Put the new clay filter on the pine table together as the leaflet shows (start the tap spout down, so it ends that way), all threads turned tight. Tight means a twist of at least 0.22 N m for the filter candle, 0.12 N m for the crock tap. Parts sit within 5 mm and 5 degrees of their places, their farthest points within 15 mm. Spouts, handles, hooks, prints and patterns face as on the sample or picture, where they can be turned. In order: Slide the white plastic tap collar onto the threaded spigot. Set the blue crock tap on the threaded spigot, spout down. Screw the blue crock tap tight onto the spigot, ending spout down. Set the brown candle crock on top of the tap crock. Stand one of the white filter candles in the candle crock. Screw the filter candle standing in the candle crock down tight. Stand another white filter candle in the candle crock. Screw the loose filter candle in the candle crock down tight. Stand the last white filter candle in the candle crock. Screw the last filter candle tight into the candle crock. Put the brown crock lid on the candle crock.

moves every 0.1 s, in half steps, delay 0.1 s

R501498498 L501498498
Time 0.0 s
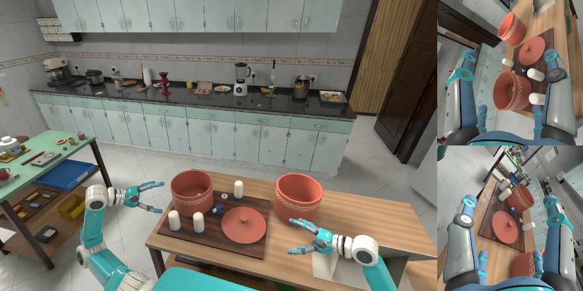C532 R570680378420533551552495585126t500427623i572500623m500572623r428500623e636716309 L435659412582541541537518409126t500573623i573500623m500427623r427500623e370705382

R499494497 L499494497
R499486497e502484494 L499486497e501490498
R499474497e504470491 L499476497e499480497
R499466497e502460490 L499466497e500470496
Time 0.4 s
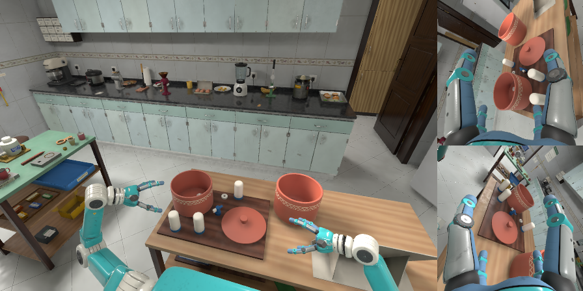C532 R570678378420533551552495585126t500427623i572500623m500572623r428500623e636715309 L435657412582541541537518409126t500573623i573500623m500427623r427500623e370704382

R498458499e501456492 L499458497e500462496
R500450500e500448494 L500450500e500452496
R501442498e502442494 L500442500e497446497
R501444498e502444494 L499444497e497448497
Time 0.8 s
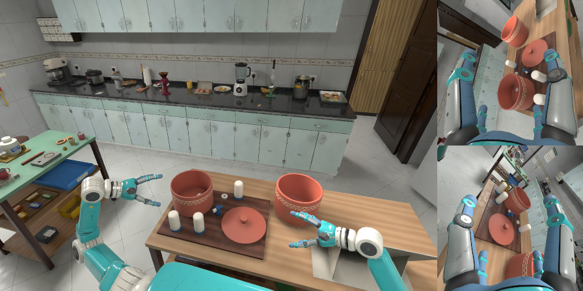C532 R570668378420533551552495585126t500427623i572500623m500572623r428500623e636705307 L435648412582541541537518409126t500573623i573500623m500427623r427500623e370696381

R499450497e501450496 L499450497e499454497
R498458499e500458496 L500458500e500462496
R500458500e500458496 L500456500e500460496
R500456500e500456496 L501454498e500458496
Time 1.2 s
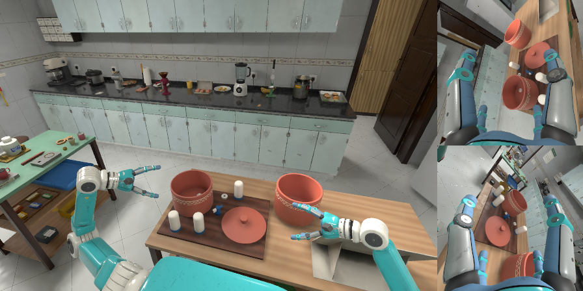C532 R570658378420533551552495585126t500427623i572500623m500572623r428500623e637693306 L435638412582541541537518409126t500573623i573500623m500427623r427500623e369685380

R501454498e500454496 L501454498e500458496
R501452498e500454496 L499454497e500458496
R500454500e500454496 L498454499e500458496
R498454499e500454496 L500454500e499458497
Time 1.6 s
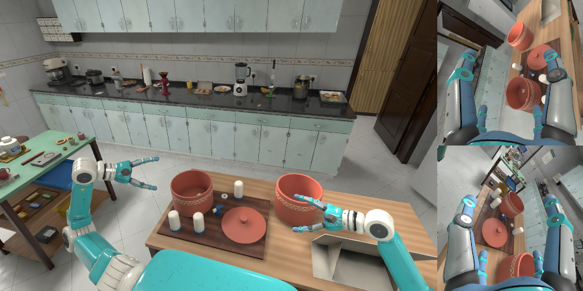C532 R571648378420533551552495585126t500427623i572500623m500572623r428500623e636683306 L435628412582541541537518409126t500573623i573500623m500427623r427500623e369675380

R499456497e500456496 L500456500e499460497
R501456498e500458496 L501456498e499460497
R500454500e499456497 L501454498e499458497
R500454500e500454496 L501454498e499456497
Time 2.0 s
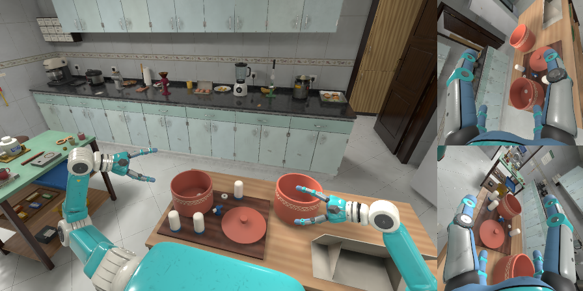C532 R571639378420533551552495585126t500427623i572500623m500572623r428500623e636673305 L435619412582541541537518409126t500573623i573500623m500427623r427500623e369666379

R500454500e501454496 L498454499e499456497
R499456497e501458496 L498456499e499460497
R499460497e500460496 L501460498e499462497
R500460500e500460496 L501460498e500464496
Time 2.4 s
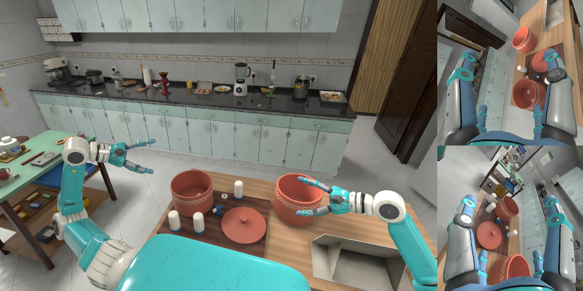C532 R570630378420533551552495585126t500427623i572500623m500572623r428500623e636663304 L435610412582541541537518409126t500573623i573500623m500427623r427500623e369656378

R500464500e498462493 L501464498e500468496
R500474500e498470493 L498472499e500476496
R499484497e500482494 L498484499e499486497
hold
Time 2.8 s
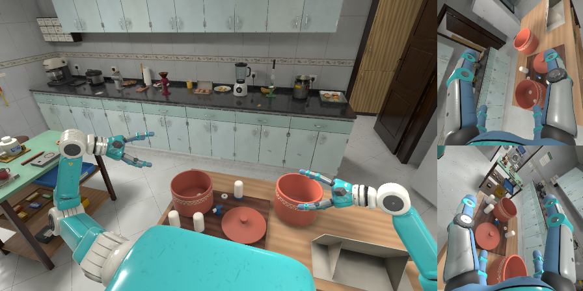C532 R571624378420533551552495585126t500427623i572500623m500572623r428500623e636655303 L435603412582541541537518409126t500573623i573500623m500427623r427500623e369649378

hold
R500496500
B500500502
B500500506
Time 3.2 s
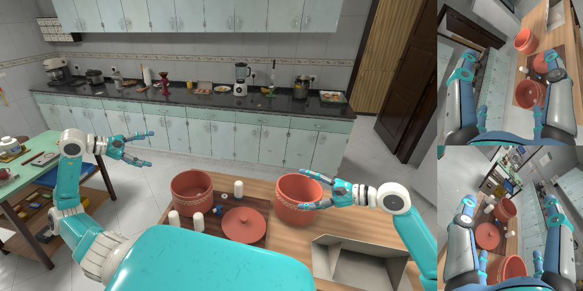C532 R571624378420533551552495585126t500427623i572500623m500572623r428500623e636654303 L435603412582541541537518409126t500573623i573500623m500427623r427500623e369648377

B500500513
B499500520
B499501526
L498496495 B499502530
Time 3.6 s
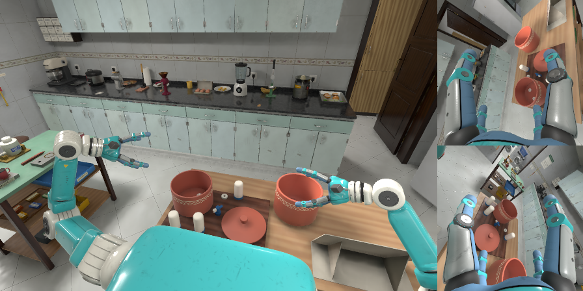C532 R568624381418533548549495587126t500427623i572500623m500572623r428500623e637654307 L431603410580541544540518410126t500573623i573500623m500427623r427500623e367648373

B499502534
R499498502 B499503540
B499504545
R498498499 B498505549
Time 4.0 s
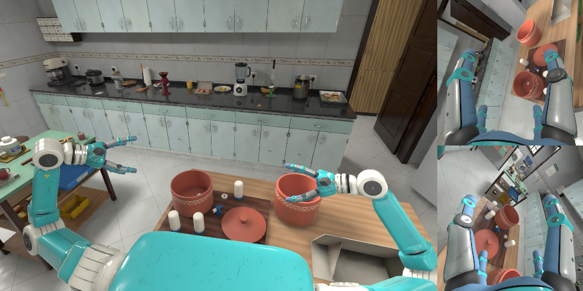C532 R560624387414533539539495592126t500427623i572500623m500572623r428500623e636654320 L421603402575541552549518415126t500573623i573500623m500427623r427500623e361648360

L498498499 B498506554
B498508560
B498509564
B498510568
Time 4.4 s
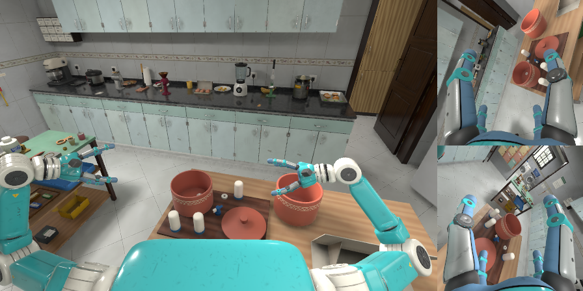C532 R547624396409533525525495597126t500427623i572500623m500572623r428500623e633654340 L408603388566541563562518423126t500573623i573500623m500427623r427500623e355648339

R500496500 B498512573
B499513576
L498498499 B499515580
B500517584
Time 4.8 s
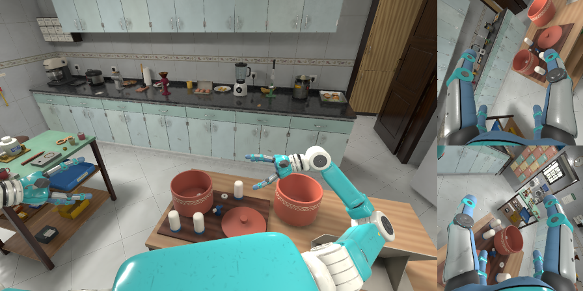C532 R529624403406533507505495600126t500427623i572500623m500572623r428500623e625654365 L394603368552541575576518437126t500573623i573500623m500427623r427500623e352648311

B501518587
R498498499 B501520586
B501522583
B500524584
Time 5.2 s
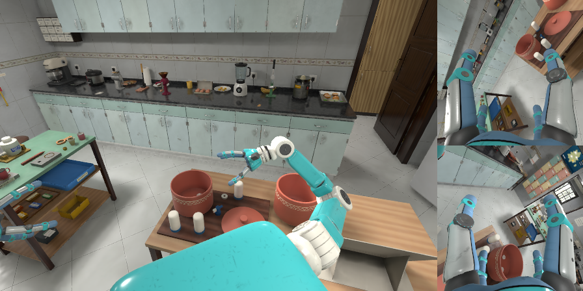C532 R504624408407533483480495598126t500427623i572500623m500572623r428500623e607654395 L382603341532541585589518458126t500573623i573500623m500427623r427500623e356648275

B500526582
B500528581
B499530584
B499532580
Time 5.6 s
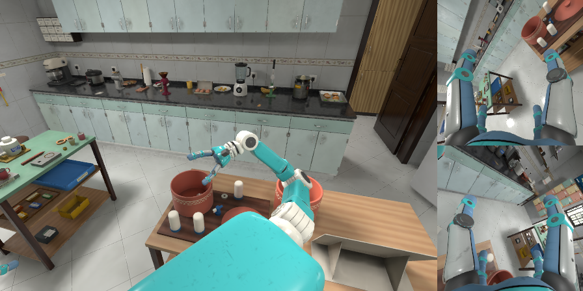C532 R477624408415533459455495589126t500427623i572500623m500572623r428500623e580654421 L377603310509541591597518483126t500573623i573500623m500427623r427500623e369648241

B499534579
B498536579
B498539573
B497540576
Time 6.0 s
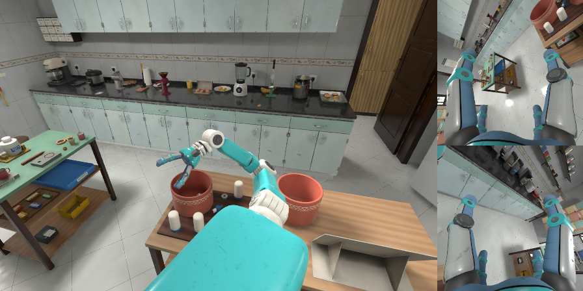C532 R453624401427533440435495576126t500427623i572500623m500572623r428500623e548654440 L378603283487541590598518506126t500573623i573500623m500427623r427500623e389648212

B497542576
B497545567
B497547565
B497549558
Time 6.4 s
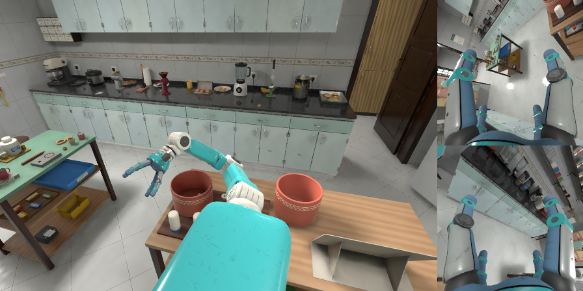C532 R429624388445533423418495557126t500427623i572500623m500572623r428500623e513654450 L388603255464541584593518532126t500573623i573500623m500427623r427500623e415648189

B497552551
B496554547
B496555544
B496557551
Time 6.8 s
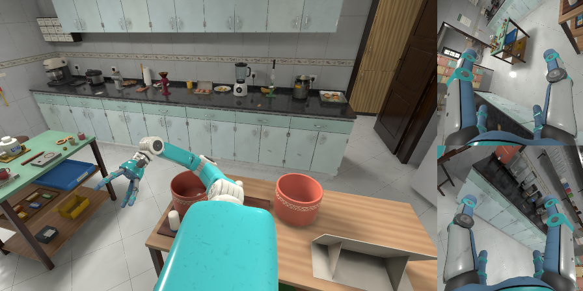C532 R415624377458533415410495542126t500427623i572500623m500572623r428500623e483654451 L397603239451541577587518547126t500573623i573500623m500427623r427500623e438648177

B496558564
L501498496 B498559562
B501560562
R500498500 B504561559
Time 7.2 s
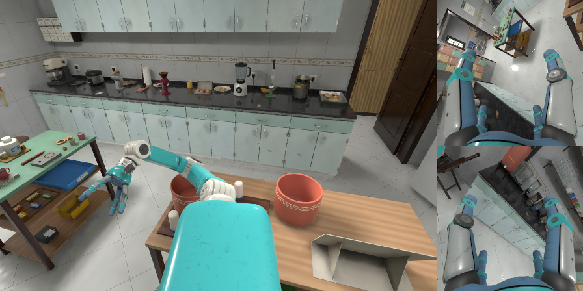C532 R408624366471533410405495529126t500427623i572500623m500572623r428500623e468654450 L409603226440541569579518558126t500573623i573500623m500427623r427500623e455648172

B508563532
L494500500 B508563509
B506564503
R507496505 B505564501
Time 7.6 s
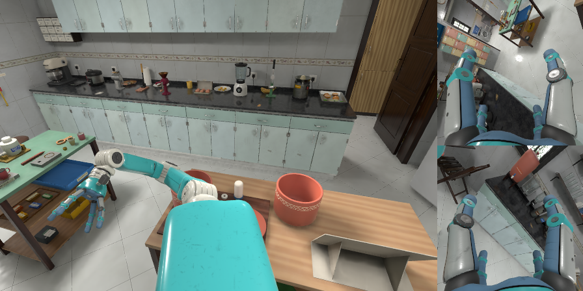C532 R398624353484533407401495515126t500427623i572500623m500572623r428500623e443654443 L419603215431541560570517569126t500573623i573500623m500427623r427500623e477649167

B504564505
R503498499 B503565506
B504565505
B506565504
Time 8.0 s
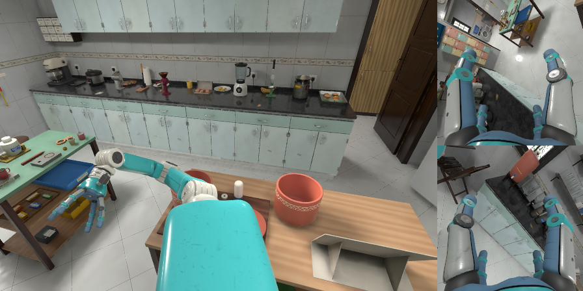C532 R398624353484533407401495515126t500427623i572500623m500572623r428500623e443654443 L419603215431541560570518569126t500573623i573500623m500427623r427500623e477648167

L503498499 B511565492
L494500500 B515565475
B518565469
R501498503 B522564462
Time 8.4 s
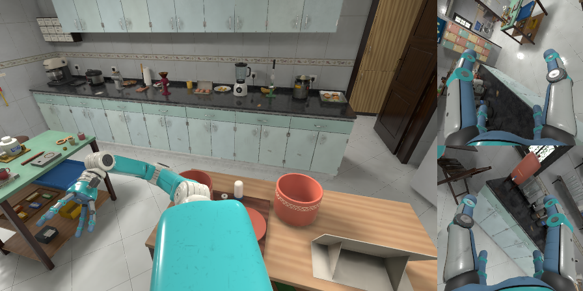C532 R393624349488533406401495511126t500427623i572500623m500572623r428500623e434654441 L419603212429541557567518572126t500573623i573500623m500427623r427500623e479648166

B526563456
R502498501 B530562452
L499498502 B534561449
R499498502 B537559445
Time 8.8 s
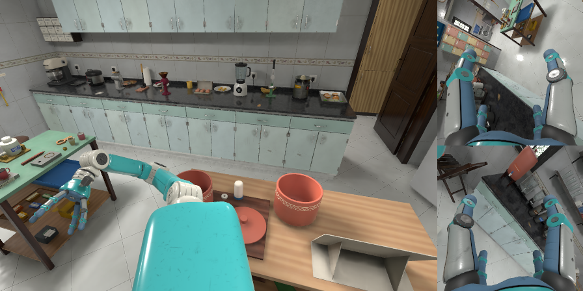C532 R385624352483533407401495516126t500427623i572500623m500572623r428500623e430654441 L405603213431541560570518569126t500573623i573500623m500427623r427500623e465648166

L497498501 B541558442
B545556439
L497498501 B548554437
B552552435
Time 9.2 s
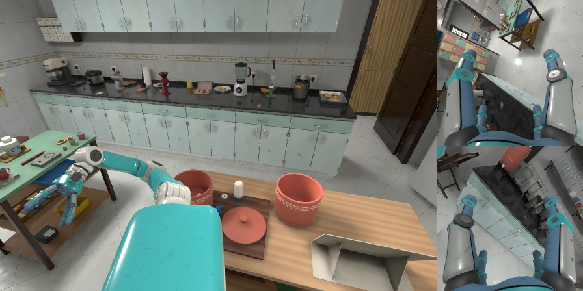C532 R373623359476533409403495524126t500427623i572500623m500572623r428500623e425654444 L382603219437541565576518563126t500573623i573500623m500427623r427500623e438648166

B555550433
B558548430
R499500502 B561545427
L499498502 B565543426
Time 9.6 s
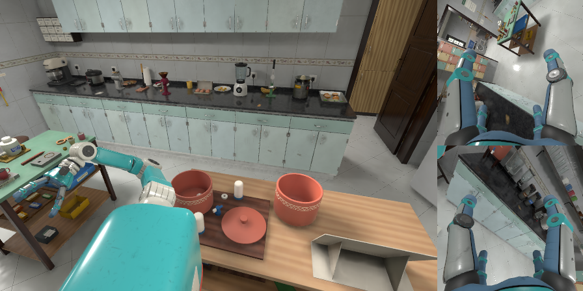C532 R358623369466533412406495535126t500427623i572500623m500572623r428500623e420654448 L351603230444541572582518554126t500573623i573500623m500427623r427500623e403648171

B567540424
B570538422
L499498502 B572535420
B574532419
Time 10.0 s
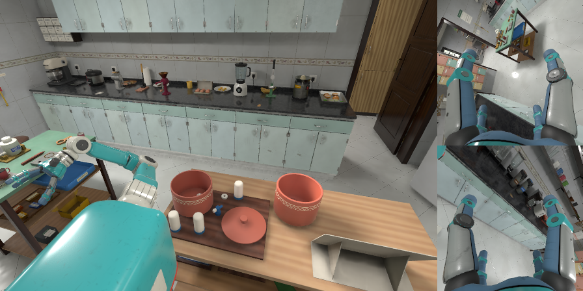C532 R342624385454533417412495547126t500427623i572500623m500572623r428500623e414654454 L315603247454541579589518542126t500573623i573500623m500427623r427500623e360648182

R499498502 B575529418
B576527417
B576524416
L501498503 B576521415
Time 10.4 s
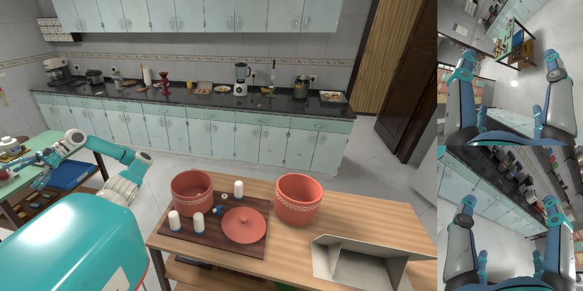C532 R324623404442533425420495560126t500427623i572500623m500572623r428500623e406654462 L277603273467541585594518528126t500573623i573500623m500427623r427500623e312648201

R501498503 B576518415
B576514415
B576511415
B575508415
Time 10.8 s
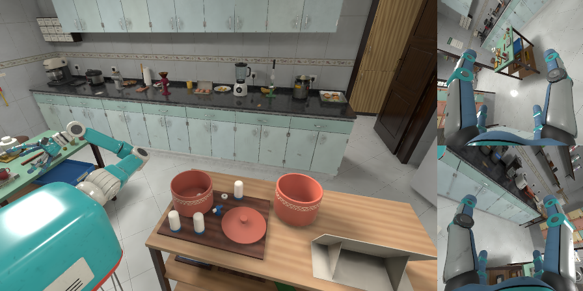C532 R309623428431533436431495572126t500427623i572500623m500572623r428500623e399654472 L241603306481541589598518513126t500573623i573500623m500427623r427500623e264648229

B574504415
R502498501 B573501415
B573497418
B573494423
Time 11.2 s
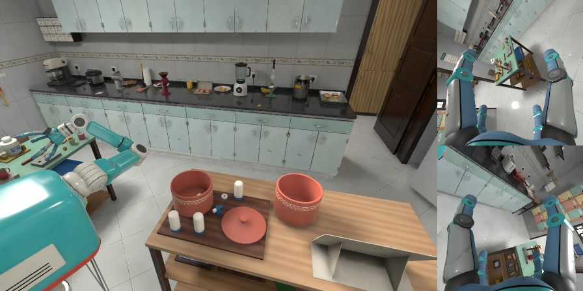C532 R299623455420533449445495583126t500427623i572500623m500572623r428500623e395654482 L211603346497541591598518495126t500573623i573500623m500427623r427500623e220648266

B573492430
B573491439
B572489448
B570489456
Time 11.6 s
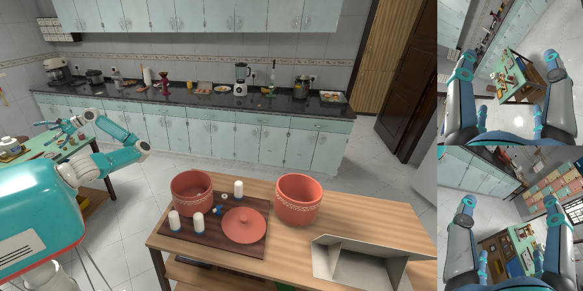C532 R299623482412533467463495593126t500427623i572500623m500572623r428500623e398654489 L190603395516541590595518475126t500573623i573500623m500427623r427500623e182648314

B568488467
R500498500 L503496497 B566488475
B564488477
B562487478
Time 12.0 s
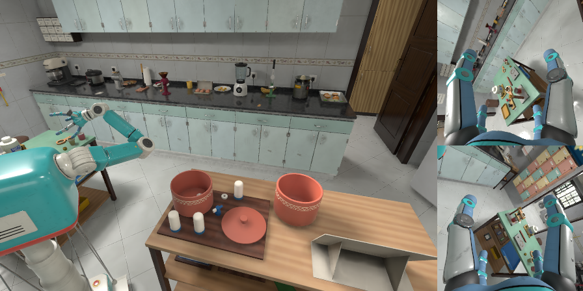C532 R300624508407533481479495598126t500427623i572500623m500572623r428500623e400654498 L178603439531541586590518460126t500573623i573500623m500427623r427500623e157648362

B559487480
B556487482
R499496497 L500498496 B554486484
B550486486
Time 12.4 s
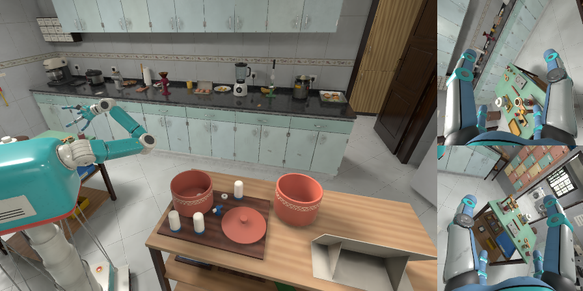C532 R302624529406533493490495599126t500427623i572500623m500572623r428500623e400654507 L173603475541541582584518449126t500573623i573500623m500427623r427500623e142648403

B546486488
B543485491
B539485495
B535484497
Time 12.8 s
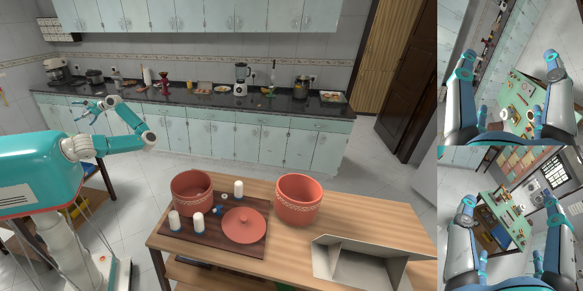C532 R305624546406533502500495600126t500427623i572500623m500572623r428500623e401654515 L172603504548541577579518441126t500573623i573500623m500427623r427500623e134648437

R501498496 B531484499
L501496496 B526483502
B522483505
B518483508
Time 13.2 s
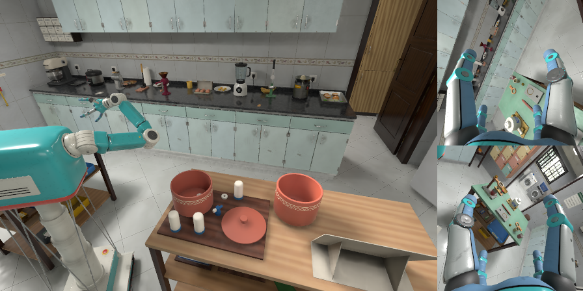C532 R308624558406533508506495600126t500427623i572500623m500572623r428500623e401654521 L172603524553541574575518436126t500573623i573500623m500427623r427500623e130648460

B514482511
B509482514
B505481516
hold
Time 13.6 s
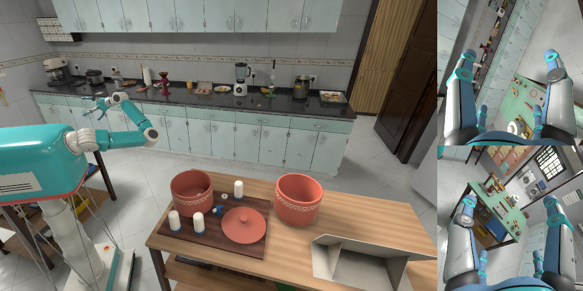C532 R309624563406533509508495600126t500427623i572500623m500572623r428500623e402654524 L172603532554541573574518435126t500573623i573500623m500427623r427500623e129648471

B501482510
B506483499
B512483493
B518483498
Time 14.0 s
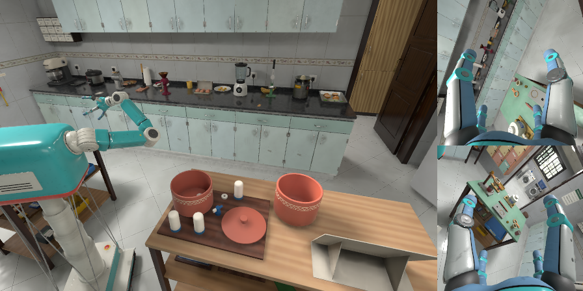C532 R310623564406533511510494599126t500427623i572500623m500572623r428500623e402654526 L173603535556541572573518434126t500573623i573500623m500427623r427500623e129648474

B524483499
B530483496
B535483492
B540483487
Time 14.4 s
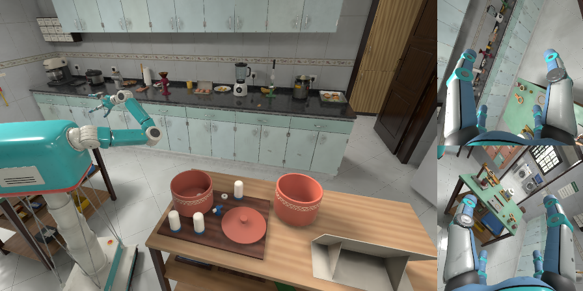C532 R315623574407533517516494598126t500427623i572500623m500572623r428500623e404654529 L177603555560541568568518429126t500573623i573500623m500427623r427500623e128648495

B545483483
B550483480
R502498501 L501498503 B554483477
L503498503 B558482473
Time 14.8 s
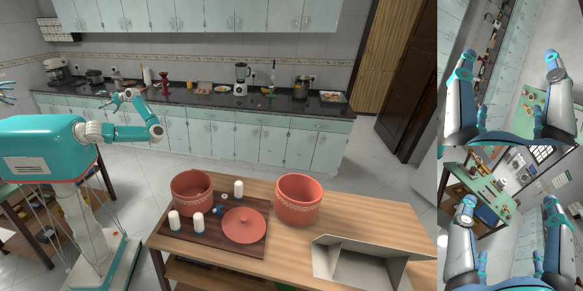C532 R325623590410533527527495596126t500427623i572500623m500572623r428500623e408654535 L185603586567541561560518422126t500573623i573500623m500427623r427500623e130648530

B561482470
B564482468
B567481467
L502498501 B569481465
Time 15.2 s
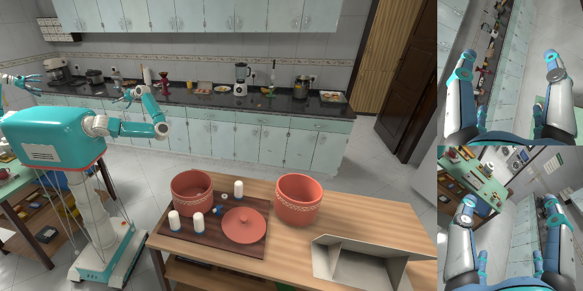C532 R340623610415533540541495591126t500427623i572500623m500572623r428500623e414654543 L201603627576541551548518414126t500573623i573500623m500427623r427500623e138648578

B570480463
B571480463
B572479463
B572479464
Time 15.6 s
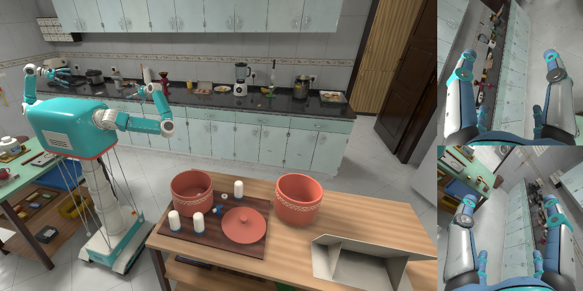C532 R360623629422533554555495583126t500427623i572500623m500572623r428500623e422654551 L226603669583541538533518407126t500573623i573500623m500427623r427500623e155648630

B572478464
B572478464
R501498498 B572477465
B571477467
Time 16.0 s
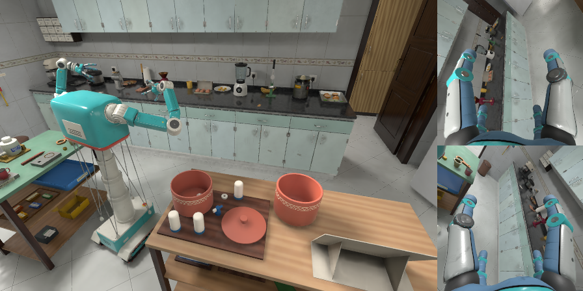C532 R383623645432533566568495573126t500427623i572500623m500572623r428500623e431654557 L257603706588541523517518403126t500573623i573500623m500427623r427500623e181648680

B569476469
B567476471
B565476474
B562475477
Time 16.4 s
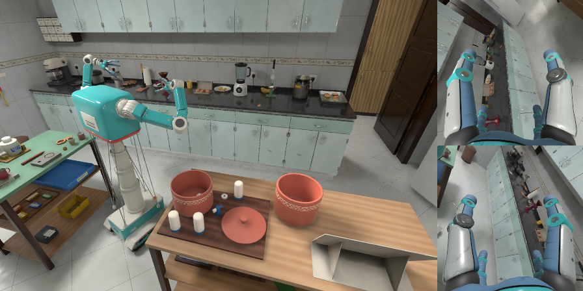C532 R405624655443533575579495562126t500427623i572500623m500572623r428500623e440654561 L290603735591541510502518402126t500573623i573500623m500427623r427500623e212648722

B559475480
B555475484
B551474488
B546474491
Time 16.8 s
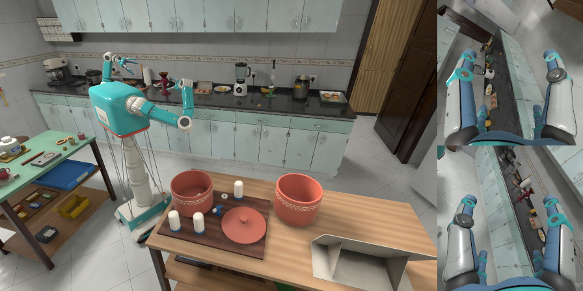C532 R425624662453533582585495552126t500427623i572500623m500572623r428500623e447654564 L320603754591541499491518402126t500573623i573500623m500427623r427500623e242648751

B540474495
B534474500
R495496496 L493496495 B528473504
B521473508
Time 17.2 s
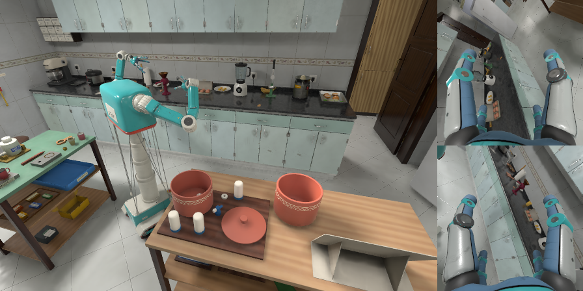C532 R437624665459533585589495545126t500427623i572500623m500572623r428500623e453654566 L340603766591541492483518403126t500573623i573500623m500427623r427500623e263648769

B515472513
B509472517
R496496499
hold
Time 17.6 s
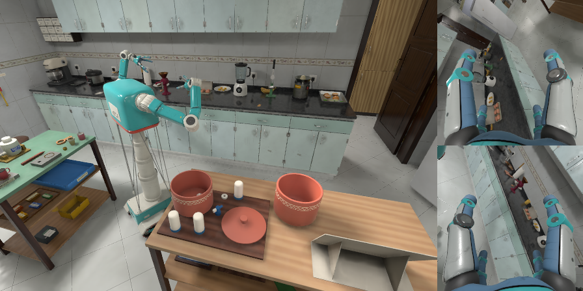C532 R441624668458533585589495546126t500427623i572500623m500572623r428500623e456654568 L343603768591541492484518403126t500573623i573500623m500427623r427500623e269648774

hold
R501498498
hold
hold
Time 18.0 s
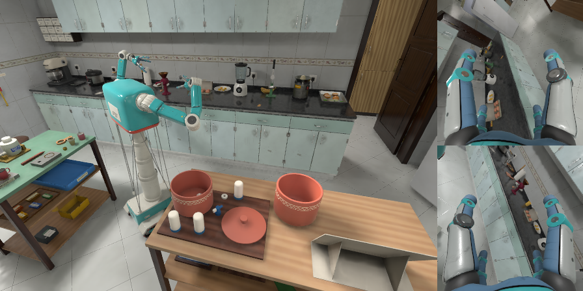C532 R440624669457533584588495547126t500427623i572500623m500572623r428500623e458654571 L341603768591541493485518403126t500573623i573500623m500427623r427500623e266648772

hold
hold
B501500499
B504500497
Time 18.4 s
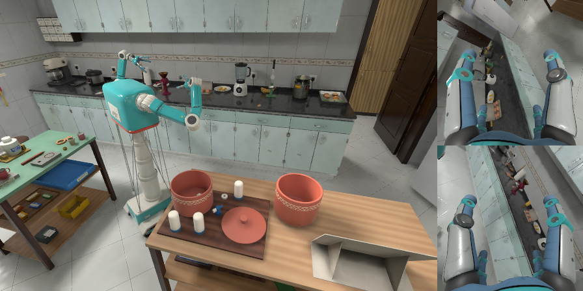C532 R440624669457533584588495547126t500427623i572500623m500572623r428500623e458654571 L341603768591541493485518403126t500573623i573500623m500427623r427500623e266648772

B511500492
B519500487
B525500486
B531500482
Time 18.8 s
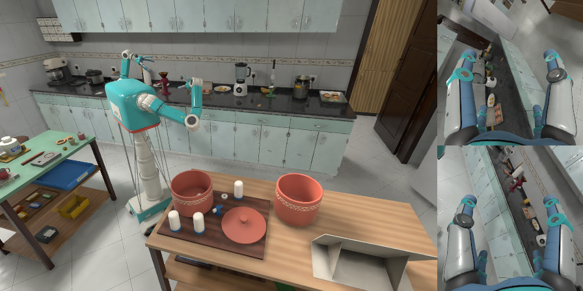C532 R445623668461533586590495543126t500427623i572500623m500572623r428500623e459654570 L350603771591541490481518403126t500573623i573500623m500427623r427500623e274648777

B537500478
B542499475
R504500500 B547499470
L504498501 B552498464
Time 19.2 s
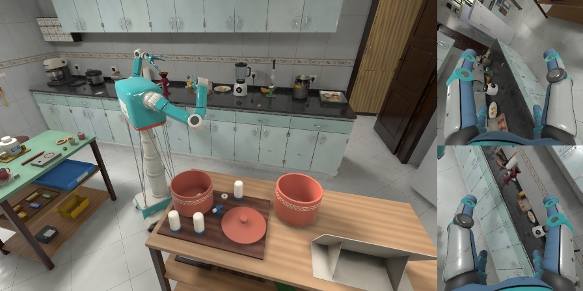C532 R460624669469533589594495535126t500427623i572500623m500572623r428500623e464654569 L374603780589541482472518406126t500573623i573500623m500427623r427500623e297648792

L502498501 B557497461
B561497459
B565496458
B567495455
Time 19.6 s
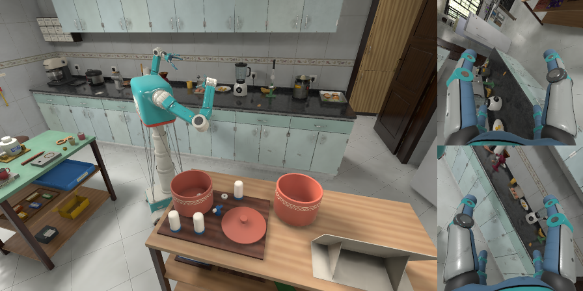C532 R482624667482533593598495521126t500427623i572500623m500572623r428500623e471654568 L413603789586541469459518410126t500573623i573500623m500427623r427500623e336648811

B570495455
B572494458
L503498499 B573494458
B574493458
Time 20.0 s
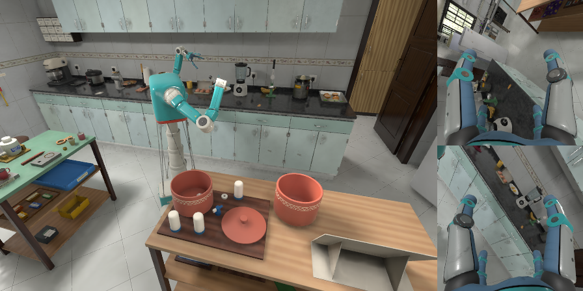C532 R507624659499533594600495503126t500427623i572500623m500572623r428500623e479654564 L462603792579541454444518419126t500573623i573500623m500427623r427500623e390648827

B574493460
B573492461
R501498498 B572492462
B570491464
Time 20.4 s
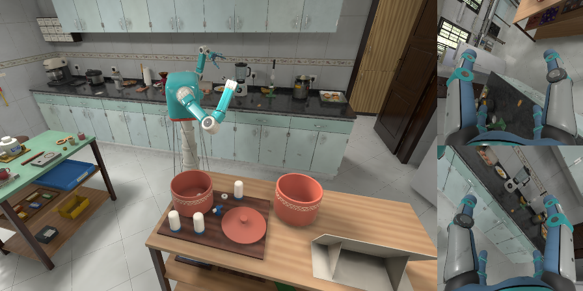C532 R533624649516533593599495485126t500427623i572500623m500572623r428500623e488654559 L512603787569541441430518431126t500573623i573500623m500427623r427500623e447648834

B567490466
B563490469
B559489473
B555488477
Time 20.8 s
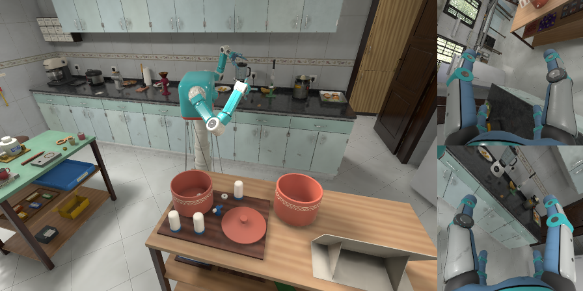C532 R554624635531533589595495469126t500427623i572500623m500572623r428500623e495654554 L556603775559541430420518443126t500573623i573500623m500427623r427500623e500648832

B550488480
B544487484
R497498501 L495496502 B539487489
B533486493
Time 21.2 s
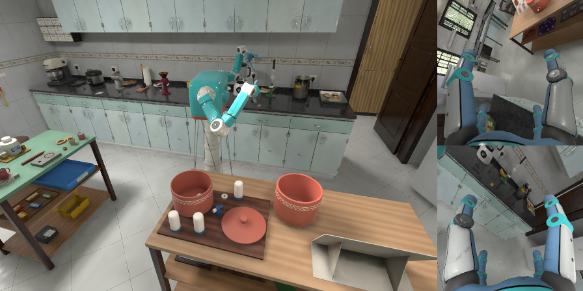C532 R569624623541533585591495458126t500427623i572500623m500572623r428500623e501654550 L587603762550541424414518453126t500573623i573500623m500427623r427500623e541648825

B527485498
B520485503
B514484509
B508483514
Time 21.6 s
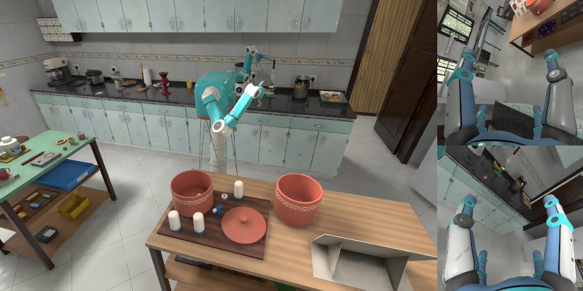C532 R577624616546533582588495453126t500427623i572500623m500572623r428500623e504654547 L603603754545541421411517458126t500573623i573500623m500427623r427500623e563648819

B504483516
L496498500 B507484511
R497496501 B518484505
B531485509
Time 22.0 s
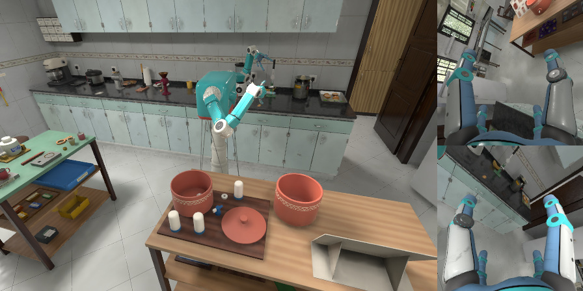C532 R578623616547533582588494452126t500427623i572500623m500572623r428500623e508654546 L605603753545541421411518459126t500573623i573500623m500427623r427500623e567648818

B542486514
B551487515
B558488514
B562489514
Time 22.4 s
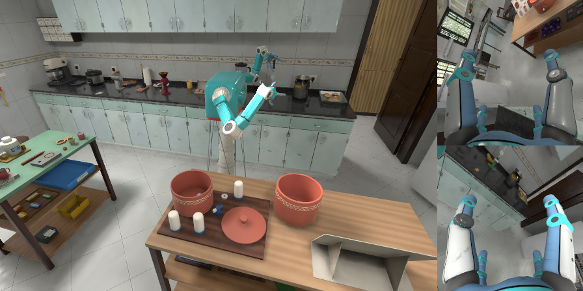C532 R597624608549533581587495450126t500427623i572500623m500572623r428500623e521654541 L628603744543541420410518461126t500573623i573500623m500427623r427500623e588648811

B564490514
B563491514
B560491514
B554492515
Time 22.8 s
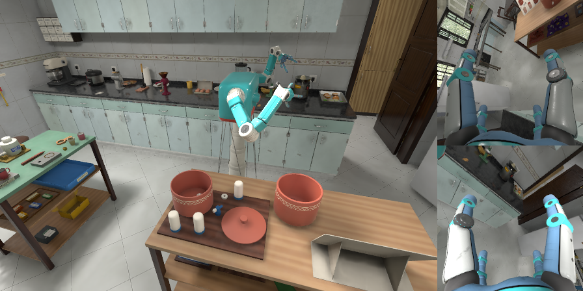C532 R622624598550533580585495448126t500427623i572500623m500572623r428500623e544654533 L655603734541541419409518463126t500573623i573500623m500427623r427500623e616648802

B546492516
B535492518
B523492519
B511492521
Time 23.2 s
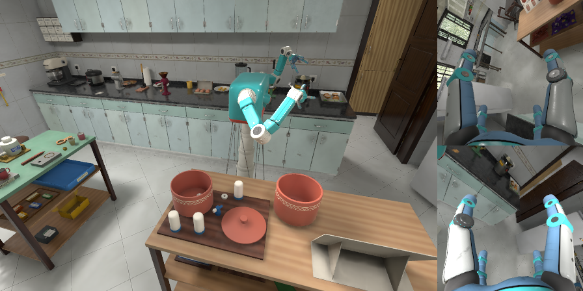C532 R638624592551533579585495447126t500427623i572500623m500572623r428500623e560654528 L673603727540541418408517464126t500573623i573500623m500427623r427500623e638648795

hold
hold
hold
hold
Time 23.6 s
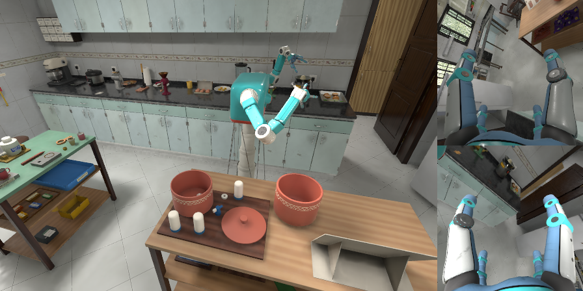C532 R641623594549533581586495450126t500427623i572500623m500572623r428500623e567654526 L671603730543541420410518461126t500573623i573500623m500427623r427500623e636648796

hold
hold
hold
hold
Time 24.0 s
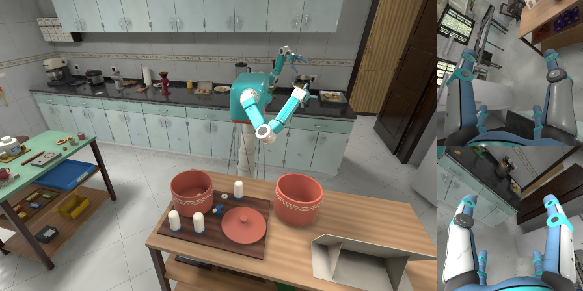C532 R641624594549533581587495450126t500427623i572500623m500572623r428500623e568654526 L672603730543541420410518461126t500573623i573500623m500427623r427500623e635648796

hold
B500500499
B495500491
B485500475
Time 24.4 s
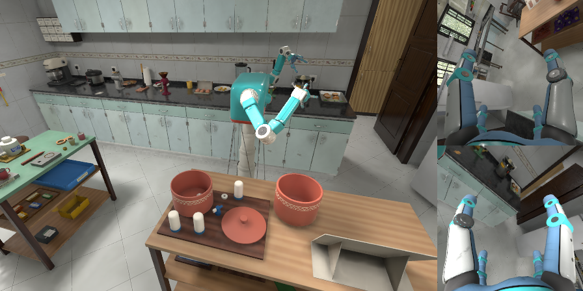C532 R641624594549533581587495450126t500427623i572500623m500572623r428500623e568654526 L672603730543541420410518461126t500573623i573500623m500427623r427500623e635648796

L493496502 B475501453
R487494501 L489494502 B468502434
L494496500 B464501426
L503498497 B465500425
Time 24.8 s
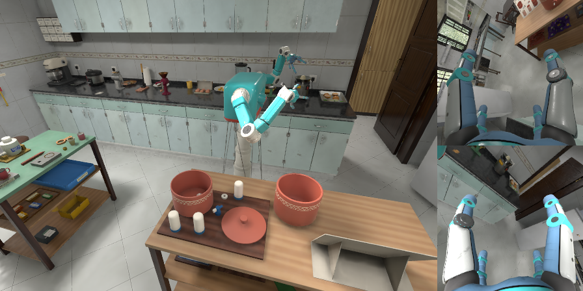C532 R622623591556533576581494442126t500427623i572500623m500572623r428500623e547654530 L666603724535541416406518470126t500573623i573500623m500427623r427500623e636648794

B470499430
B479498443
L502500501 B490497461
L503500497 B502497475
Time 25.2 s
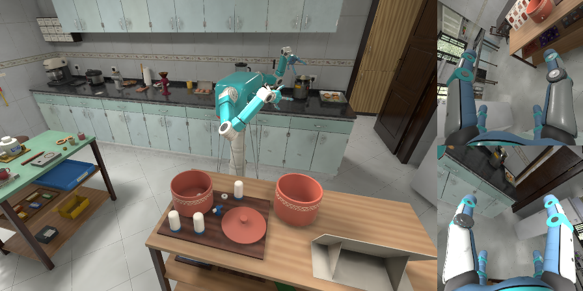C532 R600623588567533567572494431126t500427623i572500623m500572623r428500623e516654538 L662603713523541412403518483126t500573623i573500623m500427623r427500623e642648786

L505500498 B513497483
B525498483
R504500500 L502500501 B536498484
B545498480
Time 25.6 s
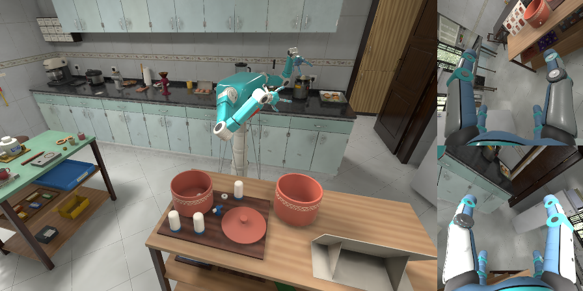C532 R599623579572533562567494426126t500427623i572500623m500572623r428500623e508654538 L671603699516541410402518491126t500573623i573500623m500427623r427500623e655648774

B552498472
L503498499 B559498466
R499498497 B564497463
L502498494 B567496460
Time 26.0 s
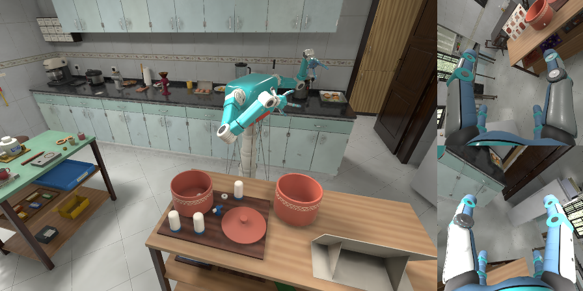C532 R608623560578533554558494419126t500427623i572500623m500572623r428500623e513654530 L692603672506541409402518501126t500573623i573500623m500427623r427500623e682648750

B567496459
B565495463
B562494469
B558494476
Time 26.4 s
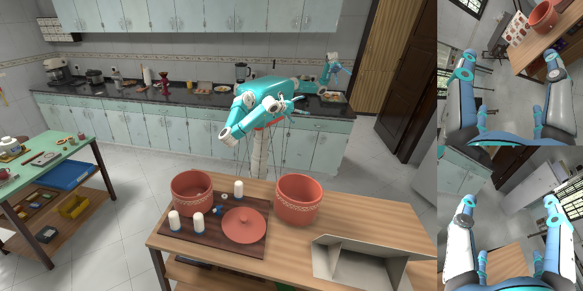C532 R613624536585533541545495411126t500427623i572500623m500572623r428500623e514654521 L714603633491541409403518517126t500573623i573500623m500427623r427500623e716648712

B551494484
R500496504 L498496506 B543493492
B533493500
R495496507 B523492508
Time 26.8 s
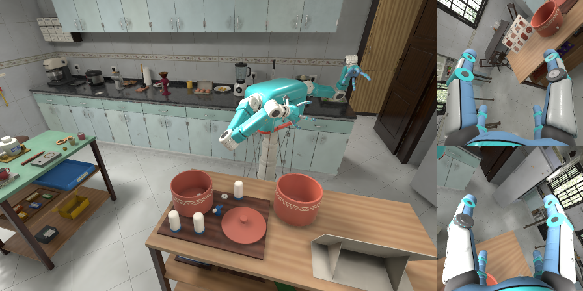C532 R616624518589533532535495407126t500427623i572500623m500572623r428500623e515654514 L726603604482541411405517527126t500573623i573500623m500427623r427500623e738648681

B513491515
hold
hold
hold
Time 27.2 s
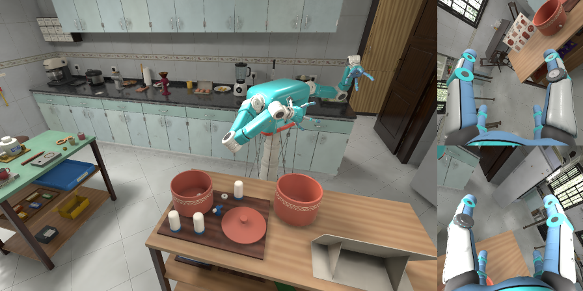C532 R619624515588533533537495407126t500427623i572500623m500572623r428500623e519654509 L728603603483541410405518526126t500573623i573500623m500427623r427500623e741648677

hold
hold
L500498500
hold
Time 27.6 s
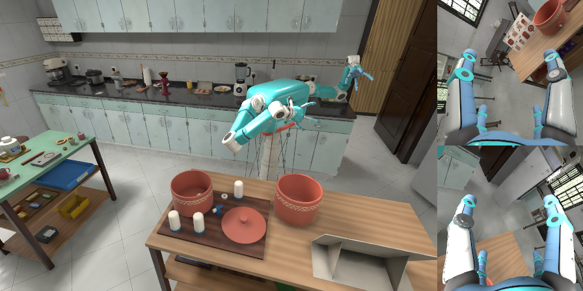C532 R619624515588533533537495407126t500427623i572500623m500572623r428500623e520654508 L728603603484541410405518525126t500573623i573500623m500427623r427500623e740648677

hold
hold
R470528489490500509500t500502500i498500500m500498500r502500500 B500500500
R440558477480498518500t500511500i489500500m500489500r511500500
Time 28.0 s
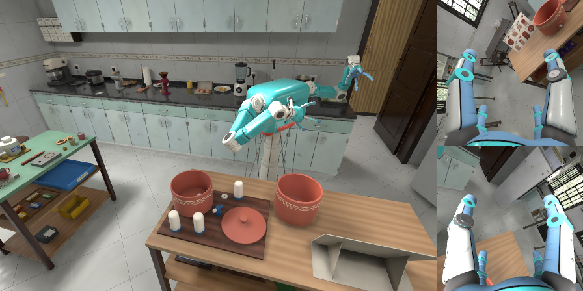C532 R619624515588534533537494407126t500427623i572500623m500572623r428500623e520654508 L728603603484541410405518525126t500573623i573500623m500427623r427500623e740648677

R423568477475496521500t500512500i488500500m500488500r512500500
R424566480475494521500t500510499i489500499m500489499r511500499
R425564478477494521500t500507499i490500499m500490499r510500499
R423562477477494521500t500506500i489500500m500489500r511500500
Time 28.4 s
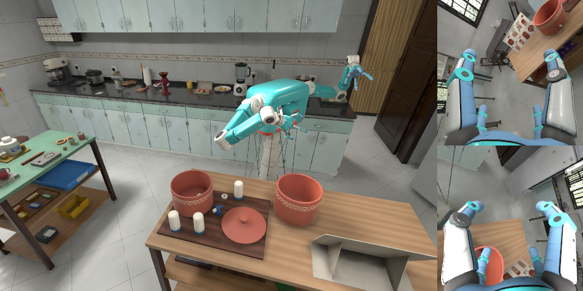C532 R603640510581552528542484410105t500440623i559500623m500559623r441500623e508656515 L728603604484541410405518525126t500573623i573500623m500427623r427500623e740648678

R420560478477492521500t500505500i488500500m500488500r512500500
R420560478479492522500t500506500i488500500m500488500r512500500
R420560478481494523500t500507500i488500500m500488500r512500500 L500498500
R420560478483494523500t500508500i488500500m500488500r512500500
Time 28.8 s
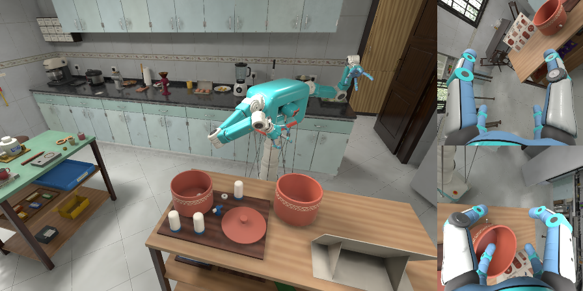C532 R585654505570568522549477416084t500448623i545500623m500545623r455500623e499657524 L728603604484541410405518525126t500573623i573500623m500427623r427500623e740648677

R420560478483494523500t500509500i495500500m500495500r505500500
R420560478485494522500t500509500i495500500m500495500r505500500
R418558480487494523500t500512500i496500500m500496500r504500500
R416556483486492525500t500504500i492500499m500492499r508500499
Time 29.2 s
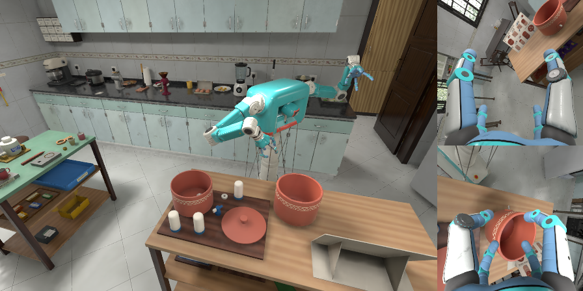C532 R568668500557581517557476421065t500458623i537500623m500537623r463500623e492659533 L728603603484541410405518525126t500573623i573500623m500427623r427500623e740648677

R414554485484492524500t500515497i475500492m500475492r525500492e465478542
R413552486483490521500t500503499i496500499m500496499r504500499e463476548
R411548488483488521500t500501500i506500501m500506501r494500501
R410548489483488523500
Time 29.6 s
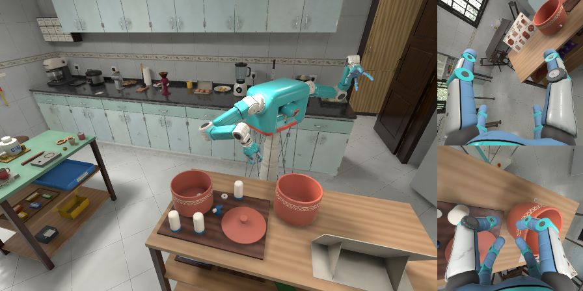C532 R548680497541590511566478428042t500469622i524500620m500524620r476500620e485656543 L728603603484541410405518525126t500573623i573500623m500427623r427500623e740648677

R412548490484488524500t500498501
R413550493485488522500i503500501m500503501r497500501
R415556493487488523500
R418560497489488524500
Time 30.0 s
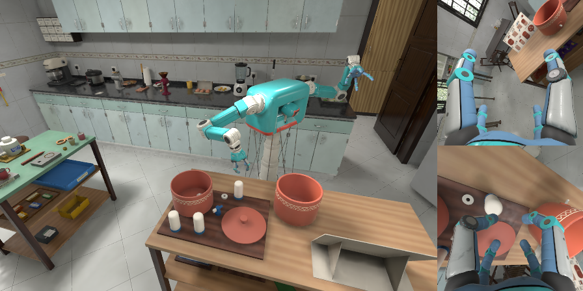C532 R529691494525597503576482437055t500466623i534500623m500534623r466500623e480656552 L728603603484541410405518525126t500573623i573500623m500427623r427500623e740648677

R422566498493486523500
R426570502496484522500
R430574505498484523500
R436570510499484521500
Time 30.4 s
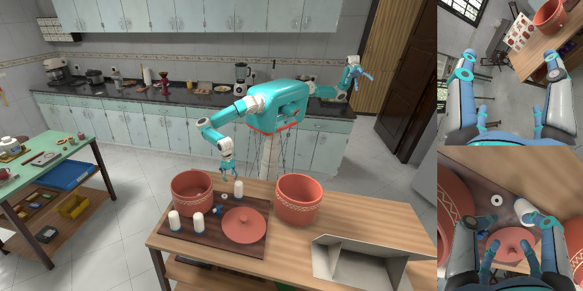C532 R512707494508600500584493447055t500466623i534500623m500534623r466500623e478657560 L728603603484541410405518525126t500573623i573500623m500427623r427500623e740648677

R460544509499490515500
hold
hold
hold
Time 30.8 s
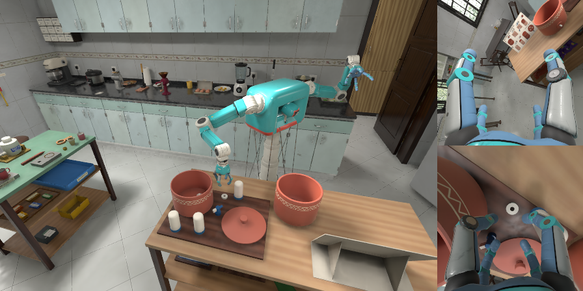C532 R504715496500600500588500452055t500466623i534500623m500534623r466500623e477657563 L728603603484541410405518525126t500573623i573500623m500427623r427500623e740648677

hold
hold
R500496500
hold
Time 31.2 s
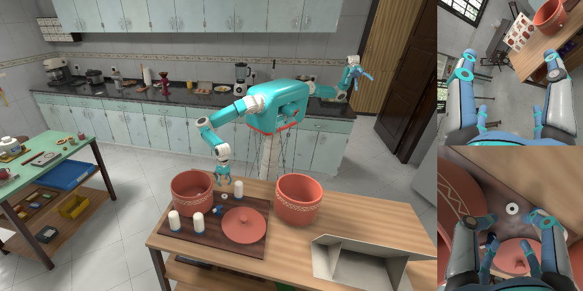C532 R504714496500600500588500452055t500466623i534500623m500534623r466500623e477657563 L728603603484541410405518525126t500573623i573500623m500427623r427500623e740648677

R500496500
L499498502
hold
hold
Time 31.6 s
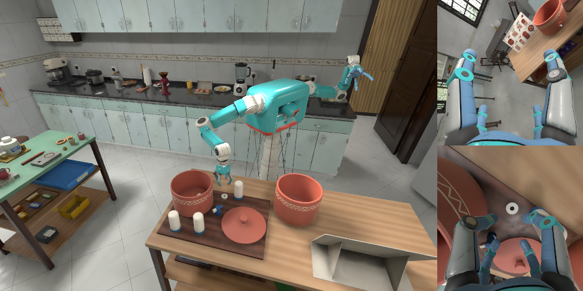C532 R505714496500600500588500452055t500466623i534500623m500534623r466500623e477657562 L728603604484541410405518525126t500573623i573500623m500427623r427500623e740648677

R506518500
R510542502
R510564502
R504576500
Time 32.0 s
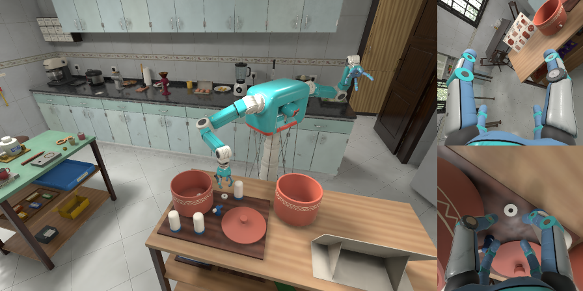C532 R506720496500600500588500452055t500466623i534500623m500534623r466500623e478659562 L728603604484541410405518525126t500573623i573500623m500427623r427500623e740648677

R500582500
R500578500
R502548501
hold
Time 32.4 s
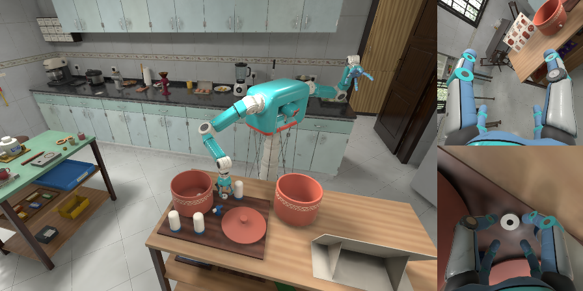C532 R506737496500600501588500452055t500466623i534500623m500534623r466500623e482666562 L728603603484541410405518525126t500573623i573500623m500427623r427500623e740648677

hold
hold
hold
R497514501
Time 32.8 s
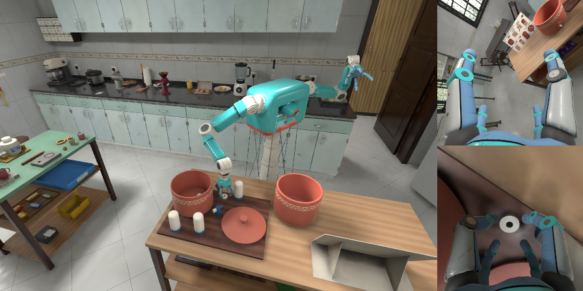C532 R506738496500600500588500452055t500466623i534500623m500534623r466500623e482667562 L728603603484541410405518525126t500573623i573500623m500427623r427500623e740648677

R496528500
R498530499
R500524500
R500512500
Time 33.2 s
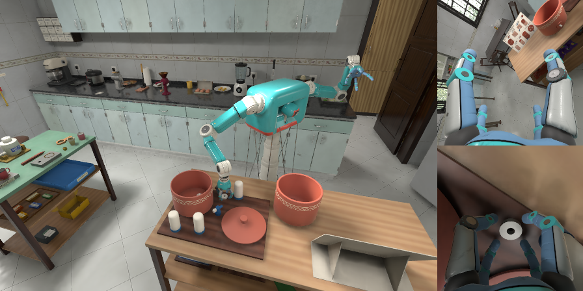C532 R506743496500600500588500452055t500466623i534500623m500534623r466500623e484669562 L728603603484541410405518525126t500573623i573500623m500427623r427500623e740648677

hold
hold
hold
Rt500505500i495500500m500495500r505500500
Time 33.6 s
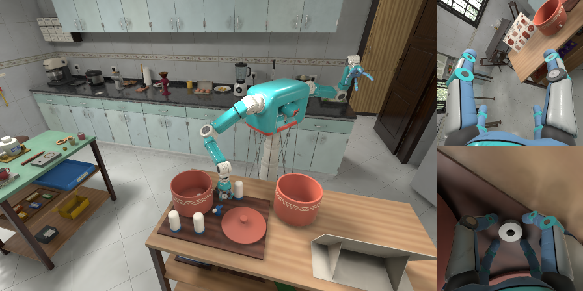C532 R506744496500600500588500452055t500466623i534500623m500534623r466500623e484670562 L728603604484541410405518525126t500573623i573500623m500427623r427500623e740648677

hold
Rt500505500m500495500r505500500
Rt500505500i495500500m500495500r505500500
Rt500504500i495500500m500495500r505500500
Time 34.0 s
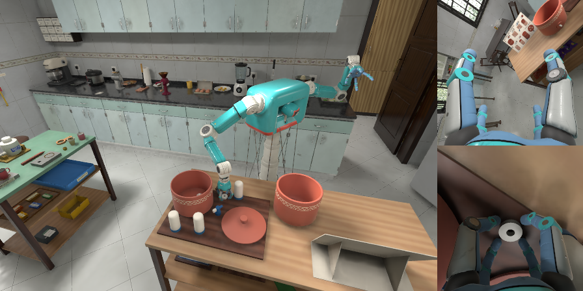C532 R506744496500600500588500452045t500471623i531500623m500530623r470500623e484670562 L728603604484541410405518525126t500573623i573500623m500427623r427500623e740648677

Rt500505500i495500500m500495500r505500500
Rt500504500i495500500m500495500r505500500
Rt500504500i495500500m500495500r505500500
Rt500505500i495500500m500495500r505500500
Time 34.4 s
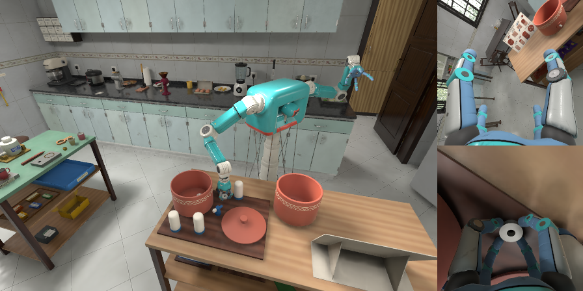C532 R506744496500600500588500452035t500476623i526500623m500525623r475500623e484670562 L728603604484541410405518525126t500573623i573500623m500427623r427500623e740648677

R499502502500500500500t500499500i499500500m500499500r505500500
Rt500501499i498500499m500497499r501500499
Rt500508497i489500496m500488496r510500496
Rt500515494i480500492m500479491r519500491
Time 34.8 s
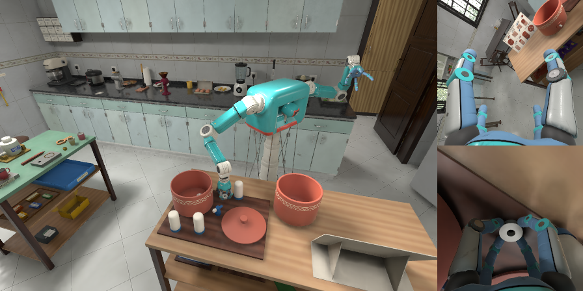C532 R506744496500600500588500452035t500477623i525500623m500524624r477500623e484670562 L728603604484541410405518525126t500573623i573500623m500427623r427500623e740648677

Rt500518491i475500487m500474486r524500487
Rt500517492i476500488
Rm500475487
hold
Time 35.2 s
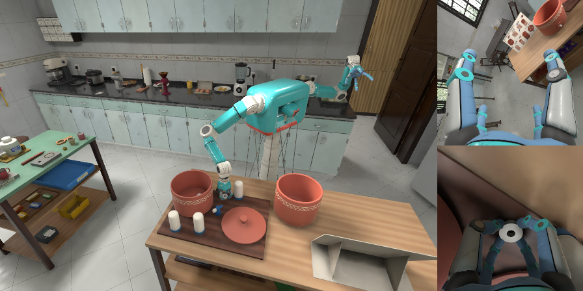C532 R506744496500600500588500452031t500479623i523500622m500523623r479500622e484670562 L728603604484541410405518525126t500573623i573500623m500427623r427500623e740648677

hold
hold
hold
hold
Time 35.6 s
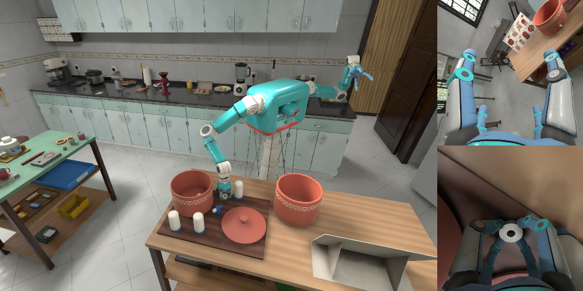C532 R506744496500600500588500452031t500479623i523500622m500523623r479500622e484670562 L728603603484541410405518525126t500573623i573500623m500427623r427500623e740648677

hold
hold
hold
R499494502
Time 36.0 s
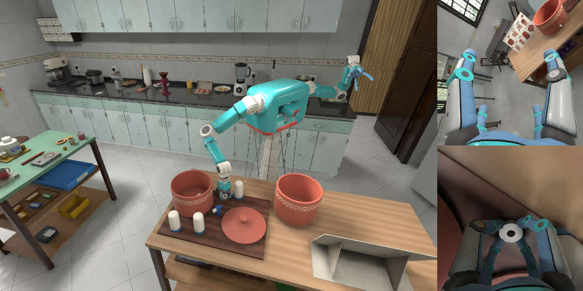C532 R506744496500600500588500452031t500479623i523500622m500523623r479500622e484670562 L728603603484541410405518525126t500573623i573500623m500427623r427500623e740648677

R499482502
R499464502
R499444502
R500432500
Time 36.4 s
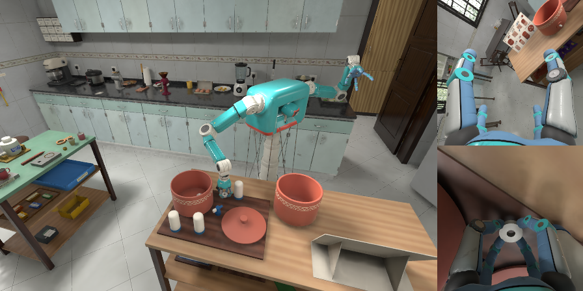C532 R506739496500600500588500452031t500479623i523500622m500523623r479500622e483668562 L728603603484541410405518525126t500573623i573500623m500427623r427500623e740648677

R500430500
R499432504
R498434506
R493448519490496505500
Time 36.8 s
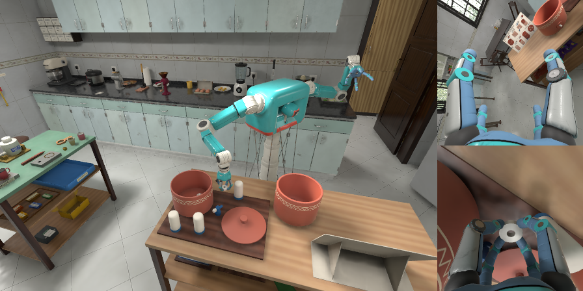C532 R506725496500600500588500452031t500479623i523500622m500523623r479500622e479661563 L728603603484541410405518525126t500573623i573500623m500427623r427500623e740648677

R486466537474492513500
R482488549464484523500
R484508547463474529500
R495524541470464534500e500504573
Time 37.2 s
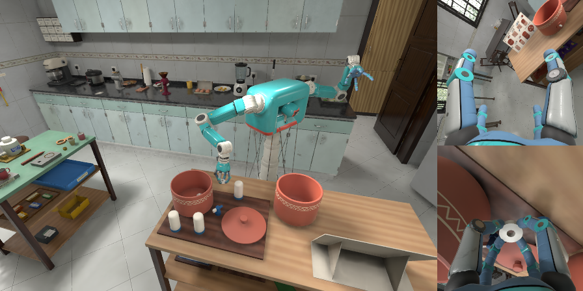C532 R503719504489597480592502460031t500479623i523500622m500523623r479500622e475657575 L728603604484541410405518525126t500573623i573500623m500427623r427500623e740648677

R508532535476458534500
R520536531479456533500
R529536530481454533500
R538534529484452532500
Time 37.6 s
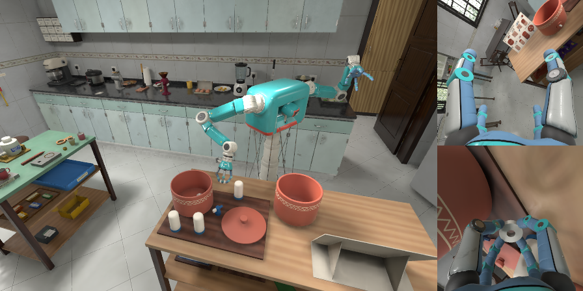C532 R505727511476587458597521488031t500479623i523500622m500523623r479500622e476658588 L728603603484541410405518525126t500573623i573500623m500427623r427500623e740648677

R545532528485452533500
R555530525485454533500
R562524521485456535500
R573516515483456540500
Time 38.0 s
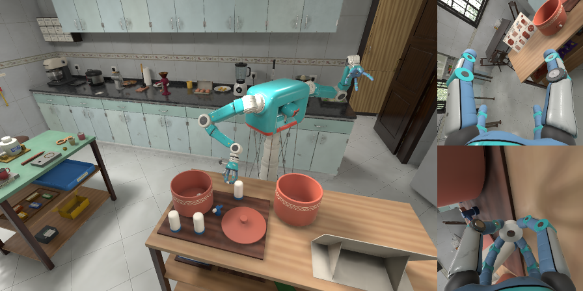C532 R516734516475576440588544518031t500479623i523500622m500523623r479500622e479663592 L728603603484541410405518525126t500573623i573500623m500427623r427500623e740648677

R583506508481458544500
R592492501480464548500
R599474497480470552500
R601460498482476553500e572584478
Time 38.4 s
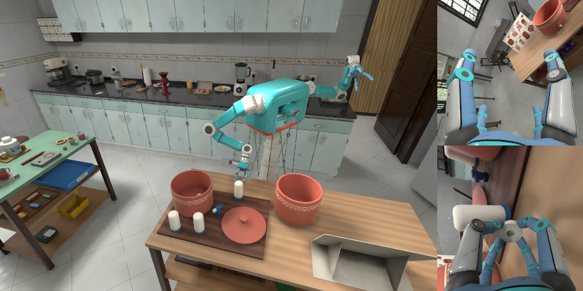C532 R535734517472557423560573532031t500479623i523500622m500523623r479500622e487677591 L728603603484541410405518525126t500573623i573500623m500427623r427500623e740648677

R601452500485480550500
R599454503488482549500
R602460507490482548500
R603472509492484548500
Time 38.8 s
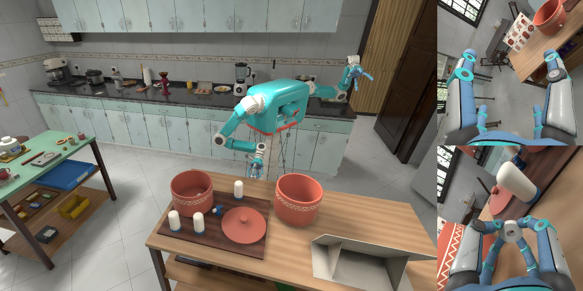C532 R557724518467537413523593530031t500479623i523500622m500523623r479500622e503694586 L728603603484541410405518525126t500573623i573500623m500427623r427500623e740648677

R608484509494486549500e603552498
R609498507497486548500e608544509
R607512504498488546500e608536515
R607522500498490544500e606528502
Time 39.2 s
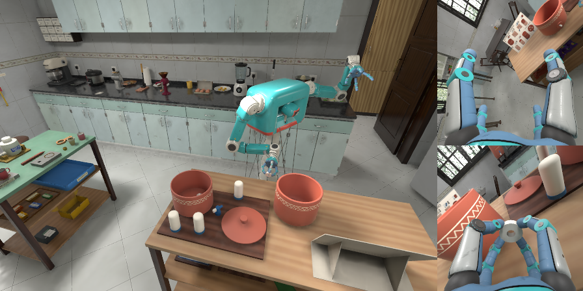C532 R580721519467521408486595527031t500479623i523500622m500523623r479500622e525705584 L728603603484541410405518525126t500573623i573500623m500427623r427500623e740648677

R606530497499492542500e604518484
R604536497499492542500
R602540496501494543500
R598540496502494541500
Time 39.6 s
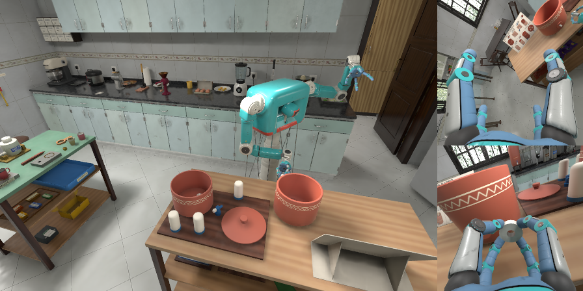C532 R603728519467508406454586523031t500479623i523500622m500523623r479500622e548709581 L728603603484541410405518525126t500573623i573500623m500427623r427500623e740648677

R593536497502494541500
R568526500501496532500
R532510501503498516500
hold
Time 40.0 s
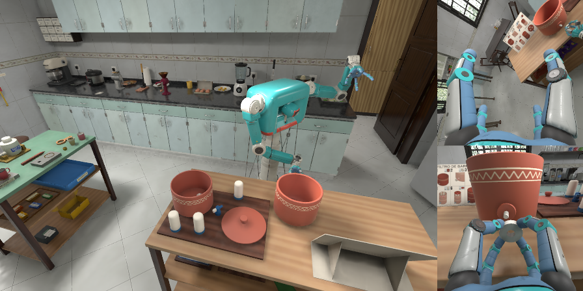C532 R621734518469499405433571521031t500479623i523500622m500523623r479500622e569707576 L728603603484541410405518525126t500573623i573500623m500427623r427500623e740648677

hold
R497500501500500500500
hold
R500498500
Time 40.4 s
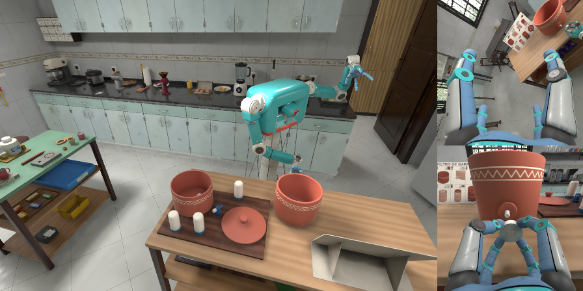C532 R620735518469500405433570522031t500479623i523500622m500523623r479500622e570707576 L728603603484541410405518525126t500573623i573500623m500427623r427500623e740648677

R498496489
R496496466
R492496452500498500500
R491496450
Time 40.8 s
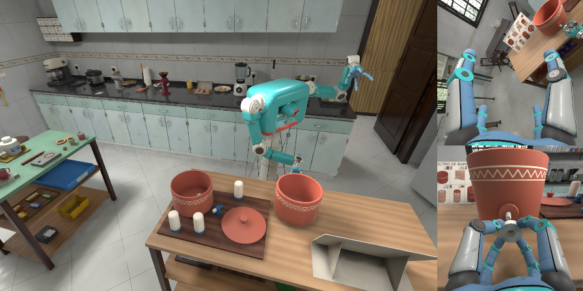C532 R620734513469500405433571522031t500479623i523500622m500523623r479500622e570707575 L728603603484541410405518525126t500573623i573500623m500427623r427500623e740648677

R491496460
R494496472
R493496478m501476488r522500489
R493498478m501476488
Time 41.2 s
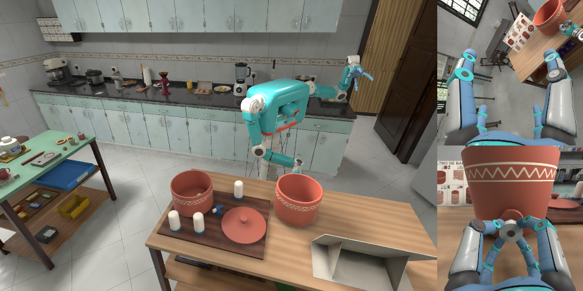C532 R619734505470500405432570521031t500479623i523500622m500523623r479500622e569707570 L728603603484541410405518525126t500573623i573500623m500427623r427500623e740648677

R491498478m501475487
R490498475m501475487
R493496480m501475487
Rm501476487
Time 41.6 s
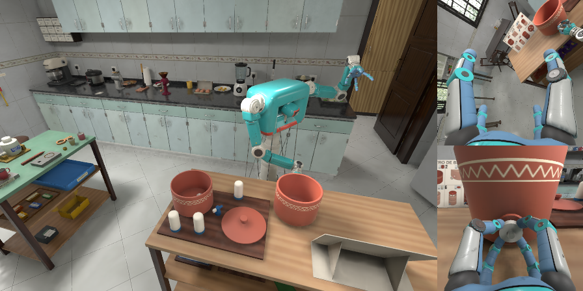C532 R617734500470500405432570522031t500479623i523500622m500523623r479500622e568707567 L728603603484541410405518525126t500573623i573500623m500427623r427500623e740648677

Rm501476487
Rm501476487
Rt500517492m501476488
Rm501476488
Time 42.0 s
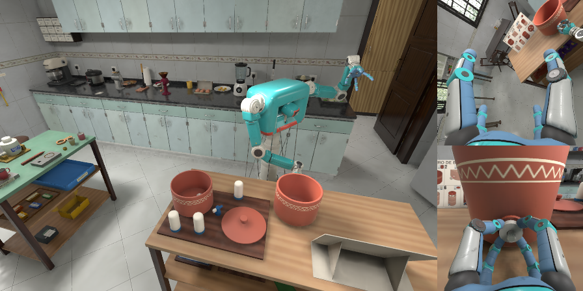C532 R617734500470500405432570522031t500479623i523500622m500523623r479500622e567707567 L728603603484541410405518525126t500573623i573500623m500427623r427500623e740648677

Rt500513494i482500492m501481491r517500492
Rt500504498i494500498m500493498r506500498
Rt500499500i501500500m500501500r499500500
Rt500498500i502500500m500502500r498500500
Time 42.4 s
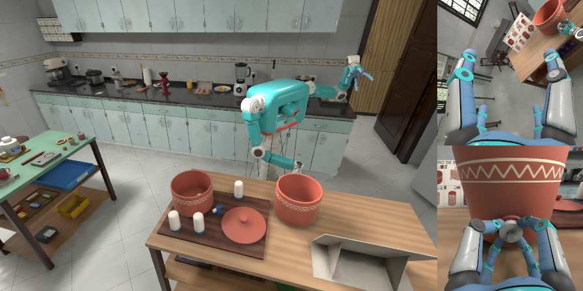C532 R617734500470500405432570522032t500478623i524500623m500524623r478500623e567707567 L728603603484541410405518525126t500573623i573500623m500427623r427500623e740648677

Rt500497500i503500500m500503500r497500500
Rt500496500i504500500m500503500r496500500
Rt500492500i507500500m500507500r492500500
Ri505500500
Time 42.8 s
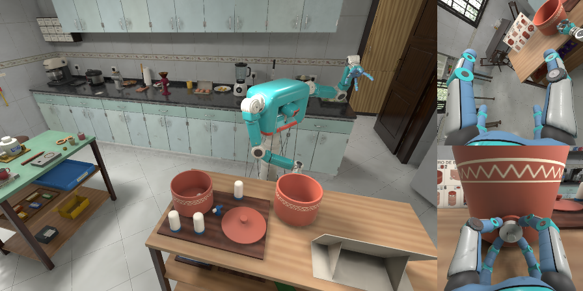C532 R617734500470500405432570522040t500474623i528500623m500527623r475500623e567707567 L728603603484541410405518525126t500573623i573500623m500427623r427500623e740648677

Rr494500500
hold
R500498504i501500500
R505498521
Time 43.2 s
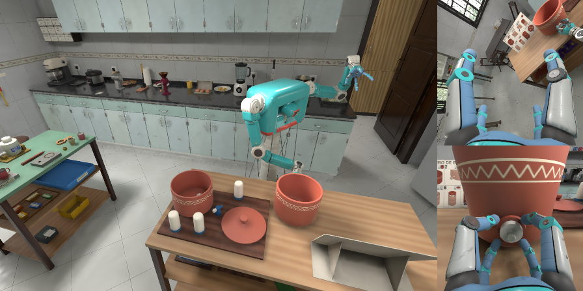C532 R617734500470500405432570522051t500468623i532500623m500532623r468500623e567707567 L728603603484541410405518525126t500573623i573500623m500427623r427500623e740648677

R512498541
R515498551
R512500547
R508498529
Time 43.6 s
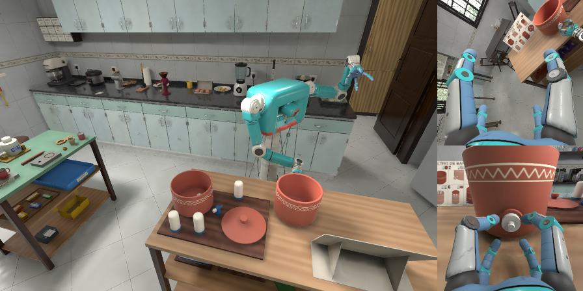C532 R619734508470500405432571521051t500468623i532500623m500532623r467500623e569707570 L728603603484541410405518525126t500573623i573500623m500427623r427500623e740648677

R503498510
hold
hold
hold
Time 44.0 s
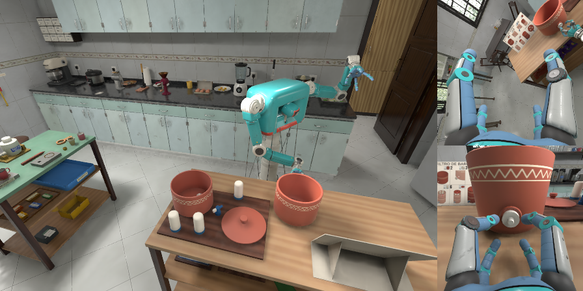C532 R620734511470500405432571521051t500468623i532500623m500532623r467500623e570707572 L728603603484541410405518525126t500573623i573500623m500427623r427500623e740648677

R493480512501488481500t500498500i501500500m500501500r499500500
R486462525503474465500
R467458526502468460500r499500500
R449462515503464463500i501500500m500501500
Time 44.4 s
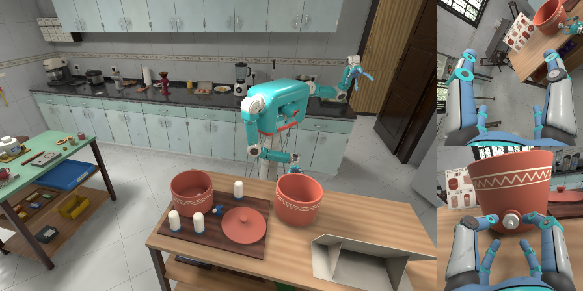C532 R618730514482506402443581515053t500466623i533500623m500533623r467500623e561709575 L728603603484541410405518525126t500573623i573500623m500427623r427500623e740648677

R430470499505460465500
R414478485505458470500
R406484473507456475500e330446453
R402484465512456479500e334420437
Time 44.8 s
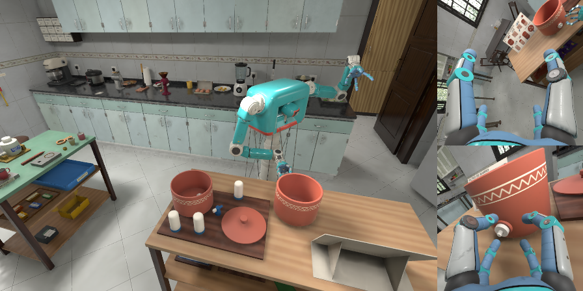C532 R603725513514512402461592505054t500466623i534500623m500534623r466500623e529706574 L728603603484541410405518525126t500573623i573500623m500427623r427500623e740648677

R405482458515456482500
R407478452518458486500
R412474445524460488500
R418470441530464490500
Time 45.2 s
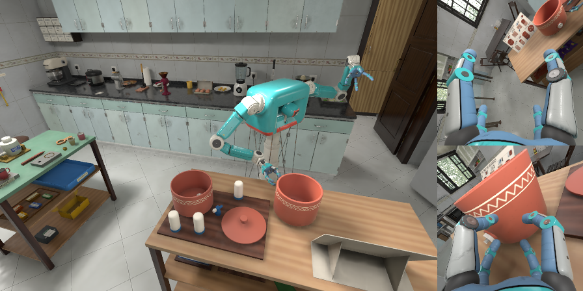C532 R583722504546521413471595507054t500466623i534500623m500534623r466500623e496685560 L728603603484541410405518525126t500573623i573500623m500427623r427500623e740648677

R422466434533470491500
R427466427538478495500
R431472423540486500500e486358441
R432480419540492507500
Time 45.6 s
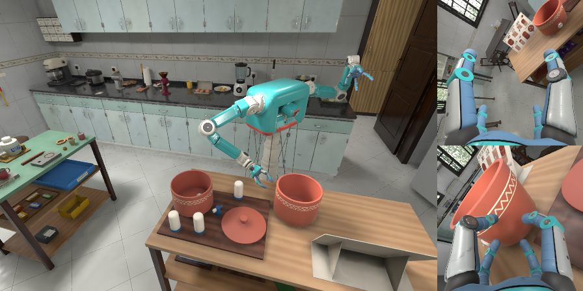C532 R567716489563538432473592527054t500466623i534500623m500534623r466500623e482652545 L728603603484541410405518525126t500573623i573500623m500427623r427500623e740648677

R428488419537498514500
R423496426535502520500
R418502435536504524500
R414504444536502529500
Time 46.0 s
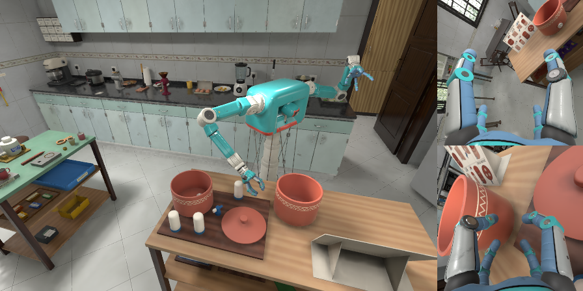C532 R551715473557562447463578551054t500466623i534500623m500534623r466500623e483631537 L728603603484541410405518525126t500573623i573500623m500427623r427500623e740648677

R414502457537500531500
R411500470538502529500
R409498481541508528500
R408500489544516525500
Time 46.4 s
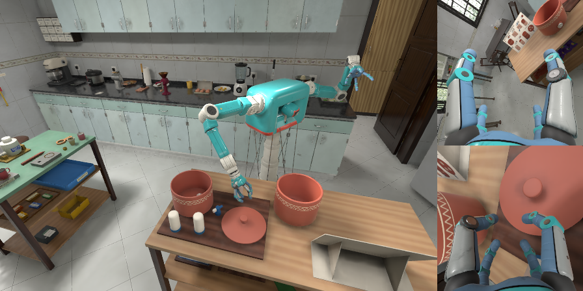C532 R531716464541585467450551570054t500466623i534500623m500534623r466500623e486624533 L728603603484541410405518525126t500573623i573500623m500427623r427500623e740648677

R408506493542524524500
R411516498539532526500
R416522500536540529500
R423526501533544532500
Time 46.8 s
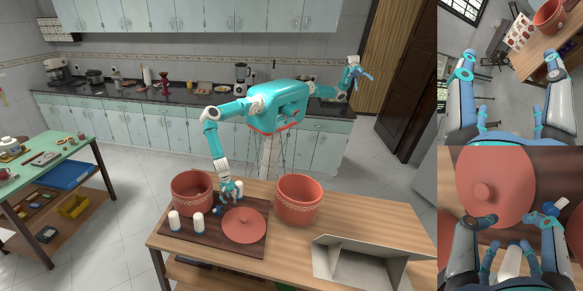C532 R512719463519598489460518590054t500466623i534500623m500534623r466500623e489625529 L728603603484541410405518525126t500573623i573500623m500427623r427500623e740648677

R431526502528546534500
R441524503524542533500
R465514502513526522500
R489502502505510508500
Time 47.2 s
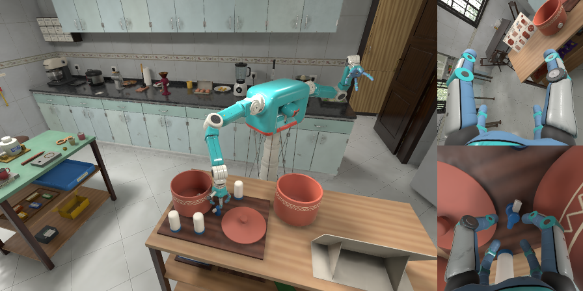C532 R497724464495600506489493599054t500466623i534500623m500534623r466500623e493634524 L728603603484541410405518525126t500573623i573500623m500427623r427500623e740648677

hold
hold
R497524501497500501500t500503500i498500500m500498500r502500500
R497548503496498500500t500504499i493500498m500493498r507500498
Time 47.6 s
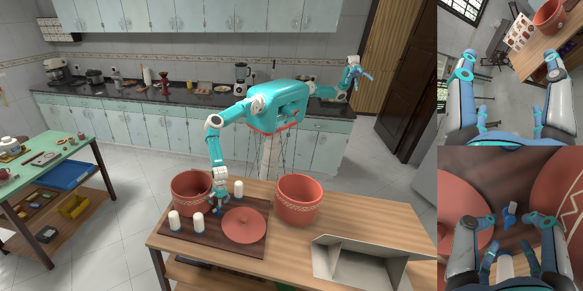C532 R497725464494600507491492599054t500466623i534500623m500534623r466500623e493636523 L728603603484541410405518525126t500573623i573500623m500427623r427500623e740648677

R497552503497498501500t500502500i498500500m500498500r502500500
R497544501t500505499i492500498m500491498r508500498
R500538500t500500501i501500501m500502501r498500501
R500534500i502500501
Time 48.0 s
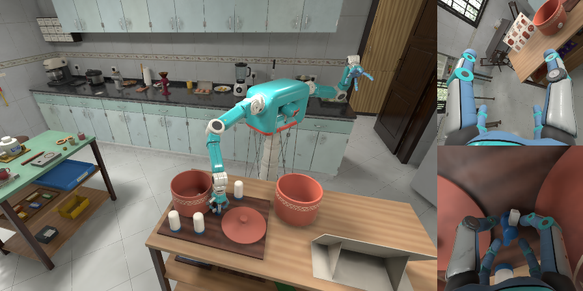C532 R496736465493600506491493599044t500471622i528500622m500528622r472500622e495643523 L728603603484541410405518525126t500573623i573500623m500427623r427500623e740648677

R500532500m500504501
R499530502t500499500
R499518502
hold
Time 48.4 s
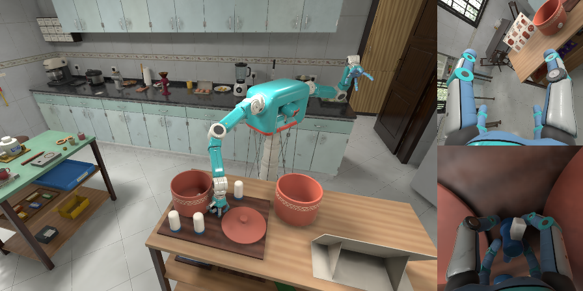C532 R496743465493600506491493599049t500469623i531500623m500531623r469500623e497649522 L728603603484541410405518525126t500573623i573500623m500427623r427500623e740648677

R500498500
hold
Rt500504500i496500500m500496500r504500500
R502500501t500505500i495500500m500495500r505500500
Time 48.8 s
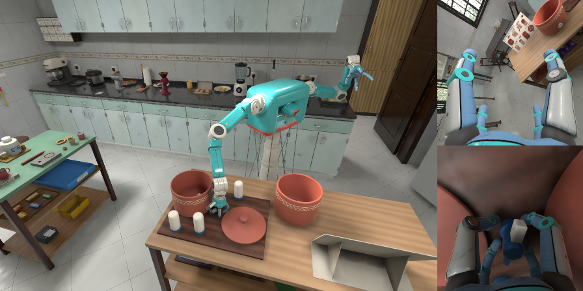C532 R496743465493600506491493599049t500469623i531500623m500531623r469500623e498650522 L728603603484541410405518525126t500573623i573500623m500427623r427500623e740648677

R503502499t500505500i495500500m500495500r505500500
Rt500505500i495500500m500495500r505500500
Rt500505500i495500500m500495500r505500500
Rt500505500i495500500m500495500r505500500
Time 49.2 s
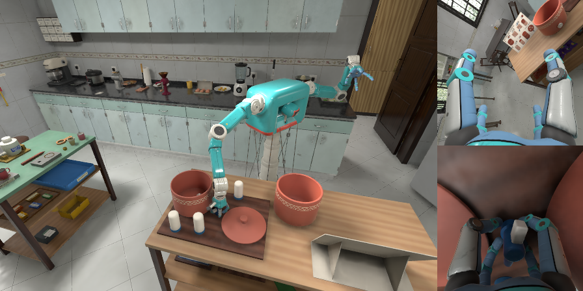C532 R497743464493600506491494599037t500475623i526500623m500525623r474500623e498650522 L728603603484541410405518525126t500573623i573500623m500427623r427500623e740648677

Rt500505500i495500500m500495500r505500500
Rt500499500i499500500m500494500r505500500
Rt500499500m500499500r505500500
R499500502t500505498i492500497m500493497r505500498
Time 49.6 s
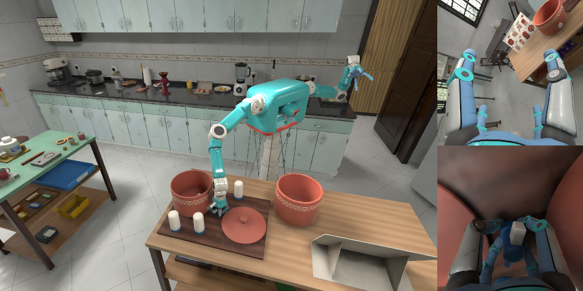C532 R497743464493600506491494599031t500477623i523500624m500522624r479500623e498650522 L728603603484541410405518525126t500573623i573500623m500427623r427500623e740648677

R499498502t500513495i482500492m500485492r513500493
R499488502t500518492i474500487m500476487r522500488
R499474502t500513494i481500491m500483491r516500492
R500460500i482500492m500483492
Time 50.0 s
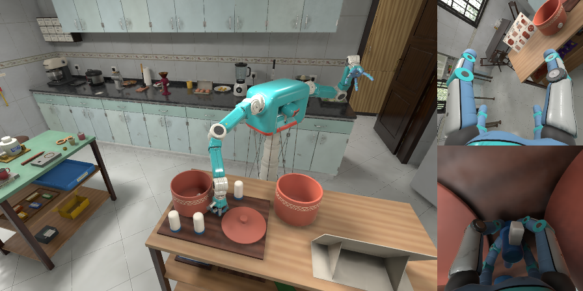C532 R497742465493600506491493599027t500479623i521500623m500520623r480500622e498650522 L728603603484541410405518525126t500573623i573500623m500427623r427500623e740648677

R500452500
R504446501t500513494i482500491m500482492r517500492
R510442502499502497500
R528436504494512481500i481499491m500481491
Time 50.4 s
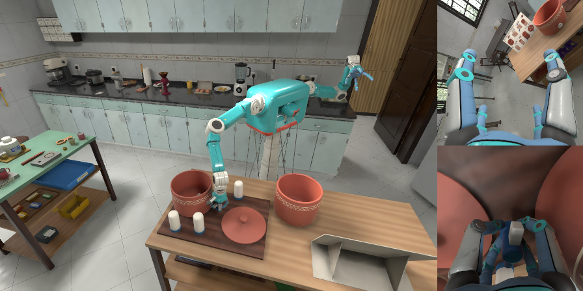C532 R497732465493600506491494599028t500479623i521500623m500520623r480500622e495642523 L728603603484541410405518525126t500573623i573500623m500427623r427500623e740648677

R548428510492522465500t500514493i480499490r518499491
R563422513495528457500t500515493i479499490m500479490r519499490
R573422517498532459500t500516492i477499488m500477488r521499489
R576428526508538462500t500517491i476499487m500476487r522499488
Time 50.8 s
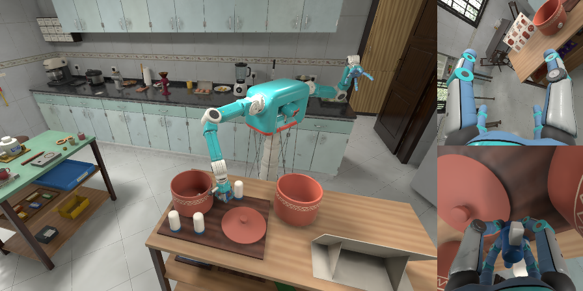C532 R509717466518598500507499600027t500480623i521500623m500520623r480500622e490628527 L728603603484541410405518525126t500573623i573500623m500427623r427500623e740648677

R574434536518542464500i476499487r522499488
R565444544526550465500i476499487r522499488
R553456546534556468500
R538470546541560471500
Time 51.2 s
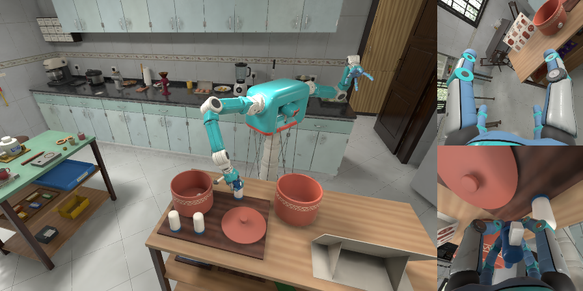C532 R524704474542591502538480590027t500480623i521500623m500520623r480500622e491613529 L728603603484541410405518525126t500573623i573500623m500427623r427500623e740648677

R527478542547562473500
R518482537547564473500
R512484530545564472500
R512486526544560469500
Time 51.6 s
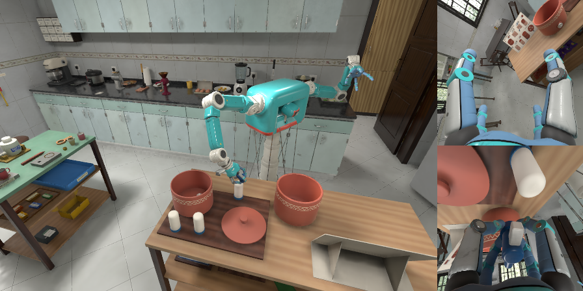C532 R530700483562579505565445553027t500480623i521500623m500520623r480500622e494605530 L728603603484541410405518525126t500573623i573500623m500427623r427500623e740648677

R512488519540558468500
R511492515538556467500
R513492511537554465500
R515494512534550461500
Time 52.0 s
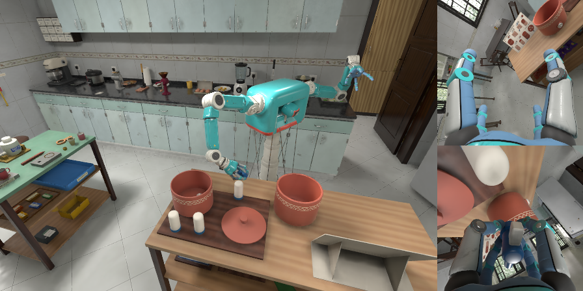C532 R533697487579561496561421504027t500480623i521500623m500520623r480500622e494604530 L728603603484541410405518525126t500573623i573500623m500427623r427500623e740648677

R517498513530548460500
R520502514530546460500
R523504517529544457500
R524506522527542457500
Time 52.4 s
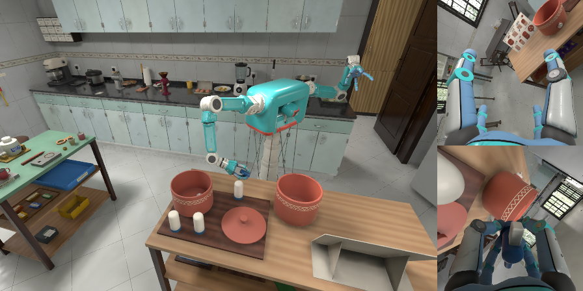C532 R538697489589539477531411467027t500480623i521500623m500520623r480500622e491609531 L728603603484541410405518525126t500573623i573500623m500427623r427500623e740648677

R524508526527540457500
R527512531528538455500i476499487m501477487r522499488
R529512537528538453500i476499487m501477487r522499488
R530512539527536450500i476499487m501477487r522499488
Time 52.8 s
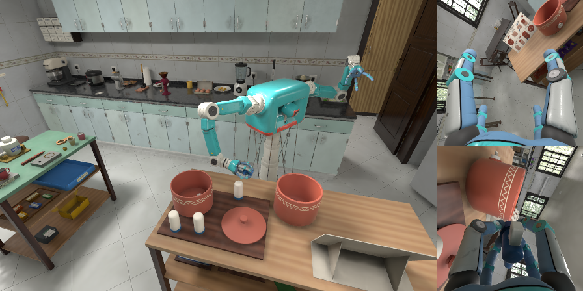C532 R544699494588516456488417446027t500480623i521500623m500520623r480500622e486619534 L728603603484541410405518525126t500573623i573500623m500427623r427500623e740648677

R529510541527534450500i476499488m501477488r522499488e470576540
R531510544527534450500i476499488m501477488r522499488e474582546
R531508544526534448500i476499488m501477488r522499488e482590549
R531508542522532446500i476498488m501477488r522498488e490596550
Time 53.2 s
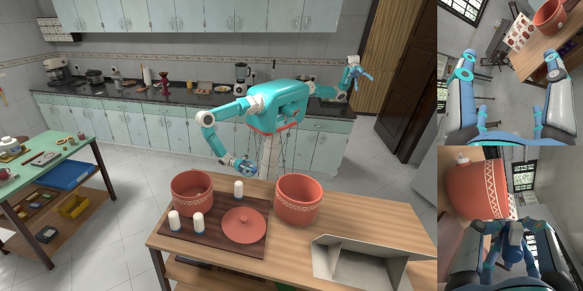C532 R550702503575496435445442440027t500480623i521500623m500520623r480500622e481635542 L728603603484541410405518525126t500573623i573500623m500427623r427500623e740648677

R529508541522530446500i476498487m501477488r522498488
R530508539521530446500i476498487m501477488r522498488
R531510535518530447500i476498487m501477488r522498488
R537514531514530445500i476498487m501477488r522498488
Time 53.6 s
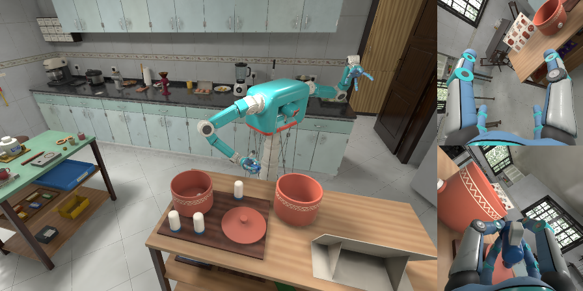C532 R556704511553482417415480450027t500480623i521500623m500520623r480500622e480656553 L728603603484541410405518525126t500573623i573500623m500427623r427500623e740648677

R541518528512530447500i476498487m501477488r522498488
R548524525512532447500i476498487m501477488r522498488
R557532519511532449500i476498487m501477488r522498488
R572542512510532452500i476498487m501477488r522498488
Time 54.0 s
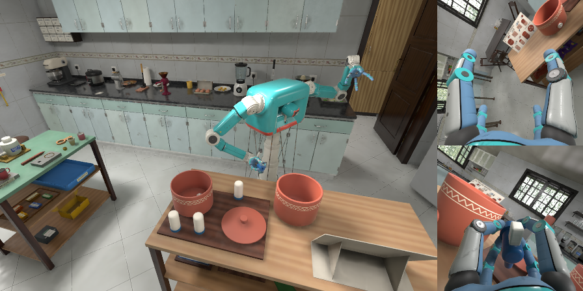C532 R565708517523474406406520472027t500480623i521500623m500520623r480500622e489680567 L728603603484541410405518525126t500573623i573500623m500427623r427500623e740648677

R587550507510532457500i476498487m501477488r522498488e631604537
R596550502511530466500i476498487m501477488r522498488e643586524
R599548497510526474500i476498487m501477488r522498488e644566516
R602548491513522482500i476498487m501477488r522498488e641548511
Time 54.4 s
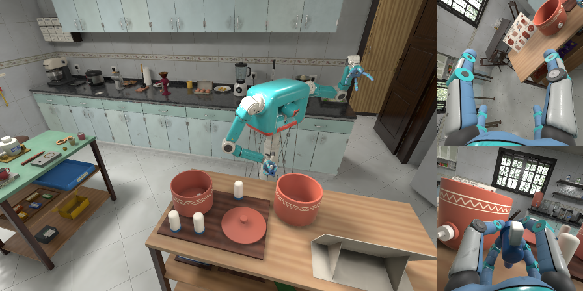C532 R584719518493478403412548495027t500480623i521500623m500520623r480500622e516702576 L728603603484541410405518525126t500573623i573500623m500427623r427500623e740648677

R602546490516520487500i476498487m501477488r522498488e639532506
R602542491518520492500i476498487m501477488r522498488e638518503
R604538497520518497500i476498487m501477488r522498488e636506502
R605534505523514500500i476498487m501477488r522498488e632492503
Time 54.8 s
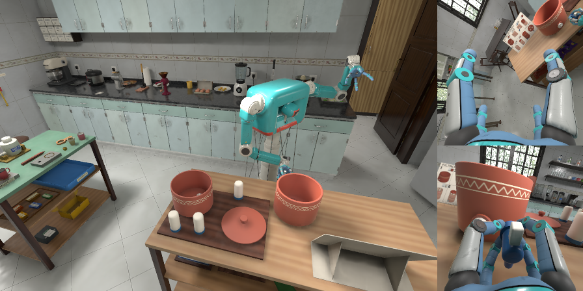C532 R605729516477490403418555514027t500480623i521500623m500520623r480500622e547709577 L728603603484541410405518525126t500573623i573500623m500427623r427500623e740648677

R596530511525510503500i476498487m501477488r522498488e619482496
R560518510516506502500i476498487m501477488r522498488e574486492
Ri476498487m501477488r522498488
Ri476498487m501477488r522498488
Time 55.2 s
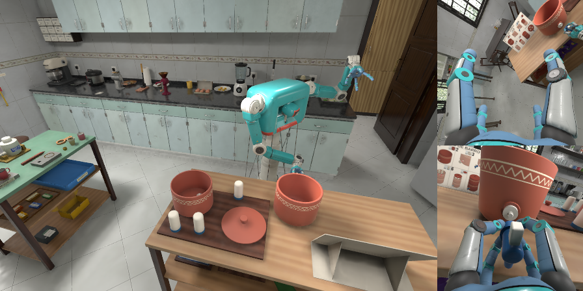C532 R622735517470502405418551527027t500480623i521500623m500520623r480500622e570707576 L728603603484541410405518525126t500573623i573500623m500427623r427500623e740648677

R498496499i476498487m501477488r522498488
R499496497i476498487m501477488r522498488
R494496481495504496500i476498487m501477488r522498488
R487496465493506491500i476498487m501477488r522498488
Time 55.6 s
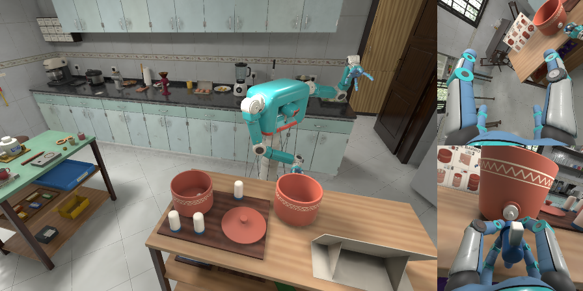C532 R621735517470502405419552527027t500480623i521500623m500520623r480500622e570707576 L728603603484541410405518525126t500573623i573500623m500427623r427500623e740648677

R486496458491508490500i476498487m501477488r522498488
R487496461490508492500i476497487m501477488r522497488
R490494470493506495500i476497487m501477488r522497488
R493496480i476497487m501477488r522497488
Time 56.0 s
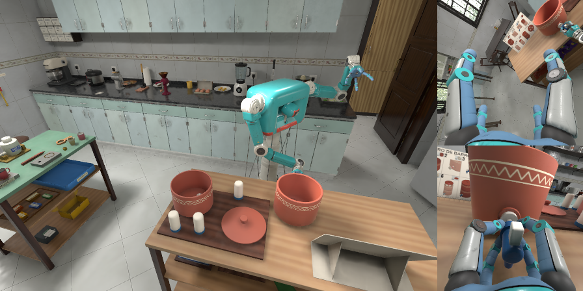C532 R619734508464498407424558528027t500480623i521500623m500520623r480500622e572706571 L728603603484541410405518525126t500573623i573500623m500427623r427500623e740648677

R495498485i476497487m501477488r522497488
R494498487i476497487m501477488r522497488
R496498488i476497487m501477488r522497488
R497496490i476497487m501477488r522497488
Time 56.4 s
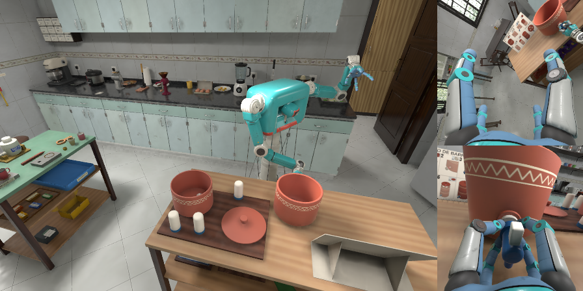C532 R618734505464498407424559528027t500480623i521500623m500520623r480500622e572706569 L728603603484541410405518525126t500573623i573500623m500427623r427500623e740648677

R496498494i476497487m501477488r522497488
R496498494i476497487m501477488r522497488
Ri476497487m501477488r522497488
Ri476497487m501477488r522497488
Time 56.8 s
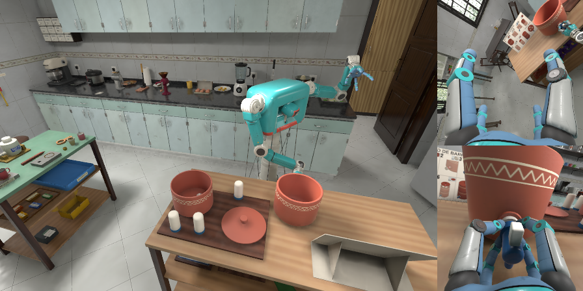C532 R617734504464498407424559528027t500480623i521500623m500520623r480500622e572706569 L728603604484541410405518525126t500573623i573500623m500427623r427500623e740648677

Ri476497487m501477488r522497488
Ri476497487m501477488r522497488
R497496497497500492500i476497487m501477488r522497488
R497496497485500456500i476497487m501477488r522497488
R497496497475500424500i476497487m501477488r522497488e494502500
R496496499481500442500i476497487m501477488r522497488
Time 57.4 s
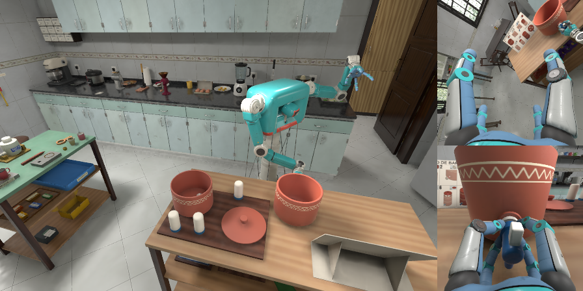C532 R618734504464499407438575523027t500480623i521500623m500520623r480500622e572706569 L728603603484541410405518525126t500573623i573500623m500427623r427500623e740648677

R496496499492500476500i476497487m501477488r522497488
Ri476497487m501477488r522497488
Ri476497487m501477488r522497488
Rt500513494i482498491m501482492r517498492
R498498499t500504499i493499498m500494498r506499498
R497496501503500499500t500499500i501500500m500501500r499500500
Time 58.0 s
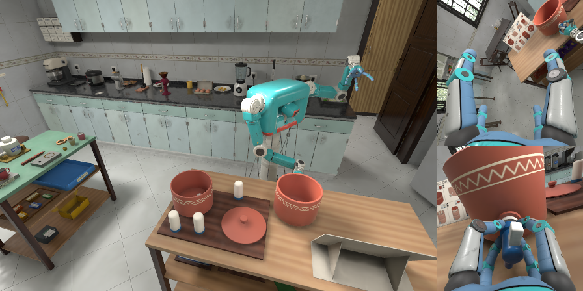C532 R618734504464500407453586518027t500480623i521500623m500520623r480500622e571706569 L728603603484541410405518525126t500573623i573500623m500427623r427500623e740648677

R499496504505500498500t500498500i502500500m500502500r498500500
R498496506507498498500t500497500i503500500m500503500r497500500
R501496509508498497500t500496500i504500500m500504500r497500500
R502496511510498497500t500488500i512500500m500512500r487500500
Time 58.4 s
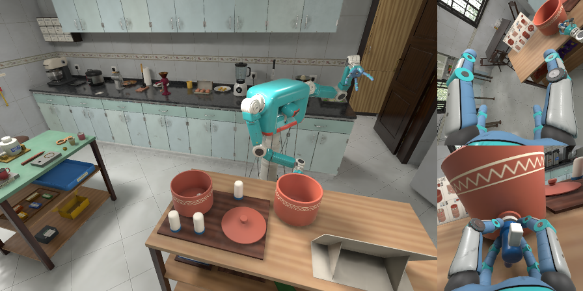C532 R617734505465505406454586522034t500476623i524500623m500523623r476500623e570707570 L728603603484541410405518525126t500573623i573500623m500427623r427500623e740648677

R504496512512498496500t500481500i519500500m500519500r480500500
R504496512512496496500t500481500i520500500m500520500r480500500
R503498514512496496500r486500500
R503496514512498496500
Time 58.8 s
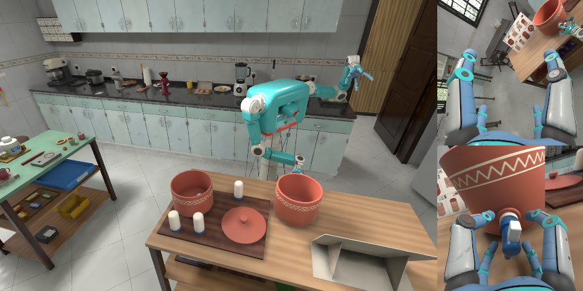C532 R618734507467514407456585528071t500457623i542500623m500542624r458500623e568707573 L728603603484541410405518525126t500573623i573500623m500427623r427500623e740648677

R504496512513498494500
R502496511513498494500t500499500
R500496511510498495500
R501498509508498497500
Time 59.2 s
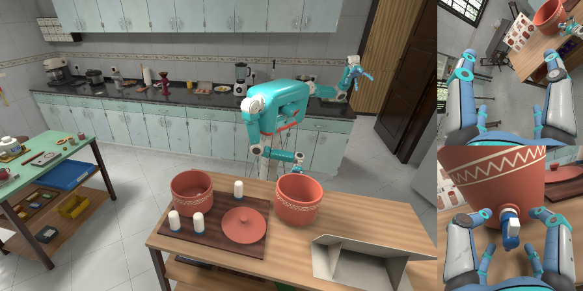C532 R619734510469524408459584536079t500454623i546500623m500546623r454500623e567708576 L728603603484541410405518525126t500573623i573500623m500427623r427500623e740648677

R502498507507498498500
R500496506506496500500
R495492507508484512500
R488486508510470523500e445508498
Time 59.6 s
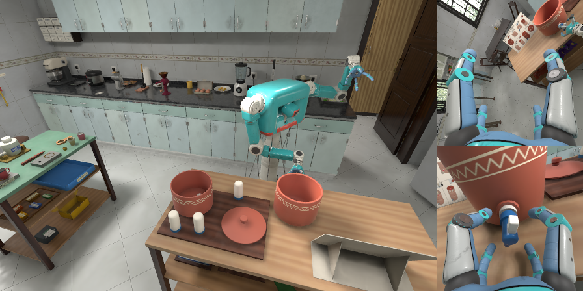C532 R619734511472529408457582539079t500454623i547500623m500546623r454500623e565708578 L728603603484541410405518525126t500573623i573500623m500427623r427500623e740648677

R486482510512462530500e431506495
R486480510513464528500e435504497
R491468507508478518500
R492456503502492507500
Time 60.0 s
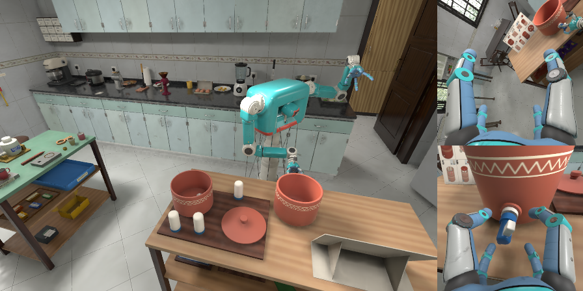C532 R617730513489534406433567532079t500454623i547500623m500546623r454500623e553709578 L728603603484541410405518525126t500573623i573500623m500427623r427500623e740648677

R492450503
R493452502
R493468489
R491486478
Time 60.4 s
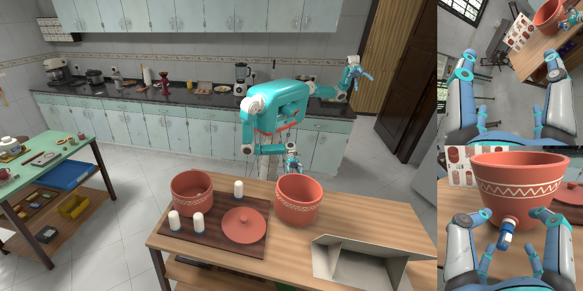C532 R616721513490534406432566531079t500453623i547500623m500546623r454500623e551709579 L728603603484541410405518525126t500573623i573500623m500427623r427500623e740648677

R491496473
R493498478
R496498488
hold
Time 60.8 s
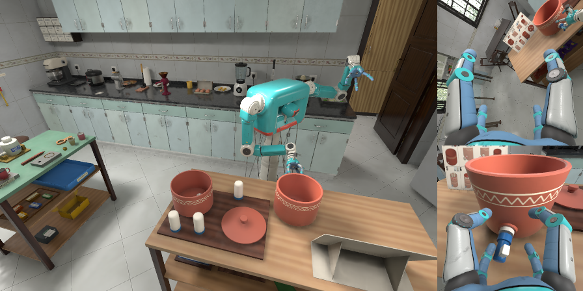C532 R614720508490533406432567531079t500453623i547500623m500546623r454500623e550709577 L728603603484541410405518525126t500573623i573500623m500427623r427500623e740648677

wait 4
R499498502
hold
hold
R480496507e477498500
R463496514
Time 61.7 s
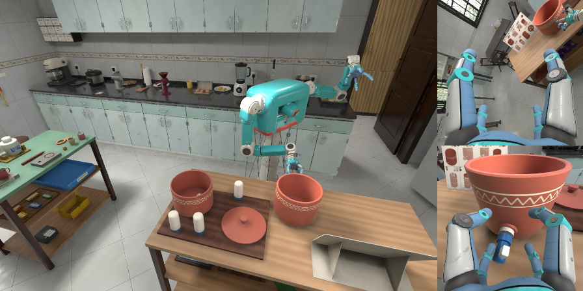C532 R614720508490533406432566531079t500453623i547500623m500546623r454500623e550709576 L728603603484541410405518525126t500573623i573500623m500427623r427500623e740648677

R456506513
R462518511
R474530507
R488538504r501500500
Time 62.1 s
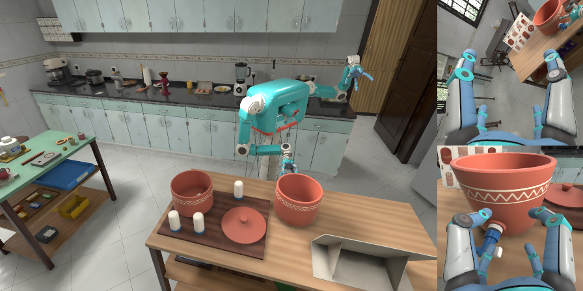C532 R606722511490534406432567531079t500453623i547500623m500546623r453500623e541709578 L728603603484541410405518525126t500573623i573500623m500427623r427500623e740648677

R503540499
R517536494
R530524490
R537512486
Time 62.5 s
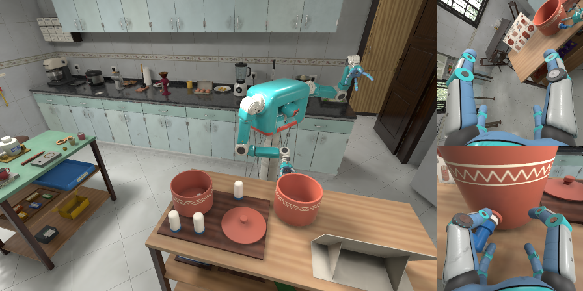C532 R606731511490533406432566531079t500454623i547500623m500546623r454500623e542709579 L728603603484541410405518525126t500573623i573500623m500427623r427500623e740648677

R539496487r499500500
R538482489r498500500e533502480
R529468492
R517458494
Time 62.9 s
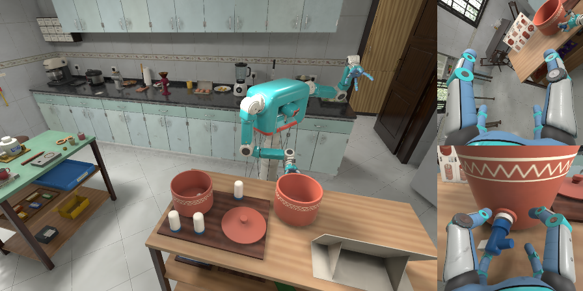C532 R614731508490533406432566531079t500454623i547500623m500546623r455500623e549709576 L728603603484541410405518525126t500573623i573500623m500427623r427500623e740648677

R500454500
R485458505
R470468510
R463478512r501500499
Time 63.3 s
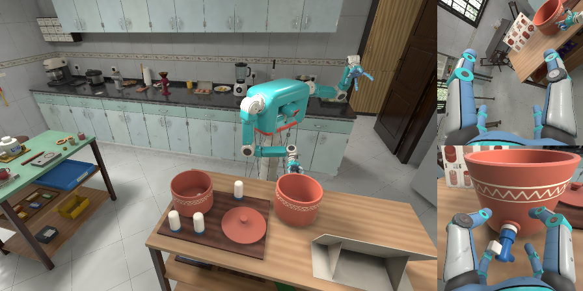C532 R615723507490534406432566531079t500454623i547500623m500546623r452500623e550709575 L728603603484541410405518525126t500573623i573500623m500427623r427500623e740648677

R459494512
R461510513r503500500
R468524511
R478534507r503500500e474498501
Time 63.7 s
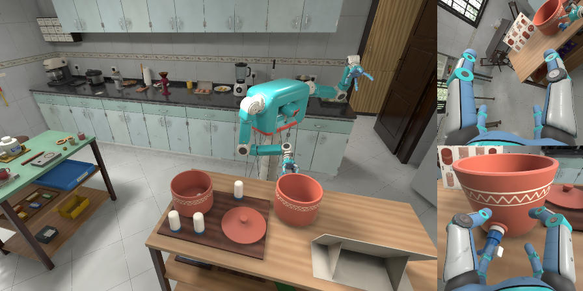C532 R607721510490534406432567531079t500453623i547500623m500546623r451500623e543709579 L728603603484541410405518525126t500573623i573500623m500427623r427500623e740648677

R494540500r502500500
R510540495
R524532492
R534520489r499500500
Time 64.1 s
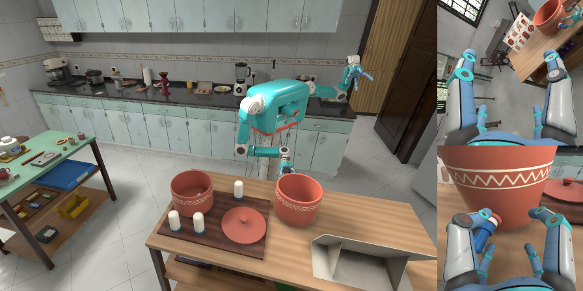C532 R605729510490533406432567531079t500454623i547500623m500546623r455500623e541709578 L728603603484541410405518525126t500573623i573500623m500427623r427500623e740648677

R539504487r498500500
R539490487
R532474489r497500500
R524462492
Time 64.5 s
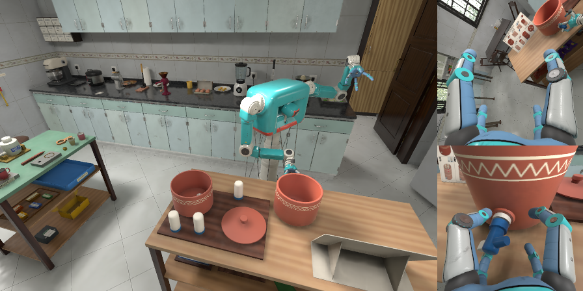C532 R613732508490533406432566531079t500454623i547500623m500546623r455500623e548709576 L728603603484541410405518525126t500573623i573500623m500427623r427500623e740648677

R509456499r497500500e505498491
R495456502
R478462507
R466472511
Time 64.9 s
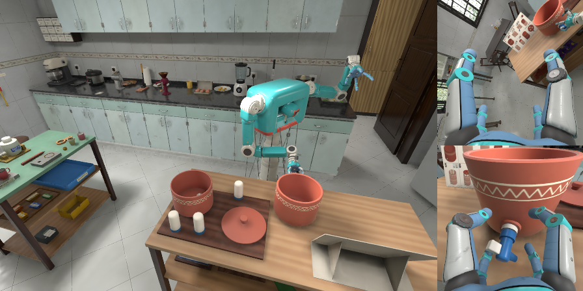C532 R616723507490534406432566531079t500454623i547500623m500546623r452500623e551709574 L728603603484541410405518525126t500573623i573500623m500427623r427500623e740648677

R459486512
R458502514r503500501
R463518512
R473530509r504500501
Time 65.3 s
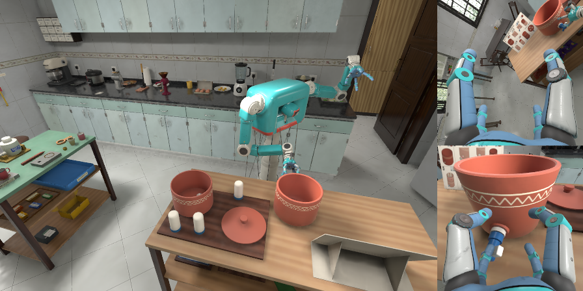C532 R608721509490534406432566531079t500454623i547500623m500546623r450500623e543709578 L728603603484541410405518525126t500573623i573500623m500427623r427500623e740648677

R486538503r503500500
R501540498
R517536494
R530528490e528504483
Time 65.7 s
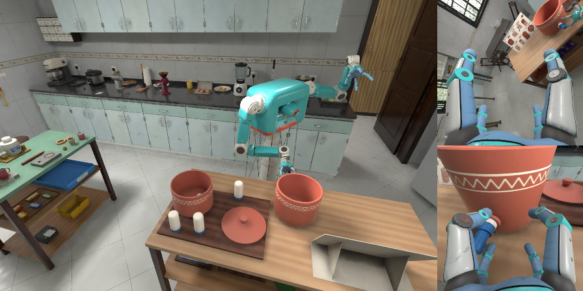C532 R605728510490533406432566531079t500454623i547500623m500546623r455500624e540709579 L728603603484541410405518525126t500573623i573500623m500427623r427500623e740648677

R539512487r498500500e534504479
R541496488
R537480488
R529468492r497500499
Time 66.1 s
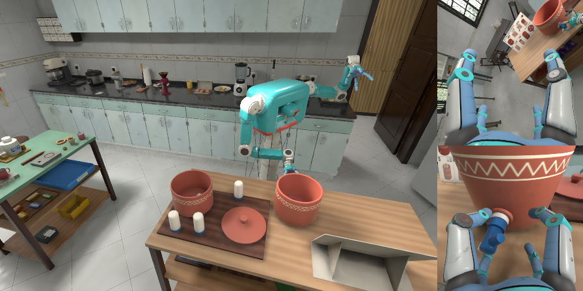C532 R612732508490533406432566531079t500454623i547500623m500546623r456500623e547709575 L728603603484541410405518525126t500573623i573500623m500427623r427500623e740648677

R515460495
R504460500r497500499
R504484506500502511500
R507514511502506524500
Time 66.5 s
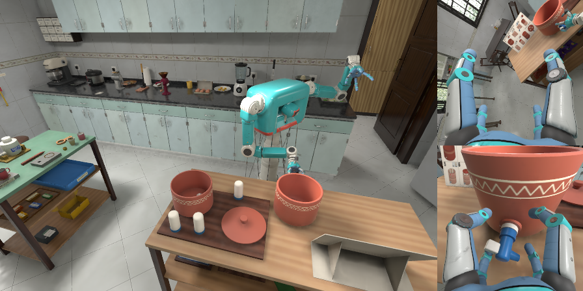C532 R616725506490534406432566531079t500453623i547500623m500546623r452500623e551709575 L728603603484541410405518525126t500573623i573500623m500427623r427500623e740648677

R510530512501508530500r501500500
R511532511501510530500
R511532511502510529500r501500501
R510530512505506532500e540494490
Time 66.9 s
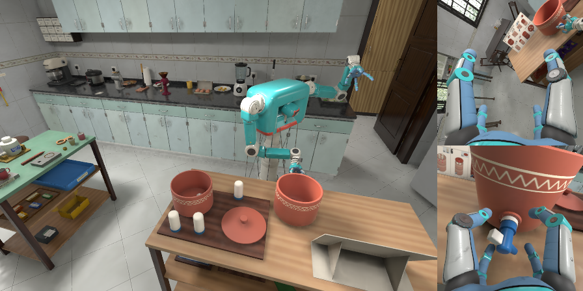C532 R618730508478531407422551535079t500453623i547500623m500546623r452500623e559709575 L728603603484541410405518525126t500573623i573500623m500427623r427500623e740648677

R505518508511494549500
R501504503518484565500r501500500
R500498500524478573500
R500498500523478569500
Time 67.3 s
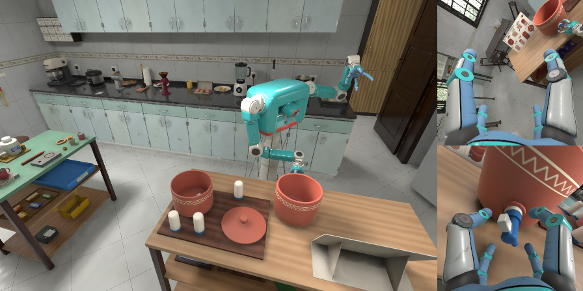C532 R619734510471528409408518535079t500453623i547500623m500546623r453500623e564708573 L728603603484541410405518525126t500573623i573500623m500427623r427500623e740648677

R500498500515486544500
hold
hold
hold
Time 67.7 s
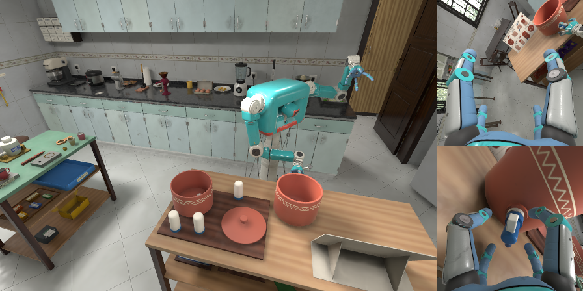C532 R619734510470529409405483526079t500453623i547500623m500546623r453500623e564708571 L728603603484541410405518525126t500573623i573500623m500427623r427500623e740648677

R497498497497498503500t500505500i495500500m500495500r505500500
R496498494492498505500
R497498492491498507500t500505500i495500500m500495500r505500500
R497498492491500507500t500505500i495500500m500495500r505500500e502498484
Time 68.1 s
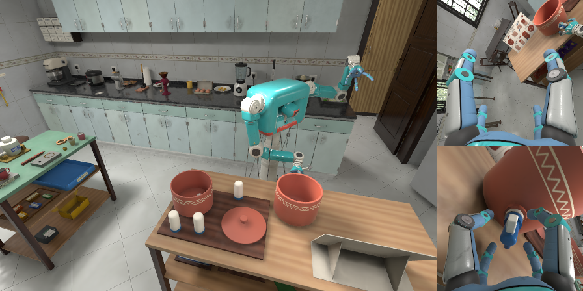C532 R619734509471524408405481525072t500458623i543500623m500543623r457500623e564708571 L728603603484541410405518525126t500573623i573500623m500427623r427500623e740648677

R497498490491500507500t500505500i495500500m500495500r505500500
R495498490491498507500t500505500i495500500m500495500r505500500
R497500492491498507500t500505500i495500500m500495500r505500500
R497500492491500507500t500505500i495500500m500495500r505500500
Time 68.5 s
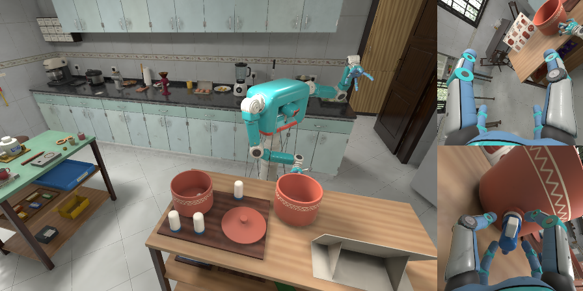C532 R618734507470516406406478526061t500463623i538500623m500538623r462500623e564708568 L728603603484541410405518525126t500573623i573500623m500427623r427500623e740648677

R497498490491500507500t500505500i495500500m500495500r505500500
R497498490491498507500t500505500i495500500m500494500r505500500
R497500492491498507500t500505500i495500500m500494500r505500500
R497500492491498507500t500505500i495500500m500494500r505500500
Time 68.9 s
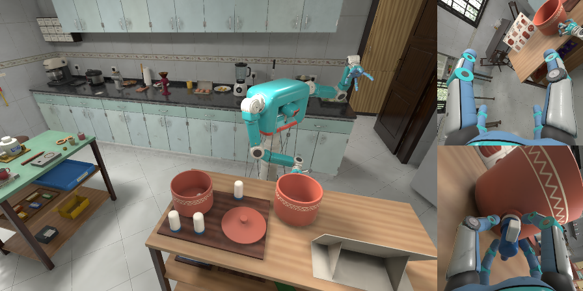C532 R617734505470508405407474527049t500469623i532500623m500532623r468500623e565707566 L728603603484541410405518525126t500573623i573500623m500427623r427500623e740648677

R497498492491500507500t500505500i495500500m500494500r505500500
R497498492491500507500t500505500i495500500m500494500r505500500
R498498495t500505500i495500500m500494500r505500500
R498498499497500501500t500505500i495500500m500494500r505500500
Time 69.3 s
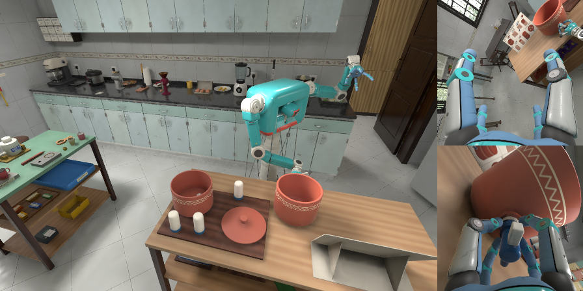C532 R617734503471500404408471528036t500476623i527500623m500525623r473500623e566707564 L728603603484541410405518525126t500573623i573500623m500427623r427500623e740648677

Rt500505500i495500500m500494500r505500500
Rt500501500i494500500m500496500r505500500
Rt500500499i497500500m500499499r505500500
Rt500502499i498500499m500497499r501500500
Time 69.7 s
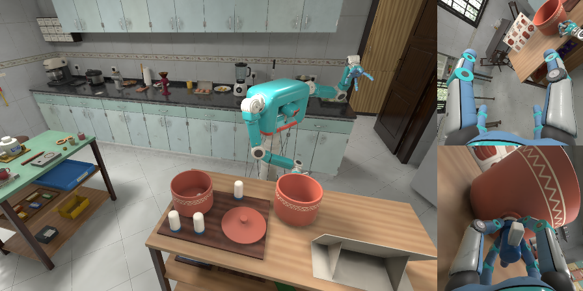C532 R617734503471500404409471528031t500477624i523500624m500522624r478500624e566707564 L728603603484541410405518525126t500573623i573500623m500427623r427500623e740648677

Rt500515493i481500491m500480490r517500491
Rt500526486i466500479m500465478r532500479
Rt500532478i458500466m500458465r540500467
Rt500530481i461500470m500461470r536500473
R502496501500498496500t500527484i465500476m500466476r531500479
R502496501491500473500t500529481i462500471m500463472r534500475
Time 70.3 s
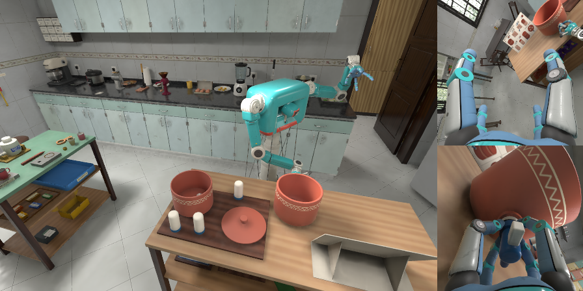C532 R616734503470500404409471528026t500479623i521500623m500519623r482500622e566707564 L728603603484541410405518525126t500573623i573500623m500427623r427500623e740648677

R502498501484500447500t500532479i459500467m500460468r537500471
R502498501480500435500t500530481i461500471m500463471r534500474
R502498501481500437500t500525485i466500477m501468478r529500481e500500500
R502496501487500461500t500528483i463499473m501465474r532499477
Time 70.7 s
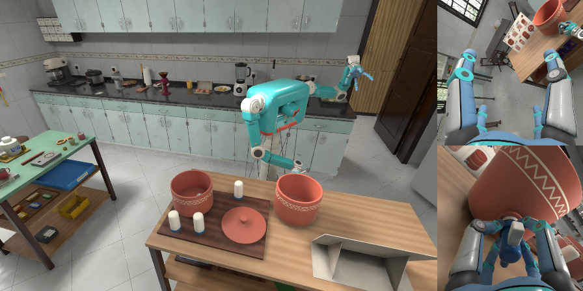C532 R617734503471500404404504529026t500479623i521500623m500519623r482500622e566707565 L728603603484541410405518525126t500573623i573500623m500427623r427500623e740648677

R501496503495500485500t500531480i460499469m501462470r535499473
Rt500532479i459499467m501460468r537499471
Ri459499467m501461468r537499471
R499496502498500493500i459499467m501461468r537499471
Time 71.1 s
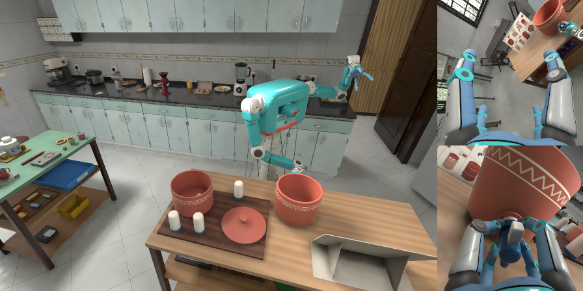C532 R617735503471499404407523528026t500479623i521500623m500519623r482500622e566707565 L728603603484541410405518525126t500573623i573500623m500427623r427500623e740648677

R501496503488500463500i459499467m501461468r537499471
R502496501481500437500t500529481i461499470m501463471r534499474
R499496502484500451500t500525485i466499477m501468478r529499481
R499496502494500481500t500528482i463499473m501465474r532499477
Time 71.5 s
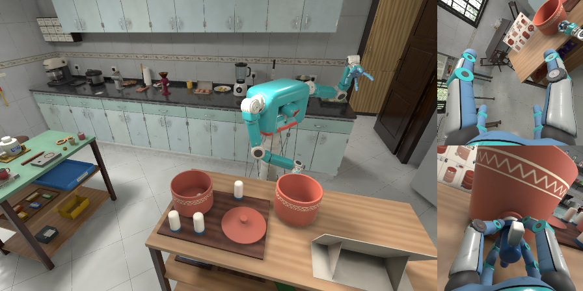C532 R617735503471500404415547526026t500479623i521500623m500519623r482500622e566707566 L728603603484541410405518525126t500573623i573500623m500427623r427500623e740648677

Rt500526485i466499477m502468478r529499481
R499496502500500500500t500525486i467499478m502469480r528499482
Rt500524486i468499479m502470480r527499483
R499496502498500493500i468498479m502470480r527498483
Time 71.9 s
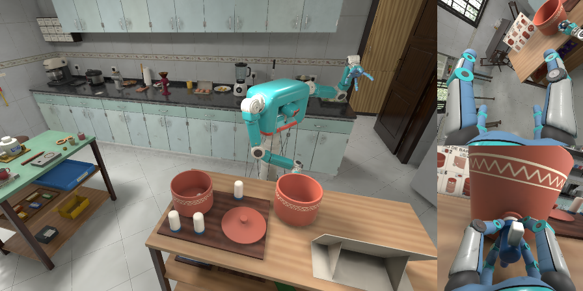C532 R617735503471500404420555524026t500479623i521500623m500519623r481500622e566707566 L728603603484541410405518525126t500573623i573500623m500427623r427500623e740648677

R499496502489500462500i468498479m502470481r527498483
R500498500479500437500i468498479m502470481r528498483e501500498
R500498500484500451500i468498479m502470481r528498483
R499496502494500481500i467498479m502470481r527498483
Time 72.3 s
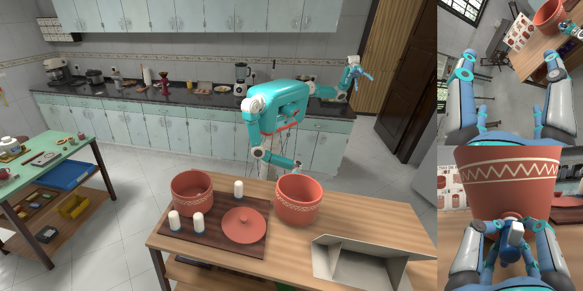C532 R617735503471499404440578518027t500479623i521500623m500519623r481500622e566707566 L728603603484541410405518525126t500573623i573500623m500427623r427500623e740648677

Ri467498479m502470481r528498483
Ri468498479m502470481r528498483
Ri468498479m502470481r528498483
Ri468498479m503470481r528498483
R499498502494500481500i468498479m503470481r528498483
R499498502483500444500i468498479m503470481r528498483
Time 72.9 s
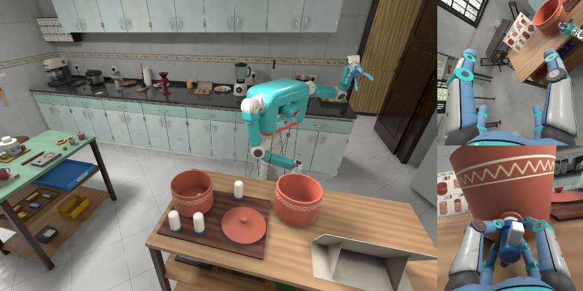C532 R617735503471500404443580517027t500479623i521500623m500519623r481500622e566707566 L728603603484541410405518525126t500573623i573500623m500427623r427500623e740648677

R499496502480500439500i467498479m503470481r528498483
R499498502489500466500t501526485i466498477m503468479r529498481
Rt501528483i463498473m503465475r533498477
Rt501531480i460498468m502462471r536498473
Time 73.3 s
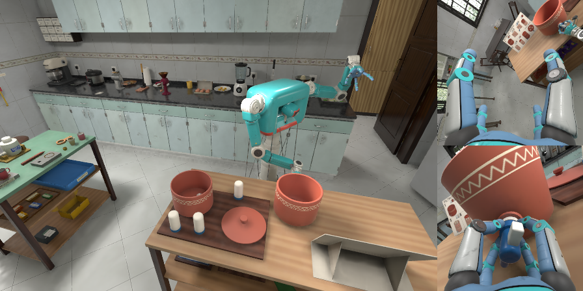C532 R617734503471499404472596508027t500479623i521500623m500519623r481500622e567707567 L728603603484541410405518525126t500573623i573500623m500427623r427500623e740648677

Rt501532478i459498466m502461468r537498471
R499498502494500481500i459498466m502461469r537498471
R499496502484500445500i459498466m502461469r536498471e499498497
R499496502482500440500i459498466m502461469r536498472
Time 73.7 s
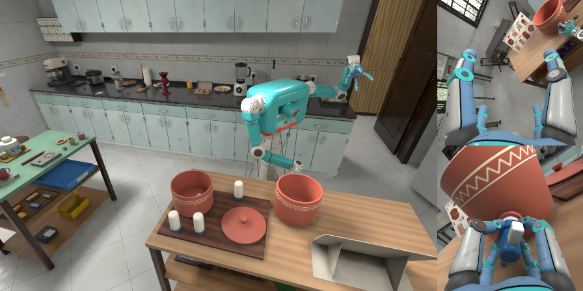C532 R617734502471499404483598505026t500479623i521500623m500518623r482500622e567707567 L728603603484541410405518525126t500573623i573500623m500427623r427500623e740648677

R499498502489500466500i459498466m503461469r536498472
Ri459498466m503461469r536498472
Ri459498465m503461469r536498471
Ri458498465m503461469r536498471
R499498502493500478500i459498466m503462470r536498472
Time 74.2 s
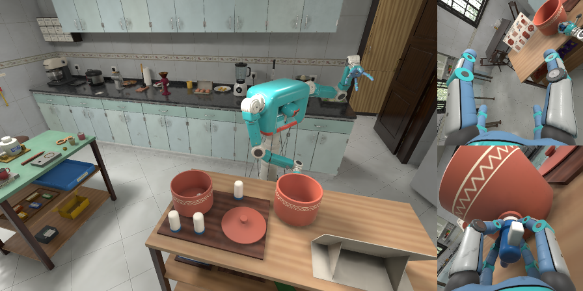C532 R617734502471499404505600498026t500479623i521500623m500518623r482500622e567707567 L728603603484541410405518525126t500573623i573500623m500427623r427500623e740648677

R499498502483500444500i459498466m503462470r536497472
R499498502482500440500i459498466m503462470r536497472
R499498502490500464500t501532478i459498466m503461469r536498471
Rt501531479i459498466m503461469r536497471
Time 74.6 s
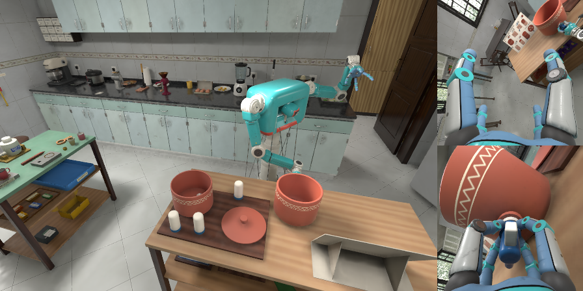C532 R617734502471499404531594490025t500480623i520500622m500519623r481500622e567707568 L728603603484541410405518525126t500573623i573500623m500427623r427500623e740648677

Ri460498466m503461469r536497471
Ri460498466m503461469r536497472
R501498503506500513500t501531479i460498466m503461469r536497471
R499500502518500554500t501531479i460498466m503461469r536497471e498500493
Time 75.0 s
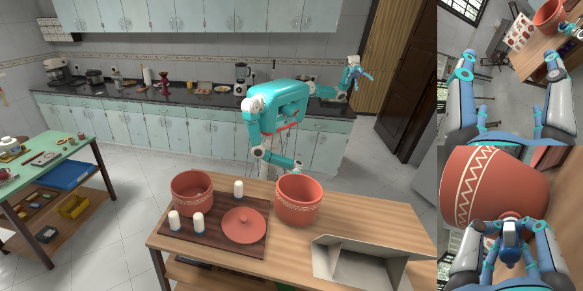C532 R617734502470499404533594489025t500480623i520500622m500519623r481500622e567707568 L728603603484541410405518525126t500573623i573500623m500427623r427500623e740648677

R499500502526500585500t501531479i459498466m503461469r536497472
R499500502532498597500t501531479i459498466m503461469r537497471
R499500502533500600500t501531479i459498466m503461469r537497471
R499500504532500602500t501531479i459498466m503461469r537497471e498500493
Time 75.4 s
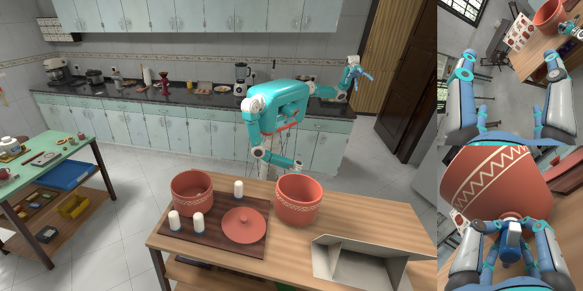C532 R617734502471500404479598506026t500480623i520500622m500519623r481500622e567707567 L728603603484541410405518525126t500573623i573500623m500427623r427500623e740648677

R499498504525500582500t501531479i459498466m503461469r537497471
R499498502514500542500t501531479i459498465m503461469r537497471
Rt501531479i459498465m503461469r537497471
Ri459498466m503461470r537497472
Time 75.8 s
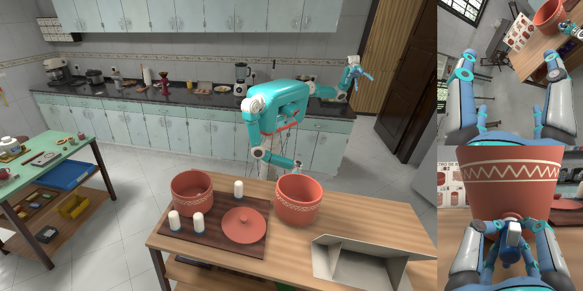C532 R617734503471500404432571521026t500480623i520500622m500519623r481500622e566707566 L728603603484541410405518525126t500573623i573500623m500427623r427500623e740648677

Rt501531479i459498465m503461469r537497471
Rt500517492i475498487m502477488r521498489
R500498504502500501500t500499500i499500500m500499500r501500500
R502498507504500500500t500499500i501500500m500501500r499500500
R502498507505500498500t500498500i502500500m500502500r498500500
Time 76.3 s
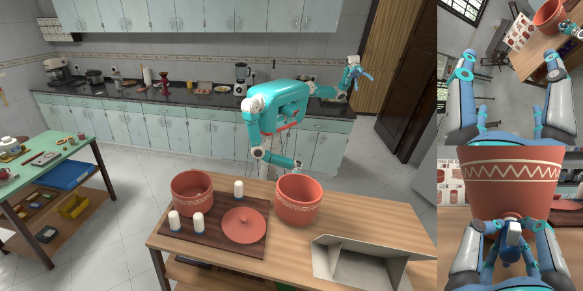C532 R617734503470501404432570522029t500478623i522500623m500520624r479500623e566707566 L728603603484541410405518525126t500573623i573500623m500427623r427500623e740648677

R501496509507500498500t500498499i502500499m500503499r497500499
R502496511510498497500t500493499i507500499m500509499r492500499
R504496512512498496500t500484499i515500499m500517499r484500500
R504494512512500496500t500478500i522500500m500523500r478500501
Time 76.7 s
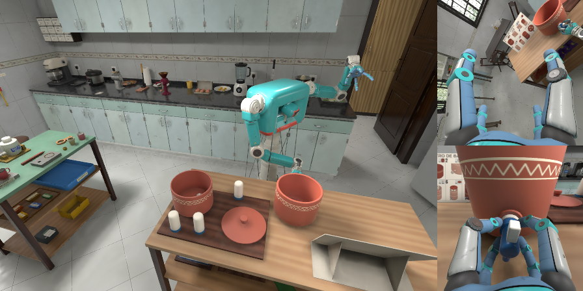C532 R617734505471507405433570526040t500472623i527500623m500526623r474500622e565708568 L728603603484541410405518525126t500573623i573500623m500427623r427500623e740648677

R504494512512500496500t500484500
R502496511512500496500r489500500
R501496513512500496500t500498500
R504494512512500496500
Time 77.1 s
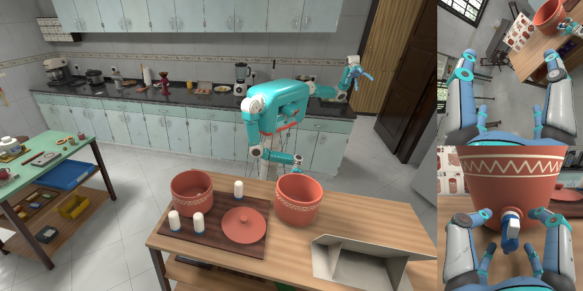C532 R618734507471517406435569532078t500454623i546500623m500546623r455500623e564708570 L728603603484541410405518525126t500573623i573500623m500427623r427500623e740648677

R504494512512500496500
R502496511512500496500r499500500
R501496509510500497500
R502498505507500498500
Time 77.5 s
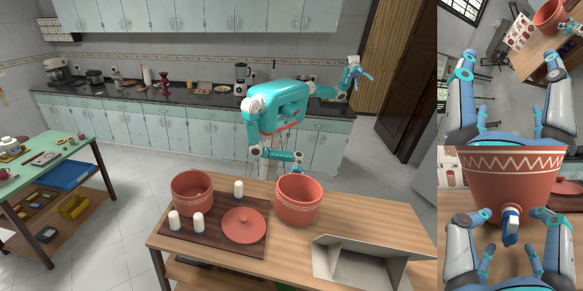C532 R619734510472527408437567539079t500454623i547500623m500546623r454500623e564708573 L728603603484541410405518525126t500573623i573500623m500427623r427500623e740648677

R498494506505494498500
R491488507505484498500e458506499
R486484510505476498500
R486484510505472498500
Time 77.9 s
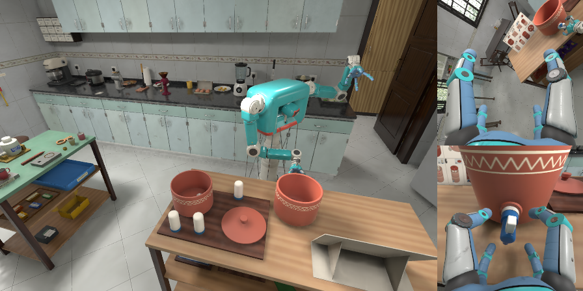C532 R618733511480531407435566537080t500454623i547500623m500546623r453500623e560709574 L728603603484541410405518525126t500573623i573500623m500427623r427500623e740648677

R491484507505478498500
R499484502
R503488493
R498494482498500499500
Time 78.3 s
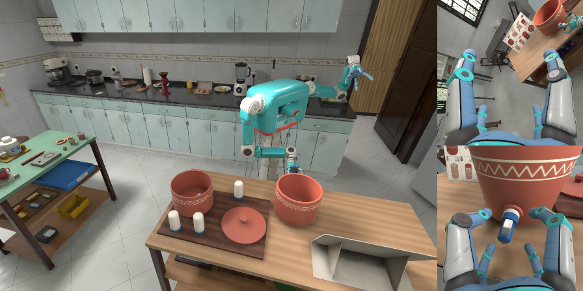C532 R617730512492534406432566530080t500454623i547500623m500546623r453500623e550709574 L728603603484541410405518525126t500573623i573500623m500427623r427500623e740648677

R492496476
R490498475
R494498483
hold
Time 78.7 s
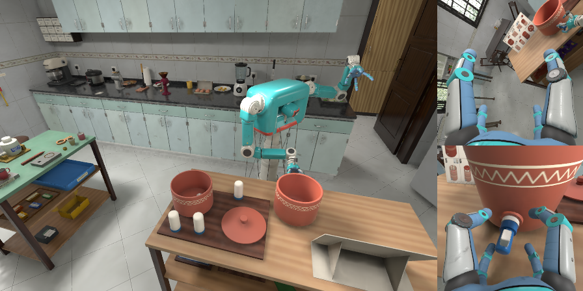C532 R616730507492534406432567530080t500454623i547500623m500546623r453500623e550709572 L728603603484541410405518525126t500573623i573500623m500427623r427500623e740648677

hold
R500496500
hold
R492502503
R478514509
R463514512
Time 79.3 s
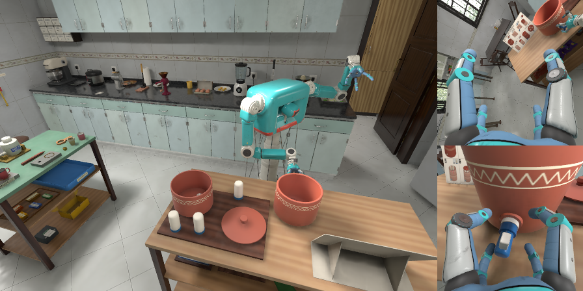C532 R616730507492534406432567530080t500454623i547500623m500546623r453500623e549709572 L728603603484541410405518525126t500573623i573500623m500427623r427500623e740648677

R458504514e459496508
R461488513
R466476511
R476466508
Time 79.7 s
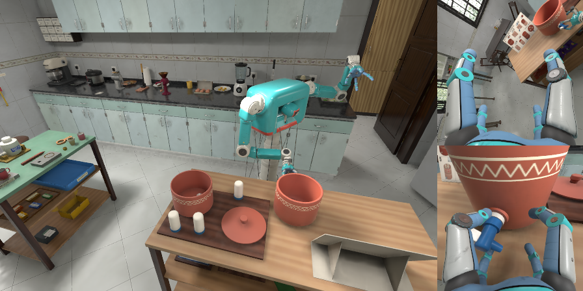C532 R608731509492534406432567530080t500454623i547500623m500547623r452500623e541709574 L728603603484541410405518525126t500573623i573500623m500427623r427500623e740648677

R490458505r502500500
R504456500r503500500
R519460494
R531470492
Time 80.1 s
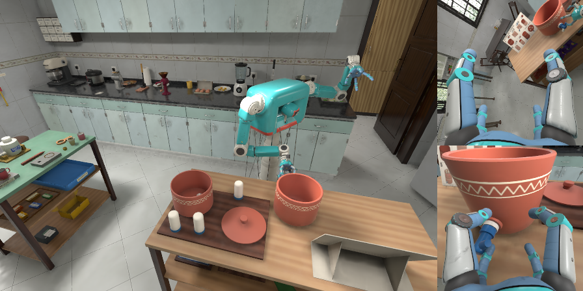C532 R605723510492534406432566530080t500454623i547500623m500547623r452500623e539708575 L728603603484541410405518525126t500573623i573500623m500427623r427500623e740648677

R538484489r502500500e539504481
R540502490
R538516491r499500500
R526528493
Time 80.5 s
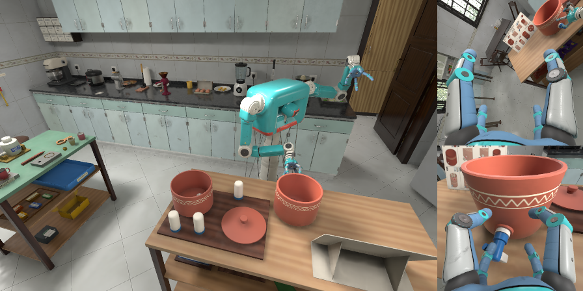C532 R613720508491534406432567530080t500454623i547500623m500547623r456500623e546709572 L728603603484541410405518525126t500573623i573500623m500427623r427500623e740648677

R515536495r497500500
R500538500
R485536505r496500500
R473530509
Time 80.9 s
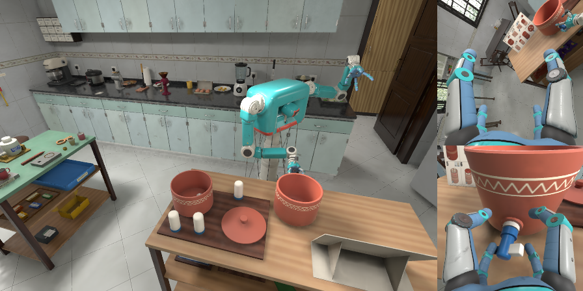C532 R616727507492534406432567530080t500454623i547500623m500547623r456500623e550709571 L728603603484541410405518525126t500573623i573500623m500427623r427500623e740648677

R463518512r496500500
R460502515e459496506
R461486513
R469474510
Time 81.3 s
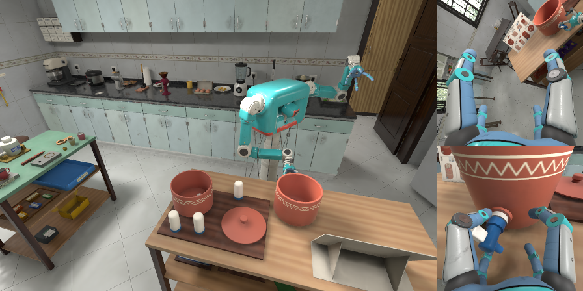C532 R609732509492534406432567530080t500454623i547500623m500547623r452500623e543709573 L728603603484541410405518525126t500573623i573500623m500427623r427500623e740648677

R478462509
R492456503r502500499
R507456498r503500499
R521462495r504500500
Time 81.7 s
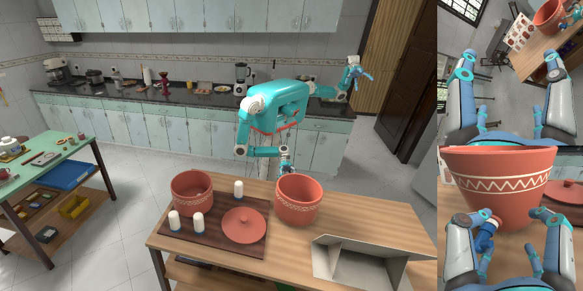C532 R605725511492534406432567530080t500454623i547500623m500547623r450500623e538708575 L728603603484541410405518525126t500573623i573500623m500427623r427500623e740648677

R533472491
R538488489r502500500
R538504489r501500500
R536518490
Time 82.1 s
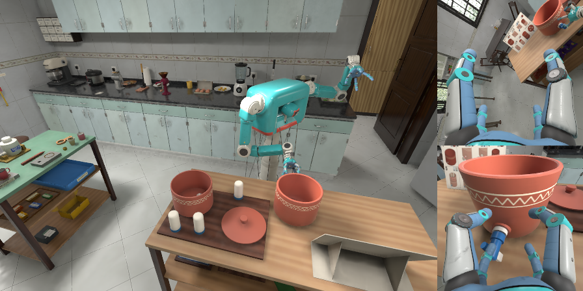C532 R611720509492534406432567530080t500454623i547500623m500547623r455500623e545709573 L728603603484541410405518525126t500573623i573500623m500427623r427500623e740648677

R526528493r499500501e522500487
R511536498r497500501e508500490
R497540501
R483536504r497500500
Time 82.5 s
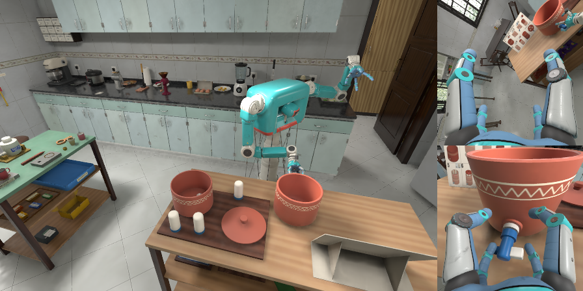C532 R617726507492533406432567530080t500454623i547500623m500547623r456500623e550709571 L728603603484541410405518525126t500573623i573500623m500427623r427500623e740648677

R470528510r497500500
R463514512r497500500
R461500513
R463484514
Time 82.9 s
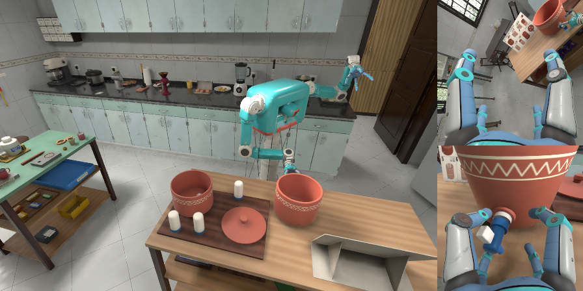C532 R611732509492534406432567530080t500454623i547500623m500547623r453500623e545709573 L728603603484541410405518525126t500573623i573500623m500427623r427500623e740648677

R468472511
R480462507
R495456502r502500500e495500496
R510458497r503500500e511502489
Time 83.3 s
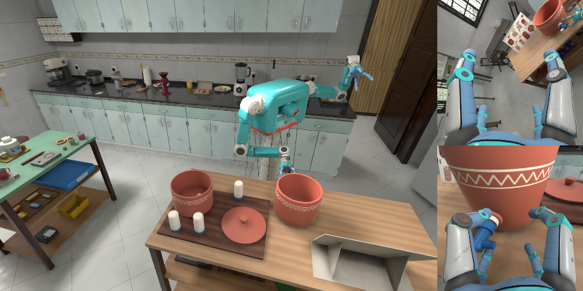C532 R605727511492534406432567530080t500454623i547500623m500547623r450500623e538708576 L728603603484541410405518525126t500573623i573500623m500427623r427500623e740648677

R524462494e524502488
R533474491r504500500
R540488490
R538506489
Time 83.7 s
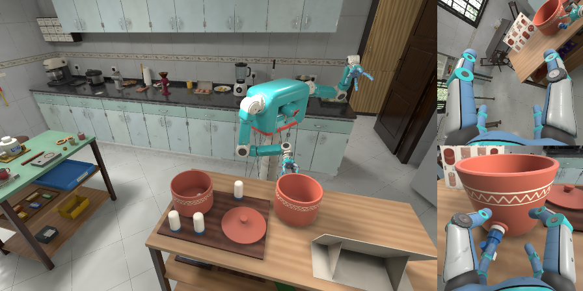C532 R609720510492534406432567530080t500454623i547500623m500547623r454500623e543709573 L728603603484541410405518525126t500573623i573500623m500427623r427500623e740648677

R534520489
R524530494r498500500
R511538498
R504536501498506493500r497500499
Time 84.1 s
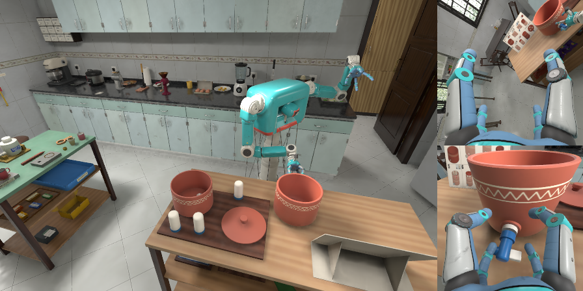C532 R616724508492534406432567530080t500454623i547500623m500547623r456500623e550709572 L728603603484541410405518525126t500573623i573500623m500427623r427500623e740648677

R505526508494516483500r496500499
R508518512492526476500r496500500
R510516512491528473500e545498511
R510516512490528470500r500500501e544496508
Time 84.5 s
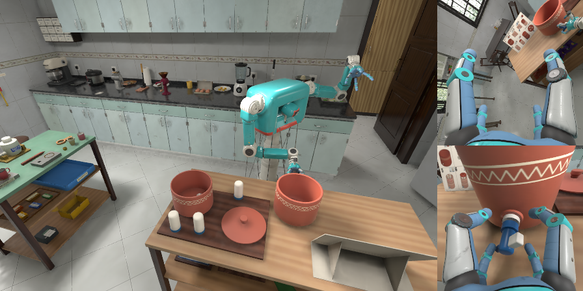C532 R618730509485531406443575534080t500454623i547500623m500547623r453500623e555709574 L728603603484541410405518525126t500573623i573500623m500427623r427500623e740648677

R510516512490528470500r501500500e546496509
R509510510487528461500e539496510
R502504505483526442500e519496512
R499498502484518447500
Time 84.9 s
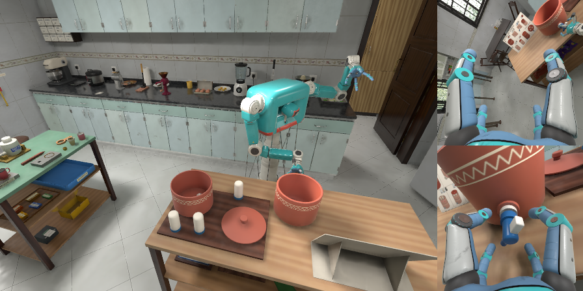C532 R620734511473529408471588536080t500454623i547500623m500547623r453500623e564708576 L728603603484541410405518525126t500573623i573500623m500427623r427500623e740648677

R497498501492510471500
hold
hold
R500498496496500500500t500504500i496500500m500496500r504500500
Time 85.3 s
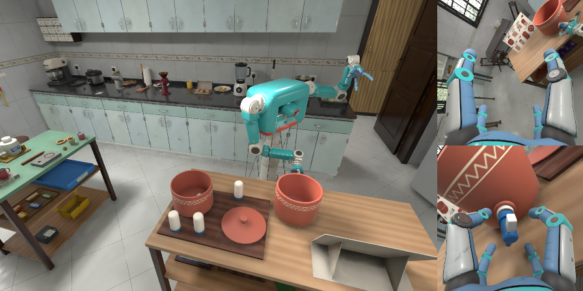C532 R620734512472529409497595531080t500454623i547500623m500547623r453500623e565708578 L728603603484541410405518525126t500573623i573500623m500427623r427500623e740648677

R497498492491500501500t500505500i495500500m500495500r505500500
R497500490489500502500t500505500i495500500m500495500r505500500
R497500490487500499500t500505500i495500500m500495500r505500500
R497498490487502499500t500505500i495500500m500495500r505500500
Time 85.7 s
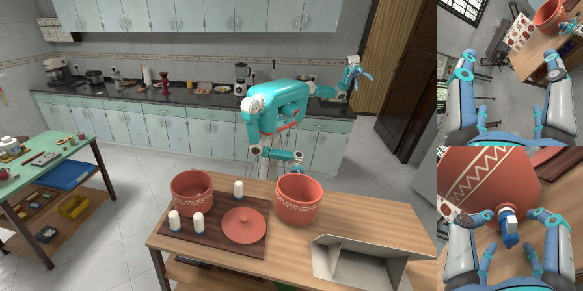C532 R619734510471524407496596526071t500458623i543500623m500543623r457500623e565708576 L728603603484541410405518525126t500573623i573500623m500427623r427500623e740648677

R495500490489502500500t500505500i495500500m500495500r505500500
R497500490489502500500t500504500i495500500m500495500r505500500
R497500490489502500500t500504500i495500500m500495500r505500500
R497500492489500500500t500504500i495500500m500495500r505500500
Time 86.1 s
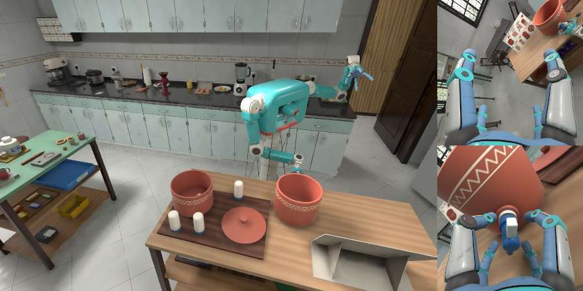C532 R619734508470516406497598517060t500464623i537500623m500537623r463500623e566708574 L728603603484541410405518525126t500573623i573500623m500427623r427500623e740648677

R495498492487500501500t500504500i496500500m500495500r505500500
R495498490487502501500t500504500i495500500m500495500r505500500
R497500490489502500500t500504500i496500500m500495500r505500500
R497500490489502500500t500504500i496500500m500495500r505500500
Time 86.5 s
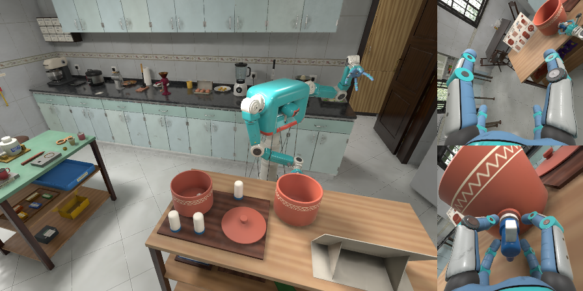C532 R618734506470507405496600508050t500468623i532500623m500532623r468500623e567707572 L728603603484541410405518525126t500573623i573500623m500427623r427500623e740648677

R497500492489502500500t500504500i496500500m500495500r505500500
R498498495t500504500i496500500m500495500r505500500
R500498500498500499500t500504500i496500500m500495500r505500500
R500498500t500504500i496500500m500495500r505500500
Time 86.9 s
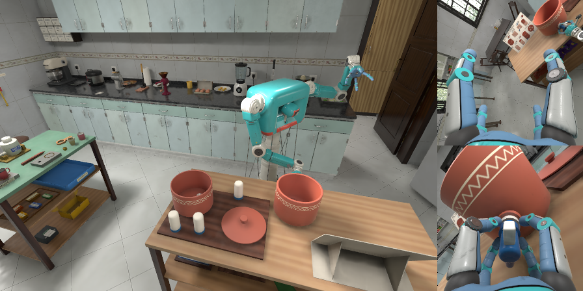C532 R617734504469500405496600501039t500473623i528500623m500526623r474500623e569707570 L728603603484541410405518525126t500573623i573500623m500427623r427500623e740648677

Rt500504500i496500500m500495500r505500500
Rt500504500i496500500m500495500r505500500
Rt500499500i496500500m500495500r505500500
Ri496500500m500499500r500500499
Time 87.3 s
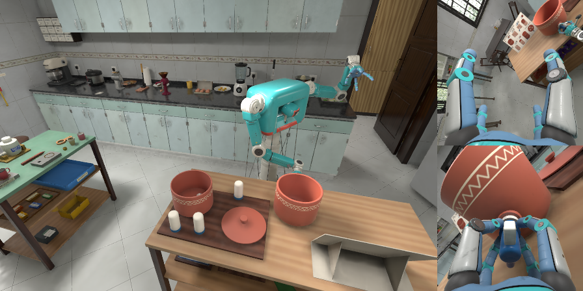C532 R618734504469500405496600501031t500477623i523500623m500521623r479500623e569707570 L728603603484541410405518525126t500573623i573500623m500427623r427500623e740648677

Rt500505498i495500498m500494497r506500497
Rt500512496i486500494m500485493r515500493
Rt500514495i483500492m500482491r519500492
R499498502502500505500r518500492
R499498502511500534500t500512495
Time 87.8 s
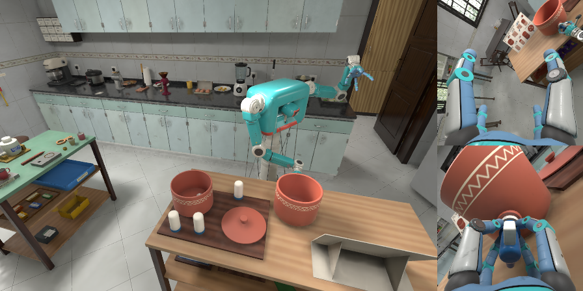C532 R618734504469500405496600501027t500478623i521500623m500519623r480500623e569707570 L728603603484541410405518525126t500573623i573500623m500427623r427500623e740648677

R497498503522500566500e496502494
R497498503527500581500
R499498504529500582500i483500492m500482491r518500491
R499496504529500582500t500514493i481500490m500479489r521500489
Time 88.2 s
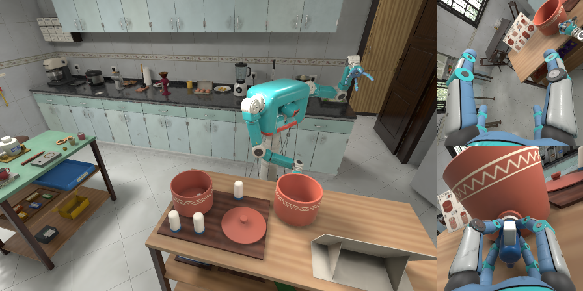C532 R617734504469500405458589514027t500478623i521500623m500519623r480500623e568707569 L728603603484541410405518525126t500573623i573500623m500427623r427500623e740648677

R499496504526498578500t500516492i478500488m500477487r523500487
R498496506516498549500t500517492m500476487r524500487
R500498504506500517500t500514494i481500491m500480489r521500489
R502498507t500512495i485500493m500483492r517500492
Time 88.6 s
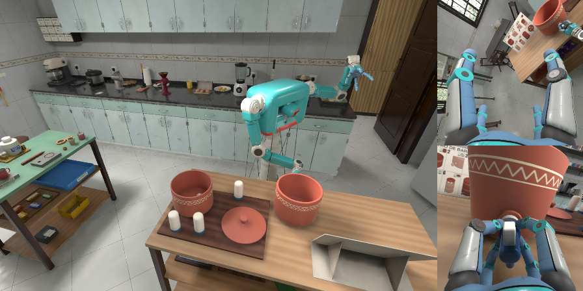C532 R617734505469500405420554526027t500479623i521500622m500519623r481500623e568707570 L728603603484541410405518525126t500573623i573500623m500427623r427500623e740648677

R504496512500500504500
R506496519510500531500e502498501
R506498524519500558500i485501493
R506496524524500571500
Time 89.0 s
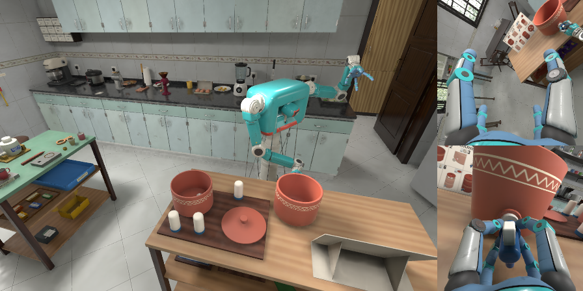C532 R618734507469500405415544528027t500478623i521500622m500519623r481500623e568707571 L728603603484541410405518525126t500573623i573500623m500427623r427500623e740648677

R507496526526500574500
R507496526526500574500
R507498526523500569500e506500507
R504496517515500544500e502500501
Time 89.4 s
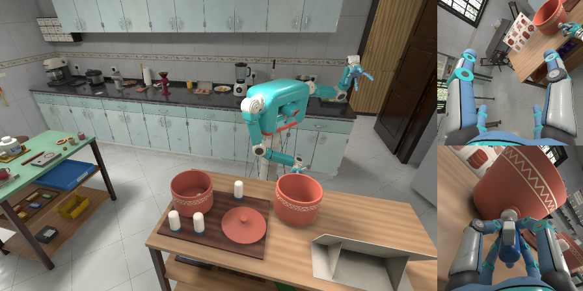C532 R620734512469500405406489531027t500478623i521500622m500519623r481500623e570707573 L728603603484541410405518525126t500573623i573500623m500427623r427500623e740648677

hold
hold
hold
R493498480500498500500
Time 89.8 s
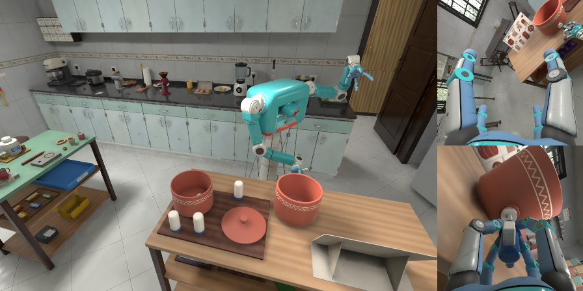C532 R620734514468500405410468530027t500478623i521500622m500519623r481500623e570707573 L728603603484541410405518525126t500573623i573500623m500427623r427500623e740648677

R487498461501496503500
R487498461501496503500i485501493r518501491
R491496473
R494496481
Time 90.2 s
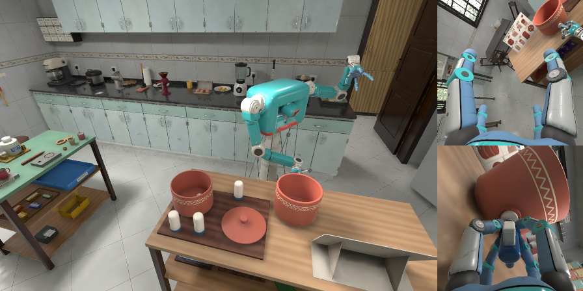C532 R618734508470500405410467528027t500478623i521500622m500519623r481500623e567707571 L728603603484541410405518525126t500573623i573500623m500427623r427500623e740648677

R493498485i485501493r517501491
R494498487i485501493r517501491
R497498490i485501493r518501491
R498496493i485501493r517501491
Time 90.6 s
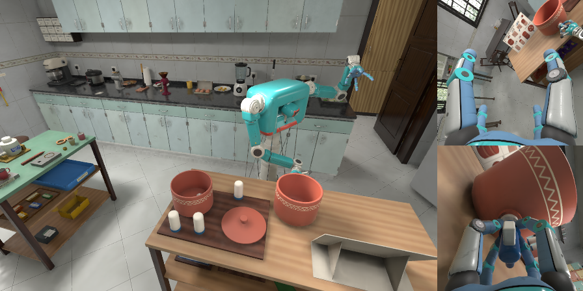C532 R617734505470501404410467528027t500478623i521500622m500519623r481500623e566708569 L728603603484541410405518525126t500573623i573500623m500427623r427500623e740648677

R500496496t500513494i485501493r518501491
Rt500514493i483501492m501481490r520501489
Rt500516492i481501491m501479489r522501488
Rt500517491i479501489m500477487r524501486
Ri479502489r524501486
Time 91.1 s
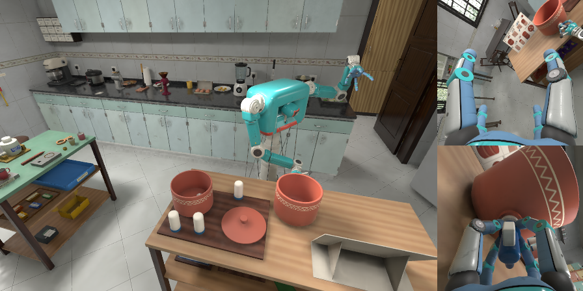C532 R617734504471501404410467528027t500479623i521500622m500519623r481500623e566707568 L728603603484541410405518525126t500573623i573500623m500427623r427500623e740648677

R499496497498500493500i479502489r524502486
R499496497487500461500i479502489r524502486
R499496497475500424500i479502489r524502486
R499496497469500407500i479502490r524502486e496500499
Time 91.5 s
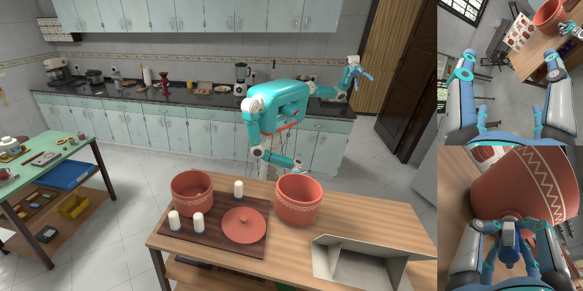C532 R617734504471501404405486529026t500479622i521500622m500519623r481500622e566708569 L728603603484541410405518525126t500573623i573500623m500427623r427500623e740648677

R499496497468500403500i479502490r524502486
R498496499468500403500i479502490r524502486
R498496499471500408500i479502490r524502487
R498496499480500441500i479502490r524502486
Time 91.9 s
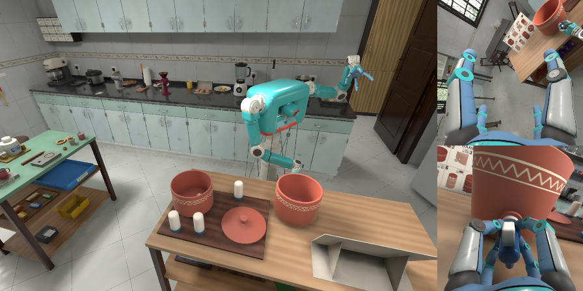C532 R617734504471500404421556524026t500479622i521500622m500519623r481500622e566708569 L728603603484541410405518525126t500573623i573500623m500427623r427500623e740648677

Ri479502490r524502487
Ri479502490r524502486
Ri479502490r524502487
Rt500513494i484502493m500482491r519502490
R497494501501500498500t500505498i494501498m500494497r507501497
R499494502503500499500t500499500i501500500m500501500r499500500
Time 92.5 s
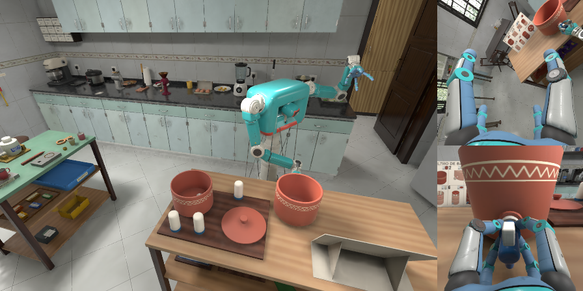C532 R617734504472500404432570520027t500479622i521500622m500519623r481500623e566708570 L728603603484541410405518525126t500573623i573500623m500427623r427500623e740648677

R500496504504500500500t500498500i502500500m500502500r498500500e497500497
R502496507507500498500t500497500i503500500m500502500r498500500
R503494510508500497500t500496500i504500500m500503500r497500500
R501496513510500495500t500488500i512500500m500515499r487500499
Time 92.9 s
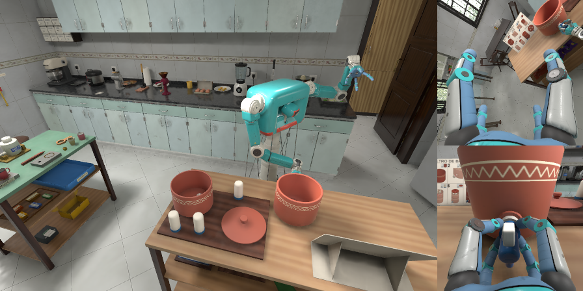C532 R617734504471503404433570522032t500476623i523500622m500522623r477500623e566708570 L728603603484541410405518525126t500573623i573500623m500427623r427500623e740648677

R503496514512500496500t500480501i520500501m500522500r480500500
R504496512512502496500t500482500i520500500m500521500r479500500
R504496512512502496500t500488500i514500500
R504496512514500497500
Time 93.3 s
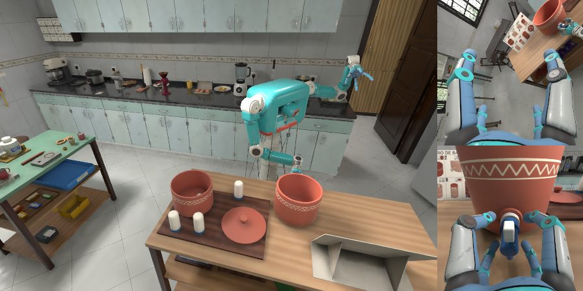C532 R618734507471512405435570529068t500458623i539500623m500540623r461500623e565708573 L728603603484541410405518525126t500573623i573500623m500427623r427500623e740648677

R503496514514500497500
R504496512512502496500
R502498511510502495500m500501500
R503496510510500497500
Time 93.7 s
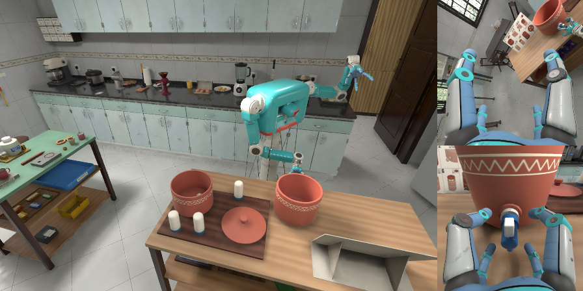C532 R619734510471522407437569536079t500453623i546500623m500546623r454500623e565708576 L728603603484541410405518525126t500573623i573500623m500427623r427500623e740648677

R502496507508500497500
R500496504505498498500
R495492507504488500500
R488486508507478498500
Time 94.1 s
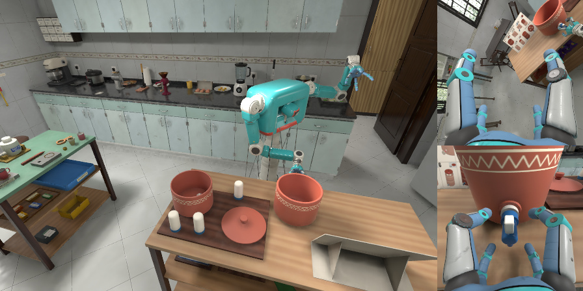C532 R619734511472528408439568540080t500453623i546500623m500546623r453500623e565708578 L728603603484541410405518525126t500573623i573500623m500427623r427500623e740648677

R483484511507474498500
R488478510505474498500e438504500
R495454507503482499500e463500497
R503434499e491500496
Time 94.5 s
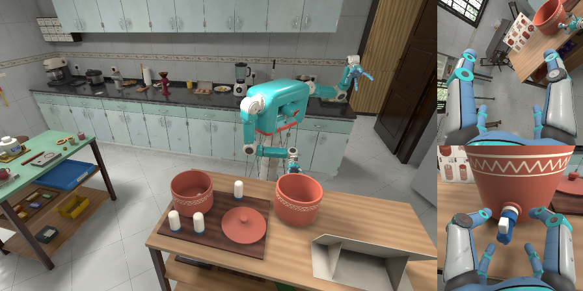C532 R617731513488533406433567532080t500453623i546500623m500546623r453500623e553709579 L728603604484541410405518525126t500573623i573500623m500427623r427500623e740648677

R501452487
R494480476
R490496475
R491498478
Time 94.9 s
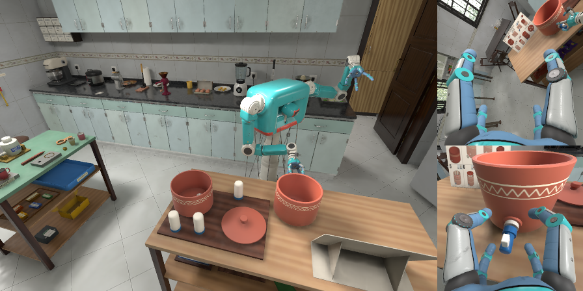C532 R617722511491534406432567530080t500453623i546500623m500546623r453500623e552709578 L728603603484541410405518525126t500573623i573500623m500427623r427500623e740648677

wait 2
R500498500
hold
R497496501
R483488506
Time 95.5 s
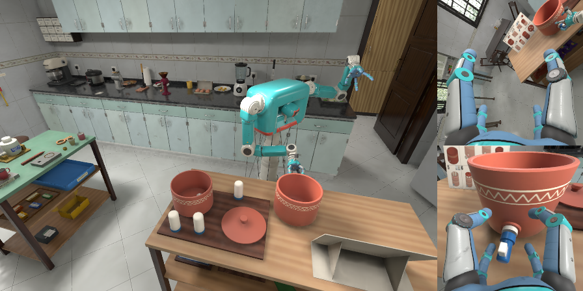C532 R616722508491534406432567530080t500453623i546500623m500546623r453500623e551709576 L728603603484541410405518525126t500573623i573500623m500427623r427500623e740648677

R468482511
R461488513
R459500512
R463516512
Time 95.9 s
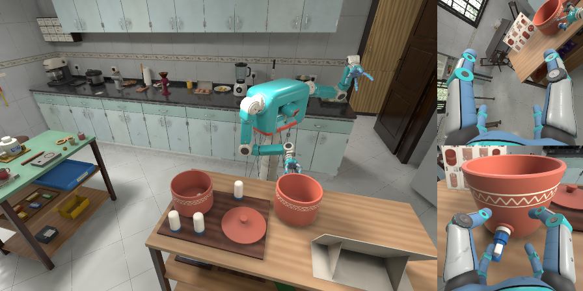C532 R611720509491534406432567531080t500453623i546500623m500546623r452500623e546709578 L728603603484541410405518525126t500573623i573500623m500427623r427500623e740648677

R470528510r502500500
R485536505e484498498
R500540500r501500500
R515536493
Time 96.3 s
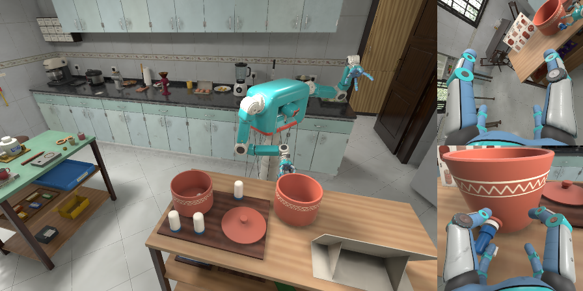C532 R605725511491534406432567530080t500453623i546500623m500546623r454500623e540709580 L728603604484541410405518525126t500573623i573500623m500427623r427500623e740648677

R527528491
R535514487
R539500487r498500500
R537486488
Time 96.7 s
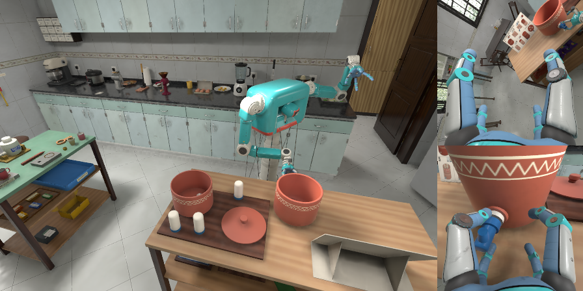C532 R610732509491533406432567530080t500453623i546500623m500546623r455500623e545709578 L728603603484541410405518525126t500573623i573500623m500427623r427500623e740648677

R531472490
R519462494
R507456498r498500500
R490456503e493500497
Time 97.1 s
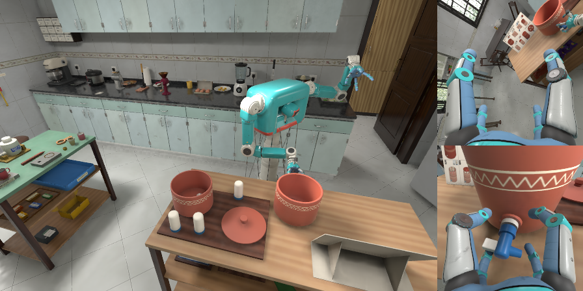C532 R616727507491534406432567530080t500453623i546500623m500546623r454500623e551709576 L728603603484541410405518525126t500573623i573500623m500427623r427500623e740648677

R476462506
R466476511r501500501
R461488513
R461504513
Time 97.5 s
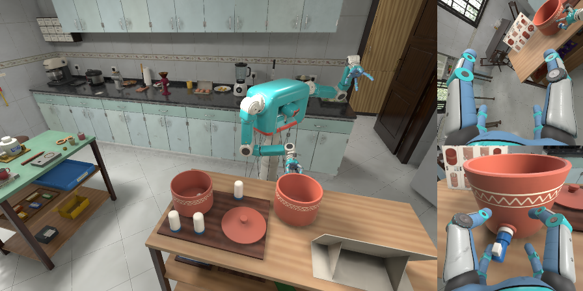C532 R612720508491534406432567531080t500453623i546500623m500546623r450500623e547709577 L728603603484541410405518525126t500573623i573500623m500427623r427500623e740648677

R463518512r504500500
R474530507
R486538503r503500499
R503540499
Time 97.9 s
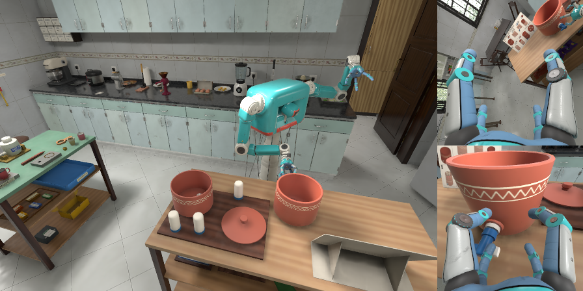C532 R605724511491534406432567530080t500453623i546500623m500546623r453500624e540709580 L728603603484541410405518525126t500573623i573500623m500427623r427500623e740648677

R517536494e516502487
R530524490
R537514488r498500500
R539498487
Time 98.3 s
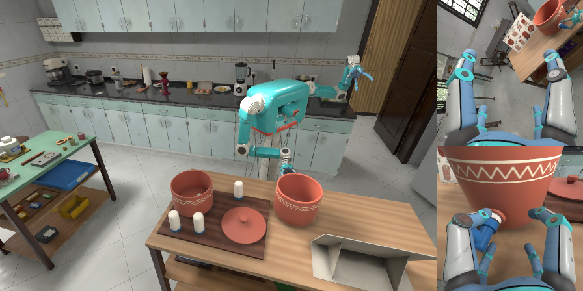C532 R608731510491533406432567530080t500453623i546500623m500546623r456500623e543709578 L728603603484541410405518525126t500573623i573500623m500427623r427500623e740648677

R538482489r497500500
R529468492
R517460494r496500500
R500456500
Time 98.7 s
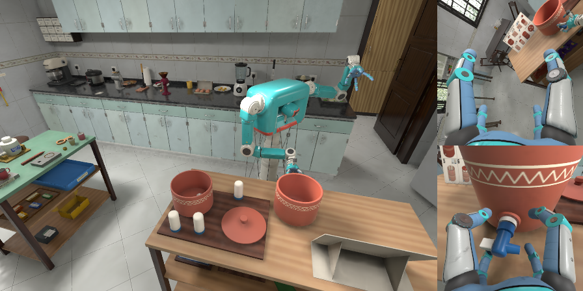C532 R616729507491533406432567530080t500453623i546500623m500546623r455500623e550709576 L728603603484541410405518525126t500573623i573500623m500427623r427500623e740648677

R488458504e490500498
R476466508
R465476513
R458492514r502500500
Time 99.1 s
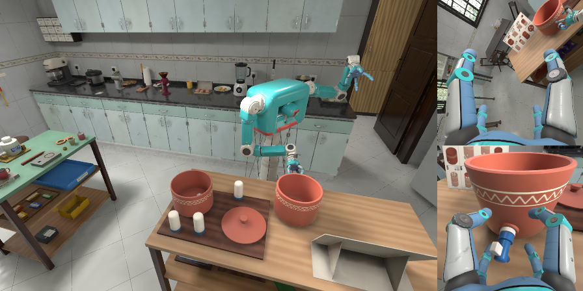C532 R614721507491534406432567531080t500453623i546500623m500546623r450500623e549709576 L728603603484541410405518525126t500573623i573500623m500427623r427500623e740648677

R459506512r503500500
R467520509r504500500
R476532506r504500501
R490540503r503500501
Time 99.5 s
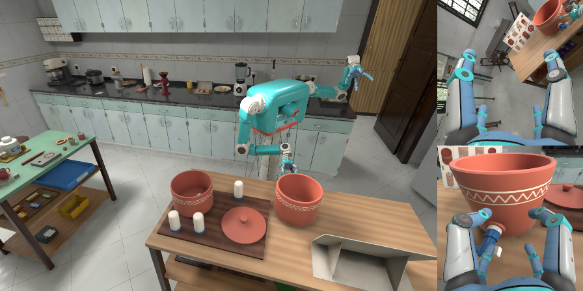C532 R606722510491534406432567530080t500453623i546500623m500546623r452500623e541709579 L728603603484541410405518525126t500573623i573500623m500427623r427500623e740648677

R505540498
R522534493
R531524490r499500500e530504482
R537508488
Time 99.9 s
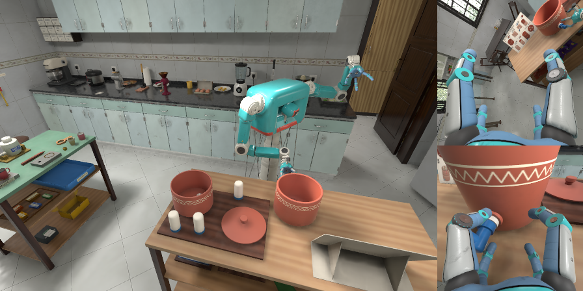C532 R606730509491533406432567530080t500453623i546500623m500546623r456500624e542709579 L728603603484541410405518525126t500573623i573500623m500427623r427500623e740648677

R539494487r498500499
R537480488r497500499
R529468492
R514458497r496500500
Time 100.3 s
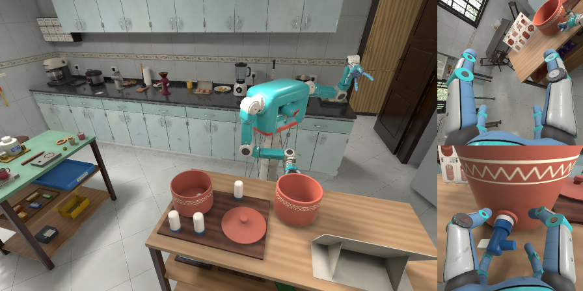C532 R614730507491533406432567530080t500453623i546500623m500546623r456500623e549710576 L728603603484541410405518525126t500573623i573500623m500427623r427500623e740648677

R502460501499502502500
R502484505499504513500
R507514509502506524500
R510530512502508529500r501500500
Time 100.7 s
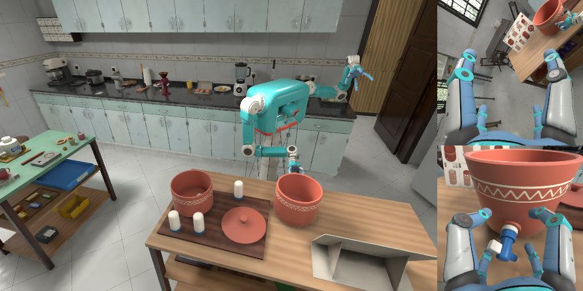C532 R616724507488533406430564531080t500453623i546500623m500546623r451500623e553709576 L728603603484541410405518525126t500573623i573500623m500427623r427500623e740648677

R510534512502510529500r502500500e541496494
R511532511502510529500e542494490
R511530511502508529500
R507518509502504518500
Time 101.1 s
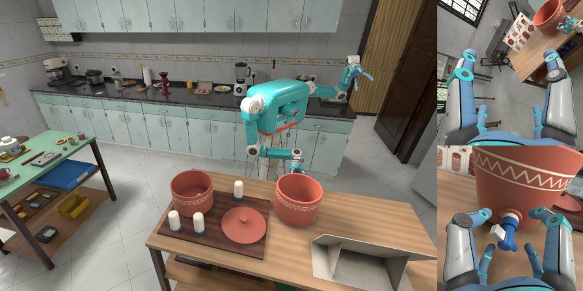C532 R618731509475530408420547537080t500453623i546500623m500546623r453500623e561709575 L728603603484541410405518525126t500573623i573500623m500427623r427500623e740648677

hold
hold
hold
R498500499501498513500t500504500i496500500m500496500r504500500
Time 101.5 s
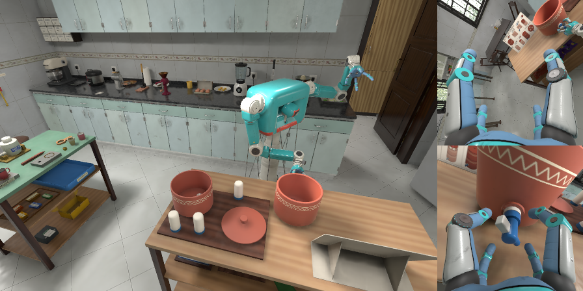C532 R619734510471529409417541539080t500453623i546500623m500546623r453500623e565708575 L728603603484541410405518525126t500573623i573500623m500427623r427500623e740648677

R497500501503494525500t500512500i488500500m500488500r512500500
R499498502504492529500t500512500i488500500m500488500r512500500
R499500502503492531500t500512500i488500500m500488500r512500500
R499500502503492531500t500512500i488500500m500488500r512500500
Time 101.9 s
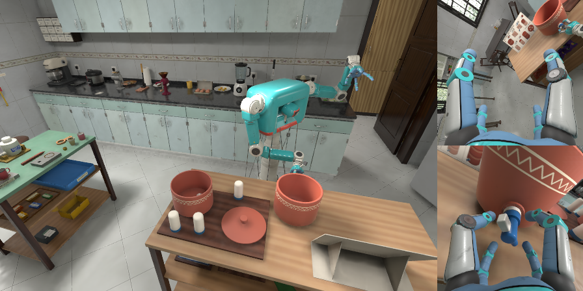C532 R619734510470526408411527536062t500463623i538500623m500538623r461500623e565708574 L728603603484541410405518525126t500573623i573500623m500427623r427500623e740648677

R500498500502492529500t500502499i498500499m500497499r503500499
R500498500499496519500t500508498i489500497m500489497r511500497
R499498502495498509500t500504500i495500500m500495500r505500500
R499500502490500503500t500503501i497500501m500497501r503500501
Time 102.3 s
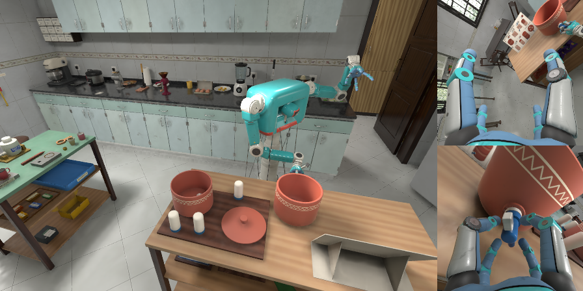C532 R619734510470521407406508532044t500471623i529500622m500529622r471500622e565708573 L728603603484541410405518525126t500573623i573500623m500427623r427500623e740648677

R499500502490500503500t500500501i500500501m500500501r500500501
R500498500491500501500t500508497i489500496m500489496r511500496
R500498500491500501500t500501500i499500500m500499500r501500500
R500500500491502490500
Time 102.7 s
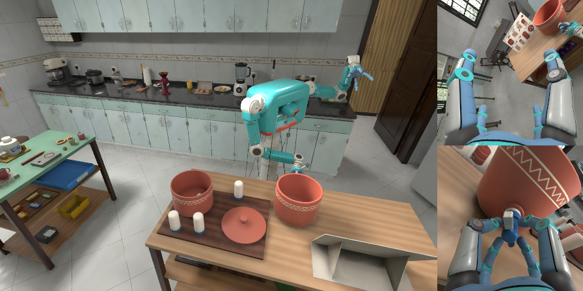C532 R619734510470514406405509531034t500476623i524500622m500523622r476500622e566708573 L728603603484541410405518525126t500573623i573500623m500427623r427500623e740648677

R500498500491504479500m500505502
R498498499492504471500e500500496
R497498501489504462500m500503501
R498498499481508442500
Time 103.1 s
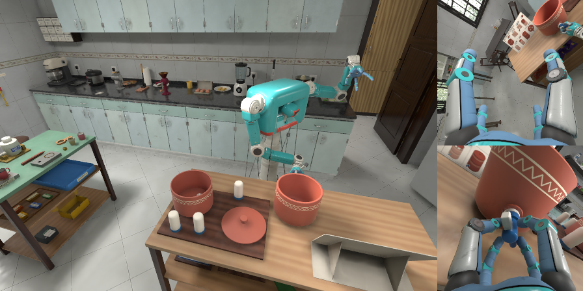C532 R619734510470512405408523532035t500476623i524500623m500524623r476500623e566708572 L728603603484541410405518525126t500573623i573500623m500427623r427500623e740648677

R500498500475510424500m500502501
R499498502474510417500m500501500
R499498502474510422500m500499500e499500502
R497498501481508442500
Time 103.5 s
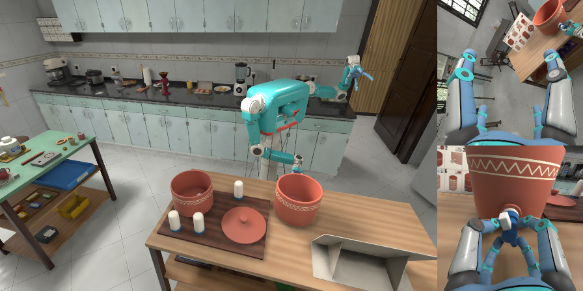C532 R619734510470512405434569530037t500475623i524500623m500526624r475500623e566708574 L728603603484541410405518525126t500573623i573500623m500427623r427500623e740648677

R498496499487506465500
R497496501494502483500m500499499
hold
Rm500498499
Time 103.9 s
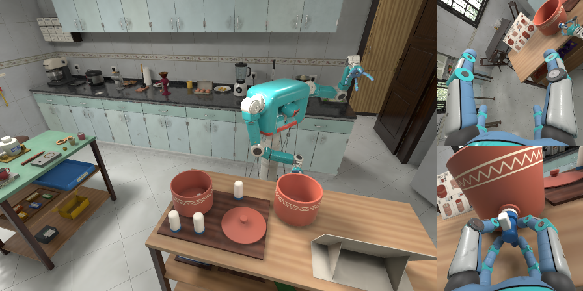C532 R619734510470512405459588524037t500475623i524500623m500526624r475500623e567708574 L728603603484541410405518525126t500573623i573500623m500427623r427500623e740648677

hold
hold
R497498501497502490500m500497499
R497498501494504483500
hold
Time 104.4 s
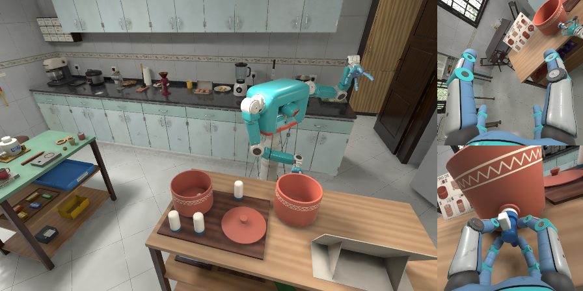C532 R619734510470512405462589523037t500475623i524500623m500526623r475500623e566708574 L728603603484541410405518525126t500573623i573500623m500427623r427500623e740648677

R497496501498502495500t500501499
hold
Rm500496499
hold
R497496501498502493500
R497496501498502489500t500502499
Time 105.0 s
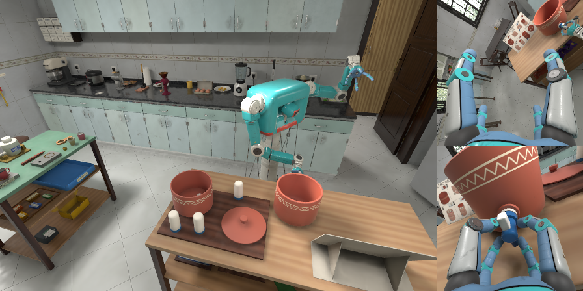C532 R619734510470511405466592522038t500474623i524500623m500526623r475500623e567708574 L728603603484541410405518525126t500573623i573500623m500427623r427500623e740648677

hold
Rt500503499i497500499m500494498r504500499
Rt500507498i491500497m500489496r509500497
Rt500511496i486500494m500483493r515500494
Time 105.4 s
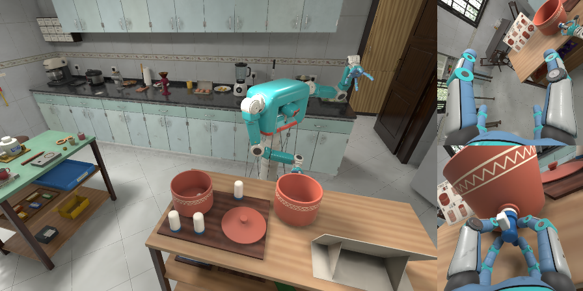C532 R619735510470512405469593522039t500474623i524500623m500526623r476500623e567708574 L728603603484541410405518525126t500573623i573500623m500427623r427500623e740648677

R497496501499500497500i488500495
R497496501503498514500i493500497m500485494r506500497
R498496506508496531500t500508498i496500499m500488496r503500499
R505492526508498524500t500506498i498500500m500491497r501500500
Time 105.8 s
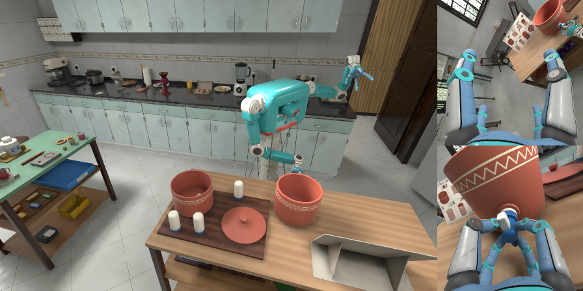C532 R619735510470512405464590523036t500475623i518500620m500524623r484500620e567708574 L728603603484541410405518525126t500573623i573500623m500427623r427500623e740648677

R512490547t500503499i500500501m500495498r500500501e508498518
R517488562t500502499i502500501m500501501r499500500
R519488558i503500501m500503501r498500500e510498519
R511492534t500497502i507500502m500507503r493500502e506500507
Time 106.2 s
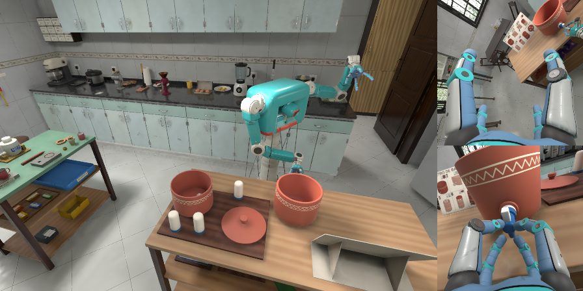C532 R621733518470512405454585526026t500479622i518500621m500518621r482500621e568707578 L728603603484541410405518525126t500573623i573500623m500427623r427500623e740648677

R505496510m500505502
Rt500497501m500504501
hold
R492498499501500503500t500497500i504500500m500504500r496500500
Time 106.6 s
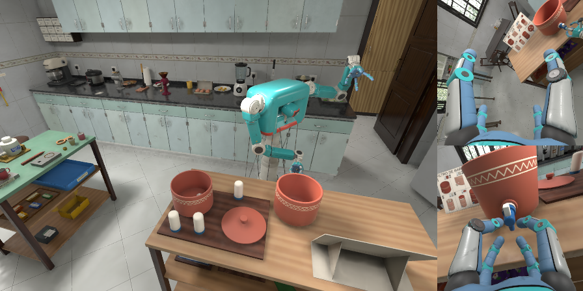C532 R623732522470512405454585525034t500476623i524500623m500524623r476500623e569707578 L728603603484541410405518525126t500573623i573500623m500427623r427500623e740648677

R453500493505502515500t500493500i508500500m500508500r492500500e464506521
R412502488509504527500m500507500r493500500e432510528
R391498489511506532500
R388492490511504534500
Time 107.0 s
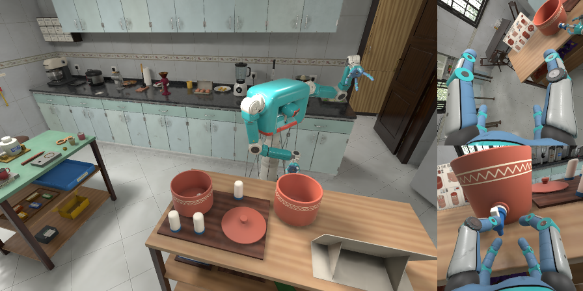C532 R613733521467512406446579529046t500470623i530500623m500530623r470500623e562708582 L728603603484541410405518525126t500573623i573500623m500427623r427500623e740648677

R391486495511502534500
R392480498511500534500e402494510
R392476502509498533500e397486508
R393472505506494530500
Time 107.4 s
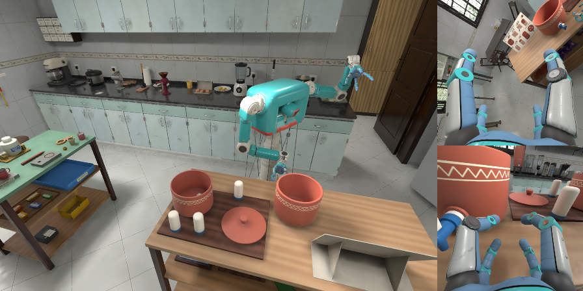C532 R590731519462511408429560536050t500469623i532500623m500532623r468500623e541709585 L728603603484541410405518525126t500573623i573500623m500427623r427500623e740648677

R395466507504486529500
R397464508501478526500
R405468509497466518500
R415476511496458509500e361410477
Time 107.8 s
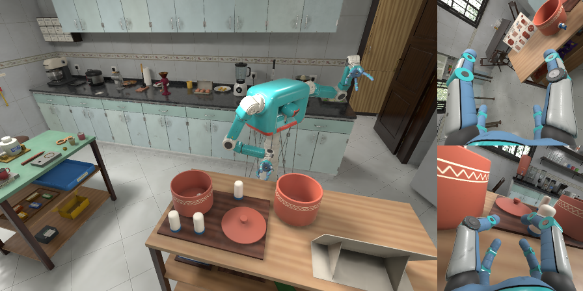C532 R567724520470507405414542530050t500469623i532500623m500532623r468500623e515701587 L728603603484541410405518525126t500573623i573500623m500427623r427500623e740648677

R429488512500454500500e377400464
R439502509505452491500e397398455
R438510506513454488500
R430512504519456490500
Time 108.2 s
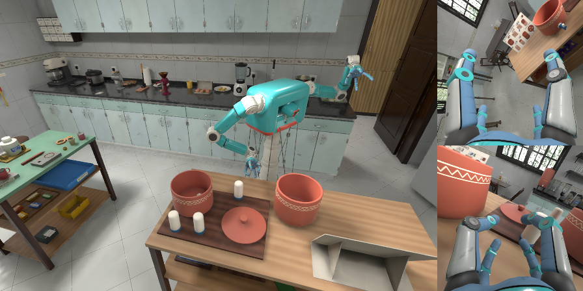C532 R552722523503507400409541500050t500469623i532500623m500532623r468500623e488680581 L728603603484541410405518525126t500573623i573500623m500427623r427500623e740648677

R415506498526462493500
R403496491533468498500e458354407
R399476483535476505500e479342396
R401458480535484509500e505342395
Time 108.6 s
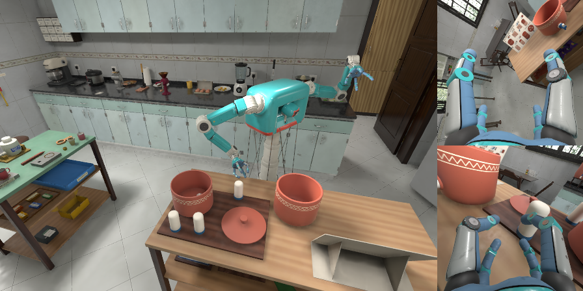C532 R534724523532525409414548483050t500469623i532500623m500532623r468500623e475652565 L728603604484541410405518525126t500573623i573500623m500427623r427500623e740648677

R406444482537496510500
R413438486540508507500
R413442493542524503500
R410448496539538500500e584404419
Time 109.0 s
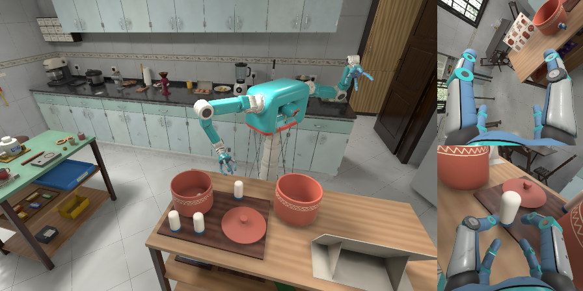C532 R514714519534551421412547493050t500469623i532500623m500532623r468500623e481618542 L728603604484541410405518525126t500573623i573500623m500427623r427500623e740648677

R403452496531550497500e575426443
R400452494524558494500e563440464
R401454495515562493500e551450479
R405452492507564492500e540456490
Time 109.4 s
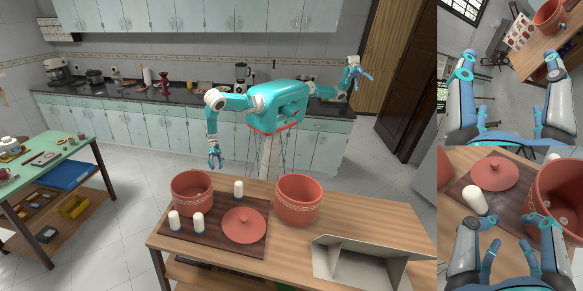C532 R492704519509570429418545534050t500469623i532500623m500532623r468500623e498600528 L728603603484541410405518525126t500573623i573500623m500427623r427500623e740648677

R406450488501566492500
R415452487495564492500
R447470493495540496500
R481488499498514499500
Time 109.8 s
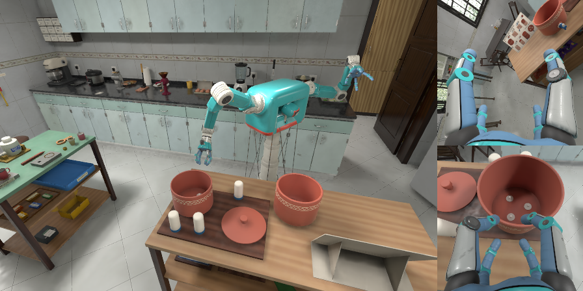C532 R472694516480571433446549568050t500469623i532500623m500532623r468500623e506592526 L728603603484541410405518525126t500573623i573500623m500427623r427500623e740648677

hold
R500498500
R503504503501494503500 L498502495499500502500
R517530523507468520500 L485524466501506513500
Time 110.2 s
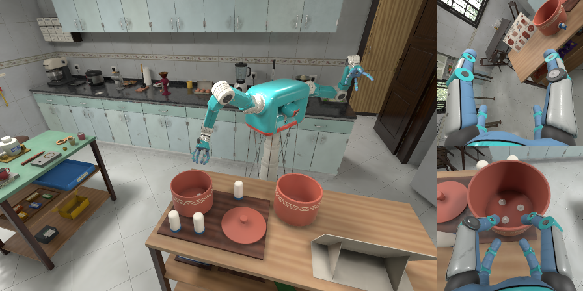C532 R469692516476571434450550571050t500469623i532500623m500532623r468500623e507591526 L728603603484541410405518525126t500573623i573500623m500427623r427500623e740648677

R528556545516440538500 L470546437503512525500
R530562545521428551500 L461556423504514529500
R530552535523426558500 L460558421503514531500
R528544521525426559500 L460558421503512531500
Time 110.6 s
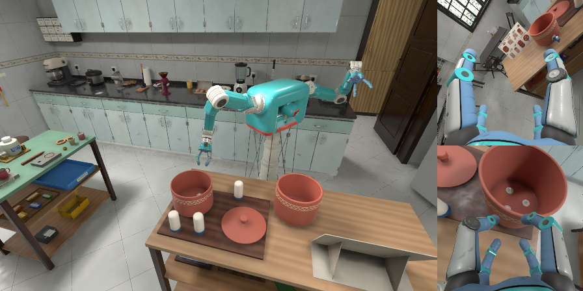C532 R474702523483573434418527551050t500469623i532500623m500532623r468500623e499599529 L722612592472540413405503532126t500573623i573500623m500427623r427500623e740654672

R526540510527428557500 L462556419504512529500
R525538501529428554500 L460554419506512528500
R527536495531428548500 L460554419508512529500
R531536490535430539500 L458554420510510531500e478544438
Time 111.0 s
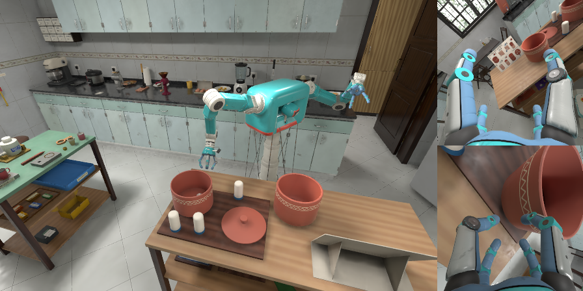C532 R480712526485579440402483502050t500469623i532500623m500532623r468500623e495603530 L714625574456535417410481540126t500573623i573500623m500427623r427500623e738664662

R537536486538432529500 L458554420510508531500e474544439
R543534482540436519500 L455552421512508530500e471538440
R548530480540442509500 L454552423515508529500e469534441
R549522478540448500500 L454552423515508529500
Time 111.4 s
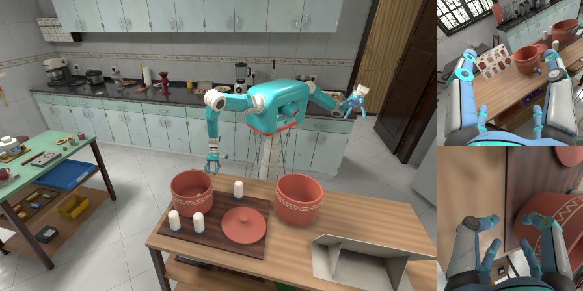C532 R488720523492590457420469448050t500469623i532500623m500532623r468500623e497602529 L704637557443529423421458544126t500573623i573500623m500427623r427500623e732672648

R549510478542454497500 L452554422515508529500
R544492474539452498500 L451552421515506529500
R537476471535446505500 L451552421515506529500
R523458468527432512500 L450550423515506527500
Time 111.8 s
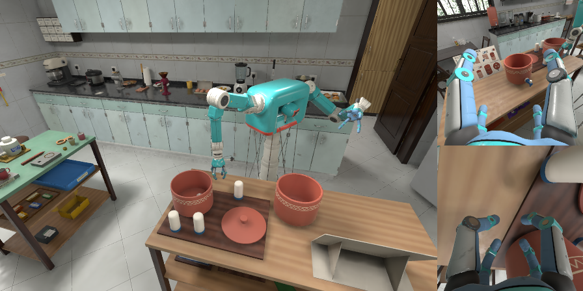C532 R499723519504599485446489417050t500469623i532500623m500532623r468500623e501598527 L693649540432523430435437542126t500573623i573500623m500427623r427500623e725678635

R515446465520418514500 L450550423517504528500
R506442468512410513500 L447552426520502527500
R497442473507408511500 L448548433521502525500
R492446476503406510500 L466528459513502516500
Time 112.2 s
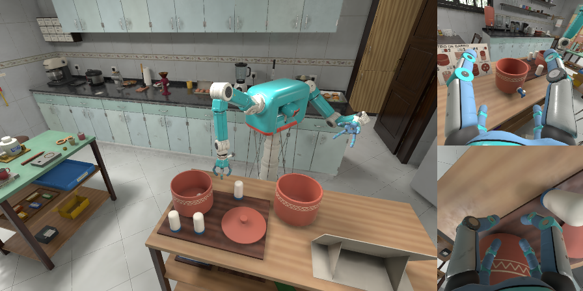C532 R503713511497600501501501400050t500469623i532500623m500532623r468500623e505589529 L682661523426517435452420534126t500573623i573500623m500427623r427500623e715682623

R491450479503404508500
R489454485504404506500 L500498500
R484458485502404505500 L501498503
R479466488503404503500
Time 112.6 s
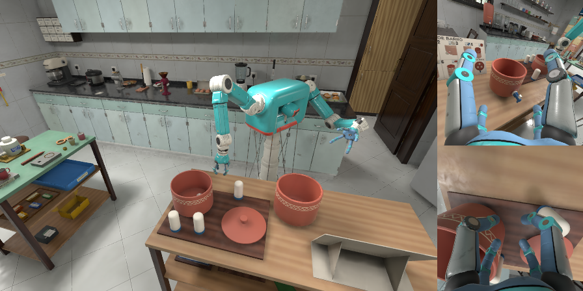C532 R501703507490600499566506425050t500469623i532500623m500532623r468500623e505583536 L678665517424516437458414530126t500573623i573500623m500427623r427500623e711682618

R478470490505402504500
R475474493504402506500
R472480496504402506500e488496525
R469486497504402506500e485502522
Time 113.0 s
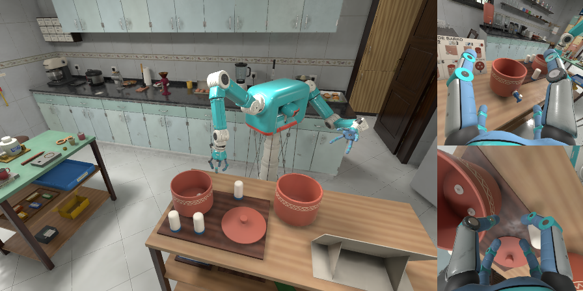C532 R496696504489599495599510487050t500469623i532500623m500532623r468500623e501580543 L678665517424516437458414530126t500573623i573500623m500427623r427500623e711682618

R467492496506402507500e481506523
R464496499506402507500e477512521
R463500501506402507500e478514519
R463504503506402507500
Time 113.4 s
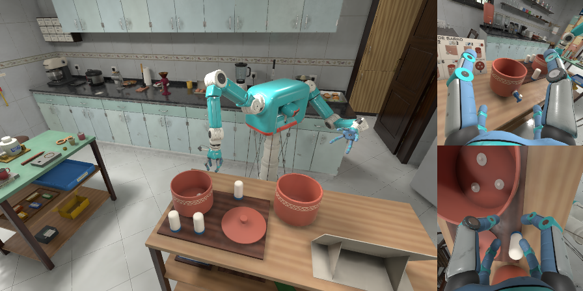C532 R489695503490599492582513555050t500469623i532500623m500532623r468500623e497581548 L678665517424516437458415530126t500573623i573500623m500427623r427500623e711682618

R462510505507402509500
R464512506507402509500
R466512506507410509500
R479508505504442506500
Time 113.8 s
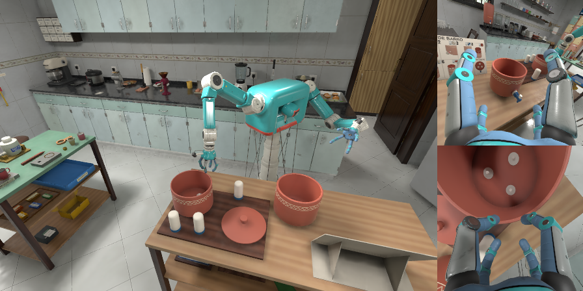C532 R481697504491599490524512596050t500469623i532500623m500532623r468500623e492585552 L678665517424516437458415530126t500573623i573500623m500427623r427500623e711682618

R492502503
hold
hold
hold
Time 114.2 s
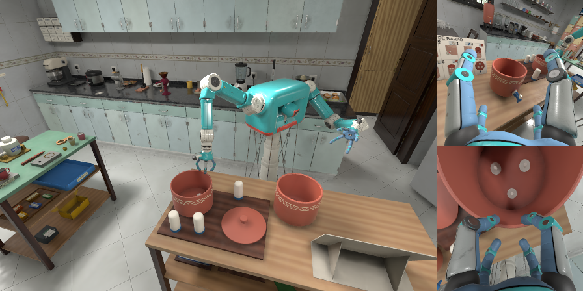C532 R479698505491599490499510599050t500469623i532500623m500532623r468500623e491587553 L678665517424516437458415530126t500573623i573500623m500427623r427500623e712682618

hold
L499494502
hold
hold
hold
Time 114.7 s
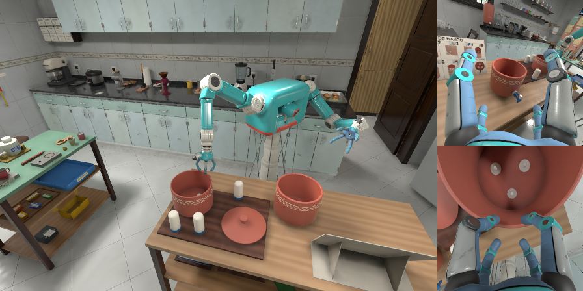C532 R479698505491599490499510599050t500469623i532500623m500532623r468500623e491587553 L678665518424516437458415530126t500573623i573500623m500427623r427500623e712682618

R499508502
R499520504
R499530504
R500536504
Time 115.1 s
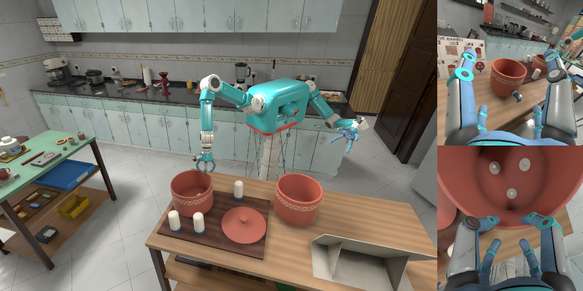C532 R478701505491599490499510599050t500469623i532500623m500532623r468500623e491588552 L678665518424516437458415530126t500573623i573500623m500427623r427500623e712682618

R501544503
R500552500
R500552500
R499548502
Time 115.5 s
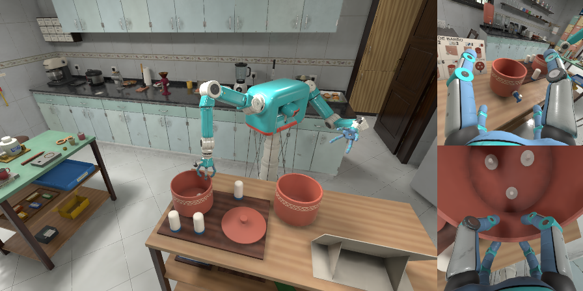C532 R479712505491599490499510599050t500469623i532500623m500532623r468500623e490593545 L678665518424516437458415530126t500573623i573500623m500427623r427500623e712682618

R499540502
R497532501
R497518501
hold
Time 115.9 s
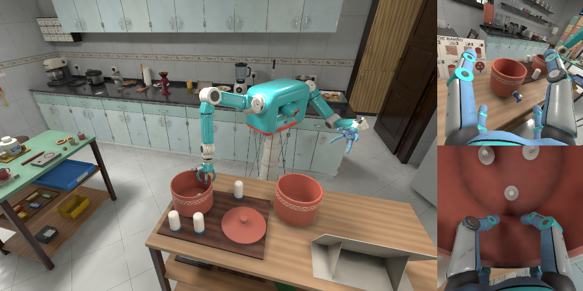C532 R479720505491599490499510599050t500469623i532500623m500532623r468500623e490600539 L678665518424516437458415530126t500573623i573500623m500427623r427500623e712682618

R500498500
hold
hold
Rt500504500i496500500m500496500r504500500
Rt500505500i495500500m500495500r505500500
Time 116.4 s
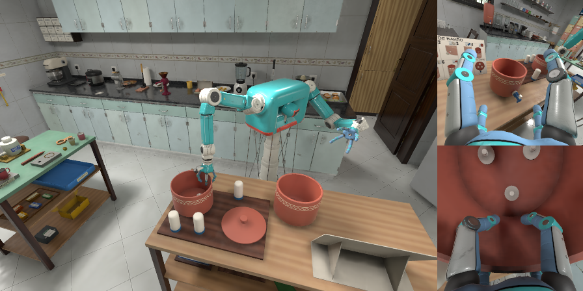C532 R479721505491599490499510599050t500469623i532500623m500532623r468500623e490601538 L678665518424516437458415530126t500573623i573500623m500427623r427500623e712682618

Rt500505500i495500500m500495500r505500500
Rt500505500i495500500m500495500r505500500
Rt500505500i495500500m500495500r505500500
Rt500505500i495500500m500495500r505500500
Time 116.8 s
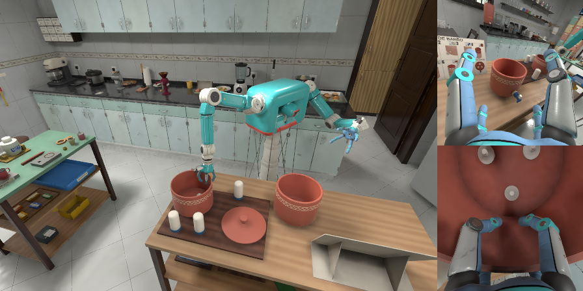C532 R479721505491599490499510599039t500474623i527500623m500527623r473500623e490601538 L678665518424516437458415530126t500573623i573500623m500427623r427500623e712682618

Rt500505500i495500500m500495500r505500500
Rt500505500i495500500m500495500r505500500
Rt500505500i495500500m500495500r505500500
Rt500505500i495500500m500495500r506500500
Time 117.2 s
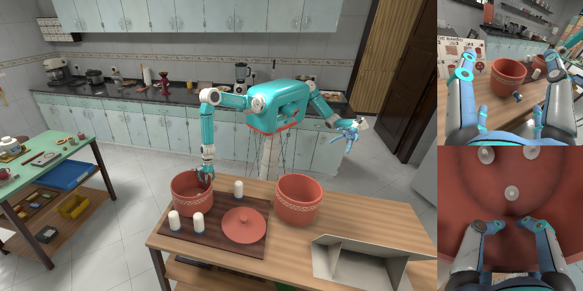C532 R479721505491599490499510599027t500481623i521500623m500521623r479500623e490601538 L678665518424516437458415530126t500573623i573500623m500427623r427500623e712682618

Rt500505500i495500500m500495500r506500500
Rt500505500i495500500m500495500r506500500
Rt500505500i494500500m500494500r506500500
Rt500505500i494500500m500494500r506500500
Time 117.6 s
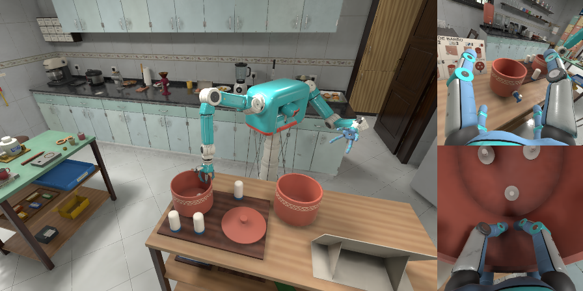C532 R479721505491599490499510599016t500487623i516500623m500516623r485500624e490601538 L678665518424516437458415530126t500573623i573500623m500427623r427500623e712682618

Rt500502499i494500499m500499499r501500499
Rt500500499i494500500
Rt500508496i491500495m500489494r512500494
Rt500520488i475500482m500471482r530500481
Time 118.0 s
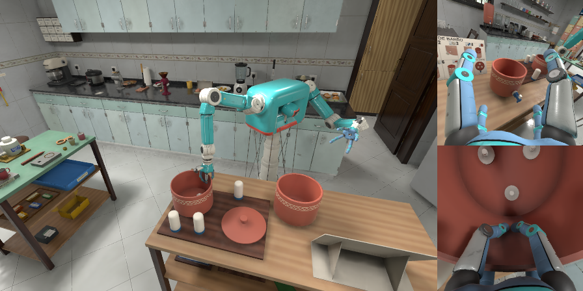C532 R479721505491599490499510599013t500488624i511500624m500515624r486500624e490600538 L678665518424516437458415530126t500573623i573500623m500427623r427500623e712682618

Rt500530477i464500464m500459464r541500463
Rt500531473i461500458m500458458r542500456
Ri462500459r542500456
R499492502499500504500
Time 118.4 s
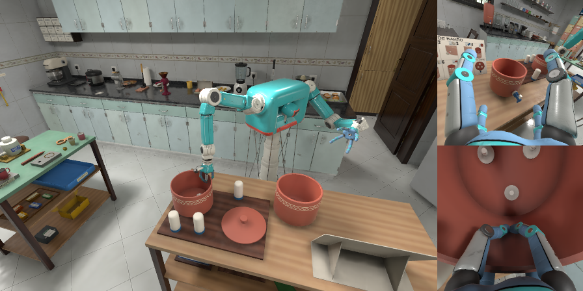C532 R479721505491599490499510600007t500491623i508500622m500512623r489500623e490601538 L678665518424516437458415530126t500573623i573500623m500427623r427500623e712682618

R499490502496500505500r542500457
R499484502493500506500
R497478501493500508500
R496470500493500506500
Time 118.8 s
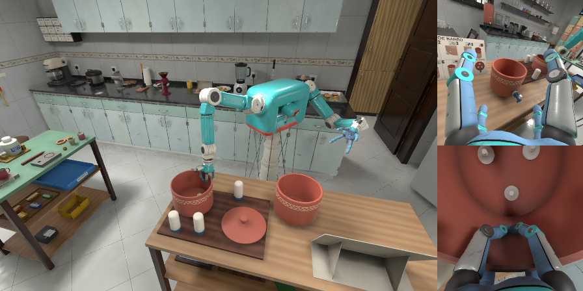C532 R479720506489599489499511599007t500491623i508500622m500512623r489500623e490600538 L677665517424516437457415530126t500573623i573500623m500427623r427500623e712682618

R496462499
R496452499
R493444495
R491448495
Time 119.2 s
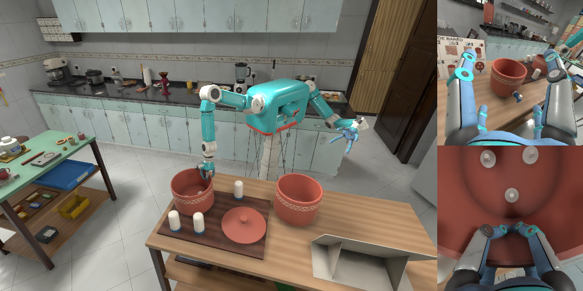C532 R480716506489599489499511599008t500491623i509500623m500512623r489500623e490596541 L677665517424516437457415530126t500573623i573500623m500427623r427500623e712682618

R491466496
R488480498
hold
hold
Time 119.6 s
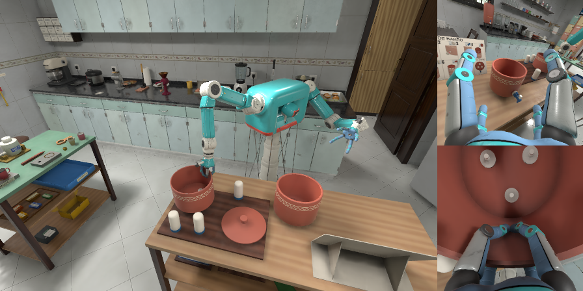C532 R480711506490599489499511599008t500491623i509500623m500512623r489500623e491593544 L677665517424516437457415530126t500573623i573500623m500427623r427500623e712682618

R490484498490500509500
hold
R494468500489502513500
R500440500485504516500
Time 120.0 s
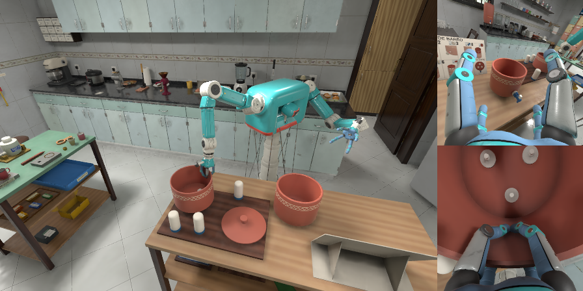C532 R480712506489599488498512599008t500491623i509500623m500512623r489500623e491593544 L677665517424516437457415530126t500573623i573500623m500427623r427500623e712682618

R503414499485506516500
R506402496489506513500
R514408492492506510500
R528418489493506508500
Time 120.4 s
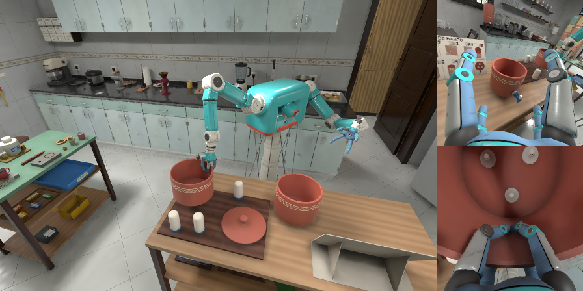C532 R482699506483597484502516599008t500491623i509500623m500512623r489500623e494584550 L678665517424516437458415530126t500573623i573500623m500427623r427500623e712682618

R543430488493508506500
R556442487493510506500
R566452484493510508500
R575458483493508508500t499531473i462500458m499459458
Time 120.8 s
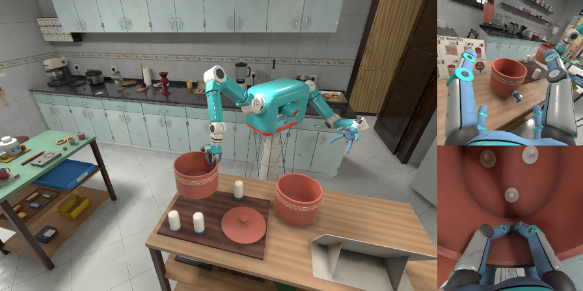C532 R491687503483597485508516598008t500491623i508500623m500512623r489500623e497578557 L677665517424516437457415530126t500573623i573500623m500427623r427500623e712682618

R580460485493508508500t499531473m499458458
R584462487495510509500t499531473m499459458
R583462484495510509500t499531473m499459458
R583462484493510508500t499531473m499459458
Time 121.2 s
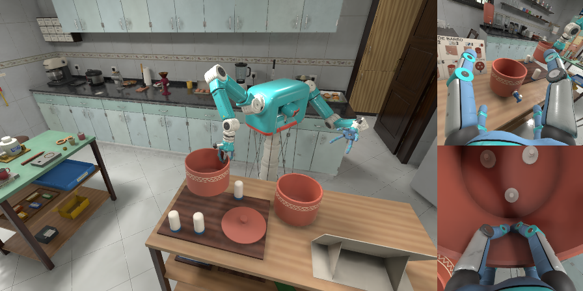C532 R509681500481597487514516598008t500491623i509500623m500512623r489500623e498577555 L677665517424516437457415530126t500573623i573500623m500427623r427500623e712682618

R583462484493508508500t499531473m499459458
R585462485495508509500t499531473m499459458
R583464484495510509500t499531473m499459459
R584466482493510508500t499531473m499459459
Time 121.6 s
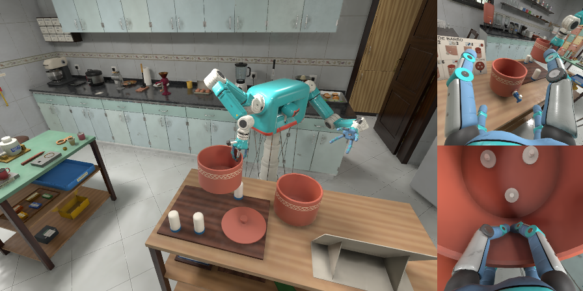C532 R527675496480597488521516596008t500491623i509500623m500512623r489500623e497582547 L678665517424516437457415530126t500573623i573500623m500427623r427500623e712682618

R585468483493510506500t499531473m499459459r542500456
R585472485493508506500t499531473m499458459
R582476486495508509500t499531473m498459459e504646399
R583478484495508509500t499531473m498459459e531654394
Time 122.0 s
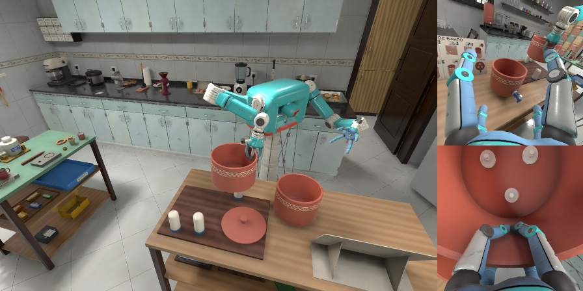C532 R546671491480597489528516595008t500491623i509500623m500512623r489500623e495599531 L678665517424516437457415530126t500573623i573500623m500427623r427500623e712682618

R587482486495508509500t499531473m498459459e558624402
R587488486495508509500t499531473m498459459e577578420 Le500500500
R586490488494508511500t499531473m498459459e586536432 Le492506499
R586490488496508511500t499531473m498458459e585514440
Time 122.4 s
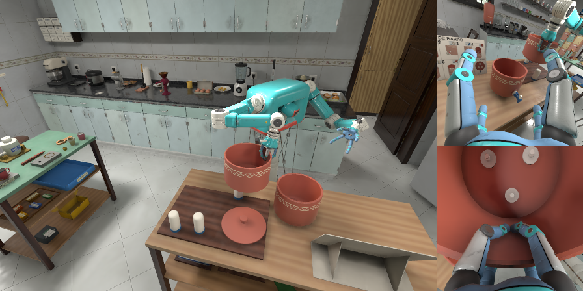C532 R564670487480598491535516592008t500491623i508500623m500512623r489500623e505623513 L678665517424516437457414530126t500573623i573500623m500427623r427500623e712682618

R585492485496508509500t499531473m498459459e586500449
R587492486496508509500t499531473m498459459e589484457
R589490486495508509500t499531473m498459459e593476463
R589490486495508509500t499531473m498459459e590474470
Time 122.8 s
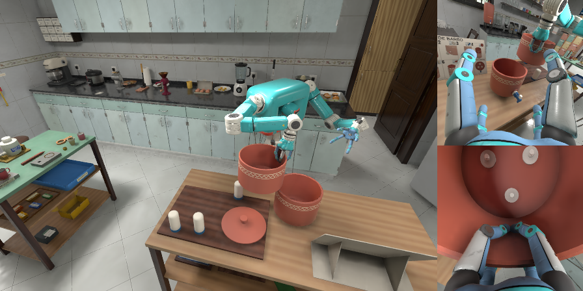C532 R583671483479597492541516590008t500491623i508500623m500512623r489500623e523624502 L678665517424516437457415530126t500573623i573500623m500427623r427500623e711682618

R587488484495508509500t499531473m498459459e590476476
R585490485496508509500t499531473m498459459e595494480
R587490486496510509500t499531473m498459459e599494486
R587490486496508509500t499531473m498459459e601488493
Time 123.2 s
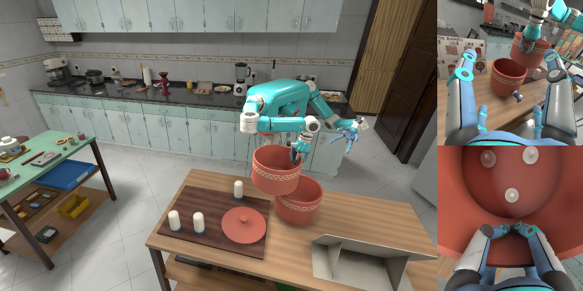C532 R601671479478597493546517587008t500491623i508500623m500512623r489500623e542621497 L678665517424516437457415530126t500573623i573500623m500427623r427500623e711682618

R587490486496508509500t499531473m498459459e598490501
R587490486497508507500t499531473m498459459e600500506
R587490486497508507500t499531473m498459459e604500514
R585490485496508509500t499531473m498459459e607500521
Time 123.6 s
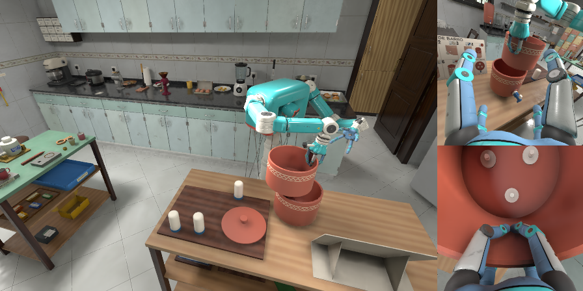C532 R620672475478597494552516584008t500491623i508500623m500512623r489500623e561620496 L678665517424516437458414530126t500573623i573500623m500427623r427500623e711682618

R566490491496506511500t499531473m498459459e587500520 Le497496501
R530488499496504509500t499531473m498459459e548496514 Le497498501
Rt499531473m498459459e519498507 Le500506500
Rt499531473m498459459
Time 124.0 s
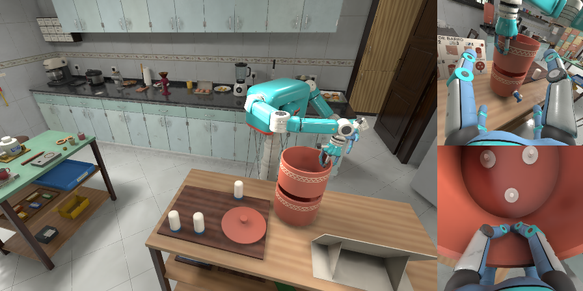C532 R634672472478597495556517581008t500491623i509500623m500512623r489500623e577621499 L678665517424516437458414530126t500573623i573500623m500427623r427500623e710682618

R499488504498498512500t499531473m498459459
R500488504499498513500t499531473m498459459
R500488506499500513500t499531473m498459459
Rt499531473m498459459
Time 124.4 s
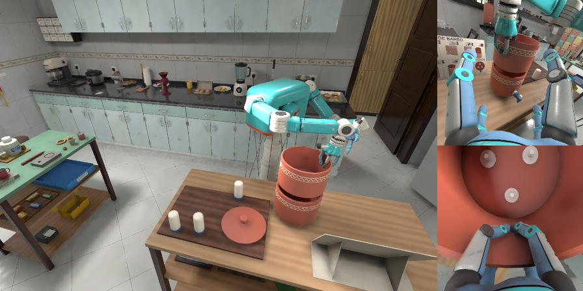C532 R634672472477597495555517581008t500491623i508500623m500512623r489500623e577621499 L678665517424516437458414530126t500573623i573500623m500427623r427500623e711682618

Rt499531473m498459459
R499490504498500510500t499531473m498459459
R499492504t499531473m498459459
R499504504499500508500t499531473m498459459
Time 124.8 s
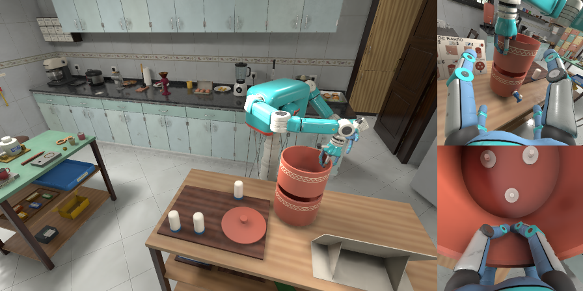C532 R633672472477597496556517581008t500491623i508500623m500512623r489500623e577621499 L678665517424516437458414530126t500573623i573500623m500427623r427500623e711682618

R498516506500500506500t499531473m498459459
R498516506500500506500t499531473m498459459
R499506504t499531473m498459459e496498499
R499498504t499531473m498459459e498498499
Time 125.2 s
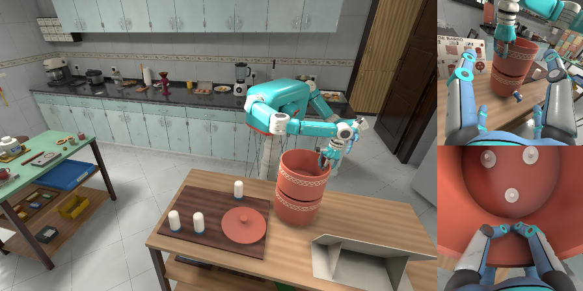C532 R633677472479598497556515581008t500491623i508500623m500512623r489500623e577624499 L678665517424516437458414530126t500573623i573500623m500427623r427500623e711682618

R500498504t499531473m498459459e503502503
R500500504t499531473m498459459e503500503
R500500504t499531473m498459459e503498503
R500498504t499531473m497459459e503502503
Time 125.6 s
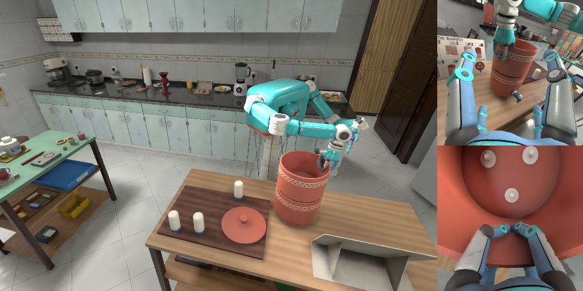C532 R633679472479598497556515581008t500491623i508500623m500512623r489500623e576624499 L678665517424516437458414530126t500573623i573500623m500427623r427500623e711682618

R500494504t499531473m497459459e505500504
R501496503498500510500t499531473m497459459e503498503
Rt499531473m497459459
R500492500498500510500t499531473m497459459
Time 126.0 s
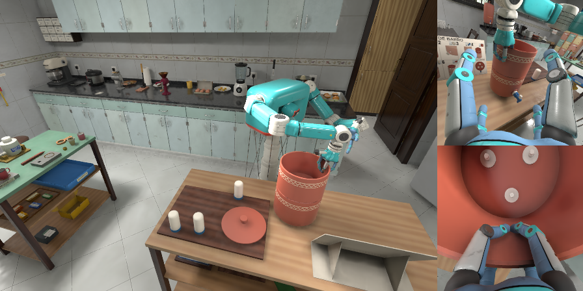C532 R633680472479598496556515581008t500491623i508500623m500512623r489500623e576625499 L678665517424516437458415530126t500573623i573500623m500427623r427500623e711682618

R499492502t499531473m497459459
Rt499531473m497459459
Rt499531473m497459459
Rt499531473m497459459
Rt499531473m497459459
R499500504500500500500t499525481i468500471m498465472r536500470
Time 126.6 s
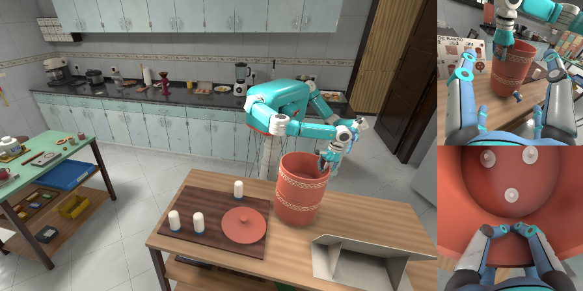C532 R634680472479598496556515581008t500491623i508500623m500512623r489500623e577625499 L678665517424516437458414530126t500573623i573500623m500427623r427500623e711682618

Rt500509495i487500492m499486493r514500492
Rt500499500i501500500m500501500r499500500
Rt500498500i502500500m500502500r498500500
Rt500497500i503500500m500504500r497500500
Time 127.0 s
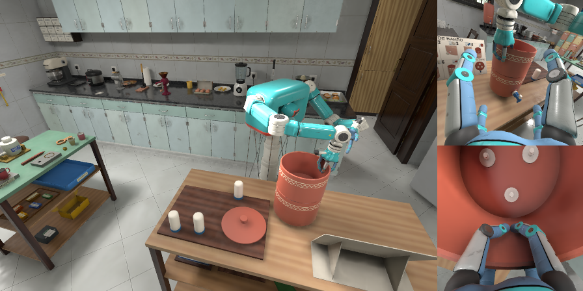C532 R633680472480598496557514581010t500489623i510500623m500513623r488500624e576625498 L678665518424516437458415530126t500573623i573500623m500427623r427500623e711682618

Rt500496500i504500500m500504500r496500500
Rt500487500i514500500m500513500r488500500
Rt500480499i522500499m500518499r481500499
Rt500486500i522500499m500512500r486500500
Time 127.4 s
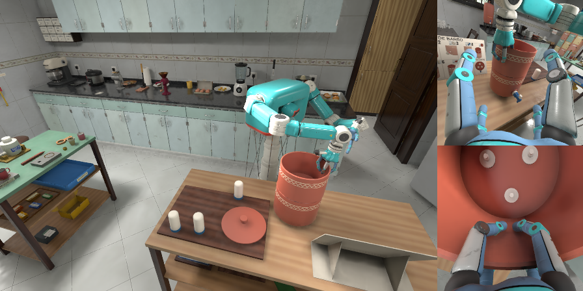C532 R634680472479598496556515581027t500481623i517500623m500521623r481500623e577625499 L678665517424516437458414530126t500573623i573500623m500427623r427500623e711682618

Rt500494500m500505500r493500500
R497492501i503500500r499500500
R497468501t500501500i496500501
R499442502
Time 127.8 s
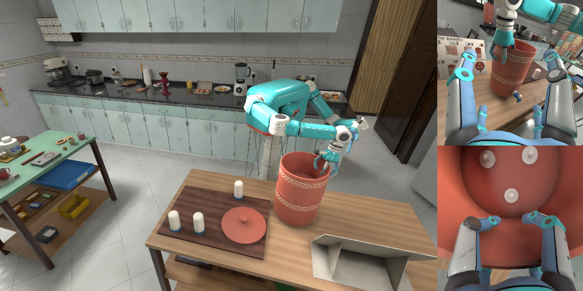C532 R633680472479598496556515581045t500471623i533500622m500529623r471500623e577625499 L678665517424516437458414530126t500573623i573500623m500427623r427500623e711682618

R499430502
R499428502e498460506
R497428501
R497434501e502462507
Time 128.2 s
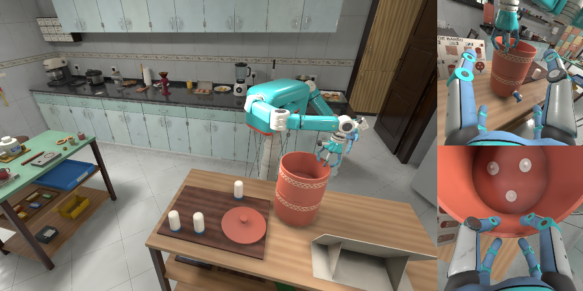C532 R634665472479598496556515581044t500471623i529500623m500529623r471500623e577618499 L678665517424516437458415530126t500573623i573500623m500427623r427500623e711682618

R499458502e500474506
hold
hold
hold
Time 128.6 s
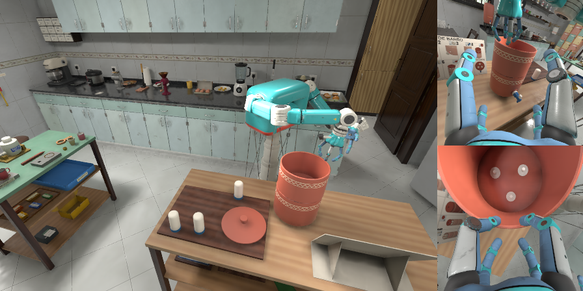C532 R634658472479598496556515581044t500471623i529500623m500529623r471500623e577613500 L678665518424516437458414530126t500573623i573500623m500427623r427500623e711682618

R464466506497512484500t500491500i509500500m500509500r491500500
R426438510494524470500t500489500i511500500m500511500r489500500
R400434516494528470500
R395452522498528476500i505500500r495500500
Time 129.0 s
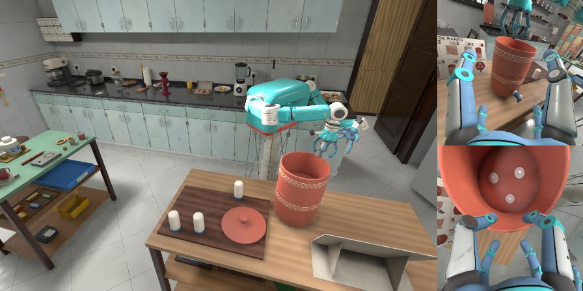C532 R624651473492600495567509574060t500463623i537500623m500536623r463500623e564610498 L678665517424516437458414530126t500573623i573500623m500427623r427500623e711682618

R397470523502528484500e373486514
R394488520505528491500e385490523
R390502518510528497500e395496529
R390512518511528500500
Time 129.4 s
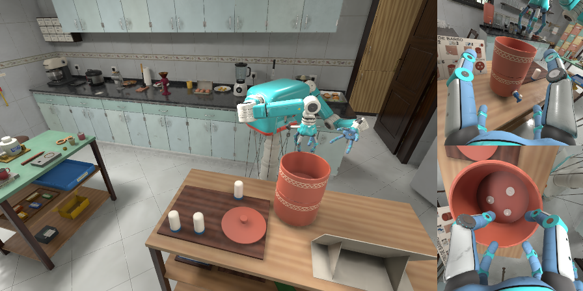C532 R602646477502600497581500558066t500460623i539500623m500540623r461500623e536608500 L678665517424516437458414530126t500573623i573500623m500427623r427500623e711682618

R395520518510528502500
R397524519509528504500
R396528521507532503500
R399534524504536501500
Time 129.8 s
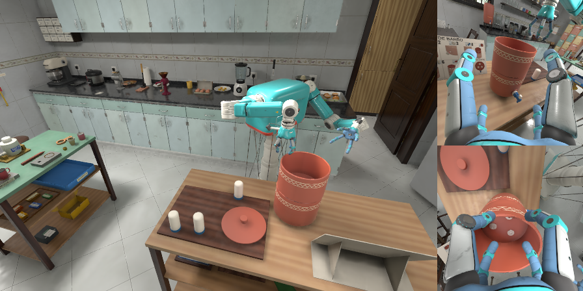C532 R579651481501600504592497540066t500460623i539500623m500540623r461500623e516607509 L678665517424516437458414530126t500573623i573500623m500427623r427500623e711682618

R407546527501536503500
R413558527499538502500
R421570523499538502500
R428576520499536502500
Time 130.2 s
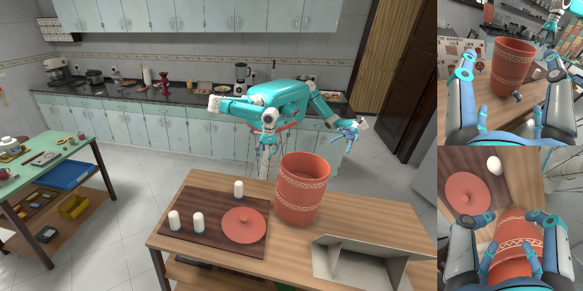C532 R559663486501600504599498512066t500460623i539500623m500540623r460500623e499605523 L678665518424516437458415530126t500573623i573500623m500427623r427500623e711682618

R435582518499534502500
R440586518499532502500
R442590517499530502500
R443590515499530502500
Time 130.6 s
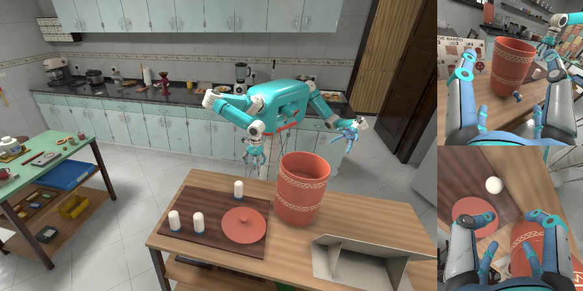C532 R545681490501600503599500487066t500460623i539500623m500540623r460500623e493603532 L678665518424516437458415530126t500573623i573500623m500427623r427500623e711682618

R443588515497530501500
R442588517497530501500
R441588520497530501500
R445580522496528500500
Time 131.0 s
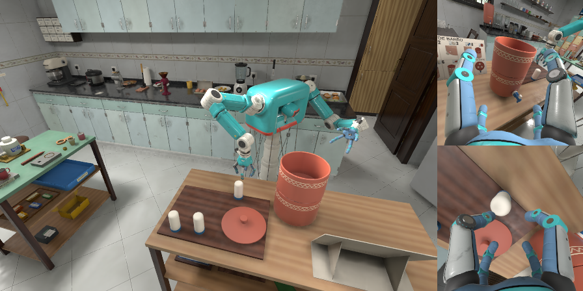C532 R533701494500600502594500465066t500460623i539500623m500540623r460500623e492603534 L678665518424516437458415530126t500573623i573500623m500427623r427500623e711682618

R465548514496518500500
R487514506
hold
hold
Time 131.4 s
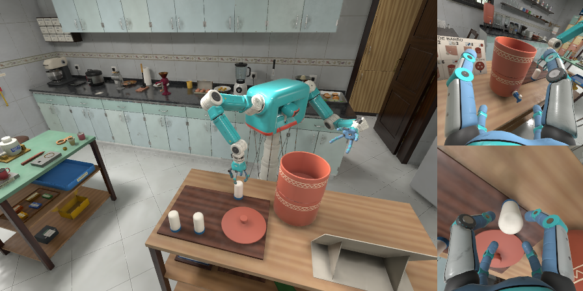C532 R526710496500600500590500455066t500460623i539500623m500540623r460500623e491604533 L678665518424516437458415530126t500573623i573500623m500427623r427500623e711682618

hold
hold
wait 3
R503514497
R504528495
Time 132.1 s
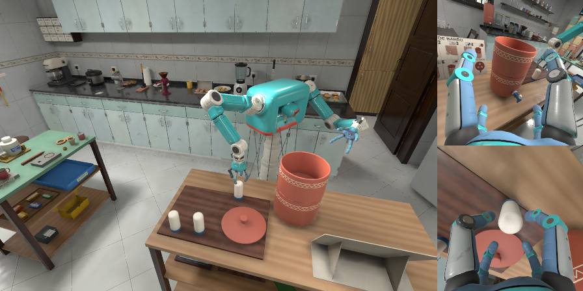C532 R527710496500600500590500456066t500460623i539500623m500540623r460500623e491604533 L678665518424516437458415530126t500573623i573500623m500427623r427500623e711682618

R501530496
R501522498
R500520500
R499518502
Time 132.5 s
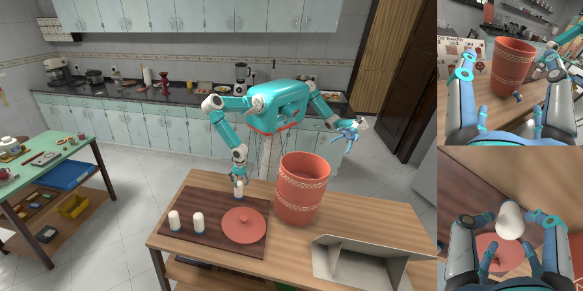C532 R527717495500600500590500456066t500460623i539500623m500540623r460500623e493608529 L678665518424516437458415530126t500573623i573500623m500427623r427500623e711682618

R499510502
hold
hold
Rt500504500i496500500m500496500r504500500
Rt500505500i495500500m500495500r505500500
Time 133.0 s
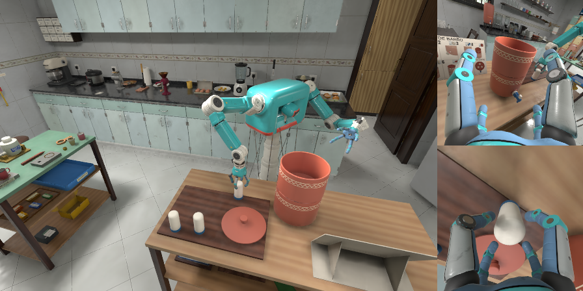C532 R527719495500600500590500456066t500460623i539500623m500540623r461500623e493610528 L678665518424516437458415530126t500573623i573500623m500427623r427500623e711682618

Rt500505500i495500500r505500500
Rt500505500i495500500m500495500r505500500
Rt500505500i495500500m500495500r505500500
Rt500505500i495500500m500495500r505500500
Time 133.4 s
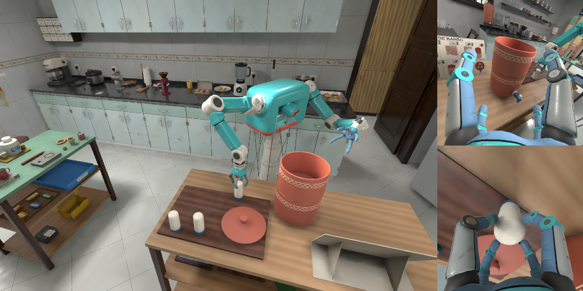C532 R527719495500600500590500456054t500467623i534500623m500534623r466500623e493610528 L678665518424516437458415530126t500573623i573500623m500427623r427500623e711682618

Rt500505500i495500500m500495500r505500500
R500498500t500503500i495500500m500495500r505500500
Rt500504499i494500499m500495499r506500499
Rt500510496i485500495m500485495r515500495
Rt500517493i476500490m500477490r524500490
Rt500518493i475500489m500475489r525500489
R499496502t500517493
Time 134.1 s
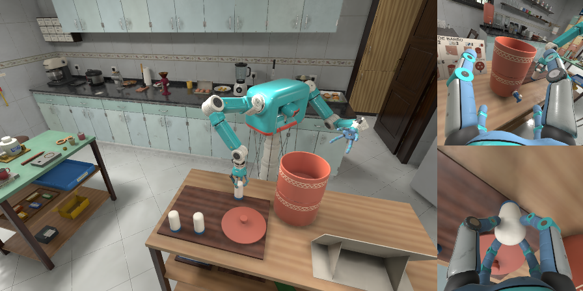C532 R527719495500600500590500456046t500471623i529500623m500530623r470500623e493610528 L678665518424516437458415530126t500573623i573500623m500427623r427500623e711682618

R499486502
R500472500m500476490
R501460498
R505450493500496500500
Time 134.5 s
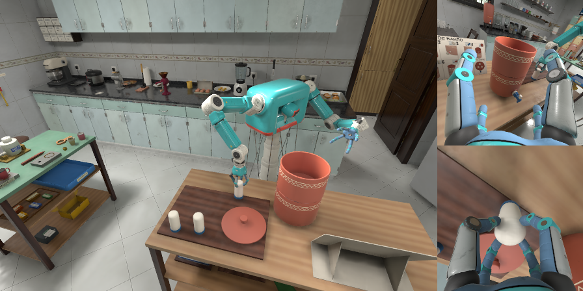C532 R527716495500600500590500456045t500471623i529500623m500530623r471500623e493609529 L678665517424516437458415530126t500573623i573500623m500427623r427500623e711682618

R517436479499472497500
R529422462495448496500
R537412454493436495500
R541408454491434496500
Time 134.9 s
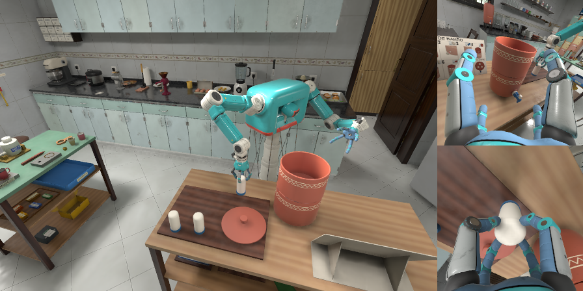C532 R531704490502600498597498474045t500471623i529500623m500530623r471500623e492604533 L678665518424516437458415530126t500573623i573500623m500427623r427500623e711682618

R542406456491436496500
R540406457491438496500
R537404458491440496500
R535404458490440498500
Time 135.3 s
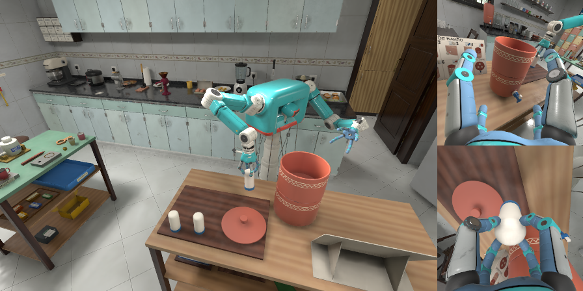C532 R540684480506600494598495521045t500471623i529500623m500530623r471500623e492602533 L678665518424516437458415530126t500573623i573500623m500427623r427500623e711682618

R533402459490440498500
R528400461487440499500
R524396464485438499500
R524396466485436499500
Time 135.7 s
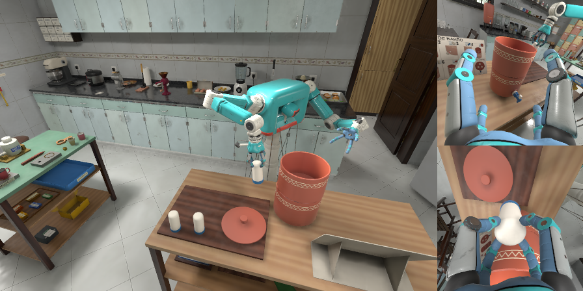C532 R547663471511599490579497562045t500471623i529500623m500530623r471500623e494602531 L678665517424516437458415530126t500573623i573500623m500427623r427500623e711682618

R528396470483434500500
R537400476480430501500
R552406486478430500500e529496468
R567414493478432500500e534492466
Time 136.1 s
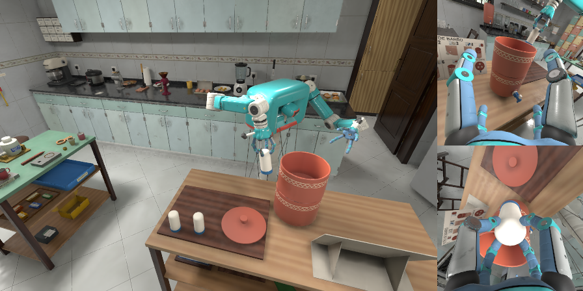C532 R554641464517597485540507591045t500471623i529500623m500530623r471500623e498603525 L678665517424516437458415530126t500573623i573500623m500427623r427500623e711682618

R582426499478434502500
R590442504480438503500
R600458508483442504500
R605472510489446507500
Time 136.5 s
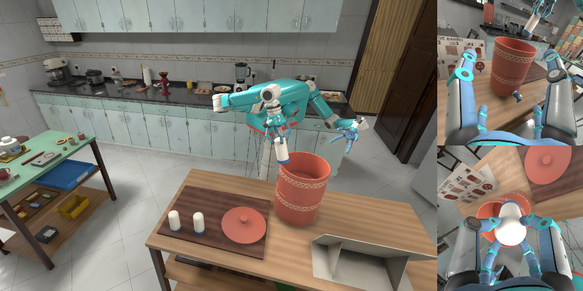C532 R571626463524595481492522597045t500471623i529500623m500530623r471500623e507602517 L678665518424516437458415530126t500573623i573500623m500427623r427500623e711682618

R607488511494448511500
R609502511498448516500
R606520512504450523500e611496456
R605532516507452526500
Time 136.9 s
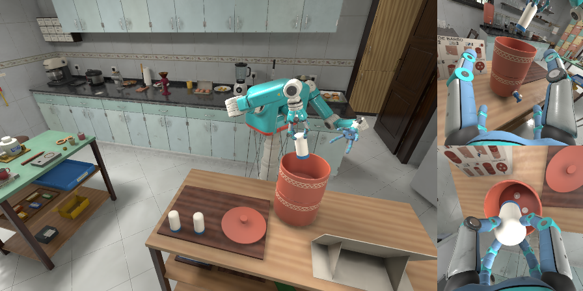C532 R595623465523596486453524585045t500471623i529500623m500530623r471500623e525603505 L678665518424516437458415530126t500573623i573500623m500427623r427500623e711682618

R599540520510452531500
R590544523511454532500
R555528519507472522500
R518508509
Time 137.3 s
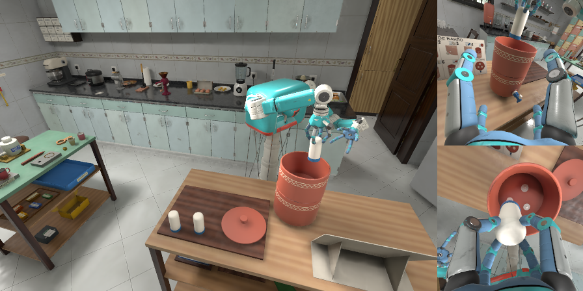C532 R616632469503600499423503563045t500471623i529500623m500530623r471500623e552603499 L678665517424516437458414530126t500573623i573500623m500427623r427500623e711682618

R497496503500500500500
R495496502
hold
hold
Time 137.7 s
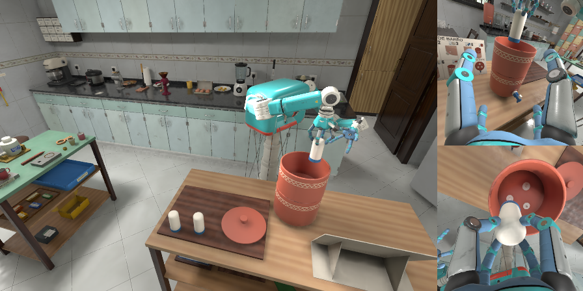C532 R618633470500600500420500560045t500471623i529500623m500530623r471500623e556604499 L677665518424516437457415530126t500573623i573500623m500427623r427500623e711682618

hold
R495496502
hold
hold
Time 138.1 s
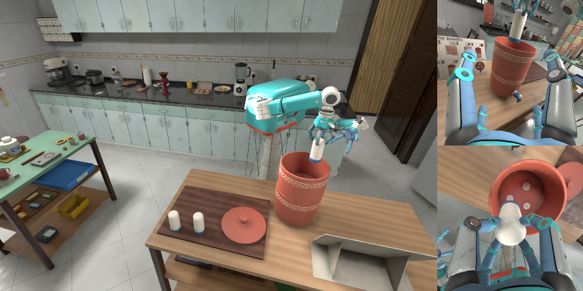C532 R618634470500600500420500560045t500471623i529500623m500530623r471500623e556604499 L678665517424516437458415530126t500573623i573500623m500427623r427500623e711682618

R499532504500494500500
R500566504499490502500
R499586502
R499592502e481536493
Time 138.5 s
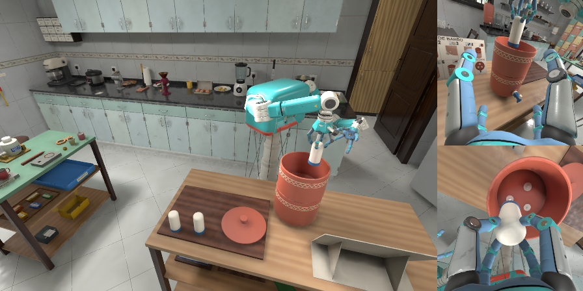C532 R618641470499600500418499557045t500471623i529500623m500530623r471500623e554607498 L678665518424516437458415530126t500573623i573500623m500427623r427500623e711682618

R499596502
R499590502
R499572502
R499548502
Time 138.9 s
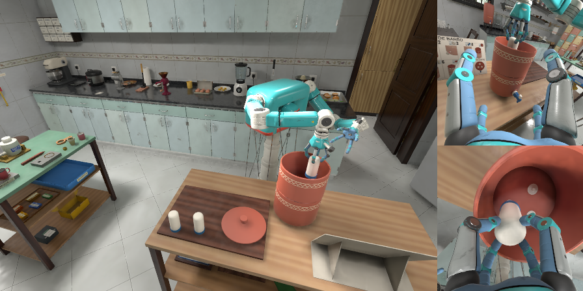C532 R618662470499600500418499557045t500471623i529500623m500530623r471500623e551616496 L678665518424516437458414530126t500573623i573500623m500427623r427500623e711682618

R499522502
hold
hold
hold
hold
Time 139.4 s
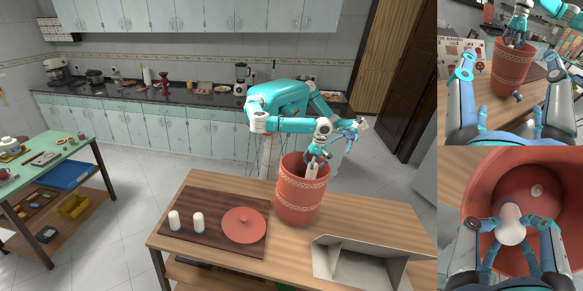C532 R618669470499600500418499557045t500471623i529500623m500530623r471500623e551619496 L678665517424516437458415530126t500573623i573500623m500427623r427500623e711682618

hold
R499494502
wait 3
R501500503
R501504503498500499500
R499508502
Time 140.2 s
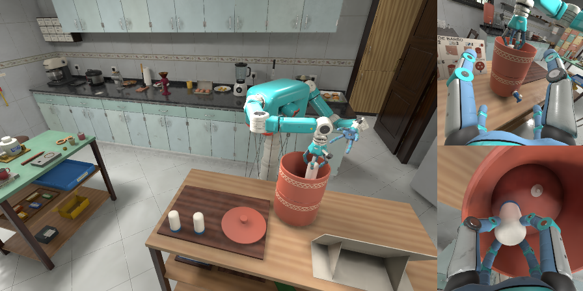C532 R618669470499600500418499557045t500471623i529500623m500530623r471500623e551619496 L678665517424516437458414530126t500573623i573500623m500427623r427500623e711682618

R499508502
R499508502
R499506502500506500500
R499504504501544498500
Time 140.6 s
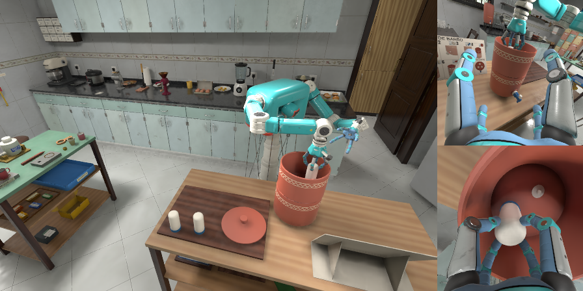C532 R619671470499600499418500557045t500471623i529500623m500530623r471500623e551620496 L678665517424516437458415530126t500573623i573500623m500427623r427500623e711682618

R499504502501586498500
R499504502500608500500e497498501
R501504503500612500500
R501504503501612498500
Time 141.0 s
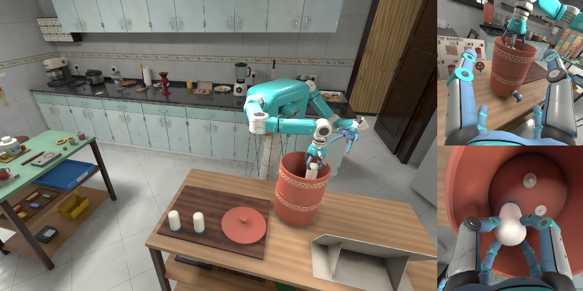C532 R618671470500600499456501590045t500471623i529500623m500530622r471500623e551620496 L678665518424516437458415530126t500573623i573500623m500427623r427500623e711682618

R499504502501612498500
R501504503500612500500e502494501
R501504503500612500500
R501504503501612498500
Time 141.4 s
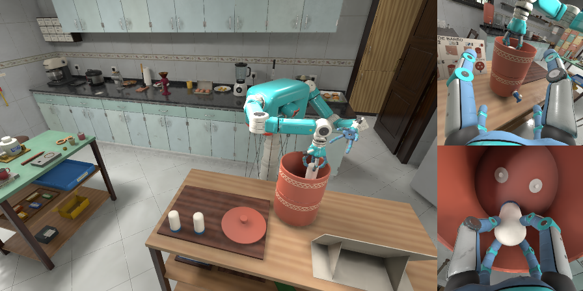C532 R618671470499600499536501593045t500471623i529500623m500529622r471500623e551620496 L678665518424516437458414530126t500573623i573500623m500427623r427500623e711682618

R501504503501612498500
R501504503501612498500
R501504503500612500500e502494501
R501504503500612500500
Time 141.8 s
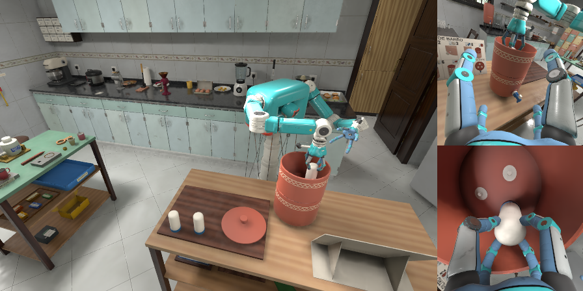C532 R618671470500600499593501538045t500471623i529500623m500529622r471500623e551619496 L678665518424516437458415530126t500573623i573500623m500427623r427500623e711682618

R501504503501612498500
R501504503501612498500
R501504503501612498500
R501504503501612498500e500496500
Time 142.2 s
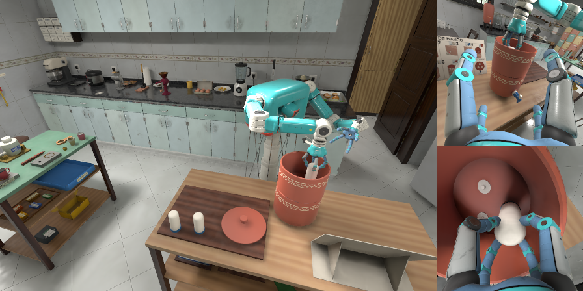C532 R618671470500600499591500458045t500471623i529500623m500529622r471500623e551618496 L678665518424516437458415530126t500573623i573500623m500427623r427500623e711682618

R501504503501612498500
R501504503500612500500
R501504503500612500500
R501504503501612498500
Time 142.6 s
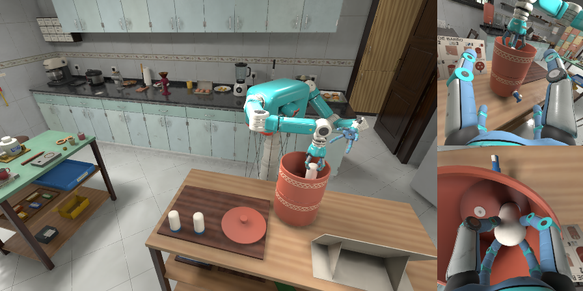C532 R618671470500600499532499405045t500471623i529500623m500530622r471500623e551618496 L678665518424516437458415530126t500573623i573500623m500427623r427500623e711682618

R499504502501612498500e500496500
R499504502501612498500
R499504502500614500500
R499504502500612500500
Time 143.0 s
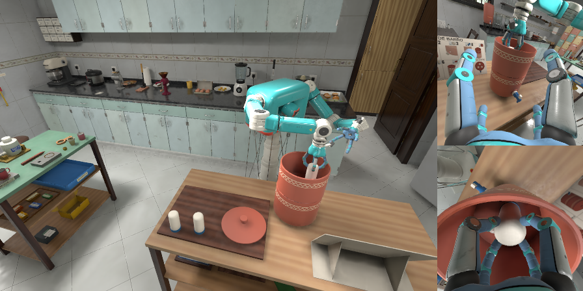C532 R618671470500600499452499412045t500471623i529500623m500530622r471500623e551617496 L678665518424516437458415530126t500573623i573500623m500427623r427500623e711682618

R499504502500612500500e502496501
R499504502501612498500
R499504502501606498500
R499504502500568500500
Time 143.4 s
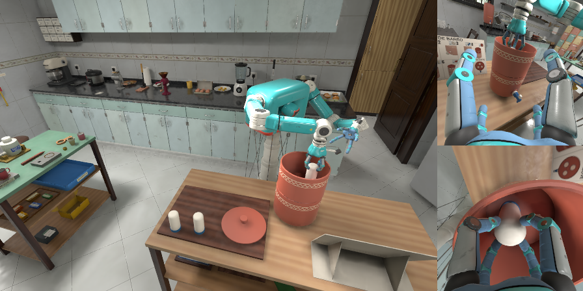C532 R618671470500600499403499475045t500471623i529500623m500530622r471500623e551616496 L678665518424516437458414530126t500573623i573500623m500427623r427500623e711682618

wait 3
Rt500508498i487500496m500488497r513500496
Rt500501500i499500500m500499500r501500500
Rt500499500i501500500m500501500r499500500
Rt500497500i502500500m500502500r498500500
Rm500502500r498500500
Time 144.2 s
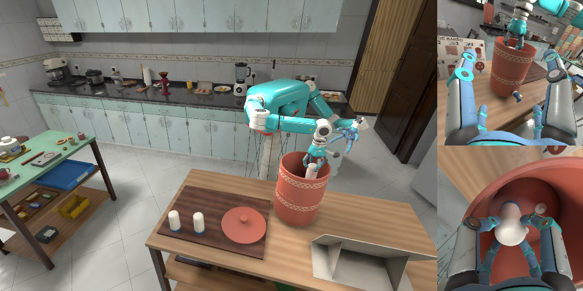C532 R618671470500600499400500504048t500470623i531500623m500531623r469500623e551616496 L678665518424516437458415530126t500573623i573500623m500427623r427500623e711682618

Ri501500500m500501500
R499490502
R499470504
R499464504500476500500i501500500r499500500e501480503
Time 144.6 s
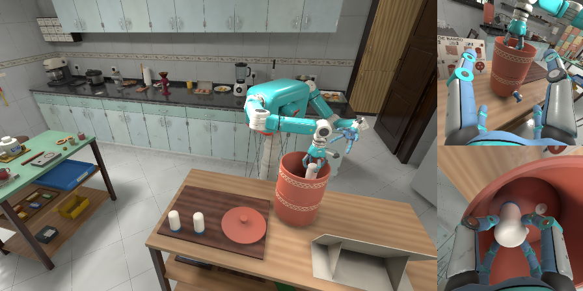C532 R618672470499600499400499504051t500468623i532500623m500533623r468500623e551616496 L678665517424516437458414530126t500573623i573500623m500427623r427500623e711682618

R499478502500432500500
R497492501500400500500t500499500i501500500
R497498501500388500500m500501500
R497498501499386502500
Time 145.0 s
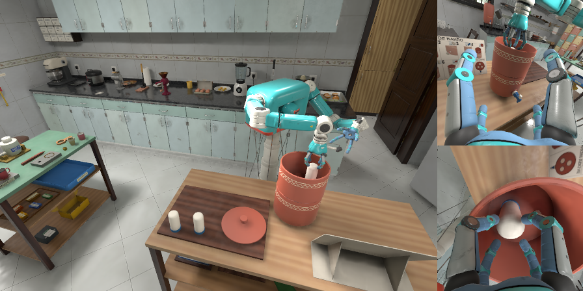C532 R619667470500600499407499462052t500468623i533500623m500533623r467500623e551614497 L678665518424516437458415530126t500573623i573500623m500427623r427500623e711682618

R499498502499388502500e504500500
R499498502499388502500
R499496502500386500500
R499496502502386501500
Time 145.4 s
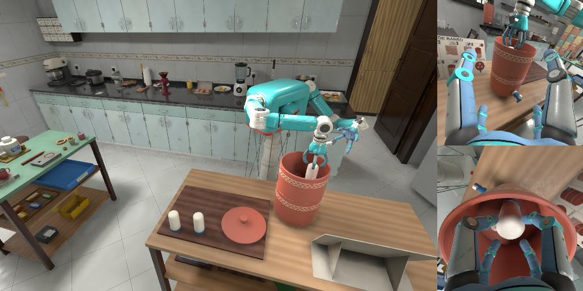C532 R618667470499600499466498406053t500467623i533500623m500533623r467500623e551615497 L678665518424516437458414530126t500573623i573500623m500427623r427500623e711682618

R499498502502388501500
R499498502500388500500e503502499
R499498502500386500500
R499496502500386500500
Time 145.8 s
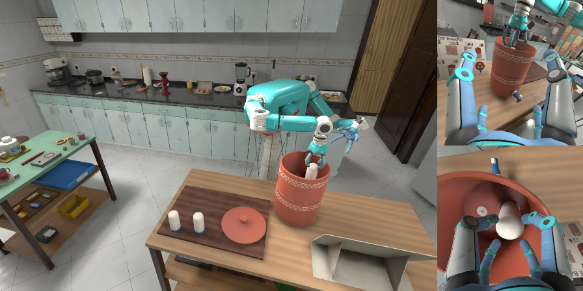C532 R618667470499600499547500412053t500467623i533500623m500533623r467500623e551616496 L678665517424516437458414530126t500573623i573500623m500427623r427500623e711682618

R499498502499388502500
R499496502499388502500e497500501
R497496501500388500500
R497496501500386500500
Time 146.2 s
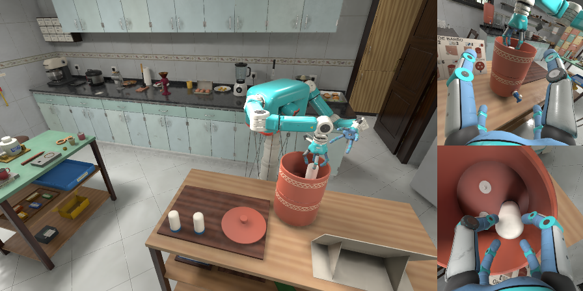C532 R619667470499600499597501475053t500467623i533500623m500533623r467500623e551617496 L678665517424516437458415530126t500573623i573500623m500427623r427500623e711682618

R497498501500386500500
R499498502500388500500e500500500
R499498502499388502500
R499496502499388502500
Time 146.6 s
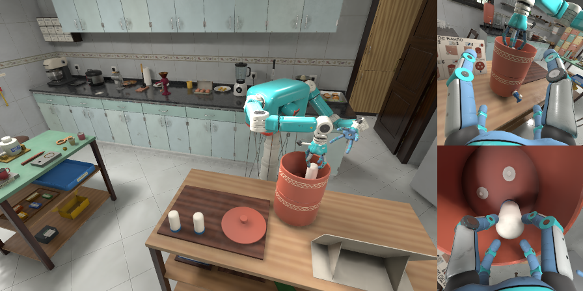C532 R618667470500600500583501555053t500467623i533500623m500533623r467500623e551618496 L678665517424516437458414530126t500573623i573500623m500427623r427500623e711682618

R499496502500386500500
R499498502500386500500
R499498502500388500500e500498500
R499496502500388500500
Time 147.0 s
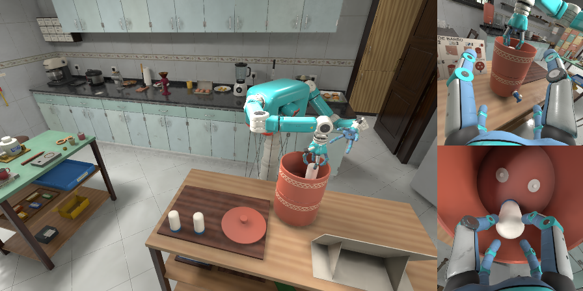C532 R619667470499600499515501599053t500467623i533500623m500533623r467500623e551619496 L678665517424516437458414530126t500573623i573500623m500427623r427500623e711682618

R497496501500388500500
R497498503499386502500
R499498502500386500500
R499498502500412500500
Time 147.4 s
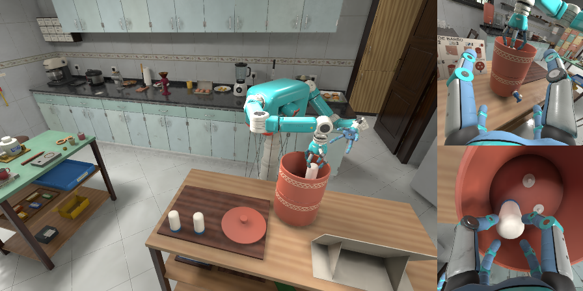C532 R618667470499600499437500577053t500467623i533500623m500533623r467500623e551619496 L678665517424516437458415530126t500573623i573500623m500427623r427500623e711682618

R499496502500456500500e497494501
hold
hold
hold
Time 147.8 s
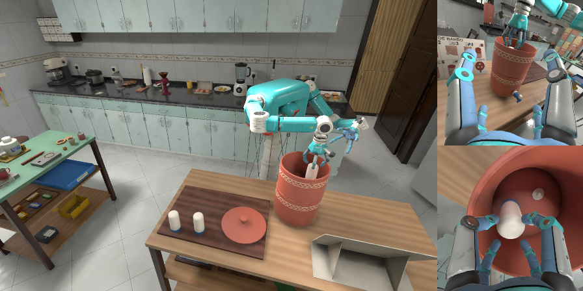C532 R619667470499600499411500546053t500467623i533500623m500533623r467500623e551619496 L678665517424516437458415530126t500573623i573500623m500427623r427500623e711682618

R497498501
hold
R497498501
hold
R497498501
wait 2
Rt500504500i496500500m500497500r504500500
Rt500505500i495500500m500496500
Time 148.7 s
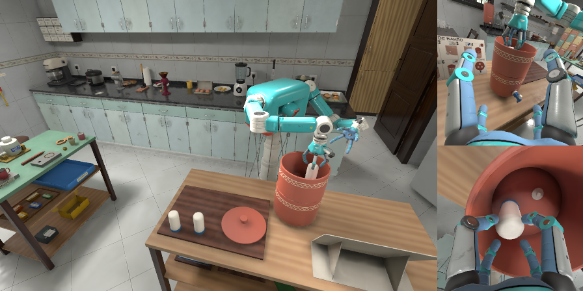C532 R618667470499600499411500546053t500467623i533500623m500533623r467500623e551619496 L678665517424516437458414530126t500573623i573500623m500427623r427500623e711682618

Ri495500500m500496500r505500500
Rt500504500i495500500m500496500r504500500
Ri497500500m500496500r503500500
Rt500507498i490500497m500490497r510500497
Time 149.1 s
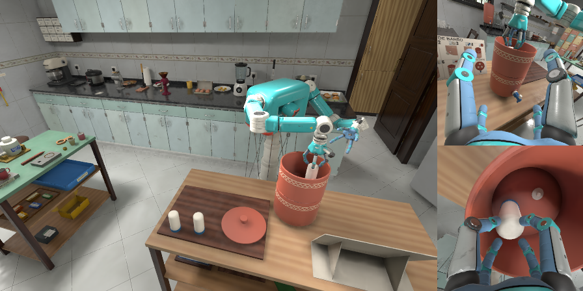C532 R618667470499600499411500546044t500472623i528500623m500529623r472500623e551619496 L678665517424516437458414530126t500573623i573500623m500427623r427500623e711682618

Rt500501500i499500500m500498500r501500500
Rt500506498i491500497m500493498r508500498
Rt500498501i504500501m500503501r497500501
Rm500502501r497500501
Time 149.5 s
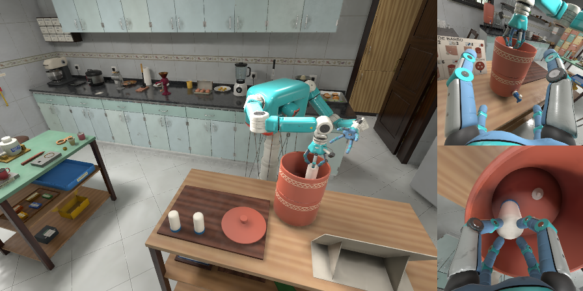C532 R618667470499600499411500546034t500476622i522500622m500524622r477500622e551619496 L678665517424516437458414530126t500573623i573500623m500427623r427500623e711682618

R499498502
R499510502m500502501
R499520502500508500500
R499516502500546500500t500499500
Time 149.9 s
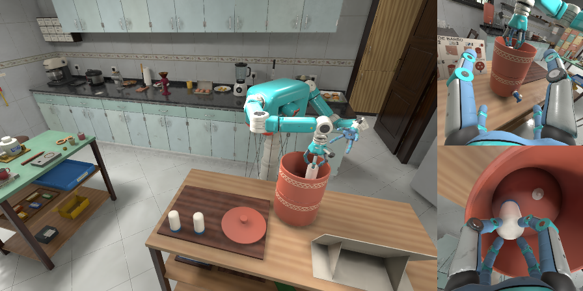C532 R618668470499600499411500546037t500475623i526500623m500525623r475500623e551620496 L678665518424516437458415530126t500573623i573500623m500427623r427500623e711682618

R497512501500588500500
R497512501500610500500
R497512501500614500500i499500501
R497512501500614500500t500499501m500500501r499500501e500500500
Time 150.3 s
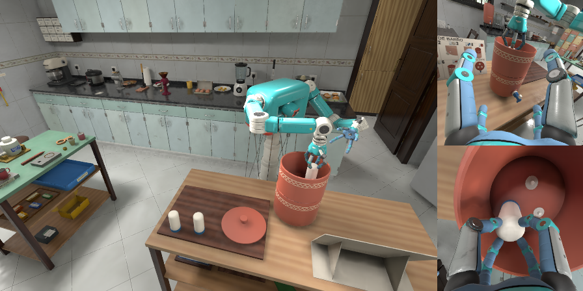C532 R618669470500600499447501585038t500474623i527500623m500526623r474500622e551620496 L678665518424516437458415530126t500573623i573500623m500427623r427500623e711682618

R497512501502616501500t500502500i497500500m500497500r503500500e502494501
R497510501502616501500t500505498i492500497m500492497r508500498
R497510501502614501500
R497510501500614500500
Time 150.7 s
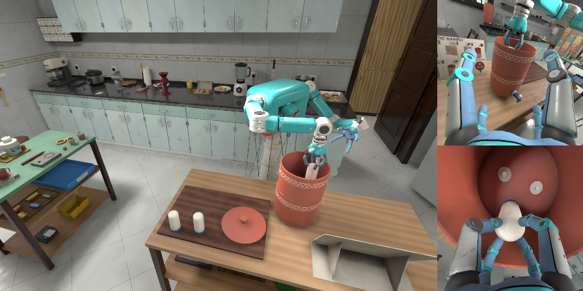C532 R618669470500600499528501596038t500475623i527500623m500526623r474500622e551619496 L678665518424516437458415530126t500573623i573500623m500427623r427500623e711683618

R497510501500616500500
R497510501503616499500
R497510501503614499500e503500499
R497510501502614501500e497498501
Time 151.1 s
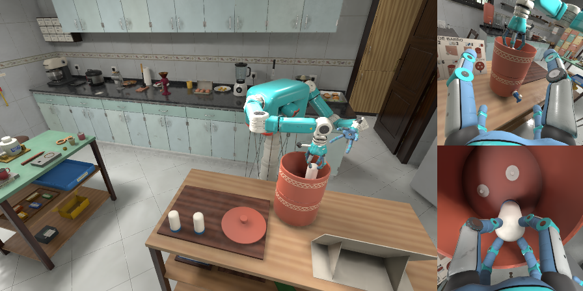C532 R619669470500600498590501544037t500475622i527500623m500526623r474500622e551620496 L678665518424516437458415530126t500573623i573500623m500427623r427500623e711683618

R497510503502614501500
R497510503503616499500
R497510503503616499500
R497510503503614499500e500498500
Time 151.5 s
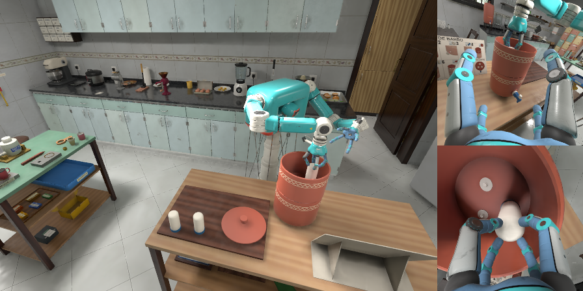C532 R618669470499600498593500463037t500475622i527500623m500526623r474500622e551619496 L678665518424516437458415530126t500573623i573500623m500427623r427500623e711682618

R497510503503614499500
R499510504503614499500
R499510504503614499500
R499510504501614498500
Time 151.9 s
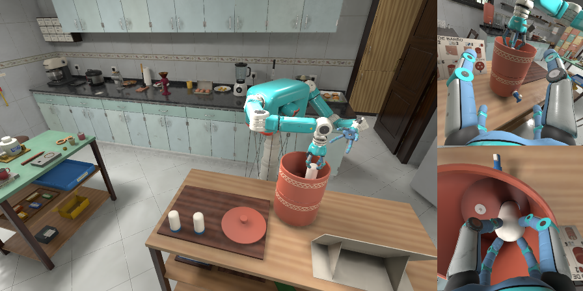C532 R618669470499600499535499406037t500475622i527500623m500526623r474500622e551618496 L678665518424516437458415530126t500573623i573500623m500427623r427500623e711682618

R499510504501616498500e496500500
R499510504501616498500e500496500
R499510502501614498500e500498500
R499510502501614498500e500498500
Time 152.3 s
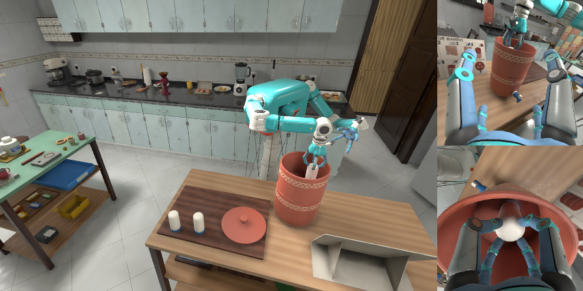C532 R618669470499600499453498412037t500475622i527500623m500526623r474500622e551617496 L678665518424516437458415530126t500573623i573500623m500427623r427500623e711682618

R499510502501614498500
R499510502501614498500
R499508502500608500500
R499500502498570499500
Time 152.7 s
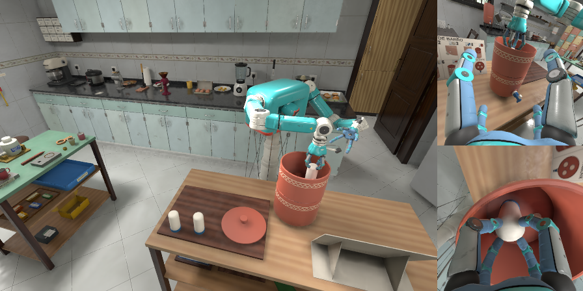C532 R618669470499600499403499475037t500475622i527500623m500526622r474500622e551616496 L678665518424516437458415530126t500573623i573500623m500427623r427500623e711682618

R499490502498518499500
R499490502500458500500
R499492502500414500500
R499496502500392500500t500502500i496500499e500500500
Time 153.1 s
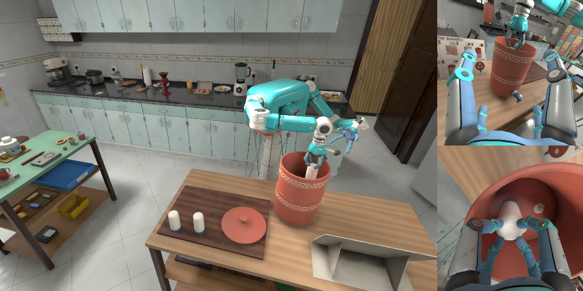C532 R618668470499600499400499491030t500478621i522500621m500521621r478500622e551616496 L678665517424516437458414530126t500573623i573500623m500427623r427500623e711683618

R499498502500388500500m500498500
R499500502500386500500t500495502i506500502m500508503r492500502
R499500502500386500500i508500503m500510504r491500503
R499500502499386502500i509500503m500509503
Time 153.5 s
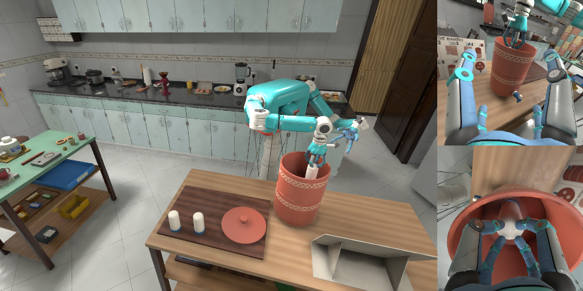C532 R618668470499600499438499422029t500478622i521500621m500520621r480500621e551616496 L678665518424516437458415530126t500573623i573500623m500427623r427500623e711682618

R499496502499388502500i503500502m500503501r498500501e500502500
R499496502500388500500i499500500m500499499
R499496502500386500500m500498499
R497498501500386500500e500500500
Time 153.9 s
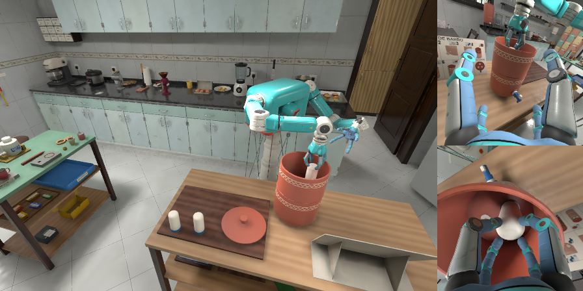C532 R618668470499600499517499401040t500474623i528500624m500528624r473500624e551617496 L678665518424516437458415530126t500573623i573500623m500427623r427500623e711682618

R499498502500388500500
R499496502499388502500
R499496502499386502500
R497498501499386502500
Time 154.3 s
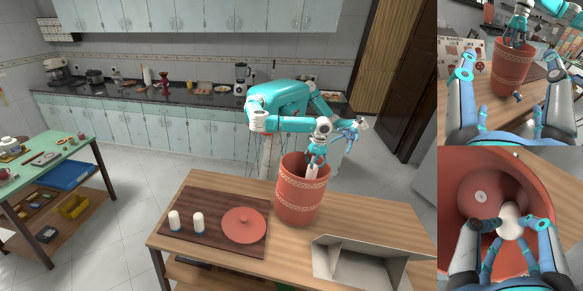C532 R618668470499600499584500446039t500474623i526500623m500526623r473500623e551618496 L678665517424516437458414530126t500573623i573500623m500427623r427500623e711683618

R497498501500388500500e498502499
R499496502500388500500
R499496502499386502500
R499498502499386502500
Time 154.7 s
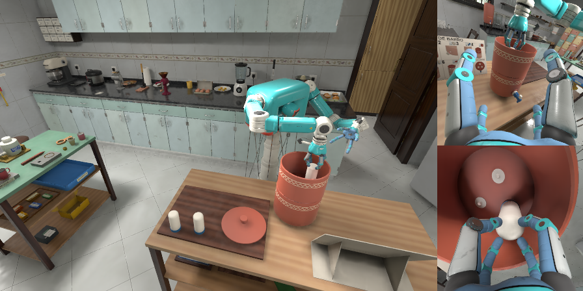C532 R618668470500600499596500526039t500474623i526500623m500526623r473500623e550619496 L678665517424516437458415530126t500573623i573500623m500427623r427500623e711682618

R499498502500388500500e500498500
R497498501500388500500
R497496501499386502500
R499496502499386502500
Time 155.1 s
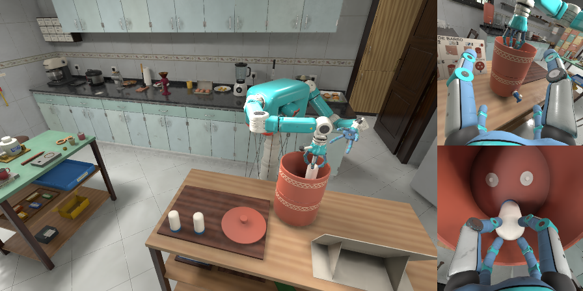C532 R618668470500600499545501589039t500474623i526500623m500526623r473500623e550619496 L678665517424516437458414530126t500573623i573500623m500427623r427500623e711682618

R499496502500388500500
R499498502500388500500e500498500
R499498502499386502500
R499496502499386502500
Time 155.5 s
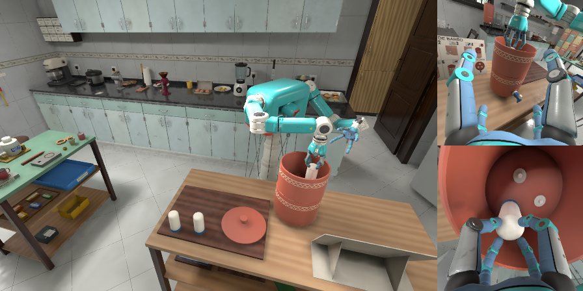C532 R618668470499600499464501593039t500474623i526500623m500526623r473500623e551620496 L678665517424516437458414530126t500573623i573500623m500427623r427500623e711682618

R499496502500394500500
R497498501500434500500
R497498503500476500500
R499496504
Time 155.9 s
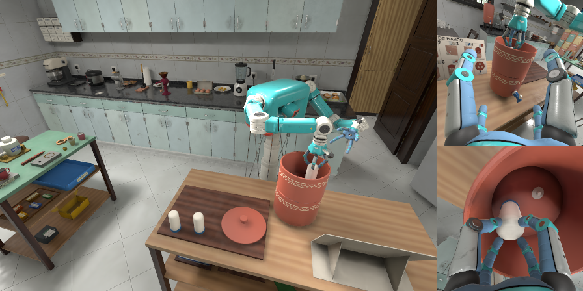C532 R618668470499600499412500548039t500474623i526500623m500526623r473500623e551621496 L678665517424516437458415530126t500573623i573500623m500427623r427500623e711682618

R499496502
R500498500
R499508502
R499516502500508500500
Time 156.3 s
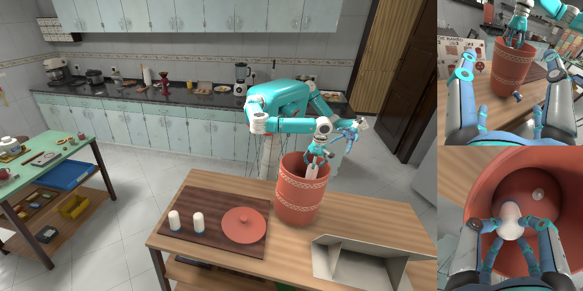C532 R618669470499600499411500546039t500474623i526500623m500526623r473500623e551621496 L678665517424516437458415530126t500573623i573500623m500427623r427500623e711682618

R497512501500546500500
R497510501500588500500e500496500
R497510501500610500500
R497508501500614500500
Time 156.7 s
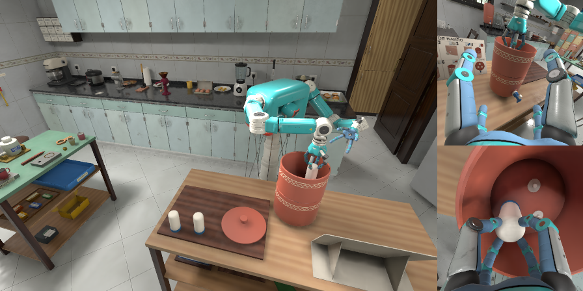C532 R618670470500600498439501579039t500474623i527500623m500527623r473500623e551621496 L678665518424516437458415530126t500573623i573500623m500427623r427500623e711682618

R497508501503614499500m500499501r501500500
R497510501503616499500t500500501
R497510501500616500500
R497510501500614500500i499500500e500498500
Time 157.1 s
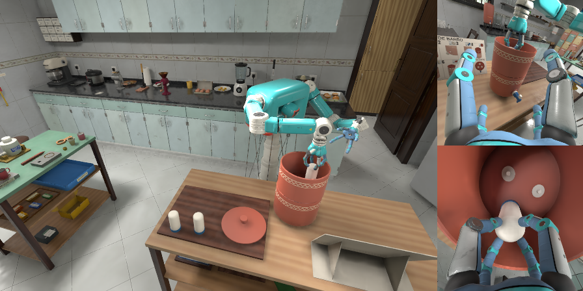C532 R618670470500600499518501598039t500474623i527500623m500526623r473500623e550621496 L678665518424516437458415530126t500573623i573500623m500427623r427500623e711682618

R497510501502614501500
R497510501503616499500
R497510501500616500500
R497510501500614500500
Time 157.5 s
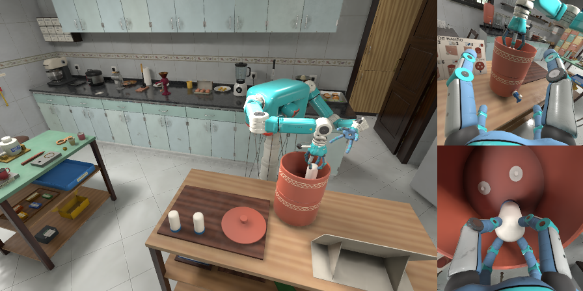C532 R618670470500600499585501553039t500474623i527500623m500526623r473500623e551620496 L678665518424516437458415530126t500573623i573500623m500427623r427500623e711682618

R497510501502614501500m500499500e497498501
R497510501503616499500
R497510501500616500500i499500500
R497510501500614500500r502500499
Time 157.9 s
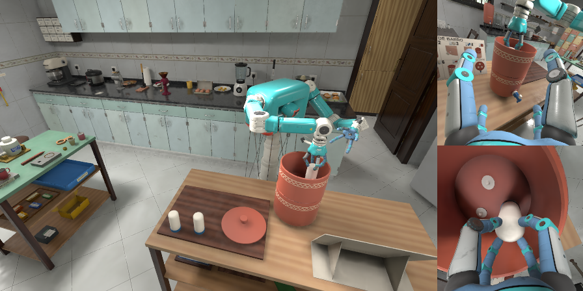C532 R618670470500600499596500473039t500474623i526500623m500526624r473500623e551619496 L678665518424516437458415530126t500573623i573500623m500427623r427500623e711682618

R497510501500614500500
R497510501501608498500t500500499m500499499e496500500
R499516504500570500500i498500500e500500500
R498522506502532501500r502500500
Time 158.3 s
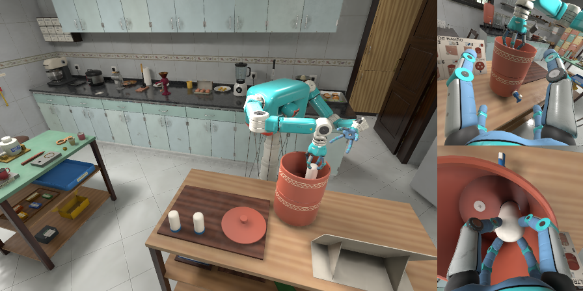C532 R618670470500600499550499413039t500474623i526500623m500527623r473500623e551619496 L678665518424516437458415530126t500573623i573500623m500427623r427500623e711682618

R496522505502536501500
R496520505502554501500t500499501r503500500
R496520505502542501500
Rm500497500
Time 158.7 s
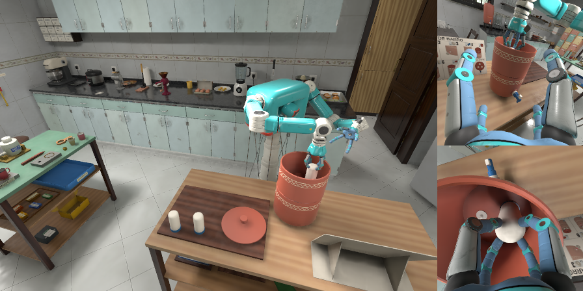C532 R618670470500600498522498402039t500474622i526500623m500527623r473500623e550619496 L678665518424516437458415530126t500573623i573500623m500427623r427500623e711683618

R496520505501504503500t500499502
hold
Rt500498502i498500501
R497522503504508501500m500496500
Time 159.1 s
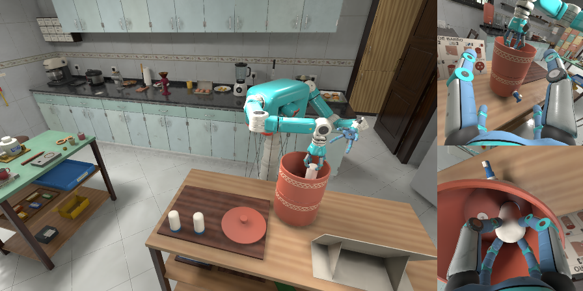C532 R618670470500600498519498402039t500475623i526500623m500527623r473500623e550619496 L678665518424516437458415530126t500573623i573500623m500427623r427500623e711683618

R499522504502546501500r503500500
R498522506501580503500
R496522505501562503500i498500500m500496500r504500501
R497522503501526503500
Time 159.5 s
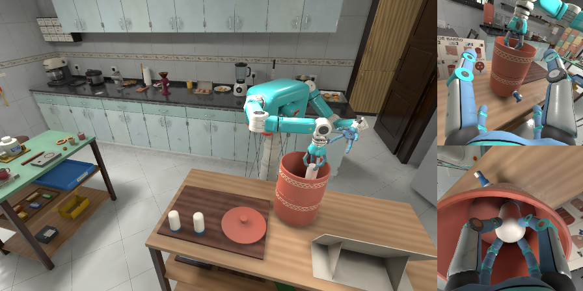C532 R618670470500600498482498402040t500474623i526500624m500527623r473500623e550619496 L678665518424516437458415530126t500573623i573500623m500427623r427500623e711683618

Rt500498501
Rm500495500
R498522506504502501500
R498522506504504501500m500495499r503500499
hold
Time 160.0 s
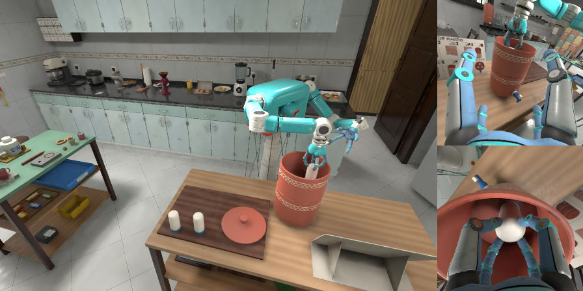C532 R618670470500600498477498403040t500474623i527500624m500527624r474500624e550619496 L678665518424516437458415530126t500573623i573500623m500427623r427500623e711683618

Ri497500499
R500498500500500500500
Rt500498500
Rm500495498
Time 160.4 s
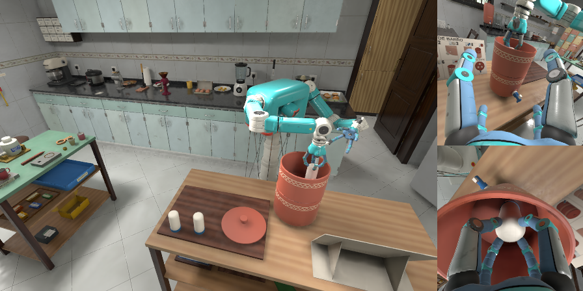C532 R618670470500600498476498403040t500474624i527500623m500527624r474500623e550619496 L678665518424516437458415530126t500573623i573500623m500427623r427500623e711683618

hold
Rr504500499
R499498502t500493500i505500499m500503499r497500499
R499492502502500501500t500491500i507500499m500505499r494500499
R501486503t500493500i508500500m500507499r493500499
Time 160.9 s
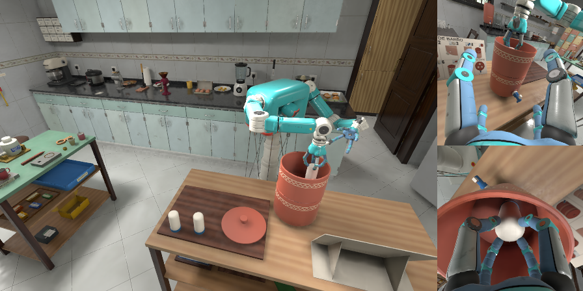C532 R618670470500600499476499403044t500469623i528500623m500527623r473500623e550619496 L678665517424516437458415530126t500573623i573500623m500427623r427500623e711683618

R501484503t500499500m500506501
R501486503499482502500i502500501m500504501r497500501
R499492502499440502500r499500501
R499496502500404500500
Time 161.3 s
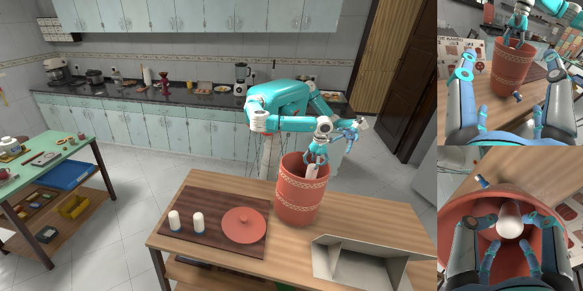C532 R619667470499600499486499401054t500466623i534500623m500533623r466500623e551618496 L678665518424516437458415530126t500573623i573500623m500427623r427500623e711683618

R499498502500390500500
R499498502500388500500e500500500
R499498502499388502500
R499496502499404502500
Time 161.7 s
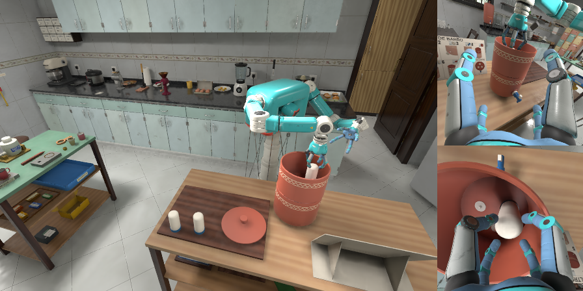C532 R619667470500600499562500421054t500466623i534500623m500533623r466500623e551619496 L678665517424516437458415530126t500573623i573500623m500427623r427500623e711682618

R499498502500446500500
hold
hold
hold
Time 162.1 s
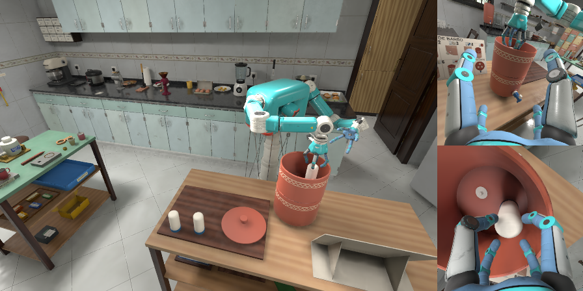C532 R619667470500600499585500447054t500466623i534500623m500533623r466500623e551619496 L678665517424516437458414530126t500573623i573500623m500427623r427500623e711682618

Rt500506500i494500500m500495500r506500500
hold
Rt500506500i494500500m500495500r506500500
Rt500503499i496500499m500497499r504500499
Rt500510496i486500495m500486495r514500495
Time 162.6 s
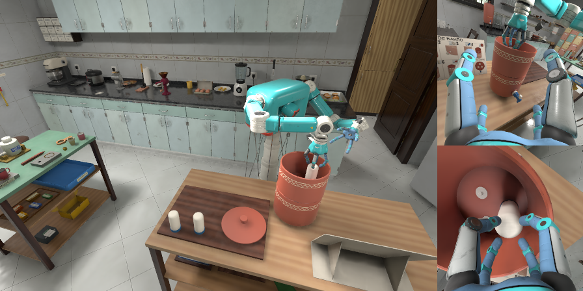C532 R619667470500600499584500446043t500472623i528500623m500529623r472500623e551619496 L678665517424516437458414530126t500573623i573500623m500427623r427500623e711682618

Rt500502499i497500499m500497499r503500499
Rt500506498i491500497m500491497r509500497
Rt500496502i506500502m500505502r494500502
R498498499i505500502
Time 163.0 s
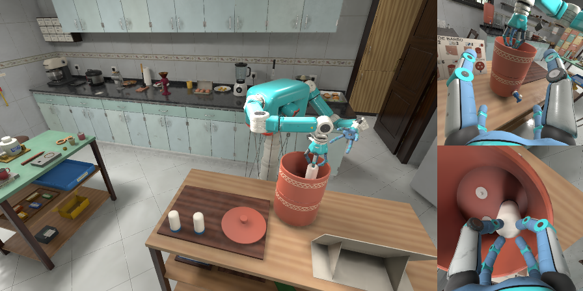C532 R619667470500600499584500446029t500478621i520500621m500521621r480500621e551619496 L678665517424516437458414530126t500573623i573500623m500427623r427500623e711682618

R495502496
R494510493r497500501
R495518496m500501501
R498520499500510500500
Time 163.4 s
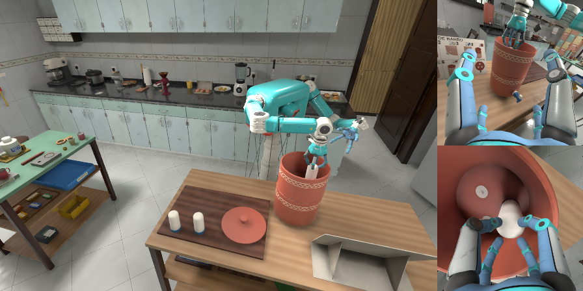C532 R618669469500600499584500446039t500474623i526500623m500526623r474500623e551620496 L678665518424516437458415530126t500573623i573500623m500427623r427500623e711682618

R498518499499538502500
R498516499499562502500i500500501
R499516497499570502500e497500501
R496516499500562500500i500500502
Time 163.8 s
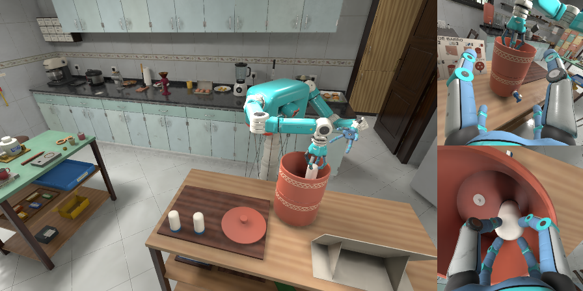C532 R619669470500600499564499423039t500474623i526500622m500526623r474500623e551621496 L678665518424516437458415530126t500573623i573500623m500427623r427500623e711682618

R496522500499536502500
R497526503499524502500t500501500i499500500m500496499r503500499
R497526501501542503500t500505498i493500498m500491497r508500497
R497526501501552503500t500505499m500491497r509500497
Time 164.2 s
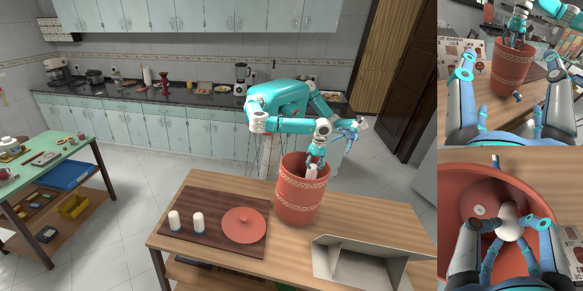C532 R618670470500600499540499408038t500474622i527500623m500526623r474500623e551620496 L678665518424516437458415530126t500573623i573500623m500427623r427500623e711682618

R498524499499534502500
Rr508500498
hold
hold
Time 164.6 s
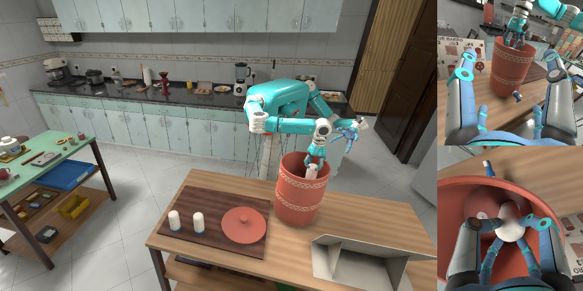C532 R618670470500600499520499402037t500475622i527500622m500525623r474500622e551620496 L677665518424516437458415530126t500573623i573500623m500427623r427500623e711682618

R498522499499548502500
R498522499499586502500
R500522500501566503500
hold
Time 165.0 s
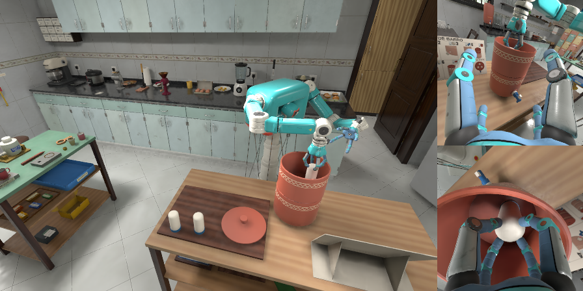C532 R618670470500600499484499401037t500475622i527500622m500525623r474500623e551620496 L677665518424516437458415530126t500573623i573500623m500427623r427500623e711682618

R500522500499506502500
hold
hold
R500522500500530500500e503502499
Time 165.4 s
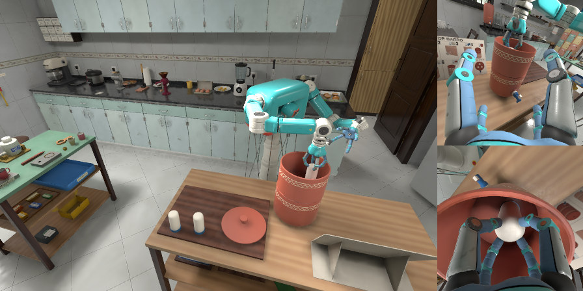C532 R618670470500600499478499402037t500475622i527500622m500525623r474500623e551620496 L677665518424516437458415530126t500573623i573500623m500427623r427500623e711682618

R500522500500562500500
R500522500499576502500
R501522498501572503500
R501522498501544503500
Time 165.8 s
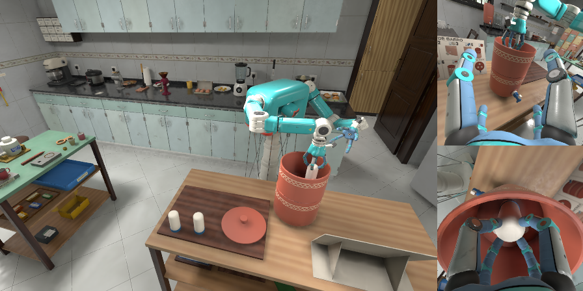C532 R618670470500600499440499420037t500475622i527500623m500525623r474500623e550620496 L677664518424516437458415530126t500573623i573500623m500427623r427500623e711683618

R501522498499516502500
R501522498499504502500
hold
R501522498502508501500
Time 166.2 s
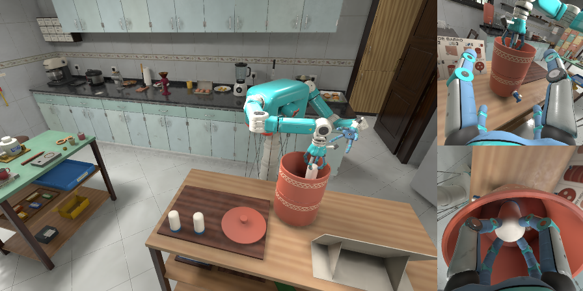C532 R618670470500600499430499428037t500475622i527500622m500525623r474500623e551620496 L677664518424516437457415530126t500573623i573500623m500427623r427500623e711683618

R501522498500546500500
R501522498499588502500
R501522498501610503500e504500500
R501522498502608501500
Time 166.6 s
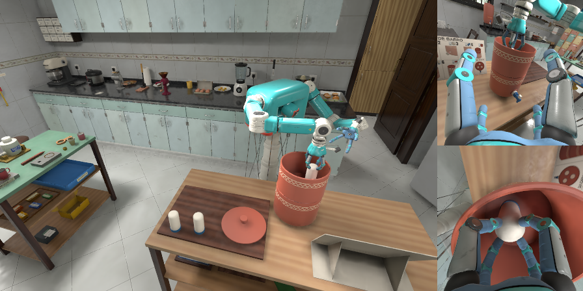C532 R618670470500600499407500464037t500475622i527500622m500525623r474500623e550620496 L677664518424516437457415530126t500573623i573500623m500427623r427500623e711683618

R500522496499568502500
R500522496499526502500
hold
hold
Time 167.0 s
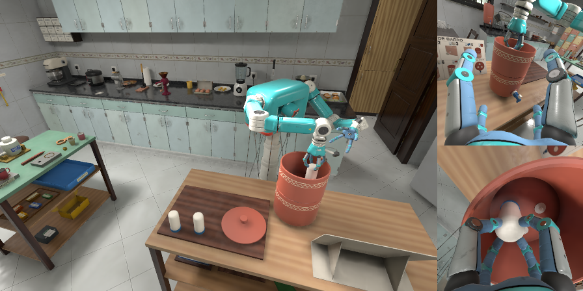C532 R618670470500600499400500504037t500475622i527500622m500525623r474500623e550619496 L677664518424516437458415530126t500573623i573500623m500427623r427500623e711683618

R500516496503500503500t500503499i494500498m500493498r506500498
R500506496t500501500i498500500m500498500r502500500
R500490494503502503500t500499500i501500500m500501500r499500500
R501474492501494503500t500498500i503500500m500502500r498500500
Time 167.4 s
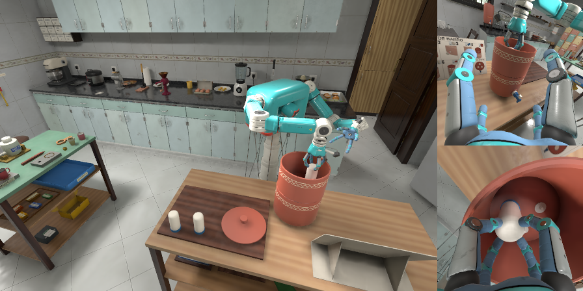C532 R618670470499600500400499504038t500475622i527500622m500526623r474500623e551619496 L678665518424516437458415530126t500573623i573500623m500427623r427500623e711683618

R500476494500460500500t500496500i505500500m500504500r497500500
R499486502501422498500t500495500i505500500m500507500r494500500
R499496504501404498500t500495501
R499498502500400500500t500496501i503500501r496500500
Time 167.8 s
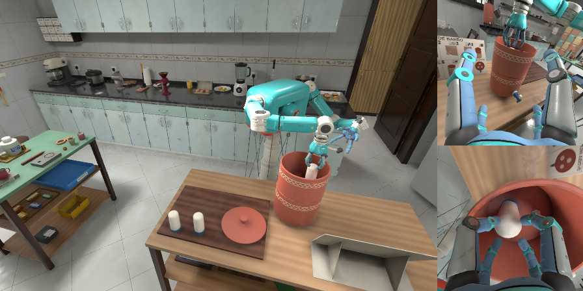C532 R618667469499600501406500466047t500470622i531500622m500530623r470500623e552618496 L678665518424516437458415530126t500573623i573500623m500427623r427500623e711683618

R499498502500400500500m500502500e497498501
R499498502500400500500
R497496501501400498500t500499500m500501500r499500500
R497498501501398498500
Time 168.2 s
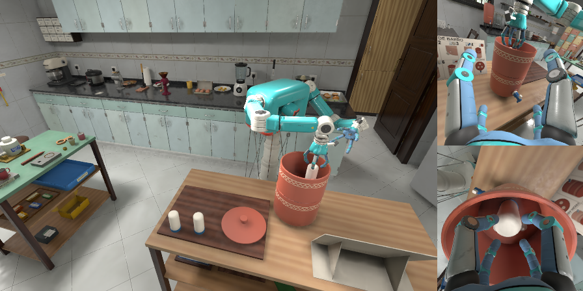C532 R618667469499600501453500412052t500467623i533500623m500533623r467500623e552618496 L678665518424516437458415530126t500573623i573500623m500427623r427500623e711682618

R497498501501400498500
R499498502500400500500
R501496503500400500500e502498501
R499498502500400500500
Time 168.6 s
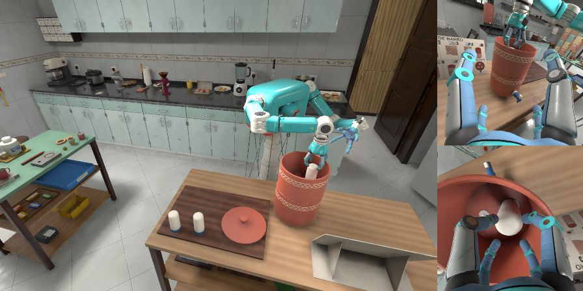C532 R618667469499600501526501403054t500467623i534500623m500533623r467500623e552620496 L678665517424516437458414530126t500573623i573500623m500427623r427500623e711682618

R499496502501400498500
R499496502501406498500
R499498502500440500500
R499498502500478500500
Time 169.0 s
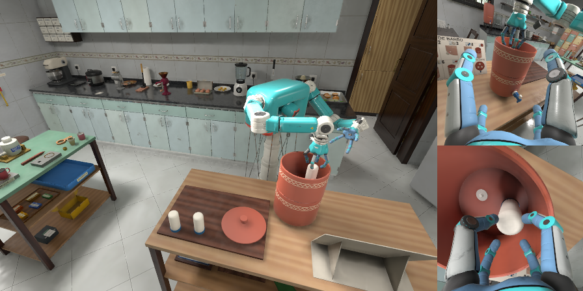C532 R618667469499600501581501442054t500467623i534500623m500533623r467500623e552620496 L678665517424516437458414530126t500573623i573500623m500427623r427500623e711683618

hold
R497498501500500500500
hold
Rt500503500i495500500m500496500r504500500
Rt500504500m500495500r505500500
Rt500504500i494500500
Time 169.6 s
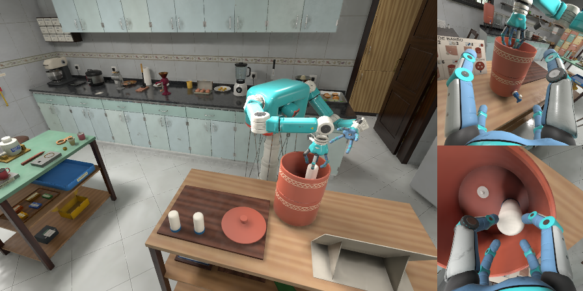C532 R618667469499600501584501445052t500467623i533500623m500533623r467500623e552620496 L678665517424516437458415530126t500573623i573500623m500427623r427500623e711683618

Rt500504500i496500500m500495500r505500500
Ri495500499m500496499r504500499
Rt500513496i480500492m500481493r519500493
Rt500503499i494500498m500495498r505500498
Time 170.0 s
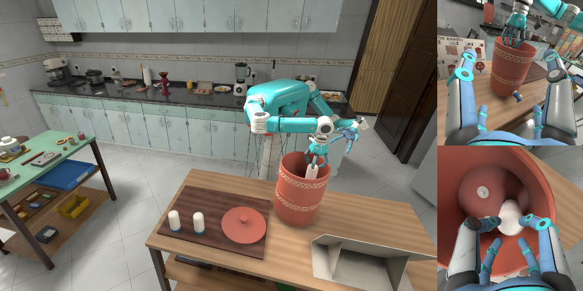C532 R618667469499600501584501445042t500472623i527500623m500527623r473500623e552620496 L678665517424516437458415530126t500573623i573500623m500427623r427500623e711683618

Rt500511496i485500494m500485494r515500494
Rt500495503i510500504m500508504r492500504
Rm500509504r491500504
R499496504t500493503
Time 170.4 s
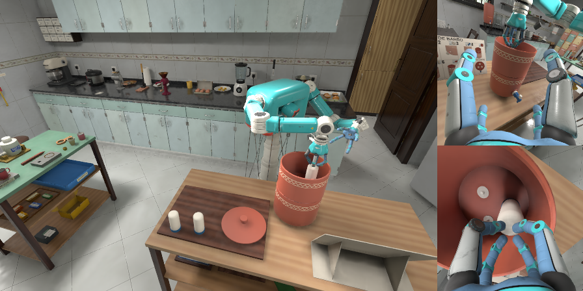C532 R618667469499600501584501445021t500481620i514500619m500515619r485500619e552620496 L678665517424516437458414530126t500573623i573500623m500427623r427500623e711683618

R498500506
R497508507
R498518506i501500500
R499522502500506500500
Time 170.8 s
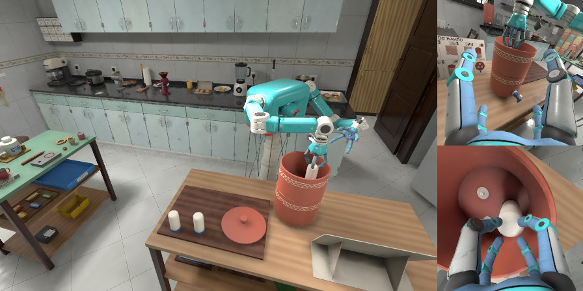C532 R618668470499600501584501445038t500474623i526500623m500526623r474500623e552621496 L678665517424516437458415530126t500573623i573500623m500427623r427500623e711683618

R499514502500530500500e503500499
R497510501499556502500
R498510499499568502500
R498510499499566502500
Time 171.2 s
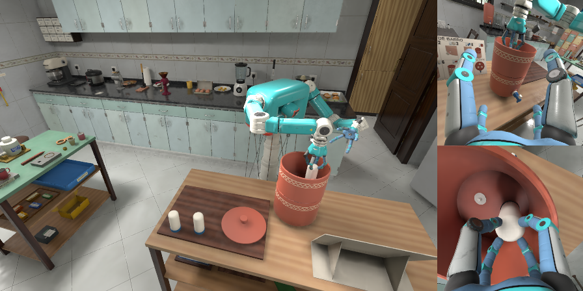C532 R618670470499600501571501429039t500474623i526500623m500526623r474500623e551621496 L678665518424516437458415530126t500573623i573500623m500427623r427500623e711682618

R497516501499544502500
R497522503499522502500
R497522503501534503500
R497520503501554503500i499500501
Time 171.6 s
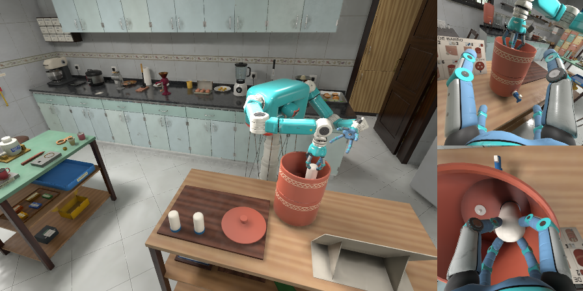C532 R618670470500600500544500410039t500474623i527500623m500527623r474500623e551621496 L678665518424516437458415530126t500573623i573500623m500427623r427500623e711682618

R497520503501542503500m500499500
R497520503502518501500t500499500
hold
hold
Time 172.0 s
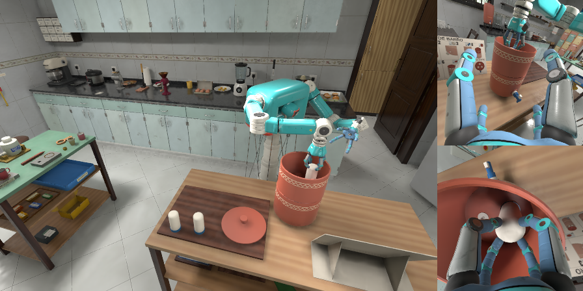C532 R618670470500600500519500402039t500474623i527500623m500527623r474500623e551621496 L678665518424516437458415530126t500573623i573500623m500427623r427500623e711682618

R497520503501546503500
R497520503501584503500t500502500i495500499m500496499r504500499e503502499
R497520503501566503500t500505498i490500497m500491497r509500497
Rt500505499
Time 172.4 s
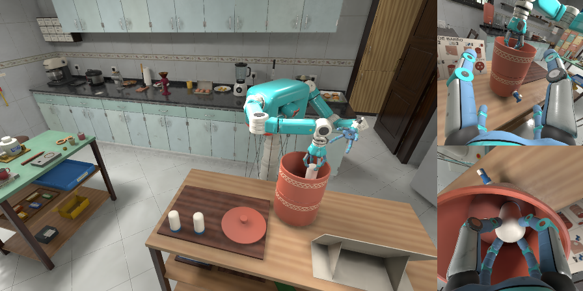C532 R618670470500600500488500401039t500474622i527500623m500527623r474500623e551621496 L678665518424516437458415530126t500573623i573500623m500427623r427500623e711683618

Ri491500497
hold
R497518501503506503500
R497518501503532503500
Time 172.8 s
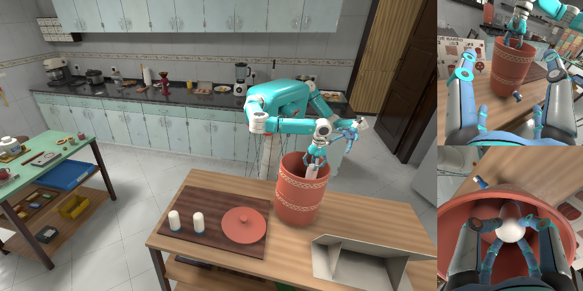C532 R618670470500600500477500403039t500475622i527500623m500527623r474500623e551620496 L678665518424516437458415530126t500573623i573500623m500427623r427500623e711683618

R497518503501560503500
R497518503501572503500
R497518503501570503500
R497518503501546503500
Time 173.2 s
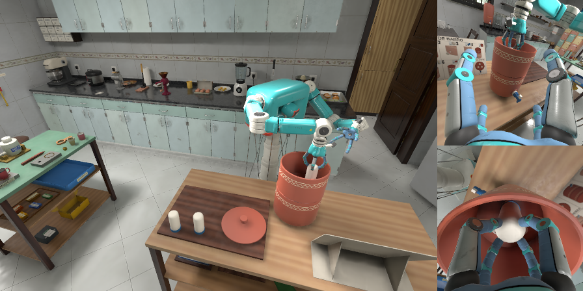C532 R618670470500600500445500417039t500475622i527500623m500527622r474500623e551621496 L678665518424516437458415530126t500573623i573500623m500427623r427500623e711683618

hold
hold
hold
R497518503501548503500
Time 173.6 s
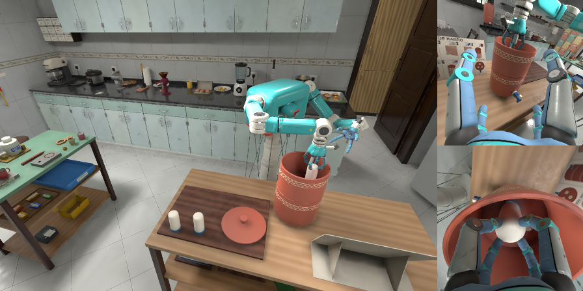C532 R618670470500600500429500429039t500475622i527500623m500527622r474500623e551621496 L678665518424516437458415530126t500573623i573500623m500427623r427500623e711683618

R497518503501594503500e500502500
R497518503503612503500e497498501
R497518503503606503500
R497518503501568503500
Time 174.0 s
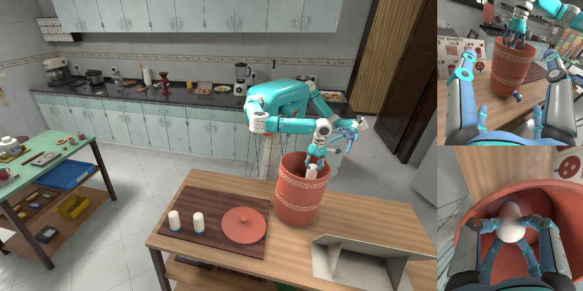C532 R618670470500600500403500476039t500475622i527500623m500527622r474500623e551620496 L678665518424516437458415530126t500573623i573500623m500427623r427500623e711682618

R497518503501526503500
hold
hold
R495512502502500501500t500502499i495500499m500496499r504500499
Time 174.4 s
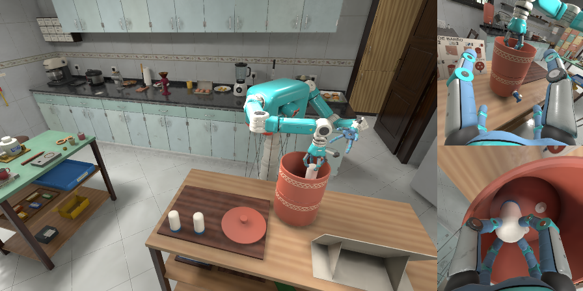C532 R618670470500600500400500505039t500475622i527500623m500527622r474500622e551619496 L678665518424516437458415530126t500573623i573500623m500427623r427500623e711682618

R495502502t500499500i499500500m500499500r501500500
R496486500t500498500i502500500m500502500r498500500
R499472497502494501500t500497500i503500500m500504500r497500500
R501472498501460498500t500496500i505500500m500505500r495500500
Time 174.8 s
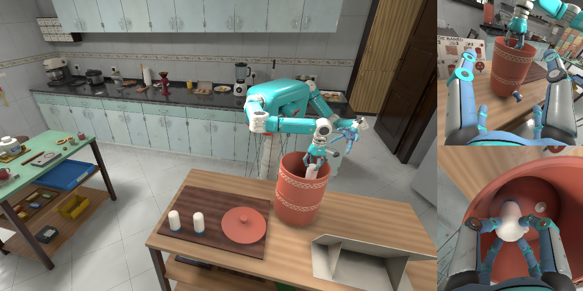C532 R618670470499600500400499505040t500473622i527500623m500527622r474500623e551619496 L678665517424516437458414530126t500573623i573500623m500427623r427500623e711682618

R499486502500422500500t500495500i505500500m500505500r494500500
R497496501498402499500
R497498501498400499500t500497500
R497496501500400500500t500498501m500502501e502496501
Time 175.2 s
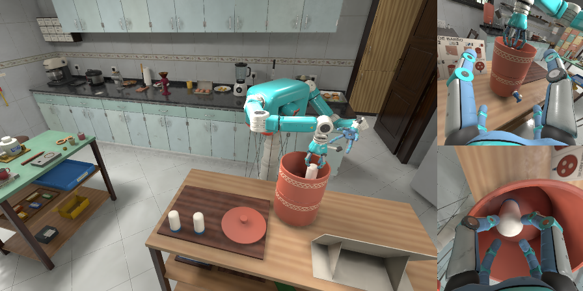C532 R618667470500600500409500459050t500468622i532500623m500532622r468500623e551619496 L678665517424516437458415530126t500573623i573500623m500427623r427500623e711682618

R499498502500398500500
R499496502501398498500i501500500
R499496502501400498500
R497498501500400500500
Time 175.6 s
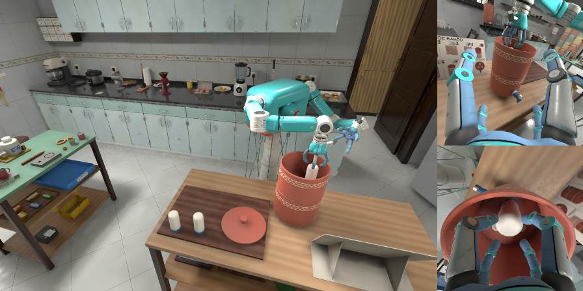C532 R618666470500600500462500408054t500466623i533500623m500534623r467500623e551619496 L678665517424516437458414530126t500573623i573500623m500427623r427500623e711683618

R499498502498398499500
R499498502500398500500e497498501
R499498502500400500500
R499496502501400498500
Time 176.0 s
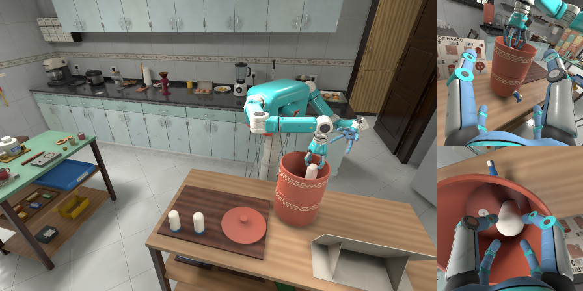C532 R618667470499600501535501406055t500466623i534500623m500534623r467500623e551620496 L678665517424516437458415530126t500573623i573500623m500427623r427500623e711683618

R499498502501406498500
R499498502500440500500
hold
R499496502
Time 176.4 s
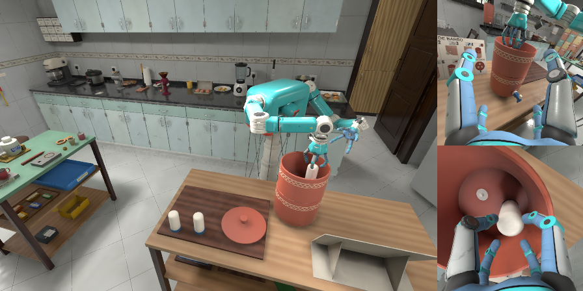C532 R618667470500600501583501444055t500466623i534500623m500534623r467500623e551620496 L678665517424516437458414530126t500573623i573500623m500427623r427500623e711683618

R497496501498500499500
hold
hold
Rt500505500i496500501m500495500r503500501
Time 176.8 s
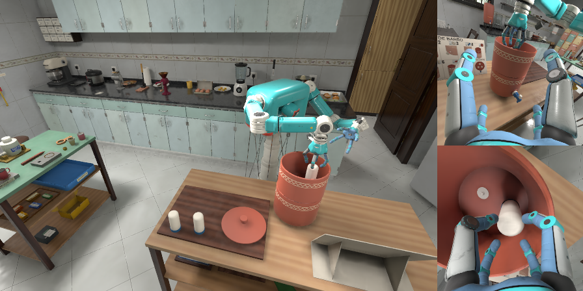C532 R618666470500600500584500445055t500466623i534500623m500534623r467500623e551620496 L678665517424516437458414530126t500573623i573500623m500427623r427500623e711683618

Rr504500501
Rt500506500i495500500m500494500r504500500
Rt500504500i495500500m500495500r505500500
Rt500508497i488500496m500489496r511500496
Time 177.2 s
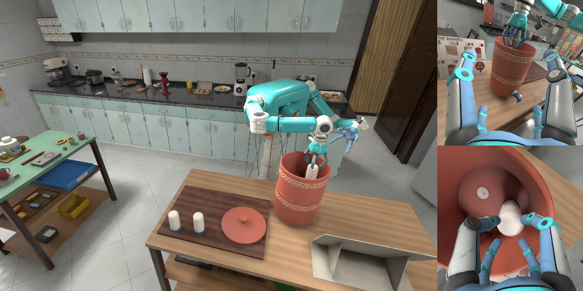C532 R618666470500600500584500445045t500471623i530500624m500530623r470500623e551620496 L678665517424516437458414530126t500573623i573500623m500427623r427500623e711683618

Rt500501500i497500500m500498500r503500500
hold
hold
R499498502
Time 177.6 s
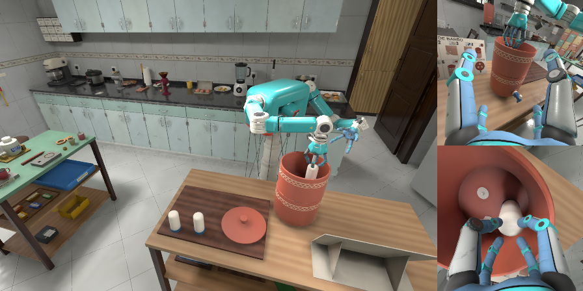C532 R618666470500600500584500445038t500474623i525500623m500525623r474500623e551620496 L678665517424516437458414530126t500573623i573500623m500427623r427500623e711683618

R499502502i501500500
R501510503
R501518503
R499522502500504500500
R499516502500528500500
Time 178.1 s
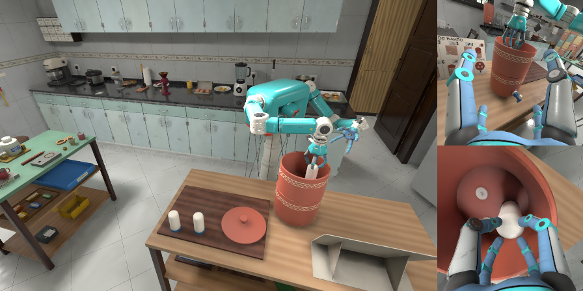C532 R618669470500600500584500445039t500474623i526500623m500526623r474500623e551621496 L678665517424516437458415530126t500573623i573500623m500427623r427500623e711683618

R497510501502556501500
R498510499502570501500e500498500
R497510501501568503500
R499516504499544502500
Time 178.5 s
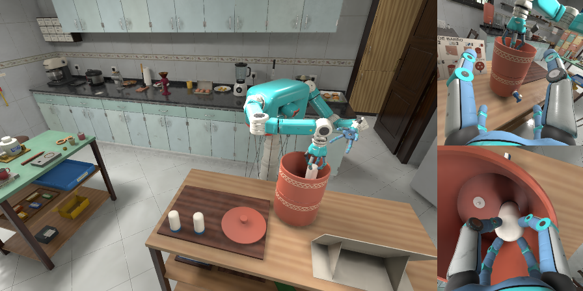C532 R618670470500600501561501421039t500474623i526500623m500526623r474500623e551622496 L678665518424516437458415530126t500573623i573500623m500427623r427500623e711683618

R499520504499522502500
R499520504500534500500i499500501
R499520504502554501500
R499518504501544503500
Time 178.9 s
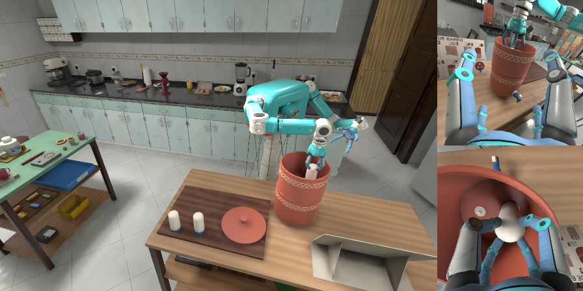C532 R618670470500600500537500407039t500474623i527500623m500527623r473500623e551621496 L678665518424516437458415530126t500573623i573500623m500427623r427500623e711683618

Rm500499500
hold
R499518504502502501500
Rt500495501i504500501m500504500r496500501
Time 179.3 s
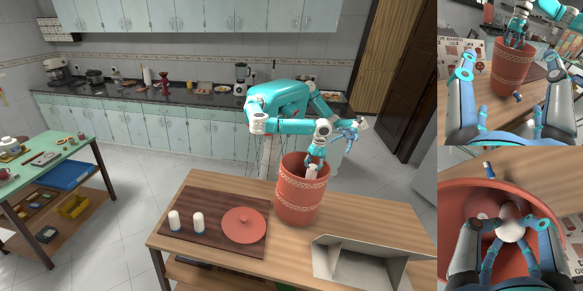C532 R618670470500600500519500402039t500474623i527500623m500527623r473500623e551622496 L678665518424516437458415530126t500573623i573500623m500427623r427500623e711683618

R499512504t500488501i510500501m500510500r489500501
R499502504t500486500i512500500m500512499r488500500
R497484501t500490500i513500500m500511500r488500500
R497460501t500499500i506500500m500505500r495500500
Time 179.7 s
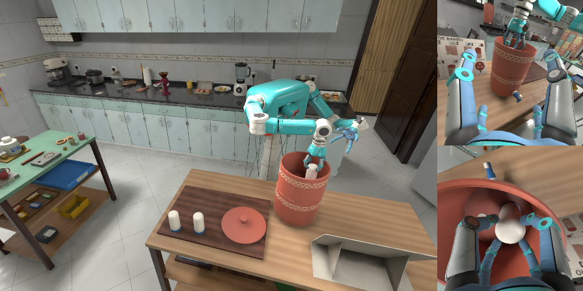C532 R618671470500600501519501402056t500464623i533500624m500533623r466500623e551622496 L678665518424516437458414530126t500573623i573500623m500427623r427500623e711683618

R497440501t500503500i500500499m500500501r501500500
R498436499i497500500m500498501
R501458498m500497500
R500484500m500498500
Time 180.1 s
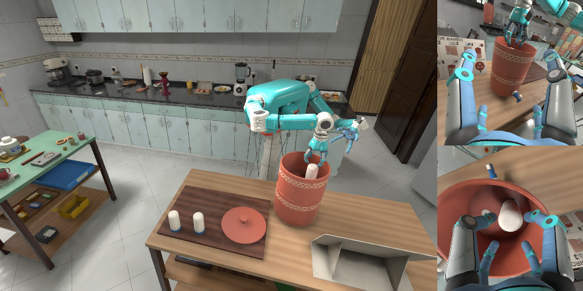C532 R618661470500600501518501402060t500464623i537500623m500538623r463500623e551617496 L678665518424516437458415530126t500573623i573500623m500427623r427500623e711683618

Rr501500500
hold
R499500502500504500500
R499518502500520500500
R497538501500540500500
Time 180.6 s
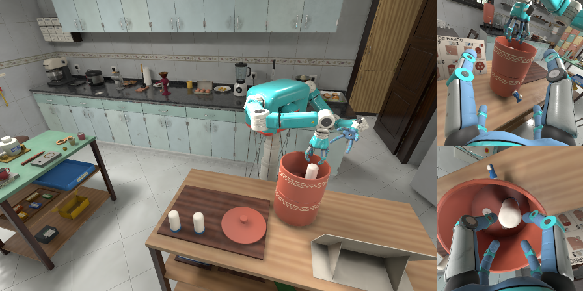C532 R618659470500600501517501402058t500464623i536500623m500536623r464500623e552617496 L678665518424516437458415530126t500573623i573500623m500427623r427500623e711683618

R497548501500548500500e494516498
R497546501500546500500e499514497
R499534502500530500500
R499524502
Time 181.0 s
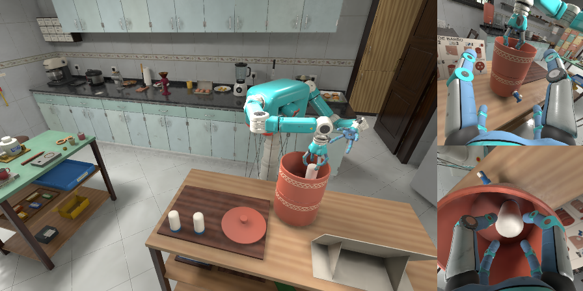C532 R618669470500600501486501401058t500464623i536500623m500536623r464500623e551620496 L678665517424516437458415530126t500573623i573500623m500427623r427500623e711683618

hold
hold
hold
hold
hold
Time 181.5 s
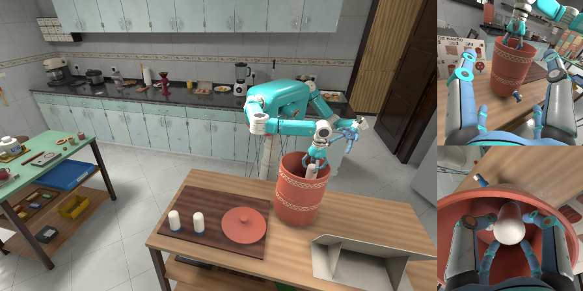C532 R618672470500600501481501402058t500464623i536500623m500536623r464500623e551622496 L678665517424516437458415530126t500573623i573500623m500427623r427500623e711683618

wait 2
Rt500505500i494500500m500495500r505500500
hold
Rt500505500i494500500m500495500r505500500
Rt500500499i494500500m500495500r505500500
Rt500499500i499500500m500495500r505500500
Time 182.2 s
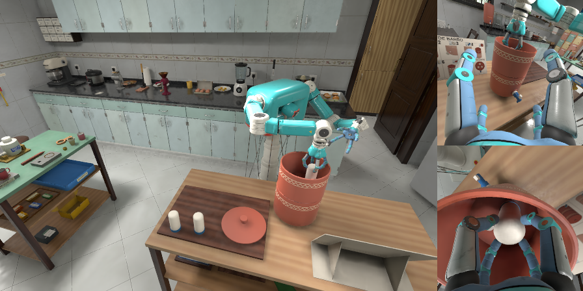C532 R618672470500600501481501402050t500468623i531500624m500531623r469500623e551622496 L678665518424516437458415530126t500573623i573500623m500427623r427500623e711683618

Rm500495500r501500500
Rt500506499i490500497m500493498r508500498
Rt500518494i474500489m500478490r524500490
Rt500527488i462500479m500465480r536500480
Rt500528486i460500475m500463476r539500476
R499496502500504500500i461500476m500463477
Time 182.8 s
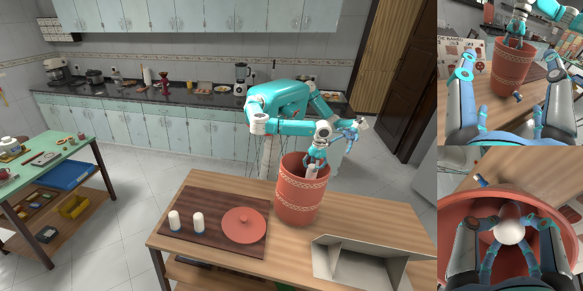C532 R618672470500600501481501402044t500469623i529500623m500527623r471500623e551622496 L678665517424516437458414530126t500573623i573500623m500427623r427500623e711683618

R499496502500512500500t500527487r538500477
R499496502500514500500
hold
hold
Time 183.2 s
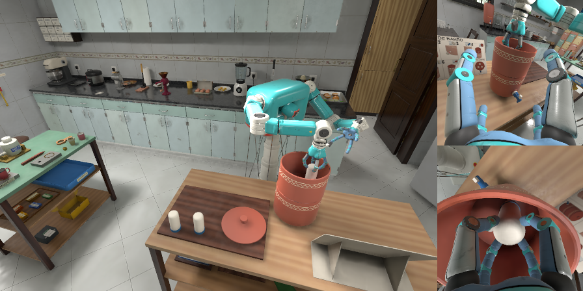C532 R618672470500600501476501403044t500469622i529500623m500527622r471500623e551622496 L678665517424516437458415530126t500573623i573500623m500427623r427500623e711683618

R499496502500498500500t500521491i469500484m500471485r530500485
R499492502500496500500t500507498i488500497m500489497r511500497
R499482502500502500500t500499500i501500500m500501500r499500500
R499466502498506499500t500498500i502500500m500502500r498500500
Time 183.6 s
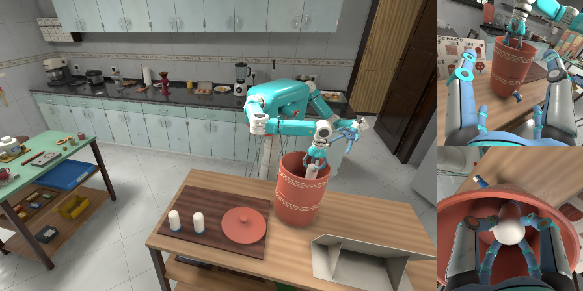C532 R618672470499600501478501403046t500468623i530500623m500528623r470500623e551622496 L678665517424516437458414530126t500573623i573500623m500427623r427500623e711683618

R499434502498506499500t500497500i503500500m500503500r497500500
R498420506t500496500i506500500m500507500r495500500
R499448504t500498500r495500500
R497482501t500499500m500505500
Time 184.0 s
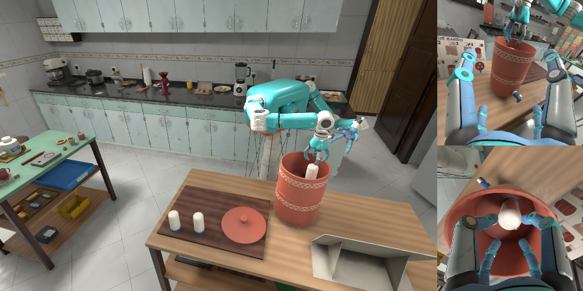C532 R618659470500600500474500403054t500465623i534500623m500532623r467500623e552617496 L678665518424516437458415530126t500573623i573500623m500427623r427500623e711683618

hold
Rt500499500
hold
R499498502
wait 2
R499498502
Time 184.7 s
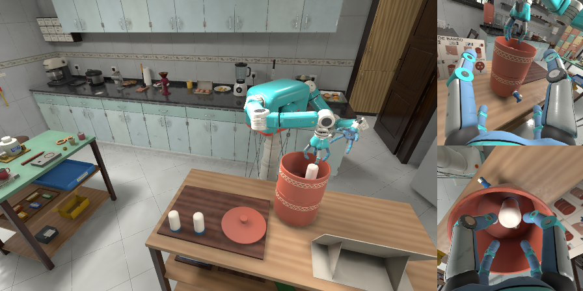C532 R618659470500600500474500403058t500464623i536500623m500536623r464500623e552616496 L678665517424516437458415530126t500573623i573500623m500427623r427500623e711683618

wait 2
R499474502
R499452502
R499460502
hold
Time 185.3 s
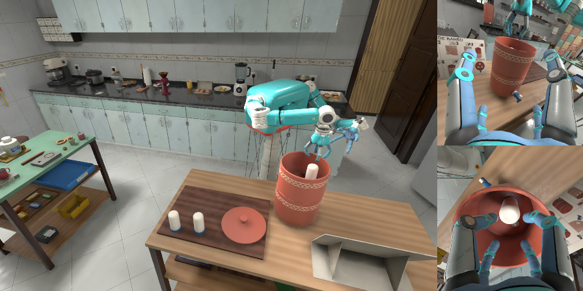C532 R619653470500600500474500403058t500464623i536500623m500536623r464500623e553614497 L678665517424516437458414530126t500573623i573500623m500427623r427500623e711683618

hold
hold
hold
B501500505
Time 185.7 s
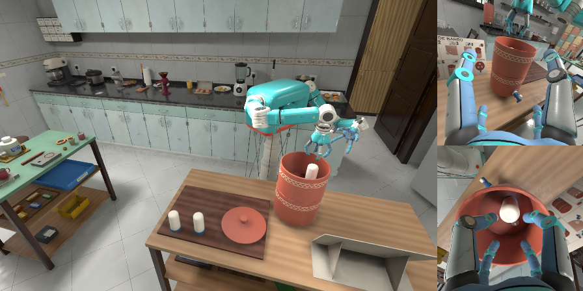C532 R618653470500600501474500403058t500464623i536500623m500536623r464500623e553613497 L678665517424516437458414530126t500573623i573500623m500427623r427500623e711683618

B501500513
R499498502 B502500525
R500496504 B504501535
L500498504 B505502543
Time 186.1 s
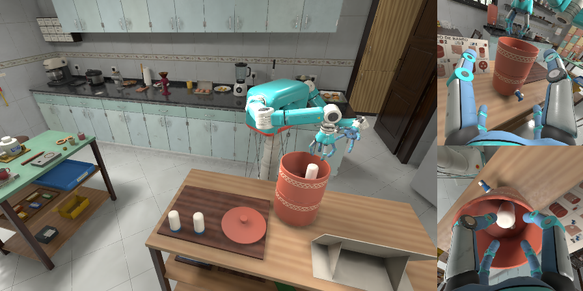C532 R626653470500600500479500402059t500464623i536500623m500536623r464500623e557614494 L682665520427516433456415528126t500573623i573500623m500427623r427500623e711683621

L504500501 B505504550
R503500499 B506505557
R501498503500498500500 B507507561
L502498501 B508510563
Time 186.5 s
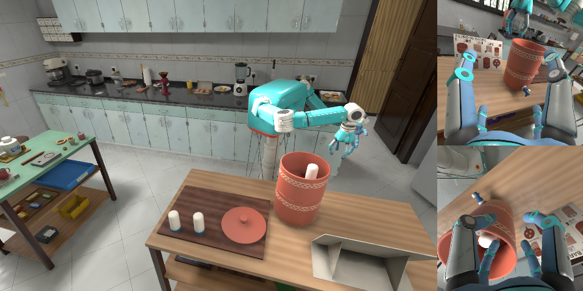C532 R652653472500600500496500400059t500464623i536500623m500536623r464500623e578614485 L699665532439516422452415520126t500573623i573500623m500427623r427500623e710683635

R502498501 B508512565
B508514563
B507517563
B506520561
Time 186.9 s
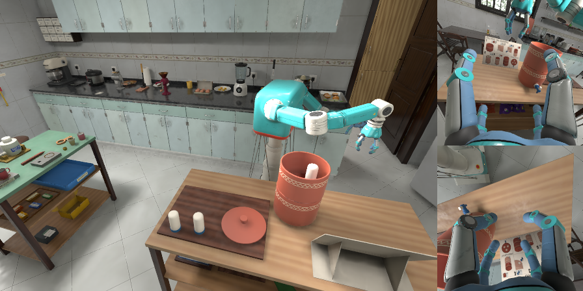C532 R689653483500600500521501402059t500464623i536500623m500536623r464500623e613614478 L720665552460516410449415508126t500573623i573500623m500427623r427500623e706683654

B506523558
B506526556
B505529553
B505532549
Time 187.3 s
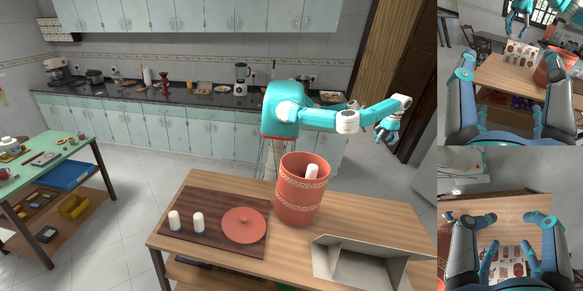C532 R721653501499600500543501410059t500464623i536500623m500536623r464500623e649614478 L735665575482516403448415495126t500573623i573500623m500427623r427500623e697683672

B505535543
B504537536
B504540529
B505541530
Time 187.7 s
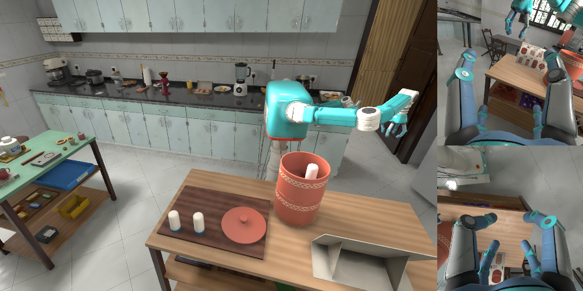C532 R741653518499600500557501418059t500464623i536500623m500536623r464500623e676614485 L743665594498516401450414487126t500573623i573500623m500427623r427500623e688683683

B506542527
B507544517
R499498497 L501498498 B507545509
B505546496
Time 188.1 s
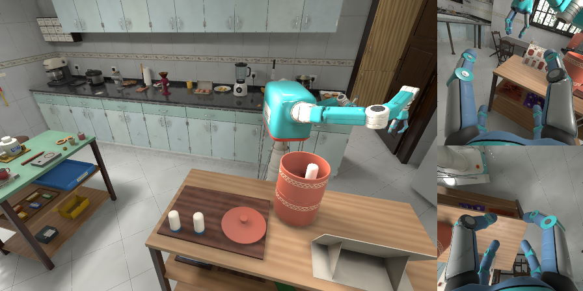C532 R750653529499600500565501424059t500464623i536500623m500536623r464500623e689614490 L745665605509516402451414482126t500573623i573500623m500427623r427500623e681683689

R494496498500502500500 B498547488
L491494495 B487545498
B476542515
L495496507 B467541510
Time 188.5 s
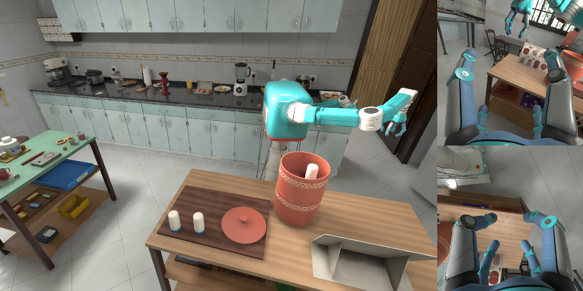C532 R739653521499600500559501419059t500464623i536500623m500536623r464500623e679614487 L739665596501516401450414486126t500573623i573500623m500427623r427500623e683683686

B458540504
B450539501
B444537499
B439535497
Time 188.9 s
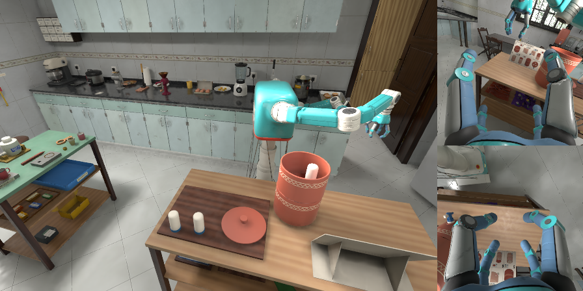C532 R713653516499600500555501416059t500464623i536500623m500536623r464500623e653613486 L717665592496516401449414488126t500573623i573500623m500427623r427500623e667683684

B436533495
B435531495
R496496499 B436529495
B439527496
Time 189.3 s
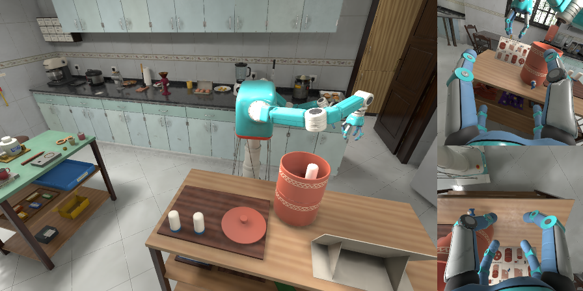C532 R677653513499600500548501412059t500464623i536500623m500536623r464500623e616614487 L687665588488516402449415492126t500573623i573500623m500427623r427500623e645683684

L500498500 B444525498
B451523500
B459522503
B468520506
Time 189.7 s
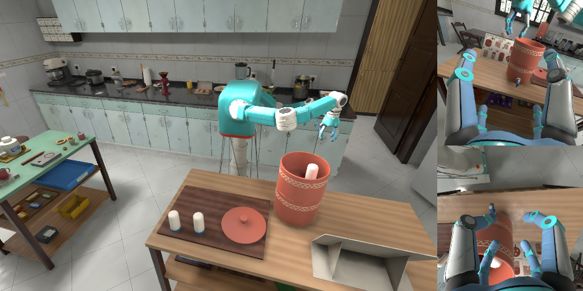C532 R646653511499600500542500409059t500464623i536500623m500536623r464500623e582614490 L661665586482516403448415496126t500573623i573500623m500427623r427500623e624683684

B478520510
B489519515
hold
hold
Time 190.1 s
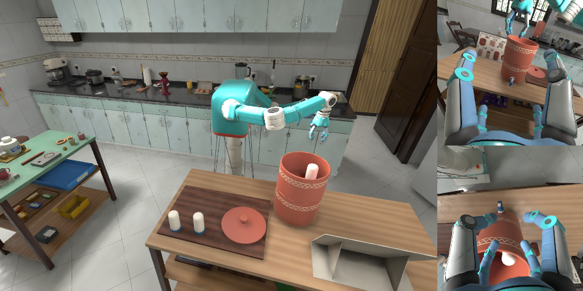C532 R637653513500600500541500409059t500464623i536500623m500536623r464500623e569614492 L652664587481516403448415496126t500573623i573500623m500427623r427500623e615683685

hold
hold
hold
hold
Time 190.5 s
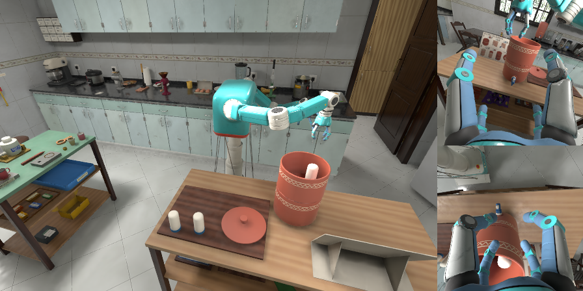C532 R640653515499600500543501410059t500464623i536500623m500536623r464500623e573614493 L654665590483516403448415495126t500573623i573500623m500427623r427500623e614683688

hold
hold
hold
L496496500
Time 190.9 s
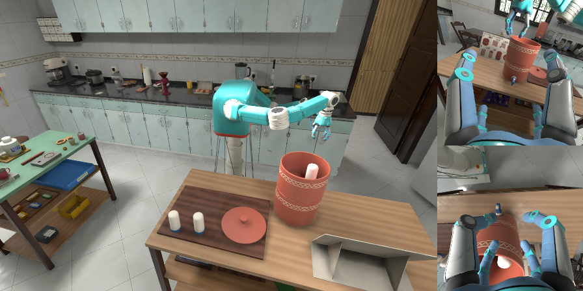C532 R640653515499600500543501410059t500464623i536500623m500536623r464500623e573614493 L654665590483516403448414495126t500573623i573500623m500427623r427500623e614683687

R484492481499496497500t500497501i503500500m500504500r496500500 B500500500
R458484446497488492500
R434476421495482490500t500497500 L497496501
R425474416493482489500
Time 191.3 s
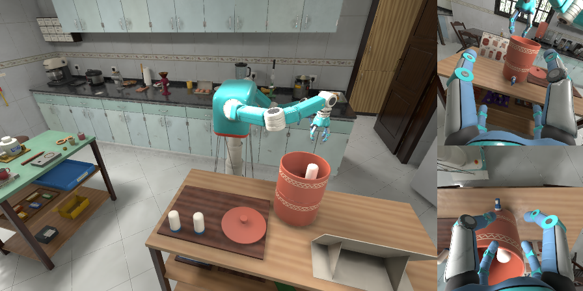C532 R634651507503600499548497413064t500461624i538500623m500538623r461500623e567613489 L654665590483516403448414495126t500573623i573500623m500427623r427500623e614683687

R425480420489486489500
R425482422487490489500
R420486423485492490500
R418488424480496490500
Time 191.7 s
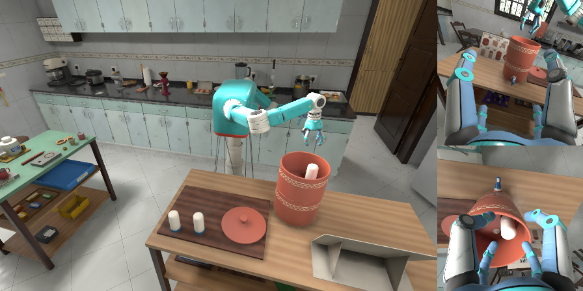C532 R619647490511599491556486418066t500460623i539500623m500539623r461500623e546611479 L654665590483516403448414495126t500573623i573500623m500427623r427500623e614683687

R419492425478502492500
R421496425477506493500
R421500425477508493500
R421502425475510493500
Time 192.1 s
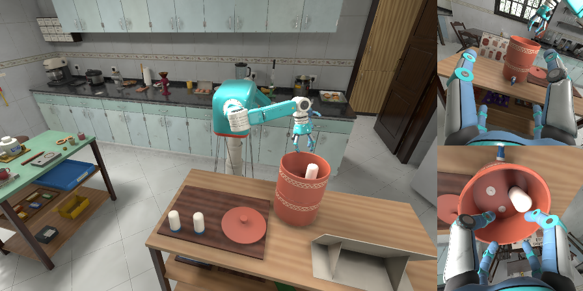C532 R602646473517595475554470421066t500460623i539500623m500539623r460500623e524607477 L654665590483516403448414495126t500573623i573500623m500427623r427500623e614683687

R419506425473512492500
R421510425473512492500
R422514428475512493500
R422520428474510495500e430480533
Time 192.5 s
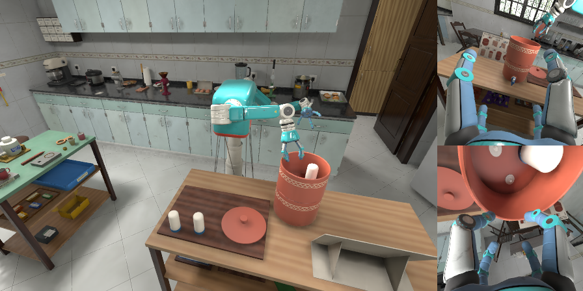C532 R585648456520587455545452425066t500460623i539500623m500539623r460500623e504601481 L654665590483516403448415495126t500573623i573500623m500427623r427500623e614683687

R422530428476506495500
R426538431477500498500
R425548438481494504500
R429558443485486507500
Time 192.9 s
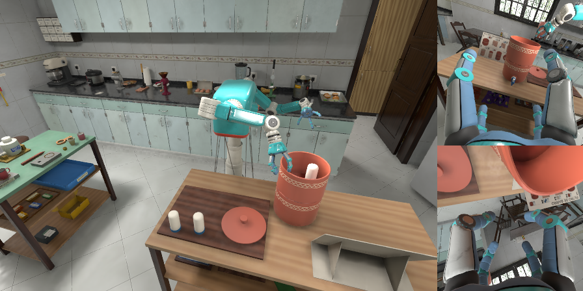C532 R568655440520578440542438434066t500460623i539500623m500539623r460500623e490597489 L654665590483516403448415495126t500573623i573500623m500427623r427500623e614683687

R431566450488480510500
R430572459491474514500
R429576467493468519500
R427576472496462522500
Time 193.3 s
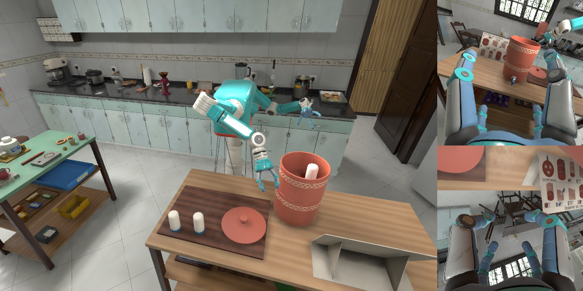C532 R553671430523575438558438447066t500460623i539500623m500539623r460500623e486594493 L654665590483516403448415495126t500573623i573500623m500427623r427500623e614683687

R422572479497458525500
R416566485496456526500
R408558493496454526500
R402548499498450527500
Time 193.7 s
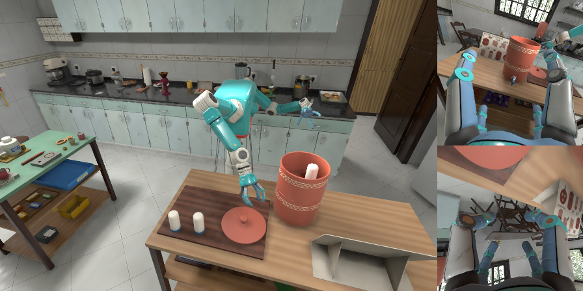C532 R536686426528578444582450471066t500460623i539500623m500539623r460500623e486593493 L654665590483516403448415495126t500573623i573500623m500427623r427500623e614683687

R398536504500452528500
R396526510505454527500
R394520514508458524500
R394516515512462524500
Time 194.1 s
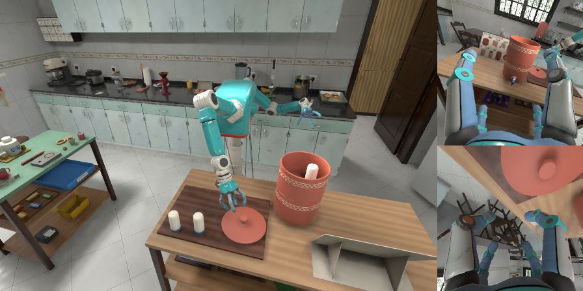C532 R513694428529585456595469503066t500460623i539500623m500539623r460500623e486591494 L654665590483516403448415495126t500573623i573500623m500427623r427500623e614683687

R397518519517470523500
R397524523522476526500
R401534525527482525500
R403542523529488526500
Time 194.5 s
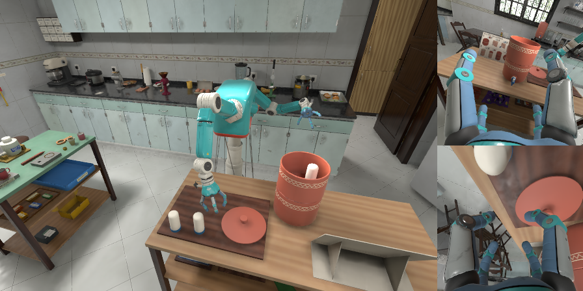C532 R491699433520594474597485520066t500460623i539500623m500539623r460500623e490591491 L654665590483516403448415495126t500573623i573500623m500427623r427500623e614683687

R407548525531494527500
R410552530531496527500
R431540525525498520500
R468518511
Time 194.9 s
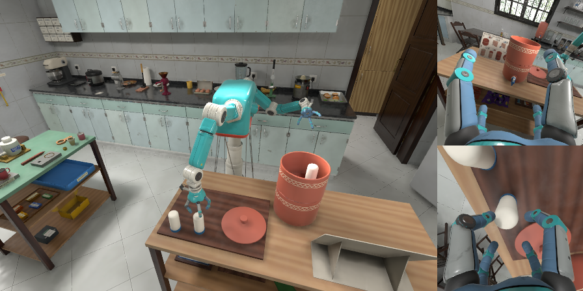C532 R471710439503600497597498524066t500460623i539500623m500539623r460500623e496602483 L654665590483516403448415495126t500573623i573500623m500427623r427500623e614683687

R492502503503500503500
hold
hold
hold
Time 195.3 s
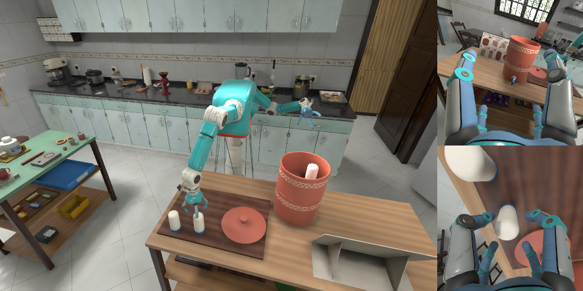C532 R468711440500600500597500524066t500460623i539500623m500539623r460500623e497606481 L654665590483516403448415495126t500573623i573500623m500427623r427500623e614683687

hold
R500498500
R501498498
hold
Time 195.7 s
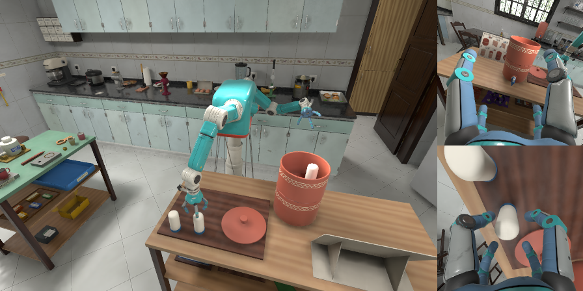C532 R469711440500600500597500524066t500460623i539500623m500539623r460500623e497605481 L654665590483516403448415495126t500573623i573500623m500427623r427500623e614683687

hold
hold
R498454495495490496500
R497416490490476492500
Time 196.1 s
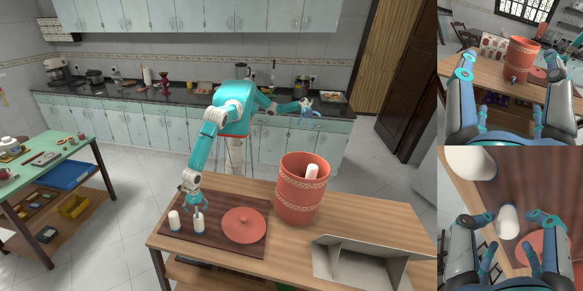C532 R469710440501600500597499524066t500460623i539500623m500539623r460500623e497606481 L654665590483516403448415495126t500573623i573500623m500427623r427500623e614683687

R501428487494452493500
R509476488499432497500
R513538488502440505500
R514576492505460510500
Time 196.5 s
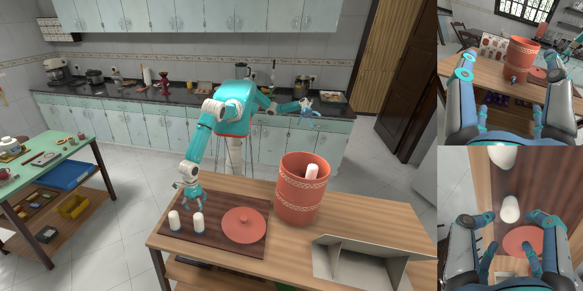C532 R470700437505600498581498559066t500460623i539500623m500539623r460500623e495598485 L654665590483516403448415495126t500573623i573500623m500427623r427500623e614683687

R509560499503480508500
hold
hold
hold
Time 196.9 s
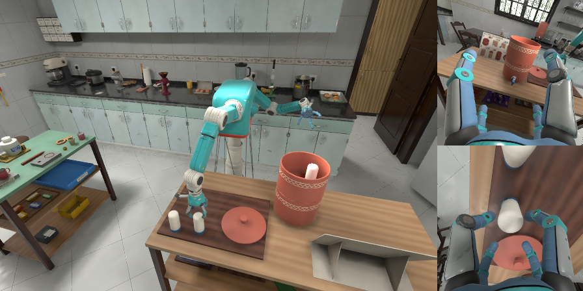C532 R471710436500600500573500569066t500460623i539500623m500539623r460500623e497606481 L654665590483516403448415495126t500573623i573500623m500427623r427500623e614683687

R497516501
R496534500
R497538501
R497528501
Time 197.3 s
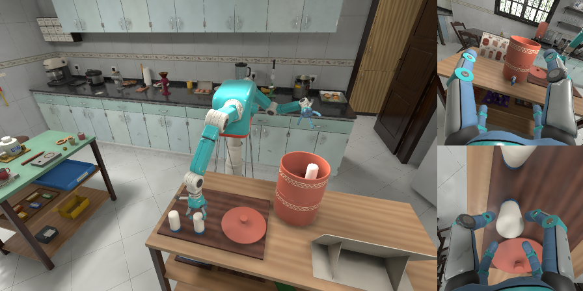C532 R471715436500600500573500569066t500460623i539500623m500539623r460500623e498609480 L654665590483516403448415495126t500573623i573500623m500427623r427500623e614683687

R499514502
hold
hold
R500500500t500504500i495500500m500496500r504500500
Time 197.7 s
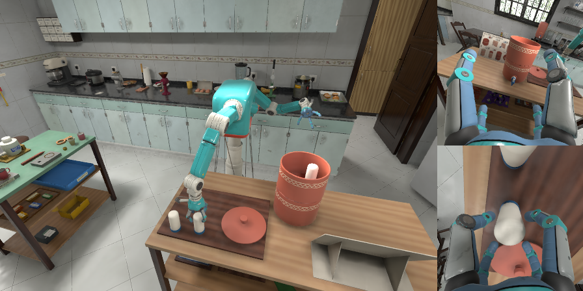C532 R471718437500600500573500568066t500460623i539500623m500539623r460500623e499613479 L654665590483516403448415495126t500573623i573500623m500427623r427500623e614683687

R502500501t500505500m500495500r505500500
R502500501t500505500i495500500m500495500r505500500
Rt500505500i494500500m500495500r505500500
Rt500505500i494500500m500495500r505500500
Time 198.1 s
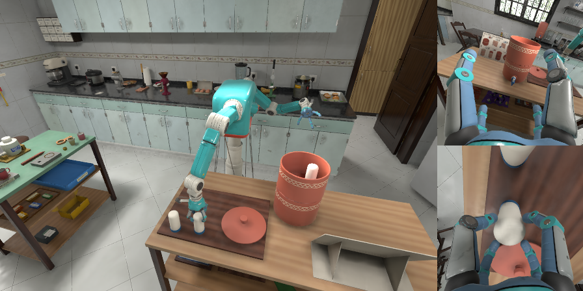C532 R471718437500600500573500568057t500465623i534500624m500535623r465500623e499613479 L654665590483516403448415495126t500573623i573500623m500427623r427500623e614683687

R498498499t500505500i494500500m500495500r505500500
Rt500505500i494500500m500495500r505500500
Rt500499500i499500499m500495500r501500500
Rt500504498i493500497m500494498r507500498
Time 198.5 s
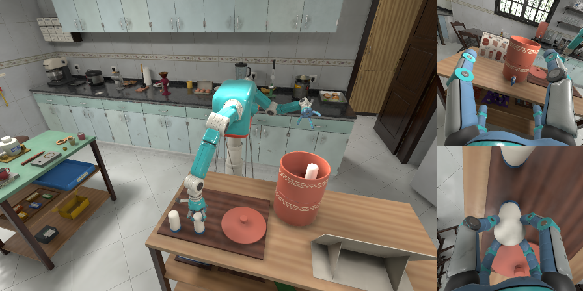C532 R471718436500600500573500569048t500469623i530500624m500531623r468500624e499613478 L654665590483516403448415495126t500573623i573500623m500427623r427500623e614683687

R500496500t500511496i483500493m500485494r516500494
R500486500t500518493i475500489m500477490r525500490
R500474500t500518493i474500489m500476490r525500489
R502462501
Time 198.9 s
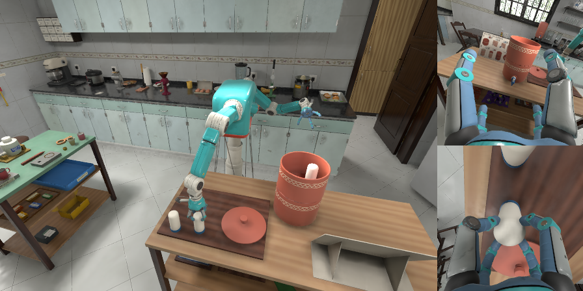C532 R471717436500600500573500569045t500470622i529500623m500529622r470500623e499612479 L654665590483516403448415495126t500573623i573500623m500427623r427500623e614683687

R508450497500494500500
R524432488498464493500
R540418479496430488500
R552410475492414486500
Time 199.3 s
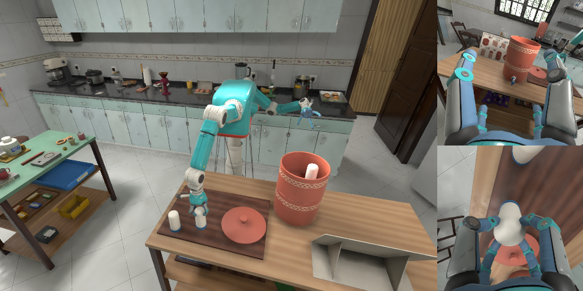C532 R475705434503600499559498580045t500470622i528500623m500529622r470500623e497604482 L654665590483516403448415495126t500573623i573500623m500427623r427500623e614683687

R556406476491412490500
R558404477492414493500
R559406480491418495500
R565408482491422496500
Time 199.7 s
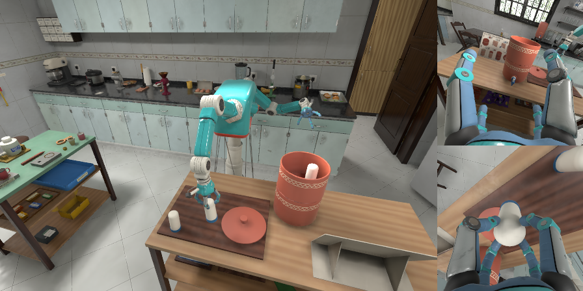C532 R487686429511599499499501600045t500470622i528500623m500529622r470500623e494593489 L654665590483516403448415495126t500573623i573500623m500427623r427500623e614683687

R568410485492424499500
R571412488495426502500
R574416490496430505500
R579418496495432509500
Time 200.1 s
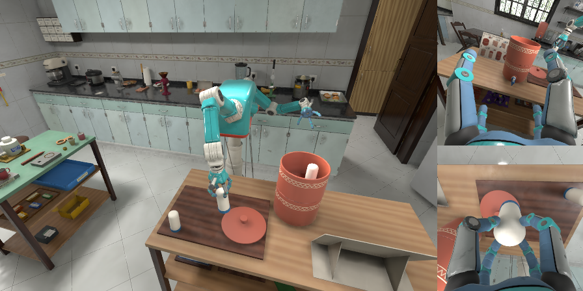C532 R503667426510599500445505583045t500470622i528500623m500529622r470500623e493587493 L654665590483516403448415495126t500573623i573500623m500427623r427500623e614683687

R581418501494432511500
R583420508495432513500
R583424512496430516500
R585428517496428516500
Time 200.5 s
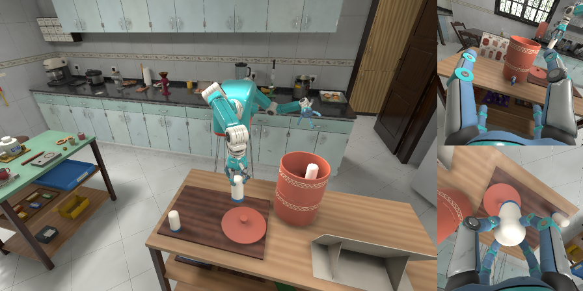C532 R520650427501600500411501546045t500470622i528500623m500529622r470500623e497584494 L654665590483516403448415495126t500573623i573500623m500427623r427500623e614683687

R587430524496428516500
R586434533498426516500i475499490r524499490
R586438539499422515500
R586442545499416513500
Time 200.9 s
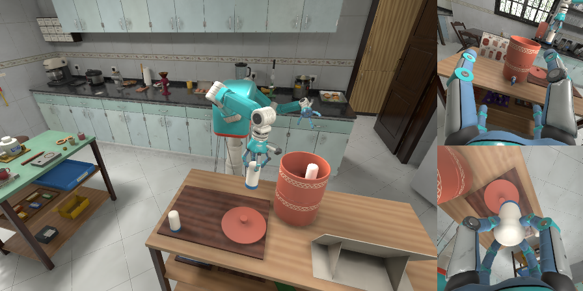C532 R538636432489599495401488492045t500470622i528500623m500529622r470500623e501583493 L654665590483516403448415495126t500573623i573500623m500427623r427500623e614683687

R585446553500412511500
R581454558503410508500
R577462561507406505500i475499490r524499490
R570472563509404504500i475499490r524499490
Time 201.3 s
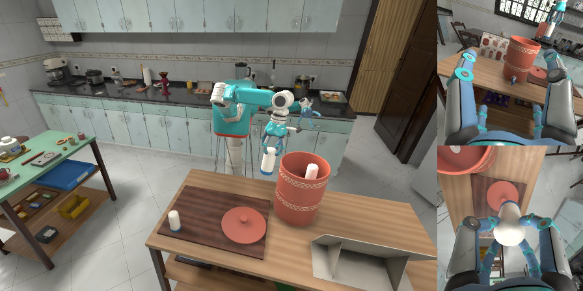C532 R557626443487598488428482433045t500470622i528500623m500529622r470500623e505583492 L654665590483516403448415495126t500573623i573500623m500427623r427500623e614683687

R564480563509404504500i475499489r524499490
R558488561510406502500i475499489r524499490
R557496558513406501500i475499489r524499490
R558504556513406501500i475499489r524499490
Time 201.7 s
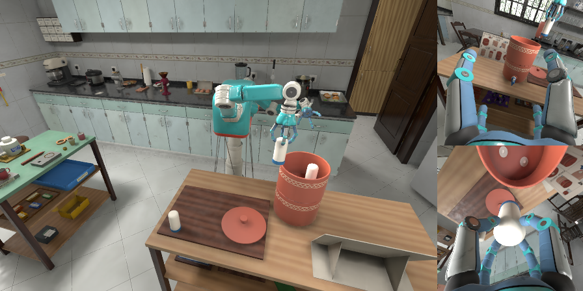C532 R571623456493599488490488401045t500470622i528500623m500529622r470500623e509584490 L654665590483516403448415495126t500573623i573500623m500427623r427500623e614683687

R558510556510404502500i475499489r524499490
R560518557511404500500i475498489r524498490
R560526555511406500500i475498489r524498490
R560536555513406501500i475498489r524498490
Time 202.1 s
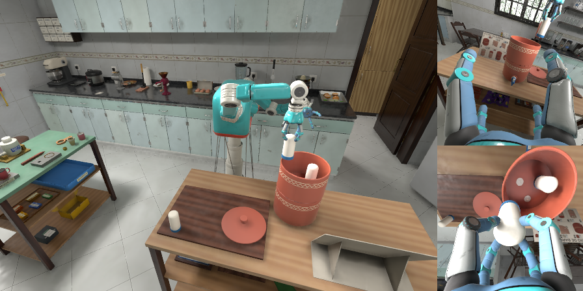C532 R584627468498600494557496418045t500470622i528500623m500529622r470500623e515583491 L654665590483516403448415495126t500573623i573500623m500427623r427500623e614683687

R559540552511412498500i475498489r524498490
R537524533508444497500i475498489r524498490
R510506512i475498489r524498490
Ri475498489r524498490
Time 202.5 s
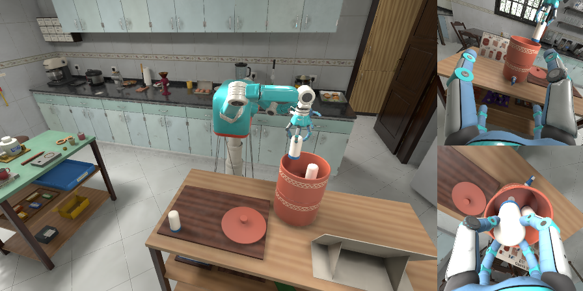C532 R595634477500600500590500456045t500470622i528500623m500529622r470500623e523582492 L654665590483516403448414495126t500573623i573500623m500427623r427500623e614683687

R496496500500500500500i475498489r524498490
Ri475498489r524498490
Ri475498489r524498490
Ri475498489r524498490
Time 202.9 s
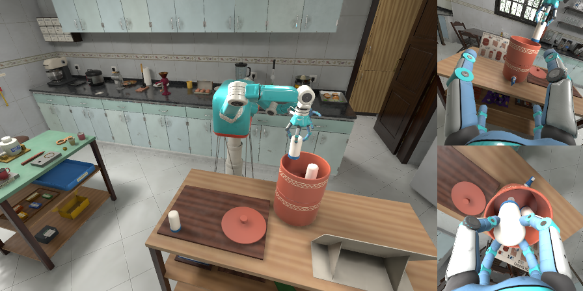C532 R594634477500600500590500457045t500470622i528500623m500529622r470500623e523582492 L654665590483516403448414495126t500573623i573500623m500427623r427500623e614683687

Ri475498489r524498490
R496496500i475498489r524498490
R496494500i475498489r524498490
R496496500i475498489r524498490
Ri475498489r524498490
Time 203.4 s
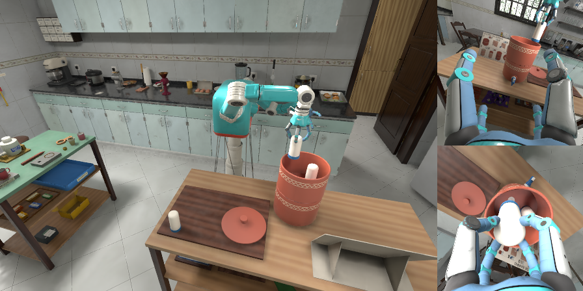C532 R594633477500600500590500456045t500470622i528500623m500529622r470500623e523582492 L654665590483516403448414495126t500573623i573500623m500427623r427500623e614683687

Ri475498489r524498490
Ri475498489r524498490
R503508499500498500500i475498489r524498490
R513532494499492502500t500517494i475498489r524498490
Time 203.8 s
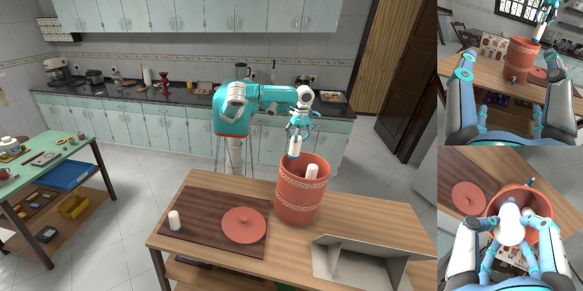C532 R594634477500600500590500456045t500470622i528500623m500529622r470500623e522582492 L654665590483516403448415495126t500573623i573500623m500427623r427500623e614683687

R517554494499490502500i475498489r524498490e521516491
R512568496500494500500i475498489r525498490e511524483
R503576499i475498489r525498490
R497576501i475497489r524497490
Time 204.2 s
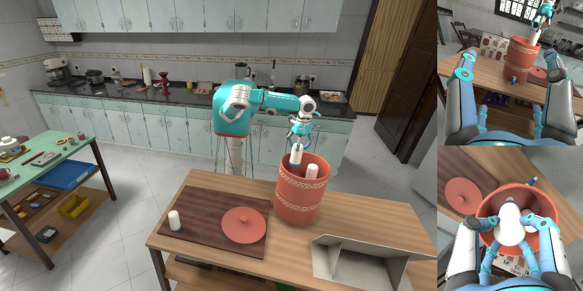C532 R597647476499600500592501461045t500470623i528500623m500529622r470500623e526585490 L654665590483516403448415495126t500573623i573500623m500427623r427500623e614683687

R497576501i475497489r524497490
R498576499i475497489r524497490
R498564499i475497489r524497490
R497542501i475497489r524497490
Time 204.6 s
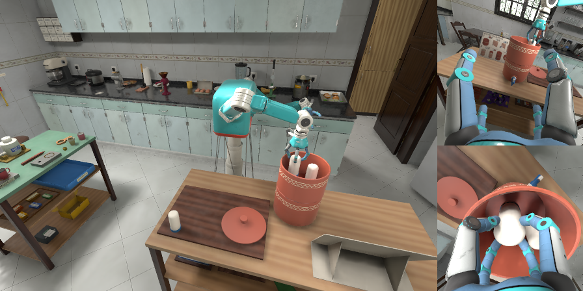C532 R597664476499600500592501461045t500470623i528500623m500529622r470500623e528588489 L654665590483516403448414495126t500573623i573500623m500427623r427500623e614683687

R499522502i475497489r524497490
Ri475497489r524497490
Ri475497489r524497490
Ri475497489r524497490
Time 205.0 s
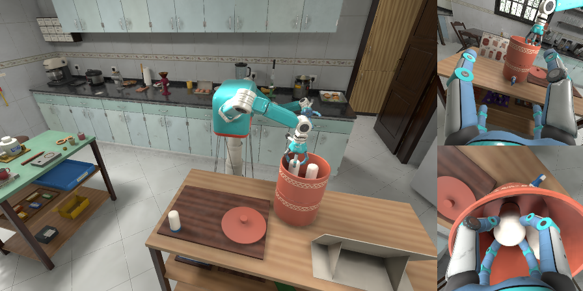C532 R597669476500600500592500461045t500470623i528500623m500529622r470500623e530589488 L654665590483516403448415495126t500573623i573500623m500427623r427500623e614683687

Ri475497489r524497490
R497498501i475497489r524497490
R497500501i475497489r524497490
R497502501i475497489r524497490
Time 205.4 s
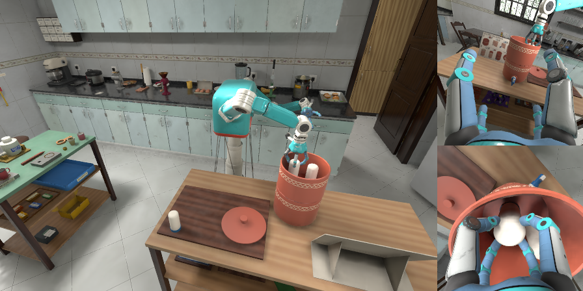C532 R597669476500600500592500461045t500470623i528500623m500529622r470500623e530589488 L654665590483516403448415495126t500573623i573500623m500427623r427500623e614683687

R497504501i475497489r524497490
R497506501i475497489r524497490
R497508501i475497489r524497490
R498506499500524500500i475497489r524497490
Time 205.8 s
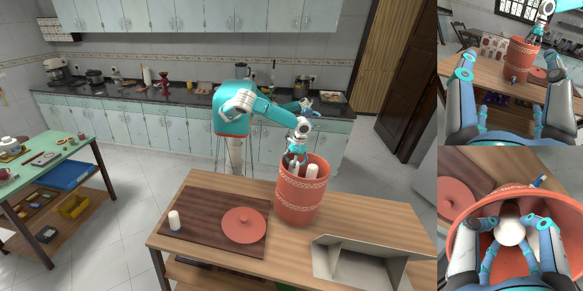C532 R597670476500600500592500461045t500470623i528500623m500529622r470500623e530590488 L654665590483516403448415495126t500573623i573500623m500427623r427500623e614683687

R499500502500568500500i475497489r525497490
R499500502500600500500i475497489r524497490
R497502501502612501500i476497489r525497490
R497502501503614499500i476497489r525497490e507490509
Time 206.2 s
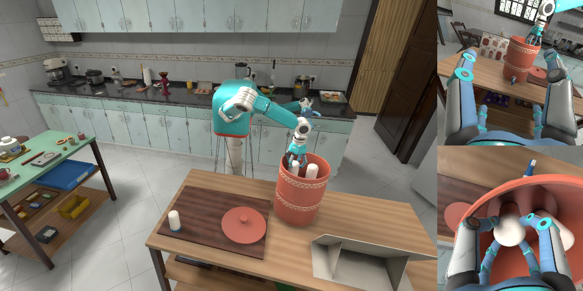C532 R597671476500600499561500421045t500471623i528500623m500529622r470500623e532588490 L654665590483516403448415495126t500573623i573500623m500427623r427500623e614683687

R499500502500614500500i475497490r525497490e503496503
R499500502500612500500i476497490r525497490e501504498
R499502502500612500500i476497490r525497490
R499500504500614500500i476497490r525497490e500500500
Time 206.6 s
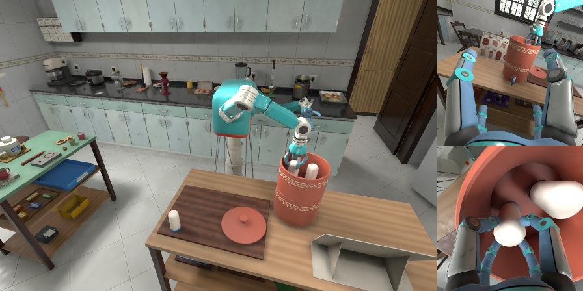C532 R597671476500600499483499401045t500471623i528500623m500529622r470500623e533587491 L654665590483516403448415495126t500573623i573500623m500427623r427500623e614683687

R499502504502614501500i475496490r524496490
R499502502503612499500i475496490r524496490e499504497
R499500502500612500500i475496490r524496490e499504497
R499502502500614500500i475496489r524496490e499502497
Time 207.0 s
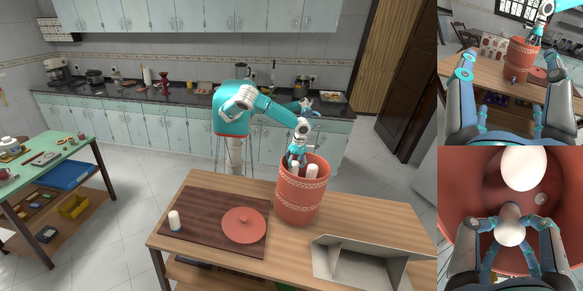C532 R596671476500600500416500446045t500471623i528500623m500529622r470500623e533586491 L654665590483516403448415495126t500573623i573500623m500427623r427500623e614683687

R499502502500614500500i475496489r524496490e501502498
R499500502500614500500i475496489r524496490e502500501
R499502502502612501500i475496489r524496490e501502498
R499502502500612500500i475496489r524496490e501502498
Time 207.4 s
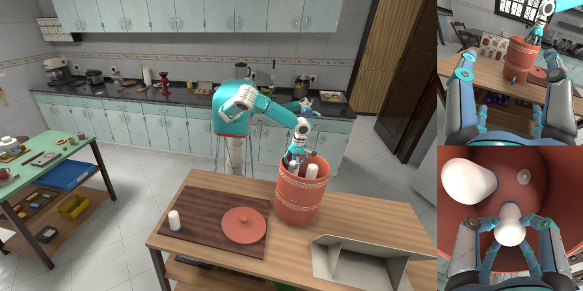C532 R596671476500600499403500525045t500471623i529500623m500529622r470500622e533586491 L654665590483516403448415495126t500573623i573500623m500427623r427500623e614683687

R499500502500614500500i475496489r524496490e502502501
R500500500500614500500i475496489r524496490e504500501
R500502500500612500500i475496489r524496490e504498501
R500502500500612500500i475496489r524496490e503502499
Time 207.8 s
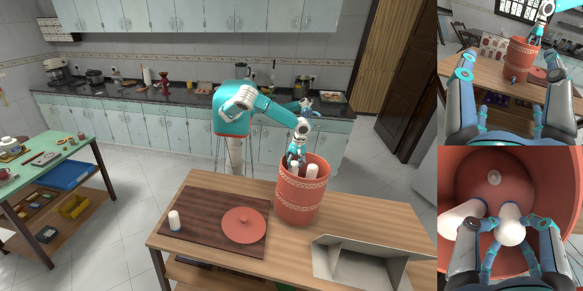C532 R596671476500600499453500588045t500471623i529500623m500529622r470500622e532587491 L654665590483516403448415495126t500573623i573500623m500427623r427500623e614683687

R500500500500614500500i475496489r524496490e502500501
R500502500502614501500t500517493i475496489r524496490e500502500
R500502500500612500500i475496489r524496490e503502499
R500500500500612500500i475496489r524496490e502500501
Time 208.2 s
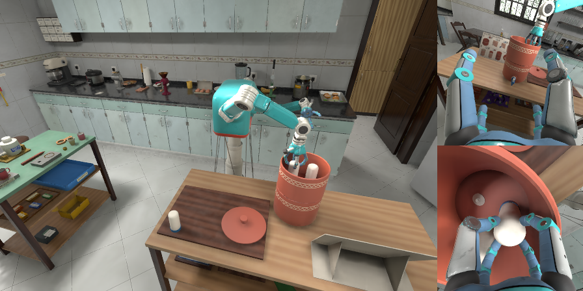C532 R596671476500600500532500595045t500471623i529500623m500529622r470500622e533586491 L654665590483516403448415495126t500573623i573500623m500427623r427500623e614683687

R500502500500614500500i475496489r524496490e504498501
R500502500500614500500i475496489r524496490e504500501
R500502500500612500500i475496489r524496490
R498502499500588500500i475496489r524496490
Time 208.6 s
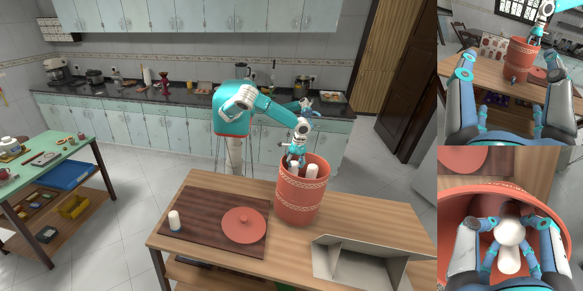C532 R596671476500600499591500541045t500471623i528500623m500529622r470500622e533586491 L654665590483516403448415495126t500573623i573500623m500427623r427500623e614683687

R498500499500546500500i475496489r524496490
Ri475496489r524496490
Ri475496489r524496490
Ri475496489r524496490
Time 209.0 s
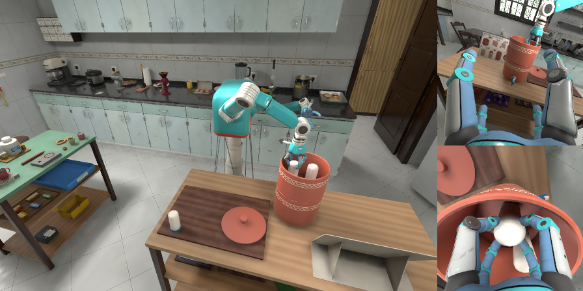C532 R596671476500600499599500512045t500471623i528500623m500529622r470500622e534584493 L654665590483516403448415495126t500573623i573500623m500427623r427500623e614683687

R498502499t500509497i487498496m500488496r513498496
Rt500501500i499500500m500499500r501500500
Rt500499500i501500500m500501500r499500500
Rt500497500i502500500m500502500r498500500
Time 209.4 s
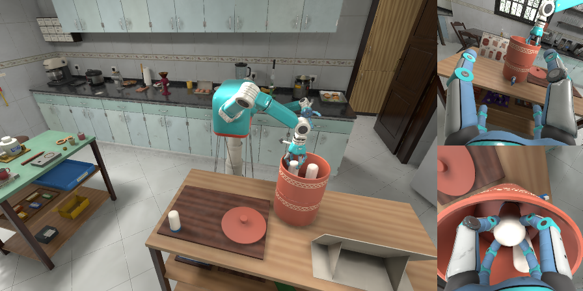C532 R597671476500600499599500512047t500469623i530500623m500530623r469500623e534584493 L654665590483516403448415495126t500573623i573500623m500427623r427500623e614683687

Ri502500500m500502500
Rt500499500r499500500
R498490499
R498468499502500501500t500501500
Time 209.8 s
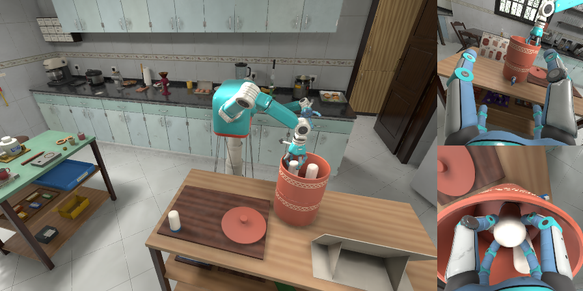C532 R596672476500600499599500512051t500467623i532500623m500532623r467500623e534584493 L654665590483516403448415495126t500573623i573500623m500427623r427500623e614683687

R498464499503476499500
R498480499501432498500i502500500
R498494499500400500500t500499500m500501500
R498498499500390500500r499500500e488522481
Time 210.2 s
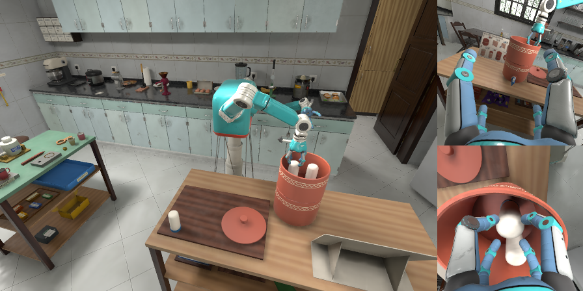C532 R596667476500600500590500543051t500468623i533500623m500532623r467500623e532584492 L654665590483516403448415495126t500573623i573500623m500427623r427500623e614683687

R499498502499388497500
R497498501499390497500m500501500
R497496501500390500500
R498496499500388500500
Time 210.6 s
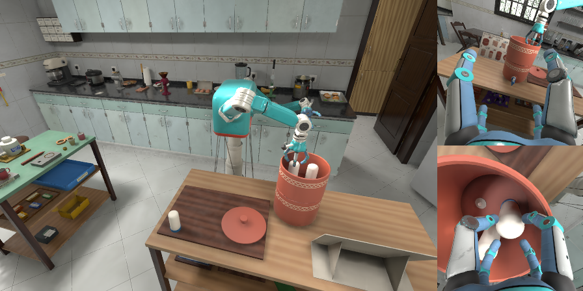C532 R596667476500600500530500595053t500467623i534500623m500533623r467500623e529588489 L654665590483516403448415495126t500573623i573500623m500427623r427500623e614683687

R500498500501388498500e493516489
R497498501501388498500
R497498501498390499500
R499496502498390499500
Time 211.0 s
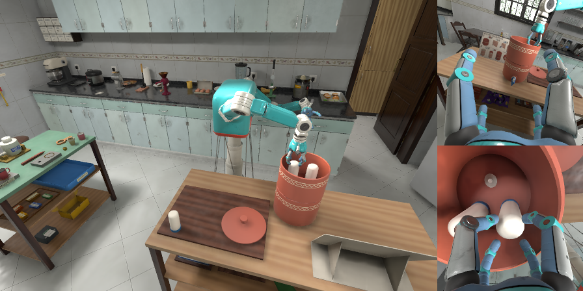C532 R596667476500600501450499587053t500467623i534500623m500533623r467500623e528591487 L654665590483516403448415495126t500573623i573500623m500427623r427500623e614683687

R500496500501388498500
R498498499501388498500e493516491
R498498499501388498500
R497498501498388499500e500500500
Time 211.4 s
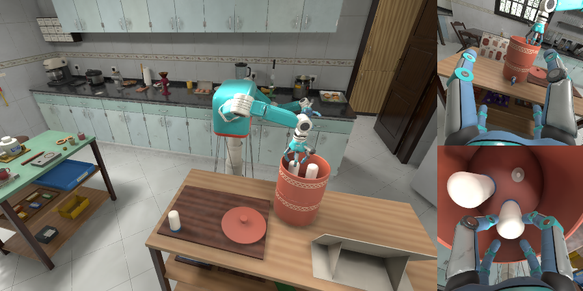C532 R596667476500600500403500522053t500467623i534500623m500533623r467500623e528593485 L654665590483516403448414495126t500573623i573500623m500427623r427500623e614683687

R497496501498390499500
R499496502501390498500
R498498499501388498500
R498498499500388500500e501498503
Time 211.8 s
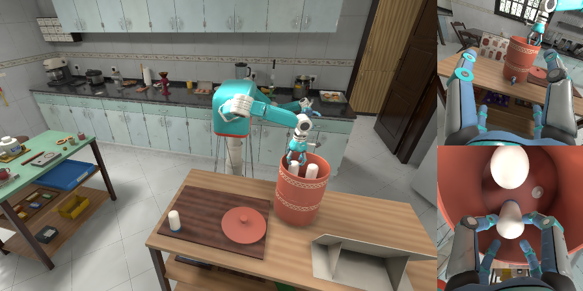C532 R597667476500600501417500444053t500467623i534500623m500533623r467500623e527594485 L654665590483516403448415495126t500573623i573500623m500427623r427500623e614683687

R497498501500388500500
R499496502501390498500
R498498499501390498500e499496502
R498498499498388499500
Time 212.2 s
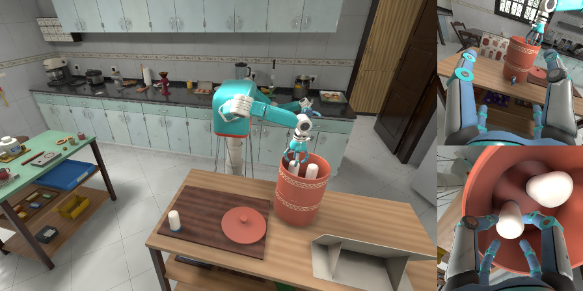C532 R596667476500600501485501401053t500467623i534500623m500533623r467500623e527594485 L654665590483516403448414495126t500573623i573500623m500427623r427500623e614683687

R499496502498388499500
R497498501500388500500
R498498499501388498500
R498498499501390498500
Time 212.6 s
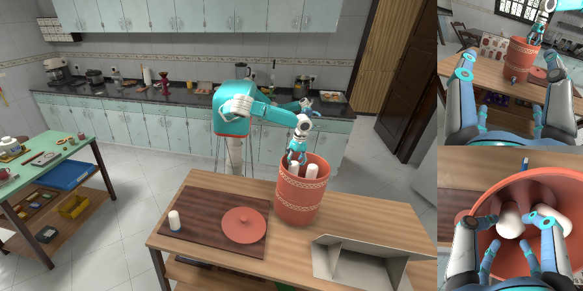C532 R596667476499600500563501422053t500467623i534500623m500533623r467500623e527594485 L654665590483516403448415495126t500573623i573500623m500427623r427500623e614683687

R497496501500414500500
R498498499500456500500
R500498500
hold
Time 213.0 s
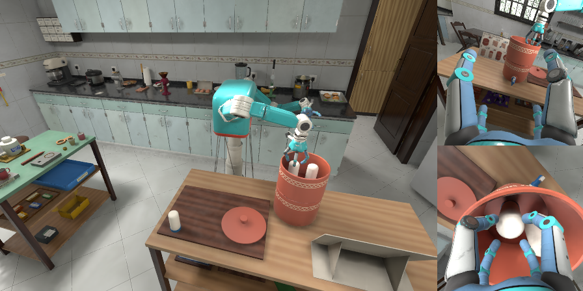C532 R596667476500600501592501462053t500467623i534500623m500533623r467500623e527594485 L654665590483516403448415495126t500573623i573500623m500427623r427500623e614683687

hold
hold
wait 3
Rt500504500i495500499m500496500r504500500
Ri495500499
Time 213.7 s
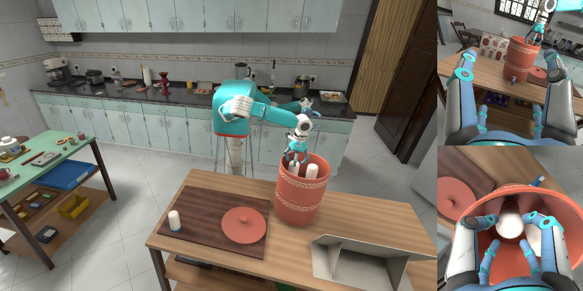C532 R597667476500600501592501462053t500467623i534500623m500533623r467500623e527594485 L654665590483516403448415495126t500573623i573500623m500427623r427500623e614683687

Rt500504500i495500500m500496500r504500500
Rt500504500i496500500m500496500r504500500
Rt500500501i500500501m500499500r500500501
Rt500508497i488500496m500487496r513500496
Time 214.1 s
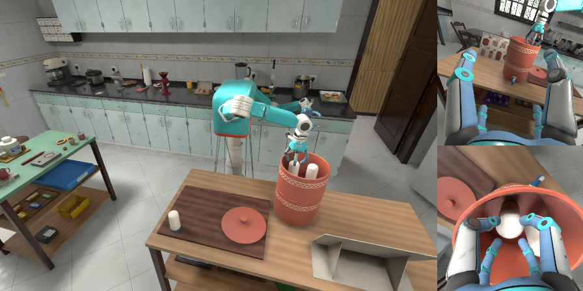C532 R597667476500600501592501462044t500472623i529500623m500529623r471500623e527594485 L654665590483516403448415495126t500573623i573500623m500427623r427500623e614683687

Rt500502500i498500500m500498500r503500500
Rt500508497i488500496m500489497r511500496
Rt500497501i503500501m500503501r497500501
Rt500497502i504500502m500504502r496500502
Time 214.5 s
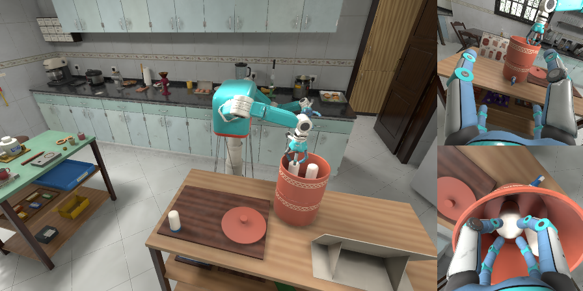C532 R597667476500600501592501462033t500476622i522500622m500522621r478500621e527594485 L654665590483516403448415495126t500573623i573500623m500427623r427500623e614683687

Rt500496502
Ri503500501
R500504500
R499516502
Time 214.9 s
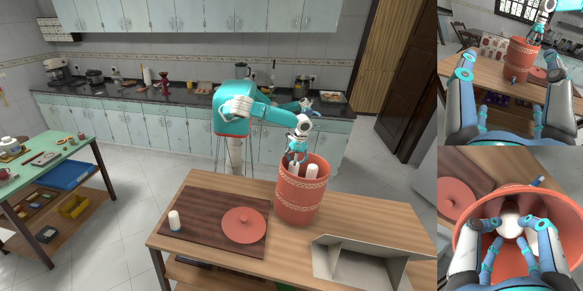C532 R597667476500600501592501462039t500474623i526500623m500526623r474500623e527594485 L654665590483516403448415495126t500573623i573500623m500427623r427500623e614683687

R497520501500526500500
R497510501500570500500
R498508499499600502500
R498508499501612503500r501500500
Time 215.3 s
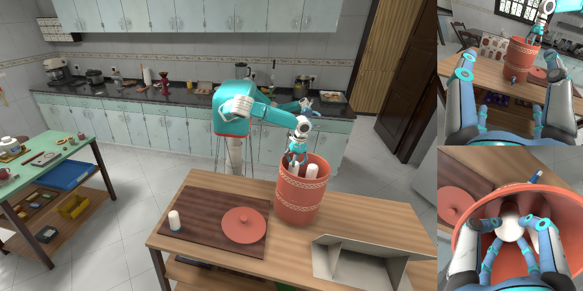C532 R597669476500600500581500442039t500474623i526500623m500526623r473500623e528594485 L654665590483516403448415495126t500573623i573500623m500427623r427500623e614683687

R498508499500616500500
R497508501500616500500
R499508502500614500500r502500500
R500508500502614501500m500499500
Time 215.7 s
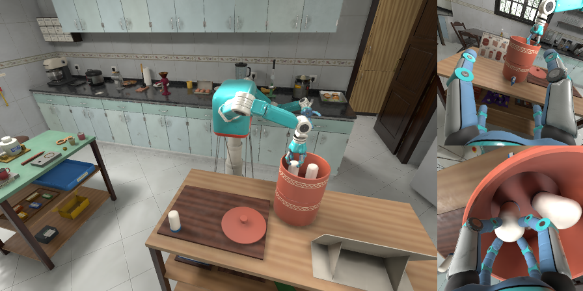C532 R597669476500600500512500401039t500474623i526500623m500527623r473500623e529592487 L654665590483516403448415495126t500573623i573500623m500427623r427500623e614683687

R499508502502616501500t500499501
R499508502499616502500i500500501
R500508500499614502500
R500508500502614501500m500498499e511488511
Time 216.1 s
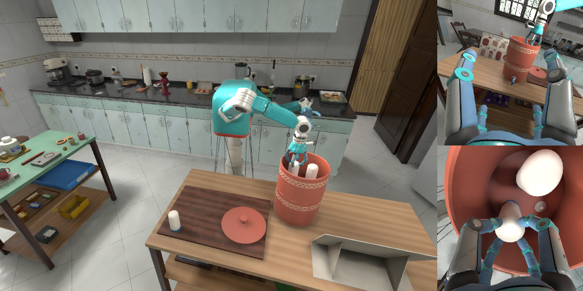C532 R596669476500600500434500425039t500475623i526500623m500527623r473500623e531588489 L654665590483516403448415495126t500573623i573500623m500427623r427500623e614683687

R500508500502614501500t500498501r502500499e509494505
R500508500499616502500r503500499e507498503
R500508500499616502500e504502500
R500508500501614503500e504502501
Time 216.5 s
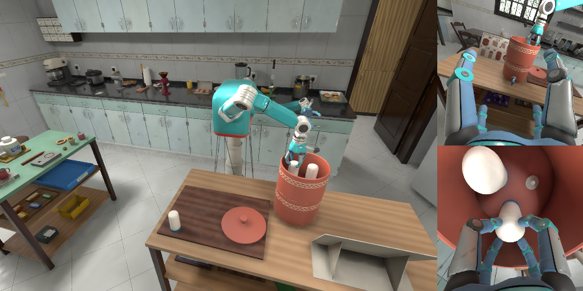C532 R596669476500600500400500498039t500475623i526500623m500527623r473500623e532586491 L654665590483516403448415495126t500573623i573500623m500427623r427500623e614683687

R500508500502614501500e504502500
R500508500501614503500i499500500e506498502
R500508500501614503500t500497502m500497500e506500500
R500508500501616503500e504502500
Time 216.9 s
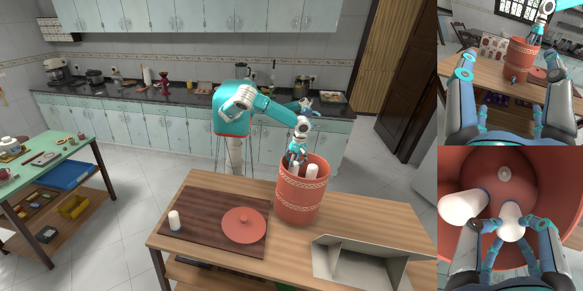C532 R597669476500600500431500573039t500475623i527500624m500527623r474500623e532586491 L654665590483516403448415495126t500573623i573500623m500427623r427500623e614683687

R500508500502616501500r502500500e504502501
R498508499502614501500t500497501e503504499
R498508499502614501500e504502500
R498508499502616501500i498500499e503502499
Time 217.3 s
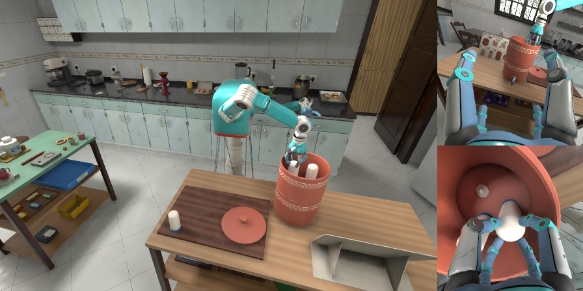C532 R597669476500600500508500600039t500474624i527500624m500526623r474500623e532586491 L654665590483516403448415495126t500573623i573500623m500427623r427500623e614683687

R498508499502616501500e503504499
R498508499502616501500i497500499e503504499
R498508499502616501500e509496505
R498508499502614501500m500498499e517488513
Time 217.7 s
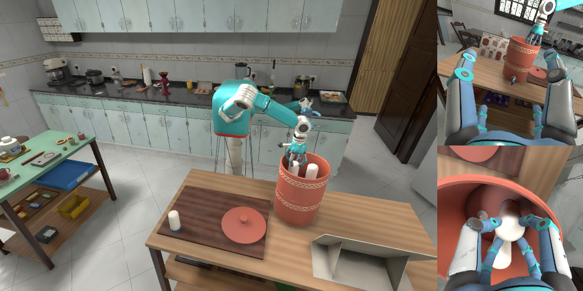C532 R597669476500600499580500561039t500473623i527500623m500526623r474500623e532586491 L654665590483516403448415495126t500573623i573500623m500427623r427500623e614683687

R498502499502590501500
R498492499502546501500
R498488499503488499500
R497490501501432498500t500499500i499500500m500501500r501500500
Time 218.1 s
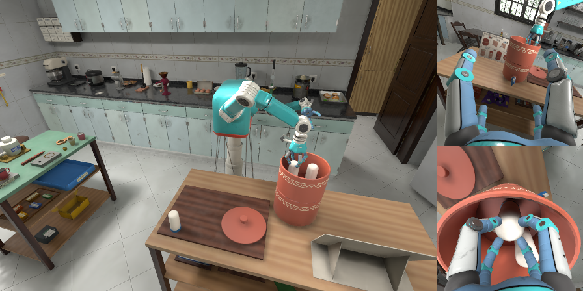C532 R597668476499600500600501504039t500473624i526500623m500525623r474500623e534583494 L654665590483516403448415495126t500573623i573500623m500427623r427500623e614683687

R497494501501400498500t500502499i501500500r499500500
R497498501500390500500
R500498500498388499500
R500498500499386497500e487522482
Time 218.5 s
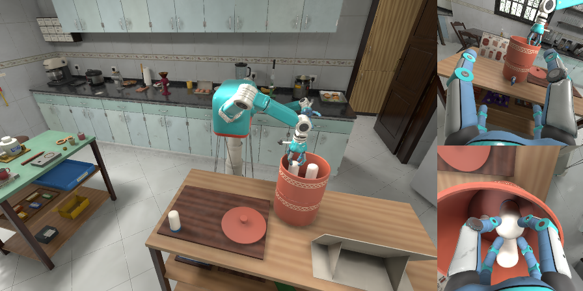C532 R597668476500600501578500562039t500473623i525500623m500525623r475500623e532586491 L654665590483516403448415495126t500573623i573500623m500427623r427500623e614683687

R497496501501386498500
R496496500500388500500
R498496499498388499500
R500498500501386498500
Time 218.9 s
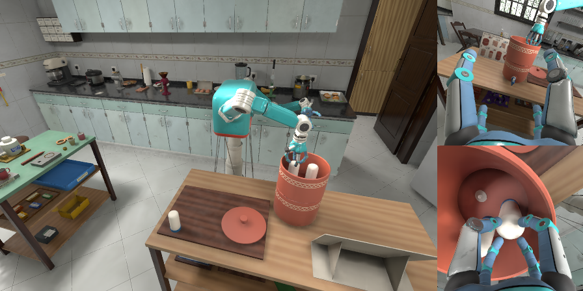C532 R596667476500600500506500600039t500474623i526500623m500526623r474500623e529589488 L654665590483516403448415495126t500573623i573500623m500427623r427500623e614683687

R499498502501386498500
R497498501498388499500
R497496501498388499500
R498498499500386500500
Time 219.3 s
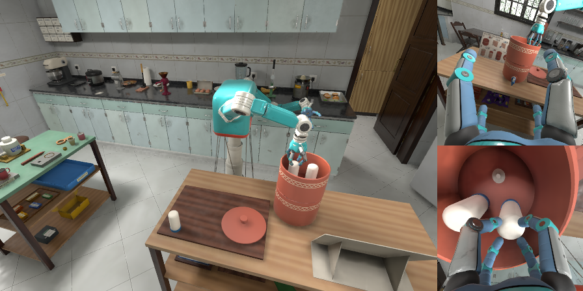C532 R597668476500600500430500571039t500474623i526500623m500526623r474500623e529591487 L654665590483516403448415495126t500573623i573500623m500427623r427500623e614683687

R500498500501386498500
R500498500501388498500
R497498501500388500500
R497496501500388500500
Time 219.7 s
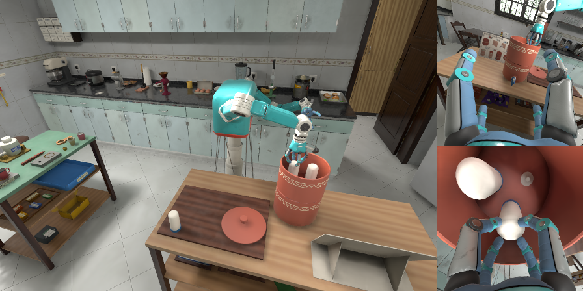C532 R597668476500600500400500496039t500474623i526500623m500526623r474500623e528593486 L654665590483516403448415495126t500573623i573500623m500427623r427500623e614683687

R498496499501386498500
R498498499501386498500e500498500
R497498501499388497500
R499496502499388497500
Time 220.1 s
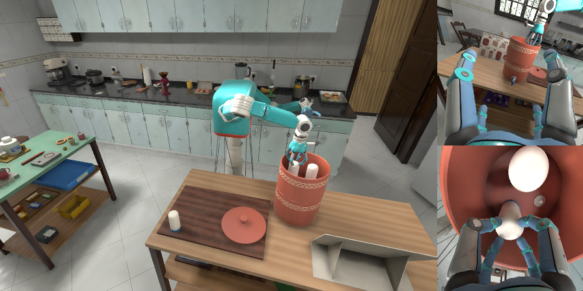C532 R597668476499600501436500423039t500474623i526500623m500526623r474500623e528593485 L654665590483516403448415495126t500573623i573500623m500427623r427500623e614683687

R497498501500386500500
R498498499500386500500e503496503
R500498500500388500500
R499496502501388498500
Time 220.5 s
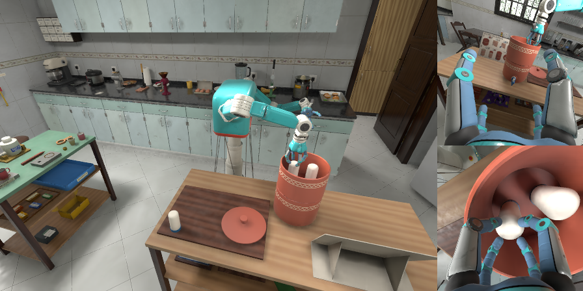C532 R596668476500600500515500401039t500474623i526500623m500526623r474500623e528593485 L654665590483516403448414495126t500573623i573500623m500427623r427500623e614683687

R497498501501386498500
R498498499499386497500e500500500
R498498499498412499500
R499496502500456500500
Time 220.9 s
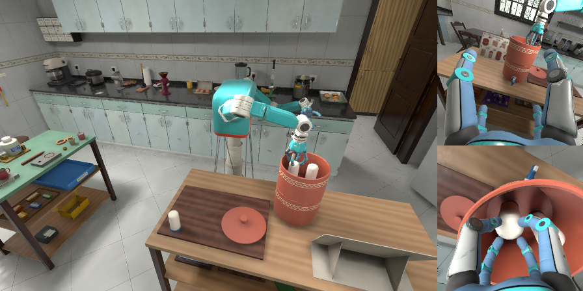C532 R597668476500600500583500445039t500474623i526500623m500526623r474500623e528594485 L654665590483516403448415495126t500573623i573500623m500427623r427500623e614683687

hold
hold
R497508501
R497518501500508500500
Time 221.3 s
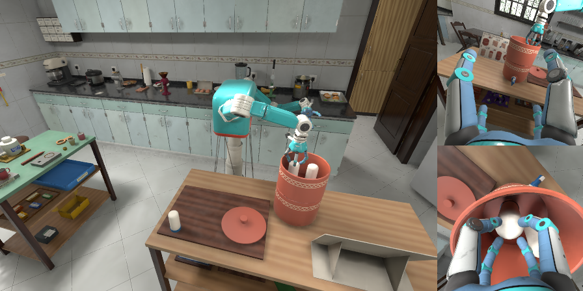C532 R597668476500600501592500462039t500474623i526500623m500526623r474500623e528594485 L654665590483516403448415495126t500573623i573500623m500427623r427500623e614683687

R498514499500546500500
R497508501500588500500
R500508500502610501500i500500501r500500501
R500508500502616501500
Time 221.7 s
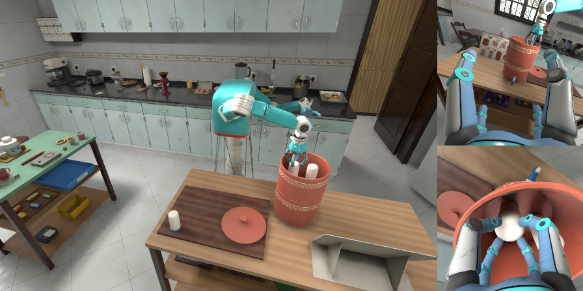C532 R597669476500600500576500435039t500474623i526500623m500526623r474500622e529593486 L654665590483516403448415495126t500573623i573500623m500427623r427500623e614683687

R497508501502616501500
R497508501502614501500t500501500e505494504
R499508502502614501500i501500500e505494504
R498508499500616500500r502500501
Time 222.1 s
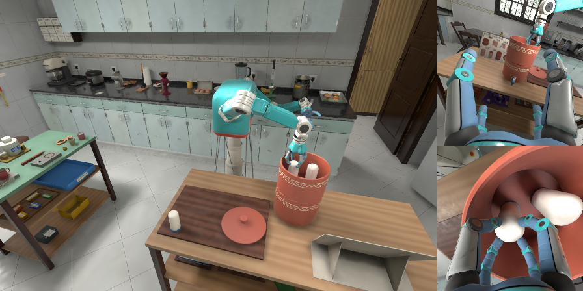C532 R597669476500600500502500400039t500474623i526500623m500526623r473500623e530590488 L654665590483516403448415495126t500573623i573500623m500427623r427500623e614683687

R498508499500616500500m500499501
R500508500500616500500
R500508500501616503500
R500508500501614503500r502500500e508494507
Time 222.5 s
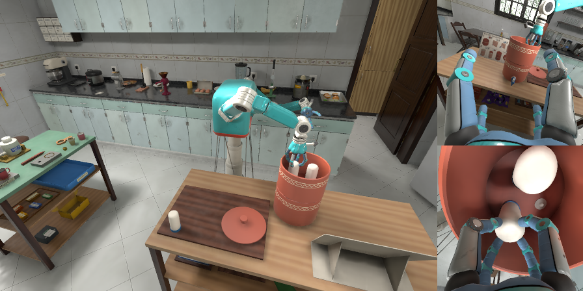C532 R597669476500600500427500432039t500474623i526500623m500527623r473500624e531587490 L654665590483516403448415495126t500573623i573500623m500427623r427500623e614683687

R500508500500614500500e502502501
R498508499500616500500i500500501e499504497
R500508500500616500500t500499501m500498500e504498501
R500508500501616503500e506500502
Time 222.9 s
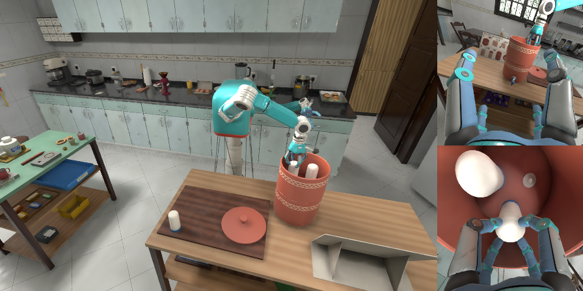C532 R597669476500600500400500508039t500475623i527500623m500527624r474500624e532586491 L654665590483516403448415495126t500573623i573500623m500427623r427500623e614683687

R500508500501614503500t500499500e504502500
R500508500502614501500t500499500m500498499e504500501
R500508500500616500500e501502498
R500508500499616502500i499500500r501500499e503502499
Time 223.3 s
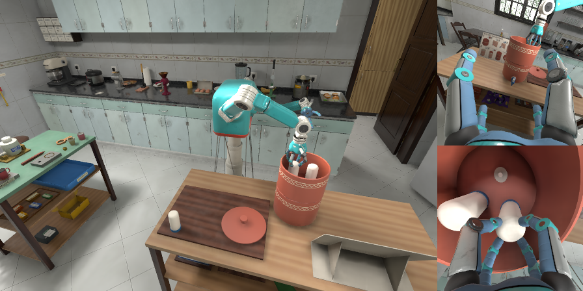C532 R597669476500600500439500579039t500474623i527500624m500527624r474500624e533586491 L654665590483516403448415495126t500573623i573500623m500427623r427500623e614683687

R500508500502616501500e503502499
R498508499502616501500e503504499
R498508499502614501500e502502501
R500506500502614501500e503504499
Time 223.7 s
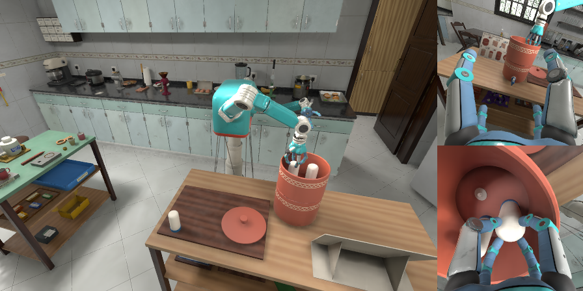C532 R597669476500600500519500598039t500474623i527500623m500526623r474500623e532586491 L654665590483516403448415495126t500573623i573500623m500427623r427500623e614683687

R500506500502616501500i498500500e506498502
R498508499502616501500
R498508499499616502500
R500508500501608503500e518484520
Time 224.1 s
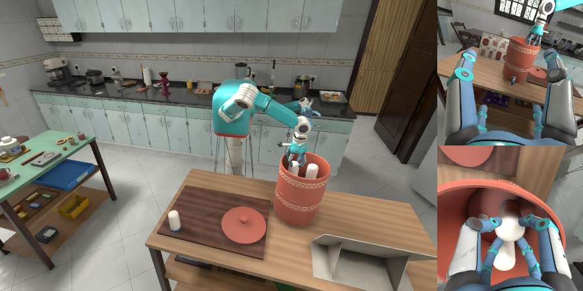C532 R597669476500600500585500552039t500473623i527500623m500526623r474500623e533585492 L654664590483516403448415495126t500573623i573500623m500427623r427500623e614683687

R498508499502568501500r502500500
R498506499500526500500m500499500
R498506499500506500500
Rt500501500i498500499
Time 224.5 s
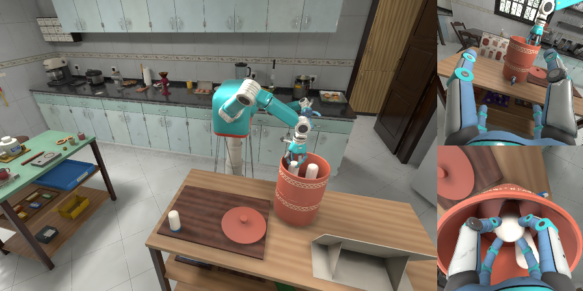C532 R597669476500600500600500504039t500473623i526500623m500526623r473500623e536582495 L654665590483516403448415495126t500573623i573500623m500427623r427500623e614683687

R498504499t500496501i504500500m500504501r497500501
R498492499t500489501i510500500m500511501r490500501
R498480499500494500500t500487500i512500499m500512500r488500500
R500482500501456498500t500492500i508500500m500508500r491500500
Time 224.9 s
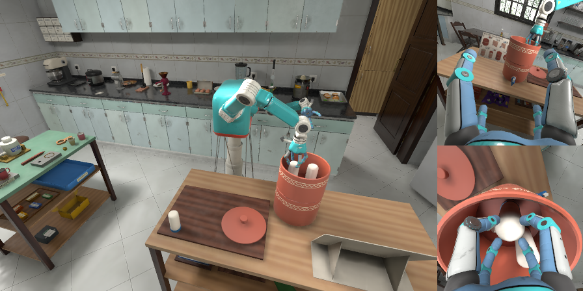C532 R597669476499600500600501504052t500467624i532500623m500532624r469500624e536582495 L654665590483516403448414495126t500573623i573500623m500427623r427500623e614683687

R497490501501414498500t500499499i503500500m500503499r497500499
R497496501500396500500
R498496499500392500500t500502500
R500498500499392497500t500501500
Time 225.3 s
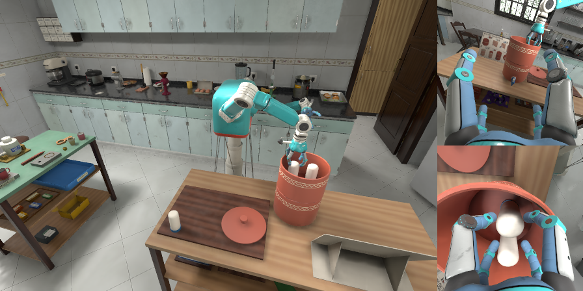C532 R597667476499600500579500561060t500463623i537500623m500537623r463500623e533584493 L654665590483516403448415495126t500573623i573500623m500427623r427500623e614683687

R497498501499390497500e486522480
R497498501500390500500
R498498499500398500500
R499498502500436500500
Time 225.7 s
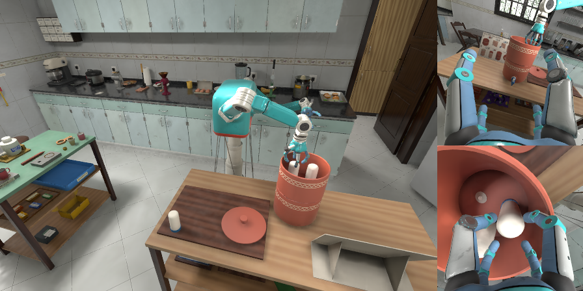C532 R597667476499600500511500599060t500464623i537500623m500537623r464500623e530588489 L654665590483516403448415495126t500573623i573500623m500427623r427500623e614683687

R497496501
hold
hold
R499508502
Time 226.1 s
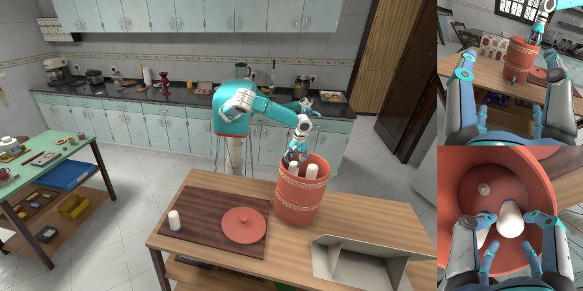C532 R596667476499600500492500600060t500464623i537500623m500537623r464500623e530589488 L654665590483516403448415495126t500573623i573500623m500427623r427500623e614683687

R501518503
R499520502
R499516502
R497510501
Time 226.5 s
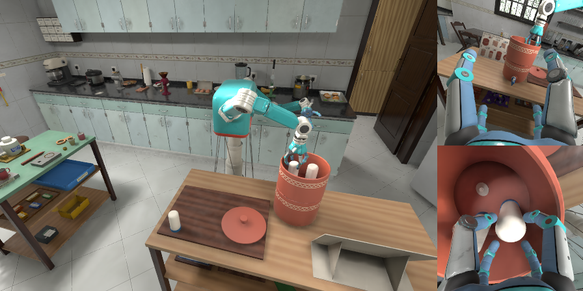C532 R597671476499600500492500600060t500464623i537500623m500537623r464500623e531589488 L654665590483516403448414495126t500573623i573500623m500427623r427500623e614683687

hold
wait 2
Rt500505500i495500500m500496500r505500500
hold
Rt500505500i495500500m500496500
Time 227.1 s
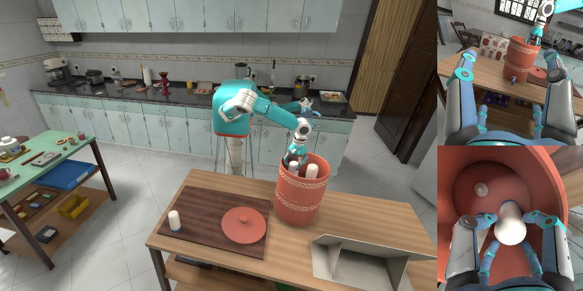C532 R597672476499600500492500600058t500465623i536500623m500536623r464500623e531589488 L654665590483516403448415495126t500573623i573500623m500427623r427500623e614683687

Rt500505500i495500500m500496500r504500500
Rt500501500i499500500m500496500r504500500
Rt500499500m500496501r504500501
Ri501500500m500496501r504500501
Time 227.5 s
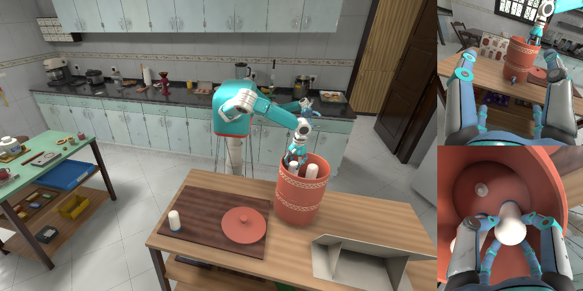C532 R597672476499600500492500600049t500468624i532500623m500531623r470500623e531589488 L654665590483516403448415495126t500573623i573500623m500427623r427500623e614683687

Rt500508498i491500498m500493498r507500498
Rt500519493i475500490m500478490r522500490
Rt500528487i463500480m500466480r535500479
R498496499500504500500t500529486i461500478m500463478r537500477
R498496499500514500500t500528486
R499496502501516498500r536500478
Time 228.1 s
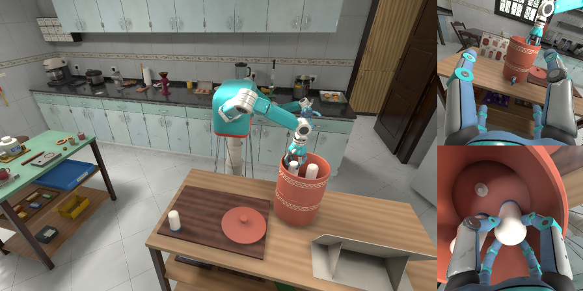C532 R597672476499600500493500600044t500471623i530500622m500528622r473500623e532589488 L654665590483516403448414495126t500573623i573500623m500427623r427500623e614683687

hold
R497496501500502500500
hold
hold
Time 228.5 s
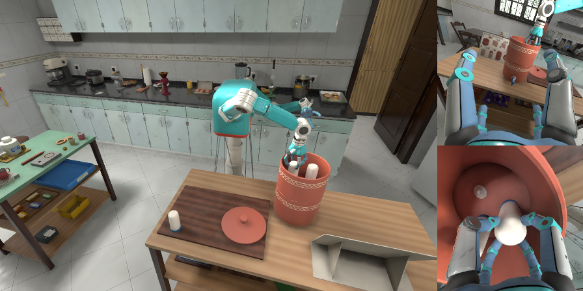C532 R597672476500600500500500600044t500471623i530500622m500528622r473500623e532589489 L654665590483516403448415495126t500573623i573500623m500427623r427500623e614683687

R499496502500516500500
R499496502500530500500e500502500
R499496502500522500500
hold
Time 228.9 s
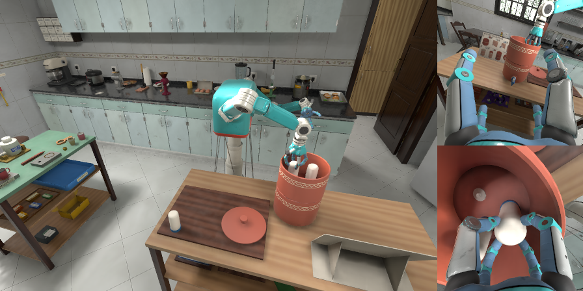C532 R597672476499600500511500599044t500471623i530500622m500528622r473500622e532589489 L654665590483516403448414495126t500573623i573500623m500427623r427500623e614683687

hold
hold
R497496501500524500500
R497496501500544500500
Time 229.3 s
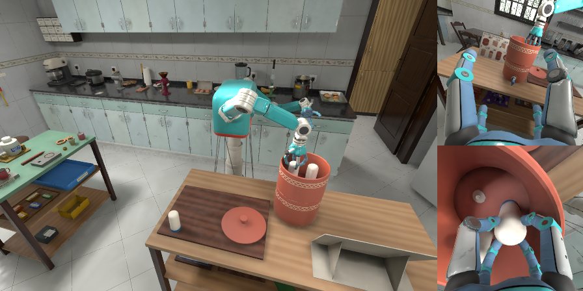C532 R597672476499600500516500599044t500471623i530500622m500528622r473500622e532589489 L654665590483516403448415495126t500573623i573500623m500427623r427500623e614683687

R499496502500532500500
R499496502500512500500
hold
hold
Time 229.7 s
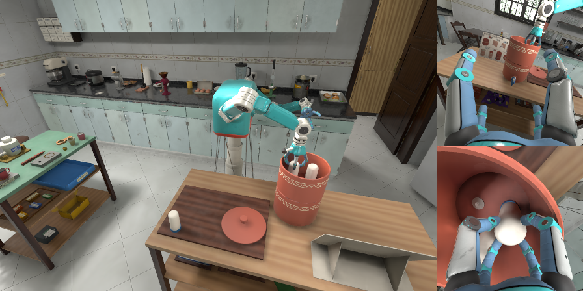C532 R597672476499600500535500594044t500471623i530500622m500528622r473500622e532588490 L654665590483516403448415495126t500573623i573500623m500427623r427500623e614683687

R497496501500528500500i462501478m499464479r536501478
R497496501500554500500i462501478m499464479r536501478
R499496502500540500500i462501478m499464479r536501478
R499496502500514500500i462501478m499464479r536501478
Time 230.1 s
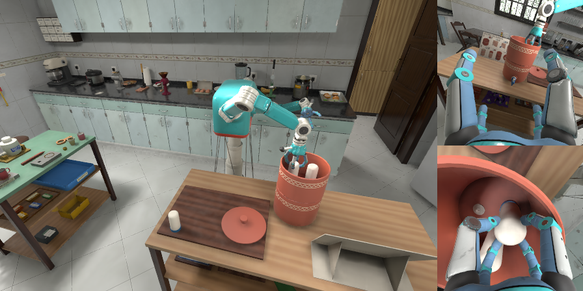C532 R597672476499600500556500583044t500471623i530500622m500528622r473500622e533587490 L654665590483516403448414495126t500573623i573500623m500427623r427500623e614683687

Ri462501478m499464479r536501478
Ri462502478m499464479r536502478
R499496502501504498500i462502478m499464479r536502478
R499496502500530500500i462502478m499464479r536502478
R499496502500550500500i462502478m499464479r536502478e502498501
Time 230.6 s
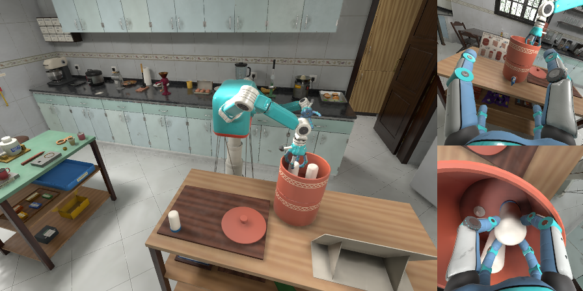C532 R597672476500600500559500581044t500471623i530500622m500528622r473500622e533587491 L654665590483516403448415495126t500573623i573500623m500427623r427500623e614683687

R499496502500538500500i462502478m499464479r536502478
Ri462502478m499465479r536502478
Ri462502478m499464479r536502478 L497498501
Ri462502478m499464479r536502478
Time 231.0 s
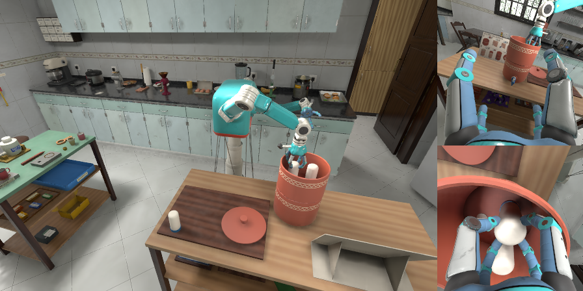C532 R597672476500600500577500564044t500471623i530500622m500528622r473500622e533586491 L654665590483516403448415495126t500573623i573500623m500427623r427500623e614683687

R499496502500506500500i462502478m499464479r536502478
R499496504500530500500i462502478m499464479r536502478
R499496504500550500500i462502478m499464479r536502478
R499496502500538500500i462502478m499464479r536502478
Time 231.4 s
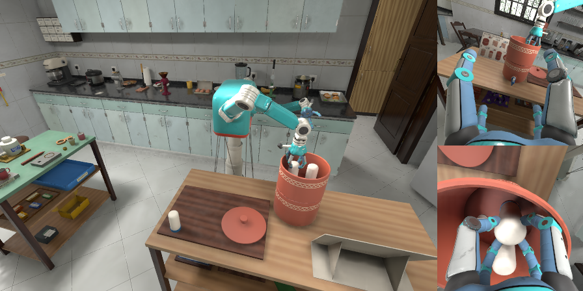C532 R597672476500600500582500557044t500471623i530500622m500528622r473500622e534586492 L654665590483516403448415495126t500573623i573500623m500427623r427500623e614683687

R499496502500516500500i462502478m498465479r536502478
Ri462502478m498465479r536502478
Ri462502478m498465479r536502478
R499496502500504500500i462502478m498465480r536502479
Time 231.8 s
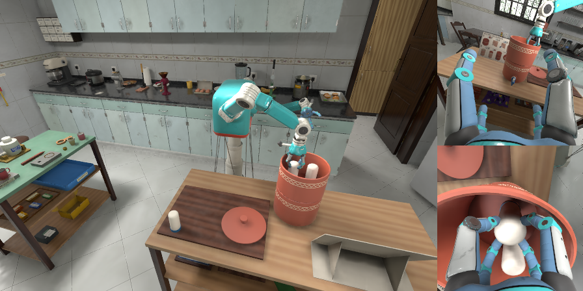C532 R597672476500600500591500541044t500471623i530500622m500528622r473500622e535585493 L654665590483516403448415495126t500573623i573500623m500427623r427500623e614683687

R499496502500528500500i462502478m498465480r536503479e500500500
R499496502500550500500i462503478m498465480r536503479
R499496502500540500500i462503478m498465480r536503479
Ri462503478m498465480r536503479
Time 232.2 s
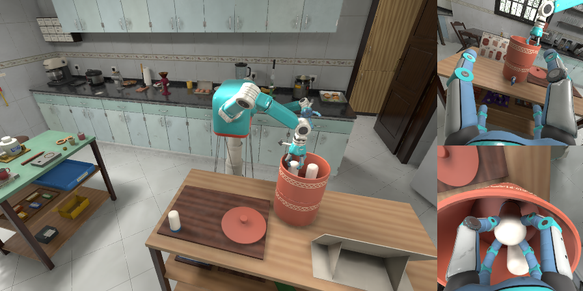C532 R597672476500600500597500523044t500471623i530500622m500528622r473500623e535584493 L654665590483516403448415495126t500573623i573500623m500427623r427500623e614683687

Rt500528485i462503478m498465479r536503478
Ri462503478m498465479r536503478
Rt500522490i470502485m498472486r528502485
R499496502500496500500t500508498i489501497m499489497r511501497
R499494502501494498500t500499500i501500500m500501500r499500500
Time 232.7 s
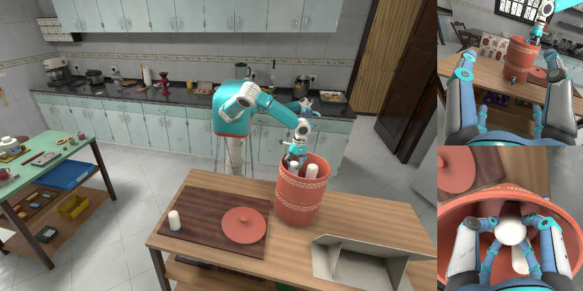C532 R597672476500600500599500517044t500471623i530500622m500528622r472500623e535584493 L654665590483516403448415495126t500573623i573500623m500427623r427500623e614683687

R499482502500498500500t500498500i502500500m500502500r498500500
R499466502500504500500t500497500i503500500m500503500r497500500
R499438502t500497500i503500500m500503500r497500500
R495426502t500497500m500505500r495500500
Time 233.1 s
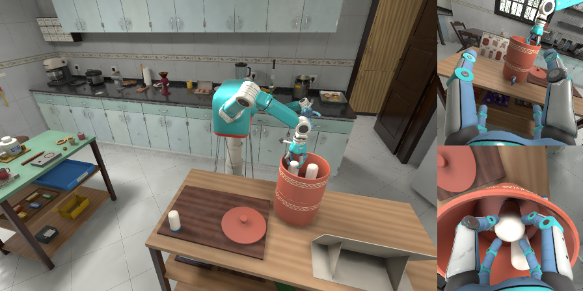C532 R597669476500600500599500517049t500468623i533500623m500531623r470500623e534583494 L654665590483516403448414495126t500573623i573500623m500427623r427500623e614683687

R496448500i502500500r495500500
Rt500498500
Rt500499500i501500500m500502500
hold
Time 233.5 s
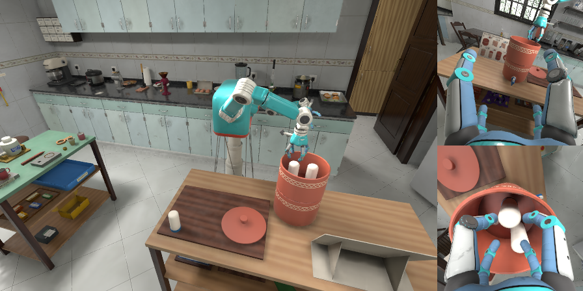C532 R597658476500600500599500516057t500465623i535500623m500535623r465500623e531580495 L654665590483516403448415495126t500573623i573500623m500427623r427500623e614683687

Rm500500501r501500500
R497496501t500506499i491500499m500491499r509500499
Rt500502500i498500500m500498500r502500500
Rt500508498i489500497m500489497r511500497
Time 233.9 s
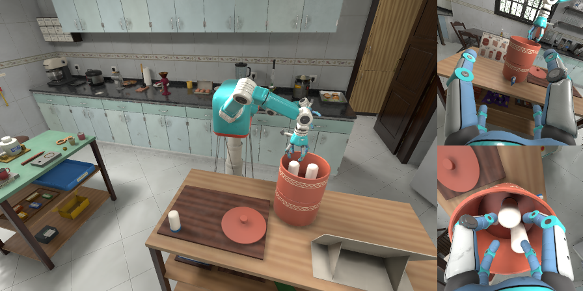C532 R597658476500600500599500517056t500465623i534500623m500534623r466500623e531580495 L654665590483516403448415495126t500573623i573500623m500427623r427500623e614683687

R498504499t500499501i502500501m500502501r498500501
R498532499i503500501m500503501r497500501
R498558499501492503500
R498544499501456503500
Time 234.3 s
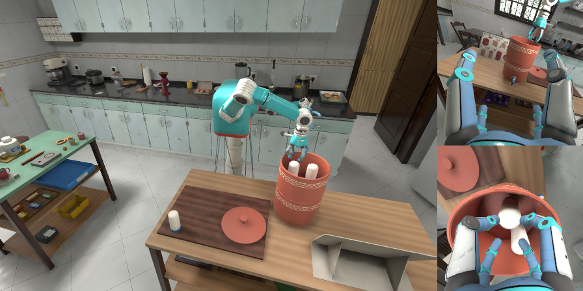C532 R597661476500600500599500517050t500468623i531500623m500531623r469500623e532581495 L654665590483516403448415495126t500573623i573500623m500427623r427500623e614683687

R498514499501418498500
R497498501501400498500e483524478
R496496500501396498500
R498498499501394498500
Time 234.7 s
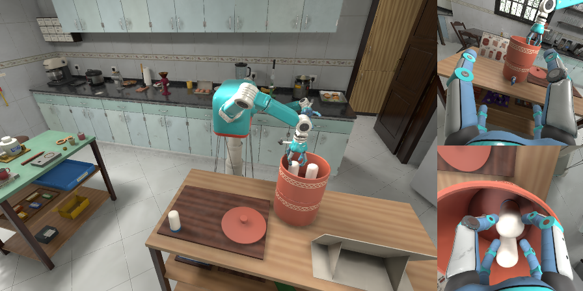C532 R597667476499600500578501562053t500467624i533500623m500533623r467500623e532585491 L654665590483516403448415495126t500573623i573500623m500427623r427500623e614683687

R500498500501394498500
R499498502500396500500
R497496501498396499500
R498496499501394498500
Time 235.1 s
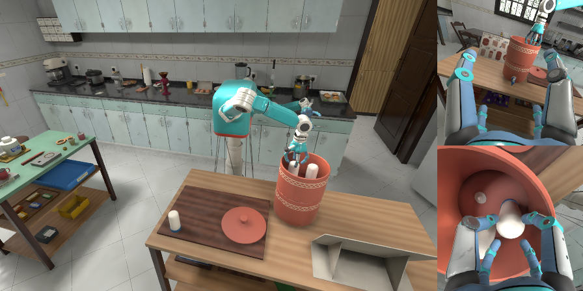C532 R597668476499600501512500599053t500467624i533500623m500533623r467500623e530589489 L654665590483516403448415495126t500573623i573500623m500427623r427500623e614683687

R498496499501394498500
R498498499501394498500e493516489
R497498501500394500500
R497498501500396500500
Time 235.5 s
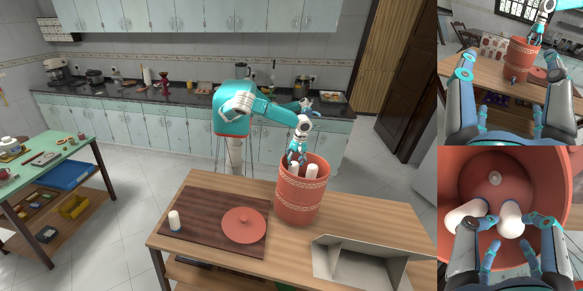C532 R597667476499600500438499579053t500467624i533500623m500533623r467500623e529591487 L654665590483516403448415495126t500573623i573500623m500427623r427500623e614683687

R499496502501396498500
R500496500501394498500
R498498499501394498500
R498498499501394498500
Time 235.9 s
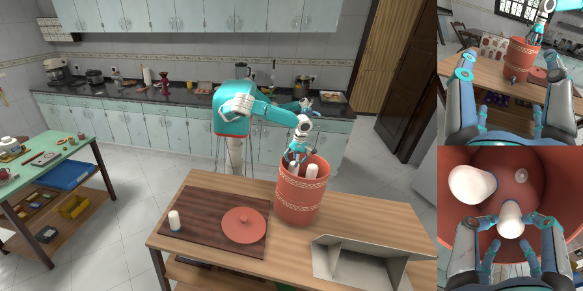C532 R597667476499600500401499513053t500467624i533500623m500533623r467500623e528593486 L654665590483516403448415495126t500573623i573500623m500427623r427500623e614683687

R497498501500394500500
R499496502500396500500
R499496502501396498500e501494503
R498498499501394498500
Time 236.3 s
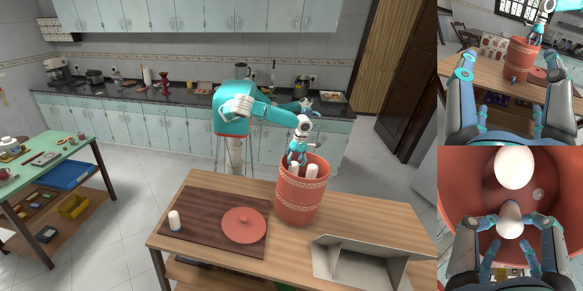C532 R597667476499600500421499439053t500467624i533500623m500533623r467500623e528594485 L654665590483516403448415495126t500573623i573500623m500427623r427500623e614683687

R498498499501394498500
R498498499500394500500
R497496501500394500500e501498503
R497498501500394500500
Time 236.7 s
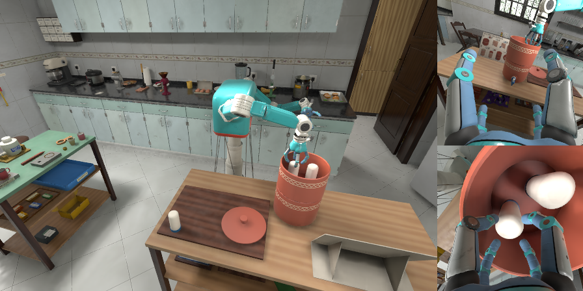C532 R597667476499600500487500401053t500467624i533500623m500533623r467500623e528594485 L654665590483516403448415495126t500573623i573500623m500427623r427500623e614683687

R499496502501402498500
R498498499501438498500
hold
hold
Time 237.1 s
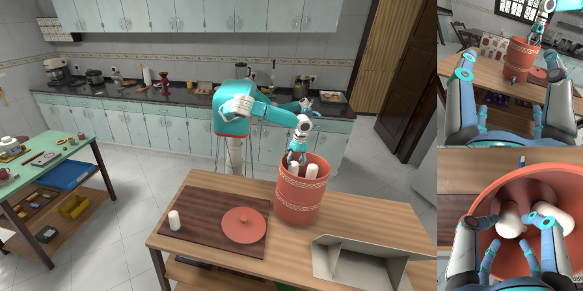C532 R597667476499600500549500413053t500467624i533500623m500533623r467500623e528594485 L654665590483516403448414495126t500573623i573500623m500427623r427500623e614683687

hold
Rt500506500i495500500m500495500r505500500
hold
Rt500506500i495500500m500495500r505500500
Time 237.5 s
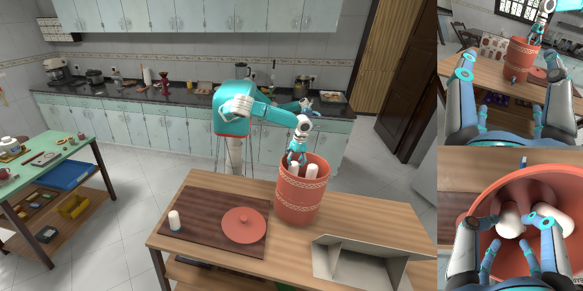C532 R597667476499600500551501414049t500470624i531500623m500532623r469500623e528594485 L654665590483516403448415495126t500573623i573500623m500427623r427500623e614683687

Rt500504499i496500499m500495499r505500499
Rt500511496i485500495m500484495r516500495
Rt500501500i498500500m500498500r502500500
Rt500498501
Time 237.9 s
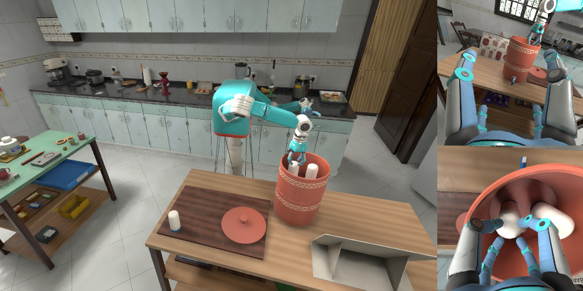C532 R597667476499600500550501414029t500479621i522500621m500521621r479500621e528594485 L654665590483516403448415495126t500573623i573500623m500427623r427500623e614683687

Re504490506
hold
Rt500499500
R497504501
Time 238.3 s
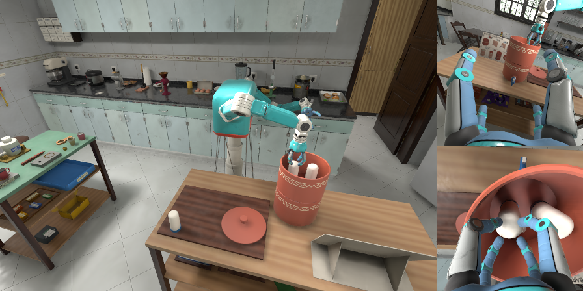C532 R597667476500600500550500414038t500474623i525500623m500525623r475500623e528592486 L654665590483516403448415495126t500573623i573500623m500427623r427500623e614683687

R498516499
R498518499499524502500
R499510502499566502500
R497508501500598500500
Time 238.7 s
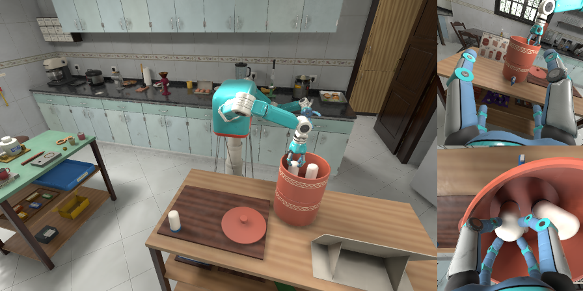C532 R597669476499600500539500408038t500474623i526500623m500526623r474500623e529592486 L654665590483516403448415495126t500573623i573500623m500427623r427500623e614683687

R498508499500608500500
R498506499500610500500
R498506499500610500500e504498501
R500506500500610500500t500499501
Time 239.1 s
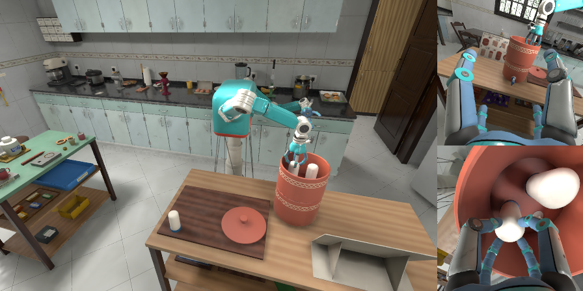C532 R597670476499600500463500407038t500474623i526500623m500526623r473500623e531590488 L654665590483516403448415495126t500573623i573500623m500427623r427500623e614683687

R500506500499610502500
R500506500499612502500i501500501
R500506500499612502500
R500506500500610500500t500498501r502500500e509490510
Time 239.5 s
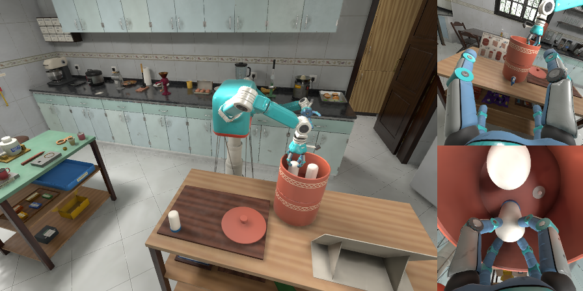C532 R597670476499600500407499463038t500475623i526500623m500527623r473500623e532588490 L654665590483516403448415495126t500573623i573500623m500427623r427500623e614683687

R500506500500610500500e502500501
R500506500499610502500e501504498
R500506500499610502500m500499500e504502500
R500506500499610502500t500497501e506500502
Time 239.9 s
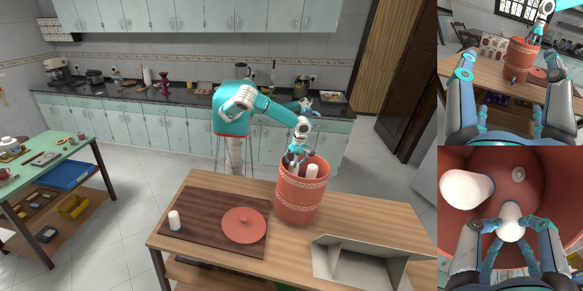C532 R597670476499600500409499541039t500475623i526500623m500527623r474500623e532587491 L654665590483516403448415495126t500573623i573500623m500427623r427500623e614683687

R498506499500610500500e503502499
R498506499502612501500e504500501
R498506499502612501500i499500500m500498500e504502500
R498506499499612502500e506500502
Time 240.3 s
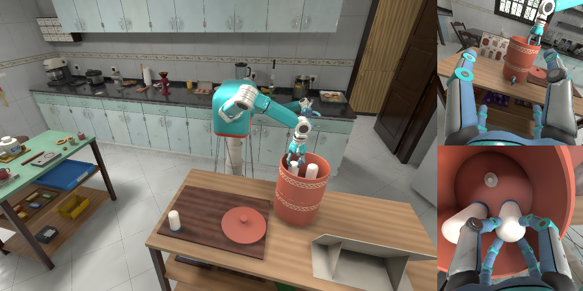C532 R597670476500600500466500594041t500472624i528500624m500527623r474500623e533586491 L654665590483516403448415495126t500573623i573500623m500427623r427500623e614683687

R498504499499612502500i498500500r501500500e503502499
R498504499499612502500t500501500m500497500e501504498
R498506499500614500500i497500499m500497499e503502499
R498504499500612500500t500502499i496500499e501502498
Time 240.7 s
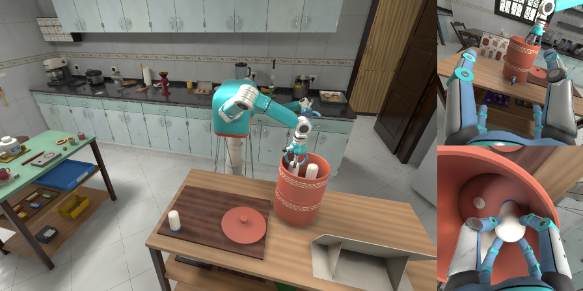C532 R597670476499600500544501590043t500471624i528500624m500527624r473500623e533586491 L654665590483516403448415495126t500573623i573500623m500427623r427500623e614683687

R498504499502612501500t500503499e504500501
R498504499502614501500t500504499i495500499m500497499r502500500
R498504499499614502500e515484516
R497504501499588502500t500504499
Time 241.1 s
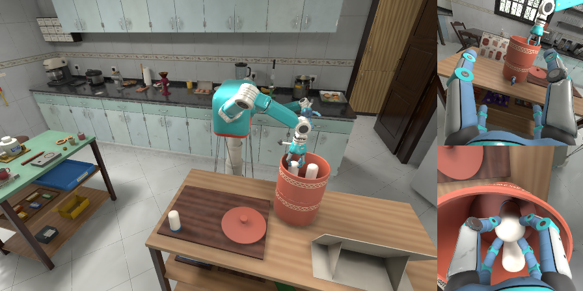C532 R597670476500600500595500531042t500472624i528500624m500527623r473500624e533585492 L654665590483516403448415495126t500573623i573500623m500427623r427500623e614683687

R498504499500546500500t500504499i494500498r503500499
hold
Rt500504499r504500499
Rt500504499m500496500
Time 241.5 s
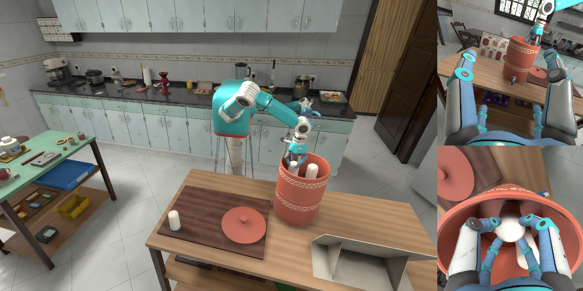C532 R597670476500600500600500502041t500473623i528500623m500527623r473500623e535583494 L654665590483516403448415495126t500573623i573500623m500427623r427500623e614683687

R500496500t500495499i504500499m500506500r494500499
R500482500t500492499i506500499m500509500r491500499
R500478500500478500500t500491499i508500499m500510499r490500499
R497484501500434500500t500495500i506500500m500506500r494500500
R497494501500402500500i504500501
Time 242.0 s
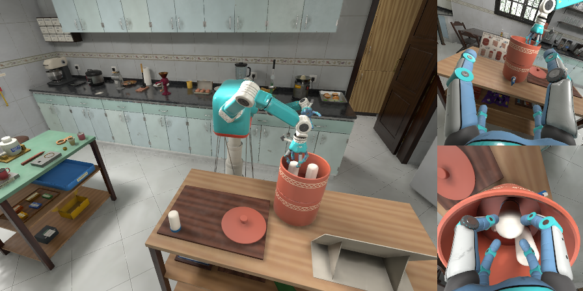C532 R597668476499600500600501508055t500466623i532500622m500534623r466500623e534583494 L654665590483516403448414495126t500573623i573500623m500427623r427500623e614683687

R498498499501392498500r500500501
R500498500501390498500e486522480
R499496502500388500500
R497496501500390500500
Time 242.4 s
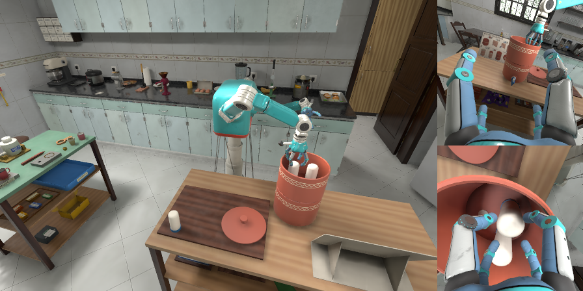C532 R597667476499600500566500575059t500464623i536500623m500536623r463500623e531587490 L654665590483516403448415495126t500573623i573500623m500427623r427500623e614683687

R497498501501390498500
R498498499501414498500
R498498499500456500500
hold
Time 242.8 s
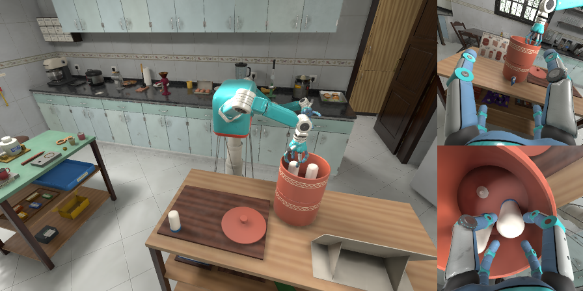C532 R597667476499600500497500600059t500464623i536500623m500536623r464500624e530589488 L654665590483516403448415495126t500573623i573500623m500427623r427500623e614683687

hold
hold
R499506504
R500516506
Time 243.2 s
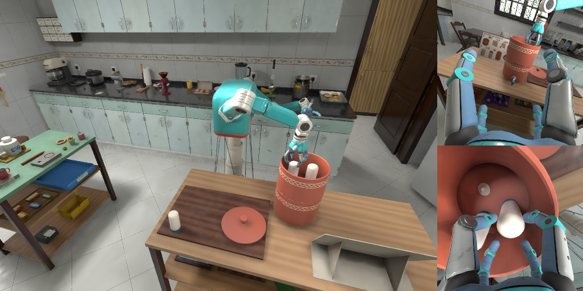C532 R597667476499600500492500600059t500464623i536500623m500536623r464500624e530589488 L654665590483516403448415495126t500573623i573500623m500427623r427500623e614683687

R499520504
R497518501e502510494
R497510501
hold
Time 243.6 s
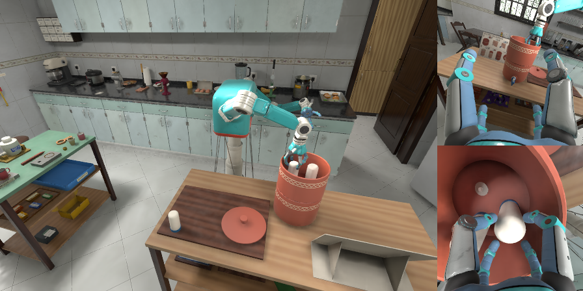C532 R597672477499600500492500600059t500464623i536500623m500536623r464500624e531590488 L654665590483516403448415495126t500573623i573500623m500427623r427500623e614683687

hold
Rt500503501i496500500m500496500r505500500
Rt500504501i495500500m500495500r506500500
Rt500505500i495500500m500495500r506500500
Rt500506500i495500500m500495500r506500500
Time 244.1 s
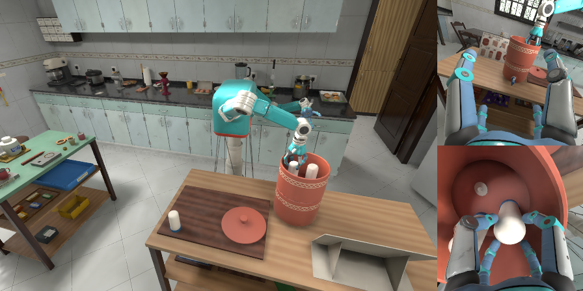C532 R597672477499600500492500600054t500466623i534500623m500534623r467500624e531591487 L654665590483516403448415495126t500573623i573500623m500427623r427500623e614683687

Rt500501500i499500500m500495500r506500500
Rm500495500r501500500
Rt500500499m500498500
Rt500514496i483500495m500486495r517500494
Rt500525490i469500486m500472486r532500484
Rt500531485i460500477m500463477r540500475
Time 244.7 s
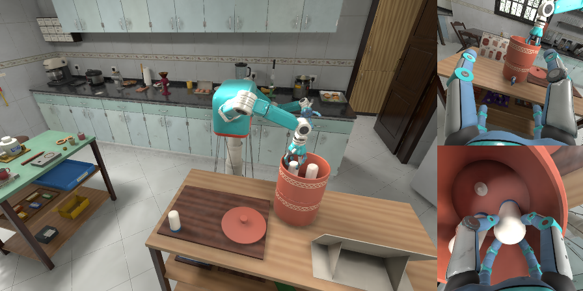C532 R597672477499600500492500600046t500468623i531500623m500528623r472500623e531591487 L654665590483516403448415495126t500573623i573500623m500427623r427500623e614683687

R498496499500502500500
R498496499500510500500r538500476
R497496501500518500500
hold
hold
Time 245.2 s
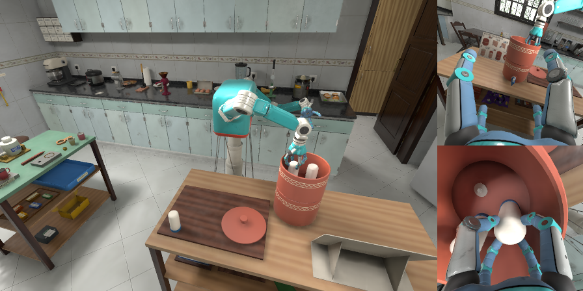C532 R597672477499600500497500600044t500469623i531500623m500527622r473500623e531591488 L654665590483516403448414495126t500573623i573500623m500427623r427500623e614683687

R496496499500504500500
hold
Rt500523490i469499485m500472486r530499484
R498496499500500500500t500508498i488500497m500490497r511500497
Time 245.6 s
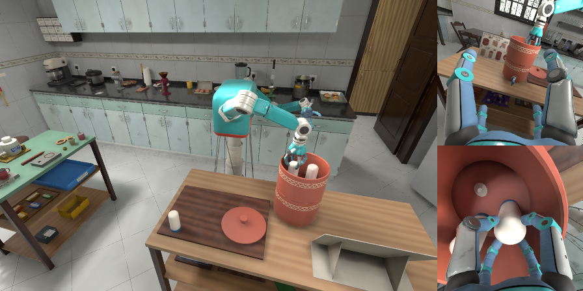C532 R597672477499600500499500600044t500469623i531500623m500527622r473500623e531591488 L654665590483516403448414495126t500573623i573500623m500427623r427500623e614683687

R498494499500498500500t500499500i501500500m500501500r499500500
R497482501500500500500t500498500i502500500m500502500r498500500
R498466499501506498500t500497500i503500500m500503500r497500500
R498438499t500497500i503500500m500503500r497500500
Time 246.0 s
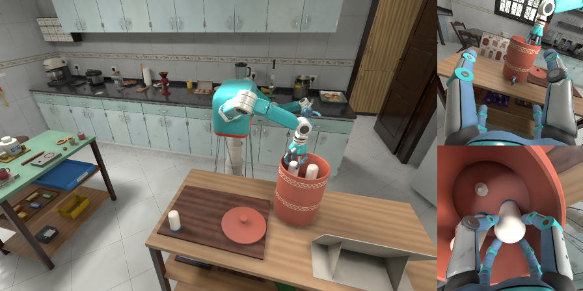C532 R597670477499600500499500600049t500467623i533500623m500529623r470500624e531590488 L654665590483516403448414495126t500573623i573500623m500427623r427500623e614683687

R497426501500502500500i503500500m500506500r494500500
R499448502
R499480502m500504500
hold
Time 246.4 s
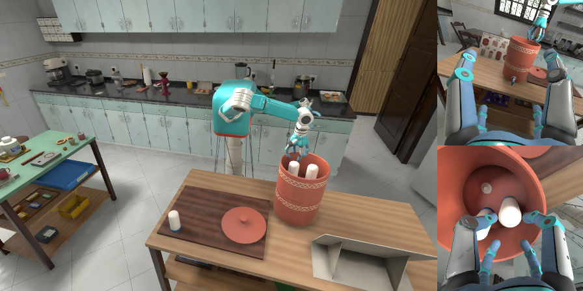C532 R597659477500600500501500600057t500464623i536500623m500535623r465500624e528588488 L654665590483516403448415495126t500573623i573500623m500427623r427500623e614683687

hold
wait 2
R471478470499484497500t500496500i504500500m500504501r496500500
R441460441497468497500
R423462426496458494500m500503500
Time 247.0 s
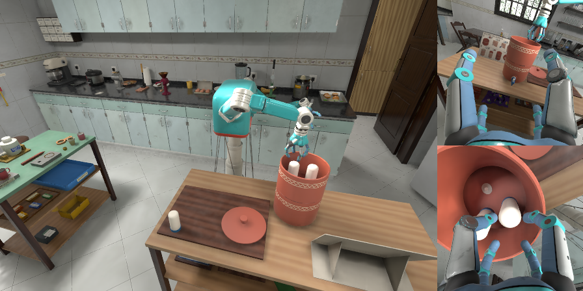C532 R595657474500600500496500600060t500463623i536500623m500536623r464500624e525589487 L654665590483516403448414495126t500573623i573500623m500427623r427500623e614683687

R419476426496454494500
R421492427493454495500
R423504426491456496500e435606473
R420516429489462496500e439604486
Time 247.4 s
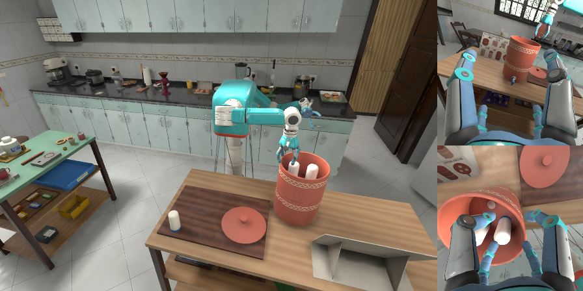C532 R578652459504600498464504593065t500460623i539500623m500539623r461500623e507606479 L654665590483516403448415495126t500573623i573500623m500427623r427500623e614683687

R414522433489468496500e439596496
R411526441488472493500e438588506
R410528449489476494500e433566518 Le496498500
R407530458491480495500e431548525
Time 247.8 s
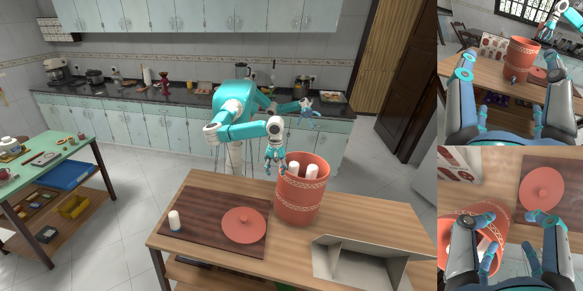C532 R561657444510599492442512581066t500460623i539500623m500539623r461500623e493627478 L654665590483516403448415495126t500573623i573500623m500427623r427500623e614682687

R403530463491482495500e430548531
R400530471491484495500e436548534
R400532477495486496500
R399536483497488497500
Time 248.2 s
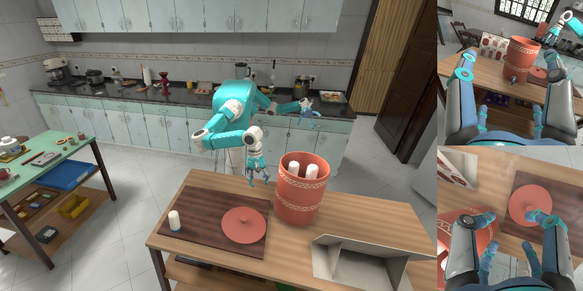C532 R540664436516598488433520571066t500460623i539500623m500539623r461500623e479638484 L654665590483516403448415495126t500573623i573500623m500427623r427500623e614683687

R401536486500490496500
R400536488501494496500
R399538490503496499500
R400538492504500500500
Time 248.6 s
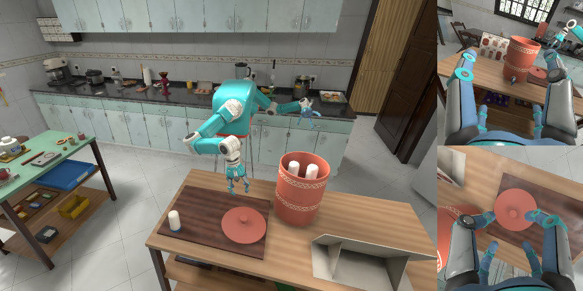C532 R519672433520597489428522566066t500460623i539500623m500539623r461500623e467646493 L654665590483516403448415495126t500573623i573500623m500427623r427500623e614683687

R402540493506502500500
R402542493508504501500
R401544495508506501500
R402544499507508503500
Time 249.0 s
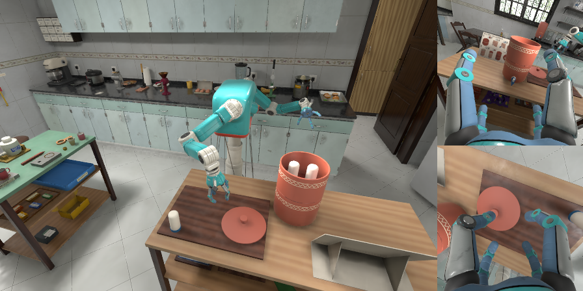C532 R497682432520598493429519568066t500460623i539500623m500539623r461500623e461648500 L654665590483516403448415495126t500573623i573500623m500427623r427500623e614683687

R403544502506508507500e488516519
R404546504505506508500e492518516
R407548508505506508500e490510515
R406546511503504510500e487504518
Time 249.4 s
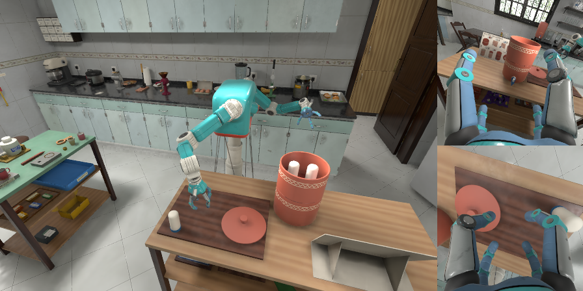C532 R476692432517599498432513572066t500460623i539500623m500539623r461500623e458651504 L654665590483516403448414495126t500573623i573500623m500427623r427500623e614683687

R406546516500500511500e485504516
R407546520501496513500e486504520
R408546523501496513500
R408544527499494513500
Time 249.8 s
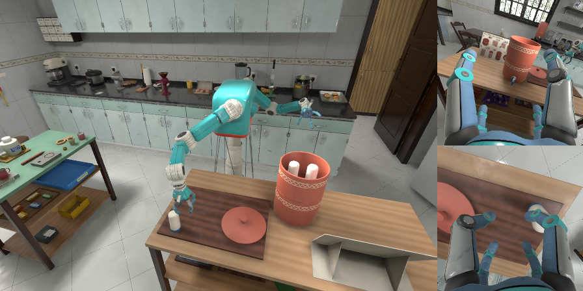C532 R456702436509600500432506573066t500460623i539500623m500539623r461500623e455652508 L654665590483516403448415495126t500573623i573500623m500427623r427500623e614683687

R414542529499492513500
R445524520501494509500
R481506506500498504500
hold
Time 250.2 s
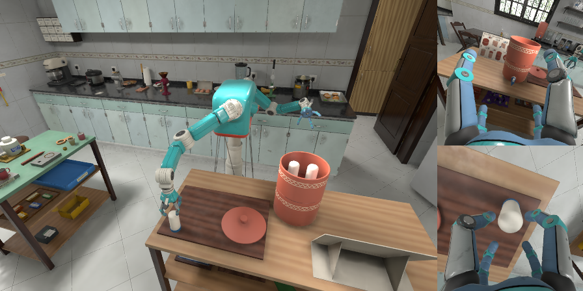C532 R439711441501600500428501569066t500460623i539500623m500539623r461500623e452652512 L654665590483516403448415495126t500573623i573500623m500427623r427500623e614683687

hold
hold
hold
R502498501
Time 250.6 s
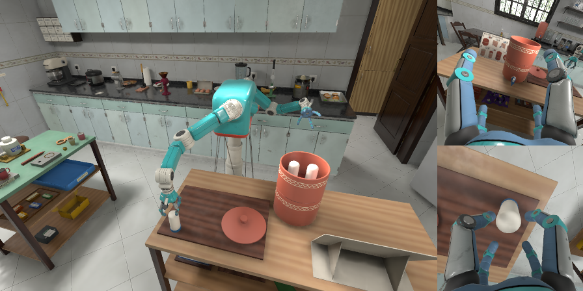C532 R439711441500600500428500569066t500460623i539500623m500539623r461500623e452652512 L654665590483516403448415495126t500573623i573500623m500427623r427500623e614683687

R503498499
hold
hold
hold
R501518503
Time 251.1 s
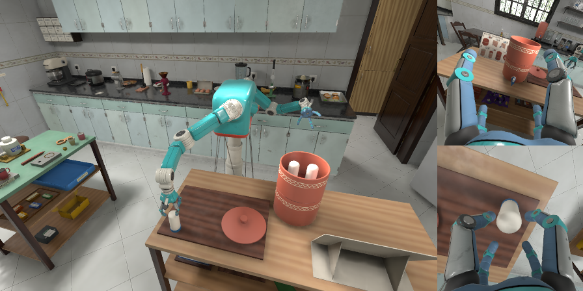C532 R439711441500600500428500569066t500460623i539500623m500539623r461500623e452652512 L654665590483516403448415495126t500573623i573500623m500427623r427500623e614683687

R500538504
R500540504
R500532500
R500516500
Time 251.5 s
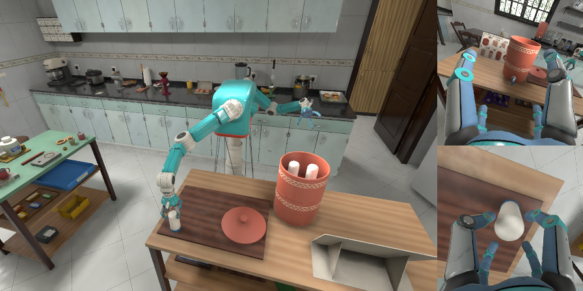C532 R439718442500600500428500569066t500460623i539500623m500539623r461500623e453655512 L654665590483516403448415495126t500573623i573500623m500427623r427500623e614683687

hold
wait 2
Rt500505500i495500500m500495500r505500500
hold
Rt500505500i495500500m500495500r506500500
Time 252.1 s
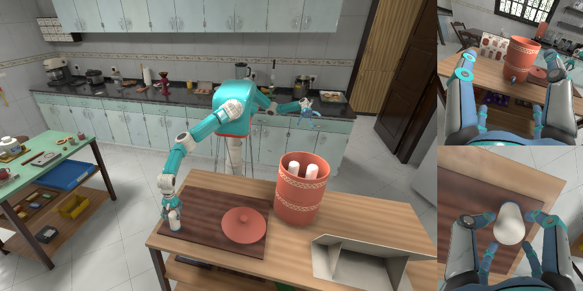C532 R439719442500600500428500569064t500461623i539500623m500539623r461500623e454656512 L654665590483516403448415495126t500573623i573500623m500427623r427500623e614683687

Rt500506500i495500500m500495500r506500500
Rt500506500i495500500m500495500r506500500
Rt500506500i495500500m500495500r506500500
Rt500506500i495500500m500495500r506500500
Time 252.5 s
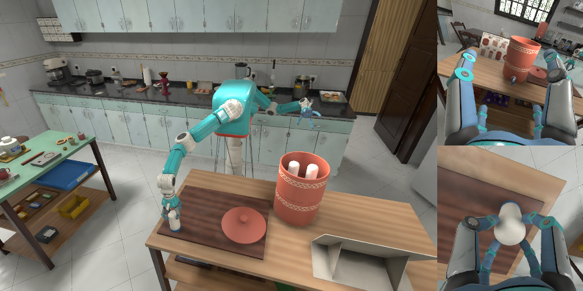C532 R439719442500600500428500569051t500469623i533500623m500533623r468500624e454656512 L654665590483516403448415495126t500573623i573500623m500427623r427500623e614683687

Rt500502499i498500499m500498499r503500499
Rt500508497i488500496m500489496r512500496
Rt500515494i479500492m500479492r521500491
Rt500519492i474500489m500474489r526500488
Rm500475490
R500492500
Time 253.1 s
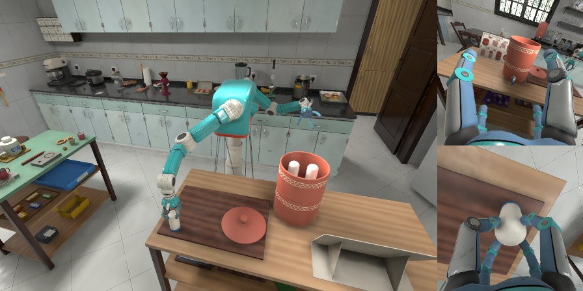C532 R439719442500600500428500569045t500471623i530500623m500530623r471500623e454656512 L654665590483516403448415495126t500573623i573500623m500427623r427500623e614683687

R500480500e499500504
R503468499
R508462497
R526458488501490498500
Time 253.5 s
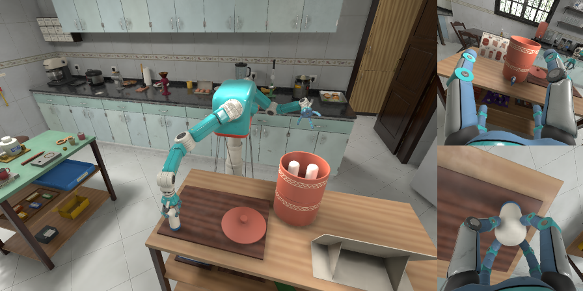C532 R440715441500600500428500569045t500472623i530500623m500530623r471500623e453655512 L654665590483516403448415495126t500573623i573500623m500427623r427500623e614683687

R557460474501470496500
R582460465502456494500
R596458461503450493500
R597456464503448493500e533490457
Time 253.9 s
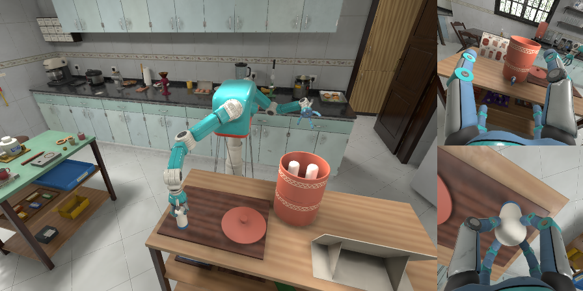C532 R453707435503600502414502551045t500472623i530500623m500530623r471500623e455651508 L654665590483516403448415495126t500573623i573500623m500427623r427500623e614683687

R597452468501446492500
R598448473498446493500
R596446479496444494500
R594444482494442493500
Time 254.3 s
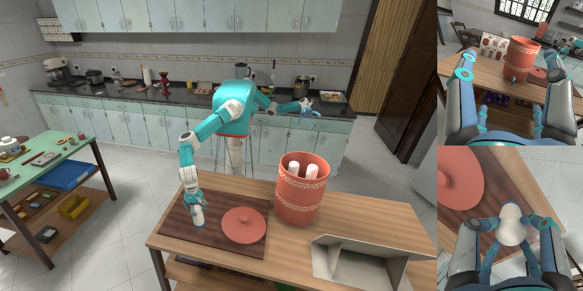C532 R474697429507600504401507513045t500472623i530500623m500530623r471500623e461648499 L654665590483516403448415495126t500573623i573500623m500427623r427500623e614683687

R595442487493442495500
R596440489493444497500e530482471
R595438493492444499500
R594438495490442498500
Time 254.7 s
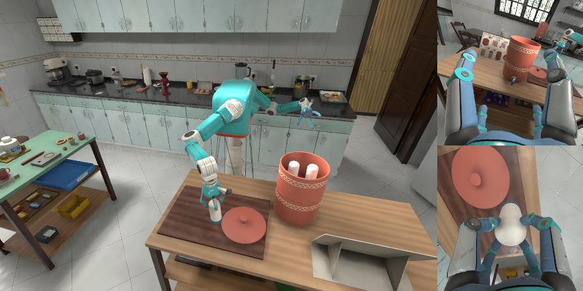C532 R495685426509600503405509470045t500472623i530500623m500530623r471500623e467643493 L654665590483516403448415495126t500573623i573500623m500427623r427500623e614683687

R595440497489444500500
R596440500489446502500
R596440502489448502500
R595440504490450503500
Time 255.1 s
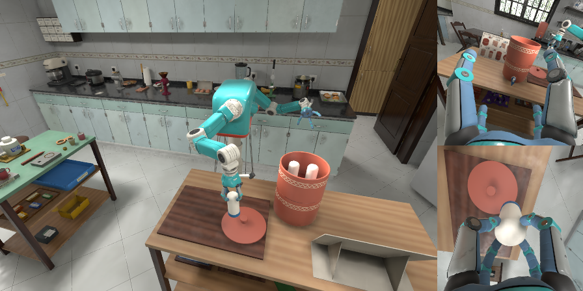C532 R516672425507600498426504433045t500472623i530500623m500530623r471500623e474637487 L654665590483516403448415495126t500573623i573500623m500427623r427500623e614683687

R596438506490450503500
R595438510493450502500
R591436515493452502500
R587432518493452502500
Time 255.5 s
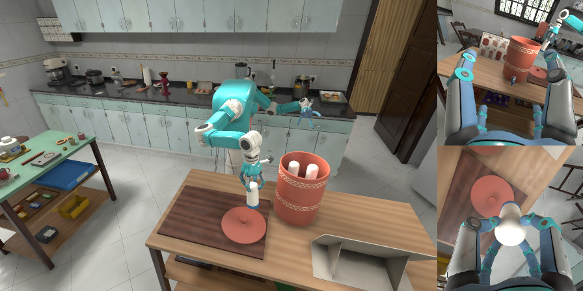C532 R537660426507600495456498410045t500472623i530500623m500530623r471500623e485628481 L654665590483516403448415495126t500573623i573500623m500427623r427500623e614683687

R586430522496452500500
R582428527498452499500
R580426532500450500500
R578426536500448500500
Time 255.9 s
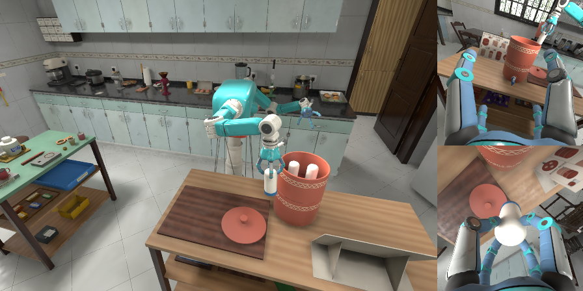C532 R555645431508600495491495401045t500472623i530500623m500530623r471500623e497616478 L654665590483516403448415495126t500573623i573500623m500427623r427500623e614683687

R577428540500448500500
R580436543500446500500
R586446545499446502500
R591464547498446506500
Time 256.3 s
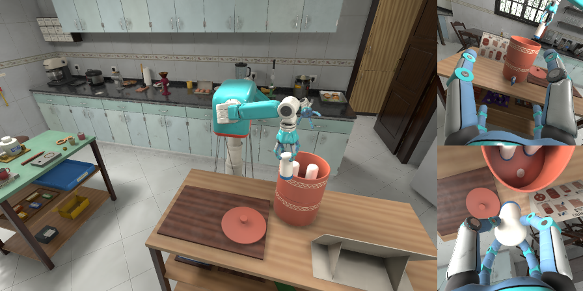C532 R573631440509600498530496405045t500472623i530500623m500530623r471500623e510600481 L654665590483516403448415495126t500573623i573500623m500427623r427500623e614683687

R597488549497448507500
R596512551499452508500
R592532550501456509500
R568532536501466509500
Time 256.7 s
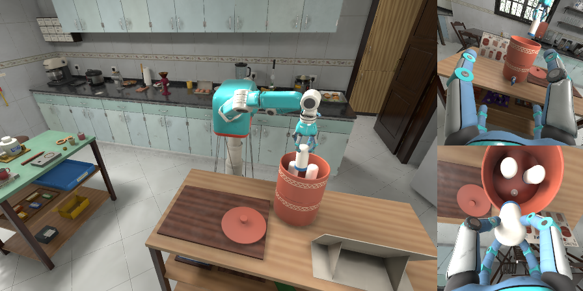C532 R594630450503600500563498422045t500472623i530500623m500530623r471500623e529589488 L654665590483516403448415495126t500573623i573500623m500427623r427500623e614683687

R532516518
hold
hold
hold
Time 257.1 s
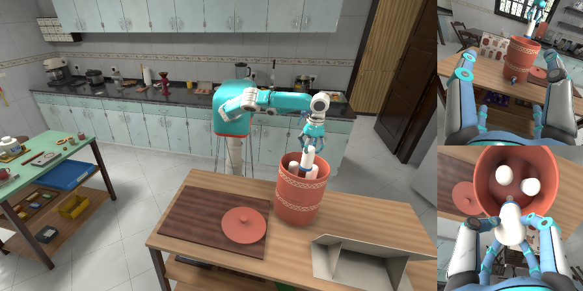C532 R600634454500600500571500430045t500472623i530500623m500530623r471500623e539589491 L654665590483516403448415495126t500573623i573500623m500427623r427500623e614683687

hold
R497530501500494500500e490514488
R496566500502490501500
R496586499
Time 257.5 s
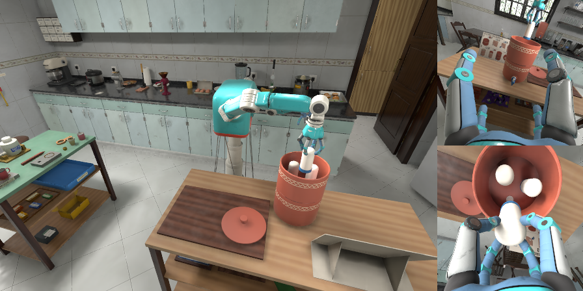C532 R600639454500600500573500432045t500472623i530500623m500530623r471500623e538590490 L654665590483516403448414495126t500573623i573500623m500427623r427500623e614683687

R497590501
R499594502
R497590501500500500500
R497570501
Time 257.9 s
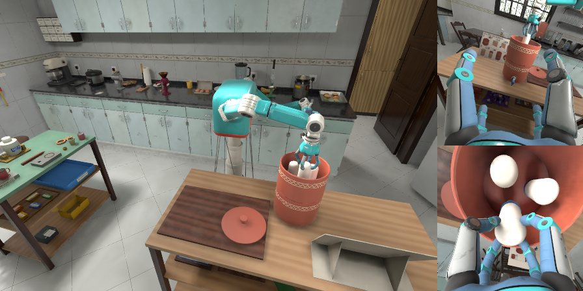C532 R600659454499600501574501433045t500472623i530500623m500530623r471500623e537595487 L654665590483516403448415495126t500573623i573500623m500427623r427500623e614683687

R497546501
R499520502
R499504502
hold
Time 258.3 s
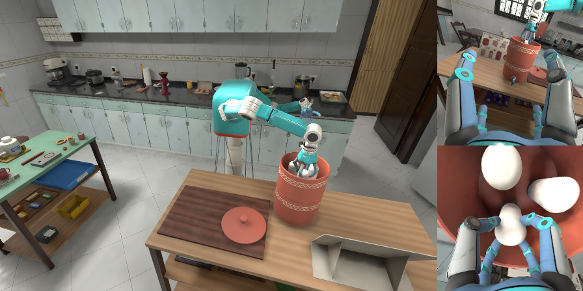C532 R600668454499600501574501433045t500472623i530500623m500530623r471500623e538598486 L654665590483516403448415495126t500573623i573500623m500427623r427500623e614683687

hold
hold
hold
R496494500
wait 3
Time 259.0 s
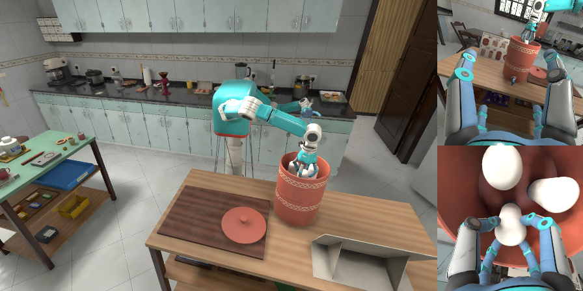C532 R600668454499600501574501433045t500472623i530500623m500530623r471500623e537597486 L654665590483516403448415495126t500573623i573500623m500427623r427500623e614683687

R500500500
R500504500499500502500
R500506500
R500508500
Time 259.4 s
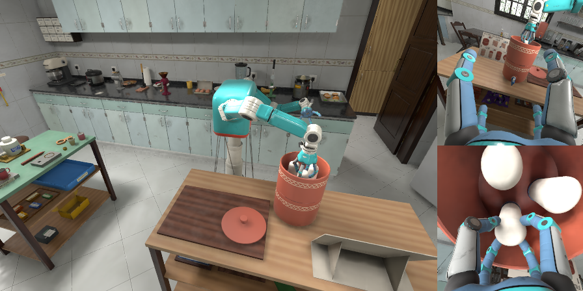C532 R600669454498600501574502433045t500472623i530500623m500530623r471500623e538598486 L654665590483516403448415495126t500573623i573500623m500427623r427500623e614683687

R498508499
R497506501500508500500
R497502501500546500500
R498502499500586500500
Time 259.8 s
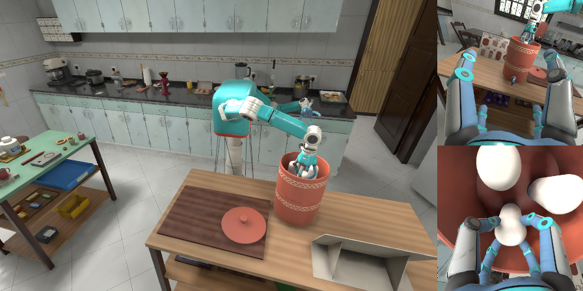C532 R600671454499600501570501429045t500472623i530500623m500530623r471500623e539598486 L654665590483516403448415495126t500573623i573500623m500427623r427500623e614683687

R498502499499606502500
R498502499499612502500
R498502499499612502500
R496502499499612502500
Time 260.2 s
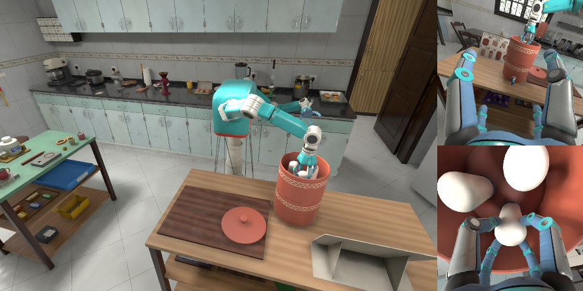C532 R600671454499600501501501400045t500472623i530500623m500530623r471500623e540596488 L654665590483516403448415495126t500573623i573500623m500427623r427500623e614683687

R496502499499612502500
R496502499499614502500
R496502499499614502500
R496502499499612502500
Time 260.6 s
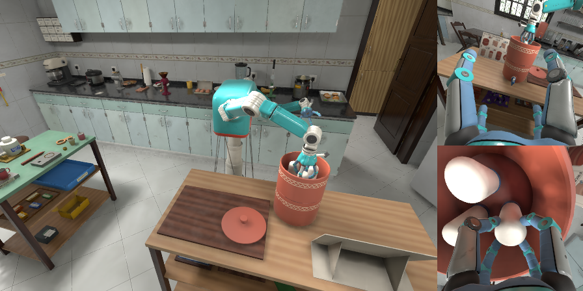C532 R600671454499600501427500431045t500472623i530500623m500530623r471500623e542594490 L654665590483516403448415495126t500573623i573500623m500427623r427500623e614683687

R496502499499612502500
R496502499501612503500e509498505
R494502500501612503500e501504498
R494502500501614503500e501504496
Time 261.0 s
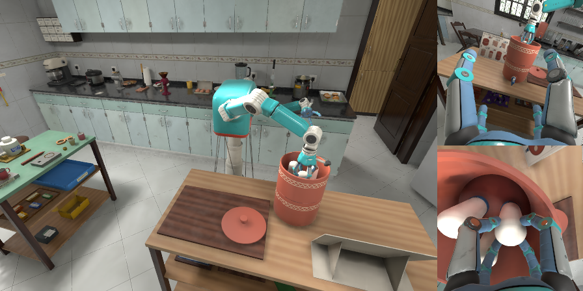C532 R601671454500600501400500506045t500472623i530500623m500530623r471500623e544592492 L654665590483516403448414495126t500573623i573500623m500427623r427500623e614683687

R496502500499614504500i476501490r524501490e503502499
R496502500499612504500e503502499
R494502500501612503500
R494502500501612503500e501504498
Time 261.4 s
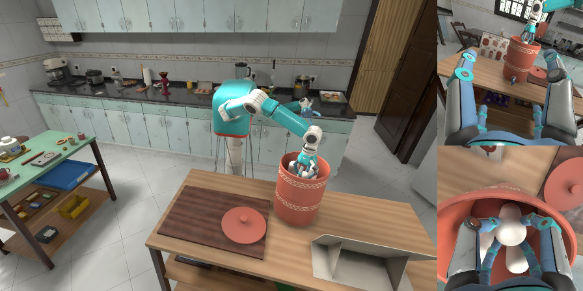C532 R601671454499600500436500577045t500472623i530500623m500530623r471500623e544592492 L654665590483516403448415495126t500573623i573500623m500427623r427500623e614683687

R496502500501612503500
R496502500501612503500e501504498
R495502502499614502500e500504496
R495502502499614502500
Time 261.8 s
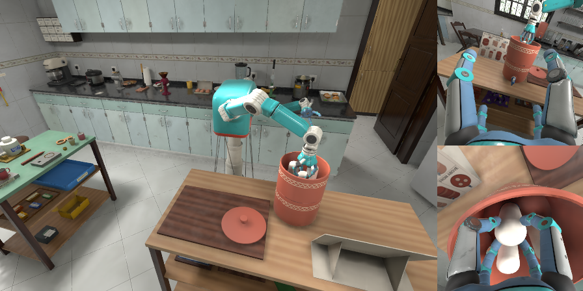C532 R601671454499600500513500599045t500472623i530500623m500530623r471500623e545592492 L654665590483516403448415495126t500573623i573500623m500427623r427500623e614683687

R495502502501612503500e501504498
R497502501501612503500
R496502500502612501500e499504497
R497502503499612502500
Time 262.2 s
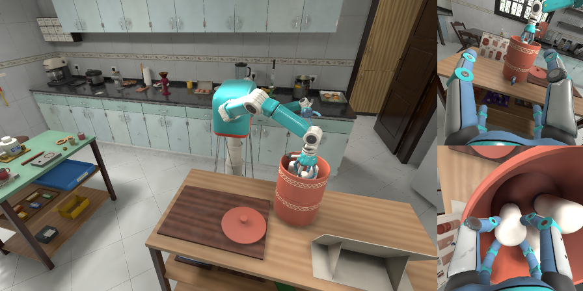C532 R600671454499600500581501558045t500472623i530500623m500530623r471500623e545592492 L654665590483516403448415495126t500573623i573500623m500427623r427500623e614683687

R497502501501612503500
R497502501502606501500e514494509
R497502501500568500500
R497502501500526500500
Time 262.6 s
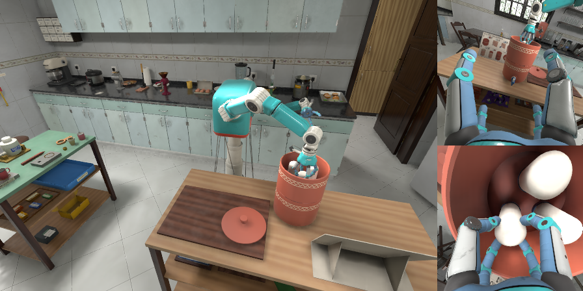C532 R600671454499600500599501486045t500472623i530500623m500530623r471500623e547591494 L654665590483516403448415495126t500573623i573500623m500427623r427500623e614683687

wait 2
Rt500513495i481501493m500481493r519501493
Rt500504498i493500498m500493498r507500498
Rt500499500i501500500m500501500r499500500
Rt500498500i502500500m500502500r498500500
Rt500498500i503500500m500503500r497500500
Rt500498500r498500500
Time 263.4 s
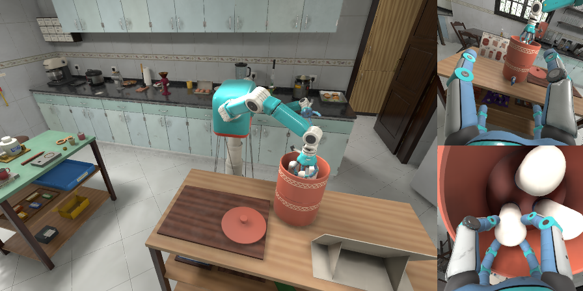C532 R600671454499600500598501481050t500469623i532500623m500532623r469500623e547590494 L654665590483516403448415495126t500573623i573500623m500427623r427500623e614683687

R497498501i501500500
R497480501t500499500m500499500r499500500
R500464500499492497500t500499500m500499500
R500470500499456497500m500500501r499500500e476500489
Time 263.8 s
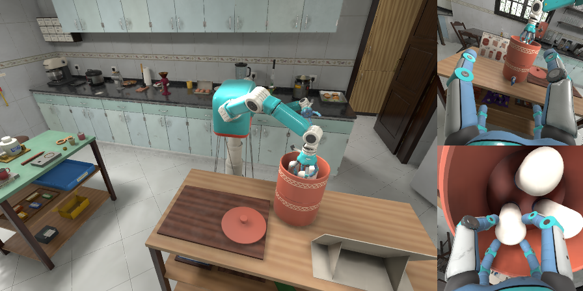C532 R600669454499600500598501482052t500468623i533500623m500533623r467500623e547590494 L654665590483516403448414495126t500573623i573500623m500427623r427500623e614683687

R497488501498416499500m500501500e474514477
R496498499498396499500
R498498499500392500500
R499496502500390500500
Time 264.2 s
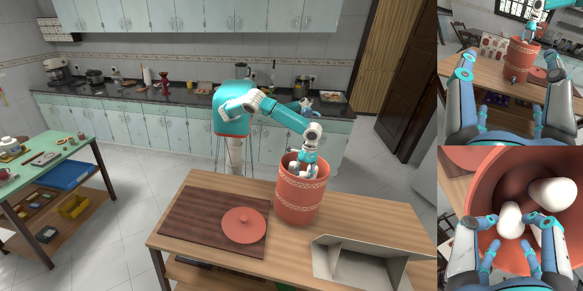C532 R600667454500600500591500542053t500467623i533500623m500534623r467500623e542591491 L654665590483516403448415495126t500573623i573500623m500427623r427500623e614683687

R499496502500390500500
R498498499500390500500
R498498499498392499500
R497498501499392497500
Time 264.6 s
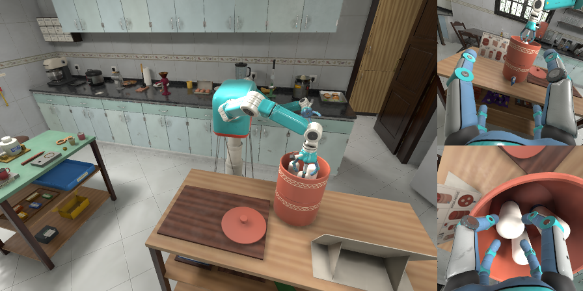C532 R600667454499600500532501595054t500467623i533500623m500534623r467500623e541593489 L654665590483516403448415495126t500573623i573500623m500427623r427500623e614683687

R499496502501390498500
R498496499500390500500
R498498499500392500500
R497498501500392500500
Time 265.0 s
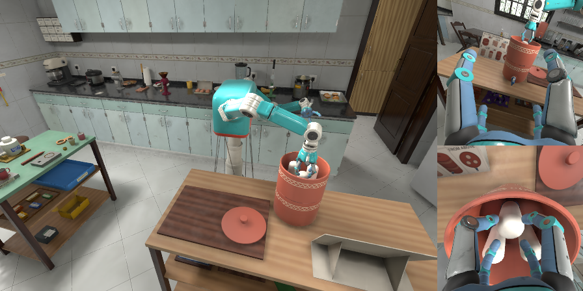C532 R600667454500600500454500589054t500467623i533500623m500534623r467500623e539595488 L654665590483516403448415495126t500573623i573500623m500427623r427500623e614683687

R497496501498390499500
R498498499498390499500e500500500
R500498500500392500500
R499496502500392500500
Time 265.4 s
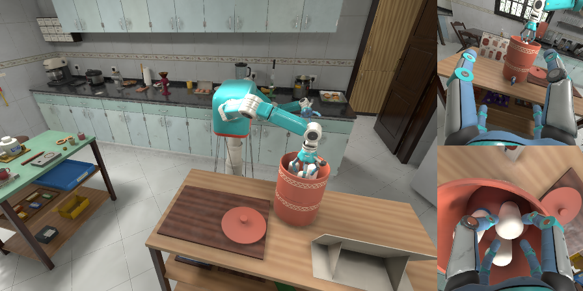C532 R600667454500600499404500528054t500467623i533500623m500534623r467500623e538596487 L654665590483516403448415495126t500573623i573500623m500427623r427500623e614683687

R497498501500390500500e498500499
R497498501501390498500
R500496500501390498500e503496503
R498496499500392500500
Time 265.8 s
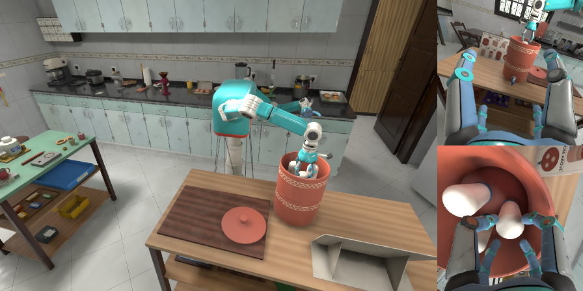C532 R600667454500600500414500450054t500467623i533500623m500534623r467500623e538596487 L654665590483516403448415495126t500573623i573500623m500427623r427500623e614683687

R500496500498392499500
R497498501500390500500e497500501
R497498501500390500500
R499496502500390500500e502500501
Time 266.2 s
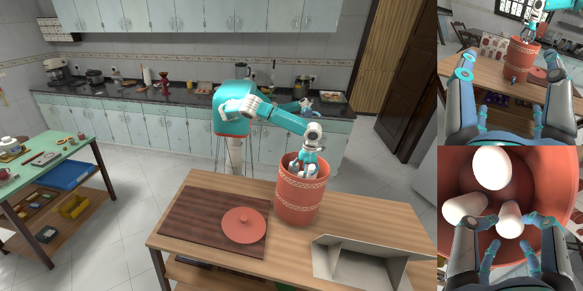C532 R600667454500600500477500403054t500467623i533500623m500534623r467500623e538596487 L654665590483516403448414495126t500573623i573500623m500427623r427500623e614683687

R498498499500392500500
R498498499501392498500
R497498501501398498500
R497498501500434500500
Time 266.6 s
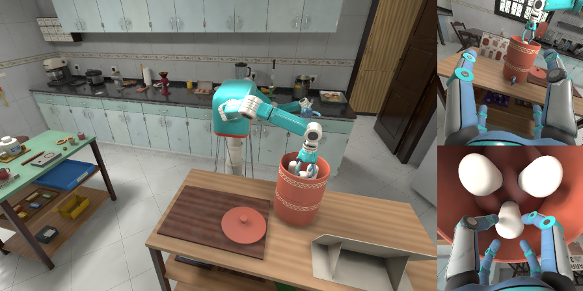C532 R600667454500600500553500415054t500467623i533500623m500534623r467500623e538596487 L654665590483516403448415495126t500573623i573500623m500427623r427500623e614683687

hold
hold
hold
Rt500503500i496500500m500496500r504500500
Rt500504500r505500500
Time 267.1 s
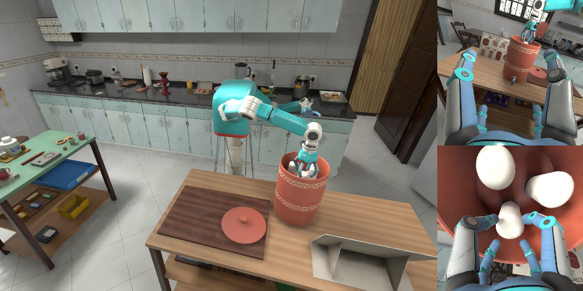C532 R600667454500600500569500427053t500467623i533500623m500534623r467500623e538597486 L654665590483516403448415495126t500573623i573500623m500427623r427500623e614683687

Rt500504500i496500500m500496500
Rt500504500i496500500m500496500r505500500
Rt500503500i496500500m500496500
Rt500508497i488500496m500488496r512500496
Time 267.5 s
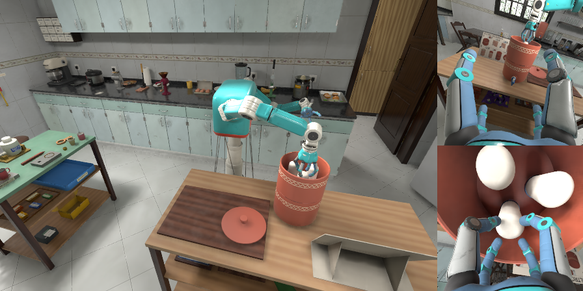C532 R600667454500600500569500427043t500472623i528500623m500529623r472500623e538597486 L654665590483516403448415495126t500573623i573500623m500427623r427500623e614683687

Rt500501500i498500500m500498500r501500500
Rt500507498i490500497m500490497r510500496
Rt500497502i504500502m500504502r496500502
hold
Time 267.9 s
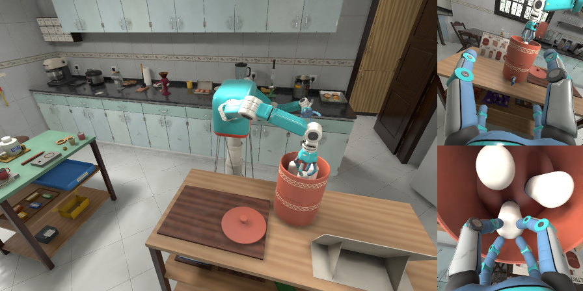C532 R600667454500600500569500427030t500478621i520500621m500521621r480500621e538597486 L654665590483516403448415495126t500573623i573500623m500427623r427500623e614683687

Rm500505502
Rr497500501
hold
R498508499
R498520499500508500500
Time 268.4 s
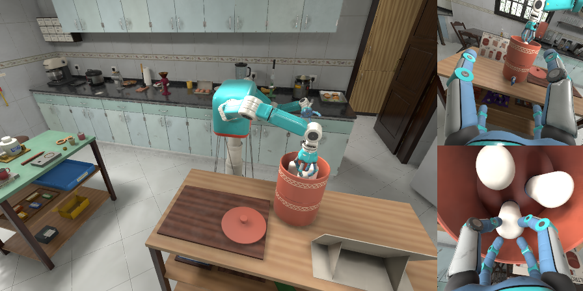C532 R600667454500600500569500427039t500474623i526500623m500526623r475500623e538597486 L654665590483516403448415495126t500573623i573500623m500427623r427500623e614683687

R497516501500546500500
R497508501500588500500
R498508499499608502500
R498508499501614503500
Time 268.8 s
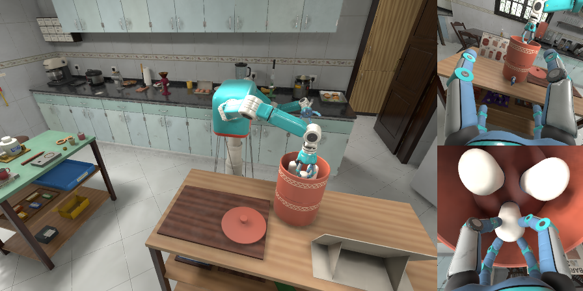C532 R600669454500600500542500409039t500474623i526500623m500526623r474500623e538597487 L654665590483516403448415495126t500573623i573500623m500427623r427500623e614683687

R497508501502614501500
R497508501500614500500
R497508501499614502500
R498508499501616503500i500500501
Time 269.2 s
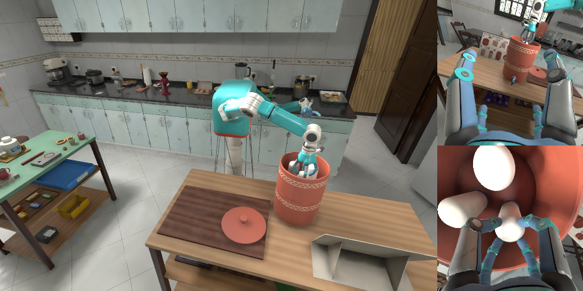C532 R600669454501600499461500408039t500474623i526500623m500526623r473500623e540594489 L654665590483516403448415495126t500573623i573500623m500427623r427500623e614683687

R498508499502616501500
R498508499502614501500i500500501r501500500
R498508499502614501500
R498508499501616503500e506502502
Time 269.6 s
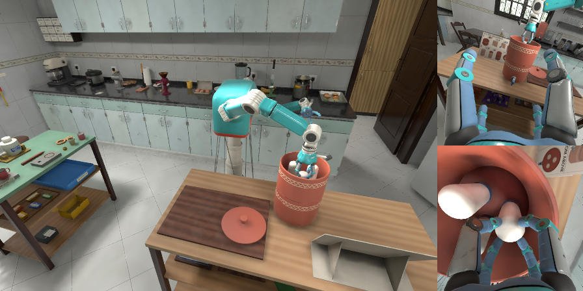C532 R600669454500600500406500467039t500474623i526500623m500526623r474500623e543592491 L654665590483516403448415495126t500573623i573500623m500427623r427500623e614683687

R498508499501616503500e501504498
R498508499500614500500e501502498
R498508499500614500500e502502501
R498508499502614501500e503504499
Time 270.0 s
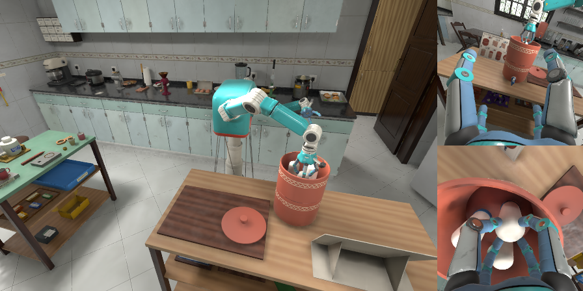C532 R600669454500600499412500548039t500474623i526500623m500526623r474500623e543591492 L654665590483516403448415495126t500573623i573500623m500427623r427500623e614683687

R498508499502616501500e501504498
R498508499502616501500m500500501e501504498
R498508499502614501500e503504499
R498508499501614503500i499500500e501504498
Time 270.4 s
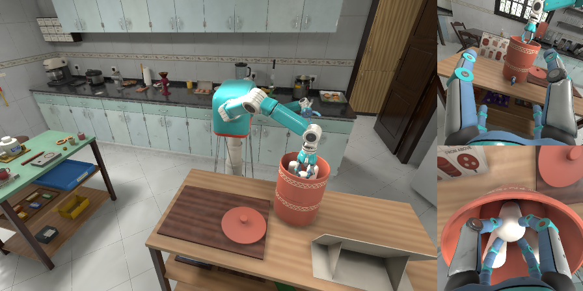C532 R600669454500600499477501597039t500474623i527500623m500526623r474500623e543591492 L654665590483516403448415495126t500573623i573500623m500427623r427500623e614683687

R498508499501614503500e503504499
R496508499502616501500t500501500e502502501
R496508499500616500500e500502500
R498508499500614500500e503502499
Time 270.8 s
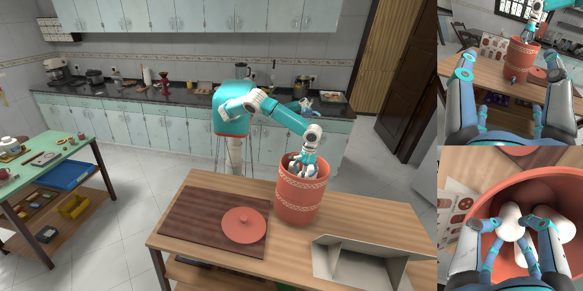C532 R601669454500600500557500582039t500474623i527500623m500526623r474500623e544591492 L654665590483516403448415495126t500573623i573500623m500427623r427500623e614683687

R498508499502614501500e501504498
R498508499502614501500e506500502
R497508501502616501500e512496507
R497506501502608501500m500500499
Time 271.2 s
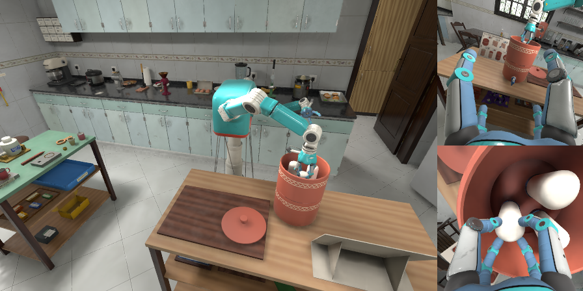C532 R601669454500600499599500513039t500474623i527500623m500526624r474500623e544591492 L654665590483516403448415495126t500573623i573500623m500427623r427500623e614683687

R497498501502568501500i499500500
R498488499500518500500
R498488499500460500500
R497492501500412500500
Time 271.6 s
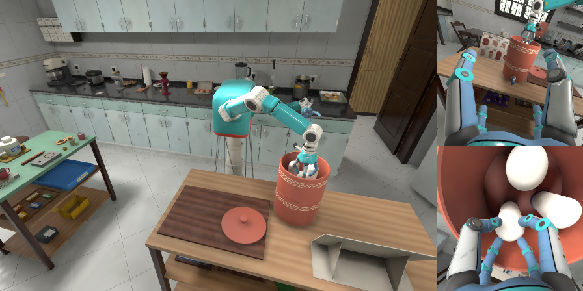C532 R601668454500600500594500465039t500474623i526500623m500526623r474500623e545589494 L654665590483516403448414495126t500573623i573500623m500427623r427500623e614683687

R497496501500392500500t500499500m500500501
R498496499498388499500
R498496499498388499500
R497496501500386500500r499500500e485516484
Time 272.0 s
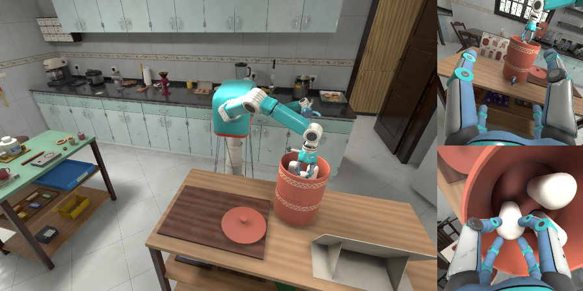C532 R600667454500600500594500535039t500474623i526500623m500526623r474500623e543591492 L654665590483516403448415495126t500573623i573500623m500427623r427500623e614683687

R497498501500386500500
R498498499500388500500
R499498502500388500500
R499496502501388498500
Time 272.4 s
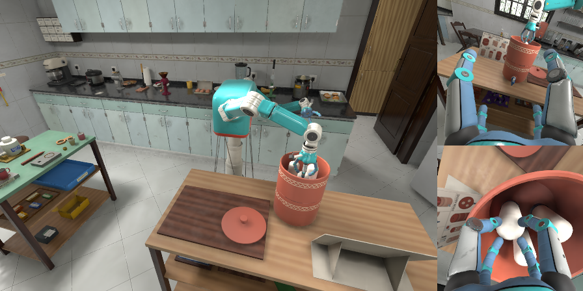C532 R600667454499600500536501593039t500473623i526500623m500526624r474500623e540594489 L654665590483516403448415495126t500573623i573500623m500427623r427500623e614683687

R497498501501386498500
R498498499498386499500
R498498499498388499500
R499496502500388500500
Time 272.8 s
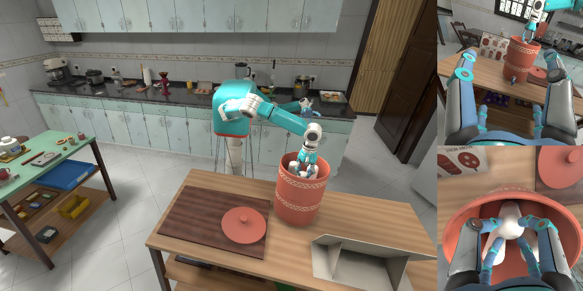C532 R600667454500600500455500589039t500473623i526500623m500526624r474500623e539595488 L654665590483516403448415495126t500573623i573500623m500427623r427500623e614683687

R497496501500386500500
R498498499501386498500e501498503
R498498499501388498500
R499496502498388499500
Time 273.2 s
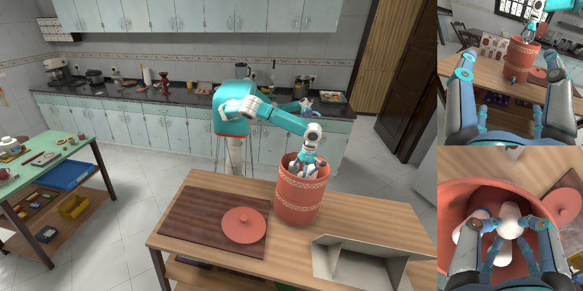C532 R600667454500600500404500526039t500473623i526500623m500526624r473500623e538596487 L654665590483516403448414495126t500573623i573500623m500427623r427500623e614683687

R497498501498388499500e500498500
R498498499500386500500
R499496502500386500500e504498501
R499498502500388500500
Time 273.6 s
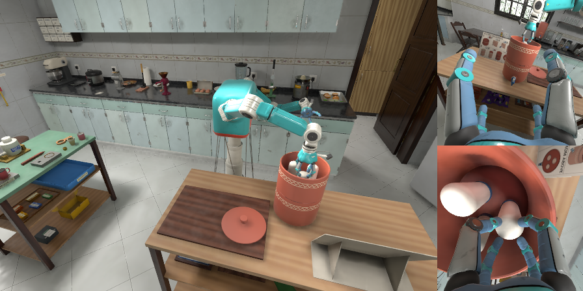C532 R600667454500600500416500446039t500473623i526500623m500526624r473500623e538596487 L654665590483516403448415495126t500573623i573500623m500427623r427500623e614683687

R498496499500388500500
R496498499500386500500e500500500
R497498501501386498500
R499496502501386498500e501496503
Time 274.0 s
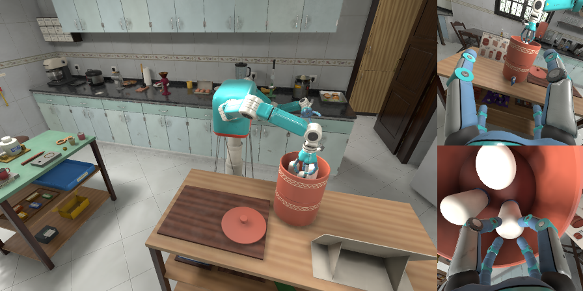C532 R600667454499600500483500401039t500473623i526500623m500526624r473500623e538596487 L654665590483516403448415495126t500573623i573500623m500427623r427500623e614683687

R498498499500388500500
R500496500498394499500
R497498501498434499500
R497498501500476500500
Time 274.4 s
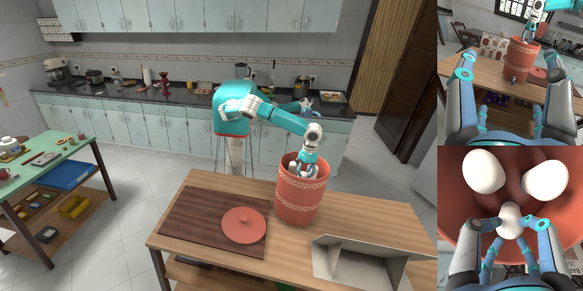C532 R601667454500600500561500420039t500473623i526500623m500526624r473500623e538596487 L654665590483516403448414495126t500573623i573500623m500427623r427500623e614683687

hold
hold
hold
hold
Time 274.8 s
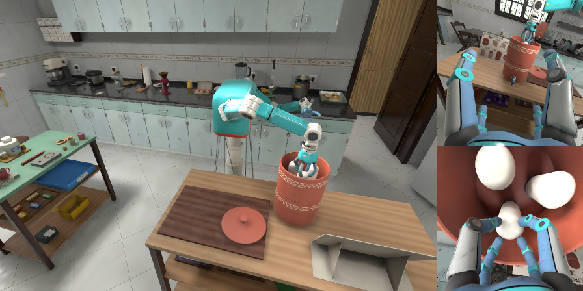C532 R600667454500600500569500427039t500473623i526500623m500526624r473500623e538596487 L654665590483516403448415495126t500573623i573500623m500427623r427500623e614683687

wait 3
R498510499
R497518501500508500500
R497512501500546500500
R496510499500588500500i501500501r501500500
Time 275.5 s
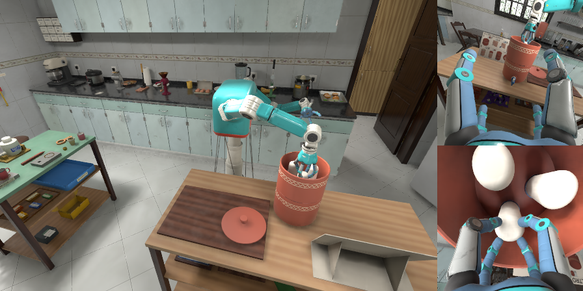C532 R601669454500600500567500426039t500474623i526500623m500526624r473500623e539597487 L654665590483516403448415495126t500573623i573500623m500427623r427500623e614683687

R496510499502608501500m500500499
R496510499501614503500t500501500
R496510499501616503500r502500500
R496508500501616503500m500499500
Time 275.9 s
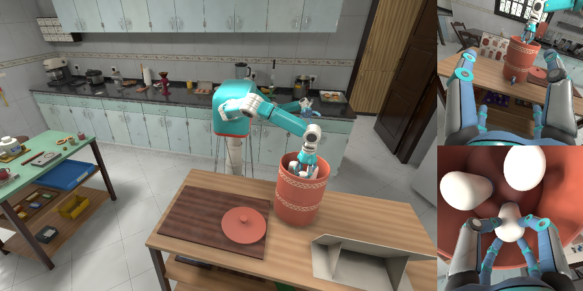C532 R601669454501600500502500400040t500474623i526500623m500527623r473500623e540595488 L654665590483516403448415495126t500573623i573500623m500427623r427500623e614683687

R497508501501614503500
R498508499501614503500
R498508499500616500500r502500500
R498508499500616500500e506496507
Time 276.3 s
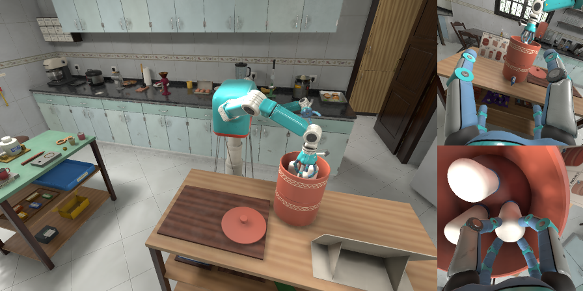C532 R600669454500600500427500431040t500474623i527500623m500527623r473500623e543592491 L654665590483516403448415495126t500573623i573500623m500427623r427500623e614683687

R498508499502614501500e502502501
R498508499502614501500e501504498
R498508499502616501500m500498500e504502501
R498508499502616501500e503504499
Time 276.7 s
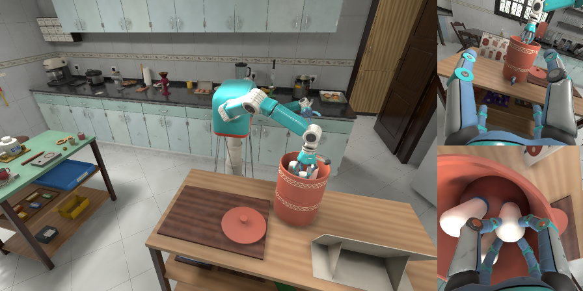C532 R600669454500600499400500508040t500474623i526500623m500527623r473500623e543592491 L654665590483516403448415495126t500573623i573500623m500427623r427500623e614683687

R498508499501614503500e503504499
R498508499502614501500e501502498
R498508499502616501500t500500501i499500500e501504498
R498508499502616501500e502502501
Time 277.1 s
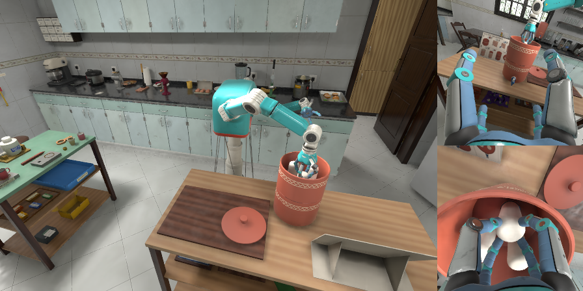C532 R601669454500600499439501579039t500474623i527500623m500527623r474500623e543591492 L654665590483516403448415495126t500573623i573500623m500427623r427500623e614683687

R498508499502614501500m500497500r502500499e501504498
R498508499502614501500e502502501
R496508499502616501500e502502501
R498508499501616503500e500504500
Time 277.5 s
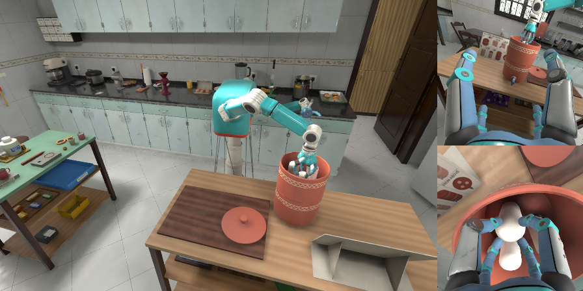C532 R601669454500600500518500598039t500474624i527500623m500527623r474500623e544591492 L654665590483516403448415495126t500573623i573500623m500427623r427500623e614683687

R498508499501614503500e504504500
R496508499502614501500t500501500r503500500e499502497
R496508500500616500500i498500500e502498501
R496508500500616500500t500501499e510494508
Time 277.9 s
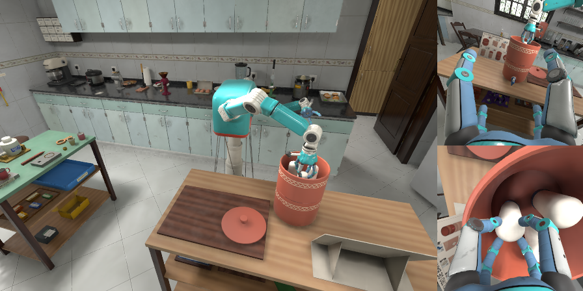C532 R601669454500600499585500552039t500474624i527500623m500526623r474500623e544591492 L654665590483516403448415495126t500573623i573500623m500427623r427500623e614683687

R498508499502614501500e516492515
R498508499502608501500e517494513
R496498499502570501500e508492512
R496488500500518500500i498500499
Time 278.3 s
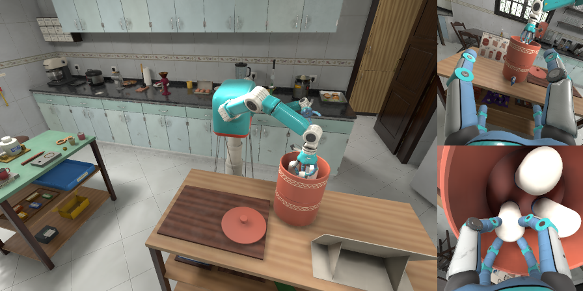C532 R601669454500600499596500473039t500473623i527500623m500526623r474500623e546589494 L654665590483516403448415495126t500573623i573500623m500427623r427500623e614683687

R497488501500458500500r503500499
R497492501500414500500m500499499r501500499
R498496499500392500500i501500500m500501500r498500500
R498498499500388500500
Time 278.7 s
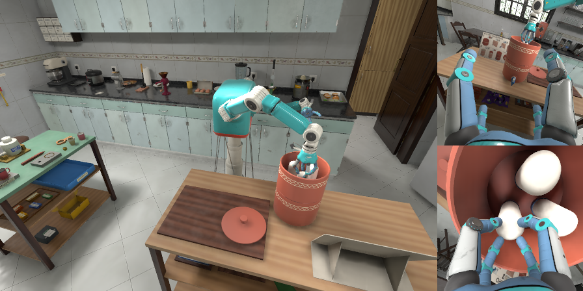C532 R600668454500600500600500495037t500474623i525500622m500524623r476500623e545589494 L654665590483516403448415495126t500573623i573500623m500427623r427500623e614683687

R499498502501388498500
R497496501501386498500m500501500e481516482
R497496501498386499500
R498498499498388499500
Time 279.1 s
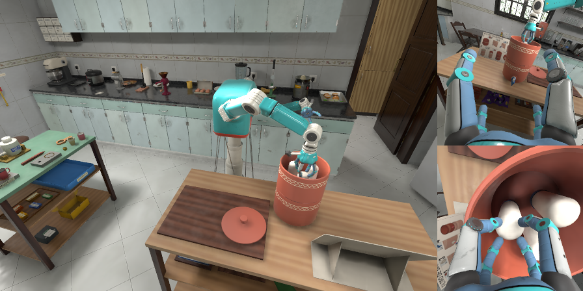C532 R600668454500600500571500571038t500474623i526500623m500525623r474500623e542592491 L654665590483516403448414495126t500573623i573500623m500427623r427500623e614683687

R499496502500388500500
R500496500500388500500
R498498499500386500500
R497498501500386500500
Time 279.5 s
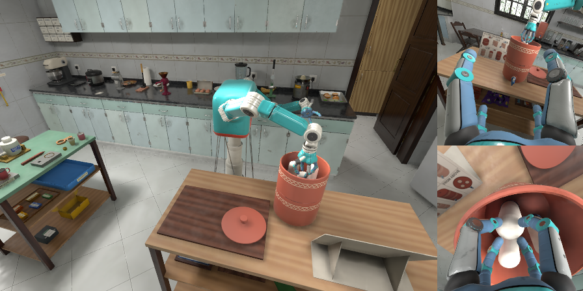C532 R600668454500600500496500600038t500474623i526500623m500526623r474500623e540594489 L654665590483516403448414495126t500573623i573500623m500427623r427500623e614683687

R497498501499388497500
R499496502499388497500
R498498499500386500500
R498498499500386500500
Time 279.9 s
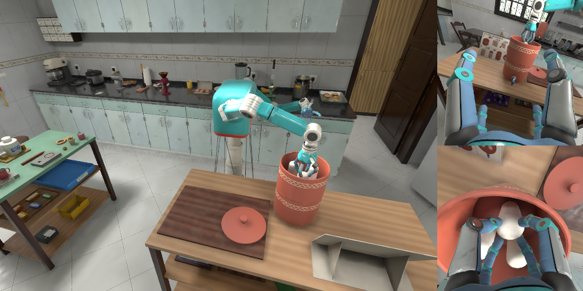C532 R600668454500600499423500564038t500474623i526500623m500526623r474500623e538596487 L654665590483516403448415495126t500573623i573500623m500427623r427500623e614683687

R498498499500388500500e501496503
R497496501500388500500
R499496502498386499500
R498498499501386498500e502500501
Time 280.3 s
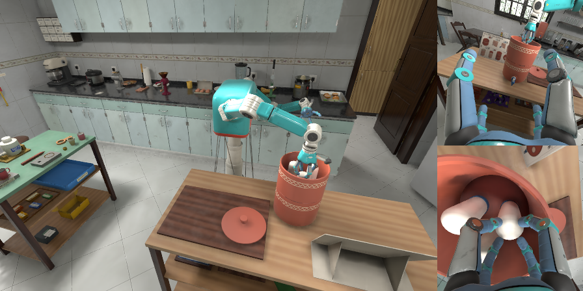C532 R600668454499600500401499485038t500474623i526500623m500526623r474500623e539596487 L654665590483516403448415495126t500573623i573500623m500427623r427500623e614683687

R498498499500388500500
R499496502498388499500
R497496501500386500500e498502499
R497498501500386500500
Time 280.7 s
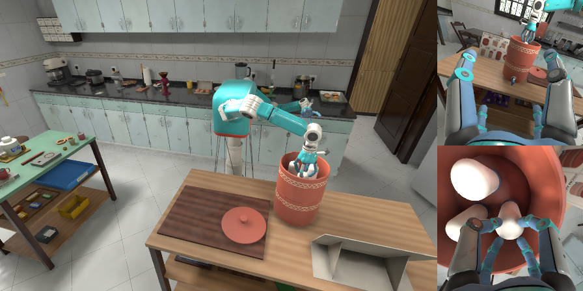C532 R601668454500600499445499417038t500474623i526500623m500526623r474500623e538596487 L654665590483516403448414495126t500573623i573500623m500427623r427500623e614683687

R499498502500388500500e503496503
R497498501500388500500
R500496500500386500500
R498498499500394500500
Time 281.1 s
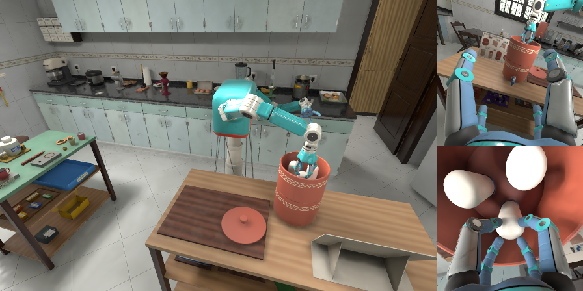C532 R600668454500600499525500403038t500474623i526500623m500526623r474500623e538596487 L654665590483516403448415495126t500573623i573500623m500427623r427500623e614683687

R498498499500434500500
R497498501500476500500
hold
hold
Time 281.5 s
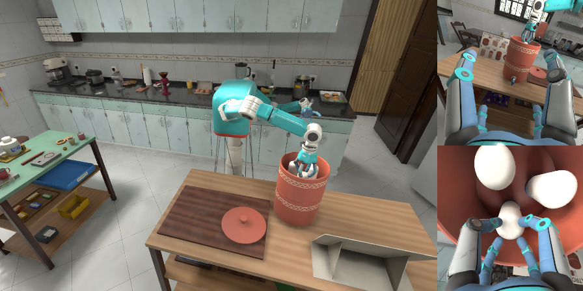C532 R600668454499600500569500427038t500474623i526500623m500526623r474500623e538597487 L654665590483516403448415495126t500573623i573500623m500427623r427500623e614683687

R498508499
R498516499501508498500
R497512501500546500500e509494505
R497508501500588500500t500499500e514488509
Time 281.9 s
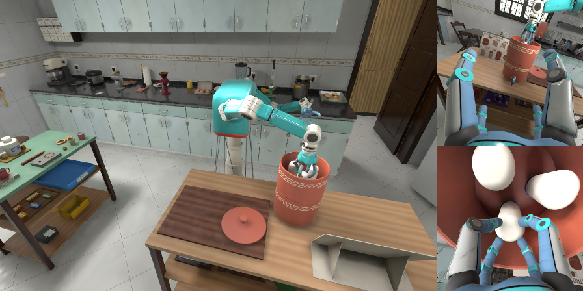C532 R600669454500600500567500426038t500474623i526500622m500526623r474500623e538597486 L654665590483516403448415495126t500573623i573500623m500427623r427500623e614683687

R498508499501610503500t500499501i500500501
R498508499502614501500
R498508499500614500500t500502500i497500500m500496499r504500499
R498506499500616500500t500505498i492500497m500491497r509500497e507496505
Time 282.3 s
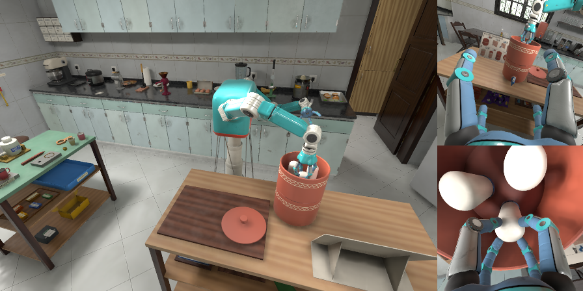C532 R600669454500600500502500400039t500474623i526500623m500526623r473500623e541595489 L654665590483516403448415495126t500573623i573500623m500427623r427500623e614683687

R498508499501616503500
R498508499502616501500
R498506499502614501500t500505498m500490497r510500497
R498506499502614501500t500506498i490500496m500489496r511500496
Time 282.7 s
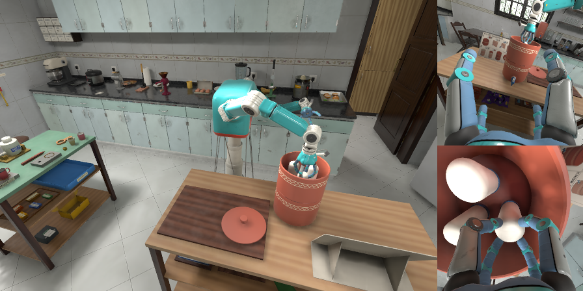C532 R600669454500600499427500432038t500475622i526500623m500526623r474500623e542593490 L654665590483516403448415495126t500573623i573500623m500427623r427500623e614683687

R498508499501616503500t500507498i488500496m500487496r513500496e508496507
R498506499500616500500t500508497i487500495m500486495r514500495e501502498
R498506499500616500500i486500495m500485494r515500494e497504497
R498506499502614501500m500486495r514500495e501504498
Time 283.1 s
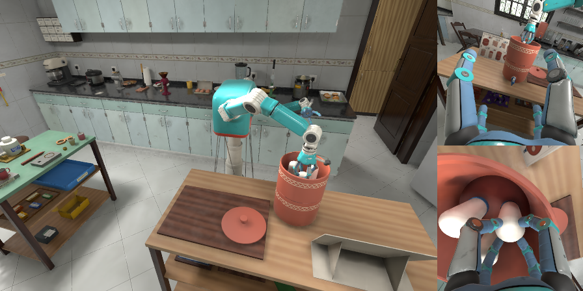C532 R600669454500600499400500508037t500475622i526500622m500526623r474500623e544591492 L654665590483516403448415495126t500573623i573500623m500427623r427500623e614683687

R498506499502614501500i487500496e501504496
R498506499500616500500e501502498
R498506499500616500500e502500501
R498506499502616501500e501504498
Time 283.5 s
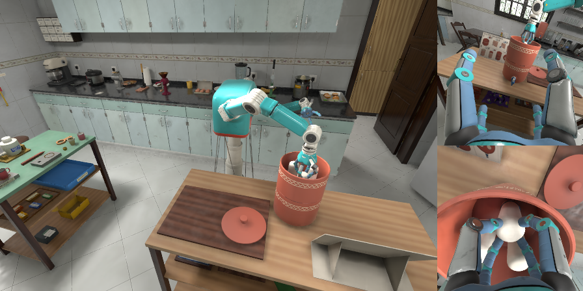C532 R600669454500600499439501580037t500476622i526500623m500526623r474500623e543591492 L654665590483516403448415495126t500573623i573500623m500427623r427500623e614683687

R498506499502616501500e503504499
R498506499502614501500e501504498
R498506499502614501500e500502500
R498506499500616500500e502500501
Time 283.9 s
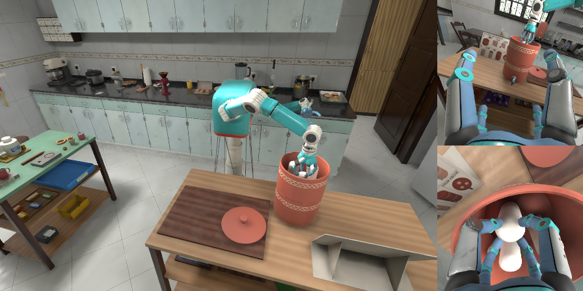C532 R600670454500600499518501598037t500476622i526500623m500526623r474500623e544592492 L654665590483516403448415495126t500573623i573500623m500427623r427500623e614683687

R498506499500616500500e501502498
R498506499502616501500t500507498r513500495e503504499
R496506499502616501500m500487495e501504498
R496508500502618501500i487500495
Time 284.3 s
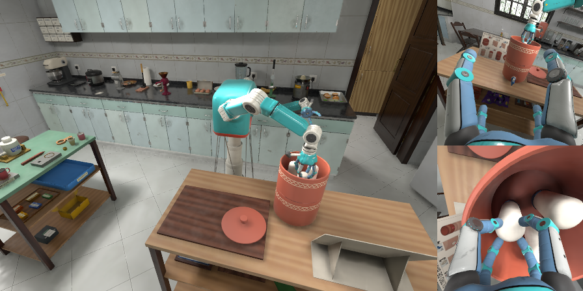C532 R601670454500600499585500553037t500476622i527500623m500526623r475500623e544592492 L654665590483516403448415495126t500573623i573500623m500427623r427500623e614683687

R497508503500620500500t500505498i487500495m500487495r511500496
R499508504500612500500t500504499i488500496m500488496r510500497
R499508502502572501500
R499508502502532501500t500505499m500487496r511500496
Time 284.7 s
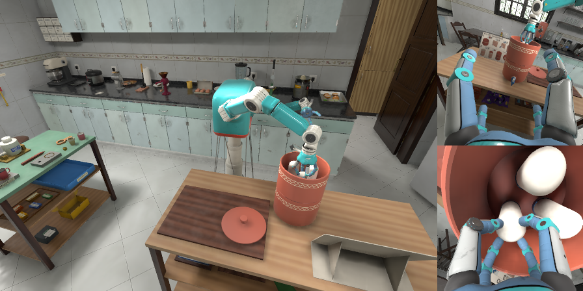C532 R600670454500600499597500475037t500477622i528500623m500527623r475500623e546590494 L654665590483516403448415495126t500573623i573500623m500427623r427500623e614683687

Ri487500496
Ri488500496
R499506502t500503499i491500497m500491497r507500497
R499494502t500501500i497500499m500497499r503500499
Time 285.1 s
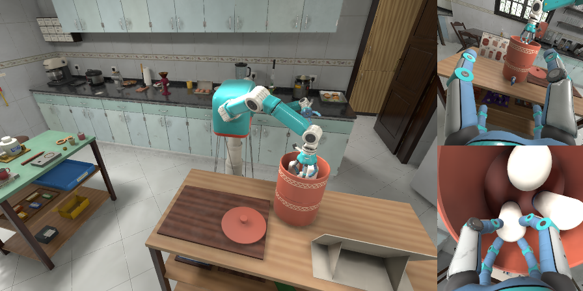C532 R600669454500600499593500464037t500477622i528500623m500527623r475500623e547589495 L654665590483516403448415495126t500573623i573500623m500427623r427500623e614683687

R499480502500496500500t500499500i501500500m500501500r499500500
R499480502501458498500t500498500i503500500m500502500r497500500
R497488501501414498500t500493501i507500501m500507501r491500501
R496496499500392500500t500489501i508500500m500509500r489500501e482516480
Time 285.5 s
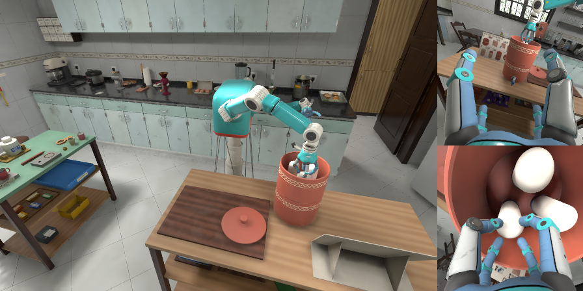C532 R600667454500600500599500485039t500475622i529500623m500528623r474500622e545589494 L654665590483516403448414495126t500573623i573500623m500427623r427500623e614683687

R498498499498388499500
R499498502498388499500
R499496502500388500500t500497500i502500500
R497496501500388500500
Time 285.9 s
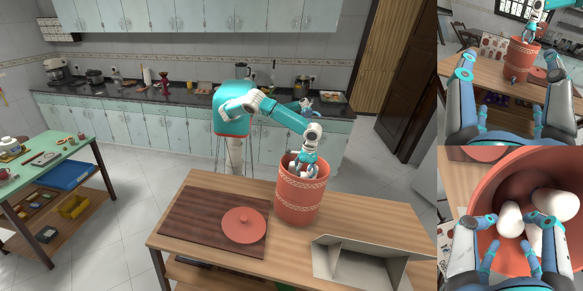C532 R600667454500600499578501563057t500465623i535500623m500535623r465500623e542591491 L654665590483516403448415495126t500573623i573500623m500427623r427500623e614683687

R498498499500388500500
R500498500501388498500
R497498501501388498500e488514487
R497496501498388499500
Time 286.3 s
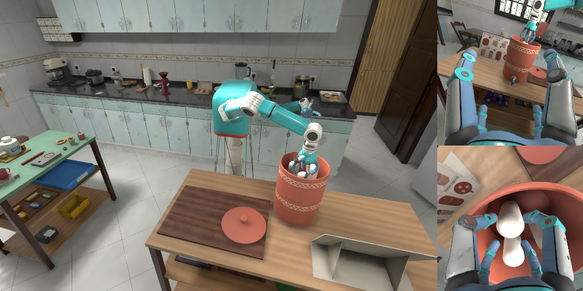C532 R600667454500600500506500600058t500464623i536500623m500536623r464500623e540594489 L654665590483516403448415495126t500573623i573500623m500427623r427500623e614683687

R498498499498394499500
R498498499500434500500
R497498501500476500500
hold
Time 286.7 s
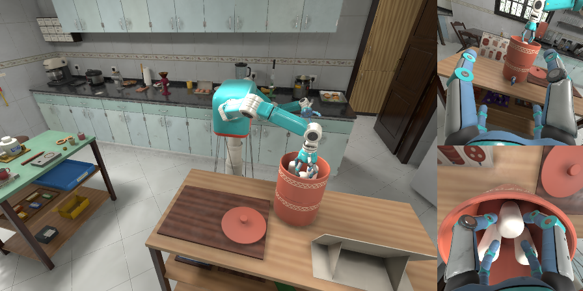C532 R600667454499600500448500586058t500464623i536500623m500536623r464500623e539595487 L654665590483516403448414495126t500573623i573500623m500427623r427500623e614683687

hold
R499506502
R499514504
R497520503
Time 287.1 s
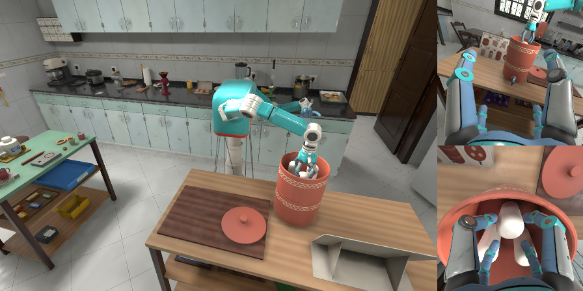C532 R600668454500600499448500585058t500464623i536500623m500536623r464500623e539595487 L654665590483516403448415495126t500573623i573500623m500427623r427500623e614683687

R497518501
hold
hold
R498498499
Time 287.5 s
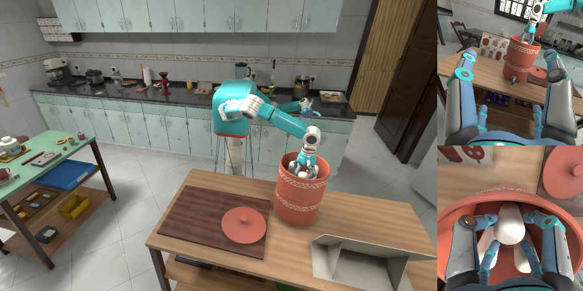C532 R600671454500600499448500585058t500464623i536500623m500536623r464500623e539596487 L654665590483516403448415495126t500573623i573500623m500427623r427500623e614683687

hold
Rt500504500i496500500m500496500r504500500
Ri495500500r505500500
Rt500504500i495500500m500495500r505500500
Rt500504500i495500500m500496500r505500500
Rt500499500i495500500m500496500r501500500
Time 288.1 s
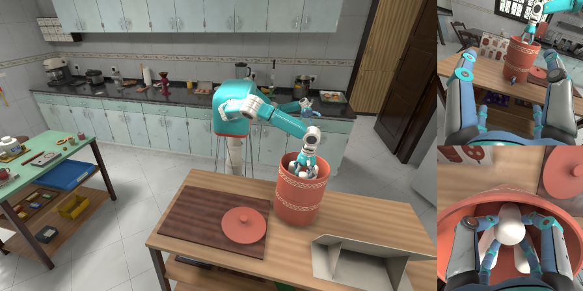C532 R600672454500600499448500585051t500467623i532500623m500532623r468500623e539596487 L654665590483516403448415495126t500573623i573500623m500427623r427500623e614683687

Rt500499500i499500500m500496500
Rt500501500i499500499m500499500r502500499
Rt500512497i484500494m500485495r518500494
Rt500523491i469500485m500471486r532500485
Rt500528486i461500477m500462477r540500476
Rr539500477
R499496502500508500500i463500478m500464478
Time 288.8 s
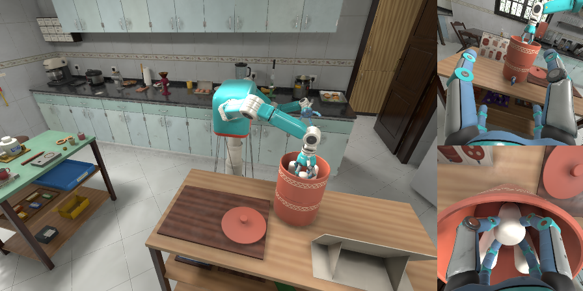C532 R600672454500600499448500585044t500470622i528500622m500528622r471500623e539596487 L654665590483516403448414495126t500573623i573500623m500427623r427500623e614683687

R502496501500514500500
hold
R500496500500506500500
hold
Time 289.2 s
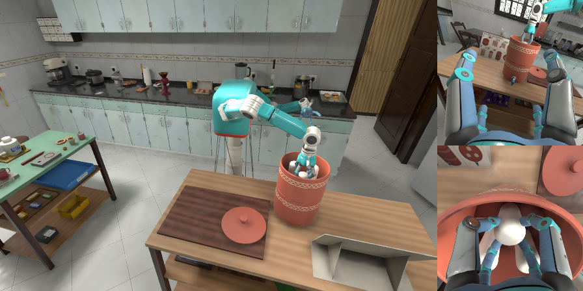C532 R600672454499600500452500588044t500470622i528500622m500528622r471500623e540596487 L654665590483516403448415495126t500573623i573500623m500427623r427500623e614683687

hold
R499496502501500498500t500514495i479500492m500479492r521500492
R497494501501496498500t500499500i499500500m500499500r501500500
R497482501500500500500t500499500i501500500m500501500r499500500
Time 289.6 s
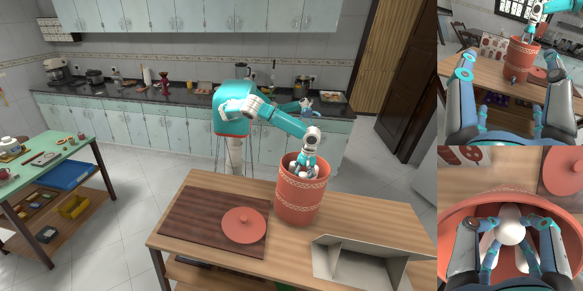C532 R600672454500600500452500588045t500470622i529500623m500528623r471500623e540596487 L654665590483516403448415495126t500573623i573500623m500427623r427500623e614683687

R497466501500506500500t500498500i502500500m500502500r498500500
R499438502498506499500t500498499i503500499m500503499r498500499e489488502
R497424501t500497500i505500500m500506500r495500500e490484505
R499446502i505500500e497490503
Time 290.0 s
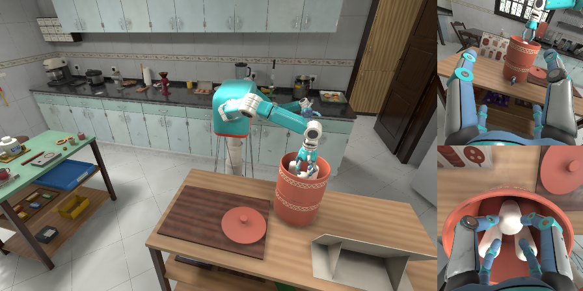C532 R600663454500600499453501589051t500467622i531500622m500531623r468500623e538595488 L654665590483516403448414495126t500573623i573500623m500427623r427500623e614683687

Rt500498501
hold
Rm500501500
R495498496t500504500i497500500m500496500r504500500
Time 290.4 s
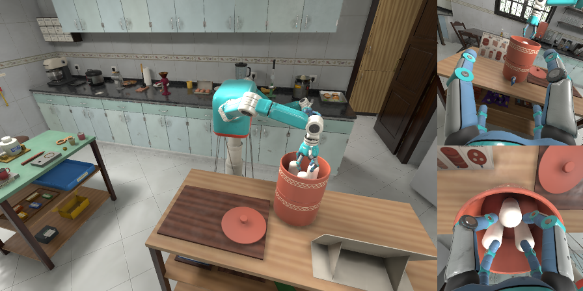C532 R601659454500600499454500589057t500465623i535500623m500535623r464500623e537593488 L654665590483516403448414495126t500573623i573500623m500427623r427500623e614683687

R490498475500502500500t500511500i489500500m500490500r511500500
R482500451500504500500t500507498i490500498m500490498r511500497
R480502439t500502500i499500500m500498500r502500500
R481504442501502498500t500503501i497500501m500497501r503500501
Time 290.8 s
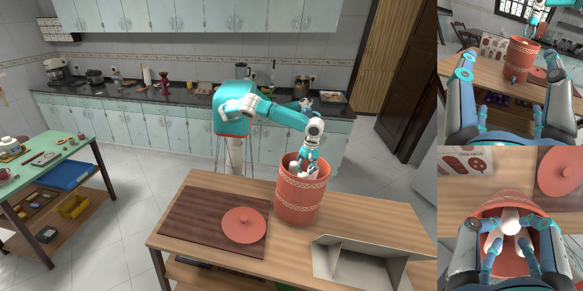C532 R598659447500600500455500589041t500473622i527500622m500527622r474500622e538595488 L654665590483516403448415495126t500573623i573500623m500427623r427500623e614683687

R485516460501502498500t500510497i487500496m500487496r513500496
R491530479500502500500t500502500i499500500m500498500r502500500e518510503
R497540492t500505499i493500498m500493498r508500498e522502508
R501538498t500497502i504500502m500504502r495500502e522500508
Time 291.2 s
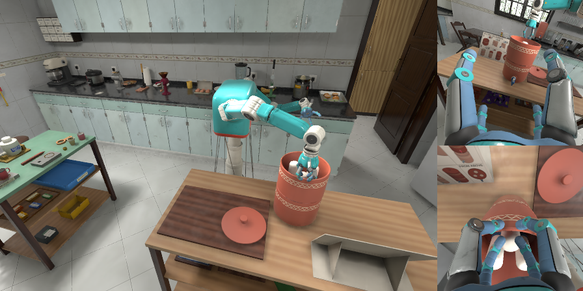C532 R596664440500600500456500590030t500477622i522500621m500521621r479500621e542598487 L654665590483516403448415495126t500573623i573500623m500427623r427500623e614683687

R497524501e514500503
R496508500i503500502m500504502
hold
hold
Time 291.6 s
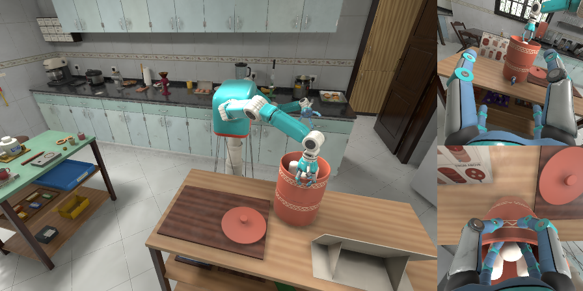C532 R596669440500600500456500590035t500476623i524500623m500524623r476500623e545598489 L654665590483516403448415495126t500573623i573500623m500427623r427500623e614683687

Rt500504500i496500500m500496500r503500500
Rt500505500i495500500m500495500r504500500
Rt500505500i495500500m500495500r504500500
Rt500505500i495500500m500495500r504500500
Rt500505500i495500500m500495500r504500500
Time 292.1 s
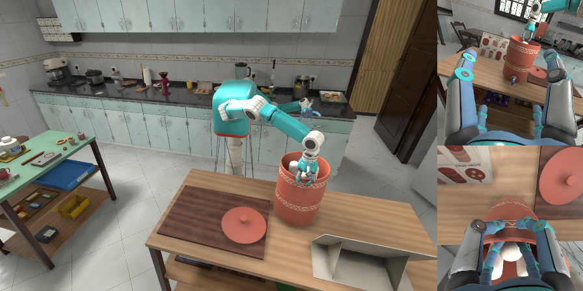C532 R596669440500600500456500590027t500480623i521500623m500520623r478500623e545598489 L654665590483516403448415495126t500573623i573500623m500427623r427500623e614683687

Rt500505500i495500500m500495500r504500500
Rt500505500i495500500m500494500r504500500
Rt500505500i494500500m500494500r505500500
Ri494500500m500494500
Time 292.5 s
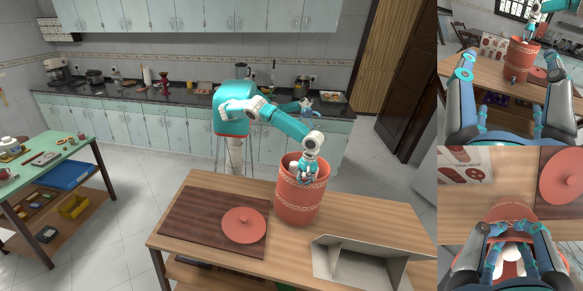C532 R596669440500600500456500590016t500486623i515500623m500515624r483500623e545598489 L654665590483516403448415495126t500573623i573500623m500427623r427500623e614683687

Rt500500499i496500499m500494499r505500500
Rt500499499i499500499m500499499r505500500
Ri500500499r505500500
Rr505500500
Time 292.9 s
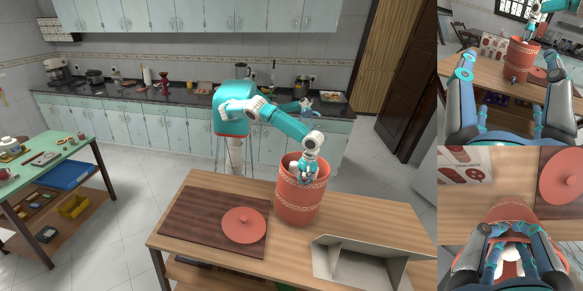C532 R596668440500600500456500590011t500486623i513500624m500511624r487500623e545598489 L654665590483516403448415495126t500573623i573500623m500427623r427500623e614683687

Rt500504498i492500497m500493497r505500497
Rt500510495i483500491m500484491r514500491
Rt500516491i475500485m500477485r521500485
Rt500516491i475500484m500477485r522500485
R502496501500496500500
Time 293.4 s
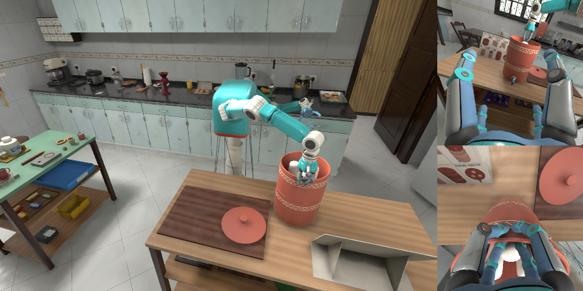C532 R596669440500600500456500590006t500489622i512500623m500508622r491500622e545598489 L654665590483516403448414495126t500573623i573500623m500427623r427500623e614683687

R504496500500492500500i476500484e514500508
R506496500501490498500e519496512
R509496499501490498500r520500486
hold
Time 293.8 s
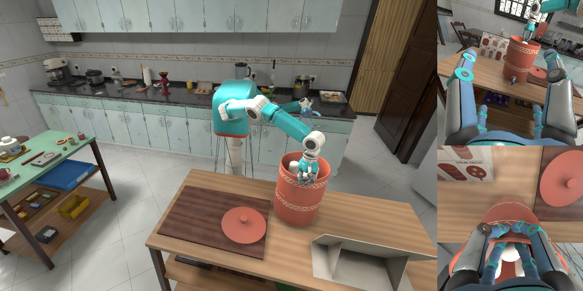C532 R597669440500600500451500587006t500489622i511500623m500508622r491500622e547598490 L654665590483516403448415495126t500573623i573500623m500427623r427500623e614683687

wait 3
Rt500511494i481500489m500483490r515500491
Rt500504498i493500497m500494497r505500497
Rt500499500i501500500m500501500r499500500
Rt500498500i502500500m500502500r498500500
Rt500497500i503500500m500503500r497500500
Rt500496499i503500499m500504499r496500499
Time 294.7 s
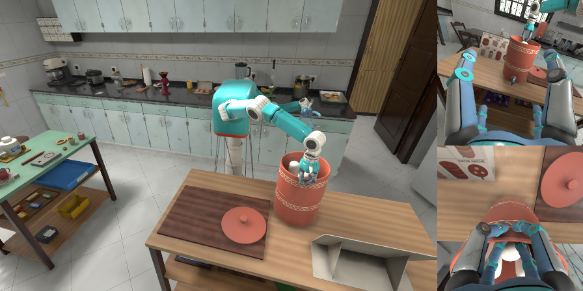C532 R597669439500600500450500587010t500487623i514500624m500510623r489500623e548599490 L654665590483516403448415495126t500573623i573500623m500427623r427500623e614683687

Rt500487500i512500499m500515500r486500500
Rt500486500m500516500
Rt500493501i508500500m500511501r490500501
Rt500499501m500504501
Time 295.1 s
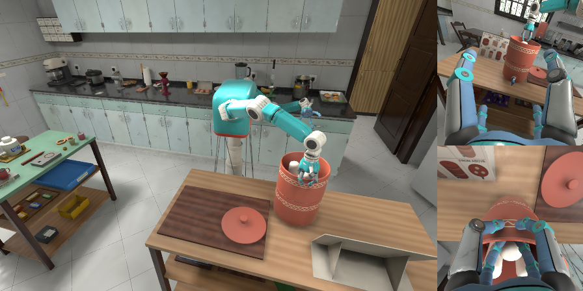C532 R598668439501600500450500587031t500476622i522500623m500521622r480500622e548599490 L654665590483516403448414495126t500573623i573500623m500427623r427500623e614683687

R497494501
R497476501
R497458501
R498450499
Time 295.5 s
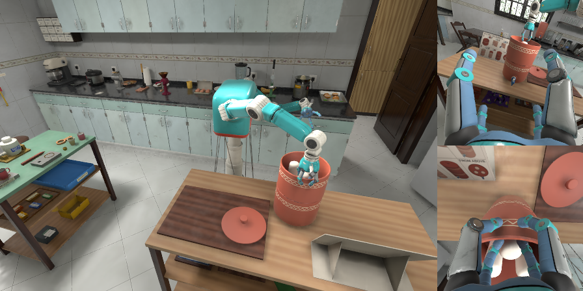C532 R598667440500600500450500586037t500475623i525500623m500525623r475500623e548598490 L654665590483516403448414495126t500573623i573500623m500427623r427500623e614683687

R498452499
R497470501
R497488501
hold
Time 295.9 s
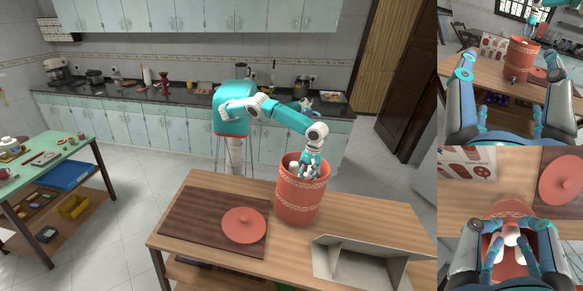C532 R598658440501600500450500587037t500475623i525500623m500525623r475500623e547596491 L654665590483516403448415495126t500573623i573500623m500427623r427500623e614683687

hold
R457474490504476489500t500496500i504500500m500504500r495500500
R415458481510450478500t500490500i510500500m500510500r490500500
R389474477507444475500
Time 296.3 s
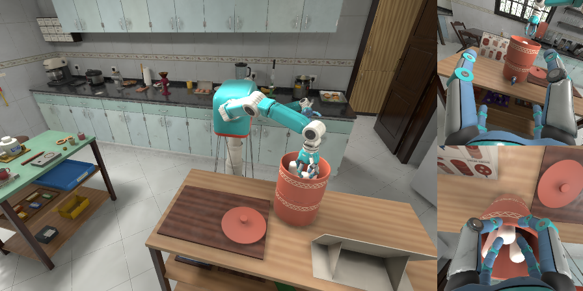C532 R592655438505600503440501580040t500473623i527500623m500526623r473500623e543594490 L655665590483516403449414495126t500573623i573500623m500427623r427500623e614683687

R390506480501448481500
R416536485491460495500e384548467
R436556489484472509500e413568469
R447564493478478519500e435576475
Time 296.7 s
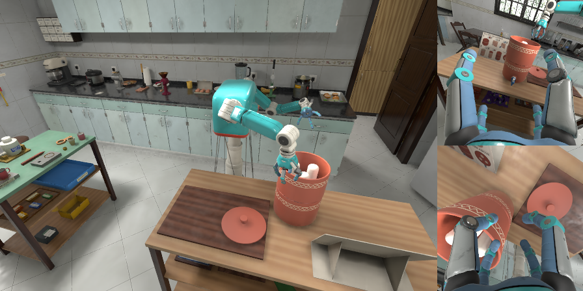C532 R572659434513599505417508555056t500465623i535500623m500534623r466500623e515598482 L654665590483516403448415495126t500573623i573500623m500427623r427500623e614683687

R451570499474478524500e449576481
R453576506474482522500e449582487
R448584512477488517500e444574496
R442590517478498507500
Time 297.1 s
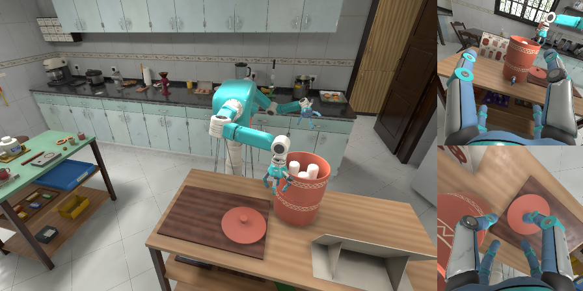C532 R561676435497599489409502541056t500465623i535500623m500535623r466500623e502615477 L654665590483516403448414495126t500573623i573500623m500427623r427500623e614683687

R437590519477508498500
R433586519477516487500
R431584519477522483500
R428582520479524481500
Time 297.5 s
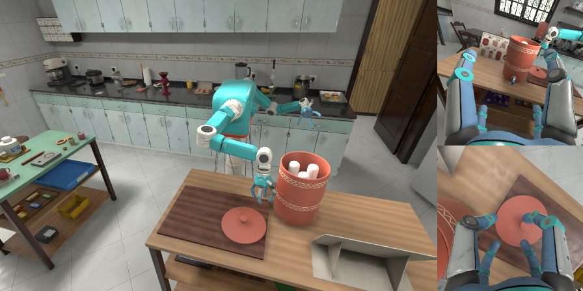C532 R548695438500596472412513546056t500465623i535500623m500535623r465500623e485630481 L654665590483516403448415495126t500573623i573500623m500427623r427500623e614683687

R430582521481520482500
R430582521485516488500
R437578521488512493500
R460548515
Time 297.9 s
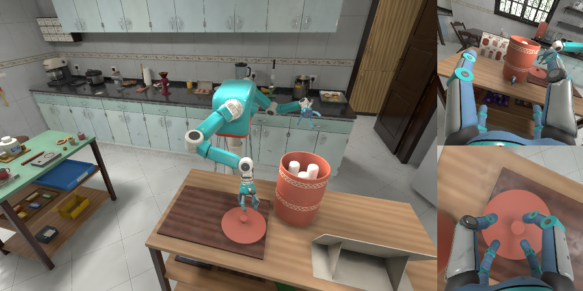C532 R533713443505591460422529555056t500465623i535500623m500535623r465500623e468643492 L654665590483516403448415495126t500573623i573500623m500427623r427500623e614683687

hold
hold
hold
hold
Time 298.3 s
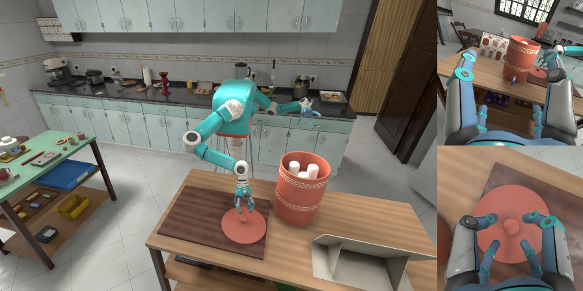C532 R530717444505591458423530556056t500465623i535500623m500535623r465500623e465646495 L654665590483516403448415495126t500573623i573500623m500427623r427500623e614683687

hold
R496524499
R493548495500502500500
R493552497
R496542499
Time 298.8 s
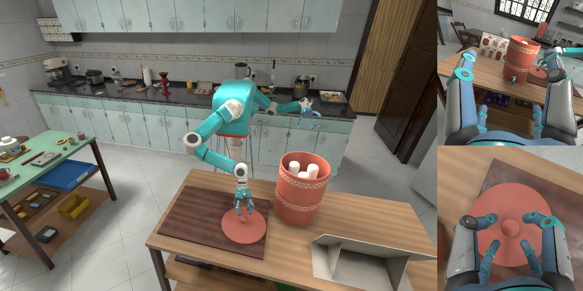C532 R529723443505591458423530556056t500465623i535500623m500535623r465500623e465649496 L654665590483516403448415495126t500573623i573500623m500427623r427500623e614683687

R498534499
R498530499
R500530500
R500528500
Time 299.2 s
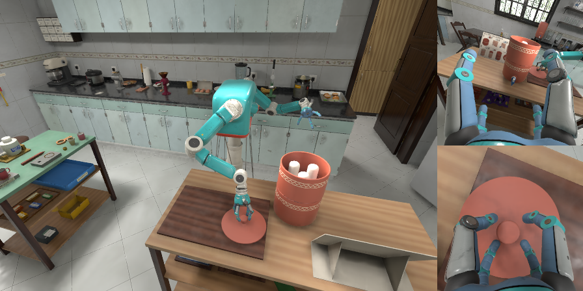C532 R529731443505591458423530556056t500465623i535500623m500535623r465500623e467655496 L654665590483516403448415495126t500573623i573500623m500427623r427500623e614683687

R499516502
R497504501
hold
Rm500502501
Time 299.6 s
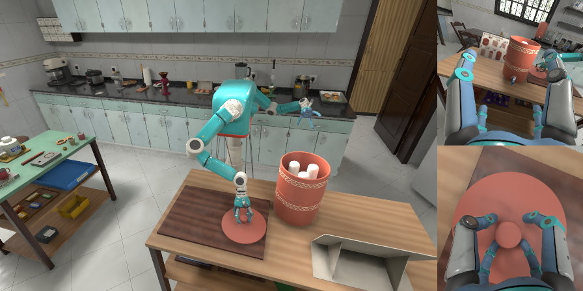C532 R529735443505591458423530556055t500465623i535500623m500533623r466500623e468657497 L654665590483516403448415495126t500573623i573500623m500427623r427500623e614683687

Rt500505500i496500501m500497501r503500501
Rm500496501r504500501
Rt500505500i495500500m500496500r504500500
Rt500505500i494500500m500495500r505500500
Rt500505500i494500500m500495500r505500500
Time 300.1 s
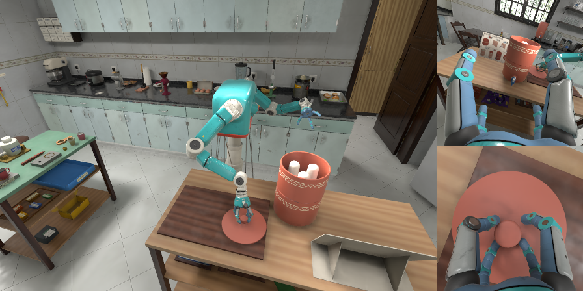C532 R529735443505591458423530556047t500470623i531500624m500530623r469500623e468657497 L654665590483516403448415495126t500573623i573500623m500427623r427500623e614683687

Rt500501500i494500500m500495500
Ri494500499m500495500r505500500
Ri494500499m500495500r505500500
Ri494500500m500495500r505500500
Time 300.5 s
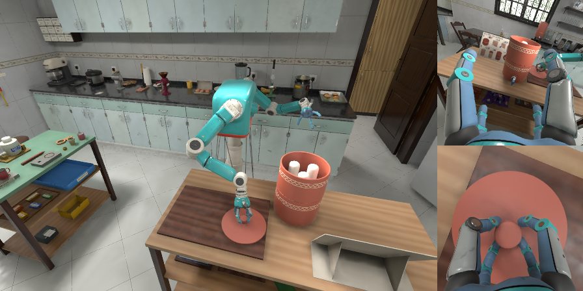C532 R529735443505591458423530556040t500471624i525500623m500524623r474500623e468657497 L654665590483516403448415495126t500573623i573500623m500427623r427500623e614683687

Ri499500500m500495500r499500500
Rm500495500r499500500
Rt500507498i490500496m500492497r510500497
Rt500518493i475500487m500478488r525500488
Rt500527486i464500476m500467476r536500477
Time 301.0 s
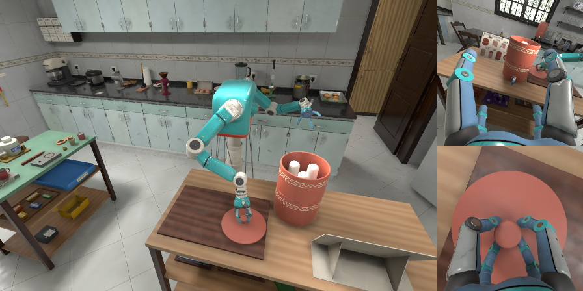C532 R529735443505591458423530556034t500472623i523500623m500519623r476500623e468657497 L654665590483516403448415495126t500573623i573500623m500427623r427500623e614683687

R500496500t500528485i462500474m500465474r538500474
R500486500i463500474m500466474
R503468499500498500500r537500475
R513438482498492499500i464500475
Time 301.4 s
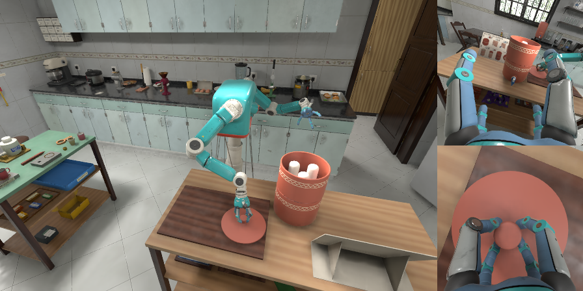C532 R528735443505591458423530557030t500474623i521500622m500518622r478500622e468657497 L654665590483516403448415495126t500573623i573500623m500427623r427500623e614683687

R524414464498488499500
R527400463500488500500e514436469
R524404471500492500500e511442476
R522406476500494500500e508454484
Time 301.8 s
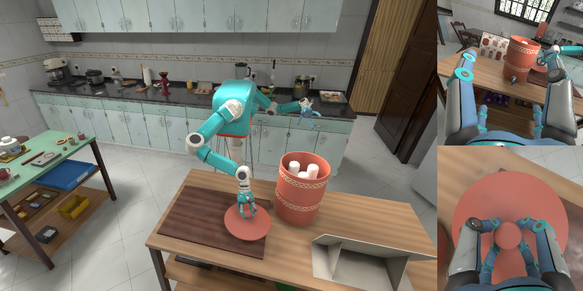C532 R533718436508591459419530551030t500474623i521500622m500518622r478500622e469647492 L654665590483516403448415495126t500573623i573500623m500427623r427500623e614683687

R519406477498494499500
R517404477498494499500e507484492
R519402477500494500500e512488490
R518402475500496500500
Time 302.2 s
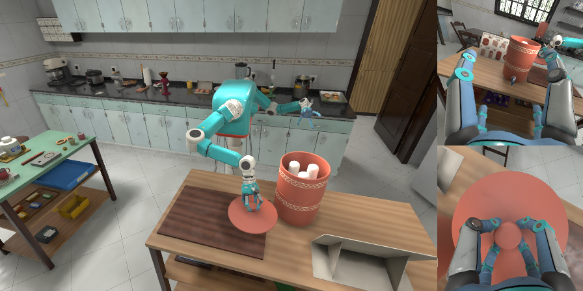C532 R538699431510591459417530547030t500474623i521500622m500518622r478500622e470640490 L654665590483516403448414495126t500573623i573500623m500427623r427500623e614683687

R520400475498496499500
R519402477498496499500
R519402477500494500500
R521404478500494500500
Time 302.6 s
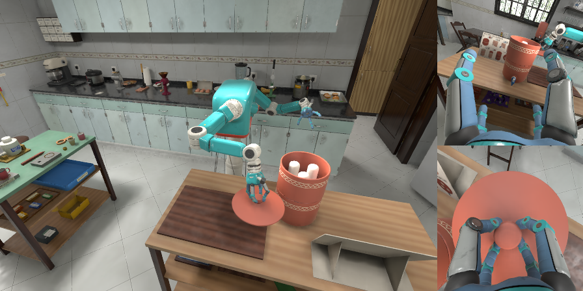C532 R542679426511591459415530544030t500474623i521500622m500518622r478500622e474634486 L654665590483516403448415495126t500573623i573500623m500427623r427500623e614683687

R523408483498494499500
R525416490498496499500
R527424495500496500500
R533430504500496500500
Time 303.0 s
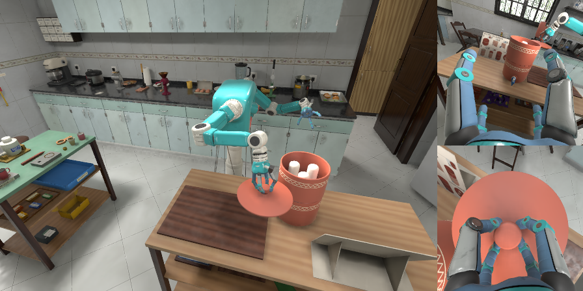C532 R548662422513591460414530541030t500474623i521500622m500518622r478500622e481628483 L654665590483516403448415495126t500573623i573500623m500427623r427500623e614683687

R537436510498494499500
R540444517498490499500
R545450523500484500500
R550458532500480500500
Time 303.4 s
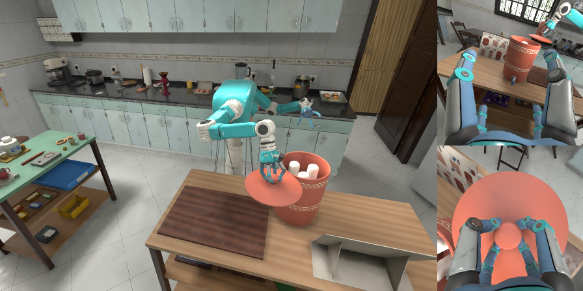C532 R556650424515591460411530535030t500474623i521500622m500518622r478500622e487622481 L654665590483516403448415495126t500573623i573500623m500427623r427500623e614683687

R553468539500480500500
R558476550500478500500
R562484558500478500500
R564490563498478499500
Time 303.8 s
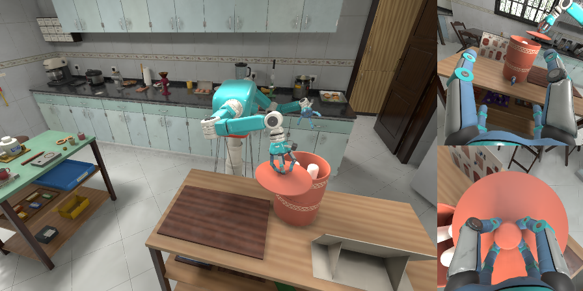C532 R569645433521591464407530521030t500474623i521500622m500518622r478500622e493617479 L654665590483516403448415495126t500573623i573500623m500427623r427500623e614683687

R567494566498478499500
R568496569501480498500
R568496569501480498500
R566496568500478500500
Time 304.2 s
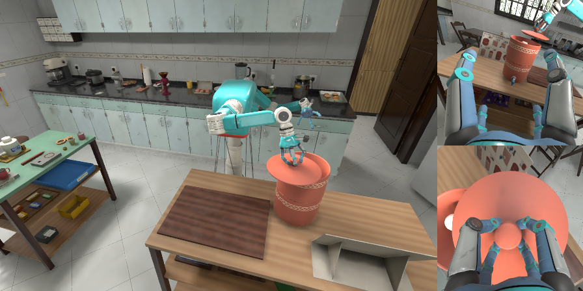C532 R584646446527591467405530506030t500474623i521500622m500518622r478500622e499611479 L654665590483516403448415495126t500573623i573500623m500427623r427500623e614683687

R561496564500480500500
R538494540500488500500
R511494515
hold
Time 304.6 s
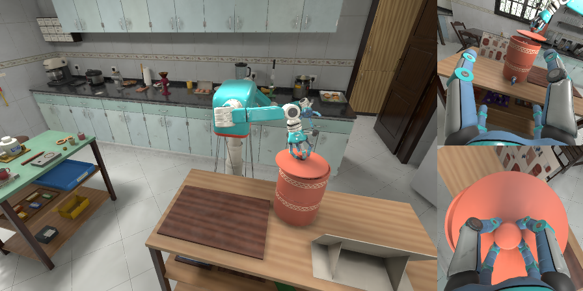C532 R596646457530591470405530495030t500474623i521500622m500518622r478500622e507604480 L654665590483516403448414495126t500573623i573500623m500427623r427500623e614683687

R494492500501500498500
R499492504
R514496518
R530502535
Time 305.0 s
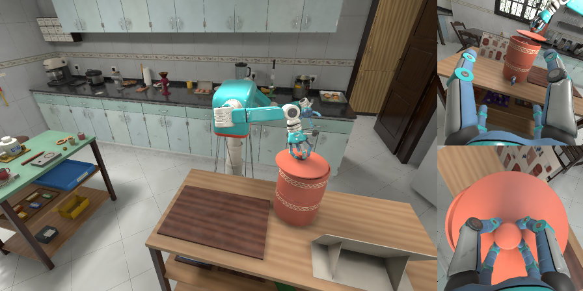C532 R596646457530590470405530495030t500474623i521500622m500518622r478500622e507604480 L654665590483516403448415495126t500573623i573500623m500427623r427500623e614683687

R538504542i464499476m499466474r537499475
R536506541
R523512530
R511516517
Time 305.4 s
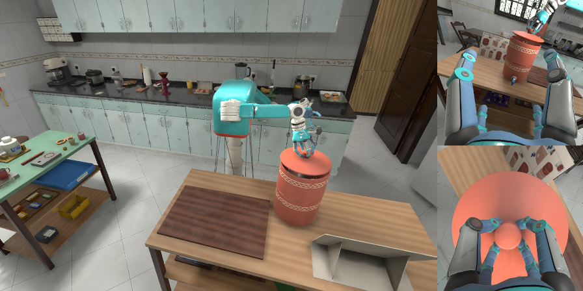C532 R604649465530590470405530495030t500474623i521500622m500518622r477500622e514598482 L654665590483516403448414495126t500573623i573500623m500427623r427500623e614683687

R502508507
R499498504
hold
Ri465499476m499466474r537499475
Ri465499476m499466474r537499475
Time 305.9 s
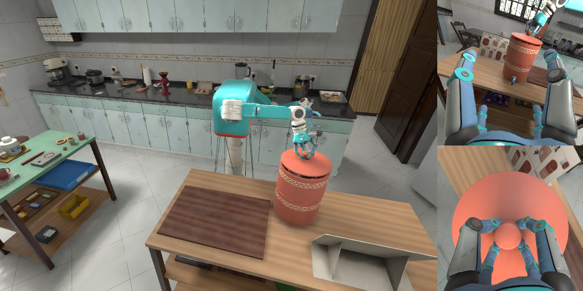C532 R605652466530590470405530495030t500474623i521500622m500518622r478500622e516597482 L654665590483516403448414495126t500573623i573500623m500427623r427500623e614683687

Ri465499476m499466474r537499475
R497490503i465499476m499466474r537499475
Ri465499476m499466474r537499475
Ri465499476m499466474r537499475
Ri465499476m499466474r537499475
Ri465499476m499466474r537499475
Ri465499476m498466474r537499475
R497494503i465499476m498466474r537499475
R497498503i465499476m498466474r537499475
R497502501i465499476m498466474r537499475
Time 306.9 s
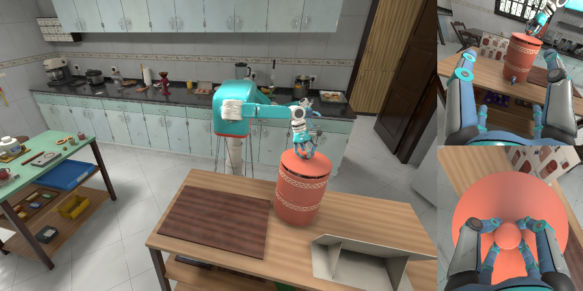C532 R605652466530590470405530495030t500474623i521500622m500518622r478500622e516597482 L654665590483516403448414495126t500573623i573500623m500427623r427500623e614683687

R497502501i465499476m498466474r537499475
R497502503i465499476m498466474r537499475e503506497
R497502503i465499476m498466474r537499475e503506497
R497502501i465499477m498466474r537499475
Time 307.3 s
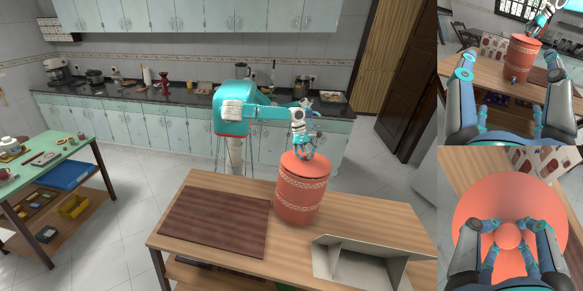C532 R605654466530590470405530495030t500474623i521500622m500518622r478500622e517598482 L654665590483516403448415495126t500573623i573500623m500427623r427500623e614683687

R497500501i465499477m498466474r537499475
R497500503i465499477m498466474r537499475
Ri465499476m498466473r536499475
Ri465499476m498466473r536499475
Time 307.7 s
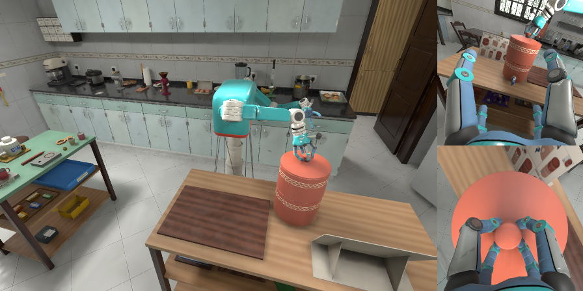C532 R605656466531590470405530495030t500474623i521500623m500518622r478500622e517598482 L654665590483516403448414495126t500573623i573500623m500427623r427500623e614683687

Ri464499476m498466473r536499475
Ri465499476m498466473r536499475
R499498502t500514494i480499490m499480489r521499490
Rt500501500i499500500m500499500r501500500
R497496501499500502500t500499500i501500500m500501500r499500500
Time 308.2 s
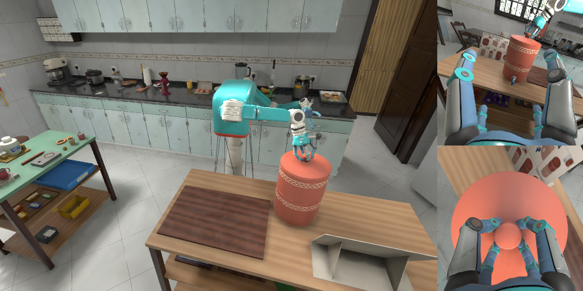C532 R605656466531590470405531495031t500474623i522500623m500518623r477500622e517598482 L654665590483516403448415495126t500573623i573500623m500427623r427500623e614683687

Rt500498500i502500500m500502500r497500500
Rt500497499i503500499m500503499r497500499
Rt500492500i510500500m500512500r491500500
Rt500491500i511500500m500515500r488500500
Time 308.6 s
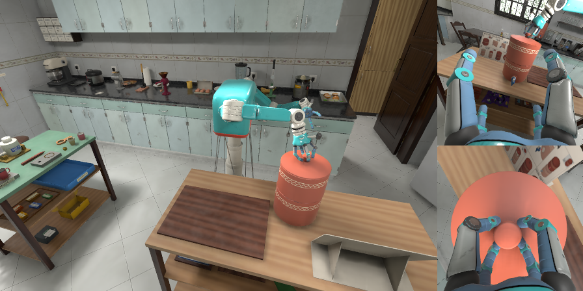C532 R605656466530591470405530495038t500470623i525500623m500522623r474500622e517598482 L654665590483516403448415495126t500573623i573500623m500427623r427500623e614683687

R497498501t500496500m500512500r488500501
Ri504500500m500509500r490500501
Rt500502500m500507500r492500501
R497492501m500506501r492500501
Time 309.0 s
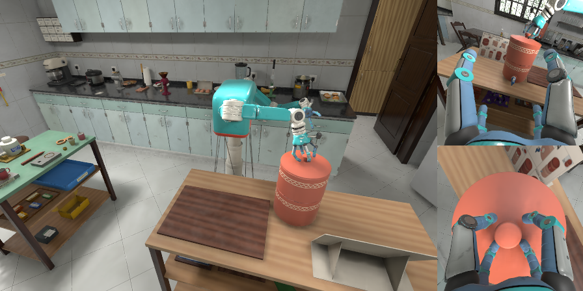C532 R605655466530590470405530495056t500464623i534500623m500533622r466500622e517598482 L654665590483516403448415495126t500573623i573500623m500427623r427500623e614683687

R496472500
R495456502499500497500m500501501r498500501
R488448508496500494500m500498500r504500500
R477448521489500489500m500497500r505500500
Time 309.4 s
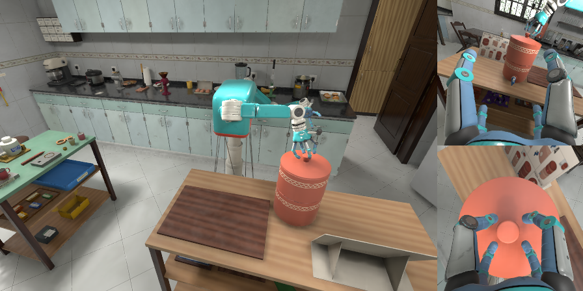C532 R604649467531590470405531495059t500465623i534500623m500538623r460500623e516598482 L654665590483516403448414495126t500573623i573500623m500427623r427500623e614683687

R465448531483500483500
R457450539478500479500r503500500
R454450542476500478500
R454450542476500478500r501500500
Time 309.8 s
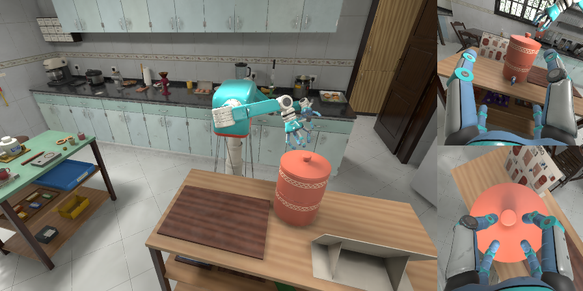C532 R598638474543580458410542489057t500465623i534500623m500535623r464500623e506604480 L654665590483516403448415495126t500573623i573500623m500427623r427500623e614683687

R456452543479500477500
R464464533483502483500
R481480516
R497494503499500497500
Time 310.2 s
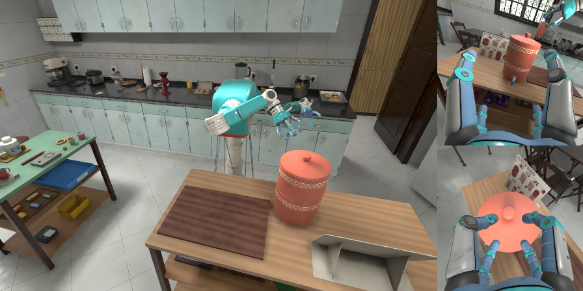C532 R590630481553567447417553483056t500465623i534500623m500535623r465500623e499612479 L654665590483516403448415495126t500573623i573500623m500427623r427500623e614683687

hold
hold
hold
hold
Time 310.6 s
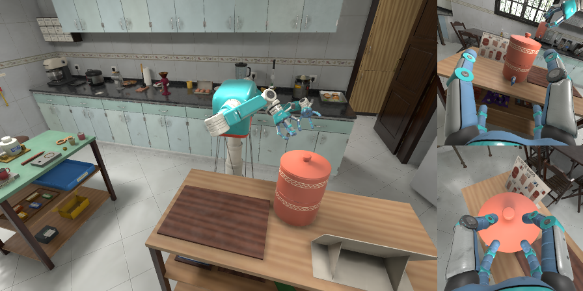C532 R590630481553567448417553483056t500465623i534500623m500535623r465500623e499613479 L654665590483516403448415495126t500573623i573500623m500427623r427500623e614683687

hold
hold
hold
hold
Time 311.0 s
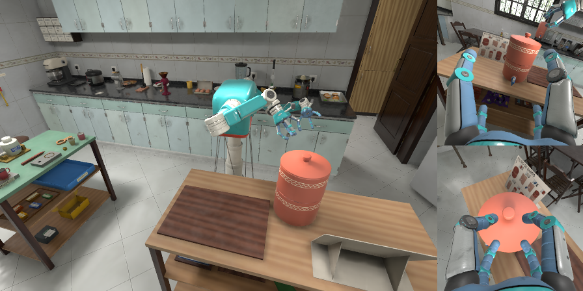C532 R590630481553567448417553483056t500465623i534500623m500535623r465500623e499613479 L654665590483516403448415495126t500573623i573500623m500427623r427500623e614683687

hold
hold
hold
hold
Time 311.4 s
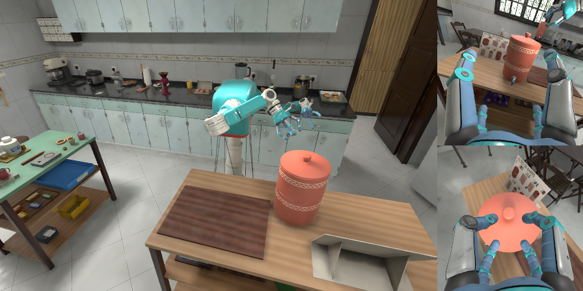C532 R590630481553567448417553483056t500465623i534500623m500535623r465500623e499613479 L654665590483516403448415495126t500573623i573500623m500427623r427500623e614683687

done
